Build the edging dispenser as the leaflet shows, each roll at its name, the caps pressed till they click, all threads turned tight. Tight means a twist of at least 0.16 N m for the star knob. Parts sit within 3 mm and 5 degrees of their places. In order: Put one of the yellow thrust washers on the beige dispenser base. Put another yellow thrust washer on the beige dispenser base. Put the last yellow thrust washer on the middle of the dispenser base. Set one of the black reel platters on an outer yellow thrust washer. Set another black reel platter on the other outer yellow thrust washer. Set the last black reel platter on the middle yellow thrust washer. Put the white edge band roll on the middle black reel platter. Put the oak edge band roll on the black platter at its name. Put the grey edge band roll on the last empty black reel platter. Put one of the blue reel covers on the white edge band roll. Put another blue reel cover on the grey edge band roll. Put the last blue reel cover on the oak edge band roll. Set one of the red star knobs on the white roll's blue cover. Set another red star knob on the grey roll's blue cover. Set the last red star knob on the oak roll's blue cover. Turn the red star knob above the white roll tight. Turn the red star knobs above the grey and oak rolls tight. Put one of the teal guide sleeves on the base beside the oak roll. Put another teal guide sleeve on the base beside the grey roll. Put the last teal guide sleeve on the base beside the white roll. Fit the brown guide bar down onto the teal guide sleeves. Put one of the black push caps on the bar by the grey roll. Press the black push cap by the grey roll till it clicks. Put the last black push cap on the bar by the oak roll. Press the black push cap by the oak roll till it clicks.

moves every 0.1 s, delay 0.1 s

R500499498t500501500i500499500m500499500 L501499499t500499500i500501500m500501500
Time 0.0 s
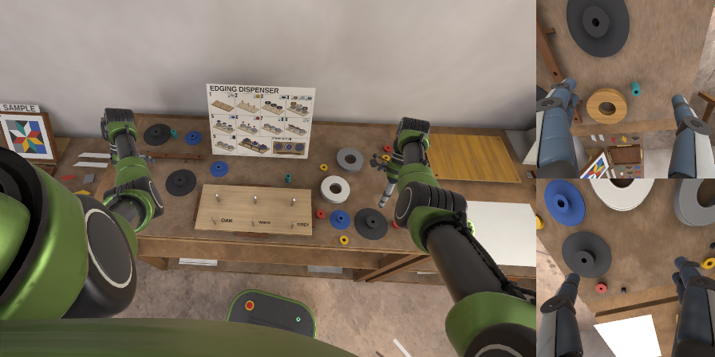C561 R604709359500600500523500597126t500425646i512574647m488574647e582623299 L381708366500600500477500403126t500575645i512426647m488426647e425637307

Rt500509500i500491500m500491500 Lt500491500i500509500m500509500
Rt500512500i500488500m500488500 Lt500488500i500512500m500512500
R498505496500504498500t500511500i500489500m500489500 L504502502502498502500t500489500i500511500m500511500
R494514493500510494500t500510499i500490499m500490499 L510507507506494505500t500489500i500511500m500511500
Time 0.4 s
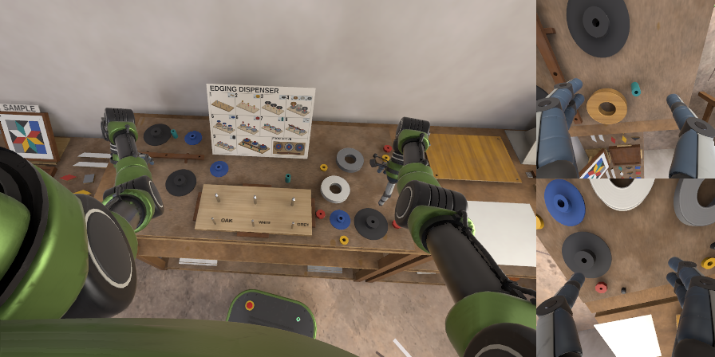C561 R604709360501600500524500597109t500436646i512562647m488562647e582622300 L381708366500600500477500403110t500564646i512437647m488437647e425637307

R487526486500521489500t500511500i500489500m500489500 L521514515511486508500t500489500i500511500m500511500
R479535479500533486500t500511500i500489500m500489500 L533520523516478511500t500489500i500511500m500511500
R472535471500543488500t500512500i500488500m500488500 L544522525518470513500t500489500i500511500m500511500
R466527466501549493500t500511500i500489500m500489500 L553519524520463512500t500494500i500503500m500503500
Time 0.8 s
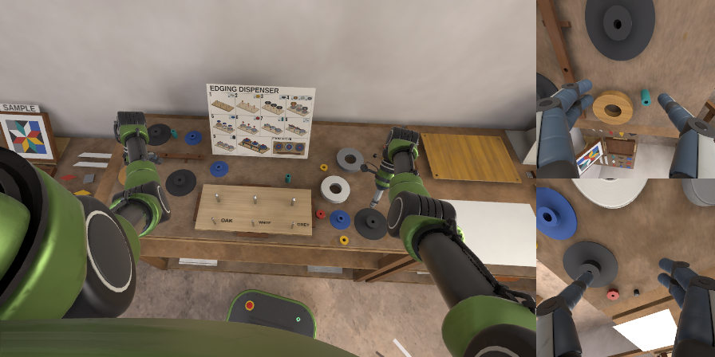C561 R598719354514599497553495584084t500449646i512550647m488550647e577630293 L390715374486598514498513401085t500552646i512450647m488450647e431640305

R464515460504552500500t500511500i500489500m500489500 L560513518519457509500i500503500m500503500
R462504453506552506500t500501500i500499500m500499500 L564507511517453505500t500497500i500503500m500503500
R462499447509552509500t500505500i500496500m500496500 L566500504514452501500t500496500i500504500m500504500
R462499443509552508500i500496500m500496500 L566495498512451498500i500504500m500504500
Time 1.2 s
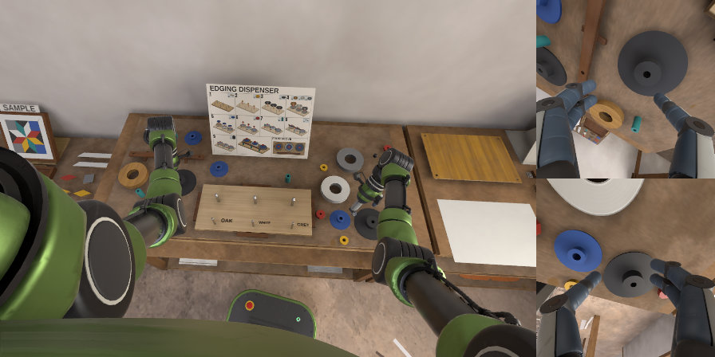C561 R585723340509599495592493539069t500456646i512543647m488543647e570647268 L410718380468592520544534417077t500547646i512453647m488453647e440645300

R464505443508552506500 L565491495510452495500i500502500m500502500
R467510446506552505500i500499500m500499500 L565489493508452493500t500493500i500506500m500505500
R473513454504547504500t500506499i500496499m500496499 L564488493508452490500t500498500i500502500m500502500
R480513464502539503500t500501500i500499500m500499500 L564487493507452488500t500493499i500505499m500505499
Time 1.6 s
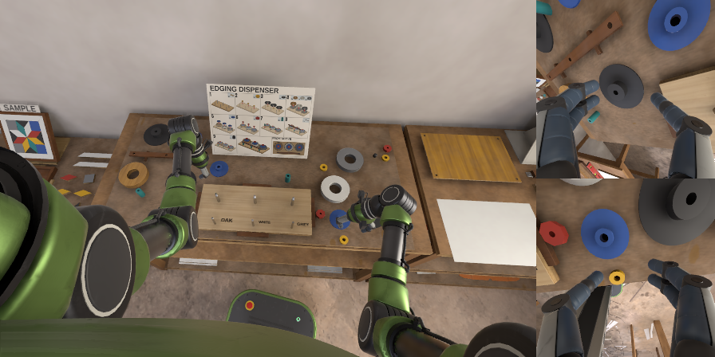C561 R574726323502600500598498480061t500461646i512538647m488538647e561656239 L432715379464593511582537457067t500542646i512458647m488457647e447648295

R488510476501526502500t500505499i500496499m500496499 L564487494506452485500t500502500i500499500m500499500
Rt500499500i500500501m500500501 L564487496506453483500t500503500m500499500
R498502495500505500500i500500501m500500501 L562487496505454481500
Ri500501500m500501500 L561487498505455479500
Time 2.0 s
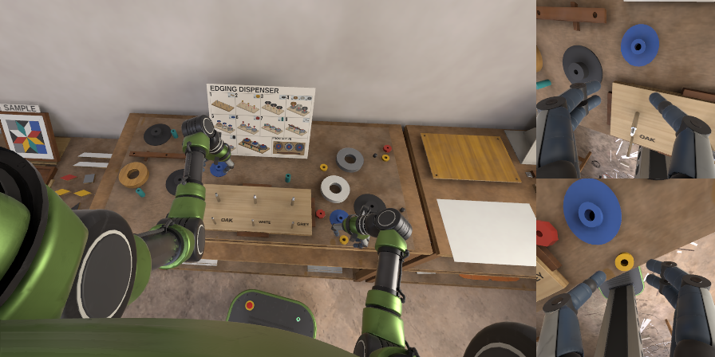C561 R571728317500600500591500458057t500463645i512537647m488537647e558656230 L453711378477597501597523511069t500544646i512458647m488457647e451651289

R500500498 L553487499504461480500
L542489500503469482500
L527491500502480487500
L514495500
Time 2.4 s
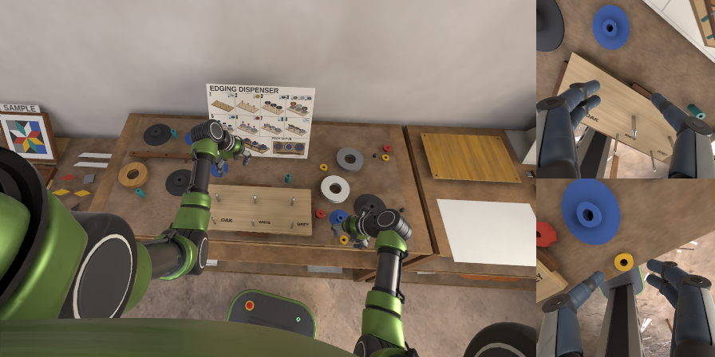C561 R571728317500600500591500458058t500462645i512537646m488537646e558656229 L469708378498600499588502548070t500544646i512457647m488457647e452652283

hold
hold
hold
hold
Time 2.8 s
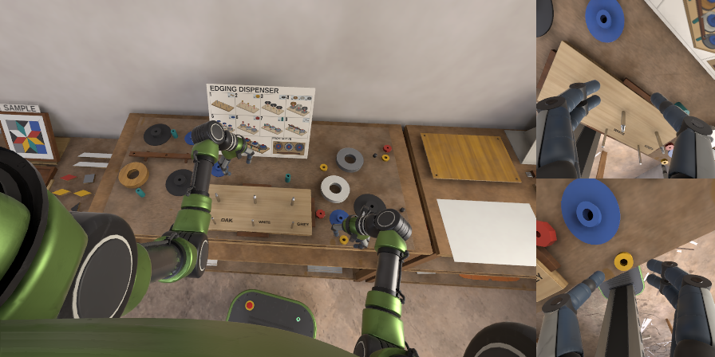C561 R571728317500600500591500458058t500462645i512537646m488537646e558656229 L471707378500600500586500551070t500544646i512457647m488457647e452652283

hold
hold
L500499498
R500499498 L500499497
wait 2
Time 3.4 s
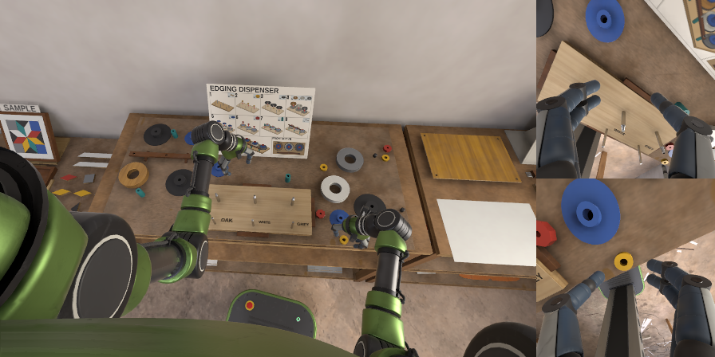C561 R571728316500600500591500458058t500462645i512537646m488537646e558656229 L471707378500600500586500551070t500544646i512457647m488457647e452653282

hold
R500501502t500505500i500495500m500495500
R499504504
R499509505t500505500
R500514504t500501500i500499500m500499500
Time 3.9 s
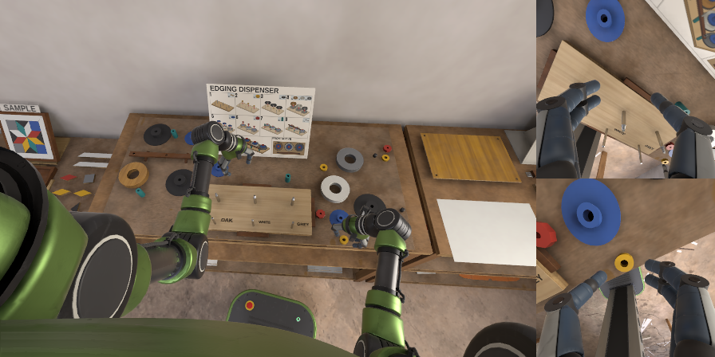C561 R571730317500600500591500458050t500466645i512533646m488533646e558656231 L471707378500600500586500551070t500544646i512457647m488457647e452653282

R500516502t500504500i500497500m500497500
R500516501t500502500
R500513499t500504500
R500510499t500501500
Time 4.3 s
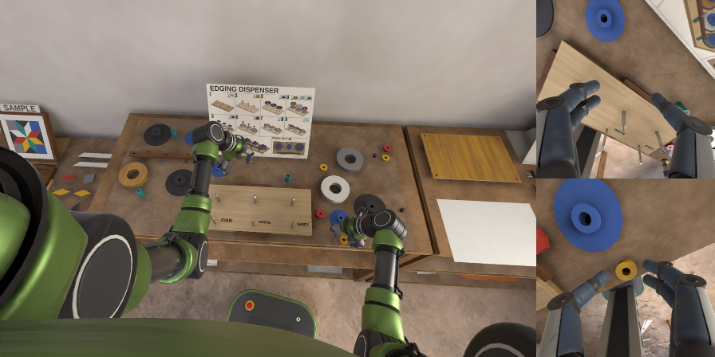C561 R571735318500600500591500458045t500469645i512531646m488531646e559656232 L471707378500600500586500551070t500544646i512457647m488457647e452653282

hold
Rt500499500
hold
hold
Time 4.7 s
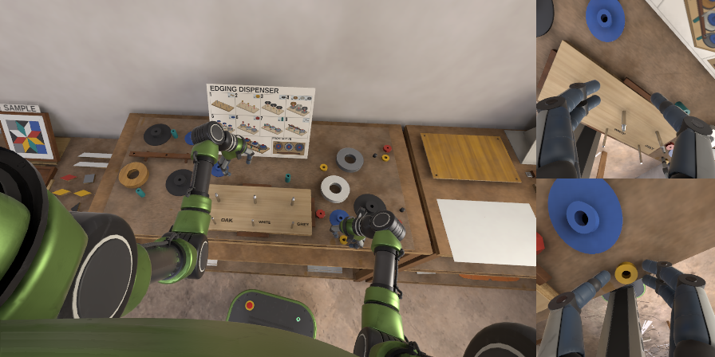C561 R571736319500600500591500458043t500470645i512530646m488530646e559656233 L471707378500600500586500551070t500544646i512457647m488457647e452653283

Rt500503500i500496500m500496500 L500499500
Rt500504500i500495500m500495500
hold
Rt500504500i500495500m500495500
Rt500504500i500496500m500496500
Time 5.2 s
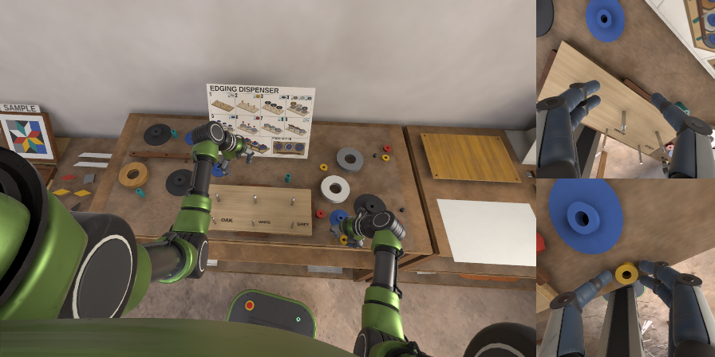C561 R571736319500600500591500458036t500473645i512526646m488526646e559656233 L471707378500600500586500551070t500544646i512457647m488457647e452653283

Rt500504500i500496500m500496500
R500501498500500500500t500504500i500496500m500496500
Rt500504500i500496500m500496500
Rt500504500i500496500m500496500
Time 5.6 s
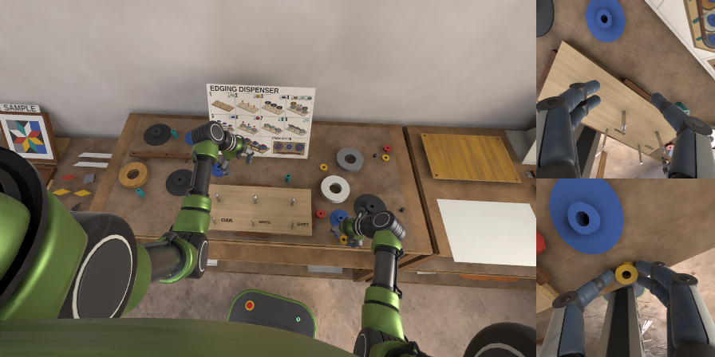C561 R571736319500600500591500458028t500476645i512521646m488521646e559656233 L471707378500600500586500551070t500544646i512457647m488457647e452653283

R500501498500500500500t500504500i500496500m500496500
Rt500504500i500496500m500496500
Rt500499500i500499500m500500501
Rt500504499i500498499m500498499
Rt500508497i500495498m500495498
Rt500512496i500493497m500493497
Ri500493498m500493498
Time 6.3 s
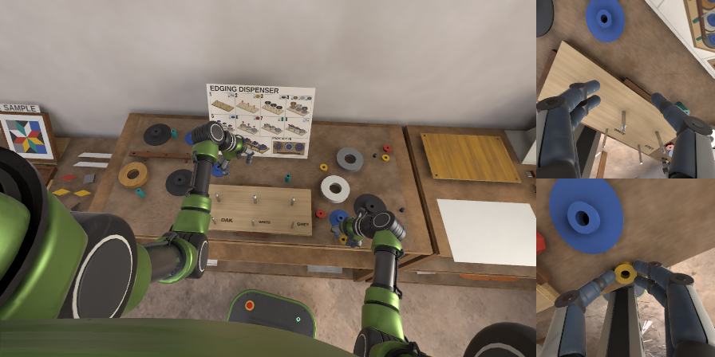C561 R571736318500600500591500458022t500479645i512518646m488518646e559656233 L471707378500600500586500551070t500544646i512457647m488457647e452653283

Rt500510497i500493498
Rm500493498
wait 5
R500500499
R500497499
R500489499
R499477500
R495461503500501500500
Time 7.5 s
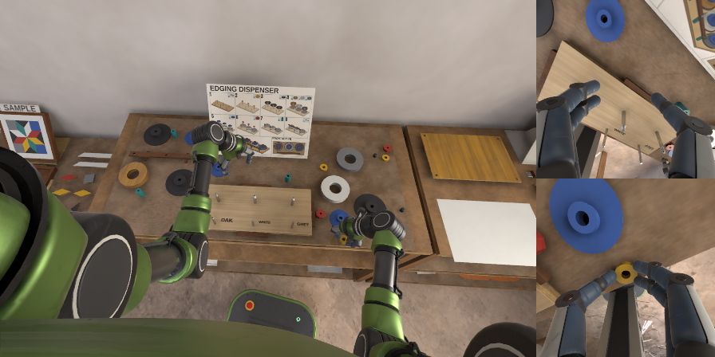C561 R571734318500600500591500458022t500479645i512518646m488518646e559656232 L471707378500600500586500551070t500544646i512457647m488457647e452653282

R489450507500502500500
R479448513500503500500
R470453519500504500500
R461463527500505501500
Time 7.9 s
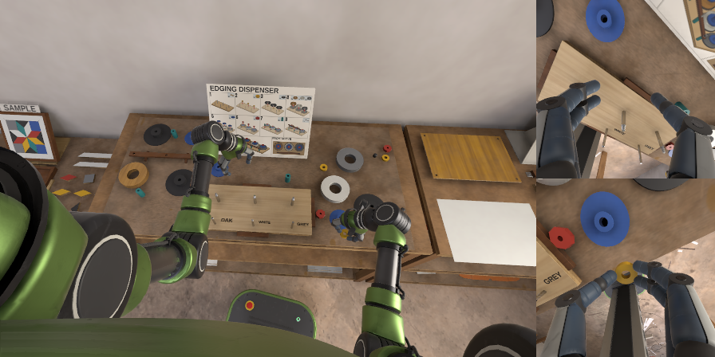C561 R566719321500600500590500456022t500479645i512518646m488518646e558656231 L471707378500600500586500551070t500544646i512457647m488457647e452653283

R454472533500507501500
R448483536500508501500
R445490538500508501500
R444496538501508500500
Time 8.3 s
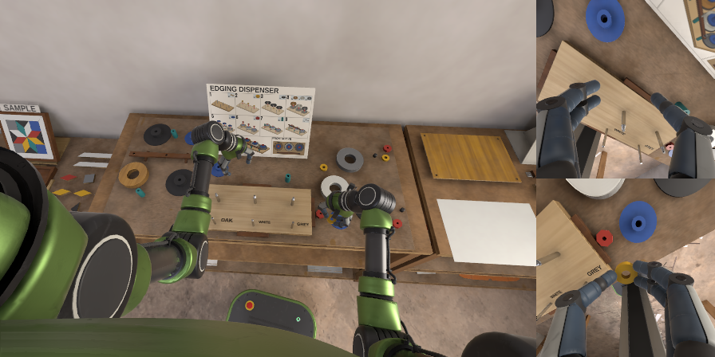C561 R551710332500600500586500449022t500479645i512518646m488518646e559656238 L471707378500600500586500551070t500544646i512457647m488457647e452653282

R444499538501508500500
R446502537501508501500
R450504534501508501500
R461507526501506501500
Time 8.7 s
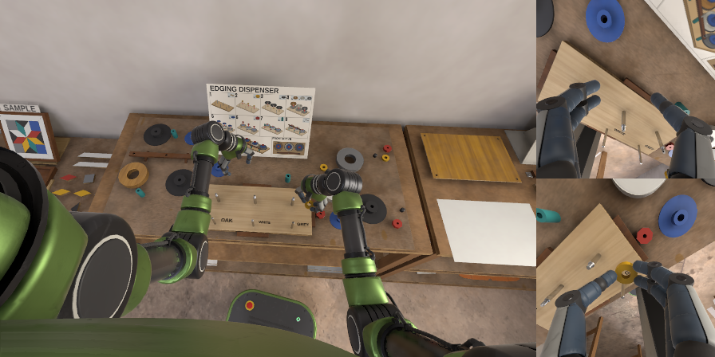C561 R532710345500600500581500441022t500479645i512518646m488518646e556654250 L471707378500600500586500551070t500544646i512457647m488457647e452653282

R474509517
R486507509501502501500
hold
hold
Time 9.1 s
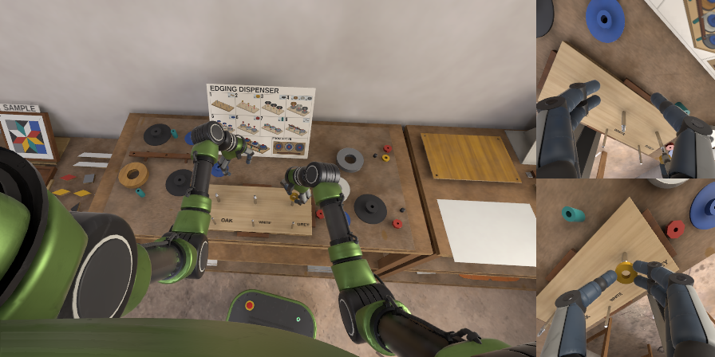C561 R523713351500600500578500438022t500479645i512518646m488518646e554653255 L471707378500600500586500551070t500544646i512457647m488457647e452653282

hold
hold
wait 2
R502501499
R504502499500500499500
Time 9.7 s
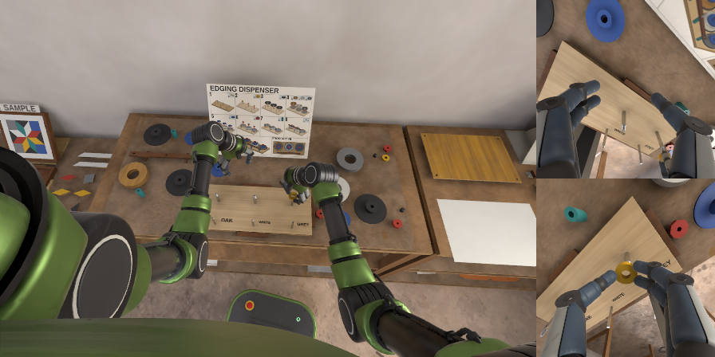C561 R523713351499600501578501437022t500479645i512518646m488518646e554653255 L471707378500600500586500551070t500544646i512457647m488457647e452653282

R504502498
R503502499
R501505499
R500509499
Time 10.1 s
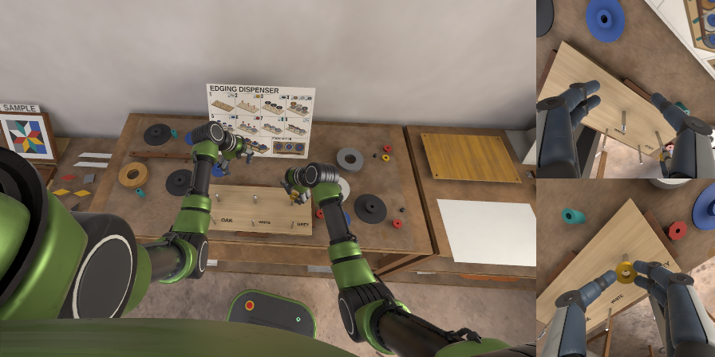C561 R524714351500600500578500437022t500479645i512518646m488518646e554653255 L471707378500600500586500551070t500544646i512457647m488457647e452653282

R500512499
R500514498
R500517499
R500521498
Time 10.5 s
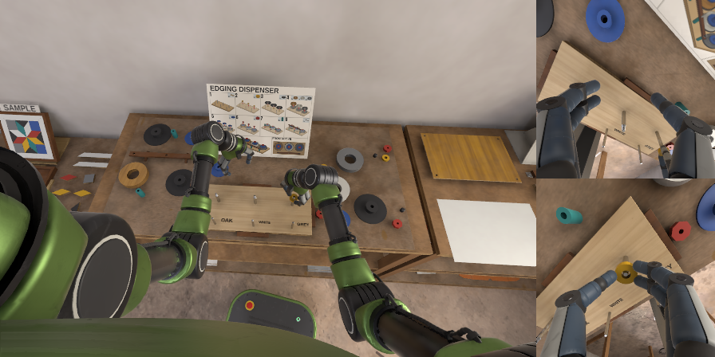C561 R524718351500600500578500437022t500479645i512518646m488518646e554653255 L471707378500600500586500551070t500544646i512457647m488457647e452653282

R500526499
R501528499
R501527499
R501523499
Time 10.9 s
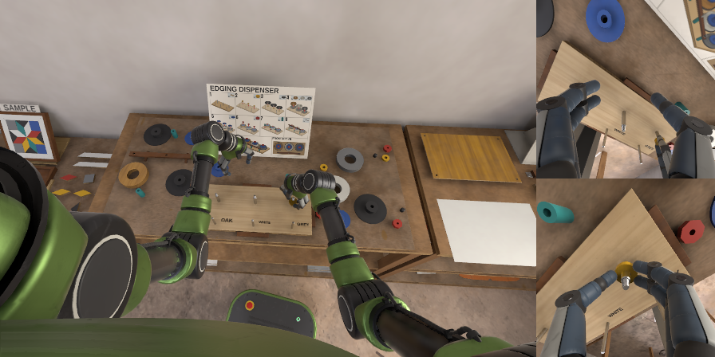C561 R524727351500600500578500438022t500479645i512518646m488518646e554652257 L471707378500600500586500551070t500544646i512457647m488457647e452653282

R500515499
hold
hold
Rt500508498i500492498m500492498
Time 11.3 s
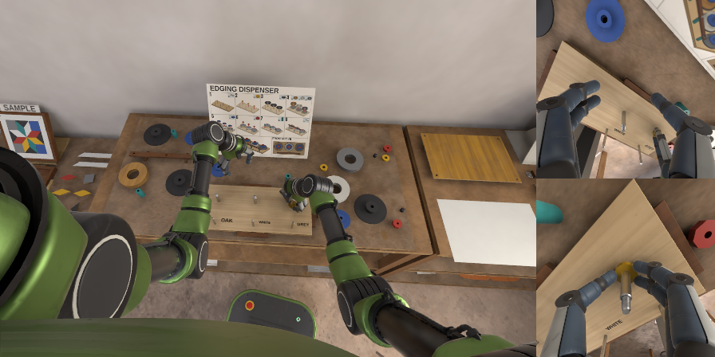C561 R524732351500600500578500437022t500479645i512518646m488518646e553652258 L471707378500600500586500551070t500544646i512457647m488457647e452653282

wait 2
Rt500504499i500496499m500496499
R500501498500501500500t500500499i500501500m500501500
Rt500499500i500502500m500502500
Rt500498500i500503500m500503500
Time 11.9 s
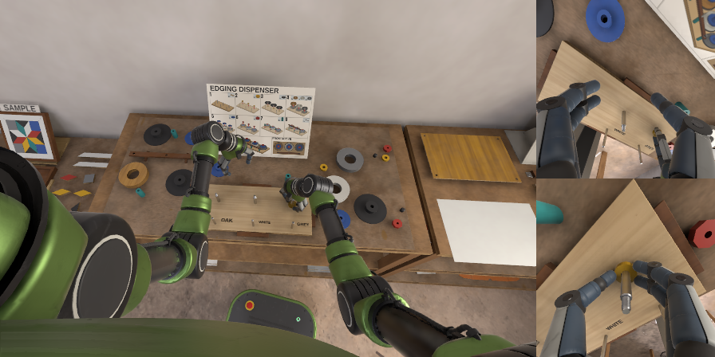C561 R524732352500600501578500437024t500478645i512519646m488519646e553652258 L471707378500600500586500551070t500544646i512457647m488457647e452653282

R501501498t500497500i500504500m500504500
R501499498t500491500i500510500m500510500
R502490498t500489501i500512501m500512501
R504478499t500489501i500512501m500512501
R511464503500502500500t500497501i500505501m500505501
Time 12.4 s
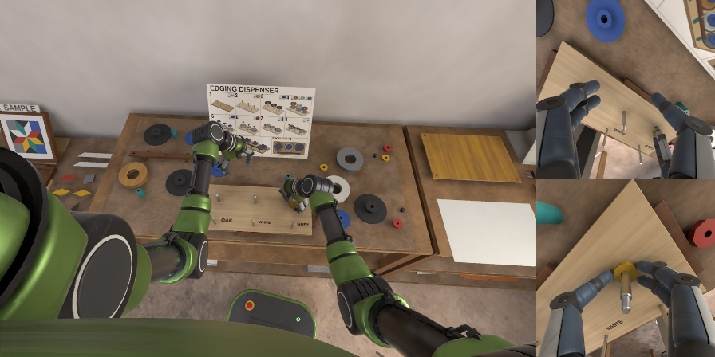C561 R524730351500600500577500437042t500469645i512528646m488529646e554652257 L471707378500600500586500551070t500544646i512457647m488457647e452653282

R520456507500504500500t500501500i500501500m500501500
R534456511500508500500t500503500i500498500m500498500
R547460513500511500500
R558469512499513500500
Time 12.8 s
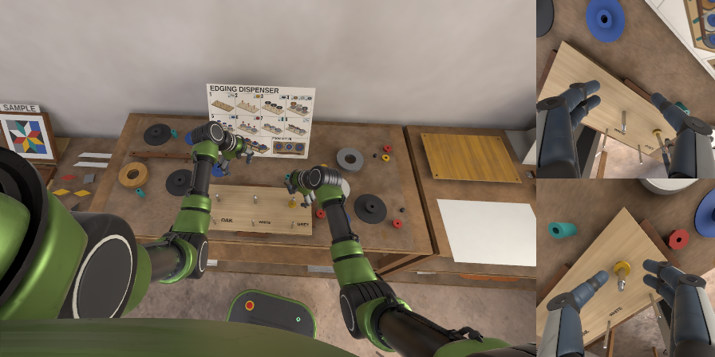C561 R532717354500600501574500432046t500468646i512531647m488531647e556653256 L471707378500600500586500551070t500544646i512457647m488457647e452653282

R564476510499515500500
R568483504499515500500
R569487498500516500500
R569492490500516500500
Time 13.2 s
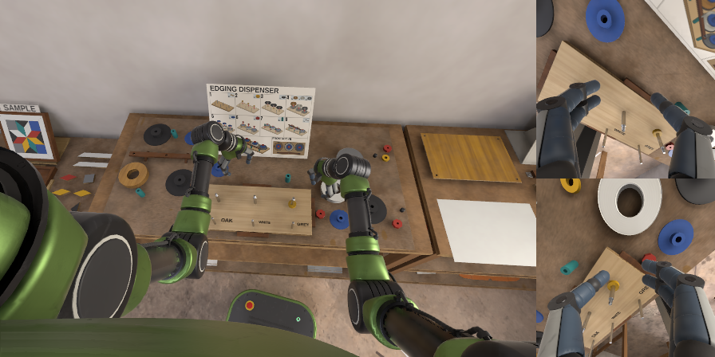C561 R553709358499600500561500421044t500469646i512530647m488530647e560653257 L471707378500600500586500551070t500544646i512457647m488457647e452653282

R566495485500515499500
R555498483500513499500
R542499485500510499500
R525500489
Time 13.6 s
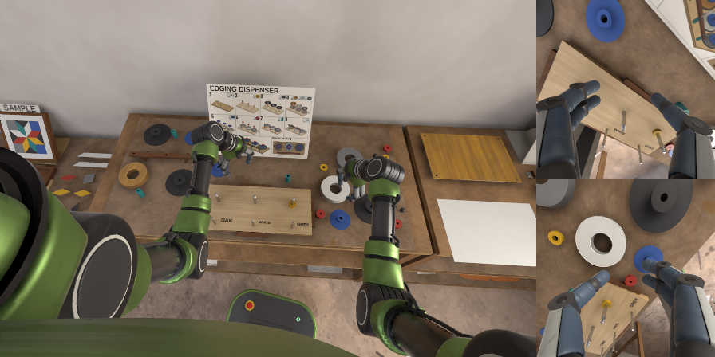C561 R574707354499600500547500412044t500469646i512530647m488530647e564653253 L471707378500600500586500551070t500544646i512457647m488457647e452653282

hold
hold
R500499499
hold
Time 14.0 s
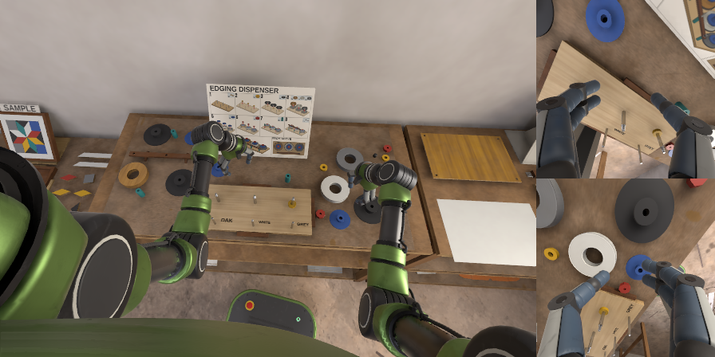C561 R578707352500600500544500410044t500469646i512530647m488530647e564654252 L471707378500600500586500551070t500544646i512457647m488457647e452653282

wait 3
Re501503502 Le500503501
hold
R500499499e501509502 Le500509502
R500498499e501511502 Le500511502
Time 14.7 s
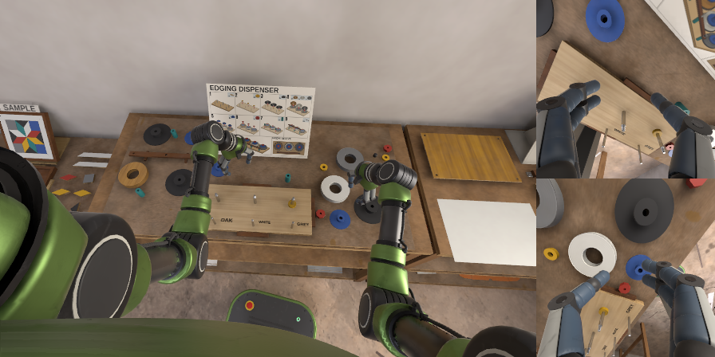C561 R578706352500600500544500410044t500469646i512530647m488530647e564654253 L471706378500600500586500551070t500544646i512457647m488457647e452653282

Re501514503 L500498499e500514502
Re501514503 Le500514503
Re501515503 Le500515503
Re501517504 Le500517504
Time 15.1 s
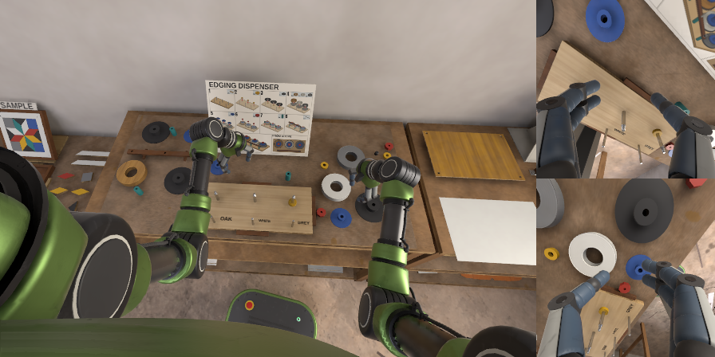C561 R578702352500600500544500410044t500469646i512530647m488530647e564654253 L471701378500600500586500551070t500544646i512457647m488457647e452653282

Re501519505 Le500519504
Re501521505 Le500521505
Re502522506 Le500522506
Re502523507 Le501523506
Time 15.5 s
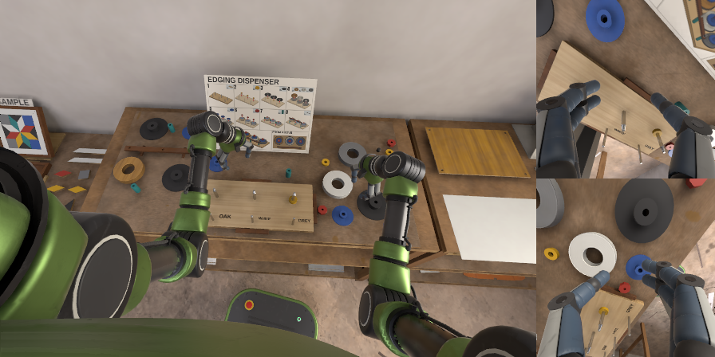C561 R578695352500600500544500410044t500469646i512530647m488530647e564654254 L471694378500600500586500551070t500544646i512457647m488457647e452653283

Re502524507 Le501524507
Re502524508 Le501524508
R500499499e502524508 Le501524508
Re503524509 Le501523509
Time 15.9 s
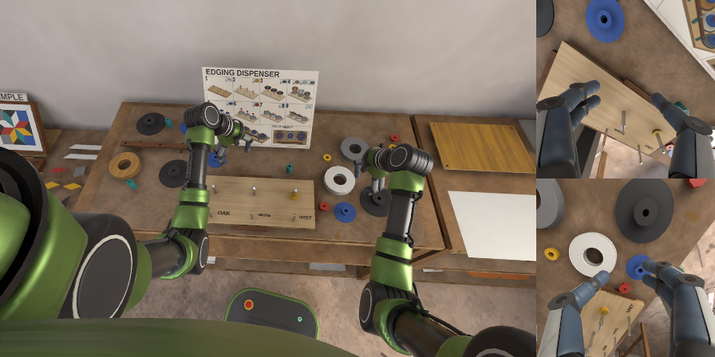C561 R578686352500600500544500410044t500469646i512530647m488530647e565654256 L471686378500600500586500551070t500544646i512457647m488457647e452653285

Re503524510 Le501523510
Re503524510 Le501523510
Re503523511 Le501523511
Re503523511 Le501523511
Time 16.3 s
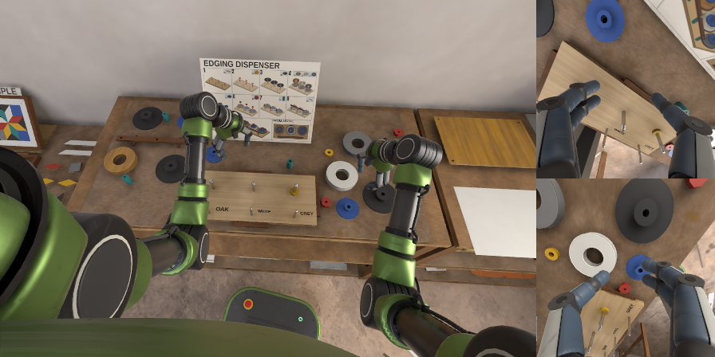C561 R578677352500600500544500410044t500469646i512530647m488530647e566653258 L471677378500600500586500551070t500544646i512457647m488457647e452652288

Re503523512 Le501522512
Re503522512 Le501522512
Re503522512 Le501521512
Re504521513 Le501521513
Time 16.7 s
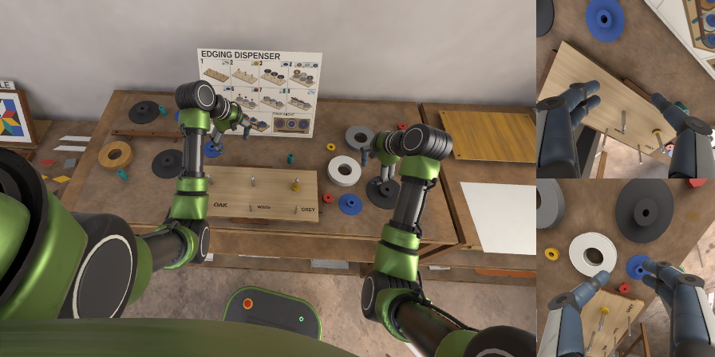C561 R578668352500600500544500410044t500469646i512530647m488530647e566652262 L471668378500600500586500551070t500544646i512457647m488457647e452651291

Re504521514 Le501521514
Re504521514 Le501521514
Re504521514 Le501520514
Re504520515 Le501520515
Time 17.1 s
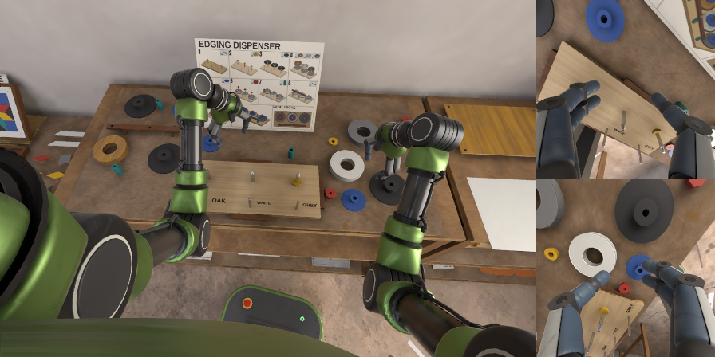C561 R578659352500600500544500410044t500469646i512530647m488530647e568650266 L471659378500600500586500551070t500544646i512457647m488457647e453649295

Re504520515 Le501520515
Re504519516 Le501519515
R500500499e504517514 L500500499e501517514
Re503514512 Le501514512
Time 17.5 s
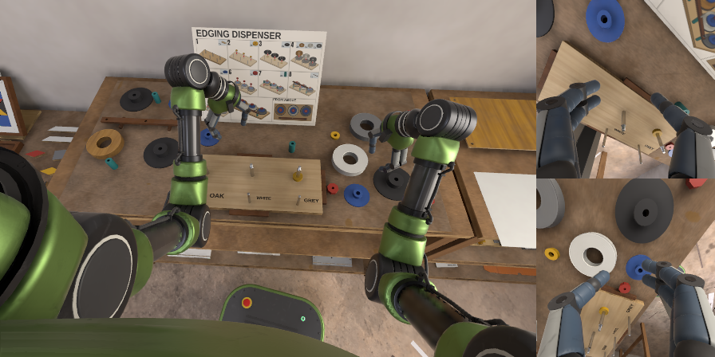C561 R578650352500600500544500410044t500469646i512530647m488530647e569648271 L471650378500600500586500551070t500544646i512457647m488457647e453647300

R500500499e503511510 Le501511510
Re502509509 Le501509509
Re502508508 Le501508508
hold
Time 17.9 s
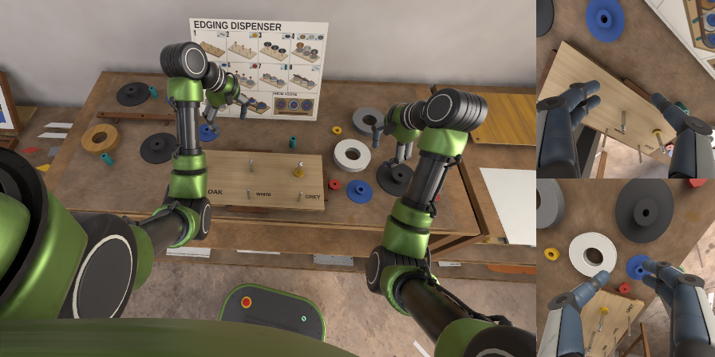C561 R578645352500600500544500410044t500469646i512530647m488530647e570646274 L471644378500600500586500551070t500544646i512457647m488457647e453644303

Re501505505 Le501505505
R500500499 L499500499
hold
hold
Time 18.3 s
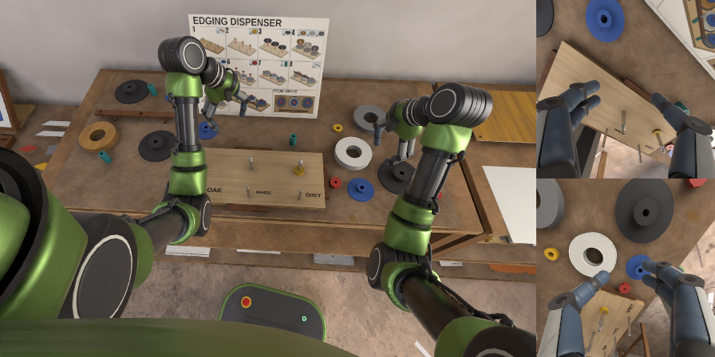C561 R578642352500600500544500410044t500469646i512530647m488530647e570645275 L471642378500600500586500551070t500544646i512457647m488457647e453643304

hold
L500500499500499500500t500498500i500502500m500502500
L502500499t500489500i500511500m500511500
L511500501t500488500i500512500m500512500
L522499503t500493500i500506500m500506500
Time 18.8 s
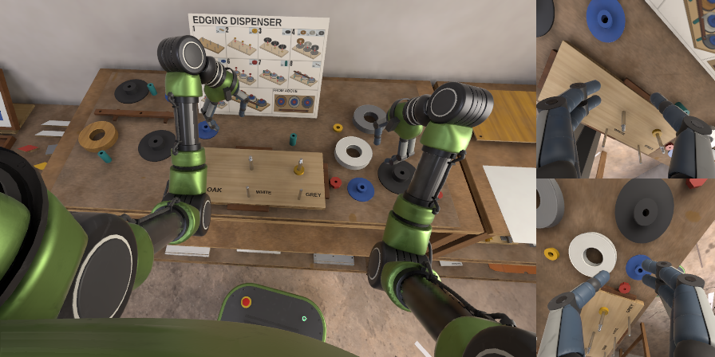C561 R578642352500600500544500410044t500469646i512530647m488530647e570645275 L471642378500600500586500551060t500539646i512462647m488462647e453643304

L538499507t500496499i500503499m500504499
L552499509t500497500i500503500m500503500
L561500511t500496499i500504499
L565500511t500492498i500506499m500506499
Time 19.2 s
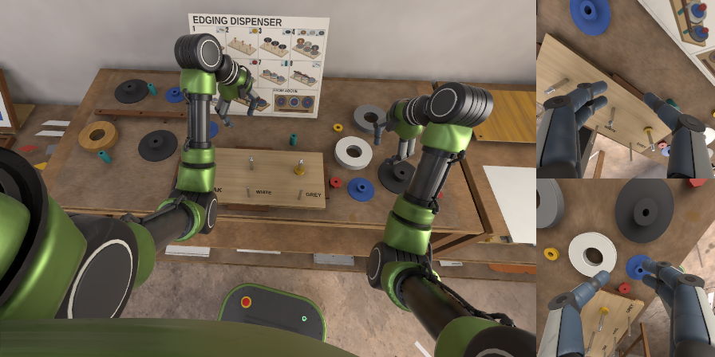C561 R578642352500600500544500410044t500469646i512530647m488530647e570645275 L484642381500600500586500551047t500532645i512468647m488468646e460641307

L566500512500499500500t500498500i500501500m500501500
L566500512t500501501
L566501512501499500500
L566502511
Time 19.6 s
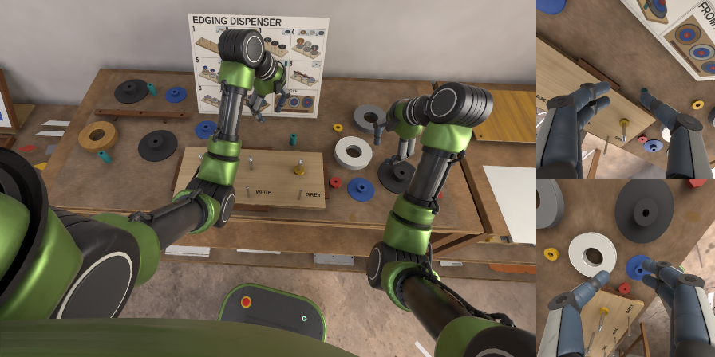C561 R578642352500600500544500410044t500469646i512530647m488530647e570645275 L506642386499600499585501552042t500530645i512470646m488471646e470636311

L566505511t500501500
L566507512501499499500
L565509512
L564512512
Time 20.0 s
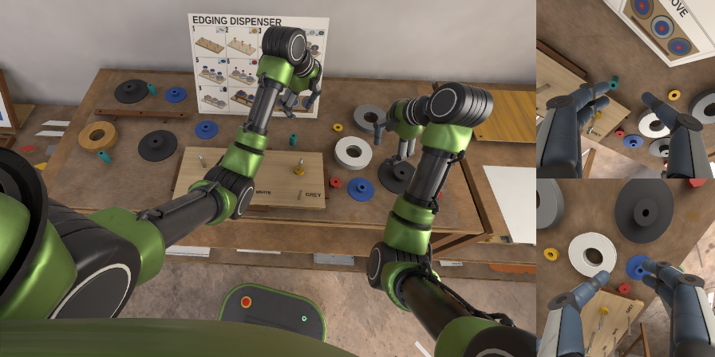C561 R578642352500600500544500410044t500469646i512530647m488530647e570645275 L528644390499600499585501553044t500531646i512470646m488470647e481630314

L563517511
L560522511501499499500
L552529510
L542534508
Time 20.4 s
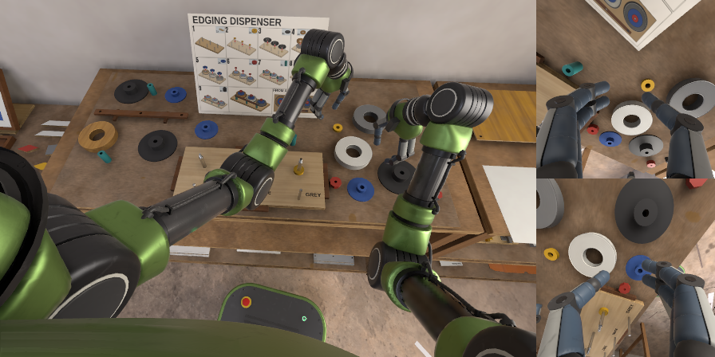C561 R578642352500600500544500410044t500469646i512530647m488530647e569645275 L549650395499600499585501553044t500531646i512470646m488470647e491622317

L528535505
L515532502
L505521501
hold
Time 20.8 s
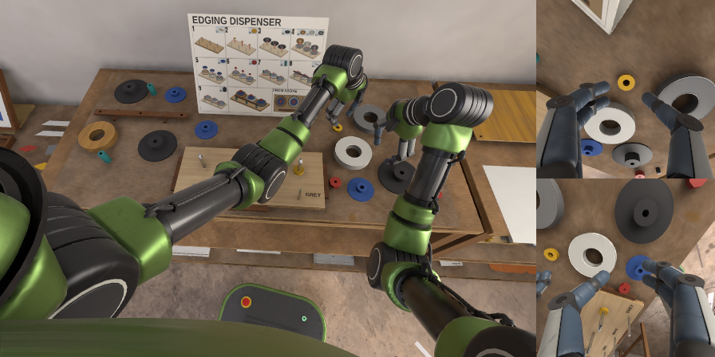C561 R578642352500600500544500410044t500469646i512530647m488530647e569645274 L559662397499600500584501554044t500531646i512470646m488470647e494619318

L499503499
L499501499500500500500
hold
hold
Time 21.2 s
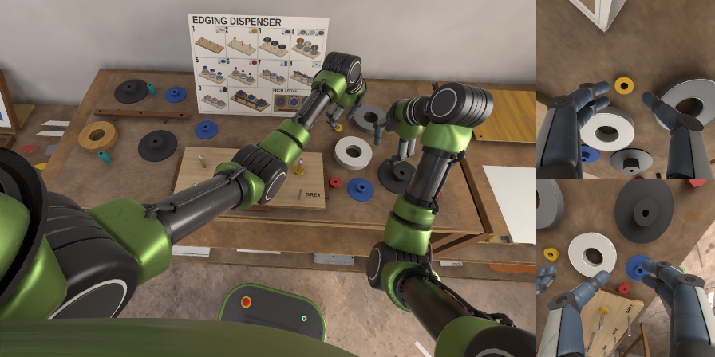C561 R578642352500600500544500410044t500469646i512530647m488530647e570645275 L559664397500600500584500554044t500531646i512470646m488470647e494619318

hold
hold
hold
L498498499
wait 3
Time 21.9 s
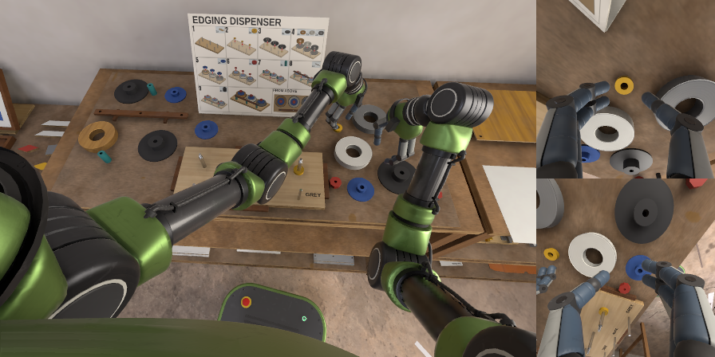C561 R578642352500600500544500410044t500469646i512530647m488530647e569645275 L559663397500600500584500554044t500531646i512470646m488470647e494619318

L498506499
L498513499
L497518499
L498519499
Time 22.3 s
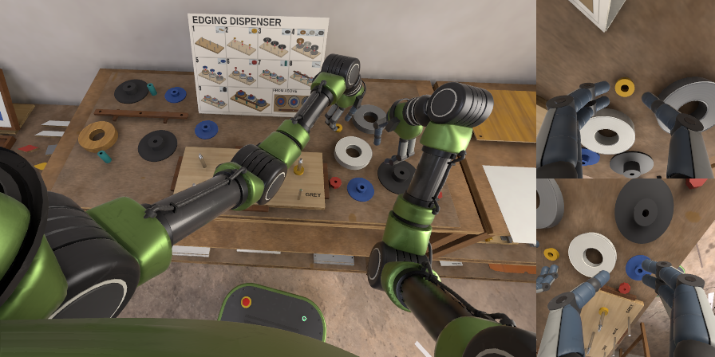C561 R578642352500600500544500410044t500469646i512530647m488530647e569645275 L559667397500600500584501554044t500531646i512470646m488470647e494620317

L498515499
L499511499
L499505499
hold
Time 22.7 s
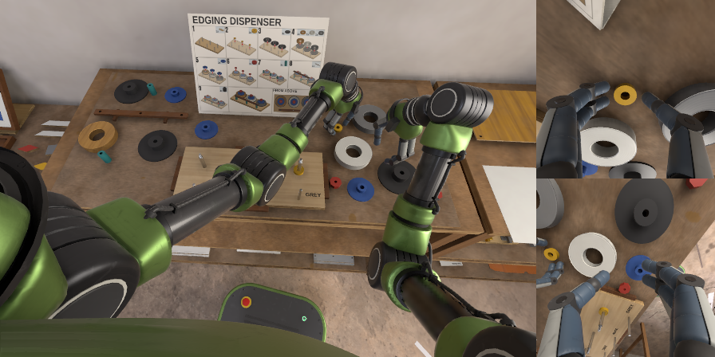C561 R578642352500600500544500410044t500469646i512530647m488530647e570645275 L559671397500600500584500554044t500531645i512470646m488470646e494620317

hold
hold
Lt500495500i500505500m500505500
L499501499
hold
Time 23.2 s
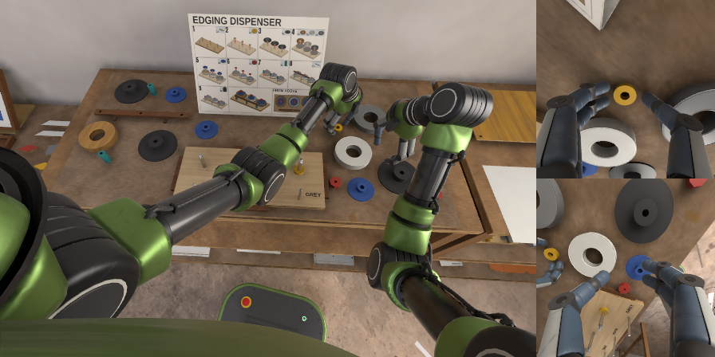C561 R578642352500600500544500410044t500469646i512530647m488530647e570645275 L559671397500600500584500554039t500529645i512473646m488473646e494620317

L498501499500500500500t500495500i500505500m500505500
Lt500495500i500505500m500505500
Lt500495500
Lt500495500i500505500m500505500
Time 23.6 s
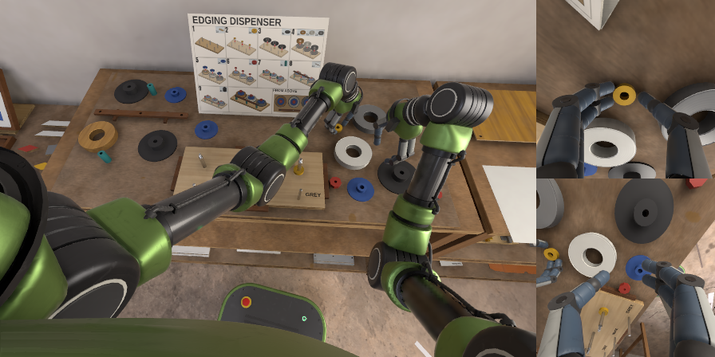C561 R578642352500600500544500410044t500469646i512530647m488530647e569645275 L559671397500600500584500554029t500524645i512478646m488478646e494620317

Lt500495500i500504500m500505500
Lt500495500i500504500
L498501498t500499500i500501500m500501500
L498500498t500495498i500503499m500502499
L498498498t500491497i500506498m500506498
L498489498t500488496i500508497m500508497
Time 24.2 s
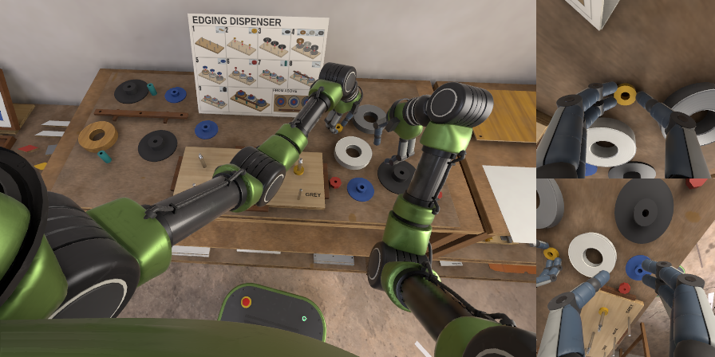C561 R578642352500600500544500410044t500469646i512530647m488530647e569645275 L559671397500600500584500554025t500522645i512480647m488481647e494620317

L498476498
L494458495i500509497m500508497
L488445491500499500500m500508498
L479441485500498500500
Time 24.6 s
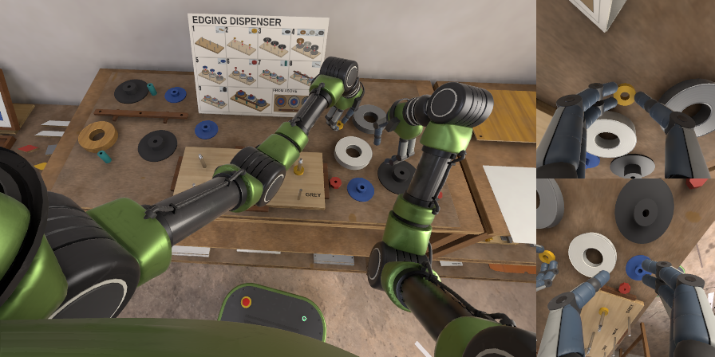C561 R578642352500600500544500410044t500469646i512530647m488530647e569645274 L558662396500600500584500554023t500521645i512481646m488482646e493621316

L470445478
L460455471500497500500
L452465465499497500500
L447476462499496500500
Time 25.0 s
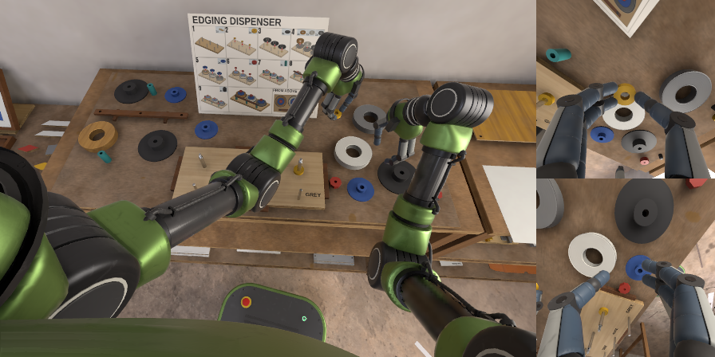C561 R578642352500600500544500410044t500469646i512530647m488530647e569645275 L548645389501600501583499556023t500521645i512481646m488482646e488628313

L446485461499496501500
L452492466
L463497472499498501500
L477499483
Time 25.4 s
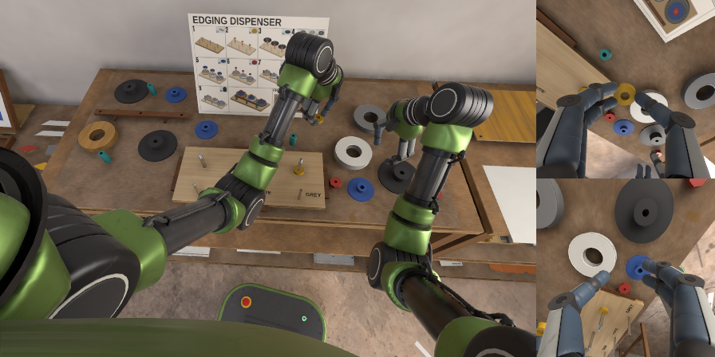C561 R578642352500600500544500410044t500469646i512530647m488530647e570645275 L532640377501600501581499559023t500521645i512481646m488482646e481637306

hold
hold
hold
hold
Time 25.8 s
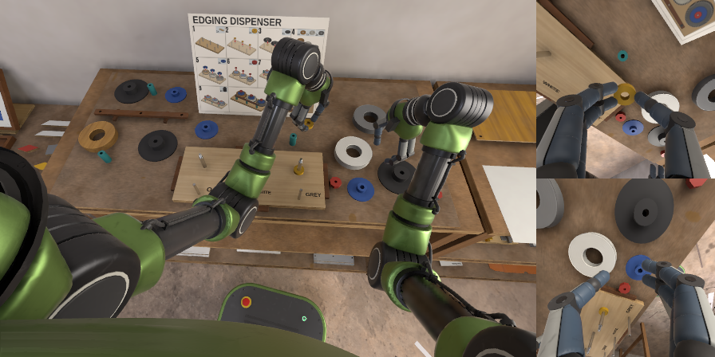C561 R578642352500600500544500410044t500469646i512530647m488530647e570645275 L528640374500600500580500560023t500521645i512481646m488482646e479638305

B501501501
B506508511
B514520528
B523532545
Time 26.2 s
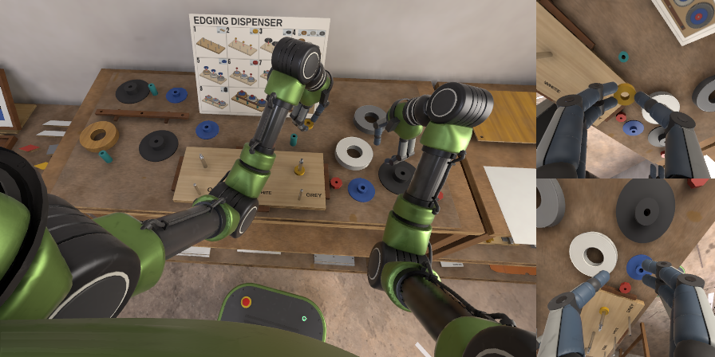C561 R577642353499600500544501410044t500469646i512530647m488530647e566645279 L527639375500600501580500560023t500521645i512481646m488482646e475638308

B528539553
B527538552
B521530542
B512517524
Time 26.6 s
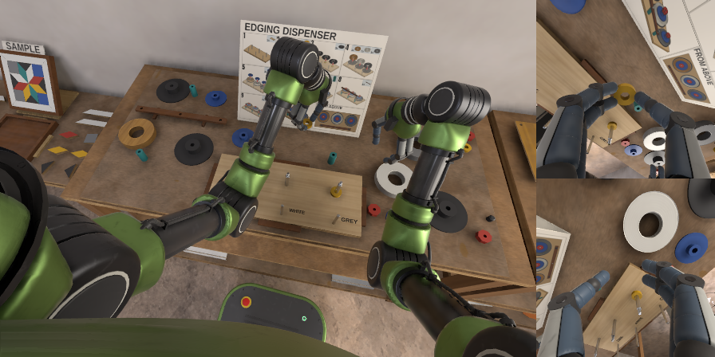C561 R578643351500600499544499410044t500469646i512530647m488530647e569645274 L528641373501600499580500560023t500521645i512481646m488482646e478638303

R505497491501501501500
hold
L504499497
hold
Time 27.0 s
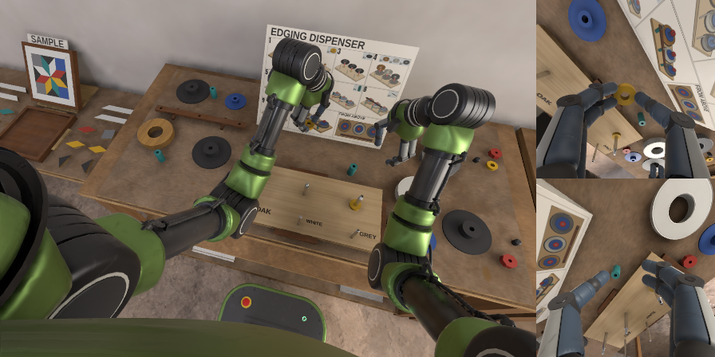C561 R578642352499600500543500410044t500469646i512530647m488530647e569645275 L528639374500600501580500560023t500521645i512481646m488482646e479638306

hold
hold
hold
hold
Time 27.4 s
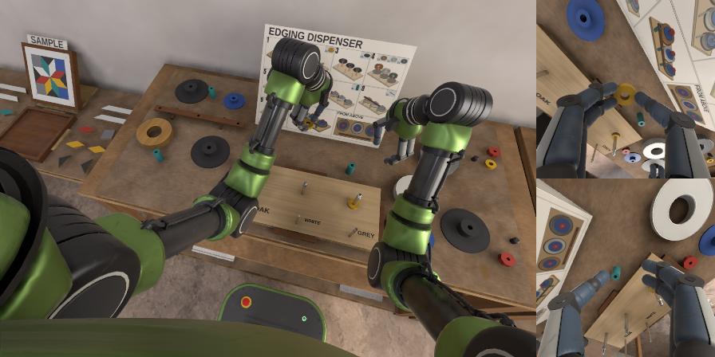C561 R578643352500600500543500410044t500469646i512530647m488530647e570645274 L528640374500600500580500560023t500521645i512481646m488482646e480638304

hold
hold
hold
hold
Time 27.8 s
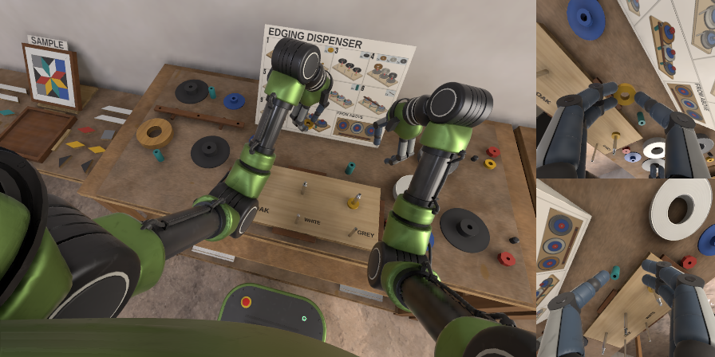C561 R578642352499600500543500410044t500469646i512530647m488530647e569645275 L528640374500600500580500560023t500521645i512481646m488482646e479638305

hold
R501499499 L498499497
R511499499 L492499492
R524499501 L483499484
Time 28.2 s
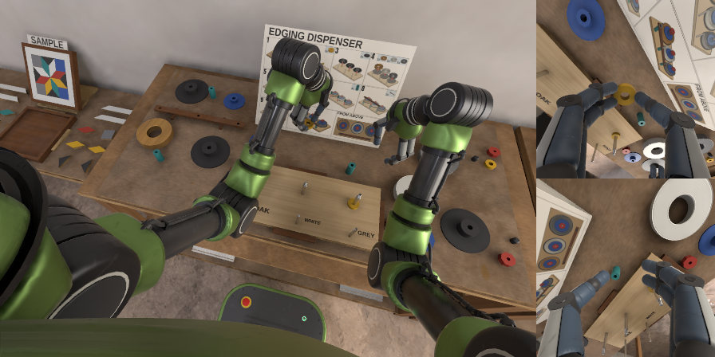C561 R578642352499600500543500410044t500469646i512530647m488530647e570645275 L527640373500600500580500560023t500521645i512481646m488482646e479638304

R541499503500501500500 L470500474
R555499504 L459500465500499500500
R565499505 L452501460
R569499505500501499500 L449502457
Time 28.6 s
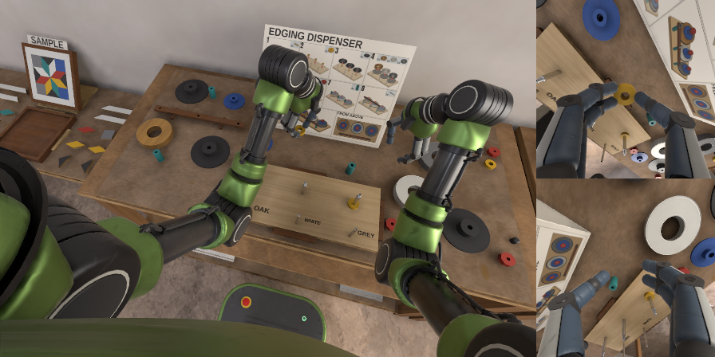C561 R592642354499600500543500410044t500469646i512530647m488530647e578642277 L518640365501600501580499560023t500521645i512481646m488482646e472644297

R570500505500502499500 L448504456
R570500505 L448506455499499501500
R570501505 L451510458
R571501506501501499500 L456513462
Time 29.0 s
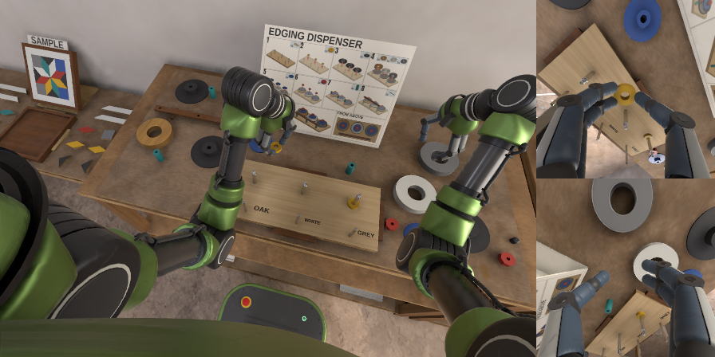C561 R616643356499600499541500409044t500469646i512530647m488530647e589636281 L501641350501600501579499561023t500521645i512481646m488482646e462651285

R570503506 L468516472
R570505505501502499500 L480517482
R570508505 L490513491
R569511505 Lt500494498i500506498m500506498
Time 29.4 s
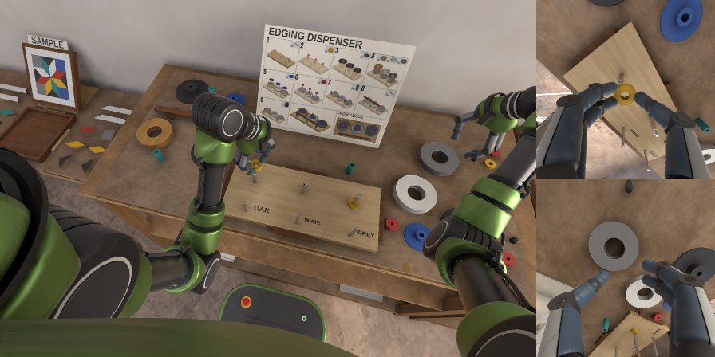C561 R640644359499600500540500408044t500469646i512530647m488530647e601627284 L491647341500600500579500561023t500521645i512481646m488482646e457654274

R568515506501501499500
R565520506
R558527505501501499500
R547533503500501499500
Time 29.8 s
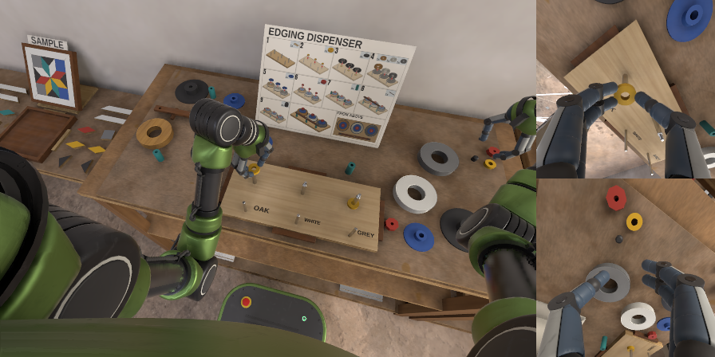C561 R663650362499600500539500408044t500469646i512530647m488530647e613615286 L490648341500600500579500561023t500521645i512481646m488482646e456654274

R532535502
R518532501
R507522500
hold
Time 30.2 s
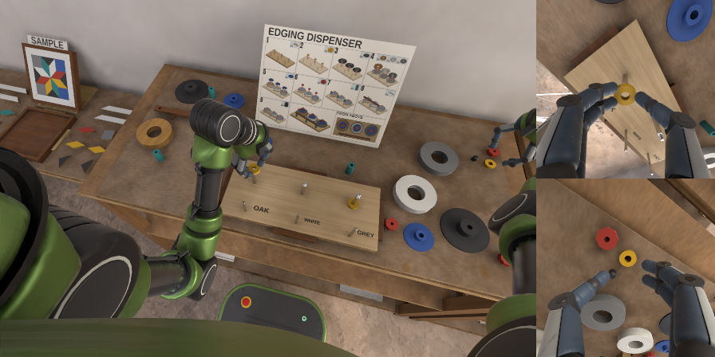C561 R674662363499600499538500408044t500469646i512530647m488530647e618608287 L490648341500600500579500561023t500521645i512481646m488482646e456654274

hold
hold
hold
hold
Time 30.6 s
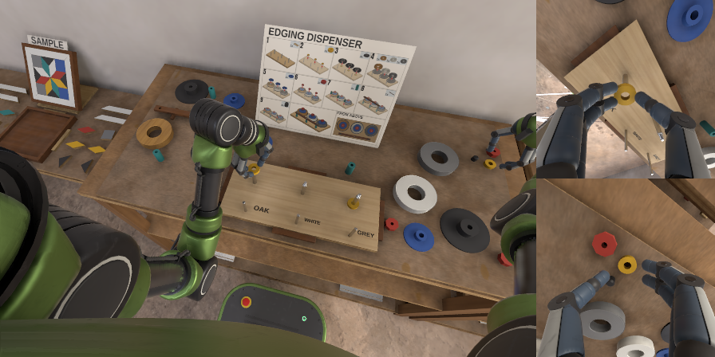C561 R675663363500600500538500408044t500469646i512530647m488530647e618608287 L490648341500600500579500561023t500521645i512481646m488482646e456654274

hold
R498498500
hold
hold
R498498499
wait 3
R499505498 L498501500500499499500
R499512497 L497502501500499498500
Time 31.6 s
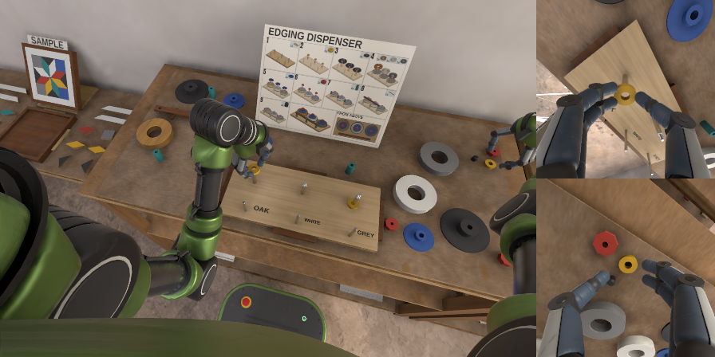C561 R674664363500600500538500408044t500469646i512530647m488530647e618609287 L490648341500600500579500561023t500521645i512481646m488482646e456654274

R499518497
R499518498501500500500 L498502500
R499515499 L499505499
R499510499 L499509499
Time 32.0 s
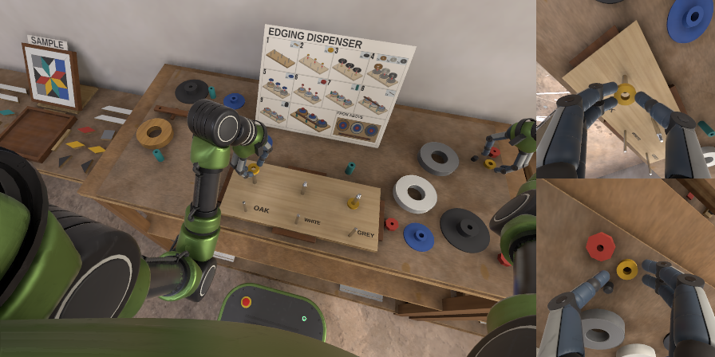C561 R675670362500600500538500408044t500469646i512530647m488530647e618609287 L490649341501600500579499562023t500521645i512481646m488482646e456655272

R499505499 L499513499
L498515499
L499518499
L499521500
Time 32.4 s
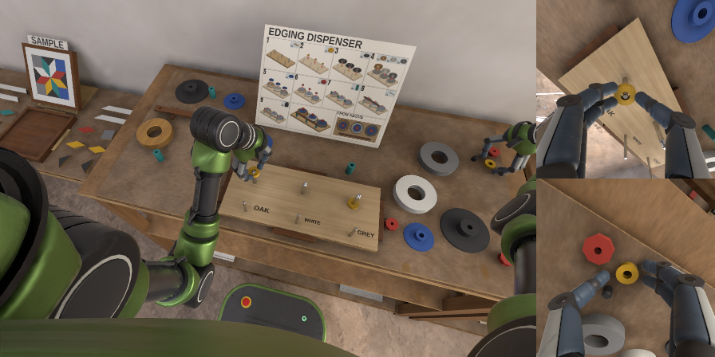C561 R675671363500600500538500408044t500469646i512530647m488530647e618608287 L490654341501600500579499562023t500521645i512481646m488482646e455655269

L499526499
L499528499
L499528499
L499523500
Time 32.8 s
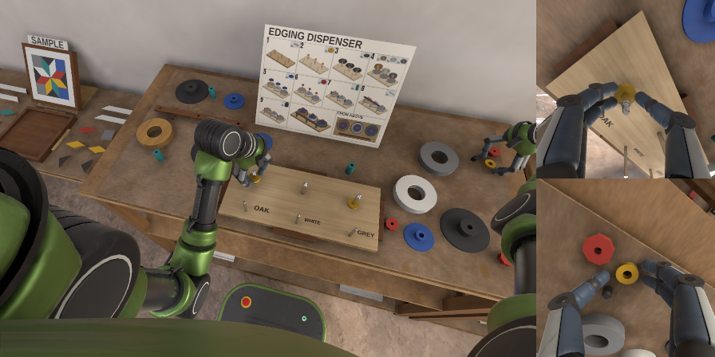C561 R675671363500600500538500408044t500469646i512530647m488530647e618608287 L490663341501600500579499562023t500521645i512481646m488482646e453656263

L499515500
hold
L499502499
hold
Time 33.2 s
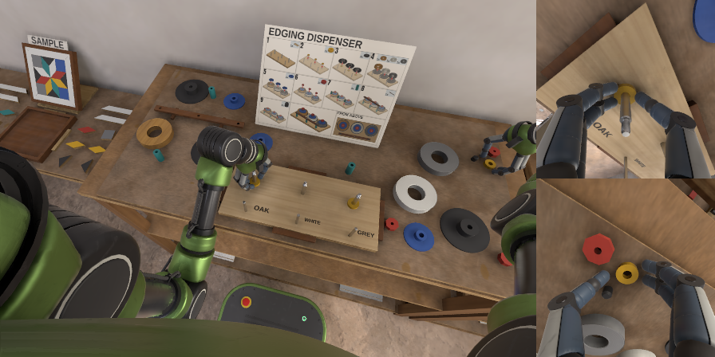C561 R675671363500600500538500408044t500469646i512530647m488530647e618608288 L490667341501600500579499562023t500522645i512481646m488482646e452656261

Lt500491498m500507498
Lt500490497i500507498
Lm500508497
Lt500490497i500508498
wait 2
Rt500505500i500495500m500495500 Lt500495499i500504499m500504499
R498500499 Lt500499500i500499500m500500501
Rt500505500 Lt500502500i500498500m500498500
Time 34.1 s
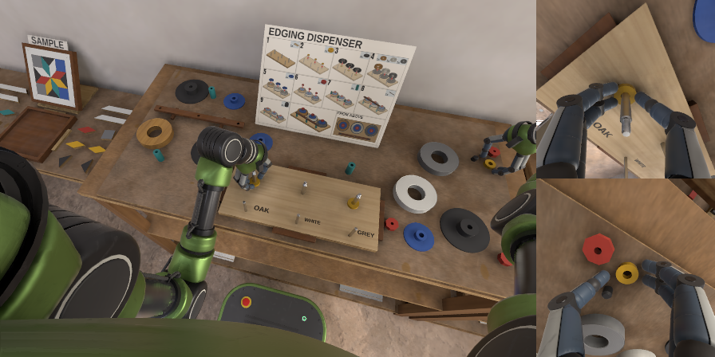C561 R675671363500600500538500408041t500471646i512529647m488529647e618608287 L490667341501600500579499562023t500522645i512481646m488482646e452656260

R498500499500500500500t500505500i500495500m500495500 Lt500503500i500497500m500497500
Rt500505500i500495500m500495500 Lt500504500i500496500m500496500
Rt500505500i500495500m500495500 Lt500508500i500491500m500490500
Rt500505500i500495500m500495500 Lt500518500i500481500m500479500
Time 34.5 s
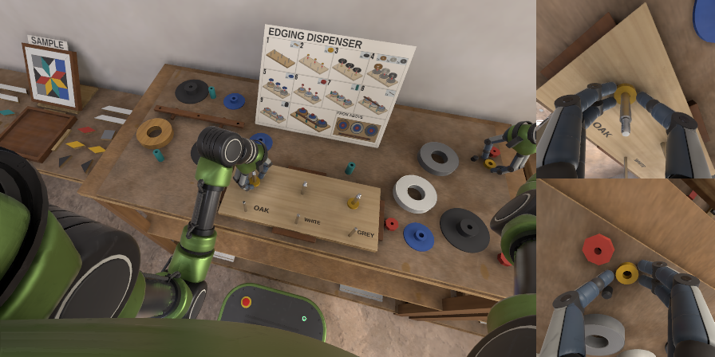C561 R675671363500600500538500407030t500476646i512523647m488523647e618609287 L490667341501600500579499562029t500524645i512478646m488480646e452656260

Rt500505500i500495500m500495500 Lt500520499i500479500m500477499
Rt500503500i500495500m500499500 Li500480500m500479499
Rt500501500i500499500 Lt500503500i500486500m500486499
Rt500505498i500497499m500496499 Lt500497501m500499501
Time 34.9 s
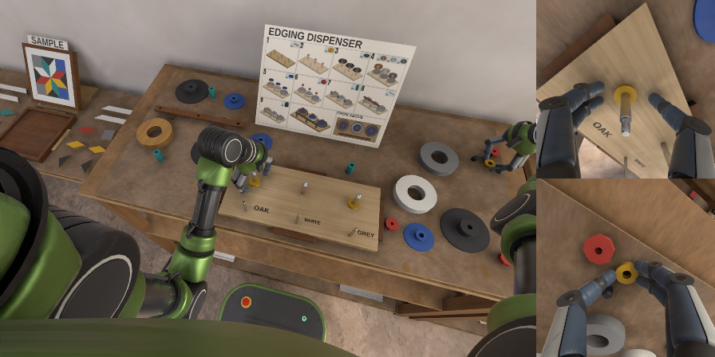C561 R675671363500600501538501408025t500478646i512519647m488521647e618609287 L490667341501600500579499562069t500544645i512459646m488457645e452656260

Rt500510497i500495498m500493498 Lt500495501m500506501
Rt500513495i500492497m500491497 Li500498500m500508501
Rt500511496m500491497 Li500500501m500507501
Rt500511496 Li500505501m500507501
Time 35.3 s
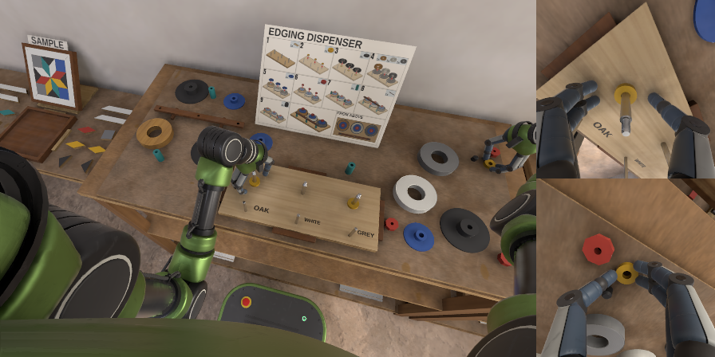C561 R675671363500600500538500407022t500480645i512519646m488520646e618609287 L490667341501600500579499562067t500539646i512454646m488458646e452656261

Li500508501m500507501
Li500509500m500507500
Li500508500m500506500
Li500506500
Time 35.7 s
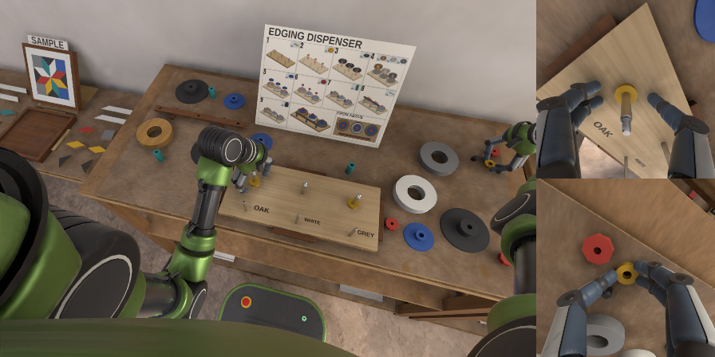C561 R675671363500600500538500408022t500480645i512519646m488520646e618608287 L490666341501600500579499562060t500539646i512461646m488463647e452656261

Li500504500
Li500504500
hold
Li500502500m500502500
hold
L498499501m500501500
L496494503i500500501
L488490509501497500500i500499500
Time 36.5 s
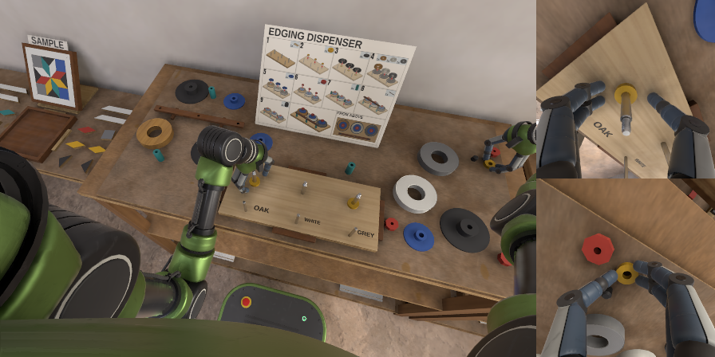C561 R675671363500600500538500408022t500480645i512519646m488520646e618608287 L490666342501600500579499562058t500539646i512465646m488464647e452656261

L477489518501493500500i500498500m500498500
R498499499 L466490528500489500500
L457493536500486500500
R498492499 L452495540500484500500i500499500
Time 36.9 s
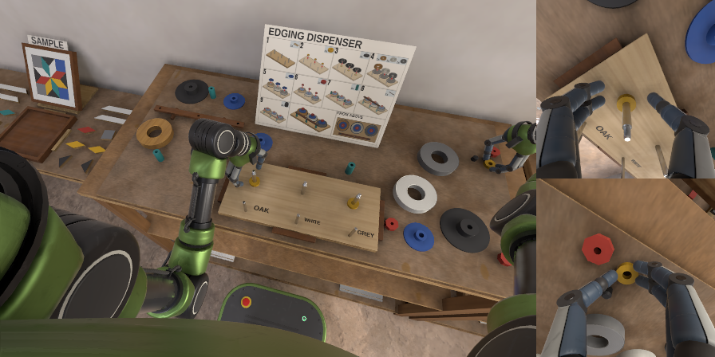C561 R675671363500600500538500408022t500480645i512519646m488520646e618609287 L482663348501600500573499568059t500539646i512463647m488463647e452656267

R497481499 L449497542500483501500
R492467498t500508498 L449498542500483501500
R482457496500499500500t500506498i500494498m500493498 L450498541500484501500
R468454493500498500500t500507498m500492498 L455499537501486501500
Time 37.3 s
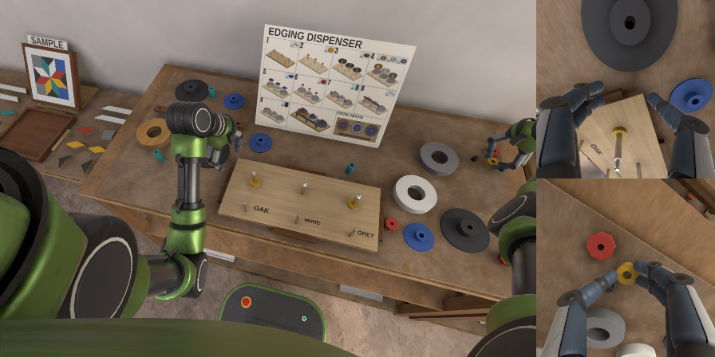C561 R673665362500600500538500408022t500480645i512519646m488520646e616612286 L465662362501600500559500581060t500539646i512463647m488463647e451654277

R454456491500496500500t500509497i500493498 L463499530501488501500
R443463488500496500500t500510497m500491498 L474500520501492501500
R435471487500495500500t500511496m500491497 L485499510
R432478486499495500500
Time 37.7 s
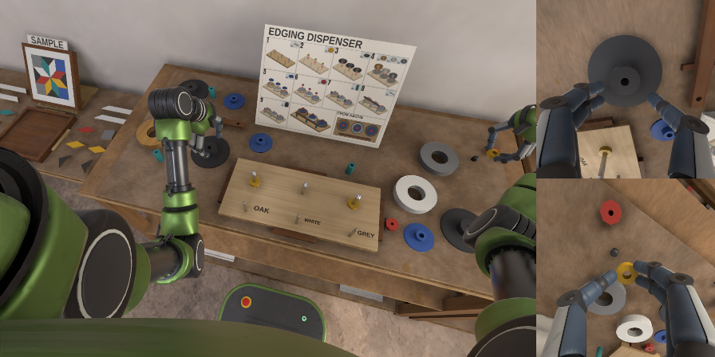C561 R659651359501600501542501409022t500480645i512518646m488520647e607624283 L454662371501600500548500588060t500539646i512463647m488463647e449652283

R429484486499495501500i500492497
R429488487499495501500t500510497
R428491487499494501500
R428493487499494501500
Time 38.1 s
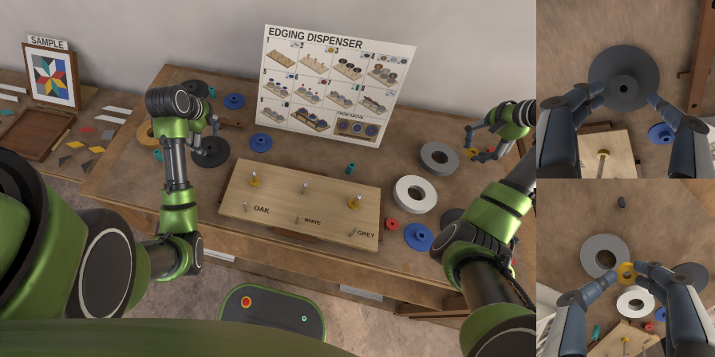C561 R636645354501600501547500412022t500480645i512518646m488520646e595634279 L453662372500600500547500588060t500539646i512463647m488463647e449652283

R428496486499494501500
R428498486500495501500
R428499486500495501500
R428499487500495501500t500505499i500496500m500496500
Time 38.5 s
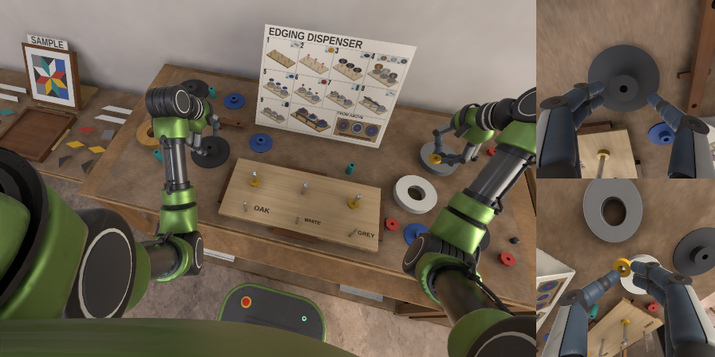C561 R612644350501600501552500415007t500488643i512512644m488513644e584642275 L453662372500600500547500588060t500539646i512463647m488463647e449652283

R428500486499494501500t500497503i500503503m500503503
R437500488499495501500t500498503i500502503m500501503
R459500492t500499503i500500502m500499502
R481499496t500503501i500497501m500496501
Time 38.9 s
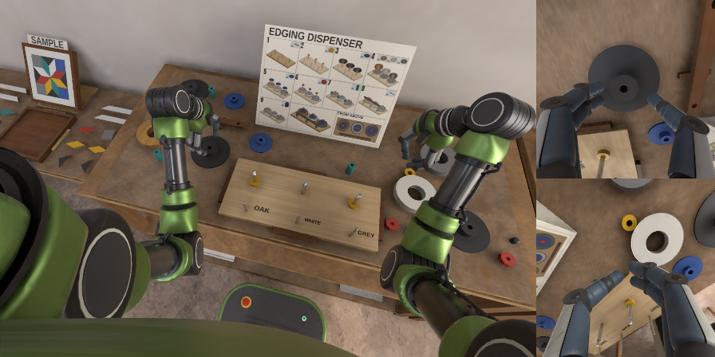C561 R591644346501600500557500418008t500488644i512513646m488514646e576645272 L453662372500600500547500588060t500539646i512463647m488463647e449652283

Rt500504500i500496500m500495500
Rt500505500i500495500m500495500
R500499499500500500500t500505500i500495500m500494500
Ri500495500m500495500
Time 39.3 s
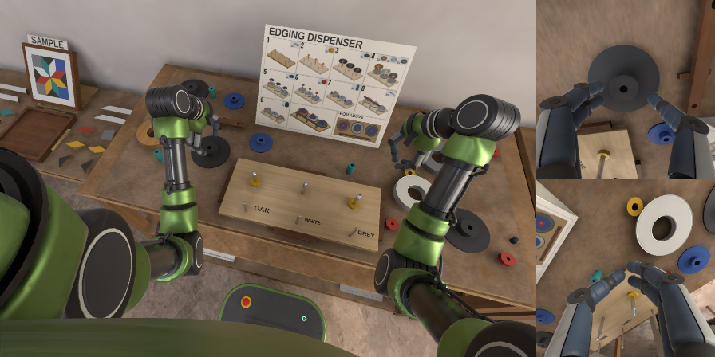C561 R587644345500600500558500418000t500492645i512509647m488508647e574646271 L453662372500600500547500588060t500539646i512463647m488463647e449652283

Rt500503499i500498499m500497499
Rt500507497i500494498m500494498 L499493499
R500500499t500509496i500493497m500493497 L498482498
Rt500507497i500494498 L493470497500498500500
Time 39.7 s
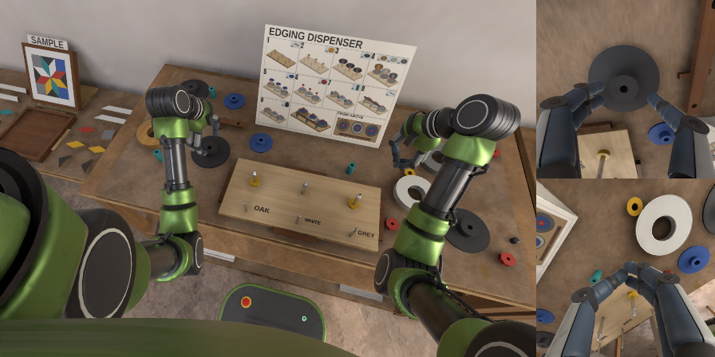C561 R587644345500600500558500418000t500496645i512505646m488505647e574646271 L453661372500600500547500588060t500539646i512463647m488463647e449652284

Rt500501500i500499500m500498500 L485460494500496500500
L473459490500492500500
L461462485500490500500
Rt500501500m500498499 L451471481499487500500
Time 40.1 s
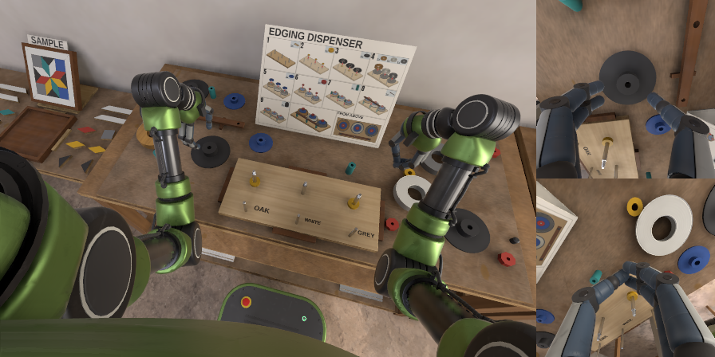C561 R587644345500600500558500418000t500496645i512505646m488504647e574646271 L447649370500600501542499591060t500539646i512463647m488463647e446650289

L444480479499485500500
R500499499 L446488480499485500500
Rt500501499m500499499 L455494483500488501500
L470497488500492501500
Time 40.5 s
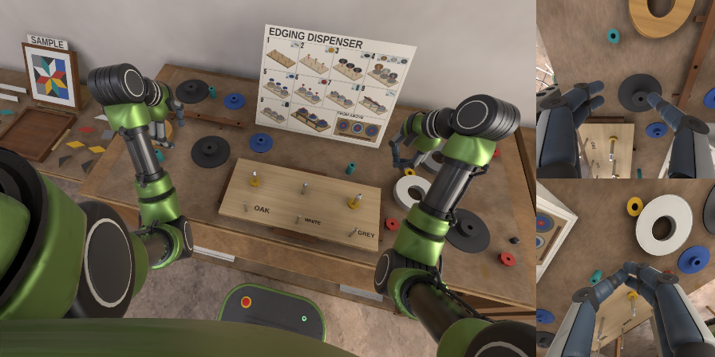C561 R587644345500600500558500418000t500495646i512505647m488504647e574646271 L429642363501600500527499596060t500539646i512463647m488463647e441650289

L484499493
Rt500502499m500498499
Ri500498499
hold
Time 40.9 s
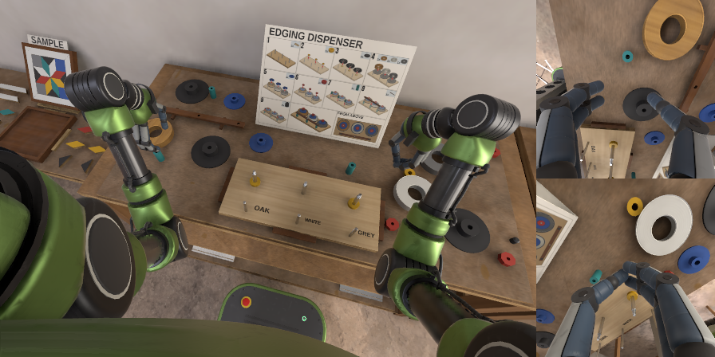C561 R587644345500600500558500418000t500495645i512505646m488504647e574646271 L424642361500600500522500598060t500539646i512463647m488463647e440650289

hold
hold
hold
L501499499
L502499499
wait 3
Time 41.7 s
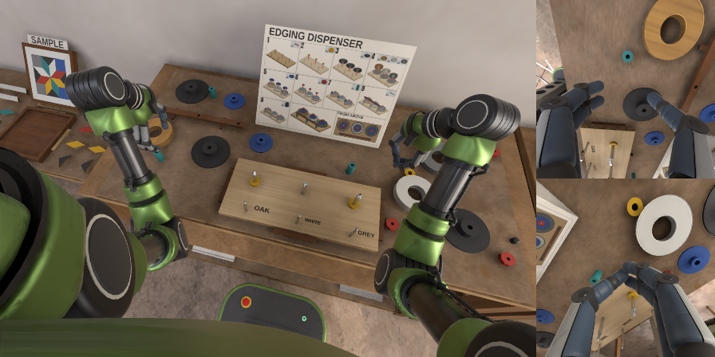C561 R587644345500600500558500418000t500495645i512505646m488504647e574646271 L424642361500600500522500598060t500539646i512463647m488463647e440650289

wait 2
B500498501
B498492503
B497483505
B495474508
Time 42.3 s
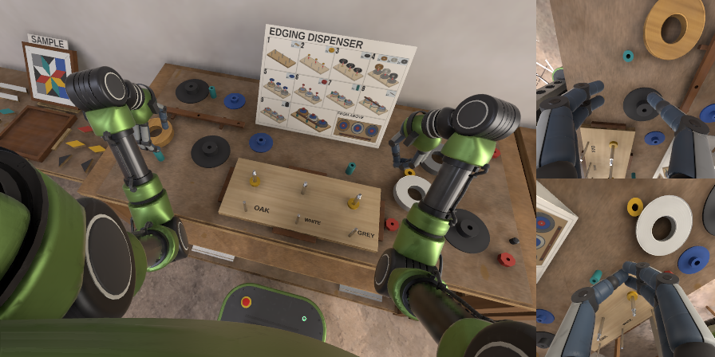C561 R587644344501600500558499418000t500495645i512505646m488504647e576646270 L425642361500600500522500598060t500539646i512463647m488463647e442650287

B494465511
B492457514
B491449517
B490443519
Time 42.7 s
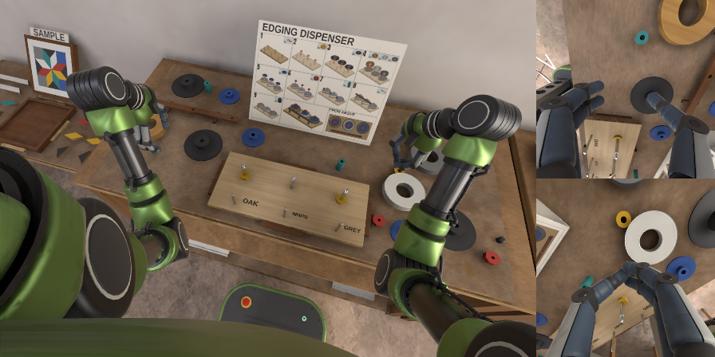C561 R587644345500600500558500418000t500495645i512505646m488504647e577646270 L425642361500600500522500598060t500539646i512463647m488463647e443650287

B489439520
B488435521
B488432523
B488430524
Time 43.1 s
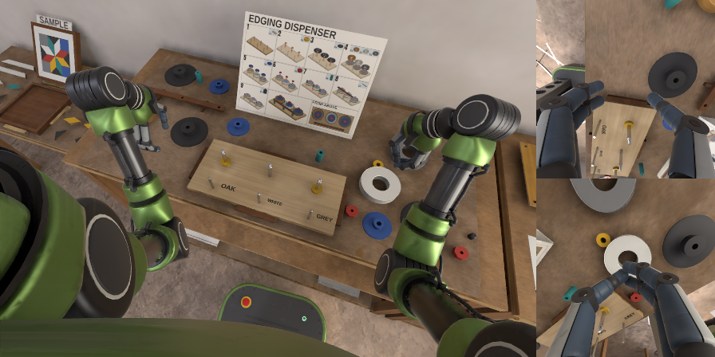C561 R587644345500600500558500418000t500495645i512505646m488504647e577646270 L424642361500600500522500598060t500539646i512463647m488463647e443650287

B488430523
B488430522
B488432522
B489436522
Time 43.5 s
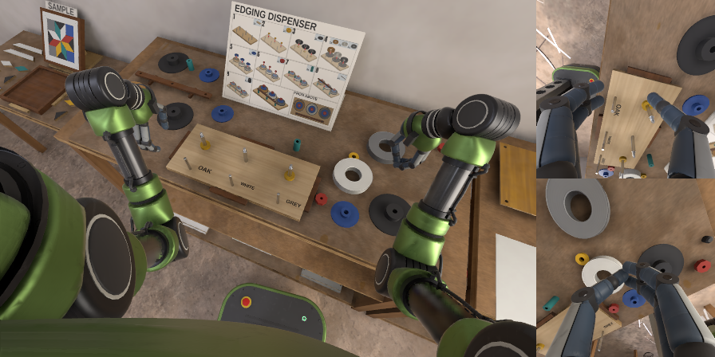C561 R587644345500600500558500418000t500495645i512505646m488504647e577646270 L424642361500600500522500598060t500539646i512463647m488463647e442650287

B490440520
B491446518
B491452516
B492460513
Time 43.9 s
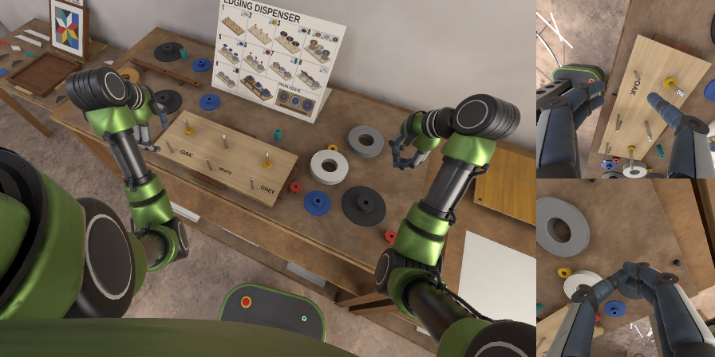C561 R586644345500600500558500418000t500495645i512505646m488504647e575646271 L424642361500600500522500598060t500539646i512463647m488463647e441650288

B494468510
B496477508
B497485505
hold
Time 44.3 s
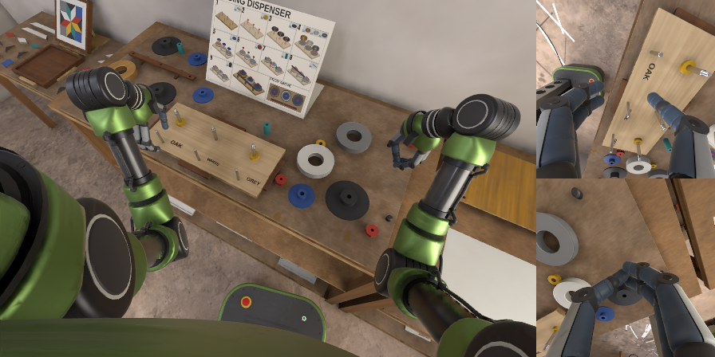C561 R586644345500600500558500418000t500495645i512505646m488504647e573646271 L424642361500600500522500598060t500539646i512463647m488463647e439650289

hold
hold
hold
hold
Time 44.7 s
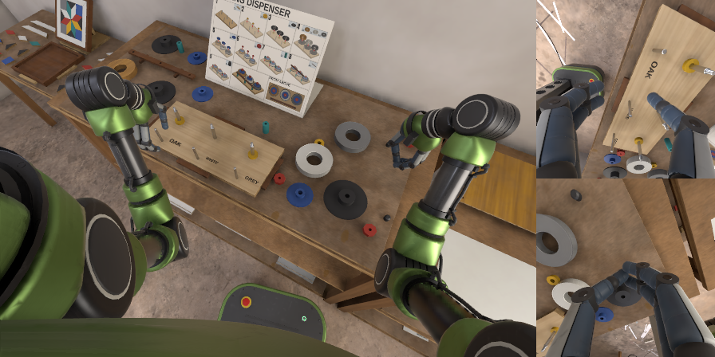C561 R587644345500600500558500418000t500495645i512505646m488504647e574646271 L424642361500600500522500598060t500539646i512463647m488463647e440650289

hold
hold
hold
Rt500499500i500501500m500501500
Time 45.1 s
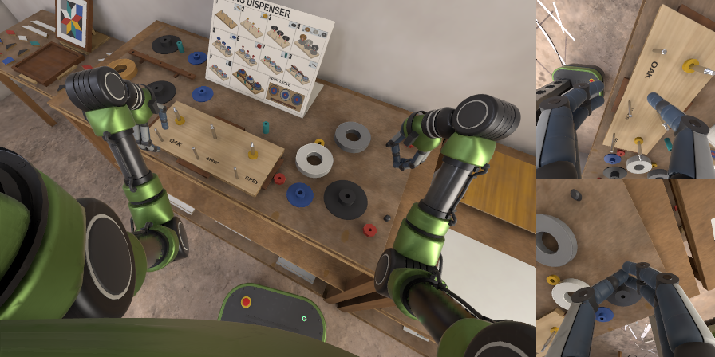C561 R587644345500600500558500418000t500495645i512505646m488504647e574646271 L424642361500600500522500598060t500539646i512463647m488463647e440650289

R499499500500499500500t500488501i500512501m500512501
R493499504500496500500t500481500i500520500m500520500
R486499510500493500500t500476500i500519500m500523500
R474500519500488500500i500517500
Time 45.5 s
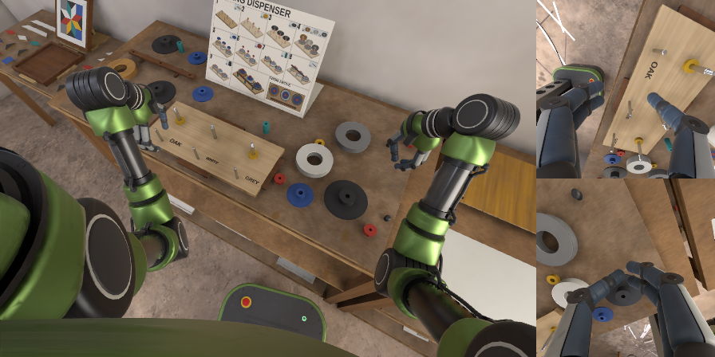C561 R586644346500600500560500420017t500483646i512517647m488516647e573646272 L424642361500600500522500598060t500539646i512463647m488463647e440650289

R465500526500483500500m500510500
R458501531500480500500
R455501533501478501500
R455503534501478501500
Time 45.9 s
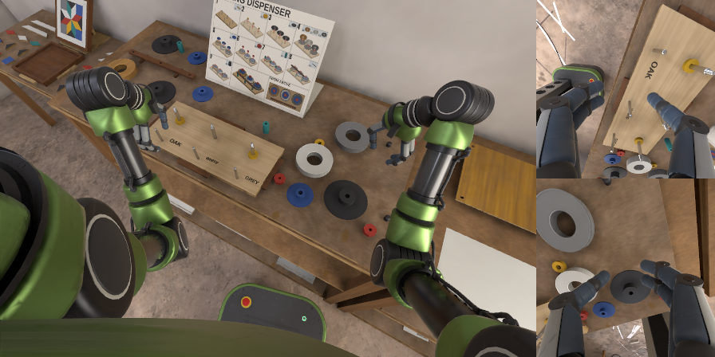C561 R574644354501600499574499433043t500469645i512529647m488529647e570642279 L424642361500600500522500598060t500539646i512463647m488463647e440650289

R455505534501478501500
R455507534501478500500
R454510534500478500500
R454515533500477501500
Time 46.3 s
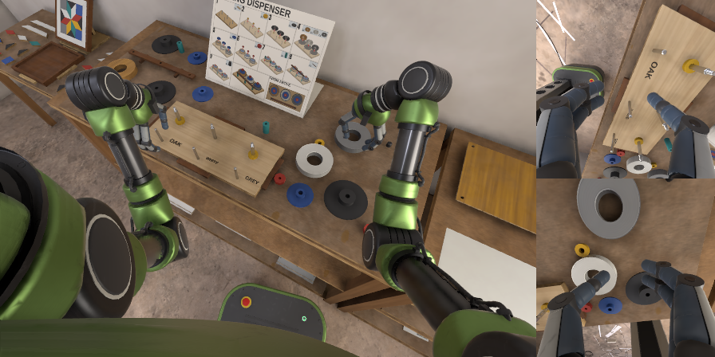C561 R558646366500600500589499454043t500469645i512530647m488530647e565637288 L424642361500600500522500598060t500539646i512463647m488463647e440650289

R456520532500478501500
R462527528501481501500
R469531523501485500500
R480533515501490500500
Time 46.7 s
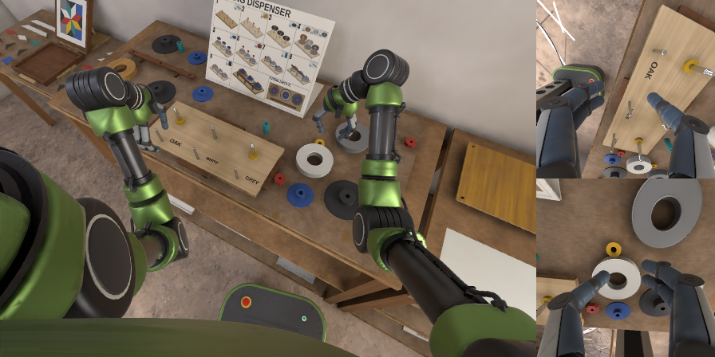C561 R544654377500600499597500477044t500469645i512530647m488530647e559632294 L424642361500600500522500598060t500539646i512463647m488463647e440650288

R488529508501494500500
R496520503501497501500
hold
hold
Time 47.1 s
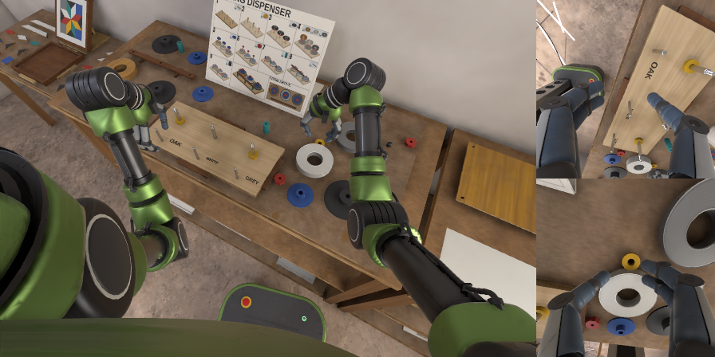C561 R540663380500600500599500484044t500469645i512530647m488530647e558632294 L424642361500600500522500598060t500539646i512463647m488463647e440650288

hold
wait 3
R501499498
R502500498
hold
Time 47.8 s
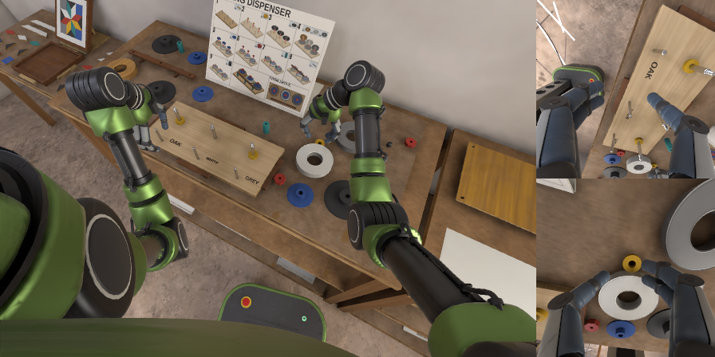C561 R540663380500600500599500485044t500469645i512530647m488530647e558632294 L424642361500600500522500598060t500539646i512463647m488463647e440650288

hold
hold
R504500499
R507503498
R508508498
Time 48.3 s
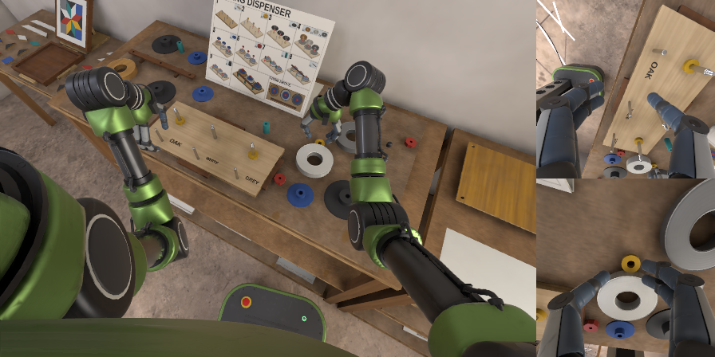C561 R541664380500600500599500485044t500469645i512530647m488530647e559632294 L424642361500600500522500598060t500539646i512463647m488463647e440650288

R507514498
R505516499
R503517499
R501513499
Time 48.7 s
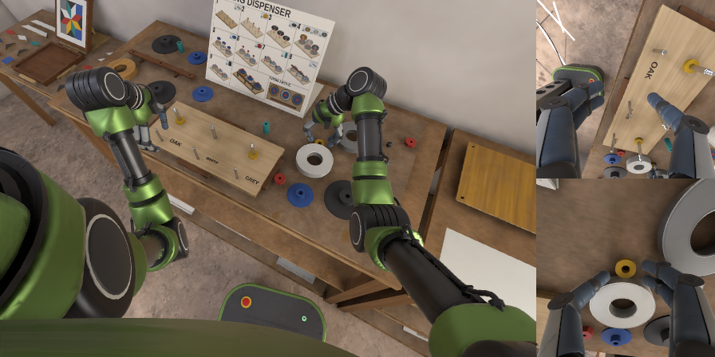C561 R542669380500600500599500485044t500469645i512530647m488530647e559633293 L424642361500600500522500598060t500539646i512463647m488463647e440650288

R500510499
hold
hold
hold
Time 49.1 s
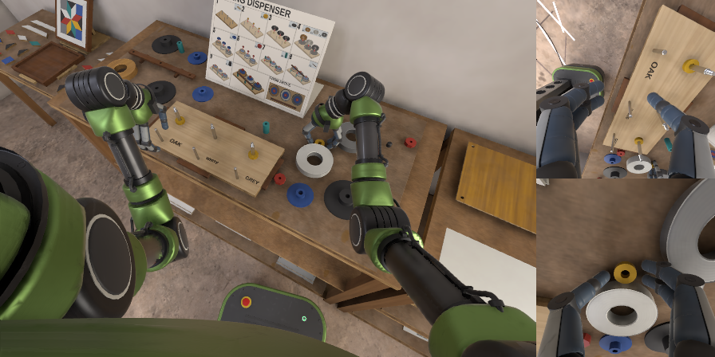C561 R543671380500600500599500484044t500469645i512530647m488530647e559634293 L424642361500600500522500598060t500539646i512463647m488463647e440650289

R501502499500500500500
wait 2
R500501499t500505500i500495500m500495500
R500500499
hold
Rt500505500i500495500m500495500
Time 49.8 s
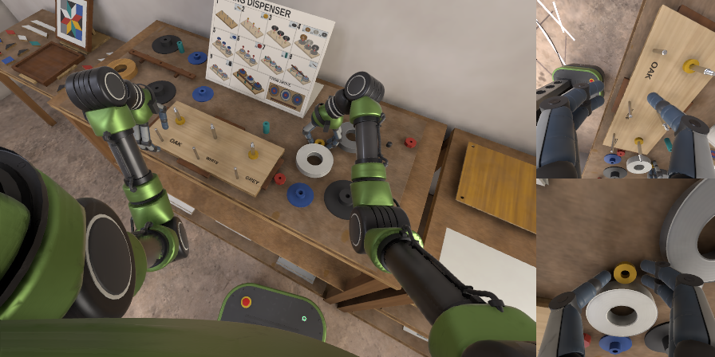C561 R542671380500600500599500484037t500472645i512526647m488527647e559633293 L424642361500600500522500598060t500539646i512463647m488463647e440650289

Rt500505500i500495500m500495500
Ri500495500m500495500
Rt500505500i500495500m500495500
Rt500505500i500495500m500495500
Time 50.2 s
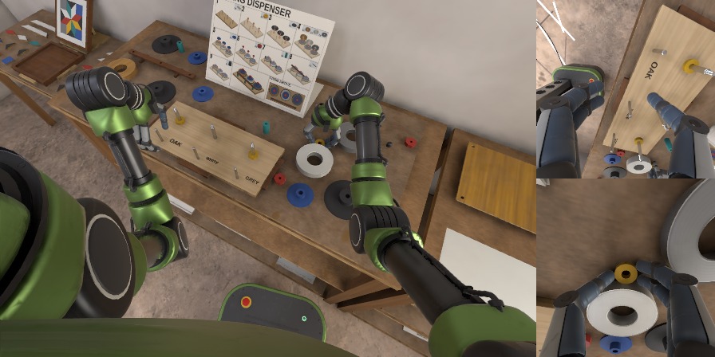C561 R542671380500600500599500484028t500477645i512521646m488522647e559634293 L424642361500600500522500598060t500539646i512463647m488463647e440650289

Ri500495500m500495500
Rt500501500i500499500m500499500
R501500499t500505498i500497499m500496499
R501498499t500509497i500494498m500493498
R501488499t500512496i500492497m500492497
R498476499m500492497
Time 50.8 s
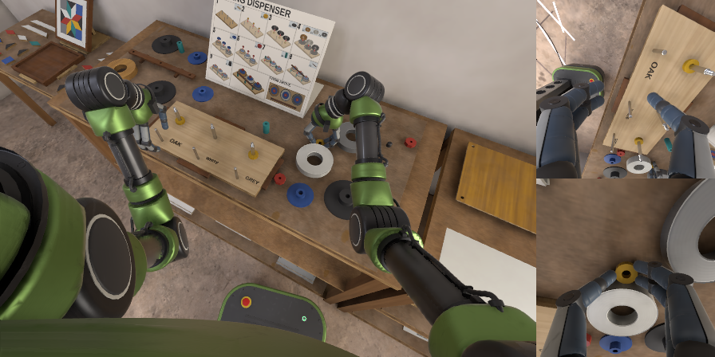C561 R542671380500600500599500484023t500479645i512519647m488520647e559633293 L424642361500600500522500598060t500539646i512463647m488463647e440650289

R491461499501501500500i500492497m500490497
R482452499500502500500
R469451500500504500500
R457455500500505500500
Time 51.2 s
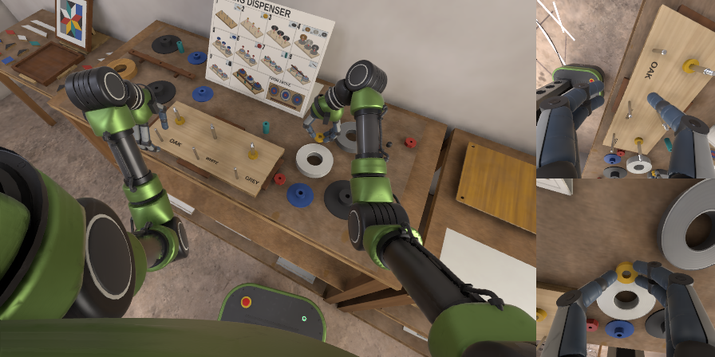C561 R539658380500600500599500483022t500480645i512518646m488520647e557631296 L424642361500600500522500598060t500539646i512463647m488463647e440650289

R445464501500506500500
R438473501500507500500
R433481502500508500500
R432487501500508501500
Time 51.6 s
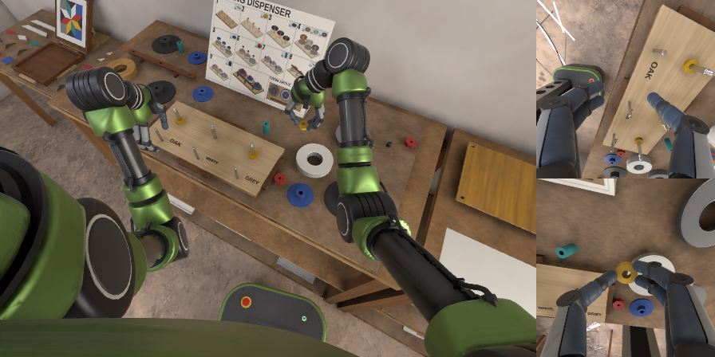C561 R521647380500600500597500476022t500480645i512518646m488520647e547627299 L424642361500600500522500598060t500539646i512463647m488463647e440650288

R431492501500508501500
R431496501501508501500
R430498501501508500500
R430499501501508500500
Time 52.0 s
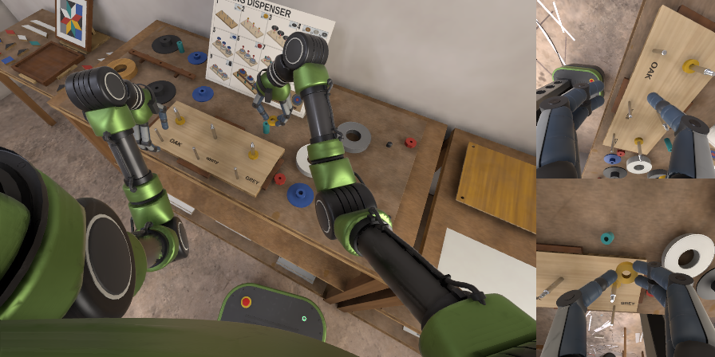C561 R497644381500600500594500467022t500480645i512518646m488520647e536623300 L424642361500600500522500598060t500539646i512463647m488463647e440650288

R430500501501508500500
R431501501501508501500
R433502501501508501500
R437503501501507501500
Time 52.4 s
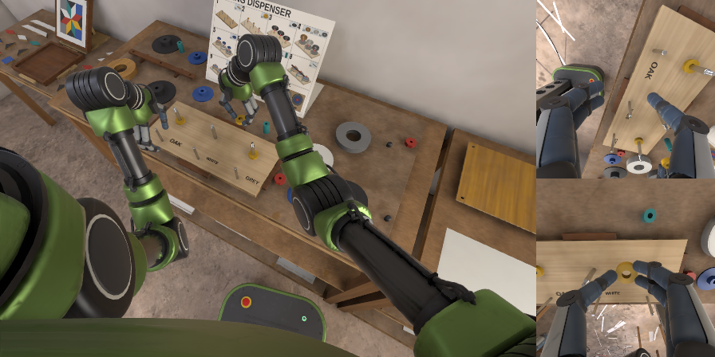C561 R473645382500600500591500458022t500480645i512518646m488520647e524615300 L424642361500600500522500598060t500539646i512463647m488463647e440650288

R450506500501506500500
R466508500
R483507499
R493503499501501501500
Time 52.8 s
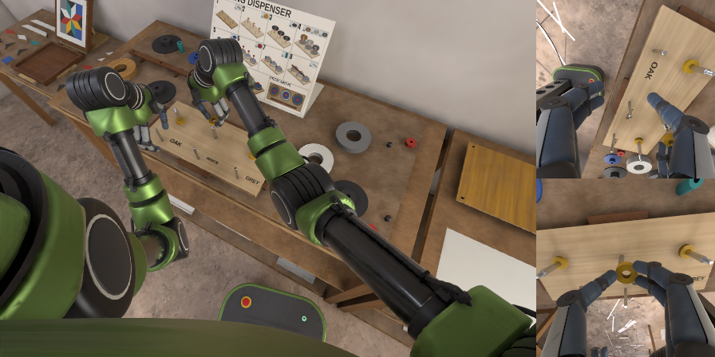C561 R457647382501600500588499452022t500480645i512518646m488520647e516609301 L425642361500600500522500598060t500539646i512463647m488463647e441650289

hold
hold
hold
R501499499
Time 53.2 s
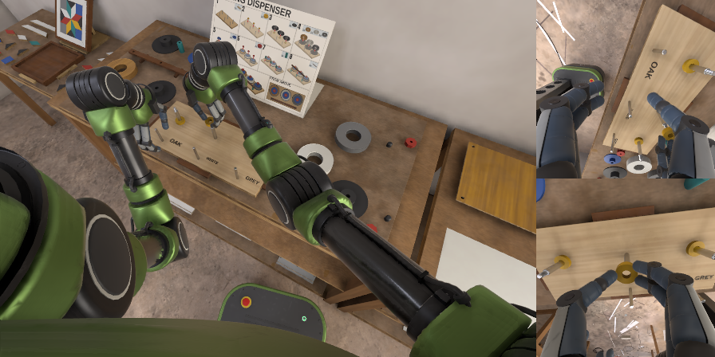C561 R456648382500600501588500452022t500480645i512518646m488520647e516609301 L425642361500600500522500598060t500539646i512463647m488463647e440650289

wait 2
R503500499499500501500
R503501499499500502500
R503501499
R502502499
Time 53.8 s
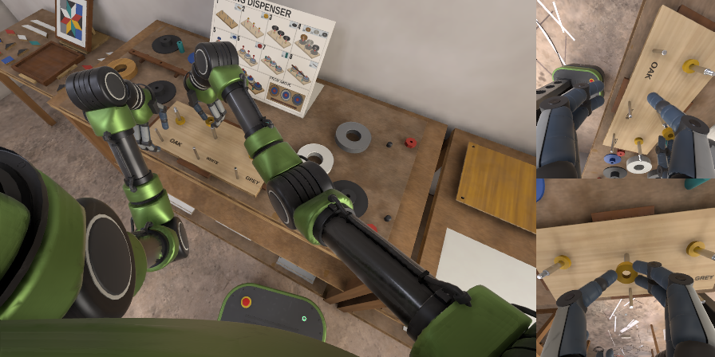C561 R456648382499600500588501452022t500480645i512518646m488520647e517609301 L425642361500600500522500598060t500539646i512463647m488463647e440650289

R501504499
R501509498
R501512498
R501514498
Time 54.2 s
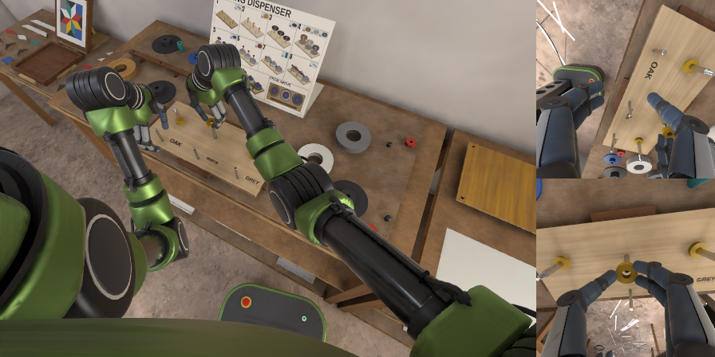C561 R456650382498600500588501452022t500480645i512518646m488520647e517610301 L425642361500600500522500598060t500539646i512463647m488463647e440650288

R501517499
R501520499
R501525498
R501528498
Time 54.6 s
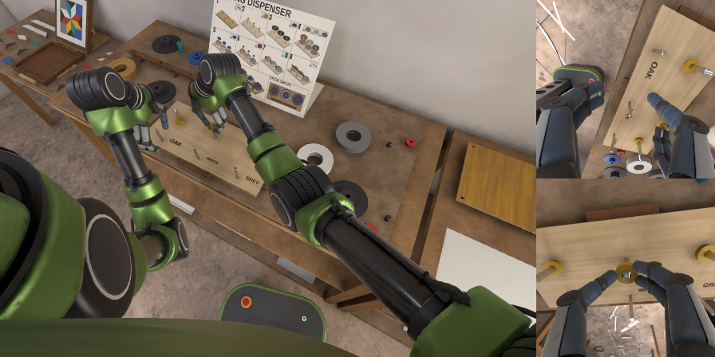C561 R457657382498600499588501452022t500480645i512518646m488520647e518611300 L425642361500600500522500598060t500539646i512463647m488463647e440650288

R501527498
R501523499
R501514499
hold
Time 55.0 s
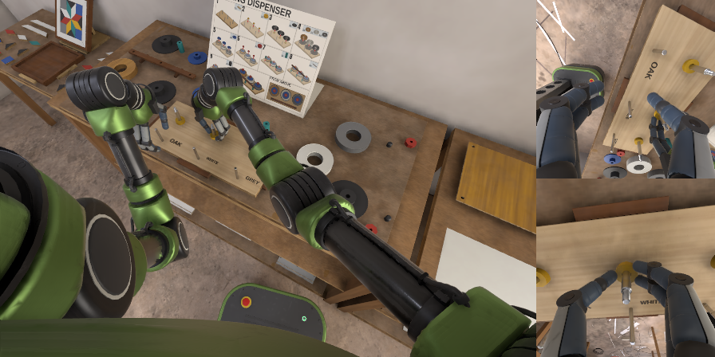C561 R457666382499600499588501452022t500480645i512518646m488520647e518612300 L425642361500600500522500598060t500539646i512463647m488463647e440650288

hold
R501500498
hold
hold
Rt500505498i500496499m500495498
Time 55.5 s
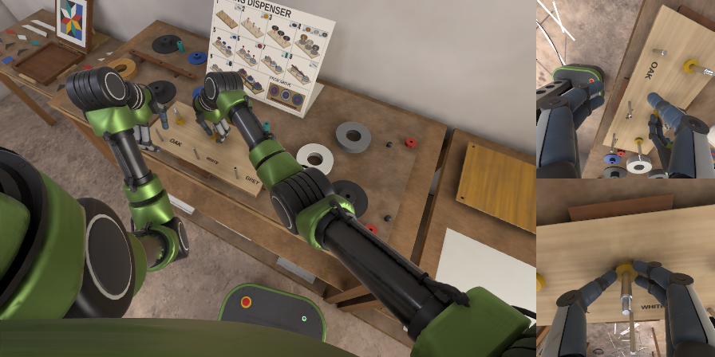C561 R457667382498600500588501452023t500479645i512518646m488520646e518612300 L424642361500600500522500598060t500539646i512463647m488463647e440650289

Rt500501500i500499500m500500501
R501500498500501500500t500499500i500502500m500502500
Rt500498500i500503500m500503500
Rt500497500i500504500m500505500
R501498499t500492500i500510500m500509500
R501488499t500482500i500520500m500519500
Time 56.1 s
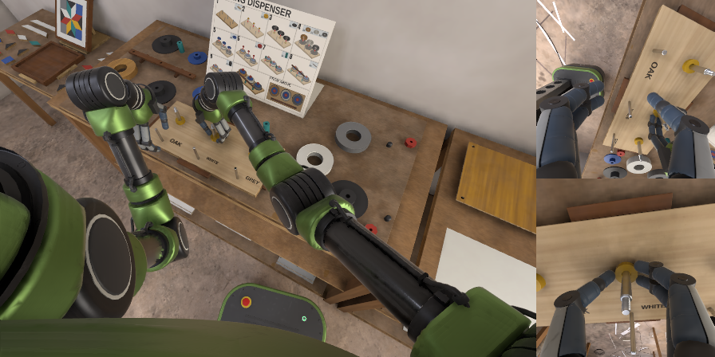C561 R457667382498600500587501451030t500475645i512522646m488523646e518612299 L425642361500600500522500598060t500539646i512463647m488463647e440650289

R503476499t500482500i500522500m500521500
R510461501t500490500i500513500m500512500
R519453500500502500500t500498500i500503500m500503500
R533452497500504500500m500498500
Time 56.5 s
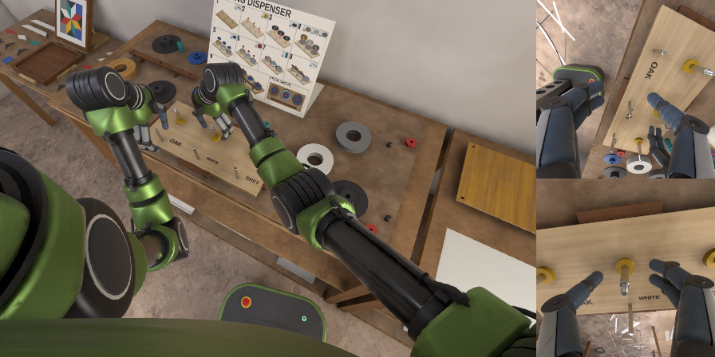C561 R459656382498600500587501451063t500460646i512540646m488540647e519613300 L425642361500600500522500598060t500539646i512463647m488463647e440650288

R544456492500506500500
R554464485500507499500m500498500
R559471479500508499500i500499500
R562479473499509499500
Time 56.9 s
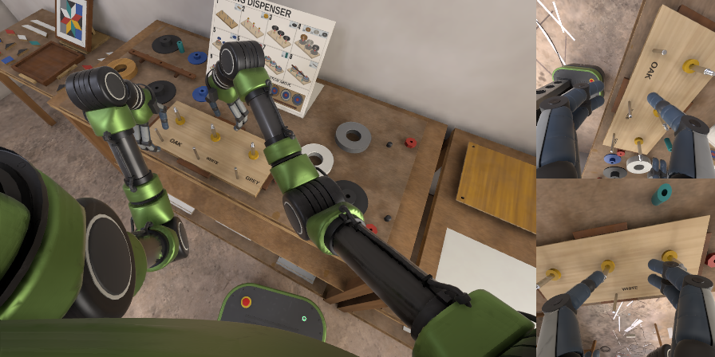C561 R475643379498600501583502444060t500461646i512538646m488538647e526621297 L425642361500600500522500598060t500539646i512463647m488463647e440650288

R563485469499510499500
R563490466499510499500
R563494464499510499500
R563497463499510499500
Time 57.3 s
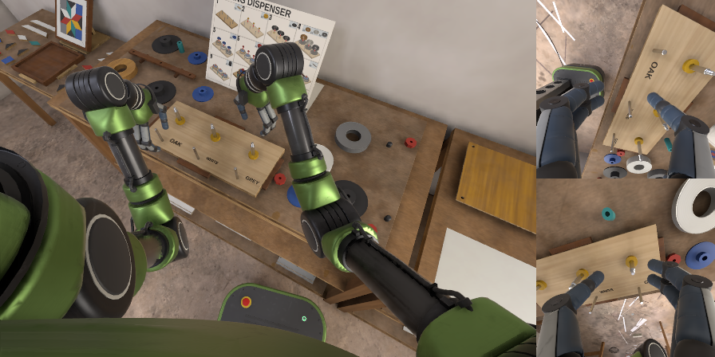C561 R496639369499600501576502435060t500461646i512538646m488538647e536632290 L424642361500600500522500598060t500539646i512463647m488463647e440650289

R563499462499509499500
R562500461499509499500
R561501460499509499500
R560501460499510499500
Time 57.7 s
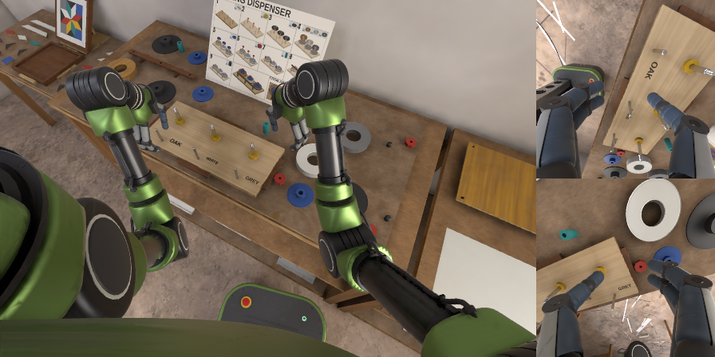C561 R517639357499600501569501427060t500461646i512538646m488538647e546641281 L424642361500600500522500598060t500539646i512463647m488463647e440650289

R560502460499510499500
R559503460499510499500
R556505461499509499500
R546506467499507499500
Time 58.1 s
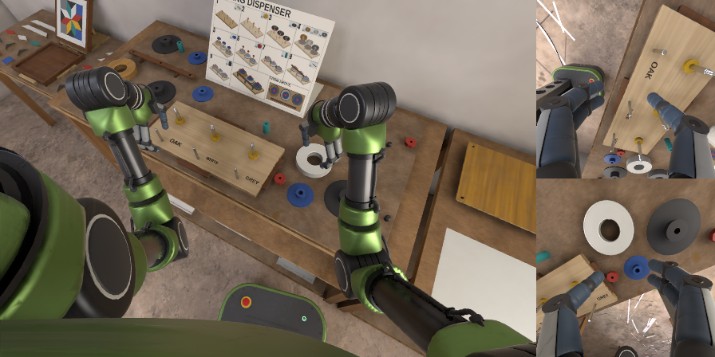C561 R536640345499600501560501420060t500461646i512538646m488538647e554647271 L424642361500600500522500598060t500539646i512463647m488463647e440650289

R535507475499505499500
R521506485
R510503493500502500500
R503501497500501500500
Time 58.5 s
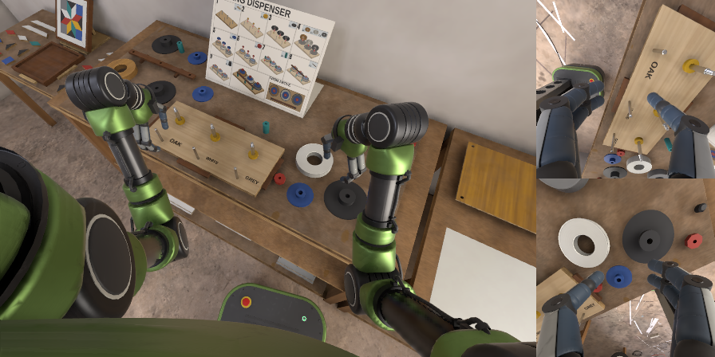C561 R545642338500600500556500417060t500461646i512538646m488538647e557650266 L424642361500600500522500598060t500539646i512463647m488463647e440650289

hold
hold
B500502499
B502508498
B504516495
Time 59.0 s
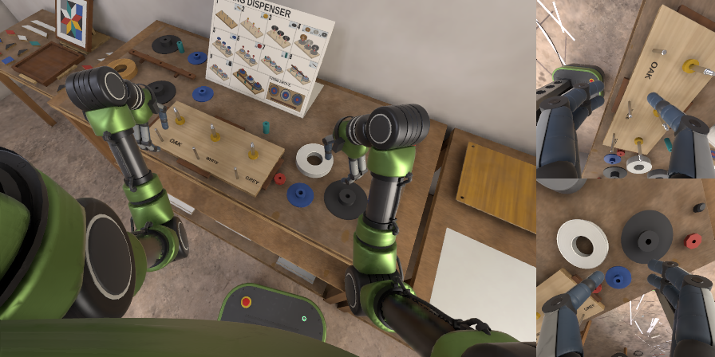C561 R545642338500600500556500417060t500461646i512538646m488538647e556650266 L424642361500600500522500598060t500539646i512463647m488463647e439650289

B505525492
B507534489
B509542487
B511548485
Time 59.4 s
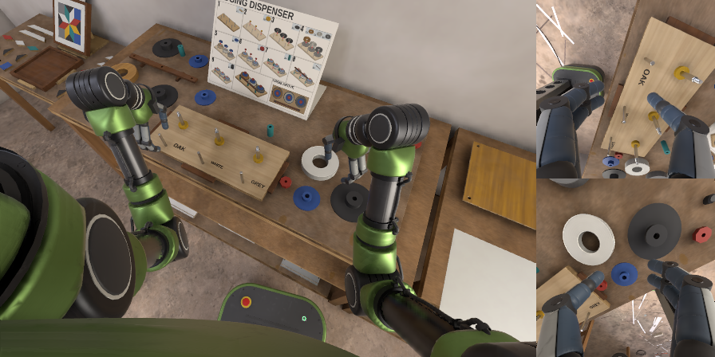C561 R545642339500600500556500417060t500461646i512538646m488538647e555650267 L424642361500600500522500598060t500539646i512463647m488463647e437650291

B512553483
B513558482
B514562480
B515566479
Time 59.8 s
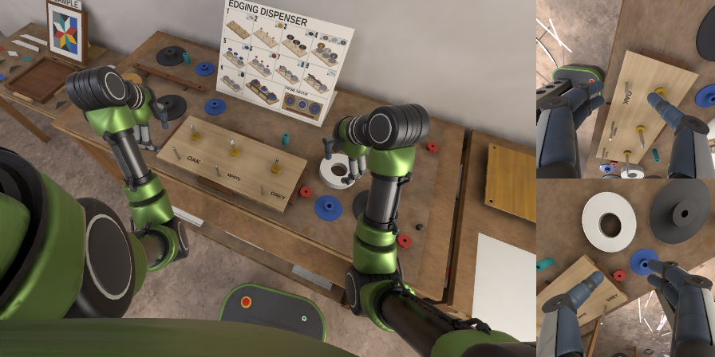C561 R545642339500600500556500417060t500461646i512538646m488538647e554650267 L424642361500600500522500598060t500539646i512463647m488463647e437650291

B515568479
B515568479
B515567478
B515566479
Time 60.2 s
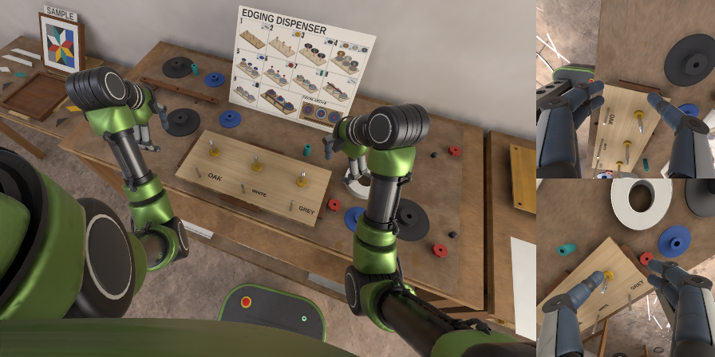C561 R546642338500600500556500417060t500461646i512538646m488538647e555650266 L424642361500600500522500598060t500539646i512463647m488463647e438650291

B514563480
B513559481
B512554483
B511548485
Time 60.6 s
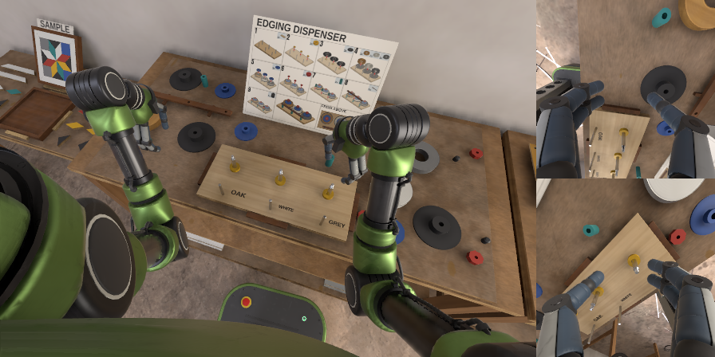C561 R546642338500600500556500417060t500461646i512538646m488538647e556650266 L425642361500600500522500598060t500539646i512463647m488463647e438650290

B509541487
B507533489
B505525492
B504517495
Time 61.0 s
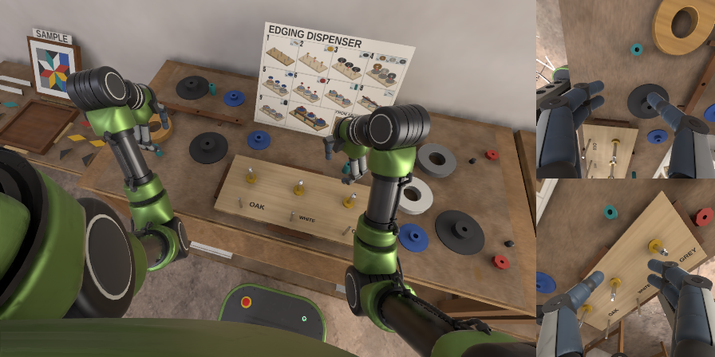C561 R546642338500600500556500417060t500461646i512538646m488538647e558650265 L425642361500600500522500598060t500539646i512463647m488463647e440650289

B502509497
hold
hold
hold
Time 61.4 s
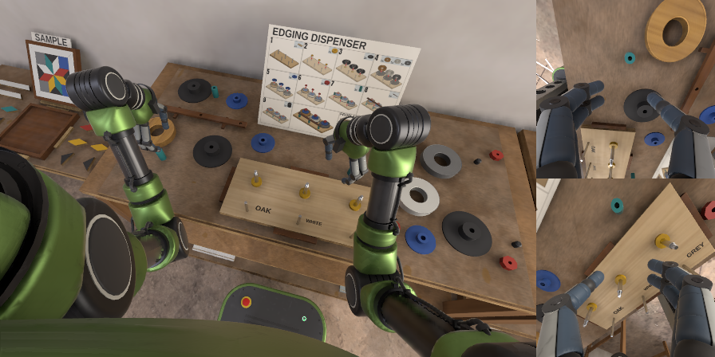C561 R546642338500600500556500417060t500461646i512538646m488538647e558650265 L425642361500600500522500598060t500539646i512463647m488463647e440650288

hold
hold
hold
R502499498 L502499499
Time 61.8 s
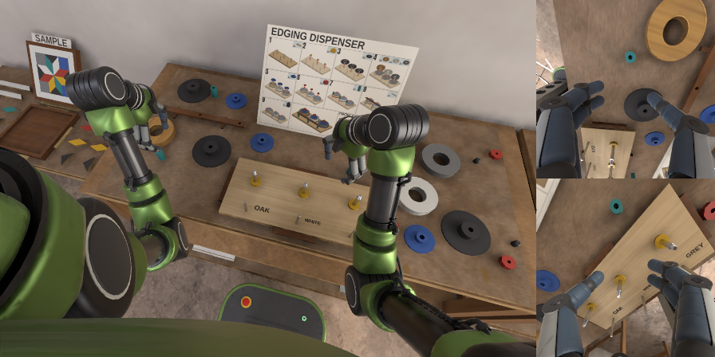C561 R546642338500600500556500417060t500461646i512538646m488538647e558650265 L424642361500600500522500598060t500539646i512463647m488463647e440650289

R511499493500503500500 L511499502500502500500
R522500487500507500500 L523499507500503500500
R538500478500513500500 L539502513500506500500
R550500471500517500500 L551505518500507500500
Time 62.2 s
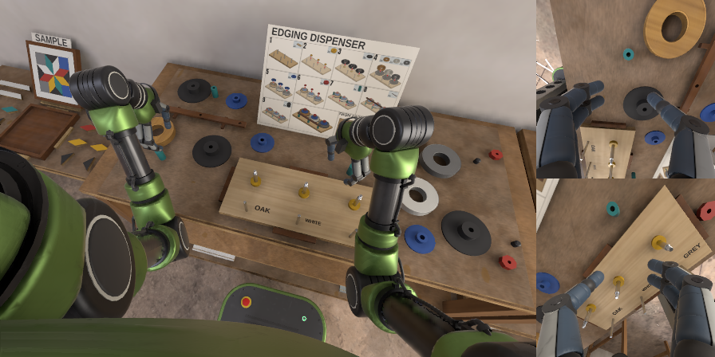C561 R550642336500600500552500414060t500461646i512538646m488538647e559651263 L428642363500600500524500597060t500539646i512463647m488463647e442650290

R559499467500519500500 L557513520500508500500
R562500465500520500500 L556521520500508500500
R563500464500521500500 L547532516500507499500
R562500464500521499500 L535539511501505499500
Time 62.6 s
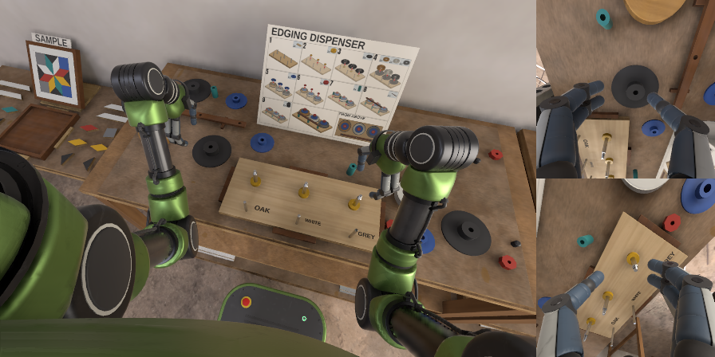C561 R569642326499600500532501405060t500461646i512538646m488538647e564653254 L446647370500600499533501594060t500539646i512463647m488463647e448650290

R562501464499521499500 L522540506501503499500
R562502465499521499500 L511536503
R562504464499521499500 L505523501
R562505465500521499500 L501512500
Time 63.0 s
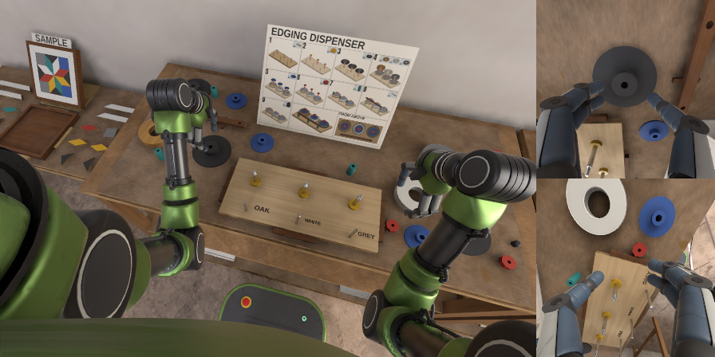C561 R590643315499600500507500400060t500461646i512538646m488538647e568654248 L454660373500600500536500593060t500539646i512463647m488463647e450652284

R562507465500521499500 L500503499
R562510465500521499500
R561515465499520499500
R559520466499520499500
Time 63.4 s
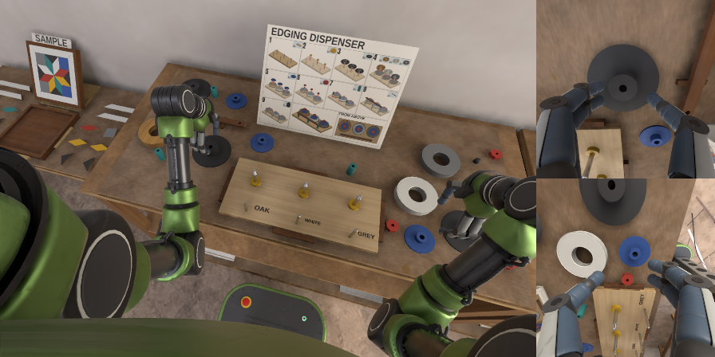C561 R611645304499600501483501401060t500461646i512538646m488538647e570655244 L454662373500600500536500593060t500539646i512463647m488463647e450652284

R553527470499518499500
R545533474499515499500
R531535482500510499500
R519533489500506499500
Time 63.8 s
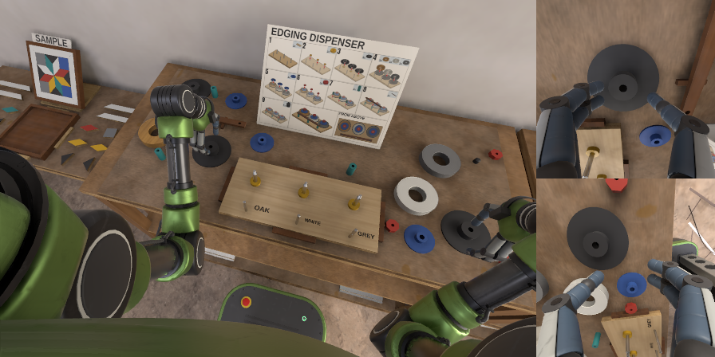C561 R628654294499600500464500407060t500461646i512538646m488538647e569655239 L454662373500600500536500593060t500539646i512463647m488463647e450652284

R508523495
hold
hold
hold
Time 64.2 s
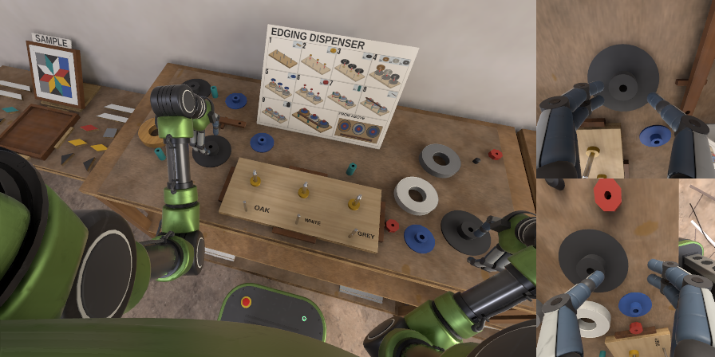C561 R632662293500600500460500408060t500461646i512538646m488538647e566656237 L454662373500600500536500593060t500539646i512463647m488463647e450652284

hold
hold
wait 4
L499506498
L498512497500500501500
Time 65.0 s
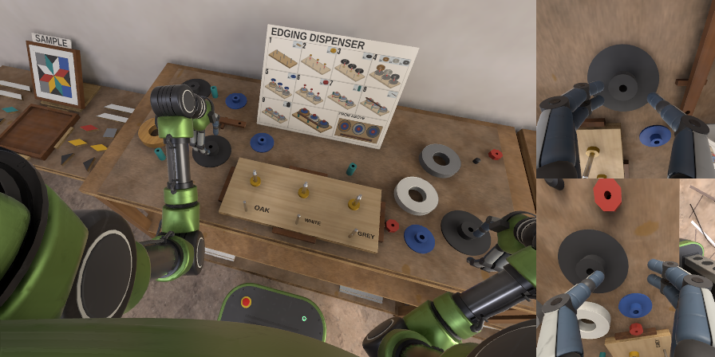C561 R632662293500600500460500408060t500461646i512538646m488538647e566656237 L454662373500600500536500593060t500539646i512463647m488463647e450652283

L498518496
L499518497
L499515498
L500511499
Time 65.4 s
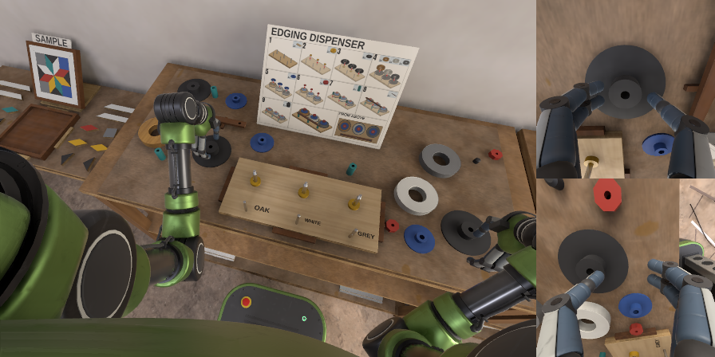C561 R632662293500600500460500408060t500461646i512538646m488538647e566656237 L453668372500600500536500593060t500539646i512463647m488463647e450653280

hold
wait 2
L499500499
hold
hold
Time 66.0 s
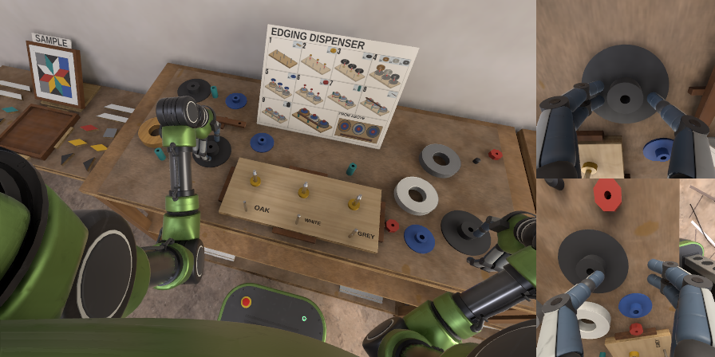C561 R632662293500600500460500408060t500461646i512538646m488538647e566656237 L453670372500600500536500593060t500539646i512463647m488463647e450654279

hold
Lt500496500i500504500m500504500
L500499499500501500500t500495500i500505500m500505500
Lt500495500i500505500m500505500
Lt500495500i500505500m500505500
Lt500495500i500505500m500505500
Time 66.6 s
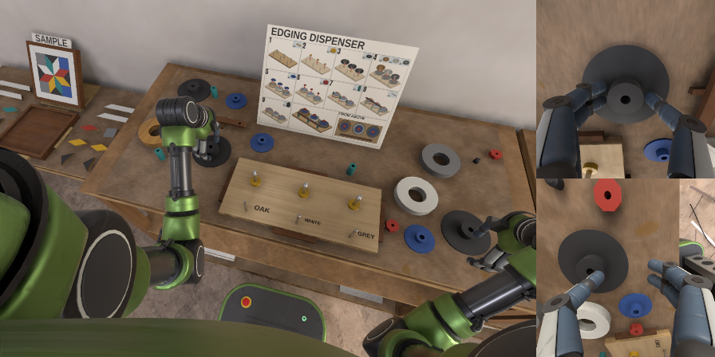C561 R632662293500600500460500408060t500461646i512538646m488538647e566656237 L453670372499600500537500593051t500535646i512467647m488467647e450653279

Lt500495500i500505500m500505500
Lt500495500i500505500m500505500
Lt500494500i500505500m500506500
Lt500500499i500501500m500506500
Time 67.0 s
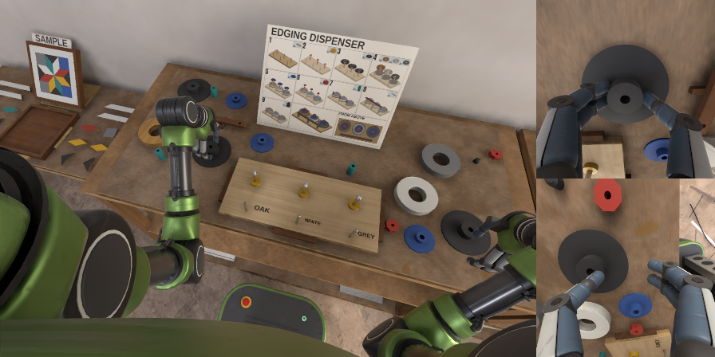C561 R632662293500600500460500408060t500461646i512538646m488538647e566656237 L453670372499600500537500593041t500530646i512471647m488472647e450653279

Lt500496499i500503499m500503499
Lt500491497i500507498m500506498
L499498500i500506498m500504498
L500488499m500505499
L501475498i500506499
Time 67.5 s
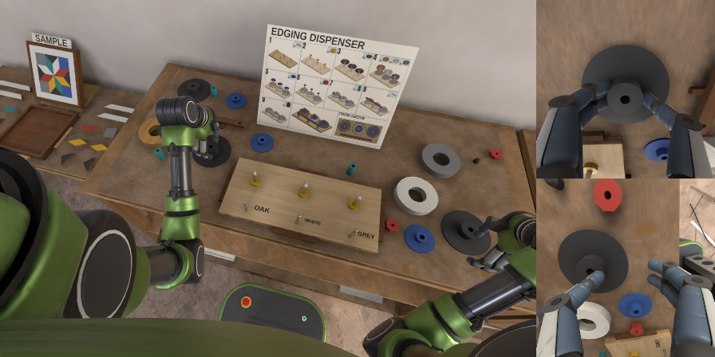C561 R632662293500600500460500408060t500461646i512538646m488538647e566656237 L453669372499600500537500593040t500529645i512472647m488473647e450653280

L505458495500501500500t500491498i500508498m500507498
L510446491500503500500t500490498i500509498m500508498
L519444483500506500500t500489498i500510498m500509498
L527450476500509500500
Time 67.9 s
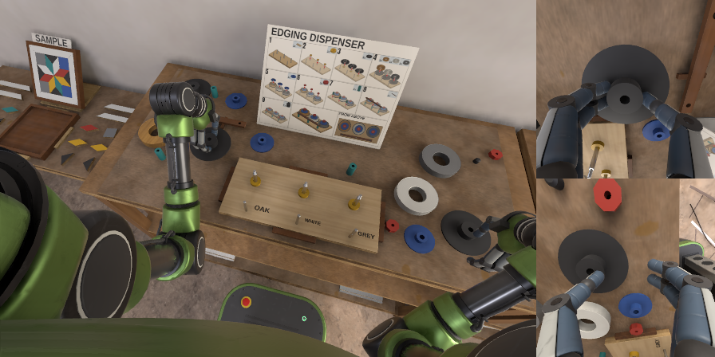C561 R632662293500600500460500408060t500461646i512538646m488538647e566656237 L456654370499600500540500592039t500529645i512472646m488473647e451652286

L537463467500512500500
L545474460499514499500
L551486455499516499500
L553494454499518499500
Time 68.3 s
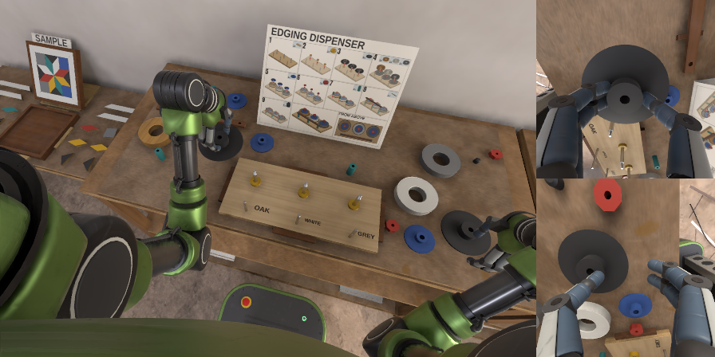C561 R632662293500600500460500408060t500461646i512538646m488538647e566656237 L470643358500600501553500585039t500528645i512472647m488473647e454652286

L553500454499518499500
L549504457499517499500
L539508465499513499500
L526510476500509500500
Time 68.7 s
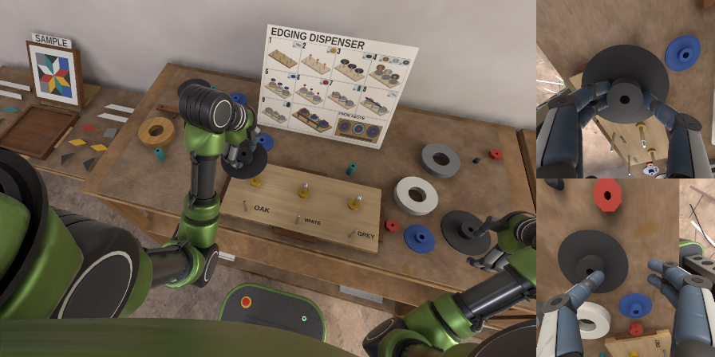C561 R632662293500600500460500408060t500461646i512538646m488538647e566656237 L487644345500600500568500573039t500528645i512472647m488473647e458653278

R499499500 L514508487
L505505494
hold
L500500499499500499500
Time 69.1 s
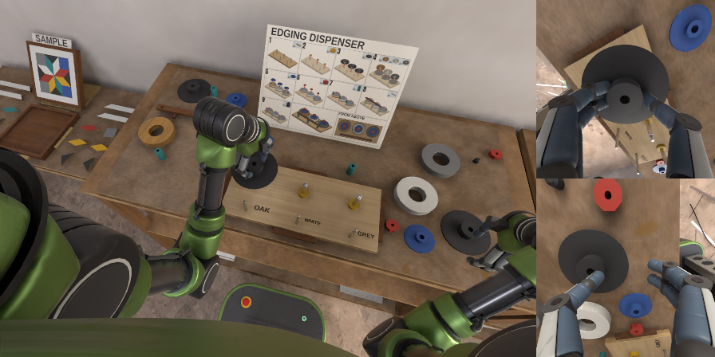C561 R632662293500600500460500408060t500461646i512538646m488538647e566656237 L491646342499600500571500570039t500528645i512472647m488473647e458654275

hold
hold
hold
L499501498
L499502498
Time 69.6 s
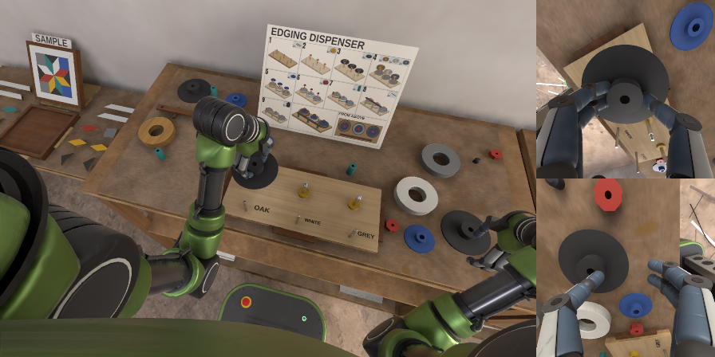C561 R632662293500600500460500408060t500461646i512538646m488538647e566656237 L491646342500600499571500570039t500528645i512472647m488473647e458654275

L499502498501500501500
L499502498
L499505499
L499510499500500500500
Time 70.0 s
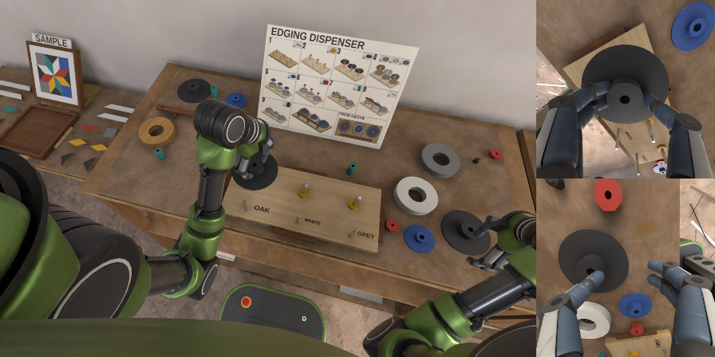C561 R632662293500600500460500408060t500461646i512538646m488538647e566656237 L491647341499600500571500570039t500528645i512472647m488473647e457654274

L499515499
L499518499
L499523499
L499527499
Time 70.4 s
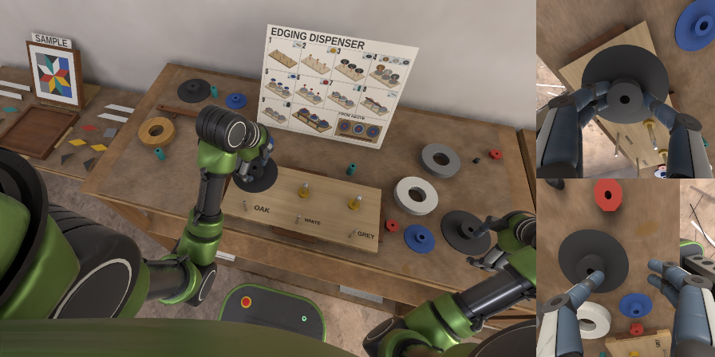C561 R632662293500600500460500408060t500461646i512538646m488538647e566656237 L491652341499600500571501570039t500528645i512472647m488473647e455655269

L499529499
L500527499
L500518499
hold
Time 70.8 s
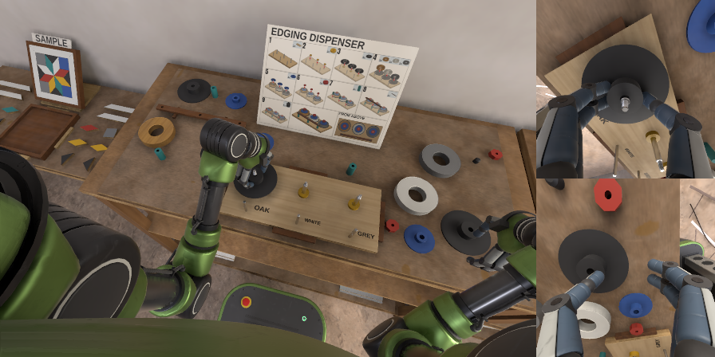C561 R632662293500600500460500408060t500461646i512538646m488538647e566656237 L491662341499600500571501570039t500529645i512472647m488473647e453656263

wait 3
Lt500495499i500505499m500504499
R500499500 Lt500501500i500501500m500501500
R502499506500499500500 Lt500502500i500498500m500498500
R506499514500498500500 L499500499t500502500i500497500m500497500
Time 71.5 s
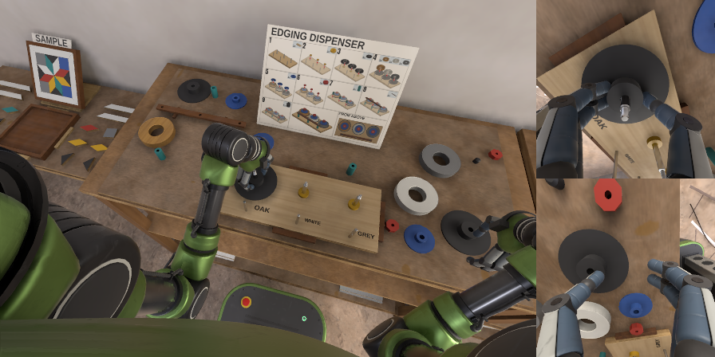C561 R632662293500600500460500408060t500461646i512538646m488538647e567656238 L491663341499600500571500570041t500530645i512471647m488473647e453656263

R510499524500497500500 Lt500503500i500496500m500496500
R513499531500496500500 L499499500t500508500i500492500m500491500
R512499531500495500500 L498492501
R510499526 L495484505500499500500m500493500
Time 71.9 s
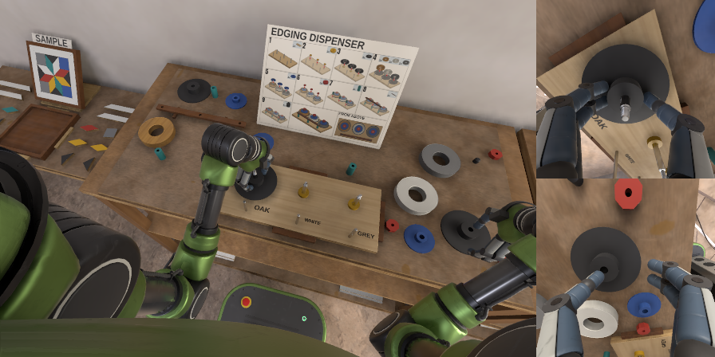C561 R635662301500600500464499407060t500461646i512538646m488538647e573654243 L491663341499600500571500570052t500535645i512466647m488467647e453656263

R506499516 L485478515500497500500
R503499507501499499500 L475476526500495500500
R500499501 L464479538500493500500
L458483547500491500500
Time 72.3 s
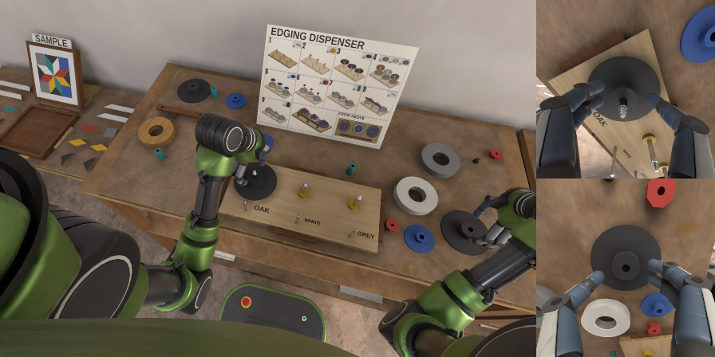C561 R637662307500600500466500406060t500461646i512538646m488538647e575654245 L486656347500600500569500573059t500539645i512463647m488462647e455655272

R499499499500500500500 L455488552500490500500
L455491555500490500500
L456493556501491500500
R499499499 L457495557501491500500
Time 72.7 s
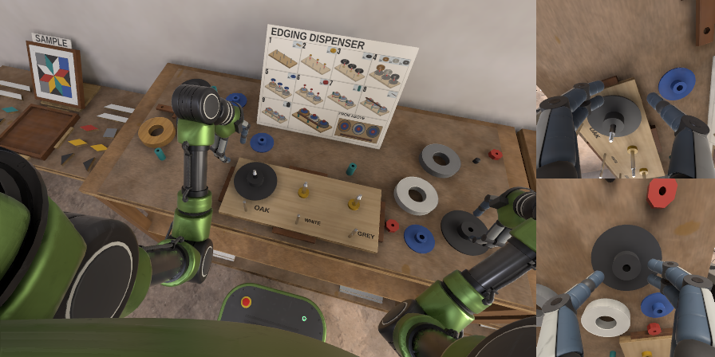C561 R637662307500600500467500406060t500461646i512538646m488538647e575654245 L471652364500600499560501580060t500539645i512463647m488462647e453651287

L459496558501490500500
L460498559501490500500
L461499560501490501500
L462499560501490501500
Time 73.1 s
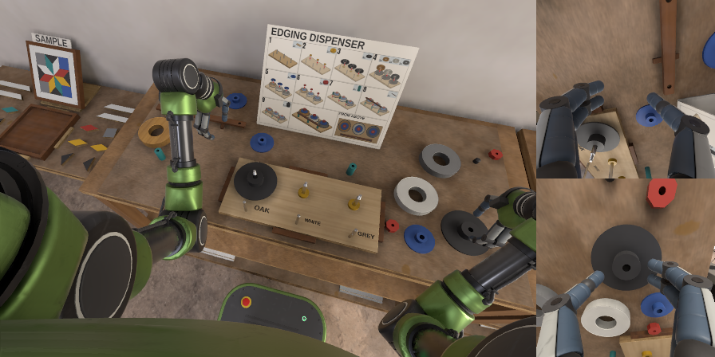C561 R637662307500600500466500406060t500461646i512538646m488538647e575654245 L457651384501600499551500586060t500539645i512462647m488462647e449645301

L464500561501490501500
L466501562501490500500
L467502563501490500500
L469503563501490500500
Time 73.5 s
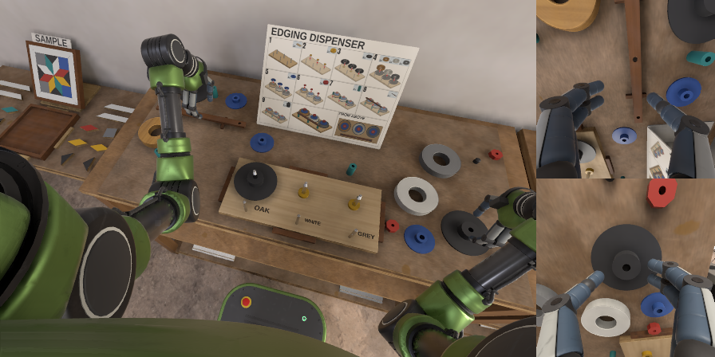C561 R637662307500600500466500406060t500461646i512538646m488538647e575654245 L444652405500600499540501591060t500539645i512462647m488462647e444636315

L470505564501490500500
L472508564502490500500
L474513562502491501500
L478517557502492501500
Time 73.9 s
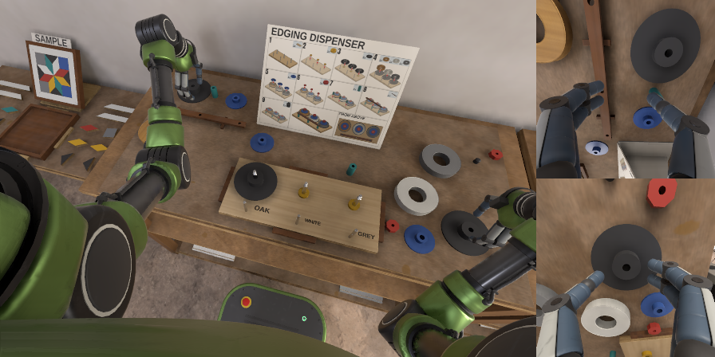C561 R637662306500600500466500406060t500461646i512538646m488538647e575654245 L434654426501600499530501596060t500539645i512462647m488462647e440621330

L484520543502494501500
L491520528502496500500
L496515513
hold
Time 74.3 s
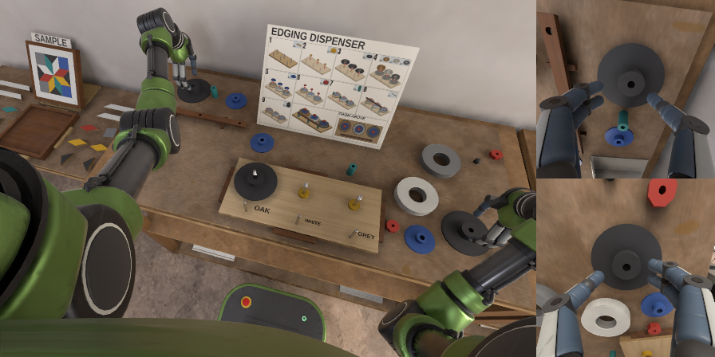C561 R637662306500600500466500406060t500461646i512538646m488538647e575654245 L428660440501600499523501597060t500539645i512462647m488462647e437607338

L500502500501499501500
hold
hold
L501499499
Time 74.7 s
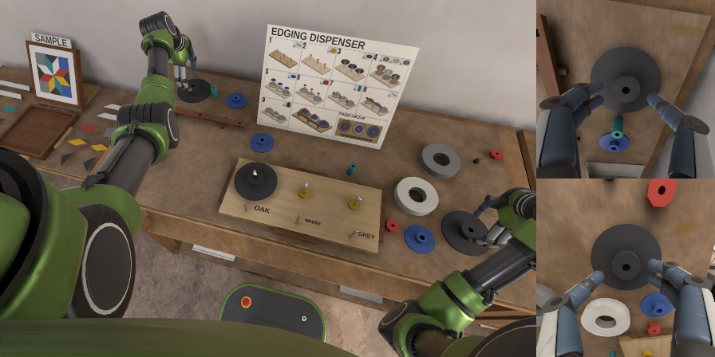C561 R637662306500600500466500406060t500461646i512538646m488538647e575654245 L428662441500600500522500598060t500539645i512462647m488462647e438607338

hold
hold
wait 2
R500506499
R501513499
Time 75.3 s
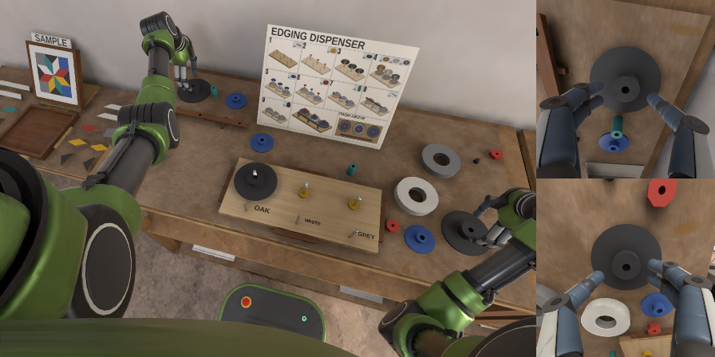C561 R637662306500600500466500406060t500461646i512538646m488538647e575654245 L428662441500600500522500598060t500539645i512462647m488462647e438607338

R500518499
R501519499
R500515499
R500511499
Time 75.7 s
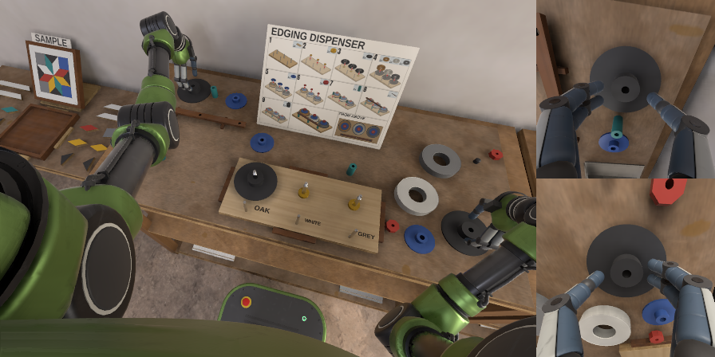C561 R637668306500600500467500406060t500461646i512538646m488538647e573654243 L428662441500600500522500598060t500539645i512462647m488462647e438607338

R500506499
hold
hold
hold
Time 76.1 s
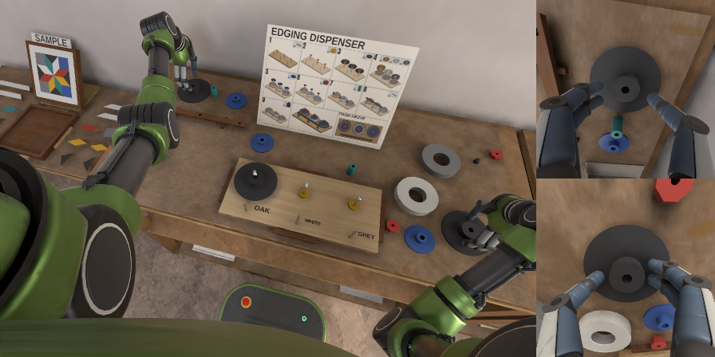C561 R637670306500600500466500406060t500461646i512538646m488538647e572654242 L428662441500600500522500598060t500539645i512462647m488462647e438607338

Rt500504500i500496500m500496500
R500499499501499500500t500505500i500495500m500495500
Rt500505500i500495500m500495500
Rt500505500i500495500m500495500
R500500499t500505500i500495500m500495500
Rt500505500i500495500m500495500
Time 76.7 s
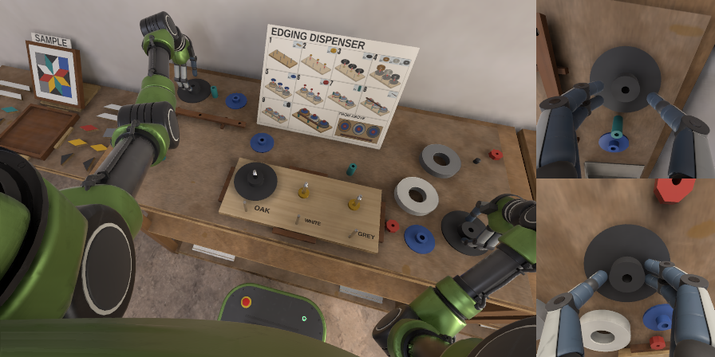C561 R637670306500600501467501405048t500467646i512533647m488532647e572654242 L428662441500600500522500598060t500539645i512462647m488462647e438607338

Rt500505500i500495500m500495500
Rt500506500i500495500m500495500
Rt500501500i500495500m500500499
Rt500503499i500498500m500497499
Rt500507498i500496499m500494499
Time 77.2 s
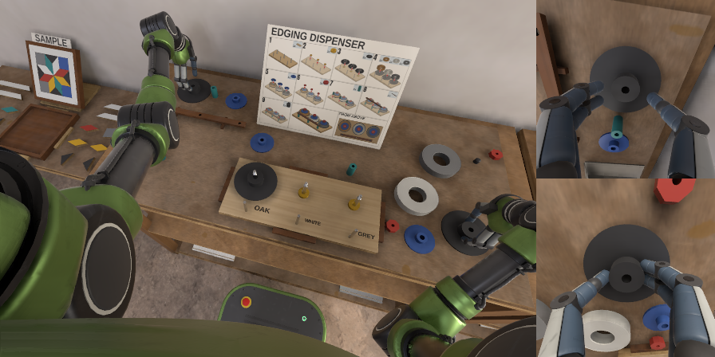C561 R637670306500600500467500405041t500471646i512528647m488529646e572654242 L428662441500600500522500598060t500539645i512462647m488462647e438607338

R500498499t500512496i500493498m500491498
R500490499t500512497i500492498m500491498
R498478499t500512497i500492498m500490498
R493464501500499500500
R486454502500497500500
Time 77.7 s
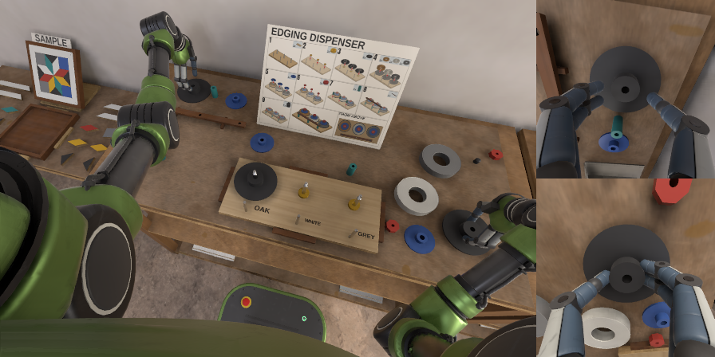C561 R637666306500600501467501405039t500472645i512528647m488529647e574654244 L428662441500600500522500598060t500539645i512462647m488462647e438607338

R475452505500494500500
R465455507500491500500
R454463510500489501500
R446470512499487501500
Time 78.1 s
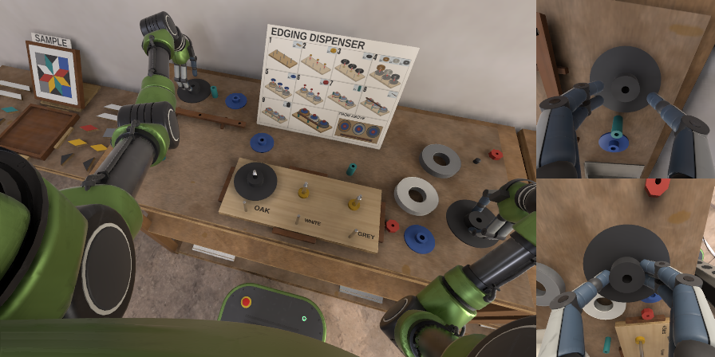C561 R628650308501600501474501403039t500472645i512528647m488529647e576653248 L428662441500600500522500598060t500539645i512462647m488462647e438607338

R441479513499485501500
R438485514500484501500
R436492514500484501500
R436496514500484501500
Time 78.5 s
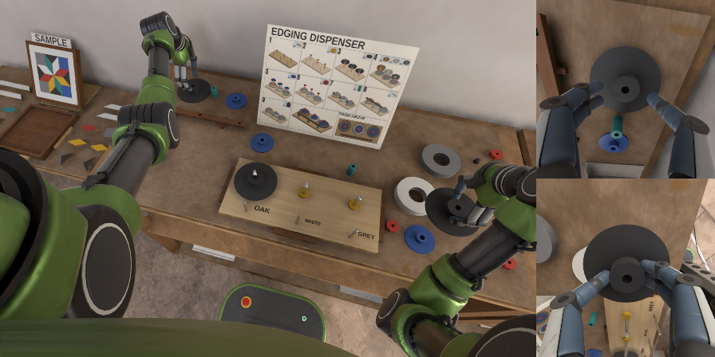C561 R609643313501600500491500400039t500472645i512528647m488529647e572653250 L428662441500600500522500598060t500539645i512462647m488462647e438607338

R435499514500484501500
R436500515500484501500
R436501515500484501500
R436502514501484501500
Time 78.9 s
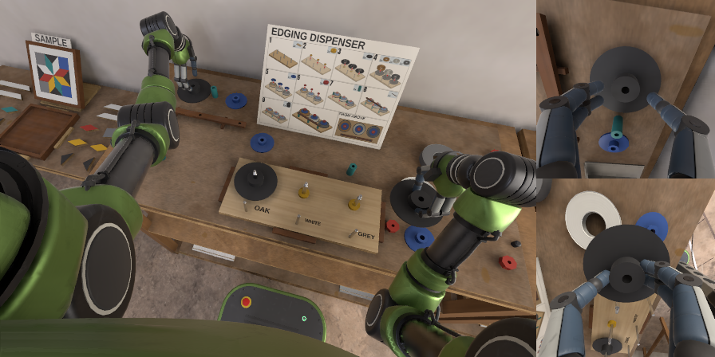C561 R587643318501600500509500400039t500472645i512528647m488529647e566654250 L428662441500600500522500598060t500539645i512462647m488462647e438607338

R438503514501484501500
R443505512501485501500
R456507510500489501500
R470509506500493501500
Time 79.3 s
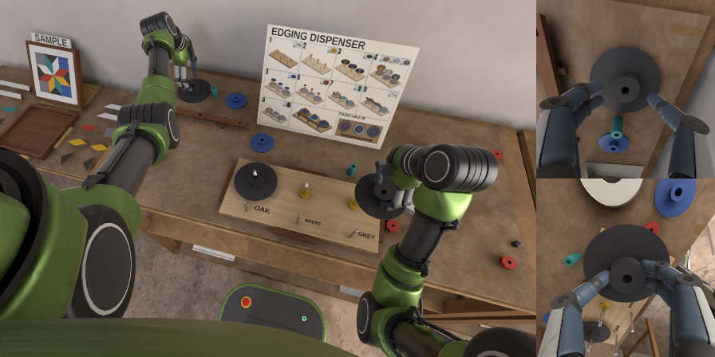C561 R567644322501600500527500404039t500472645i512528647m488529647e562654250 L428662441500600500522500598060t500539645i512462647m488462647e438607338

R484507503500496501500
hold
hold
R500500499
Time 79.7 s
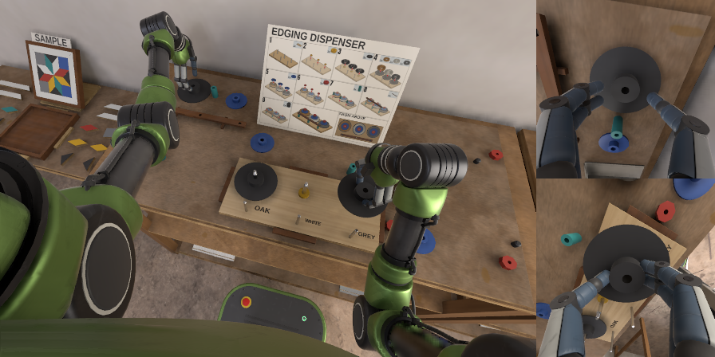C561 R561646323500600500531500405039t500472645i512528647m488529647e561654249 L428662441500600500522500598060t500539645i512462647m488462647e438607338

R500500499
hold
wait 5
R502501499 L501505498
R503502499 L502511498
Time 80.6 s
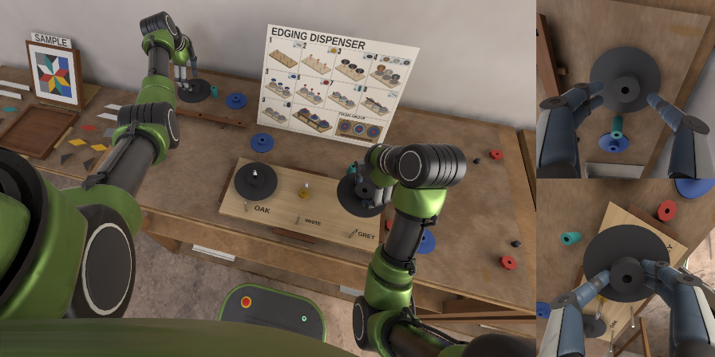C561 R561646323500600500531500405039t500472645i512528647m488529647e561654249 L428662441500600500522500598060t500539645i512462647m488462647e438607338

L503516498
R501502499t500510498i500491498 L502517498
R501505499 L501514498
R500510498 L501510498
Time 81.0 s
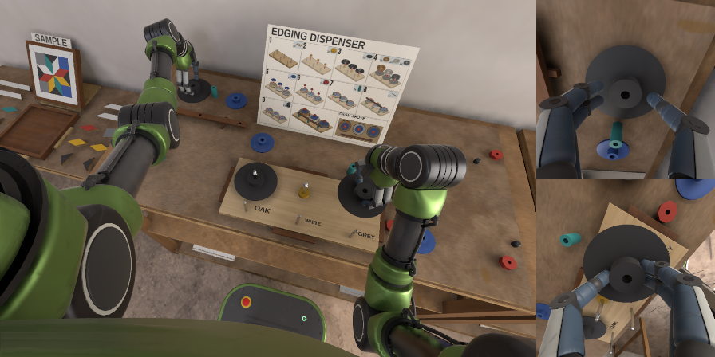C561 R562648323500600500531500405039t500472645i512527647m488529647e561655248 L428668441500600500522500598060t500539645i512462647m488462647e438607338

R501514498
R501518498 L501501499
R501523499
R500528499
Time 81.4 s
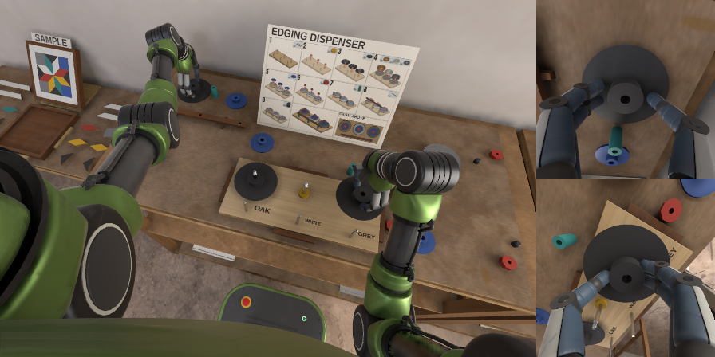C561 R562653323500600500531500405039t500472645i512527647m488529647e560655243 L429670441500600500522500598060t500539645i512462647m488462647e438607339

R500530499
R500527499
R501518499
hold
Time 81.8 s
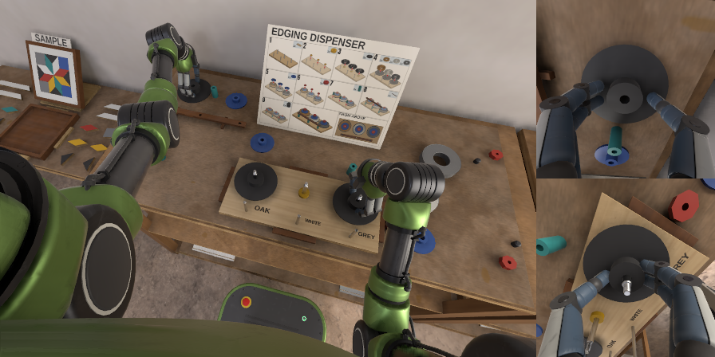C561 R562663323500600500532500405039t500472645i512527647m488529647e559656236 L429670441500600500522500598060t500539645i512462647m488462647e438607339

hold
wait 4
L501498497
hold
hold
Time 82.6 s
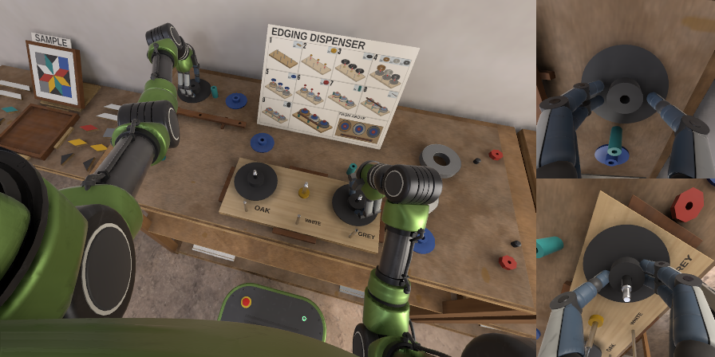C561 R562663323500600500531500405039t500472645i512527647m488529647e559656236 L429670441500600500522500598060t500539645i512462647m488462647e438607338

hold
Rt500508498i500493498m500493499 Lt500496500i500504500m500504500
Rt500503500i500498500m500498500 L501498499500501500500t500495500i500505500m500505500
Rt500499500i500501500m500501500 Lt500495500i500505500m500505500
Rt500498500i500502500m500502500 Lt500495500i500505500m500505500
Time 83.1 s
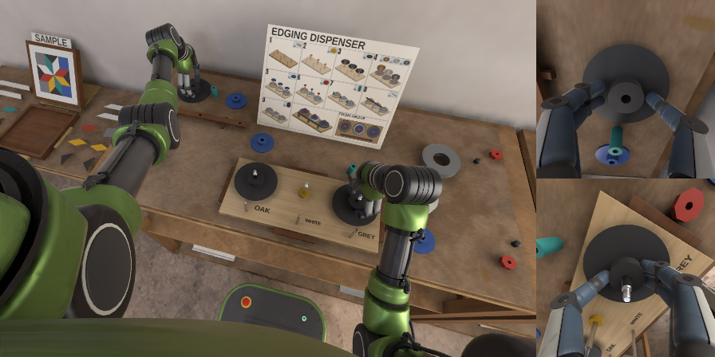C561 R562663324500600500531500405040t500471646i512528647m488529647e559656236 L429670441500600500523500597053t500535645i512466647m488465647e438607339

Rt500497500i500503500m500503500 Lt500495500i500505500m500505500
R501499499t500496500i500504500m500504500 Lt500495500i500505500m500505500
R503495499t500488500i500512500m500512500 Lt500495500i500505500m500505500
R509490500t500481500i500519500m500521500 Lt500495500i500505500m500505500
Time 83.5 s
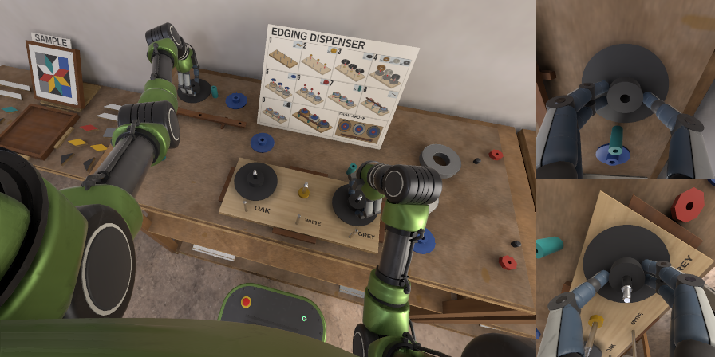C561 R562663323500600500531500405047t500468646i512531647m488532647e559656236 L429669441500600500523500597043t500530646i512470647m488470647e438607338

R523488503t500475500i500525500m500525500 Lt500501500i500501500m500502500
R539489506t500474500i500528500m500523500 Lt500496499i500503499m500503499
R553493509t500476500i500524500m500525499 Lt500491497i500506498m500506498
R562496510500501500500 L501497498t500487497i500509498m500508498
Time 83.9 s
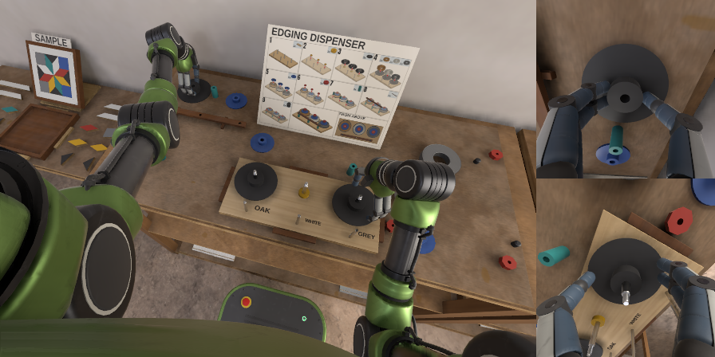C561 R570660325500600500531500405103t500440646i512560648m488559647e561655242 L429669441500600500523500597042t500530646i512471647m488472647e438607339

R567498511t500490500i500510499 L501487498
R568500511t500495500 L502475496i500509498m500508498
R566502510 L507460491500501500500
R562504509500501499500i500501500 L514451483500504500500
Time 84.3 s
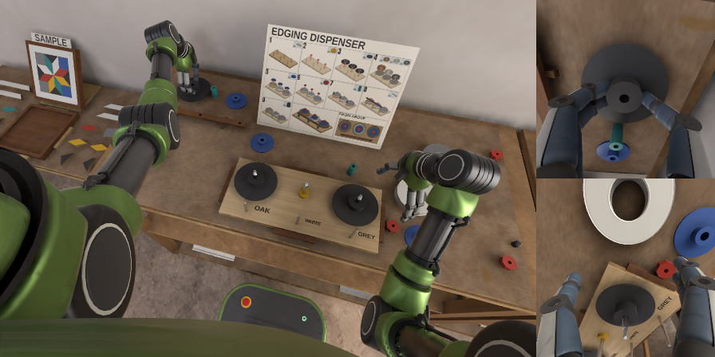C561 R592659329499600500531500405126t500426646i512573647m488574646e568654250 L429665441500600500523500597040t500528645i512471647m488472647e439609337

R550508507 L523450472500507500500
R535510505 L531453463500510500500
R519508502 L538461455500511500500
L542469451499513499500
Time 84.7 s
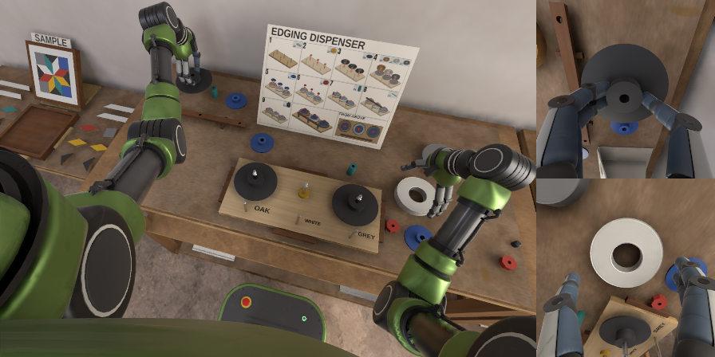C561 R608662332499600499530500405126t500425646i512574647m488574646e573652254 L437649432500600501531499595040t500528645i512471647m488472647e442619331

Rt500500499 L544477448499514499500
L545482446499514500500
L546487445499514500500
L547490445499514500500
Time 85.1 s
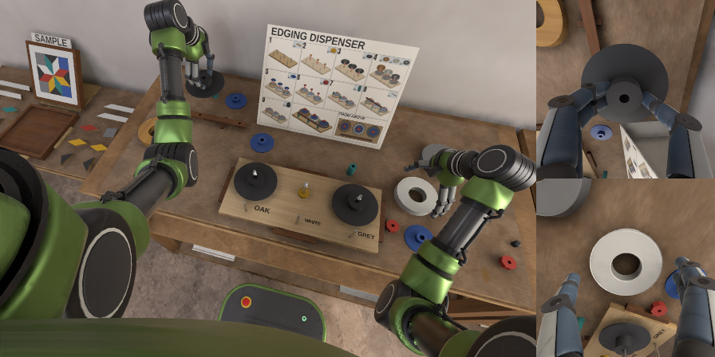C561 R609663333500600500530500405126t500425645i512574647m488574646e574652254 L452641416500600501545499589040t500528645i512471647m488472647e448629322

L547493445498515500500
L547495445498515500500
L547497445499515500500
L547499445499515499500
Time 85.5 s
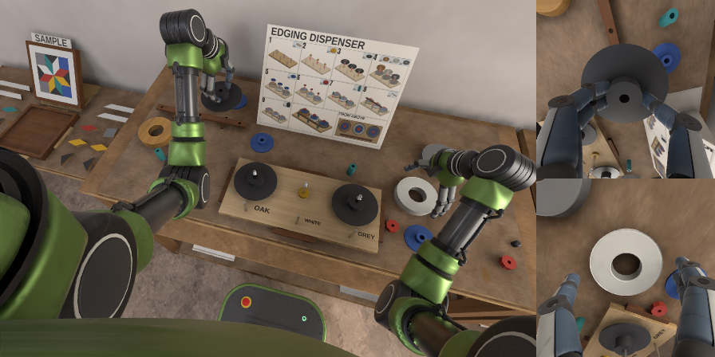C561 R609663333500600500530500405126t500425645i512574647m488574646e573652254 L467639398500600501559499581040t500528645i512471647m488472647e454637314

L547500445499515499500
L547500445499515499500
L547500445499515500500
L547500445499515500500
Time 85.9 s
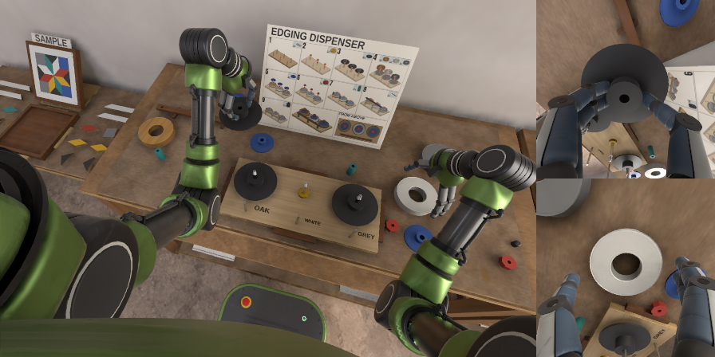C561 R609663333500600500530500405126t500425645i512574647m488574646e573652254 L483639380500600501572499569040t500528645i512471647m488472647e460643304

L547501445499515500500
L547501444499515500500
L547501445499514500500
L546502445499514499500
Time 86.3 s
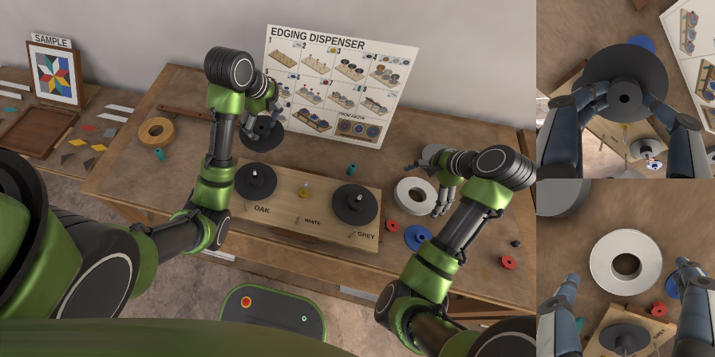C561 R609663333500600500530500405126t500425645i512574647m488574646e573652255 L500639362500600501583500556040t500528645i512471647m488472647e466647295

L546504445499514499500
L545505446499515499500
L544508448499514500500
L540510452500513500500
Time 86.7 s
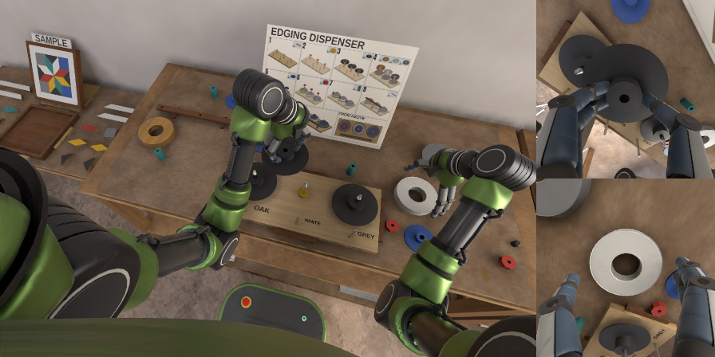C561 R609663333500600500530500405126t500425645i512574647m488574646e573652255 L516641344500600500591500541040t500528645i512471647m488472647e470649287

L531513463500510500500
L520514475500507499500
L509510487
R499499500 L503505494
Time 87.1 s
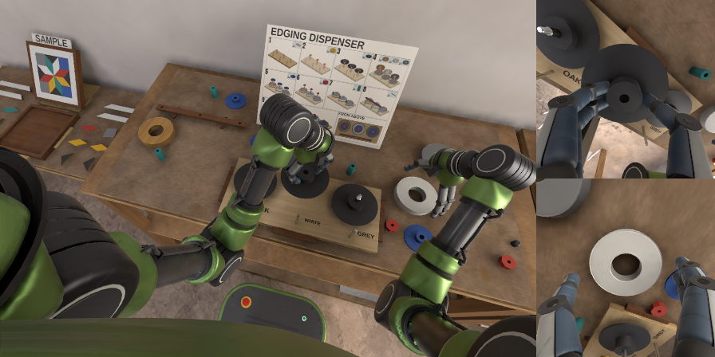C561 R609663333500600500530500405126t500425645i512574647m488574646e573652255 L526645333500600500595500531040t500528645i512471647m488472647e470651281

L500501498
hold
hold
hold
hold
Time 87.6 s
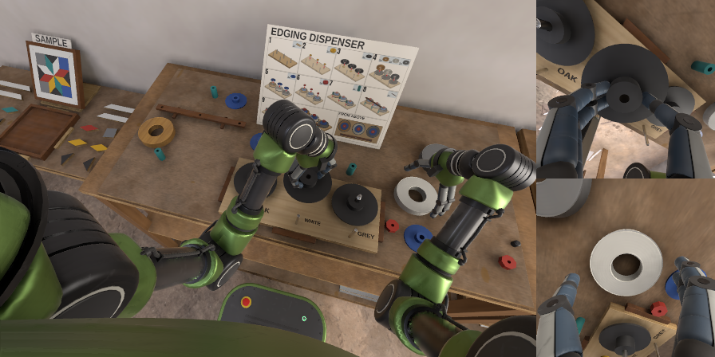C561 R609663333500600500530500405126t500425645i512574647m488574646e573652255 L527646332500600500595500530040t500528645i512471647m488472647e470651280

hold
hold
R498499499 L497500500
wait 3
R499499500
hold
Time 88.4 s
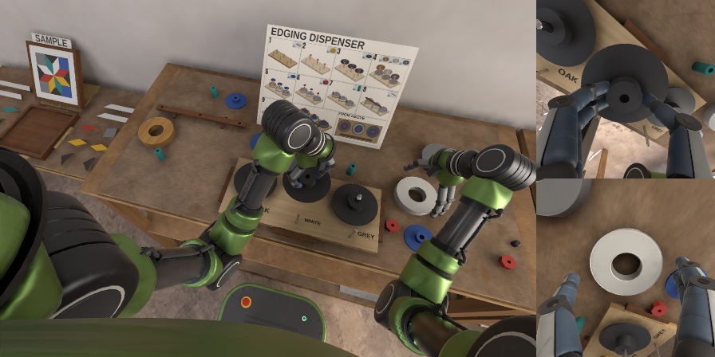C561 R608663333500600500530500405126t500425645i512574647m488574646e573652255 L526646332500600500595500530040t500528645i512471647m488472647e470651280

hold
L499501499
R499499499 L499502499
L499502499500500501500
L499501499
L499505499
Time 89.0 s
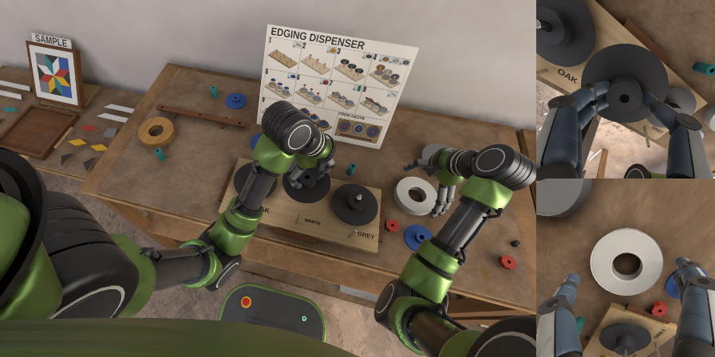C561 R608663333500600500530500405126t500425645i512574647m488574646e573652255 L526647332500600500595500530040t500528645i512471647m488472647e470651280

L499510499
L499515499
L499517499
L499523499
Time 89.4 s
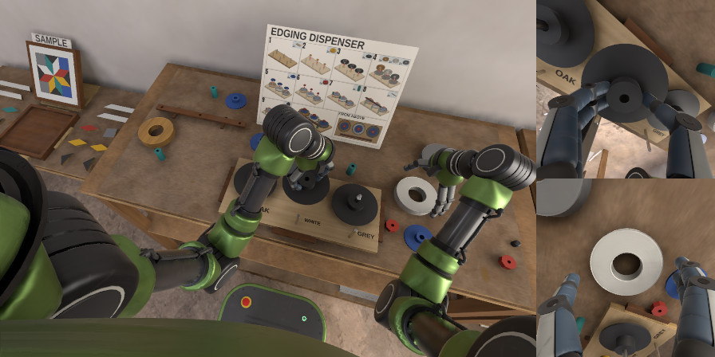C561 R608663333500600500530500405126t500425645i512574647m488574646e573652255 L526651332499600500595501530040t500528645i512471647m488472647e468652277

L499528499
L499529499
L499526499
L499517499
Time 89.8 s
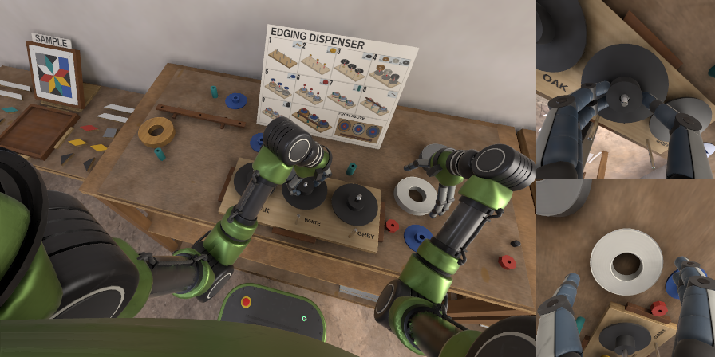C561 R608663333500600500530500405126t500425645i512574647m488574646e573652255 L526660332499600500595501530040t500528645i512471647m488472647e464654273

L499509499
hold
hold
hold
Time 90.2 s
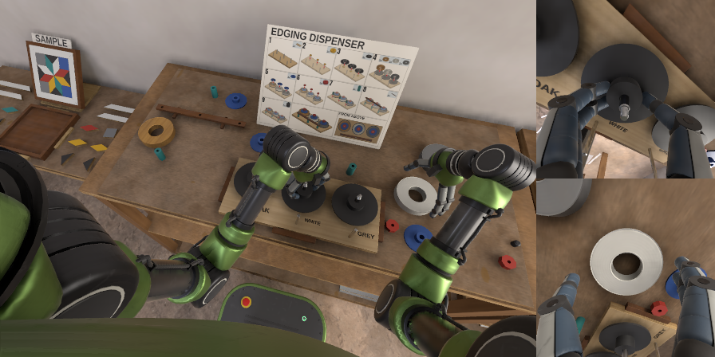C561 R608663333500600500530500405126t500425645i512574647m488574646e573652255 L526663332499600500595501530039t500528645i512472647m488472646e463654272

R499505499 Lt500495499i500505499m500504499
R500512499 Lt500499500i500500501m500500501
R500517498 Lt500502500i500498500m500499500
R500518498 Lt500503500i500497500m500497500
R499514499 Lt500504500i500496500m500496500
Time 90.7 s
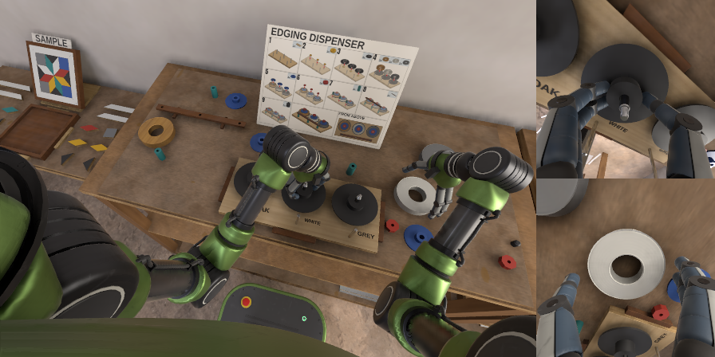C561 R609667333500600500530500405126t500425645i512574647m488574646e572653253 L526663332499600500595501530043t500530645i512470647m488471647e463654272

R499510499 L499498499t500508500i500492500m500492500
L497492500t500515500i500482499m500485500
L492486502500499499500t500522500i500474499m500478500
R499500499 L478481506t500526500i500473499m500474500
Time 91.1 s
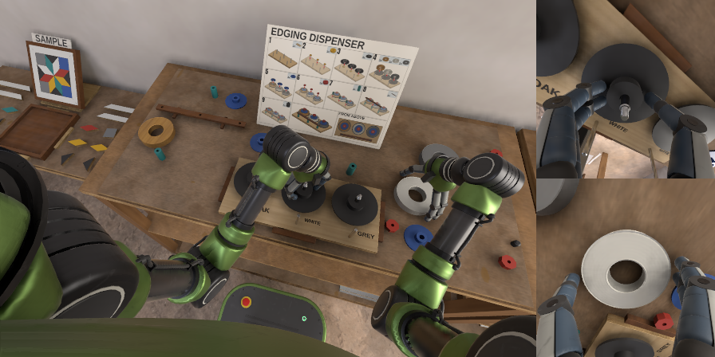C561 R609670333500600500530500405126t500425645i512574647m488574646e571653252 L526662332499600500595501530064t500541645i512459647m488461647e463654272

L463481510500497500500t500527500i500474500m500474500
L448485515500496500500t500522500i500481500m500482500
L439490519500496500500m500489500
L433494521500496500500m500492499
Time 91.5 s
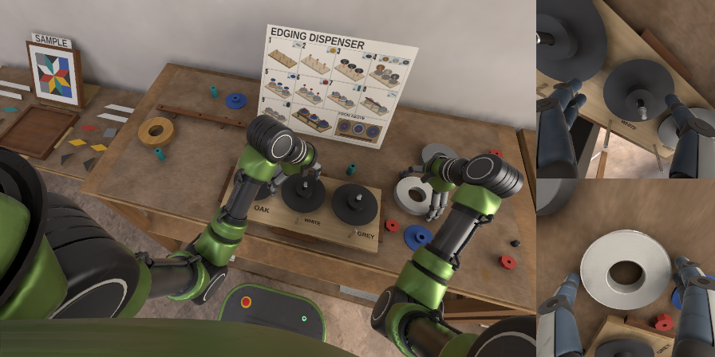C561 R608671333500600500530500405126t500425645i512574647m488574646e571653252 L513656336500600500594500534125t500572646i512428647m488432647e460654273

L432497523500496501500t500502500
L432499524500495501500
L432499525500495501500
L433499527500495501500
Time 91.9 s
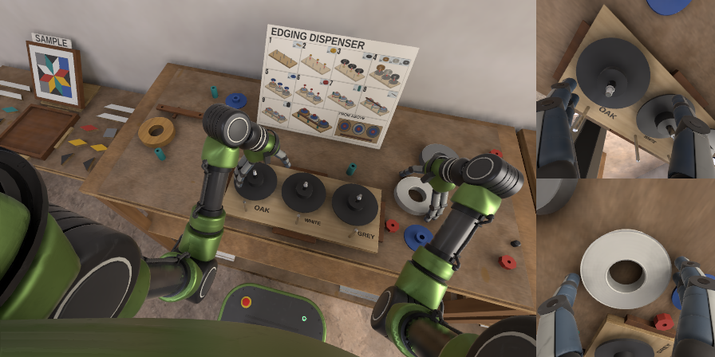C561 R609670333500600500530500405126t500425645i512574647m488574646e571653252 L491655344501600500592500538126t500575646i512426647m488426647e455655273

L433499528500495501500
L434500529500495501500
L434500530500495500500
L435500531501496500500
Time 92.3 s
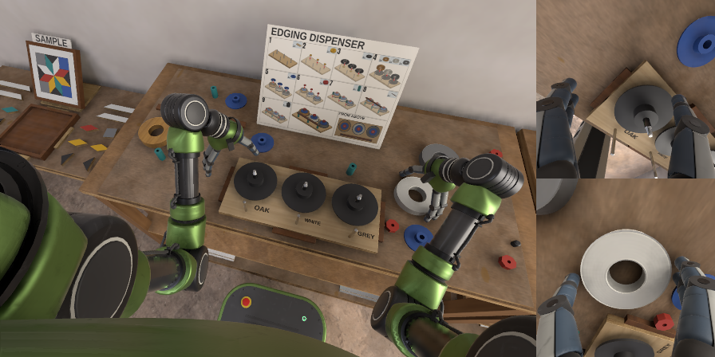C561 R609670333500600500530500405126t500425645i512574647m488574646e571653252 L468656353500600499590500544126t500575646i512426647m488426647e450654279

L436500532501496501500
L436500533501496501500
L437500534500495501500
L437501535500495501500
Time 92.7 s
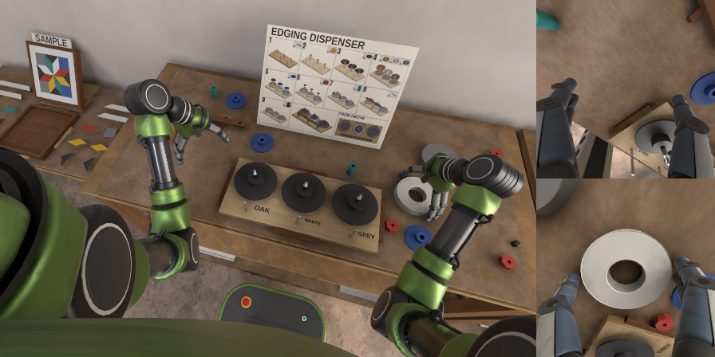C561 R609670333500600500530500405126t500425645i512574647m488574646e571653252 L446656364501600500588499548126t500575646i512426647m488426647e444650288

L438502536500495501500
L439503537501495501500
L441505538501495500500
L443507538501496500500
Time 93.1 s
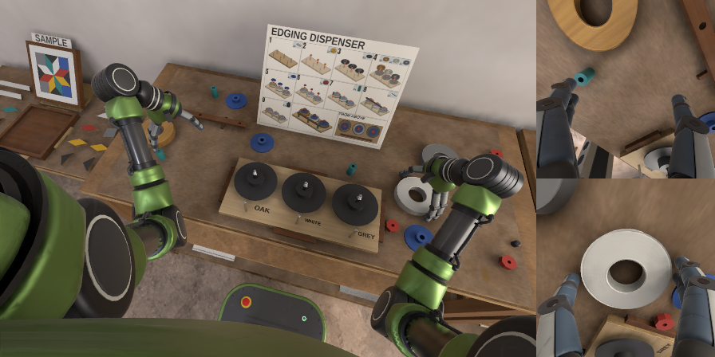C561 R609670333500600500530500405126t500425645i512574647m488574646e572653251 L425657376501600499585500553126t500575646i512426647m488426647e435645299

L447510536501496500500
L458513529501497501500
L471515520501497501500
L485511511
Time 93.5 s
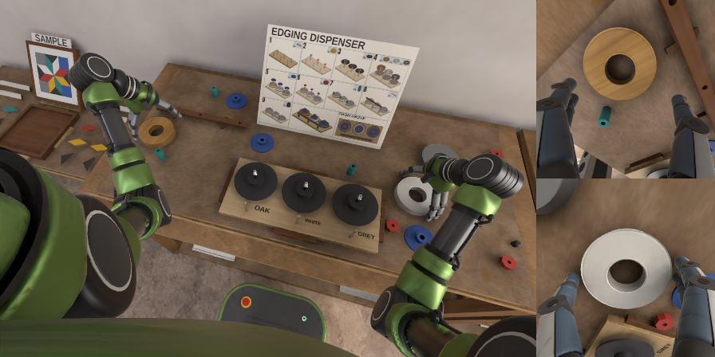C561 R609670333500600500530500405126t500425645i512574647m488574646e572653251 L408661387501600500583499556126t500575646i512426647m488426647e427639306

hold
hold
hold
hold
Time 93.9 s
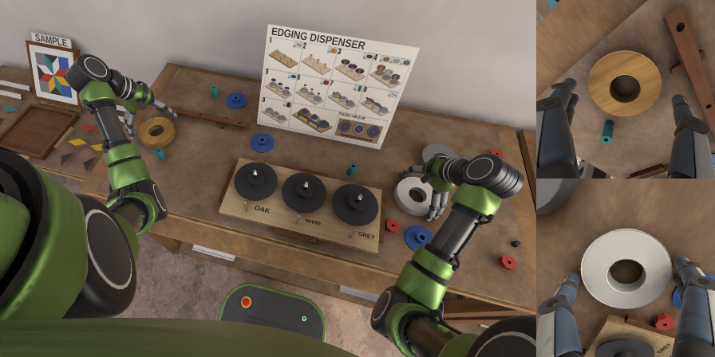C561 R609670333500600500530500405126t500425645i512574647m488574646e572653251 L406663389501600500582499558126t500575646i512426647m488426647e427638306

hold
hold
R501500499 L502499499
R502500499
L502499499
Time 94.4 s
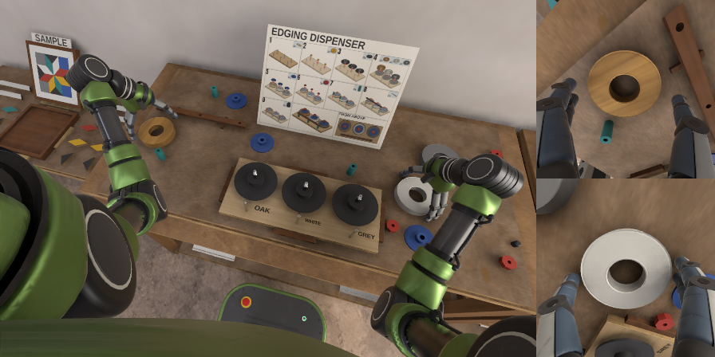C561 R609670333500600500530500405126t500425645i512574647m488574646e572653251 L406663389501600500582499558126t500575646i512426647m488426647e427638306

hold
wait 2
Rt500506500i500495500m500494500
R500500499501499500500
Rt500506500i500495500m500495500
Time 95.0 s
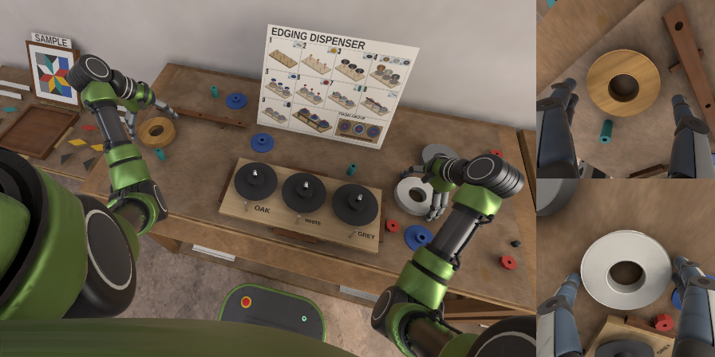C561 R609671333500600500530500405123t500430645i512570647m488569647e572653251 L406663389501600500582499558126t500575646i512426647m488426647e427638306

Rt500505500i500496500m500495500
Rt500506500i500496500m500495500
Rt500505500i500496500m500495500
Rt500501500i500496500m500495500
Rt500499500i500496499m500500501
Ri500496499
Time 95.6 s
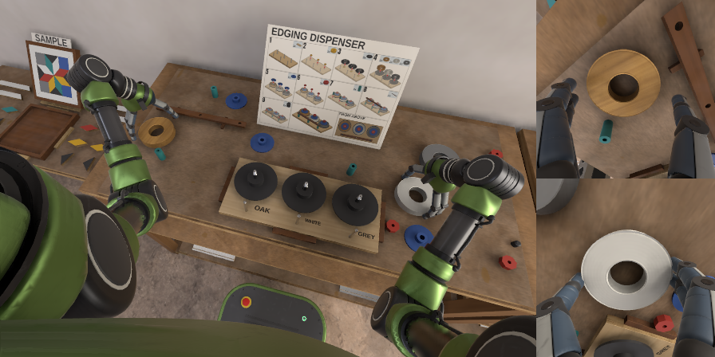C561 R609671333500600500531500405112t500434645i512563646m488564647e572653251 L406663389501600500582499558126t500575646i512426647m488426647e427638306

Rt500504501i500501500m500497501
Rt500509502i500497502m500493501
R500497499t500514502i500493502m500490501
R500488499t500514502i500491502m500489501
R498476499
R491461499500499500500t500511502i500491502m500488502
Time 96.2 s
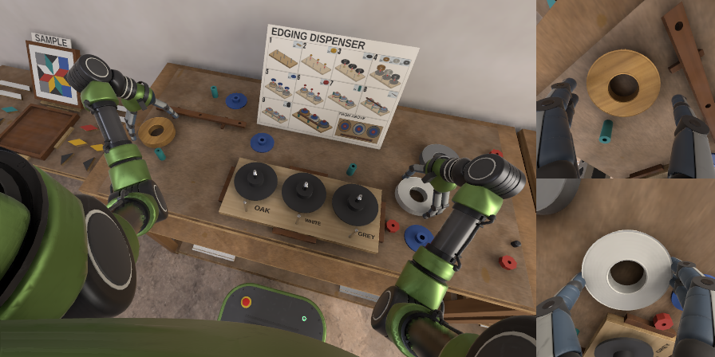C561 R609668333500600500531500405108t500438646i512563647m488563647e572653252 L406663389501600500582499558126t500575646i512426647m488426647e427638306

R482451499500498500500
R468449500500495500500
R456454499500493500500
R444463499500491501500
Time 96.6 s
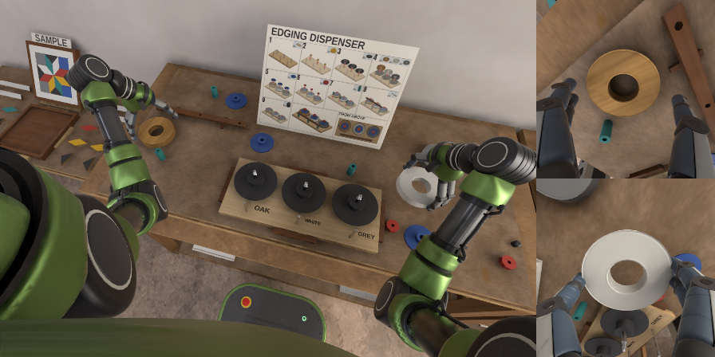C561 R600652333500600501535501406109t500437646i512563647m488563647e573651258 L406663389501600500582499558126t500575646i512426647m488426647e427638306

R437472499500490501500
R433481500499489501500
R431487500499488500500
R430493499500488501500
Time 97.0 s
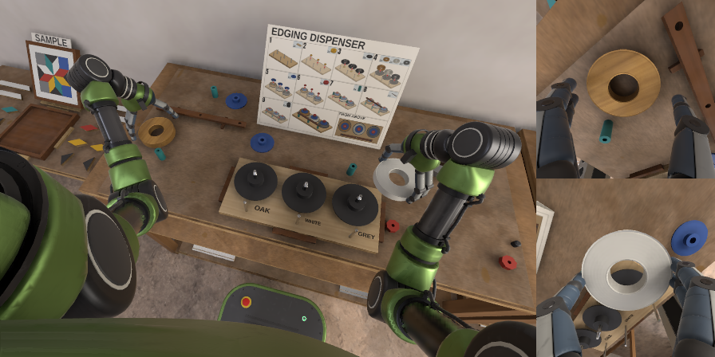C561 R578644333500600500546500411109t500437646i512563647m488563647e568651260 L406663389501600500582499558126t500575646i512426647m488426647e427638306

R429496499500488501500
R429499499500488501500
R429500499500488501500
R429501499500488501500
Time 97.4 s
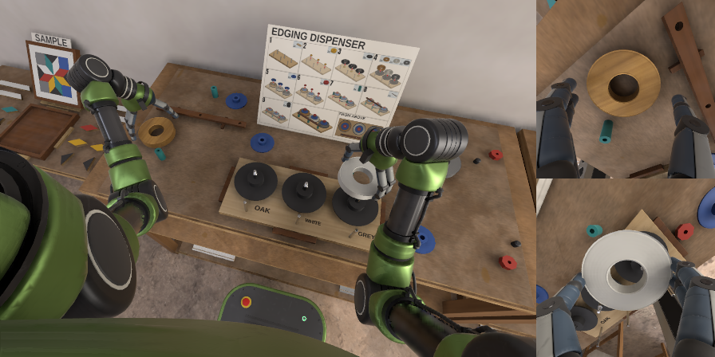C561 R554644332500600500558500419109t500437646i512563647m488563647e561652260 L406663389501600500582499558126t500575646i512426647m488426647e427638306

R430502499500488501500
R436504499500489501500
R444506499501491501500
R461512499501494501500
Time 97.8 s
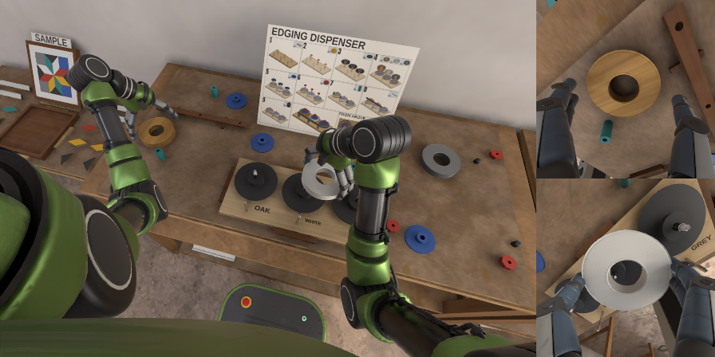C561 R532645332500600500568500427109t500437646i512562647m488563647e554651260 L406663389501600500582499558126t500575646i512426647m488426647e427638306

R477518499
R491525499500498501500
R498527499
R501521498
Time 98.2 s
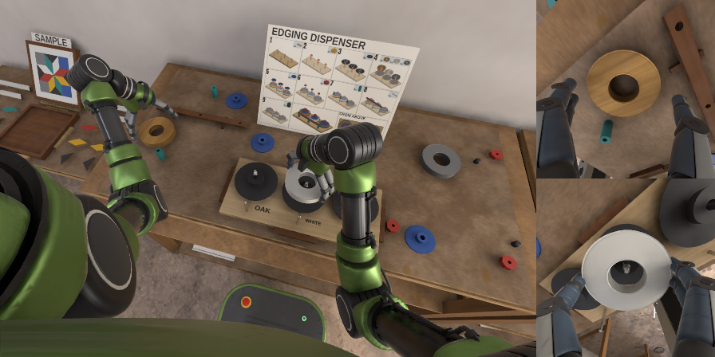C561 R526653332500600500571500429109t500437646i512562647m488563647e553653255 L406663389501600500582499558126t500575646i512426647m488426647e427638306

R501510499
hold
Ri500492501m500487502
hold
hold
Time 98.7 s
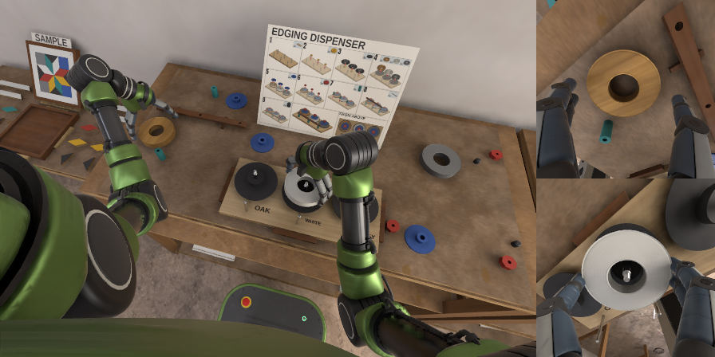C561 R526656332499600500571501429108t500437646i512562647m488563647e554653253 L406663389501600500582499558126t500575646i512426647m488426647e427638306

hold
hold
R501500499502500498500 L500505498
R501501499503500496500 L500511497500500501500
R501501499503500496500 L499516497
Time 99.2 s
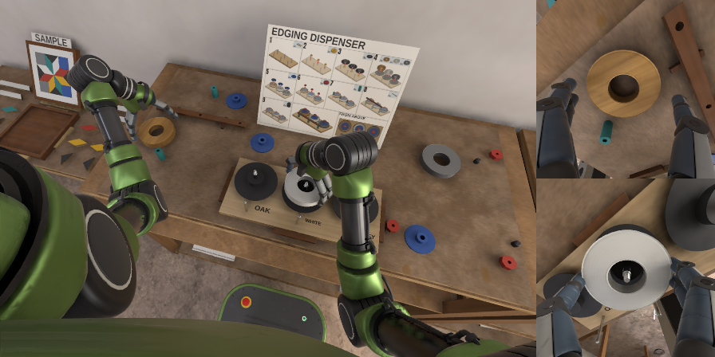C561 R526656332501600502571500429108t500437646i512562647m488563647e554654253 L406665389500600500582500558126t500575646i512426647m488426647e427639306

R501501498 L500516498
R500504498 L500514498
R500508499 L501510498
R500511499
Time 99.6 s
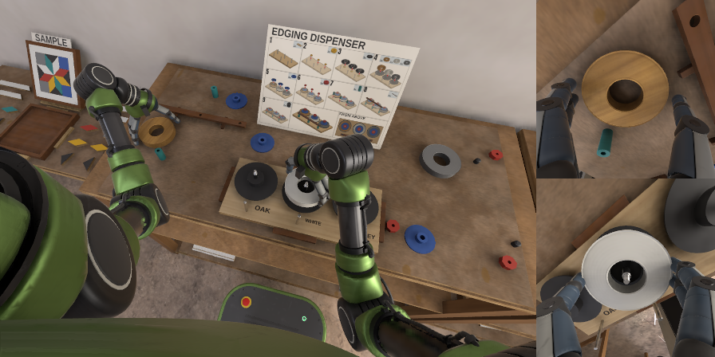C561 R526658332503600503571500429108t500437646i512562647m488563647e554654251 L406670389500600500582500558126t500575646i512426647m488426647e428640304

R501511499
R501511499
R501511499 L500499499
R501508498
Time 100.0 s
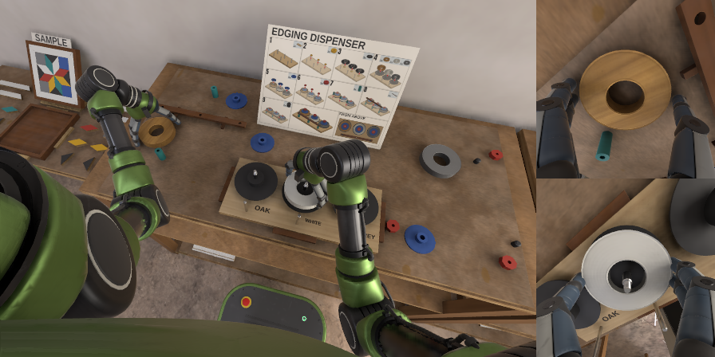C561 R526662332503600503571500429108t500437646i512562647m488563647e555654249 L406670389500600500582500558126t500575646i512426647m488426647e428640304

hold
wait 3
R501500499t500506501i500497500m500493501 Lt500495500i500505500m500505500
Rt500499500i500500501m500500501
Rt500498500i500501500m500502500 Li500505500m500505500
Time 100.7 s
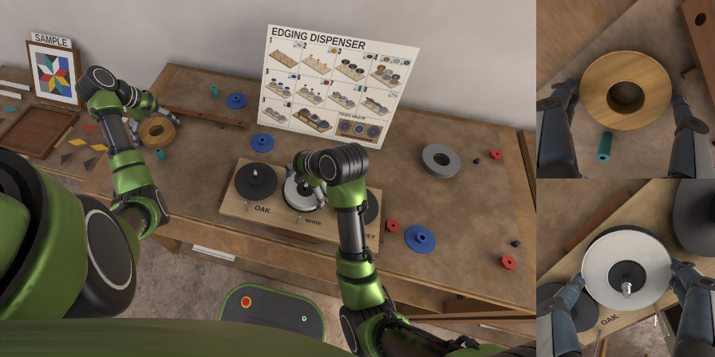C561 R526663332503600503571500429109t500437645i512563647m488563647e555655248 L406671389500600500582500558126t500573646i512429647m488429647e428640304

Rt500497500i500503500m500503500 Lt500496500i500504500m500504500
Rt500497500i500504500m500503500 Lt500496500i500504500m500505500
R501498499t500492500i500508500m500508500 Lt500496500i500504500
R502490500t500491500i500508500m500508500 Lt500496500i500504500m500504500
R506480502500501500500 Lt500500499i500504500m500504500
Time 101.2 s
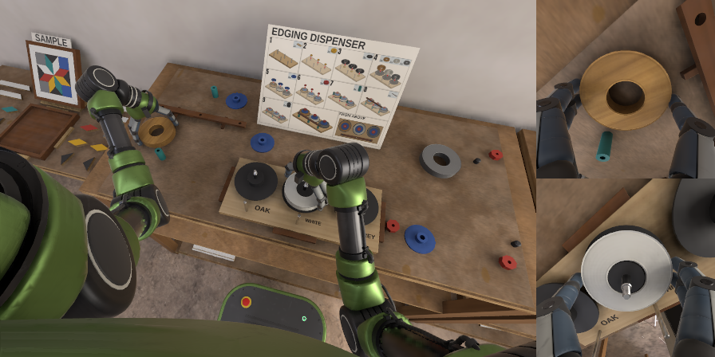C561 R526663332503600503571500429124t500430645i512570647m488571647e555654248 L406671389500600500582500558114t500567646i512436647m488436647e428640304

R516472507500504500500 Lt500502500i500504500m500504500
R529469513500507500500 Lt500499500i500499500m500499500
R544471520500510501500 Lt500493502i500501501m500501501
R555476524500513501500 L501497499t500487502i500504501m500504501
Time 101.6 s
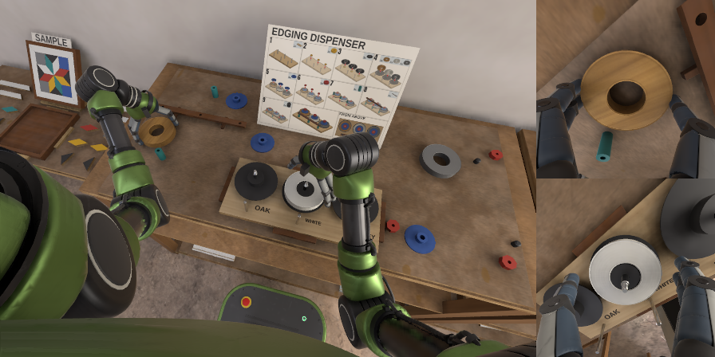C561 R532654336503600503567500426126t500424645i512574647m488574647e555653256 L406671389500600500582500558113t500567645i512438647m488438647e428640304

R562482526500514501500 L502487499t500487502i500509501m500509501
R565487526500515500500 L504475498t500490502i500510502m500510502
R567490525500515500500 L511460496500500500500i500511502m500511502
R568493523499515500500 L521451493
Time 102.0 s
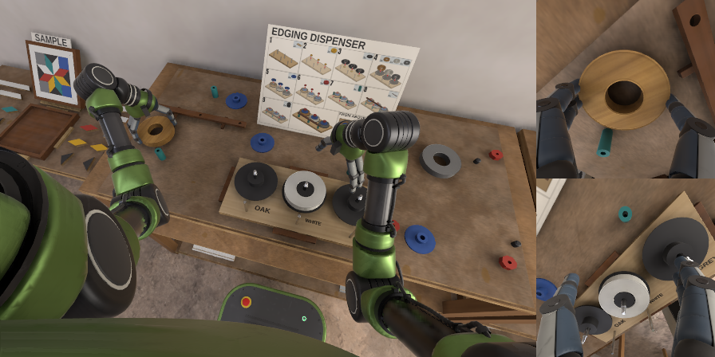C561 R552648345502600502554501416126t500424645i512574647m488574647e560650265 L407666388500600500582500558109t500563646i512437647m488438647e428639305

R569495522500515500500 L535450488i500510501m500510501
R570497520500515500500 L547454483t500489501
R570499519500515500500 L556464479
R571500517500515500500 L562472475499499500500
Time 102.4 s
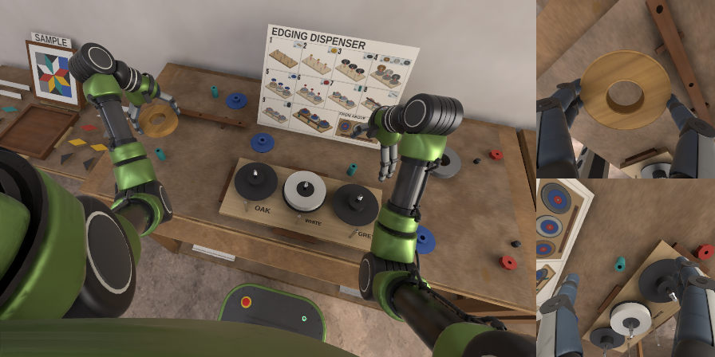C561 R575647353502600501538500408126t500424645i512574647m488574647e569646272 L418651385500600500582500558108t500564646i512438647m488438647e432640306

R571501515500515500500 L565481472
R571502514500515500500 L566487469
R571504512501515500500 L565492467500499499500
R571507511501515500500 L564495465
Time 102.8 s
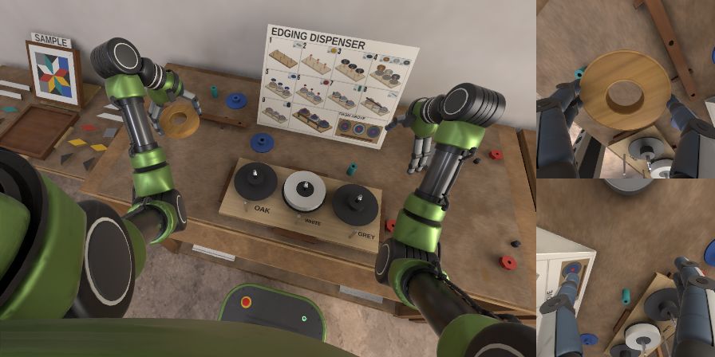C561 R599647359501600500522499402126t500424645i512574647m488574647e578642277 L439644376499600500581501558108t500563645i512438647m488438647e442645301

R570511509501515500500 L563497463
R568515507500515500500 L562498461
R563521505500514500500 L561499459499499500500
R555526504501512500500 L560500457
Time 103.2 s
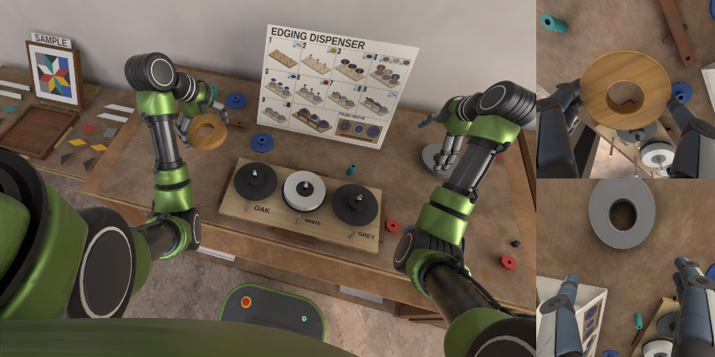C561 R622652363500600499504499400126t500424645i512574647m488574647e587637280 L461644365500600500581500559108t500563645i512438647m488438647e450649292

R539530502501508499500 L558501455
R523528501501505499500 L555502454500499499500
R510520500 L550503456
L543506460
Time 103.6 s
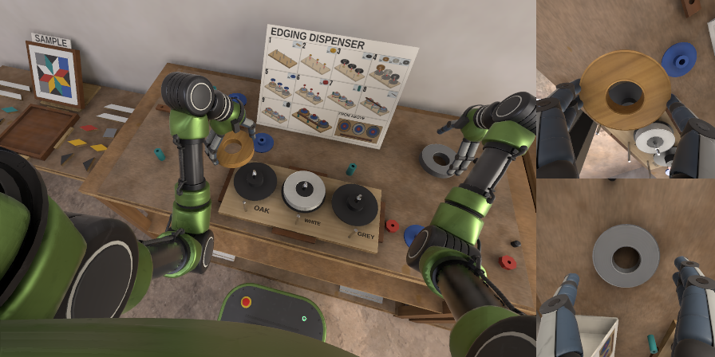C561 R635661364500600500495500400126t500424645i512574647m488574647e590637279 L480644350499600500580501560108t500563645i512438647m488438647e456653281

L530511471
L517517482
L507524491
L502528496
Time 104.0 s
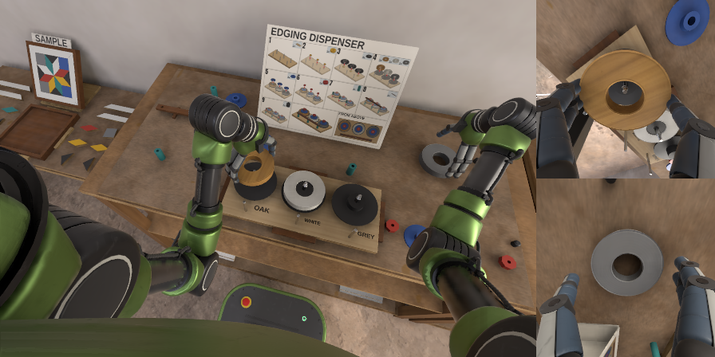C561 R636663364500600500494500400126t500424645i512574647m488574647e590637279 L491649342499600500580500560108t500563645i512438647m488438647e456655273

L500521498
L499511499
R499499499
hold
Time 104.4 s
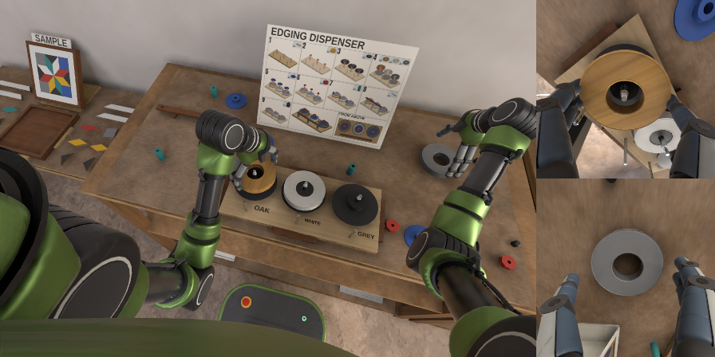C561 R636663365500600500494500400126t500424645i512574647m488574647e590637279 L491655341500600500580500560108t500563645i512438647m488438647e455655268

hold
L499499499
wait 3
R499499499
L498499500
R498498499
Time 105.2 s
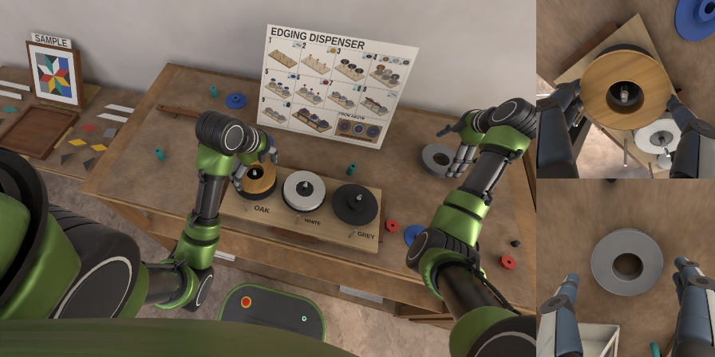C561 R635663364500600500494500400126t500424645i512574647m488574647e590637279 L491656341500600500580500560108t500563645i512438647m488438647e455655268

hold
hold
hold
R499505498 L499500499
R499512498 L499501498
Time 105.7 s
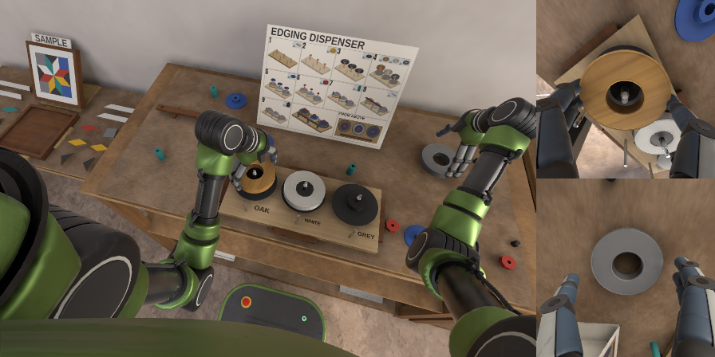C561 R635663364500600500494500400126t500424645i512574647m488574647e589637279 L491656341500600500580500560108t500563645i512438647m488438647e455655268

R499517497
R499518498 L499501499
R499514498 L499504499
R499510499 L499508499
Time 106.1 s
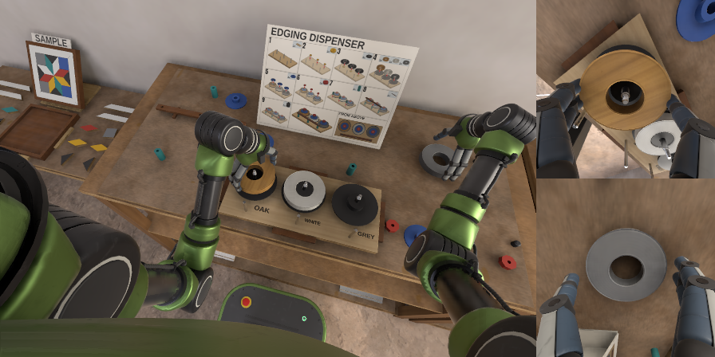C561 R635668364500600500494500400126t500424645i512574647m488574647e588638277 L491656341500600500580500560108t500563645i512438647m488438647e454655267

R499505499 L499510499
L499511499
L499512499
L499512499
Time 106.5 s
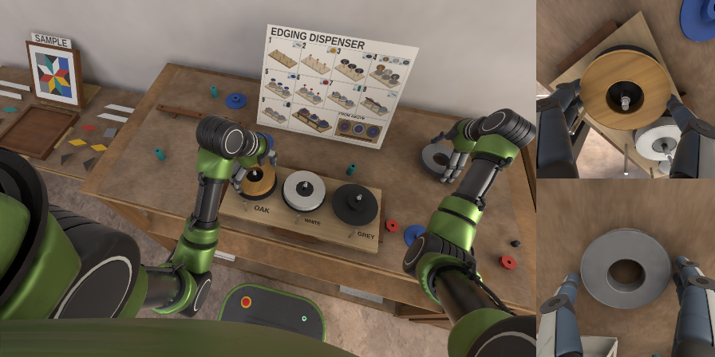C561 R635670364500600500494500400126t500424645i512574647m488574647e588639277 L491660341500600500580500560108t500563645i512438647m488438647e453656265

hold
hold
hold
hold
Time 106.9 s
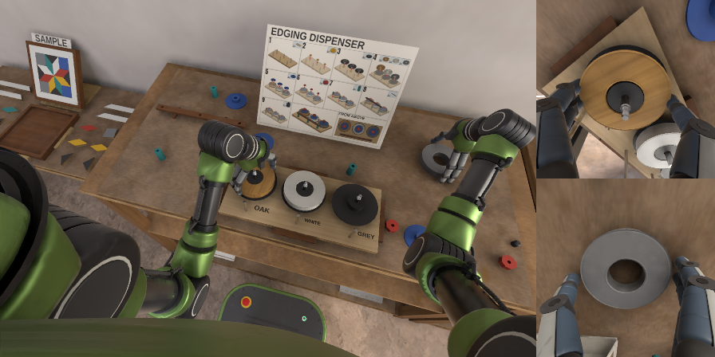C561 R635670364500600500494500400126t500424645i512574647m488574647e588639277 L491663341500600500580500560108t500563645i512438647m488438647e453656263

hold
Rt500505500i500495500m500495500 L499500499t500495501i500505501m500505501
Lt500501500i500500501m500500501
Rt500505500 Lt500501500i500498500m500498500
Rt500505500i500497499m500496499 Lt500502500i500497500m500497500
Rt500505500i500496499m500496499 Lt500503500i500496500m500496500
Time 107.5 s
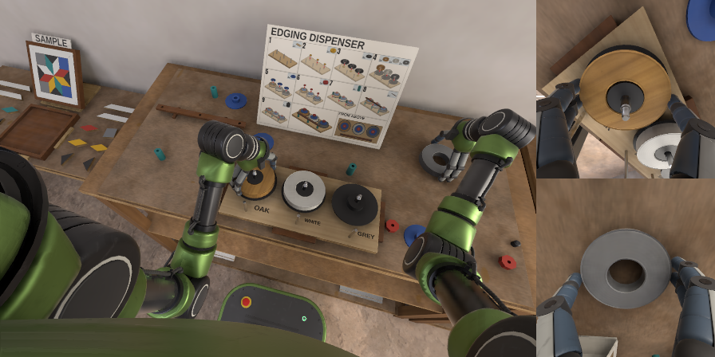C561 R635670364500600500494500400120t500431646i512568647m488568647e588639277 L491663341500600500580500560112t500566645i512436647m488436647e453656263

Rt500505500m500496500 L500498499t500505500i500495500m500495500
Rt500505500i500495500m500495500 L500490499
Rt500505500i500495500m500495500 L500481499
Rt500505500i500494500m500495500 L499475499501500500500
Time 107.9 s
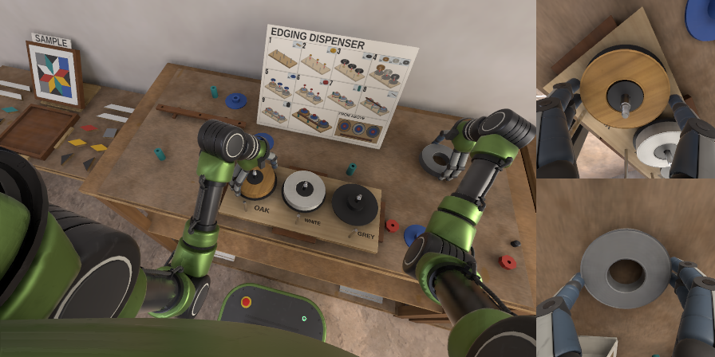C561 R635670364500600500494500400110t500436645i512563646m488563646e588639277 L491660341500600500580500560122t500570645i512431647m488431647e453656265

Rt500503501i500498501m500498501 L499474500
Rt500507502i500495502m500495502 L499481499
R499497499t500512502i500491502m500491502 L499489499
R499488499t500512502i500490502
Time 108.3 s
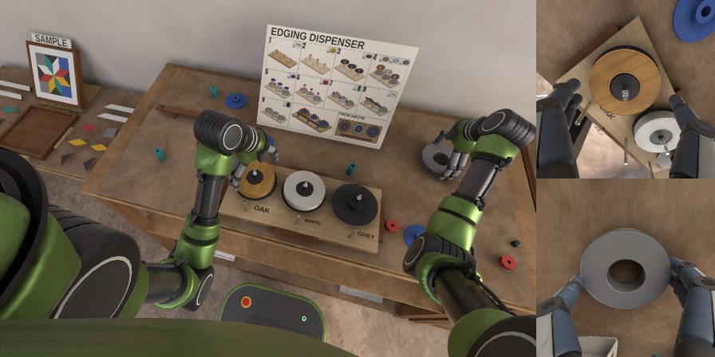C561 R635670364500600500494500400108t500437646i512563647m488563647e588639277 L491654341500600501580500560123t500571645i512431647m488431647e455655269

R497475498t500512502m500490502
R491459495500499500500
R482449490500498500500
R470449484500496500500i500490501
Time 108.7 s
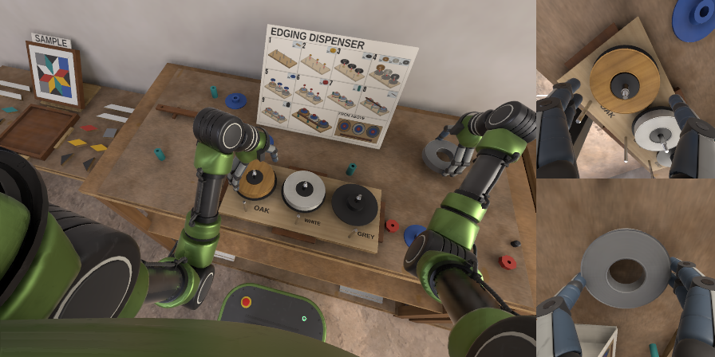C561 R633660363500600500495500400108t500438646i512563647m488563647e588638278 L491653341500600501580500560123t500571645i512431647m488431647e455655269

R459454478500494500500
R449463473500493500500
R442472469499492500500
R438481467499491501500
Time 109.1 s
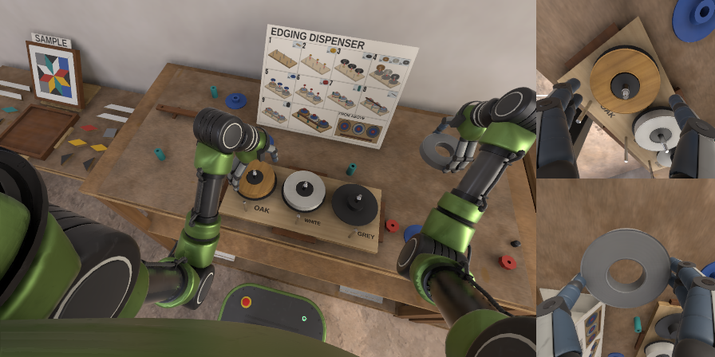C561 R618647355501600501503501400108t500438646i512562647m488563647e583641276 L491653341500600500580500560123t500571645i512431647m488431647e455655269

R436488466499490501500
R436493466499491501500
R435496465499491501500
R435499465499491501500
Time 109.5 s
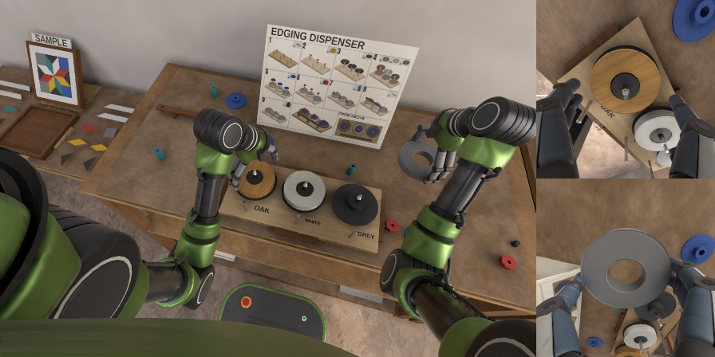C561 R597644343501600501513501401108t500438646i512562647m488563647e574647268 L491653341500600500580500560123t500571645i512431647m488431647e455655269

R435500465499490501500
R435501465499490501500
R436502466499491501500
R441504468500492501500
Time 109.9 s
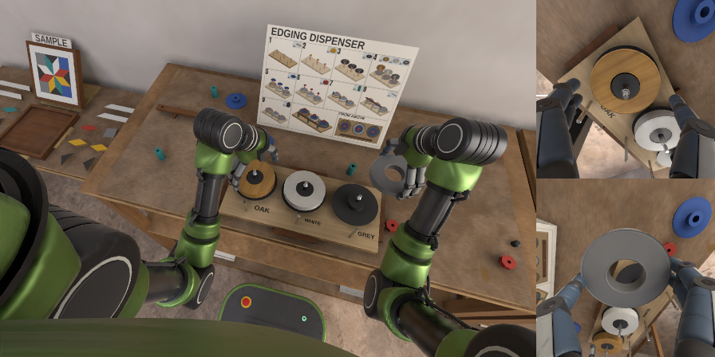C561 R576644332500600500524500403108t500438646i512562647m488563647e565652258 L491653341500600500580500560123t500571645i512431647m488431647e455655269

R448506472500492500500
R463512479
R478518487
R490525494499499501500
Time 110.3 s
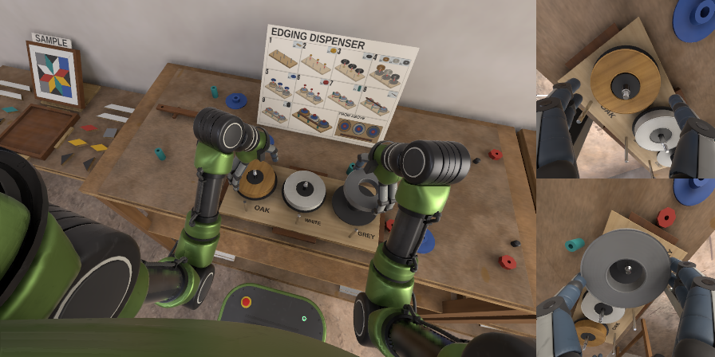C561 R562648324501600500531500405108t500438646i512562647m488563647e560655249 L491653341500600501580500560123t500571645i512431647m488431647e456655270

R496528497
R499521498
hold
R500502499
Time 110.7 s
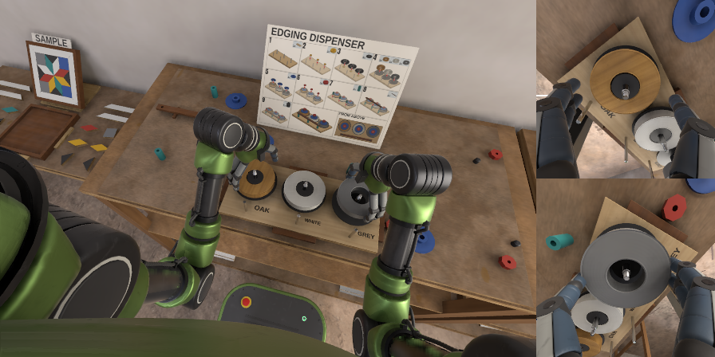C561 R561655324500600499531499405108t500438646i512562647m488563647e559656242 L491653341500600500580500560123t500571645i512431647m488431647e455655270

hold
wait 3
R499500499
R498502499
hold
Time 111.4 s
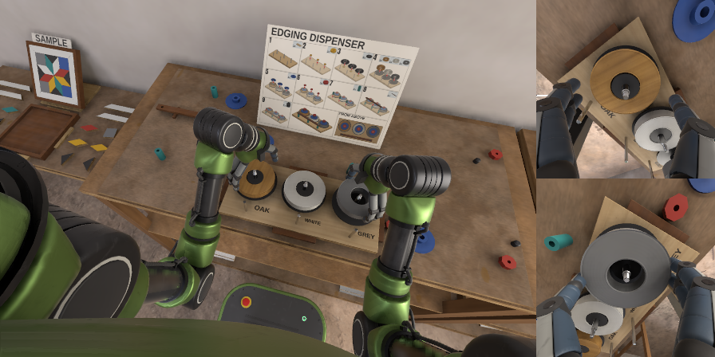C561 R561656324500600500531500405108t500438646i512562647m488563647e559656242 L491653341500600501580500560123t500571645i512431647m488431647e455655270

R499501499
R500503499
R500507499
R500510498
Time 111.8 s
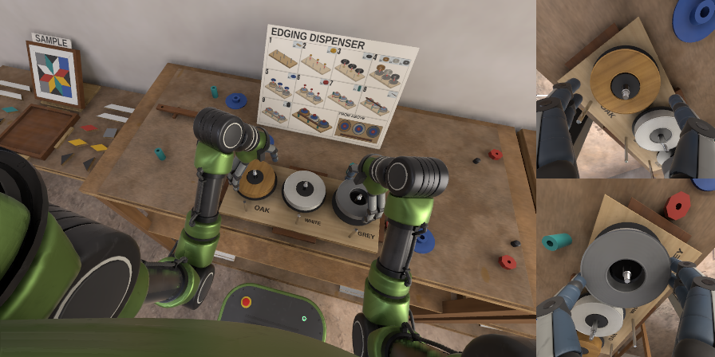C561 R561657324500600500531500405108t500438646i512562647m488563647e559656241 L491653341500600500580500560123t500571645i512431647m488431647e455655270

R500512498
R500512499
R500511499
R500507499
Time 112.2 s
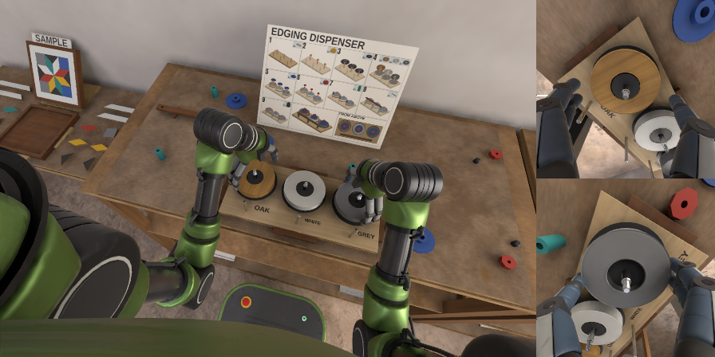C561 R561662324500600499531500405108t500438646i512562647m488563647e559656237 L491653341500600501580500560123t500571645i512431647m488431647e455655270

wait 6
R500500500
hold
hold
hold
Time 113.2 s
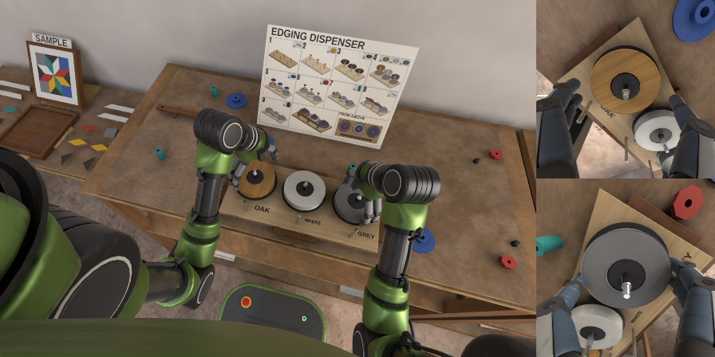C561 R561663324500600500531500405108t500438646i512562647m488563647e559656237 L491653341500600501580500560123t500571645i512431647m488431647e455655270

R500501499t500506501i500495501m500495501 L500500499500499500500t500491501i500507500m500507500
Rt500499500i500499500m500500501 L500499501t500487501i500511500m500511500
Rt500498500i500501500m500502500 L501499510t500488500i500511499m500511499
Rt500497500i500503500m500503500 L503499523500498500500t500489499i500510499m500510499
Rt500497500i500504500m500504500 L505500540500497500500t500490500i500511500m500511500
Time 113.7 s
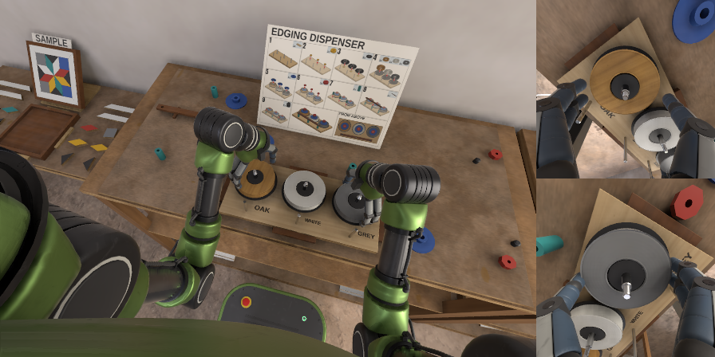C561 R561663324500600500531500405111t500436646i512564646m488564647e559656237 L491653343500600500579500561099t500558646i512442647m488442647e456655272

R500498499t500495500i500505500m500504500 L506501553500496500500t500488500i500512500m500512500
R500490499 L507503562500495500500t500488500i500512500m500512500
R501479499 L507505566500494500500t500489500i500512500m500512500
R506466499501502500500 L507510564501494500500t500489500i500512500m500511500
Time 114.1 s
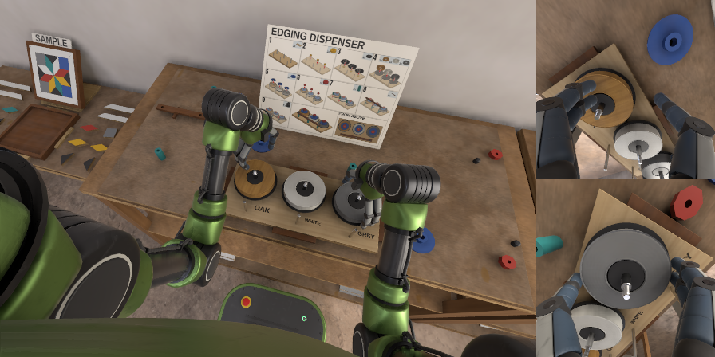C561 R561662324500600500531500405121t500431645i512569646m488569647e559656238 L493654361500600499576501565073t500545646i512455647m488456647e460651287

R513459498500504500500 L506514558501495500500t500497500i500503500m500503500
R524458497500507500500 L505518543t500498500i500502500m500502500
R535463496500510500500 L503519527501498500500t500498500i500502500m500502500
R545472495500514500500 L501514513t500493499i500506499m500506499
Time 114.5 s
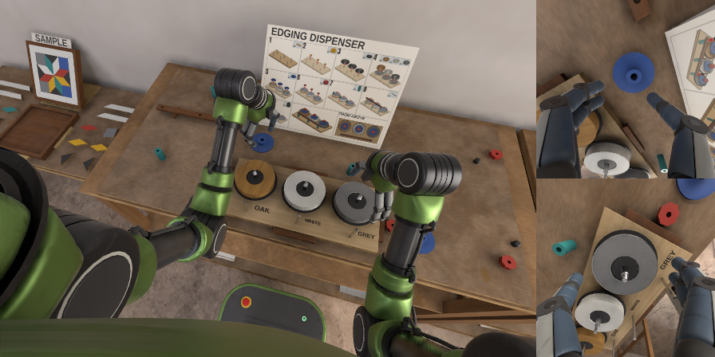C561 R566649323500600500526500403122t500430645i512569646m488569647e562655248 L495659379499600499573501569060t500539646i512462647m488462647e462647296

R551481495500516500500 Lt500499500i500501500m500501500
R548489495500515499500 L500502500t500494499i500504499m500504499
R539495496500512499500 Lt500501500i500500501m500500501
R523498497
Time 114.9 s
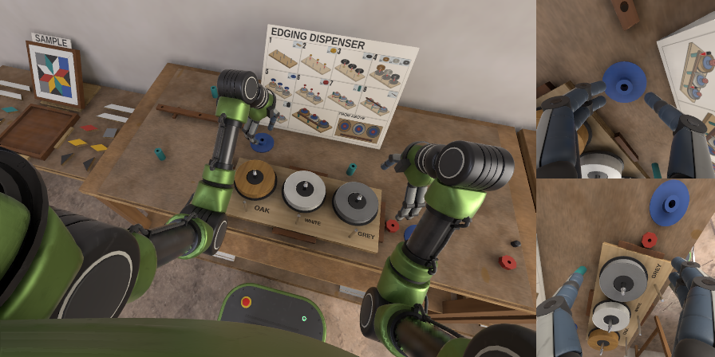C561 R582643322500600501509501400122t500430645i512569646m488569647e566653253 L495662381500600500572501569051t500534645i512466646m488466646e462647296

hold
hold
hold
R500500499
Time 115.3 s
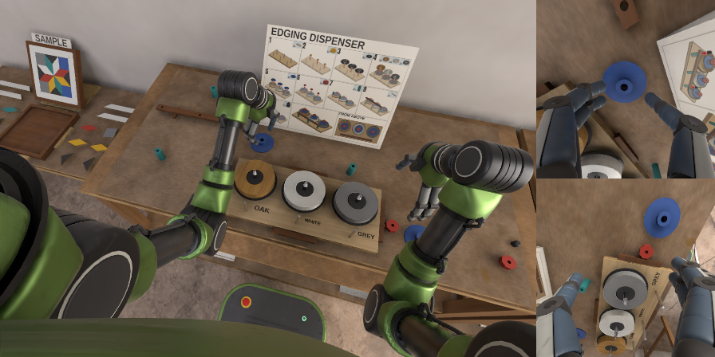C561 R586642322500600500505500400122t500430645i512569646m488569647e567653253 L495662381500600500572500569053t500536645i512465647m488465647e462647296

hold
L499503499t500495500i500506499m500506499
L499509499500500499500
L499515499
L499518499t500499500i500501500m500501500
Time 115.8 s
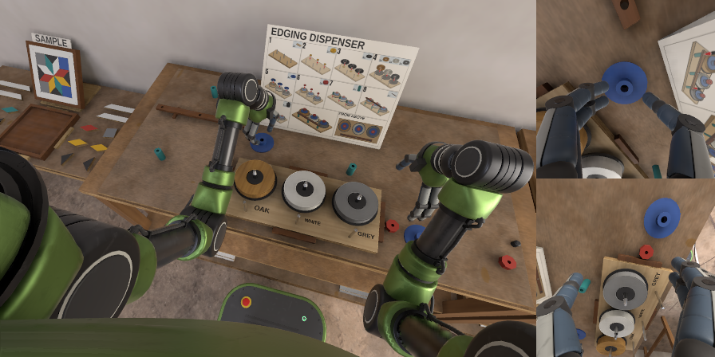C561 R587643322500600500505500400122t500430645i512569646m488569647e567653253 L495665381500600500572500569044t500531645i512470646m488470646e461648295

L499516499t500496500i500503500m500503500
L499513498t500498500i500502500m500502500
L500508499t500497500
L500504499t500500501i500499500m500499500
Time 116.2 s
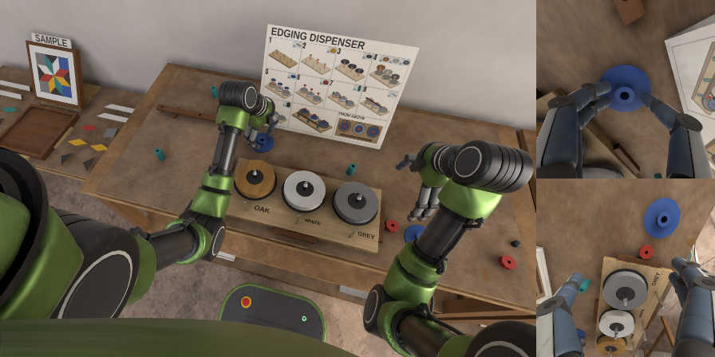C561 R587643322500600500505500400122t500430645i512569646m488569647e567653253 L494670381500600500572500569040t500529645i512472646m488472646e461649293

Li500500501m500500501
hold
Li500501500m500501500
Lt500500499
Rt500504500i500495500m500497499 Lt500495500i500505500m500505500
Rt500512500i500487500m500489499 Lt500494500i500505500m500505500
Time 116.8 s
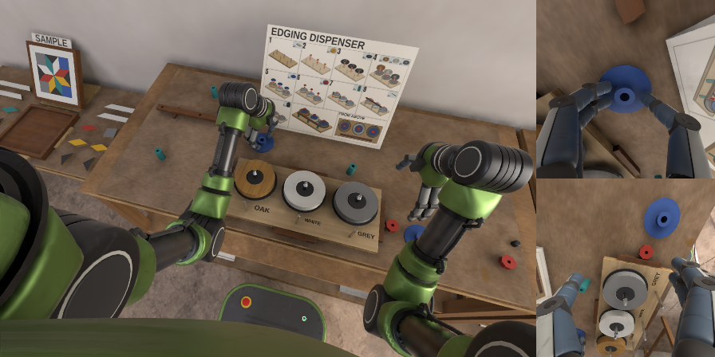C561 R587643322500600500505500400120t500431646i512568646m488568647e567653253 L495670381500600500572500569038t500528645i512473647m488473647e461649293

R500499498500501500500t500512500i500487500 Lt500495500m500505500
R505499492500502500500t500511500i500488500m500489500 Lt500494500i500505500m500505500
R513500483500504500500t500511500i500487500m500488500 Lt500494500i500505500m500505500
R523503472500506500500t500512500i500487500m500487500 Li500505500m500505500
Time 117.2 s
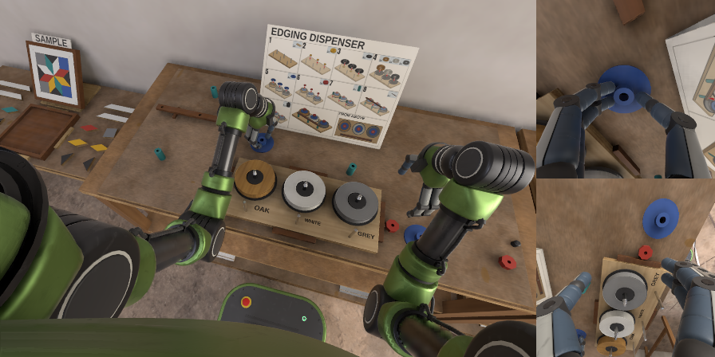C561 R588642320500600500503500400092t500445646i512553646m488555647e567653252 L495670381501600500572500569025t500521646i512479647m488479647e461649293

R530507463500508500500t500511500i500487500m500488500 Lt500495500i500505500m500505500
R532515460500509500500t500511500i500488500m500488500 Lt500494500i500505500m500501500
R530523462499508500500t500512500i500488500m500488500 Lt500498499i500501499m500502499
R524532469499506500500t500512500i500488500m500488500 Lt500494497i500504498m500505498
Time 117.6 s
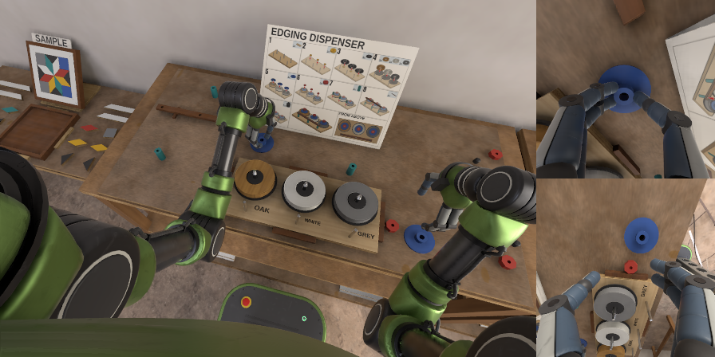C561 R599647308500600501493500400063t500459646i512538646m488540647e565655243 L494670381501600500572500569020t500518646i512481647m488480647e461649293

R518539477499505500500t500512500i500490500m500488500 L499501499500501500500t500491496i500507497m500509497
R511538486t500503499i500498500m500498500 Lt500489496i500509497m500510497
R505533492t500506498i500495499m500495499 L499498499
R502521496t500501500i500499500m500499500 L500489499
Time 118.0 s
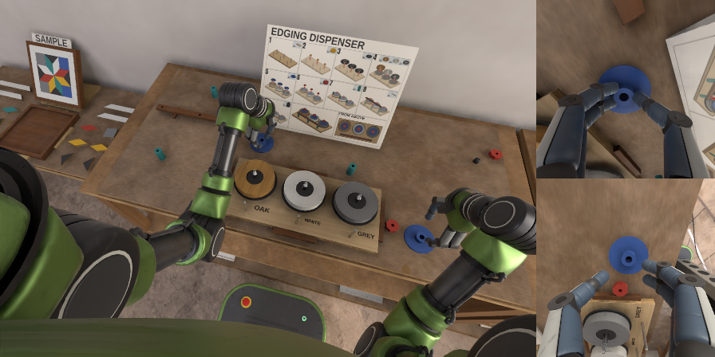C561 R604659303499600500489499401046t500468645i512530646m488532646e559656233 L494670381500600500573500569018t500517645i512482646m488482646e461649293

Rt500506500i500496500m500496500 L501477498
Rt500501501i500499501 L504461494
Rt500502500i500498500 L507450487500502500500
Rt500499500i500500501 L513448478500505500500
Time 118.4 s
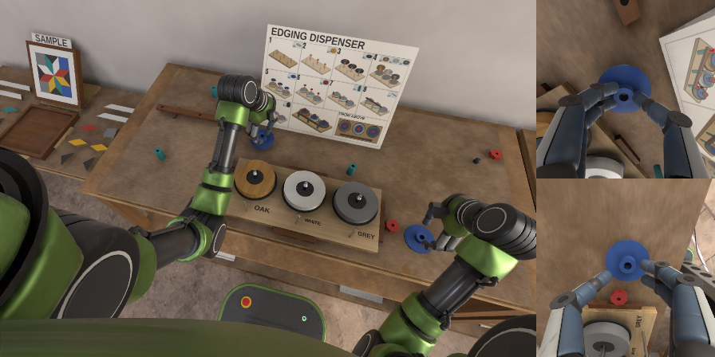C561 R604662302500600500489499401039t500472645i512528647m488528646e557656231 L496660380501600500573499568018t500517645i512482646m488482646e462647296

Ri500499500 L518452469500508500500
Ri500501500 L525463458500511500500
Ri500500499 L530472451500513500500
L534483445499514500500
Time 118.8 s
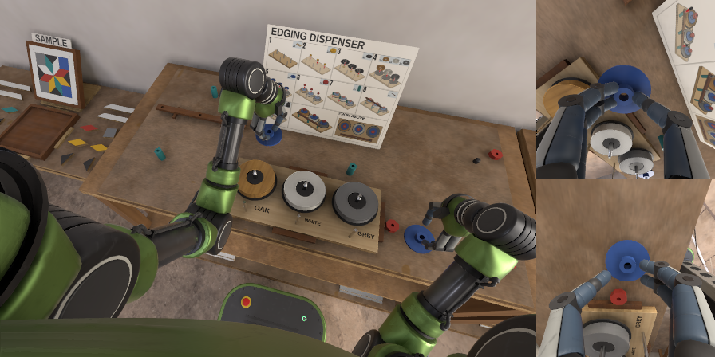C561 R604662302500600500489499401040t500471645i512527647m488528646e557656231 L503646368501600501580499560018t500517645i512482646m488482646e466647296

L535491442499515500500
L535497441499515500500
L535499441500515500500
L535502443500515500500
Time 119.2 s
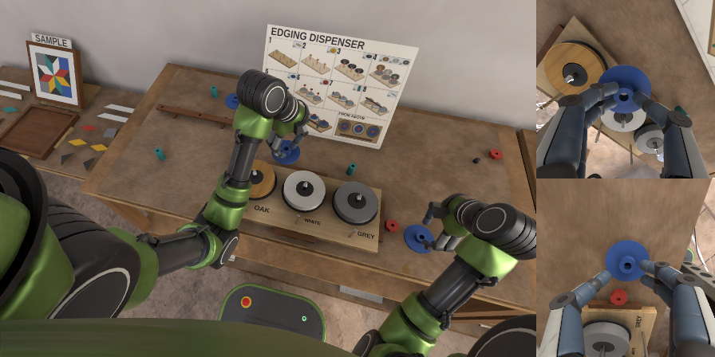C561 R604662302500600500489499401039t500471645i512527646m488528646e557656231 L516644349500600501589499545018t500517645i512482646m488482646e469649288

L532504447499514500500
L525508459499511500500
L516510471499507500500
L508508485
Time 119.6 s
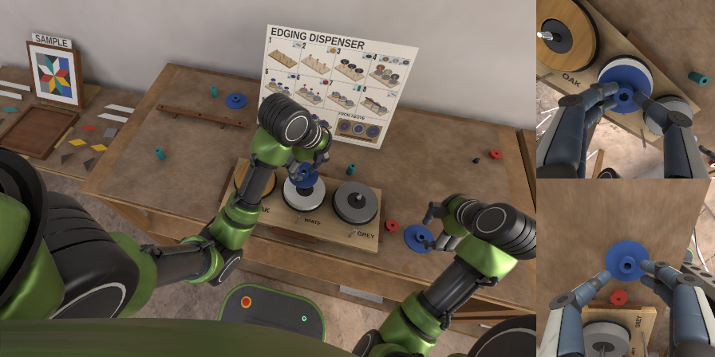C561 R604662302500600500489500401040t500471645i512527646m488528646e557656231 L525646334500600501595500532018t500517645i512482646m488482646e470651281

L503504493
hold
hold
hold
hold
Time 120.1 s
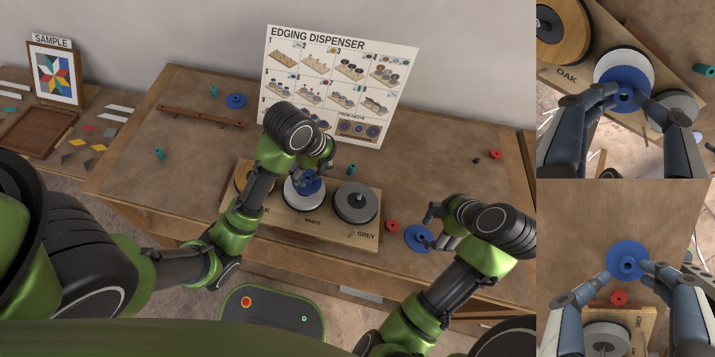C561 R604662302500600500489500401040t500471645i512527646m488528646e557656231 L526647333500600500595500532018t500517645i512482646m488482646e470651280

hold
R499506499 L499500499
R498512498501500499500 L499502500
R498518498
R499518498 L498502499
R499515499 L498505499
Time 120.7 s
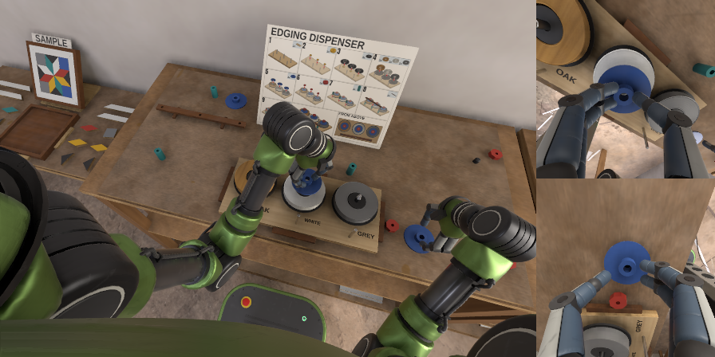C561 R604666302500600500489500401040t500471645i512527646m488528646e554656228 L526648333500600500595500532018t500517645i512482646m488482646e469652279

R499511499 L499510499
L499514499
L499516499
R500500499 L499518499
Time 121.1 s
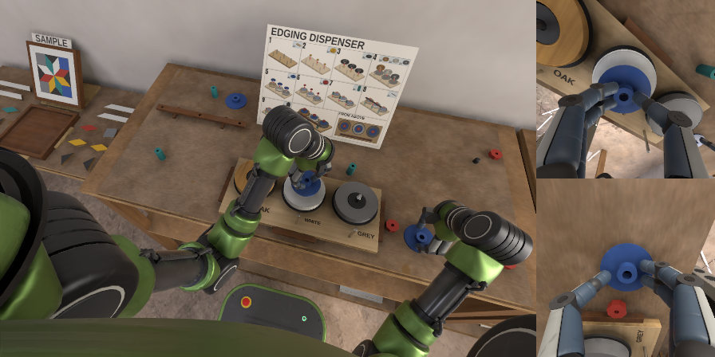C561 R604670302500600500489500401040t500471645i512527646m488528646e553656226 L526651333500600500595500532018t500517645i512482646m488482646e467652277

L500519499
L499514499
L499508499
hold
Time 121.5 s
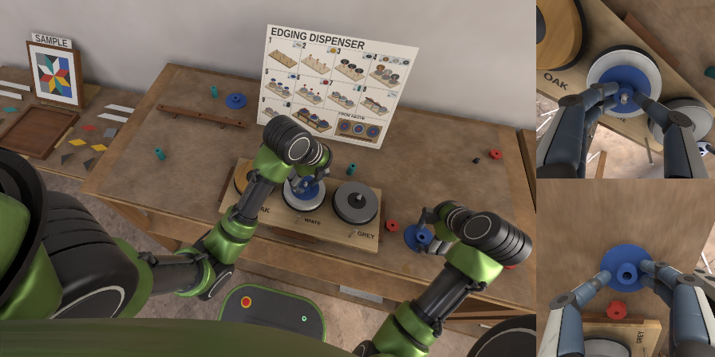C561 R604670302500600500489500401040t500471645i512527646m488528646e553656226 L526657333500600500595500532018t500517645i512482646m488482646e465653274

hold
hold
Rt500504500i500496500m500495500 Lt500495498i500504499m500504499
Lt500501500i500501500m500501500
Rt500504500 Lt500502500i500498500m500498500
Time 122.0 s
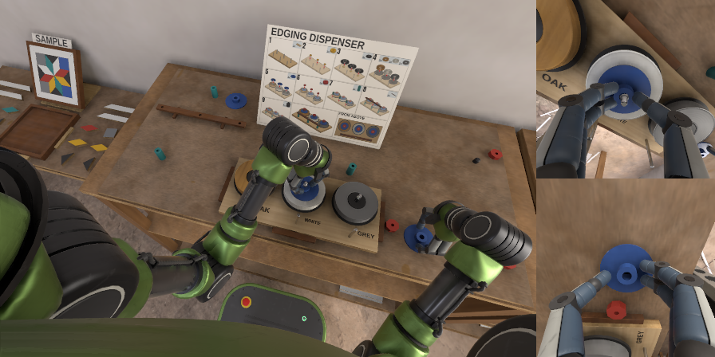C561 R604670302500600500489500401036t500473645i512526646m488526646e553656226 L526657333500600500595500532018t500517645i512482646m488482646e465653275

Rt500504500i500496500m500495500 Lt500503500i500497500m500497500
Rt500504500m500496500 Lt500503500i500496500m500496500
Rt500504500i500496500m500496500 L500499500t500509500i500491500m500491500
Rt500504500m500496500 L498492501t500511500i500490500m500490500
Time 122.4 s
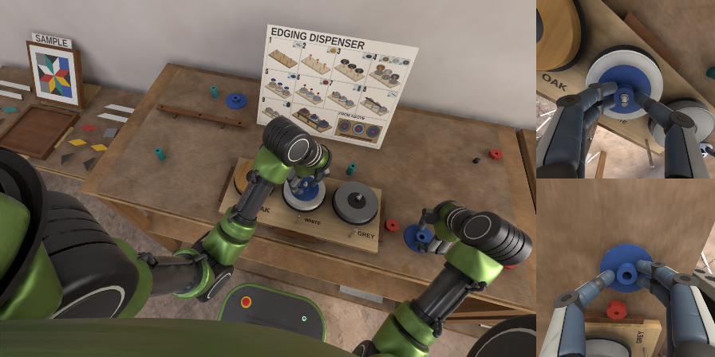C561 R604670302500600500489500401027t500477645i512522646m488521646e553656226 L526657333500600500595500532024t500520645i512480646m488479646e465653275

Rt500504500i500497500m500496500 L495484505t500511500i500490500m500490500
Rt500504500i500497500m500496500 L487478516500498500500t500504500i500497500m500497500
Rt500499500i500497501m500500501 L478476528500495500500t500499500i500501500m500501500
Ri500496501m500501500 L469479541500492500500
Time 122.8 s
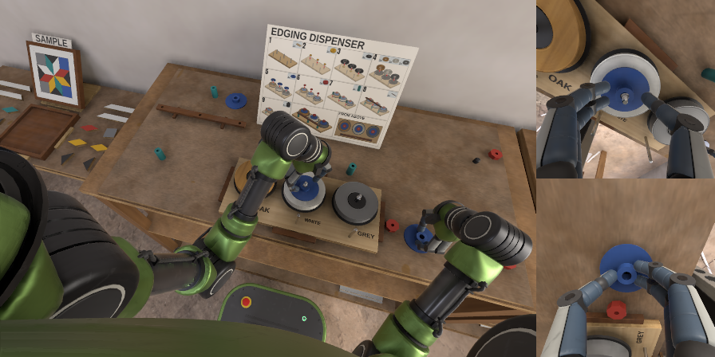C561 R604670302500600500489500401021t500481646i512519646m488518647e553656226 L524652336500600500595500533044t500531645i512470646m488470646e467652279

R499498500t500503499i500499500m500497499 L463483549500491500500
R499489500t500508498i500498499m500494498 L459488555500491500500
R497476500 L458492556500491500500
R493458502500498500500t500507498i500497498 L458494557501491500500
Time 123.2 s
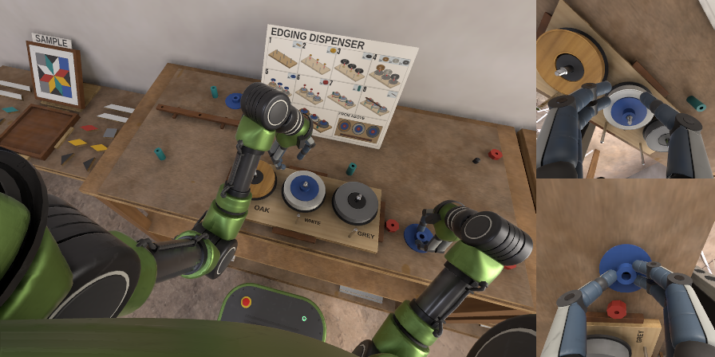C561 R604668302500600500489500401019t500481645i512518647m488517647e554656227 L512647352501600500591500542039t500529645i512473646m488472646e466649290

R487446506500496500500t500507498i500496498m500494498 L458495557501490500500
R478445511500494500500i500495498m500493498 L459496558501490501500
R468452516500491500500t500508497i500494498m500492497 L459498558501490501500
R456463522500488501500t500509497m500491497 L460499558501490501500
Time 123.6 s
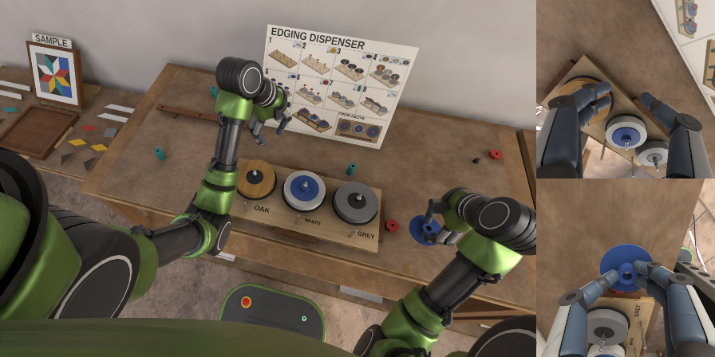C561 R599652304501600501494501400018t500482645i512518646m488518647e562656237 L498646372500600500585500552039t500528645i512473646m488472646e463645301

R447474527500485501500t500510497i500493498m500490497 L461500559501490500500
R440485531499483501500 L462501559501490500500
R438494532499482501500 L463503560501491500500
R438500532500482501500 L464505560501491500500
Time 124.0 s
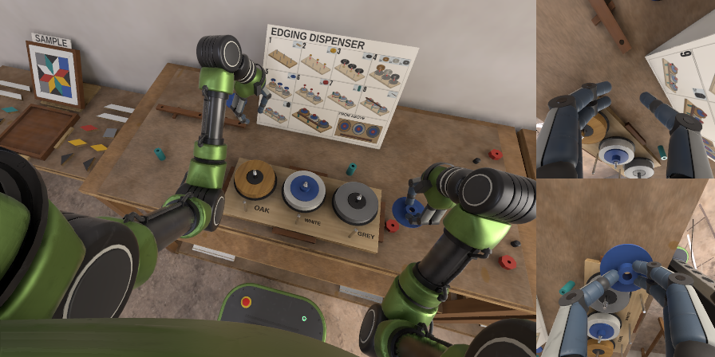C561 R582643313501600500511500401018t500483645i512517646m488517647e563655246 L484646391500600500579500561039t500528645i512473646m488472646e459638312

R442504530500483501500 L466508561501491500500
R454508523501487501500 L470512561501490500500
R468510516501491501500 L475516560501490501500
R483509508 L482522555501492501500
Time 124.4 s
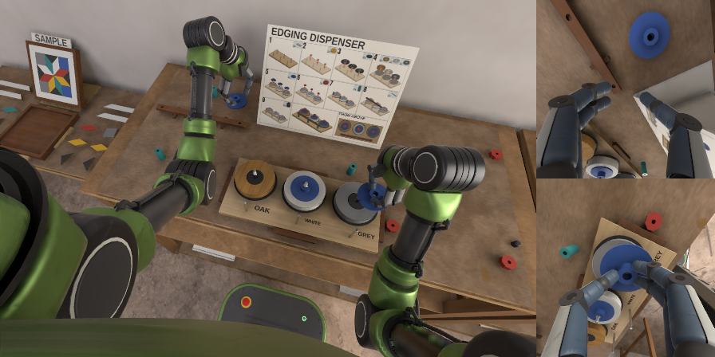C561 R564645322501600500528500404018t500483645i512517646m488517647e561654249 L473649412501600499572500570039t500528645i512473646m488472646e455629323

L490527546501493501500
R498502500500499501500 L496530532
L501529519502497500500
L502520509
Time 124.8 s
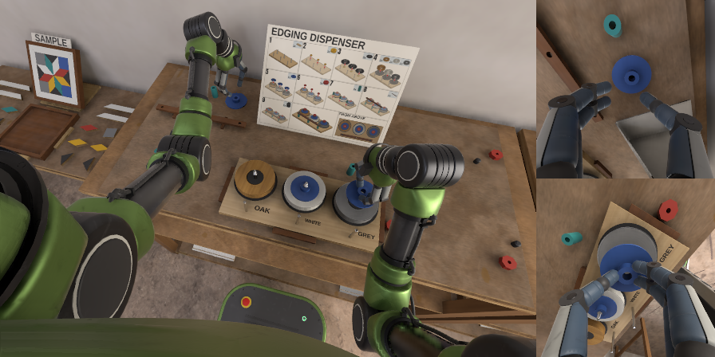C561 R561647324500600500531500405018t500483645i512517646m488517647e560654249 L469658427500600499566501575039t500528645i512473646m488472646e454621330

hold
hold
L501500498
hold
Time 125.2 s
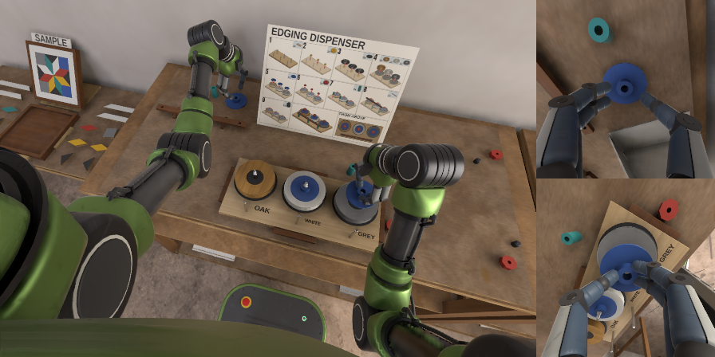C561 R561647324500600500531500405018t500483645i512517646m488517647e560654249 L469662429500600500566500575039t500528645i512473646m488472646e454621330

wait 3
L501499499
hold
hold
L501498498
hold
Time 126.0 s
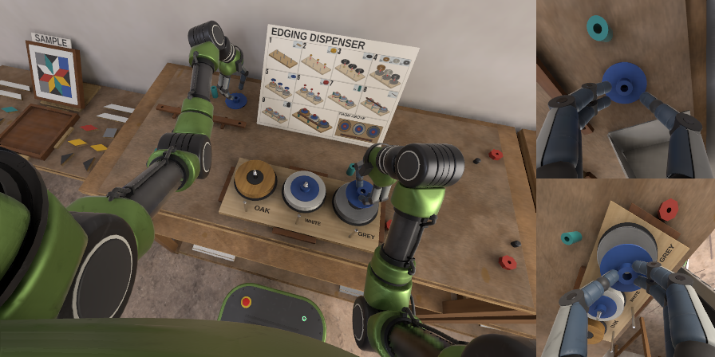C561 R561647324500600500531500405018t500483645i512517646m488517647e560654249 L469662429500600500566500575039t500528645i512473646m488472646e454621330

hold
L500499499
R501500498 L500502499
R502501498 L500508498
R502502498500500501500 L500514498
L500518498
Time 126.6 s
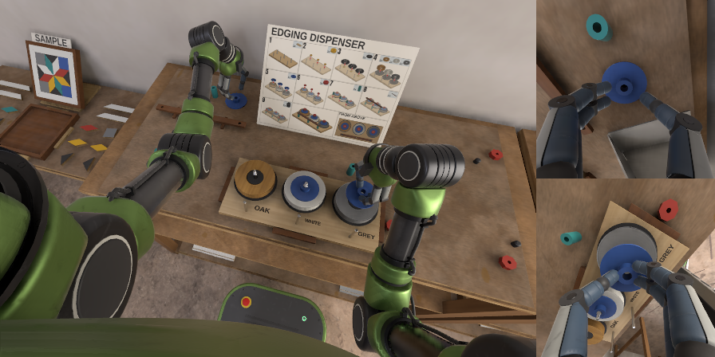C561 R561647324500600500531500405018t500483645i512517646m488517647e560655248 L469664428500600500566500575039t500528645i512473646m488472646e454622329

R501504498 L500516499
R501508499 L501512498500500500500
R500512499 L501507499
R500515499
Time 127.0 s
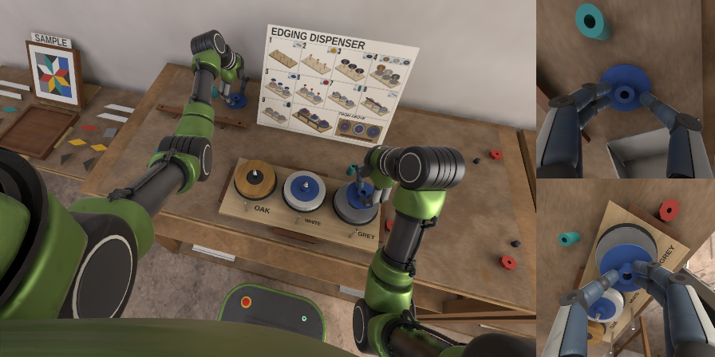C561 R561649324499600500532500405018t500483645i512517646m488517647e560655246 L469669428500600500566500575039t500528645i512473646m488472646e454623329

R500518498
R500520499
R500518499
hold
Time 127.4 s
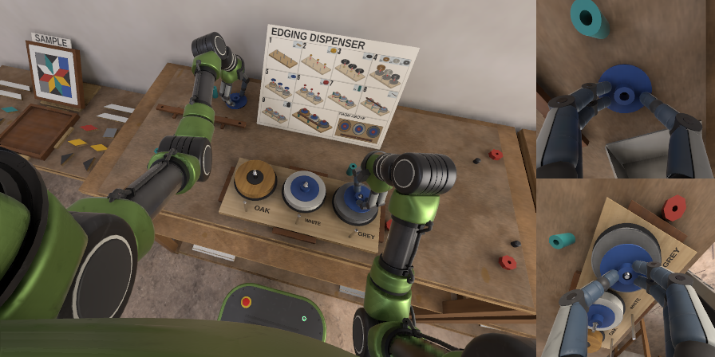C561 R561655324499600500531500405018t500483645i512517646m488517647e560656241 L470670428500600500566500575039t500528645i512473646m488472646e454623329

R500504499
hold
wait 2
Rt500505499i500496499m500495499 Lt500496500i500504500m500504500
Rt500501500i500500501m500499500
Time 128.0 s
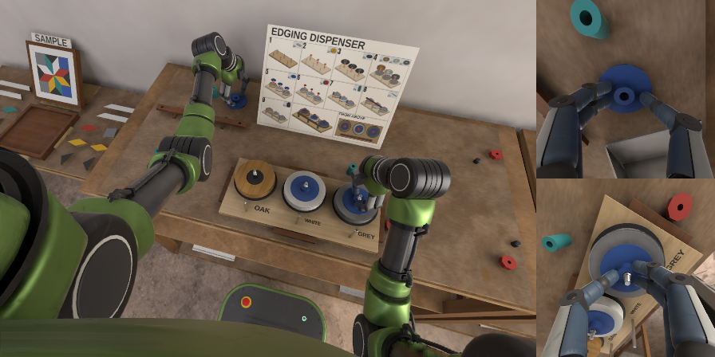C561 R561657324499600500531500405018t500482645i512517646m488517647e560656240 L470670429500600500566500575038t500528645i512473646m488473646e454623329

Rt500499500i500502500m500502500 Li500504500m500504500
Rt500497500i500503500m500503500 Lt500496500i500504500m500504500
Rt500496500i500504500m500504500 Lt500496500i500504500m500504500
R501499499t500491500i500509500m500509500 Li500504500m500504500
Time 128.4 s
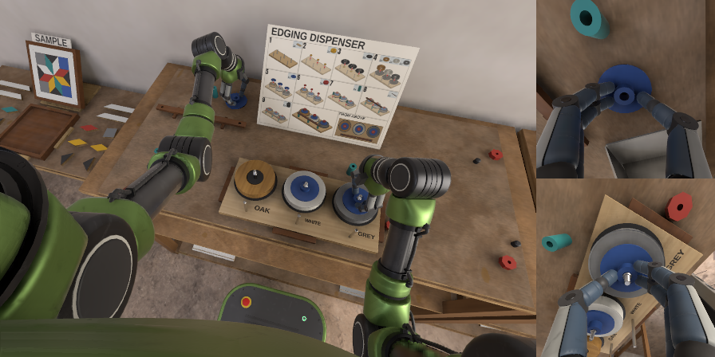C561 R561657324499600500531500405023t500480645i512520646m488520647e560656240 L470670429500600500566500575028t500523645i512478646m488478646e454623329

R501491499t500485500i500513500m500515500 Lt500496500i500504500m500504500
R503482499500501500500t500485499i500510500m500516499 Lt500496500i500504500m500504500
R508474498500503500500t500493500m500507500 Li500504500m500504500
R515469498500505500500t500499500m500501500 Lt500501500i500499500m500504500
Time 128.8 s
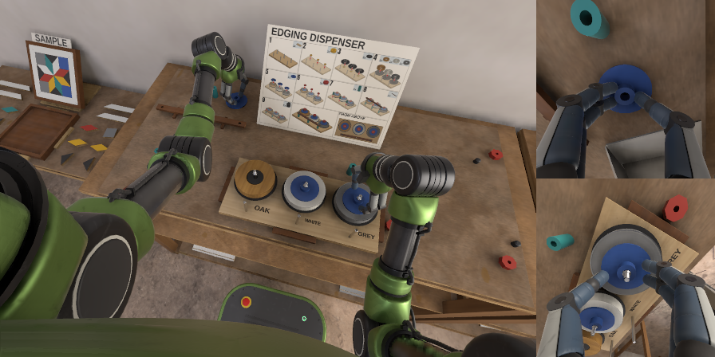C561 R562653324499600500530500405051t500465645i512531646m488534646e560655244 L470670429500600500566500575021t500520645i512481647m488482646e454623329

R527470497500508499500 Lm500504500
R537474497500511499500m500498500 L500498498m500501500
R546481495500514499500 L500489498t500495499i500504499m500501499
R550488495499515499500 L500478497t500491497i500507498m500503498
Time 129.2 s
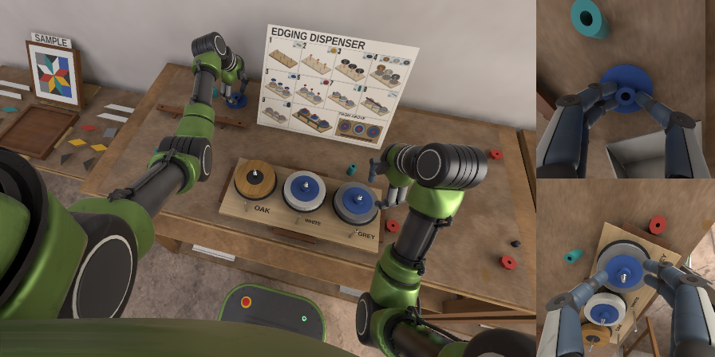C561 R573644323499600500519500402049t500467645i512532646m488532647e564654251 L470669428500600500566500575022t500521645i512480646m488484646e454623329

R545493495500514499500 L500462493500501500500t500494499i500505499m500503499
R536497496500511499500 L501450487m500504499
R521498497500507499500 L502446476500503500500t500495499i500506499
R510499498 L504448466499504500500t500494498m500505498
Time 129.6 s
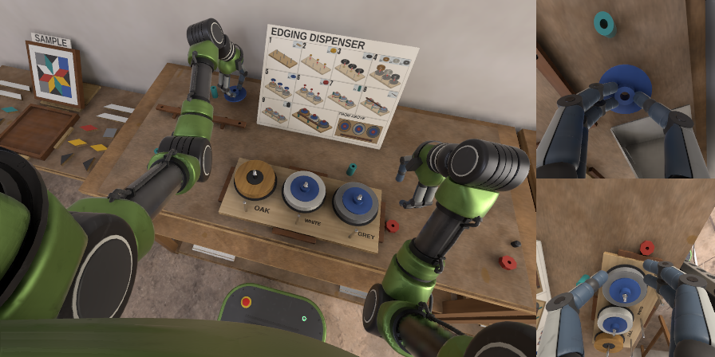C561 R586642322500600500506500400048t500467645i512532646m488532647e567653253 L470655425500600501567500574019t500519645i512481646m488484646e454623328

L509456455499505500500t500492497i500507498m500506498
L514464449499506500500t500491497i500508498
L522473445499507500500t500490497i500509497m500507498
L530480445499508500500t500491497
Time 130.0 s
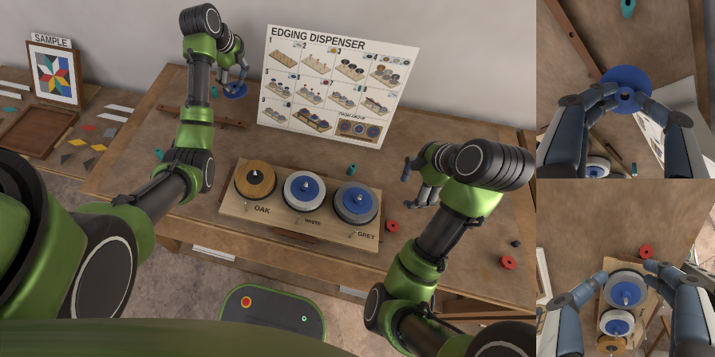C561 R587642322500600500505500400048t500467645i512532646m488532647e567653254 L474642410500600501571499570018t500518645i512482647m488485646e456630322

L538487448499508500500
L542493453499508500500t500491497
L539497463499507500500
L532499473
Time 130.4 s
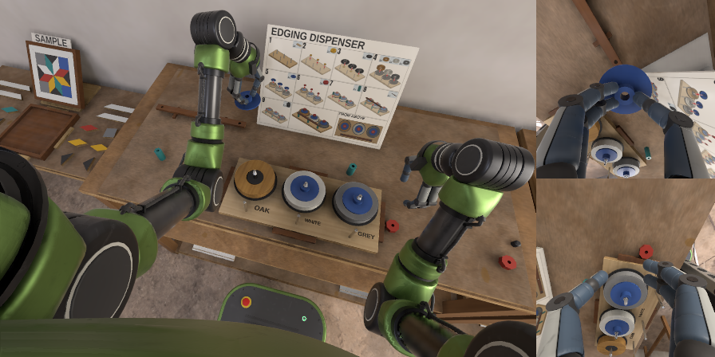C561 R587642322500600500505500400048t500467645i512532646m488532647e567653254 L487639394500600501577500563018t500518645i512482647m488485646e461635315

L520499484499503500500
hold
hold
hold
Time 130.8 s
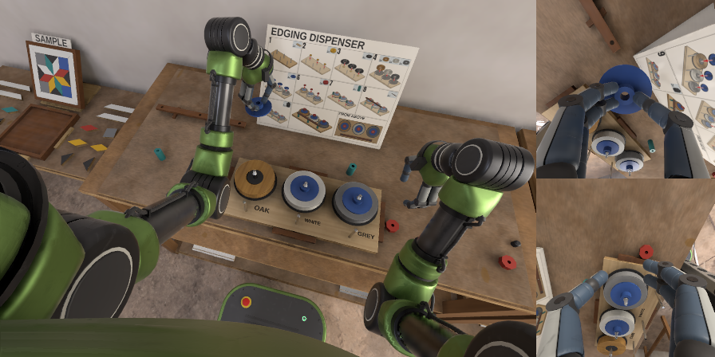C561 R587642322500600500505500400048t500467645i512532646m488532647e567653254 L492639390500600500579500561018t500518645i512482647m488485646e464636313

hold
B499500505
B496501518
B493501536
B490502551
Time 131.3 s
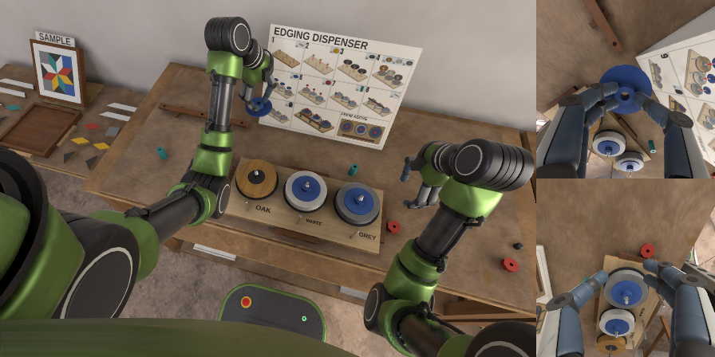C561 R586642322500600500505500400048t500467645i512532646m488532647e566653254 L492639390500600500579501561018t500518645i512482647m488485646e461636312

B488502559
B488503559
B490502551
B493501537
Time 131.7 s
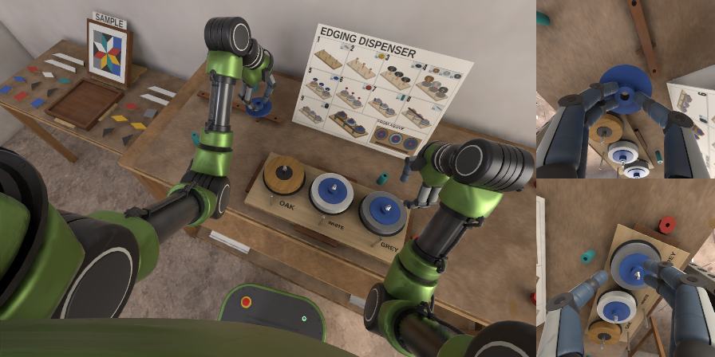C561 R587642322500600500505500400048t500467645i512532646m488532647e567653255 L493638390500600500579500561018t500518645i512482647m488485646e462636313

B497500518
hold
hold
hold
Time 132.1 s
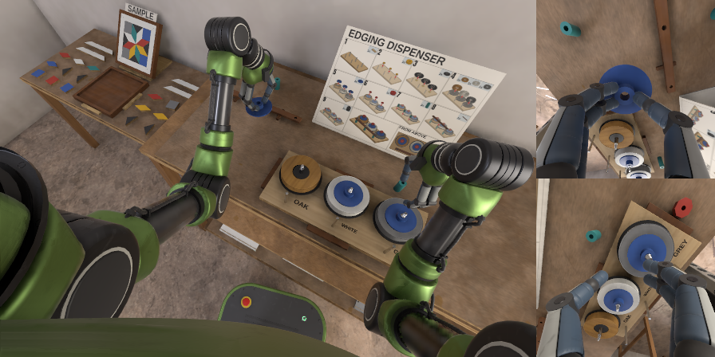C561 R587642322500600500505500400048t500467645i512532646m488532647e567653254 L492639391500600500579500561018t500518645i512482647m488485646e464636314

hold
hold
hold
R502500500 L501499498
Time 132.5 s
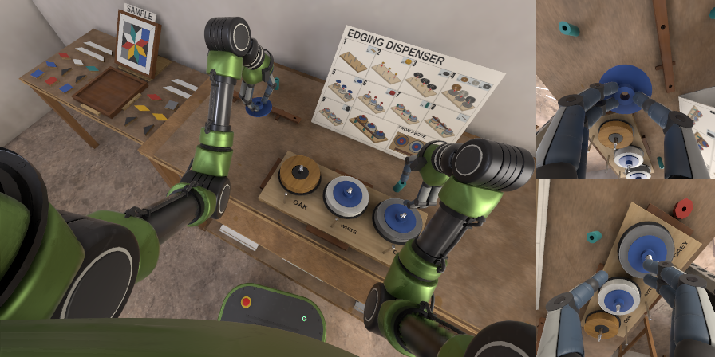C561 R587642322500600500505500400048t500467645i512532646m488532647e567653254 L492638390500600500579500561018t500518645i512482647m488485646e464636314

R511500500500502500500 L507499490
R523499500500504500500 L514499479
R540499500500507500500 L524500463
R555499500500509500500 L531500451500501500500
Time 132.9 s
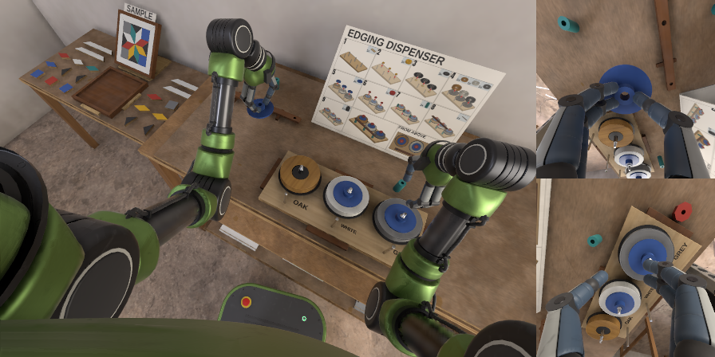C561 R591642322500600500502500400048t500467645i512532646m488532647e570652255 L495638387500600500579500561018t500518645i512482647m488485646e465638310

R565499500500510500500 L537501443
R568499500500511500500 L539501440
R569499500501511499500 L540503439i500510496
R569499501501511499500 L539506439500501500500
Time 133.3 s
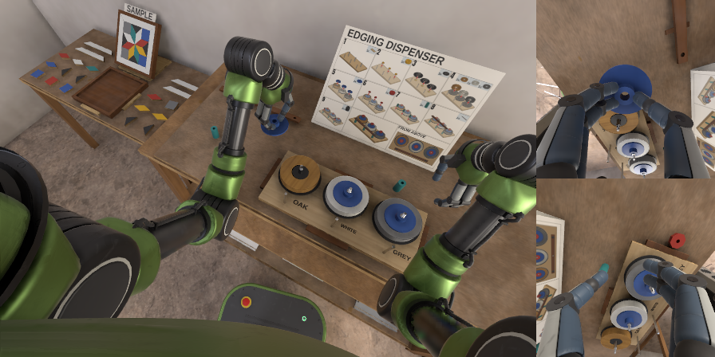C561 R612642323499600499490499400048t500467645i512532646m488532647e579650259 L508639369500600500580500561018t500518645i512482647m488485646e470644299

R569499501500511499500 L537509442
R569499501500511499500 L533513447
R569499500500511499500 L524516461
R569499501500511499500 L515517474
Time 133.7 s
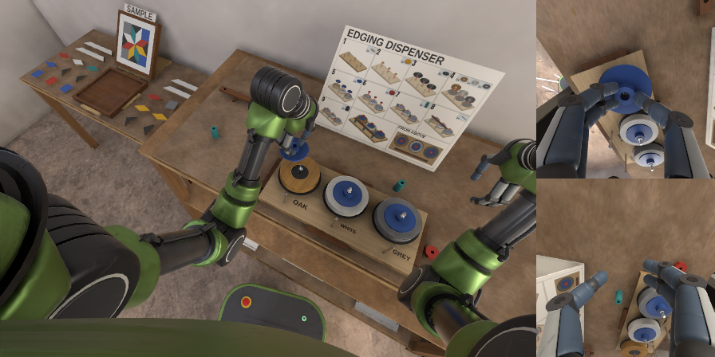C561 R636642324499600499478499403048t500467645i512532646m488532647e590645263 L520642350500600501580500560018t500518645i512482646m488485646e472648288

R569499501500511499500 L507513488
R568499502500512499500
R568500501501512498500
R568502501501511498500
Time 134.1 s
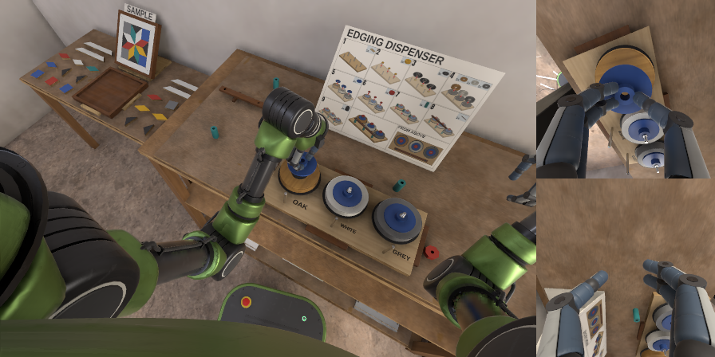C561 R659642325499600499465499406048t500467645i512532646m488532647e602638266 L524647346500600500580500560018t500518645i512482646m488485646e471650284

R569503501501511498500 L498499499
R569505501500511499500
R568507501500511499500
R567511502500511499500
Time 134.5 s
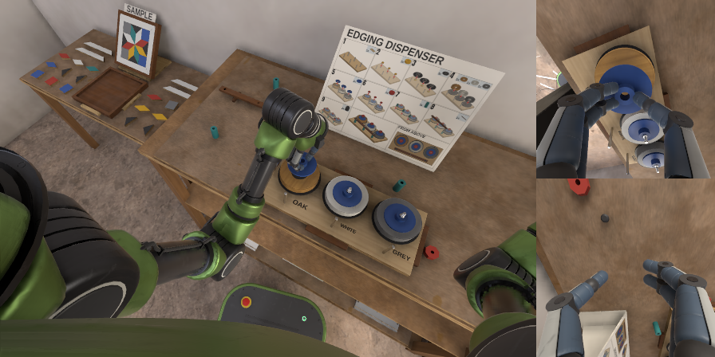C561 R683644326499600499453499412048t500467645i512532646m488532647e614628269 L523647346500600500580500560018t500518645i512482646m488485646e471650284

R565515502501511498500
R563520501501511498500
R556527501501509498500
R546532501500508498500
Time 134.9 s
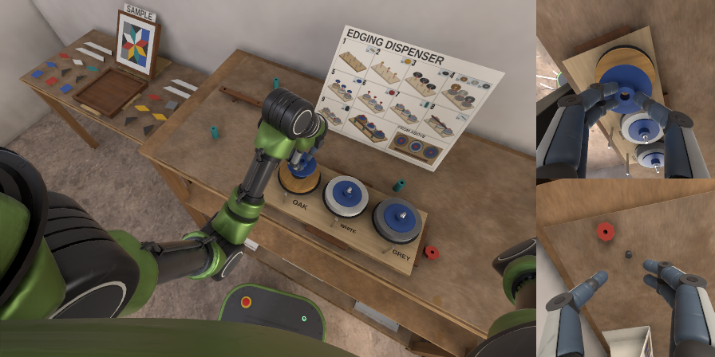C561 R705650327499600500442499418048t500467645i512532646m488532647e625615270 L523647346500600500580500560018t500518645i512482646m488485646e471650284

R531534501
R517531501500503498500
R506521500
R501510500501501499500
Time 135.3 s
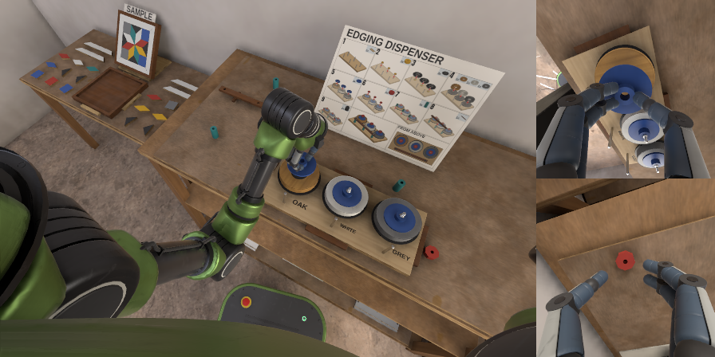C561 R716661327499600499438499422048t500467645i512532646m488532647e629608272 L523647346500600500580500560018t500518645i512482646m488485646e471650284

R499502500
hold
hold
hold
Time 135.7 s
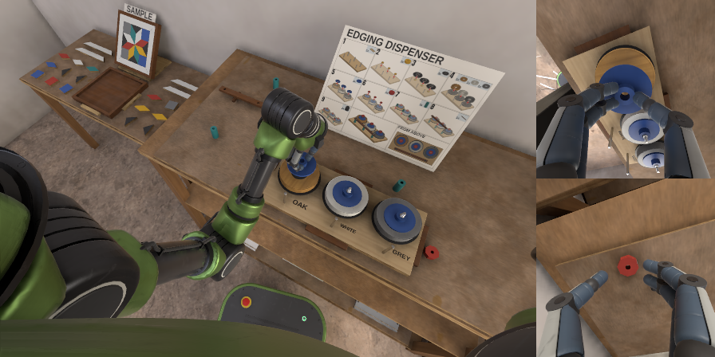C561 R716663327500600500437500422048t500467645i512532646m488532647e629608271 L523647346500600500580500560018t500518645i512482646m488485646e471650284

hold
R497498500
R497497500 L498500500
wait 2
L498499499
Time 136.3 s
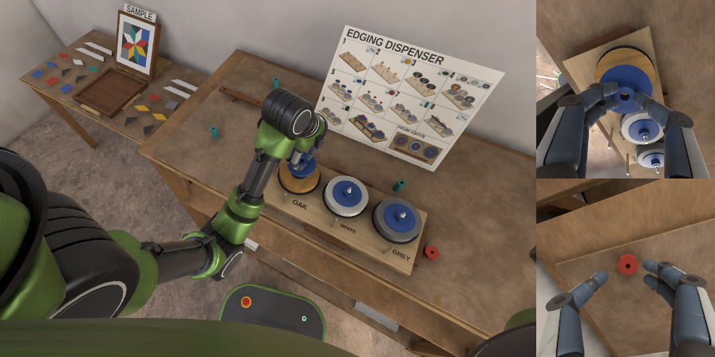C561 R716663328500600500437500422048t500467645i512532646m488532647e629609271 L523647346500600500580500560018t500518645i512482646m488485646e471650284

hold
hold
R498505499 L499501499501500501500
R498511498 L500502498502500502500
R498517498 L500502498502500502500
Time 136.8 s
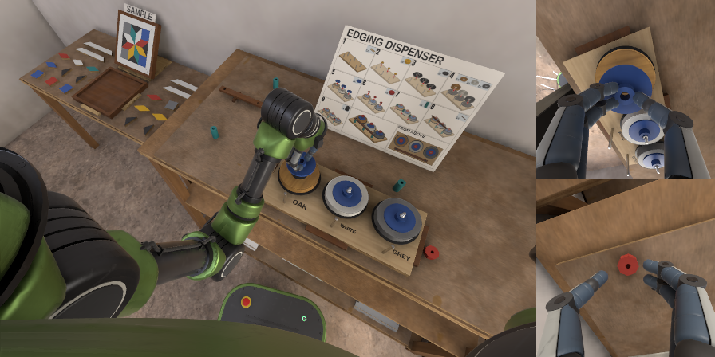C561 R716664328500600500437500422048t500467645i512532646m488532647e629609271 L523647346499600501580500560018t500518645i512482646m488485646e471650284

R498518498 L500502499
R498515498 L499505499501500501500
R498510499 L499510499
R498505499 L498515499
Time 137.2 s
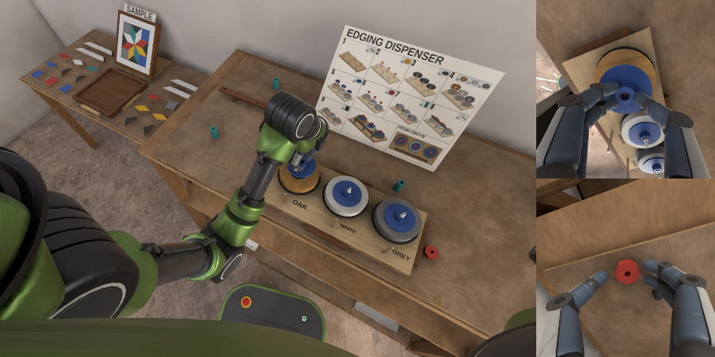C561 R716670327500600500437500422048t500467645i512532646m488532647e629609271 L523649346497600502580501560018t500518645i512482646m488485646e470650283

L498517499
L499519499
L499519499
L499515499
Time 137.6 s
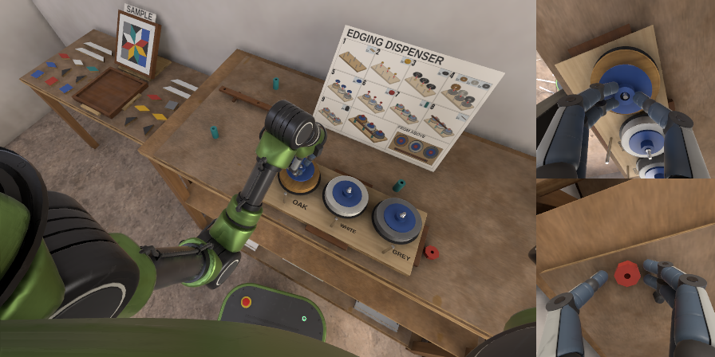C561 R716671327500600500437500422048t500467645i512532646m488532647e629609271 L523655346497600502580501560018t500518645i512482646m488485646e468652280

hold
hold
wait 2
R499498499500499500500t500505500i500495500m500495500 Lt500495498i500505498m500503499
Lt500501500i500501500m500501500
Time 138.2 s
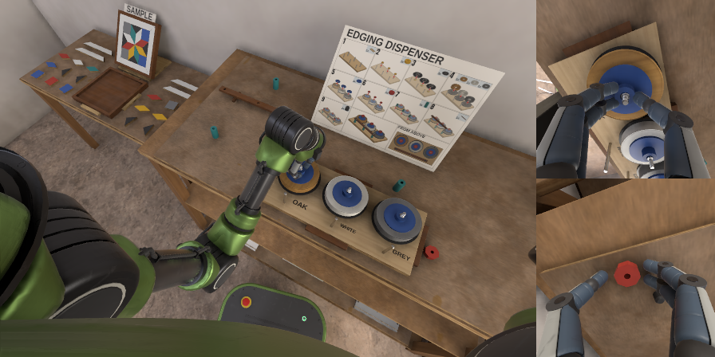C561 R716671327500600500437500422048t500467645i512532646m488532647e629609271 L523657346497600503580501560018t500518645i512482646m488485646e467652279

Rt500505500m500495500 Lt500502500i500499500m500498500
Rt500505500i500495500m500495500 Lt500503500i500497500m500497500
Rt500505500i500495500m500495500 Lt500503500i500496500m500496500
Rt500505500i500495500m500495500 L499498500t500508500i500491500m500490500
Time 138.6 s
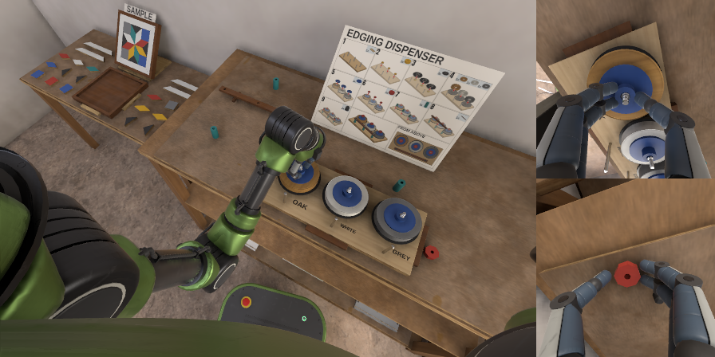C561 R716671327500600500438500422036t500473645i512526646m488526647e629609271 L523657346497600503580501560023t500521645i512480646m488483646e467652279

Rt500505500i500495500m500495500 L497490500t500513500i500490500m500487500
Rt500505500i500495500m500495500 L495481502500499499500t500513500m500488500
Rt500501500i500499500m500499500 L488473509500497499500t500506500
Rt500504499i500497499m500497499 L479470516500494499500t500501500m500497500
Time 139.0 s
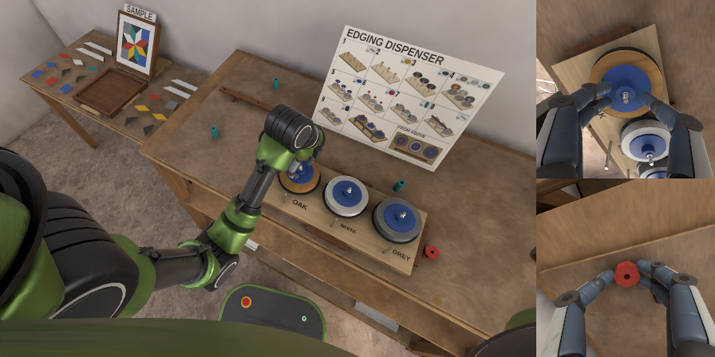C561 R716671327500600500438500422029t500477646i512523647m488522647e629609271 L522654346498600502580500560046t500533645i512471646m488471646e468651281

Rt500509497i500494498m500494498 L466472526499491499500t500498500
R498497499t500512496i500491497m500491497 L457476534499488499500
R497487499t500511496 L450483539499486499500
R496475499t500511496i500491497m500491497 L447488542499485499500
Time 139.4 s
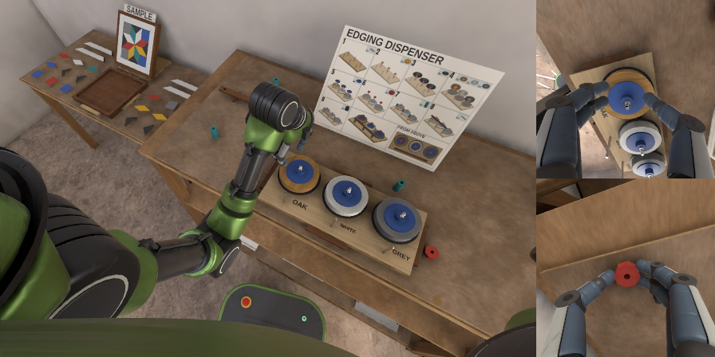C561 R716670327500600500438500422027t500478645i512522647m488522647e629609271 L511645355499600502573500569046t500532645i512470646m488469646e467649289

R491459498 L447493541499484499500
R483448498500499500500t500510497 L449495540500485499500
R470444497500498500500i500490497 L457497533500487499500
R458447496499496500500 L466498526500490500500
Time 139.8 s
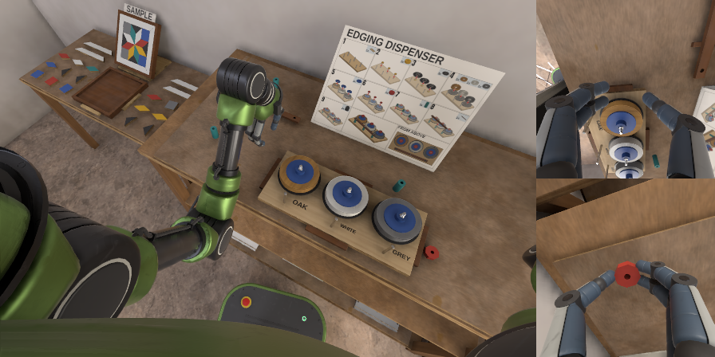C561 R713657327500600500438501421027t500478645i512522646m488521646e626614270 L494642369500600500559500580046t500532645i512470646m488469646e463647296

R447457495499495500500 L479499515
R440465495499495501500
R435475494500494501500
R431482494500494501500
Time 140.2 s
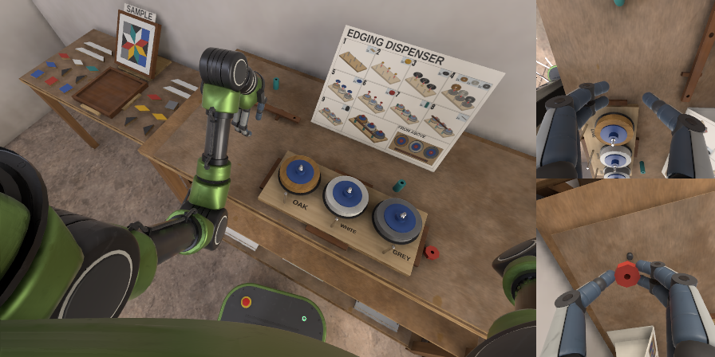C561 R696643325501600500442501418027t500478645i512522646m488521646e617625269 L487642374500600500554500584046t500532645i512470646m488469646e462646299

R430488494499494501500
R431492495499494501500
R441496496499494501500
R454498496
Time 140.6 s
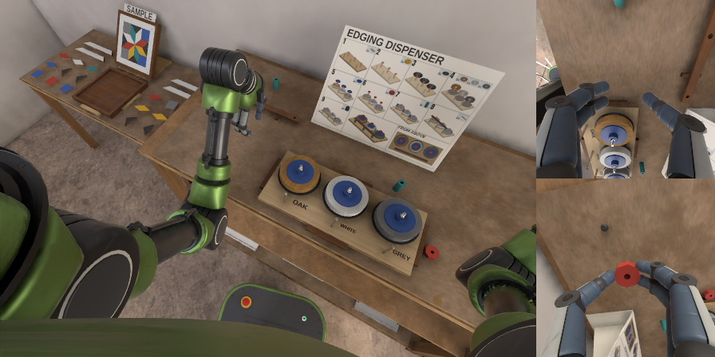C561 R674639323501600500448501415027t500478645i512522646m488521646e606635267 L488642374500600500554500584046t500532645i512470646m488469646e462646299

R472499497
hold
R495500499500499501500
hold
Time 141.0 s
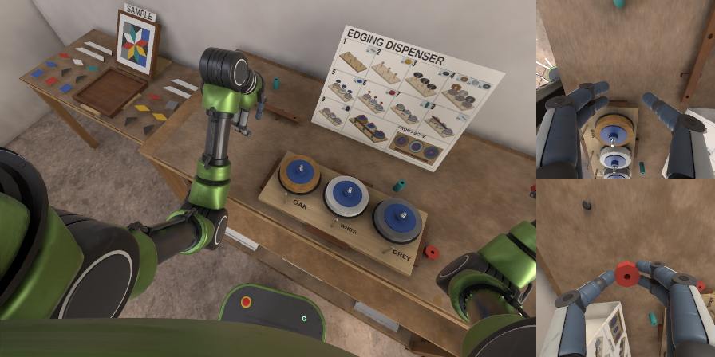C561 R665639323501600500450500413027t500478645i512522646m488521646e603637266 L488642374500600500554500584046t500532645i512470646m488469646e462646299

hold
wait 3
R499499500
hold
Re498496500 L499500499e499497497
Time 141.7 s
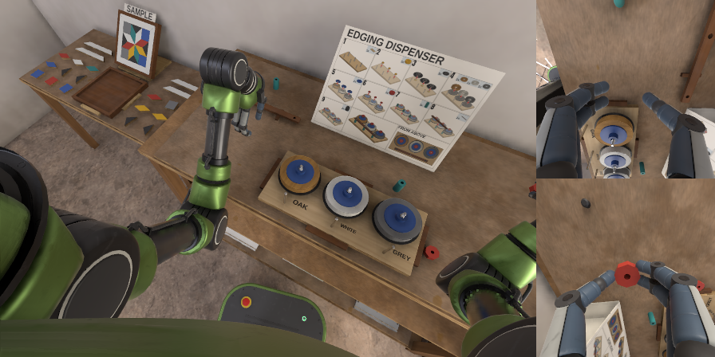C561 R665639323500600500451500413027t500478645i512522646m488521646e603637266 L488642374500600500554500584046t500532645i512470646m488469646e462646299

Re497494499 Le498495495
Re496493498 Le498493493
Re495492497 Le498492493
Re495491497 Le497490492
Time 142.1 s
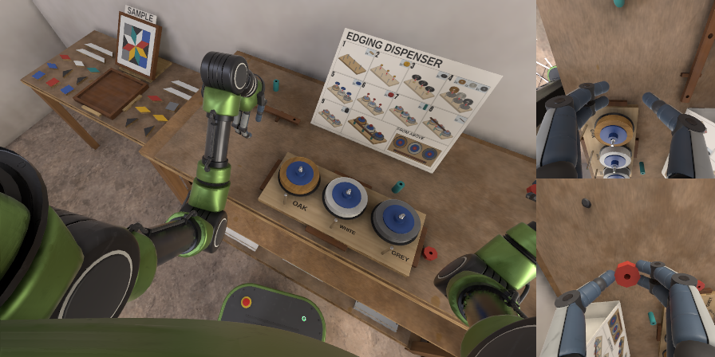C561 R665642323500600500451500413027t500478645i512522646m488521646e601638265 L488645374500600500554500584046t500532645i512470646m488469646e461647297

Re494489496 L498501500e497489491
R499500499e493488496 Le497487490
Re493487495 Le497486489
Re492485495 L499500499e497484488
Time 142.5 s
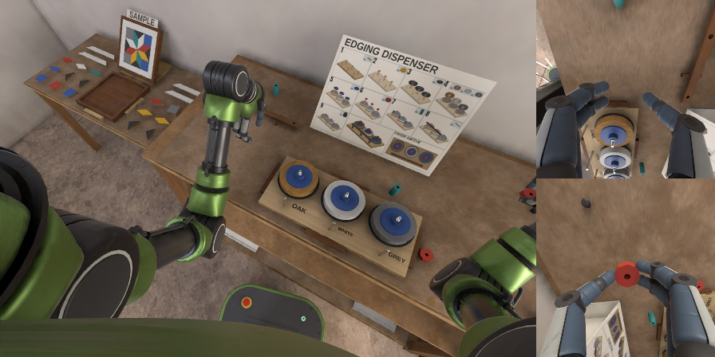C561 R665648323500600500451500413027t500478645i512522646m488521646e599640263 L487651374500600500554500584046t500532645i512470646m488469646e460648293

Re492483495 Le496483487
Re491482494 Le496481487
Re491481494 Le496480487
Re491480494 Le496479487
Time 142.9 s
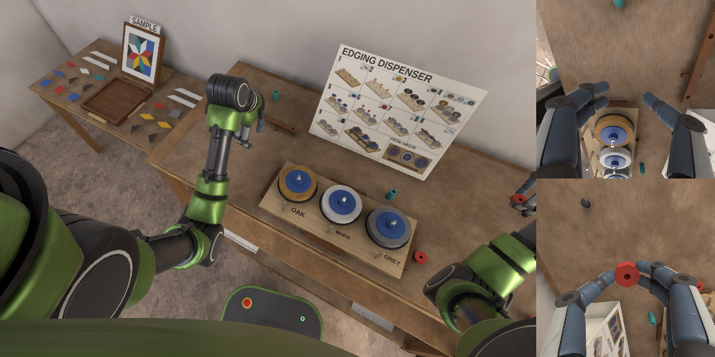C561 R665656323500600500451500413027t500478645i512522646m488521646e596643261 L488659374500600500554500584046t500532645i512470646m488469646e459650289

Re492479494 Le496478487
Re492479495 Le496477488
Re492478495 Le497477488
Re492478495 Le497477489
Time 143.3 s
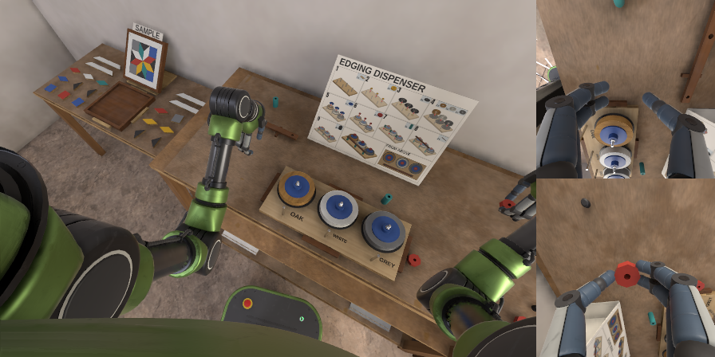C561 R665665323500600500451500413027t500478645i512522646m488521646e594645259 L488668374500600500554500584046t500532645i512470646m488469646e458652285

Re493478495 Le497477490
Re494478496 Le497477490
Re494478496 Le497477491
Re494477496 Le498476492
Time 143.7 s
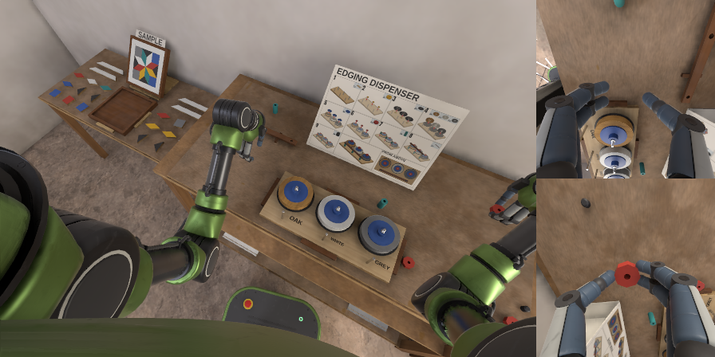C561 R665674323500600500451500413027t500478645i512522646m488521646e591646257 L488677374500600500554500584046t500532645i512470646m488469646e457653281

Re495476497 Le498475492
Re495476497 Le498475492
Re495476497 Le498475493
Re496476497 L499499499e498475494
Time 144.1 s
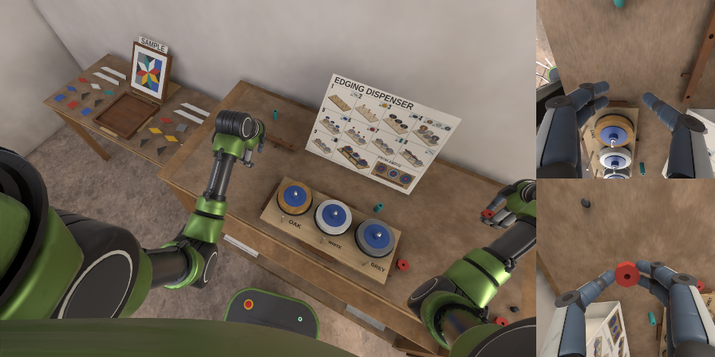C561 R665683323500600500451500413027t500478645i512522646m488521646e589647256 L488686374500600500554500584046t500532645i512470646m488469646e456653279

Re497475498 Le498475494
Re497475498 Le498475495
R499498499e497475499 Le499475496
Re498475499 Le499475496
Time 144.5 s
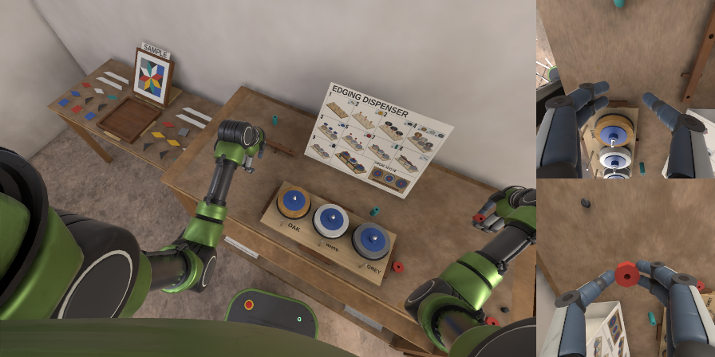C561 R665692323500600500451500413027t500478645i512522646m488521646e588648255 L488695374500600500554500584046t500532645i512470646m488469646e456654277

Re498475499 Le499475497
Re499478500 Le499478498
Re499481500 Le500481499
Re500485500 L499499499e500485499
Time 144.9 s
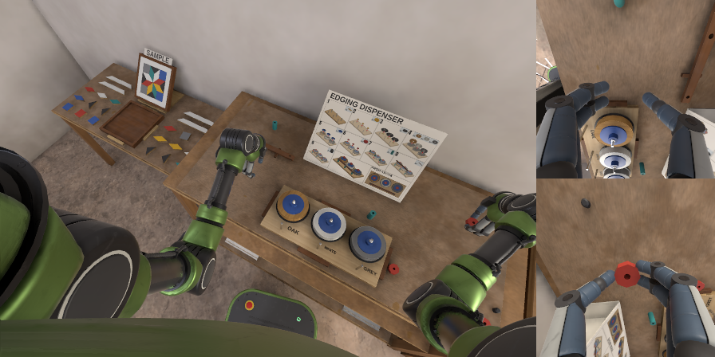C561 R665700323500600499451500413027t500478645i512522646m488521646e588648254 L488703374500600500554500584046t500532645i512470646m488469646e456654276

Re500487501 Le500487500
hold
Re501491501 L499498499e500491500
R499498499 Le500493500
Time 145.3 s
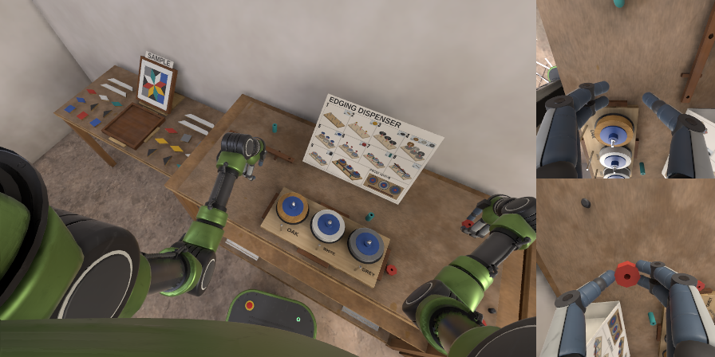C561 R665703323500600500451500413027t500478645i512522646m488521646e587648254 L488706374500600500554500584046t500532645i512470646m488469646e455654275

hold
hold
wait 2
R497498500
R490498500500496500500
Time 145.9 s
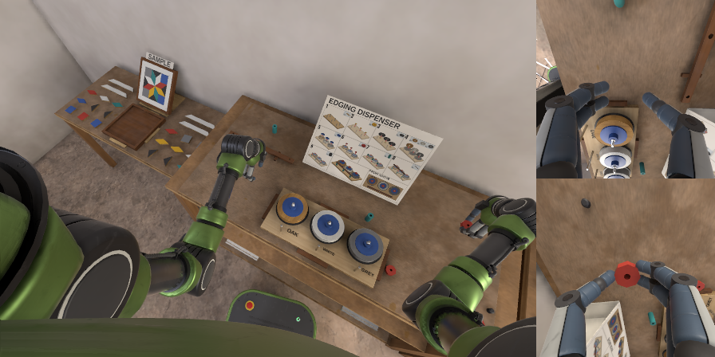C561 R665705323500600500451500413027t500478645i512522646m488521646e587649254 L488707374500600500554500584046t500532645i512470646m488469646e455654275

R481498501500492500500
R469498501500485500500
R458499502500480500500
R451499502500477500500
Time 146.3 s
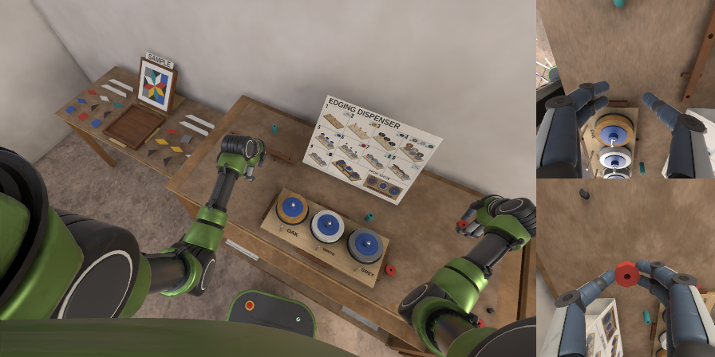C561 R658704323500600500461500408027t500478645i512522646m488521646e582651252 L487707374500600500554500584046t500532645i512470646m488469646e455654275

R448499503500476500500
R447499503500475501500
R447499503500475501500
R447499503500475501500
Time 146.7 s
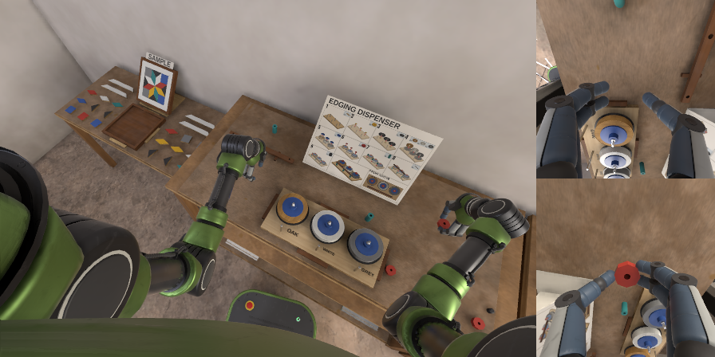C561 R641704324501600499488500401027t500478645i512522646m488521646e575653247 L488707374500600500554500584046t500532645i512470646m488469646e456654275

R448499502500475501500
R448499503500475501500
R448499503500475501500
R448499503500475501500
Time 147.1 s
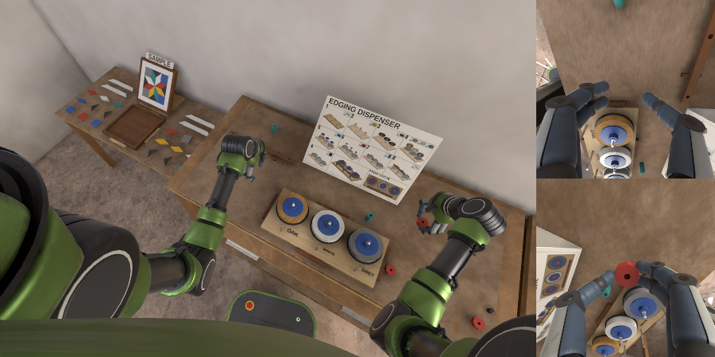C561 R624704325501600500517499401027t500478645i512522646m488521646e568655243 L488707374500600500554500584046t500532645i512470646m488469646e456654275

R448500502500475501500
R448500503501475501500
R448500503501476501500
R448500503500476501500
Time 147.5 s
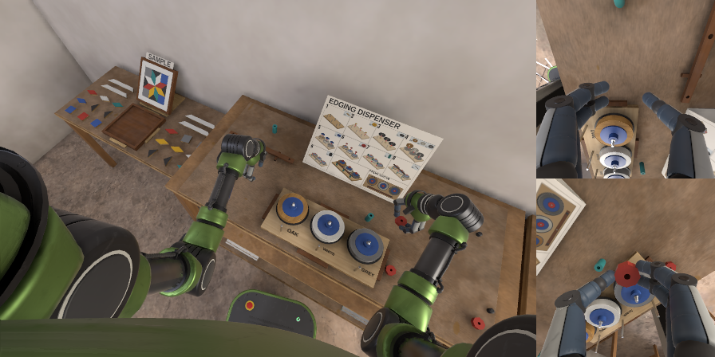C561 R606704326500600500545500411027t500478645i512522646m488521646e564656239 L488707374500600500554500584046t500532645i512470646m488469646e456654275

R448500502500476500500
R448501502500475500500
R448502503500475501500
R448503503500475501500
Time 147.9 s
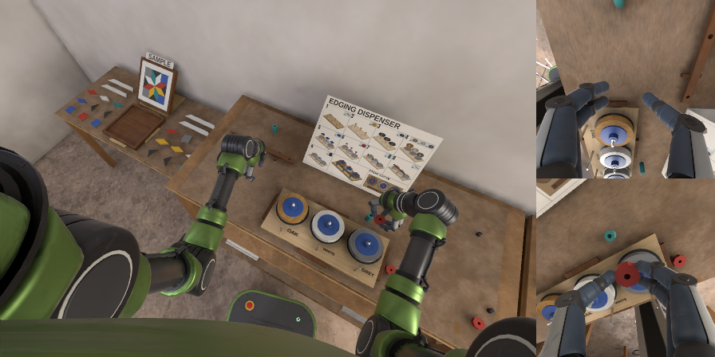C561 R589705327501600500568499427027t500478645i512522646m488521646e561656237 L488707374500600500554500584046t500532645i512470646m488469646e456654275

R448503503500475501500
R448504502500475501500
R448505503500475501500
R450508502500476501500
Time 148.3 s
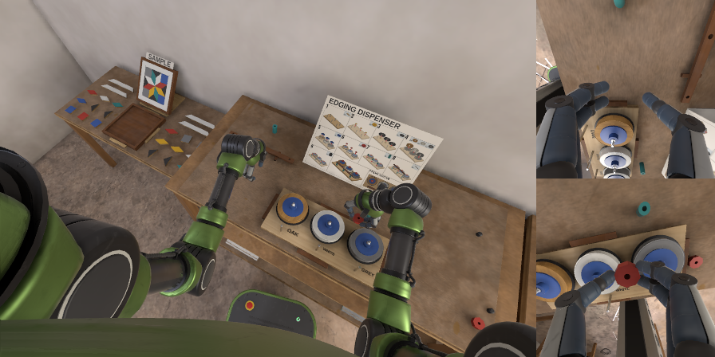C561 R571706328501600500587499450027t500478645i512522646m488521646e560656237 L488707374500600500554500584046t500532645i512470646m488469646e456654275

R454510502500478501500
R464513501500483501500
R476514501500489501500
R487511500500494501500
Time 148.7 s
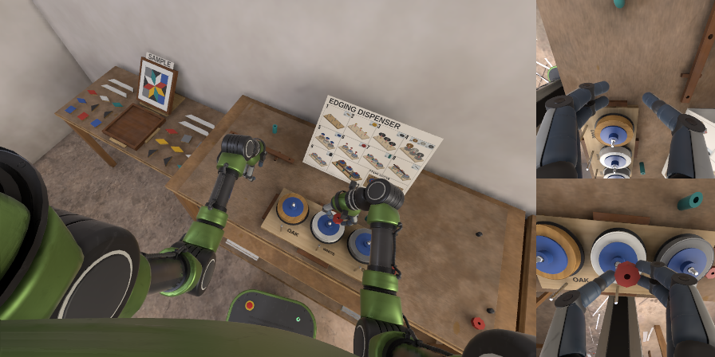C561 R557710329500600500596499472027t500478645i512522646m488521646e560656239 L488707374500600500554500584046t500532645i512470646m488469646e456654275

hold
hold
hold
hold
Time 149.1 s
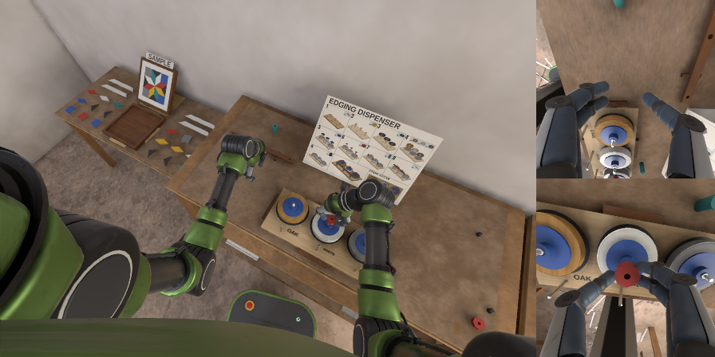C561 R555712329500600500597500476027t500478645i512522646m488521646e560656239 L488707374500600500554500584046t500532645i512470646m488469646e456654275

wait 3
R500500499
R501500498
hold
R501500498
hold
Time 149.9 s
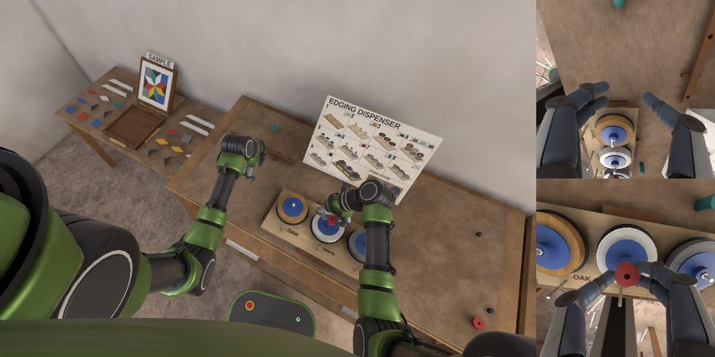C561 R555712329500600500597500476027t500478645i512522646m488521646e559656239 L488707374500600500554500584046t500532645i512470646m488469646e456654275

hold
R500501499501500499500
R501502498501500498500
hold
R500501498501500499500
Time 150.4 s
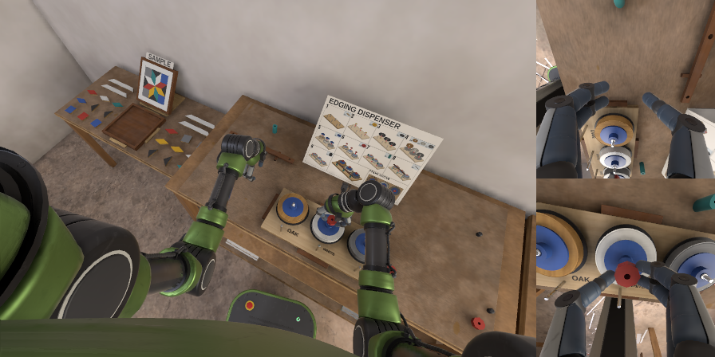C561 R555713328501600500597499476027t500478645i512522646m488521646e559656238 L488707374500600500554500584046t500532645i512470646m488469646e456654275

R500504499
R499508499
R500511499
R500511499500503500500
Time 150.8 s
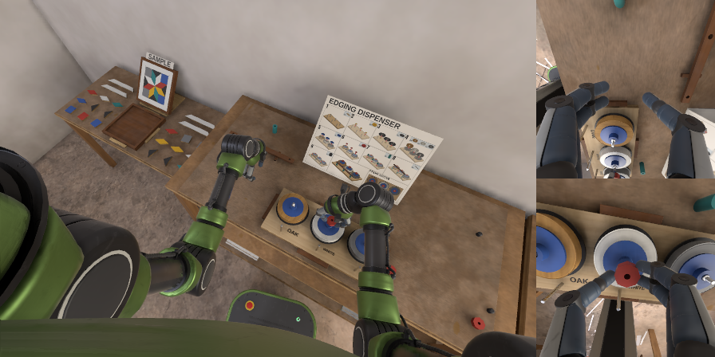C561 R555715328501600501597499476026t500478645i512522646m488521646e559656238 L488707374500600500554500584046t500532645i512470646m488469646e456654275

R500509499500518500500
R501505500500535500500
R501501499500553499500
R501501499500563499500
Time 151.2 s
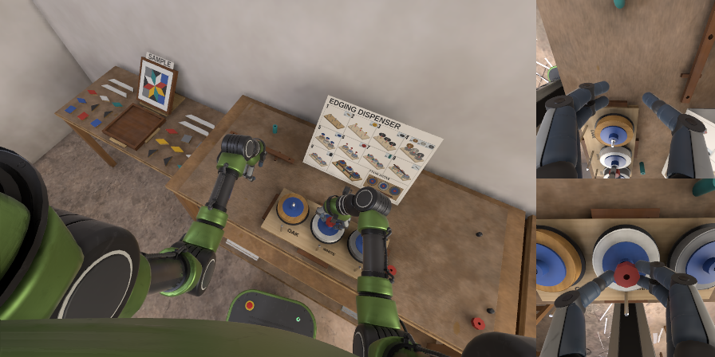C561 R556717329502600500584498446026t500477645i512521646m488521646e559656233 L488707374500600500554500584046t500532645i512470646m488469646e456654276

R502501499501564500500
R501501500501557500500
R501501500502539500500
hold
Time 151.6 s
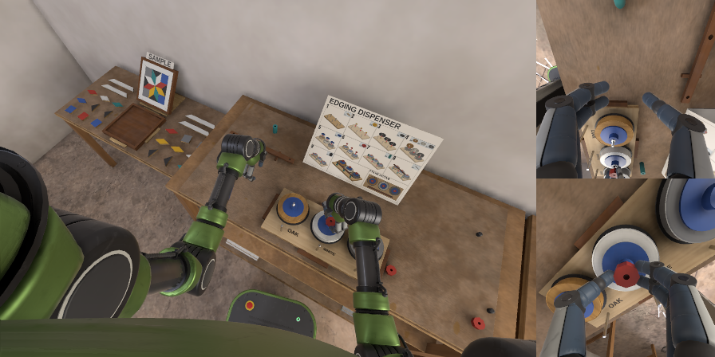C561 R556717329502600499534498406026t500477645i512521646m488521646e559656227 L488707374500600500554500584046t500532645i512470646m488469646e456654276

hold
hold
R501501499500501500500
hold
hold
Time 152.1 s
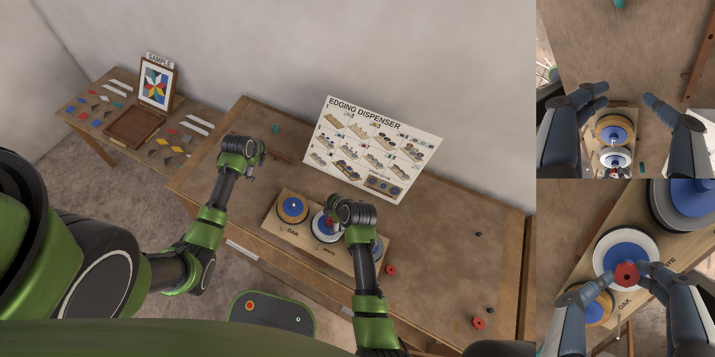C561 R556717329501600500527499404026t500478645i512521646m488521646e559656226 L488707374500600500554500584046t500532645i512470646m488469646e456654276

hold
Rt500505499i500495499m500496500
Rt500501500i500499500m500499500
Rt500498500i500502500m500501500
Rt500497500i500503500m500503500
Rt500496500i500504500m500504500
R501499499500501500500t500492500i500508500m500509500
R502491498m500508500
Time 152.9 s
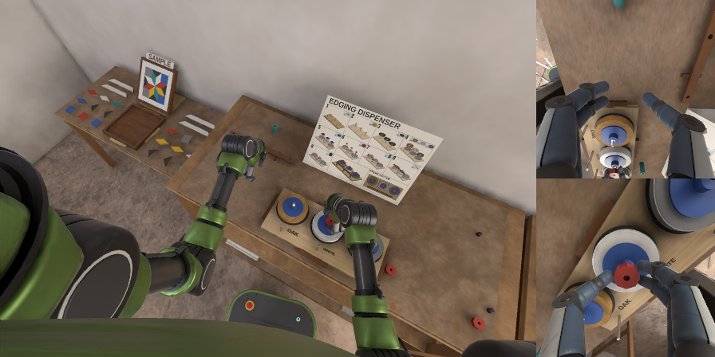C561 R556718329502600499527499404034t500474645i512525646m488524646e558656226 L488707374500600500554500584046t500532645i512470646m488469646e456654276

R506484495500502500500i500506500
R519478489500505500500
R534477483500509500500
R548480476500513500500
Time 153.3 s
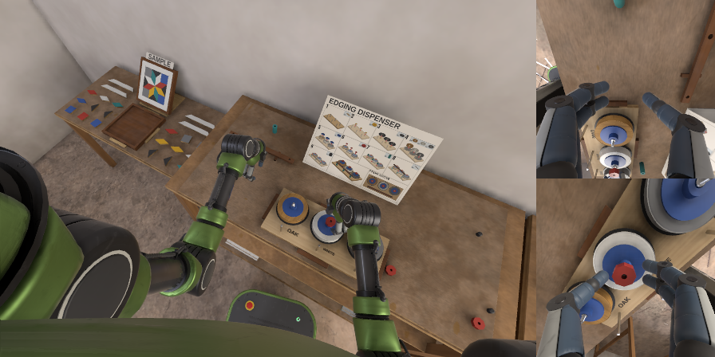C561 R559713327501600499524499403047t500467645i512532646m488531646e558656223 L488707374500600500554500584046t500532645i512470646m488469646e456654275

R557484471500515500500
R561488468500517500500
R563492465500518500500
R563494464500518499500
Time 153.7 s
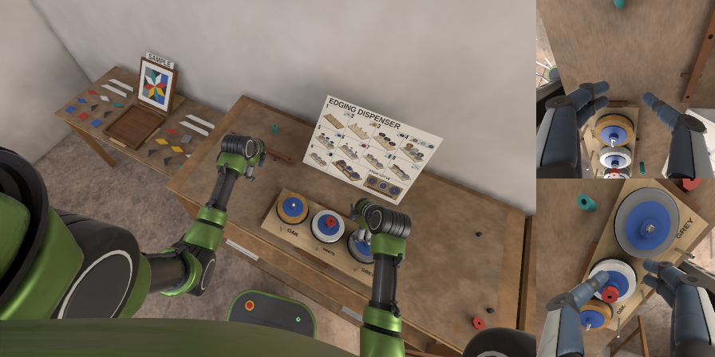C561 R578707318500600500506500400047t500467645i512532646m488532646e554655218 L488707374500600500554500584046t500532645i512470646m488469646e456654276

R563496463499518499500
R562497462499518499500
R562498461499518499500
R561498460500518499500
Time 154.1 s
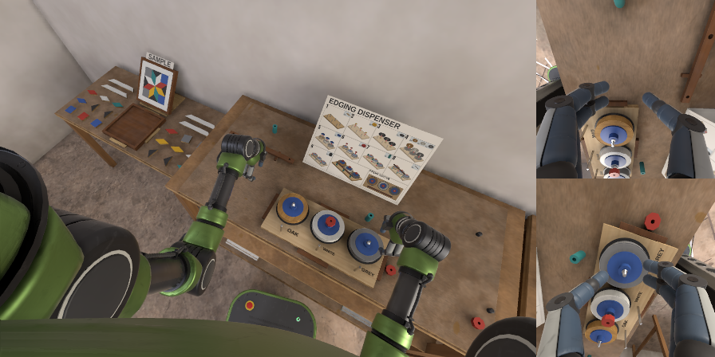C561 R600706307500600499485499401047t500467645i512532646m488532646e548655218 L488707374500600500554500584046t500532645i512470646m488469646e456654276

R561499459500518499500
R560500458500518499500
R560500457499518499500
R559501456499518499500
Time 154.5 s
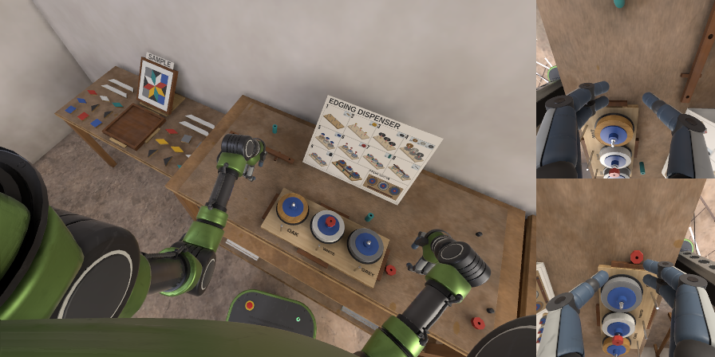C561 R620706293500600500465500406047t500467645i512532646m488532646e547655224 L488707374500600500554500584046t500532645i512470646m488469646e456654276

R558503455499518499500
R557505455500518499500
R556507454500518500500
R556509453499518500500
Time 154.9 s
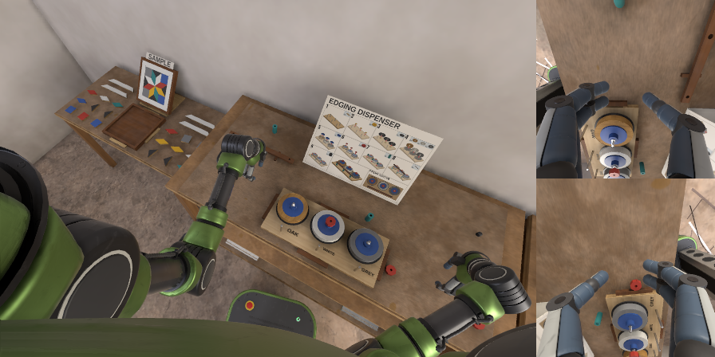C561 R640707279500600500446500416047t500467645i512532646m488532646e553656230 L488707374500600500554500584046t500532645i512470646m488469646e456654276

R555512452499518499500
R553518452499517499500
R549524454500516499500
R543531459500515499500
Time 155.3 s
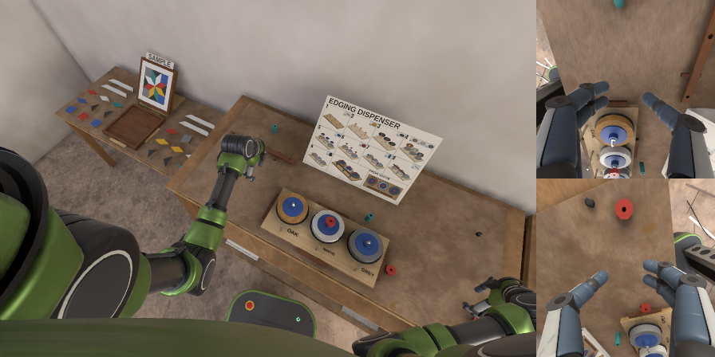C561 R658712264499600500430499428047t500467645i512532646m488532646e563656233 L488707374500600500554500584046t500532645i512470646m488469646e456654276

R535537466499512499500
R523538476499509499500
R513535485
R505524493
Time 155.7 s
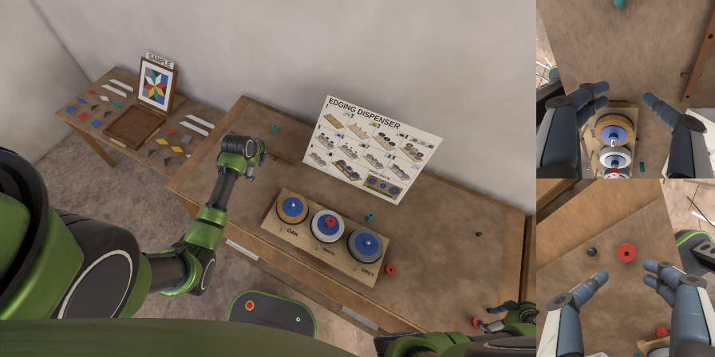C561 R669724253499600500421499438047t500467645i512532646m488532646e571655233 L488707374500600500554500584046t500532645i512470646m488469646e455654276

hold
hold
hold
hold
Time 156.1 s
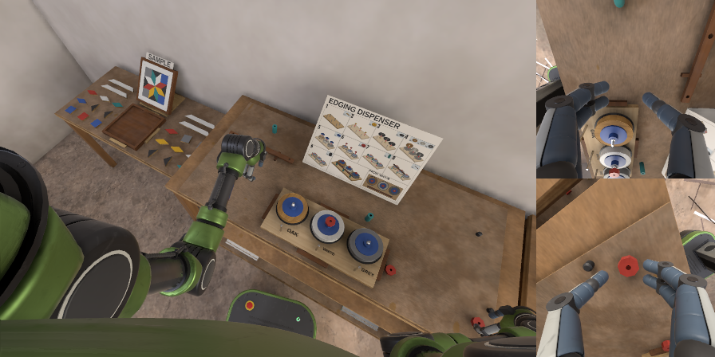C561 R670729252500600500421500439047t500467645i512532646m488532646e572655233 L488707374500600500554500584046t500532645i512470646m488469646e456654276

hold
R499505499
R498511499
R498516499
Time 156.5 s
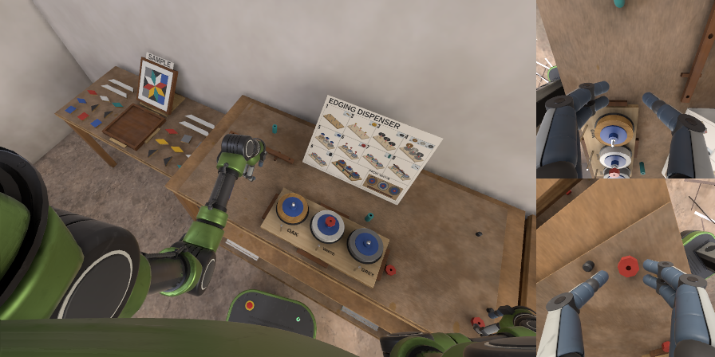C561 R670730252500600500421500439047t500467645i512532646m488532646e572655233 L488707374500600500554500584046t500532645i512470646m488469646e456654276

R498517499
R499514499
R498510499
R499505499
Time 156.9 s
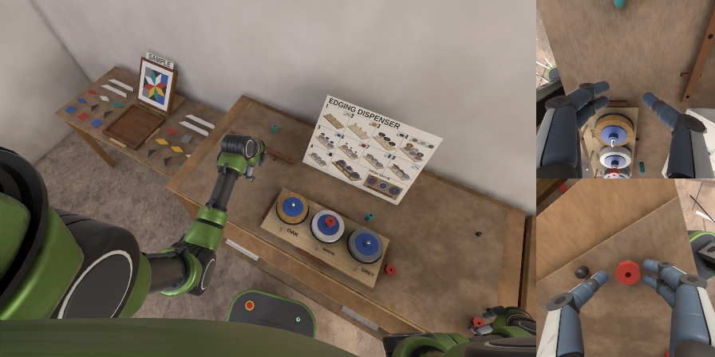C561 R670735252500600500421500439047t500467645i512532646m488532646e574655233 L488707374500600500554500584046t500532645i512470646m488469646e456654276

hold
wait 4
R498499500
hold
hold
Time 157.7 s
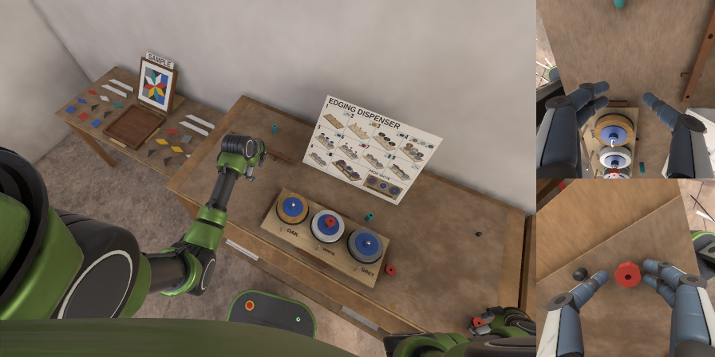C561 R670736252500600500421500439047t500467645i512532646m488532646e573655233 L488707374500600500554500584046t500532645i512470646m488469646e456654276

hold
Rt500504500i500496500m500496500
Rt500505500i500495500m500495500
hold
Rt500505500i500495500m500495500
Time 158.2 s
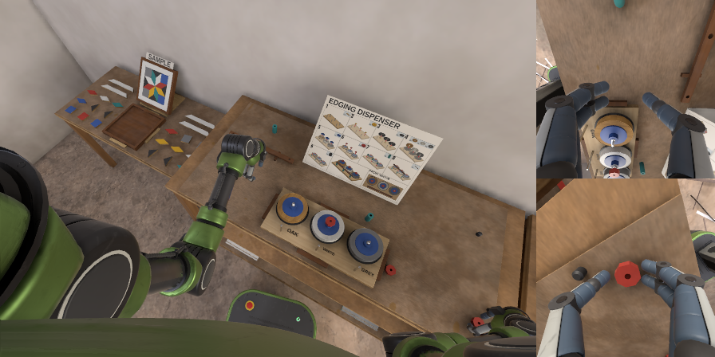C561 R670736252500600500421500439040t500471645i512528646m488528646e573655233 L488707374500600500554500584046t500532645i512470646m488469646e456654276

Rt500505500i500495500m500495500
Rt500505500m500495500
Rt500505500i500496500m500495500
Rt500505500i500495500m500495500
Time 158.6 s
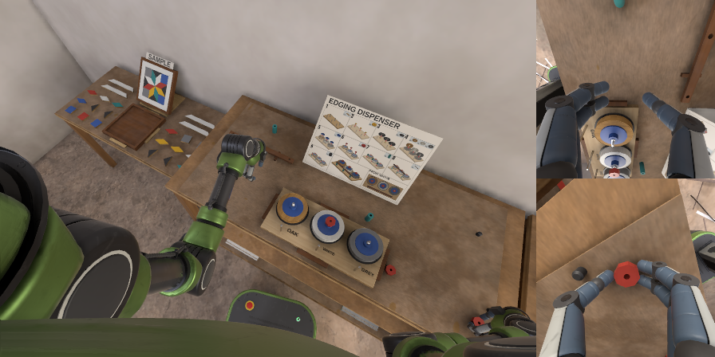C561 R670736252500600500421500439029t500477646i512523647m488522647e573655233 L488707374500600500554500584046t500532645i512470646m488469646e456654276

Rt500499500i500499500m500500501
Rt500504499i500498499m500497499
Rt500508497i500495498m500494498
R499498499t500512496i500492498m500492497
R499488500
R497476501501499500500i500491498m500492498
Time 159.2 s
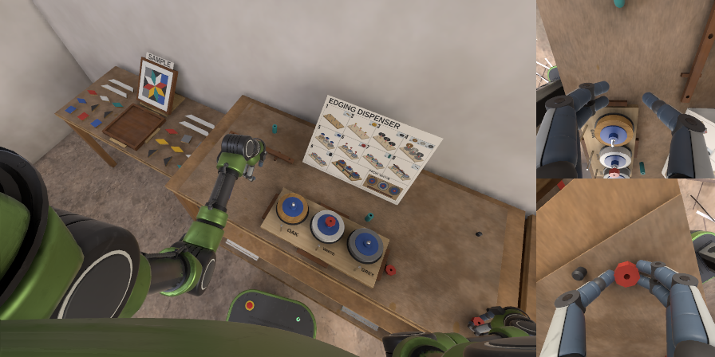C561 R670736252500600500421500439027t500478645i512523646m488522646e573655233 L488707374500600500554500584046t500532645i512470646m488469646e456654276

R491462506501495500500
R483454511500490500500
R474454517500484500500
R467460522500479500500
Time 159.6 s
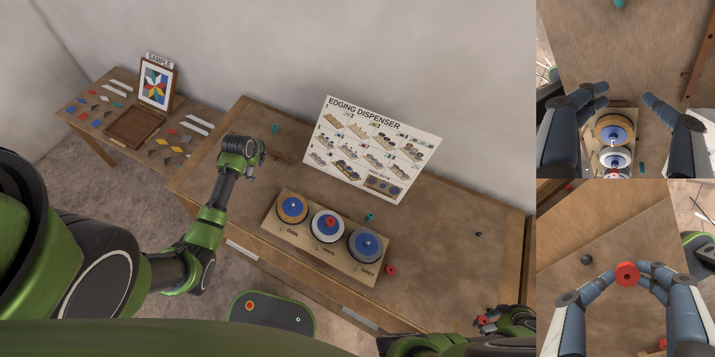C561 R666724255500600500425500434027t500478645i512523646m488521647e567656233 L488707374500600500554500584046t500532645i512470646m488469646e455654276

R463469526500477501500
R462476527500475501500
R462482527500475501500
R461487527501475501500
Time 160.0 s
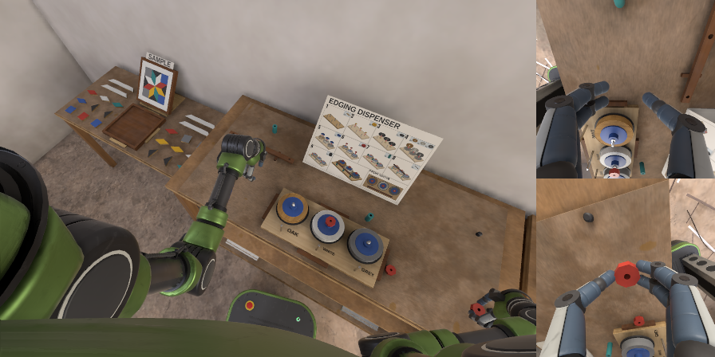C561 R655713263500600499445500416027t500478645i512523646m488521647e559656232 L488707374500600500554500584046t500532645i512470646m488469646e456654276

R462490527501475500500
R461493527501475500500
R461494527501475501500
R462496527501476501500
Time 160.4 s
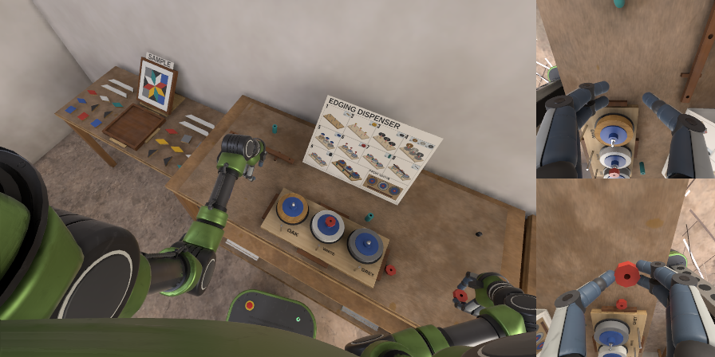C561 R642710272501600500472500404027t500478645i512523646m488521647e553656230 L488707374500600500554500584046t500532645i512470646m488469646e456654276

R462497527501476501500
R462498527500476501500
R462498527500475501500
R462499527500475501500
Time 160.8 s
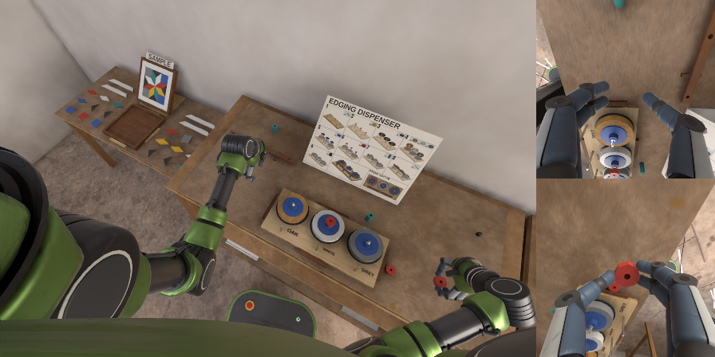C561 R631709280500600500496500400027t500478645i512523646m488521647e551656229 L488707374500600500554500584046t500532645i512470646m488469646e456654276

R462500527501475500500
R462500527501476500500
R462500527501476501500
R462500527501476501500
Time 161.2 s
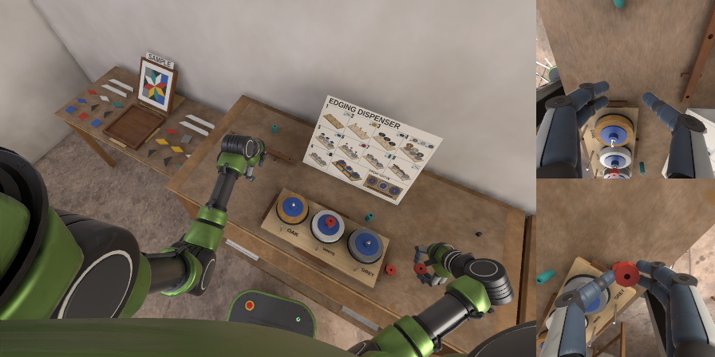C561 R616709291500600500529499404027t500478645i512523646m488521647e549655226 L488707374500600500554500584046t500532645i512470646m488469646e456654276

R462500527501475501500
R462501527500475501500
R462501527500475501500
R462502527500476500500
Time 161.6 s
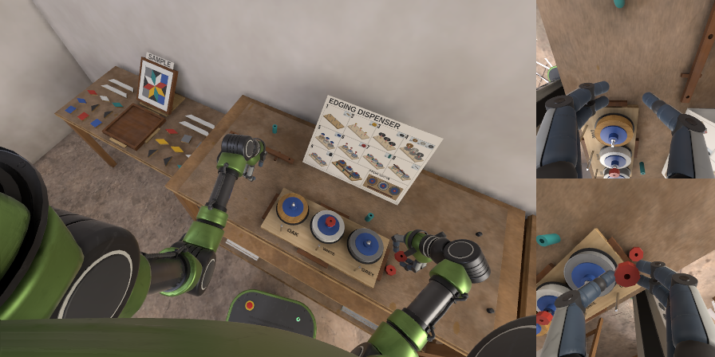C561 R603710300500600499555500416027t500478645i512523646m488521647e552656225 L488707374500600500554500584046t500532645i512470646m488469646e456654276

R463503526501476500500
R465504524501478501500
R472505519501482501500
R480507514500487501500
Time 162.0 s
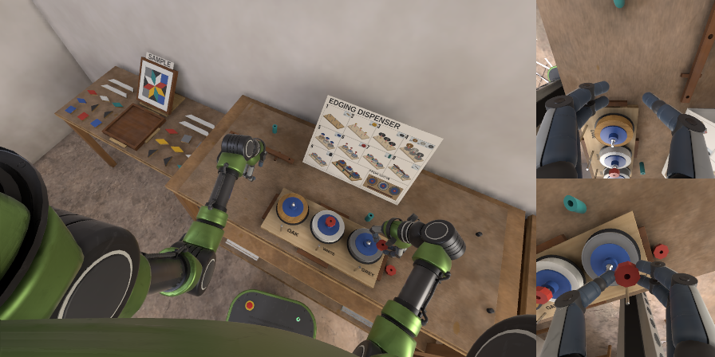C561 R591711309500600499575500434027t500478645i512523646m488521647e555656227 L488707374500600500554500584046t500532645i512470646m488469646e456654276

R489505507m500491497
hold
R498500500
hold
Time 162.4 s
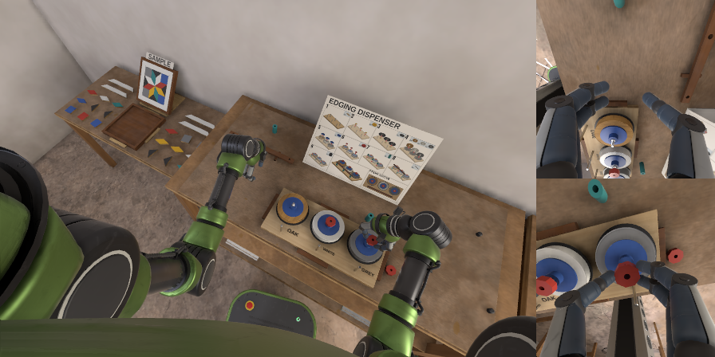C561 R587713311500600499581500441026t500478645i512522646m488521646e556656228 L488707374500600500554500584046t500532645i512470646m488469646e456654275

hold
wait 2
R500501499501500498500
R500502499502500497500
R499502499501500497500
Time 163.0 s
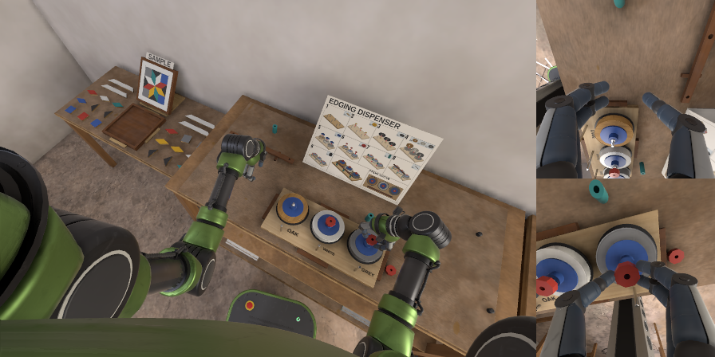C561 R587713312501600500581499441026t500478645i512522646m488521646e556656227 L488707374500600500554500584046t500532645i512470646m488469646e456654276

hold
R499504499500500499500
R500507499
R500510499
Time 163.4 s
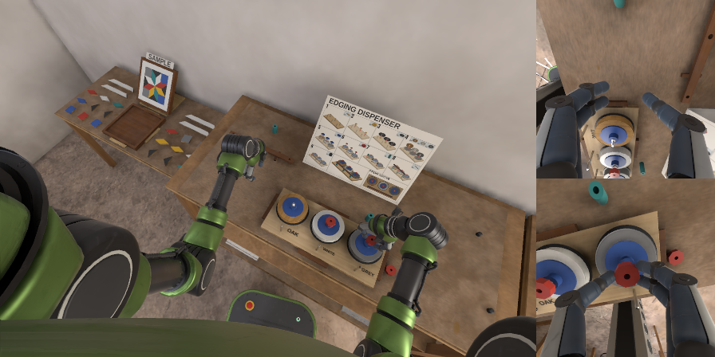C561 R587714312503600501581498441026t500478645i512522646m488521646e555656227 L488707374500600500554500584046t500532645i512470646m488469646e456654276

R500510499500503500500
R500508499500517500500
R500504500500535499500t500509498i500491497
R500501500500553499500
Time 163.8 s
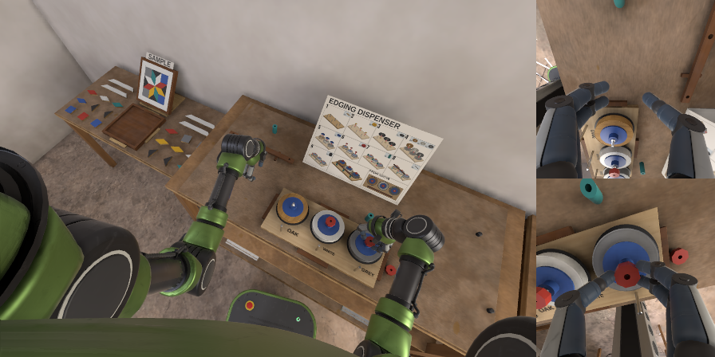C561 R587717312503600499570498429026t500478645i512522646m488521646e554656225 L488707374500600500554500584046t500532645i512470646m488469646e456654276

R500501500501563499500
R501500500501564500500
R501500501502557500500
R500500501502539500500
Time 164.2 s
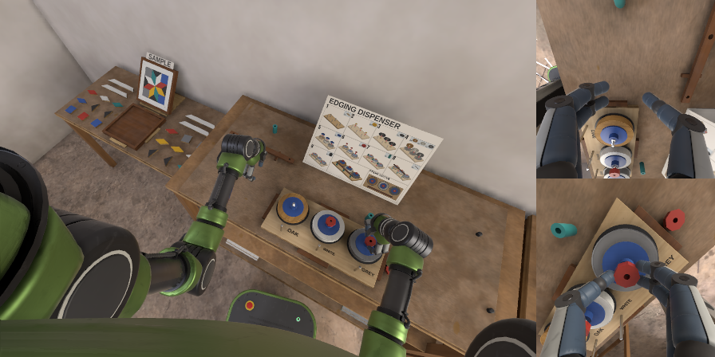C561 R588717312502600497507497400026t500478645i512522646m488521646e552655217 L488707374500600500554500584046t500532645i512470646m488469646e456654276

hold
hold
hold
hold
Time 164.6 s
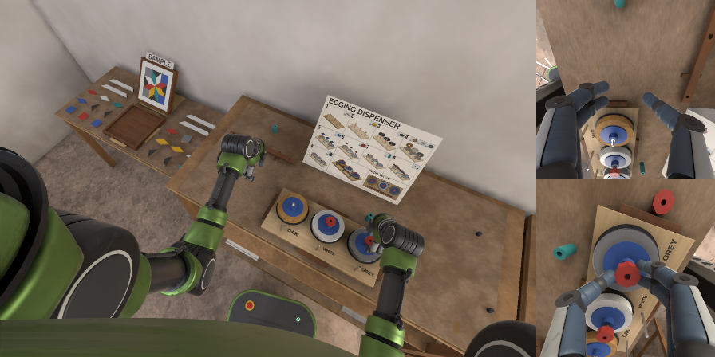C561 R587717312502600498490498401026t500479645i512523646m488521646e552654216 L488707374500600500554500584046t500532645i512470646m488469646e456654276

hold
R500500500500501500500t500504499i500495499m500495499
Rt500499500i500499500m500499500
Rt500498500i500501500m500501500
Rt500497500i500503500m500502500
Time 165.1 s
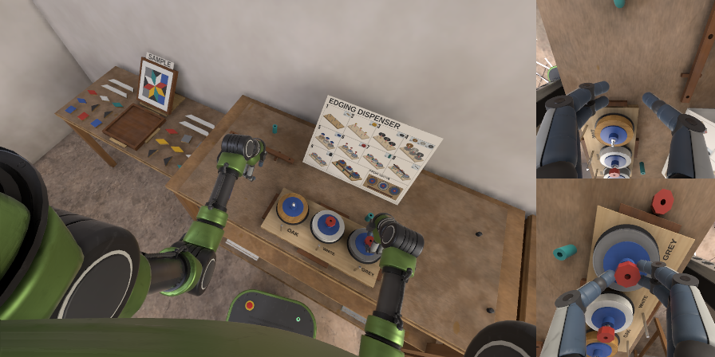C561 R588717312502600498489498401029t500477645i512524647m488523647e552654216 L488707374500600500554500584046t500532645i512470646m488469646e456654276

Rt500496500i500504500m500504500
R500499499t500492500i500508500m500508500
R501492497t500492500i500508500m500509500
R503484495500501500500i500504500m500506500
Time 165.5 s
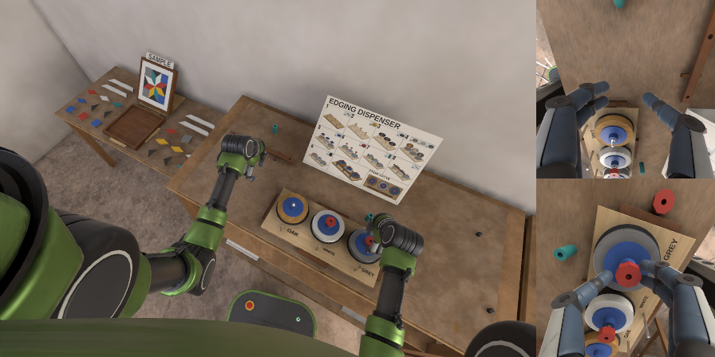C561 R588717312502600498489498401043t500470645i512531647m488530647e552654216 L488707374500600500554500584046t500532645i512470646m488469646e456654276

R511480487500503500500
R520480479500507500500t500498500
R531487468501510501500
R538494462501513501500
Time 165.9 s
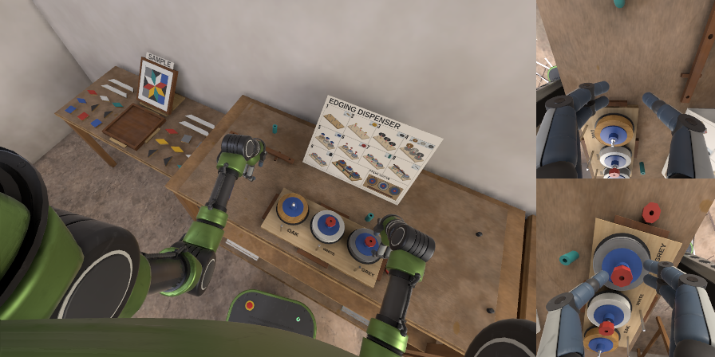C561 R593711307501600498483499402048t500467645i512532647m488532647e549654214 L488707374500600500554500584046t500532645i512470646m488469646e456654276

R538505462501513501500
R534516467501511500500
R526530474500509500500
R519541480500506499500
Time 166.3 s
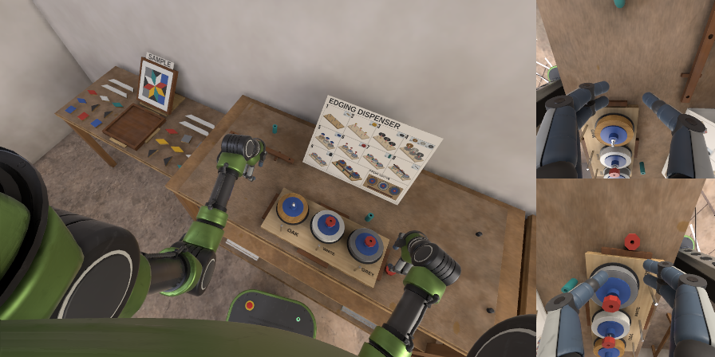C561 R605715296500600500470500405048t500467645i512532647m488532647e543653215 L488707374500600500554500584046t500532645i512470646m488469646e456654276

R511542487500504499500
R506536492
R502523496
hold
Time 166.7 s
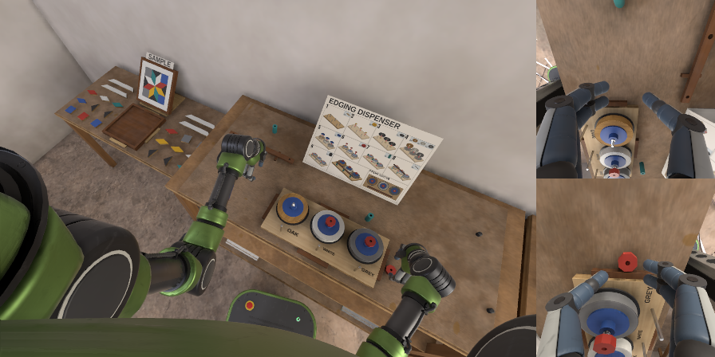C561 R608727292500600500466500406048t500467645i512532647m488532647e543653216 L488707374500600500554500584046t500532645i512470646m488469646e456654276

hold
hold
hold
R500506499
R501513498500500501500
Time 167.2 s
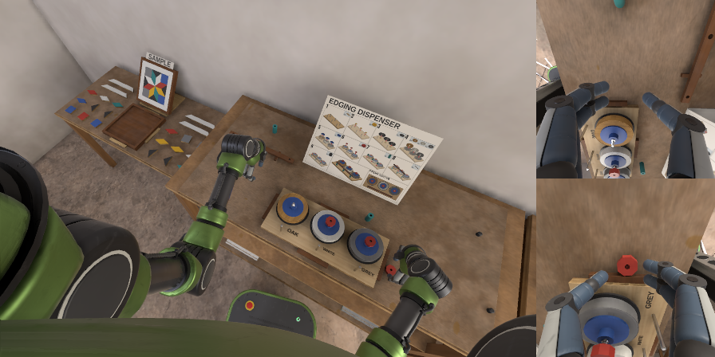C561 R609729292501600500466500406048t500467645i512532647m488532647e543653216 L488707374500600500554500584046t500532645i512470646m488469646e456654276

R501519498
R501519498
R500516498
R500511498
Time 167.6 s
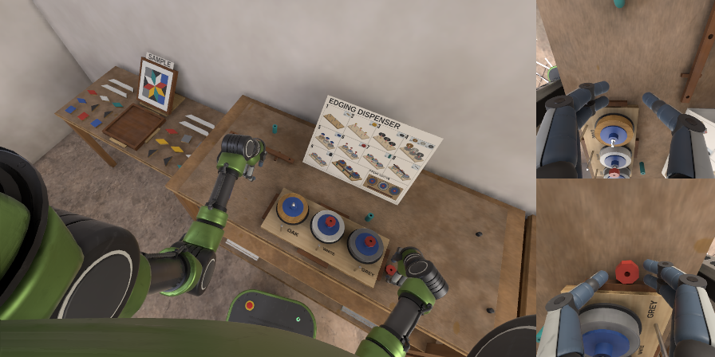C561 R609735292500600499466499406048t500467645i512532647m488532647e544654218 L488707374500600500554500584046t500532645i512470646m488469646e456654276

R499506499
hold
R499501499
hold
hold
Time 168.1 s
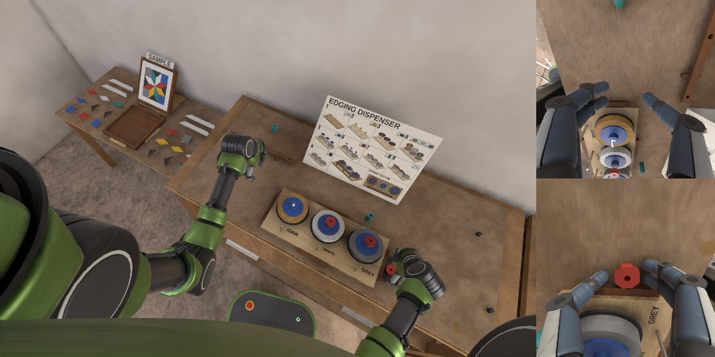C561 R609736292500600500466499406048t500467645i512532647m488532647e544654218 L488707374500600500554500584046t500532645i512470646m488469646e456654276

Rt500505500i500495500m500495500
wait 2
Rt500505500i500495500m500495500
Ri500495500m500495500
Rt500505500i500495500m500495500
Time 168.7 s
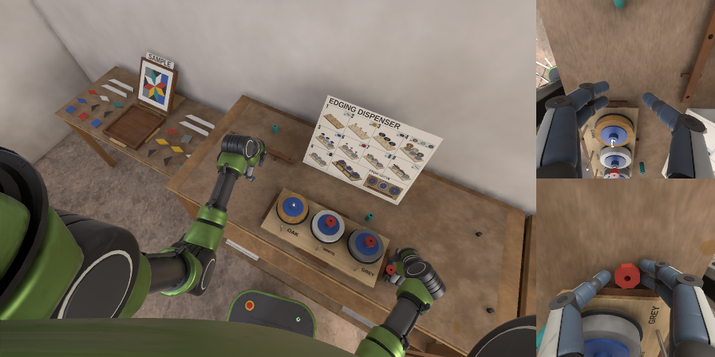C561 R609736292500600500466500406038t500472645i512527647m488527647e544654218 L488707374500600500554500584046t500532645i512470646m488469646e456654276

Rt500504500i500495500m500495500
Rt500504500i500495500m500495500
Rt500504500i500495500m500495500
Rt500499500i500495500m500499500
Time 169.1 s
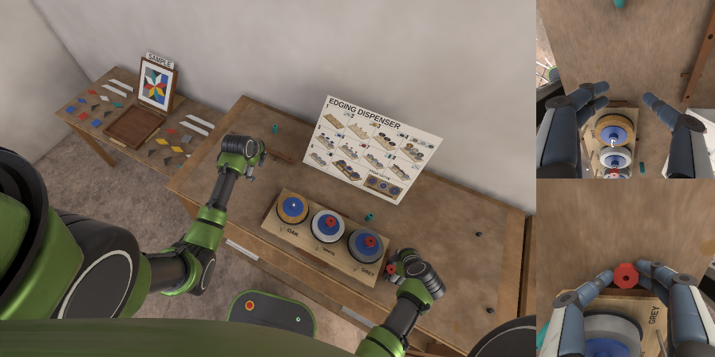C561 R609736292500600500466500406030t500475645i512521647m488523647e544654218 L488707374500600500554500584046t500532645i512470646m488469646e456654276

Rt500499500i500495500
R499500499t500503499i500499499m500497499
R499490499t500508498i500497499m500495499
R498478500501499500500t500512497i500494498m500492498
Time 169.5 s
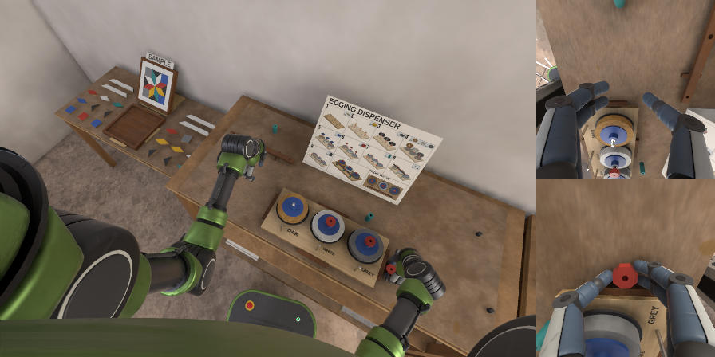C561 R609736292500600500466499406028t500476645i512519646m488522647e544654218 L488707374500600500554500584046t500532645i512470646m488469646e456654276

R493461504501495500500t500508498i500495499m500494499
R486450508500491500500i500495498m500493498
R477448514500485500500
R470454518500481500500t500507498i500494498m500492498
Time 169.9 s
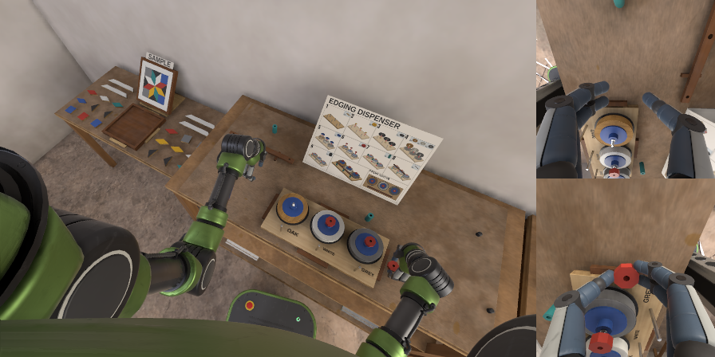C561 R605721294500600500475500403026t500477645i512519646m488523647e542653215 L488707374500600500554500584046t500532645i512470646m488469646e456654276

R465464521500478500500t500508497i500494498m500491497
R464472523500476501500t500510497i500493498m500490497
R463479524500476501500
R463483524500476501500
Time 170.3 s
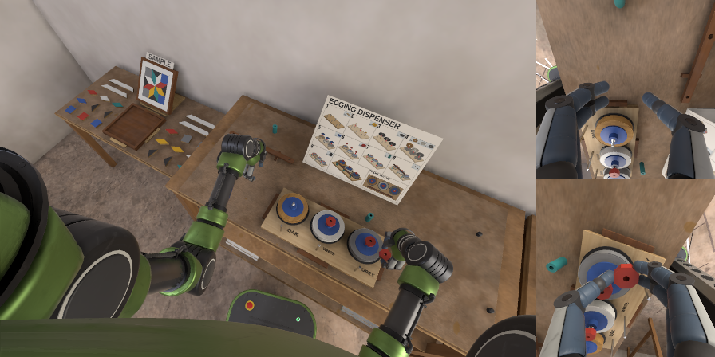C561 R593711302500600500501500400026t500478645i512519646m488522647e545653212 L488707374500600500554500584046t500532645i512470646m488469646e456654276

R463487524500476501500
R463490523500476501500
R463493523501476501500
R463495523501476501500
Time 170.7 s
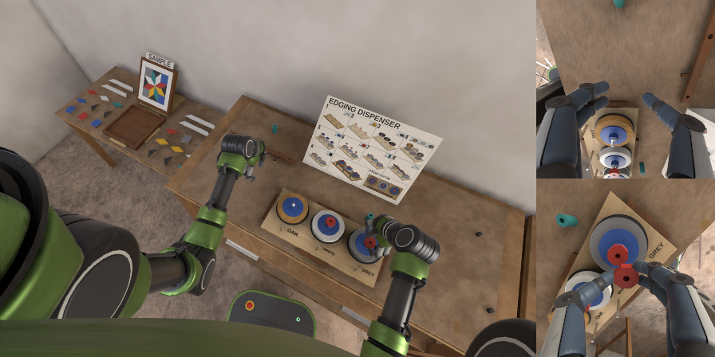C561 R581707310500600500529499404026t500478645i512519646m488522647e551654214 L488707374500600500554500584046t500532645i512470646m488469646e456654276

R463496523501476501500
R463497524500476501500
R463498523500476501500
R462499523500475501500
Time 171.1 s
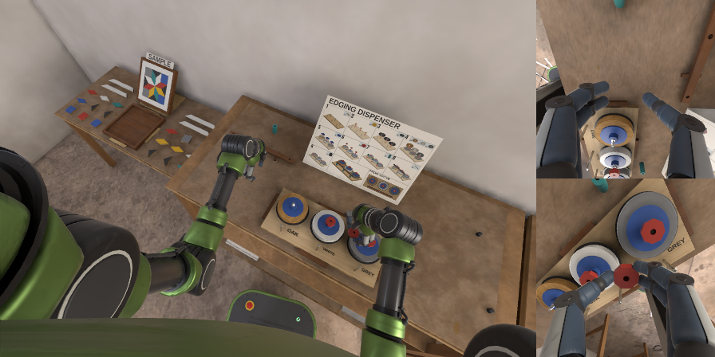C561 R568706318500600500554500416026t500478645i512519646m488522647e555655220 L488707374500600500554500584046t500532645i512470646m488469646e456654276

R463499523501476501500
R463499523501476501500
R463500523500476501500
R463500523500476501500
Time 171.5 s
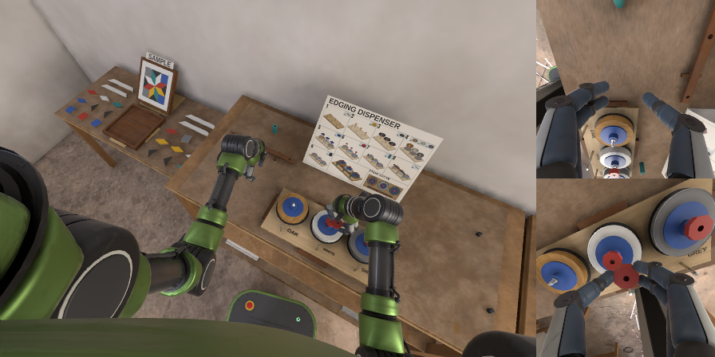C561 R555706325500600500576500435026t500478645i512519646m488522647e558656228 L488707374500600500554500584046t500532645i512470646m488469646e456654276

R463501523500476500500t500508498i500494498m500492497
R463501523500476500500m500491497
R463501523500476501500
R463502523500476501500t500507498i500495499m500493498
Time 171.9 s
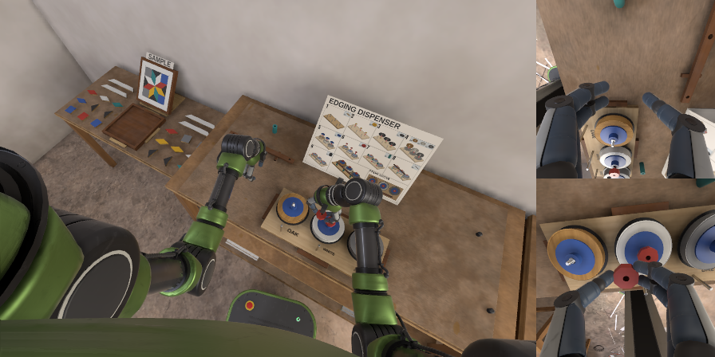C561 R543707333500600499591499458026t500477645i512518646m488522646e558656240 L488707374500600500554500584046t500532645i512470646m488469646e456654275

R463503523500476501500t500508498m500492498
R463504523501476501500t500509497i500494498m500491497
R465506522501477501500t500510497i500493498
R468508520500479501500
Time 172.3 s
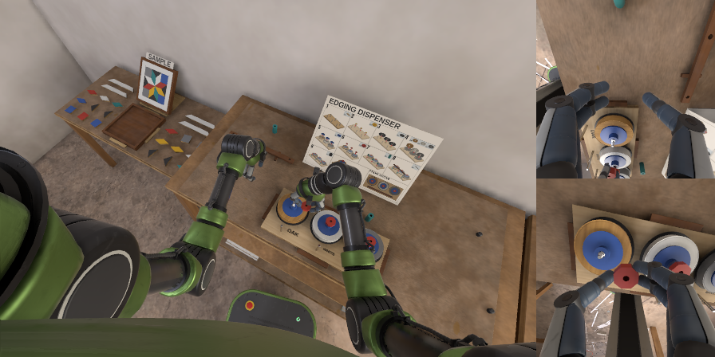C561 R530709341500600500599500485026t500477645i512518646m488522646e556654252 L488707374500600500554500584046t500532645i512470646m488469646e456654275

R475511515500484500500
R483513510500489500500
R491510504
Rt500506499i500496499m500493499
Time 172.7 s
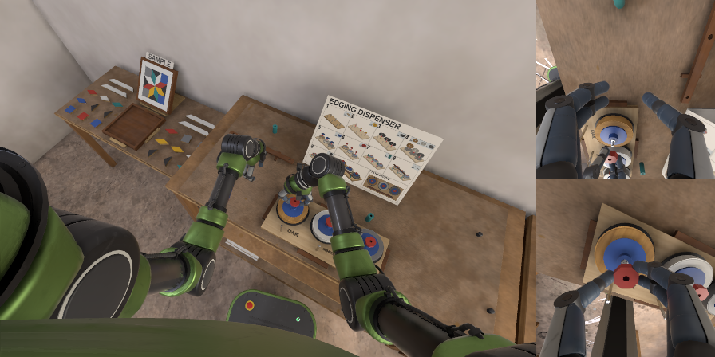C561 R523713345500600499600500501026t500477645i512518646m488522646e554651260 L488707374500600500554500584046t500532645i512470646m488469646e456654275

hold
hold
Rt500507498m500493498
hold
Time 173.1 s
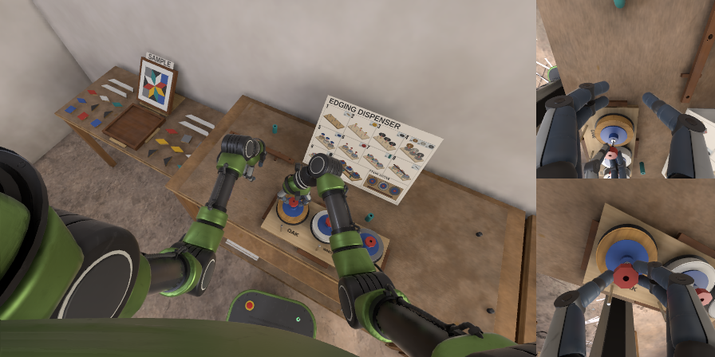C561 R523713346500600499600500501026t500477645i512519646m488522647e554651261 L488707374500600500554500584046t500532645i512470646m488469646e456654275

hold
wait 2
R501499498
hold
hold
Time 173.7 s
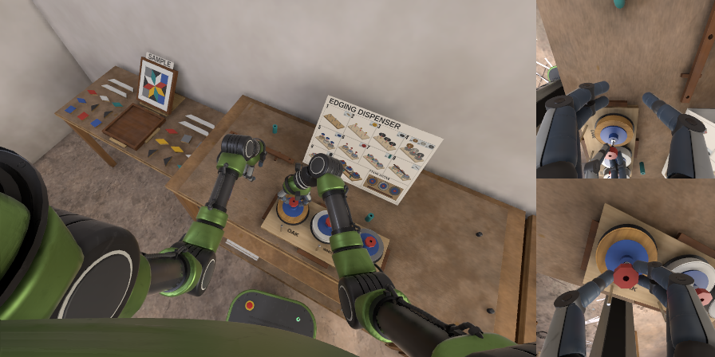C561 R523713345500600499600500501026t500477645i512519646m488522647e554651260 L488707374500600500554500584046t500532645i512470646m488469646e456654275

hold
R501501500
R502502501
R502502501
hold
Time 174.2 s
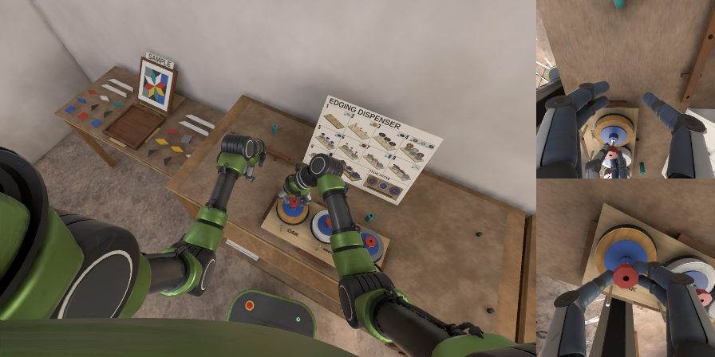C561 R524714346500600499600500501026t500477645i512519646m488522647e554651261 L488707374500600500554500584046t500532645i512470646m488469646e456654275

R501504499
R500507499
R500509499
R500509499500502500500
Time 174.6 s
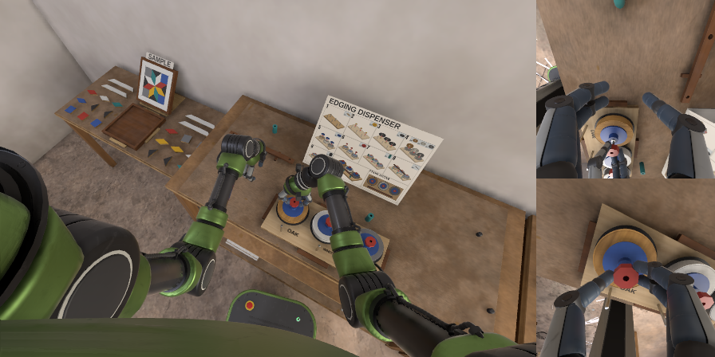C561 R524716346500600499600500501026t500477645i512519646m488522647e554651261 L488707374500600500554500584046t500532645i512470646m488469646e456654275

R501507499500517500500
R501504499501535500500
R502501498501553499500
R502501497501563499500t500509498i500495499m500492498
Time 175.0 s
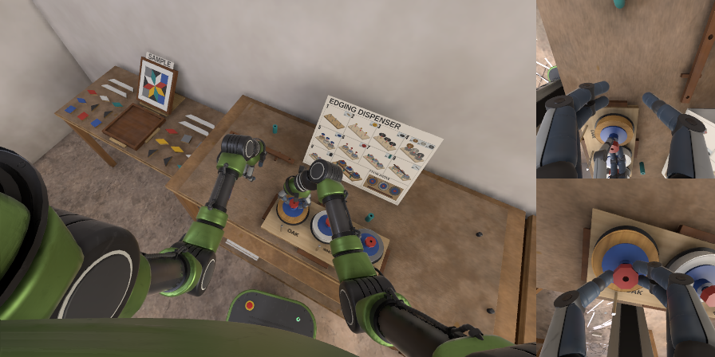C561 R524717346500600499595499470026t500477645i512518646m488522646e555653256 L488707374500600500554500584046t500532645i512470646m488469646e456654275

R502501498501564500500t500510497i500495498m500491497
R501501498501557501500
R500501498501539501500t500511497
hold
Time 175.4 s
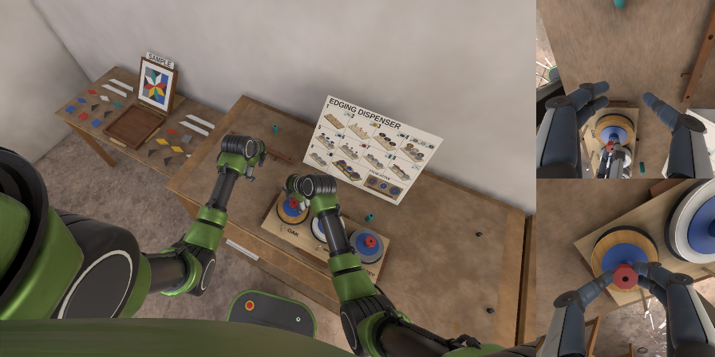C561 R525717346500600499557500418026t500477645i512518646m488521646e555655248 L488707374500600500554500584046t500532645i512470646m488469646e456654276

R500500499i500495499
hold
hold
hold
R501501498500501500500t500505499i500497499m500495499
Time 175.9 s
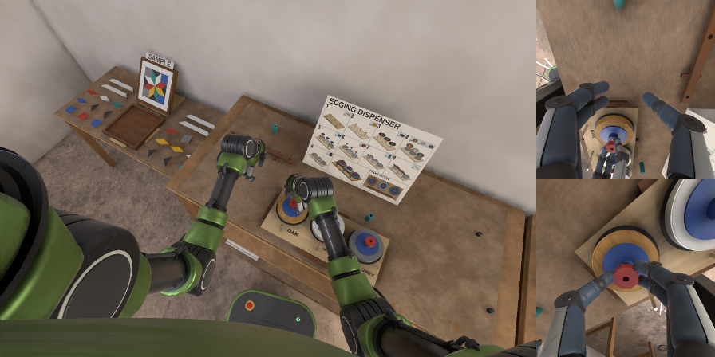C561 R524717346500600500552500414026t500477645i512518646m488522646e555655247 L488707374500600500554500584046t500532645i512470646m488469646e456654275

Rt500499500i500499500m500499500
Rt500498500i500502500m500501500
Rt500497500i500503500m500503500
Rt500497500i500505500m500504500
R500498499t500493500i500510500m500508500
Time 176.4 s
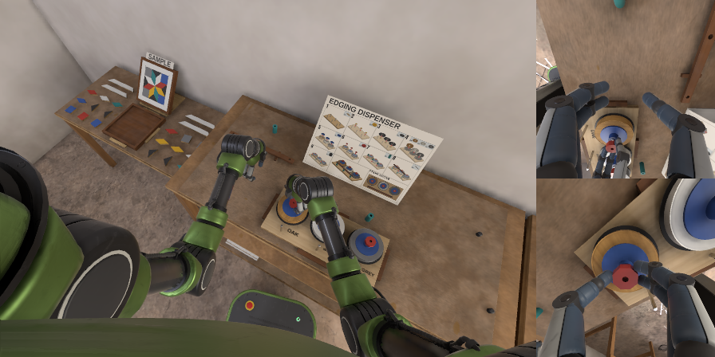C561 R524718346500600500551500414031t500474645i512520646m488524646e555655247 L488707374500600500554500584046t500532645i512470646m488469646e456654275

R501491499i500510500
R504482500t500496500
R512477503501502500500
R522476507500505499500
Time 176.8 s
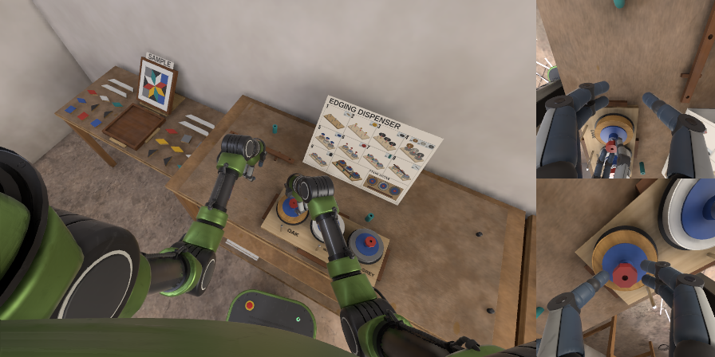C561 R525714346500600500551500414045t500468645i512530646m488531646e555655247 L488707374500600500554500584046t500532645i512470646m488469646e456654275

R536480512500509499500
R545485515500511499500
R544491514500510500500
R536495511500508500500
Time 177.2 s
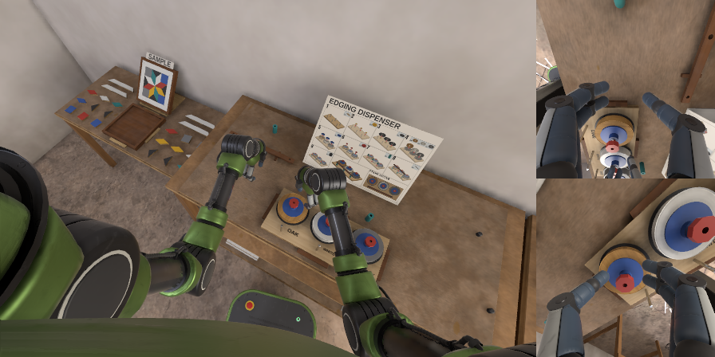C561 R537708350500600500542500409046t500468645i512531646m488531646e556654249 L488707374500600500554500584046t500532645i512470646m488469646e456654275

R523498507500505500500
hold
R503499500
hold
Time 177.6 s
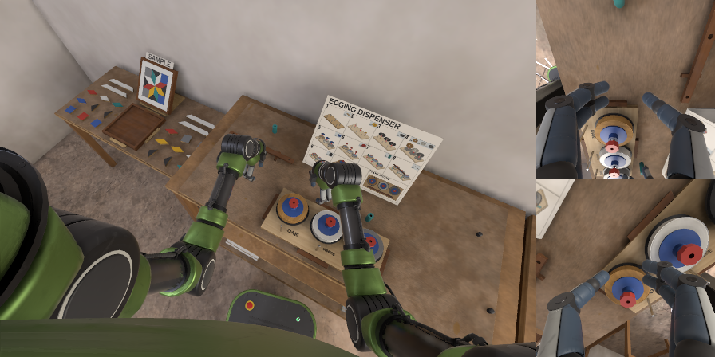C561 R544708353500600500537500407046t500468645i512531646m488531646e557654250 L488707374500600500554500584046t500532645i512470646m488469646e456654275

hold
hold
B500501499
B496507491
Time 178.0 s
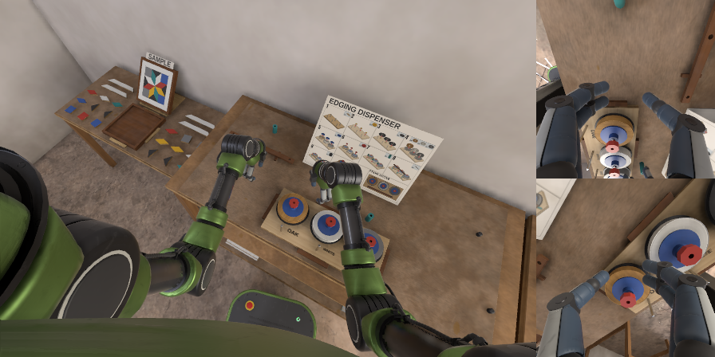C561 R544708353500600500537500407046t500468645i512531646m488531646e557654250 L488707374500600500554500584046t500532645i512470646m488469646e456654275

B490518476
B483532459
R495498497501500499500 B478543445
B474551436
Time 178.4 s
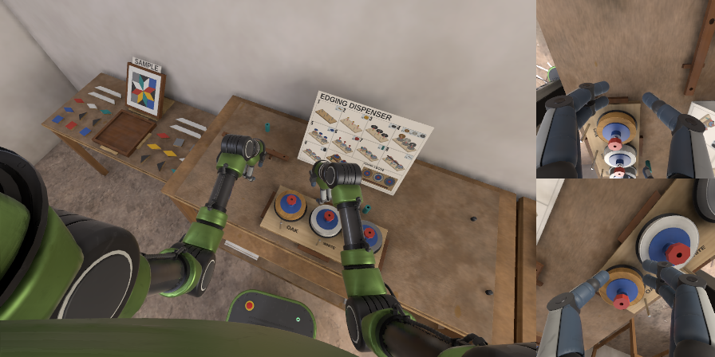C561 R542708352500600500537500407046t500468645i512531646m488531646e554654249 L486707373500600500554500584046t500532645i512470646m488469646e453654274

B473554431
R499500500 B473553432
B476548438
L503501502500500500500 B480539449
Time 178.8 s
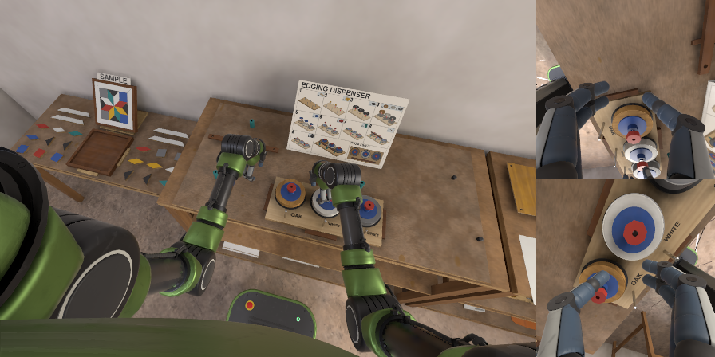C561 R545707354501600501537500407046t500468645i512531646m488531646e559654252 L489707375500600500554500584046t500532645i512470646m488469646e458654277

B486527464
B494515482
hold
hold
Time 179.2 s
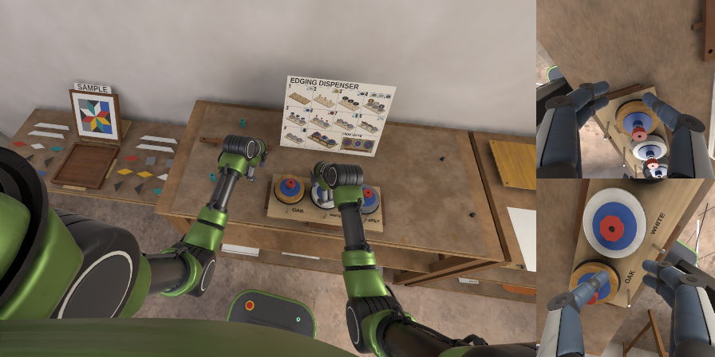C561 R547708351501600500537500407046t500468645i512531646m488531646e561654247 L491707372501600500554500584046t500532645i512470646m488469646e459654272

hold
hold
hold
hold
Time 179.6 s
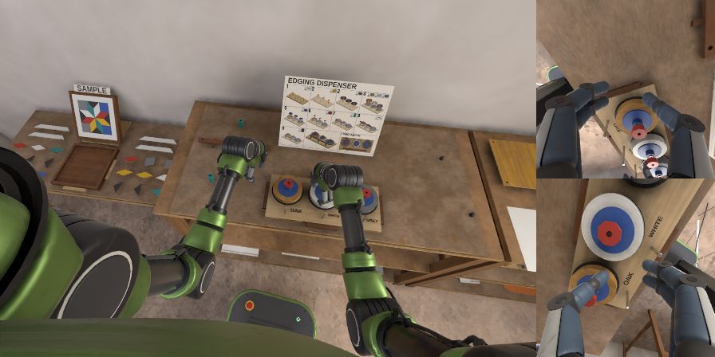C561 R545708351500600500537500407046t500468645i512531646m488531646e558655246 L488707372500600500554500584046t500532645i512470646m488469646e456654272

hold
hold
hold
Rt500501500m500499500
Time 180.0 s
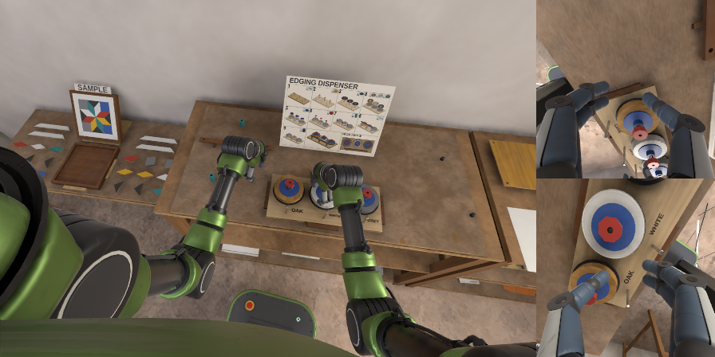C561 R546708351501600500537500407046t500468645i512531646m488531646e559655247 L489707372500600500554500584046t500532645i512470646m488469646e457654272

R502500499500499500500t500505499i500497500m500497500
R507499504497498499500t500502500i500499500m500499500
R514500511493497497500t500499500
R524503520488496496500 L500500498
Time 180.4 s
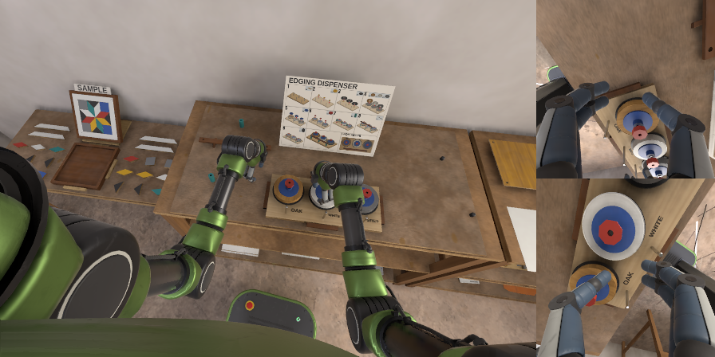C561 R547708353502600497538497408042t500471645i512529646m488529646e559654250 L489707372500600500554500584046t500532645i512470646m488469646e457654272

R530507525486495495500t500498500
R528511523487495495500 L501500499
R521513516491496496500
R511510507495497498500
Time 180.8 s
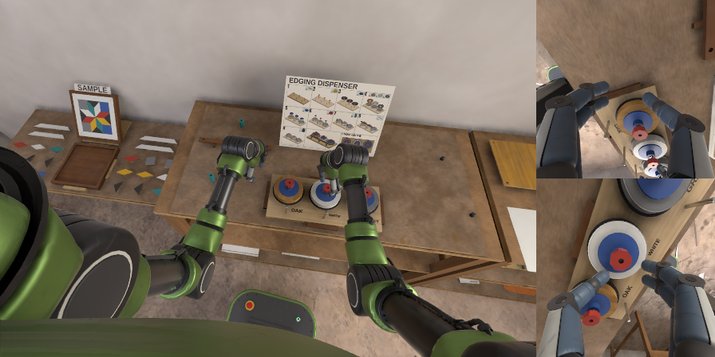C561 R556711360508598483543481412044t500469645i512530646m488530646e560649265 L489707371500600500554500584046t500532645i512470646m488469646e457654271

hold
hold
hold
hold
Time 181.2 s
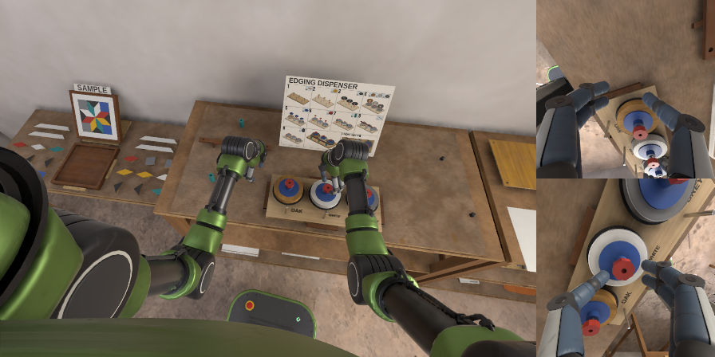C561 R557712361509598481544479413044t500469645i512530646m488530646e560648268 L489707372500600500554500584046t500532645i512470646m488469646e457654272

hold
hold
hold
hold
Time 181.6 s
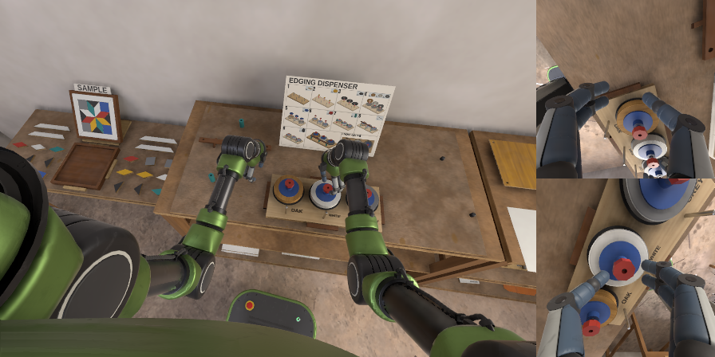C561 R557712361509598481544479412044t500469645i512530646m488530646e560648268 L489707372500600500554500584046t500532645i512470646m488469646e457654272

hold
hold
R500503498500477499500
R499507497500454499500
R499510497501436499500
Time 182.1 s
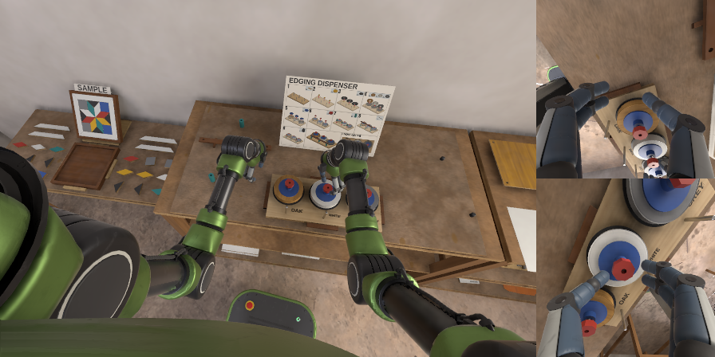C561 R557713360514598483561478424044t500469645i512530646m488530646e560648268 L489707372500600500554500584046t500532645i512470646m488469646e457654272

R499510497501431500500
R499510497501430501500
R499509497500429501500
R500507497500429501500
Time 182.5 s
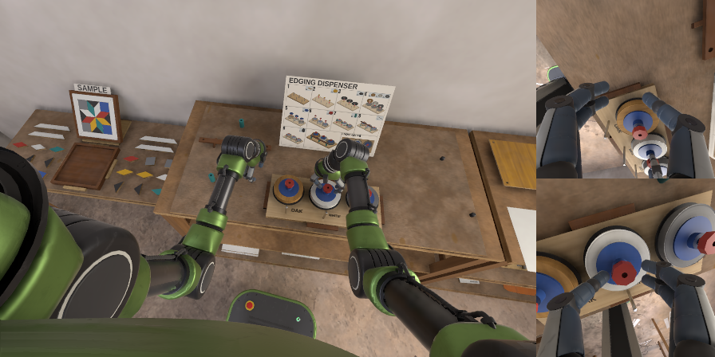C561 R557717360522598499597478491044t500469645i512530646m488530646e561646272 L489707372500600500554500584046t500532645i512470646m488469646e457654272

R500503497500429501500
R501501496499429501500
R501499496499429500500
R502499496499429500500
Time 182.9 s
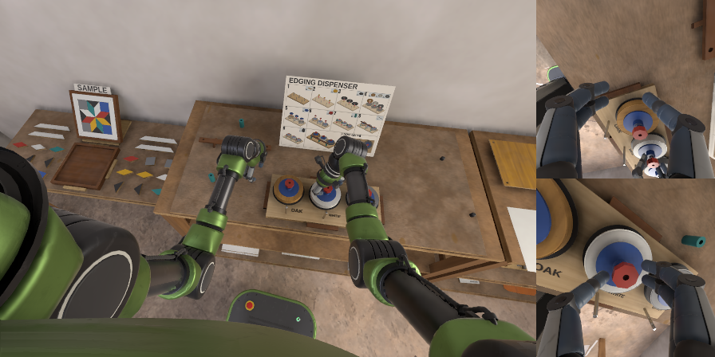C561 R557718360515598515572478566044t500469645i512530646m488530646e560644276 L489707372500600500554500584046t500532645i512470646m488469646e457654271

R502500497499430500500
R503499498499430500500
R503500498499430500500
R503499498500429500500
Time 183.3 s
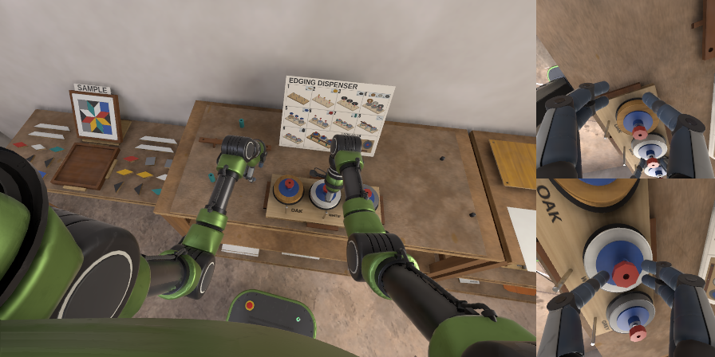C561 R557718360500598521501479598044t500469645i512530646m488530646e559642279 L489707372500600500554500584046t500532645i512470646m488469646e457654271

R502499498500429500500
R502499498500429500500
R502500499499429499500
R502500499500429499500
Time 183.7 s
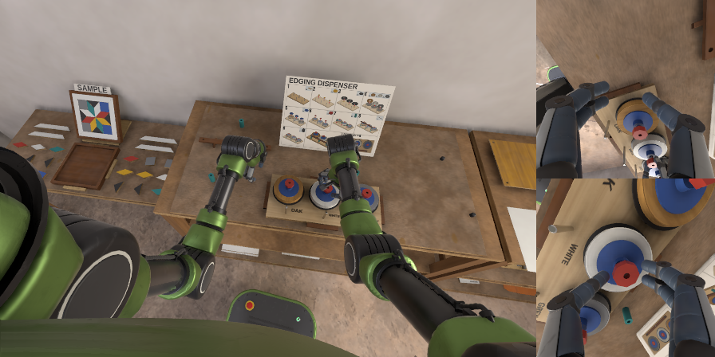C561 R557718360484598514429478567044t500469645i512530646m488530646e558643277 L489707372500600500554500584046t500532645i512470646m488469646e457654272

R502500500500429499500
R502499500500429499500
R501500500500429499500
R500500500500429500500
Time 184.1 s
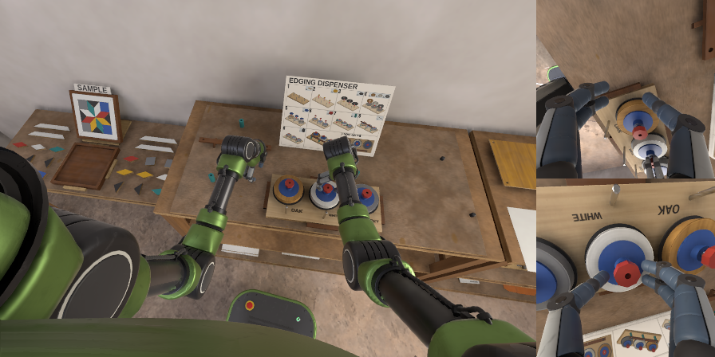C561 R558718360479598497403479492044t500469645i512530646m488530646e557645274 L489707372500600500554500584046t500532645i512470646m488469646e457654272

R500500500501429500500
R500499500501429500500
R500499500501433500500
R500499500501453500500
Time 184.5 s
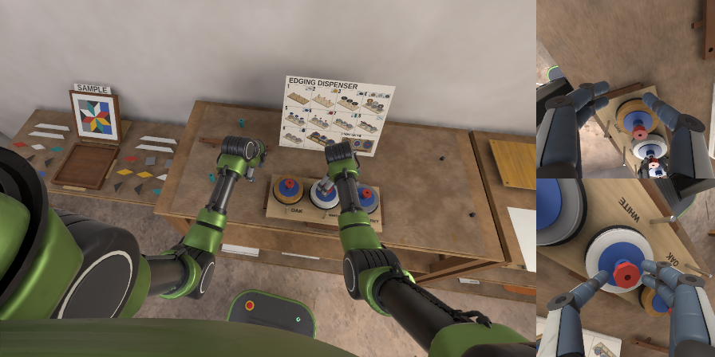C561 R557718361487598482439478424044t500469645i512530646m488530646e558647270 L489707372500600500554500584046t500532645i512470646m488469646e457654272

R501500500501475500500
hold
R501500498501498500500
R501500498
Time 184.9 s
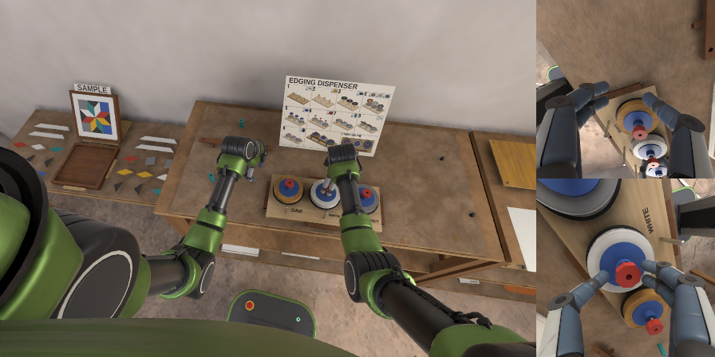C561 R557718361492598481458479412044t500469645i512530646m488530646e558647269 L489707372500600500554500584046t500532645i512470646m488469646e457654272

hold
Rt500504500i500496500m500495500
hold
Rt500504500i500496500
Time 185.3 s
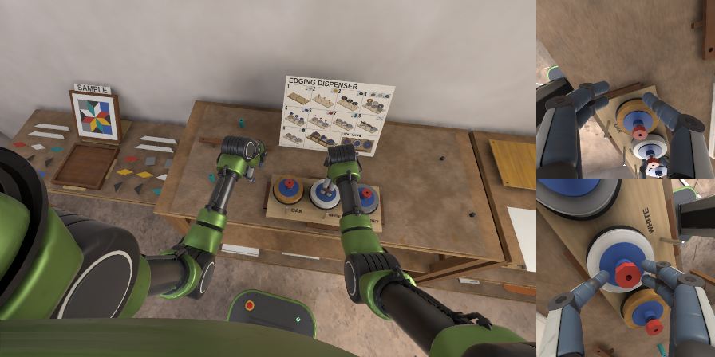C561 R557718361492598481458479412039t500471645i512527646m488527646e558647269 L489707372500600500554500584046t500532645i512470646m488469646e457654272

Rt500504500i500496500m500495500
Rt500504500i500496500m500495500
Rt500504500i500496500m500501500
Rt500504500i500496500m500501500
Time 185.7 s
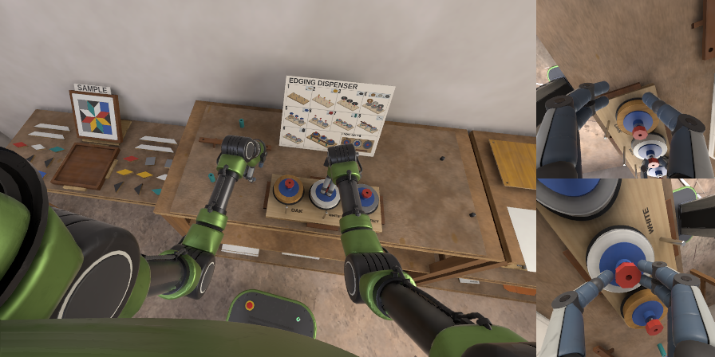C561 R557718361492598481458479412031t500476645i512523646m488524647e558647269 L489707372500600500554500584046t500532645i512470646m488469646e457654272

Rt500504500i500501500
R501500498500513500500t500501500
R502500497500534501500t500503499i500496499m500496499
R502500496501555501500t500506498i500492498m500493498
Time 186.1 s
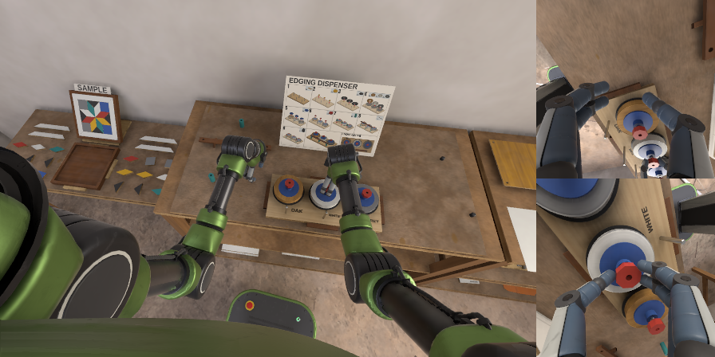C561 R557718361489598482446479418030t500477645i512524646m488526647e558647269 L489707372500600500554500584046t500532645i512470646m488469646e457654272

R503500496501566500500i500494499
R502499496500570499500t500507498i500495499
R502499496500571499500t500509497i500494498m500493498
R501499496500571499500t500510496i500493498m500492498
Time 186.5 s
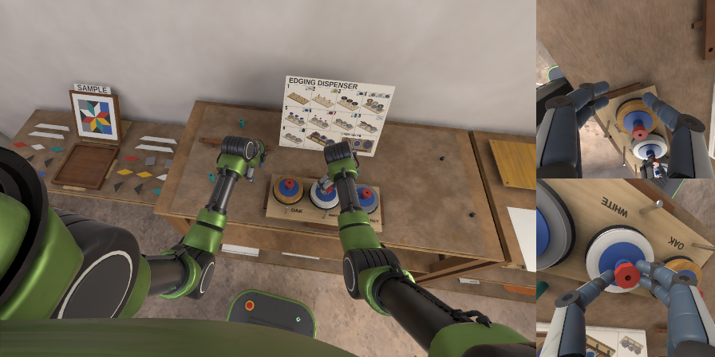C561 R557718360479598496404479480028t500478645i512522646m488524646e557646272 L489707372500600500554500584046t500532645i512470646m488469646e457654272

R501499496500571499500t500512496i500492498m500491498
R500499496500571500500t500513495i500490497m500490497
R500499497499571500500t500514495i500489497m500489497
R499499497499571500500
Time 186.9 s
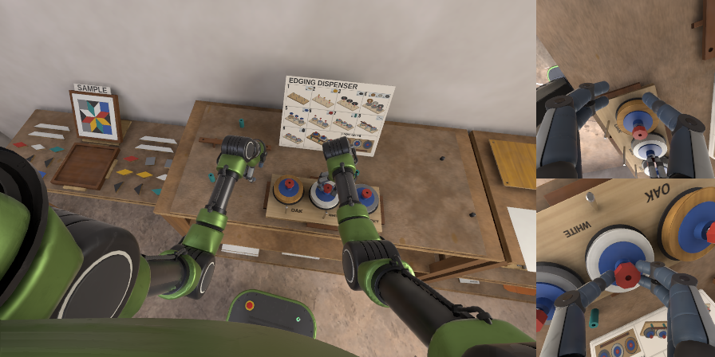C561 R557718360484598513421479557027t500479644i512522646m488523646e557644276 L489707372500600500554500584046t500532645i512470646m488469646e457654272

R499499498499570500500t500514495m500488497
R499499498500571501500i500489497
R499499498500571501500
R499499499500571501500
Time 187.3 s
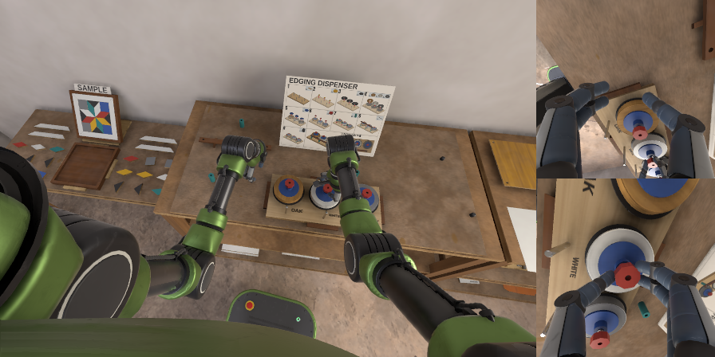C561 R557718359498598521488479597026t500479644i512521646m488523646e559642278 L489707372500600500554500584046t500532645i512470646m488469646e457654272

R499499499500571501500
R499499500500571501500
R500499500501572501500
R500499501501572501500
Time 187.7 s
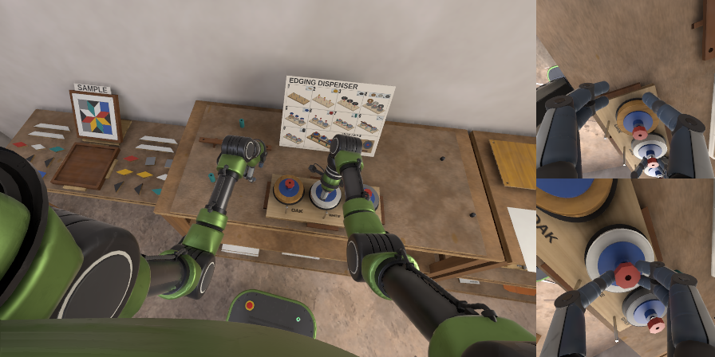C561 R557718359514598515562479575026t500479644i512521646m488522646e560643278 L489707372500600500554500584046t500532645i512470646m488469646e457654271

R500499501501572501500
R501499501501572501500
R501499501501572501500
R502500500502571501500
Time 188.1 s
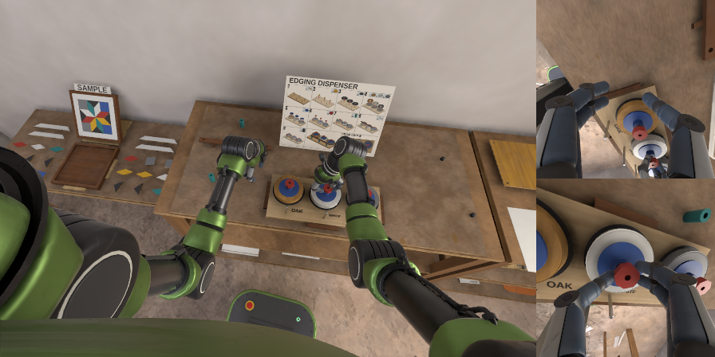C561 R556718360521598502597479515026t500478644i512521646m488522646e561644275 L489707371500600500554500584046t500532645i512470646m488469646e457654271

R502500500502571500500
R503500500502571500500
R503500500502572500500m500491497
R503500500502559500500
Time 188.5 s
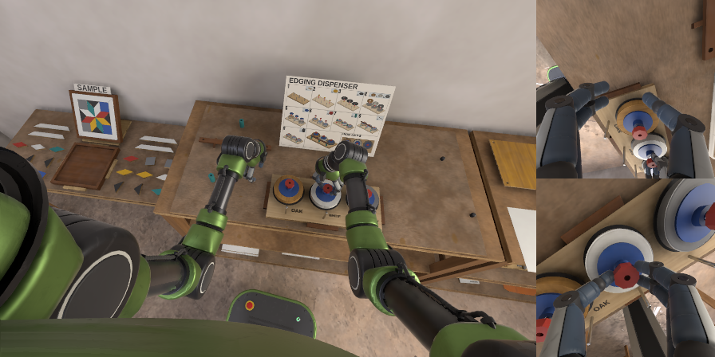C561 R557718360515598484569478431026t500477644i512520646m488522646e560647269 L489707371500600500554500584046t500532645i512470646m488469646e457654271

R502499499502537500500
hold
hold
hold
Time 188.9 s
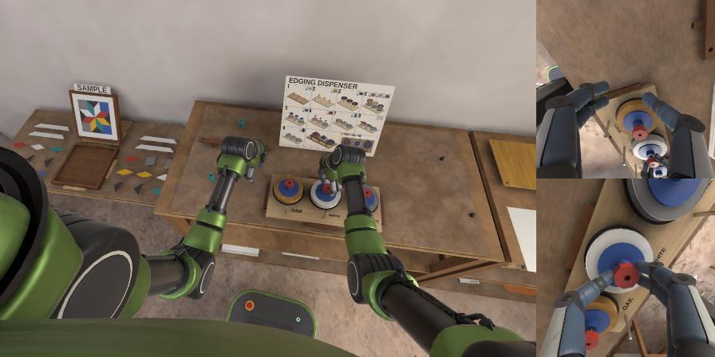C561 R557718360509598481544479413026t500478644i512520646m488522646e560648268 L489707371500600500554500584046t500532645i512470646m488469646e457654271

hold
R501500498t500512496i500493498m500493498
Rt500504499i500498499m500498499
R501500497t500499500i500501500m500501500
R501500497500496500500t500498500i500502500m500502500
R500500497500477500500t500497500i500503500m500503500
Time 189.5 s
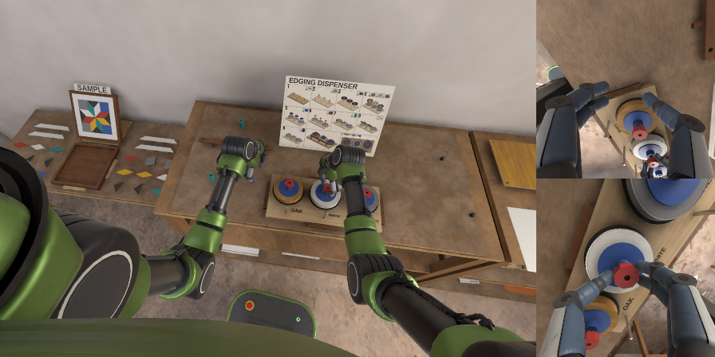C561 R557718360509598481544479413030t500475645i512522646m488523646e560648268 L489707371500600500554500584046t500532645i512470646m488469646e457654271

R500500497501455500500t500497500i500504500m500505500
R500500497501438500500t500495500i500507500m500505500
R499500497501431500500t500495500m500504500
R499500497501430501500t500495500
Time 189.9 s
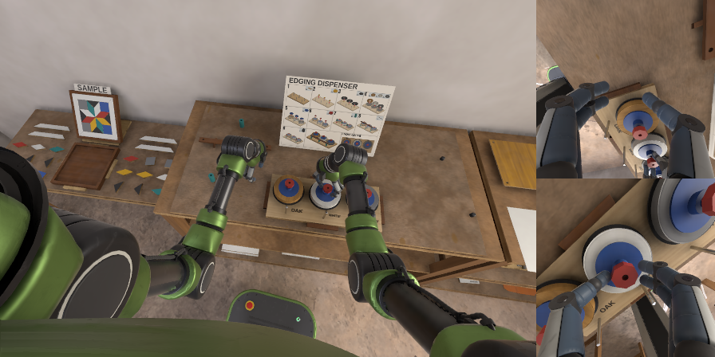C561 R557718360519598490586479453041t500470645i512528646m488528646e561647270 L489707372500600500554500584046t500532645i512470646m488469646e457654272

R499499497500429501500t500499500
R500499497500429501500m500501500
R501499497500429501500
R501500497500430501500
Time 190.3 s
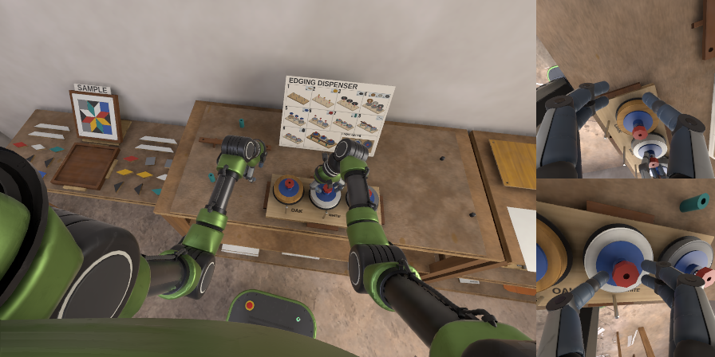C561 R557718359520598508592479532044t500469645i512529646m488529646e561645274 L489707372500600500554500584046t500532645i512470646m488469646e457654272

R502499497499430500500
R502499497499429500500
R502500497499429500500
R502499498499429500500
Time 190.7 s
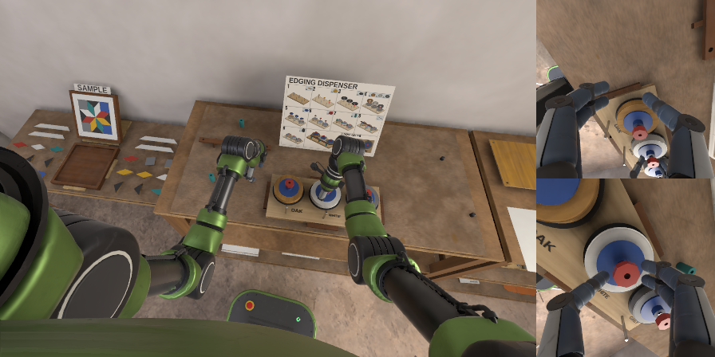C561 R557718359508598520539479589044t500469645i512529646m488529646e560643278 L489707372500600500554500584046t500532645i512470646m488469646e457654271

R503500497499430500500
R503499498500429500500
R503499498500429500500
R502499499500429500500
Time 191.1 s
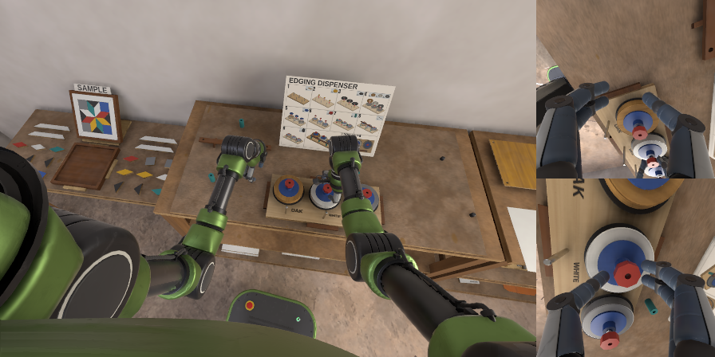C561 R557718360491598519461479590044t500469645i512529646m488529646e559642278 L489707372500600500554500584046t500532645i512470646m488469646e457654271

R502500499500429499500
R502500500500429499500
R502500500500429499500
R501499501500429499500
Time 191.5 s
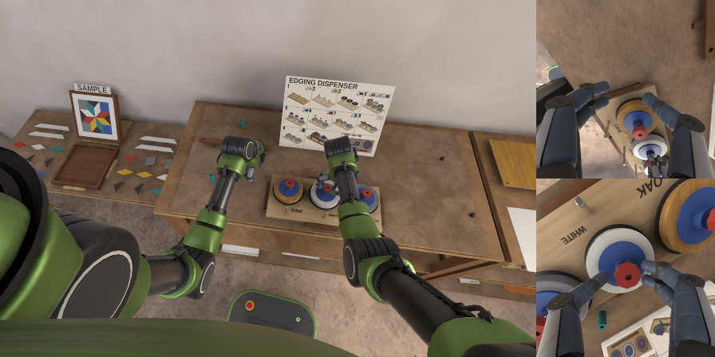C561 R558718360480598506408479532044t500469645i512529646m488529646e558644275 L489707372500600500554500584046t500532645i512470646m488469646e457654271

R501500500500429499500
R501500500500429499500
R501499500501430500500
R500499500501430500500
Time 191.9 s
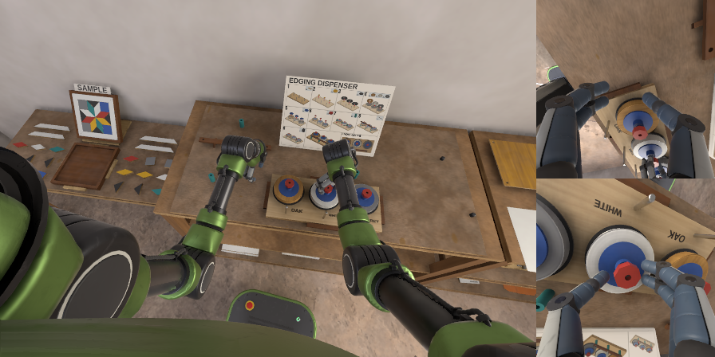C561 R557718360482598489414479454044t500469645i512529646m488529646e558646271 L489707372500600500554500584046t500532645i512470646m488469646e457654272

R500499500501433500500
R500500500501452500500
hold
R501500499501491500500
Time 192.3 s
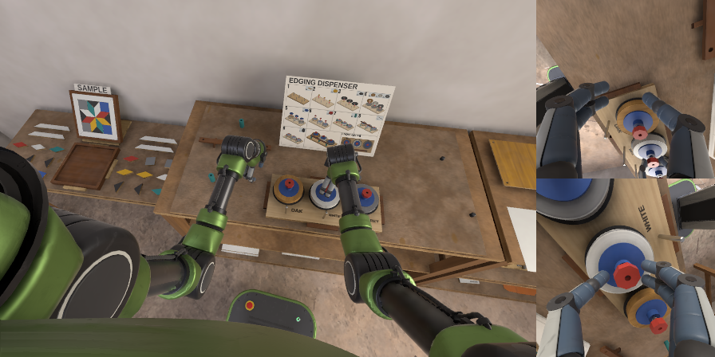C561 R557718361491598481456479413044t500469645i512529646m488529646e558647269 L489707372500600500554500584046t500532645i512470646m488469646e457654272

hold
hold
hold
R501499498500501500500t500504500i500496500m500496500
hold
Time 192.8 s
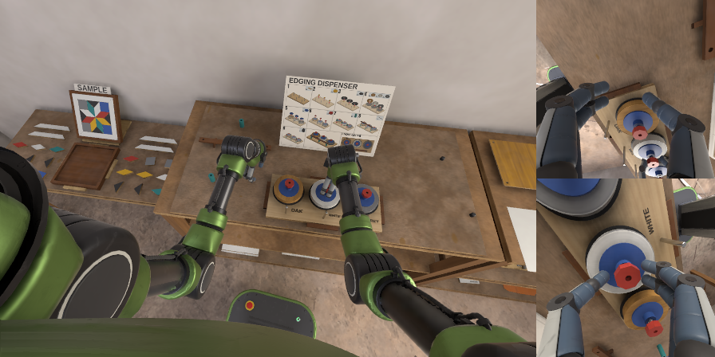C561 R557718361492598481458479412043t500469645i512529646m488529646e558648268 L489707372500600500554500584046t500532645i512470646m488469646e457654272

Rm500496500
Rt500504500i500496500m500496500
Ri500496500m500496500
Rt500504500m500496500
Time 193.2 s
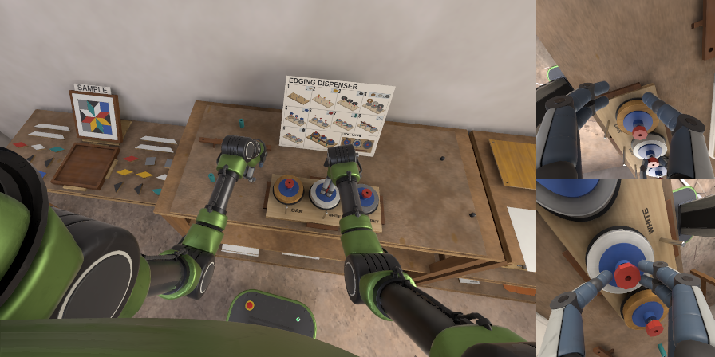C561 R557718361492598481457479412033t500474645i512524646m488524646e558648268 L489707372500600500554500584046t500532645i512470646m488469646e457654272

Rt500504500i500496500m500501500
R501500498500504500500i500501500m500501500
R502500498500523501500t500501500i500499500m500497500
R502500497500545501500t500507498i500494498m500492498
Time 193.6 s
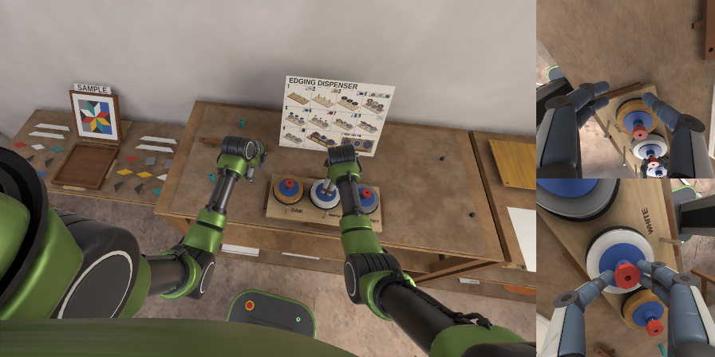C561 R557718361490598482451479415031t500476645i512524646m488524647e558647269 L489707372500600500554500584046t500532645i512470646m488469646e457654272

R503500496501561501500i500492498
R502500496501568500500t500508497m500493498
R502500496500571499500t500510497i500492498m500493498
R502500496500571499500m500492498
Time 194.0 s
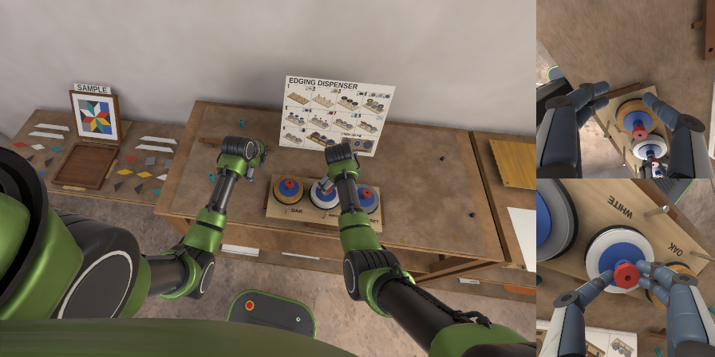C561 R557718360479598494407479470028t500477645i512522646m488522646e558646271 L489707372500600500554500584046t500532645i512470646m488469646e457654271

R501500496499571500500t500512496i500491497m500491497
R501500496500571500500t500513496i500489497m500490497
R500499496499571500500t500514495m500489497
R500499497499571500500
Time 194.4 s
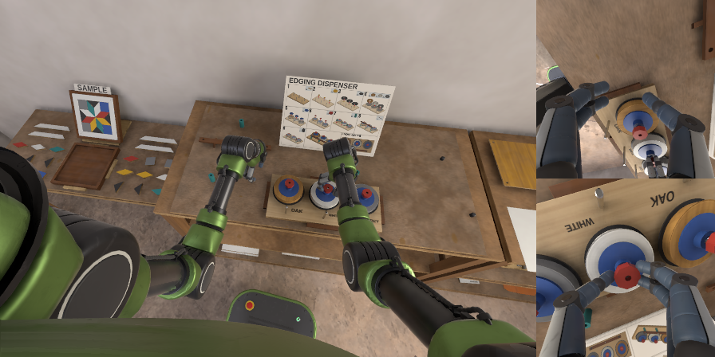C561 R557718360482598511415479549027t500478644i512522646m488522646e558644275 L489707372500600500554500584046t500532645i512470646m488469646e457654272

R499499497499571500500
R499499497500571500500
R499499498500571500500
R499499499500571501500
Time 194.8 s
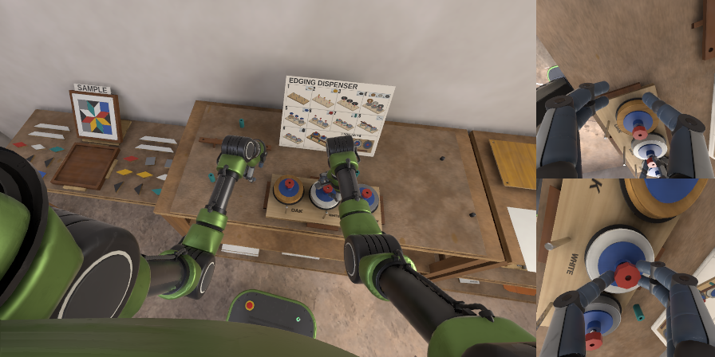C561 R557718359496598521478479595027t500478644i512522646m488522646e558643278 L489707372500600500554500584046t500532645i512470646m488469646e457654272

R499499499500571501500
R499499500500571501500
R499499500500571501500
R500499500500571501500
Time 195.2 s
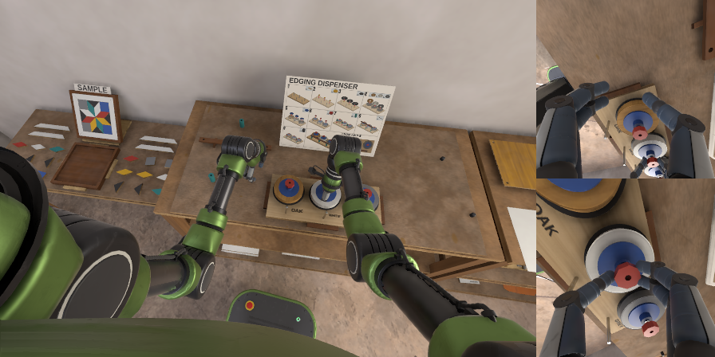C561 R557718359513598517555479581027t500478644i512522646m488521646e560643278 L489707372500600500554500584046t500532645i512470646m488469646e457654271

R500499501501572501500
R501499501501572501500
R501499501501572501500
R501499501502572500500
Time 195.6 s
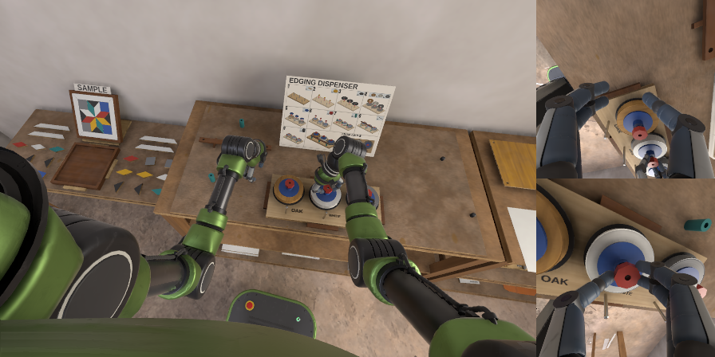C561 R556718360521598501597479515027t500477644i512522646m488521646e561644274 L489707371500600500554500584046t500532645i512470646m488469646e457654271

R502499501502572500500
R502499501502572500500
R503499501502571500500
R503499501502567500500
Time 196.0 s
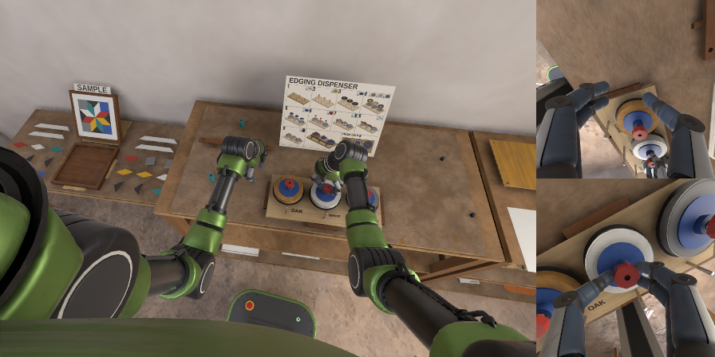C561 R557718360516598485576478438027t500477644i512521646m488520646e560647270 L489707371500600500554500584046t500532645i512470646m488469646e457654271

R502499500502548500500
R501499500502526500500
hold
R501499499
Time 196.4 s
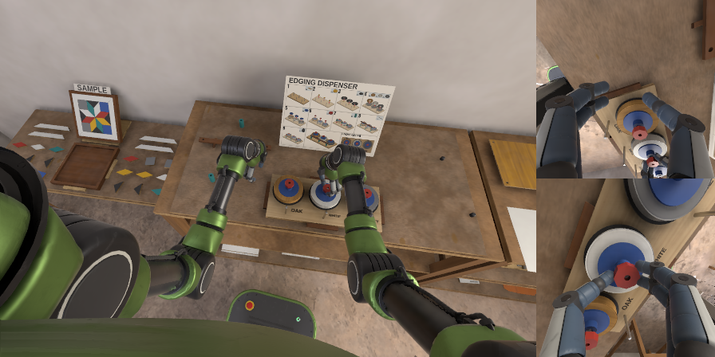C561 R556718360508598481544479413027t500477644i512521646m488520646e560647268 L489707371500600500554500584046t500532645i512470646m488469646e457654271

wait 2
Rt500507498i500495499m500496499
R501499498t500499500i500499500m500499500
Rt500498500i500501500m500501500
R501500498501496499500t500498500i500503500m500503500
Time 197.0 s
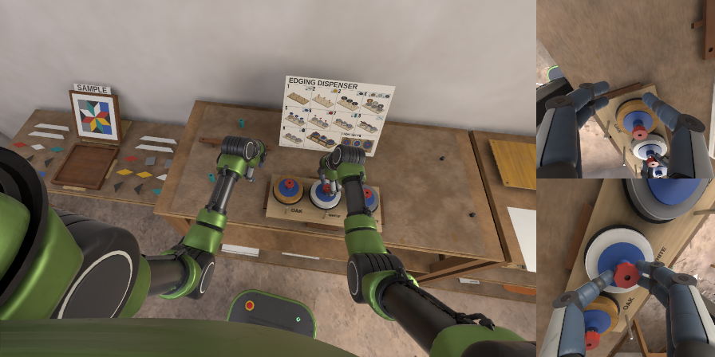C561 R556718360509598481543479412029t500475645i512522646m488521646e560648268 L489707371500600500554500584046t500532645i512470646m488469646e457654271

R500500498501477499500t500497500i500504500m500504500
R499500497501455499500t500496500i500506500m500507500
R499499497501438500500t500495500i500505500m500506500
R500499498501432500500t500497501i500504500
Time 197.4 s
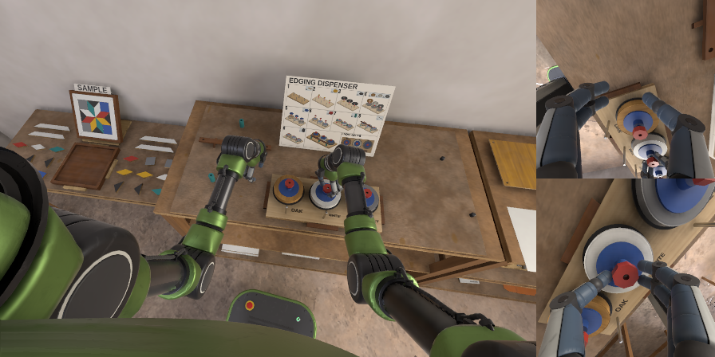C561 R556718360515598485568479430038t500471645i512526646m488526646e560647269 L489707372500600500554500584046t500532645i512470646m488469646e457654272

R500499498501430501500
R500499497500429501500m500501500
R500500496500429501500m500501500
R500499497500429501500
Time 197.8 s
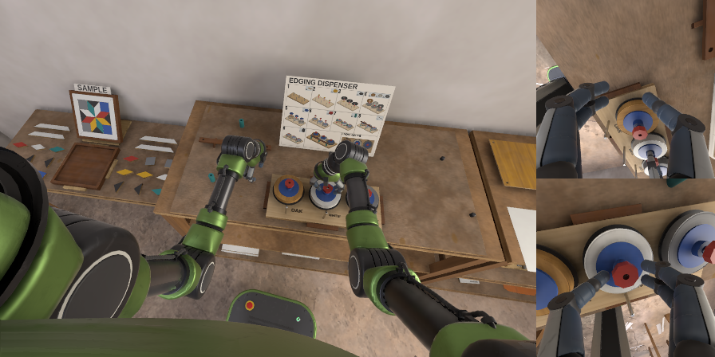C561 R556718360521598501598479501043t500469646i512529646m488529646e561645273 L489707372500600500554500584046t500532645i512470646m488469646e457654272

R501500496500429501500
R501499497499429501500
R502499497499429500500
R502499497499429500500
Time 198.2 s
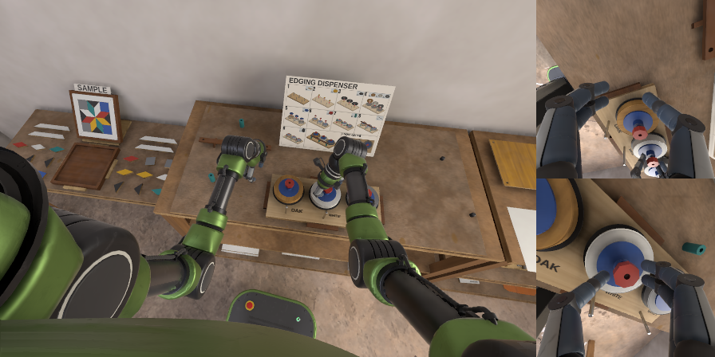C561 R557718359513598517565479573043t500469646i512529646m488529646e560643277 L489707372500600500554500584046t500532645i512470646m488469646e457654272

R503499498499430500500
R503500497499430500500
R503499498500429500500
R502499498500429500500
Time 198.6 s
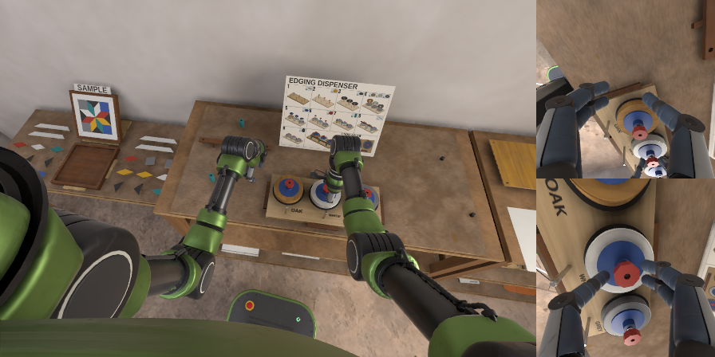C561 R557718359497598521491479597043t500469646i512529646m488529646e559642279 L489707372500600500554500584046t500532645i512470646m488469646e457654271

R502499499500429500500
R502499500500429499500
R503500500500429499500
R502500500500429499500
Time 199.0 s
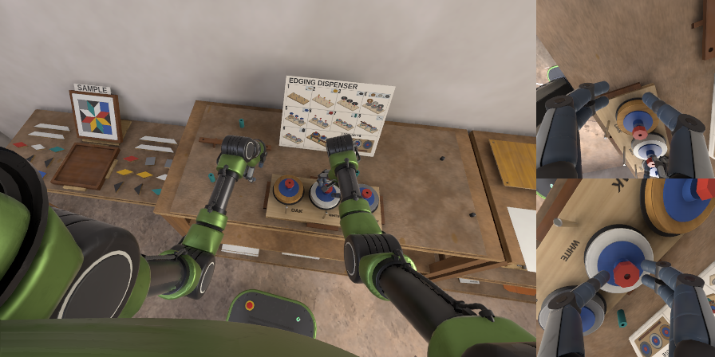C561 R557718360482598512422479559043t500469646i512529646m488529646e558643277 L489707372500600500554500584046t500532645i512470646m488469646e457654271

R501500500500429499500
R501499500500429499500
R501499500500429499500
R500499500501429500500
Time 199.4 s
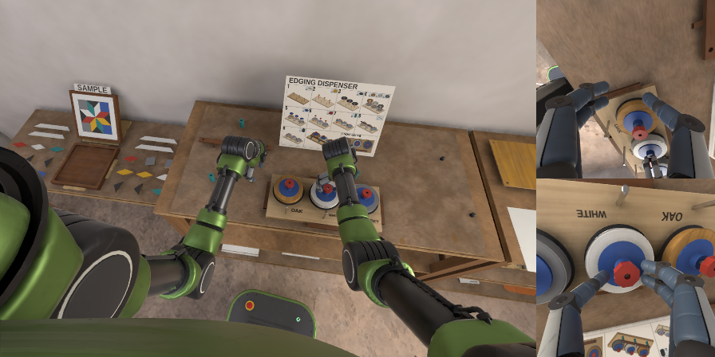C561 R557718360480598495404479482043t500469646i512529646m488529646e557645273 L489707372500600500554500584046t500532645i512470646m488469646e457654272

R500499500501429500500
R500500500501433500500
R501499500501453500500
R501500500501475500500
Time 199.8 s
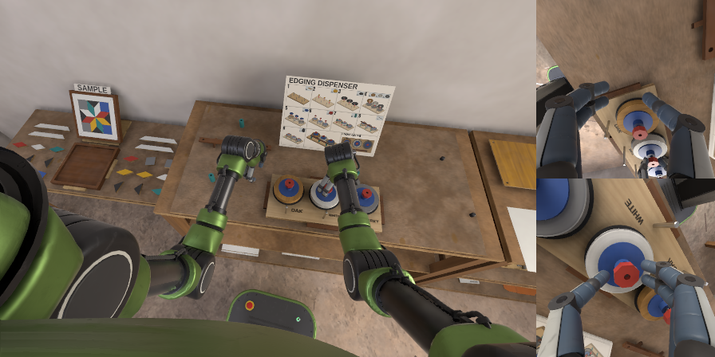C561 R557718361490598481446479419043t500469646i512529646m488529646e558647269 L489707372500600500554500584046t500532645i512470646m488469646e457654272

hold
R501500498501498500500
hold
hold
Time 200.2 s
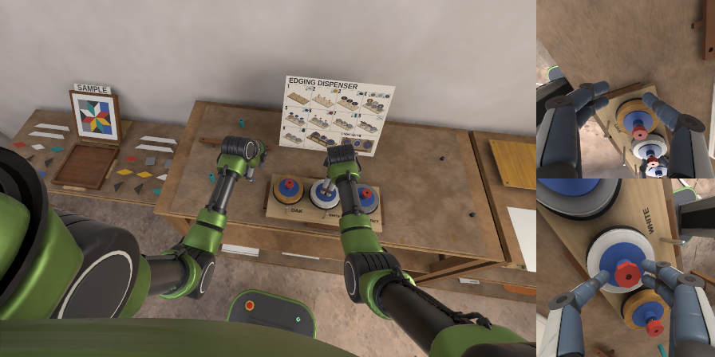C561 R557718361492598481458480412043t500469646i512529646m488529646e558648268 L489707372500600500554500584046t500532645i512470646m488469646e457654272

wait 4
R501500498
hold
hold
Rt500505500i500495500m500495500
hold
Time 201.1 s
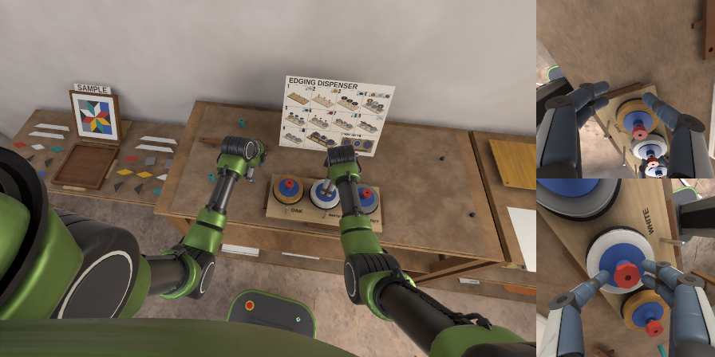C561 R557718361492598481457480412042t500470646i512529646m488529646e558648268 L489707372500600500554500584046t500532645i512470646m488469646e457654272

Rt500505500
Rt500505500i500495500m500495500
Rt500505500i500495500m500495500
Rt500505500
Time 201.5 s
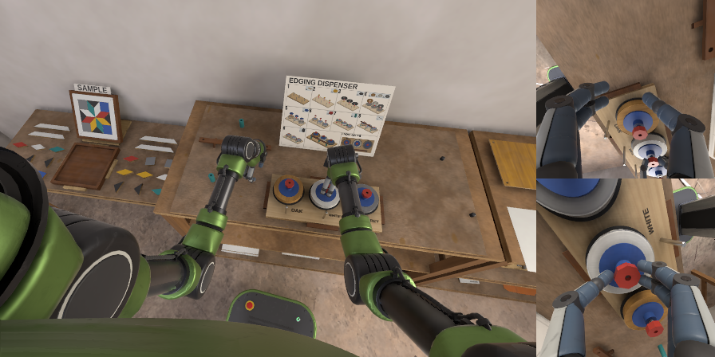C561 R557718361492598481457480412030t500476646i512523647m488523647e558648268 L489707372500600500554500584046t500532645i512470646m488469646e457654272

Rt500501500i500499500m500499500
R501500498500504500500t500507498i500496499m500495499
R501500497500523501500t500513495i500491497m500491497
R502500497500545502500t500517493i500488496m500487496
R502500496500561501500
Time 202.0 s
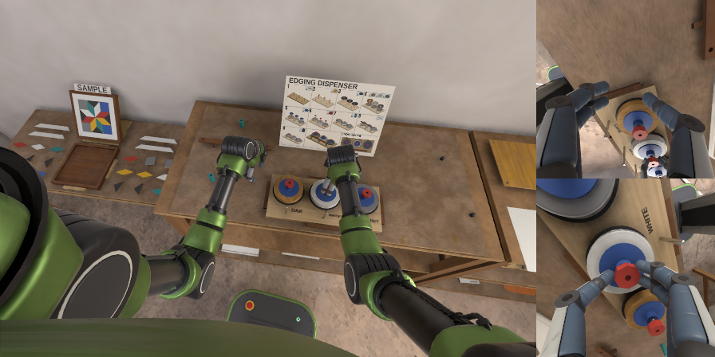C561 R557718360489598482446479418028t500477645i512521646m488522647e558647269 L489707372500600500554500584046t500532645i512470646m488469646e457654272

R502499496500568500500t500517494i500489497m500487496
R501499496500570500500
R501499496500571500500t500516495
R500499496500571500500
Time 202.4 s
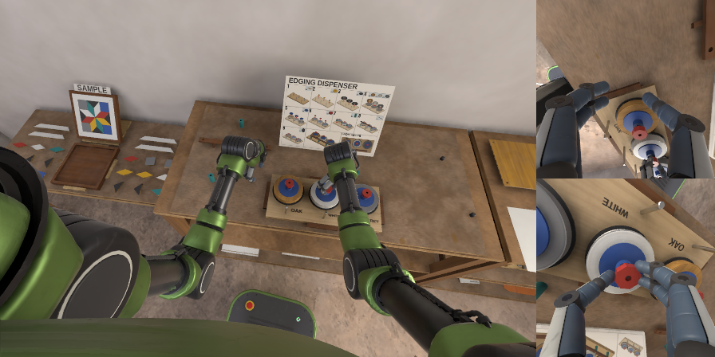C561 R557718360479598496405478479027t500478645i512521646m488522646e557646272 L489707372500600500554500584046t500532645i512470646m488469646e457654271

R500499496499571499500
R500499497499571500500
R500499497499571500500
R499499497499571500500
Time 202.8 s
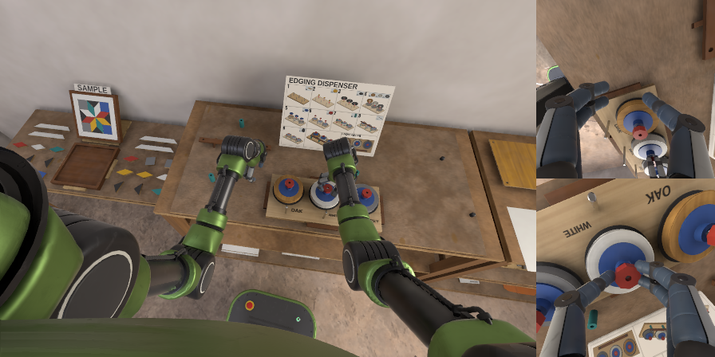C561 R557718360481598511414479547027t500478645i512521646m488522646e557644275 L489707372500600500554500584046t500532645i512470646m488469646e457654272

R499499498499571500500
R499499498499571500500
R499499499500571501500
R500499499500571501500
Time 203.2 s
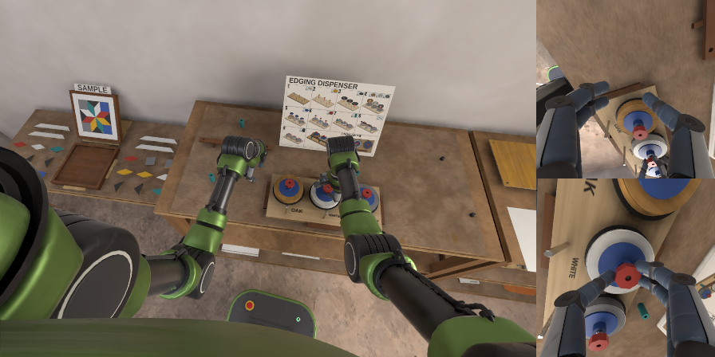C561 R557718359498598521486479597027t500478645i512521646m488522646e559642278 L489707372500600500554500584046t500532645i512470646m488469646e457654272

R500499499500571501500
R500499500500571501500
R500499500500571501500
R501499500500572501500
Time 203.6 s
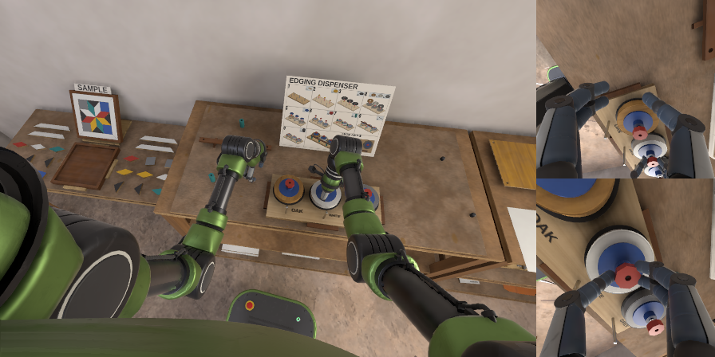C561 R556718360514598516561479577027t500478645i512521646m488522646e560643277 L489707372500600500554500584046t500532645i512470646m488469646e457654272

R501499500501572501500
R501499500501572500500
R502500500501571500500
R502499500501571501500
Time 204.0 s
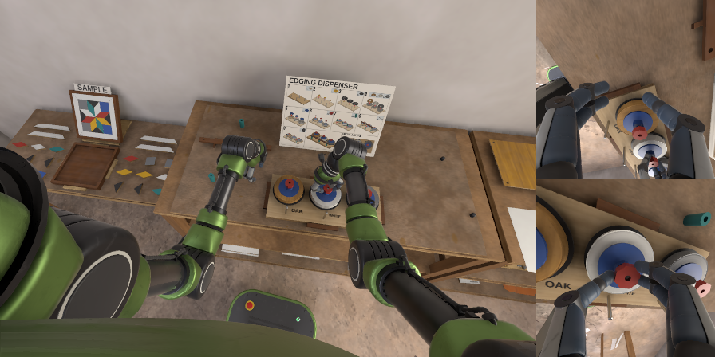C561 R556718360522598501597478507027t500477645i512520646m488522646e561645273 L489707371500600500554500584046t500532645i512470646m488469646e457654271

R502499499501567501500
R502499499501548501500
R501499498501526500500
hold
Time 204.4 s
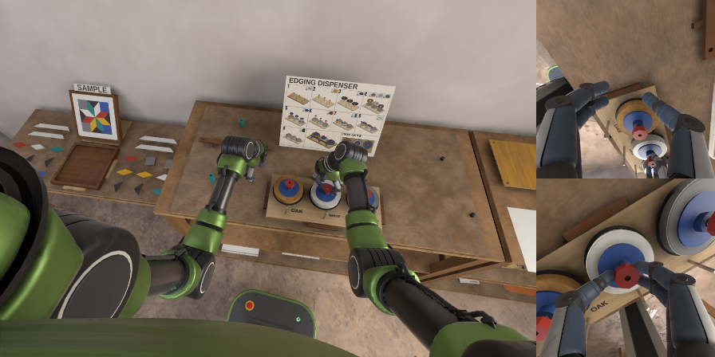C561 R556718360517598487580479444027t500477645i512520646m488522646e560647270 L489707371500600500554500584046t500532645i512470646m488469646e457654271

hold
hold
hold
Rt500508497i500495498m500493498
Rt500499500i500499500m500499500
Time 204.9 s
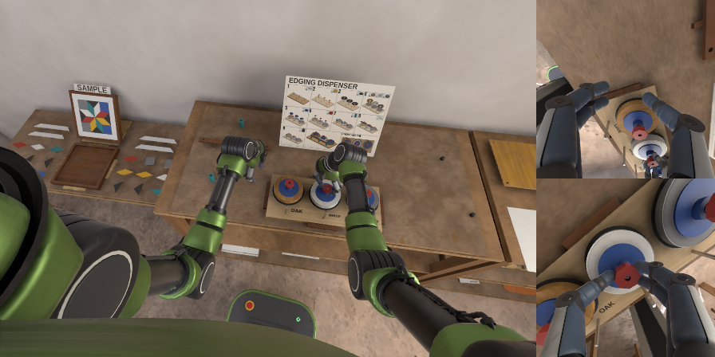C561 R556718360517598487577479440027t500477645i512520646m488522646e560647270 L489707371500600500554500584046t500532645i512470646m488469646e457654271

R501499498t500498500i500501500m500502500
Rt500498500i500503500m500503500
Rt500497500i500504500m500504500
Rt500495500i500508500m500506500
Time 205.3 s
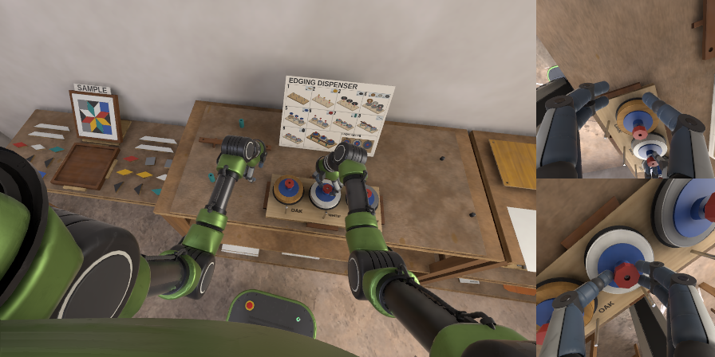C561 R556718361517598487577479440032t500474645i512522646m488524647e560647270 L489707372500600500554500584046t500532645i512470646m488469646e457654271

Rt500495500
Rt500497500
R501500498i500502500
hold
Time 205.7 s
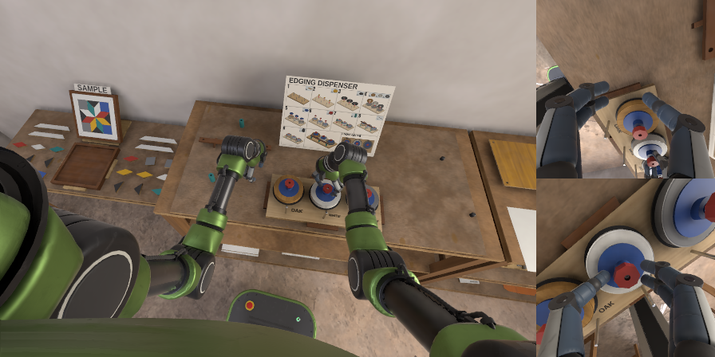C561 R556718361517598487577479440043t500469645i512529647m488529647e560647270 L489707372500600500554500584046t500532645i512470646m488469646e457654272

hold
hold
R500500498500488500500
R500500497500467500500
R500500496500447500500
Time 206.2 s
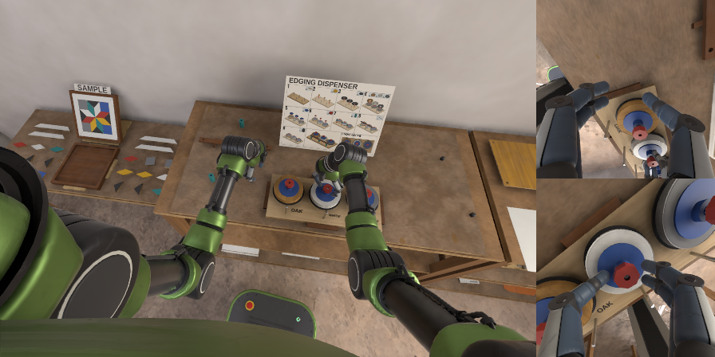C561 R556718360519598489584478451043t500469645i512529647m488529647e560647271 L489707372500600500554500584046t500532645i512470646m488469646e457654272

R500499496500435501500
R500499496500431501500
R500499496500430501500
R501500496500429501500
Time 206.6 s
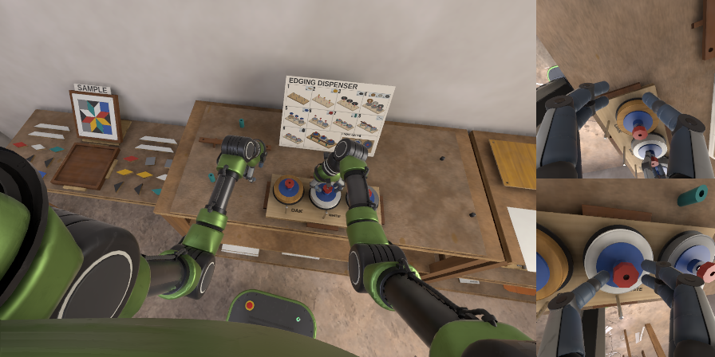C561 R557718360521598506595478524043t500469645i512529647m488529647e561645274 L489707372500600500554500584046t500532645i512470646m488469646e457654271

R501499497499429500500
R502499497499430500500
R502499496499430500500
R503499497499430500500
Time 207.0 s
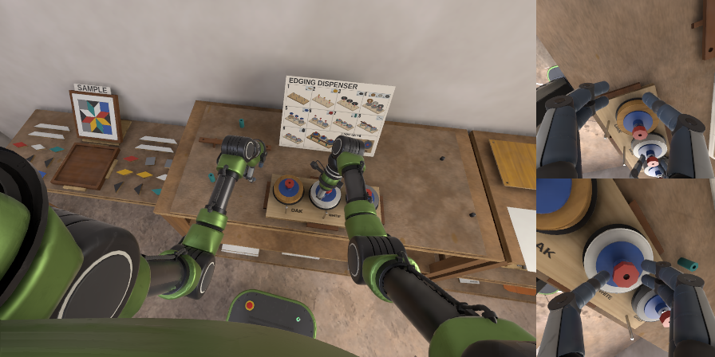C561 R557718360510598519547478586043t500469645i512529647m488529647e560643278 L489707372500600500554500584046t500532645i512470646m488469646e457654271

R503500497499430500500
R503500498499430500500
R502499498499430500500
R502499499500429500500
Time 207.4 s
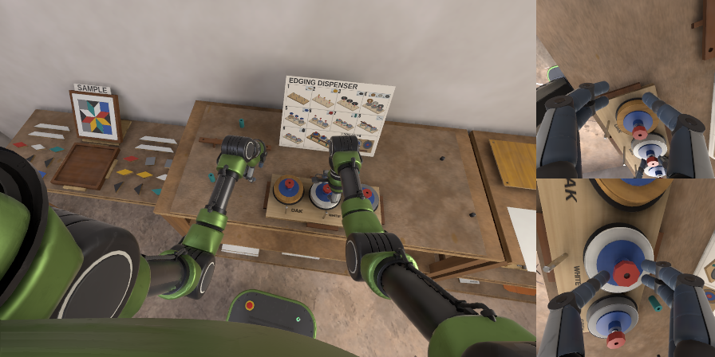C561 R557718360493598520470479593043t500469645i512529647m488529647e559642278 L489707372500600500554500584046t500532645i512470646m488469646e457654271

R502499499500429500500
R502500499500429499500
R502500499500430499500
R502500500500430499500
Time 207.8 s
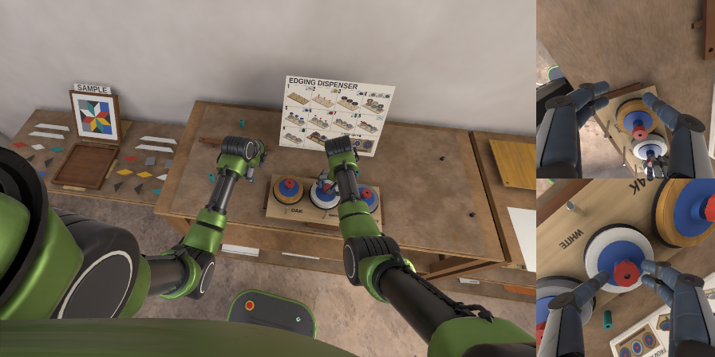C561 R557718360480598509411479541043t500469645i512529647m488529647e558644276 L489707372500600500554500584046t500532645i512470646m488469646e457654271

R501499500500430500500
R501500500500430499500
R500499500501430500500
R500500500501429500500
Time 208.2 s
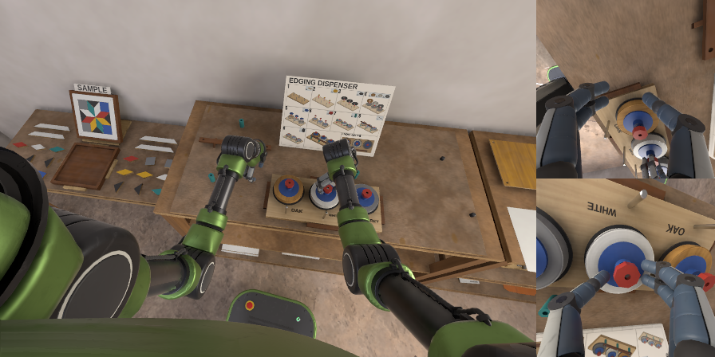C561 R557718360480598491410478463043t500469645i512529647m488529647e558646272 L489707372500600500554500584046t500532645i512470646m488469646e457654272

R500500500501429500500
R500499500501442500500
R501499500502464500500
hold
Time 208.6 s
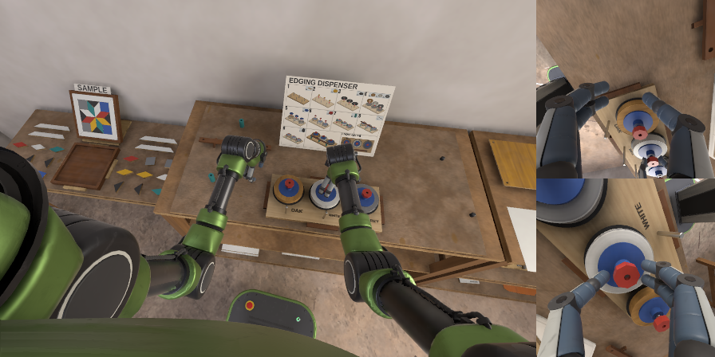C561 R557718361490598481454479414043t500469645i512529647m488529647e558647269 L489707372500600500554500584046t500532645i512470646m488469646e457654272

R502500499501496500500
R501500498
hold
Rt500504500i500496500m500496500
Rt500505500i500495500m500495500
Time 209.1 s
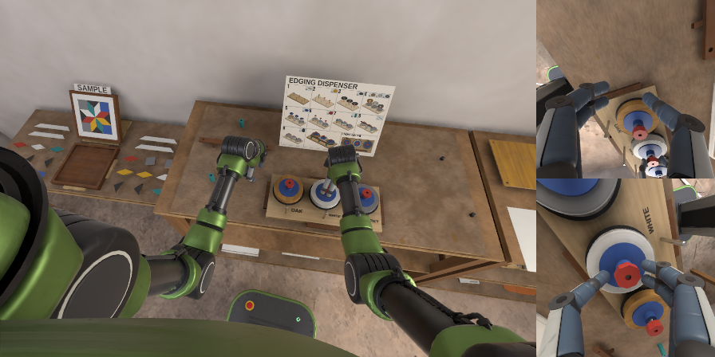C561 R557718361491598481457479412042t500470645i512529647m488529647e558648268 L489707372500600500554500584046t500532645i512470646m488469646e457654272

Rt500505500i500495500m500495500
Rt500505500i500495500m500495500
Rt500505500i500495500m500495500
Rt500505500i500495500m500495500
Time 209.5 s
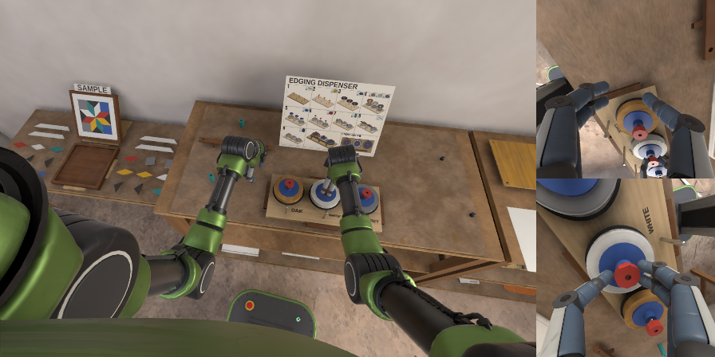C561 R557718361491598481457479412030t500476646i512523647m488523647e558648268 L489707372500600500554500584046t500532645i512470646m488469646e457654272

Rt500502499i500498499m500498499
Rt500508497i500494498m500493498
R501500498500504500500t500514494i500489496m500489496
R501500498500523500500t500516494i500487496m500488496
R502500497500544500500m500487496
R502499496500561500500
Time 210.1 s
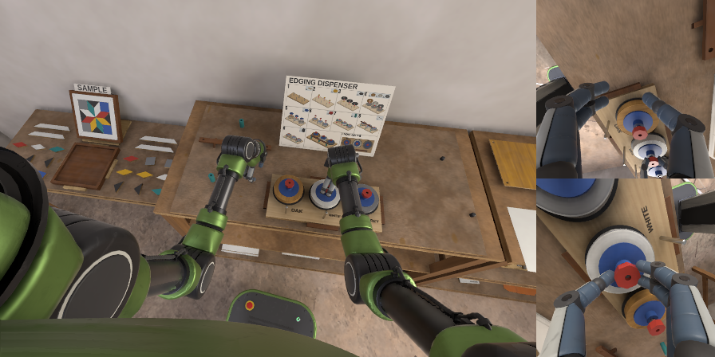C561 R557718361488598482446479419027t500478644i512522646m488522646e558647269 L489707372500600500554500584046t500532645i512470646m488469646e457654271

R502499496500568500500
R502499496500570499500
R501499496500570499500
R501499496500570499500
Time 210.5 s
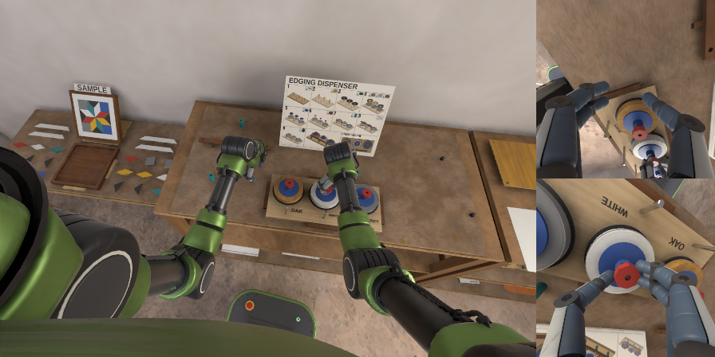C561 R557718360479598496404479480027t500478644i512522646m488521646e557646272 L489707371500600500554500584046t500532645i512470646m488469646e457654271

R501499496500571500500
R500499496499571500500
R500499497499571501500
R499499497499570500500
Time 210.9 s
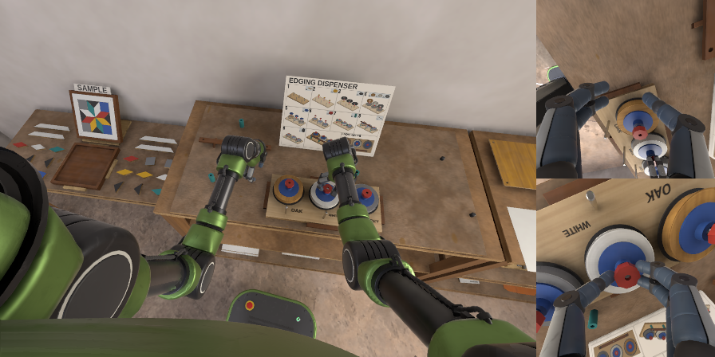C561 R557718360483598512420479556027t500478644i512522646m488521646e558643277 L489707372500600500554500584046t500532645i512470646m488469646e457654271

R499499497500570500500
R499499498500570500500
R499499498500570501500
R499499499500571501500
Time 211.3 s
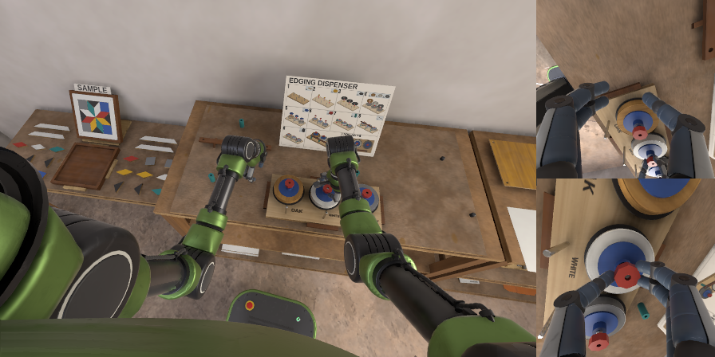C561 R557718359498598521486479597027t500478644i512522646m488521646e559642278 L489707372500600500554500584046t500532645i512470646m488469646e457654272

R499499499500571501500
R499499500501571501500
R499499500501571501500
R500499501501571501500
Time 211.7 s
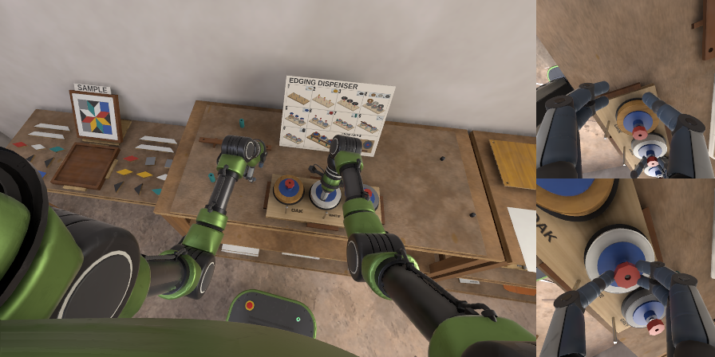C561 R556719359514598516561479576027t500478644i512522646m488521646e560643277 L489707372500600500554500584046t500532645i512470646m488469646e457654271

R500500501501571501500
R501499501501571501500
R501500501502571501500
R502500501502571500500
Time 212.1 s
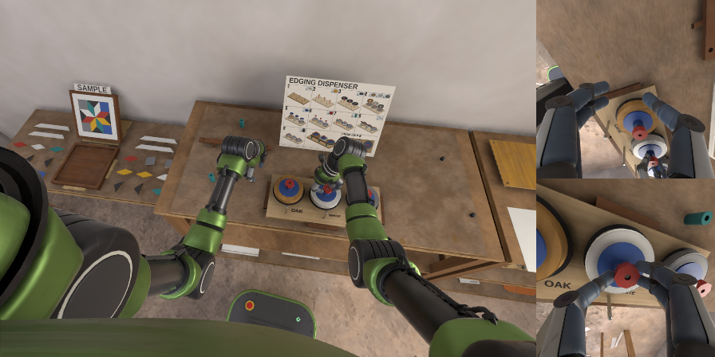C561 R556719360521598500597479507027t500478644i512522646m488521646e561645273 L489707371500600500554500584046t500532645i512470646m488469646e457654271

R502500501502568500500
R501499500502548500500
R501499500502526500500
hold
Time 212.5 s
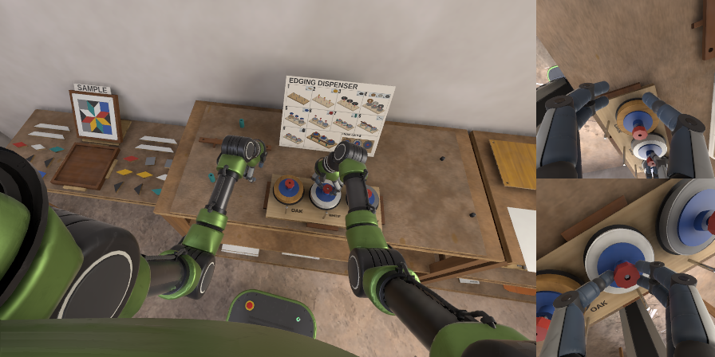C561 R556719360517598487580479443027t500477645i512521646m488521646e560647270 L489707371500600500554500584046t500532645i512470646m488469646e457654271

R501500499501503500500
hold
hold
Rt500508498i500494498m500495498
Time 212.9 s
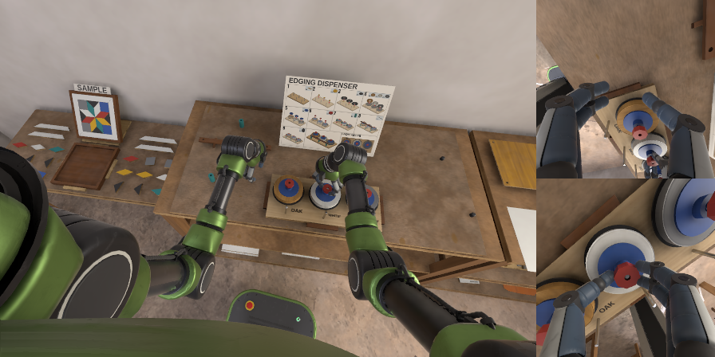C561 R556719361516598487577479439029t500476645i512522646m488522646e560647270 L489707372500600500554500584046t500532645i512470646m488469646e457654271

R501499498t500499500i500499500m500499500
Rt500498500i500501500m500501500
Rt500497500i500503500m500502500
Rt500497500i500504500m500504500
Rt500495500i500506500m500507500
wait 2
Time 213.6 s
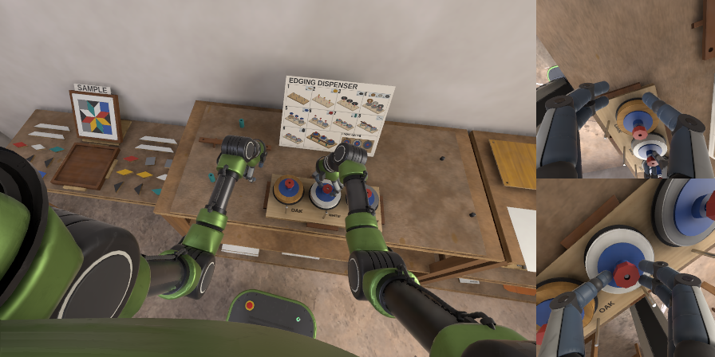C561 R556718360516598487577479439040t500471645i512528647m488527647e560647270 L489707372500600500554500584046t500532645i512470646m488469646e457654272

Rt500499501
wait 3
R500500498500487500500
R500500497500466500500
R500500496500446500500
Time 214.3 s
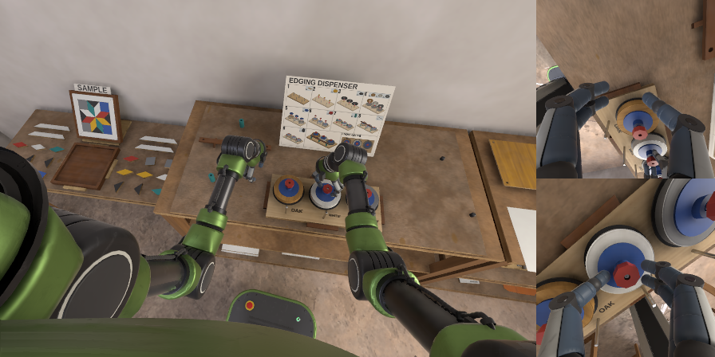C561 R556719360517598488581479445042t500470646i512529647m488529647e560647270 L489707372500600500554500584046t500532645i512470646m488469646e457654272

R500500496500435500500
R500499496500431501500
R500499496500429501500
R501499496500429501500
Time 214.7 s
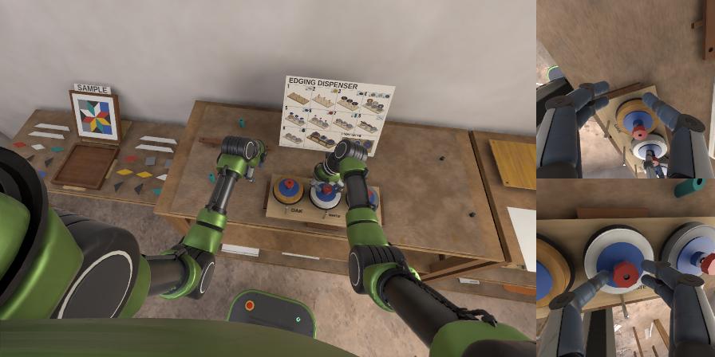C561 R556719360521598503597479514042t500470646i512529647m488529647e561645274 L489707372500600500554500584046t500532645i512470646m488469646e457654272

R501499497500429501500
R502499497499430500500
R502500497499430500500
R503499497499430500500
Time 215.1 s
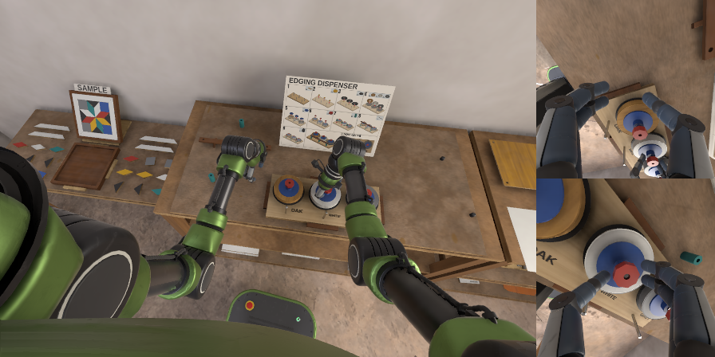C561 R557719360512598518555479581042t500470646i512529647m488529647e560643278 L489707372500600500554500584046t500532645i512470646m488469646e457654272

R503500497499430500500
R503499498499430500500
R502500498499430500500
R502499499500430500500
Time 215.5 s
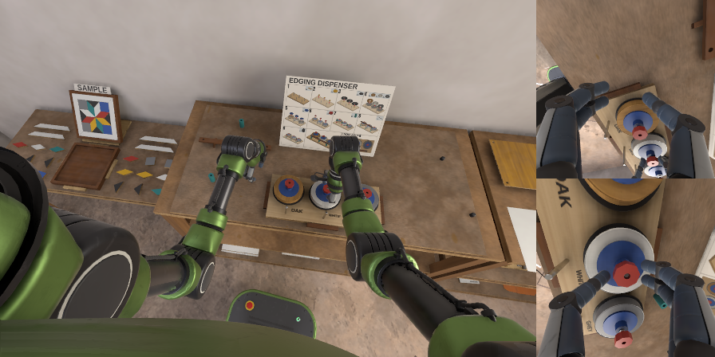C561 R557719360497598521489479597042t500470646i512529647m488529647e559642279 L489707372500600500554500584046t500532645i512470646m488469646e457654271

R502500499500429499500
R503499500500429499500
R502500500500429499500
R502500500500430499500
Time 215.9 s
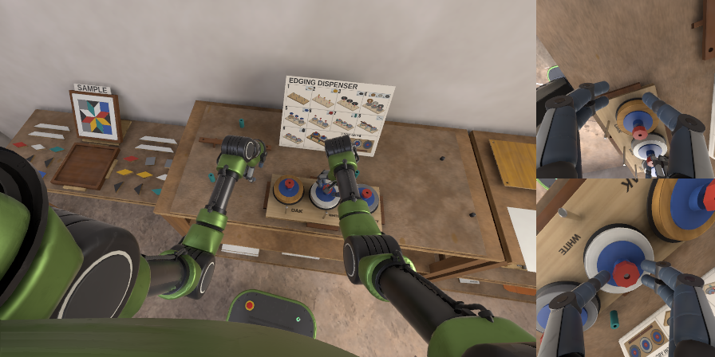C561 R557719360482598510416479550042t500470646i512529647m488529647e557644276 L489707372500600500554500584046t500532645i512470646m488469646e457654271

R501499500500430500500
R501499500500430500500
R500499500501430500500
R500500500501430500500
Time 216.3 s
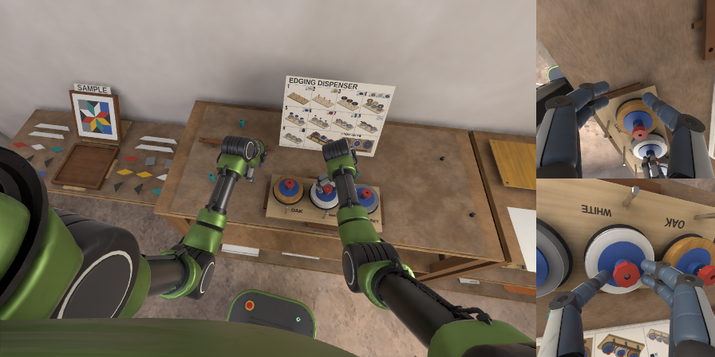C561 R557718360480598493406478472042t500470646i512529647m488529647e558646272 L489707372500600500554500584046t500532645i512470646m488469646e457654272

R500500500501430500500
R500499500501442499500
R501500500502464499500
R501500499501484500500
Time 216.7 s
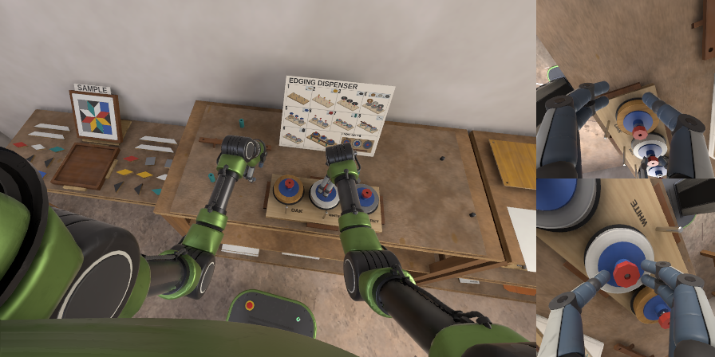C561 R557718361490598481451479416042t500470646i512529647m488529647e558647269 L489707372500600500554500584046t500532645i512470646m488469646e457654272

hold
hold
hold
Rt500505500i500496500m500496500
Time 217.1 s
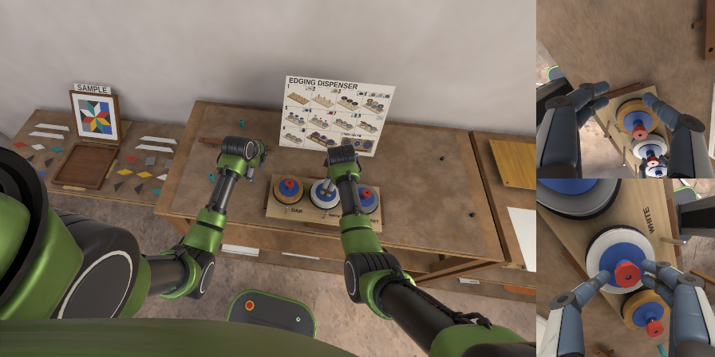C561 R557719361491598481458479412042t500470646i512529647m488529647e558647269 L489707372500600500554500584046t500532645i512470646m488469646e457654272

Rt500506500i500495500m500495500
Rt500506500
Rt500506500i500495500m500495500
Rt500506500i500495500m500495500
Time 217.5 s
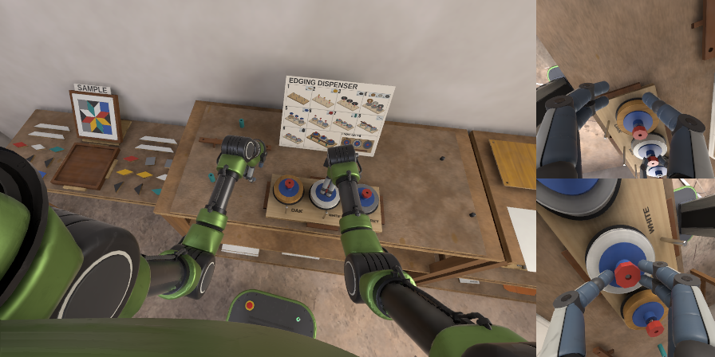C561 R557719361491598481457479412031t500476646i512525647m488525647e558647269 L489707372500600500554500584046t500532645i512470646m488469646e457654272

Rt500506500i500499500m500499500
Rt500507497i500495498m500495498
R501500498t500514494i500490496m500489496
Rt500519491i500484495m500484495
R501499498501504500500
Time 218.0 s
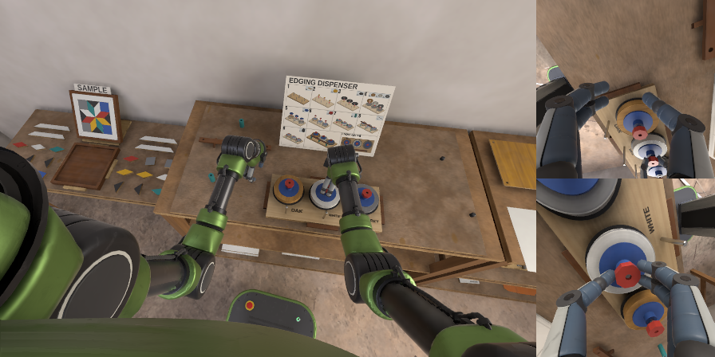C561 R557719361491598481457479412027t500479645i512523646m488523646e558647269 L489707372500600500554500584046t500532645i512470646m488469646e457654271

R501499497501523500500
R502499496501544501500
R502499496500560501500t500518493
R502499496500567500500
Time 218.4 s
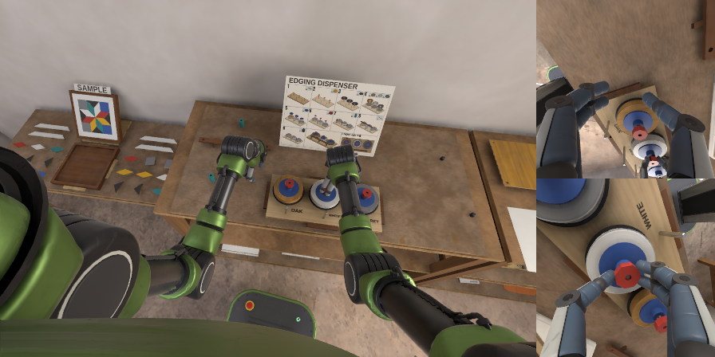C561 R557719360485598485433479428026t500479645i512522646m488522646e558647269 L489707371500600500554500584046t500532645i512470646m488469646e457654271

R502499496500569499500
R501499496500569499500
R501499496500569500500
R501499496499569500500
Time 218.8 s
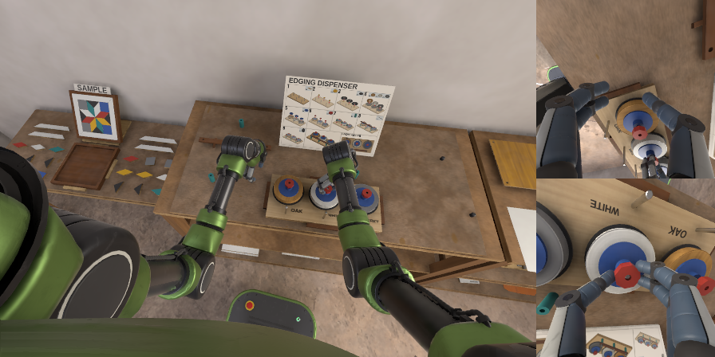C561 R557719360479598500402479497026t500479645i512522646m488522646e557645273 L489707372500600500554500584046t500532645i512470646m488469646e457654271

R500499496499570500500
R499499497499570500500
R499499497499570500500
R499499498499569500500
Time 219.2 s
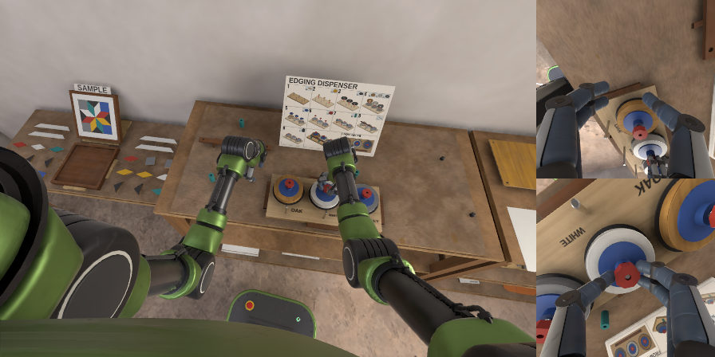C561 R557719360486598516431479569026t500479645i512522646m488522646e558643277 L489707372500600500554500584046t500532645i512470646m488469646e457654272

R499499498500569501500
R499499498500569501500
R499499499500570501500
R499499500500570501500
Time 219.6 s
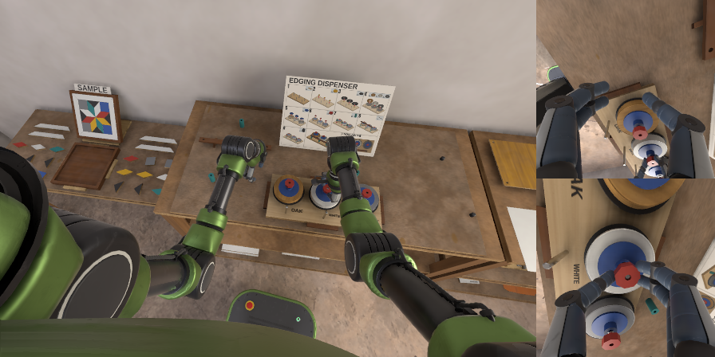C561 R557719359501598521501479598026t500479645i512522646m488522646e559642279 L489707372500600500554500584046t500532645i512470646m488469646e457654272

R499499500500570501500
R499499501500570501500
R500499501501570501500
R500499501501570501500
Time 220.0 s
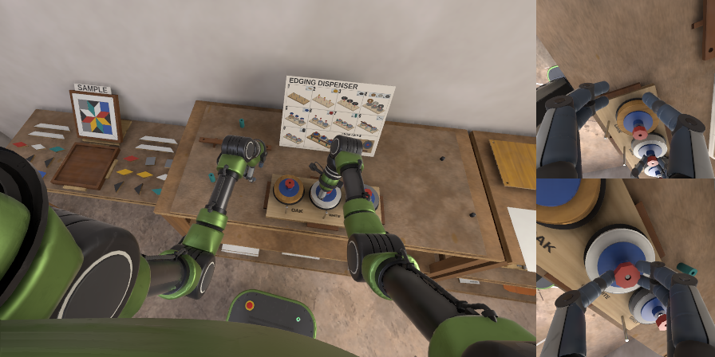C561 R556719360517598513572479567026t500479645i512522646m488522646e560643277 L489707372500600500554500584046t500532645i512470646m488469646e457654272

R501499501501570501500
R501499501501566501500
R501499501501548501500
R502499502
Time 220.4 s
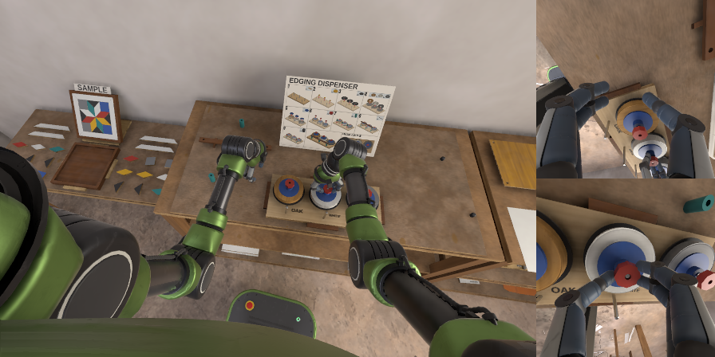C561 R556719359521598497598479498025t500479645i512522646m488520646e561645274 L489707372500600500554500584046t500532645i512470646m488469646e457654272

Ri500485495m500490496
R502499503502504500500i500484494m500493497
hold
hold
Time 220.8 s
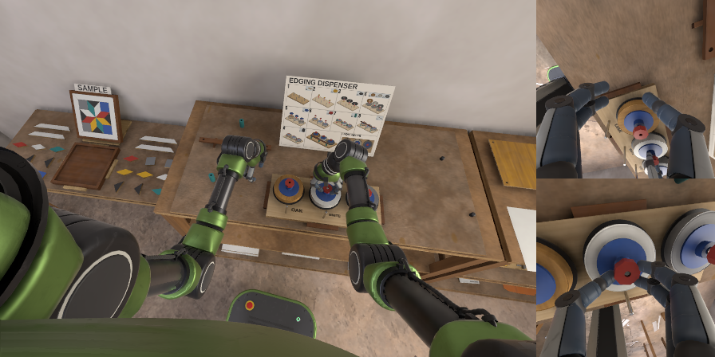C561 R556719359520598494597480485025t500479645i512523646m488518645e561645273 L489707372500600500554500584046t500532645i512470646m488469646e457654272

hold
R502499500t500509497i500491498m500496499
R501499498t500500501i500499500m500499500
Rt500498500i500501500m500502500
Rt500497500i500502500m500503500
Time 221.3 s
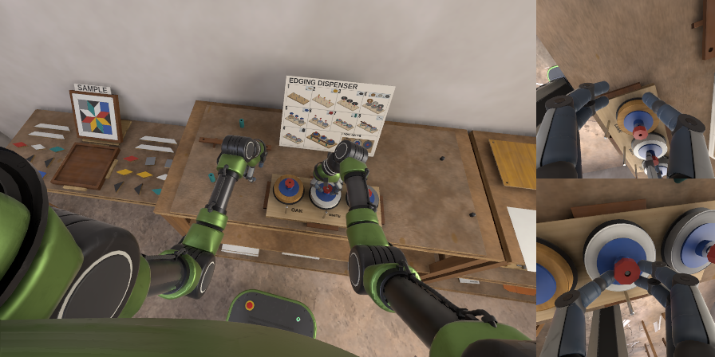C561 R556719359520598495597480484027t500478645i512525647m488519645e561646272 L489707372500600500554500584046t500532645i512470646m488469646e457654272

R501500499t500497499i500503499m500505500
R501499499501503500500t500492500i500508500m500510501
R501494500502512499500t500490500m500510501
R502489502503524499500t500492501i500504500m500508501
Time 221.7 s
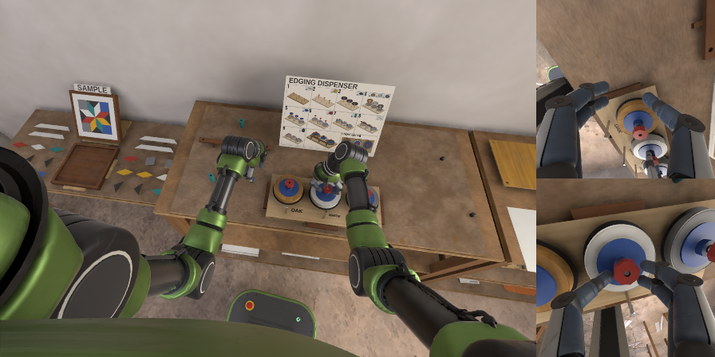C561 R556719359520598495596479479042t500470645i512531647m488527646e561646271 L489707372500600500554500584046t500532645i512470646m488469646e457654271

R502485503503533499500t500496501
R502484503502535499500
R501489502501525500500m500502500
R501494501500513500500
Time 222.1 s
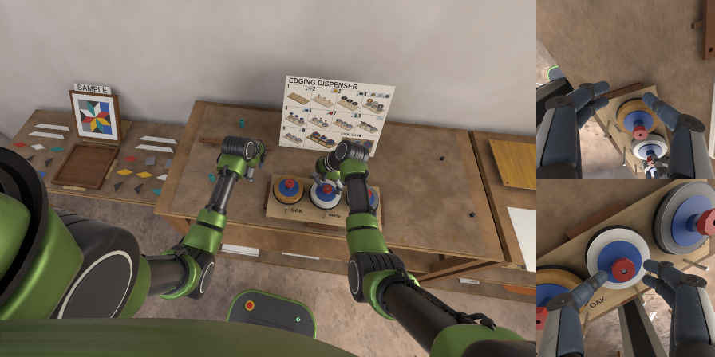C561 R556714360518598490582479446048t500466646i512532647m488531646e560648269 L489707372500600500554500584046t500532645i512470646m488469646e457654272

R501498499
hold
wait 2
R501500498500501500500t500503499i500499500m500499500 Lt500498500i500501500m500501500
R501499499t500506499i500496500m500496500 L502500498t500495500i500504500m500504500
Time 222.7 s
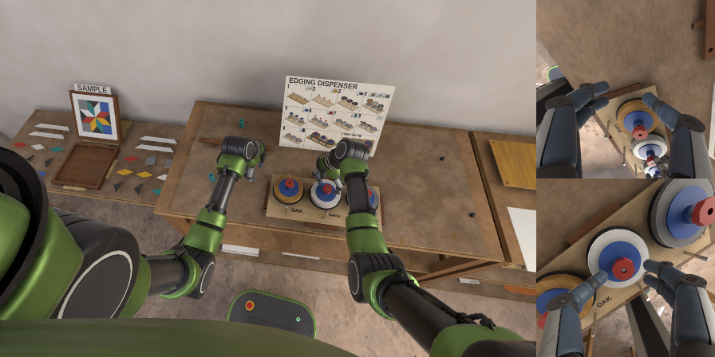C561 R556713360518598489580479443049t500466646i512532647m488532646e560648269 L489707372500600500554500584046t500532645i512470646m488469646e457654272

R505495500500503500500t500502499i500498500m500499500 L509500497499503501500t500498500i500501500m500501500
R510491503500505500500t500506499i500495499m500495499 L518500495497507502500t500501500
R520489506500510500500t500499500i500501500m500500501 L532499492496513504500i500498500
R528490509500516500500i500501500 L543500490494517505500
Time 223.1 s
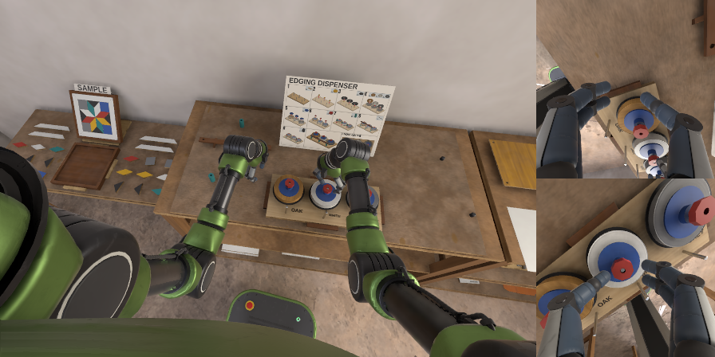C561 R558712361518598488577479440040t500471645i512529646m488529646e561647270 L492707371499600498558502582042t500530645i512471646m488471646e459654274

R536493508500520500500t500497501m500501501 L550501488494519506500
R540496506500523501500 L553502488493520507500
R543497502500523500500 L553504487494520507500
R543498497500524500500 L550506488494520507500
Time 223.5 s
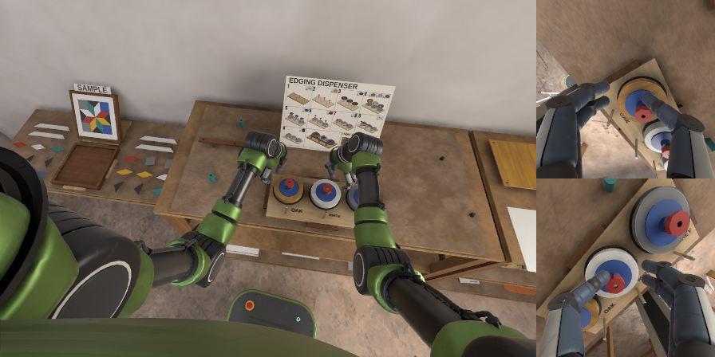C561 R569709364514598484561479424044t500469645i512530646m488530647e565646272 L508708368490599492574512567044t500531645i512470646m488470646e465651281

R542500491500524500500 L539510489496516505500
R540501486500524500500 L528511492497511504500
R538502481500523500500 L515509494
R534504480500521500500
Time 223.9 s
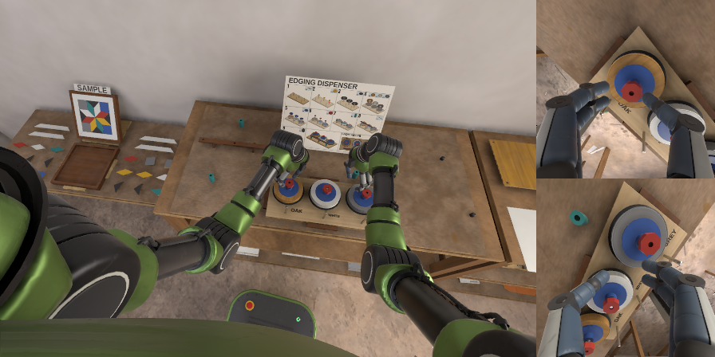C561 R583709362508598481538479410044t500469646i512530646m488530647e568646270 L520711365482598489583521552044t500531645i512470646m488470646e471648286

R527506481500517500500 L502501498500501500500
R519508485500513500500 L501500499
R511506490
hold
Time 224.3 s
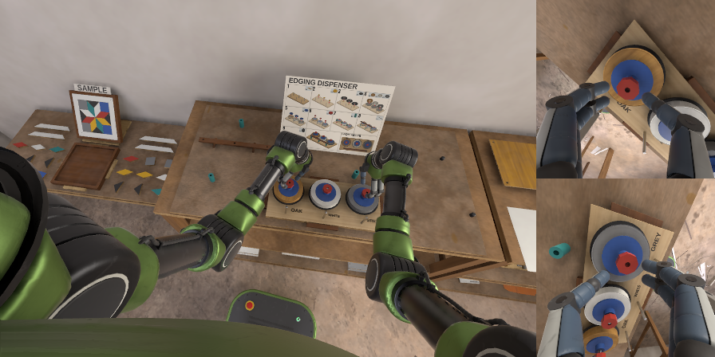C561 R592711357504598479520479404044t500469646i512530646m488530647e570648266 L521712365482598489584521551044t500531645i512470646m488470646e472648287

R502502497500501500500
hold
hold
hold
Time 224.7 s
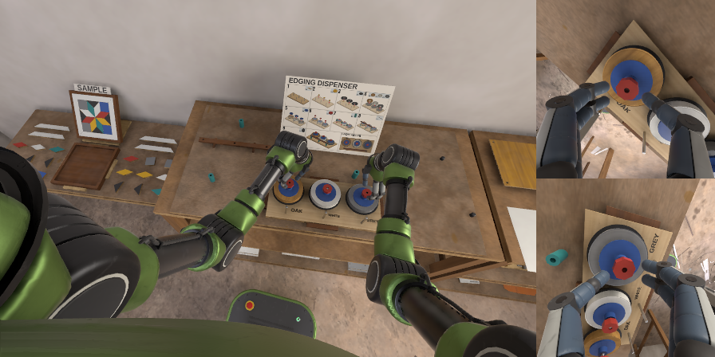C561 R592712356504598479518479404044t500469646i512530646m488530647e570648266 L521712365482598489584521551044t500531645i512470646m488470646e472648287

hold
hold
hold
L502500498
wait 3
R500503498500477500500 L501505498
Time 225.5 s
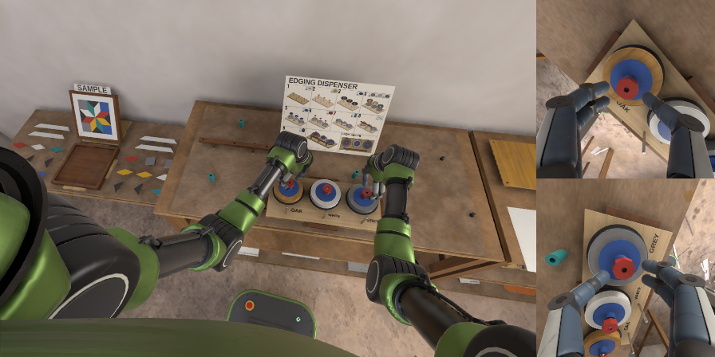C561 R592712356504598479518479404044t500469646i512530646m488530647e570648266 L522712365482598489584521551044t500531645i512470646m488470646e472648287

R499507498500454500500 L500510499500500499500
R499510498501436500500 L500514499
R499510498501431501500 L500514499
R499510498501430501500 L500511499
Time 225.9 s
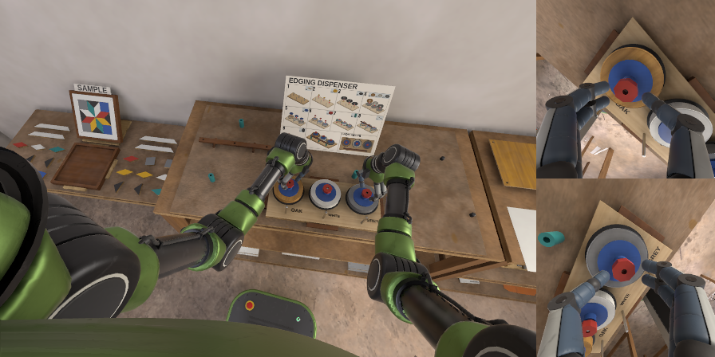C561 R592714356514598484562478425044t500469646i512530646m488530647e571647268 L522715365483598489584521551044t500531645i512470646m488470646e472648287

R499510497500429501500
R500507497500429501500
R500503497500429501500
R501501496500429501500
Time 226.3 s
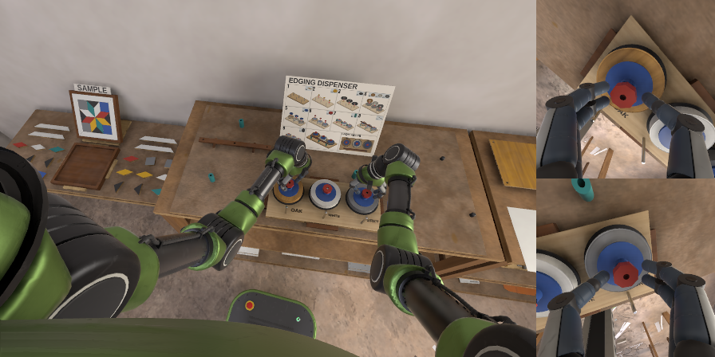C561 R592718355521598499598478495044t500469646i512530646m488530647e573645272 L521718365483598489584520551044t500531645i512470646m488470646e472648287

R501500496500429501500
R501500496499429500500
R501500497499430500500
R502499497499430500500
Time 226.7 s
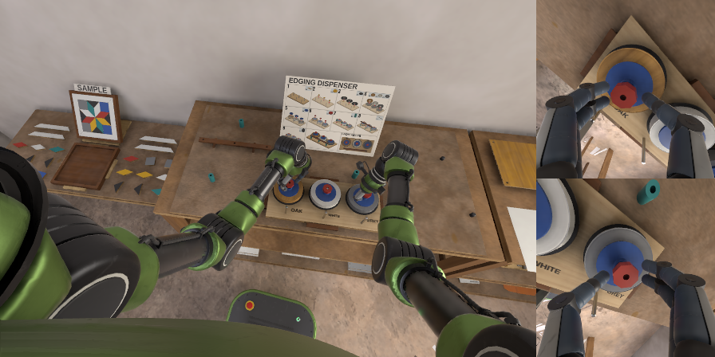C561 R592718355515598515570479568044t500469646i512530646m488530647e573643276 L521718365483598489584520551044t500531645i512470646m488470646e472648287

R502500497499430500500
R503499498499429500500
R502499498499429500500
R503499498499429500500
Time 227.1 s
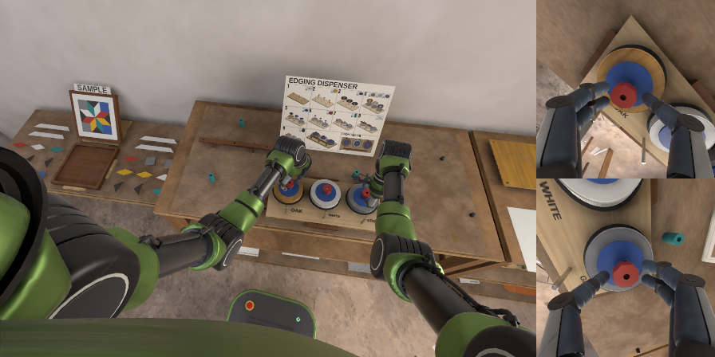C561 R593718355499598521497479598044t500469646i512530646m488530647e572642277 L521718365483598489584520551044t500531645i512470646m488470646e472648287

R503500498500429500500
R502500499500429500500
R502500499500429500500
R502499500500429499500
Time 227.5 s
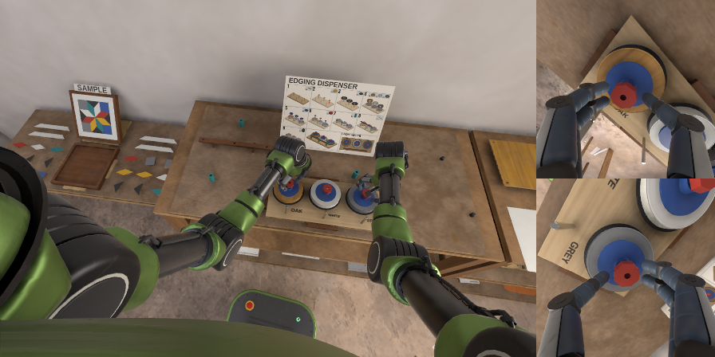C561 R593718355484598514426479564044t500469646i512530646m488530647e570644274 L521718365483598489584520551044t500531645i512470646m488470646e472648287

R501500500500429499500
R501500500500429499500
R501500501501429499500
R500500500501429500500
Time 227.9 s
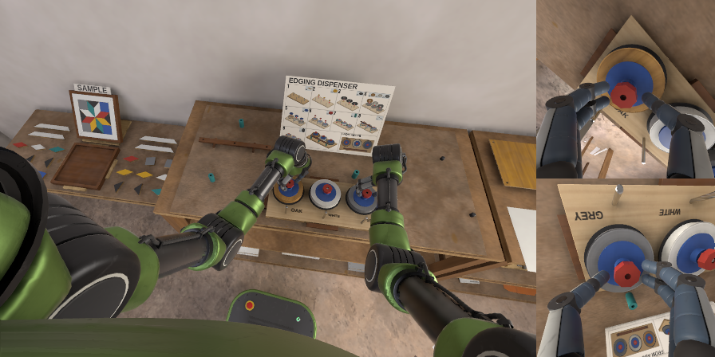C561 R593718356479598497403479489044t500469646i512530646m488530647e569646270 L521718365483598489584520551044t500531645i512470646m488470646e472648287

R500499500501433500500
R501499500501453499500
R502500499501475499500
hold
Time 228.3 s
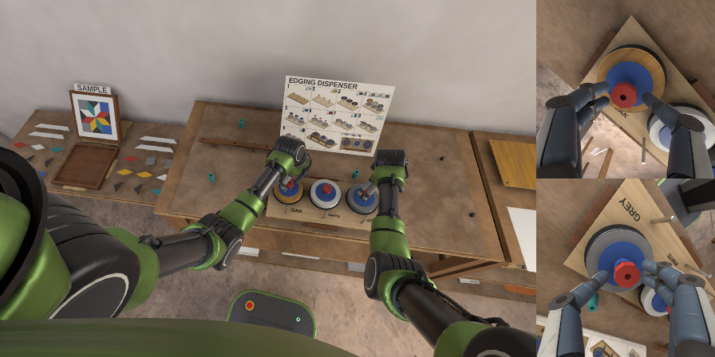C561 R593718356486598484432479429044t500469646i512530646m488530647e569647267 L521718365483598489584520551044t500531645i512470646m488470646e472648287

hold
hold
hold
Rt500505500i500495500m500494499 Lt500496500i500504500m500504500
hold
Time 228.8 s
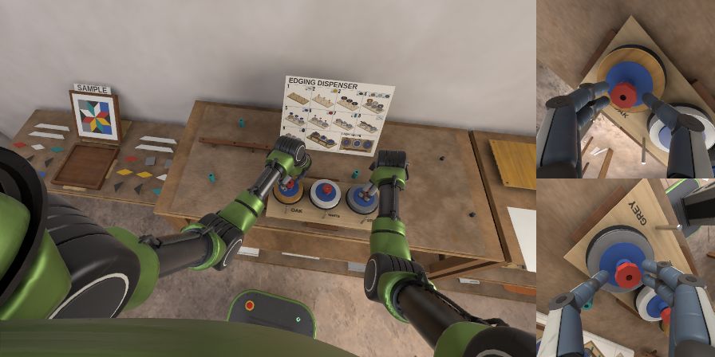C561 R593718356487598484435480427043t500470646i512530646m488529647e569648267 L521718365483598489584520551043t500531645i512470646m488471646e472648287

Rt500505500m500494500 Lt500496500i500504500m500504500
Rt500505500i500496500m500495500 Lt500496500i500504500m500504500
Rt500505500i500496500m500499500 Lt500496500i500504500m500504500
Rt500505500i500496500m500501500 Lt500496500i500504500m500504500
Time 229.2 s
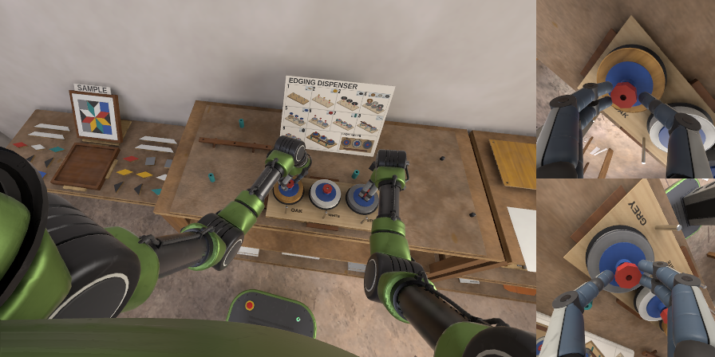C561 R593718356487598484435480427031t500476646i512524646m488524647e569648267 L521718365483598489584520551033t500526645i512475646m488476646e472648287

Rt500501500i500496500 Lt500496500i500504500m500504500
R500500499500504500500t500503499i500498500m500496499 L501500499501504500500t500501500i500499500m500504500
R501500498500523501500t500509497i500493498m500491498 L501500498501523501500t500498500i500502500m500501500
R501500497500545501500t500512495i500491497m500489497 L501500497501545501500t500491497i500507498m500506498
R502500496501562501500t500512496m500491498 L501500496500562501500t500485495i500511497m500509497
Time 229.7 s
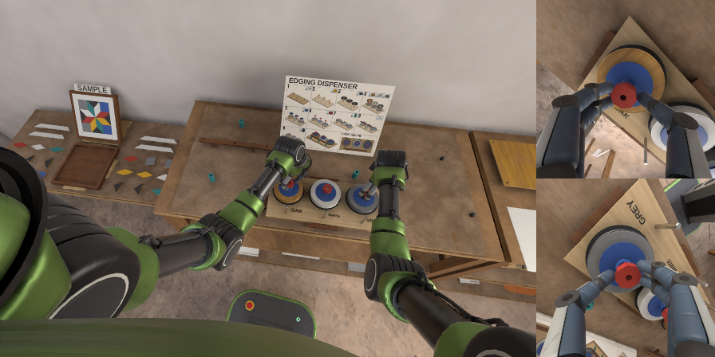C561 R593718356484598486426479436028t500478645i512522646m488523646e569647268 L521718365481598492590521539031t500525645i512476647m488478646e472648288

R501500496501569500500t500512496i500492498m500491498 L501499496500569500500t500489496i500509497m500507497
R501499496500571500500t500513496i500491497m500489497 L501499496500571499500t500489496i500510497m500507498
R500499496500571499500t500515495i500489497m500488497 L500498497499571499500t500488496i500512497m500509498
R500499497499571500500t500516494m500487496 L500498497499571499500t500487496i500512496m500510497
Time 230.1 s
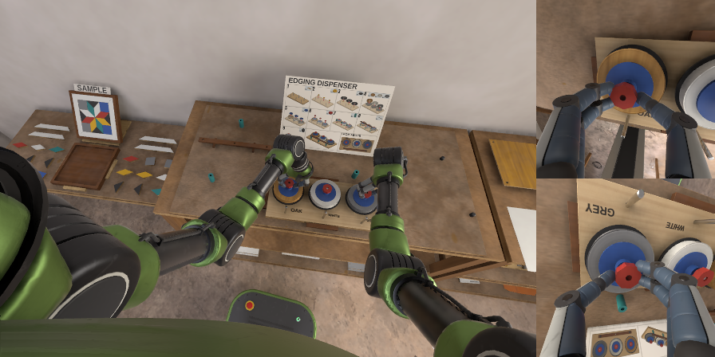C561 R593718355478598502403478507027t500478645i512522646m488523647e569646271 L521718364480598509591522464026t500521644i512477646m488480646e473646291

R499500497499571500500 L500498497499571500500i500513496
R499500498499571500500 L500499498499571500500m500510497
R499499498499571500500 L500499498499571500500
R499499499500571500500 L500499499499571500500
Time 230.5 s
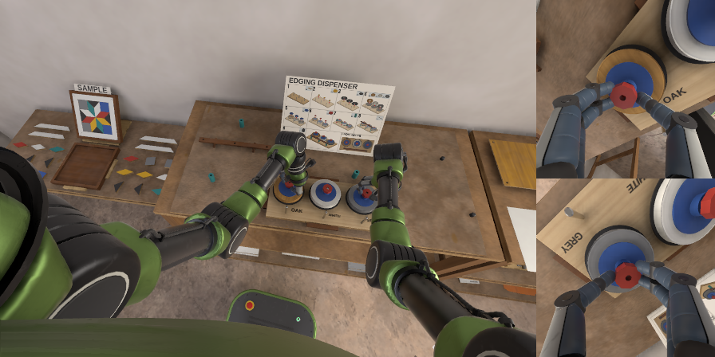C561 R593718355487598517439479576026t500478645i512521646m488522646e571644275 L521718364493598520535521409026t500521644i512477646m488480646e476644294

R499499499500571501500 L501499499500571500500
R499499500500571501500 L501498499500572501500
R499500500500571501500 L501499499500572501500
R499500501500571501500 L501499499500572501500
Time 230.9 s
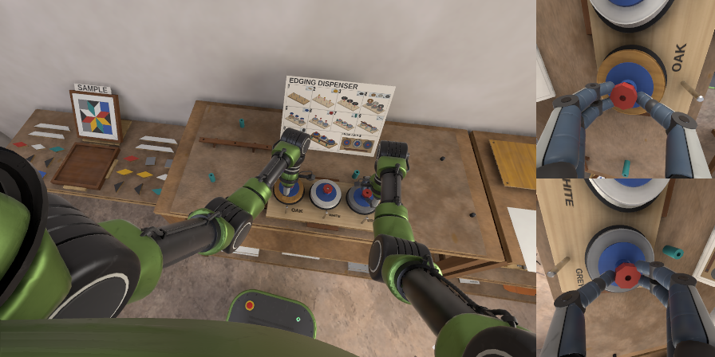C561 R593718355504598521514479597026t500478645i512521646m488522646e573642277 L520718364511598519457522412026t500521644i512477646m488480646e478643296

R499499501500571501500 L501499499500571501500
R500499501501572501500 L502499499501571501500
R500499501501572501500 L502499499501572501500
R500499501501572501500 L502499499501572501500
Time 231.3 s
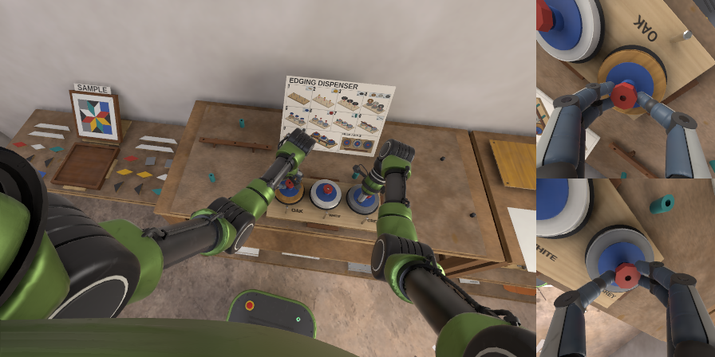C561 R592718355519598511581478555026t500478645i512520646m488522646e573643275 L520718365521598505407522471026t500522645i512478646m488480646e479643294

R501500501501571501500 L502499499501572501500
R502500501502571500500 L503499499501572501500
R502500501502572500500 L503499498501572500500
R502499500502572500500 L503499498501572500500
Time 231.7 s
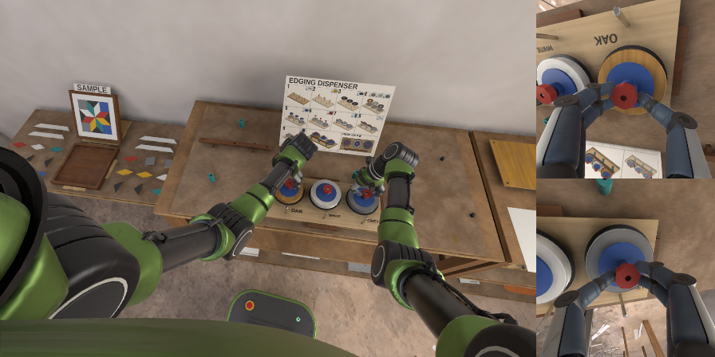C561 R592718355521598494595478478026t500478645i512520646m488522646e573645271 L520718365518598488416522550026t500522645i512478646m488481646e477645290

R503499500501572500500 L503499498502571500500
R503500499501571500500 L503499498502571499500
R503500499501567500500 L503499498502567499500
R502500499502548499500 L502499499501548499500
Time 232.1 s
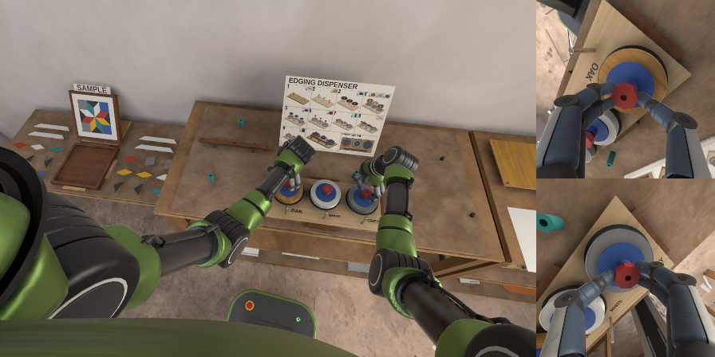C561 R592718356510597480548478415026t500478645i512521646m488522646e571647267 L521718365503598478480522596026t500523645i512478646m488481646e474647287

R501499499502526499500 L501499499501526499500
hold
Lt500488496i500510497m500506498
Lt500490497i500508498m500505499
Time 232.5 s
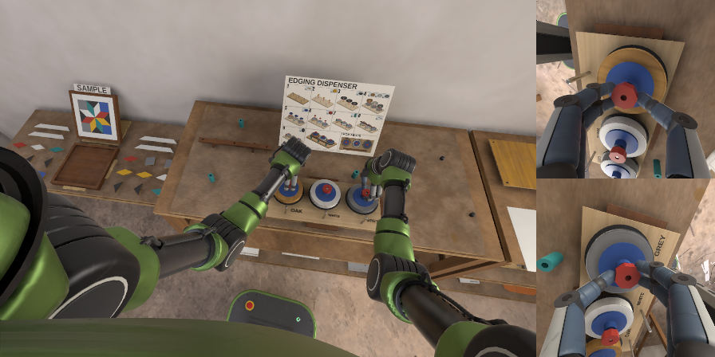C561 R592718356503598479518479404026t500478645i512521646m488522646e570648267 L521718365497598479512521597026t500522645i512478646m488481646e473648287

hold
Rt500508498i500495499m500494499 Lt500495499i500504499m500503499
R501500498t500499500i500499500m500499500 L501500498t500501500i500501500m500501500
Rt500498500i500501500m500501500 Lt500502500i500499500m500499500
Rt500497500i500503500m500503500 Lt500503500i500498500m500498500
R500500498500488500500t500497500i500504500m500504500 L500500498500488500500t500503500i500496500m500496500
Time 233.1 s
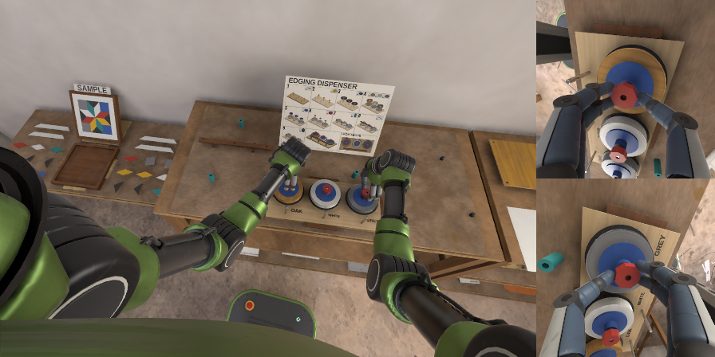C561 R592718356504598480518479404030t500476645i512522647m488524647e570648267 L521718365497598479512521597030t500524645i512476647m488479646e473648287

R499500498500466500500t500495500i500507500m500505500 L499500498500466500500t500506500i500495500m500492500
R499500497500446500500t500495500 L499500498501446500500
R499500497500434500500m500503500 L499499498501434501500
R499500497500430501500 L499499498501431501500
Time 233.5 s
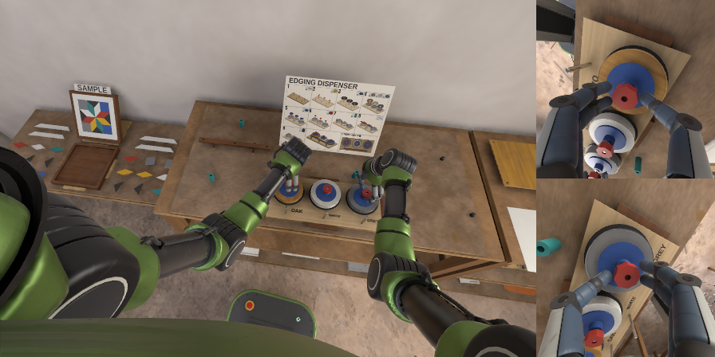C561 R592718356512598482554478419041t500471645i512528647m488528647e571647268 L521718365506598480473521594041t500530645i512472647m488472646e475647287

R498499497500429501500 L499499498500429501500t500500501i500499500
R499499497500429501500 L498500498500429501500
R499499497500430501500 L498499498500429501500
R500500496500430501500 L499499497500429501500
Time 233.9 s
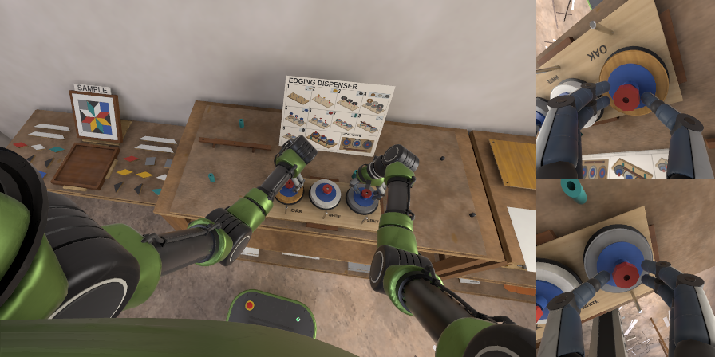C561 R592718355522598497596478485043t500470645i512529647m488529647e573645272 L520718365519598490413521544043t500530646i512471647m488471646e477645291

R500500496500429501500 L500499496500429501500
R501500496499429501500 L501499496500429501500
R501500496499429500500 L501499496499430501500
R502499497499430500500 L501499497499430500500
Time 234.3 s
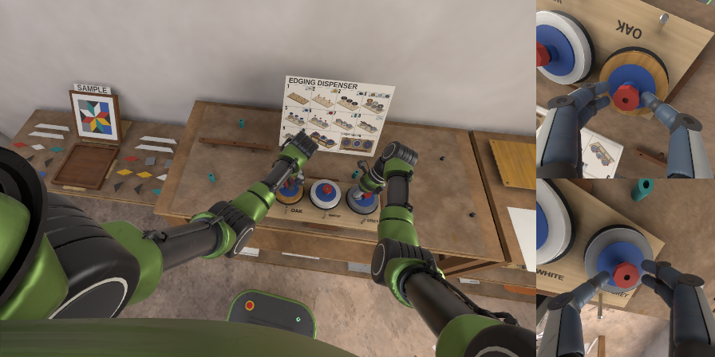C561 R592718355517598513576478561043t500470645i512529647m488529647e573643275 L521718364520598508409521465042t500530646i512471647m488471646e479643294

R502499497499430500500 L501499497499429500500
R502499497499429500500 L501499497500429500500
R502499498499429500500 L501499497499429500500
R503500498499429500500 L502499497499429500500
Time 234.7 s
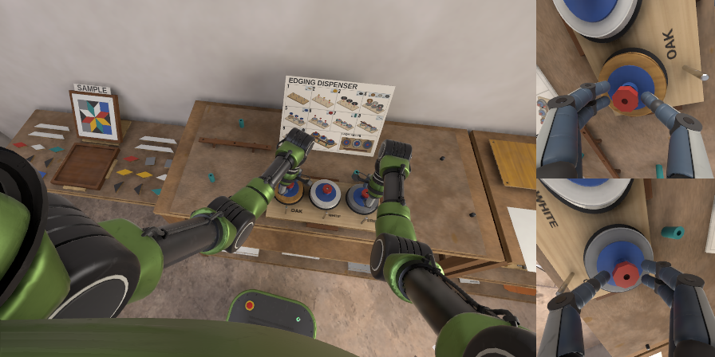C561 R593718355502598521507479597043t500470645i512529647m488529647e572642276 L521718364508598520464521409042t500530646i512471647m488471646e478643295

R503500499500429500500 L502500498499429500500
R503500499500429500500 L503500498500429500500
R502500499500429500500 L503499499500429500500
R502499500500429499500 L502499499500429500500
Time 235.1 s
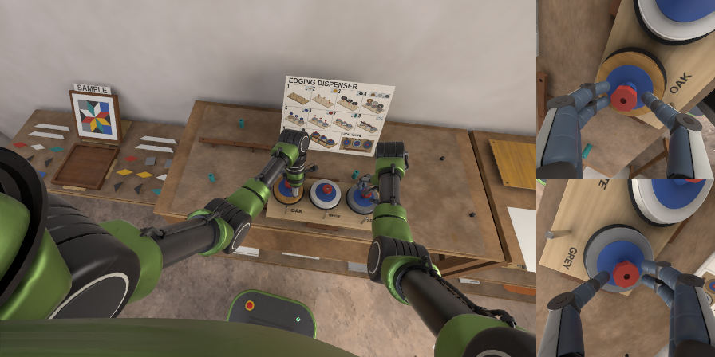C561 R593718355485598516433478571043t500470645i512529647m488529647e570644274 L521718364491598519542521412042t500530646i512471647m488471646e476644294

R501500500500429499500 L502499499500429499500
R501500500500429499500 L501499500500429499500
R501500500500429499500 L501499500500429499500
R501500500501430500500 L501500501500429500500
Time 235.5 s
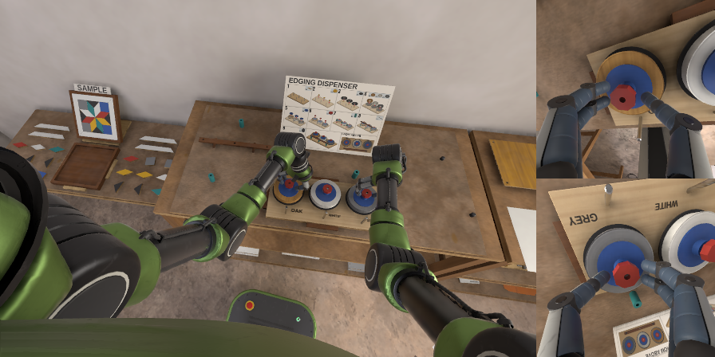C561 R593718356479598499402479499043t500470645i512529647m488529647e569646271 L521718365480598506594521472042t500530646i512471647m488471646e473646290

R500500500501430500500 L501499501500430500500
R501499501501442500500 L502500500501442500500
R501499500501464499500 L502499499501464499500
R501499499501484499500
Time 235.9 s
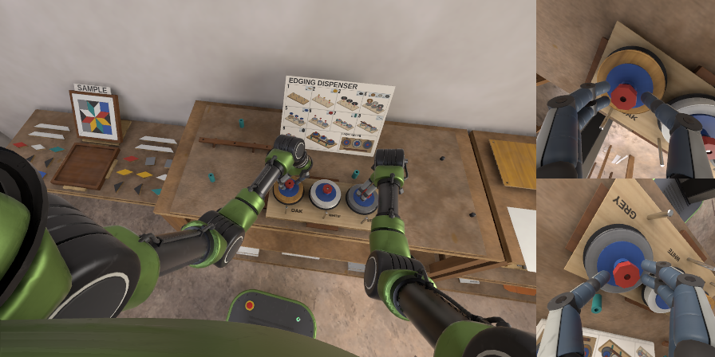C561 R593718356485598485430478432043t500470645i512529647m488529647e569647268 L521718365481598490588521544042t500530646i512471647m488471646e472648288

R501500498
hold
hold
Rt500503501i500496500m500495500 Lt500495500i500505500m500504500
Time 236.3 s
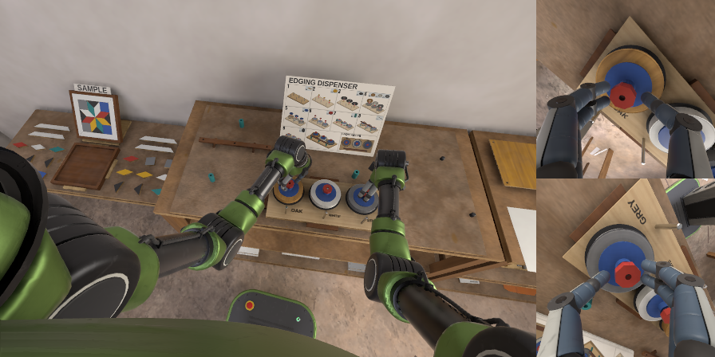C561 R593718356487598484435479427043t500470645i512529647m488529647e569648267 L522718365483598489584520550042t500530646i512471647m488471646e472648287

Rt500504501i500495500 Lt500494500m500505500
Rt500504500i500495500m500494500 Lt500494500i500505500
Rt500505500i500495500m500494500 Lt500494500i500505500m500505500
Rt500506500i500495500m500494500 Lt500494500i500501500m500505500
Ri500495500m500500499 Lt500494499
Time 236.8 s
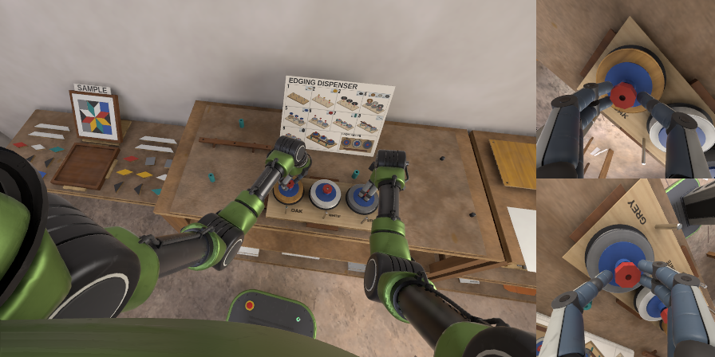C561 R593718356487598484435479427032t500475646i512524647m488524647e569648267 L521718365483598489584520550030t500523646i512475647m488476646e472648287

Rt500502500i500499500 Lt500498499i500502499m500501500
R501500499500504501500t500506498i500496499m500493498 L501500499500503500500t500493497i500508498m500504498
R501500497500523501500t500511496i500491497m500488497 L501500498500523501500t500487495i500513496m500509497
R501500496501545501500m500487497 L501500497501545501500t500483494i500515496m500513496
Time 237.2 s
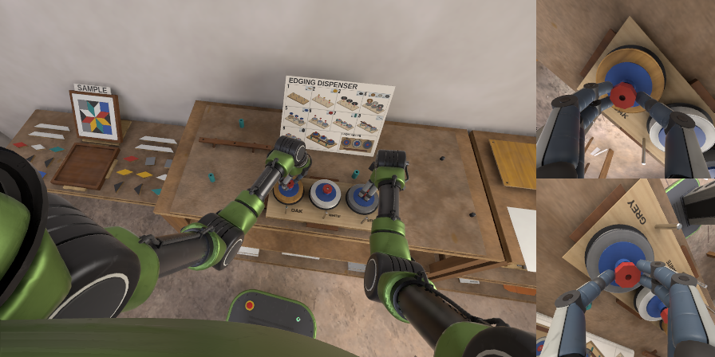C561 R593718356486598485433479429029t500477646i512523647m488524647e569647267 L521718365482598490585520548028t500521645i512475647m488478646e472648287

R502500496501562500500t500511496i500491497 L501499496501562501500t500484494
R502500496500568500500 L500499496500569500500m500511497
R501500496500570500500t500512496 L500499497500571499500
R501500496499571500500t500513496i500491498m500488497 L500499497499571499500
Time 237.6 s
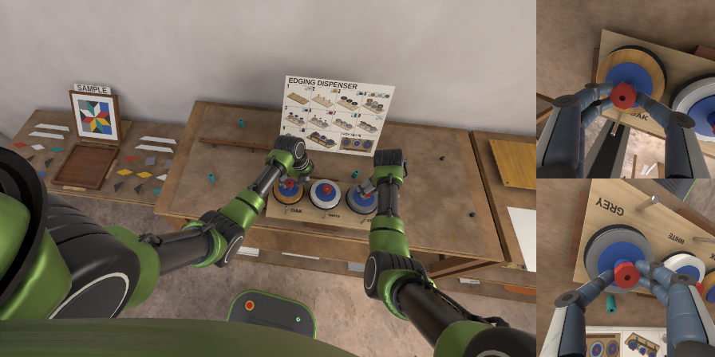C561 R593718356478598498403478487027t500478645i512521646m488522647e569646270 L521718364479598504596522484026t500520645i512476647m488479646e473647290

R500500496499571500500t500514495i500490497m500487496 L499499497500571499500
R500500496499571500500t500516494i500489496m500486496 L499499498500572500500
R499500497499571500500 L499499499500572500500
R499500497499571500500 L499499499499572501500
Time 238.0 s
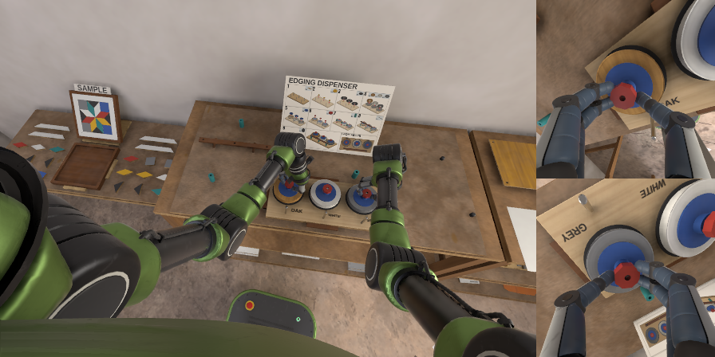C561 R593718355484598515425478562026t500478645i512521646m488522647e570644274 L521718364489598519553522418026t500520645i512476647m488479646e475645293

R498500498499571500500 L499499500499571501500
R498499498500571500500 L500499500500571501500
R498499499500570500500 L500499500500571500500
R498500499500570501500 L500499501500572500500
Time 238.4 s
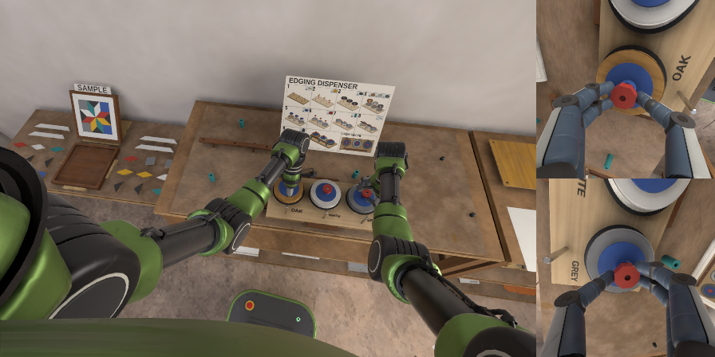C561 R593718355498598521485479597026t500478645i512520646m488522647e571643276 L520718364504598521486521403026t500521645i512476647m488479646e477643295

R499500500500571501500 L501499501500572501500
R499500500500571501500 L501499501500572501500
R499499501500571501500 L502499501501572501500
R499499501501571501500 L502499501501572501500
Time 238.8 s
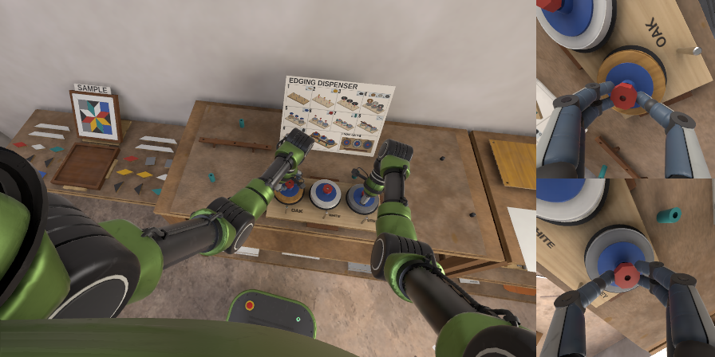C561 R592718355516598514568479570026t500478645i512520646m488522647e573642276 L520718365519598509414521453026t500521645i512477647m488479646e479643295

R500500501501571501500 L502499500501572501500
R501500501501571500500 L503499500501572500500
R501499501501571500500 L503500500501572500500
R502500501501571500500 L503500500501572500500
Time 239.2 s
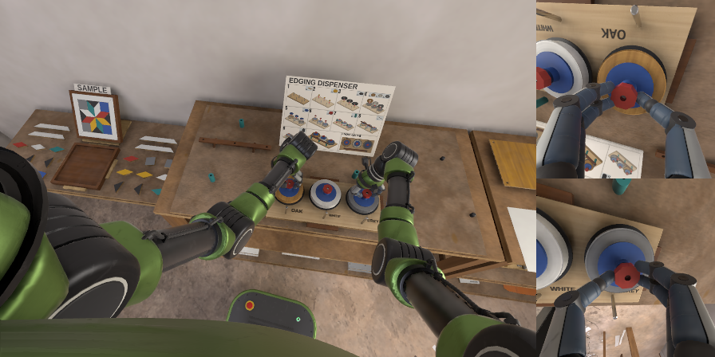C561 R592718355521598498598479497026t500478645i512520646m488522647e573644272 L520718365520598492408522531026t500521645i512477647m488480646e477645291

R502500501501571500500 L503499499501571500500
R503500500501571500500 L503499498501571500500
R503500500501571500500 L504500498501571500500
R503499500501567499500 L503500498501568500500
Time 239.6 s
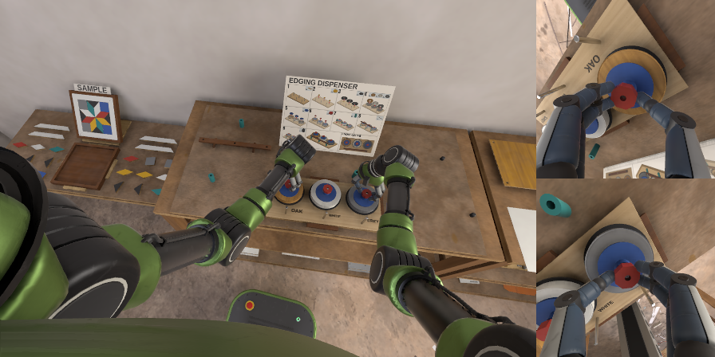C561 R592718356513598482564478426026t500478645i512521646m488522647e572647268 L520718365508598479460522589026t500521645i512477647m488480646e475647288

R503499499501548499500 L502499498501549499500
R502499499
L501499498501510499500
hold
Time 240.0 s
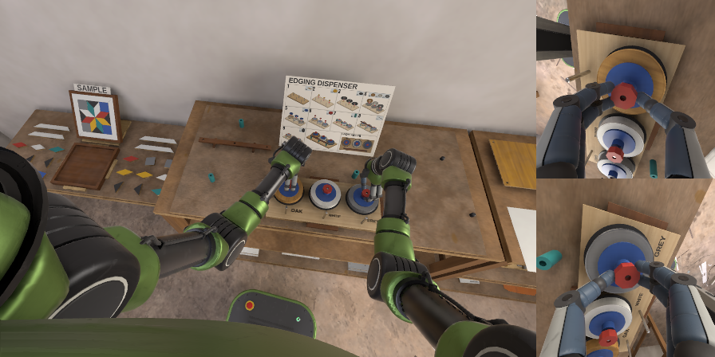C561 R592718356503598479519479404026t500478645i512521646m488522647e570647267 L521718365497598479510521597026t500521645i512477647m488480646e474648287

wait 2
Rt500508498i500494499m500492498 Lt500492497i500507498m500505498
R501500498500500500500t500499500i500499500m500499500 Lt500501500i500501500m500501500
Rt500498500i500501500m500501500 Lt500502500i500498500m500498500
Rt500497500i500503500m500503500 Lt500502500i500497500m500497500
Rt500497500i500504500m500504500 L500500499t500503500i500496500m500496500
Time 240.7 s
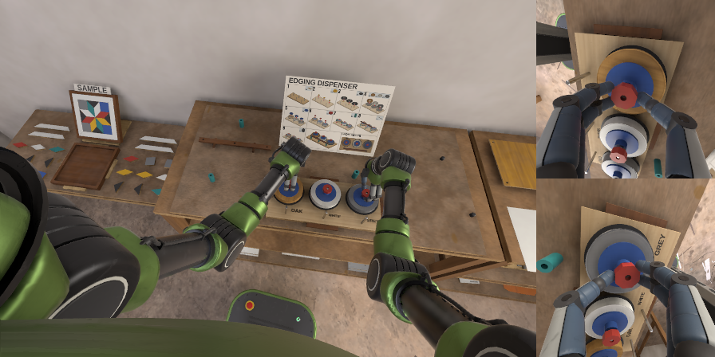C561 R592718356503598479518479404031t500476645i512523646m488524647e570648267 L521718365497598479512521597031t500524645i512475647m488478646e473648287

Rt500494500i500506500m500506500 Lt500506500i500494500m500493500
Ri500505500 Lt500506500i500496500
Ri500504500 Li500498500
hold
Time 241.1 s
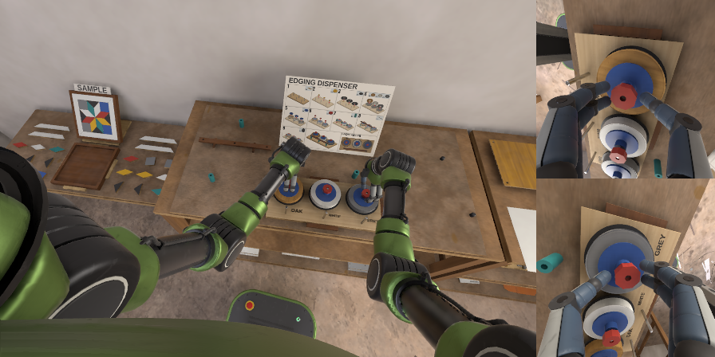C561 R592718356503598479518479404042t500470645i512529647m488530647e570647267 L521718365497598479512521597042t500530645i512470647m488471646e473648287

hold
Rm500500499
hold
R500500498501487500500 L500500498500487500500
R499500497501465500500 L499500498500465500500
R498500497501445500500 L499499498500445500500
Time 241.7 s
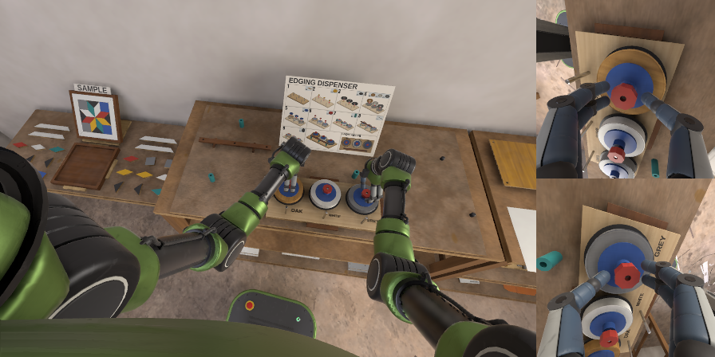C561 R592718356506598480531479407043t500470645i512529647m488530646e571648267 L520718365500598479499521598043t500530645i512470647m488471646e474648287

R499500497501434500500 L498499498500434500500
R499499498501431500500 L499499498500430500500
R499499497500429501500 L499499498500429501500
R499500497500429501500 L499500498500429501500
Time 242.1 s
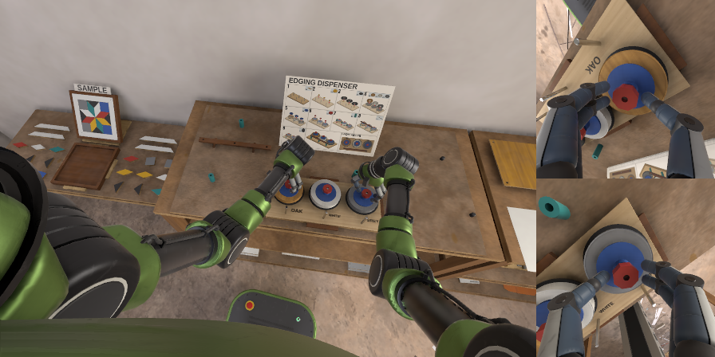C561 R592718355519598491587479456043t500470645i512529647m488530646e572646269 L520718365516598485430522568043t500530645i512470647m488471646e476646289

R500500497500429501500 L499500497500429501500
R500500496500429501500 L499499497500430501500
R500499496500429501500 L500499496500430501500
R501499496499429500500 L500499496500430501500
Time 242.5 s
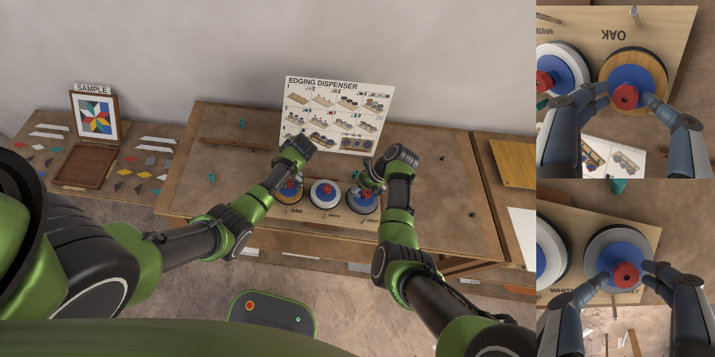C561 R592718355520598508591479535043t500470645i512529647m488530646e573644274 L520718364522598501403522495043t500530645i512470647m488471646e478644292

R501500496499430500500 L501499496499429501500
R502499497499430500500 L501500496499429501500
R502500497499430500500 L501499497499429500500
R502500498499429500500 L501499497499429500500
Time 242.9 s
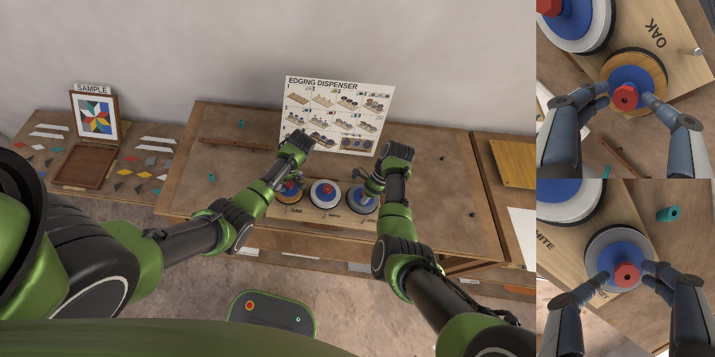C561 R592718355510598519546479586043t500470645i512529647m488530646e573643276 L520718364515598515430521431043t500530645i512470647m488471646e478643295

R502500498499429500500 L502499497499429500500
R502499498500429500500 L502499497499429500500
R503499498500429500500 L503500498500429500500
R503499499500429500500 L502500498500429500500
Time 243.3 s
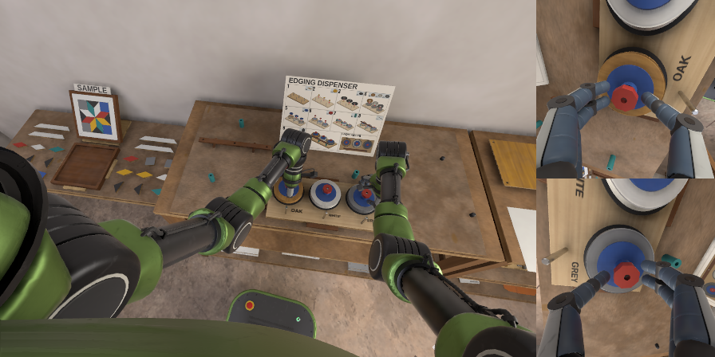C561 R593718355491598519458479588043t500470645i512529647m488530646e571643276 L521718364497598521513521403043t500530645i512470647m488471646e477643295

R502500499499429499500 L503499499500429500500
R502500500500429499500 L502499499500429500500
R501500500500429499500 L502500499500429499500
R502500500500429499500 L502500500500429499500
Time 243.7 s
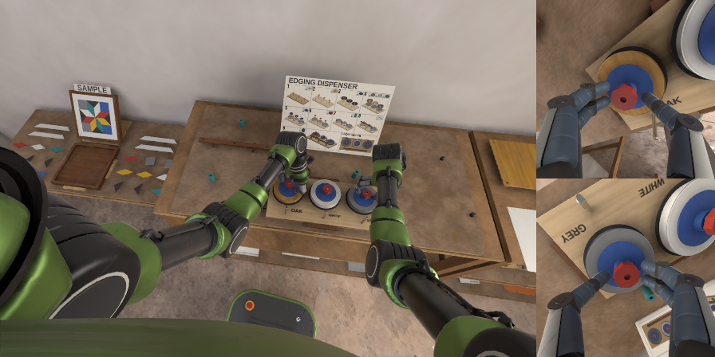C561 R593718355480598506407479529043t500470645i512529647m488530646e569645272 L521718364482598512580522445043t500530645i512470647m488471646e474645292

R501499500500429499500 L502500500500429499500
R501499500501429500500 L501499500500429500500
R500500500501429500500 L501499501501430500500
R501500501501442500500 L501500500501442499500
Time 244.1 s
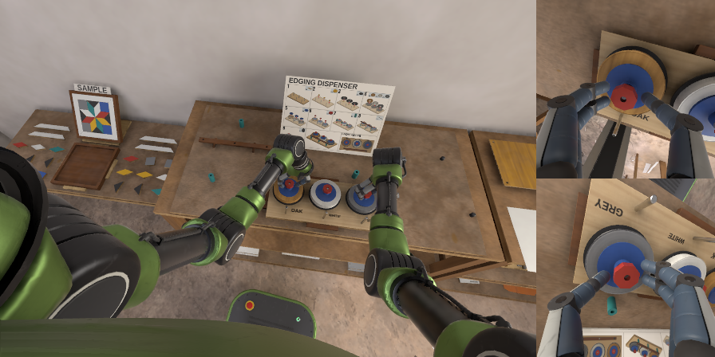C561 R593718356482598489416478451043t500470645i512529647m488530646e569647268 L521718365479598494595522522043t500530645i512470647m488471646e473647289

R501500500501464499500 L502499500501464499500
hold
hold
hold
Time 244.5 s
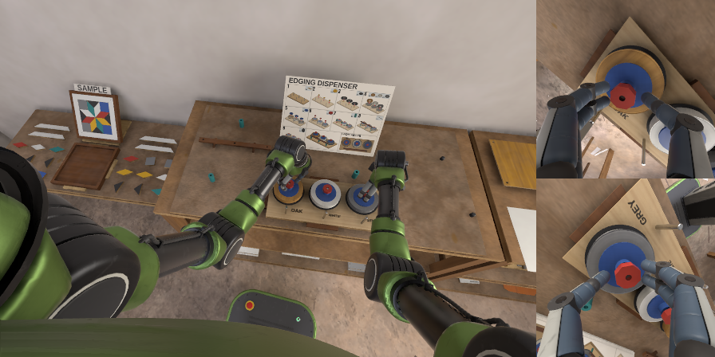C561 R593718356487598484435480427043t500470645i512529647m488530646e569648267 L521718365482598489584521551043t500530645i512470647m488471646e472648288

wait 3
Rt500504500i500495500m500496500 Lt500495500i500506499m500504500
hold
Ri500495500m500496500 Li500505500m500504500
Rt500504500i500495500m500496500 Lt500495500i500505500m500504500
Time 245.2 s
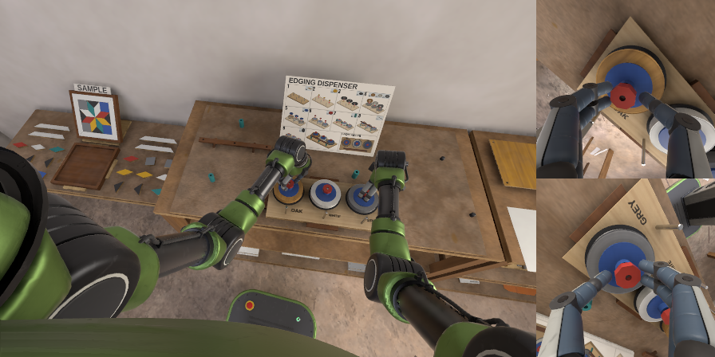C561 R593718356487598484435480427036t500473645i512525647m488526646e569648267 L521718365482598489584521550035t500526645i512474646m488474646e472648287

Rt500504500i500495500m500496500 Lt500496500i500499500m500504500
Ri500499500m500496501 Lt500496500i500499500m500504500
Rt500504501i500501500m500496501 Lt500495500m500499500
R501500498500504500500t500500501i500498499m500499500 L501500498500503500500t500495499i500505499m500503499
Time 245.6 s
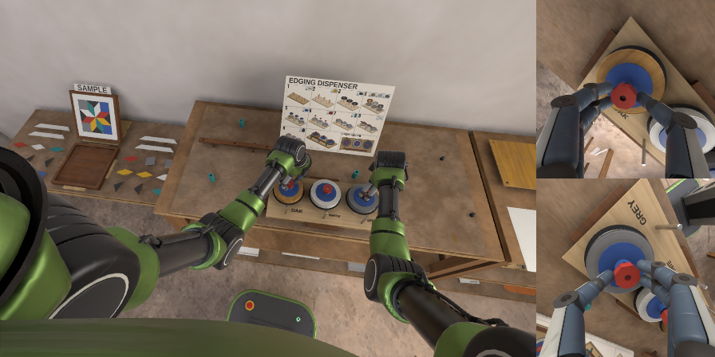C561 R593718356487598484435480427030t500476645i512524647m488524647e569648267 L521718365482598489584521550031t500523646i512474647m488476647e472648288

R501500497500523501500t500505498i500493498m500496498 L501500497500522500500t500491497i500510498m500508498
R501500496500545501500t500510496i500488497m500491497 L500500496500545501500t500490496i500511497m500510497
R502500496500561501500i500490498 L500500496501562500500i500509498
R502500496500568500500t500511497i500491498 L500500496500568500500t500489496i500509498m500509498
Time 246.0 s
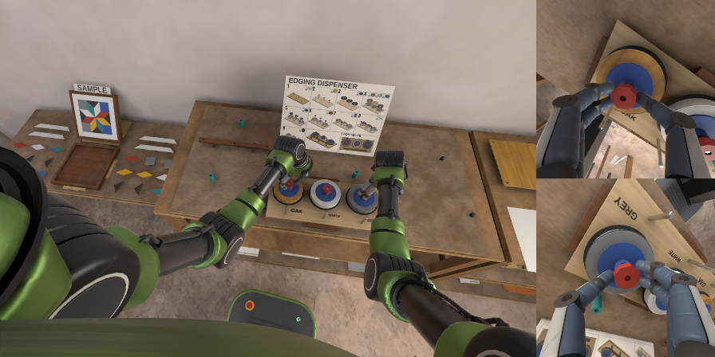C561 R593718355480598491412478458027t500477645i512521646m488522646e569647268 L521718364478598497597522514027t500522645i512477646m488478646e472647288

R501500496500570500500t500512496i500491497m500492497 L500500496500570499500t500487496i500510498m500509498
R501500496500570499500t500513496i500490497m500491497 L500499496500571500500t500486495i500511497m500511497
R500499496500570499500t500514495i500488497m500490497 L499500496499571500500t500484494i500512496m500512496
R500499496499570500500t500515495m500489497 L499500497499571500500
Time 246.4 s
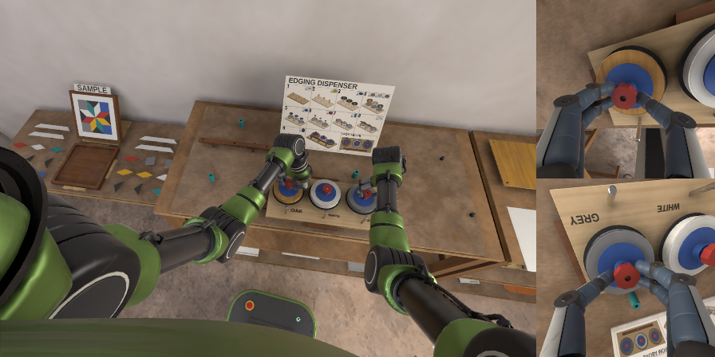C561 R593719355480598508409479535027t500478645i512521646m488522646e569645272 L521718364483598514576522439027t500521645i512477646m488478646e474646292

R500499497499571500500 L499500498499571500500
R499499497499571500500i500488496 L498499498499571500500t500485495
R499499497500570500500 L498499498500570500500
R499499498500570500500 L498499499500570501500
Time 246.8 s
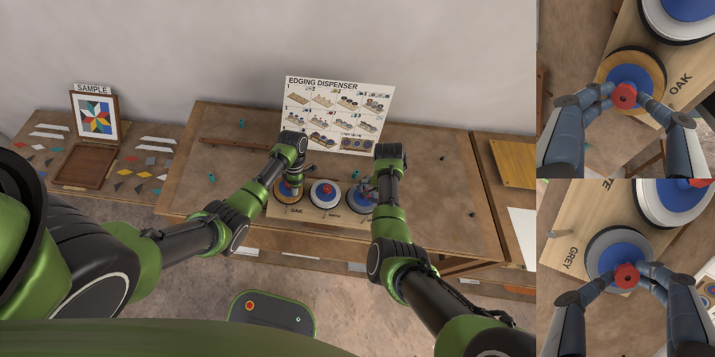C561 R593718355493598520464479591026t500478645i512521647m488522646e571643276 L520718364500598521507521403026t500521645i512478646m488478646e476644295

R499499498500570501500 L499499499500570501500
R499499499500571501500 L499499500500571501500
R499499499500571501500 L499500500500571501500
R499499500500571501500 L500500501501571501500
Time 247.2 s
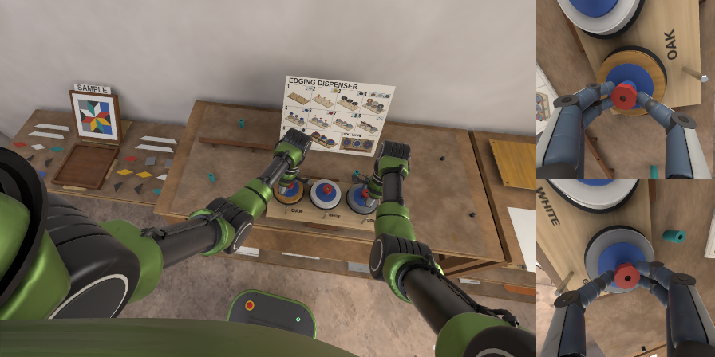C561 R592719355510598519542478588026t500478645i512521646m488522646e573642276 L520718364516598515434522428026t500521645i512478646m488478646e478643295

R499499500500570501500 L500499501501571501500
R499499500500570501500 L501499501501571501500
R500499500500571500500 L501499501501571501500
R500499500501571500500 L502500501501571501500
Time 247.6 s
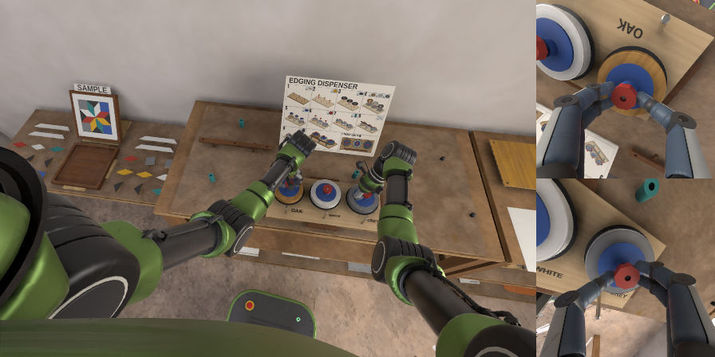C561 R592719355521598506593479530026t500478645i512521646m488522646e573643274 L520718364522598499402522499026t500521645i512478646m488479646e478644293

R501499500501571500500 L502500500502571500500
R501499500501570500500 L503500500502571500500
R502499500501570500500 L503500499502572500500
R502499500501567500500 L503500499501568500500
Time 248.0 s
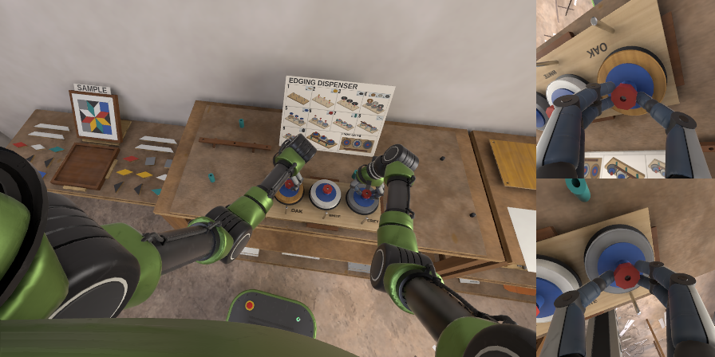C561 R592719355518598488585478452026t500478645i512521646m488522646e572646270 L520718365514598483433522571026t500522645i512478646m488479646e476646289

R501499499501548500500 L503499499501548500500
R501499499501526500500 L502499498501526500500
hold
L501500498
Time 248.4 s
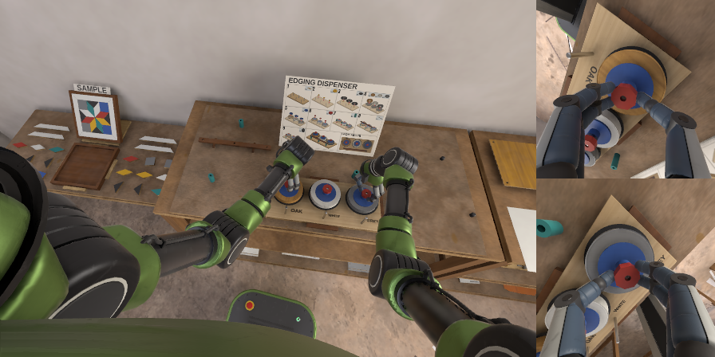C561 R592719356512598482558479421026t500478645i512521646m488522646e571647268 L520718365506598479468521592026t500522645i512478646m488479646e475647288

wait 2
Rt500508497i500494498m500494498 Lt500492498i500506499m500506499
Rt500501500i500499500m500500501 Lt500501500i500501500m500501500
Rt500498500i500501500m500502500 L500500498t500502500i500499500m500499500
Rt500497500i500503500m500503500 L500500498t500503500i500497500m500497500
R501500498t500496500i500504500m500504500 Lt500503500i500496500m500496500
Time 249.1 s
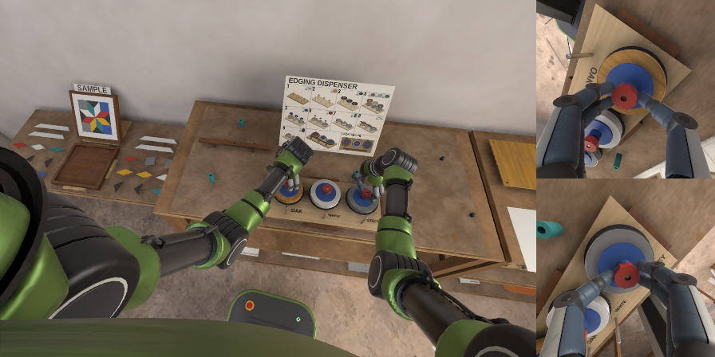C561 R592718356512598483558479421031t500476645i512523647m488524647e571647268 L520718365506598480469521593031t500524645i512476646m488477646e475647288

Rt500494500i500507500m500506500 Lt500506500i500494500m500494500
Lm500494500
Li500497500m500496500
Ri500501500
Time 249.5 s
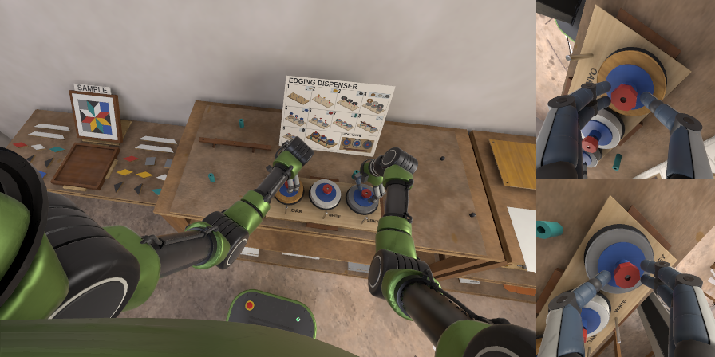C561 R592719356512598483558479421043t500470645i512530647m488530647e571647268 L520719365506598480469521593043t500530645i512471647m488470646e475647288

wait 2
R500500498
R500500497501488500500 L500499498501488499500
R499500497501466500500 L499499497501466499500
R499500496501446499500 L498500497501445499500
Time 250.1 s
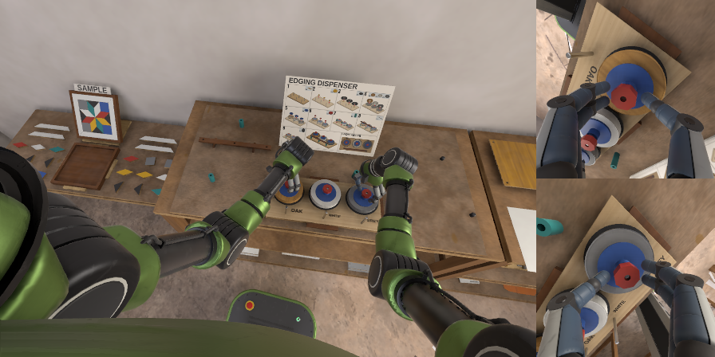C561 R592719356515598485568479429043t500470645i512530647m488530647e571647268 L520719365510598481457521588043t500530645i512471647m488470646e475647288

R499499496501434500500 L499500497501434500500
R500499496500430500500 L499500497500431500500
R500499497500430501500 L499500497500430501500
R500500497500430501500 L499499497500430501500
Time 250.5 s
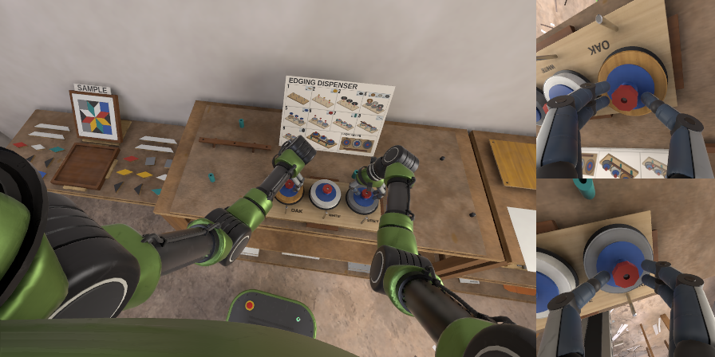C561 R592719355522598500598478497043t500470645i512530647m488530647e573645271 L520719365521598494408522532043t500530645i512471647m488470646e477645290

R500500497500430501500 L500499496500429501500
R501499497499430501500 L500499496500430501500
R502500496499430500500 L501499496499430501500
R502499497499429500500 L501500496499430500500
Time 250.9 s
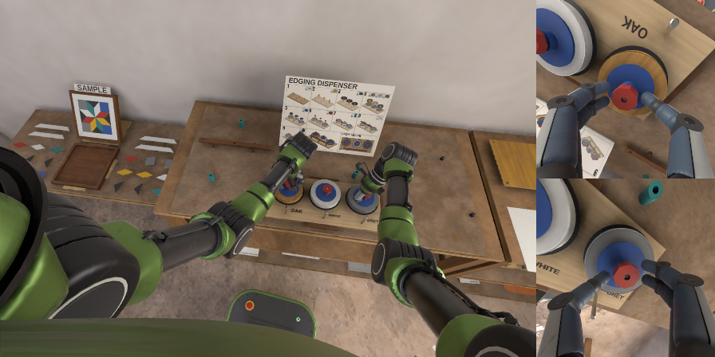C561 R592719355514598516569478570043t500470645i512530647m488530647e573643275 L520719364518598511414521454043t500530645i512471647m488470646e478643294

R502500497499429500500 L502499497499430500500
R502499497499429500500 L502499497499429500500
R502499497499430500500 L502499498499429500500
R503499498500430500500 L502499497499429500500
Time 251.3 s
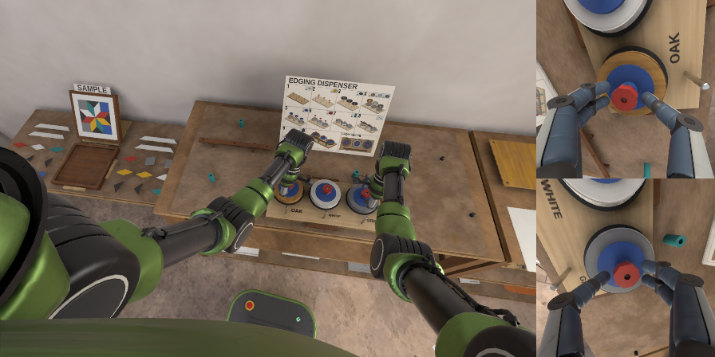C561 R593718355498598521495479598043t500470645i512530647m488530647e572642276 L521719364505598521475521405043t500530645i512471647m488470646e478643295

R503500499500430500500 L502499498500430500500
R503500499500430500500 L502499498500430500500
R502500499500429499500 L502500499500430500500
R501500500500429499500 L503500499500430500500
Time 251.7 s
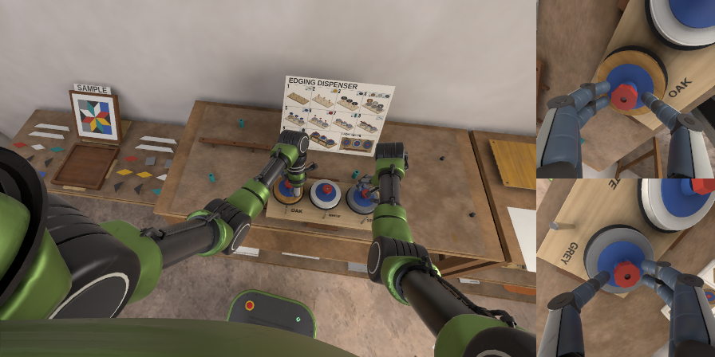C561 R593719355483598513426478563043t500470645i512530647m488530647e570644274 L521718364488598518552522417043t500530645i512471647m488470646e476644294

R501500500500429499500 L502500499500429499500
R501500500500430499500 L502499500500429499500
R501499500500430499500 L502499500500430499500
R500499500501430500500 L501499501500430499500
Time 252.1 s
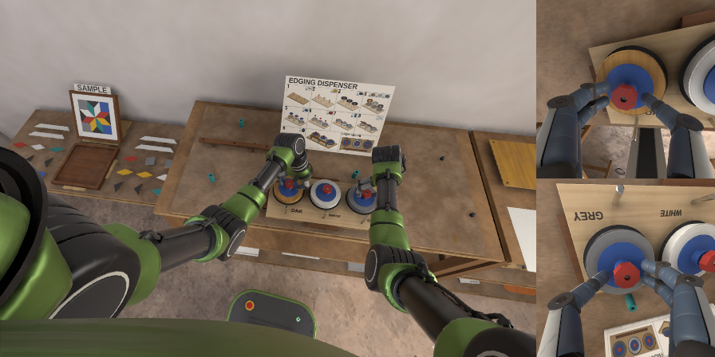C561 R593718356479598496403479488043t500470645i512530647m488530647e569646271 L521719365479598503596521482043t500530645i512471647m488470646e473646291

R500500500501430500500 L501500501500430500500
R501500501501442500500 L501500500501442500500
R501500500501464499500 L502500499501464499500
hold
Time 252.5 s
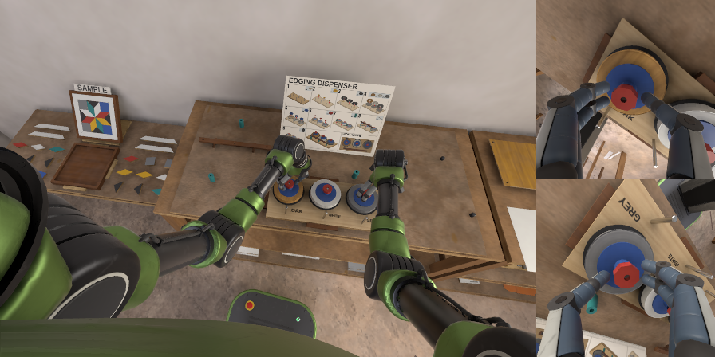C561 R593719356486598484433479429043t500470645i512530647m488530647e569647268 L521719365482598489586521547043t500530645i512471647m488470646e472648288

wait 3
R501500498
hold
Rt500504501i500494500m500494500 Lt500496500i500505500m500505500
hold
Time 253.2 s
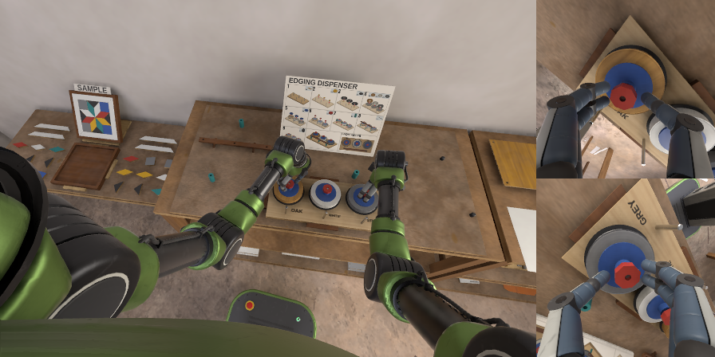C561 R593719356487598484435479427043t500470645i512529647m488530647e569648267 L521719365483598489584520550043t500530645i512471647m488470646e472648287

Rt500504501i500494500 Lt500496500i500505500
Rt500505500i500494500m500494500 Lt500496500i500505500m500504500
Rt500506500i500494500m500494500 Lt500496500i500505500m500504500
Rt500506500i500494500m500499500 Lt500496500i500501500m500504500
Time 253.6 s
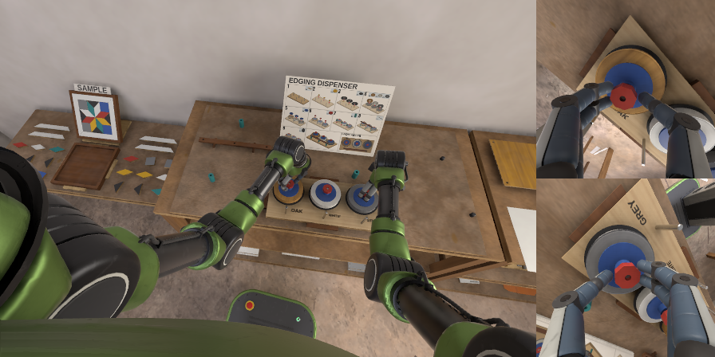C561 R593719356487598484435479427031t500475646i512523647m488524647e569648267 L521719365483598489584520550032t500525645i512476647m488476646e472648287

Rt500502499i500498499m500498499 Lt500496500i500499499m500504500
Rt500508497i500494498m500493498 Lt500501500m500504500
R501500498500512501500t500513495i500490496m500488496 L501499498500512501500t500498499i500505499m500502499
R501500497501534501500t500517493i500486495m500485495 L501499497501534502500t500492497i500510498m500507498
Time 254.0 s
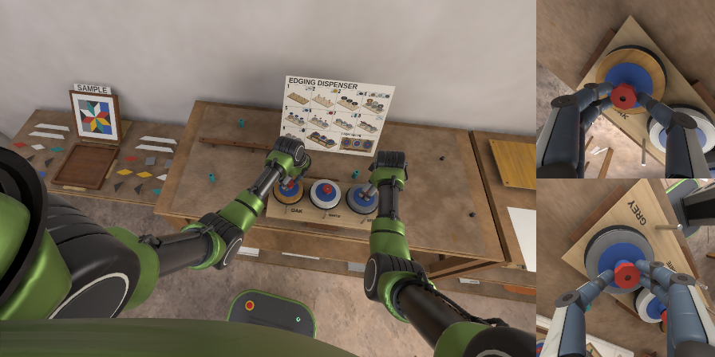C561 R593719356486598484433479428027t500477645i512521647m488523647e569648267 L521719365483598489585520548030t500524645i512475646m488478647e472648288

R502500496501554501500t500516494 L501499496501554502500t500489496i500512497m500508497
R502499496501566500500 L501499496501566501500t500488497
R501499496500569500500i500488496 L501499496500570500500t500487496i500511497m500508497
R501499496500570499500 L500499497500571499500t500486495i500513496m500509497
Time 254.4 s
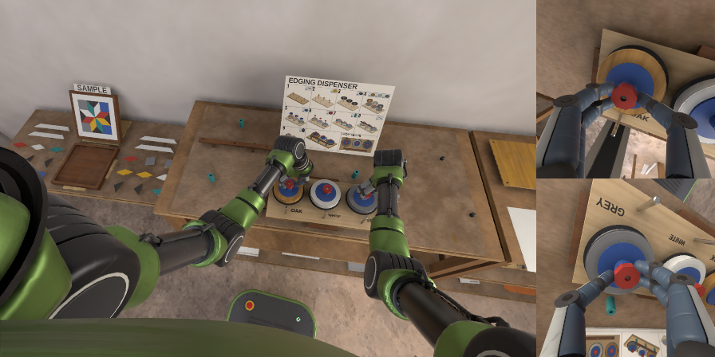C561 R593719355479598498403478486026t500478645i512520646m488522647e569647269 L521719364478597504596523484027t500522645i512477646m488480646e473647289

R501499496499571500500 L500499497499571499500t500486495m500510497
R500499496499571500500 L500499497499571499500
R500499496499571500500 L499498497499571500500
R499499497499570500500 L499498498500570500500
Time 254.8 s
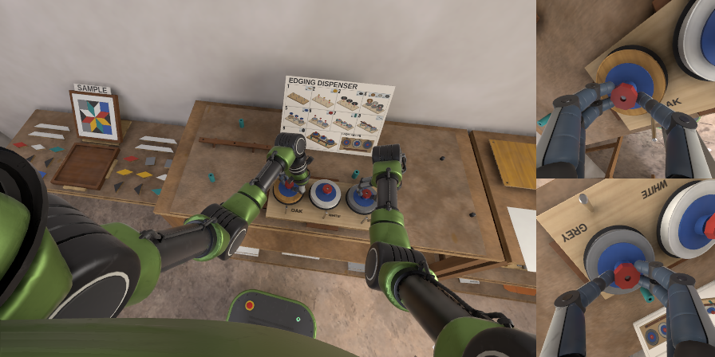C561 R593719355484598514424479562026t500478645i512520646m488522647e570644274 L521719364489598519554522419026t500522644i512477646m488480646e475645293

R499499497500570500500 L499498498500570500500
R499499498500570500500 L499498499500570501500
R499499498500570500500 L499498499500571501500
R499499499500570501500 L500498499500571501500
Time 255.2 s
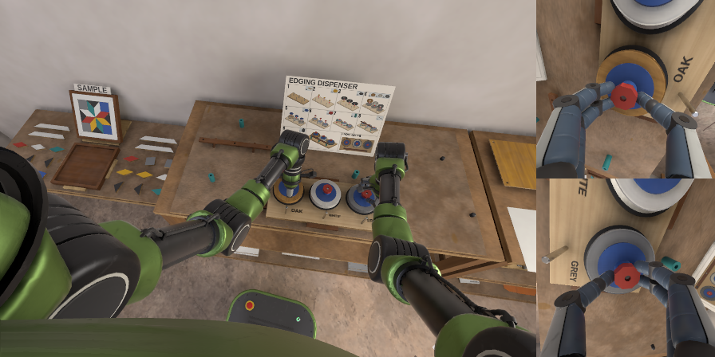C561 R593719355499598521493479597026t500478645i512520646m488522647e572643276 L520719364506597521478522405026t500522644i512477646m488480646e477643295

R499499499500571501500 L500498500500571501500
R499499499500571501500 L500498500500571501500
R499499500500571501500 L500498500500571501500
R500499500500571501500 L501498500501571501500
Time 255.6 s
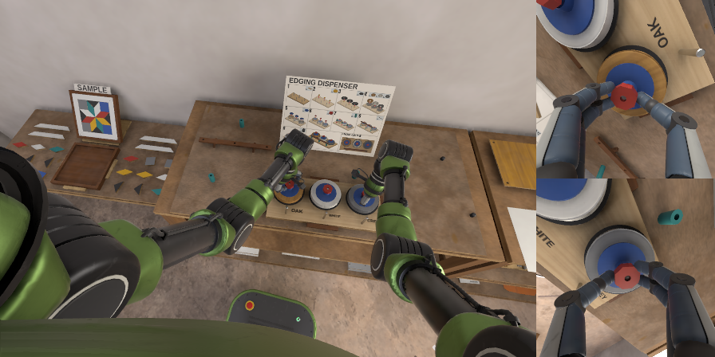C561 R592719355515598515566479572026t500478645i512520646m488522647e573642276 L520719364520597510415522451026t500522644i512477646m488480646e478643294

R500499500501571500500 L501498500501571501500
R500499500501571500500 L502498500501571501500
R501499501501571500500 L502498500501571501500
R501499501501571501500 L502498499501571500500
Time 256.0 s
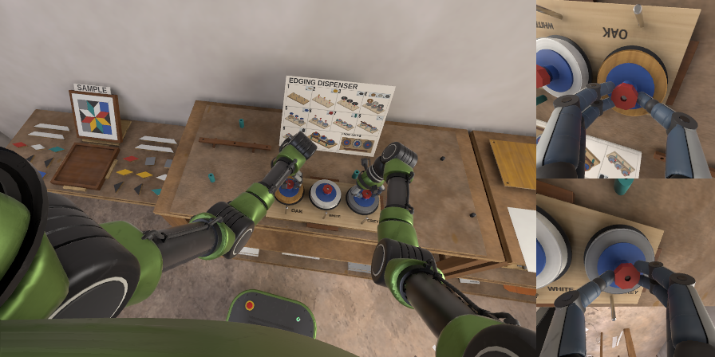C561 R592719355522598499598478500026t500478645i512520646m488522647e573644272 L520719365521597492407522529026t500522644i512478646m488481646e478644291

R502499500501570500500 L502498499502572500500
R502499500501570500500 L503498499502572499500
R502499500501558500500 L502498499502559500500
R501499500501536500500 L501498499502536500500
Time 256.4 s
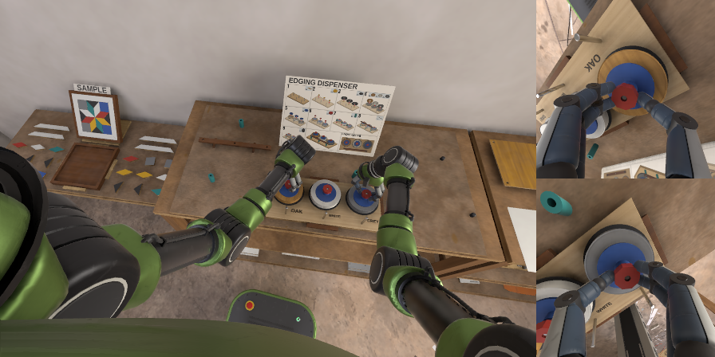C561 R592719355514598484568478430026t500478645i512520646m488522647e572646268 L520719365509597480456522587026t500522644i512478646m488481646e475647288

R501499499501516500500 L501498499501516500500
hold
hold
hold
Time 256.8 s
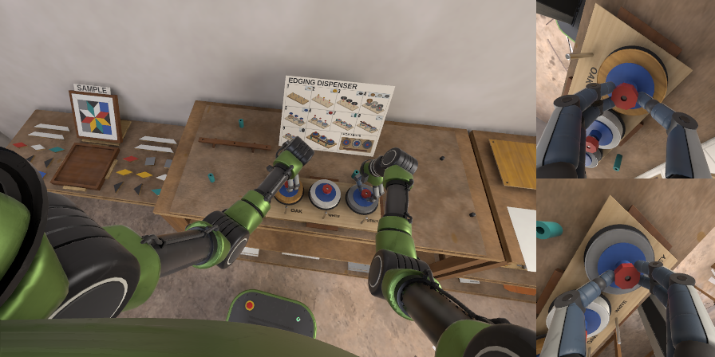C561 R592719356512598483558479421026t500478645i512520646m488522647e571647268 L520719365506598479469522593026t500522644i512478646m488481646e475647288

R501500498t500512496i500491497m500489497 L500499498t500489497i500509498m500507498
Rt500504499i500497499m500496499 Lt500496499i500503499m500502499
Rt500499500i500501500m500501500 Lt500501500i500499500m500499500
R501500498500496499500t500498500i500502500m500502500 L500499498501496500500t500502500i500498500m500498500
R500500497500477499500t500497500i500503500m500503500 L500499497501477499500t500503500i500497500m500497500
R499500496501455499500t500496500i500504500m500504500 L499499497502455499500t500504500i500496500m500496500
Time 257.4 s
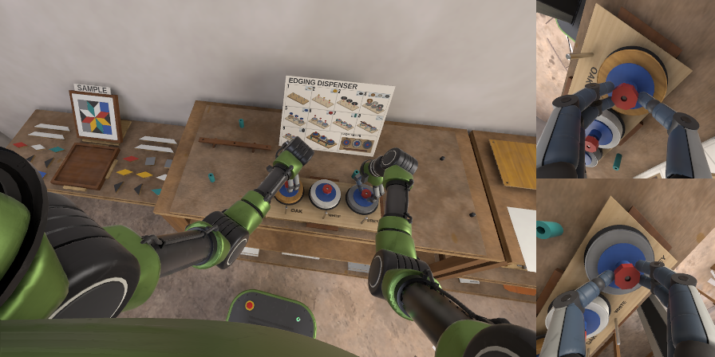C561 R592719356514598484563479425031t500475645i512522646m488524647e571647268 L520719365508598480463521590032t500525645i512476647m488478646e475647288

R499500496501439500500t500493500i500507500m500505500 L499499497501438500500t500506500i500495500m500492500
R499500496500432501500t500493500 L499500497501432501500t500506500
R500499497500430501500t500497500 L499500497500430501500t500503500
R500500496500430501500i500502500 L499499497500430501500
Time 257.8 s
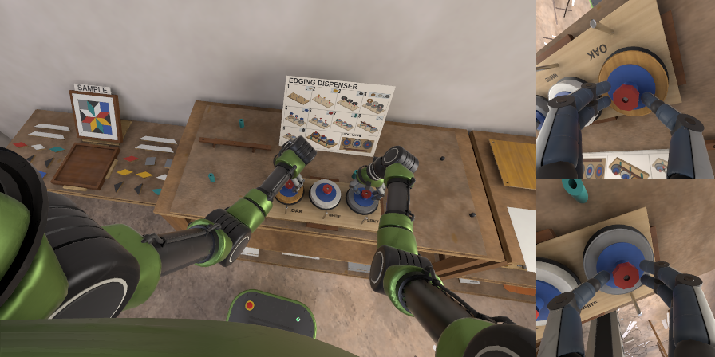C561 R592719356522598498597478487043t500468645i512528646m488529647e573645271 L520719364520598492412521542044t500532645i512471647m488471646e477646290

R500500496500430501500 L499499497500430501500t500499500
R501499496500430500500 L500499497500430501500
R501499496499430500500 L500499497500430501500
R502499497499430500500 L501499496499429501500
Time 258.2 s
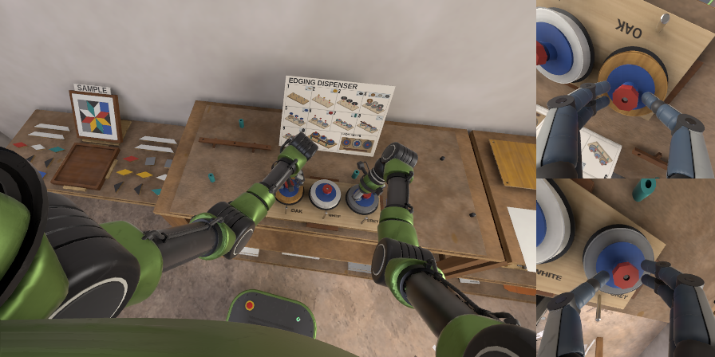C561 R592719355516598515575478562043t500469645i512529647m488529647e573643275 L520719364519598509409521464043t500531645i512471647m488470646e478643293

R502499497499430500500 L501499496499429500500
R502500497499429500500 L502499497499430500500
R502500497499429500500 L502499498500430500500
R502499498499429500500 L502499498499430500500
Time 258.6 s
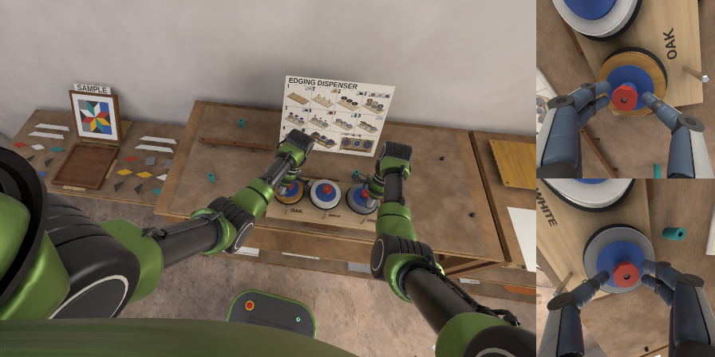C561 R593719355501598522506478597043t500469645i512529647m488529647e572642276 L521719364507598520465521409043t500531645i512471647m488470646e478643295

R502499498499430500500 L502499498499429500500
R503499499500430500500 L502499498499429500500
R503500499500430500500 L502499498500429500500
R502500500500429499500 L502499499500430500500
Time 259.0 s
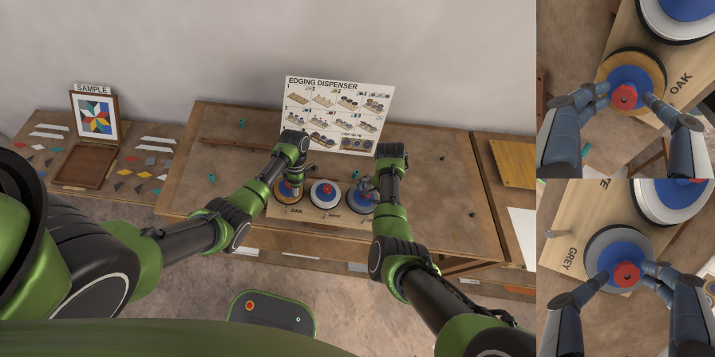C561 R593719355484598515433478571043t500469645i512529647m488529647e571643275 L521719364490598518543521412043t500531645i512471647m488470646e476644295

R501500500500429499500 L502499499500430500500
R501499500500429499500 L502500500500430499500
R501499500500430500500 L502499500500429499500
R501499501501430500500 L501500500500429499500
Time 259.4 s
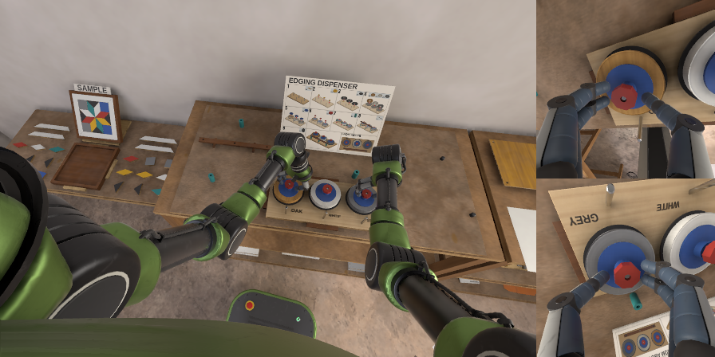C561 R593719356478598498402478498043t500469645i512529647m488529647e569645271 L521719365480598505594521472043t500531645i512471647m488470646e473646291

R500500500501430500500 L501499500500430500500
R500500500501434499500 L501499501501434500500
R501499500501453499500 L502499500501453500500
R501500499501475499500
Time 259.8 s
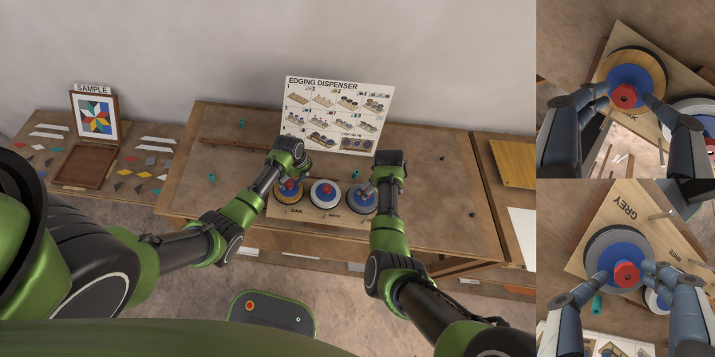C561 R593719356485598484430478432043t500469645i512529647m488529647e569647268 L521718365482598490587521544043t500531645i512471647m488470646e472648288

R501500499501491500500 L501500498501491500500
R501500498
hold
hold
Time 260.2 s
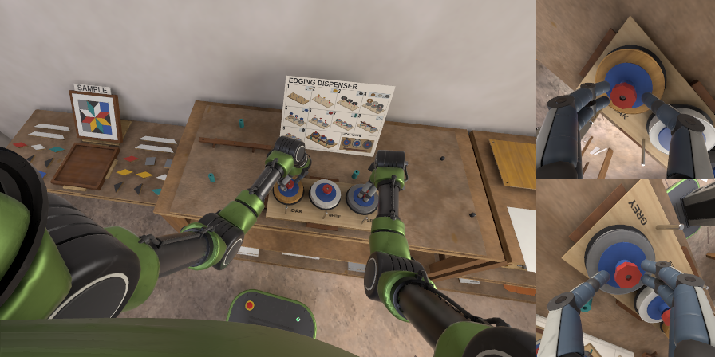C561 R593719356487598484435479427043t500469645i512529647m488529647e569647267 L521718365483598489584520551043t500531645i512471647m488470646e472648287

hold
Rt500505500i500495500m500494500 Lt500496501i500505500m500504501
R501500499500501500500
Lt500496500i500505500m500505500
Rt500504500i500495500m500494500 Lt500495500i500505500m500506500
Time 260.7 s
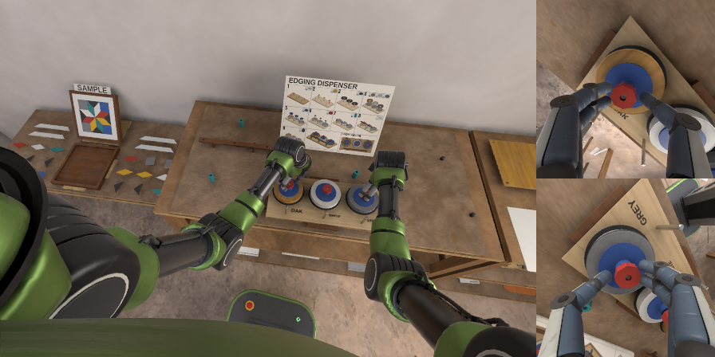C561 R593719356487598484435479427034t500473645i512525646m488524647e569647268 L521718365483598489584520551036t500527646i512475647m488474647e472648287

Rt500504500i500495500m500494500 Lt500494500i500505500m500506500
Rt500504500i500495500m500499499 Li500505500m500505500
Rt500504500i500501500m500500499 Lt500499500i500500499m500506500
Rt500506498i500495498m500493497 Lt500493497i500506498m500506498
Rt500512496i500490497m500487497 Lt500486494i500511496m500511496
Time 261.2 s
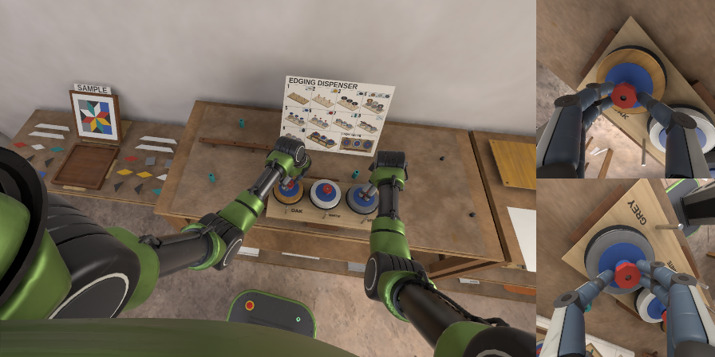C561 R593719356487598484435479427030t500477645i512523647m488524647e569647268 L521718365483598489584520551029t500524646i512477647m488479647e472648287

R500499498500503500500t500512495i500488496m500486496 L501500499500504500500t500485495i500512497
R501499497501521500500 L501499498500522500500t500487496
R501499497501542501500 L501499497500544500500i500512497
R502499496501557501500i500491497 L501499496500560500500m500511496
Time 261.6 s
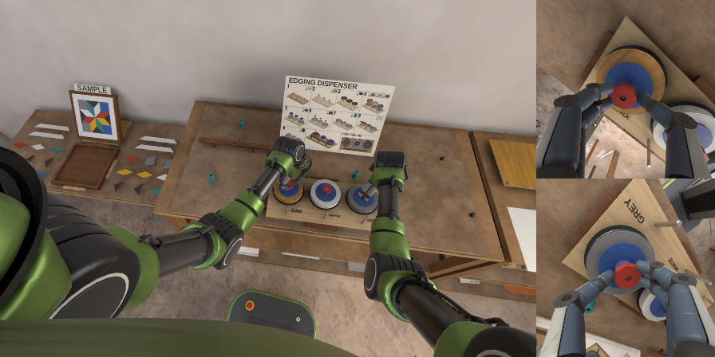C561 R593719356483598487422479441027t500477644i512521646m488522646e569647268 L521719365480598493592521532027t500522645i512478647m488479647e472648288

R502499497500564500500m500488497 L501499496500567500500t500486495
R501499496500565499500t500514495i500490497m500487496 L501499496500568500500t500484495i500513496m500512496
R501499496500566499500t500513496 L500499497500569500500t500483493i500515495m500513495
R501499497500566499500t500515495i500489497m500486496 L500499497500569499500t500482493i500516495m500514495
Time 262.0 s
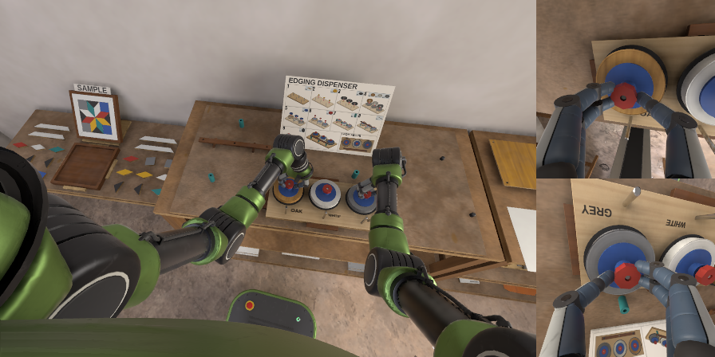C561 R593719355479598503403479510027t500477644i512521646m488522647e569646271 L521719364480598509588522458026t500522645i512478647m488480646e473646291

R500499497499566500500t500517494i500488496m500484495 L500499497499569500500
R500499497499566500500t500518494i500487496 L499499498499569500500
R500499497499566501500 L499499498499569500500
R500499498500566501500 L499499499499569500500
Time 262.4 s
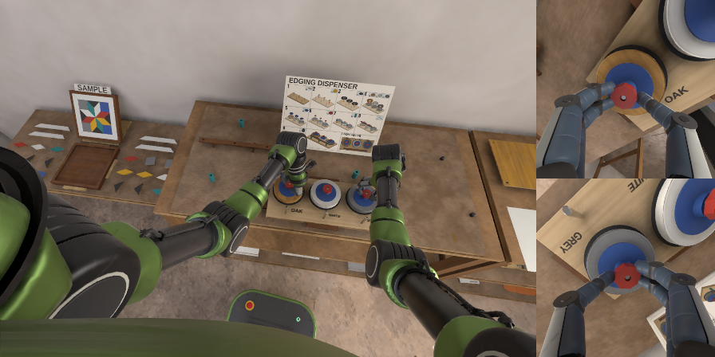C561 R593719355487598516437479575026t500477644i512520646m488521647e570644275 L521719364493598520532521408026t500522644i512478646m488480646e476644294

R499499498500566501500 L499499499500569501500
R499499499500566501500 L500499499500569501500
R499499499500566501500 L500500500500569501500
R499499499500566501500 L500500500500569501500
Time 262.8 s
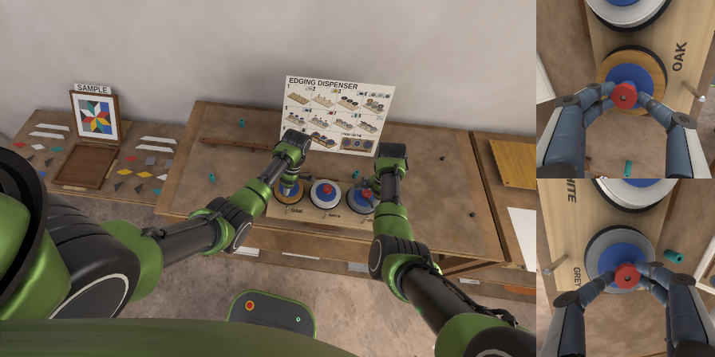C561 R593719355502598521506479597026t500477645i512520646m488521647e572642277 L520719364510598519456521413026t500522644i512478646m488480646e478643296

R499499500500567501500 L500500500500569501500
R499499500500567501500 L501500500501569501500
R500499500500567501500 L501500500501569501500
R500499501501566501500 L501500500501570501500
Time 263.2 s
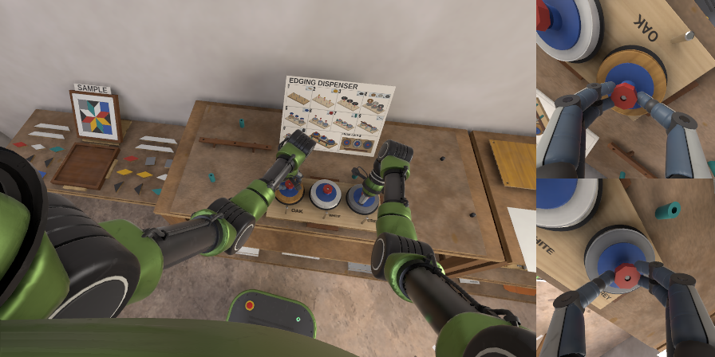C561 R592719355517598513572479566026t500477645i512520646m488521647e573642276 L520719364521598506407522470026t500522645i512479646m488480646e479643294

R500499501501566501500 L502500500501570501500
R501499501502566501500 L502500500501570501500
R501499500501563501500 L502500500501566500500
R500499499501546501500 L501500499501547500500i500516494m500511496
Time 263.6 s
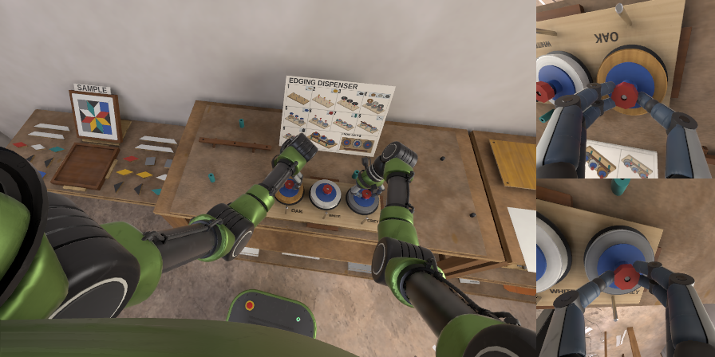C561 R592719356521598498598479498025t500478644i512517646m488522647e573644273 L520719365519598490413522545025t500522644i512477647m488483646e477645290

Ri500492497m500483494 L500500497501526500500
R500499496m500481493 Li500520493m500508497
hold
hold
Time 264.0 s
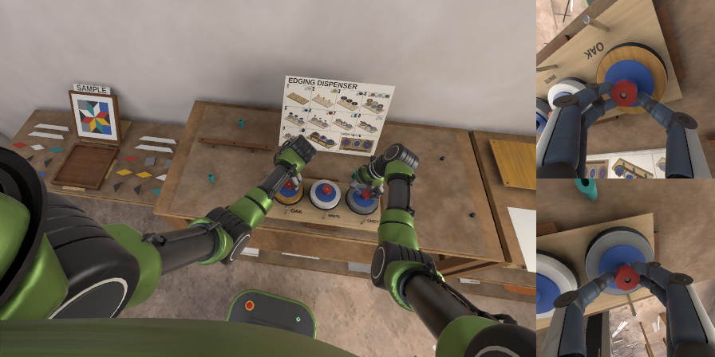C561 R592719355520598494595479478025t500478644i512517645m488523647e572645271 L520719365516598487425521563025t500522644i512475647m488484645e476646289

R500499496501502500500
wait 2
R500499497t500513495i500495498m500485495 L500500496t500487496i500516495m500505498
R501499498t500505499i500498500m500495499 L500500498t500496499i500506499m500502500
Rt500499500i500501500m500501500 Lt500501500i500499500m500499500
Rt500498500i500502500m500502500 L500500498t500502500i500498500m500498500
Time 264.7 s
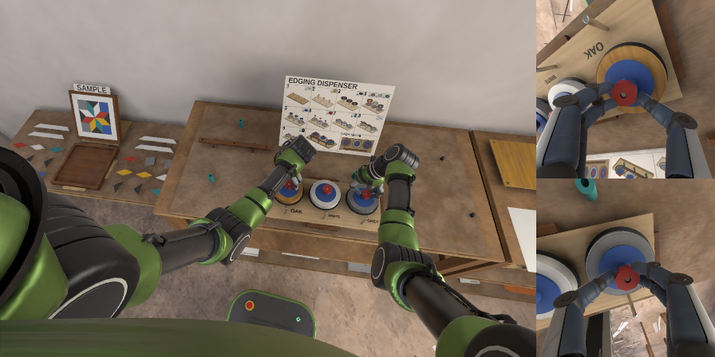C561 R592719356520598494595480478026t500477645i512517646m488524648e573644272 L520719365516598487425521563026t500522644i512475648m488483646e476645289

Rt500497500i500504500m500503500 Lt500503500i500497500m500496500
R500499498501504499500t500496500i500504500m500504500 L500500497500497500500t500504500i500497500m500495500
R500495498501519499500t500490500i500513500m500508499 L500500497500479501500t500510500i500494499m500486500
R500490499501536499500t500492500i500515500m500506499 L500500497500458501500t500508501i500496499m500484501
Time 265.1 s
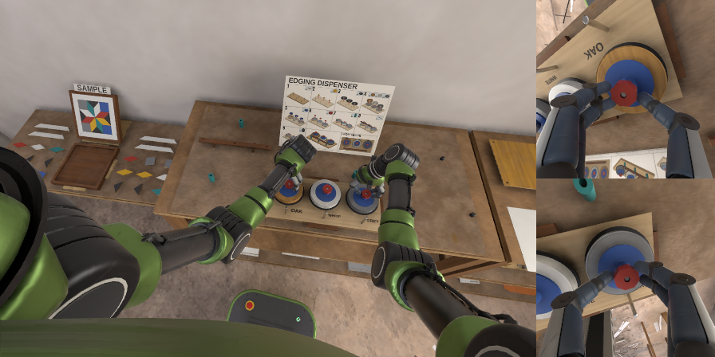C561 R592718356520598494594479475035t500473645i512521646m488528648e573645272 L520719366517598487424521562034t500526644i512471648m488479646e477645290

R501486499501549499500t500496500i500513500 L500499497500443501500m500488501
R501485499501551500500i500505500m500501499 L500499496500436500500m500496501
R501489498501537500500t500500501i500500501 L500499496500434500500
R500494499501520500500i500498501 L500500496500434501500m500502500
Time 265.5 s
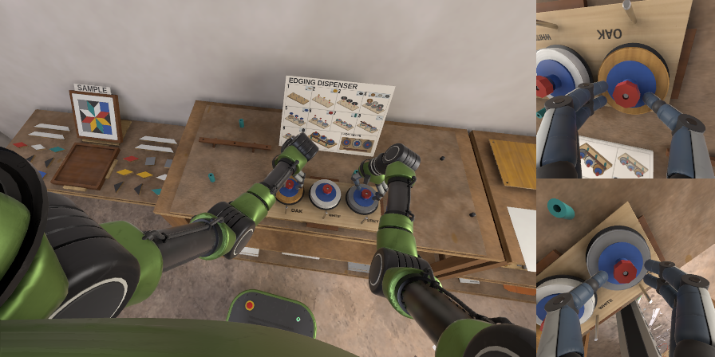C561 R592714356515598485569479431049t500467645i512534646m488532647e571647268 L521719365521598499402521504049t500533645i512468647m488466647e479643294

R500498498 L500499497499434501500
L501499497499434501500
L501499497499434500500
L502500497500434500500
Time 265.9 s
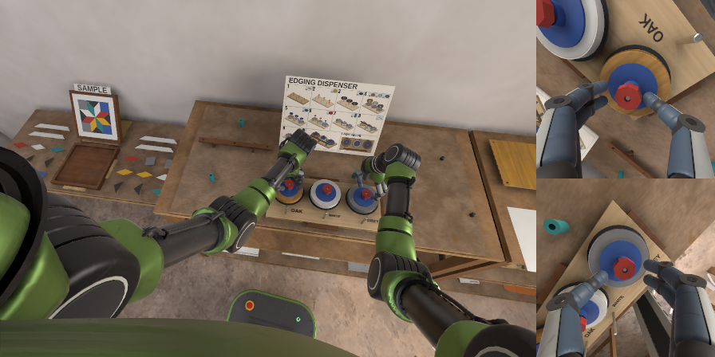C561 R592713356514598484561479423049t500467646i512532647m488532646e571647267 L521719365516598514427521435048t500533645i512468647m488468647e479642296

R501500498 L502499497500434500500
L502499497500433500500
L502499498499433500500
L502499498499433500500
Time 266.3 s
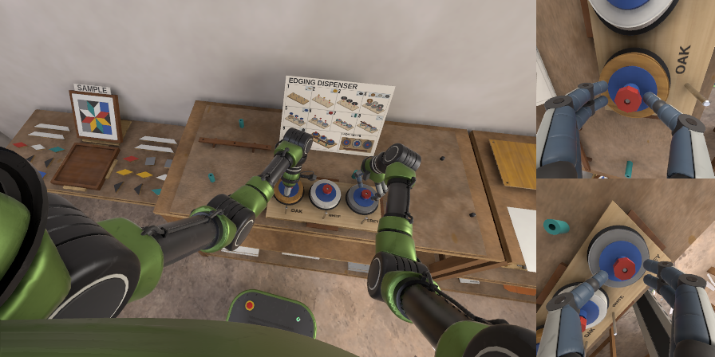C561 R592713356514598484561479423049t500467646i512532647m488532646e571647267 L521719365501598521494521403048t500533645i512468647m488468647e478642296

L502496498499434500500
L501493497500434500500
L501490497500434499500
L501489497500434499500
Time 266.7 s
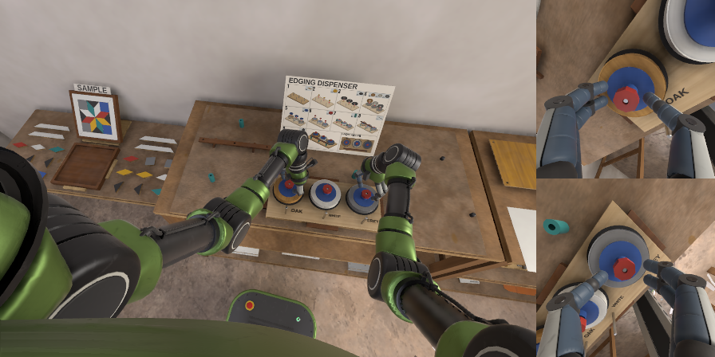C561 R592713356514598484561479424049t500467646i512532647m488532646e571647267 L521718365486598516564521426048t500533645i512468647m488468647e475645293

L501489498500434500500
L501489498500437500500
L501492498501455500500
L501496498501476499500
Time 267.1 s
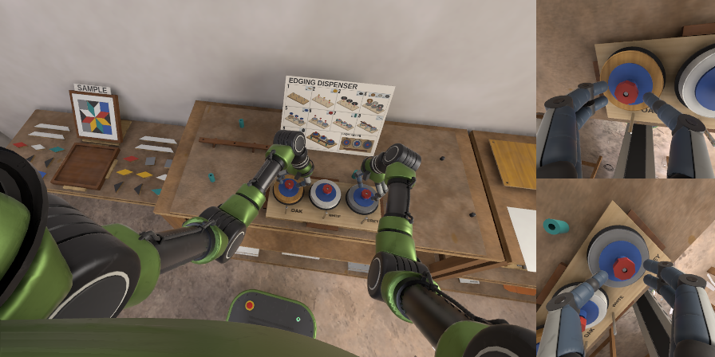C561 R592713356514598484561479424049t500467646i512532647m488532646e571647267 L521714365479598503596521482048t500533645i512468647m488468647e473647290

hold
hold
hold
Rt500505500i500495500m500496501 Lt500496500i500504500m500504500
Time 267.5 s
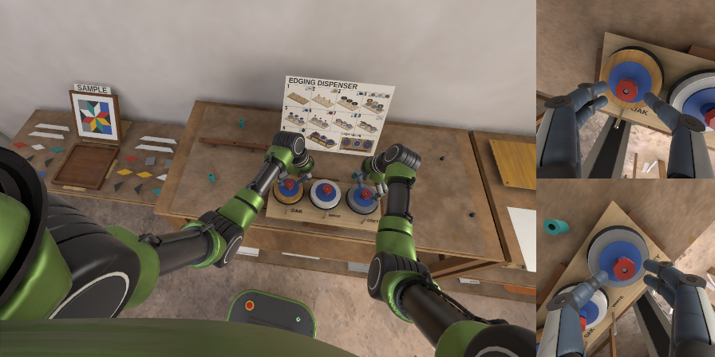C561 R592713356514598484561479424049t500467646i512532647m488532646e571647267 L521713365480598500598520502048t500533645i512468647m488468647e472648288

Ri500494500 L500498498500499501500t500495500i500505500m500505500
R501497498502501502500t500506500m500495501 L497492499t500495500i500505500m500505500
R501493498505502505500t500505500i500495500m500494500 L492486500500497500500t500495500i500505500m500505500
R502488497509504507500t500504499i500497499m500496499 L479483503500492499500t500497499i500502499m500503499
R502486497511504509500t500502500i500498500 L465484506500487498500t500498500i500503500m500503500
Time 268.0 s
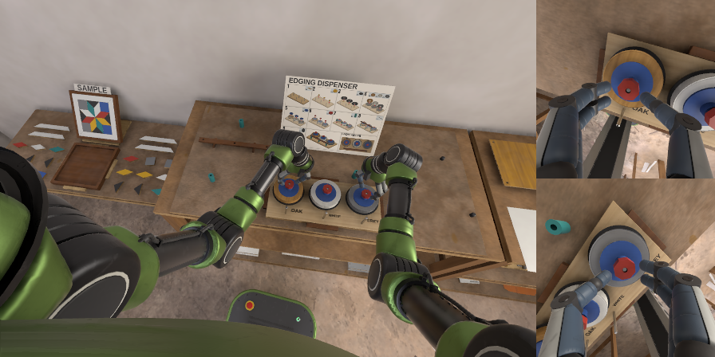C561 R592712356511599487560483422036t500473646i512526647m488526647e571648265 L520711365480598499598520504037t500527645i512474647m488474647e471648287

R502487496511504509500 L452488508500483497500t500497499i500503499m500503499
R501489497509503507500 L445493510501480497500t500499500i500501500m500501500
R501493498506502504500 L441497511501478497500t500497500i500502500m500502500
R501496499503501502500 L439499512501477498500t500501501i500500501m500499501
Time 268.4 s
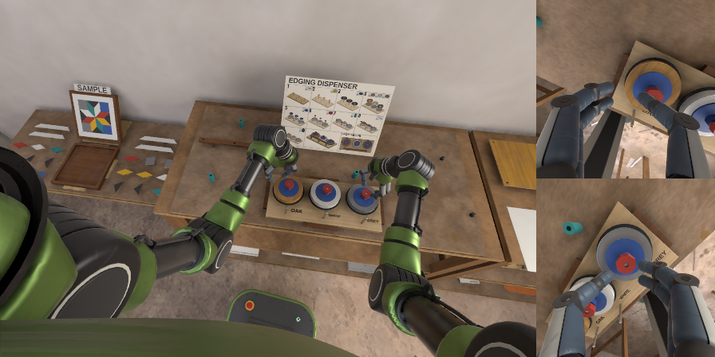C561 R592708356501600498558498418033t500474646i512525647m488525646e571650260 L504707368484599496596517524032t500525645i512476646m488476646e463651284

R501499499 L439499512501478498500
L439500511501478498500
L440500511502478498500
L440502511502477498500
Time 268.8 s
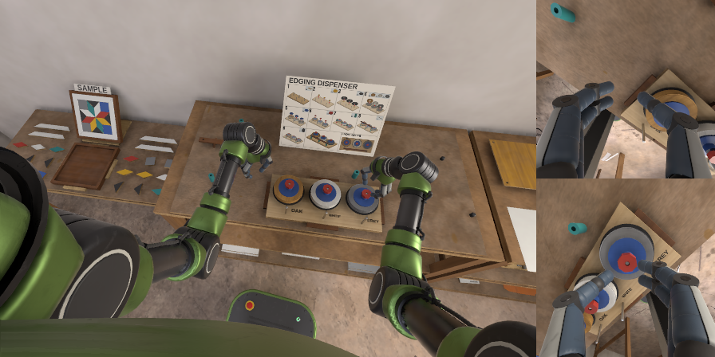C561 R592707356500600500557500418033t500474646i512525647m488525646e572650260 L483707372489599493587513548033t500526646i512476647m488475647e457652280

L440503511502477498500
L439506511502478498500
L439510511503478498500
L441515511503478499500
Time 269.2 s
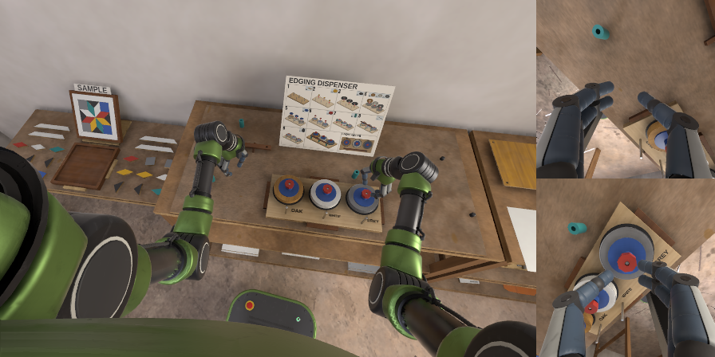C561 R592707356500600500557500418033t500474646i512525647m488525646e572650260 L463708376494600493571510570033t500526646i512476647m488475647e452653280

L448522509503481499500
L458527507502484499500
L472529504502489500500
L484527502501493500500
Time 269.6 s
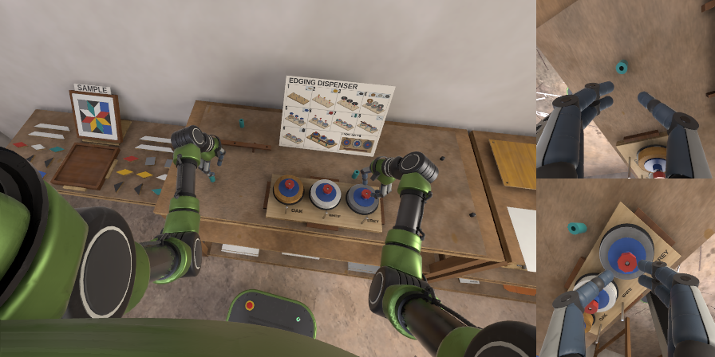C561 R592707356500600500557500418033t500474646i512525647m488525646e572650260 L445716379497600494554506584033t500526646i512476647m488475647e449652281

L493518500
hold
hold
hold
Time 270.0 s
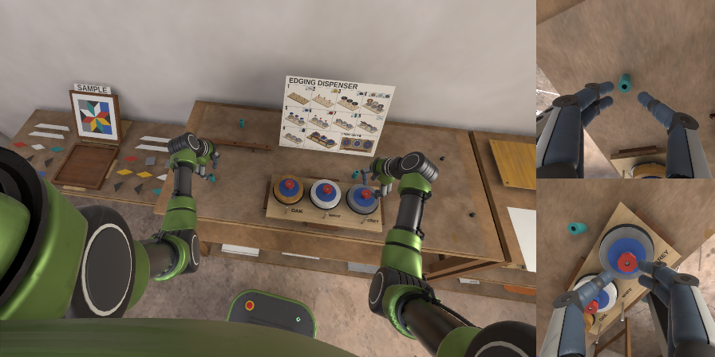C561 R592707356500600500557500418033t500474646i512525647m488525646e572650260 L442722380498600495551506586033t500526646i512476647m488475647e448652281

hold
L500506498501500501500
L500513498
L500519497
L500519498
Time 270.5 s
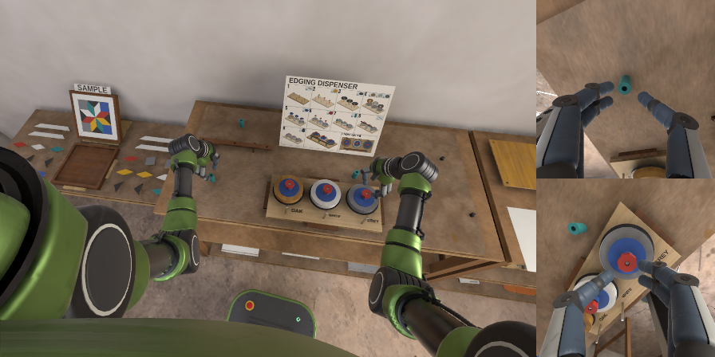C561 R592707356500600500557500418033t500474646i512525647m488525646e572650260 L442725380497600495551506586033t500526646i512476647m488475647e448652281

L500515498
L500511498
hold
hold
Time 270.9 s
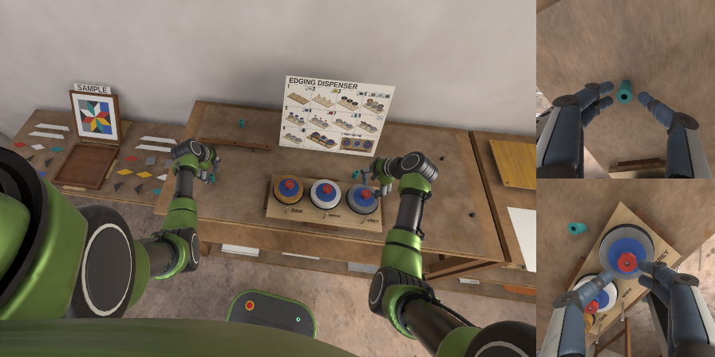C561 R592707356500600500557500418033t500474646i512525647m488525646e572650260 L442730379497600495551506586033t500526646i512476647m488475647e448652282

hold
hold
L501499499501501500500t500494500i500506500m500506500
hold
Li500506500m500506500
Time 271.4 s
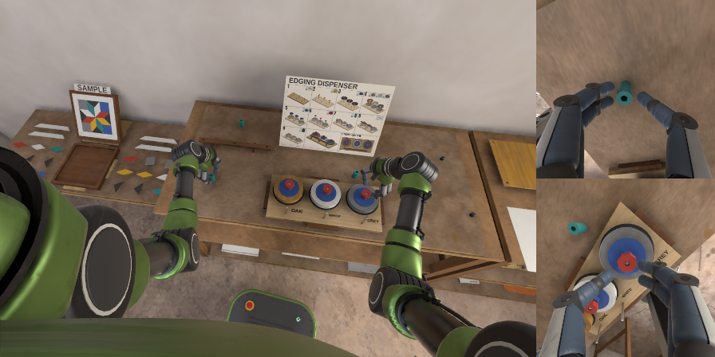C561 R592707356500600500557500418033t500474646i512525647m488525646e572650260 L442730379497600496551505586026t500522646i512479647m488479647e448652282

Lt500494500i500506500m500506500
Lt500494500i500506500m500506500
Lt500494500i500506500m500506500
Lt500494500i500506500m500506500
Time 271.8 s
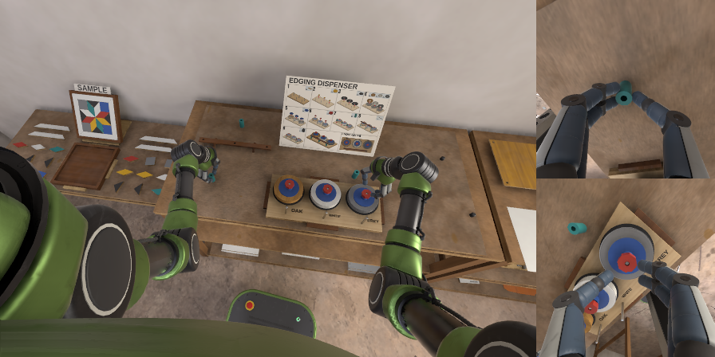C561 R592707356500600500557500418033t500474646i512525647m488525646e572650260 L442730380497600496552505586014t500516646i512485647m488485647e448652282

Lt500498499i500502499m500502499
Lt500494497i500505497m500505497
Lt500490495i500508496m500508496
Lt500488495i500509497
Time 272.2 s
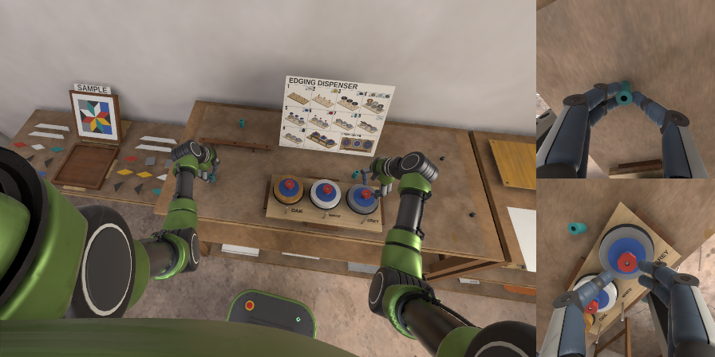C561 R592707356500600500557500418033t500474646i512525647m488525646e572650260 L442730379497600496552505586012t500515645i512486647m488486646e448652282

L501498498t500489496i500509497
L501489498t500490496m500508497
L503479497
L509467494500501500500
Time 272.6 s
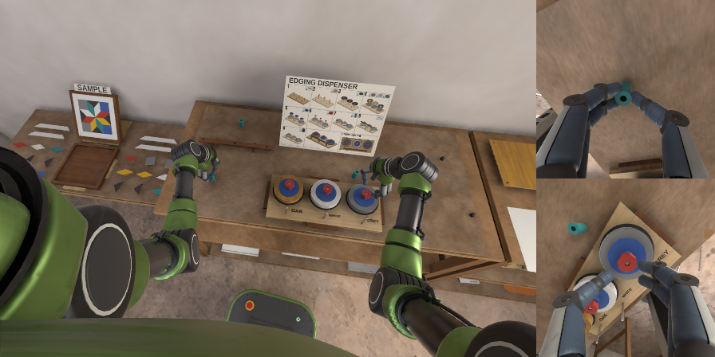C561 R592707356500600500557500418033t500474646i512525647m488525646e572650260 L442728379497600496551505586011t500514645i512486647m488486646e448652281

L517460490500503500500
L529459484500505500500
L540463478499507500500
L550471474499509500500
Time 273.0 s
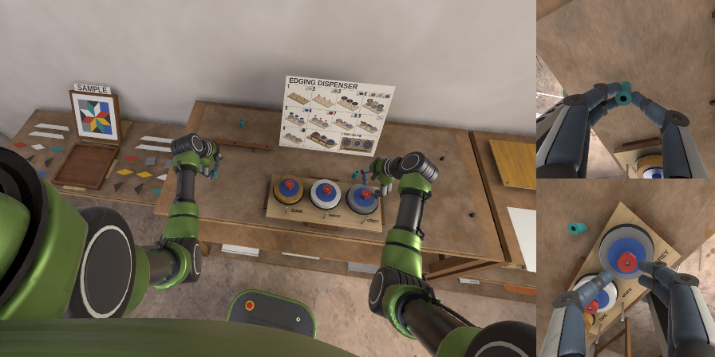C561 R592707356500600500557500418033t500474646i512525647m488525646e572650260 L450715375497600497556505583011t500514645i512486647m488486646e451654275

L555478471499510500500
L558485469500510500500
L559490468500510499500
L559494468500511499500
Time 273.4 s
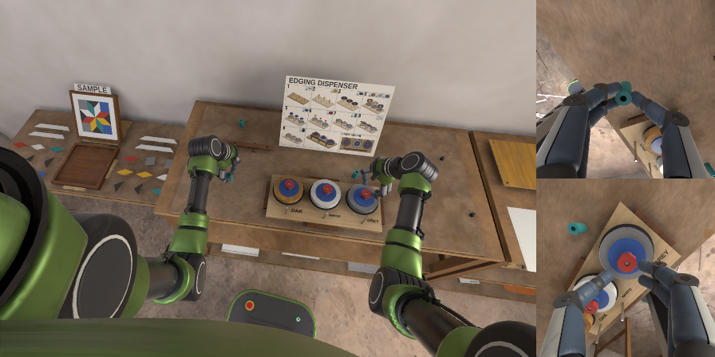C561 R592707356500600500557500418033t500474646i512525647m488525646e572650260 L469708366496600497565505576011t500514645i512486647m488486646e453655267

L560497468500511499500
L560498468500511500500
L560500468500511499500
L560500468499511499500
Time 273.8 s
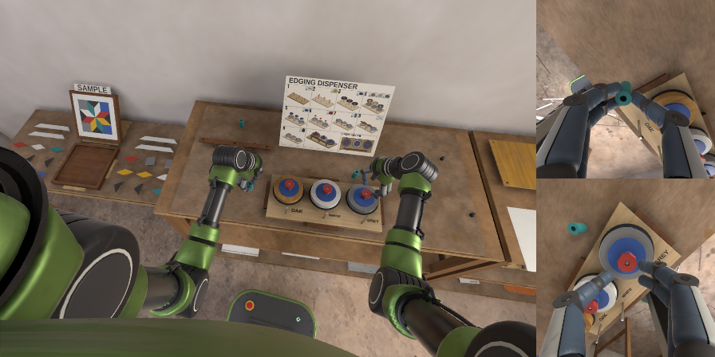C561 R592707356500600500557500418033t500474646i512525647m488525646e572650260 L489708356495600497574505567011t500514645i512486647m488486646e454656262

L560500468499511499500
L559500468499511499500
L557500469500510499500
L547501474500508499500
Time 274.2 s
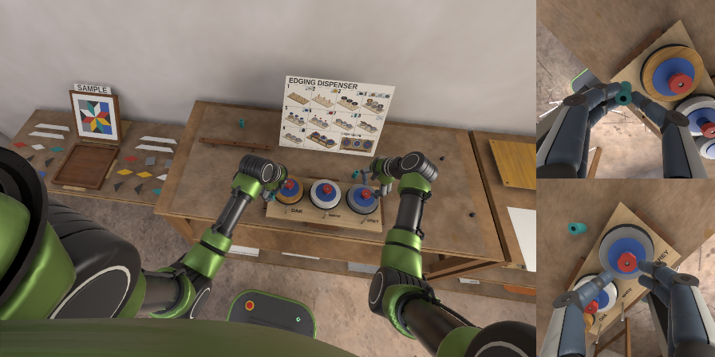C561 R592707356500600500557500418033t500474646i512525647m488525646e572650260 L509708346495600497582505557011t500514645i512486647m488486646e456656261

L536501480500506499500
L521501488
L510501494500502500500
hold
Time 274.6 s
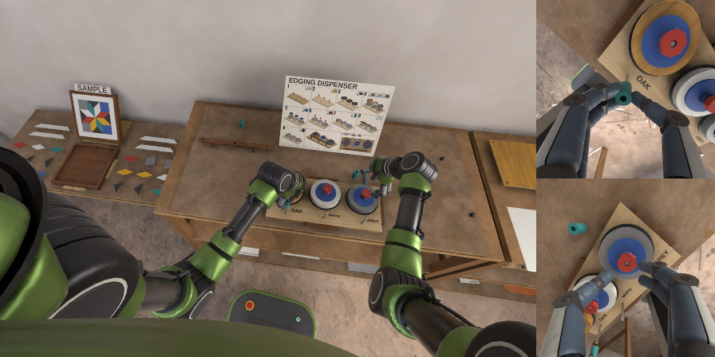C561 R592707356500600500557500418033t500474646i512525647m488525646e571650260 L518708342496600498585505552011t500514645i512486647m488486646e457656261

L501500499
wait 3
L501501499500500501500
L501502499501500502500
L501502499
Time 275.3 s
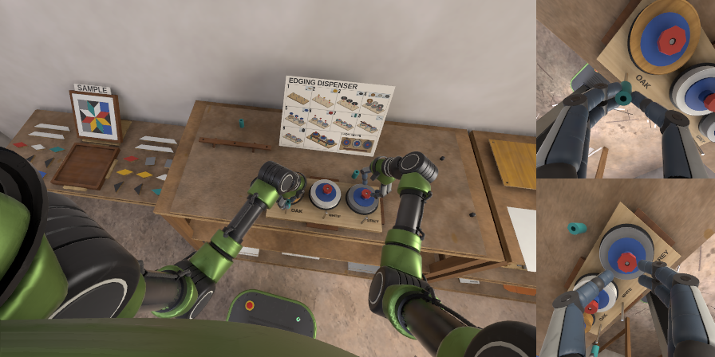C561 R592707356500600500557500418033t500474646i512525647m488525646e572650260 L518708342495600498585505552011t500514645i512486647m488486646e457656262

L501502499
L500506499
L500511499
L500516498
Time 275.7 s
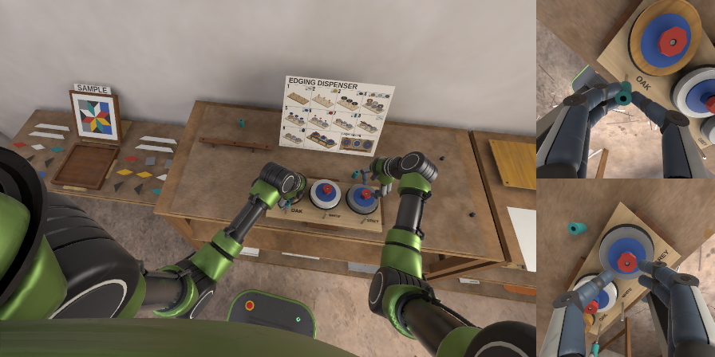C561 R592707356500600500557500418033t500474646i512525647m488525646e571650260 L518710342494600498585506552011t500514645i512486647m488486646e457656262

L501519498
L501525498
L501530498
L501531499
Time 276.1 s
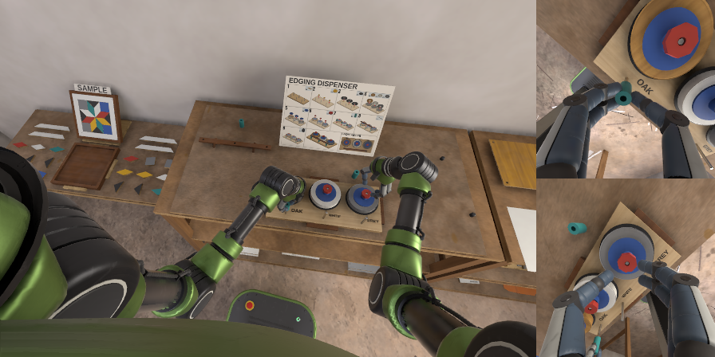C561 R592707356500600500557500418033t500474646i512525647m488525646e572650260 L518717342494600498585506552011t500514645i512486647m488486646e457656262

L501528499
L501519499
L500510498
hold
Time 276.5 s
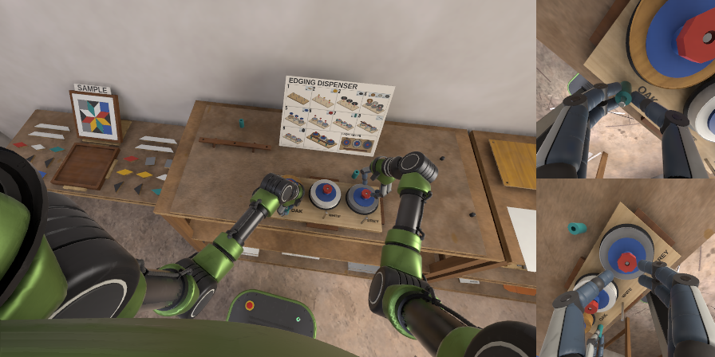C561 R592707356500600500557500418033t500474646i512525647m488525646e571650260 L518726342494600498585506552011t500514645i512486647m488486646e458656263

Lt500491497i500510496
hold
hold
L501500499t500495498i500505498m500504499
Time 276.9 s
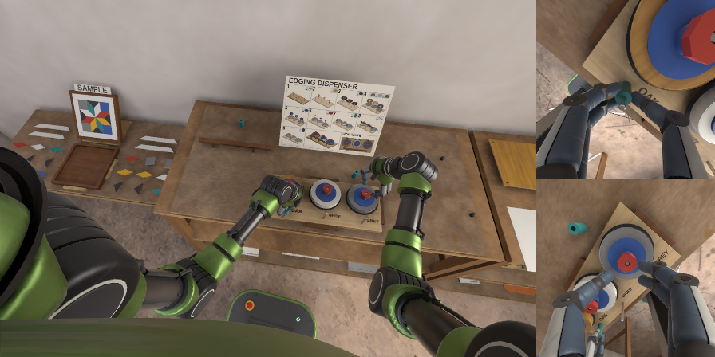C561 R592707356500600500557500418033t500474646i512525647m488525646e571650260 L518726342494600498585506552011t500514645i512487646m488486646e458656262

L501500499500499500500t500499500i500500501m500500501
Lt500501500i500498500m500498500
Lt500503500i500497500m500497500
Lt500504499i500496499m500496499
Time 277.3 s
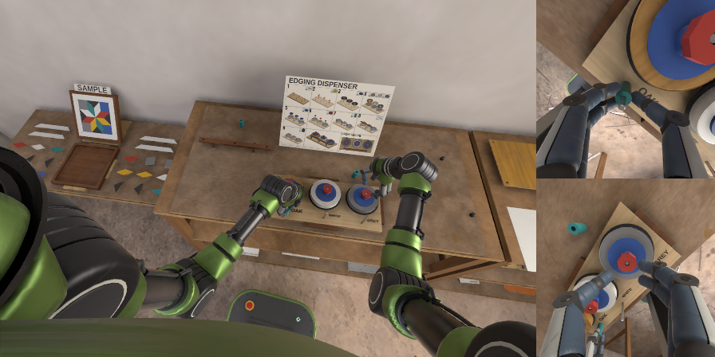C561 R592707356500600500557500418033t500474646i512525647m488525646e571650260 L518726342494600498585506553014t500516646i512485647m488485647e458656263

L501499499t500508500i500491500m500492500
L500491499t500508500i500491500m500492500
L499481499i500494500
L495469502500499500500
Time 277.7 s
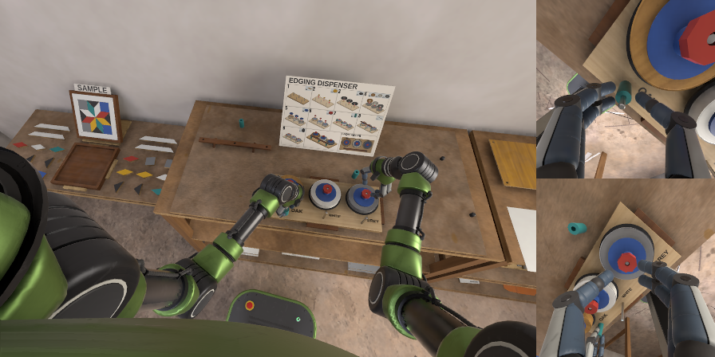C561 R592707356500600500557500418033t500474646i512525647m488525646e571650260 L518724342494600498585506553031t500524645i512476647m488477647e457656262

L490462505500497500500
L481462511501494499500
L473468515501491498500
L463476520501489497500
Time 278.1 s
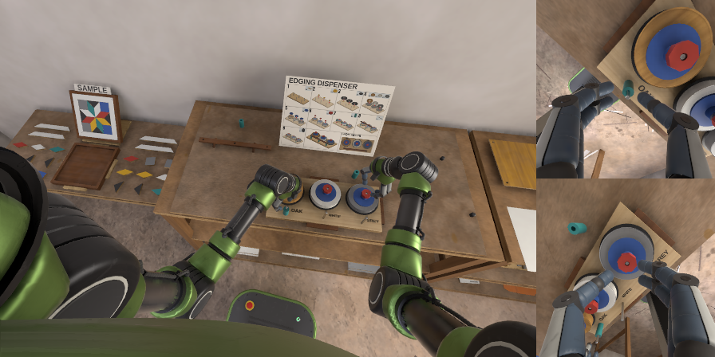C561 R592707356500600500557500418033t500474646i512525647m488525646e571650260 L512712345496600499582504558033t500525645i512476647m488476647e456656261

L458484523501487497500
L461491521501488497500
L469496517501490498500
L482498509
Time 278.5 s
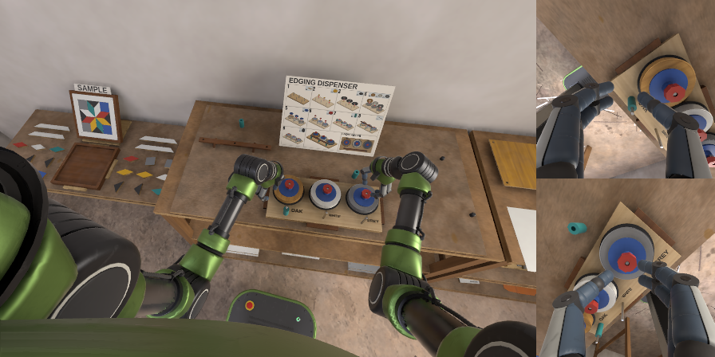C561 R592707356500600500557500418033t500474646i512525647m488525646e572650260 L499707353500600499573501568033t500525645i512476647m488476647e454656260

L492499504
hold
hold
hold
hold
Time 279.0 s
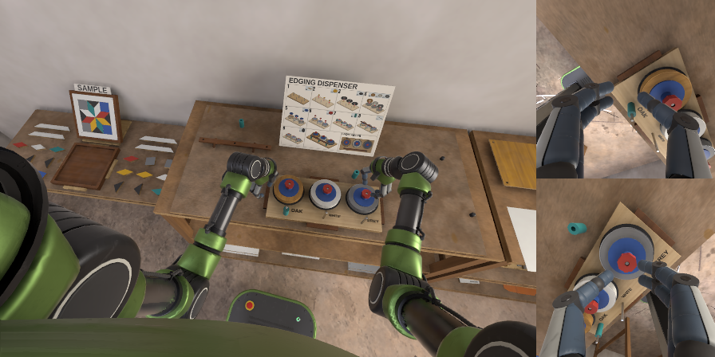C561 R592707356500600500557500418033t500474646i512525647m488525646e572650260 L497707354500600500571500570033t500525645i512476647m488476647e454656260

B507495495
B518486486
B531475477
L507502503500500501500 B539468471
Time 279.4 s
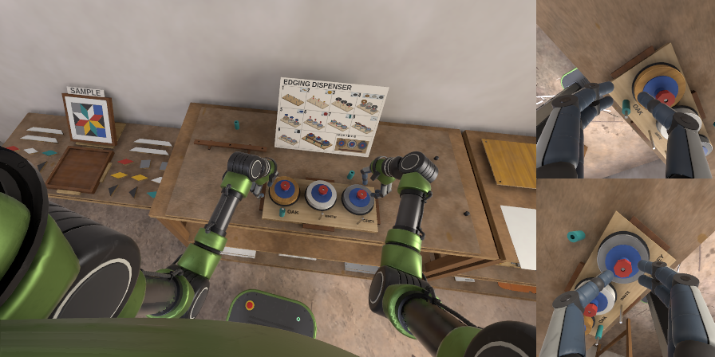C561 R595706358501600500557500418033t500474646i512525647m488525646e576650263 L499707355501600500571500570033t500525645i512476647m488475647e458656263

B544465467
B543466467
B538470471
B528477478
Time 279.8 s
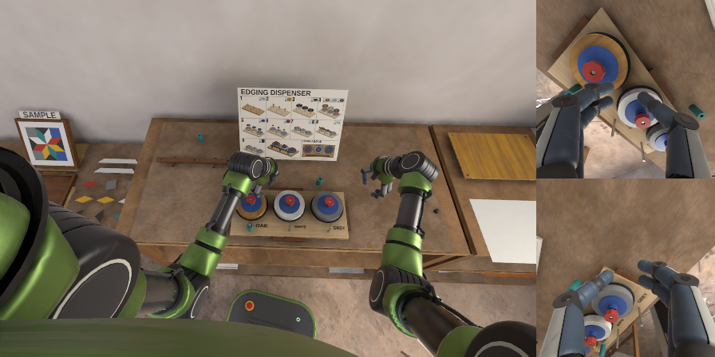C561 R590708357499600499557500418033t500474646i512525647m488525646e567650260 L495708354499600500572501570033t500525645i512476647m488475647e450656260

B516487488
hold
hold
hold
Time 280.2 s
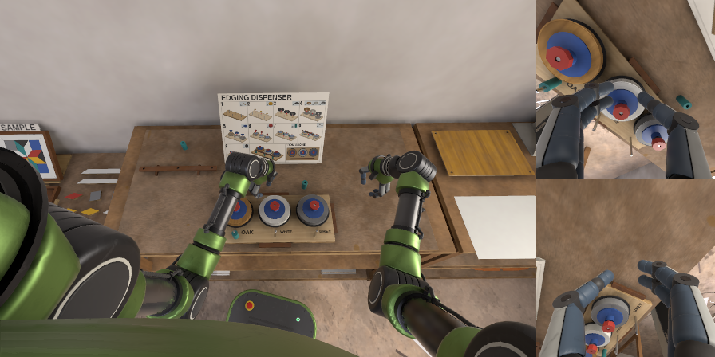C561 R590707358500600500557500418033t500474646i512525647m488525646e569650262 L495707355500600500571500570033t500525645i512476647m488475647e452656262

hold
hold
hold
hold
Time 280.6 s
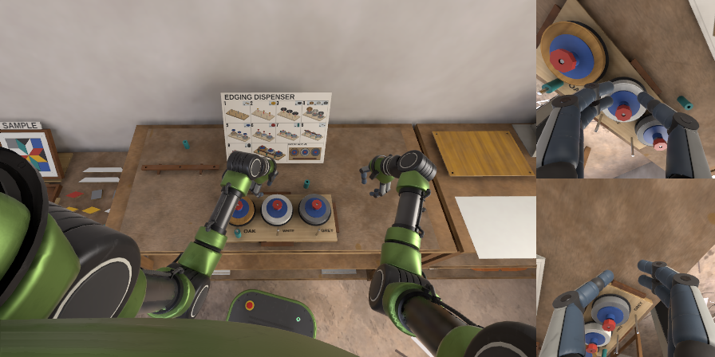C561 R591708358500600500557500418033t500474646i512525647m488525646e570650263 L496708356500600500572500570033t500525645i512476647m488475647e453656263

hold
hold
hold
hold
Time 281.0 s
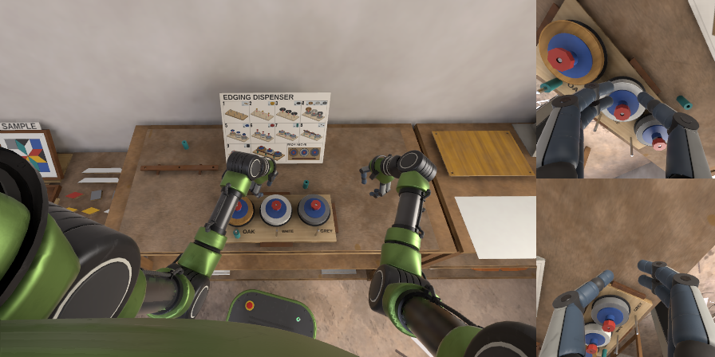C561 R591707358500600500557500418033t500474646i512525647m488525646e571650263 L496707356500600500571500570033t500525645i512476647m488475647e453656263

hold
hold
R500499499 L500499499
Re500503501 Le500503501
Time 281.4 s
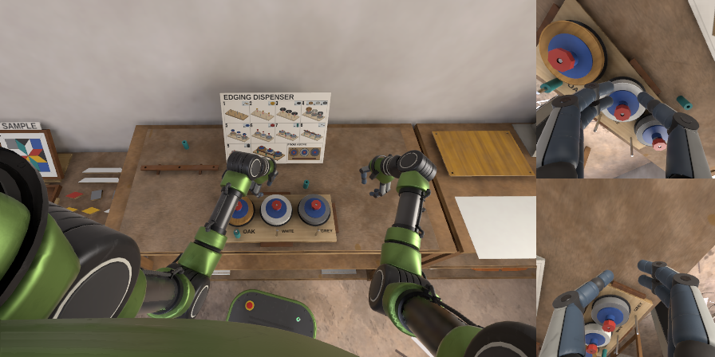C561 R591707358500600500557500418033t500474646i512525647m488525646e570650263 L496707356500600500571500570033t500525645i512476647m488475647e453656263

Re500507501 Le501507501
Re501510501 Le501511502
Re501513502 Le501513503
Re501515502 Le501516503
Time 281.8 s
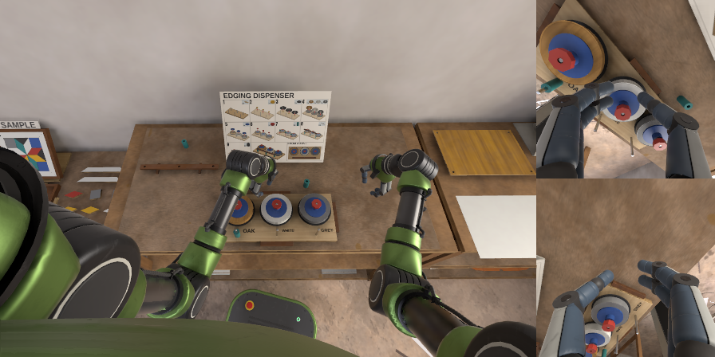C561 R591704358500600500557500418033t500474646i512525647m488525646e570650263 L496704356500600500571500570033t500525645i512476647m488475647e453656263

Re501517502 L500498500e501518504
R500498499e501520503 Le502521504
Re501522503 Le502523505
Re502523504 Le502525506
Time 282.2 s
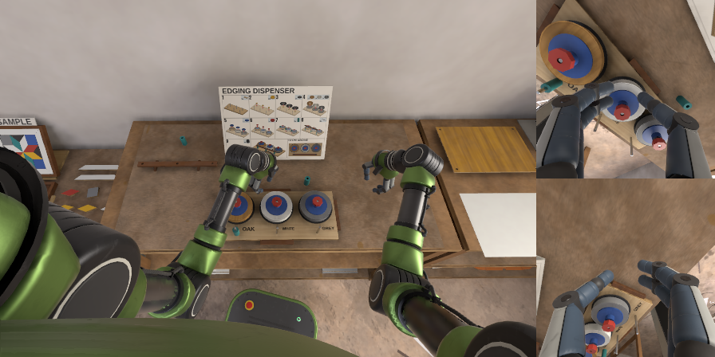C561 R591698358500600500557500418033t500474646i512525647m488525646e570650263 L496698356500600500571500570033t500525645i512476647m488475647e453656264

Re502524505 Le503525507
Re502524506 Le503526507
Re502524506 Le503526508
Re503524507 Le503526509
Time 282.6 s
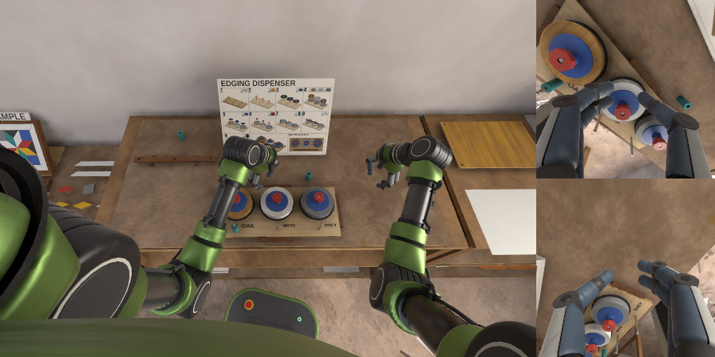C561 R591689358500600500557500418033t500474646i512525647m488525646e571649264 L496689356500600500571500570033t500525645i512476647m488475647e454656265

Re503524507 Le504526509
Re503524508 Le504526510
Re503523508 Le504526511
Re503523509 Le505525511
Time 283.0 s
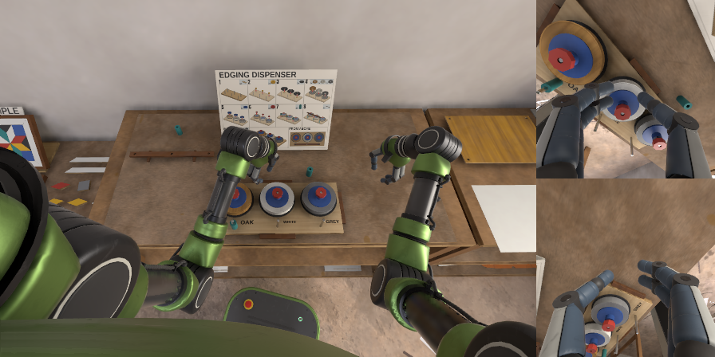C561 R591679358500600500557500418033t500474646i512525647m488525646e572648266 L496679356500600500571500570033t500525645i512476647m488475647e455655268

Re504522509 Le505525512
R499500499e503521509 L499500499e505524512
Re503519508 Le504521511
Re503515508 Le504517510
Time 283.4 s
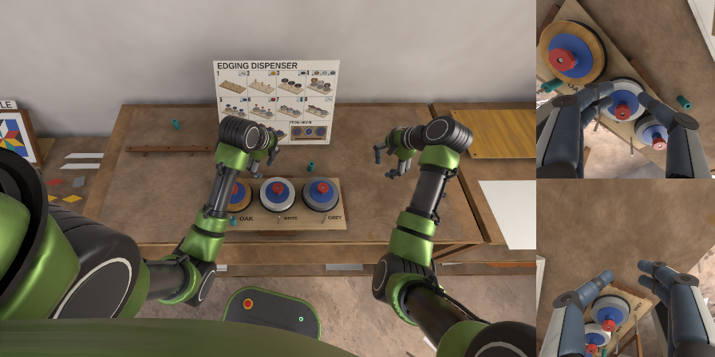C561 R591671358500600500557500418033t500474646i512525647m488525646e573647269 L496671356500600500571500570033t500525645i512476647m488475647e456655272

Re503512507 L500500499e503514508
R500500499e502509506 Le503511507
Re502507504 L500500499
hold
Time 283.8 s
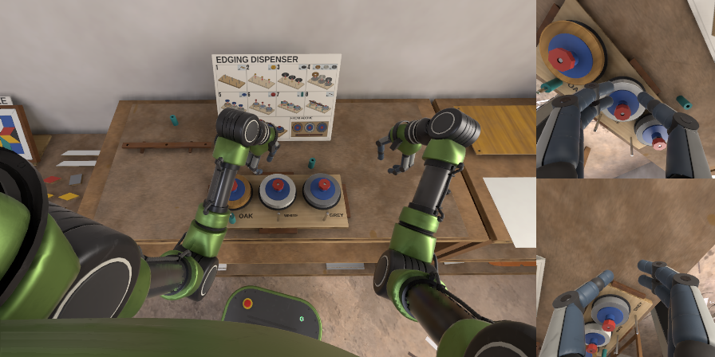C561 R591666358500600500557500418033t500474646i512525647m488525646e573646270 L496666356500600500571500570033t500525645i512476647m488475647e457654274

hold
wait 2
R498500500 L498500500
R490500502 L490500506500498500500
R479500506 L480500514500496500500
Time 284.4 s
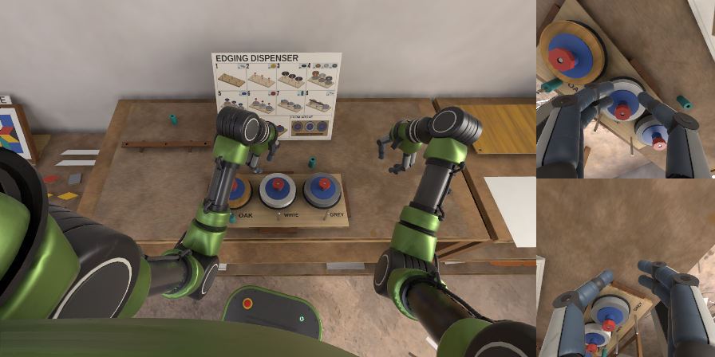C561 R591666358500600500557500418033t500474646i512525647m488525646e573646271 L496666356500600500571500570033t500525645i512476647m488475647e457654274

R464500511499500499500 L466500525500494500500
R452500515 L455500534499492500500
R443501518499500499500 L448500540499490501500
R439502519499500499500 L444500542499489501500
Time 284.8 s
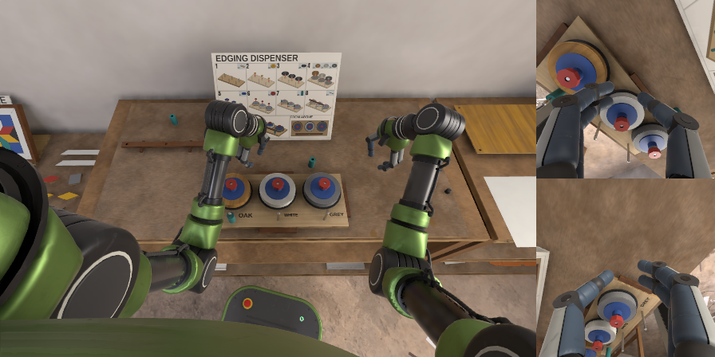C561 R579666362501600499557499418033t500474646i512525647m488525646e568646273 L484666365500600499566501575033t500525645i512476647m488475647e456653280

R438504519499500499500 L443499542500489501500
R438507519499500499500 L443499542500490501500
R439511519499500499500 L444499542500490501500
R441515518 L444499543500489501500
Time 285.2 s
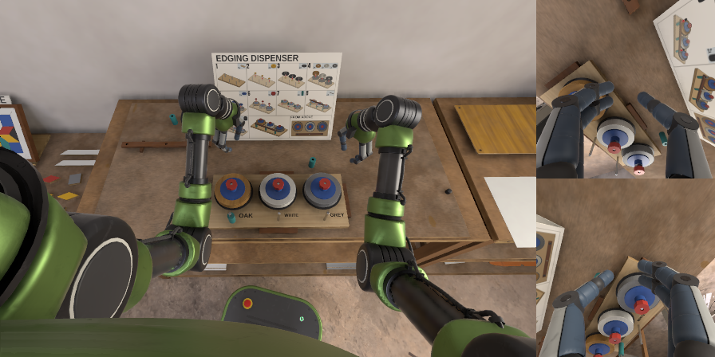C561 R559668368502600497557496418033t500474646i512525647m488525646e561645276 L465666379499600498556502583033t500525645i512476647m488475647e452650290

R447520516499500499500 L444500543500489501500
R456525513 L444500542500489501500
R469527509 L444501542500489501500
R482525504 L444502542500489501500
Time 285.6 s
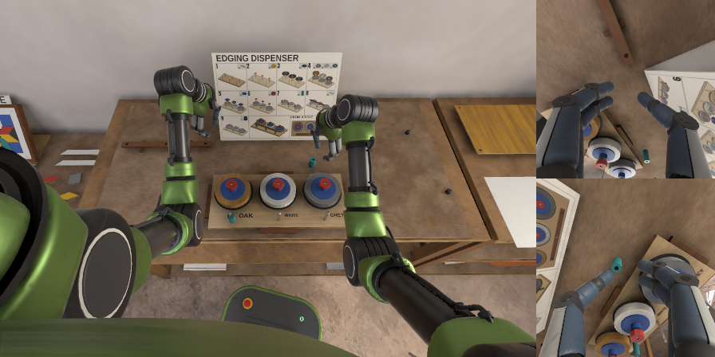C561 R541675374504600495557494418033t500474646i512525647m488525646e555643279 L446667393499600497545503589033t500525645i512476647m488475647e446644302

R492517501 L445504542500489501500
L445506542500490501500
L445509542500490501500
L446512541500490501500
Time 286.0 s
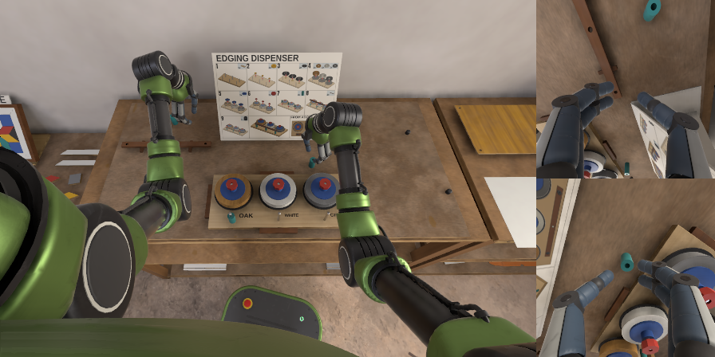C561 R538681375503600496557494418033t500474646i512525647m488525646e554643278 L427668408499600495534505594033t500525645i512476647m488475647e438635314

L450518538500490501500
L456523533501491501500
L468526523501493501500
L481525514
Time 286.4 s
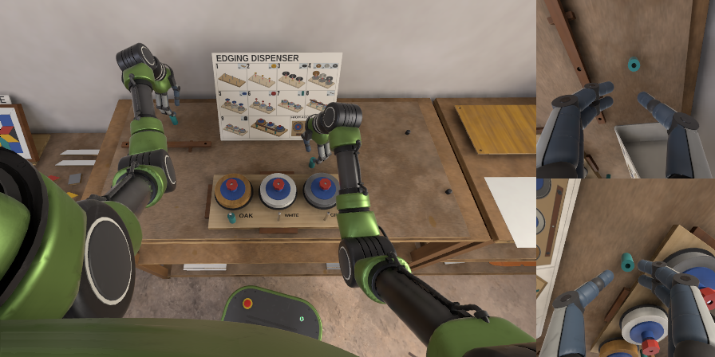C561 R538681375503600496557495418033t500474646i512525647m488525646e554643278 L410675420500600494523506597033t500525645i512476647m488475647e431624324

L492518506
hold
hold
hold
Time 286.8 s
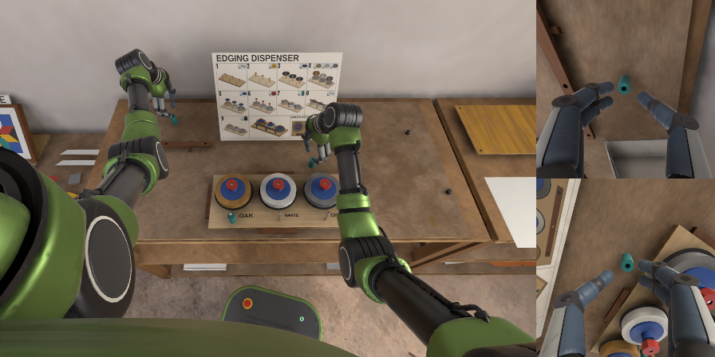C561 R538681375503600496557495418033t500474646i512525647m488525646e554643278 L406681423499600494521506598033t500525645i512476647m488475647e429622326

hold
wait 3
R501499499 L501497499
hold
hold
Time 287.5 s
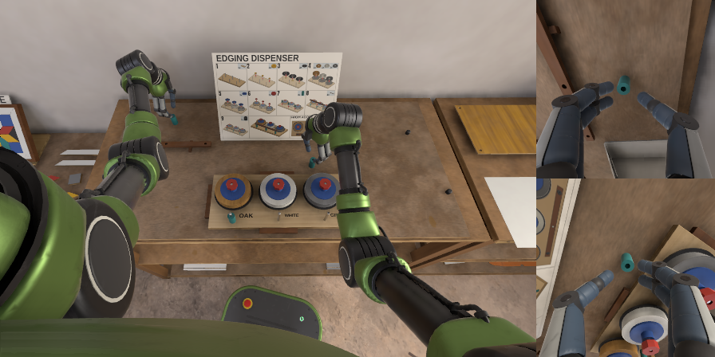C561 R538681375503600496557495418033t500474646i512525647m488525646e554643278 L407681423499600495521505598033t500525645i512476647m488475647e430622326

R502506499
R503512498
R503518498
R502518498
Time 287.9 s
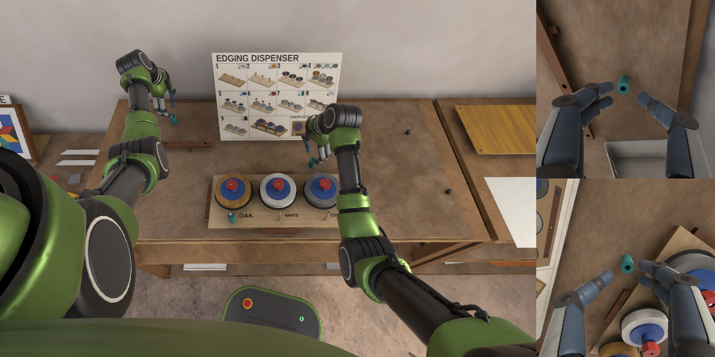C561 R539683375503600496557495418033t500474646i512525647m488525646e555644278 L407681423499600495521505598033t500525645i512476647m488475647e430622326

R501515498
R501511498
hold
hold
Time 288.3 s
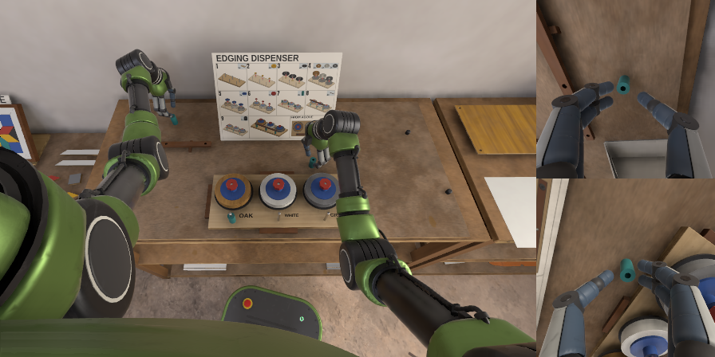C561 R539688374503600496557495418033t500474646i512525647m488525646e555644277 L407681423499600495521505598033t500525645i512476647m488475647e430622326

hold
hold
Rt500506500i500494500m500496501
R501499499500499500500
Rt500506500i500494500m500496501
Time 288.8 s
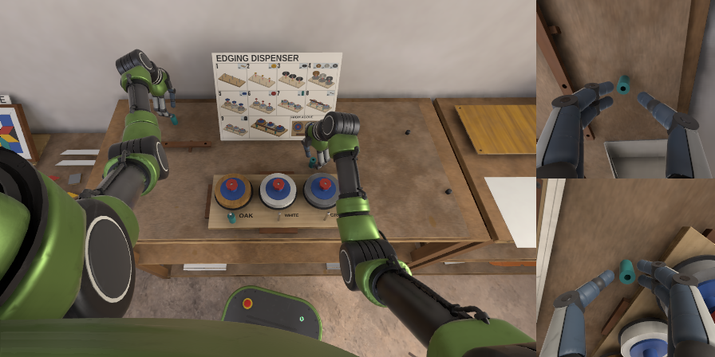C561 R539689374503600496557495418026t500478646i512521647m488523647e555644277 L407681423499600495521505598033t500525645i512476647m488475647e430622326

Rt500506500i500494500m500494500
Rt500506500i500494500m500494500
Rt500506500i500494500m500493500
Rt500506500i500494500m500494500
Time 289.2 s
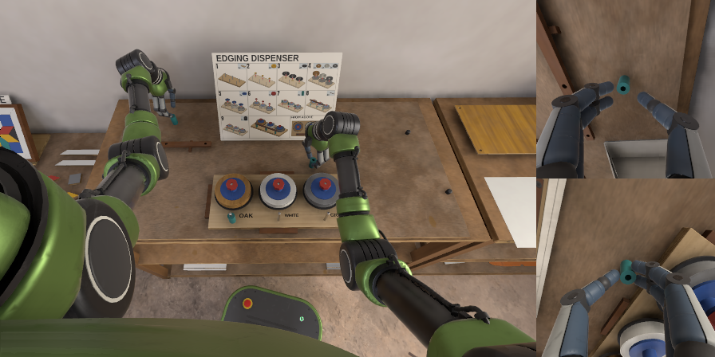C561 R539689374503600496558495419015t500484646i512515647m488517647e555644277 L407681423499600495521505598033t500525645i512476647m488475647e430622326

Rt500501499i500494499m500499499
Rt500500499i500493499
Ri500493499
Ri500493499
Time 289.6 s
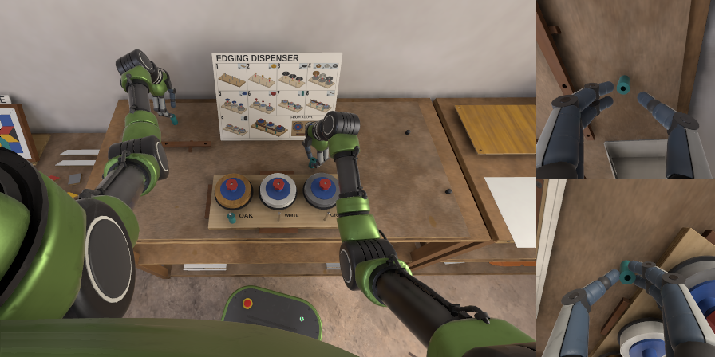C561 R539689374503600496558495419013t500483646i512510647m488517647e555644277 L407681423499600495521505598033t500525645i512476647m488475647e430622326

R500498499i500494500
R500489498t500505498i500498499m500496499
R500477497t500509497i500497498m500492498
R501460493t500512495i500495496m500490496
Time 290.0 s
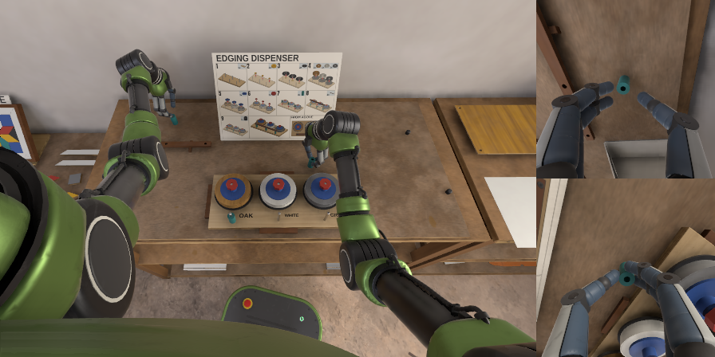C561 R539686374503600496558495419010t500485645i512507647m488517647e555644277 L407681423499600495521505598033t500525645i512476647m488475647e430622326

R502448488500499500500
R503445478500497501500t500507498i500498499m500491497
R504449468499495501500t500507498m500490497
R505459455499493500500t500508497i500498499m500489496
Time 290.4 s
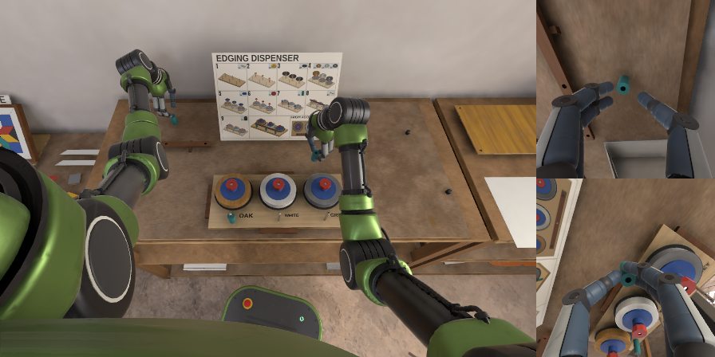C561 R540669368503600496560495420008t500486645i512506645m488517647e555645276 L407681423499600495521505598033t500525645i512476647m488475647e430622326

R506468446499491500500t500509497i500496499m500488496
R506479438499490500500
R507489433499489500500
R507497431499489500500
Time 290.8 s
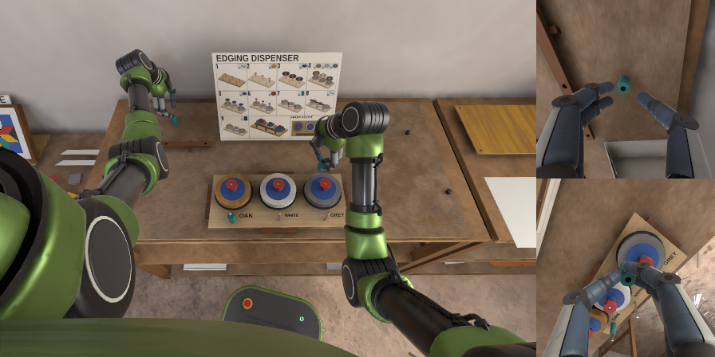C561 R542660350503600497568495427007t500487645i512505646m488517647e557650265 L407681423499600495521505598033t500525645i512476647m488475647e430622326

R507503431499489500500
R507508435499489500500
R506512442499490500500
R505516457499493500500
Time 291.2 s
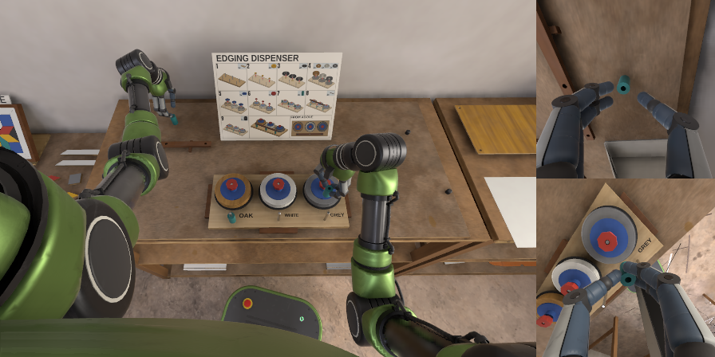C561 R544662328504600497577495436007t500487645i512505646m488517647e558655248 L406681423499600495521505598033t500525645i512476647m488475647e429622326

R503517473
R502513487499498500500t500507497i500499499
R501507494t500506498i500500499m500490497
L501499499
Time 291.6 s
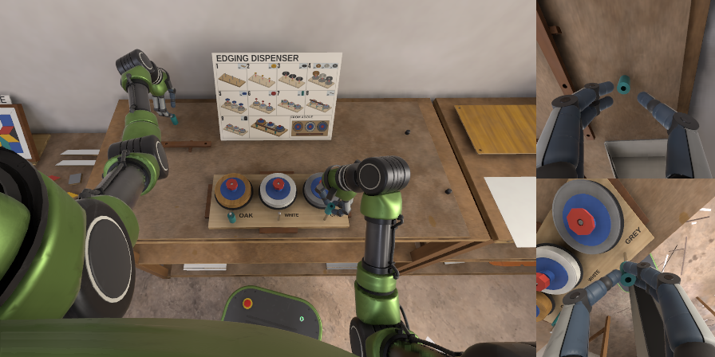C561 R545667322504600497579495439008t500487645i512506646m488517647e559656240 L406681424499600495521505598033t500525645i512476647m488475647e429622326

Ri500499500
hold
hold
hold
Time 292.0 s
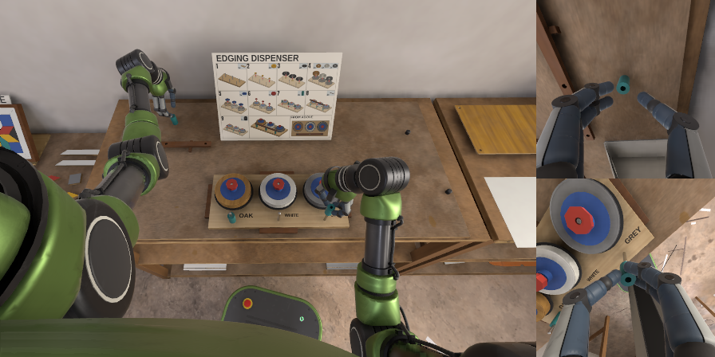C561 R545667322504600496579494439008t500486645i512506646m488517647e559656239 L407681423499600495521505598033t500525645i512476647m488475647e430622326

R502501501499500501500 L501505497
R503503502498500501500 L501511496
L502517495
R502502500 L501517496
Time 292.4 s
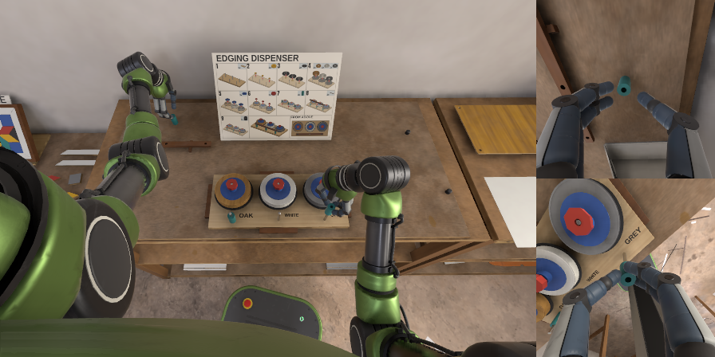C561 R545668322503600495579494439008t500486645i512506646m488517647e559656241 L407684423499600495521505598033t500525645i512476647m488475647e430622326

R501505499 L501514497
R500511499 L501509498
R500516499 L501504498
R500519499 L501501499
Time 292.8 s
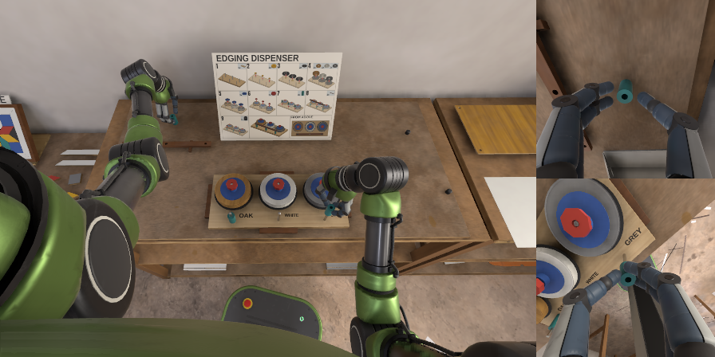C561 R545671323503600494579494439008t500486645i512506646m488517647e559656239 L407688422499600495521505598033t500525645i512476647m488475647e430622326

R501524499
R501529498i500499500m500489496
R501531498
R501528498
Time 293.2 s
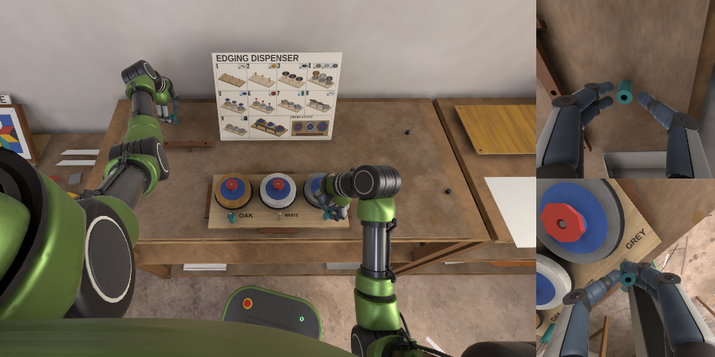C561 R545680322503600494579494439008t500486645i512506646m488517647e559656235 L407689422499600495521505598033t500525645i512476647m488475647e430622326

R501519499
R500510499
hold
hold
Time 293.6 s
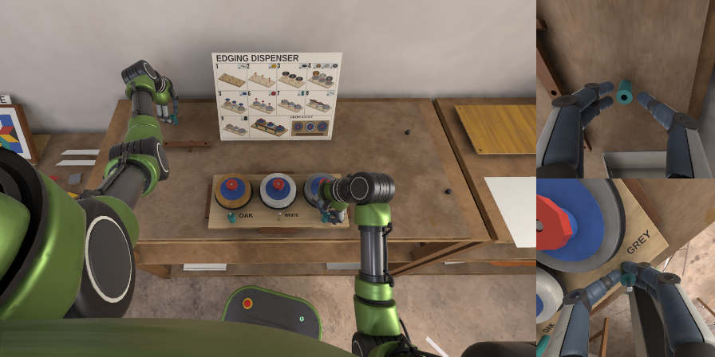C561 R545684323503600494579494439008t500486645i512506646m488517647e559656233 L407689423499600495521505598033t500525645i512476647m488475647e430622326

Rt500508497m500488495
Ri500498499m500487495
Rt500509496
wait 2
Rt500504499i500499500m500493498 Lt500496500i500505500m500505500
Rt500500501i500499500m500499500
Rt500498500i500502500m500501500 Lt500496500i500505500m500505500
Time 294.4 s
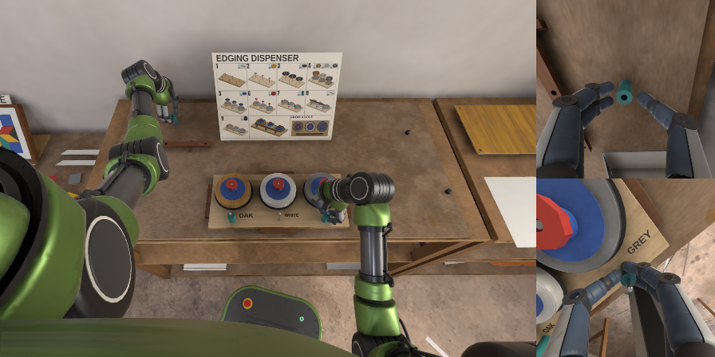C561 R545685323503600495579494439008t500486645i512506646m488518647e559656233 L407689423499600495521505598027t500523645i512479647m488478647e430622326

Rt500497500i500503500m500503500 Lt500496500i500505500m500505500
Rt500496500i500505500m500504500 Lt500496500i500505500m500505500
R501498498t500493500i500513500m500507500 Lt500496500i500505500m500505500
R501488498i500516500m500505500 Lt500496500i500505500m500505500
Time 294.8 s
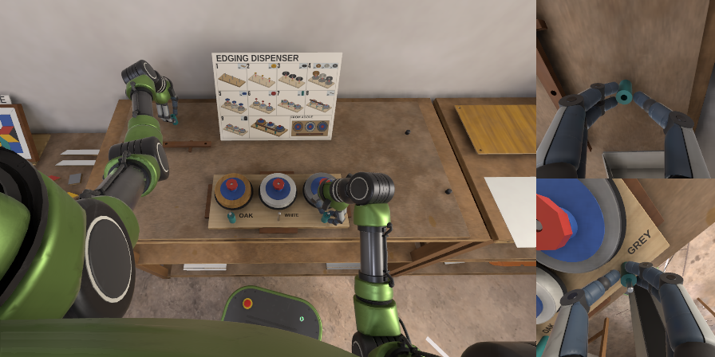C561 R545685322503600494579494439017t500482645i512511646m488522647e559656233 L407689422499600495521505598017t500518645i512484647m488484647e430622326

R503476498500501500500i500513500m500501500 Lt500496500i500505500m500505500
R508464496501502500500i500505501m500497500 Lt500501500i500501500m500505500
R515457492501504501500 Lt500499500i500501500m500501500
R524460487502507501500 Lt500495498i500504498m500503498
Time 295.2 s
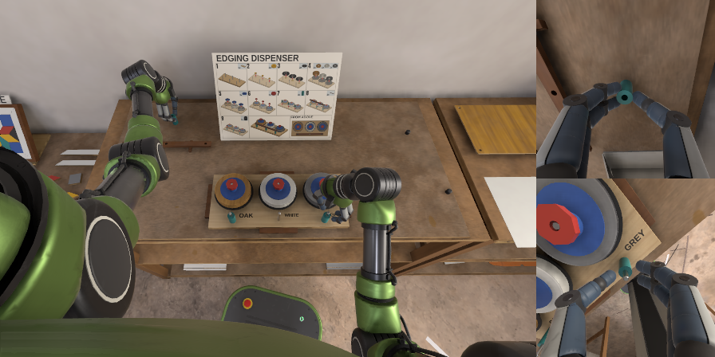C561 R547675322503600495578495438027t500478645i512522647m488522647e559656235 L407689422499600495521505598015t500518646i512486647m488487647e430622326

R532468483503510502500i500499500 L501497498t500490496i500507497m500505497
R534480481503511502500 L502488497t500491497
R532490482503510502500 L504476495500501501500
R522496487502507501500 L512465490500502501500t500493498
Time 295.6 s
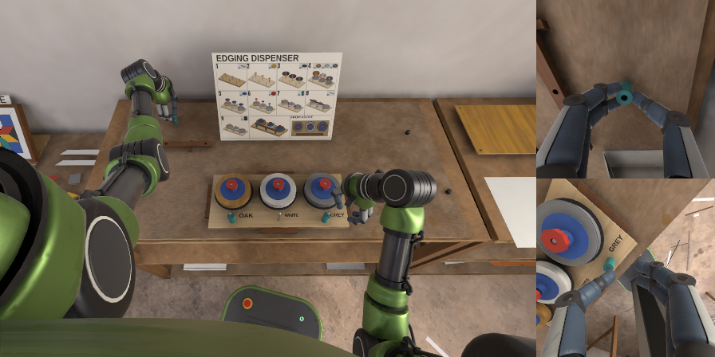C561 R558666316500600499571499429026t500478645i512521647m488521647e559656232 L407686422499600495521505598012t500516645i512486646m488488646e430623325

L523461483500505500500
L535463473500507500500i500507498
L545467465500510500500t500492497m500506498
L552474459500511500500t500491497i500508497
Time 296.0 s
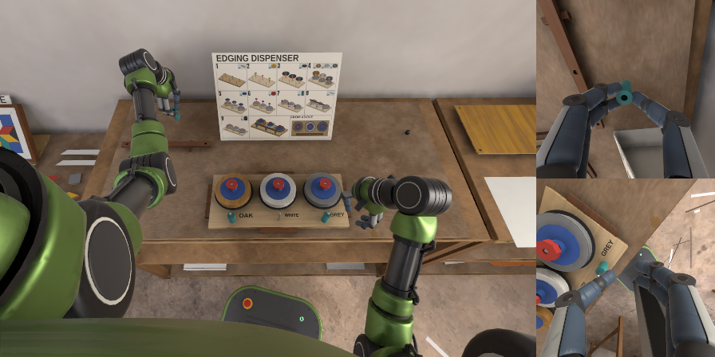C561 R560666315500600499568500427026t500478645i512521647m488521647e559656230 L417674415498600496528505596012t500516645i512486647m488488646e435632318

L554479455499512500500i500509497m500507498
L556485453499512500500
L555489452499513500500
L555493451499513499500t500491496
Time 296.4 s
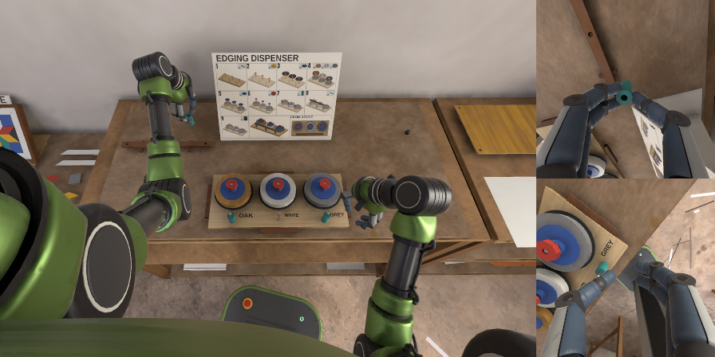C561 R560666315500600499568500427026t500478645i512521647m488521647e558656231 L435668401497600496541505591011t500515645i512487647m488488646e443641307

L554495450499513499500
L554497449499513499500
L554498448499513500500
L553499448499513500500
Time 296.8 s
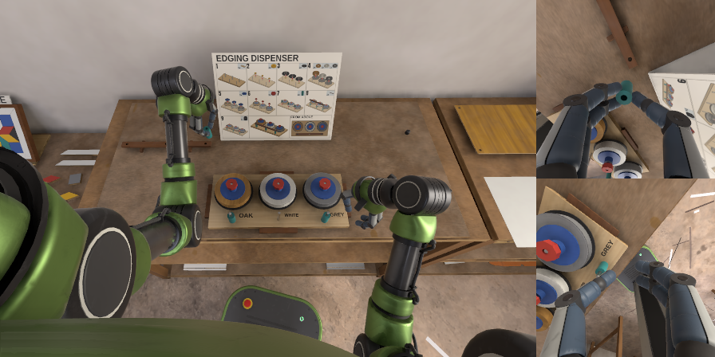C561 R560666315500600499568500427026t500478645i512521647m488521647e558656231 L453666385497600497554505584011t500515644i512486647m488488646e449648294

L552499447499513500500
L551500447499512499500
L550500445499512499500
L549500445499513499500
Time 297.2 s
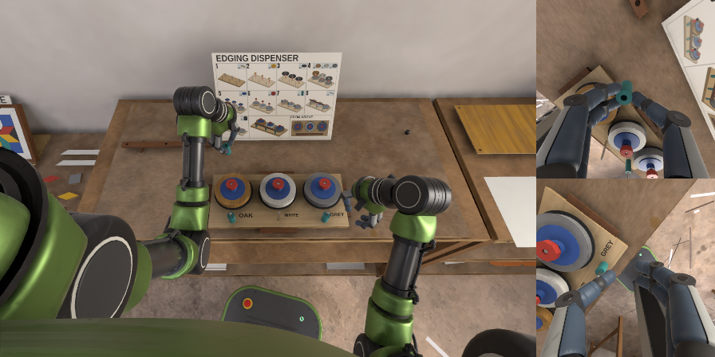C561 R560666315500600499568500427026t500478645i512521647m488521647e558656231 L471666367496600497566505575011t500515644i512486647m488488646e454653282

L548500444499513500500
L547500444499513500500
L546500443500513500500
L545499443500513499500
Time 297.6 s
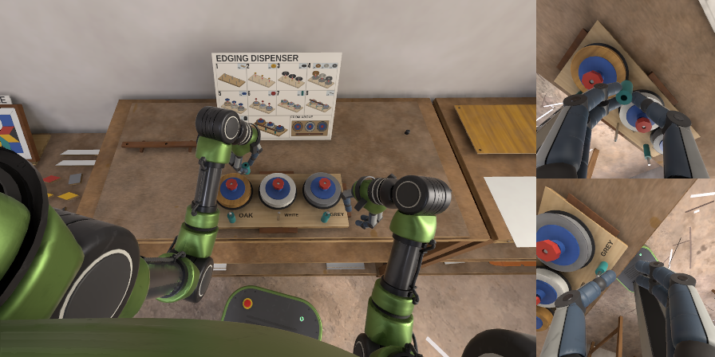C561 R560666315500600499568500427026t500478645i512521647m488521647e558656231 L487666349495600497576506564011t500515644i512486647m488488646e455655269

L545499442500512499500
L543500442499512499500
L541500443499512499500
L534501452499510499500
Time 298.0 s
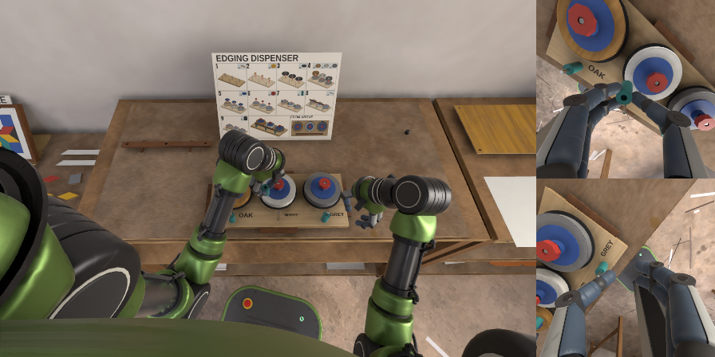C561 R560666316500600499568500427026t500478645i512521647m488521647e558656231 L502666330495600498585505553011t500515644i512486647m488488646e453656260

L526502463499508499500
L515502478
L507501489
L502500496500501500500
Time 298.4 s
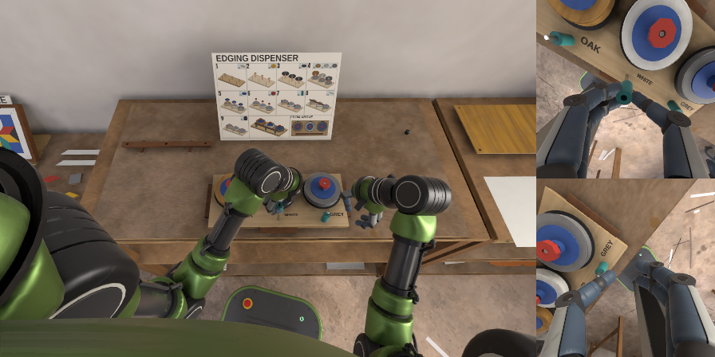C561 R560666316500600499568500427026t500478645i512521647m488521647e558656231 L509667321495600498588505547011t500515644i512486647m488488646e451656257

hold
L499499499500500500500
hold
hold
L500500500
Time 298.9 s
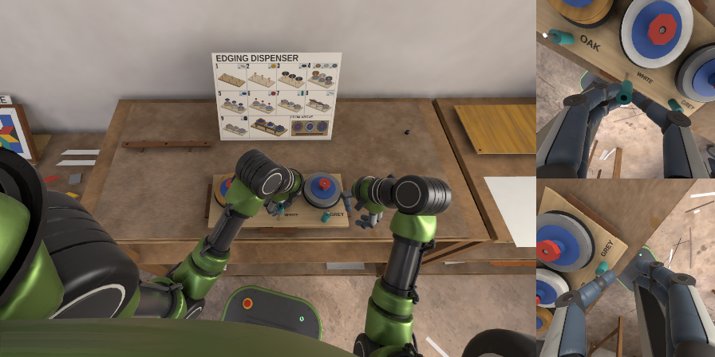C561 R560666316500600499568500427026t500478645i512521647m488521647e558656231 L509667321495600498588505546011t500515644i512486647m488488646e451656257

hold
Lt500492497i500510496m500507497
hold
hold
L499501499500500502500
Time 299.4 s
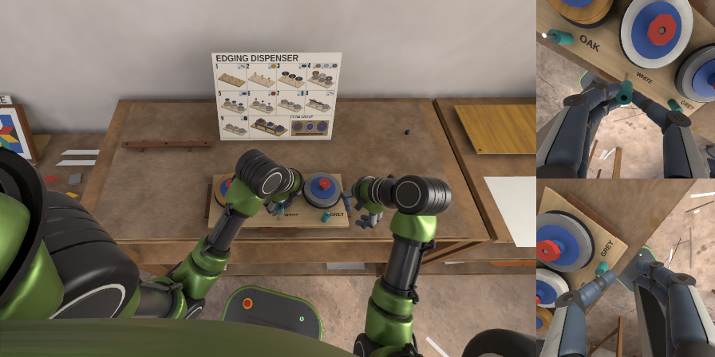C561 R560666316500600499568500427026t500478645i512521647m488521647e558656231 L509667321495600498588505547011t500515644i512487647m488488646e451656257

L499502499499500504500
L500502499499500504500
L500502499
L500506499
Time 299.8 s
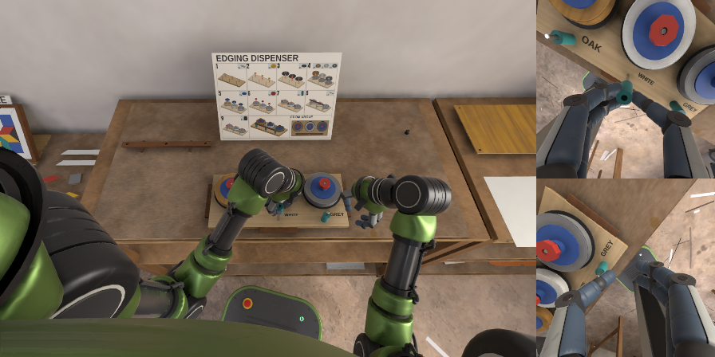C561 R560666316500600499568500427026t500478645i512521647m488521647e558656231 L509668321491600497588509547011t500515644i512487646m488488646e452656258

L499511499
L499515499
L499518499
L500524499
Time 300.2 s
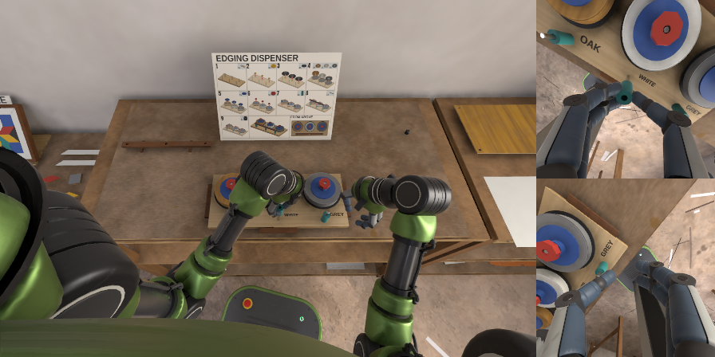C561 R560666316500600499568500427026t500478645i512521647m488521647e558656231 L509671321491600497588509546011t500515644i512487646m488488646e450656256

L500530499
L499532499
L499529499
L500519499
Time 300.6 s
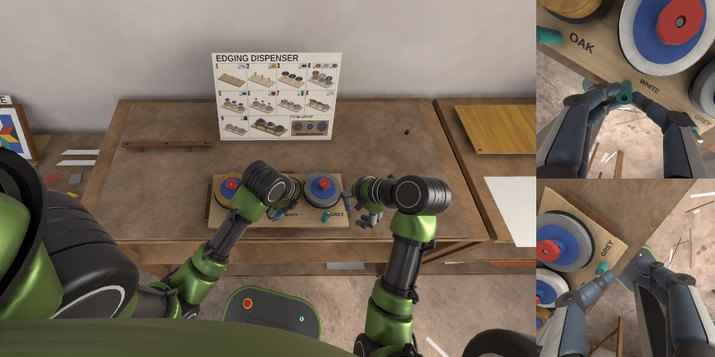C561 R560666316500600499568500427026t500478645i512521647m488521647e558656231 L509680321491600497588510546011t500515644i512487646m488488646e448656254

L500510499
hold
hold
hold
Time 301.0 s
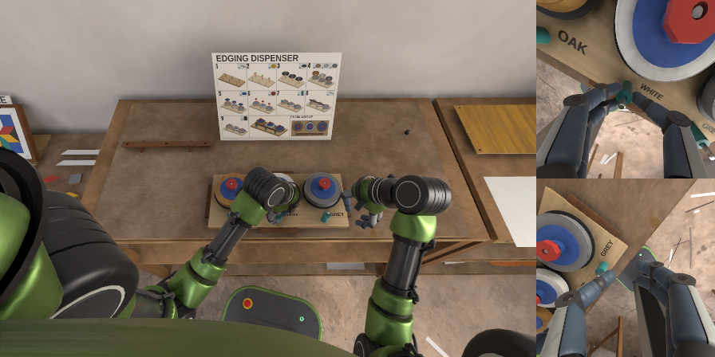C561 R560666316500600499568500427026t500478645i512521647m488521647e558656231 L509685321491600497588509546012t500516645i512486647m488487646e446656252

Lt500496499i500505498m500503499
Lt500499500i500500501m500500501
Lt500502500i500499500m500499500
Lt500503500i500497500m500497500
Lt500504500i500497499m500496499
L499498499t500509500i500490499m500489499
L498490500500499500500t500509501i500489500m500487500
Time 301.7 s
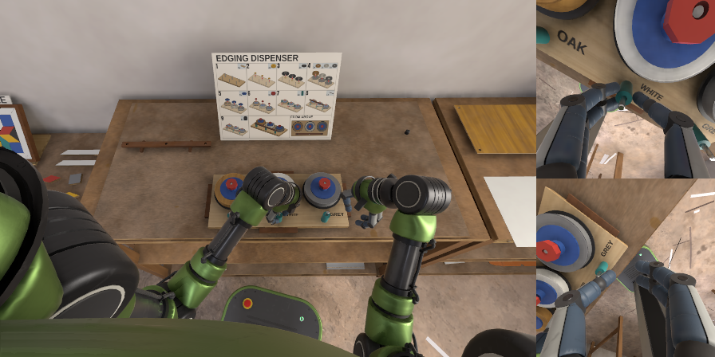C561 R560666316500600499568500427026t500478645i512521647m488521647e558656231 L509685321491600497588509546021t500520645i512482646m488483646e446656252

L495480503i500491500m500490500
L485473510500496500500m500495501
L473470519500492500500
L460472528500487499500
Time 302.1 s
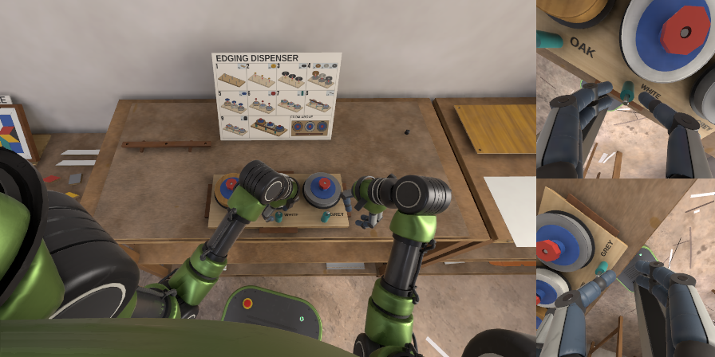C561 R560666316500600499568500427026t500478645i512521647m488521647e558656231 L505677324491600496586509550037t500527646i512474646m488473647e448656254

L451477534500484499500
L445482539501483499500
L442487540501482500500
L441490541501482500500
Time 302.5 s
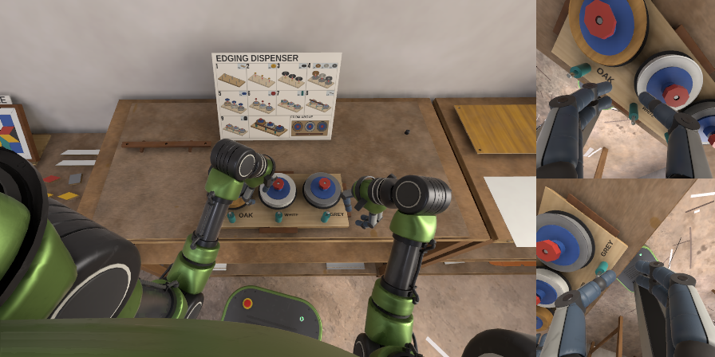C561 R560666316500600499568500427026t500478645i512521647m488521647e558656231 L488671336494600495575507565037t500527646i512473646m488473647e451656257

L441493541501482501500
L441495541501482500500
L441497542501482500500
L441498542501481500500
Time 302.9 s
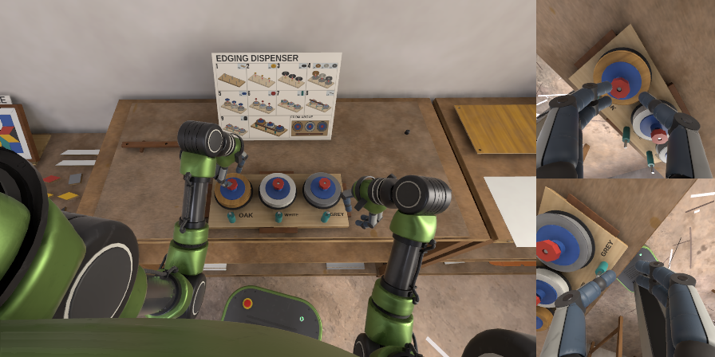C561 R560666316500600499568500427026t500478645i512521647m488521647e558656231 L468669350496600495560507580037t500527646i512473646m488473647e452656265

L441499542501481501500
L441500541501481501500
L441501541501482501500
L441503541501482500500
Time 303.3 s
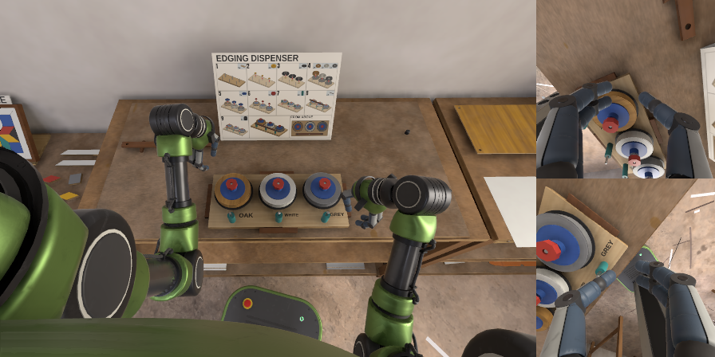C561 R560666315500600499568500427026t500478645i512521647m488521647e558656231 L448669364498600494541506591037t500527646i512473646m488473647e449654276

L442504542502482500500
L442506542502481500500
L442508541502481501500
L443512541501482501500
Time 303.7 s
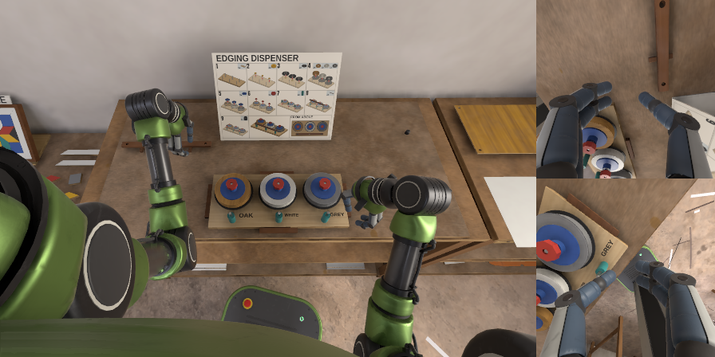C561 R560666315500600499568500427026t500478645i512521647m488521647e558656231 L428671378500600495521505598037t500527646i512473646m488473647e444651287

L444516539501482501500
L449523536502484500500
L456529531502486500500
R500500499 L469532522502490501500
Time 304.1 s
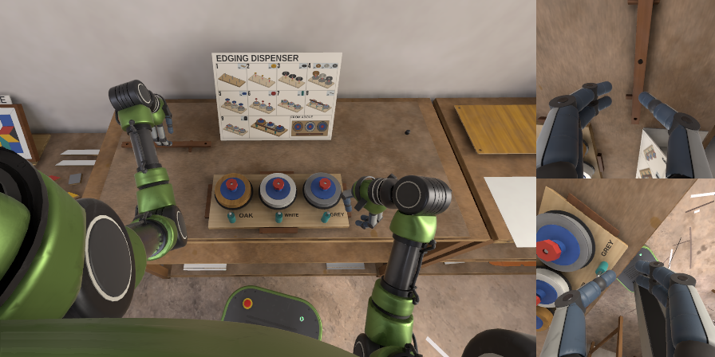C561 R560666315500600499568500427026t500478645i512521647m488521647e559656231 L410678390501600496502504600037t500527646i512473646m488473647e437646296

L482530513501494501500
L492520506501497501500
hold
L500503500
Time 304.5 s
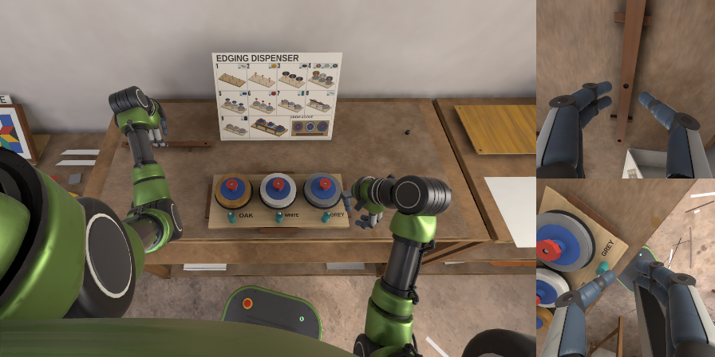C561 R560666315500600499568500427026t500478645i512521647m488521647e559656231 L405686393501600496496504600037t500527646i512473646m488473647e436645298

hold
hold
hold
hold
L501505498
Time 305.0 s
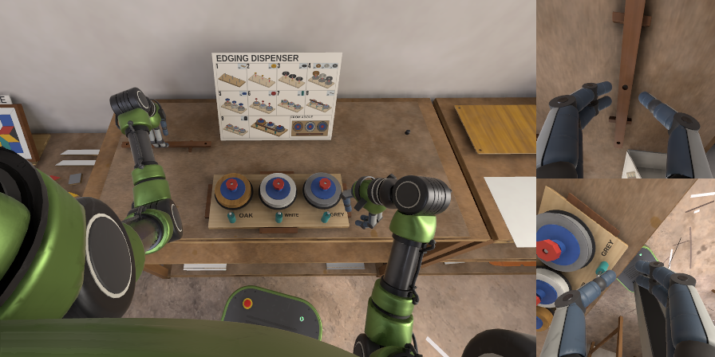C561 R560666315500600499568500427026t500478645i512521647m488521647e559656231 L405686393500600496496504600037t500527646i512473646m488473647e436645298

L500511497500501500500
L500516497
L500517497
L501515498
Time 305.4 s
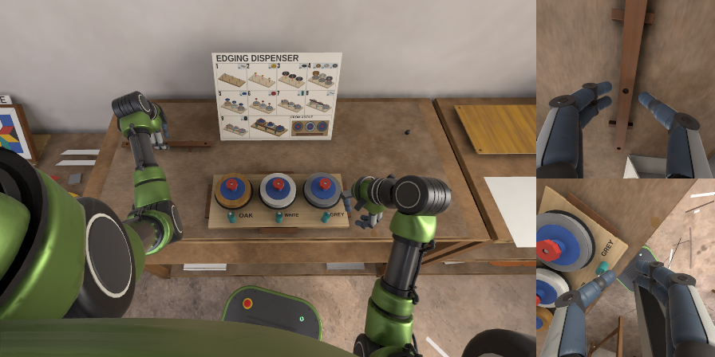C561 R560666315500600499568500427026t500478645i512521647m488521647e559656231 L405691393500600496497504600037t500527646i512473646m488473647e436646297

L501510499
L501505499
hold
hold
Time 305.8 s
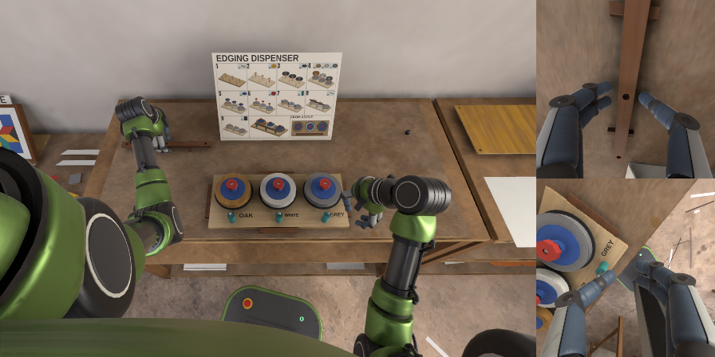C561 R560666315500600499568500427026t500478645i512521647m488521647e559656231 L405694393500600496497504600037t500527646i512473646m488473647e436646297

hold
L500499499501501500500t500495500i500504500m500505500
hold
Lt500495500i500504500m500505500
Lt500495500i500504500m500505500
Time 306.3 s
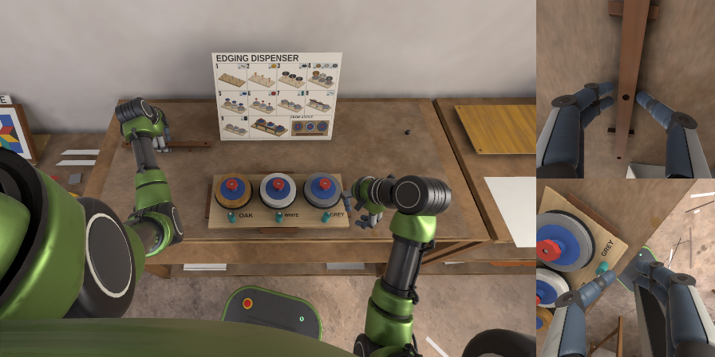C561 R560666315500600499568500427026t500478645i512521647m488521647e559656231 L405694393500600497498503600029t500523646i512477646m488478647e436646296

Lt500495500i500504500m500505500
Lt500495500i500504500m500505500
Lt500495500i500504500m500505500
Lt500499500i500504501m500501500
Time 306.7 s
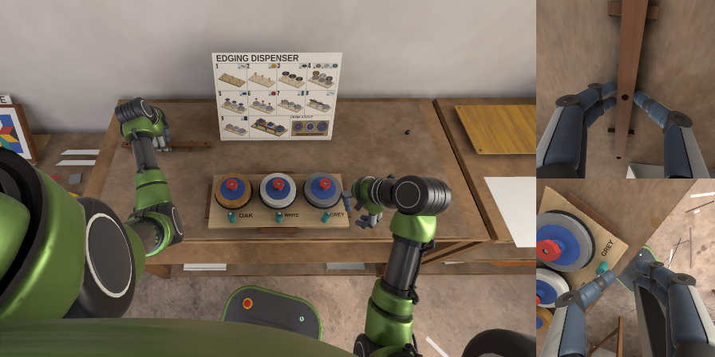C561 R560666315500600499568500427026t500478645i512521647m488521647e559656231 L405694393500600497498503600020t500518646i512481646m488482647e436646296

Li500504500
Lt500496499i500501500m500504499
Lt500491497i500503498m500507498
L501497499t500487495i500506497m500510497
L501490499i500508497
L500480499m500511496
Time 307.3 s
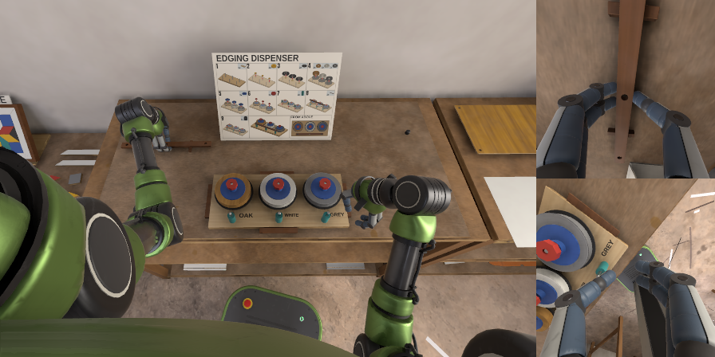C561 R560666315500600499568500427026t500478645i512521647m488521647e559656231 L405693393500600497498503600017t500516645i512482646m488482647e436646296

L500467499
L500457499
L501457499i500509497
L501465499
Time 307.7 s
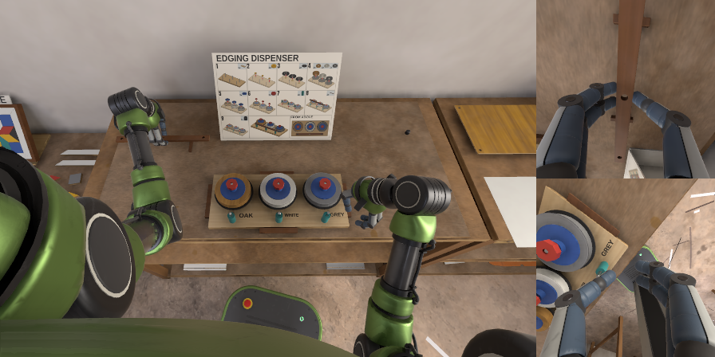C561 R560666315500600499568500427026t500478645i512521647m488521647e559656231 L405681393500600497498503600017t500516645i512482646m488482647e436645298

L501478499
hold
hold
hold
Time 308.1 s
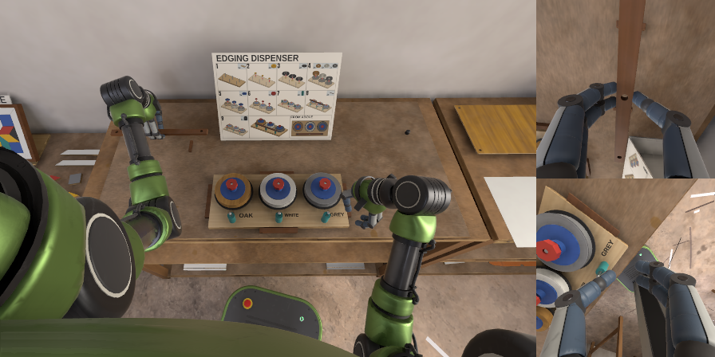C561 R560666315500600499568500427026t500478645i512521647m488521647e559656231 L405676393500600497498503600017t500516645i512482646m488482647e435644299

hold
B499497503
B496490513
B491479528
B487469543
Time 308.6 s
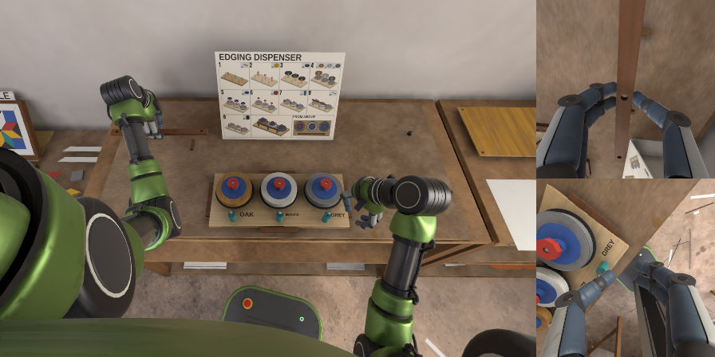C561 R561666315500600499568499427026t500478645i512521647m488521647e560656229 L406676392500600496498504600017t500516645i512482646m488482647e437644298

B484459555
B481451564
B479446571
B479444574
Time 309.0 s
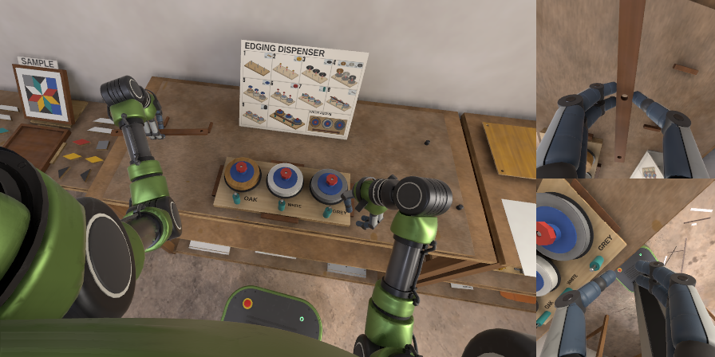C561 R561666315500600499568500427026t500478645i512521647m488521647e559656231 L406676393500600497498503600017t500516645i512482646m488482647e436645300

B480444575
B481446572
B482450566
B483456558
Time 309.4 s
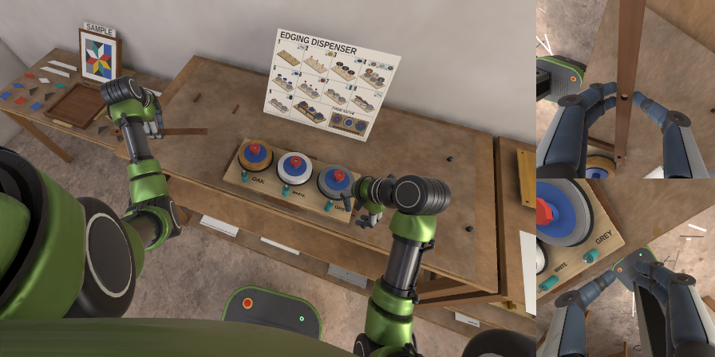C561 R559667315499600499568500427026t500478645i512521647m488521647e556656229 L404675392500600497498503600017t500516645i512482646m488482647e432644298

B486466545
L495500498 B490478532
B494489517
hold
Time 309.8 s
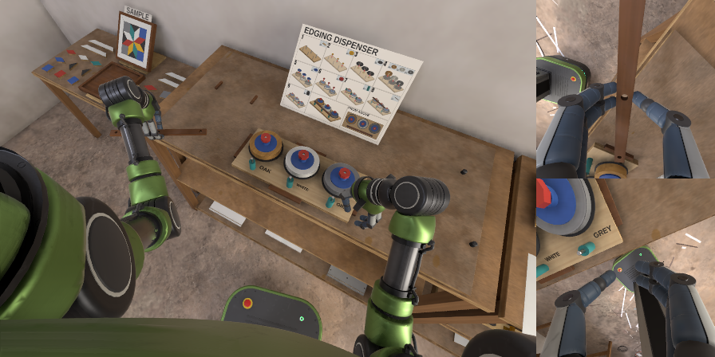C561 R559666316499600500568500427026t500478645i512521647m488521647e556656231 L404675393500600497498503600017t500516645i512482646m488482647e432645300

B500500500
B500499502
B499497504
B499496504
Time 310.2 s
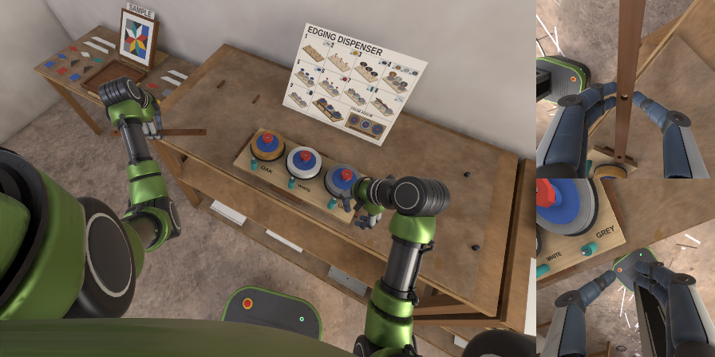C561 R559666314500600499568500427026t500478645i512521647m488521647e558656228 L405676392500600497498503600017t500516645i512482646m488482647e434645297

B498495505
B498494507
L498501500500499500500 B497494508
B497494509
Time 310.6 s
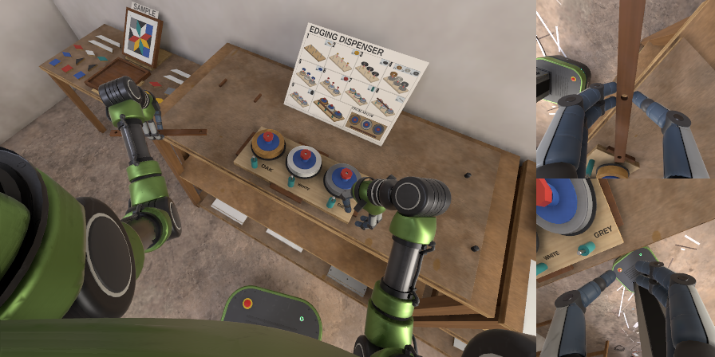C561 R559666314499600499568500427026t500478645i512521647m488521647e557656229 L404675392500600497498503600017t500516645i512482646m488482647e433645298

B497493510
B497492511
B496491511
B496491512
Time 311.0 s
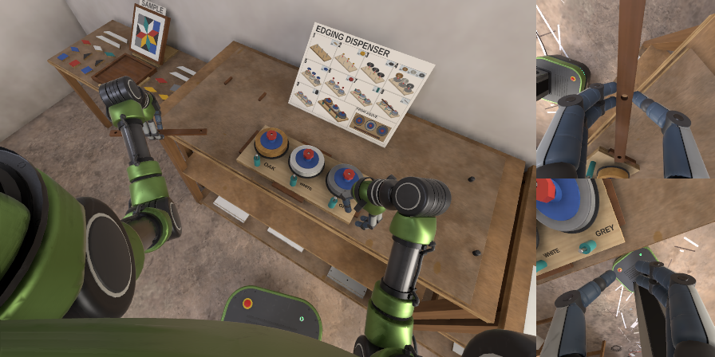C561 R560666314500600499568500427026t500478645i512521647m488521647e558656228 L405676391500600497497503600017t500516645i512482646m488482647e434645297

B496491512
B496491513
Lt500490497 B495490513
B496490514
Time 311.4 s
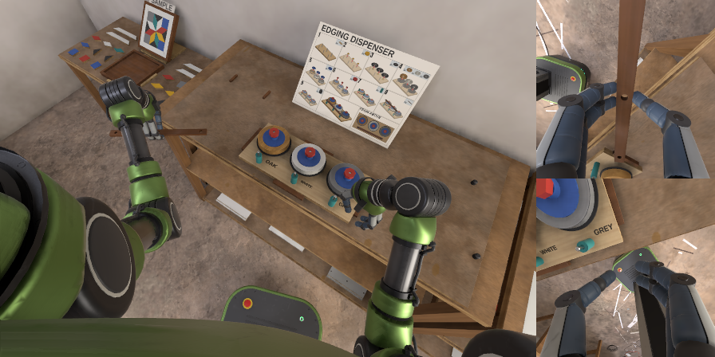C561 R559666314500600499568500427026t500478645i512521647m488521647e557656229 L404675392500600497497503600017t500516645i512482646m488482647e434645298

B496490514
B496490514
B496489513
B496490513
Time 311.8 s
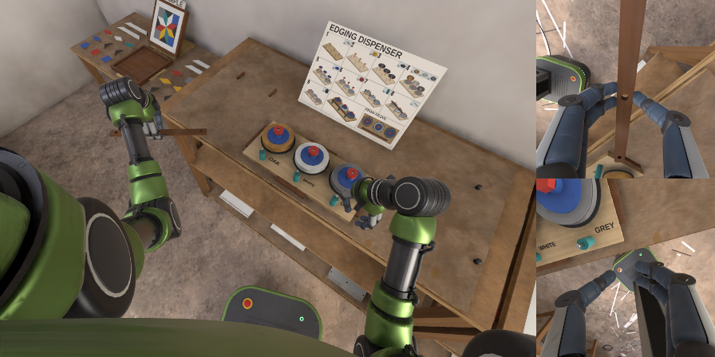C561 R559666315500600499568500427026t500478645i512521647m488521647e557656229 L405675392500600497497503600017t500517646i512482646m488483647e434645298

B496490513
B496490513
B497490513
B497491512
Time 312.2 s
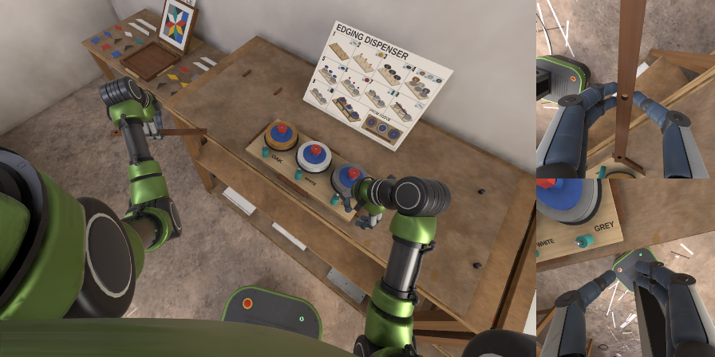C561 R560666315500600499568500427026t500478645i512521647m488521647e558656230 L405675392500600497497503600017t500517646i512482646m488483647e434645299

B497492511
B497493510
B497493510
B497494509
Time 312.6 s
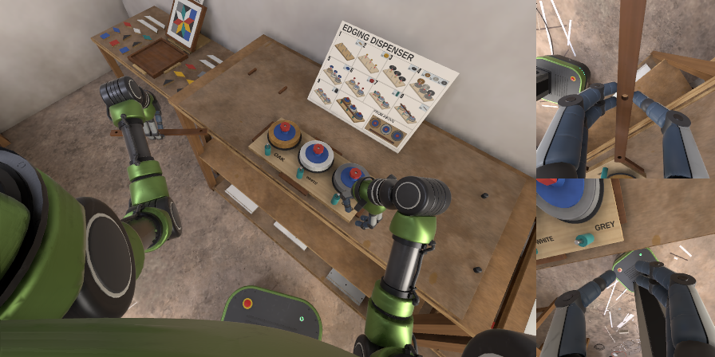C561 R560666315500600499568500427026t500478645i512521647m488521647e558656230 L405676392500600497497503600017t500517646i512482646m488483647e434645299

B497494508
B498495506
B498496505
B499497504
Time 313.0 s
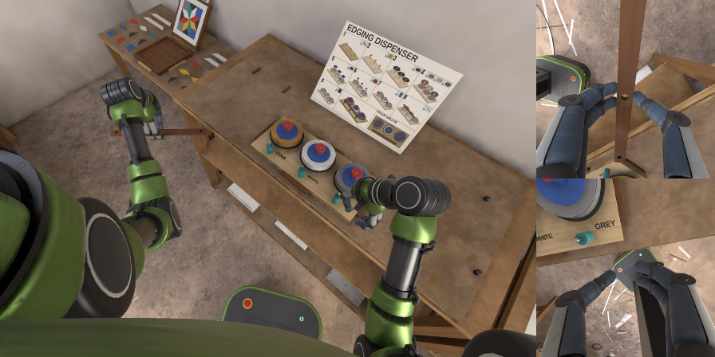C561 R560666315500600499568500427026t500478645i512521647m488521647e558656230 L405675392500600497497503600017t500517646i512482646m488483647e434645299

B499497504
hold
hold
R499499499
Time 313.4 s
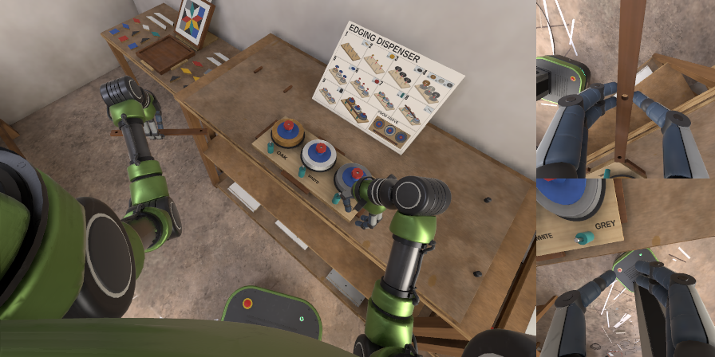C561 R560666315500600499568500427026t500478645i512521647m488521647e558656230 L405675392500600497497503600017t500517646i512482646m488483647e434645299

hold
hold
hold
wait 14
B500496501
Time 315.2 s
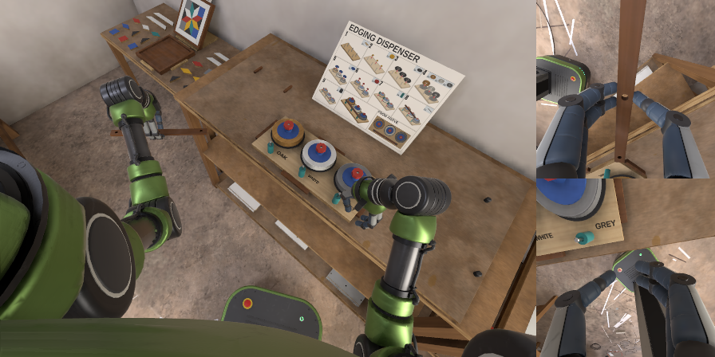C561 R560666315500600499568500427026t500478645i512521647m488521647e558656230 L405676392500600497497503600017t500517646i512482646m488483647e435645299

B499483502
B497468504
B497458506
B497459506
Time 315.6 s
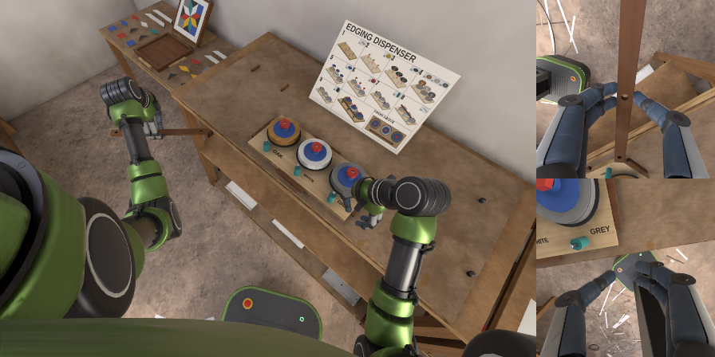C561 R560666314500600499568499427026t500478645i512521647m488521647e559656228 L405676391500600497497503600017t500517646i512482646m488483647e435645297

B497469504
hold
hold
hold
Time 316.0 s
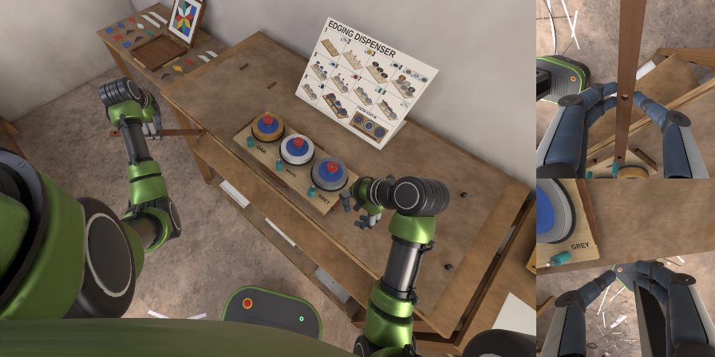C561 R557666315499600500568500427026t500478645i512521647m488521647e555656231 L402675393499600497497503600017t500517646i512482646m488483647e431645300

hold
hold
hold
hold
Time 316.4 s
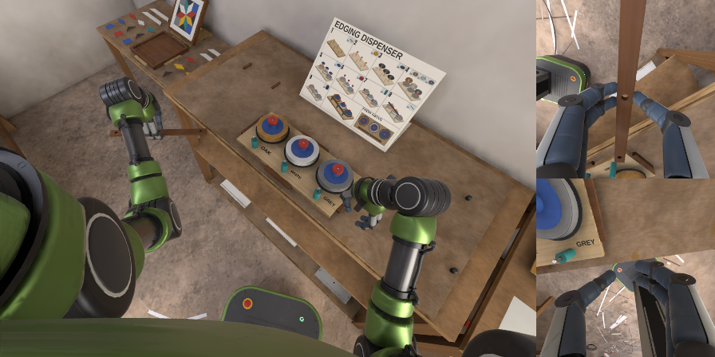C561 R559666314499600499568500427026t500478645i512521647m488521647e557656228 L405675391500600497497503600017t500517646i512482646m488483647e434645297

hold
Li500509496m500510497
hold
hold
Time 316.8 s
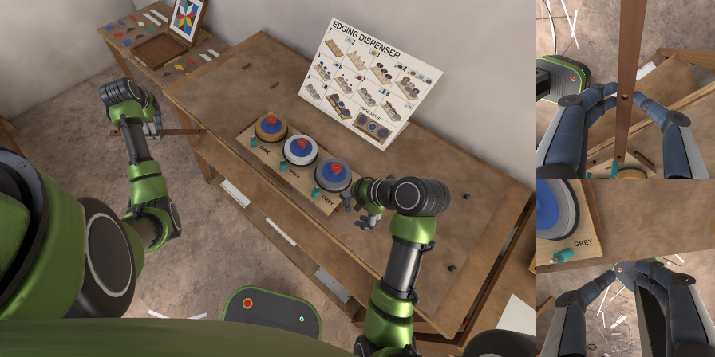C561 R559666314500600499568500427026t500478645i512521647m488521647e557656229 L404676392500600497497503600017t500517646i512483646m488483647e434645298

hold
hold
hold
L500500500
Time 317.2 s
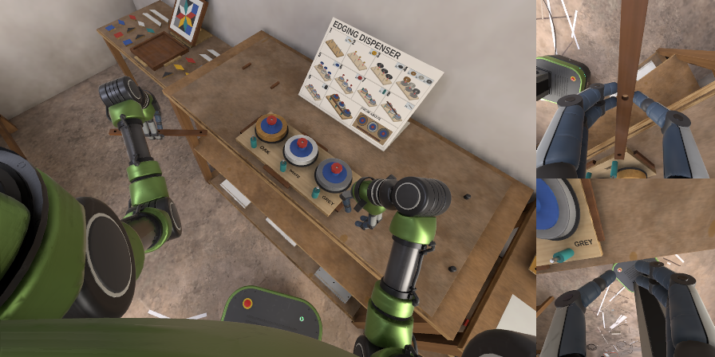C561 R559666314500600499568500427026t500478645i512521647m488521647e557656229 L404675392500600497497503600017t500517646i512483646m488483647e434645298

L506496498500502500500
L515492495500504500500
L532489490500507500500
L547490486500510500500
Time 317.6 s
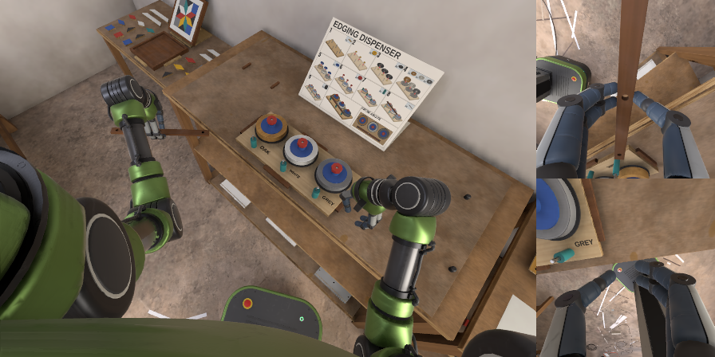C561 R559666314500600499568500427026t500478645i512521647m488521647e557656229 L409673391500600497501503600017t500517646i512483646m488483647e436646297

L559492484500512500500
L563495483500513499500
L565497482499514499500
L565498481499514499500
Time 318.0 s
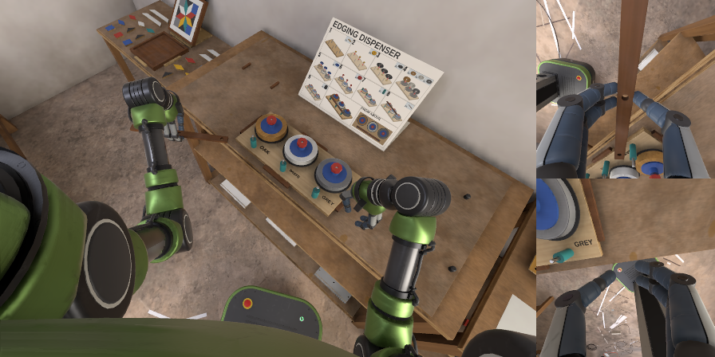C561 R559666314500600499568500427026t500478645i512521647m488521647e557656229 L430671386499600497515503599017t500517646i512483645m488483647e442649291

L566498482500514499500
L566499482500514499500
L566500482500514499500
L566500482500514500500
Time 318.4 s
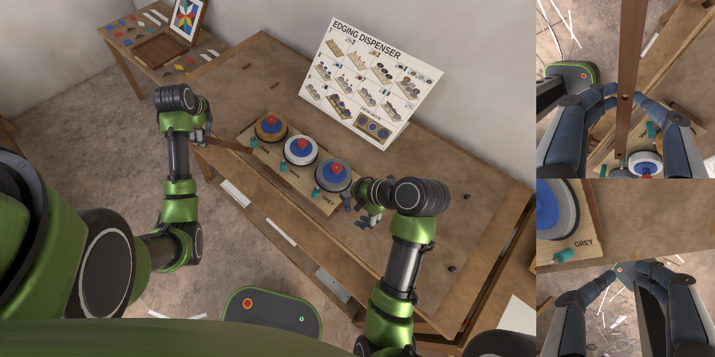C561 R559666314500600499568500427026t500478645i512521647m488521647e557656229 L453671380499600497531503595017t500517646i512483645m488483647e449651286

L565500481499514500500
L565500481499514499500
L565500482500514499500
L566501482500514499500
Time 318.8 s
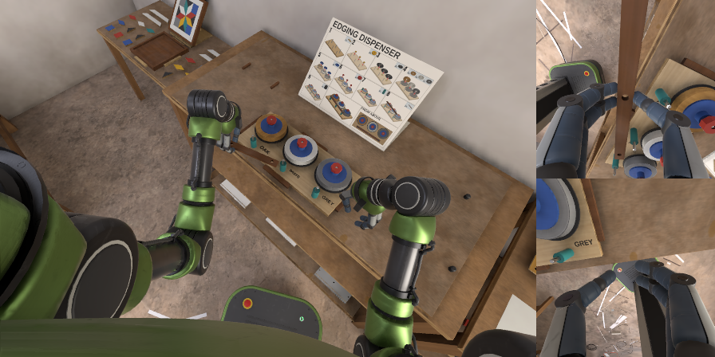C561 R559666314500600499568500427026t500478645i512521647m488521647e557656229 L475671375498600497546504588017t500517646i512483645m488483647e454652284

L566502482500514499500
L566502482499514499500
L563503482500514499500
L559504484500513499500
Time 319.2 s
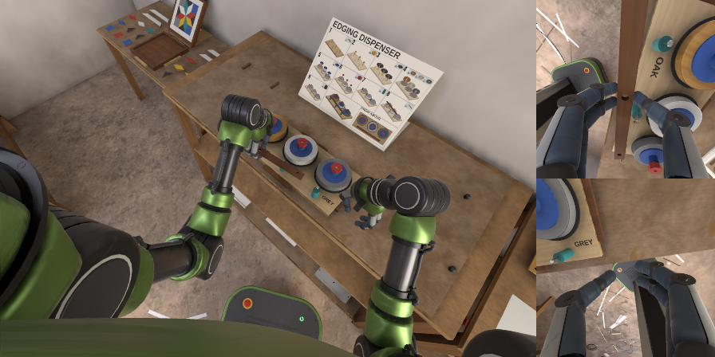C561 R559666315500600499568500427026t500478645i512521647m488521647e557656229 L498671370497600497560504580017t500517646i512483645m488483647e460652283

L547507487500510499500
L533508490500507499500
L517506494500504499500
Lt500489496i500508498
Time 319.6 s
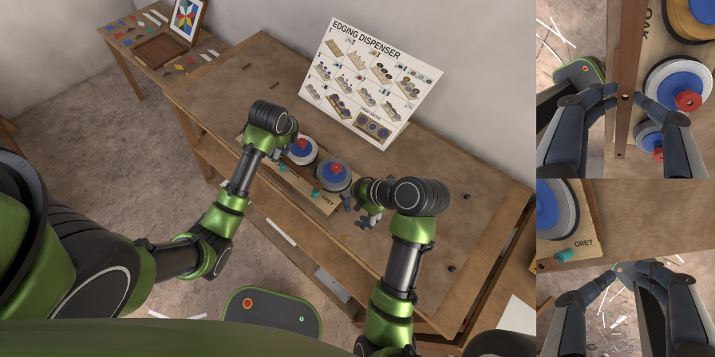C561 R559666315500600499568500427026t500478645i512521647m488521647e557656229 L511674366497600498568504573017t500517646i512483645m488483647e463651283

L501501499
hold
hold
hold
hold
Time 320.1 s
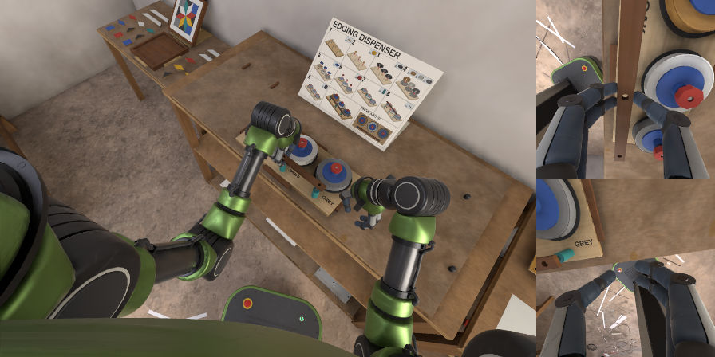C561 R559666315500600499568500427026t500478645i512521647m488521647e557656229 L512674366498600498568503573017t500517646i512482646m488483647e464651283

hold
hold
L497500499
L496501499
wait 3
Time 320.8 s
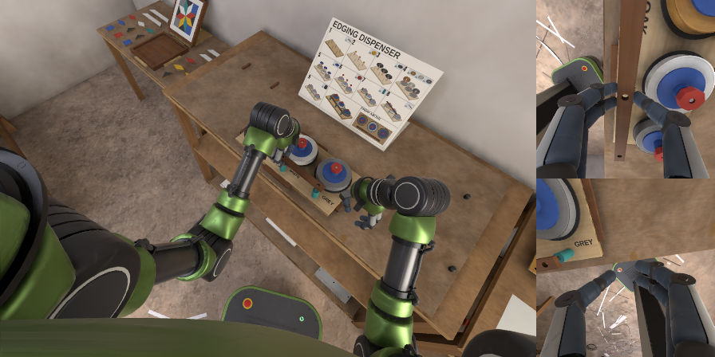C561 R559666315500600499568500427026t500478645i512521647m488521647e557656229 L511675366498600498568503573017t500517646i512482646m488483647e463651283

L498501500500501500500
L498502501500502500500
L498502501
hold
L499504500
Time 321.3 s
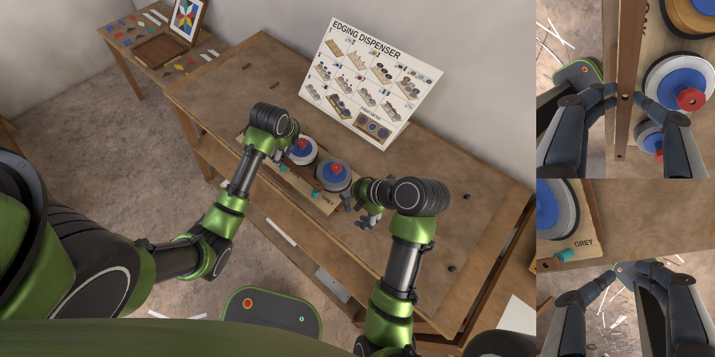C561 R559666315500600499568500427026t500478645i512521647m488521647e557656229 L511675367498600498570503572017t500517646i512482646m488483647e463651283

L499508499
L499512499
L498513499
L498514499
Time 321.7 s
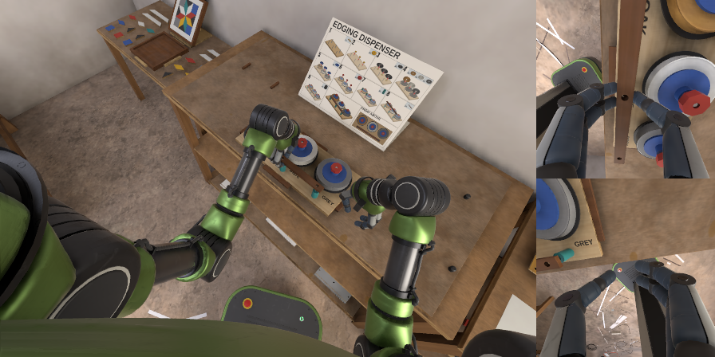C561 R559666315500600499568500427026t500478645i512521647m488521647e557656230 L511678367498600498570503572017t500516645i512482646m488483647e463651283

L498517499
Lt500490496i500506498
Li500503500m500504499
L497504497
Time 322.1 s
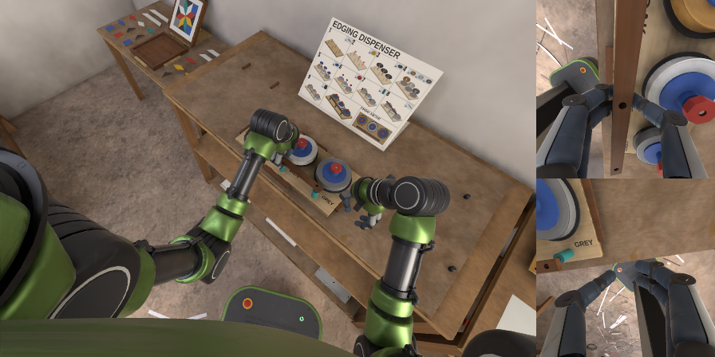C561 R559666315500600499568500427026t500478645i512521647m488521647e556656229 L511681367498600498570503572001t500509642i512490644m488492644e462652282

Lt500495499
hold
Lm500502500
Lt500494499i500501500
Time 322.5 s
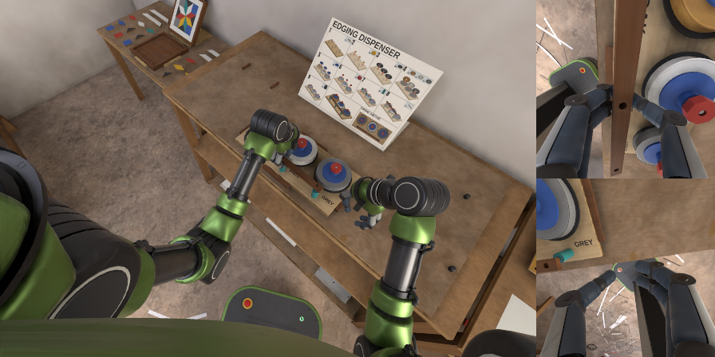C561 R559666315500600499568500427026t500478645i512521647m488521647e556656229 L511681367498600498570502572000t500508643i512491644m488493644e462652282

hold
Lm500502499
Lt500494498
L497503497t500496499i500499500m500501500
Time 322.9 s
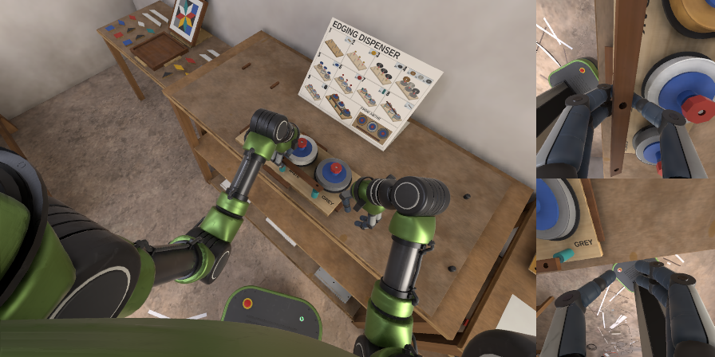C561 R559666315500600499568500427026t500478645i512521647m488521647e556656229 L511681368498600498570502572000t500508643i512492644m488494644e462652282

L497501497t500497499m500499500
L497500497t500498500i500498501
L497500497t500499500i500498501m500498501
Li500498501
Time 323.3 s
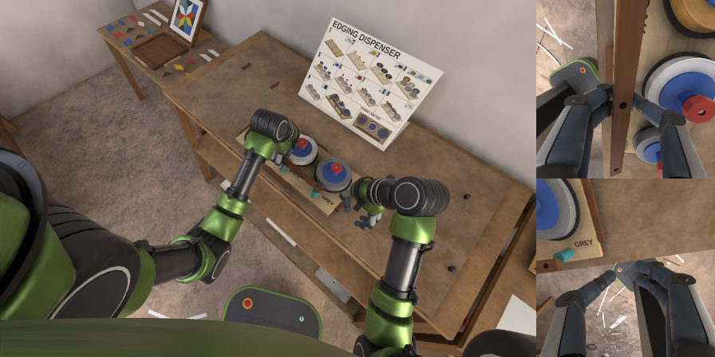C561 R559666314500600499568500427026t500478645i512521647m488521647e557656229 L511681367498600498570503572000t500509644i512490645m488493644e462652282

hold
Li500498500m500499500
Lt500498499
Li500499500m500499500
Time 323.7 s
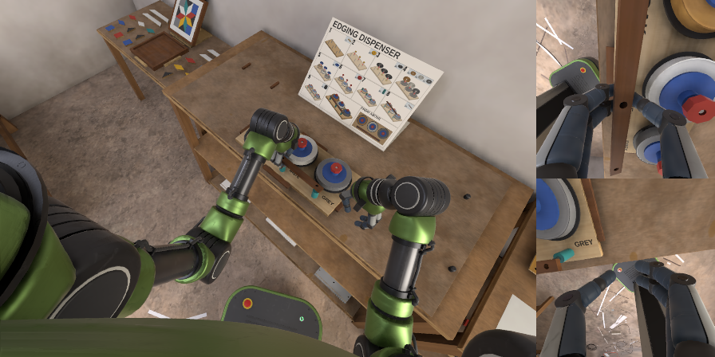C561 R559666314500600499568500427026t500478645i512521647m488521647e557656229 L511681367498600498570503572003t500510644i512489645m488491645e462652282

L497500498t500500501i500499501m500498501
Lt500503501i500498501m500496501
L498499498t500506501i500497501m500494501
hold
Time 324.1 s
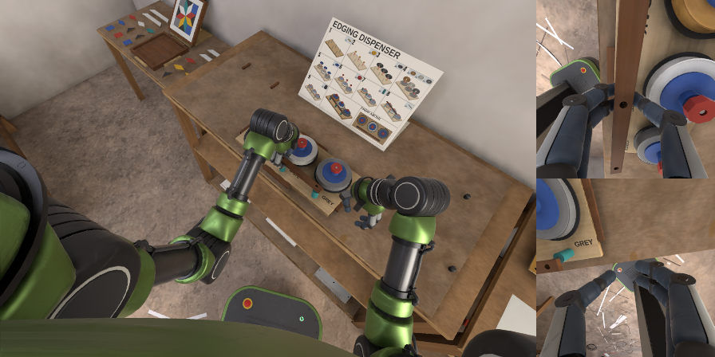C561 R559666314500600499568500427026t500478645i512521647m488521647e557656229 L511681367498600498570503572009t500513645i512487646m488488646e462652282

L499497499t500504501
Lt500501500
hold
hold
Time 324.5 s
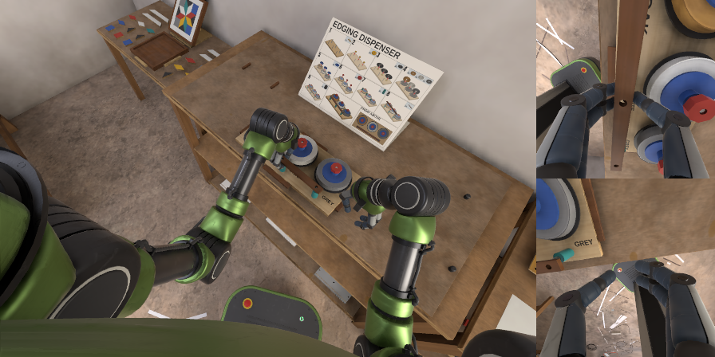C561 R559666315500600499568500427026t500478645i512521647m488521647e557656229 L511680367498600498570503572014t500516645i512485646m488485646e462652282

hold
L498499499502500498500
L498498498504500496500
L497498498506500494500
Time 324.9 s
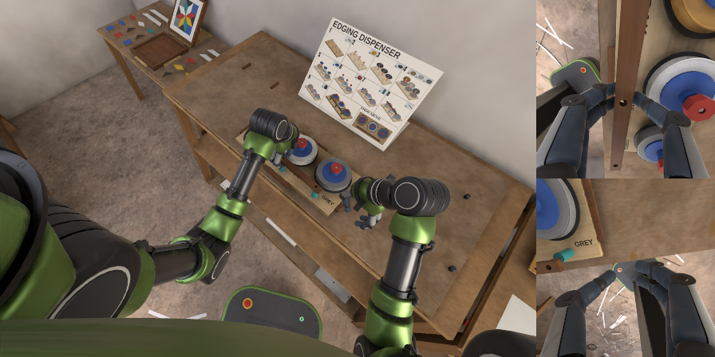C561 R559666314500600499568500427026t500478645i512521647m488521647e557656229 L511680367499600499570501572014t500516645i512485646m488485646e462652281

L497498498506500494500
hold
L498498499
L499498499501500499500
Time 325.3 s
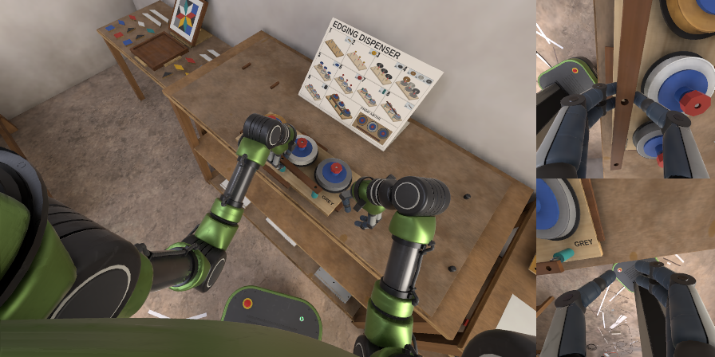C561 R559666315500600499568500427026t500478645i512521647m488521647e557656230 L511679367504600504570494572014t500516645i512485646m488485646e460653277

L499497499
L500498499501499500500
hold
L501499500500498500500
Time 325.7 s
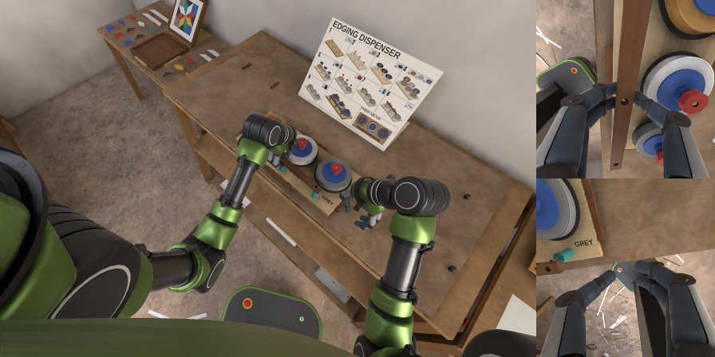C561 R559666315500600499568500427026t500478645i512521647m488521647e557656229 L511679367504600505569493572014t500516645i512485646m488485646e460653277

L501500501
hold
L500500500
hold
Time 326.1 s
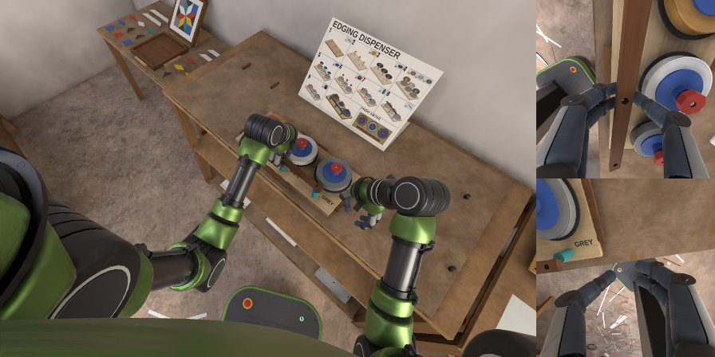C561 R559666315500600499568500427026t500478645i512521647m488521647e557656229 L512679367505600505568493573014t500516645i512485646m488485646e460653278

hold
hold
hold
Li500498500m500498500
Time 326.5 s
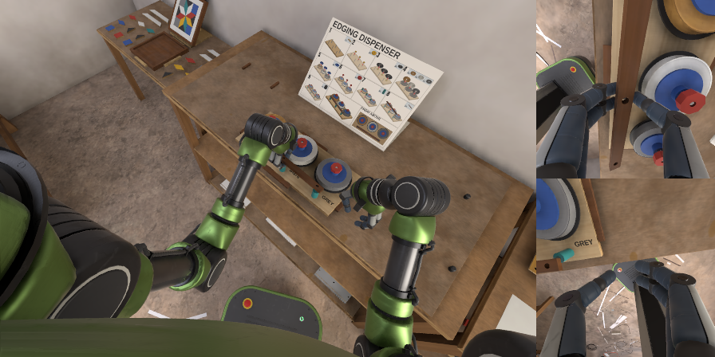C561 R559666315500600499568500427026t500478645i512521647m488521647e557656229 L512679367505600505568493573014t500516645i512485646m488485646e460653278

hold
hold
Li500498500m500498500
Li500498500
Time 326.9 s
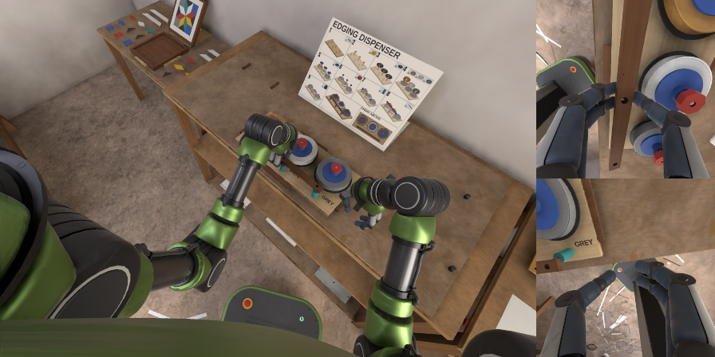C561 R559666315500600499568500427026t500478645i512521647m488521647e557656229 L512679367505600505568493573016t500516645i512483646m488483646e460653278

Li500498500m500498500
Li500498500m500498500
Li500498500m500498500
Li500498500m500498500
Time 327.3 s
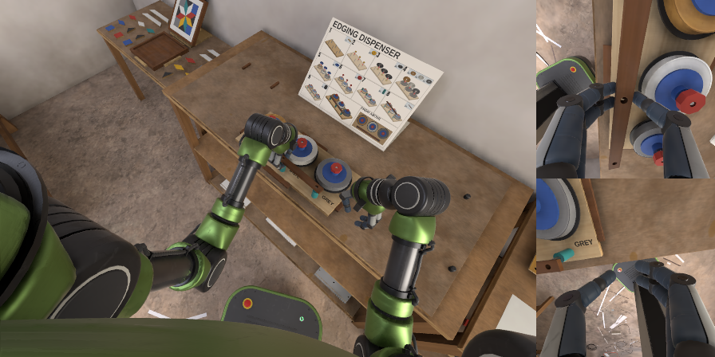C561 R559666315500600499568500427026t500478645i512521647m488521647e557656229 L512679367505600505568493573018t500516645i512481646m488481646e460653278

Li500497500m500498500
Lm500498500
Li500497500m500498500
Li500497500m500498500
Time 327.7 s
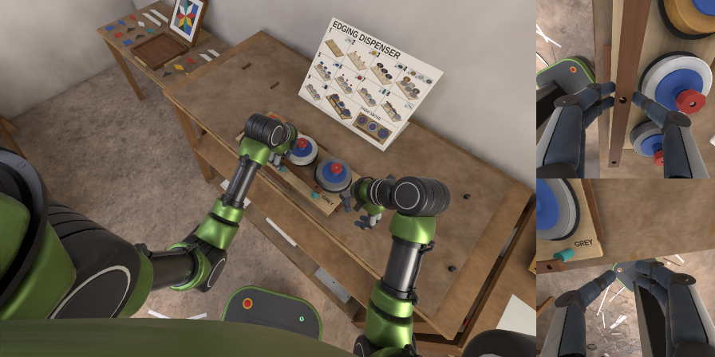C561 R559666315500600499568500427026t500478645i512521647m488521647e557656229 L512679367505600505568493573021t500516645i512478646m488478647e460653278

Lm500497500
L498499499t500507500i500501500m500501500
hold
L497498498
L498498498498500501500
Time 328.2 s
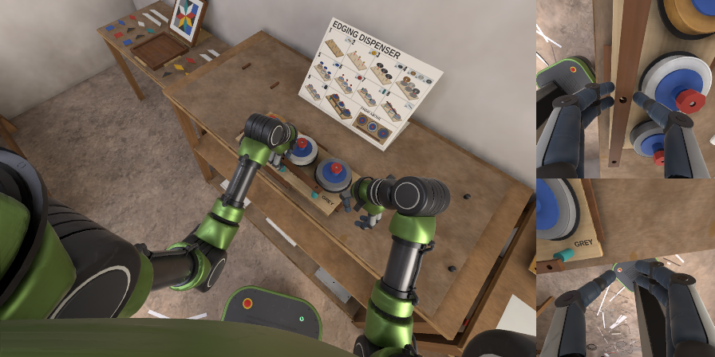C561 R559666315500600499568500427026t500478645i512521647m488521647e557656229 L512678367505600505568493573027t500522645i512478646m488478647e460653278

L498497499497500503500
L499496500497500504500
L499496500497500504500
L499495500497500503500
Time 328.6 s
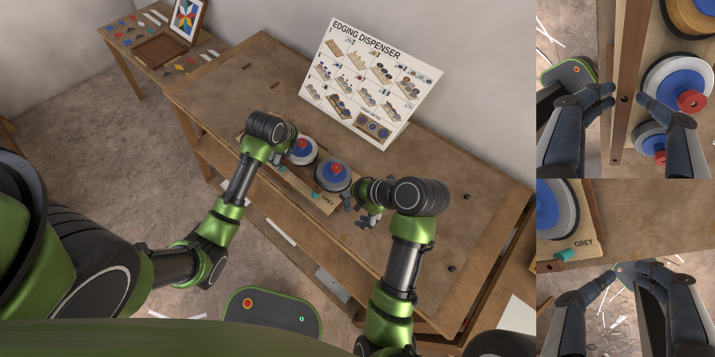C561 R559666315500600499568500427026t500478645i512521647m488521647e557656229 L511678367501600502568497573028t500523645i512478646m488479647e461652280

L499496499497500502500
hold
hold
hold
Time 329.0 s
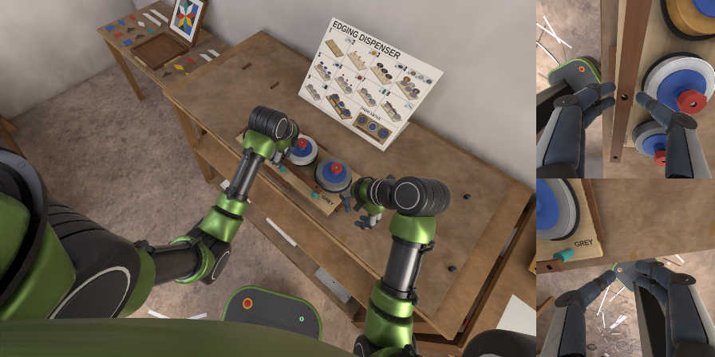C561 R559666315500600499568500427026t500478645i512521647m488521647e557656229 L511676367499600499568501573028t500523645i512478646m488479647e462652282

L498500499t500497500i500504500m500504500
Lt500496500m500505500
L497500499t500496500i500504500m500505500
Lt500496500i500504500m500505500
Lt500501500i500504500m500501500
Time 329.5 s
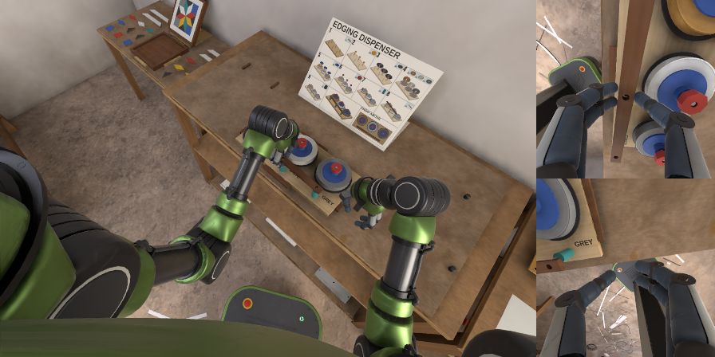C561 R559666315500600499568500427026t500478645i512521647m488521647e557656229 L511676367499600499568501573021t500520645i512482646m488482647e462652282

Lt500501500i500504500
L499500499t500499500i500499500m500502499
Lt500494498i500501499m500505498
Lt500489497i500504498m500508498
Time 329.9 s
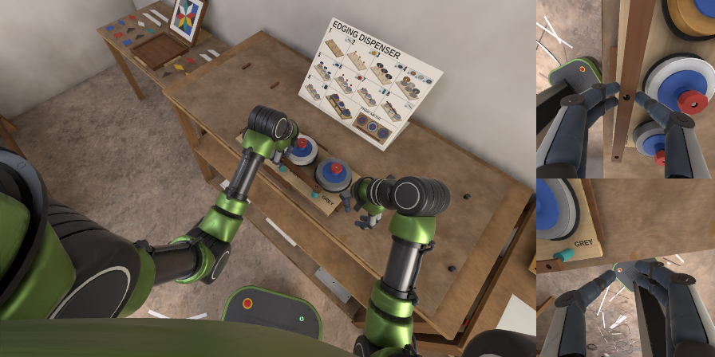C561 R559666315500600499568500427026t500478645i512521647m488521647e557656229 L511676367499600499568501573020t500521646i512484647m488483647e462652282

Lt500488496i500508497m500509497
L499498499
Lt500491497
L499497499m500510497
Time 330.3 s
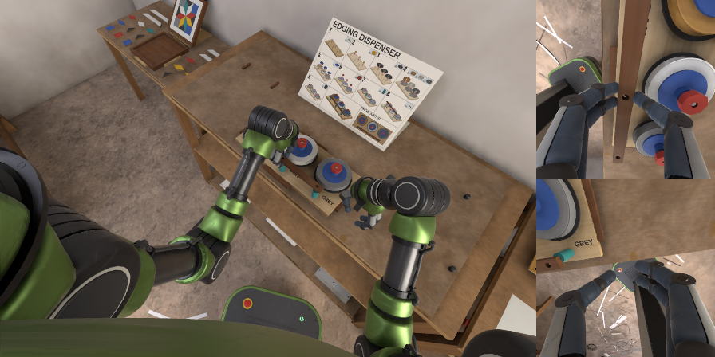C561 R559666315500600499568500427026t500478645i512521647m488521647e557656229 L511676367499600499568501573018t500518645i512484646m488483647e462652282

L499497500
L499497500
hold
hold
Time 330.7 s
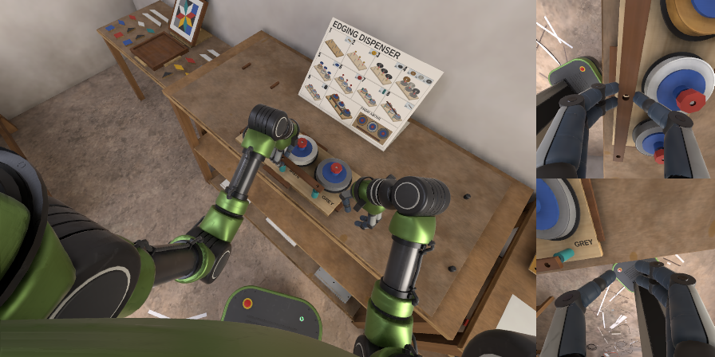C561 R559666315500600499568500427026t500478645i512521647m488521647e557656229 L511676367499600499568501573017t500518645i512484646m488484647e462652282

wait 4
L499500499498500500500
L500500499497500501500
L500501499
hold
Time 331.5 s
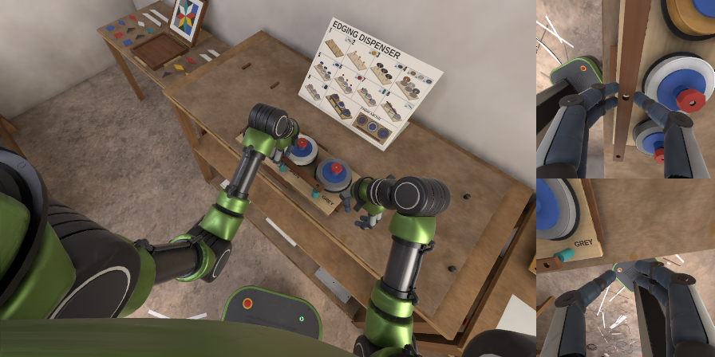C561 R559666315500600499568500427026t500478645i512521647m488521647e557656229 L511675367498600497568503573017t500518645i512484646m488484647e463651283

hold
hold
L499500499
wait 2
L499500499500499500500
hold
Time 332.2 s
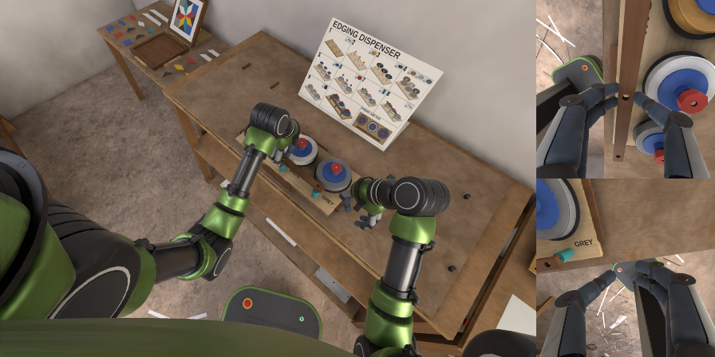C561 R559666315500600499568500427026t500478645i512521647m488521647e557656229 L511676367498600496568504573017t500518645i512484646m488484647e463651283

hold
L498501499
L498502499
L498503499
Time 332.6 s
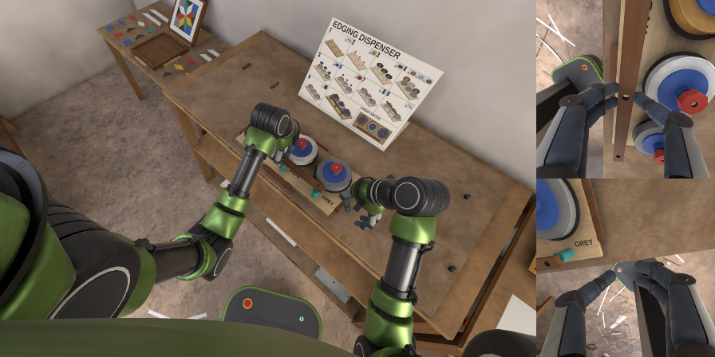C561 R559666315500600499568500427026t500478645i512521647m488521647e557656229 L511676367498600496568504574017t500518645i512484646m488484647e463651283

L499503500
L499503500
hold
hold
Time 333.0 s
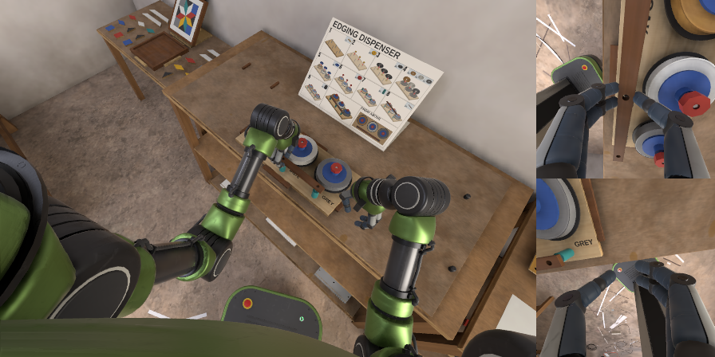C561 R559666315500600499568500427026t500478645i512521647m488521647e557656229 L511677367498600496568504574017t500518645i512484646m488484647e463651283

hold
L499503499
L499506499
L499509499
L498510499
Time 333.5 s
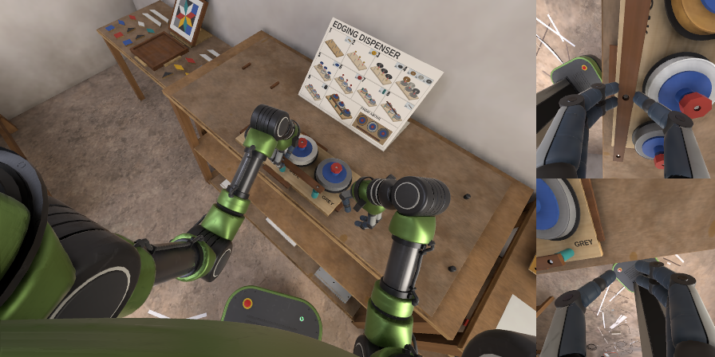C561 R559666315500600499568500427026t500478645i512521647m488521647e557656229 L511679367498600496568504574017t500518645i512484646m488484647e463651282

L498509499
L499507499
L499504499
hold
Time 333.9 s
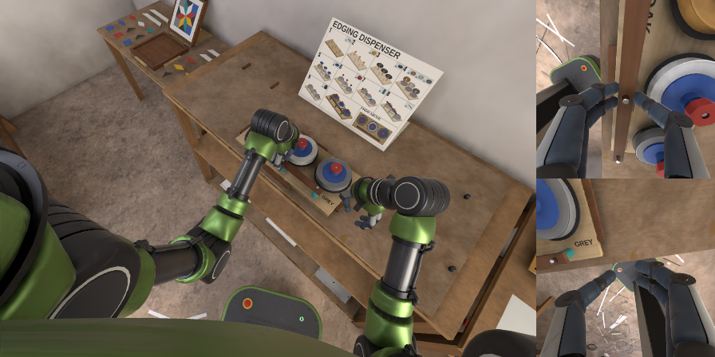C561 R559666315500600499568500427026t500478645i512521647m488521647e557656229 L511682367498600496568504574017t500518645i512484646m488484647e462652282

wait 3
Lt500495499i500504499m500505498
R500500499500501500500 Lt500501500i500501500m500501500
R507500496500504500500 Lt500502500i500498500m500498500
R516500492500507500500 Lt500503500i500497500m500497500
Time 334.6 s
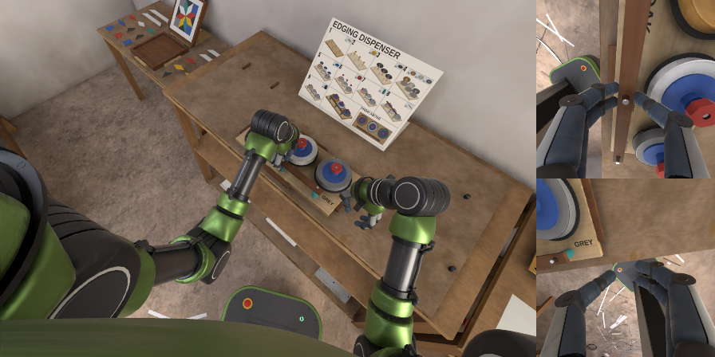C561 R559666314499600499567500426026t500478645i512521647m488521647e557656229 L511682367498600496568504574020t500520645i512483646m488483647e462652282

R530499487500513500500 Lt500503500i500496500m500496500
R541500482500517500500 L499498499t500505500i500495500m500494500
R549500479500521499500 L498490498t500503500
R552500478500522499500 L495480496500499499500t500502500i500497500
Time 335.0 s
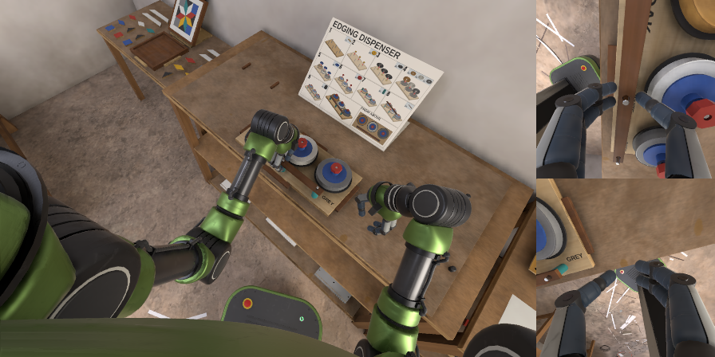C561 R572666310499600500553500415026t500478645i512521647m488521647e555656226 L511681366498600496568504574029t500524645i512478646m488478647e462652282

R553501477500523499500 L487472490500498499500
R554501477500523499500 L477469483501497499500
R554502477500523499500 L465472473501496500500i500499500
R554503477500523499500 L456476464501495500500
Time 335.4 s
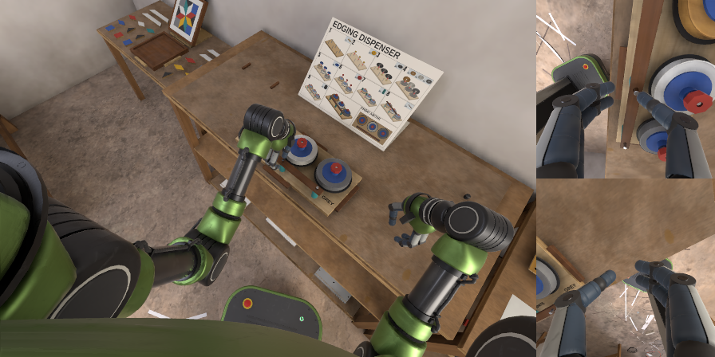C561 R590667303499600500529501404026t500478645i512521647m488521647e553656225 L505672362499600497565503576031t500524645i512477646m488476647e460653279

R554505477499523499500 L450483459501493500500
R554507477499523499500 L446488457501492499500
R554510477499524498500 L445493456501492499500
R554512477500524498500 L447496457501492500500
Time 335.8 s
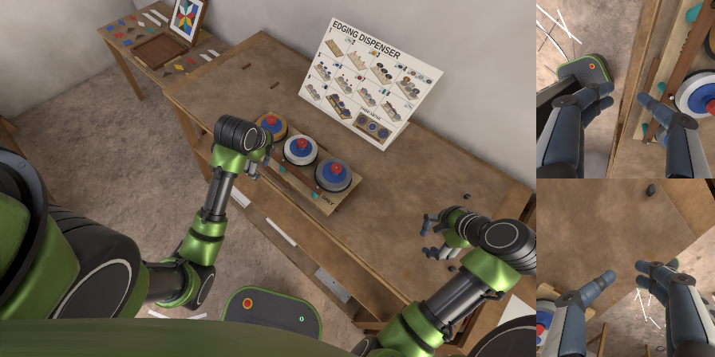C561 R609669296499600500503500400026t500478645i512521647m488521647e553656228 L489667348501600499559500581031t500524645i512476646m488476647e452656264

R554517478500523498500 L455499463500493500500
R553522478500522499500 L465500471500495500500
R547529481499520499500 L479501483500497500500
R539534484499517499500 L489501492
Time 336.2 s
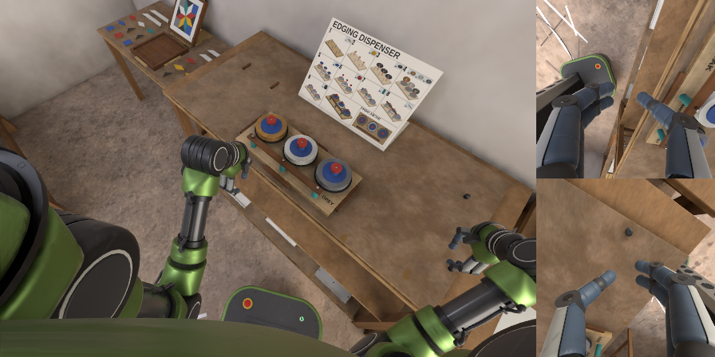C561 R627676289499600500477500403026t500478645i512521647m488521647e556656231 L476666338501600500553499585031t500524645i512476646m488476647e448656251

R526534489499512499500
R515530493
R506521497500503499500
hold
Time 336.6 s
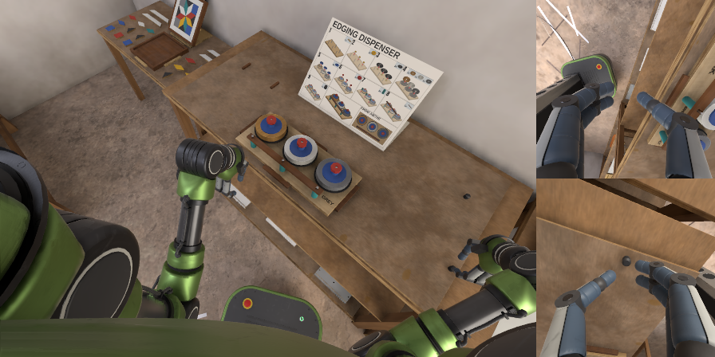C561 R634686286499600500467499406026t500478645i512521647m488521647e555656230 L476666337501600500553500585031t500524645i512476646m488476647e448656250

L499500499
R499500499
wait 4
R498499500
hold
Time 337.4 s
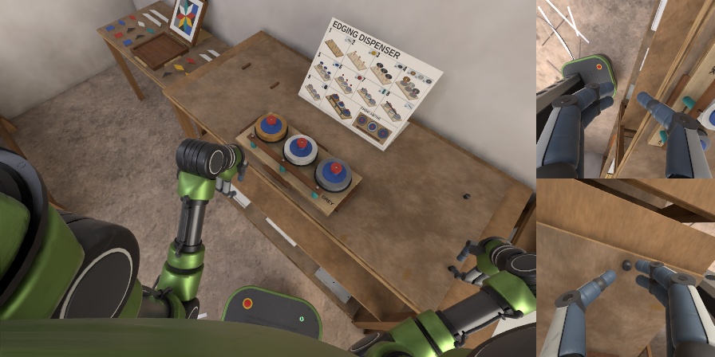C561 R635687286500600500466500406026t500478645i512521647m488521647e555656230 L476666337501600500553500585031t500524645i512476646m488476647e448656250

hold
hold
R498506499
R498513500
R498519500500500499500
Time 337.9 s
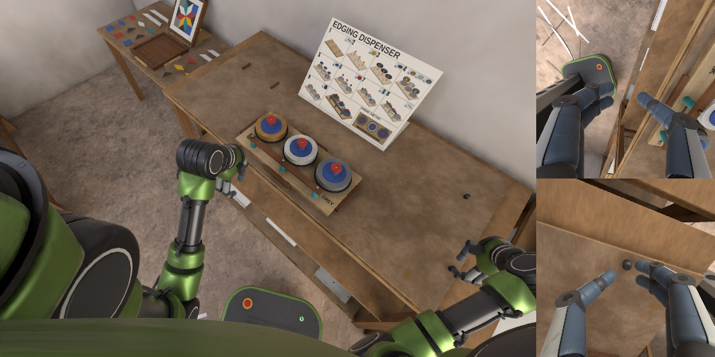C561 R634688286500600500466500406026t500478645i512521647m488521647e554656230 L476666337501600500553500585031t500524645i512476646m488476647e448656250

R499520500
R499516499
R499512499
hold
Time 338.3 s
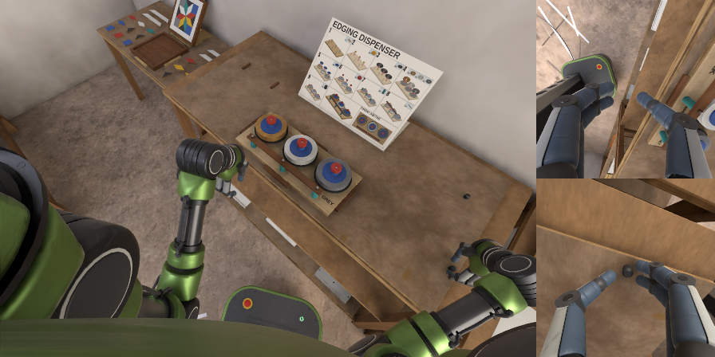C561 R634694286500600500466500406026t500478645i512521647m488521647e553656229 L476666337501600500553500585031t500524645i512476646m488476647e448656250

hold
hold
Rt500503500i500496500m500496500
Rt500504500i500495500m500495500
R499501500
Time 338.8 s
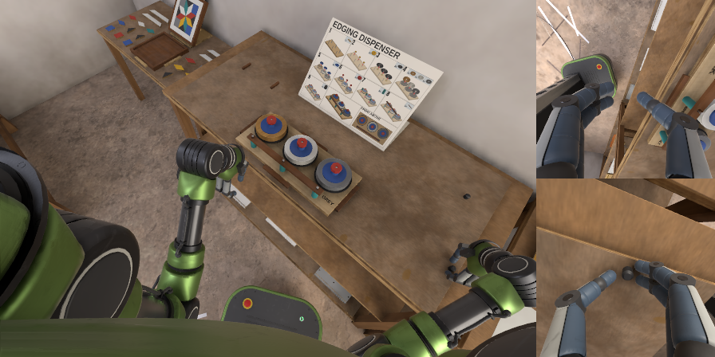C561 R634695287500600500466500406022t500480645i512519647m488520647e553656229 L476666337501600500553500585031t500524645i512476646m488476647e448656250

Rt500504500i500495500m500495500
Rt500504500i500495500m500495500
Rt500504500i500495500m500495500
Rt500504500i500495500m500495500
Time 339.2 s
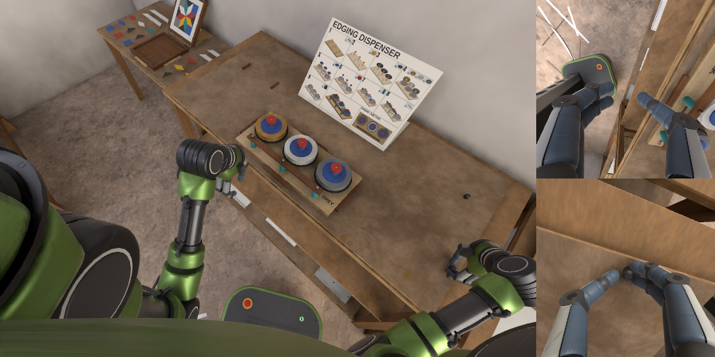C561 R634695287501600500466500406013t500484645i512514647m488514647e553656229 L476666337501600500553500585031t500524645i512476646m488476647e448656250

Rt500504500i500495500m500495500
Rt500504500i500495500m500495500
Rt500499500i500495500m500495500
Rt500503499i500498499m500498499
Rt500507497i500496498m500496498
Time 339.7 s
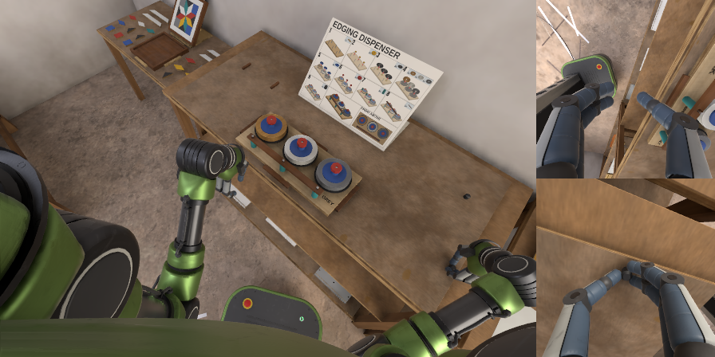C561 R634695287501600500466500406008t500485646i512510647m488510647e553656229 L476666337501600500553500585031t500524645i512476646m488476647e448656250

Rt500512495i500494496m500494496
Ri500493497m500493497
Ri500492497m500492497
hold
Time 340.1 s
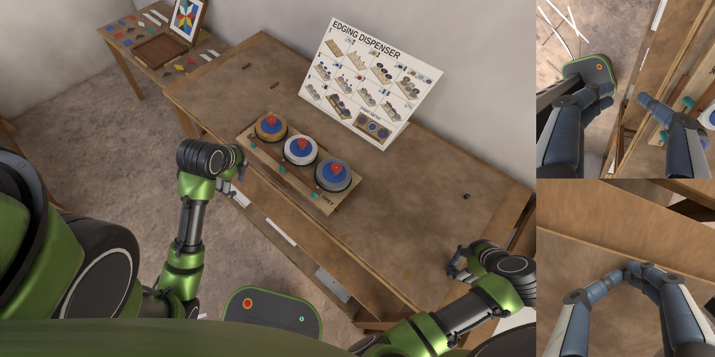C561 R634695287501600500466500406005t500488644i512510646m488510646e553656229 L476666337501600500553500585031t500524645i512476646m488476647e448656250

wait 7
R499500499
R499498499
R498489499
R496478501501499500500
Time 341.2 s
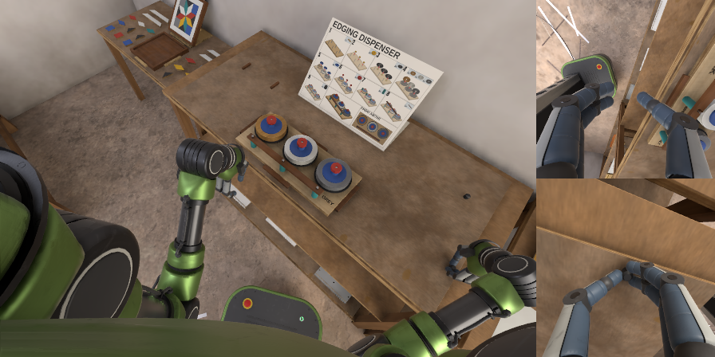C561 R634694287500600500466500406005t500488644i512510646m488510646e553656229 L476666337501600500553500585031t500524645i512476646m488476647e448656250

R489467505501498500500
R480462511500496500500
R468462518500493500500
R457466525500490500500
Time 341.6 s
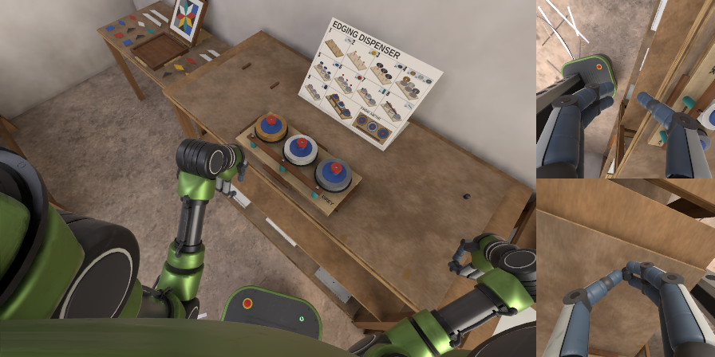C561 R629683290501600500470500405005t500488644i512510646m488510646e553656229 L476666337501600500553500585031t500524645i512476646m488476647e448656250

R448473529500488501500
R444479532500487501500
R441485533500487501500
R441489534500487501500
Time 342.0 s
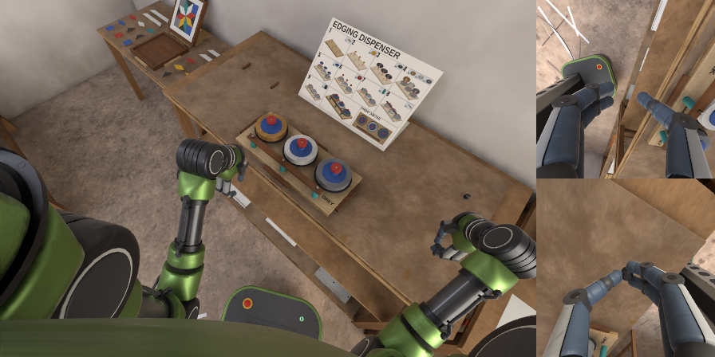C561 R611675300501600500484500401005t500488644i512510646m488510646e552656227 L476666337501600500553500585031t500524645i512476646m488476647e448656250

R440493534501486501500
R440496534501486501500
R440498535501486501500
R440498535500486501500
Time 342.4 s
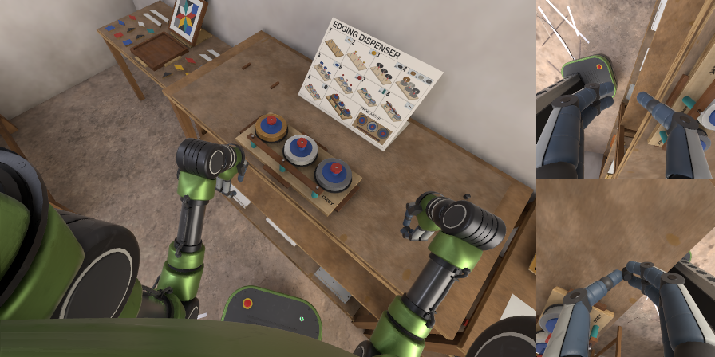C561 R592673311500600500500500400005t500488644i512510646m488510646e554656225 L476666337501600500553500585031t500524645i512476646m488476647e448656250

R440499535500486501500
R439500535501486501500
R439500535501487501500
R439500535501487501500
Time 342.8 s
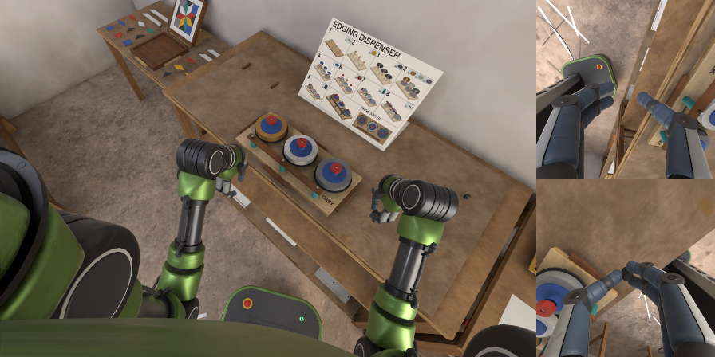C561 R572673323500600500516500401005t500488644i512510646m488510646e557656230 L476666337501600500553500585031t500524645i512476646m488476647e448656250

R439500535500487500500
R440500535500486501500
R440500535501486501500
R443500534501487501500t500508497i500491496
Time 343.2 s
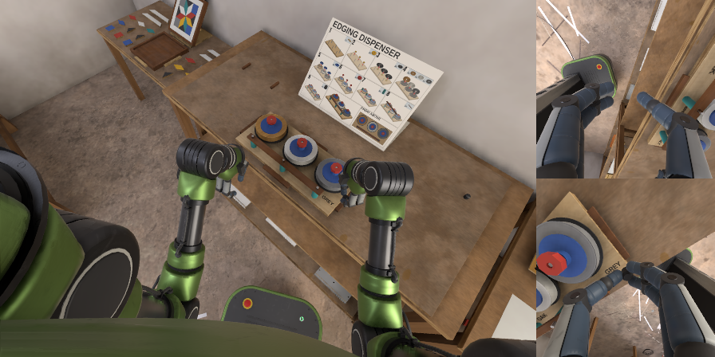C561 R552673334500600500531500405005t500488644i512510646m488510646e557656240 L476666337501600500553500585031t500524645i512476646m488476647e448656250

R452501528501489501500
R463502521500492501500
R478502511500495501500
R489501505
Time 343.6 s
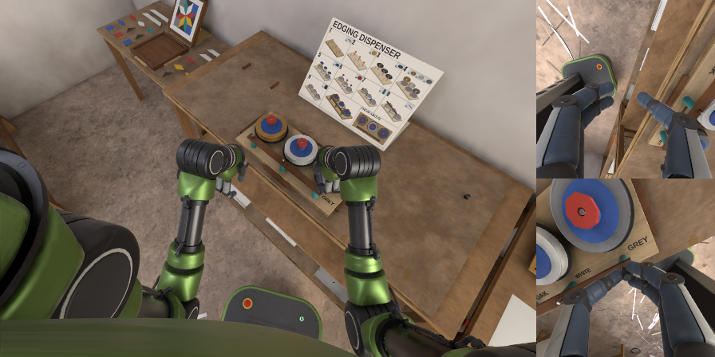C561 R538673342500600500541500409005t500488644i512509646m488510646e555654248 L476666337501600500553500585031t500524645i512476646m488476647e448656250

R496500501501499500500
hold
hold
hold
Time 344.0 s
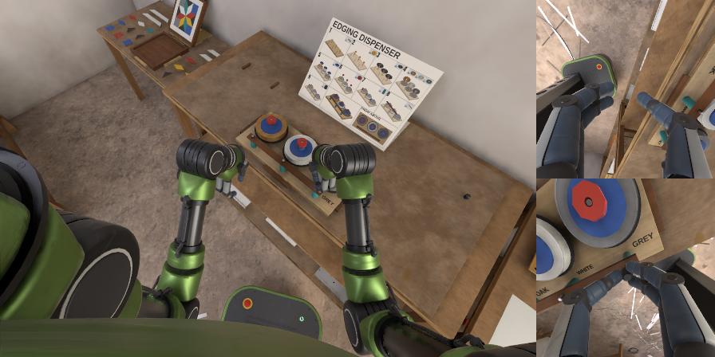C561 R538673343500600500542500409005t500488644i512509646m488510646e555654248 L476666337501600500553500585031t500524645i512476646m488476647e448656250

hold
R500501499498500500500
R500502499496500500500
R500502499496500500500
R500502499497500500500
R499503499
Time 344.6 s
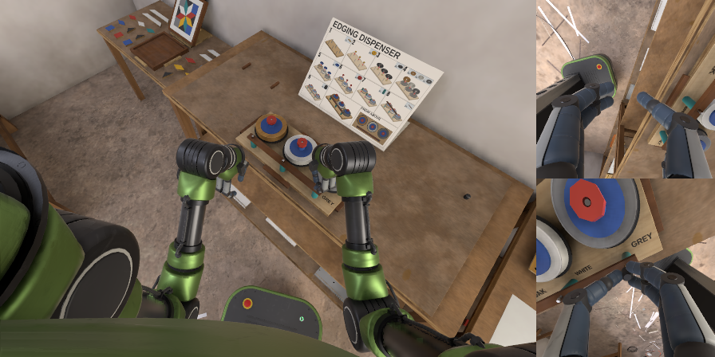C561 R538674342500600497542497409005t500488644i512509646m488510646e555654250 L476666337501600500553500585031t500524645i512476646m488476647e448656250

R499506499
R499509499
R499509499
R499507499
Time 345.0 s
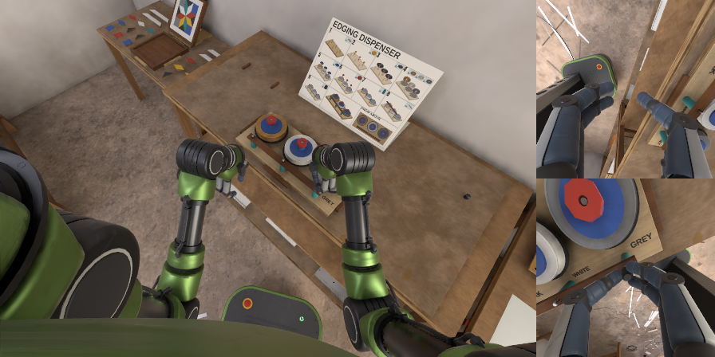C561 R538676342499600496542496409005t500488644i512509646m488510646e555654249 L476666337501600500553500585031t500524645i512476646m488476647e448656250

hold
hold
hold
hold
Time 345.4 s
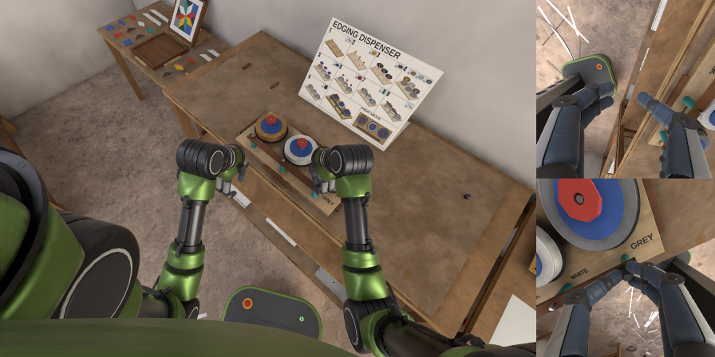C561 R538678342500600496542496409005t500488644i512509646m488510646e555654249 L476666337501600500553500585031t500524645i512476646m488476647e448656250

Rt500504499i500496499m500496499
Rt500501500i500499500m500499500
Rt500499500i500502500m500502500
Rt500497500i500503500m500503500
Rt500496499i500504499m500504499
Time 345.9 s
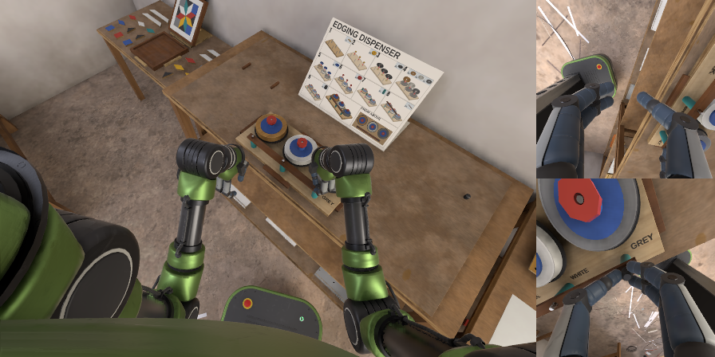C561 R538677342500600496542496409008t500486645i512511647m488511647e555654249 L476666337501600500553500585031t500524645i512476646m488476647e448656250

R499499500t500492500i500510500m500509500
R499493500
R499486499
R501484494
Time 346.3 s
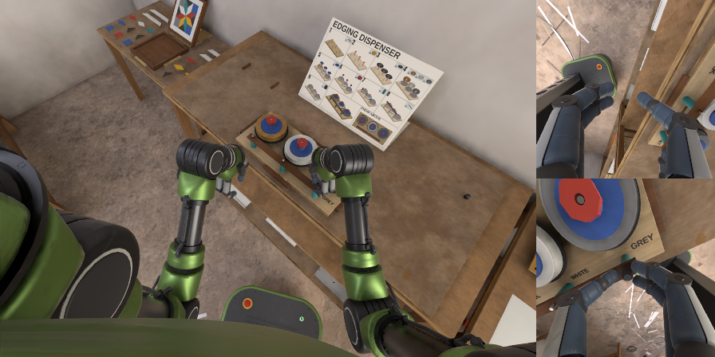C561 R538676343499600496542496409023t500479645i512519646m488519646e555654250 L476666337501600500553500585031t500524645i512476646m488476647e448656250

R503486488
R506492483
R506496481
R505499486
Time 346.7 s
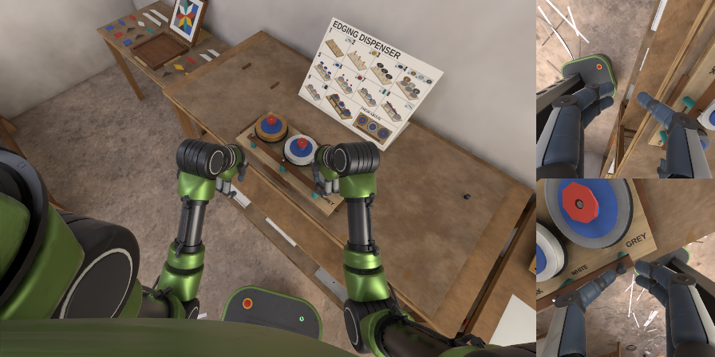C561 R540672339499600496542497409026t500478645i512521647m488521646e555655247 L476666337501600500553500585031t500524645i512476646m488476647e448656250

hold
hold
R498500499
hold
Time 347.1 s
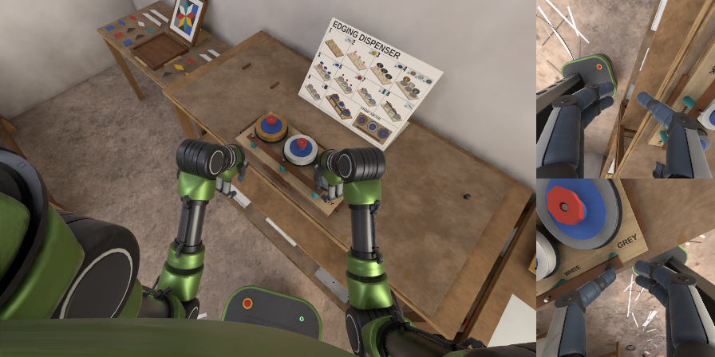C561 R541672337499600496542497409026t500478645i512521647m488521646e555655246 L476666337501600500553500585031t500524645i512476646m488476647e448656250

hold
hold
R499502499
R499504499
R499505499
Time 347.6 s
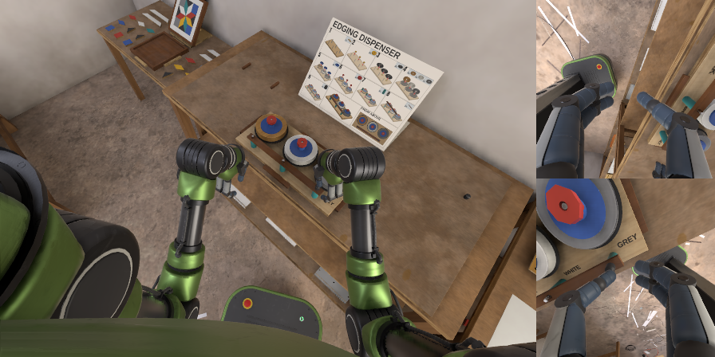C561 R541672336500600496542496409026t500478645i512521647m488521646e555655245 L476666337501600500553500585031t500524645i512476646m488476647e448656250

R499505499
R499505499
R499506499t500499501
R499507498
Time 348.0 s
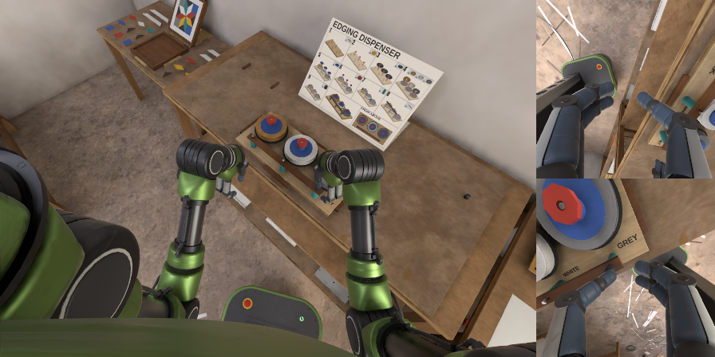C561 R541674337499600496542497409025t500479644i512521647m488521646e556655245 L476666337501600500553500585031t500524645i512476646m488476647e448656250

R499508498
Rt500497502
hold
Rt500496502
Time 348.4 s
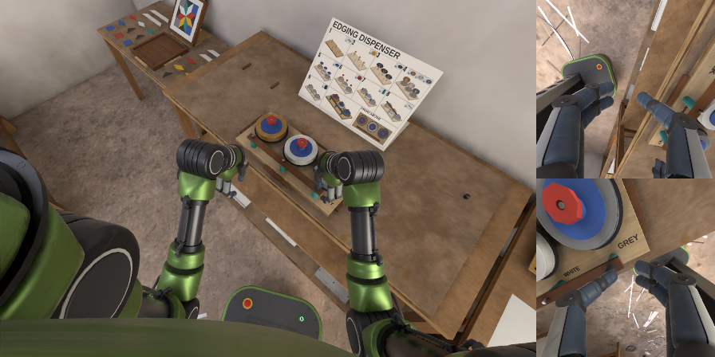C561 R541674337499600498542498409023t500480644i512521647m488521646e556655244 L476666337501600500553500585031t500524645i512476646m488476647e448656250

hold
R499507498t500495503
Rt500494503
hold
Rt500493503
Rt500493503
Rt500492503
R499506499
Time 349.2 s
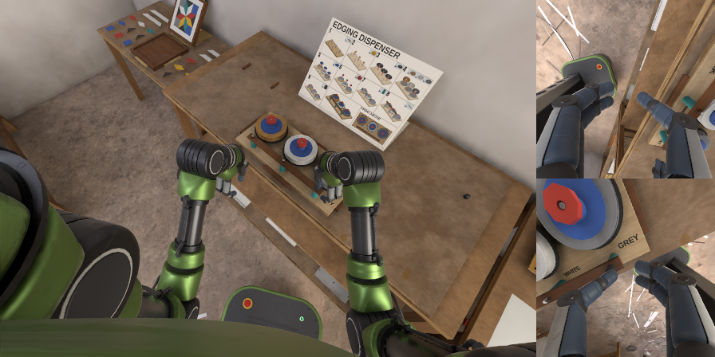C561 R541674337499600498542498409024t500480645i512521647m488521646e556655245 L476666337501600500553500585031t500524645i512476646m488476647e448656250

R499502499t500491502
R500497499t500491502
R501492499
R509490500499501499500
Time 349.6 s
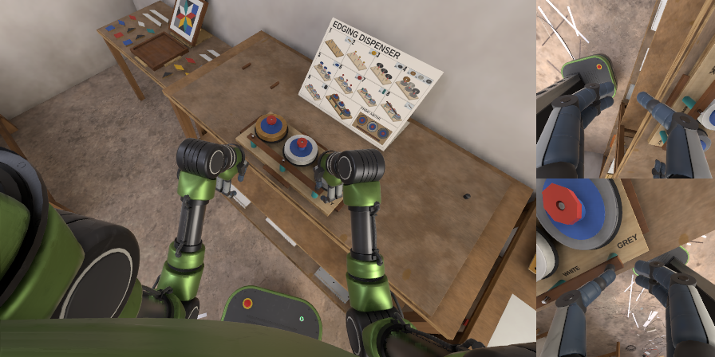C561 R541673336499600496542497409031t500473647i512521647m488521646e556655245 L476666337501600500553500585031t500524645i512476646m488476647e448656250

R524491501500503500500t500501500
R541495501500504500500t500505498
R556498502500506500500t500506498
R565500503500506499500
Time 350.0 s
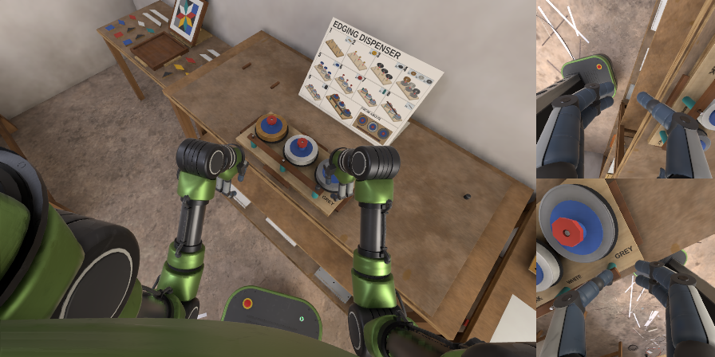C561 R553671337499600496538497408028t500476646i512521647m488521646e557655246 L476666337501600500553500585031t500524645i512476646m488476647e448656250

R569500503500507499500
R569500503501507499500
R569500503501507499500
R569500502501507499500
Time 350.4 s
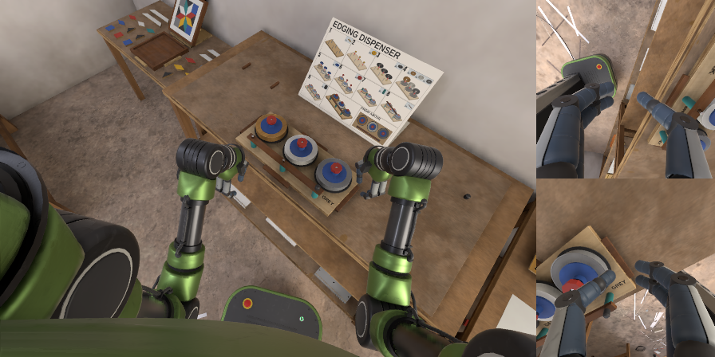C561 R576671339499600497530497405027t500477645i512521647m488521646e562654249 L476666337501600500553500585031t500524645i512476646m488476647e448656250

R569500502500506499500
R570499503500507499500
R570499503500507499500
R569500503500507499500
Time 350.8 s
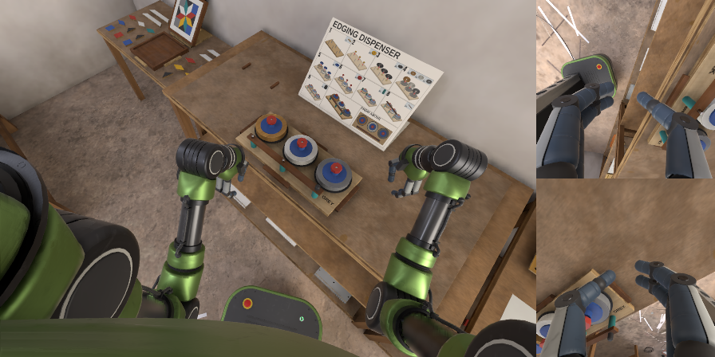C561 R600671341499600497523497403027t500477645i512521647m488521646e569652255 L476666337501600500553500585031t500524645i512476646m488476647e448656250

R569500502501507499500
R569501502501507499500
R569502502501507499500
R569504503500506498500
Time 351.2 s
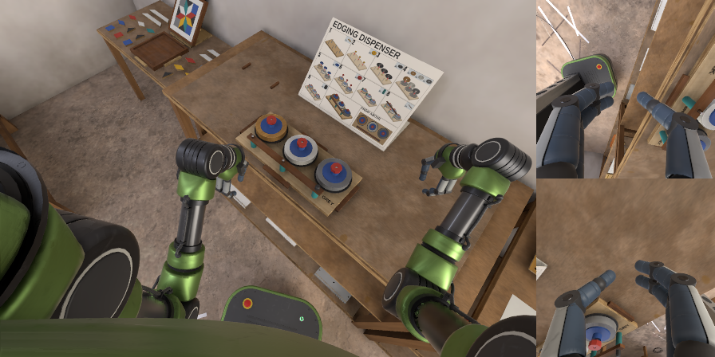C561 R624672342498600498515498401027t500477645i512521647m488521646e579648261 L476666337501600500553500585031t500524645i512476646m488476647e448656250

R569506503500506498500
R568509503500507499500
R568513503501507499500
R564518502501507499500
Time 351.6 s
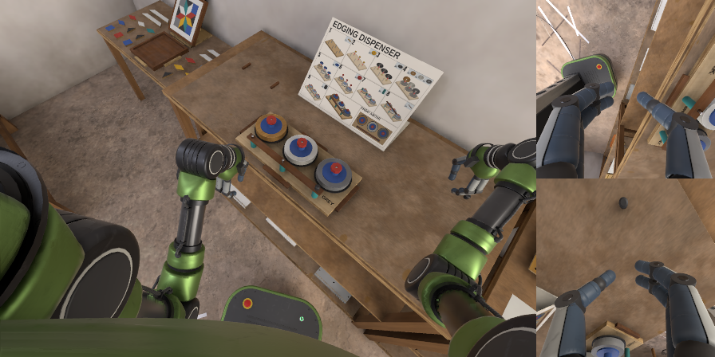C561 R647675344499600497507498400027t500477645i512521647m488521646e591642267 L476666337501600500553500585031t500524645i512476646m488476647e448656250

R558524502501506498500
R545527501
R529529501501503499500
R514524500
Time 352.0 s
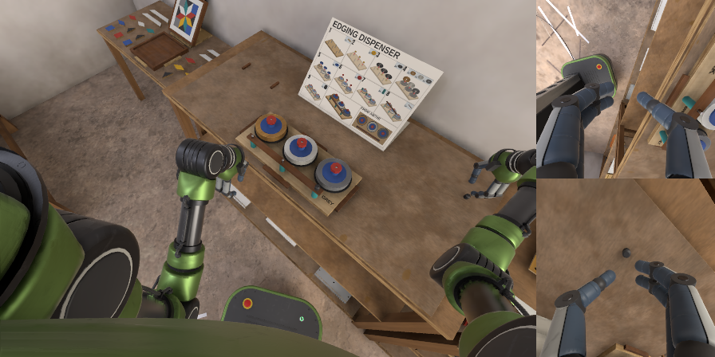C561 R665683345499600498501498400027t500477645i512521647m488521646e600636270 L475666337501600500553500585031t500524645i512476646m488476647e448656250

R504515499500501499500
R500505499
hold
hold
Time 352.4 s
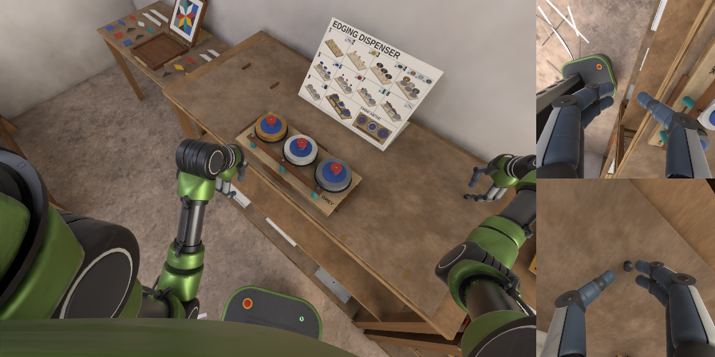C561 R666687345500600498501498400027t500477645i512521647m488521646e601635270 L475666337501600500553500585031t500524645i512476646m488476647e448656250

hold
R498505499501500500500
R498512498502500500500
R498518497
R498519497502500499500
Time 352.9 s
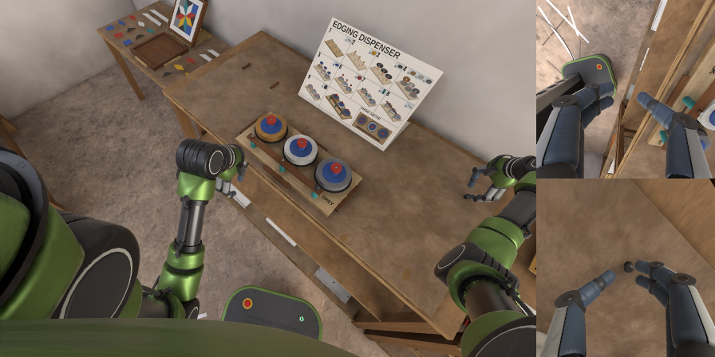C561 R666690345500600499501499400027t500477645i512521647m488521646e601636270 L476666337501600500553500585031t500524645i512476646m488476647e448656250

R498516498
R498511498
R498506499500500500500
hold
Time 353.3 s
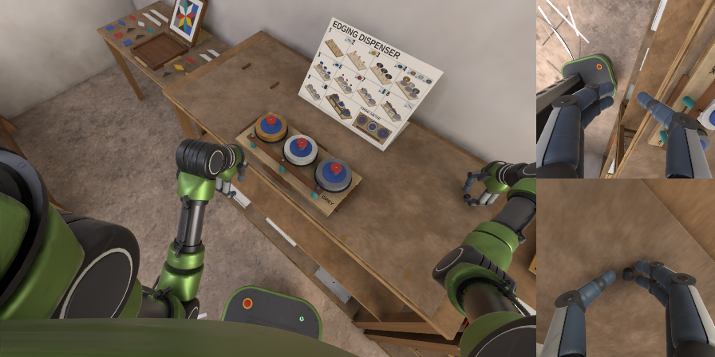C561 R666695345500600500501500400026t500477645i512521646m488521646e600636269 L476666337501600500553500585031t500524645i512476646m488476647e448656250

hold
hold
R499501499t500504500i500496500m500496500
R499500499
Rt500504500i500495500m500496500
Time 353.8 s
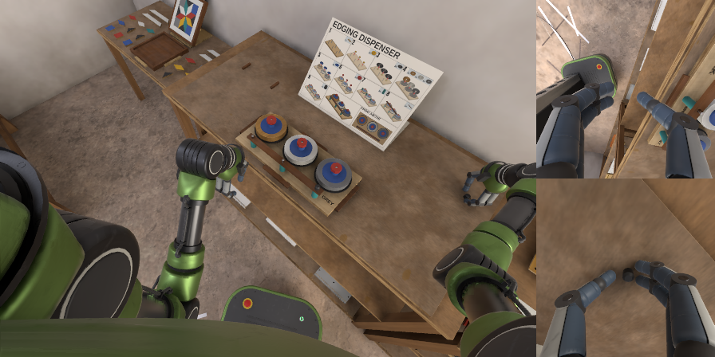C561 R666695345500600500501500400024t500479645i512520646m488520646e600636269 L476666337501600500553500585031t500524645i512476646m488476647e448656250

Rt500504500i500495500m500496500
R498500498t500504500i500495500m500496500
Rt500504500i500495500m500496500
Rt500504500i500495500m500495500
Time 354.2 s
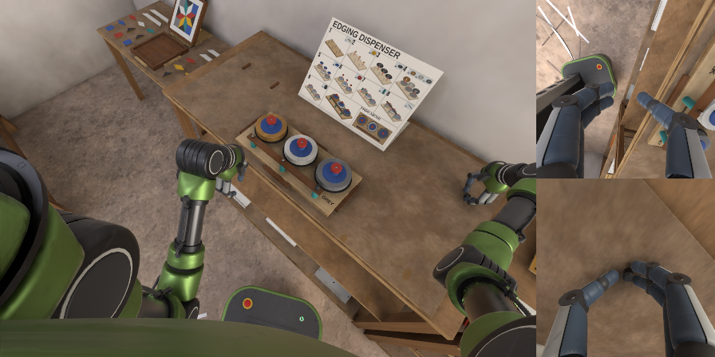C561 R666695345500600500501500400015t500483645i512515646m488515646e600636269 L476666337501600500553500585031t500524645i512476646m488476647e448656250

Rt500504500i500495500
Rt500504500i500495500m500495500
Rt500500501i500495500m500500501
Ri500498500m500501500
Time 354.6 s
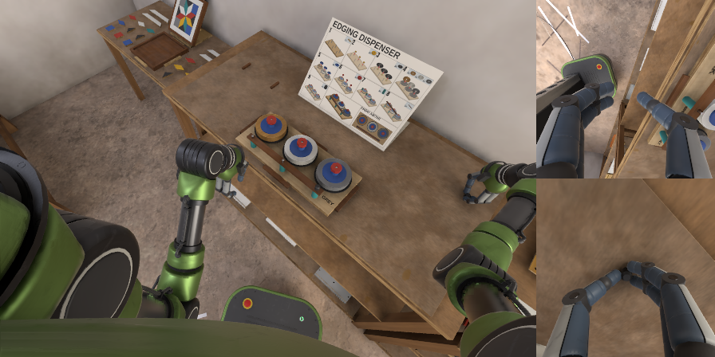C561 R666695345500600500501500400008t500486646i512510647m488512647e600636269 L476666337501600500553500585031t500524645i512476646m488476647e448656250

R498497498t500505498i500498498m500497498
R497488499t500509496i500495497m500493497
R495475500t500512495i500493497m500491497
R488461503500499500500t500509497i500494498m500493498
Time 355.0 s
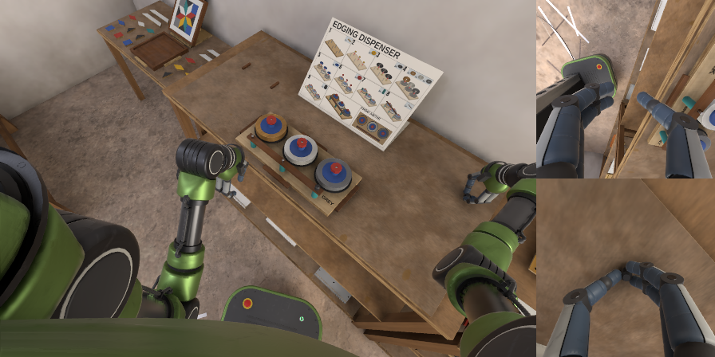C561 R666693345500600500501500400006t500487645i512509646m488511646e600637269 L475666337501600500553500585031t500524645i512476646m488476647e448656250

R477452505500497500500t500508497
R463452509500495500500i500493497m500492497
R451456512500494500500t500508496m500491496
R441465515500493500500
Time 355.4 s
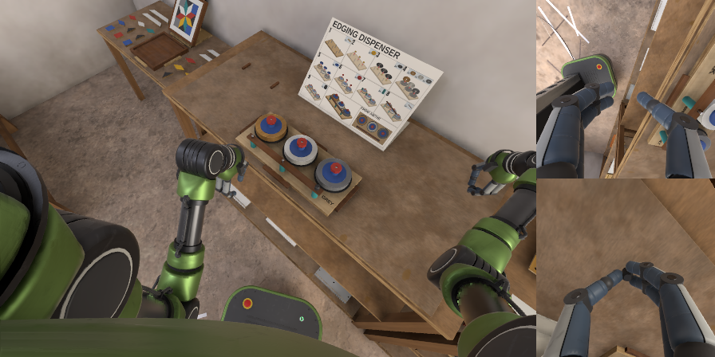C561 R658678347500600501504501400005t500488645i512509646m488512647e595639269 L475666337501600500553500585031t500524645i512476646m488476647e448656250

R435472517500492500500
R431479518499492501500
R431484518499492501500
R430488518500492501500
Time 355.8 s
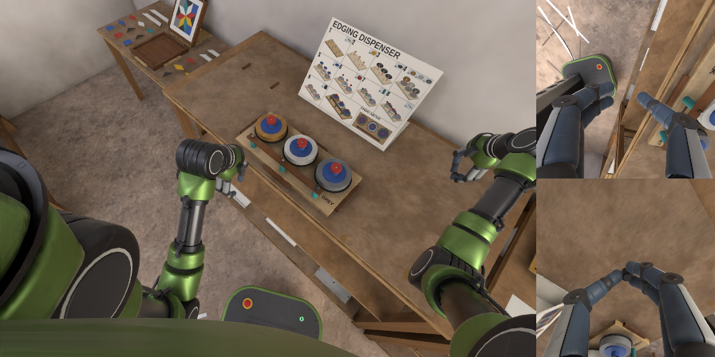C561 R637669352501600500513500401005t500488644i512509646m488511646e586642270 L476666337501600500553500585031t500524645i512476646m488476647e448656250

R430492518500491500500
R429494518500491500500
R429496518500491500500
R428498518500491501500
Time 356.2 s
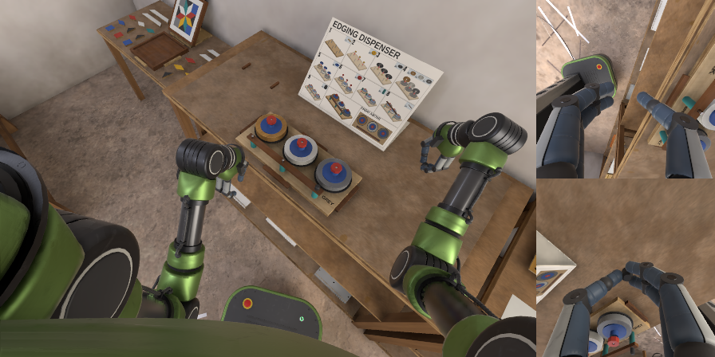C561 R613666358501600500523500403005t500488644i512509646m488511646e577645271 L476666337501600500553500585031t500524645i512476646m488476647e448656250

R429499519500492501500
R429499519500492501500
R429499518500492501500
R429499518500491500500
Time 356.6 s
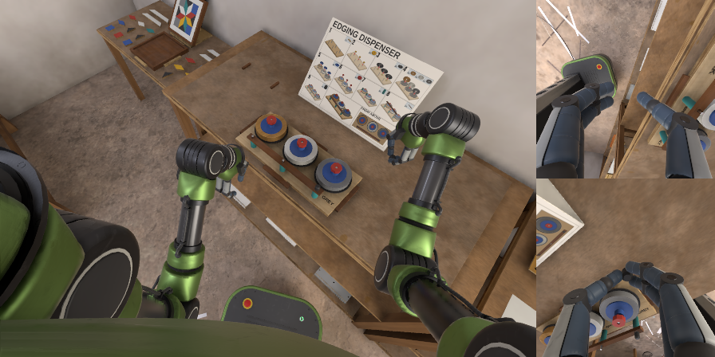C561 R589666365500600500532500405005t500488644i512509646m488511646e569645272 L476666337501600500553500585031t500524645i512476646m488476647e448656249

R429500518500491500500
R429500518500491500500
R429499518500491500500
R429499519501492501500
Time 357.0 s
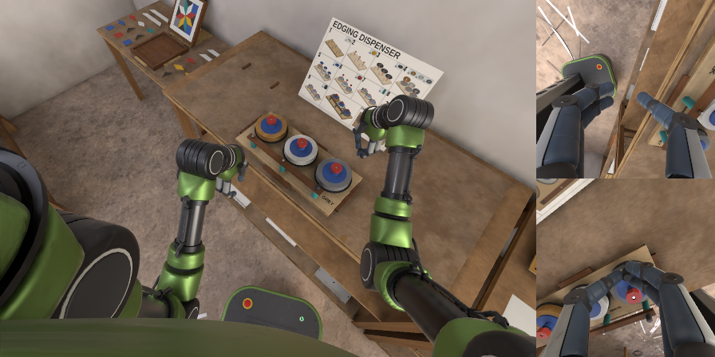C561 R566666371501600500542499409005t500488644i512509646m488511646e561644276 L476666337501600500553500585031t500524645i512476646m488476647e448656249

R429499519501492501500
R429500518500492501500
R428500518500491500500
R429500518500491500500
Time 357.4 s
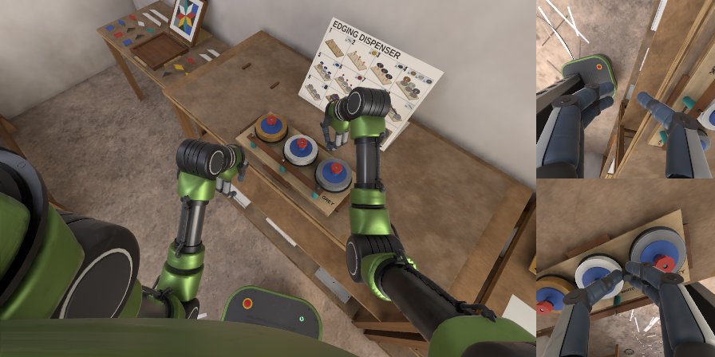C561 R542666377500600500551500414005t500488644i512508646m488511646e553641282 L476666337501600500553500585031t500524645i512476646m488476647e448656249

R429501518501491500500
R429501518501491500500
R429502518501492500500
R429503518501492501500
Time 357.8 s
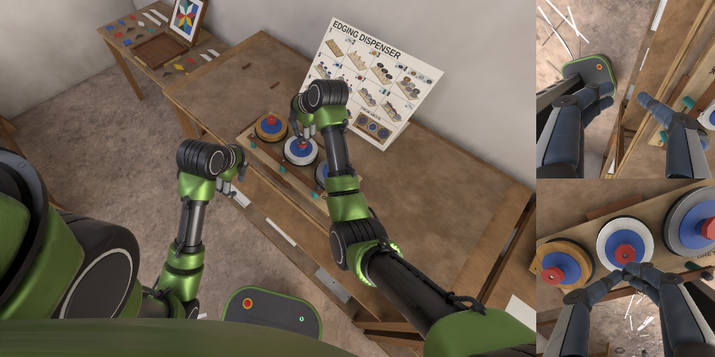C561 R519667383501600500559499420005t500488644i512508646m488511646e544635288 L476666336501600500553500585031t500524645i512476646m488476647e448656249

R430505518500492501500
R432507517500492501500
R437510516500492500500
R452513512501494500500
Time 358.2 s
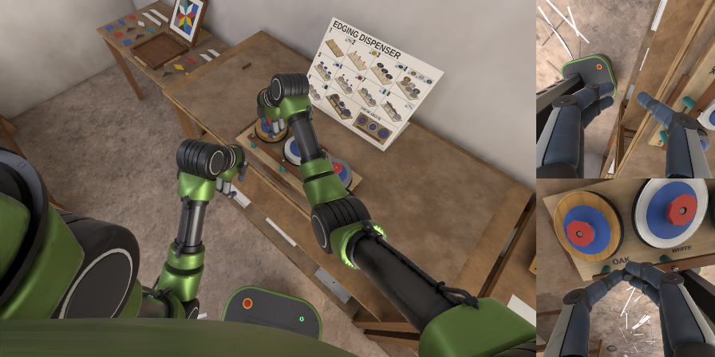C561 R495669389500600499567499425005t500488644i512508646m488511646e533625296 L476666336501600500553500585031t500524645i512476646m488476647e448656249

R468514507501496500500
R484511502
hold
hold
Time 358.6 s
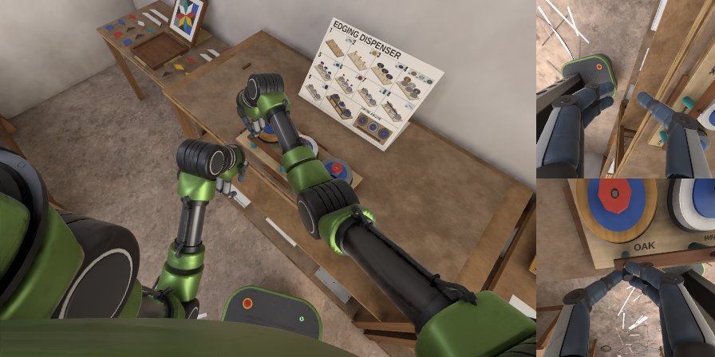C561 R485673391501600499570499429005t500488644i512508646m488511646e529621298 L476666336501600500553500585031t500524645i512476646m488476647e448656249

R499500499
hold
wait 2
R500501500
R501502500499500500500
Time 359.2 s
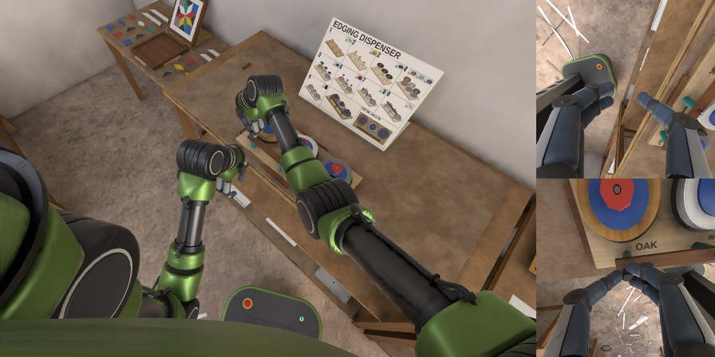C561 R485673392500600500570500429005t500488644i512508646m488511646e529621298 L476666336501600500553500585031t500524645i512476646m488476647e448656249

R501502500
hold
R499504499
R499507499
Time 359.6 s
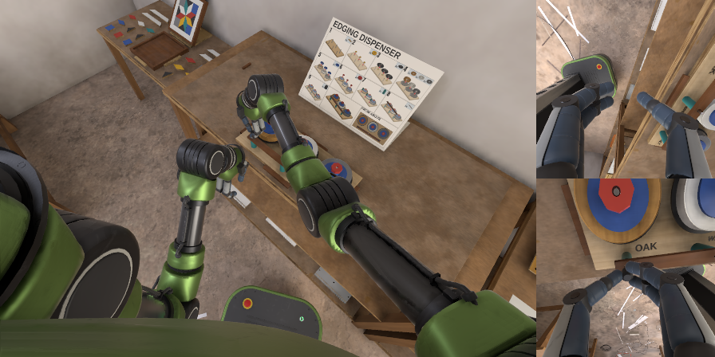C561 R485674392500600499570499429005t500488644i512508646m488511646e529620299 L476666336501600500553500585031t500524645i512476646m488476647e448656249

R499510499
R499511499
hold
R499506498
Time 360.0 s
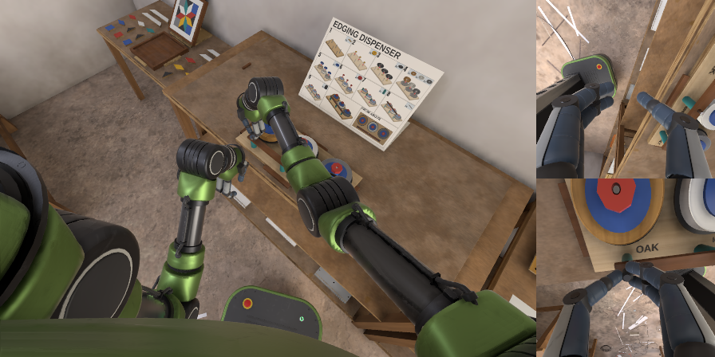C561 R485677392500600499570499429005t500488644i512508646m488511646e529620299 L476666336501600500553500585031t500524645i512476646m488476647e448656249

hold
hold
hold
Rt500504499i500496499m500496499
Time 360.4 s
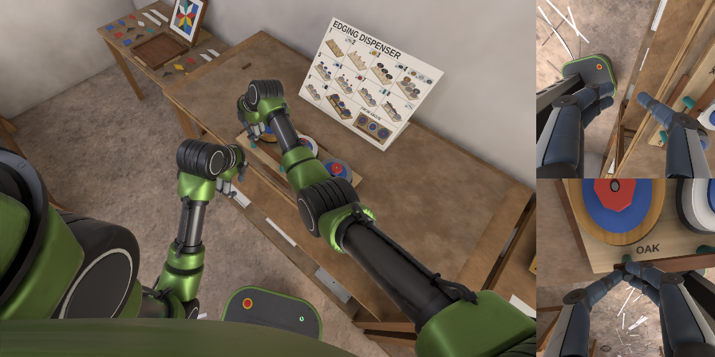C561 R485678392500600499570499429004t500488644i512508646m488511646e529620299 L476666336501600500553500585031t500524645i512476646m488476647e448656249

R499500499500499499500t500501500i500499500m500499500
Rt500498500i500502500m500501500
Rt500497500i500503500m500503500
Rt500496500i500504500m500504500
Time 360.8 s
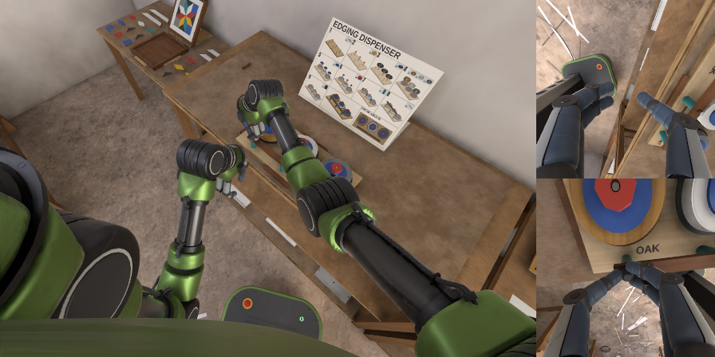C561 R485678392501600499571499429007t500486645i512510646m488512646e529620299 L476666336501600500553500585031t500524645i512476646m488476647e448656249

R499499499t500492500i500511500m500508500
R499493499t500494500i500512500m500509500
R500486498500501500500i500509500m500507500
R503484494t500498500i500504500m500503500
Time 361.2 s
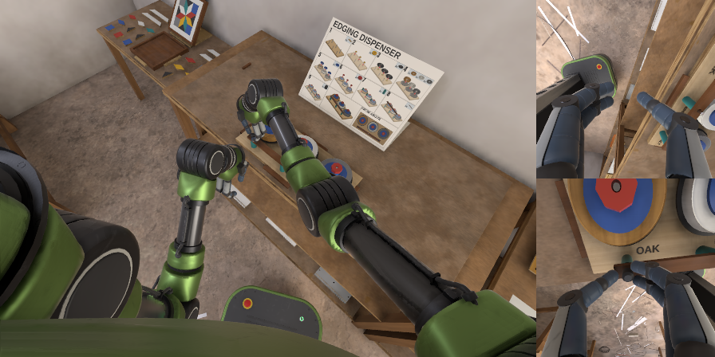C561 R485677392501600499571498429023t500480645i512519646m488520646e529620299 L476666336501600500553500585031t500524645i512476646m488476647e448656249

R507486489t500499501
R511492486
R512496485
R509499489
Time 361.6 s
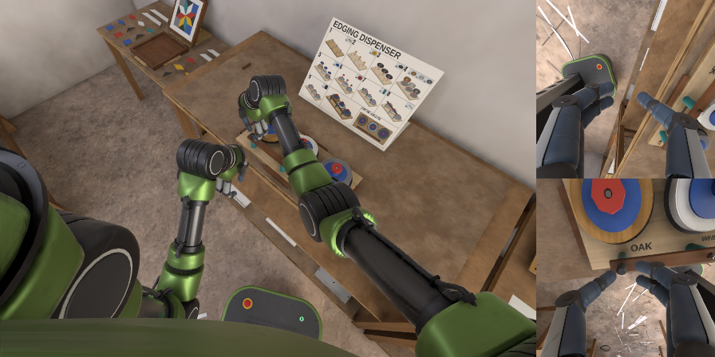C561 R488673389501600499570499429026t500478645i512522646m488521646e531625296 L476666336501600500553500585031t500524645i512476646m488476647e448656249

hold
hold
hold
hold
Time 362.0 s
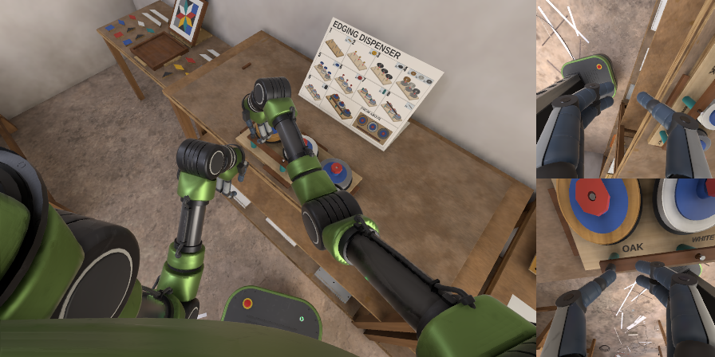C561 R490673387501600499570499429026t500478646i512522646m488521646e532626295 L476666336501600500553500585031t500524645i512476646m488476647e448656249

hold
R499501498
R499502498
R499504499
R499505499
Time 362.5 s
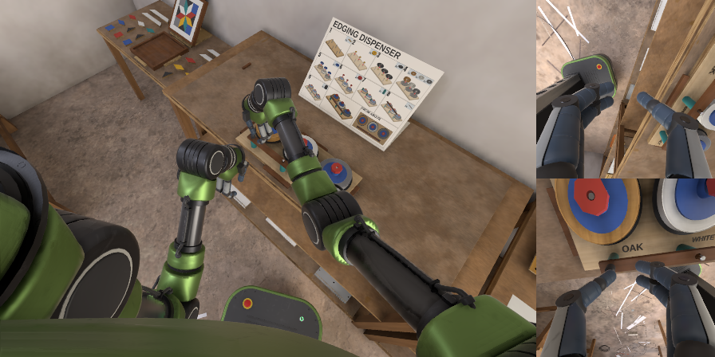C561 R490673387501600499570498429026t500478646i512522646m488521646e532627294 L476666336501600500553500585031t500524645i512476646m488476647e448656249

R499506499
R499507499t500499500
R500508499
R500508498t500497501
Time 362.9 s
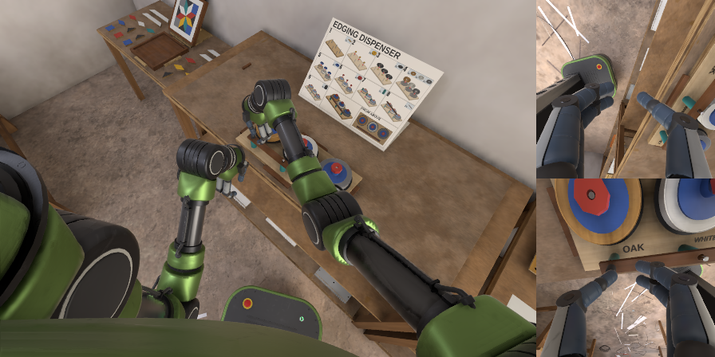C561 R490674388500600499570499429024t500480644i512522646m488521646e532627295 L476666337501600500553500585031t500524645i512476646m488476647e448656250

hold
Rt500496501
Rt500496502
Rt500495502
hold
Rt500495502
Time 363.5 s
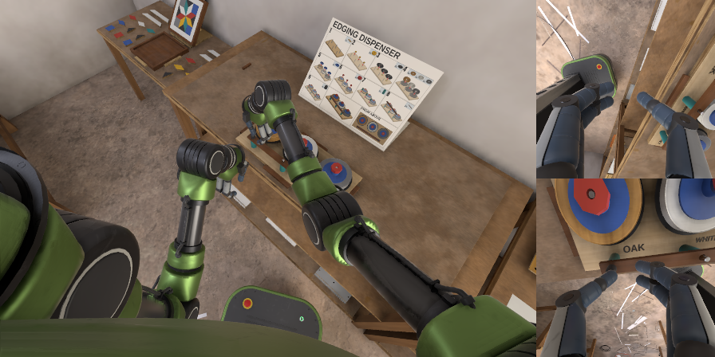C561 R490674388500600500570500429025t500479645i512522646m488521646e532627295 L476666337501600500553500585031t500524645i512476646m488476647e448656250

Rt500494502
hold
Rt500494503
Rt500493503
R500505499
R499502499
R499497499
R500490499t500493502
R506485498499501499500
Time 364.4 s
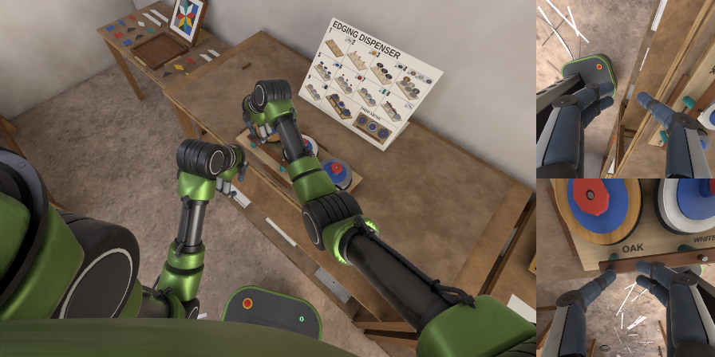C561 R490673387501600499570499429030t500474647i512522646m488521646e532627295 L476666337501600500553500585031t500524645i512476646m488476647e448656249

R517483495500503500500t500500499
R533486490500506500500t500504498
R549489487500509500500t500505498
R560492486500511500500
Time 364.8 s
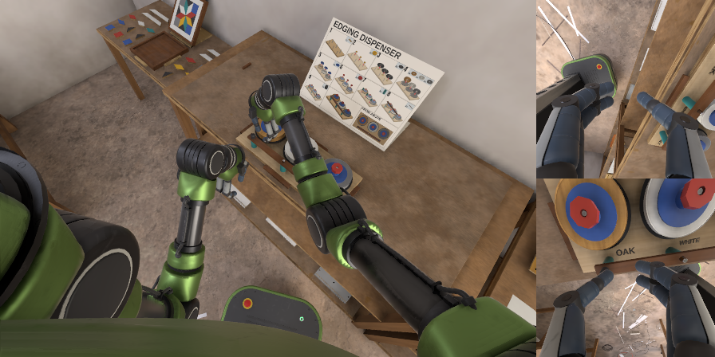C561 R500668385500600499566499425029t500476646i512522646m488521646e537631292 L476666336501600500553500585031t500524645i512476646m488476647e448656249

R564495485499512500500t500502500
R565497485499512499500
R565498484499512499500
R566498484500512499500
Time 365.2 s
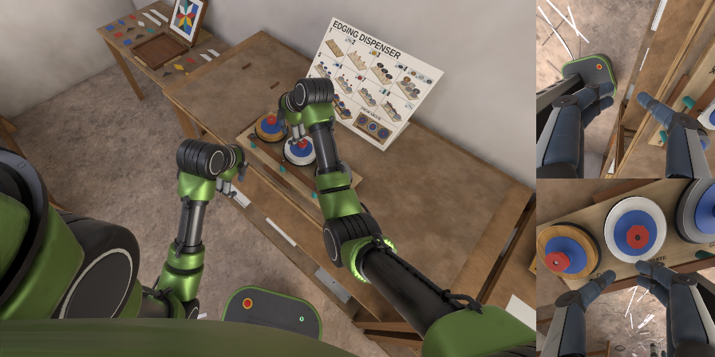C561 R522666381500600498555499416027t500478646i512522646m488521646e546638286 L476666336501600500553500585031t500524645i512476646m488476647e448656249

R566498484500512499500
R566499484500512499500
R566499484500513499500
R566500485500513500500
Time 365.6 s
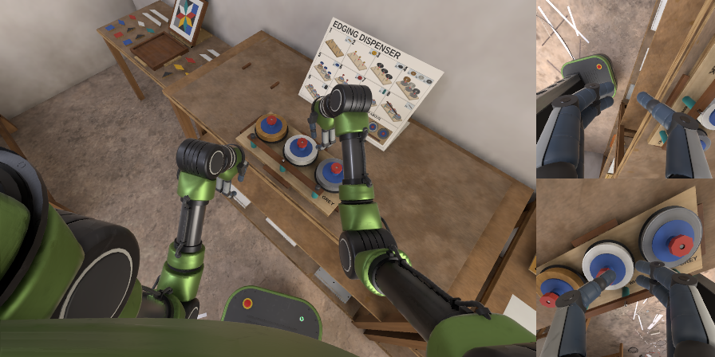C561 R544666376500600499542499409027t500478646i512522646m488521646e555642280 L476666337501600500553500585031t500524645i512476646m488476647e448656249

R566499485500512500500
R565500485499512499500
R564499485499512499500
R558500486500511499500
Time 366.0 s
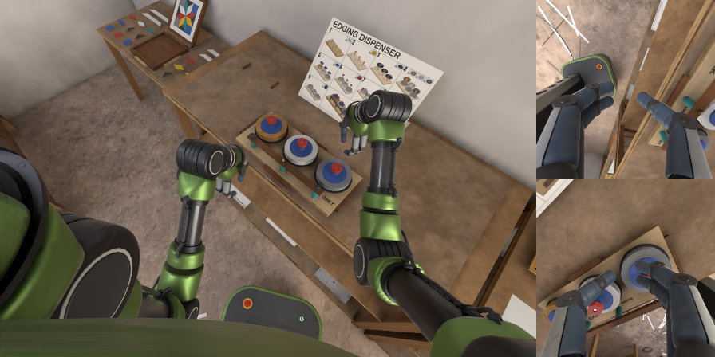C561 R567666372500600499529499404027t500478646i512522646m488521646e562644276 L476666337501600500553500585031t500524645i512476646m488476647e448656249

R547500488500509499500
R532500491500506499500
hold
R506499498
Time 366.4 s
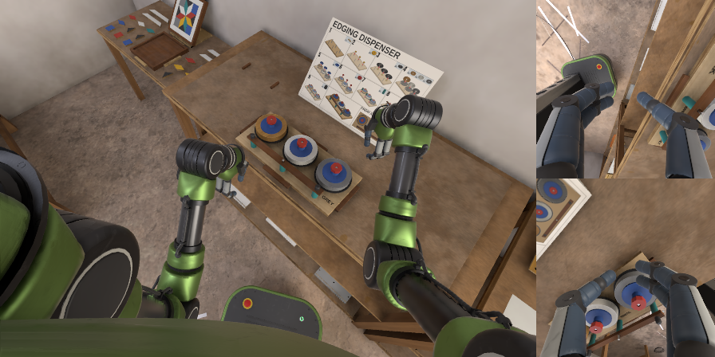C561 R580666369500600499520499402027t500478646i512522646m488521646e566645275 L476666337501600500553500585031t500524645i512476646m488476647e448656250

hold
hold
hold
hold
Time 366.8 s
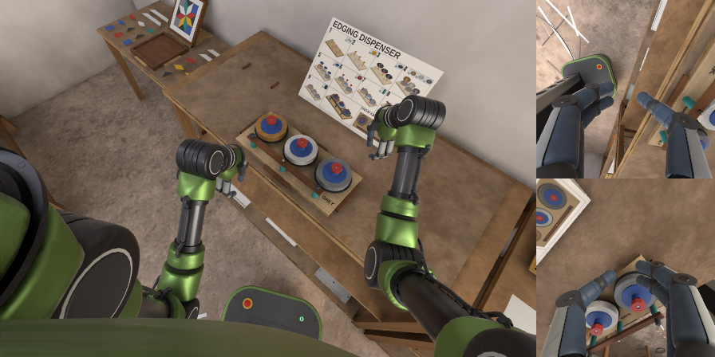C561 R581666369500600498520498402027t500478646i512522646m488521646e567645275 L476666337501600500553500585031t500524645i512476646m488476647e448656249

hold
hold
hold
hold
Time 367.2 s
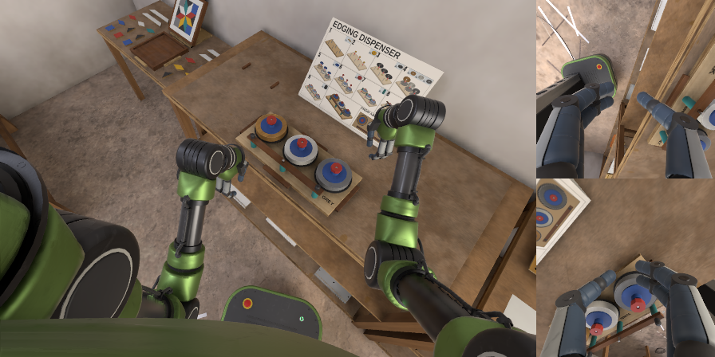C561 R581666369500600499520498402027t500478646i512522646m488521646e567645275 L476666337501600500553500585031t500524645i512476646m488476647e448656249

hold
hold
hold
hold
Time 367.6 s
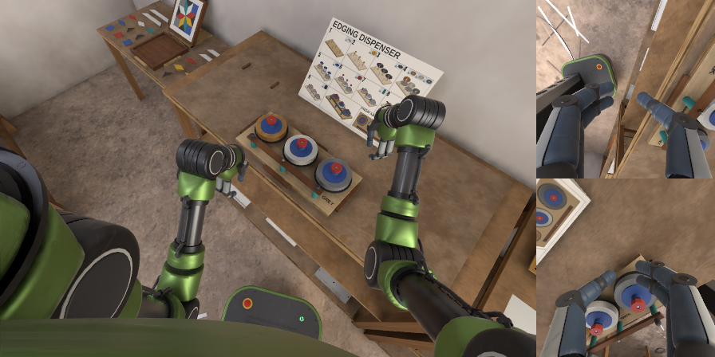C561 R581666369500600499520498402027t500478646i512522646m488521646e567645275 L476666337501600500553500585031t500524645i512476646m488476647e448656249

done
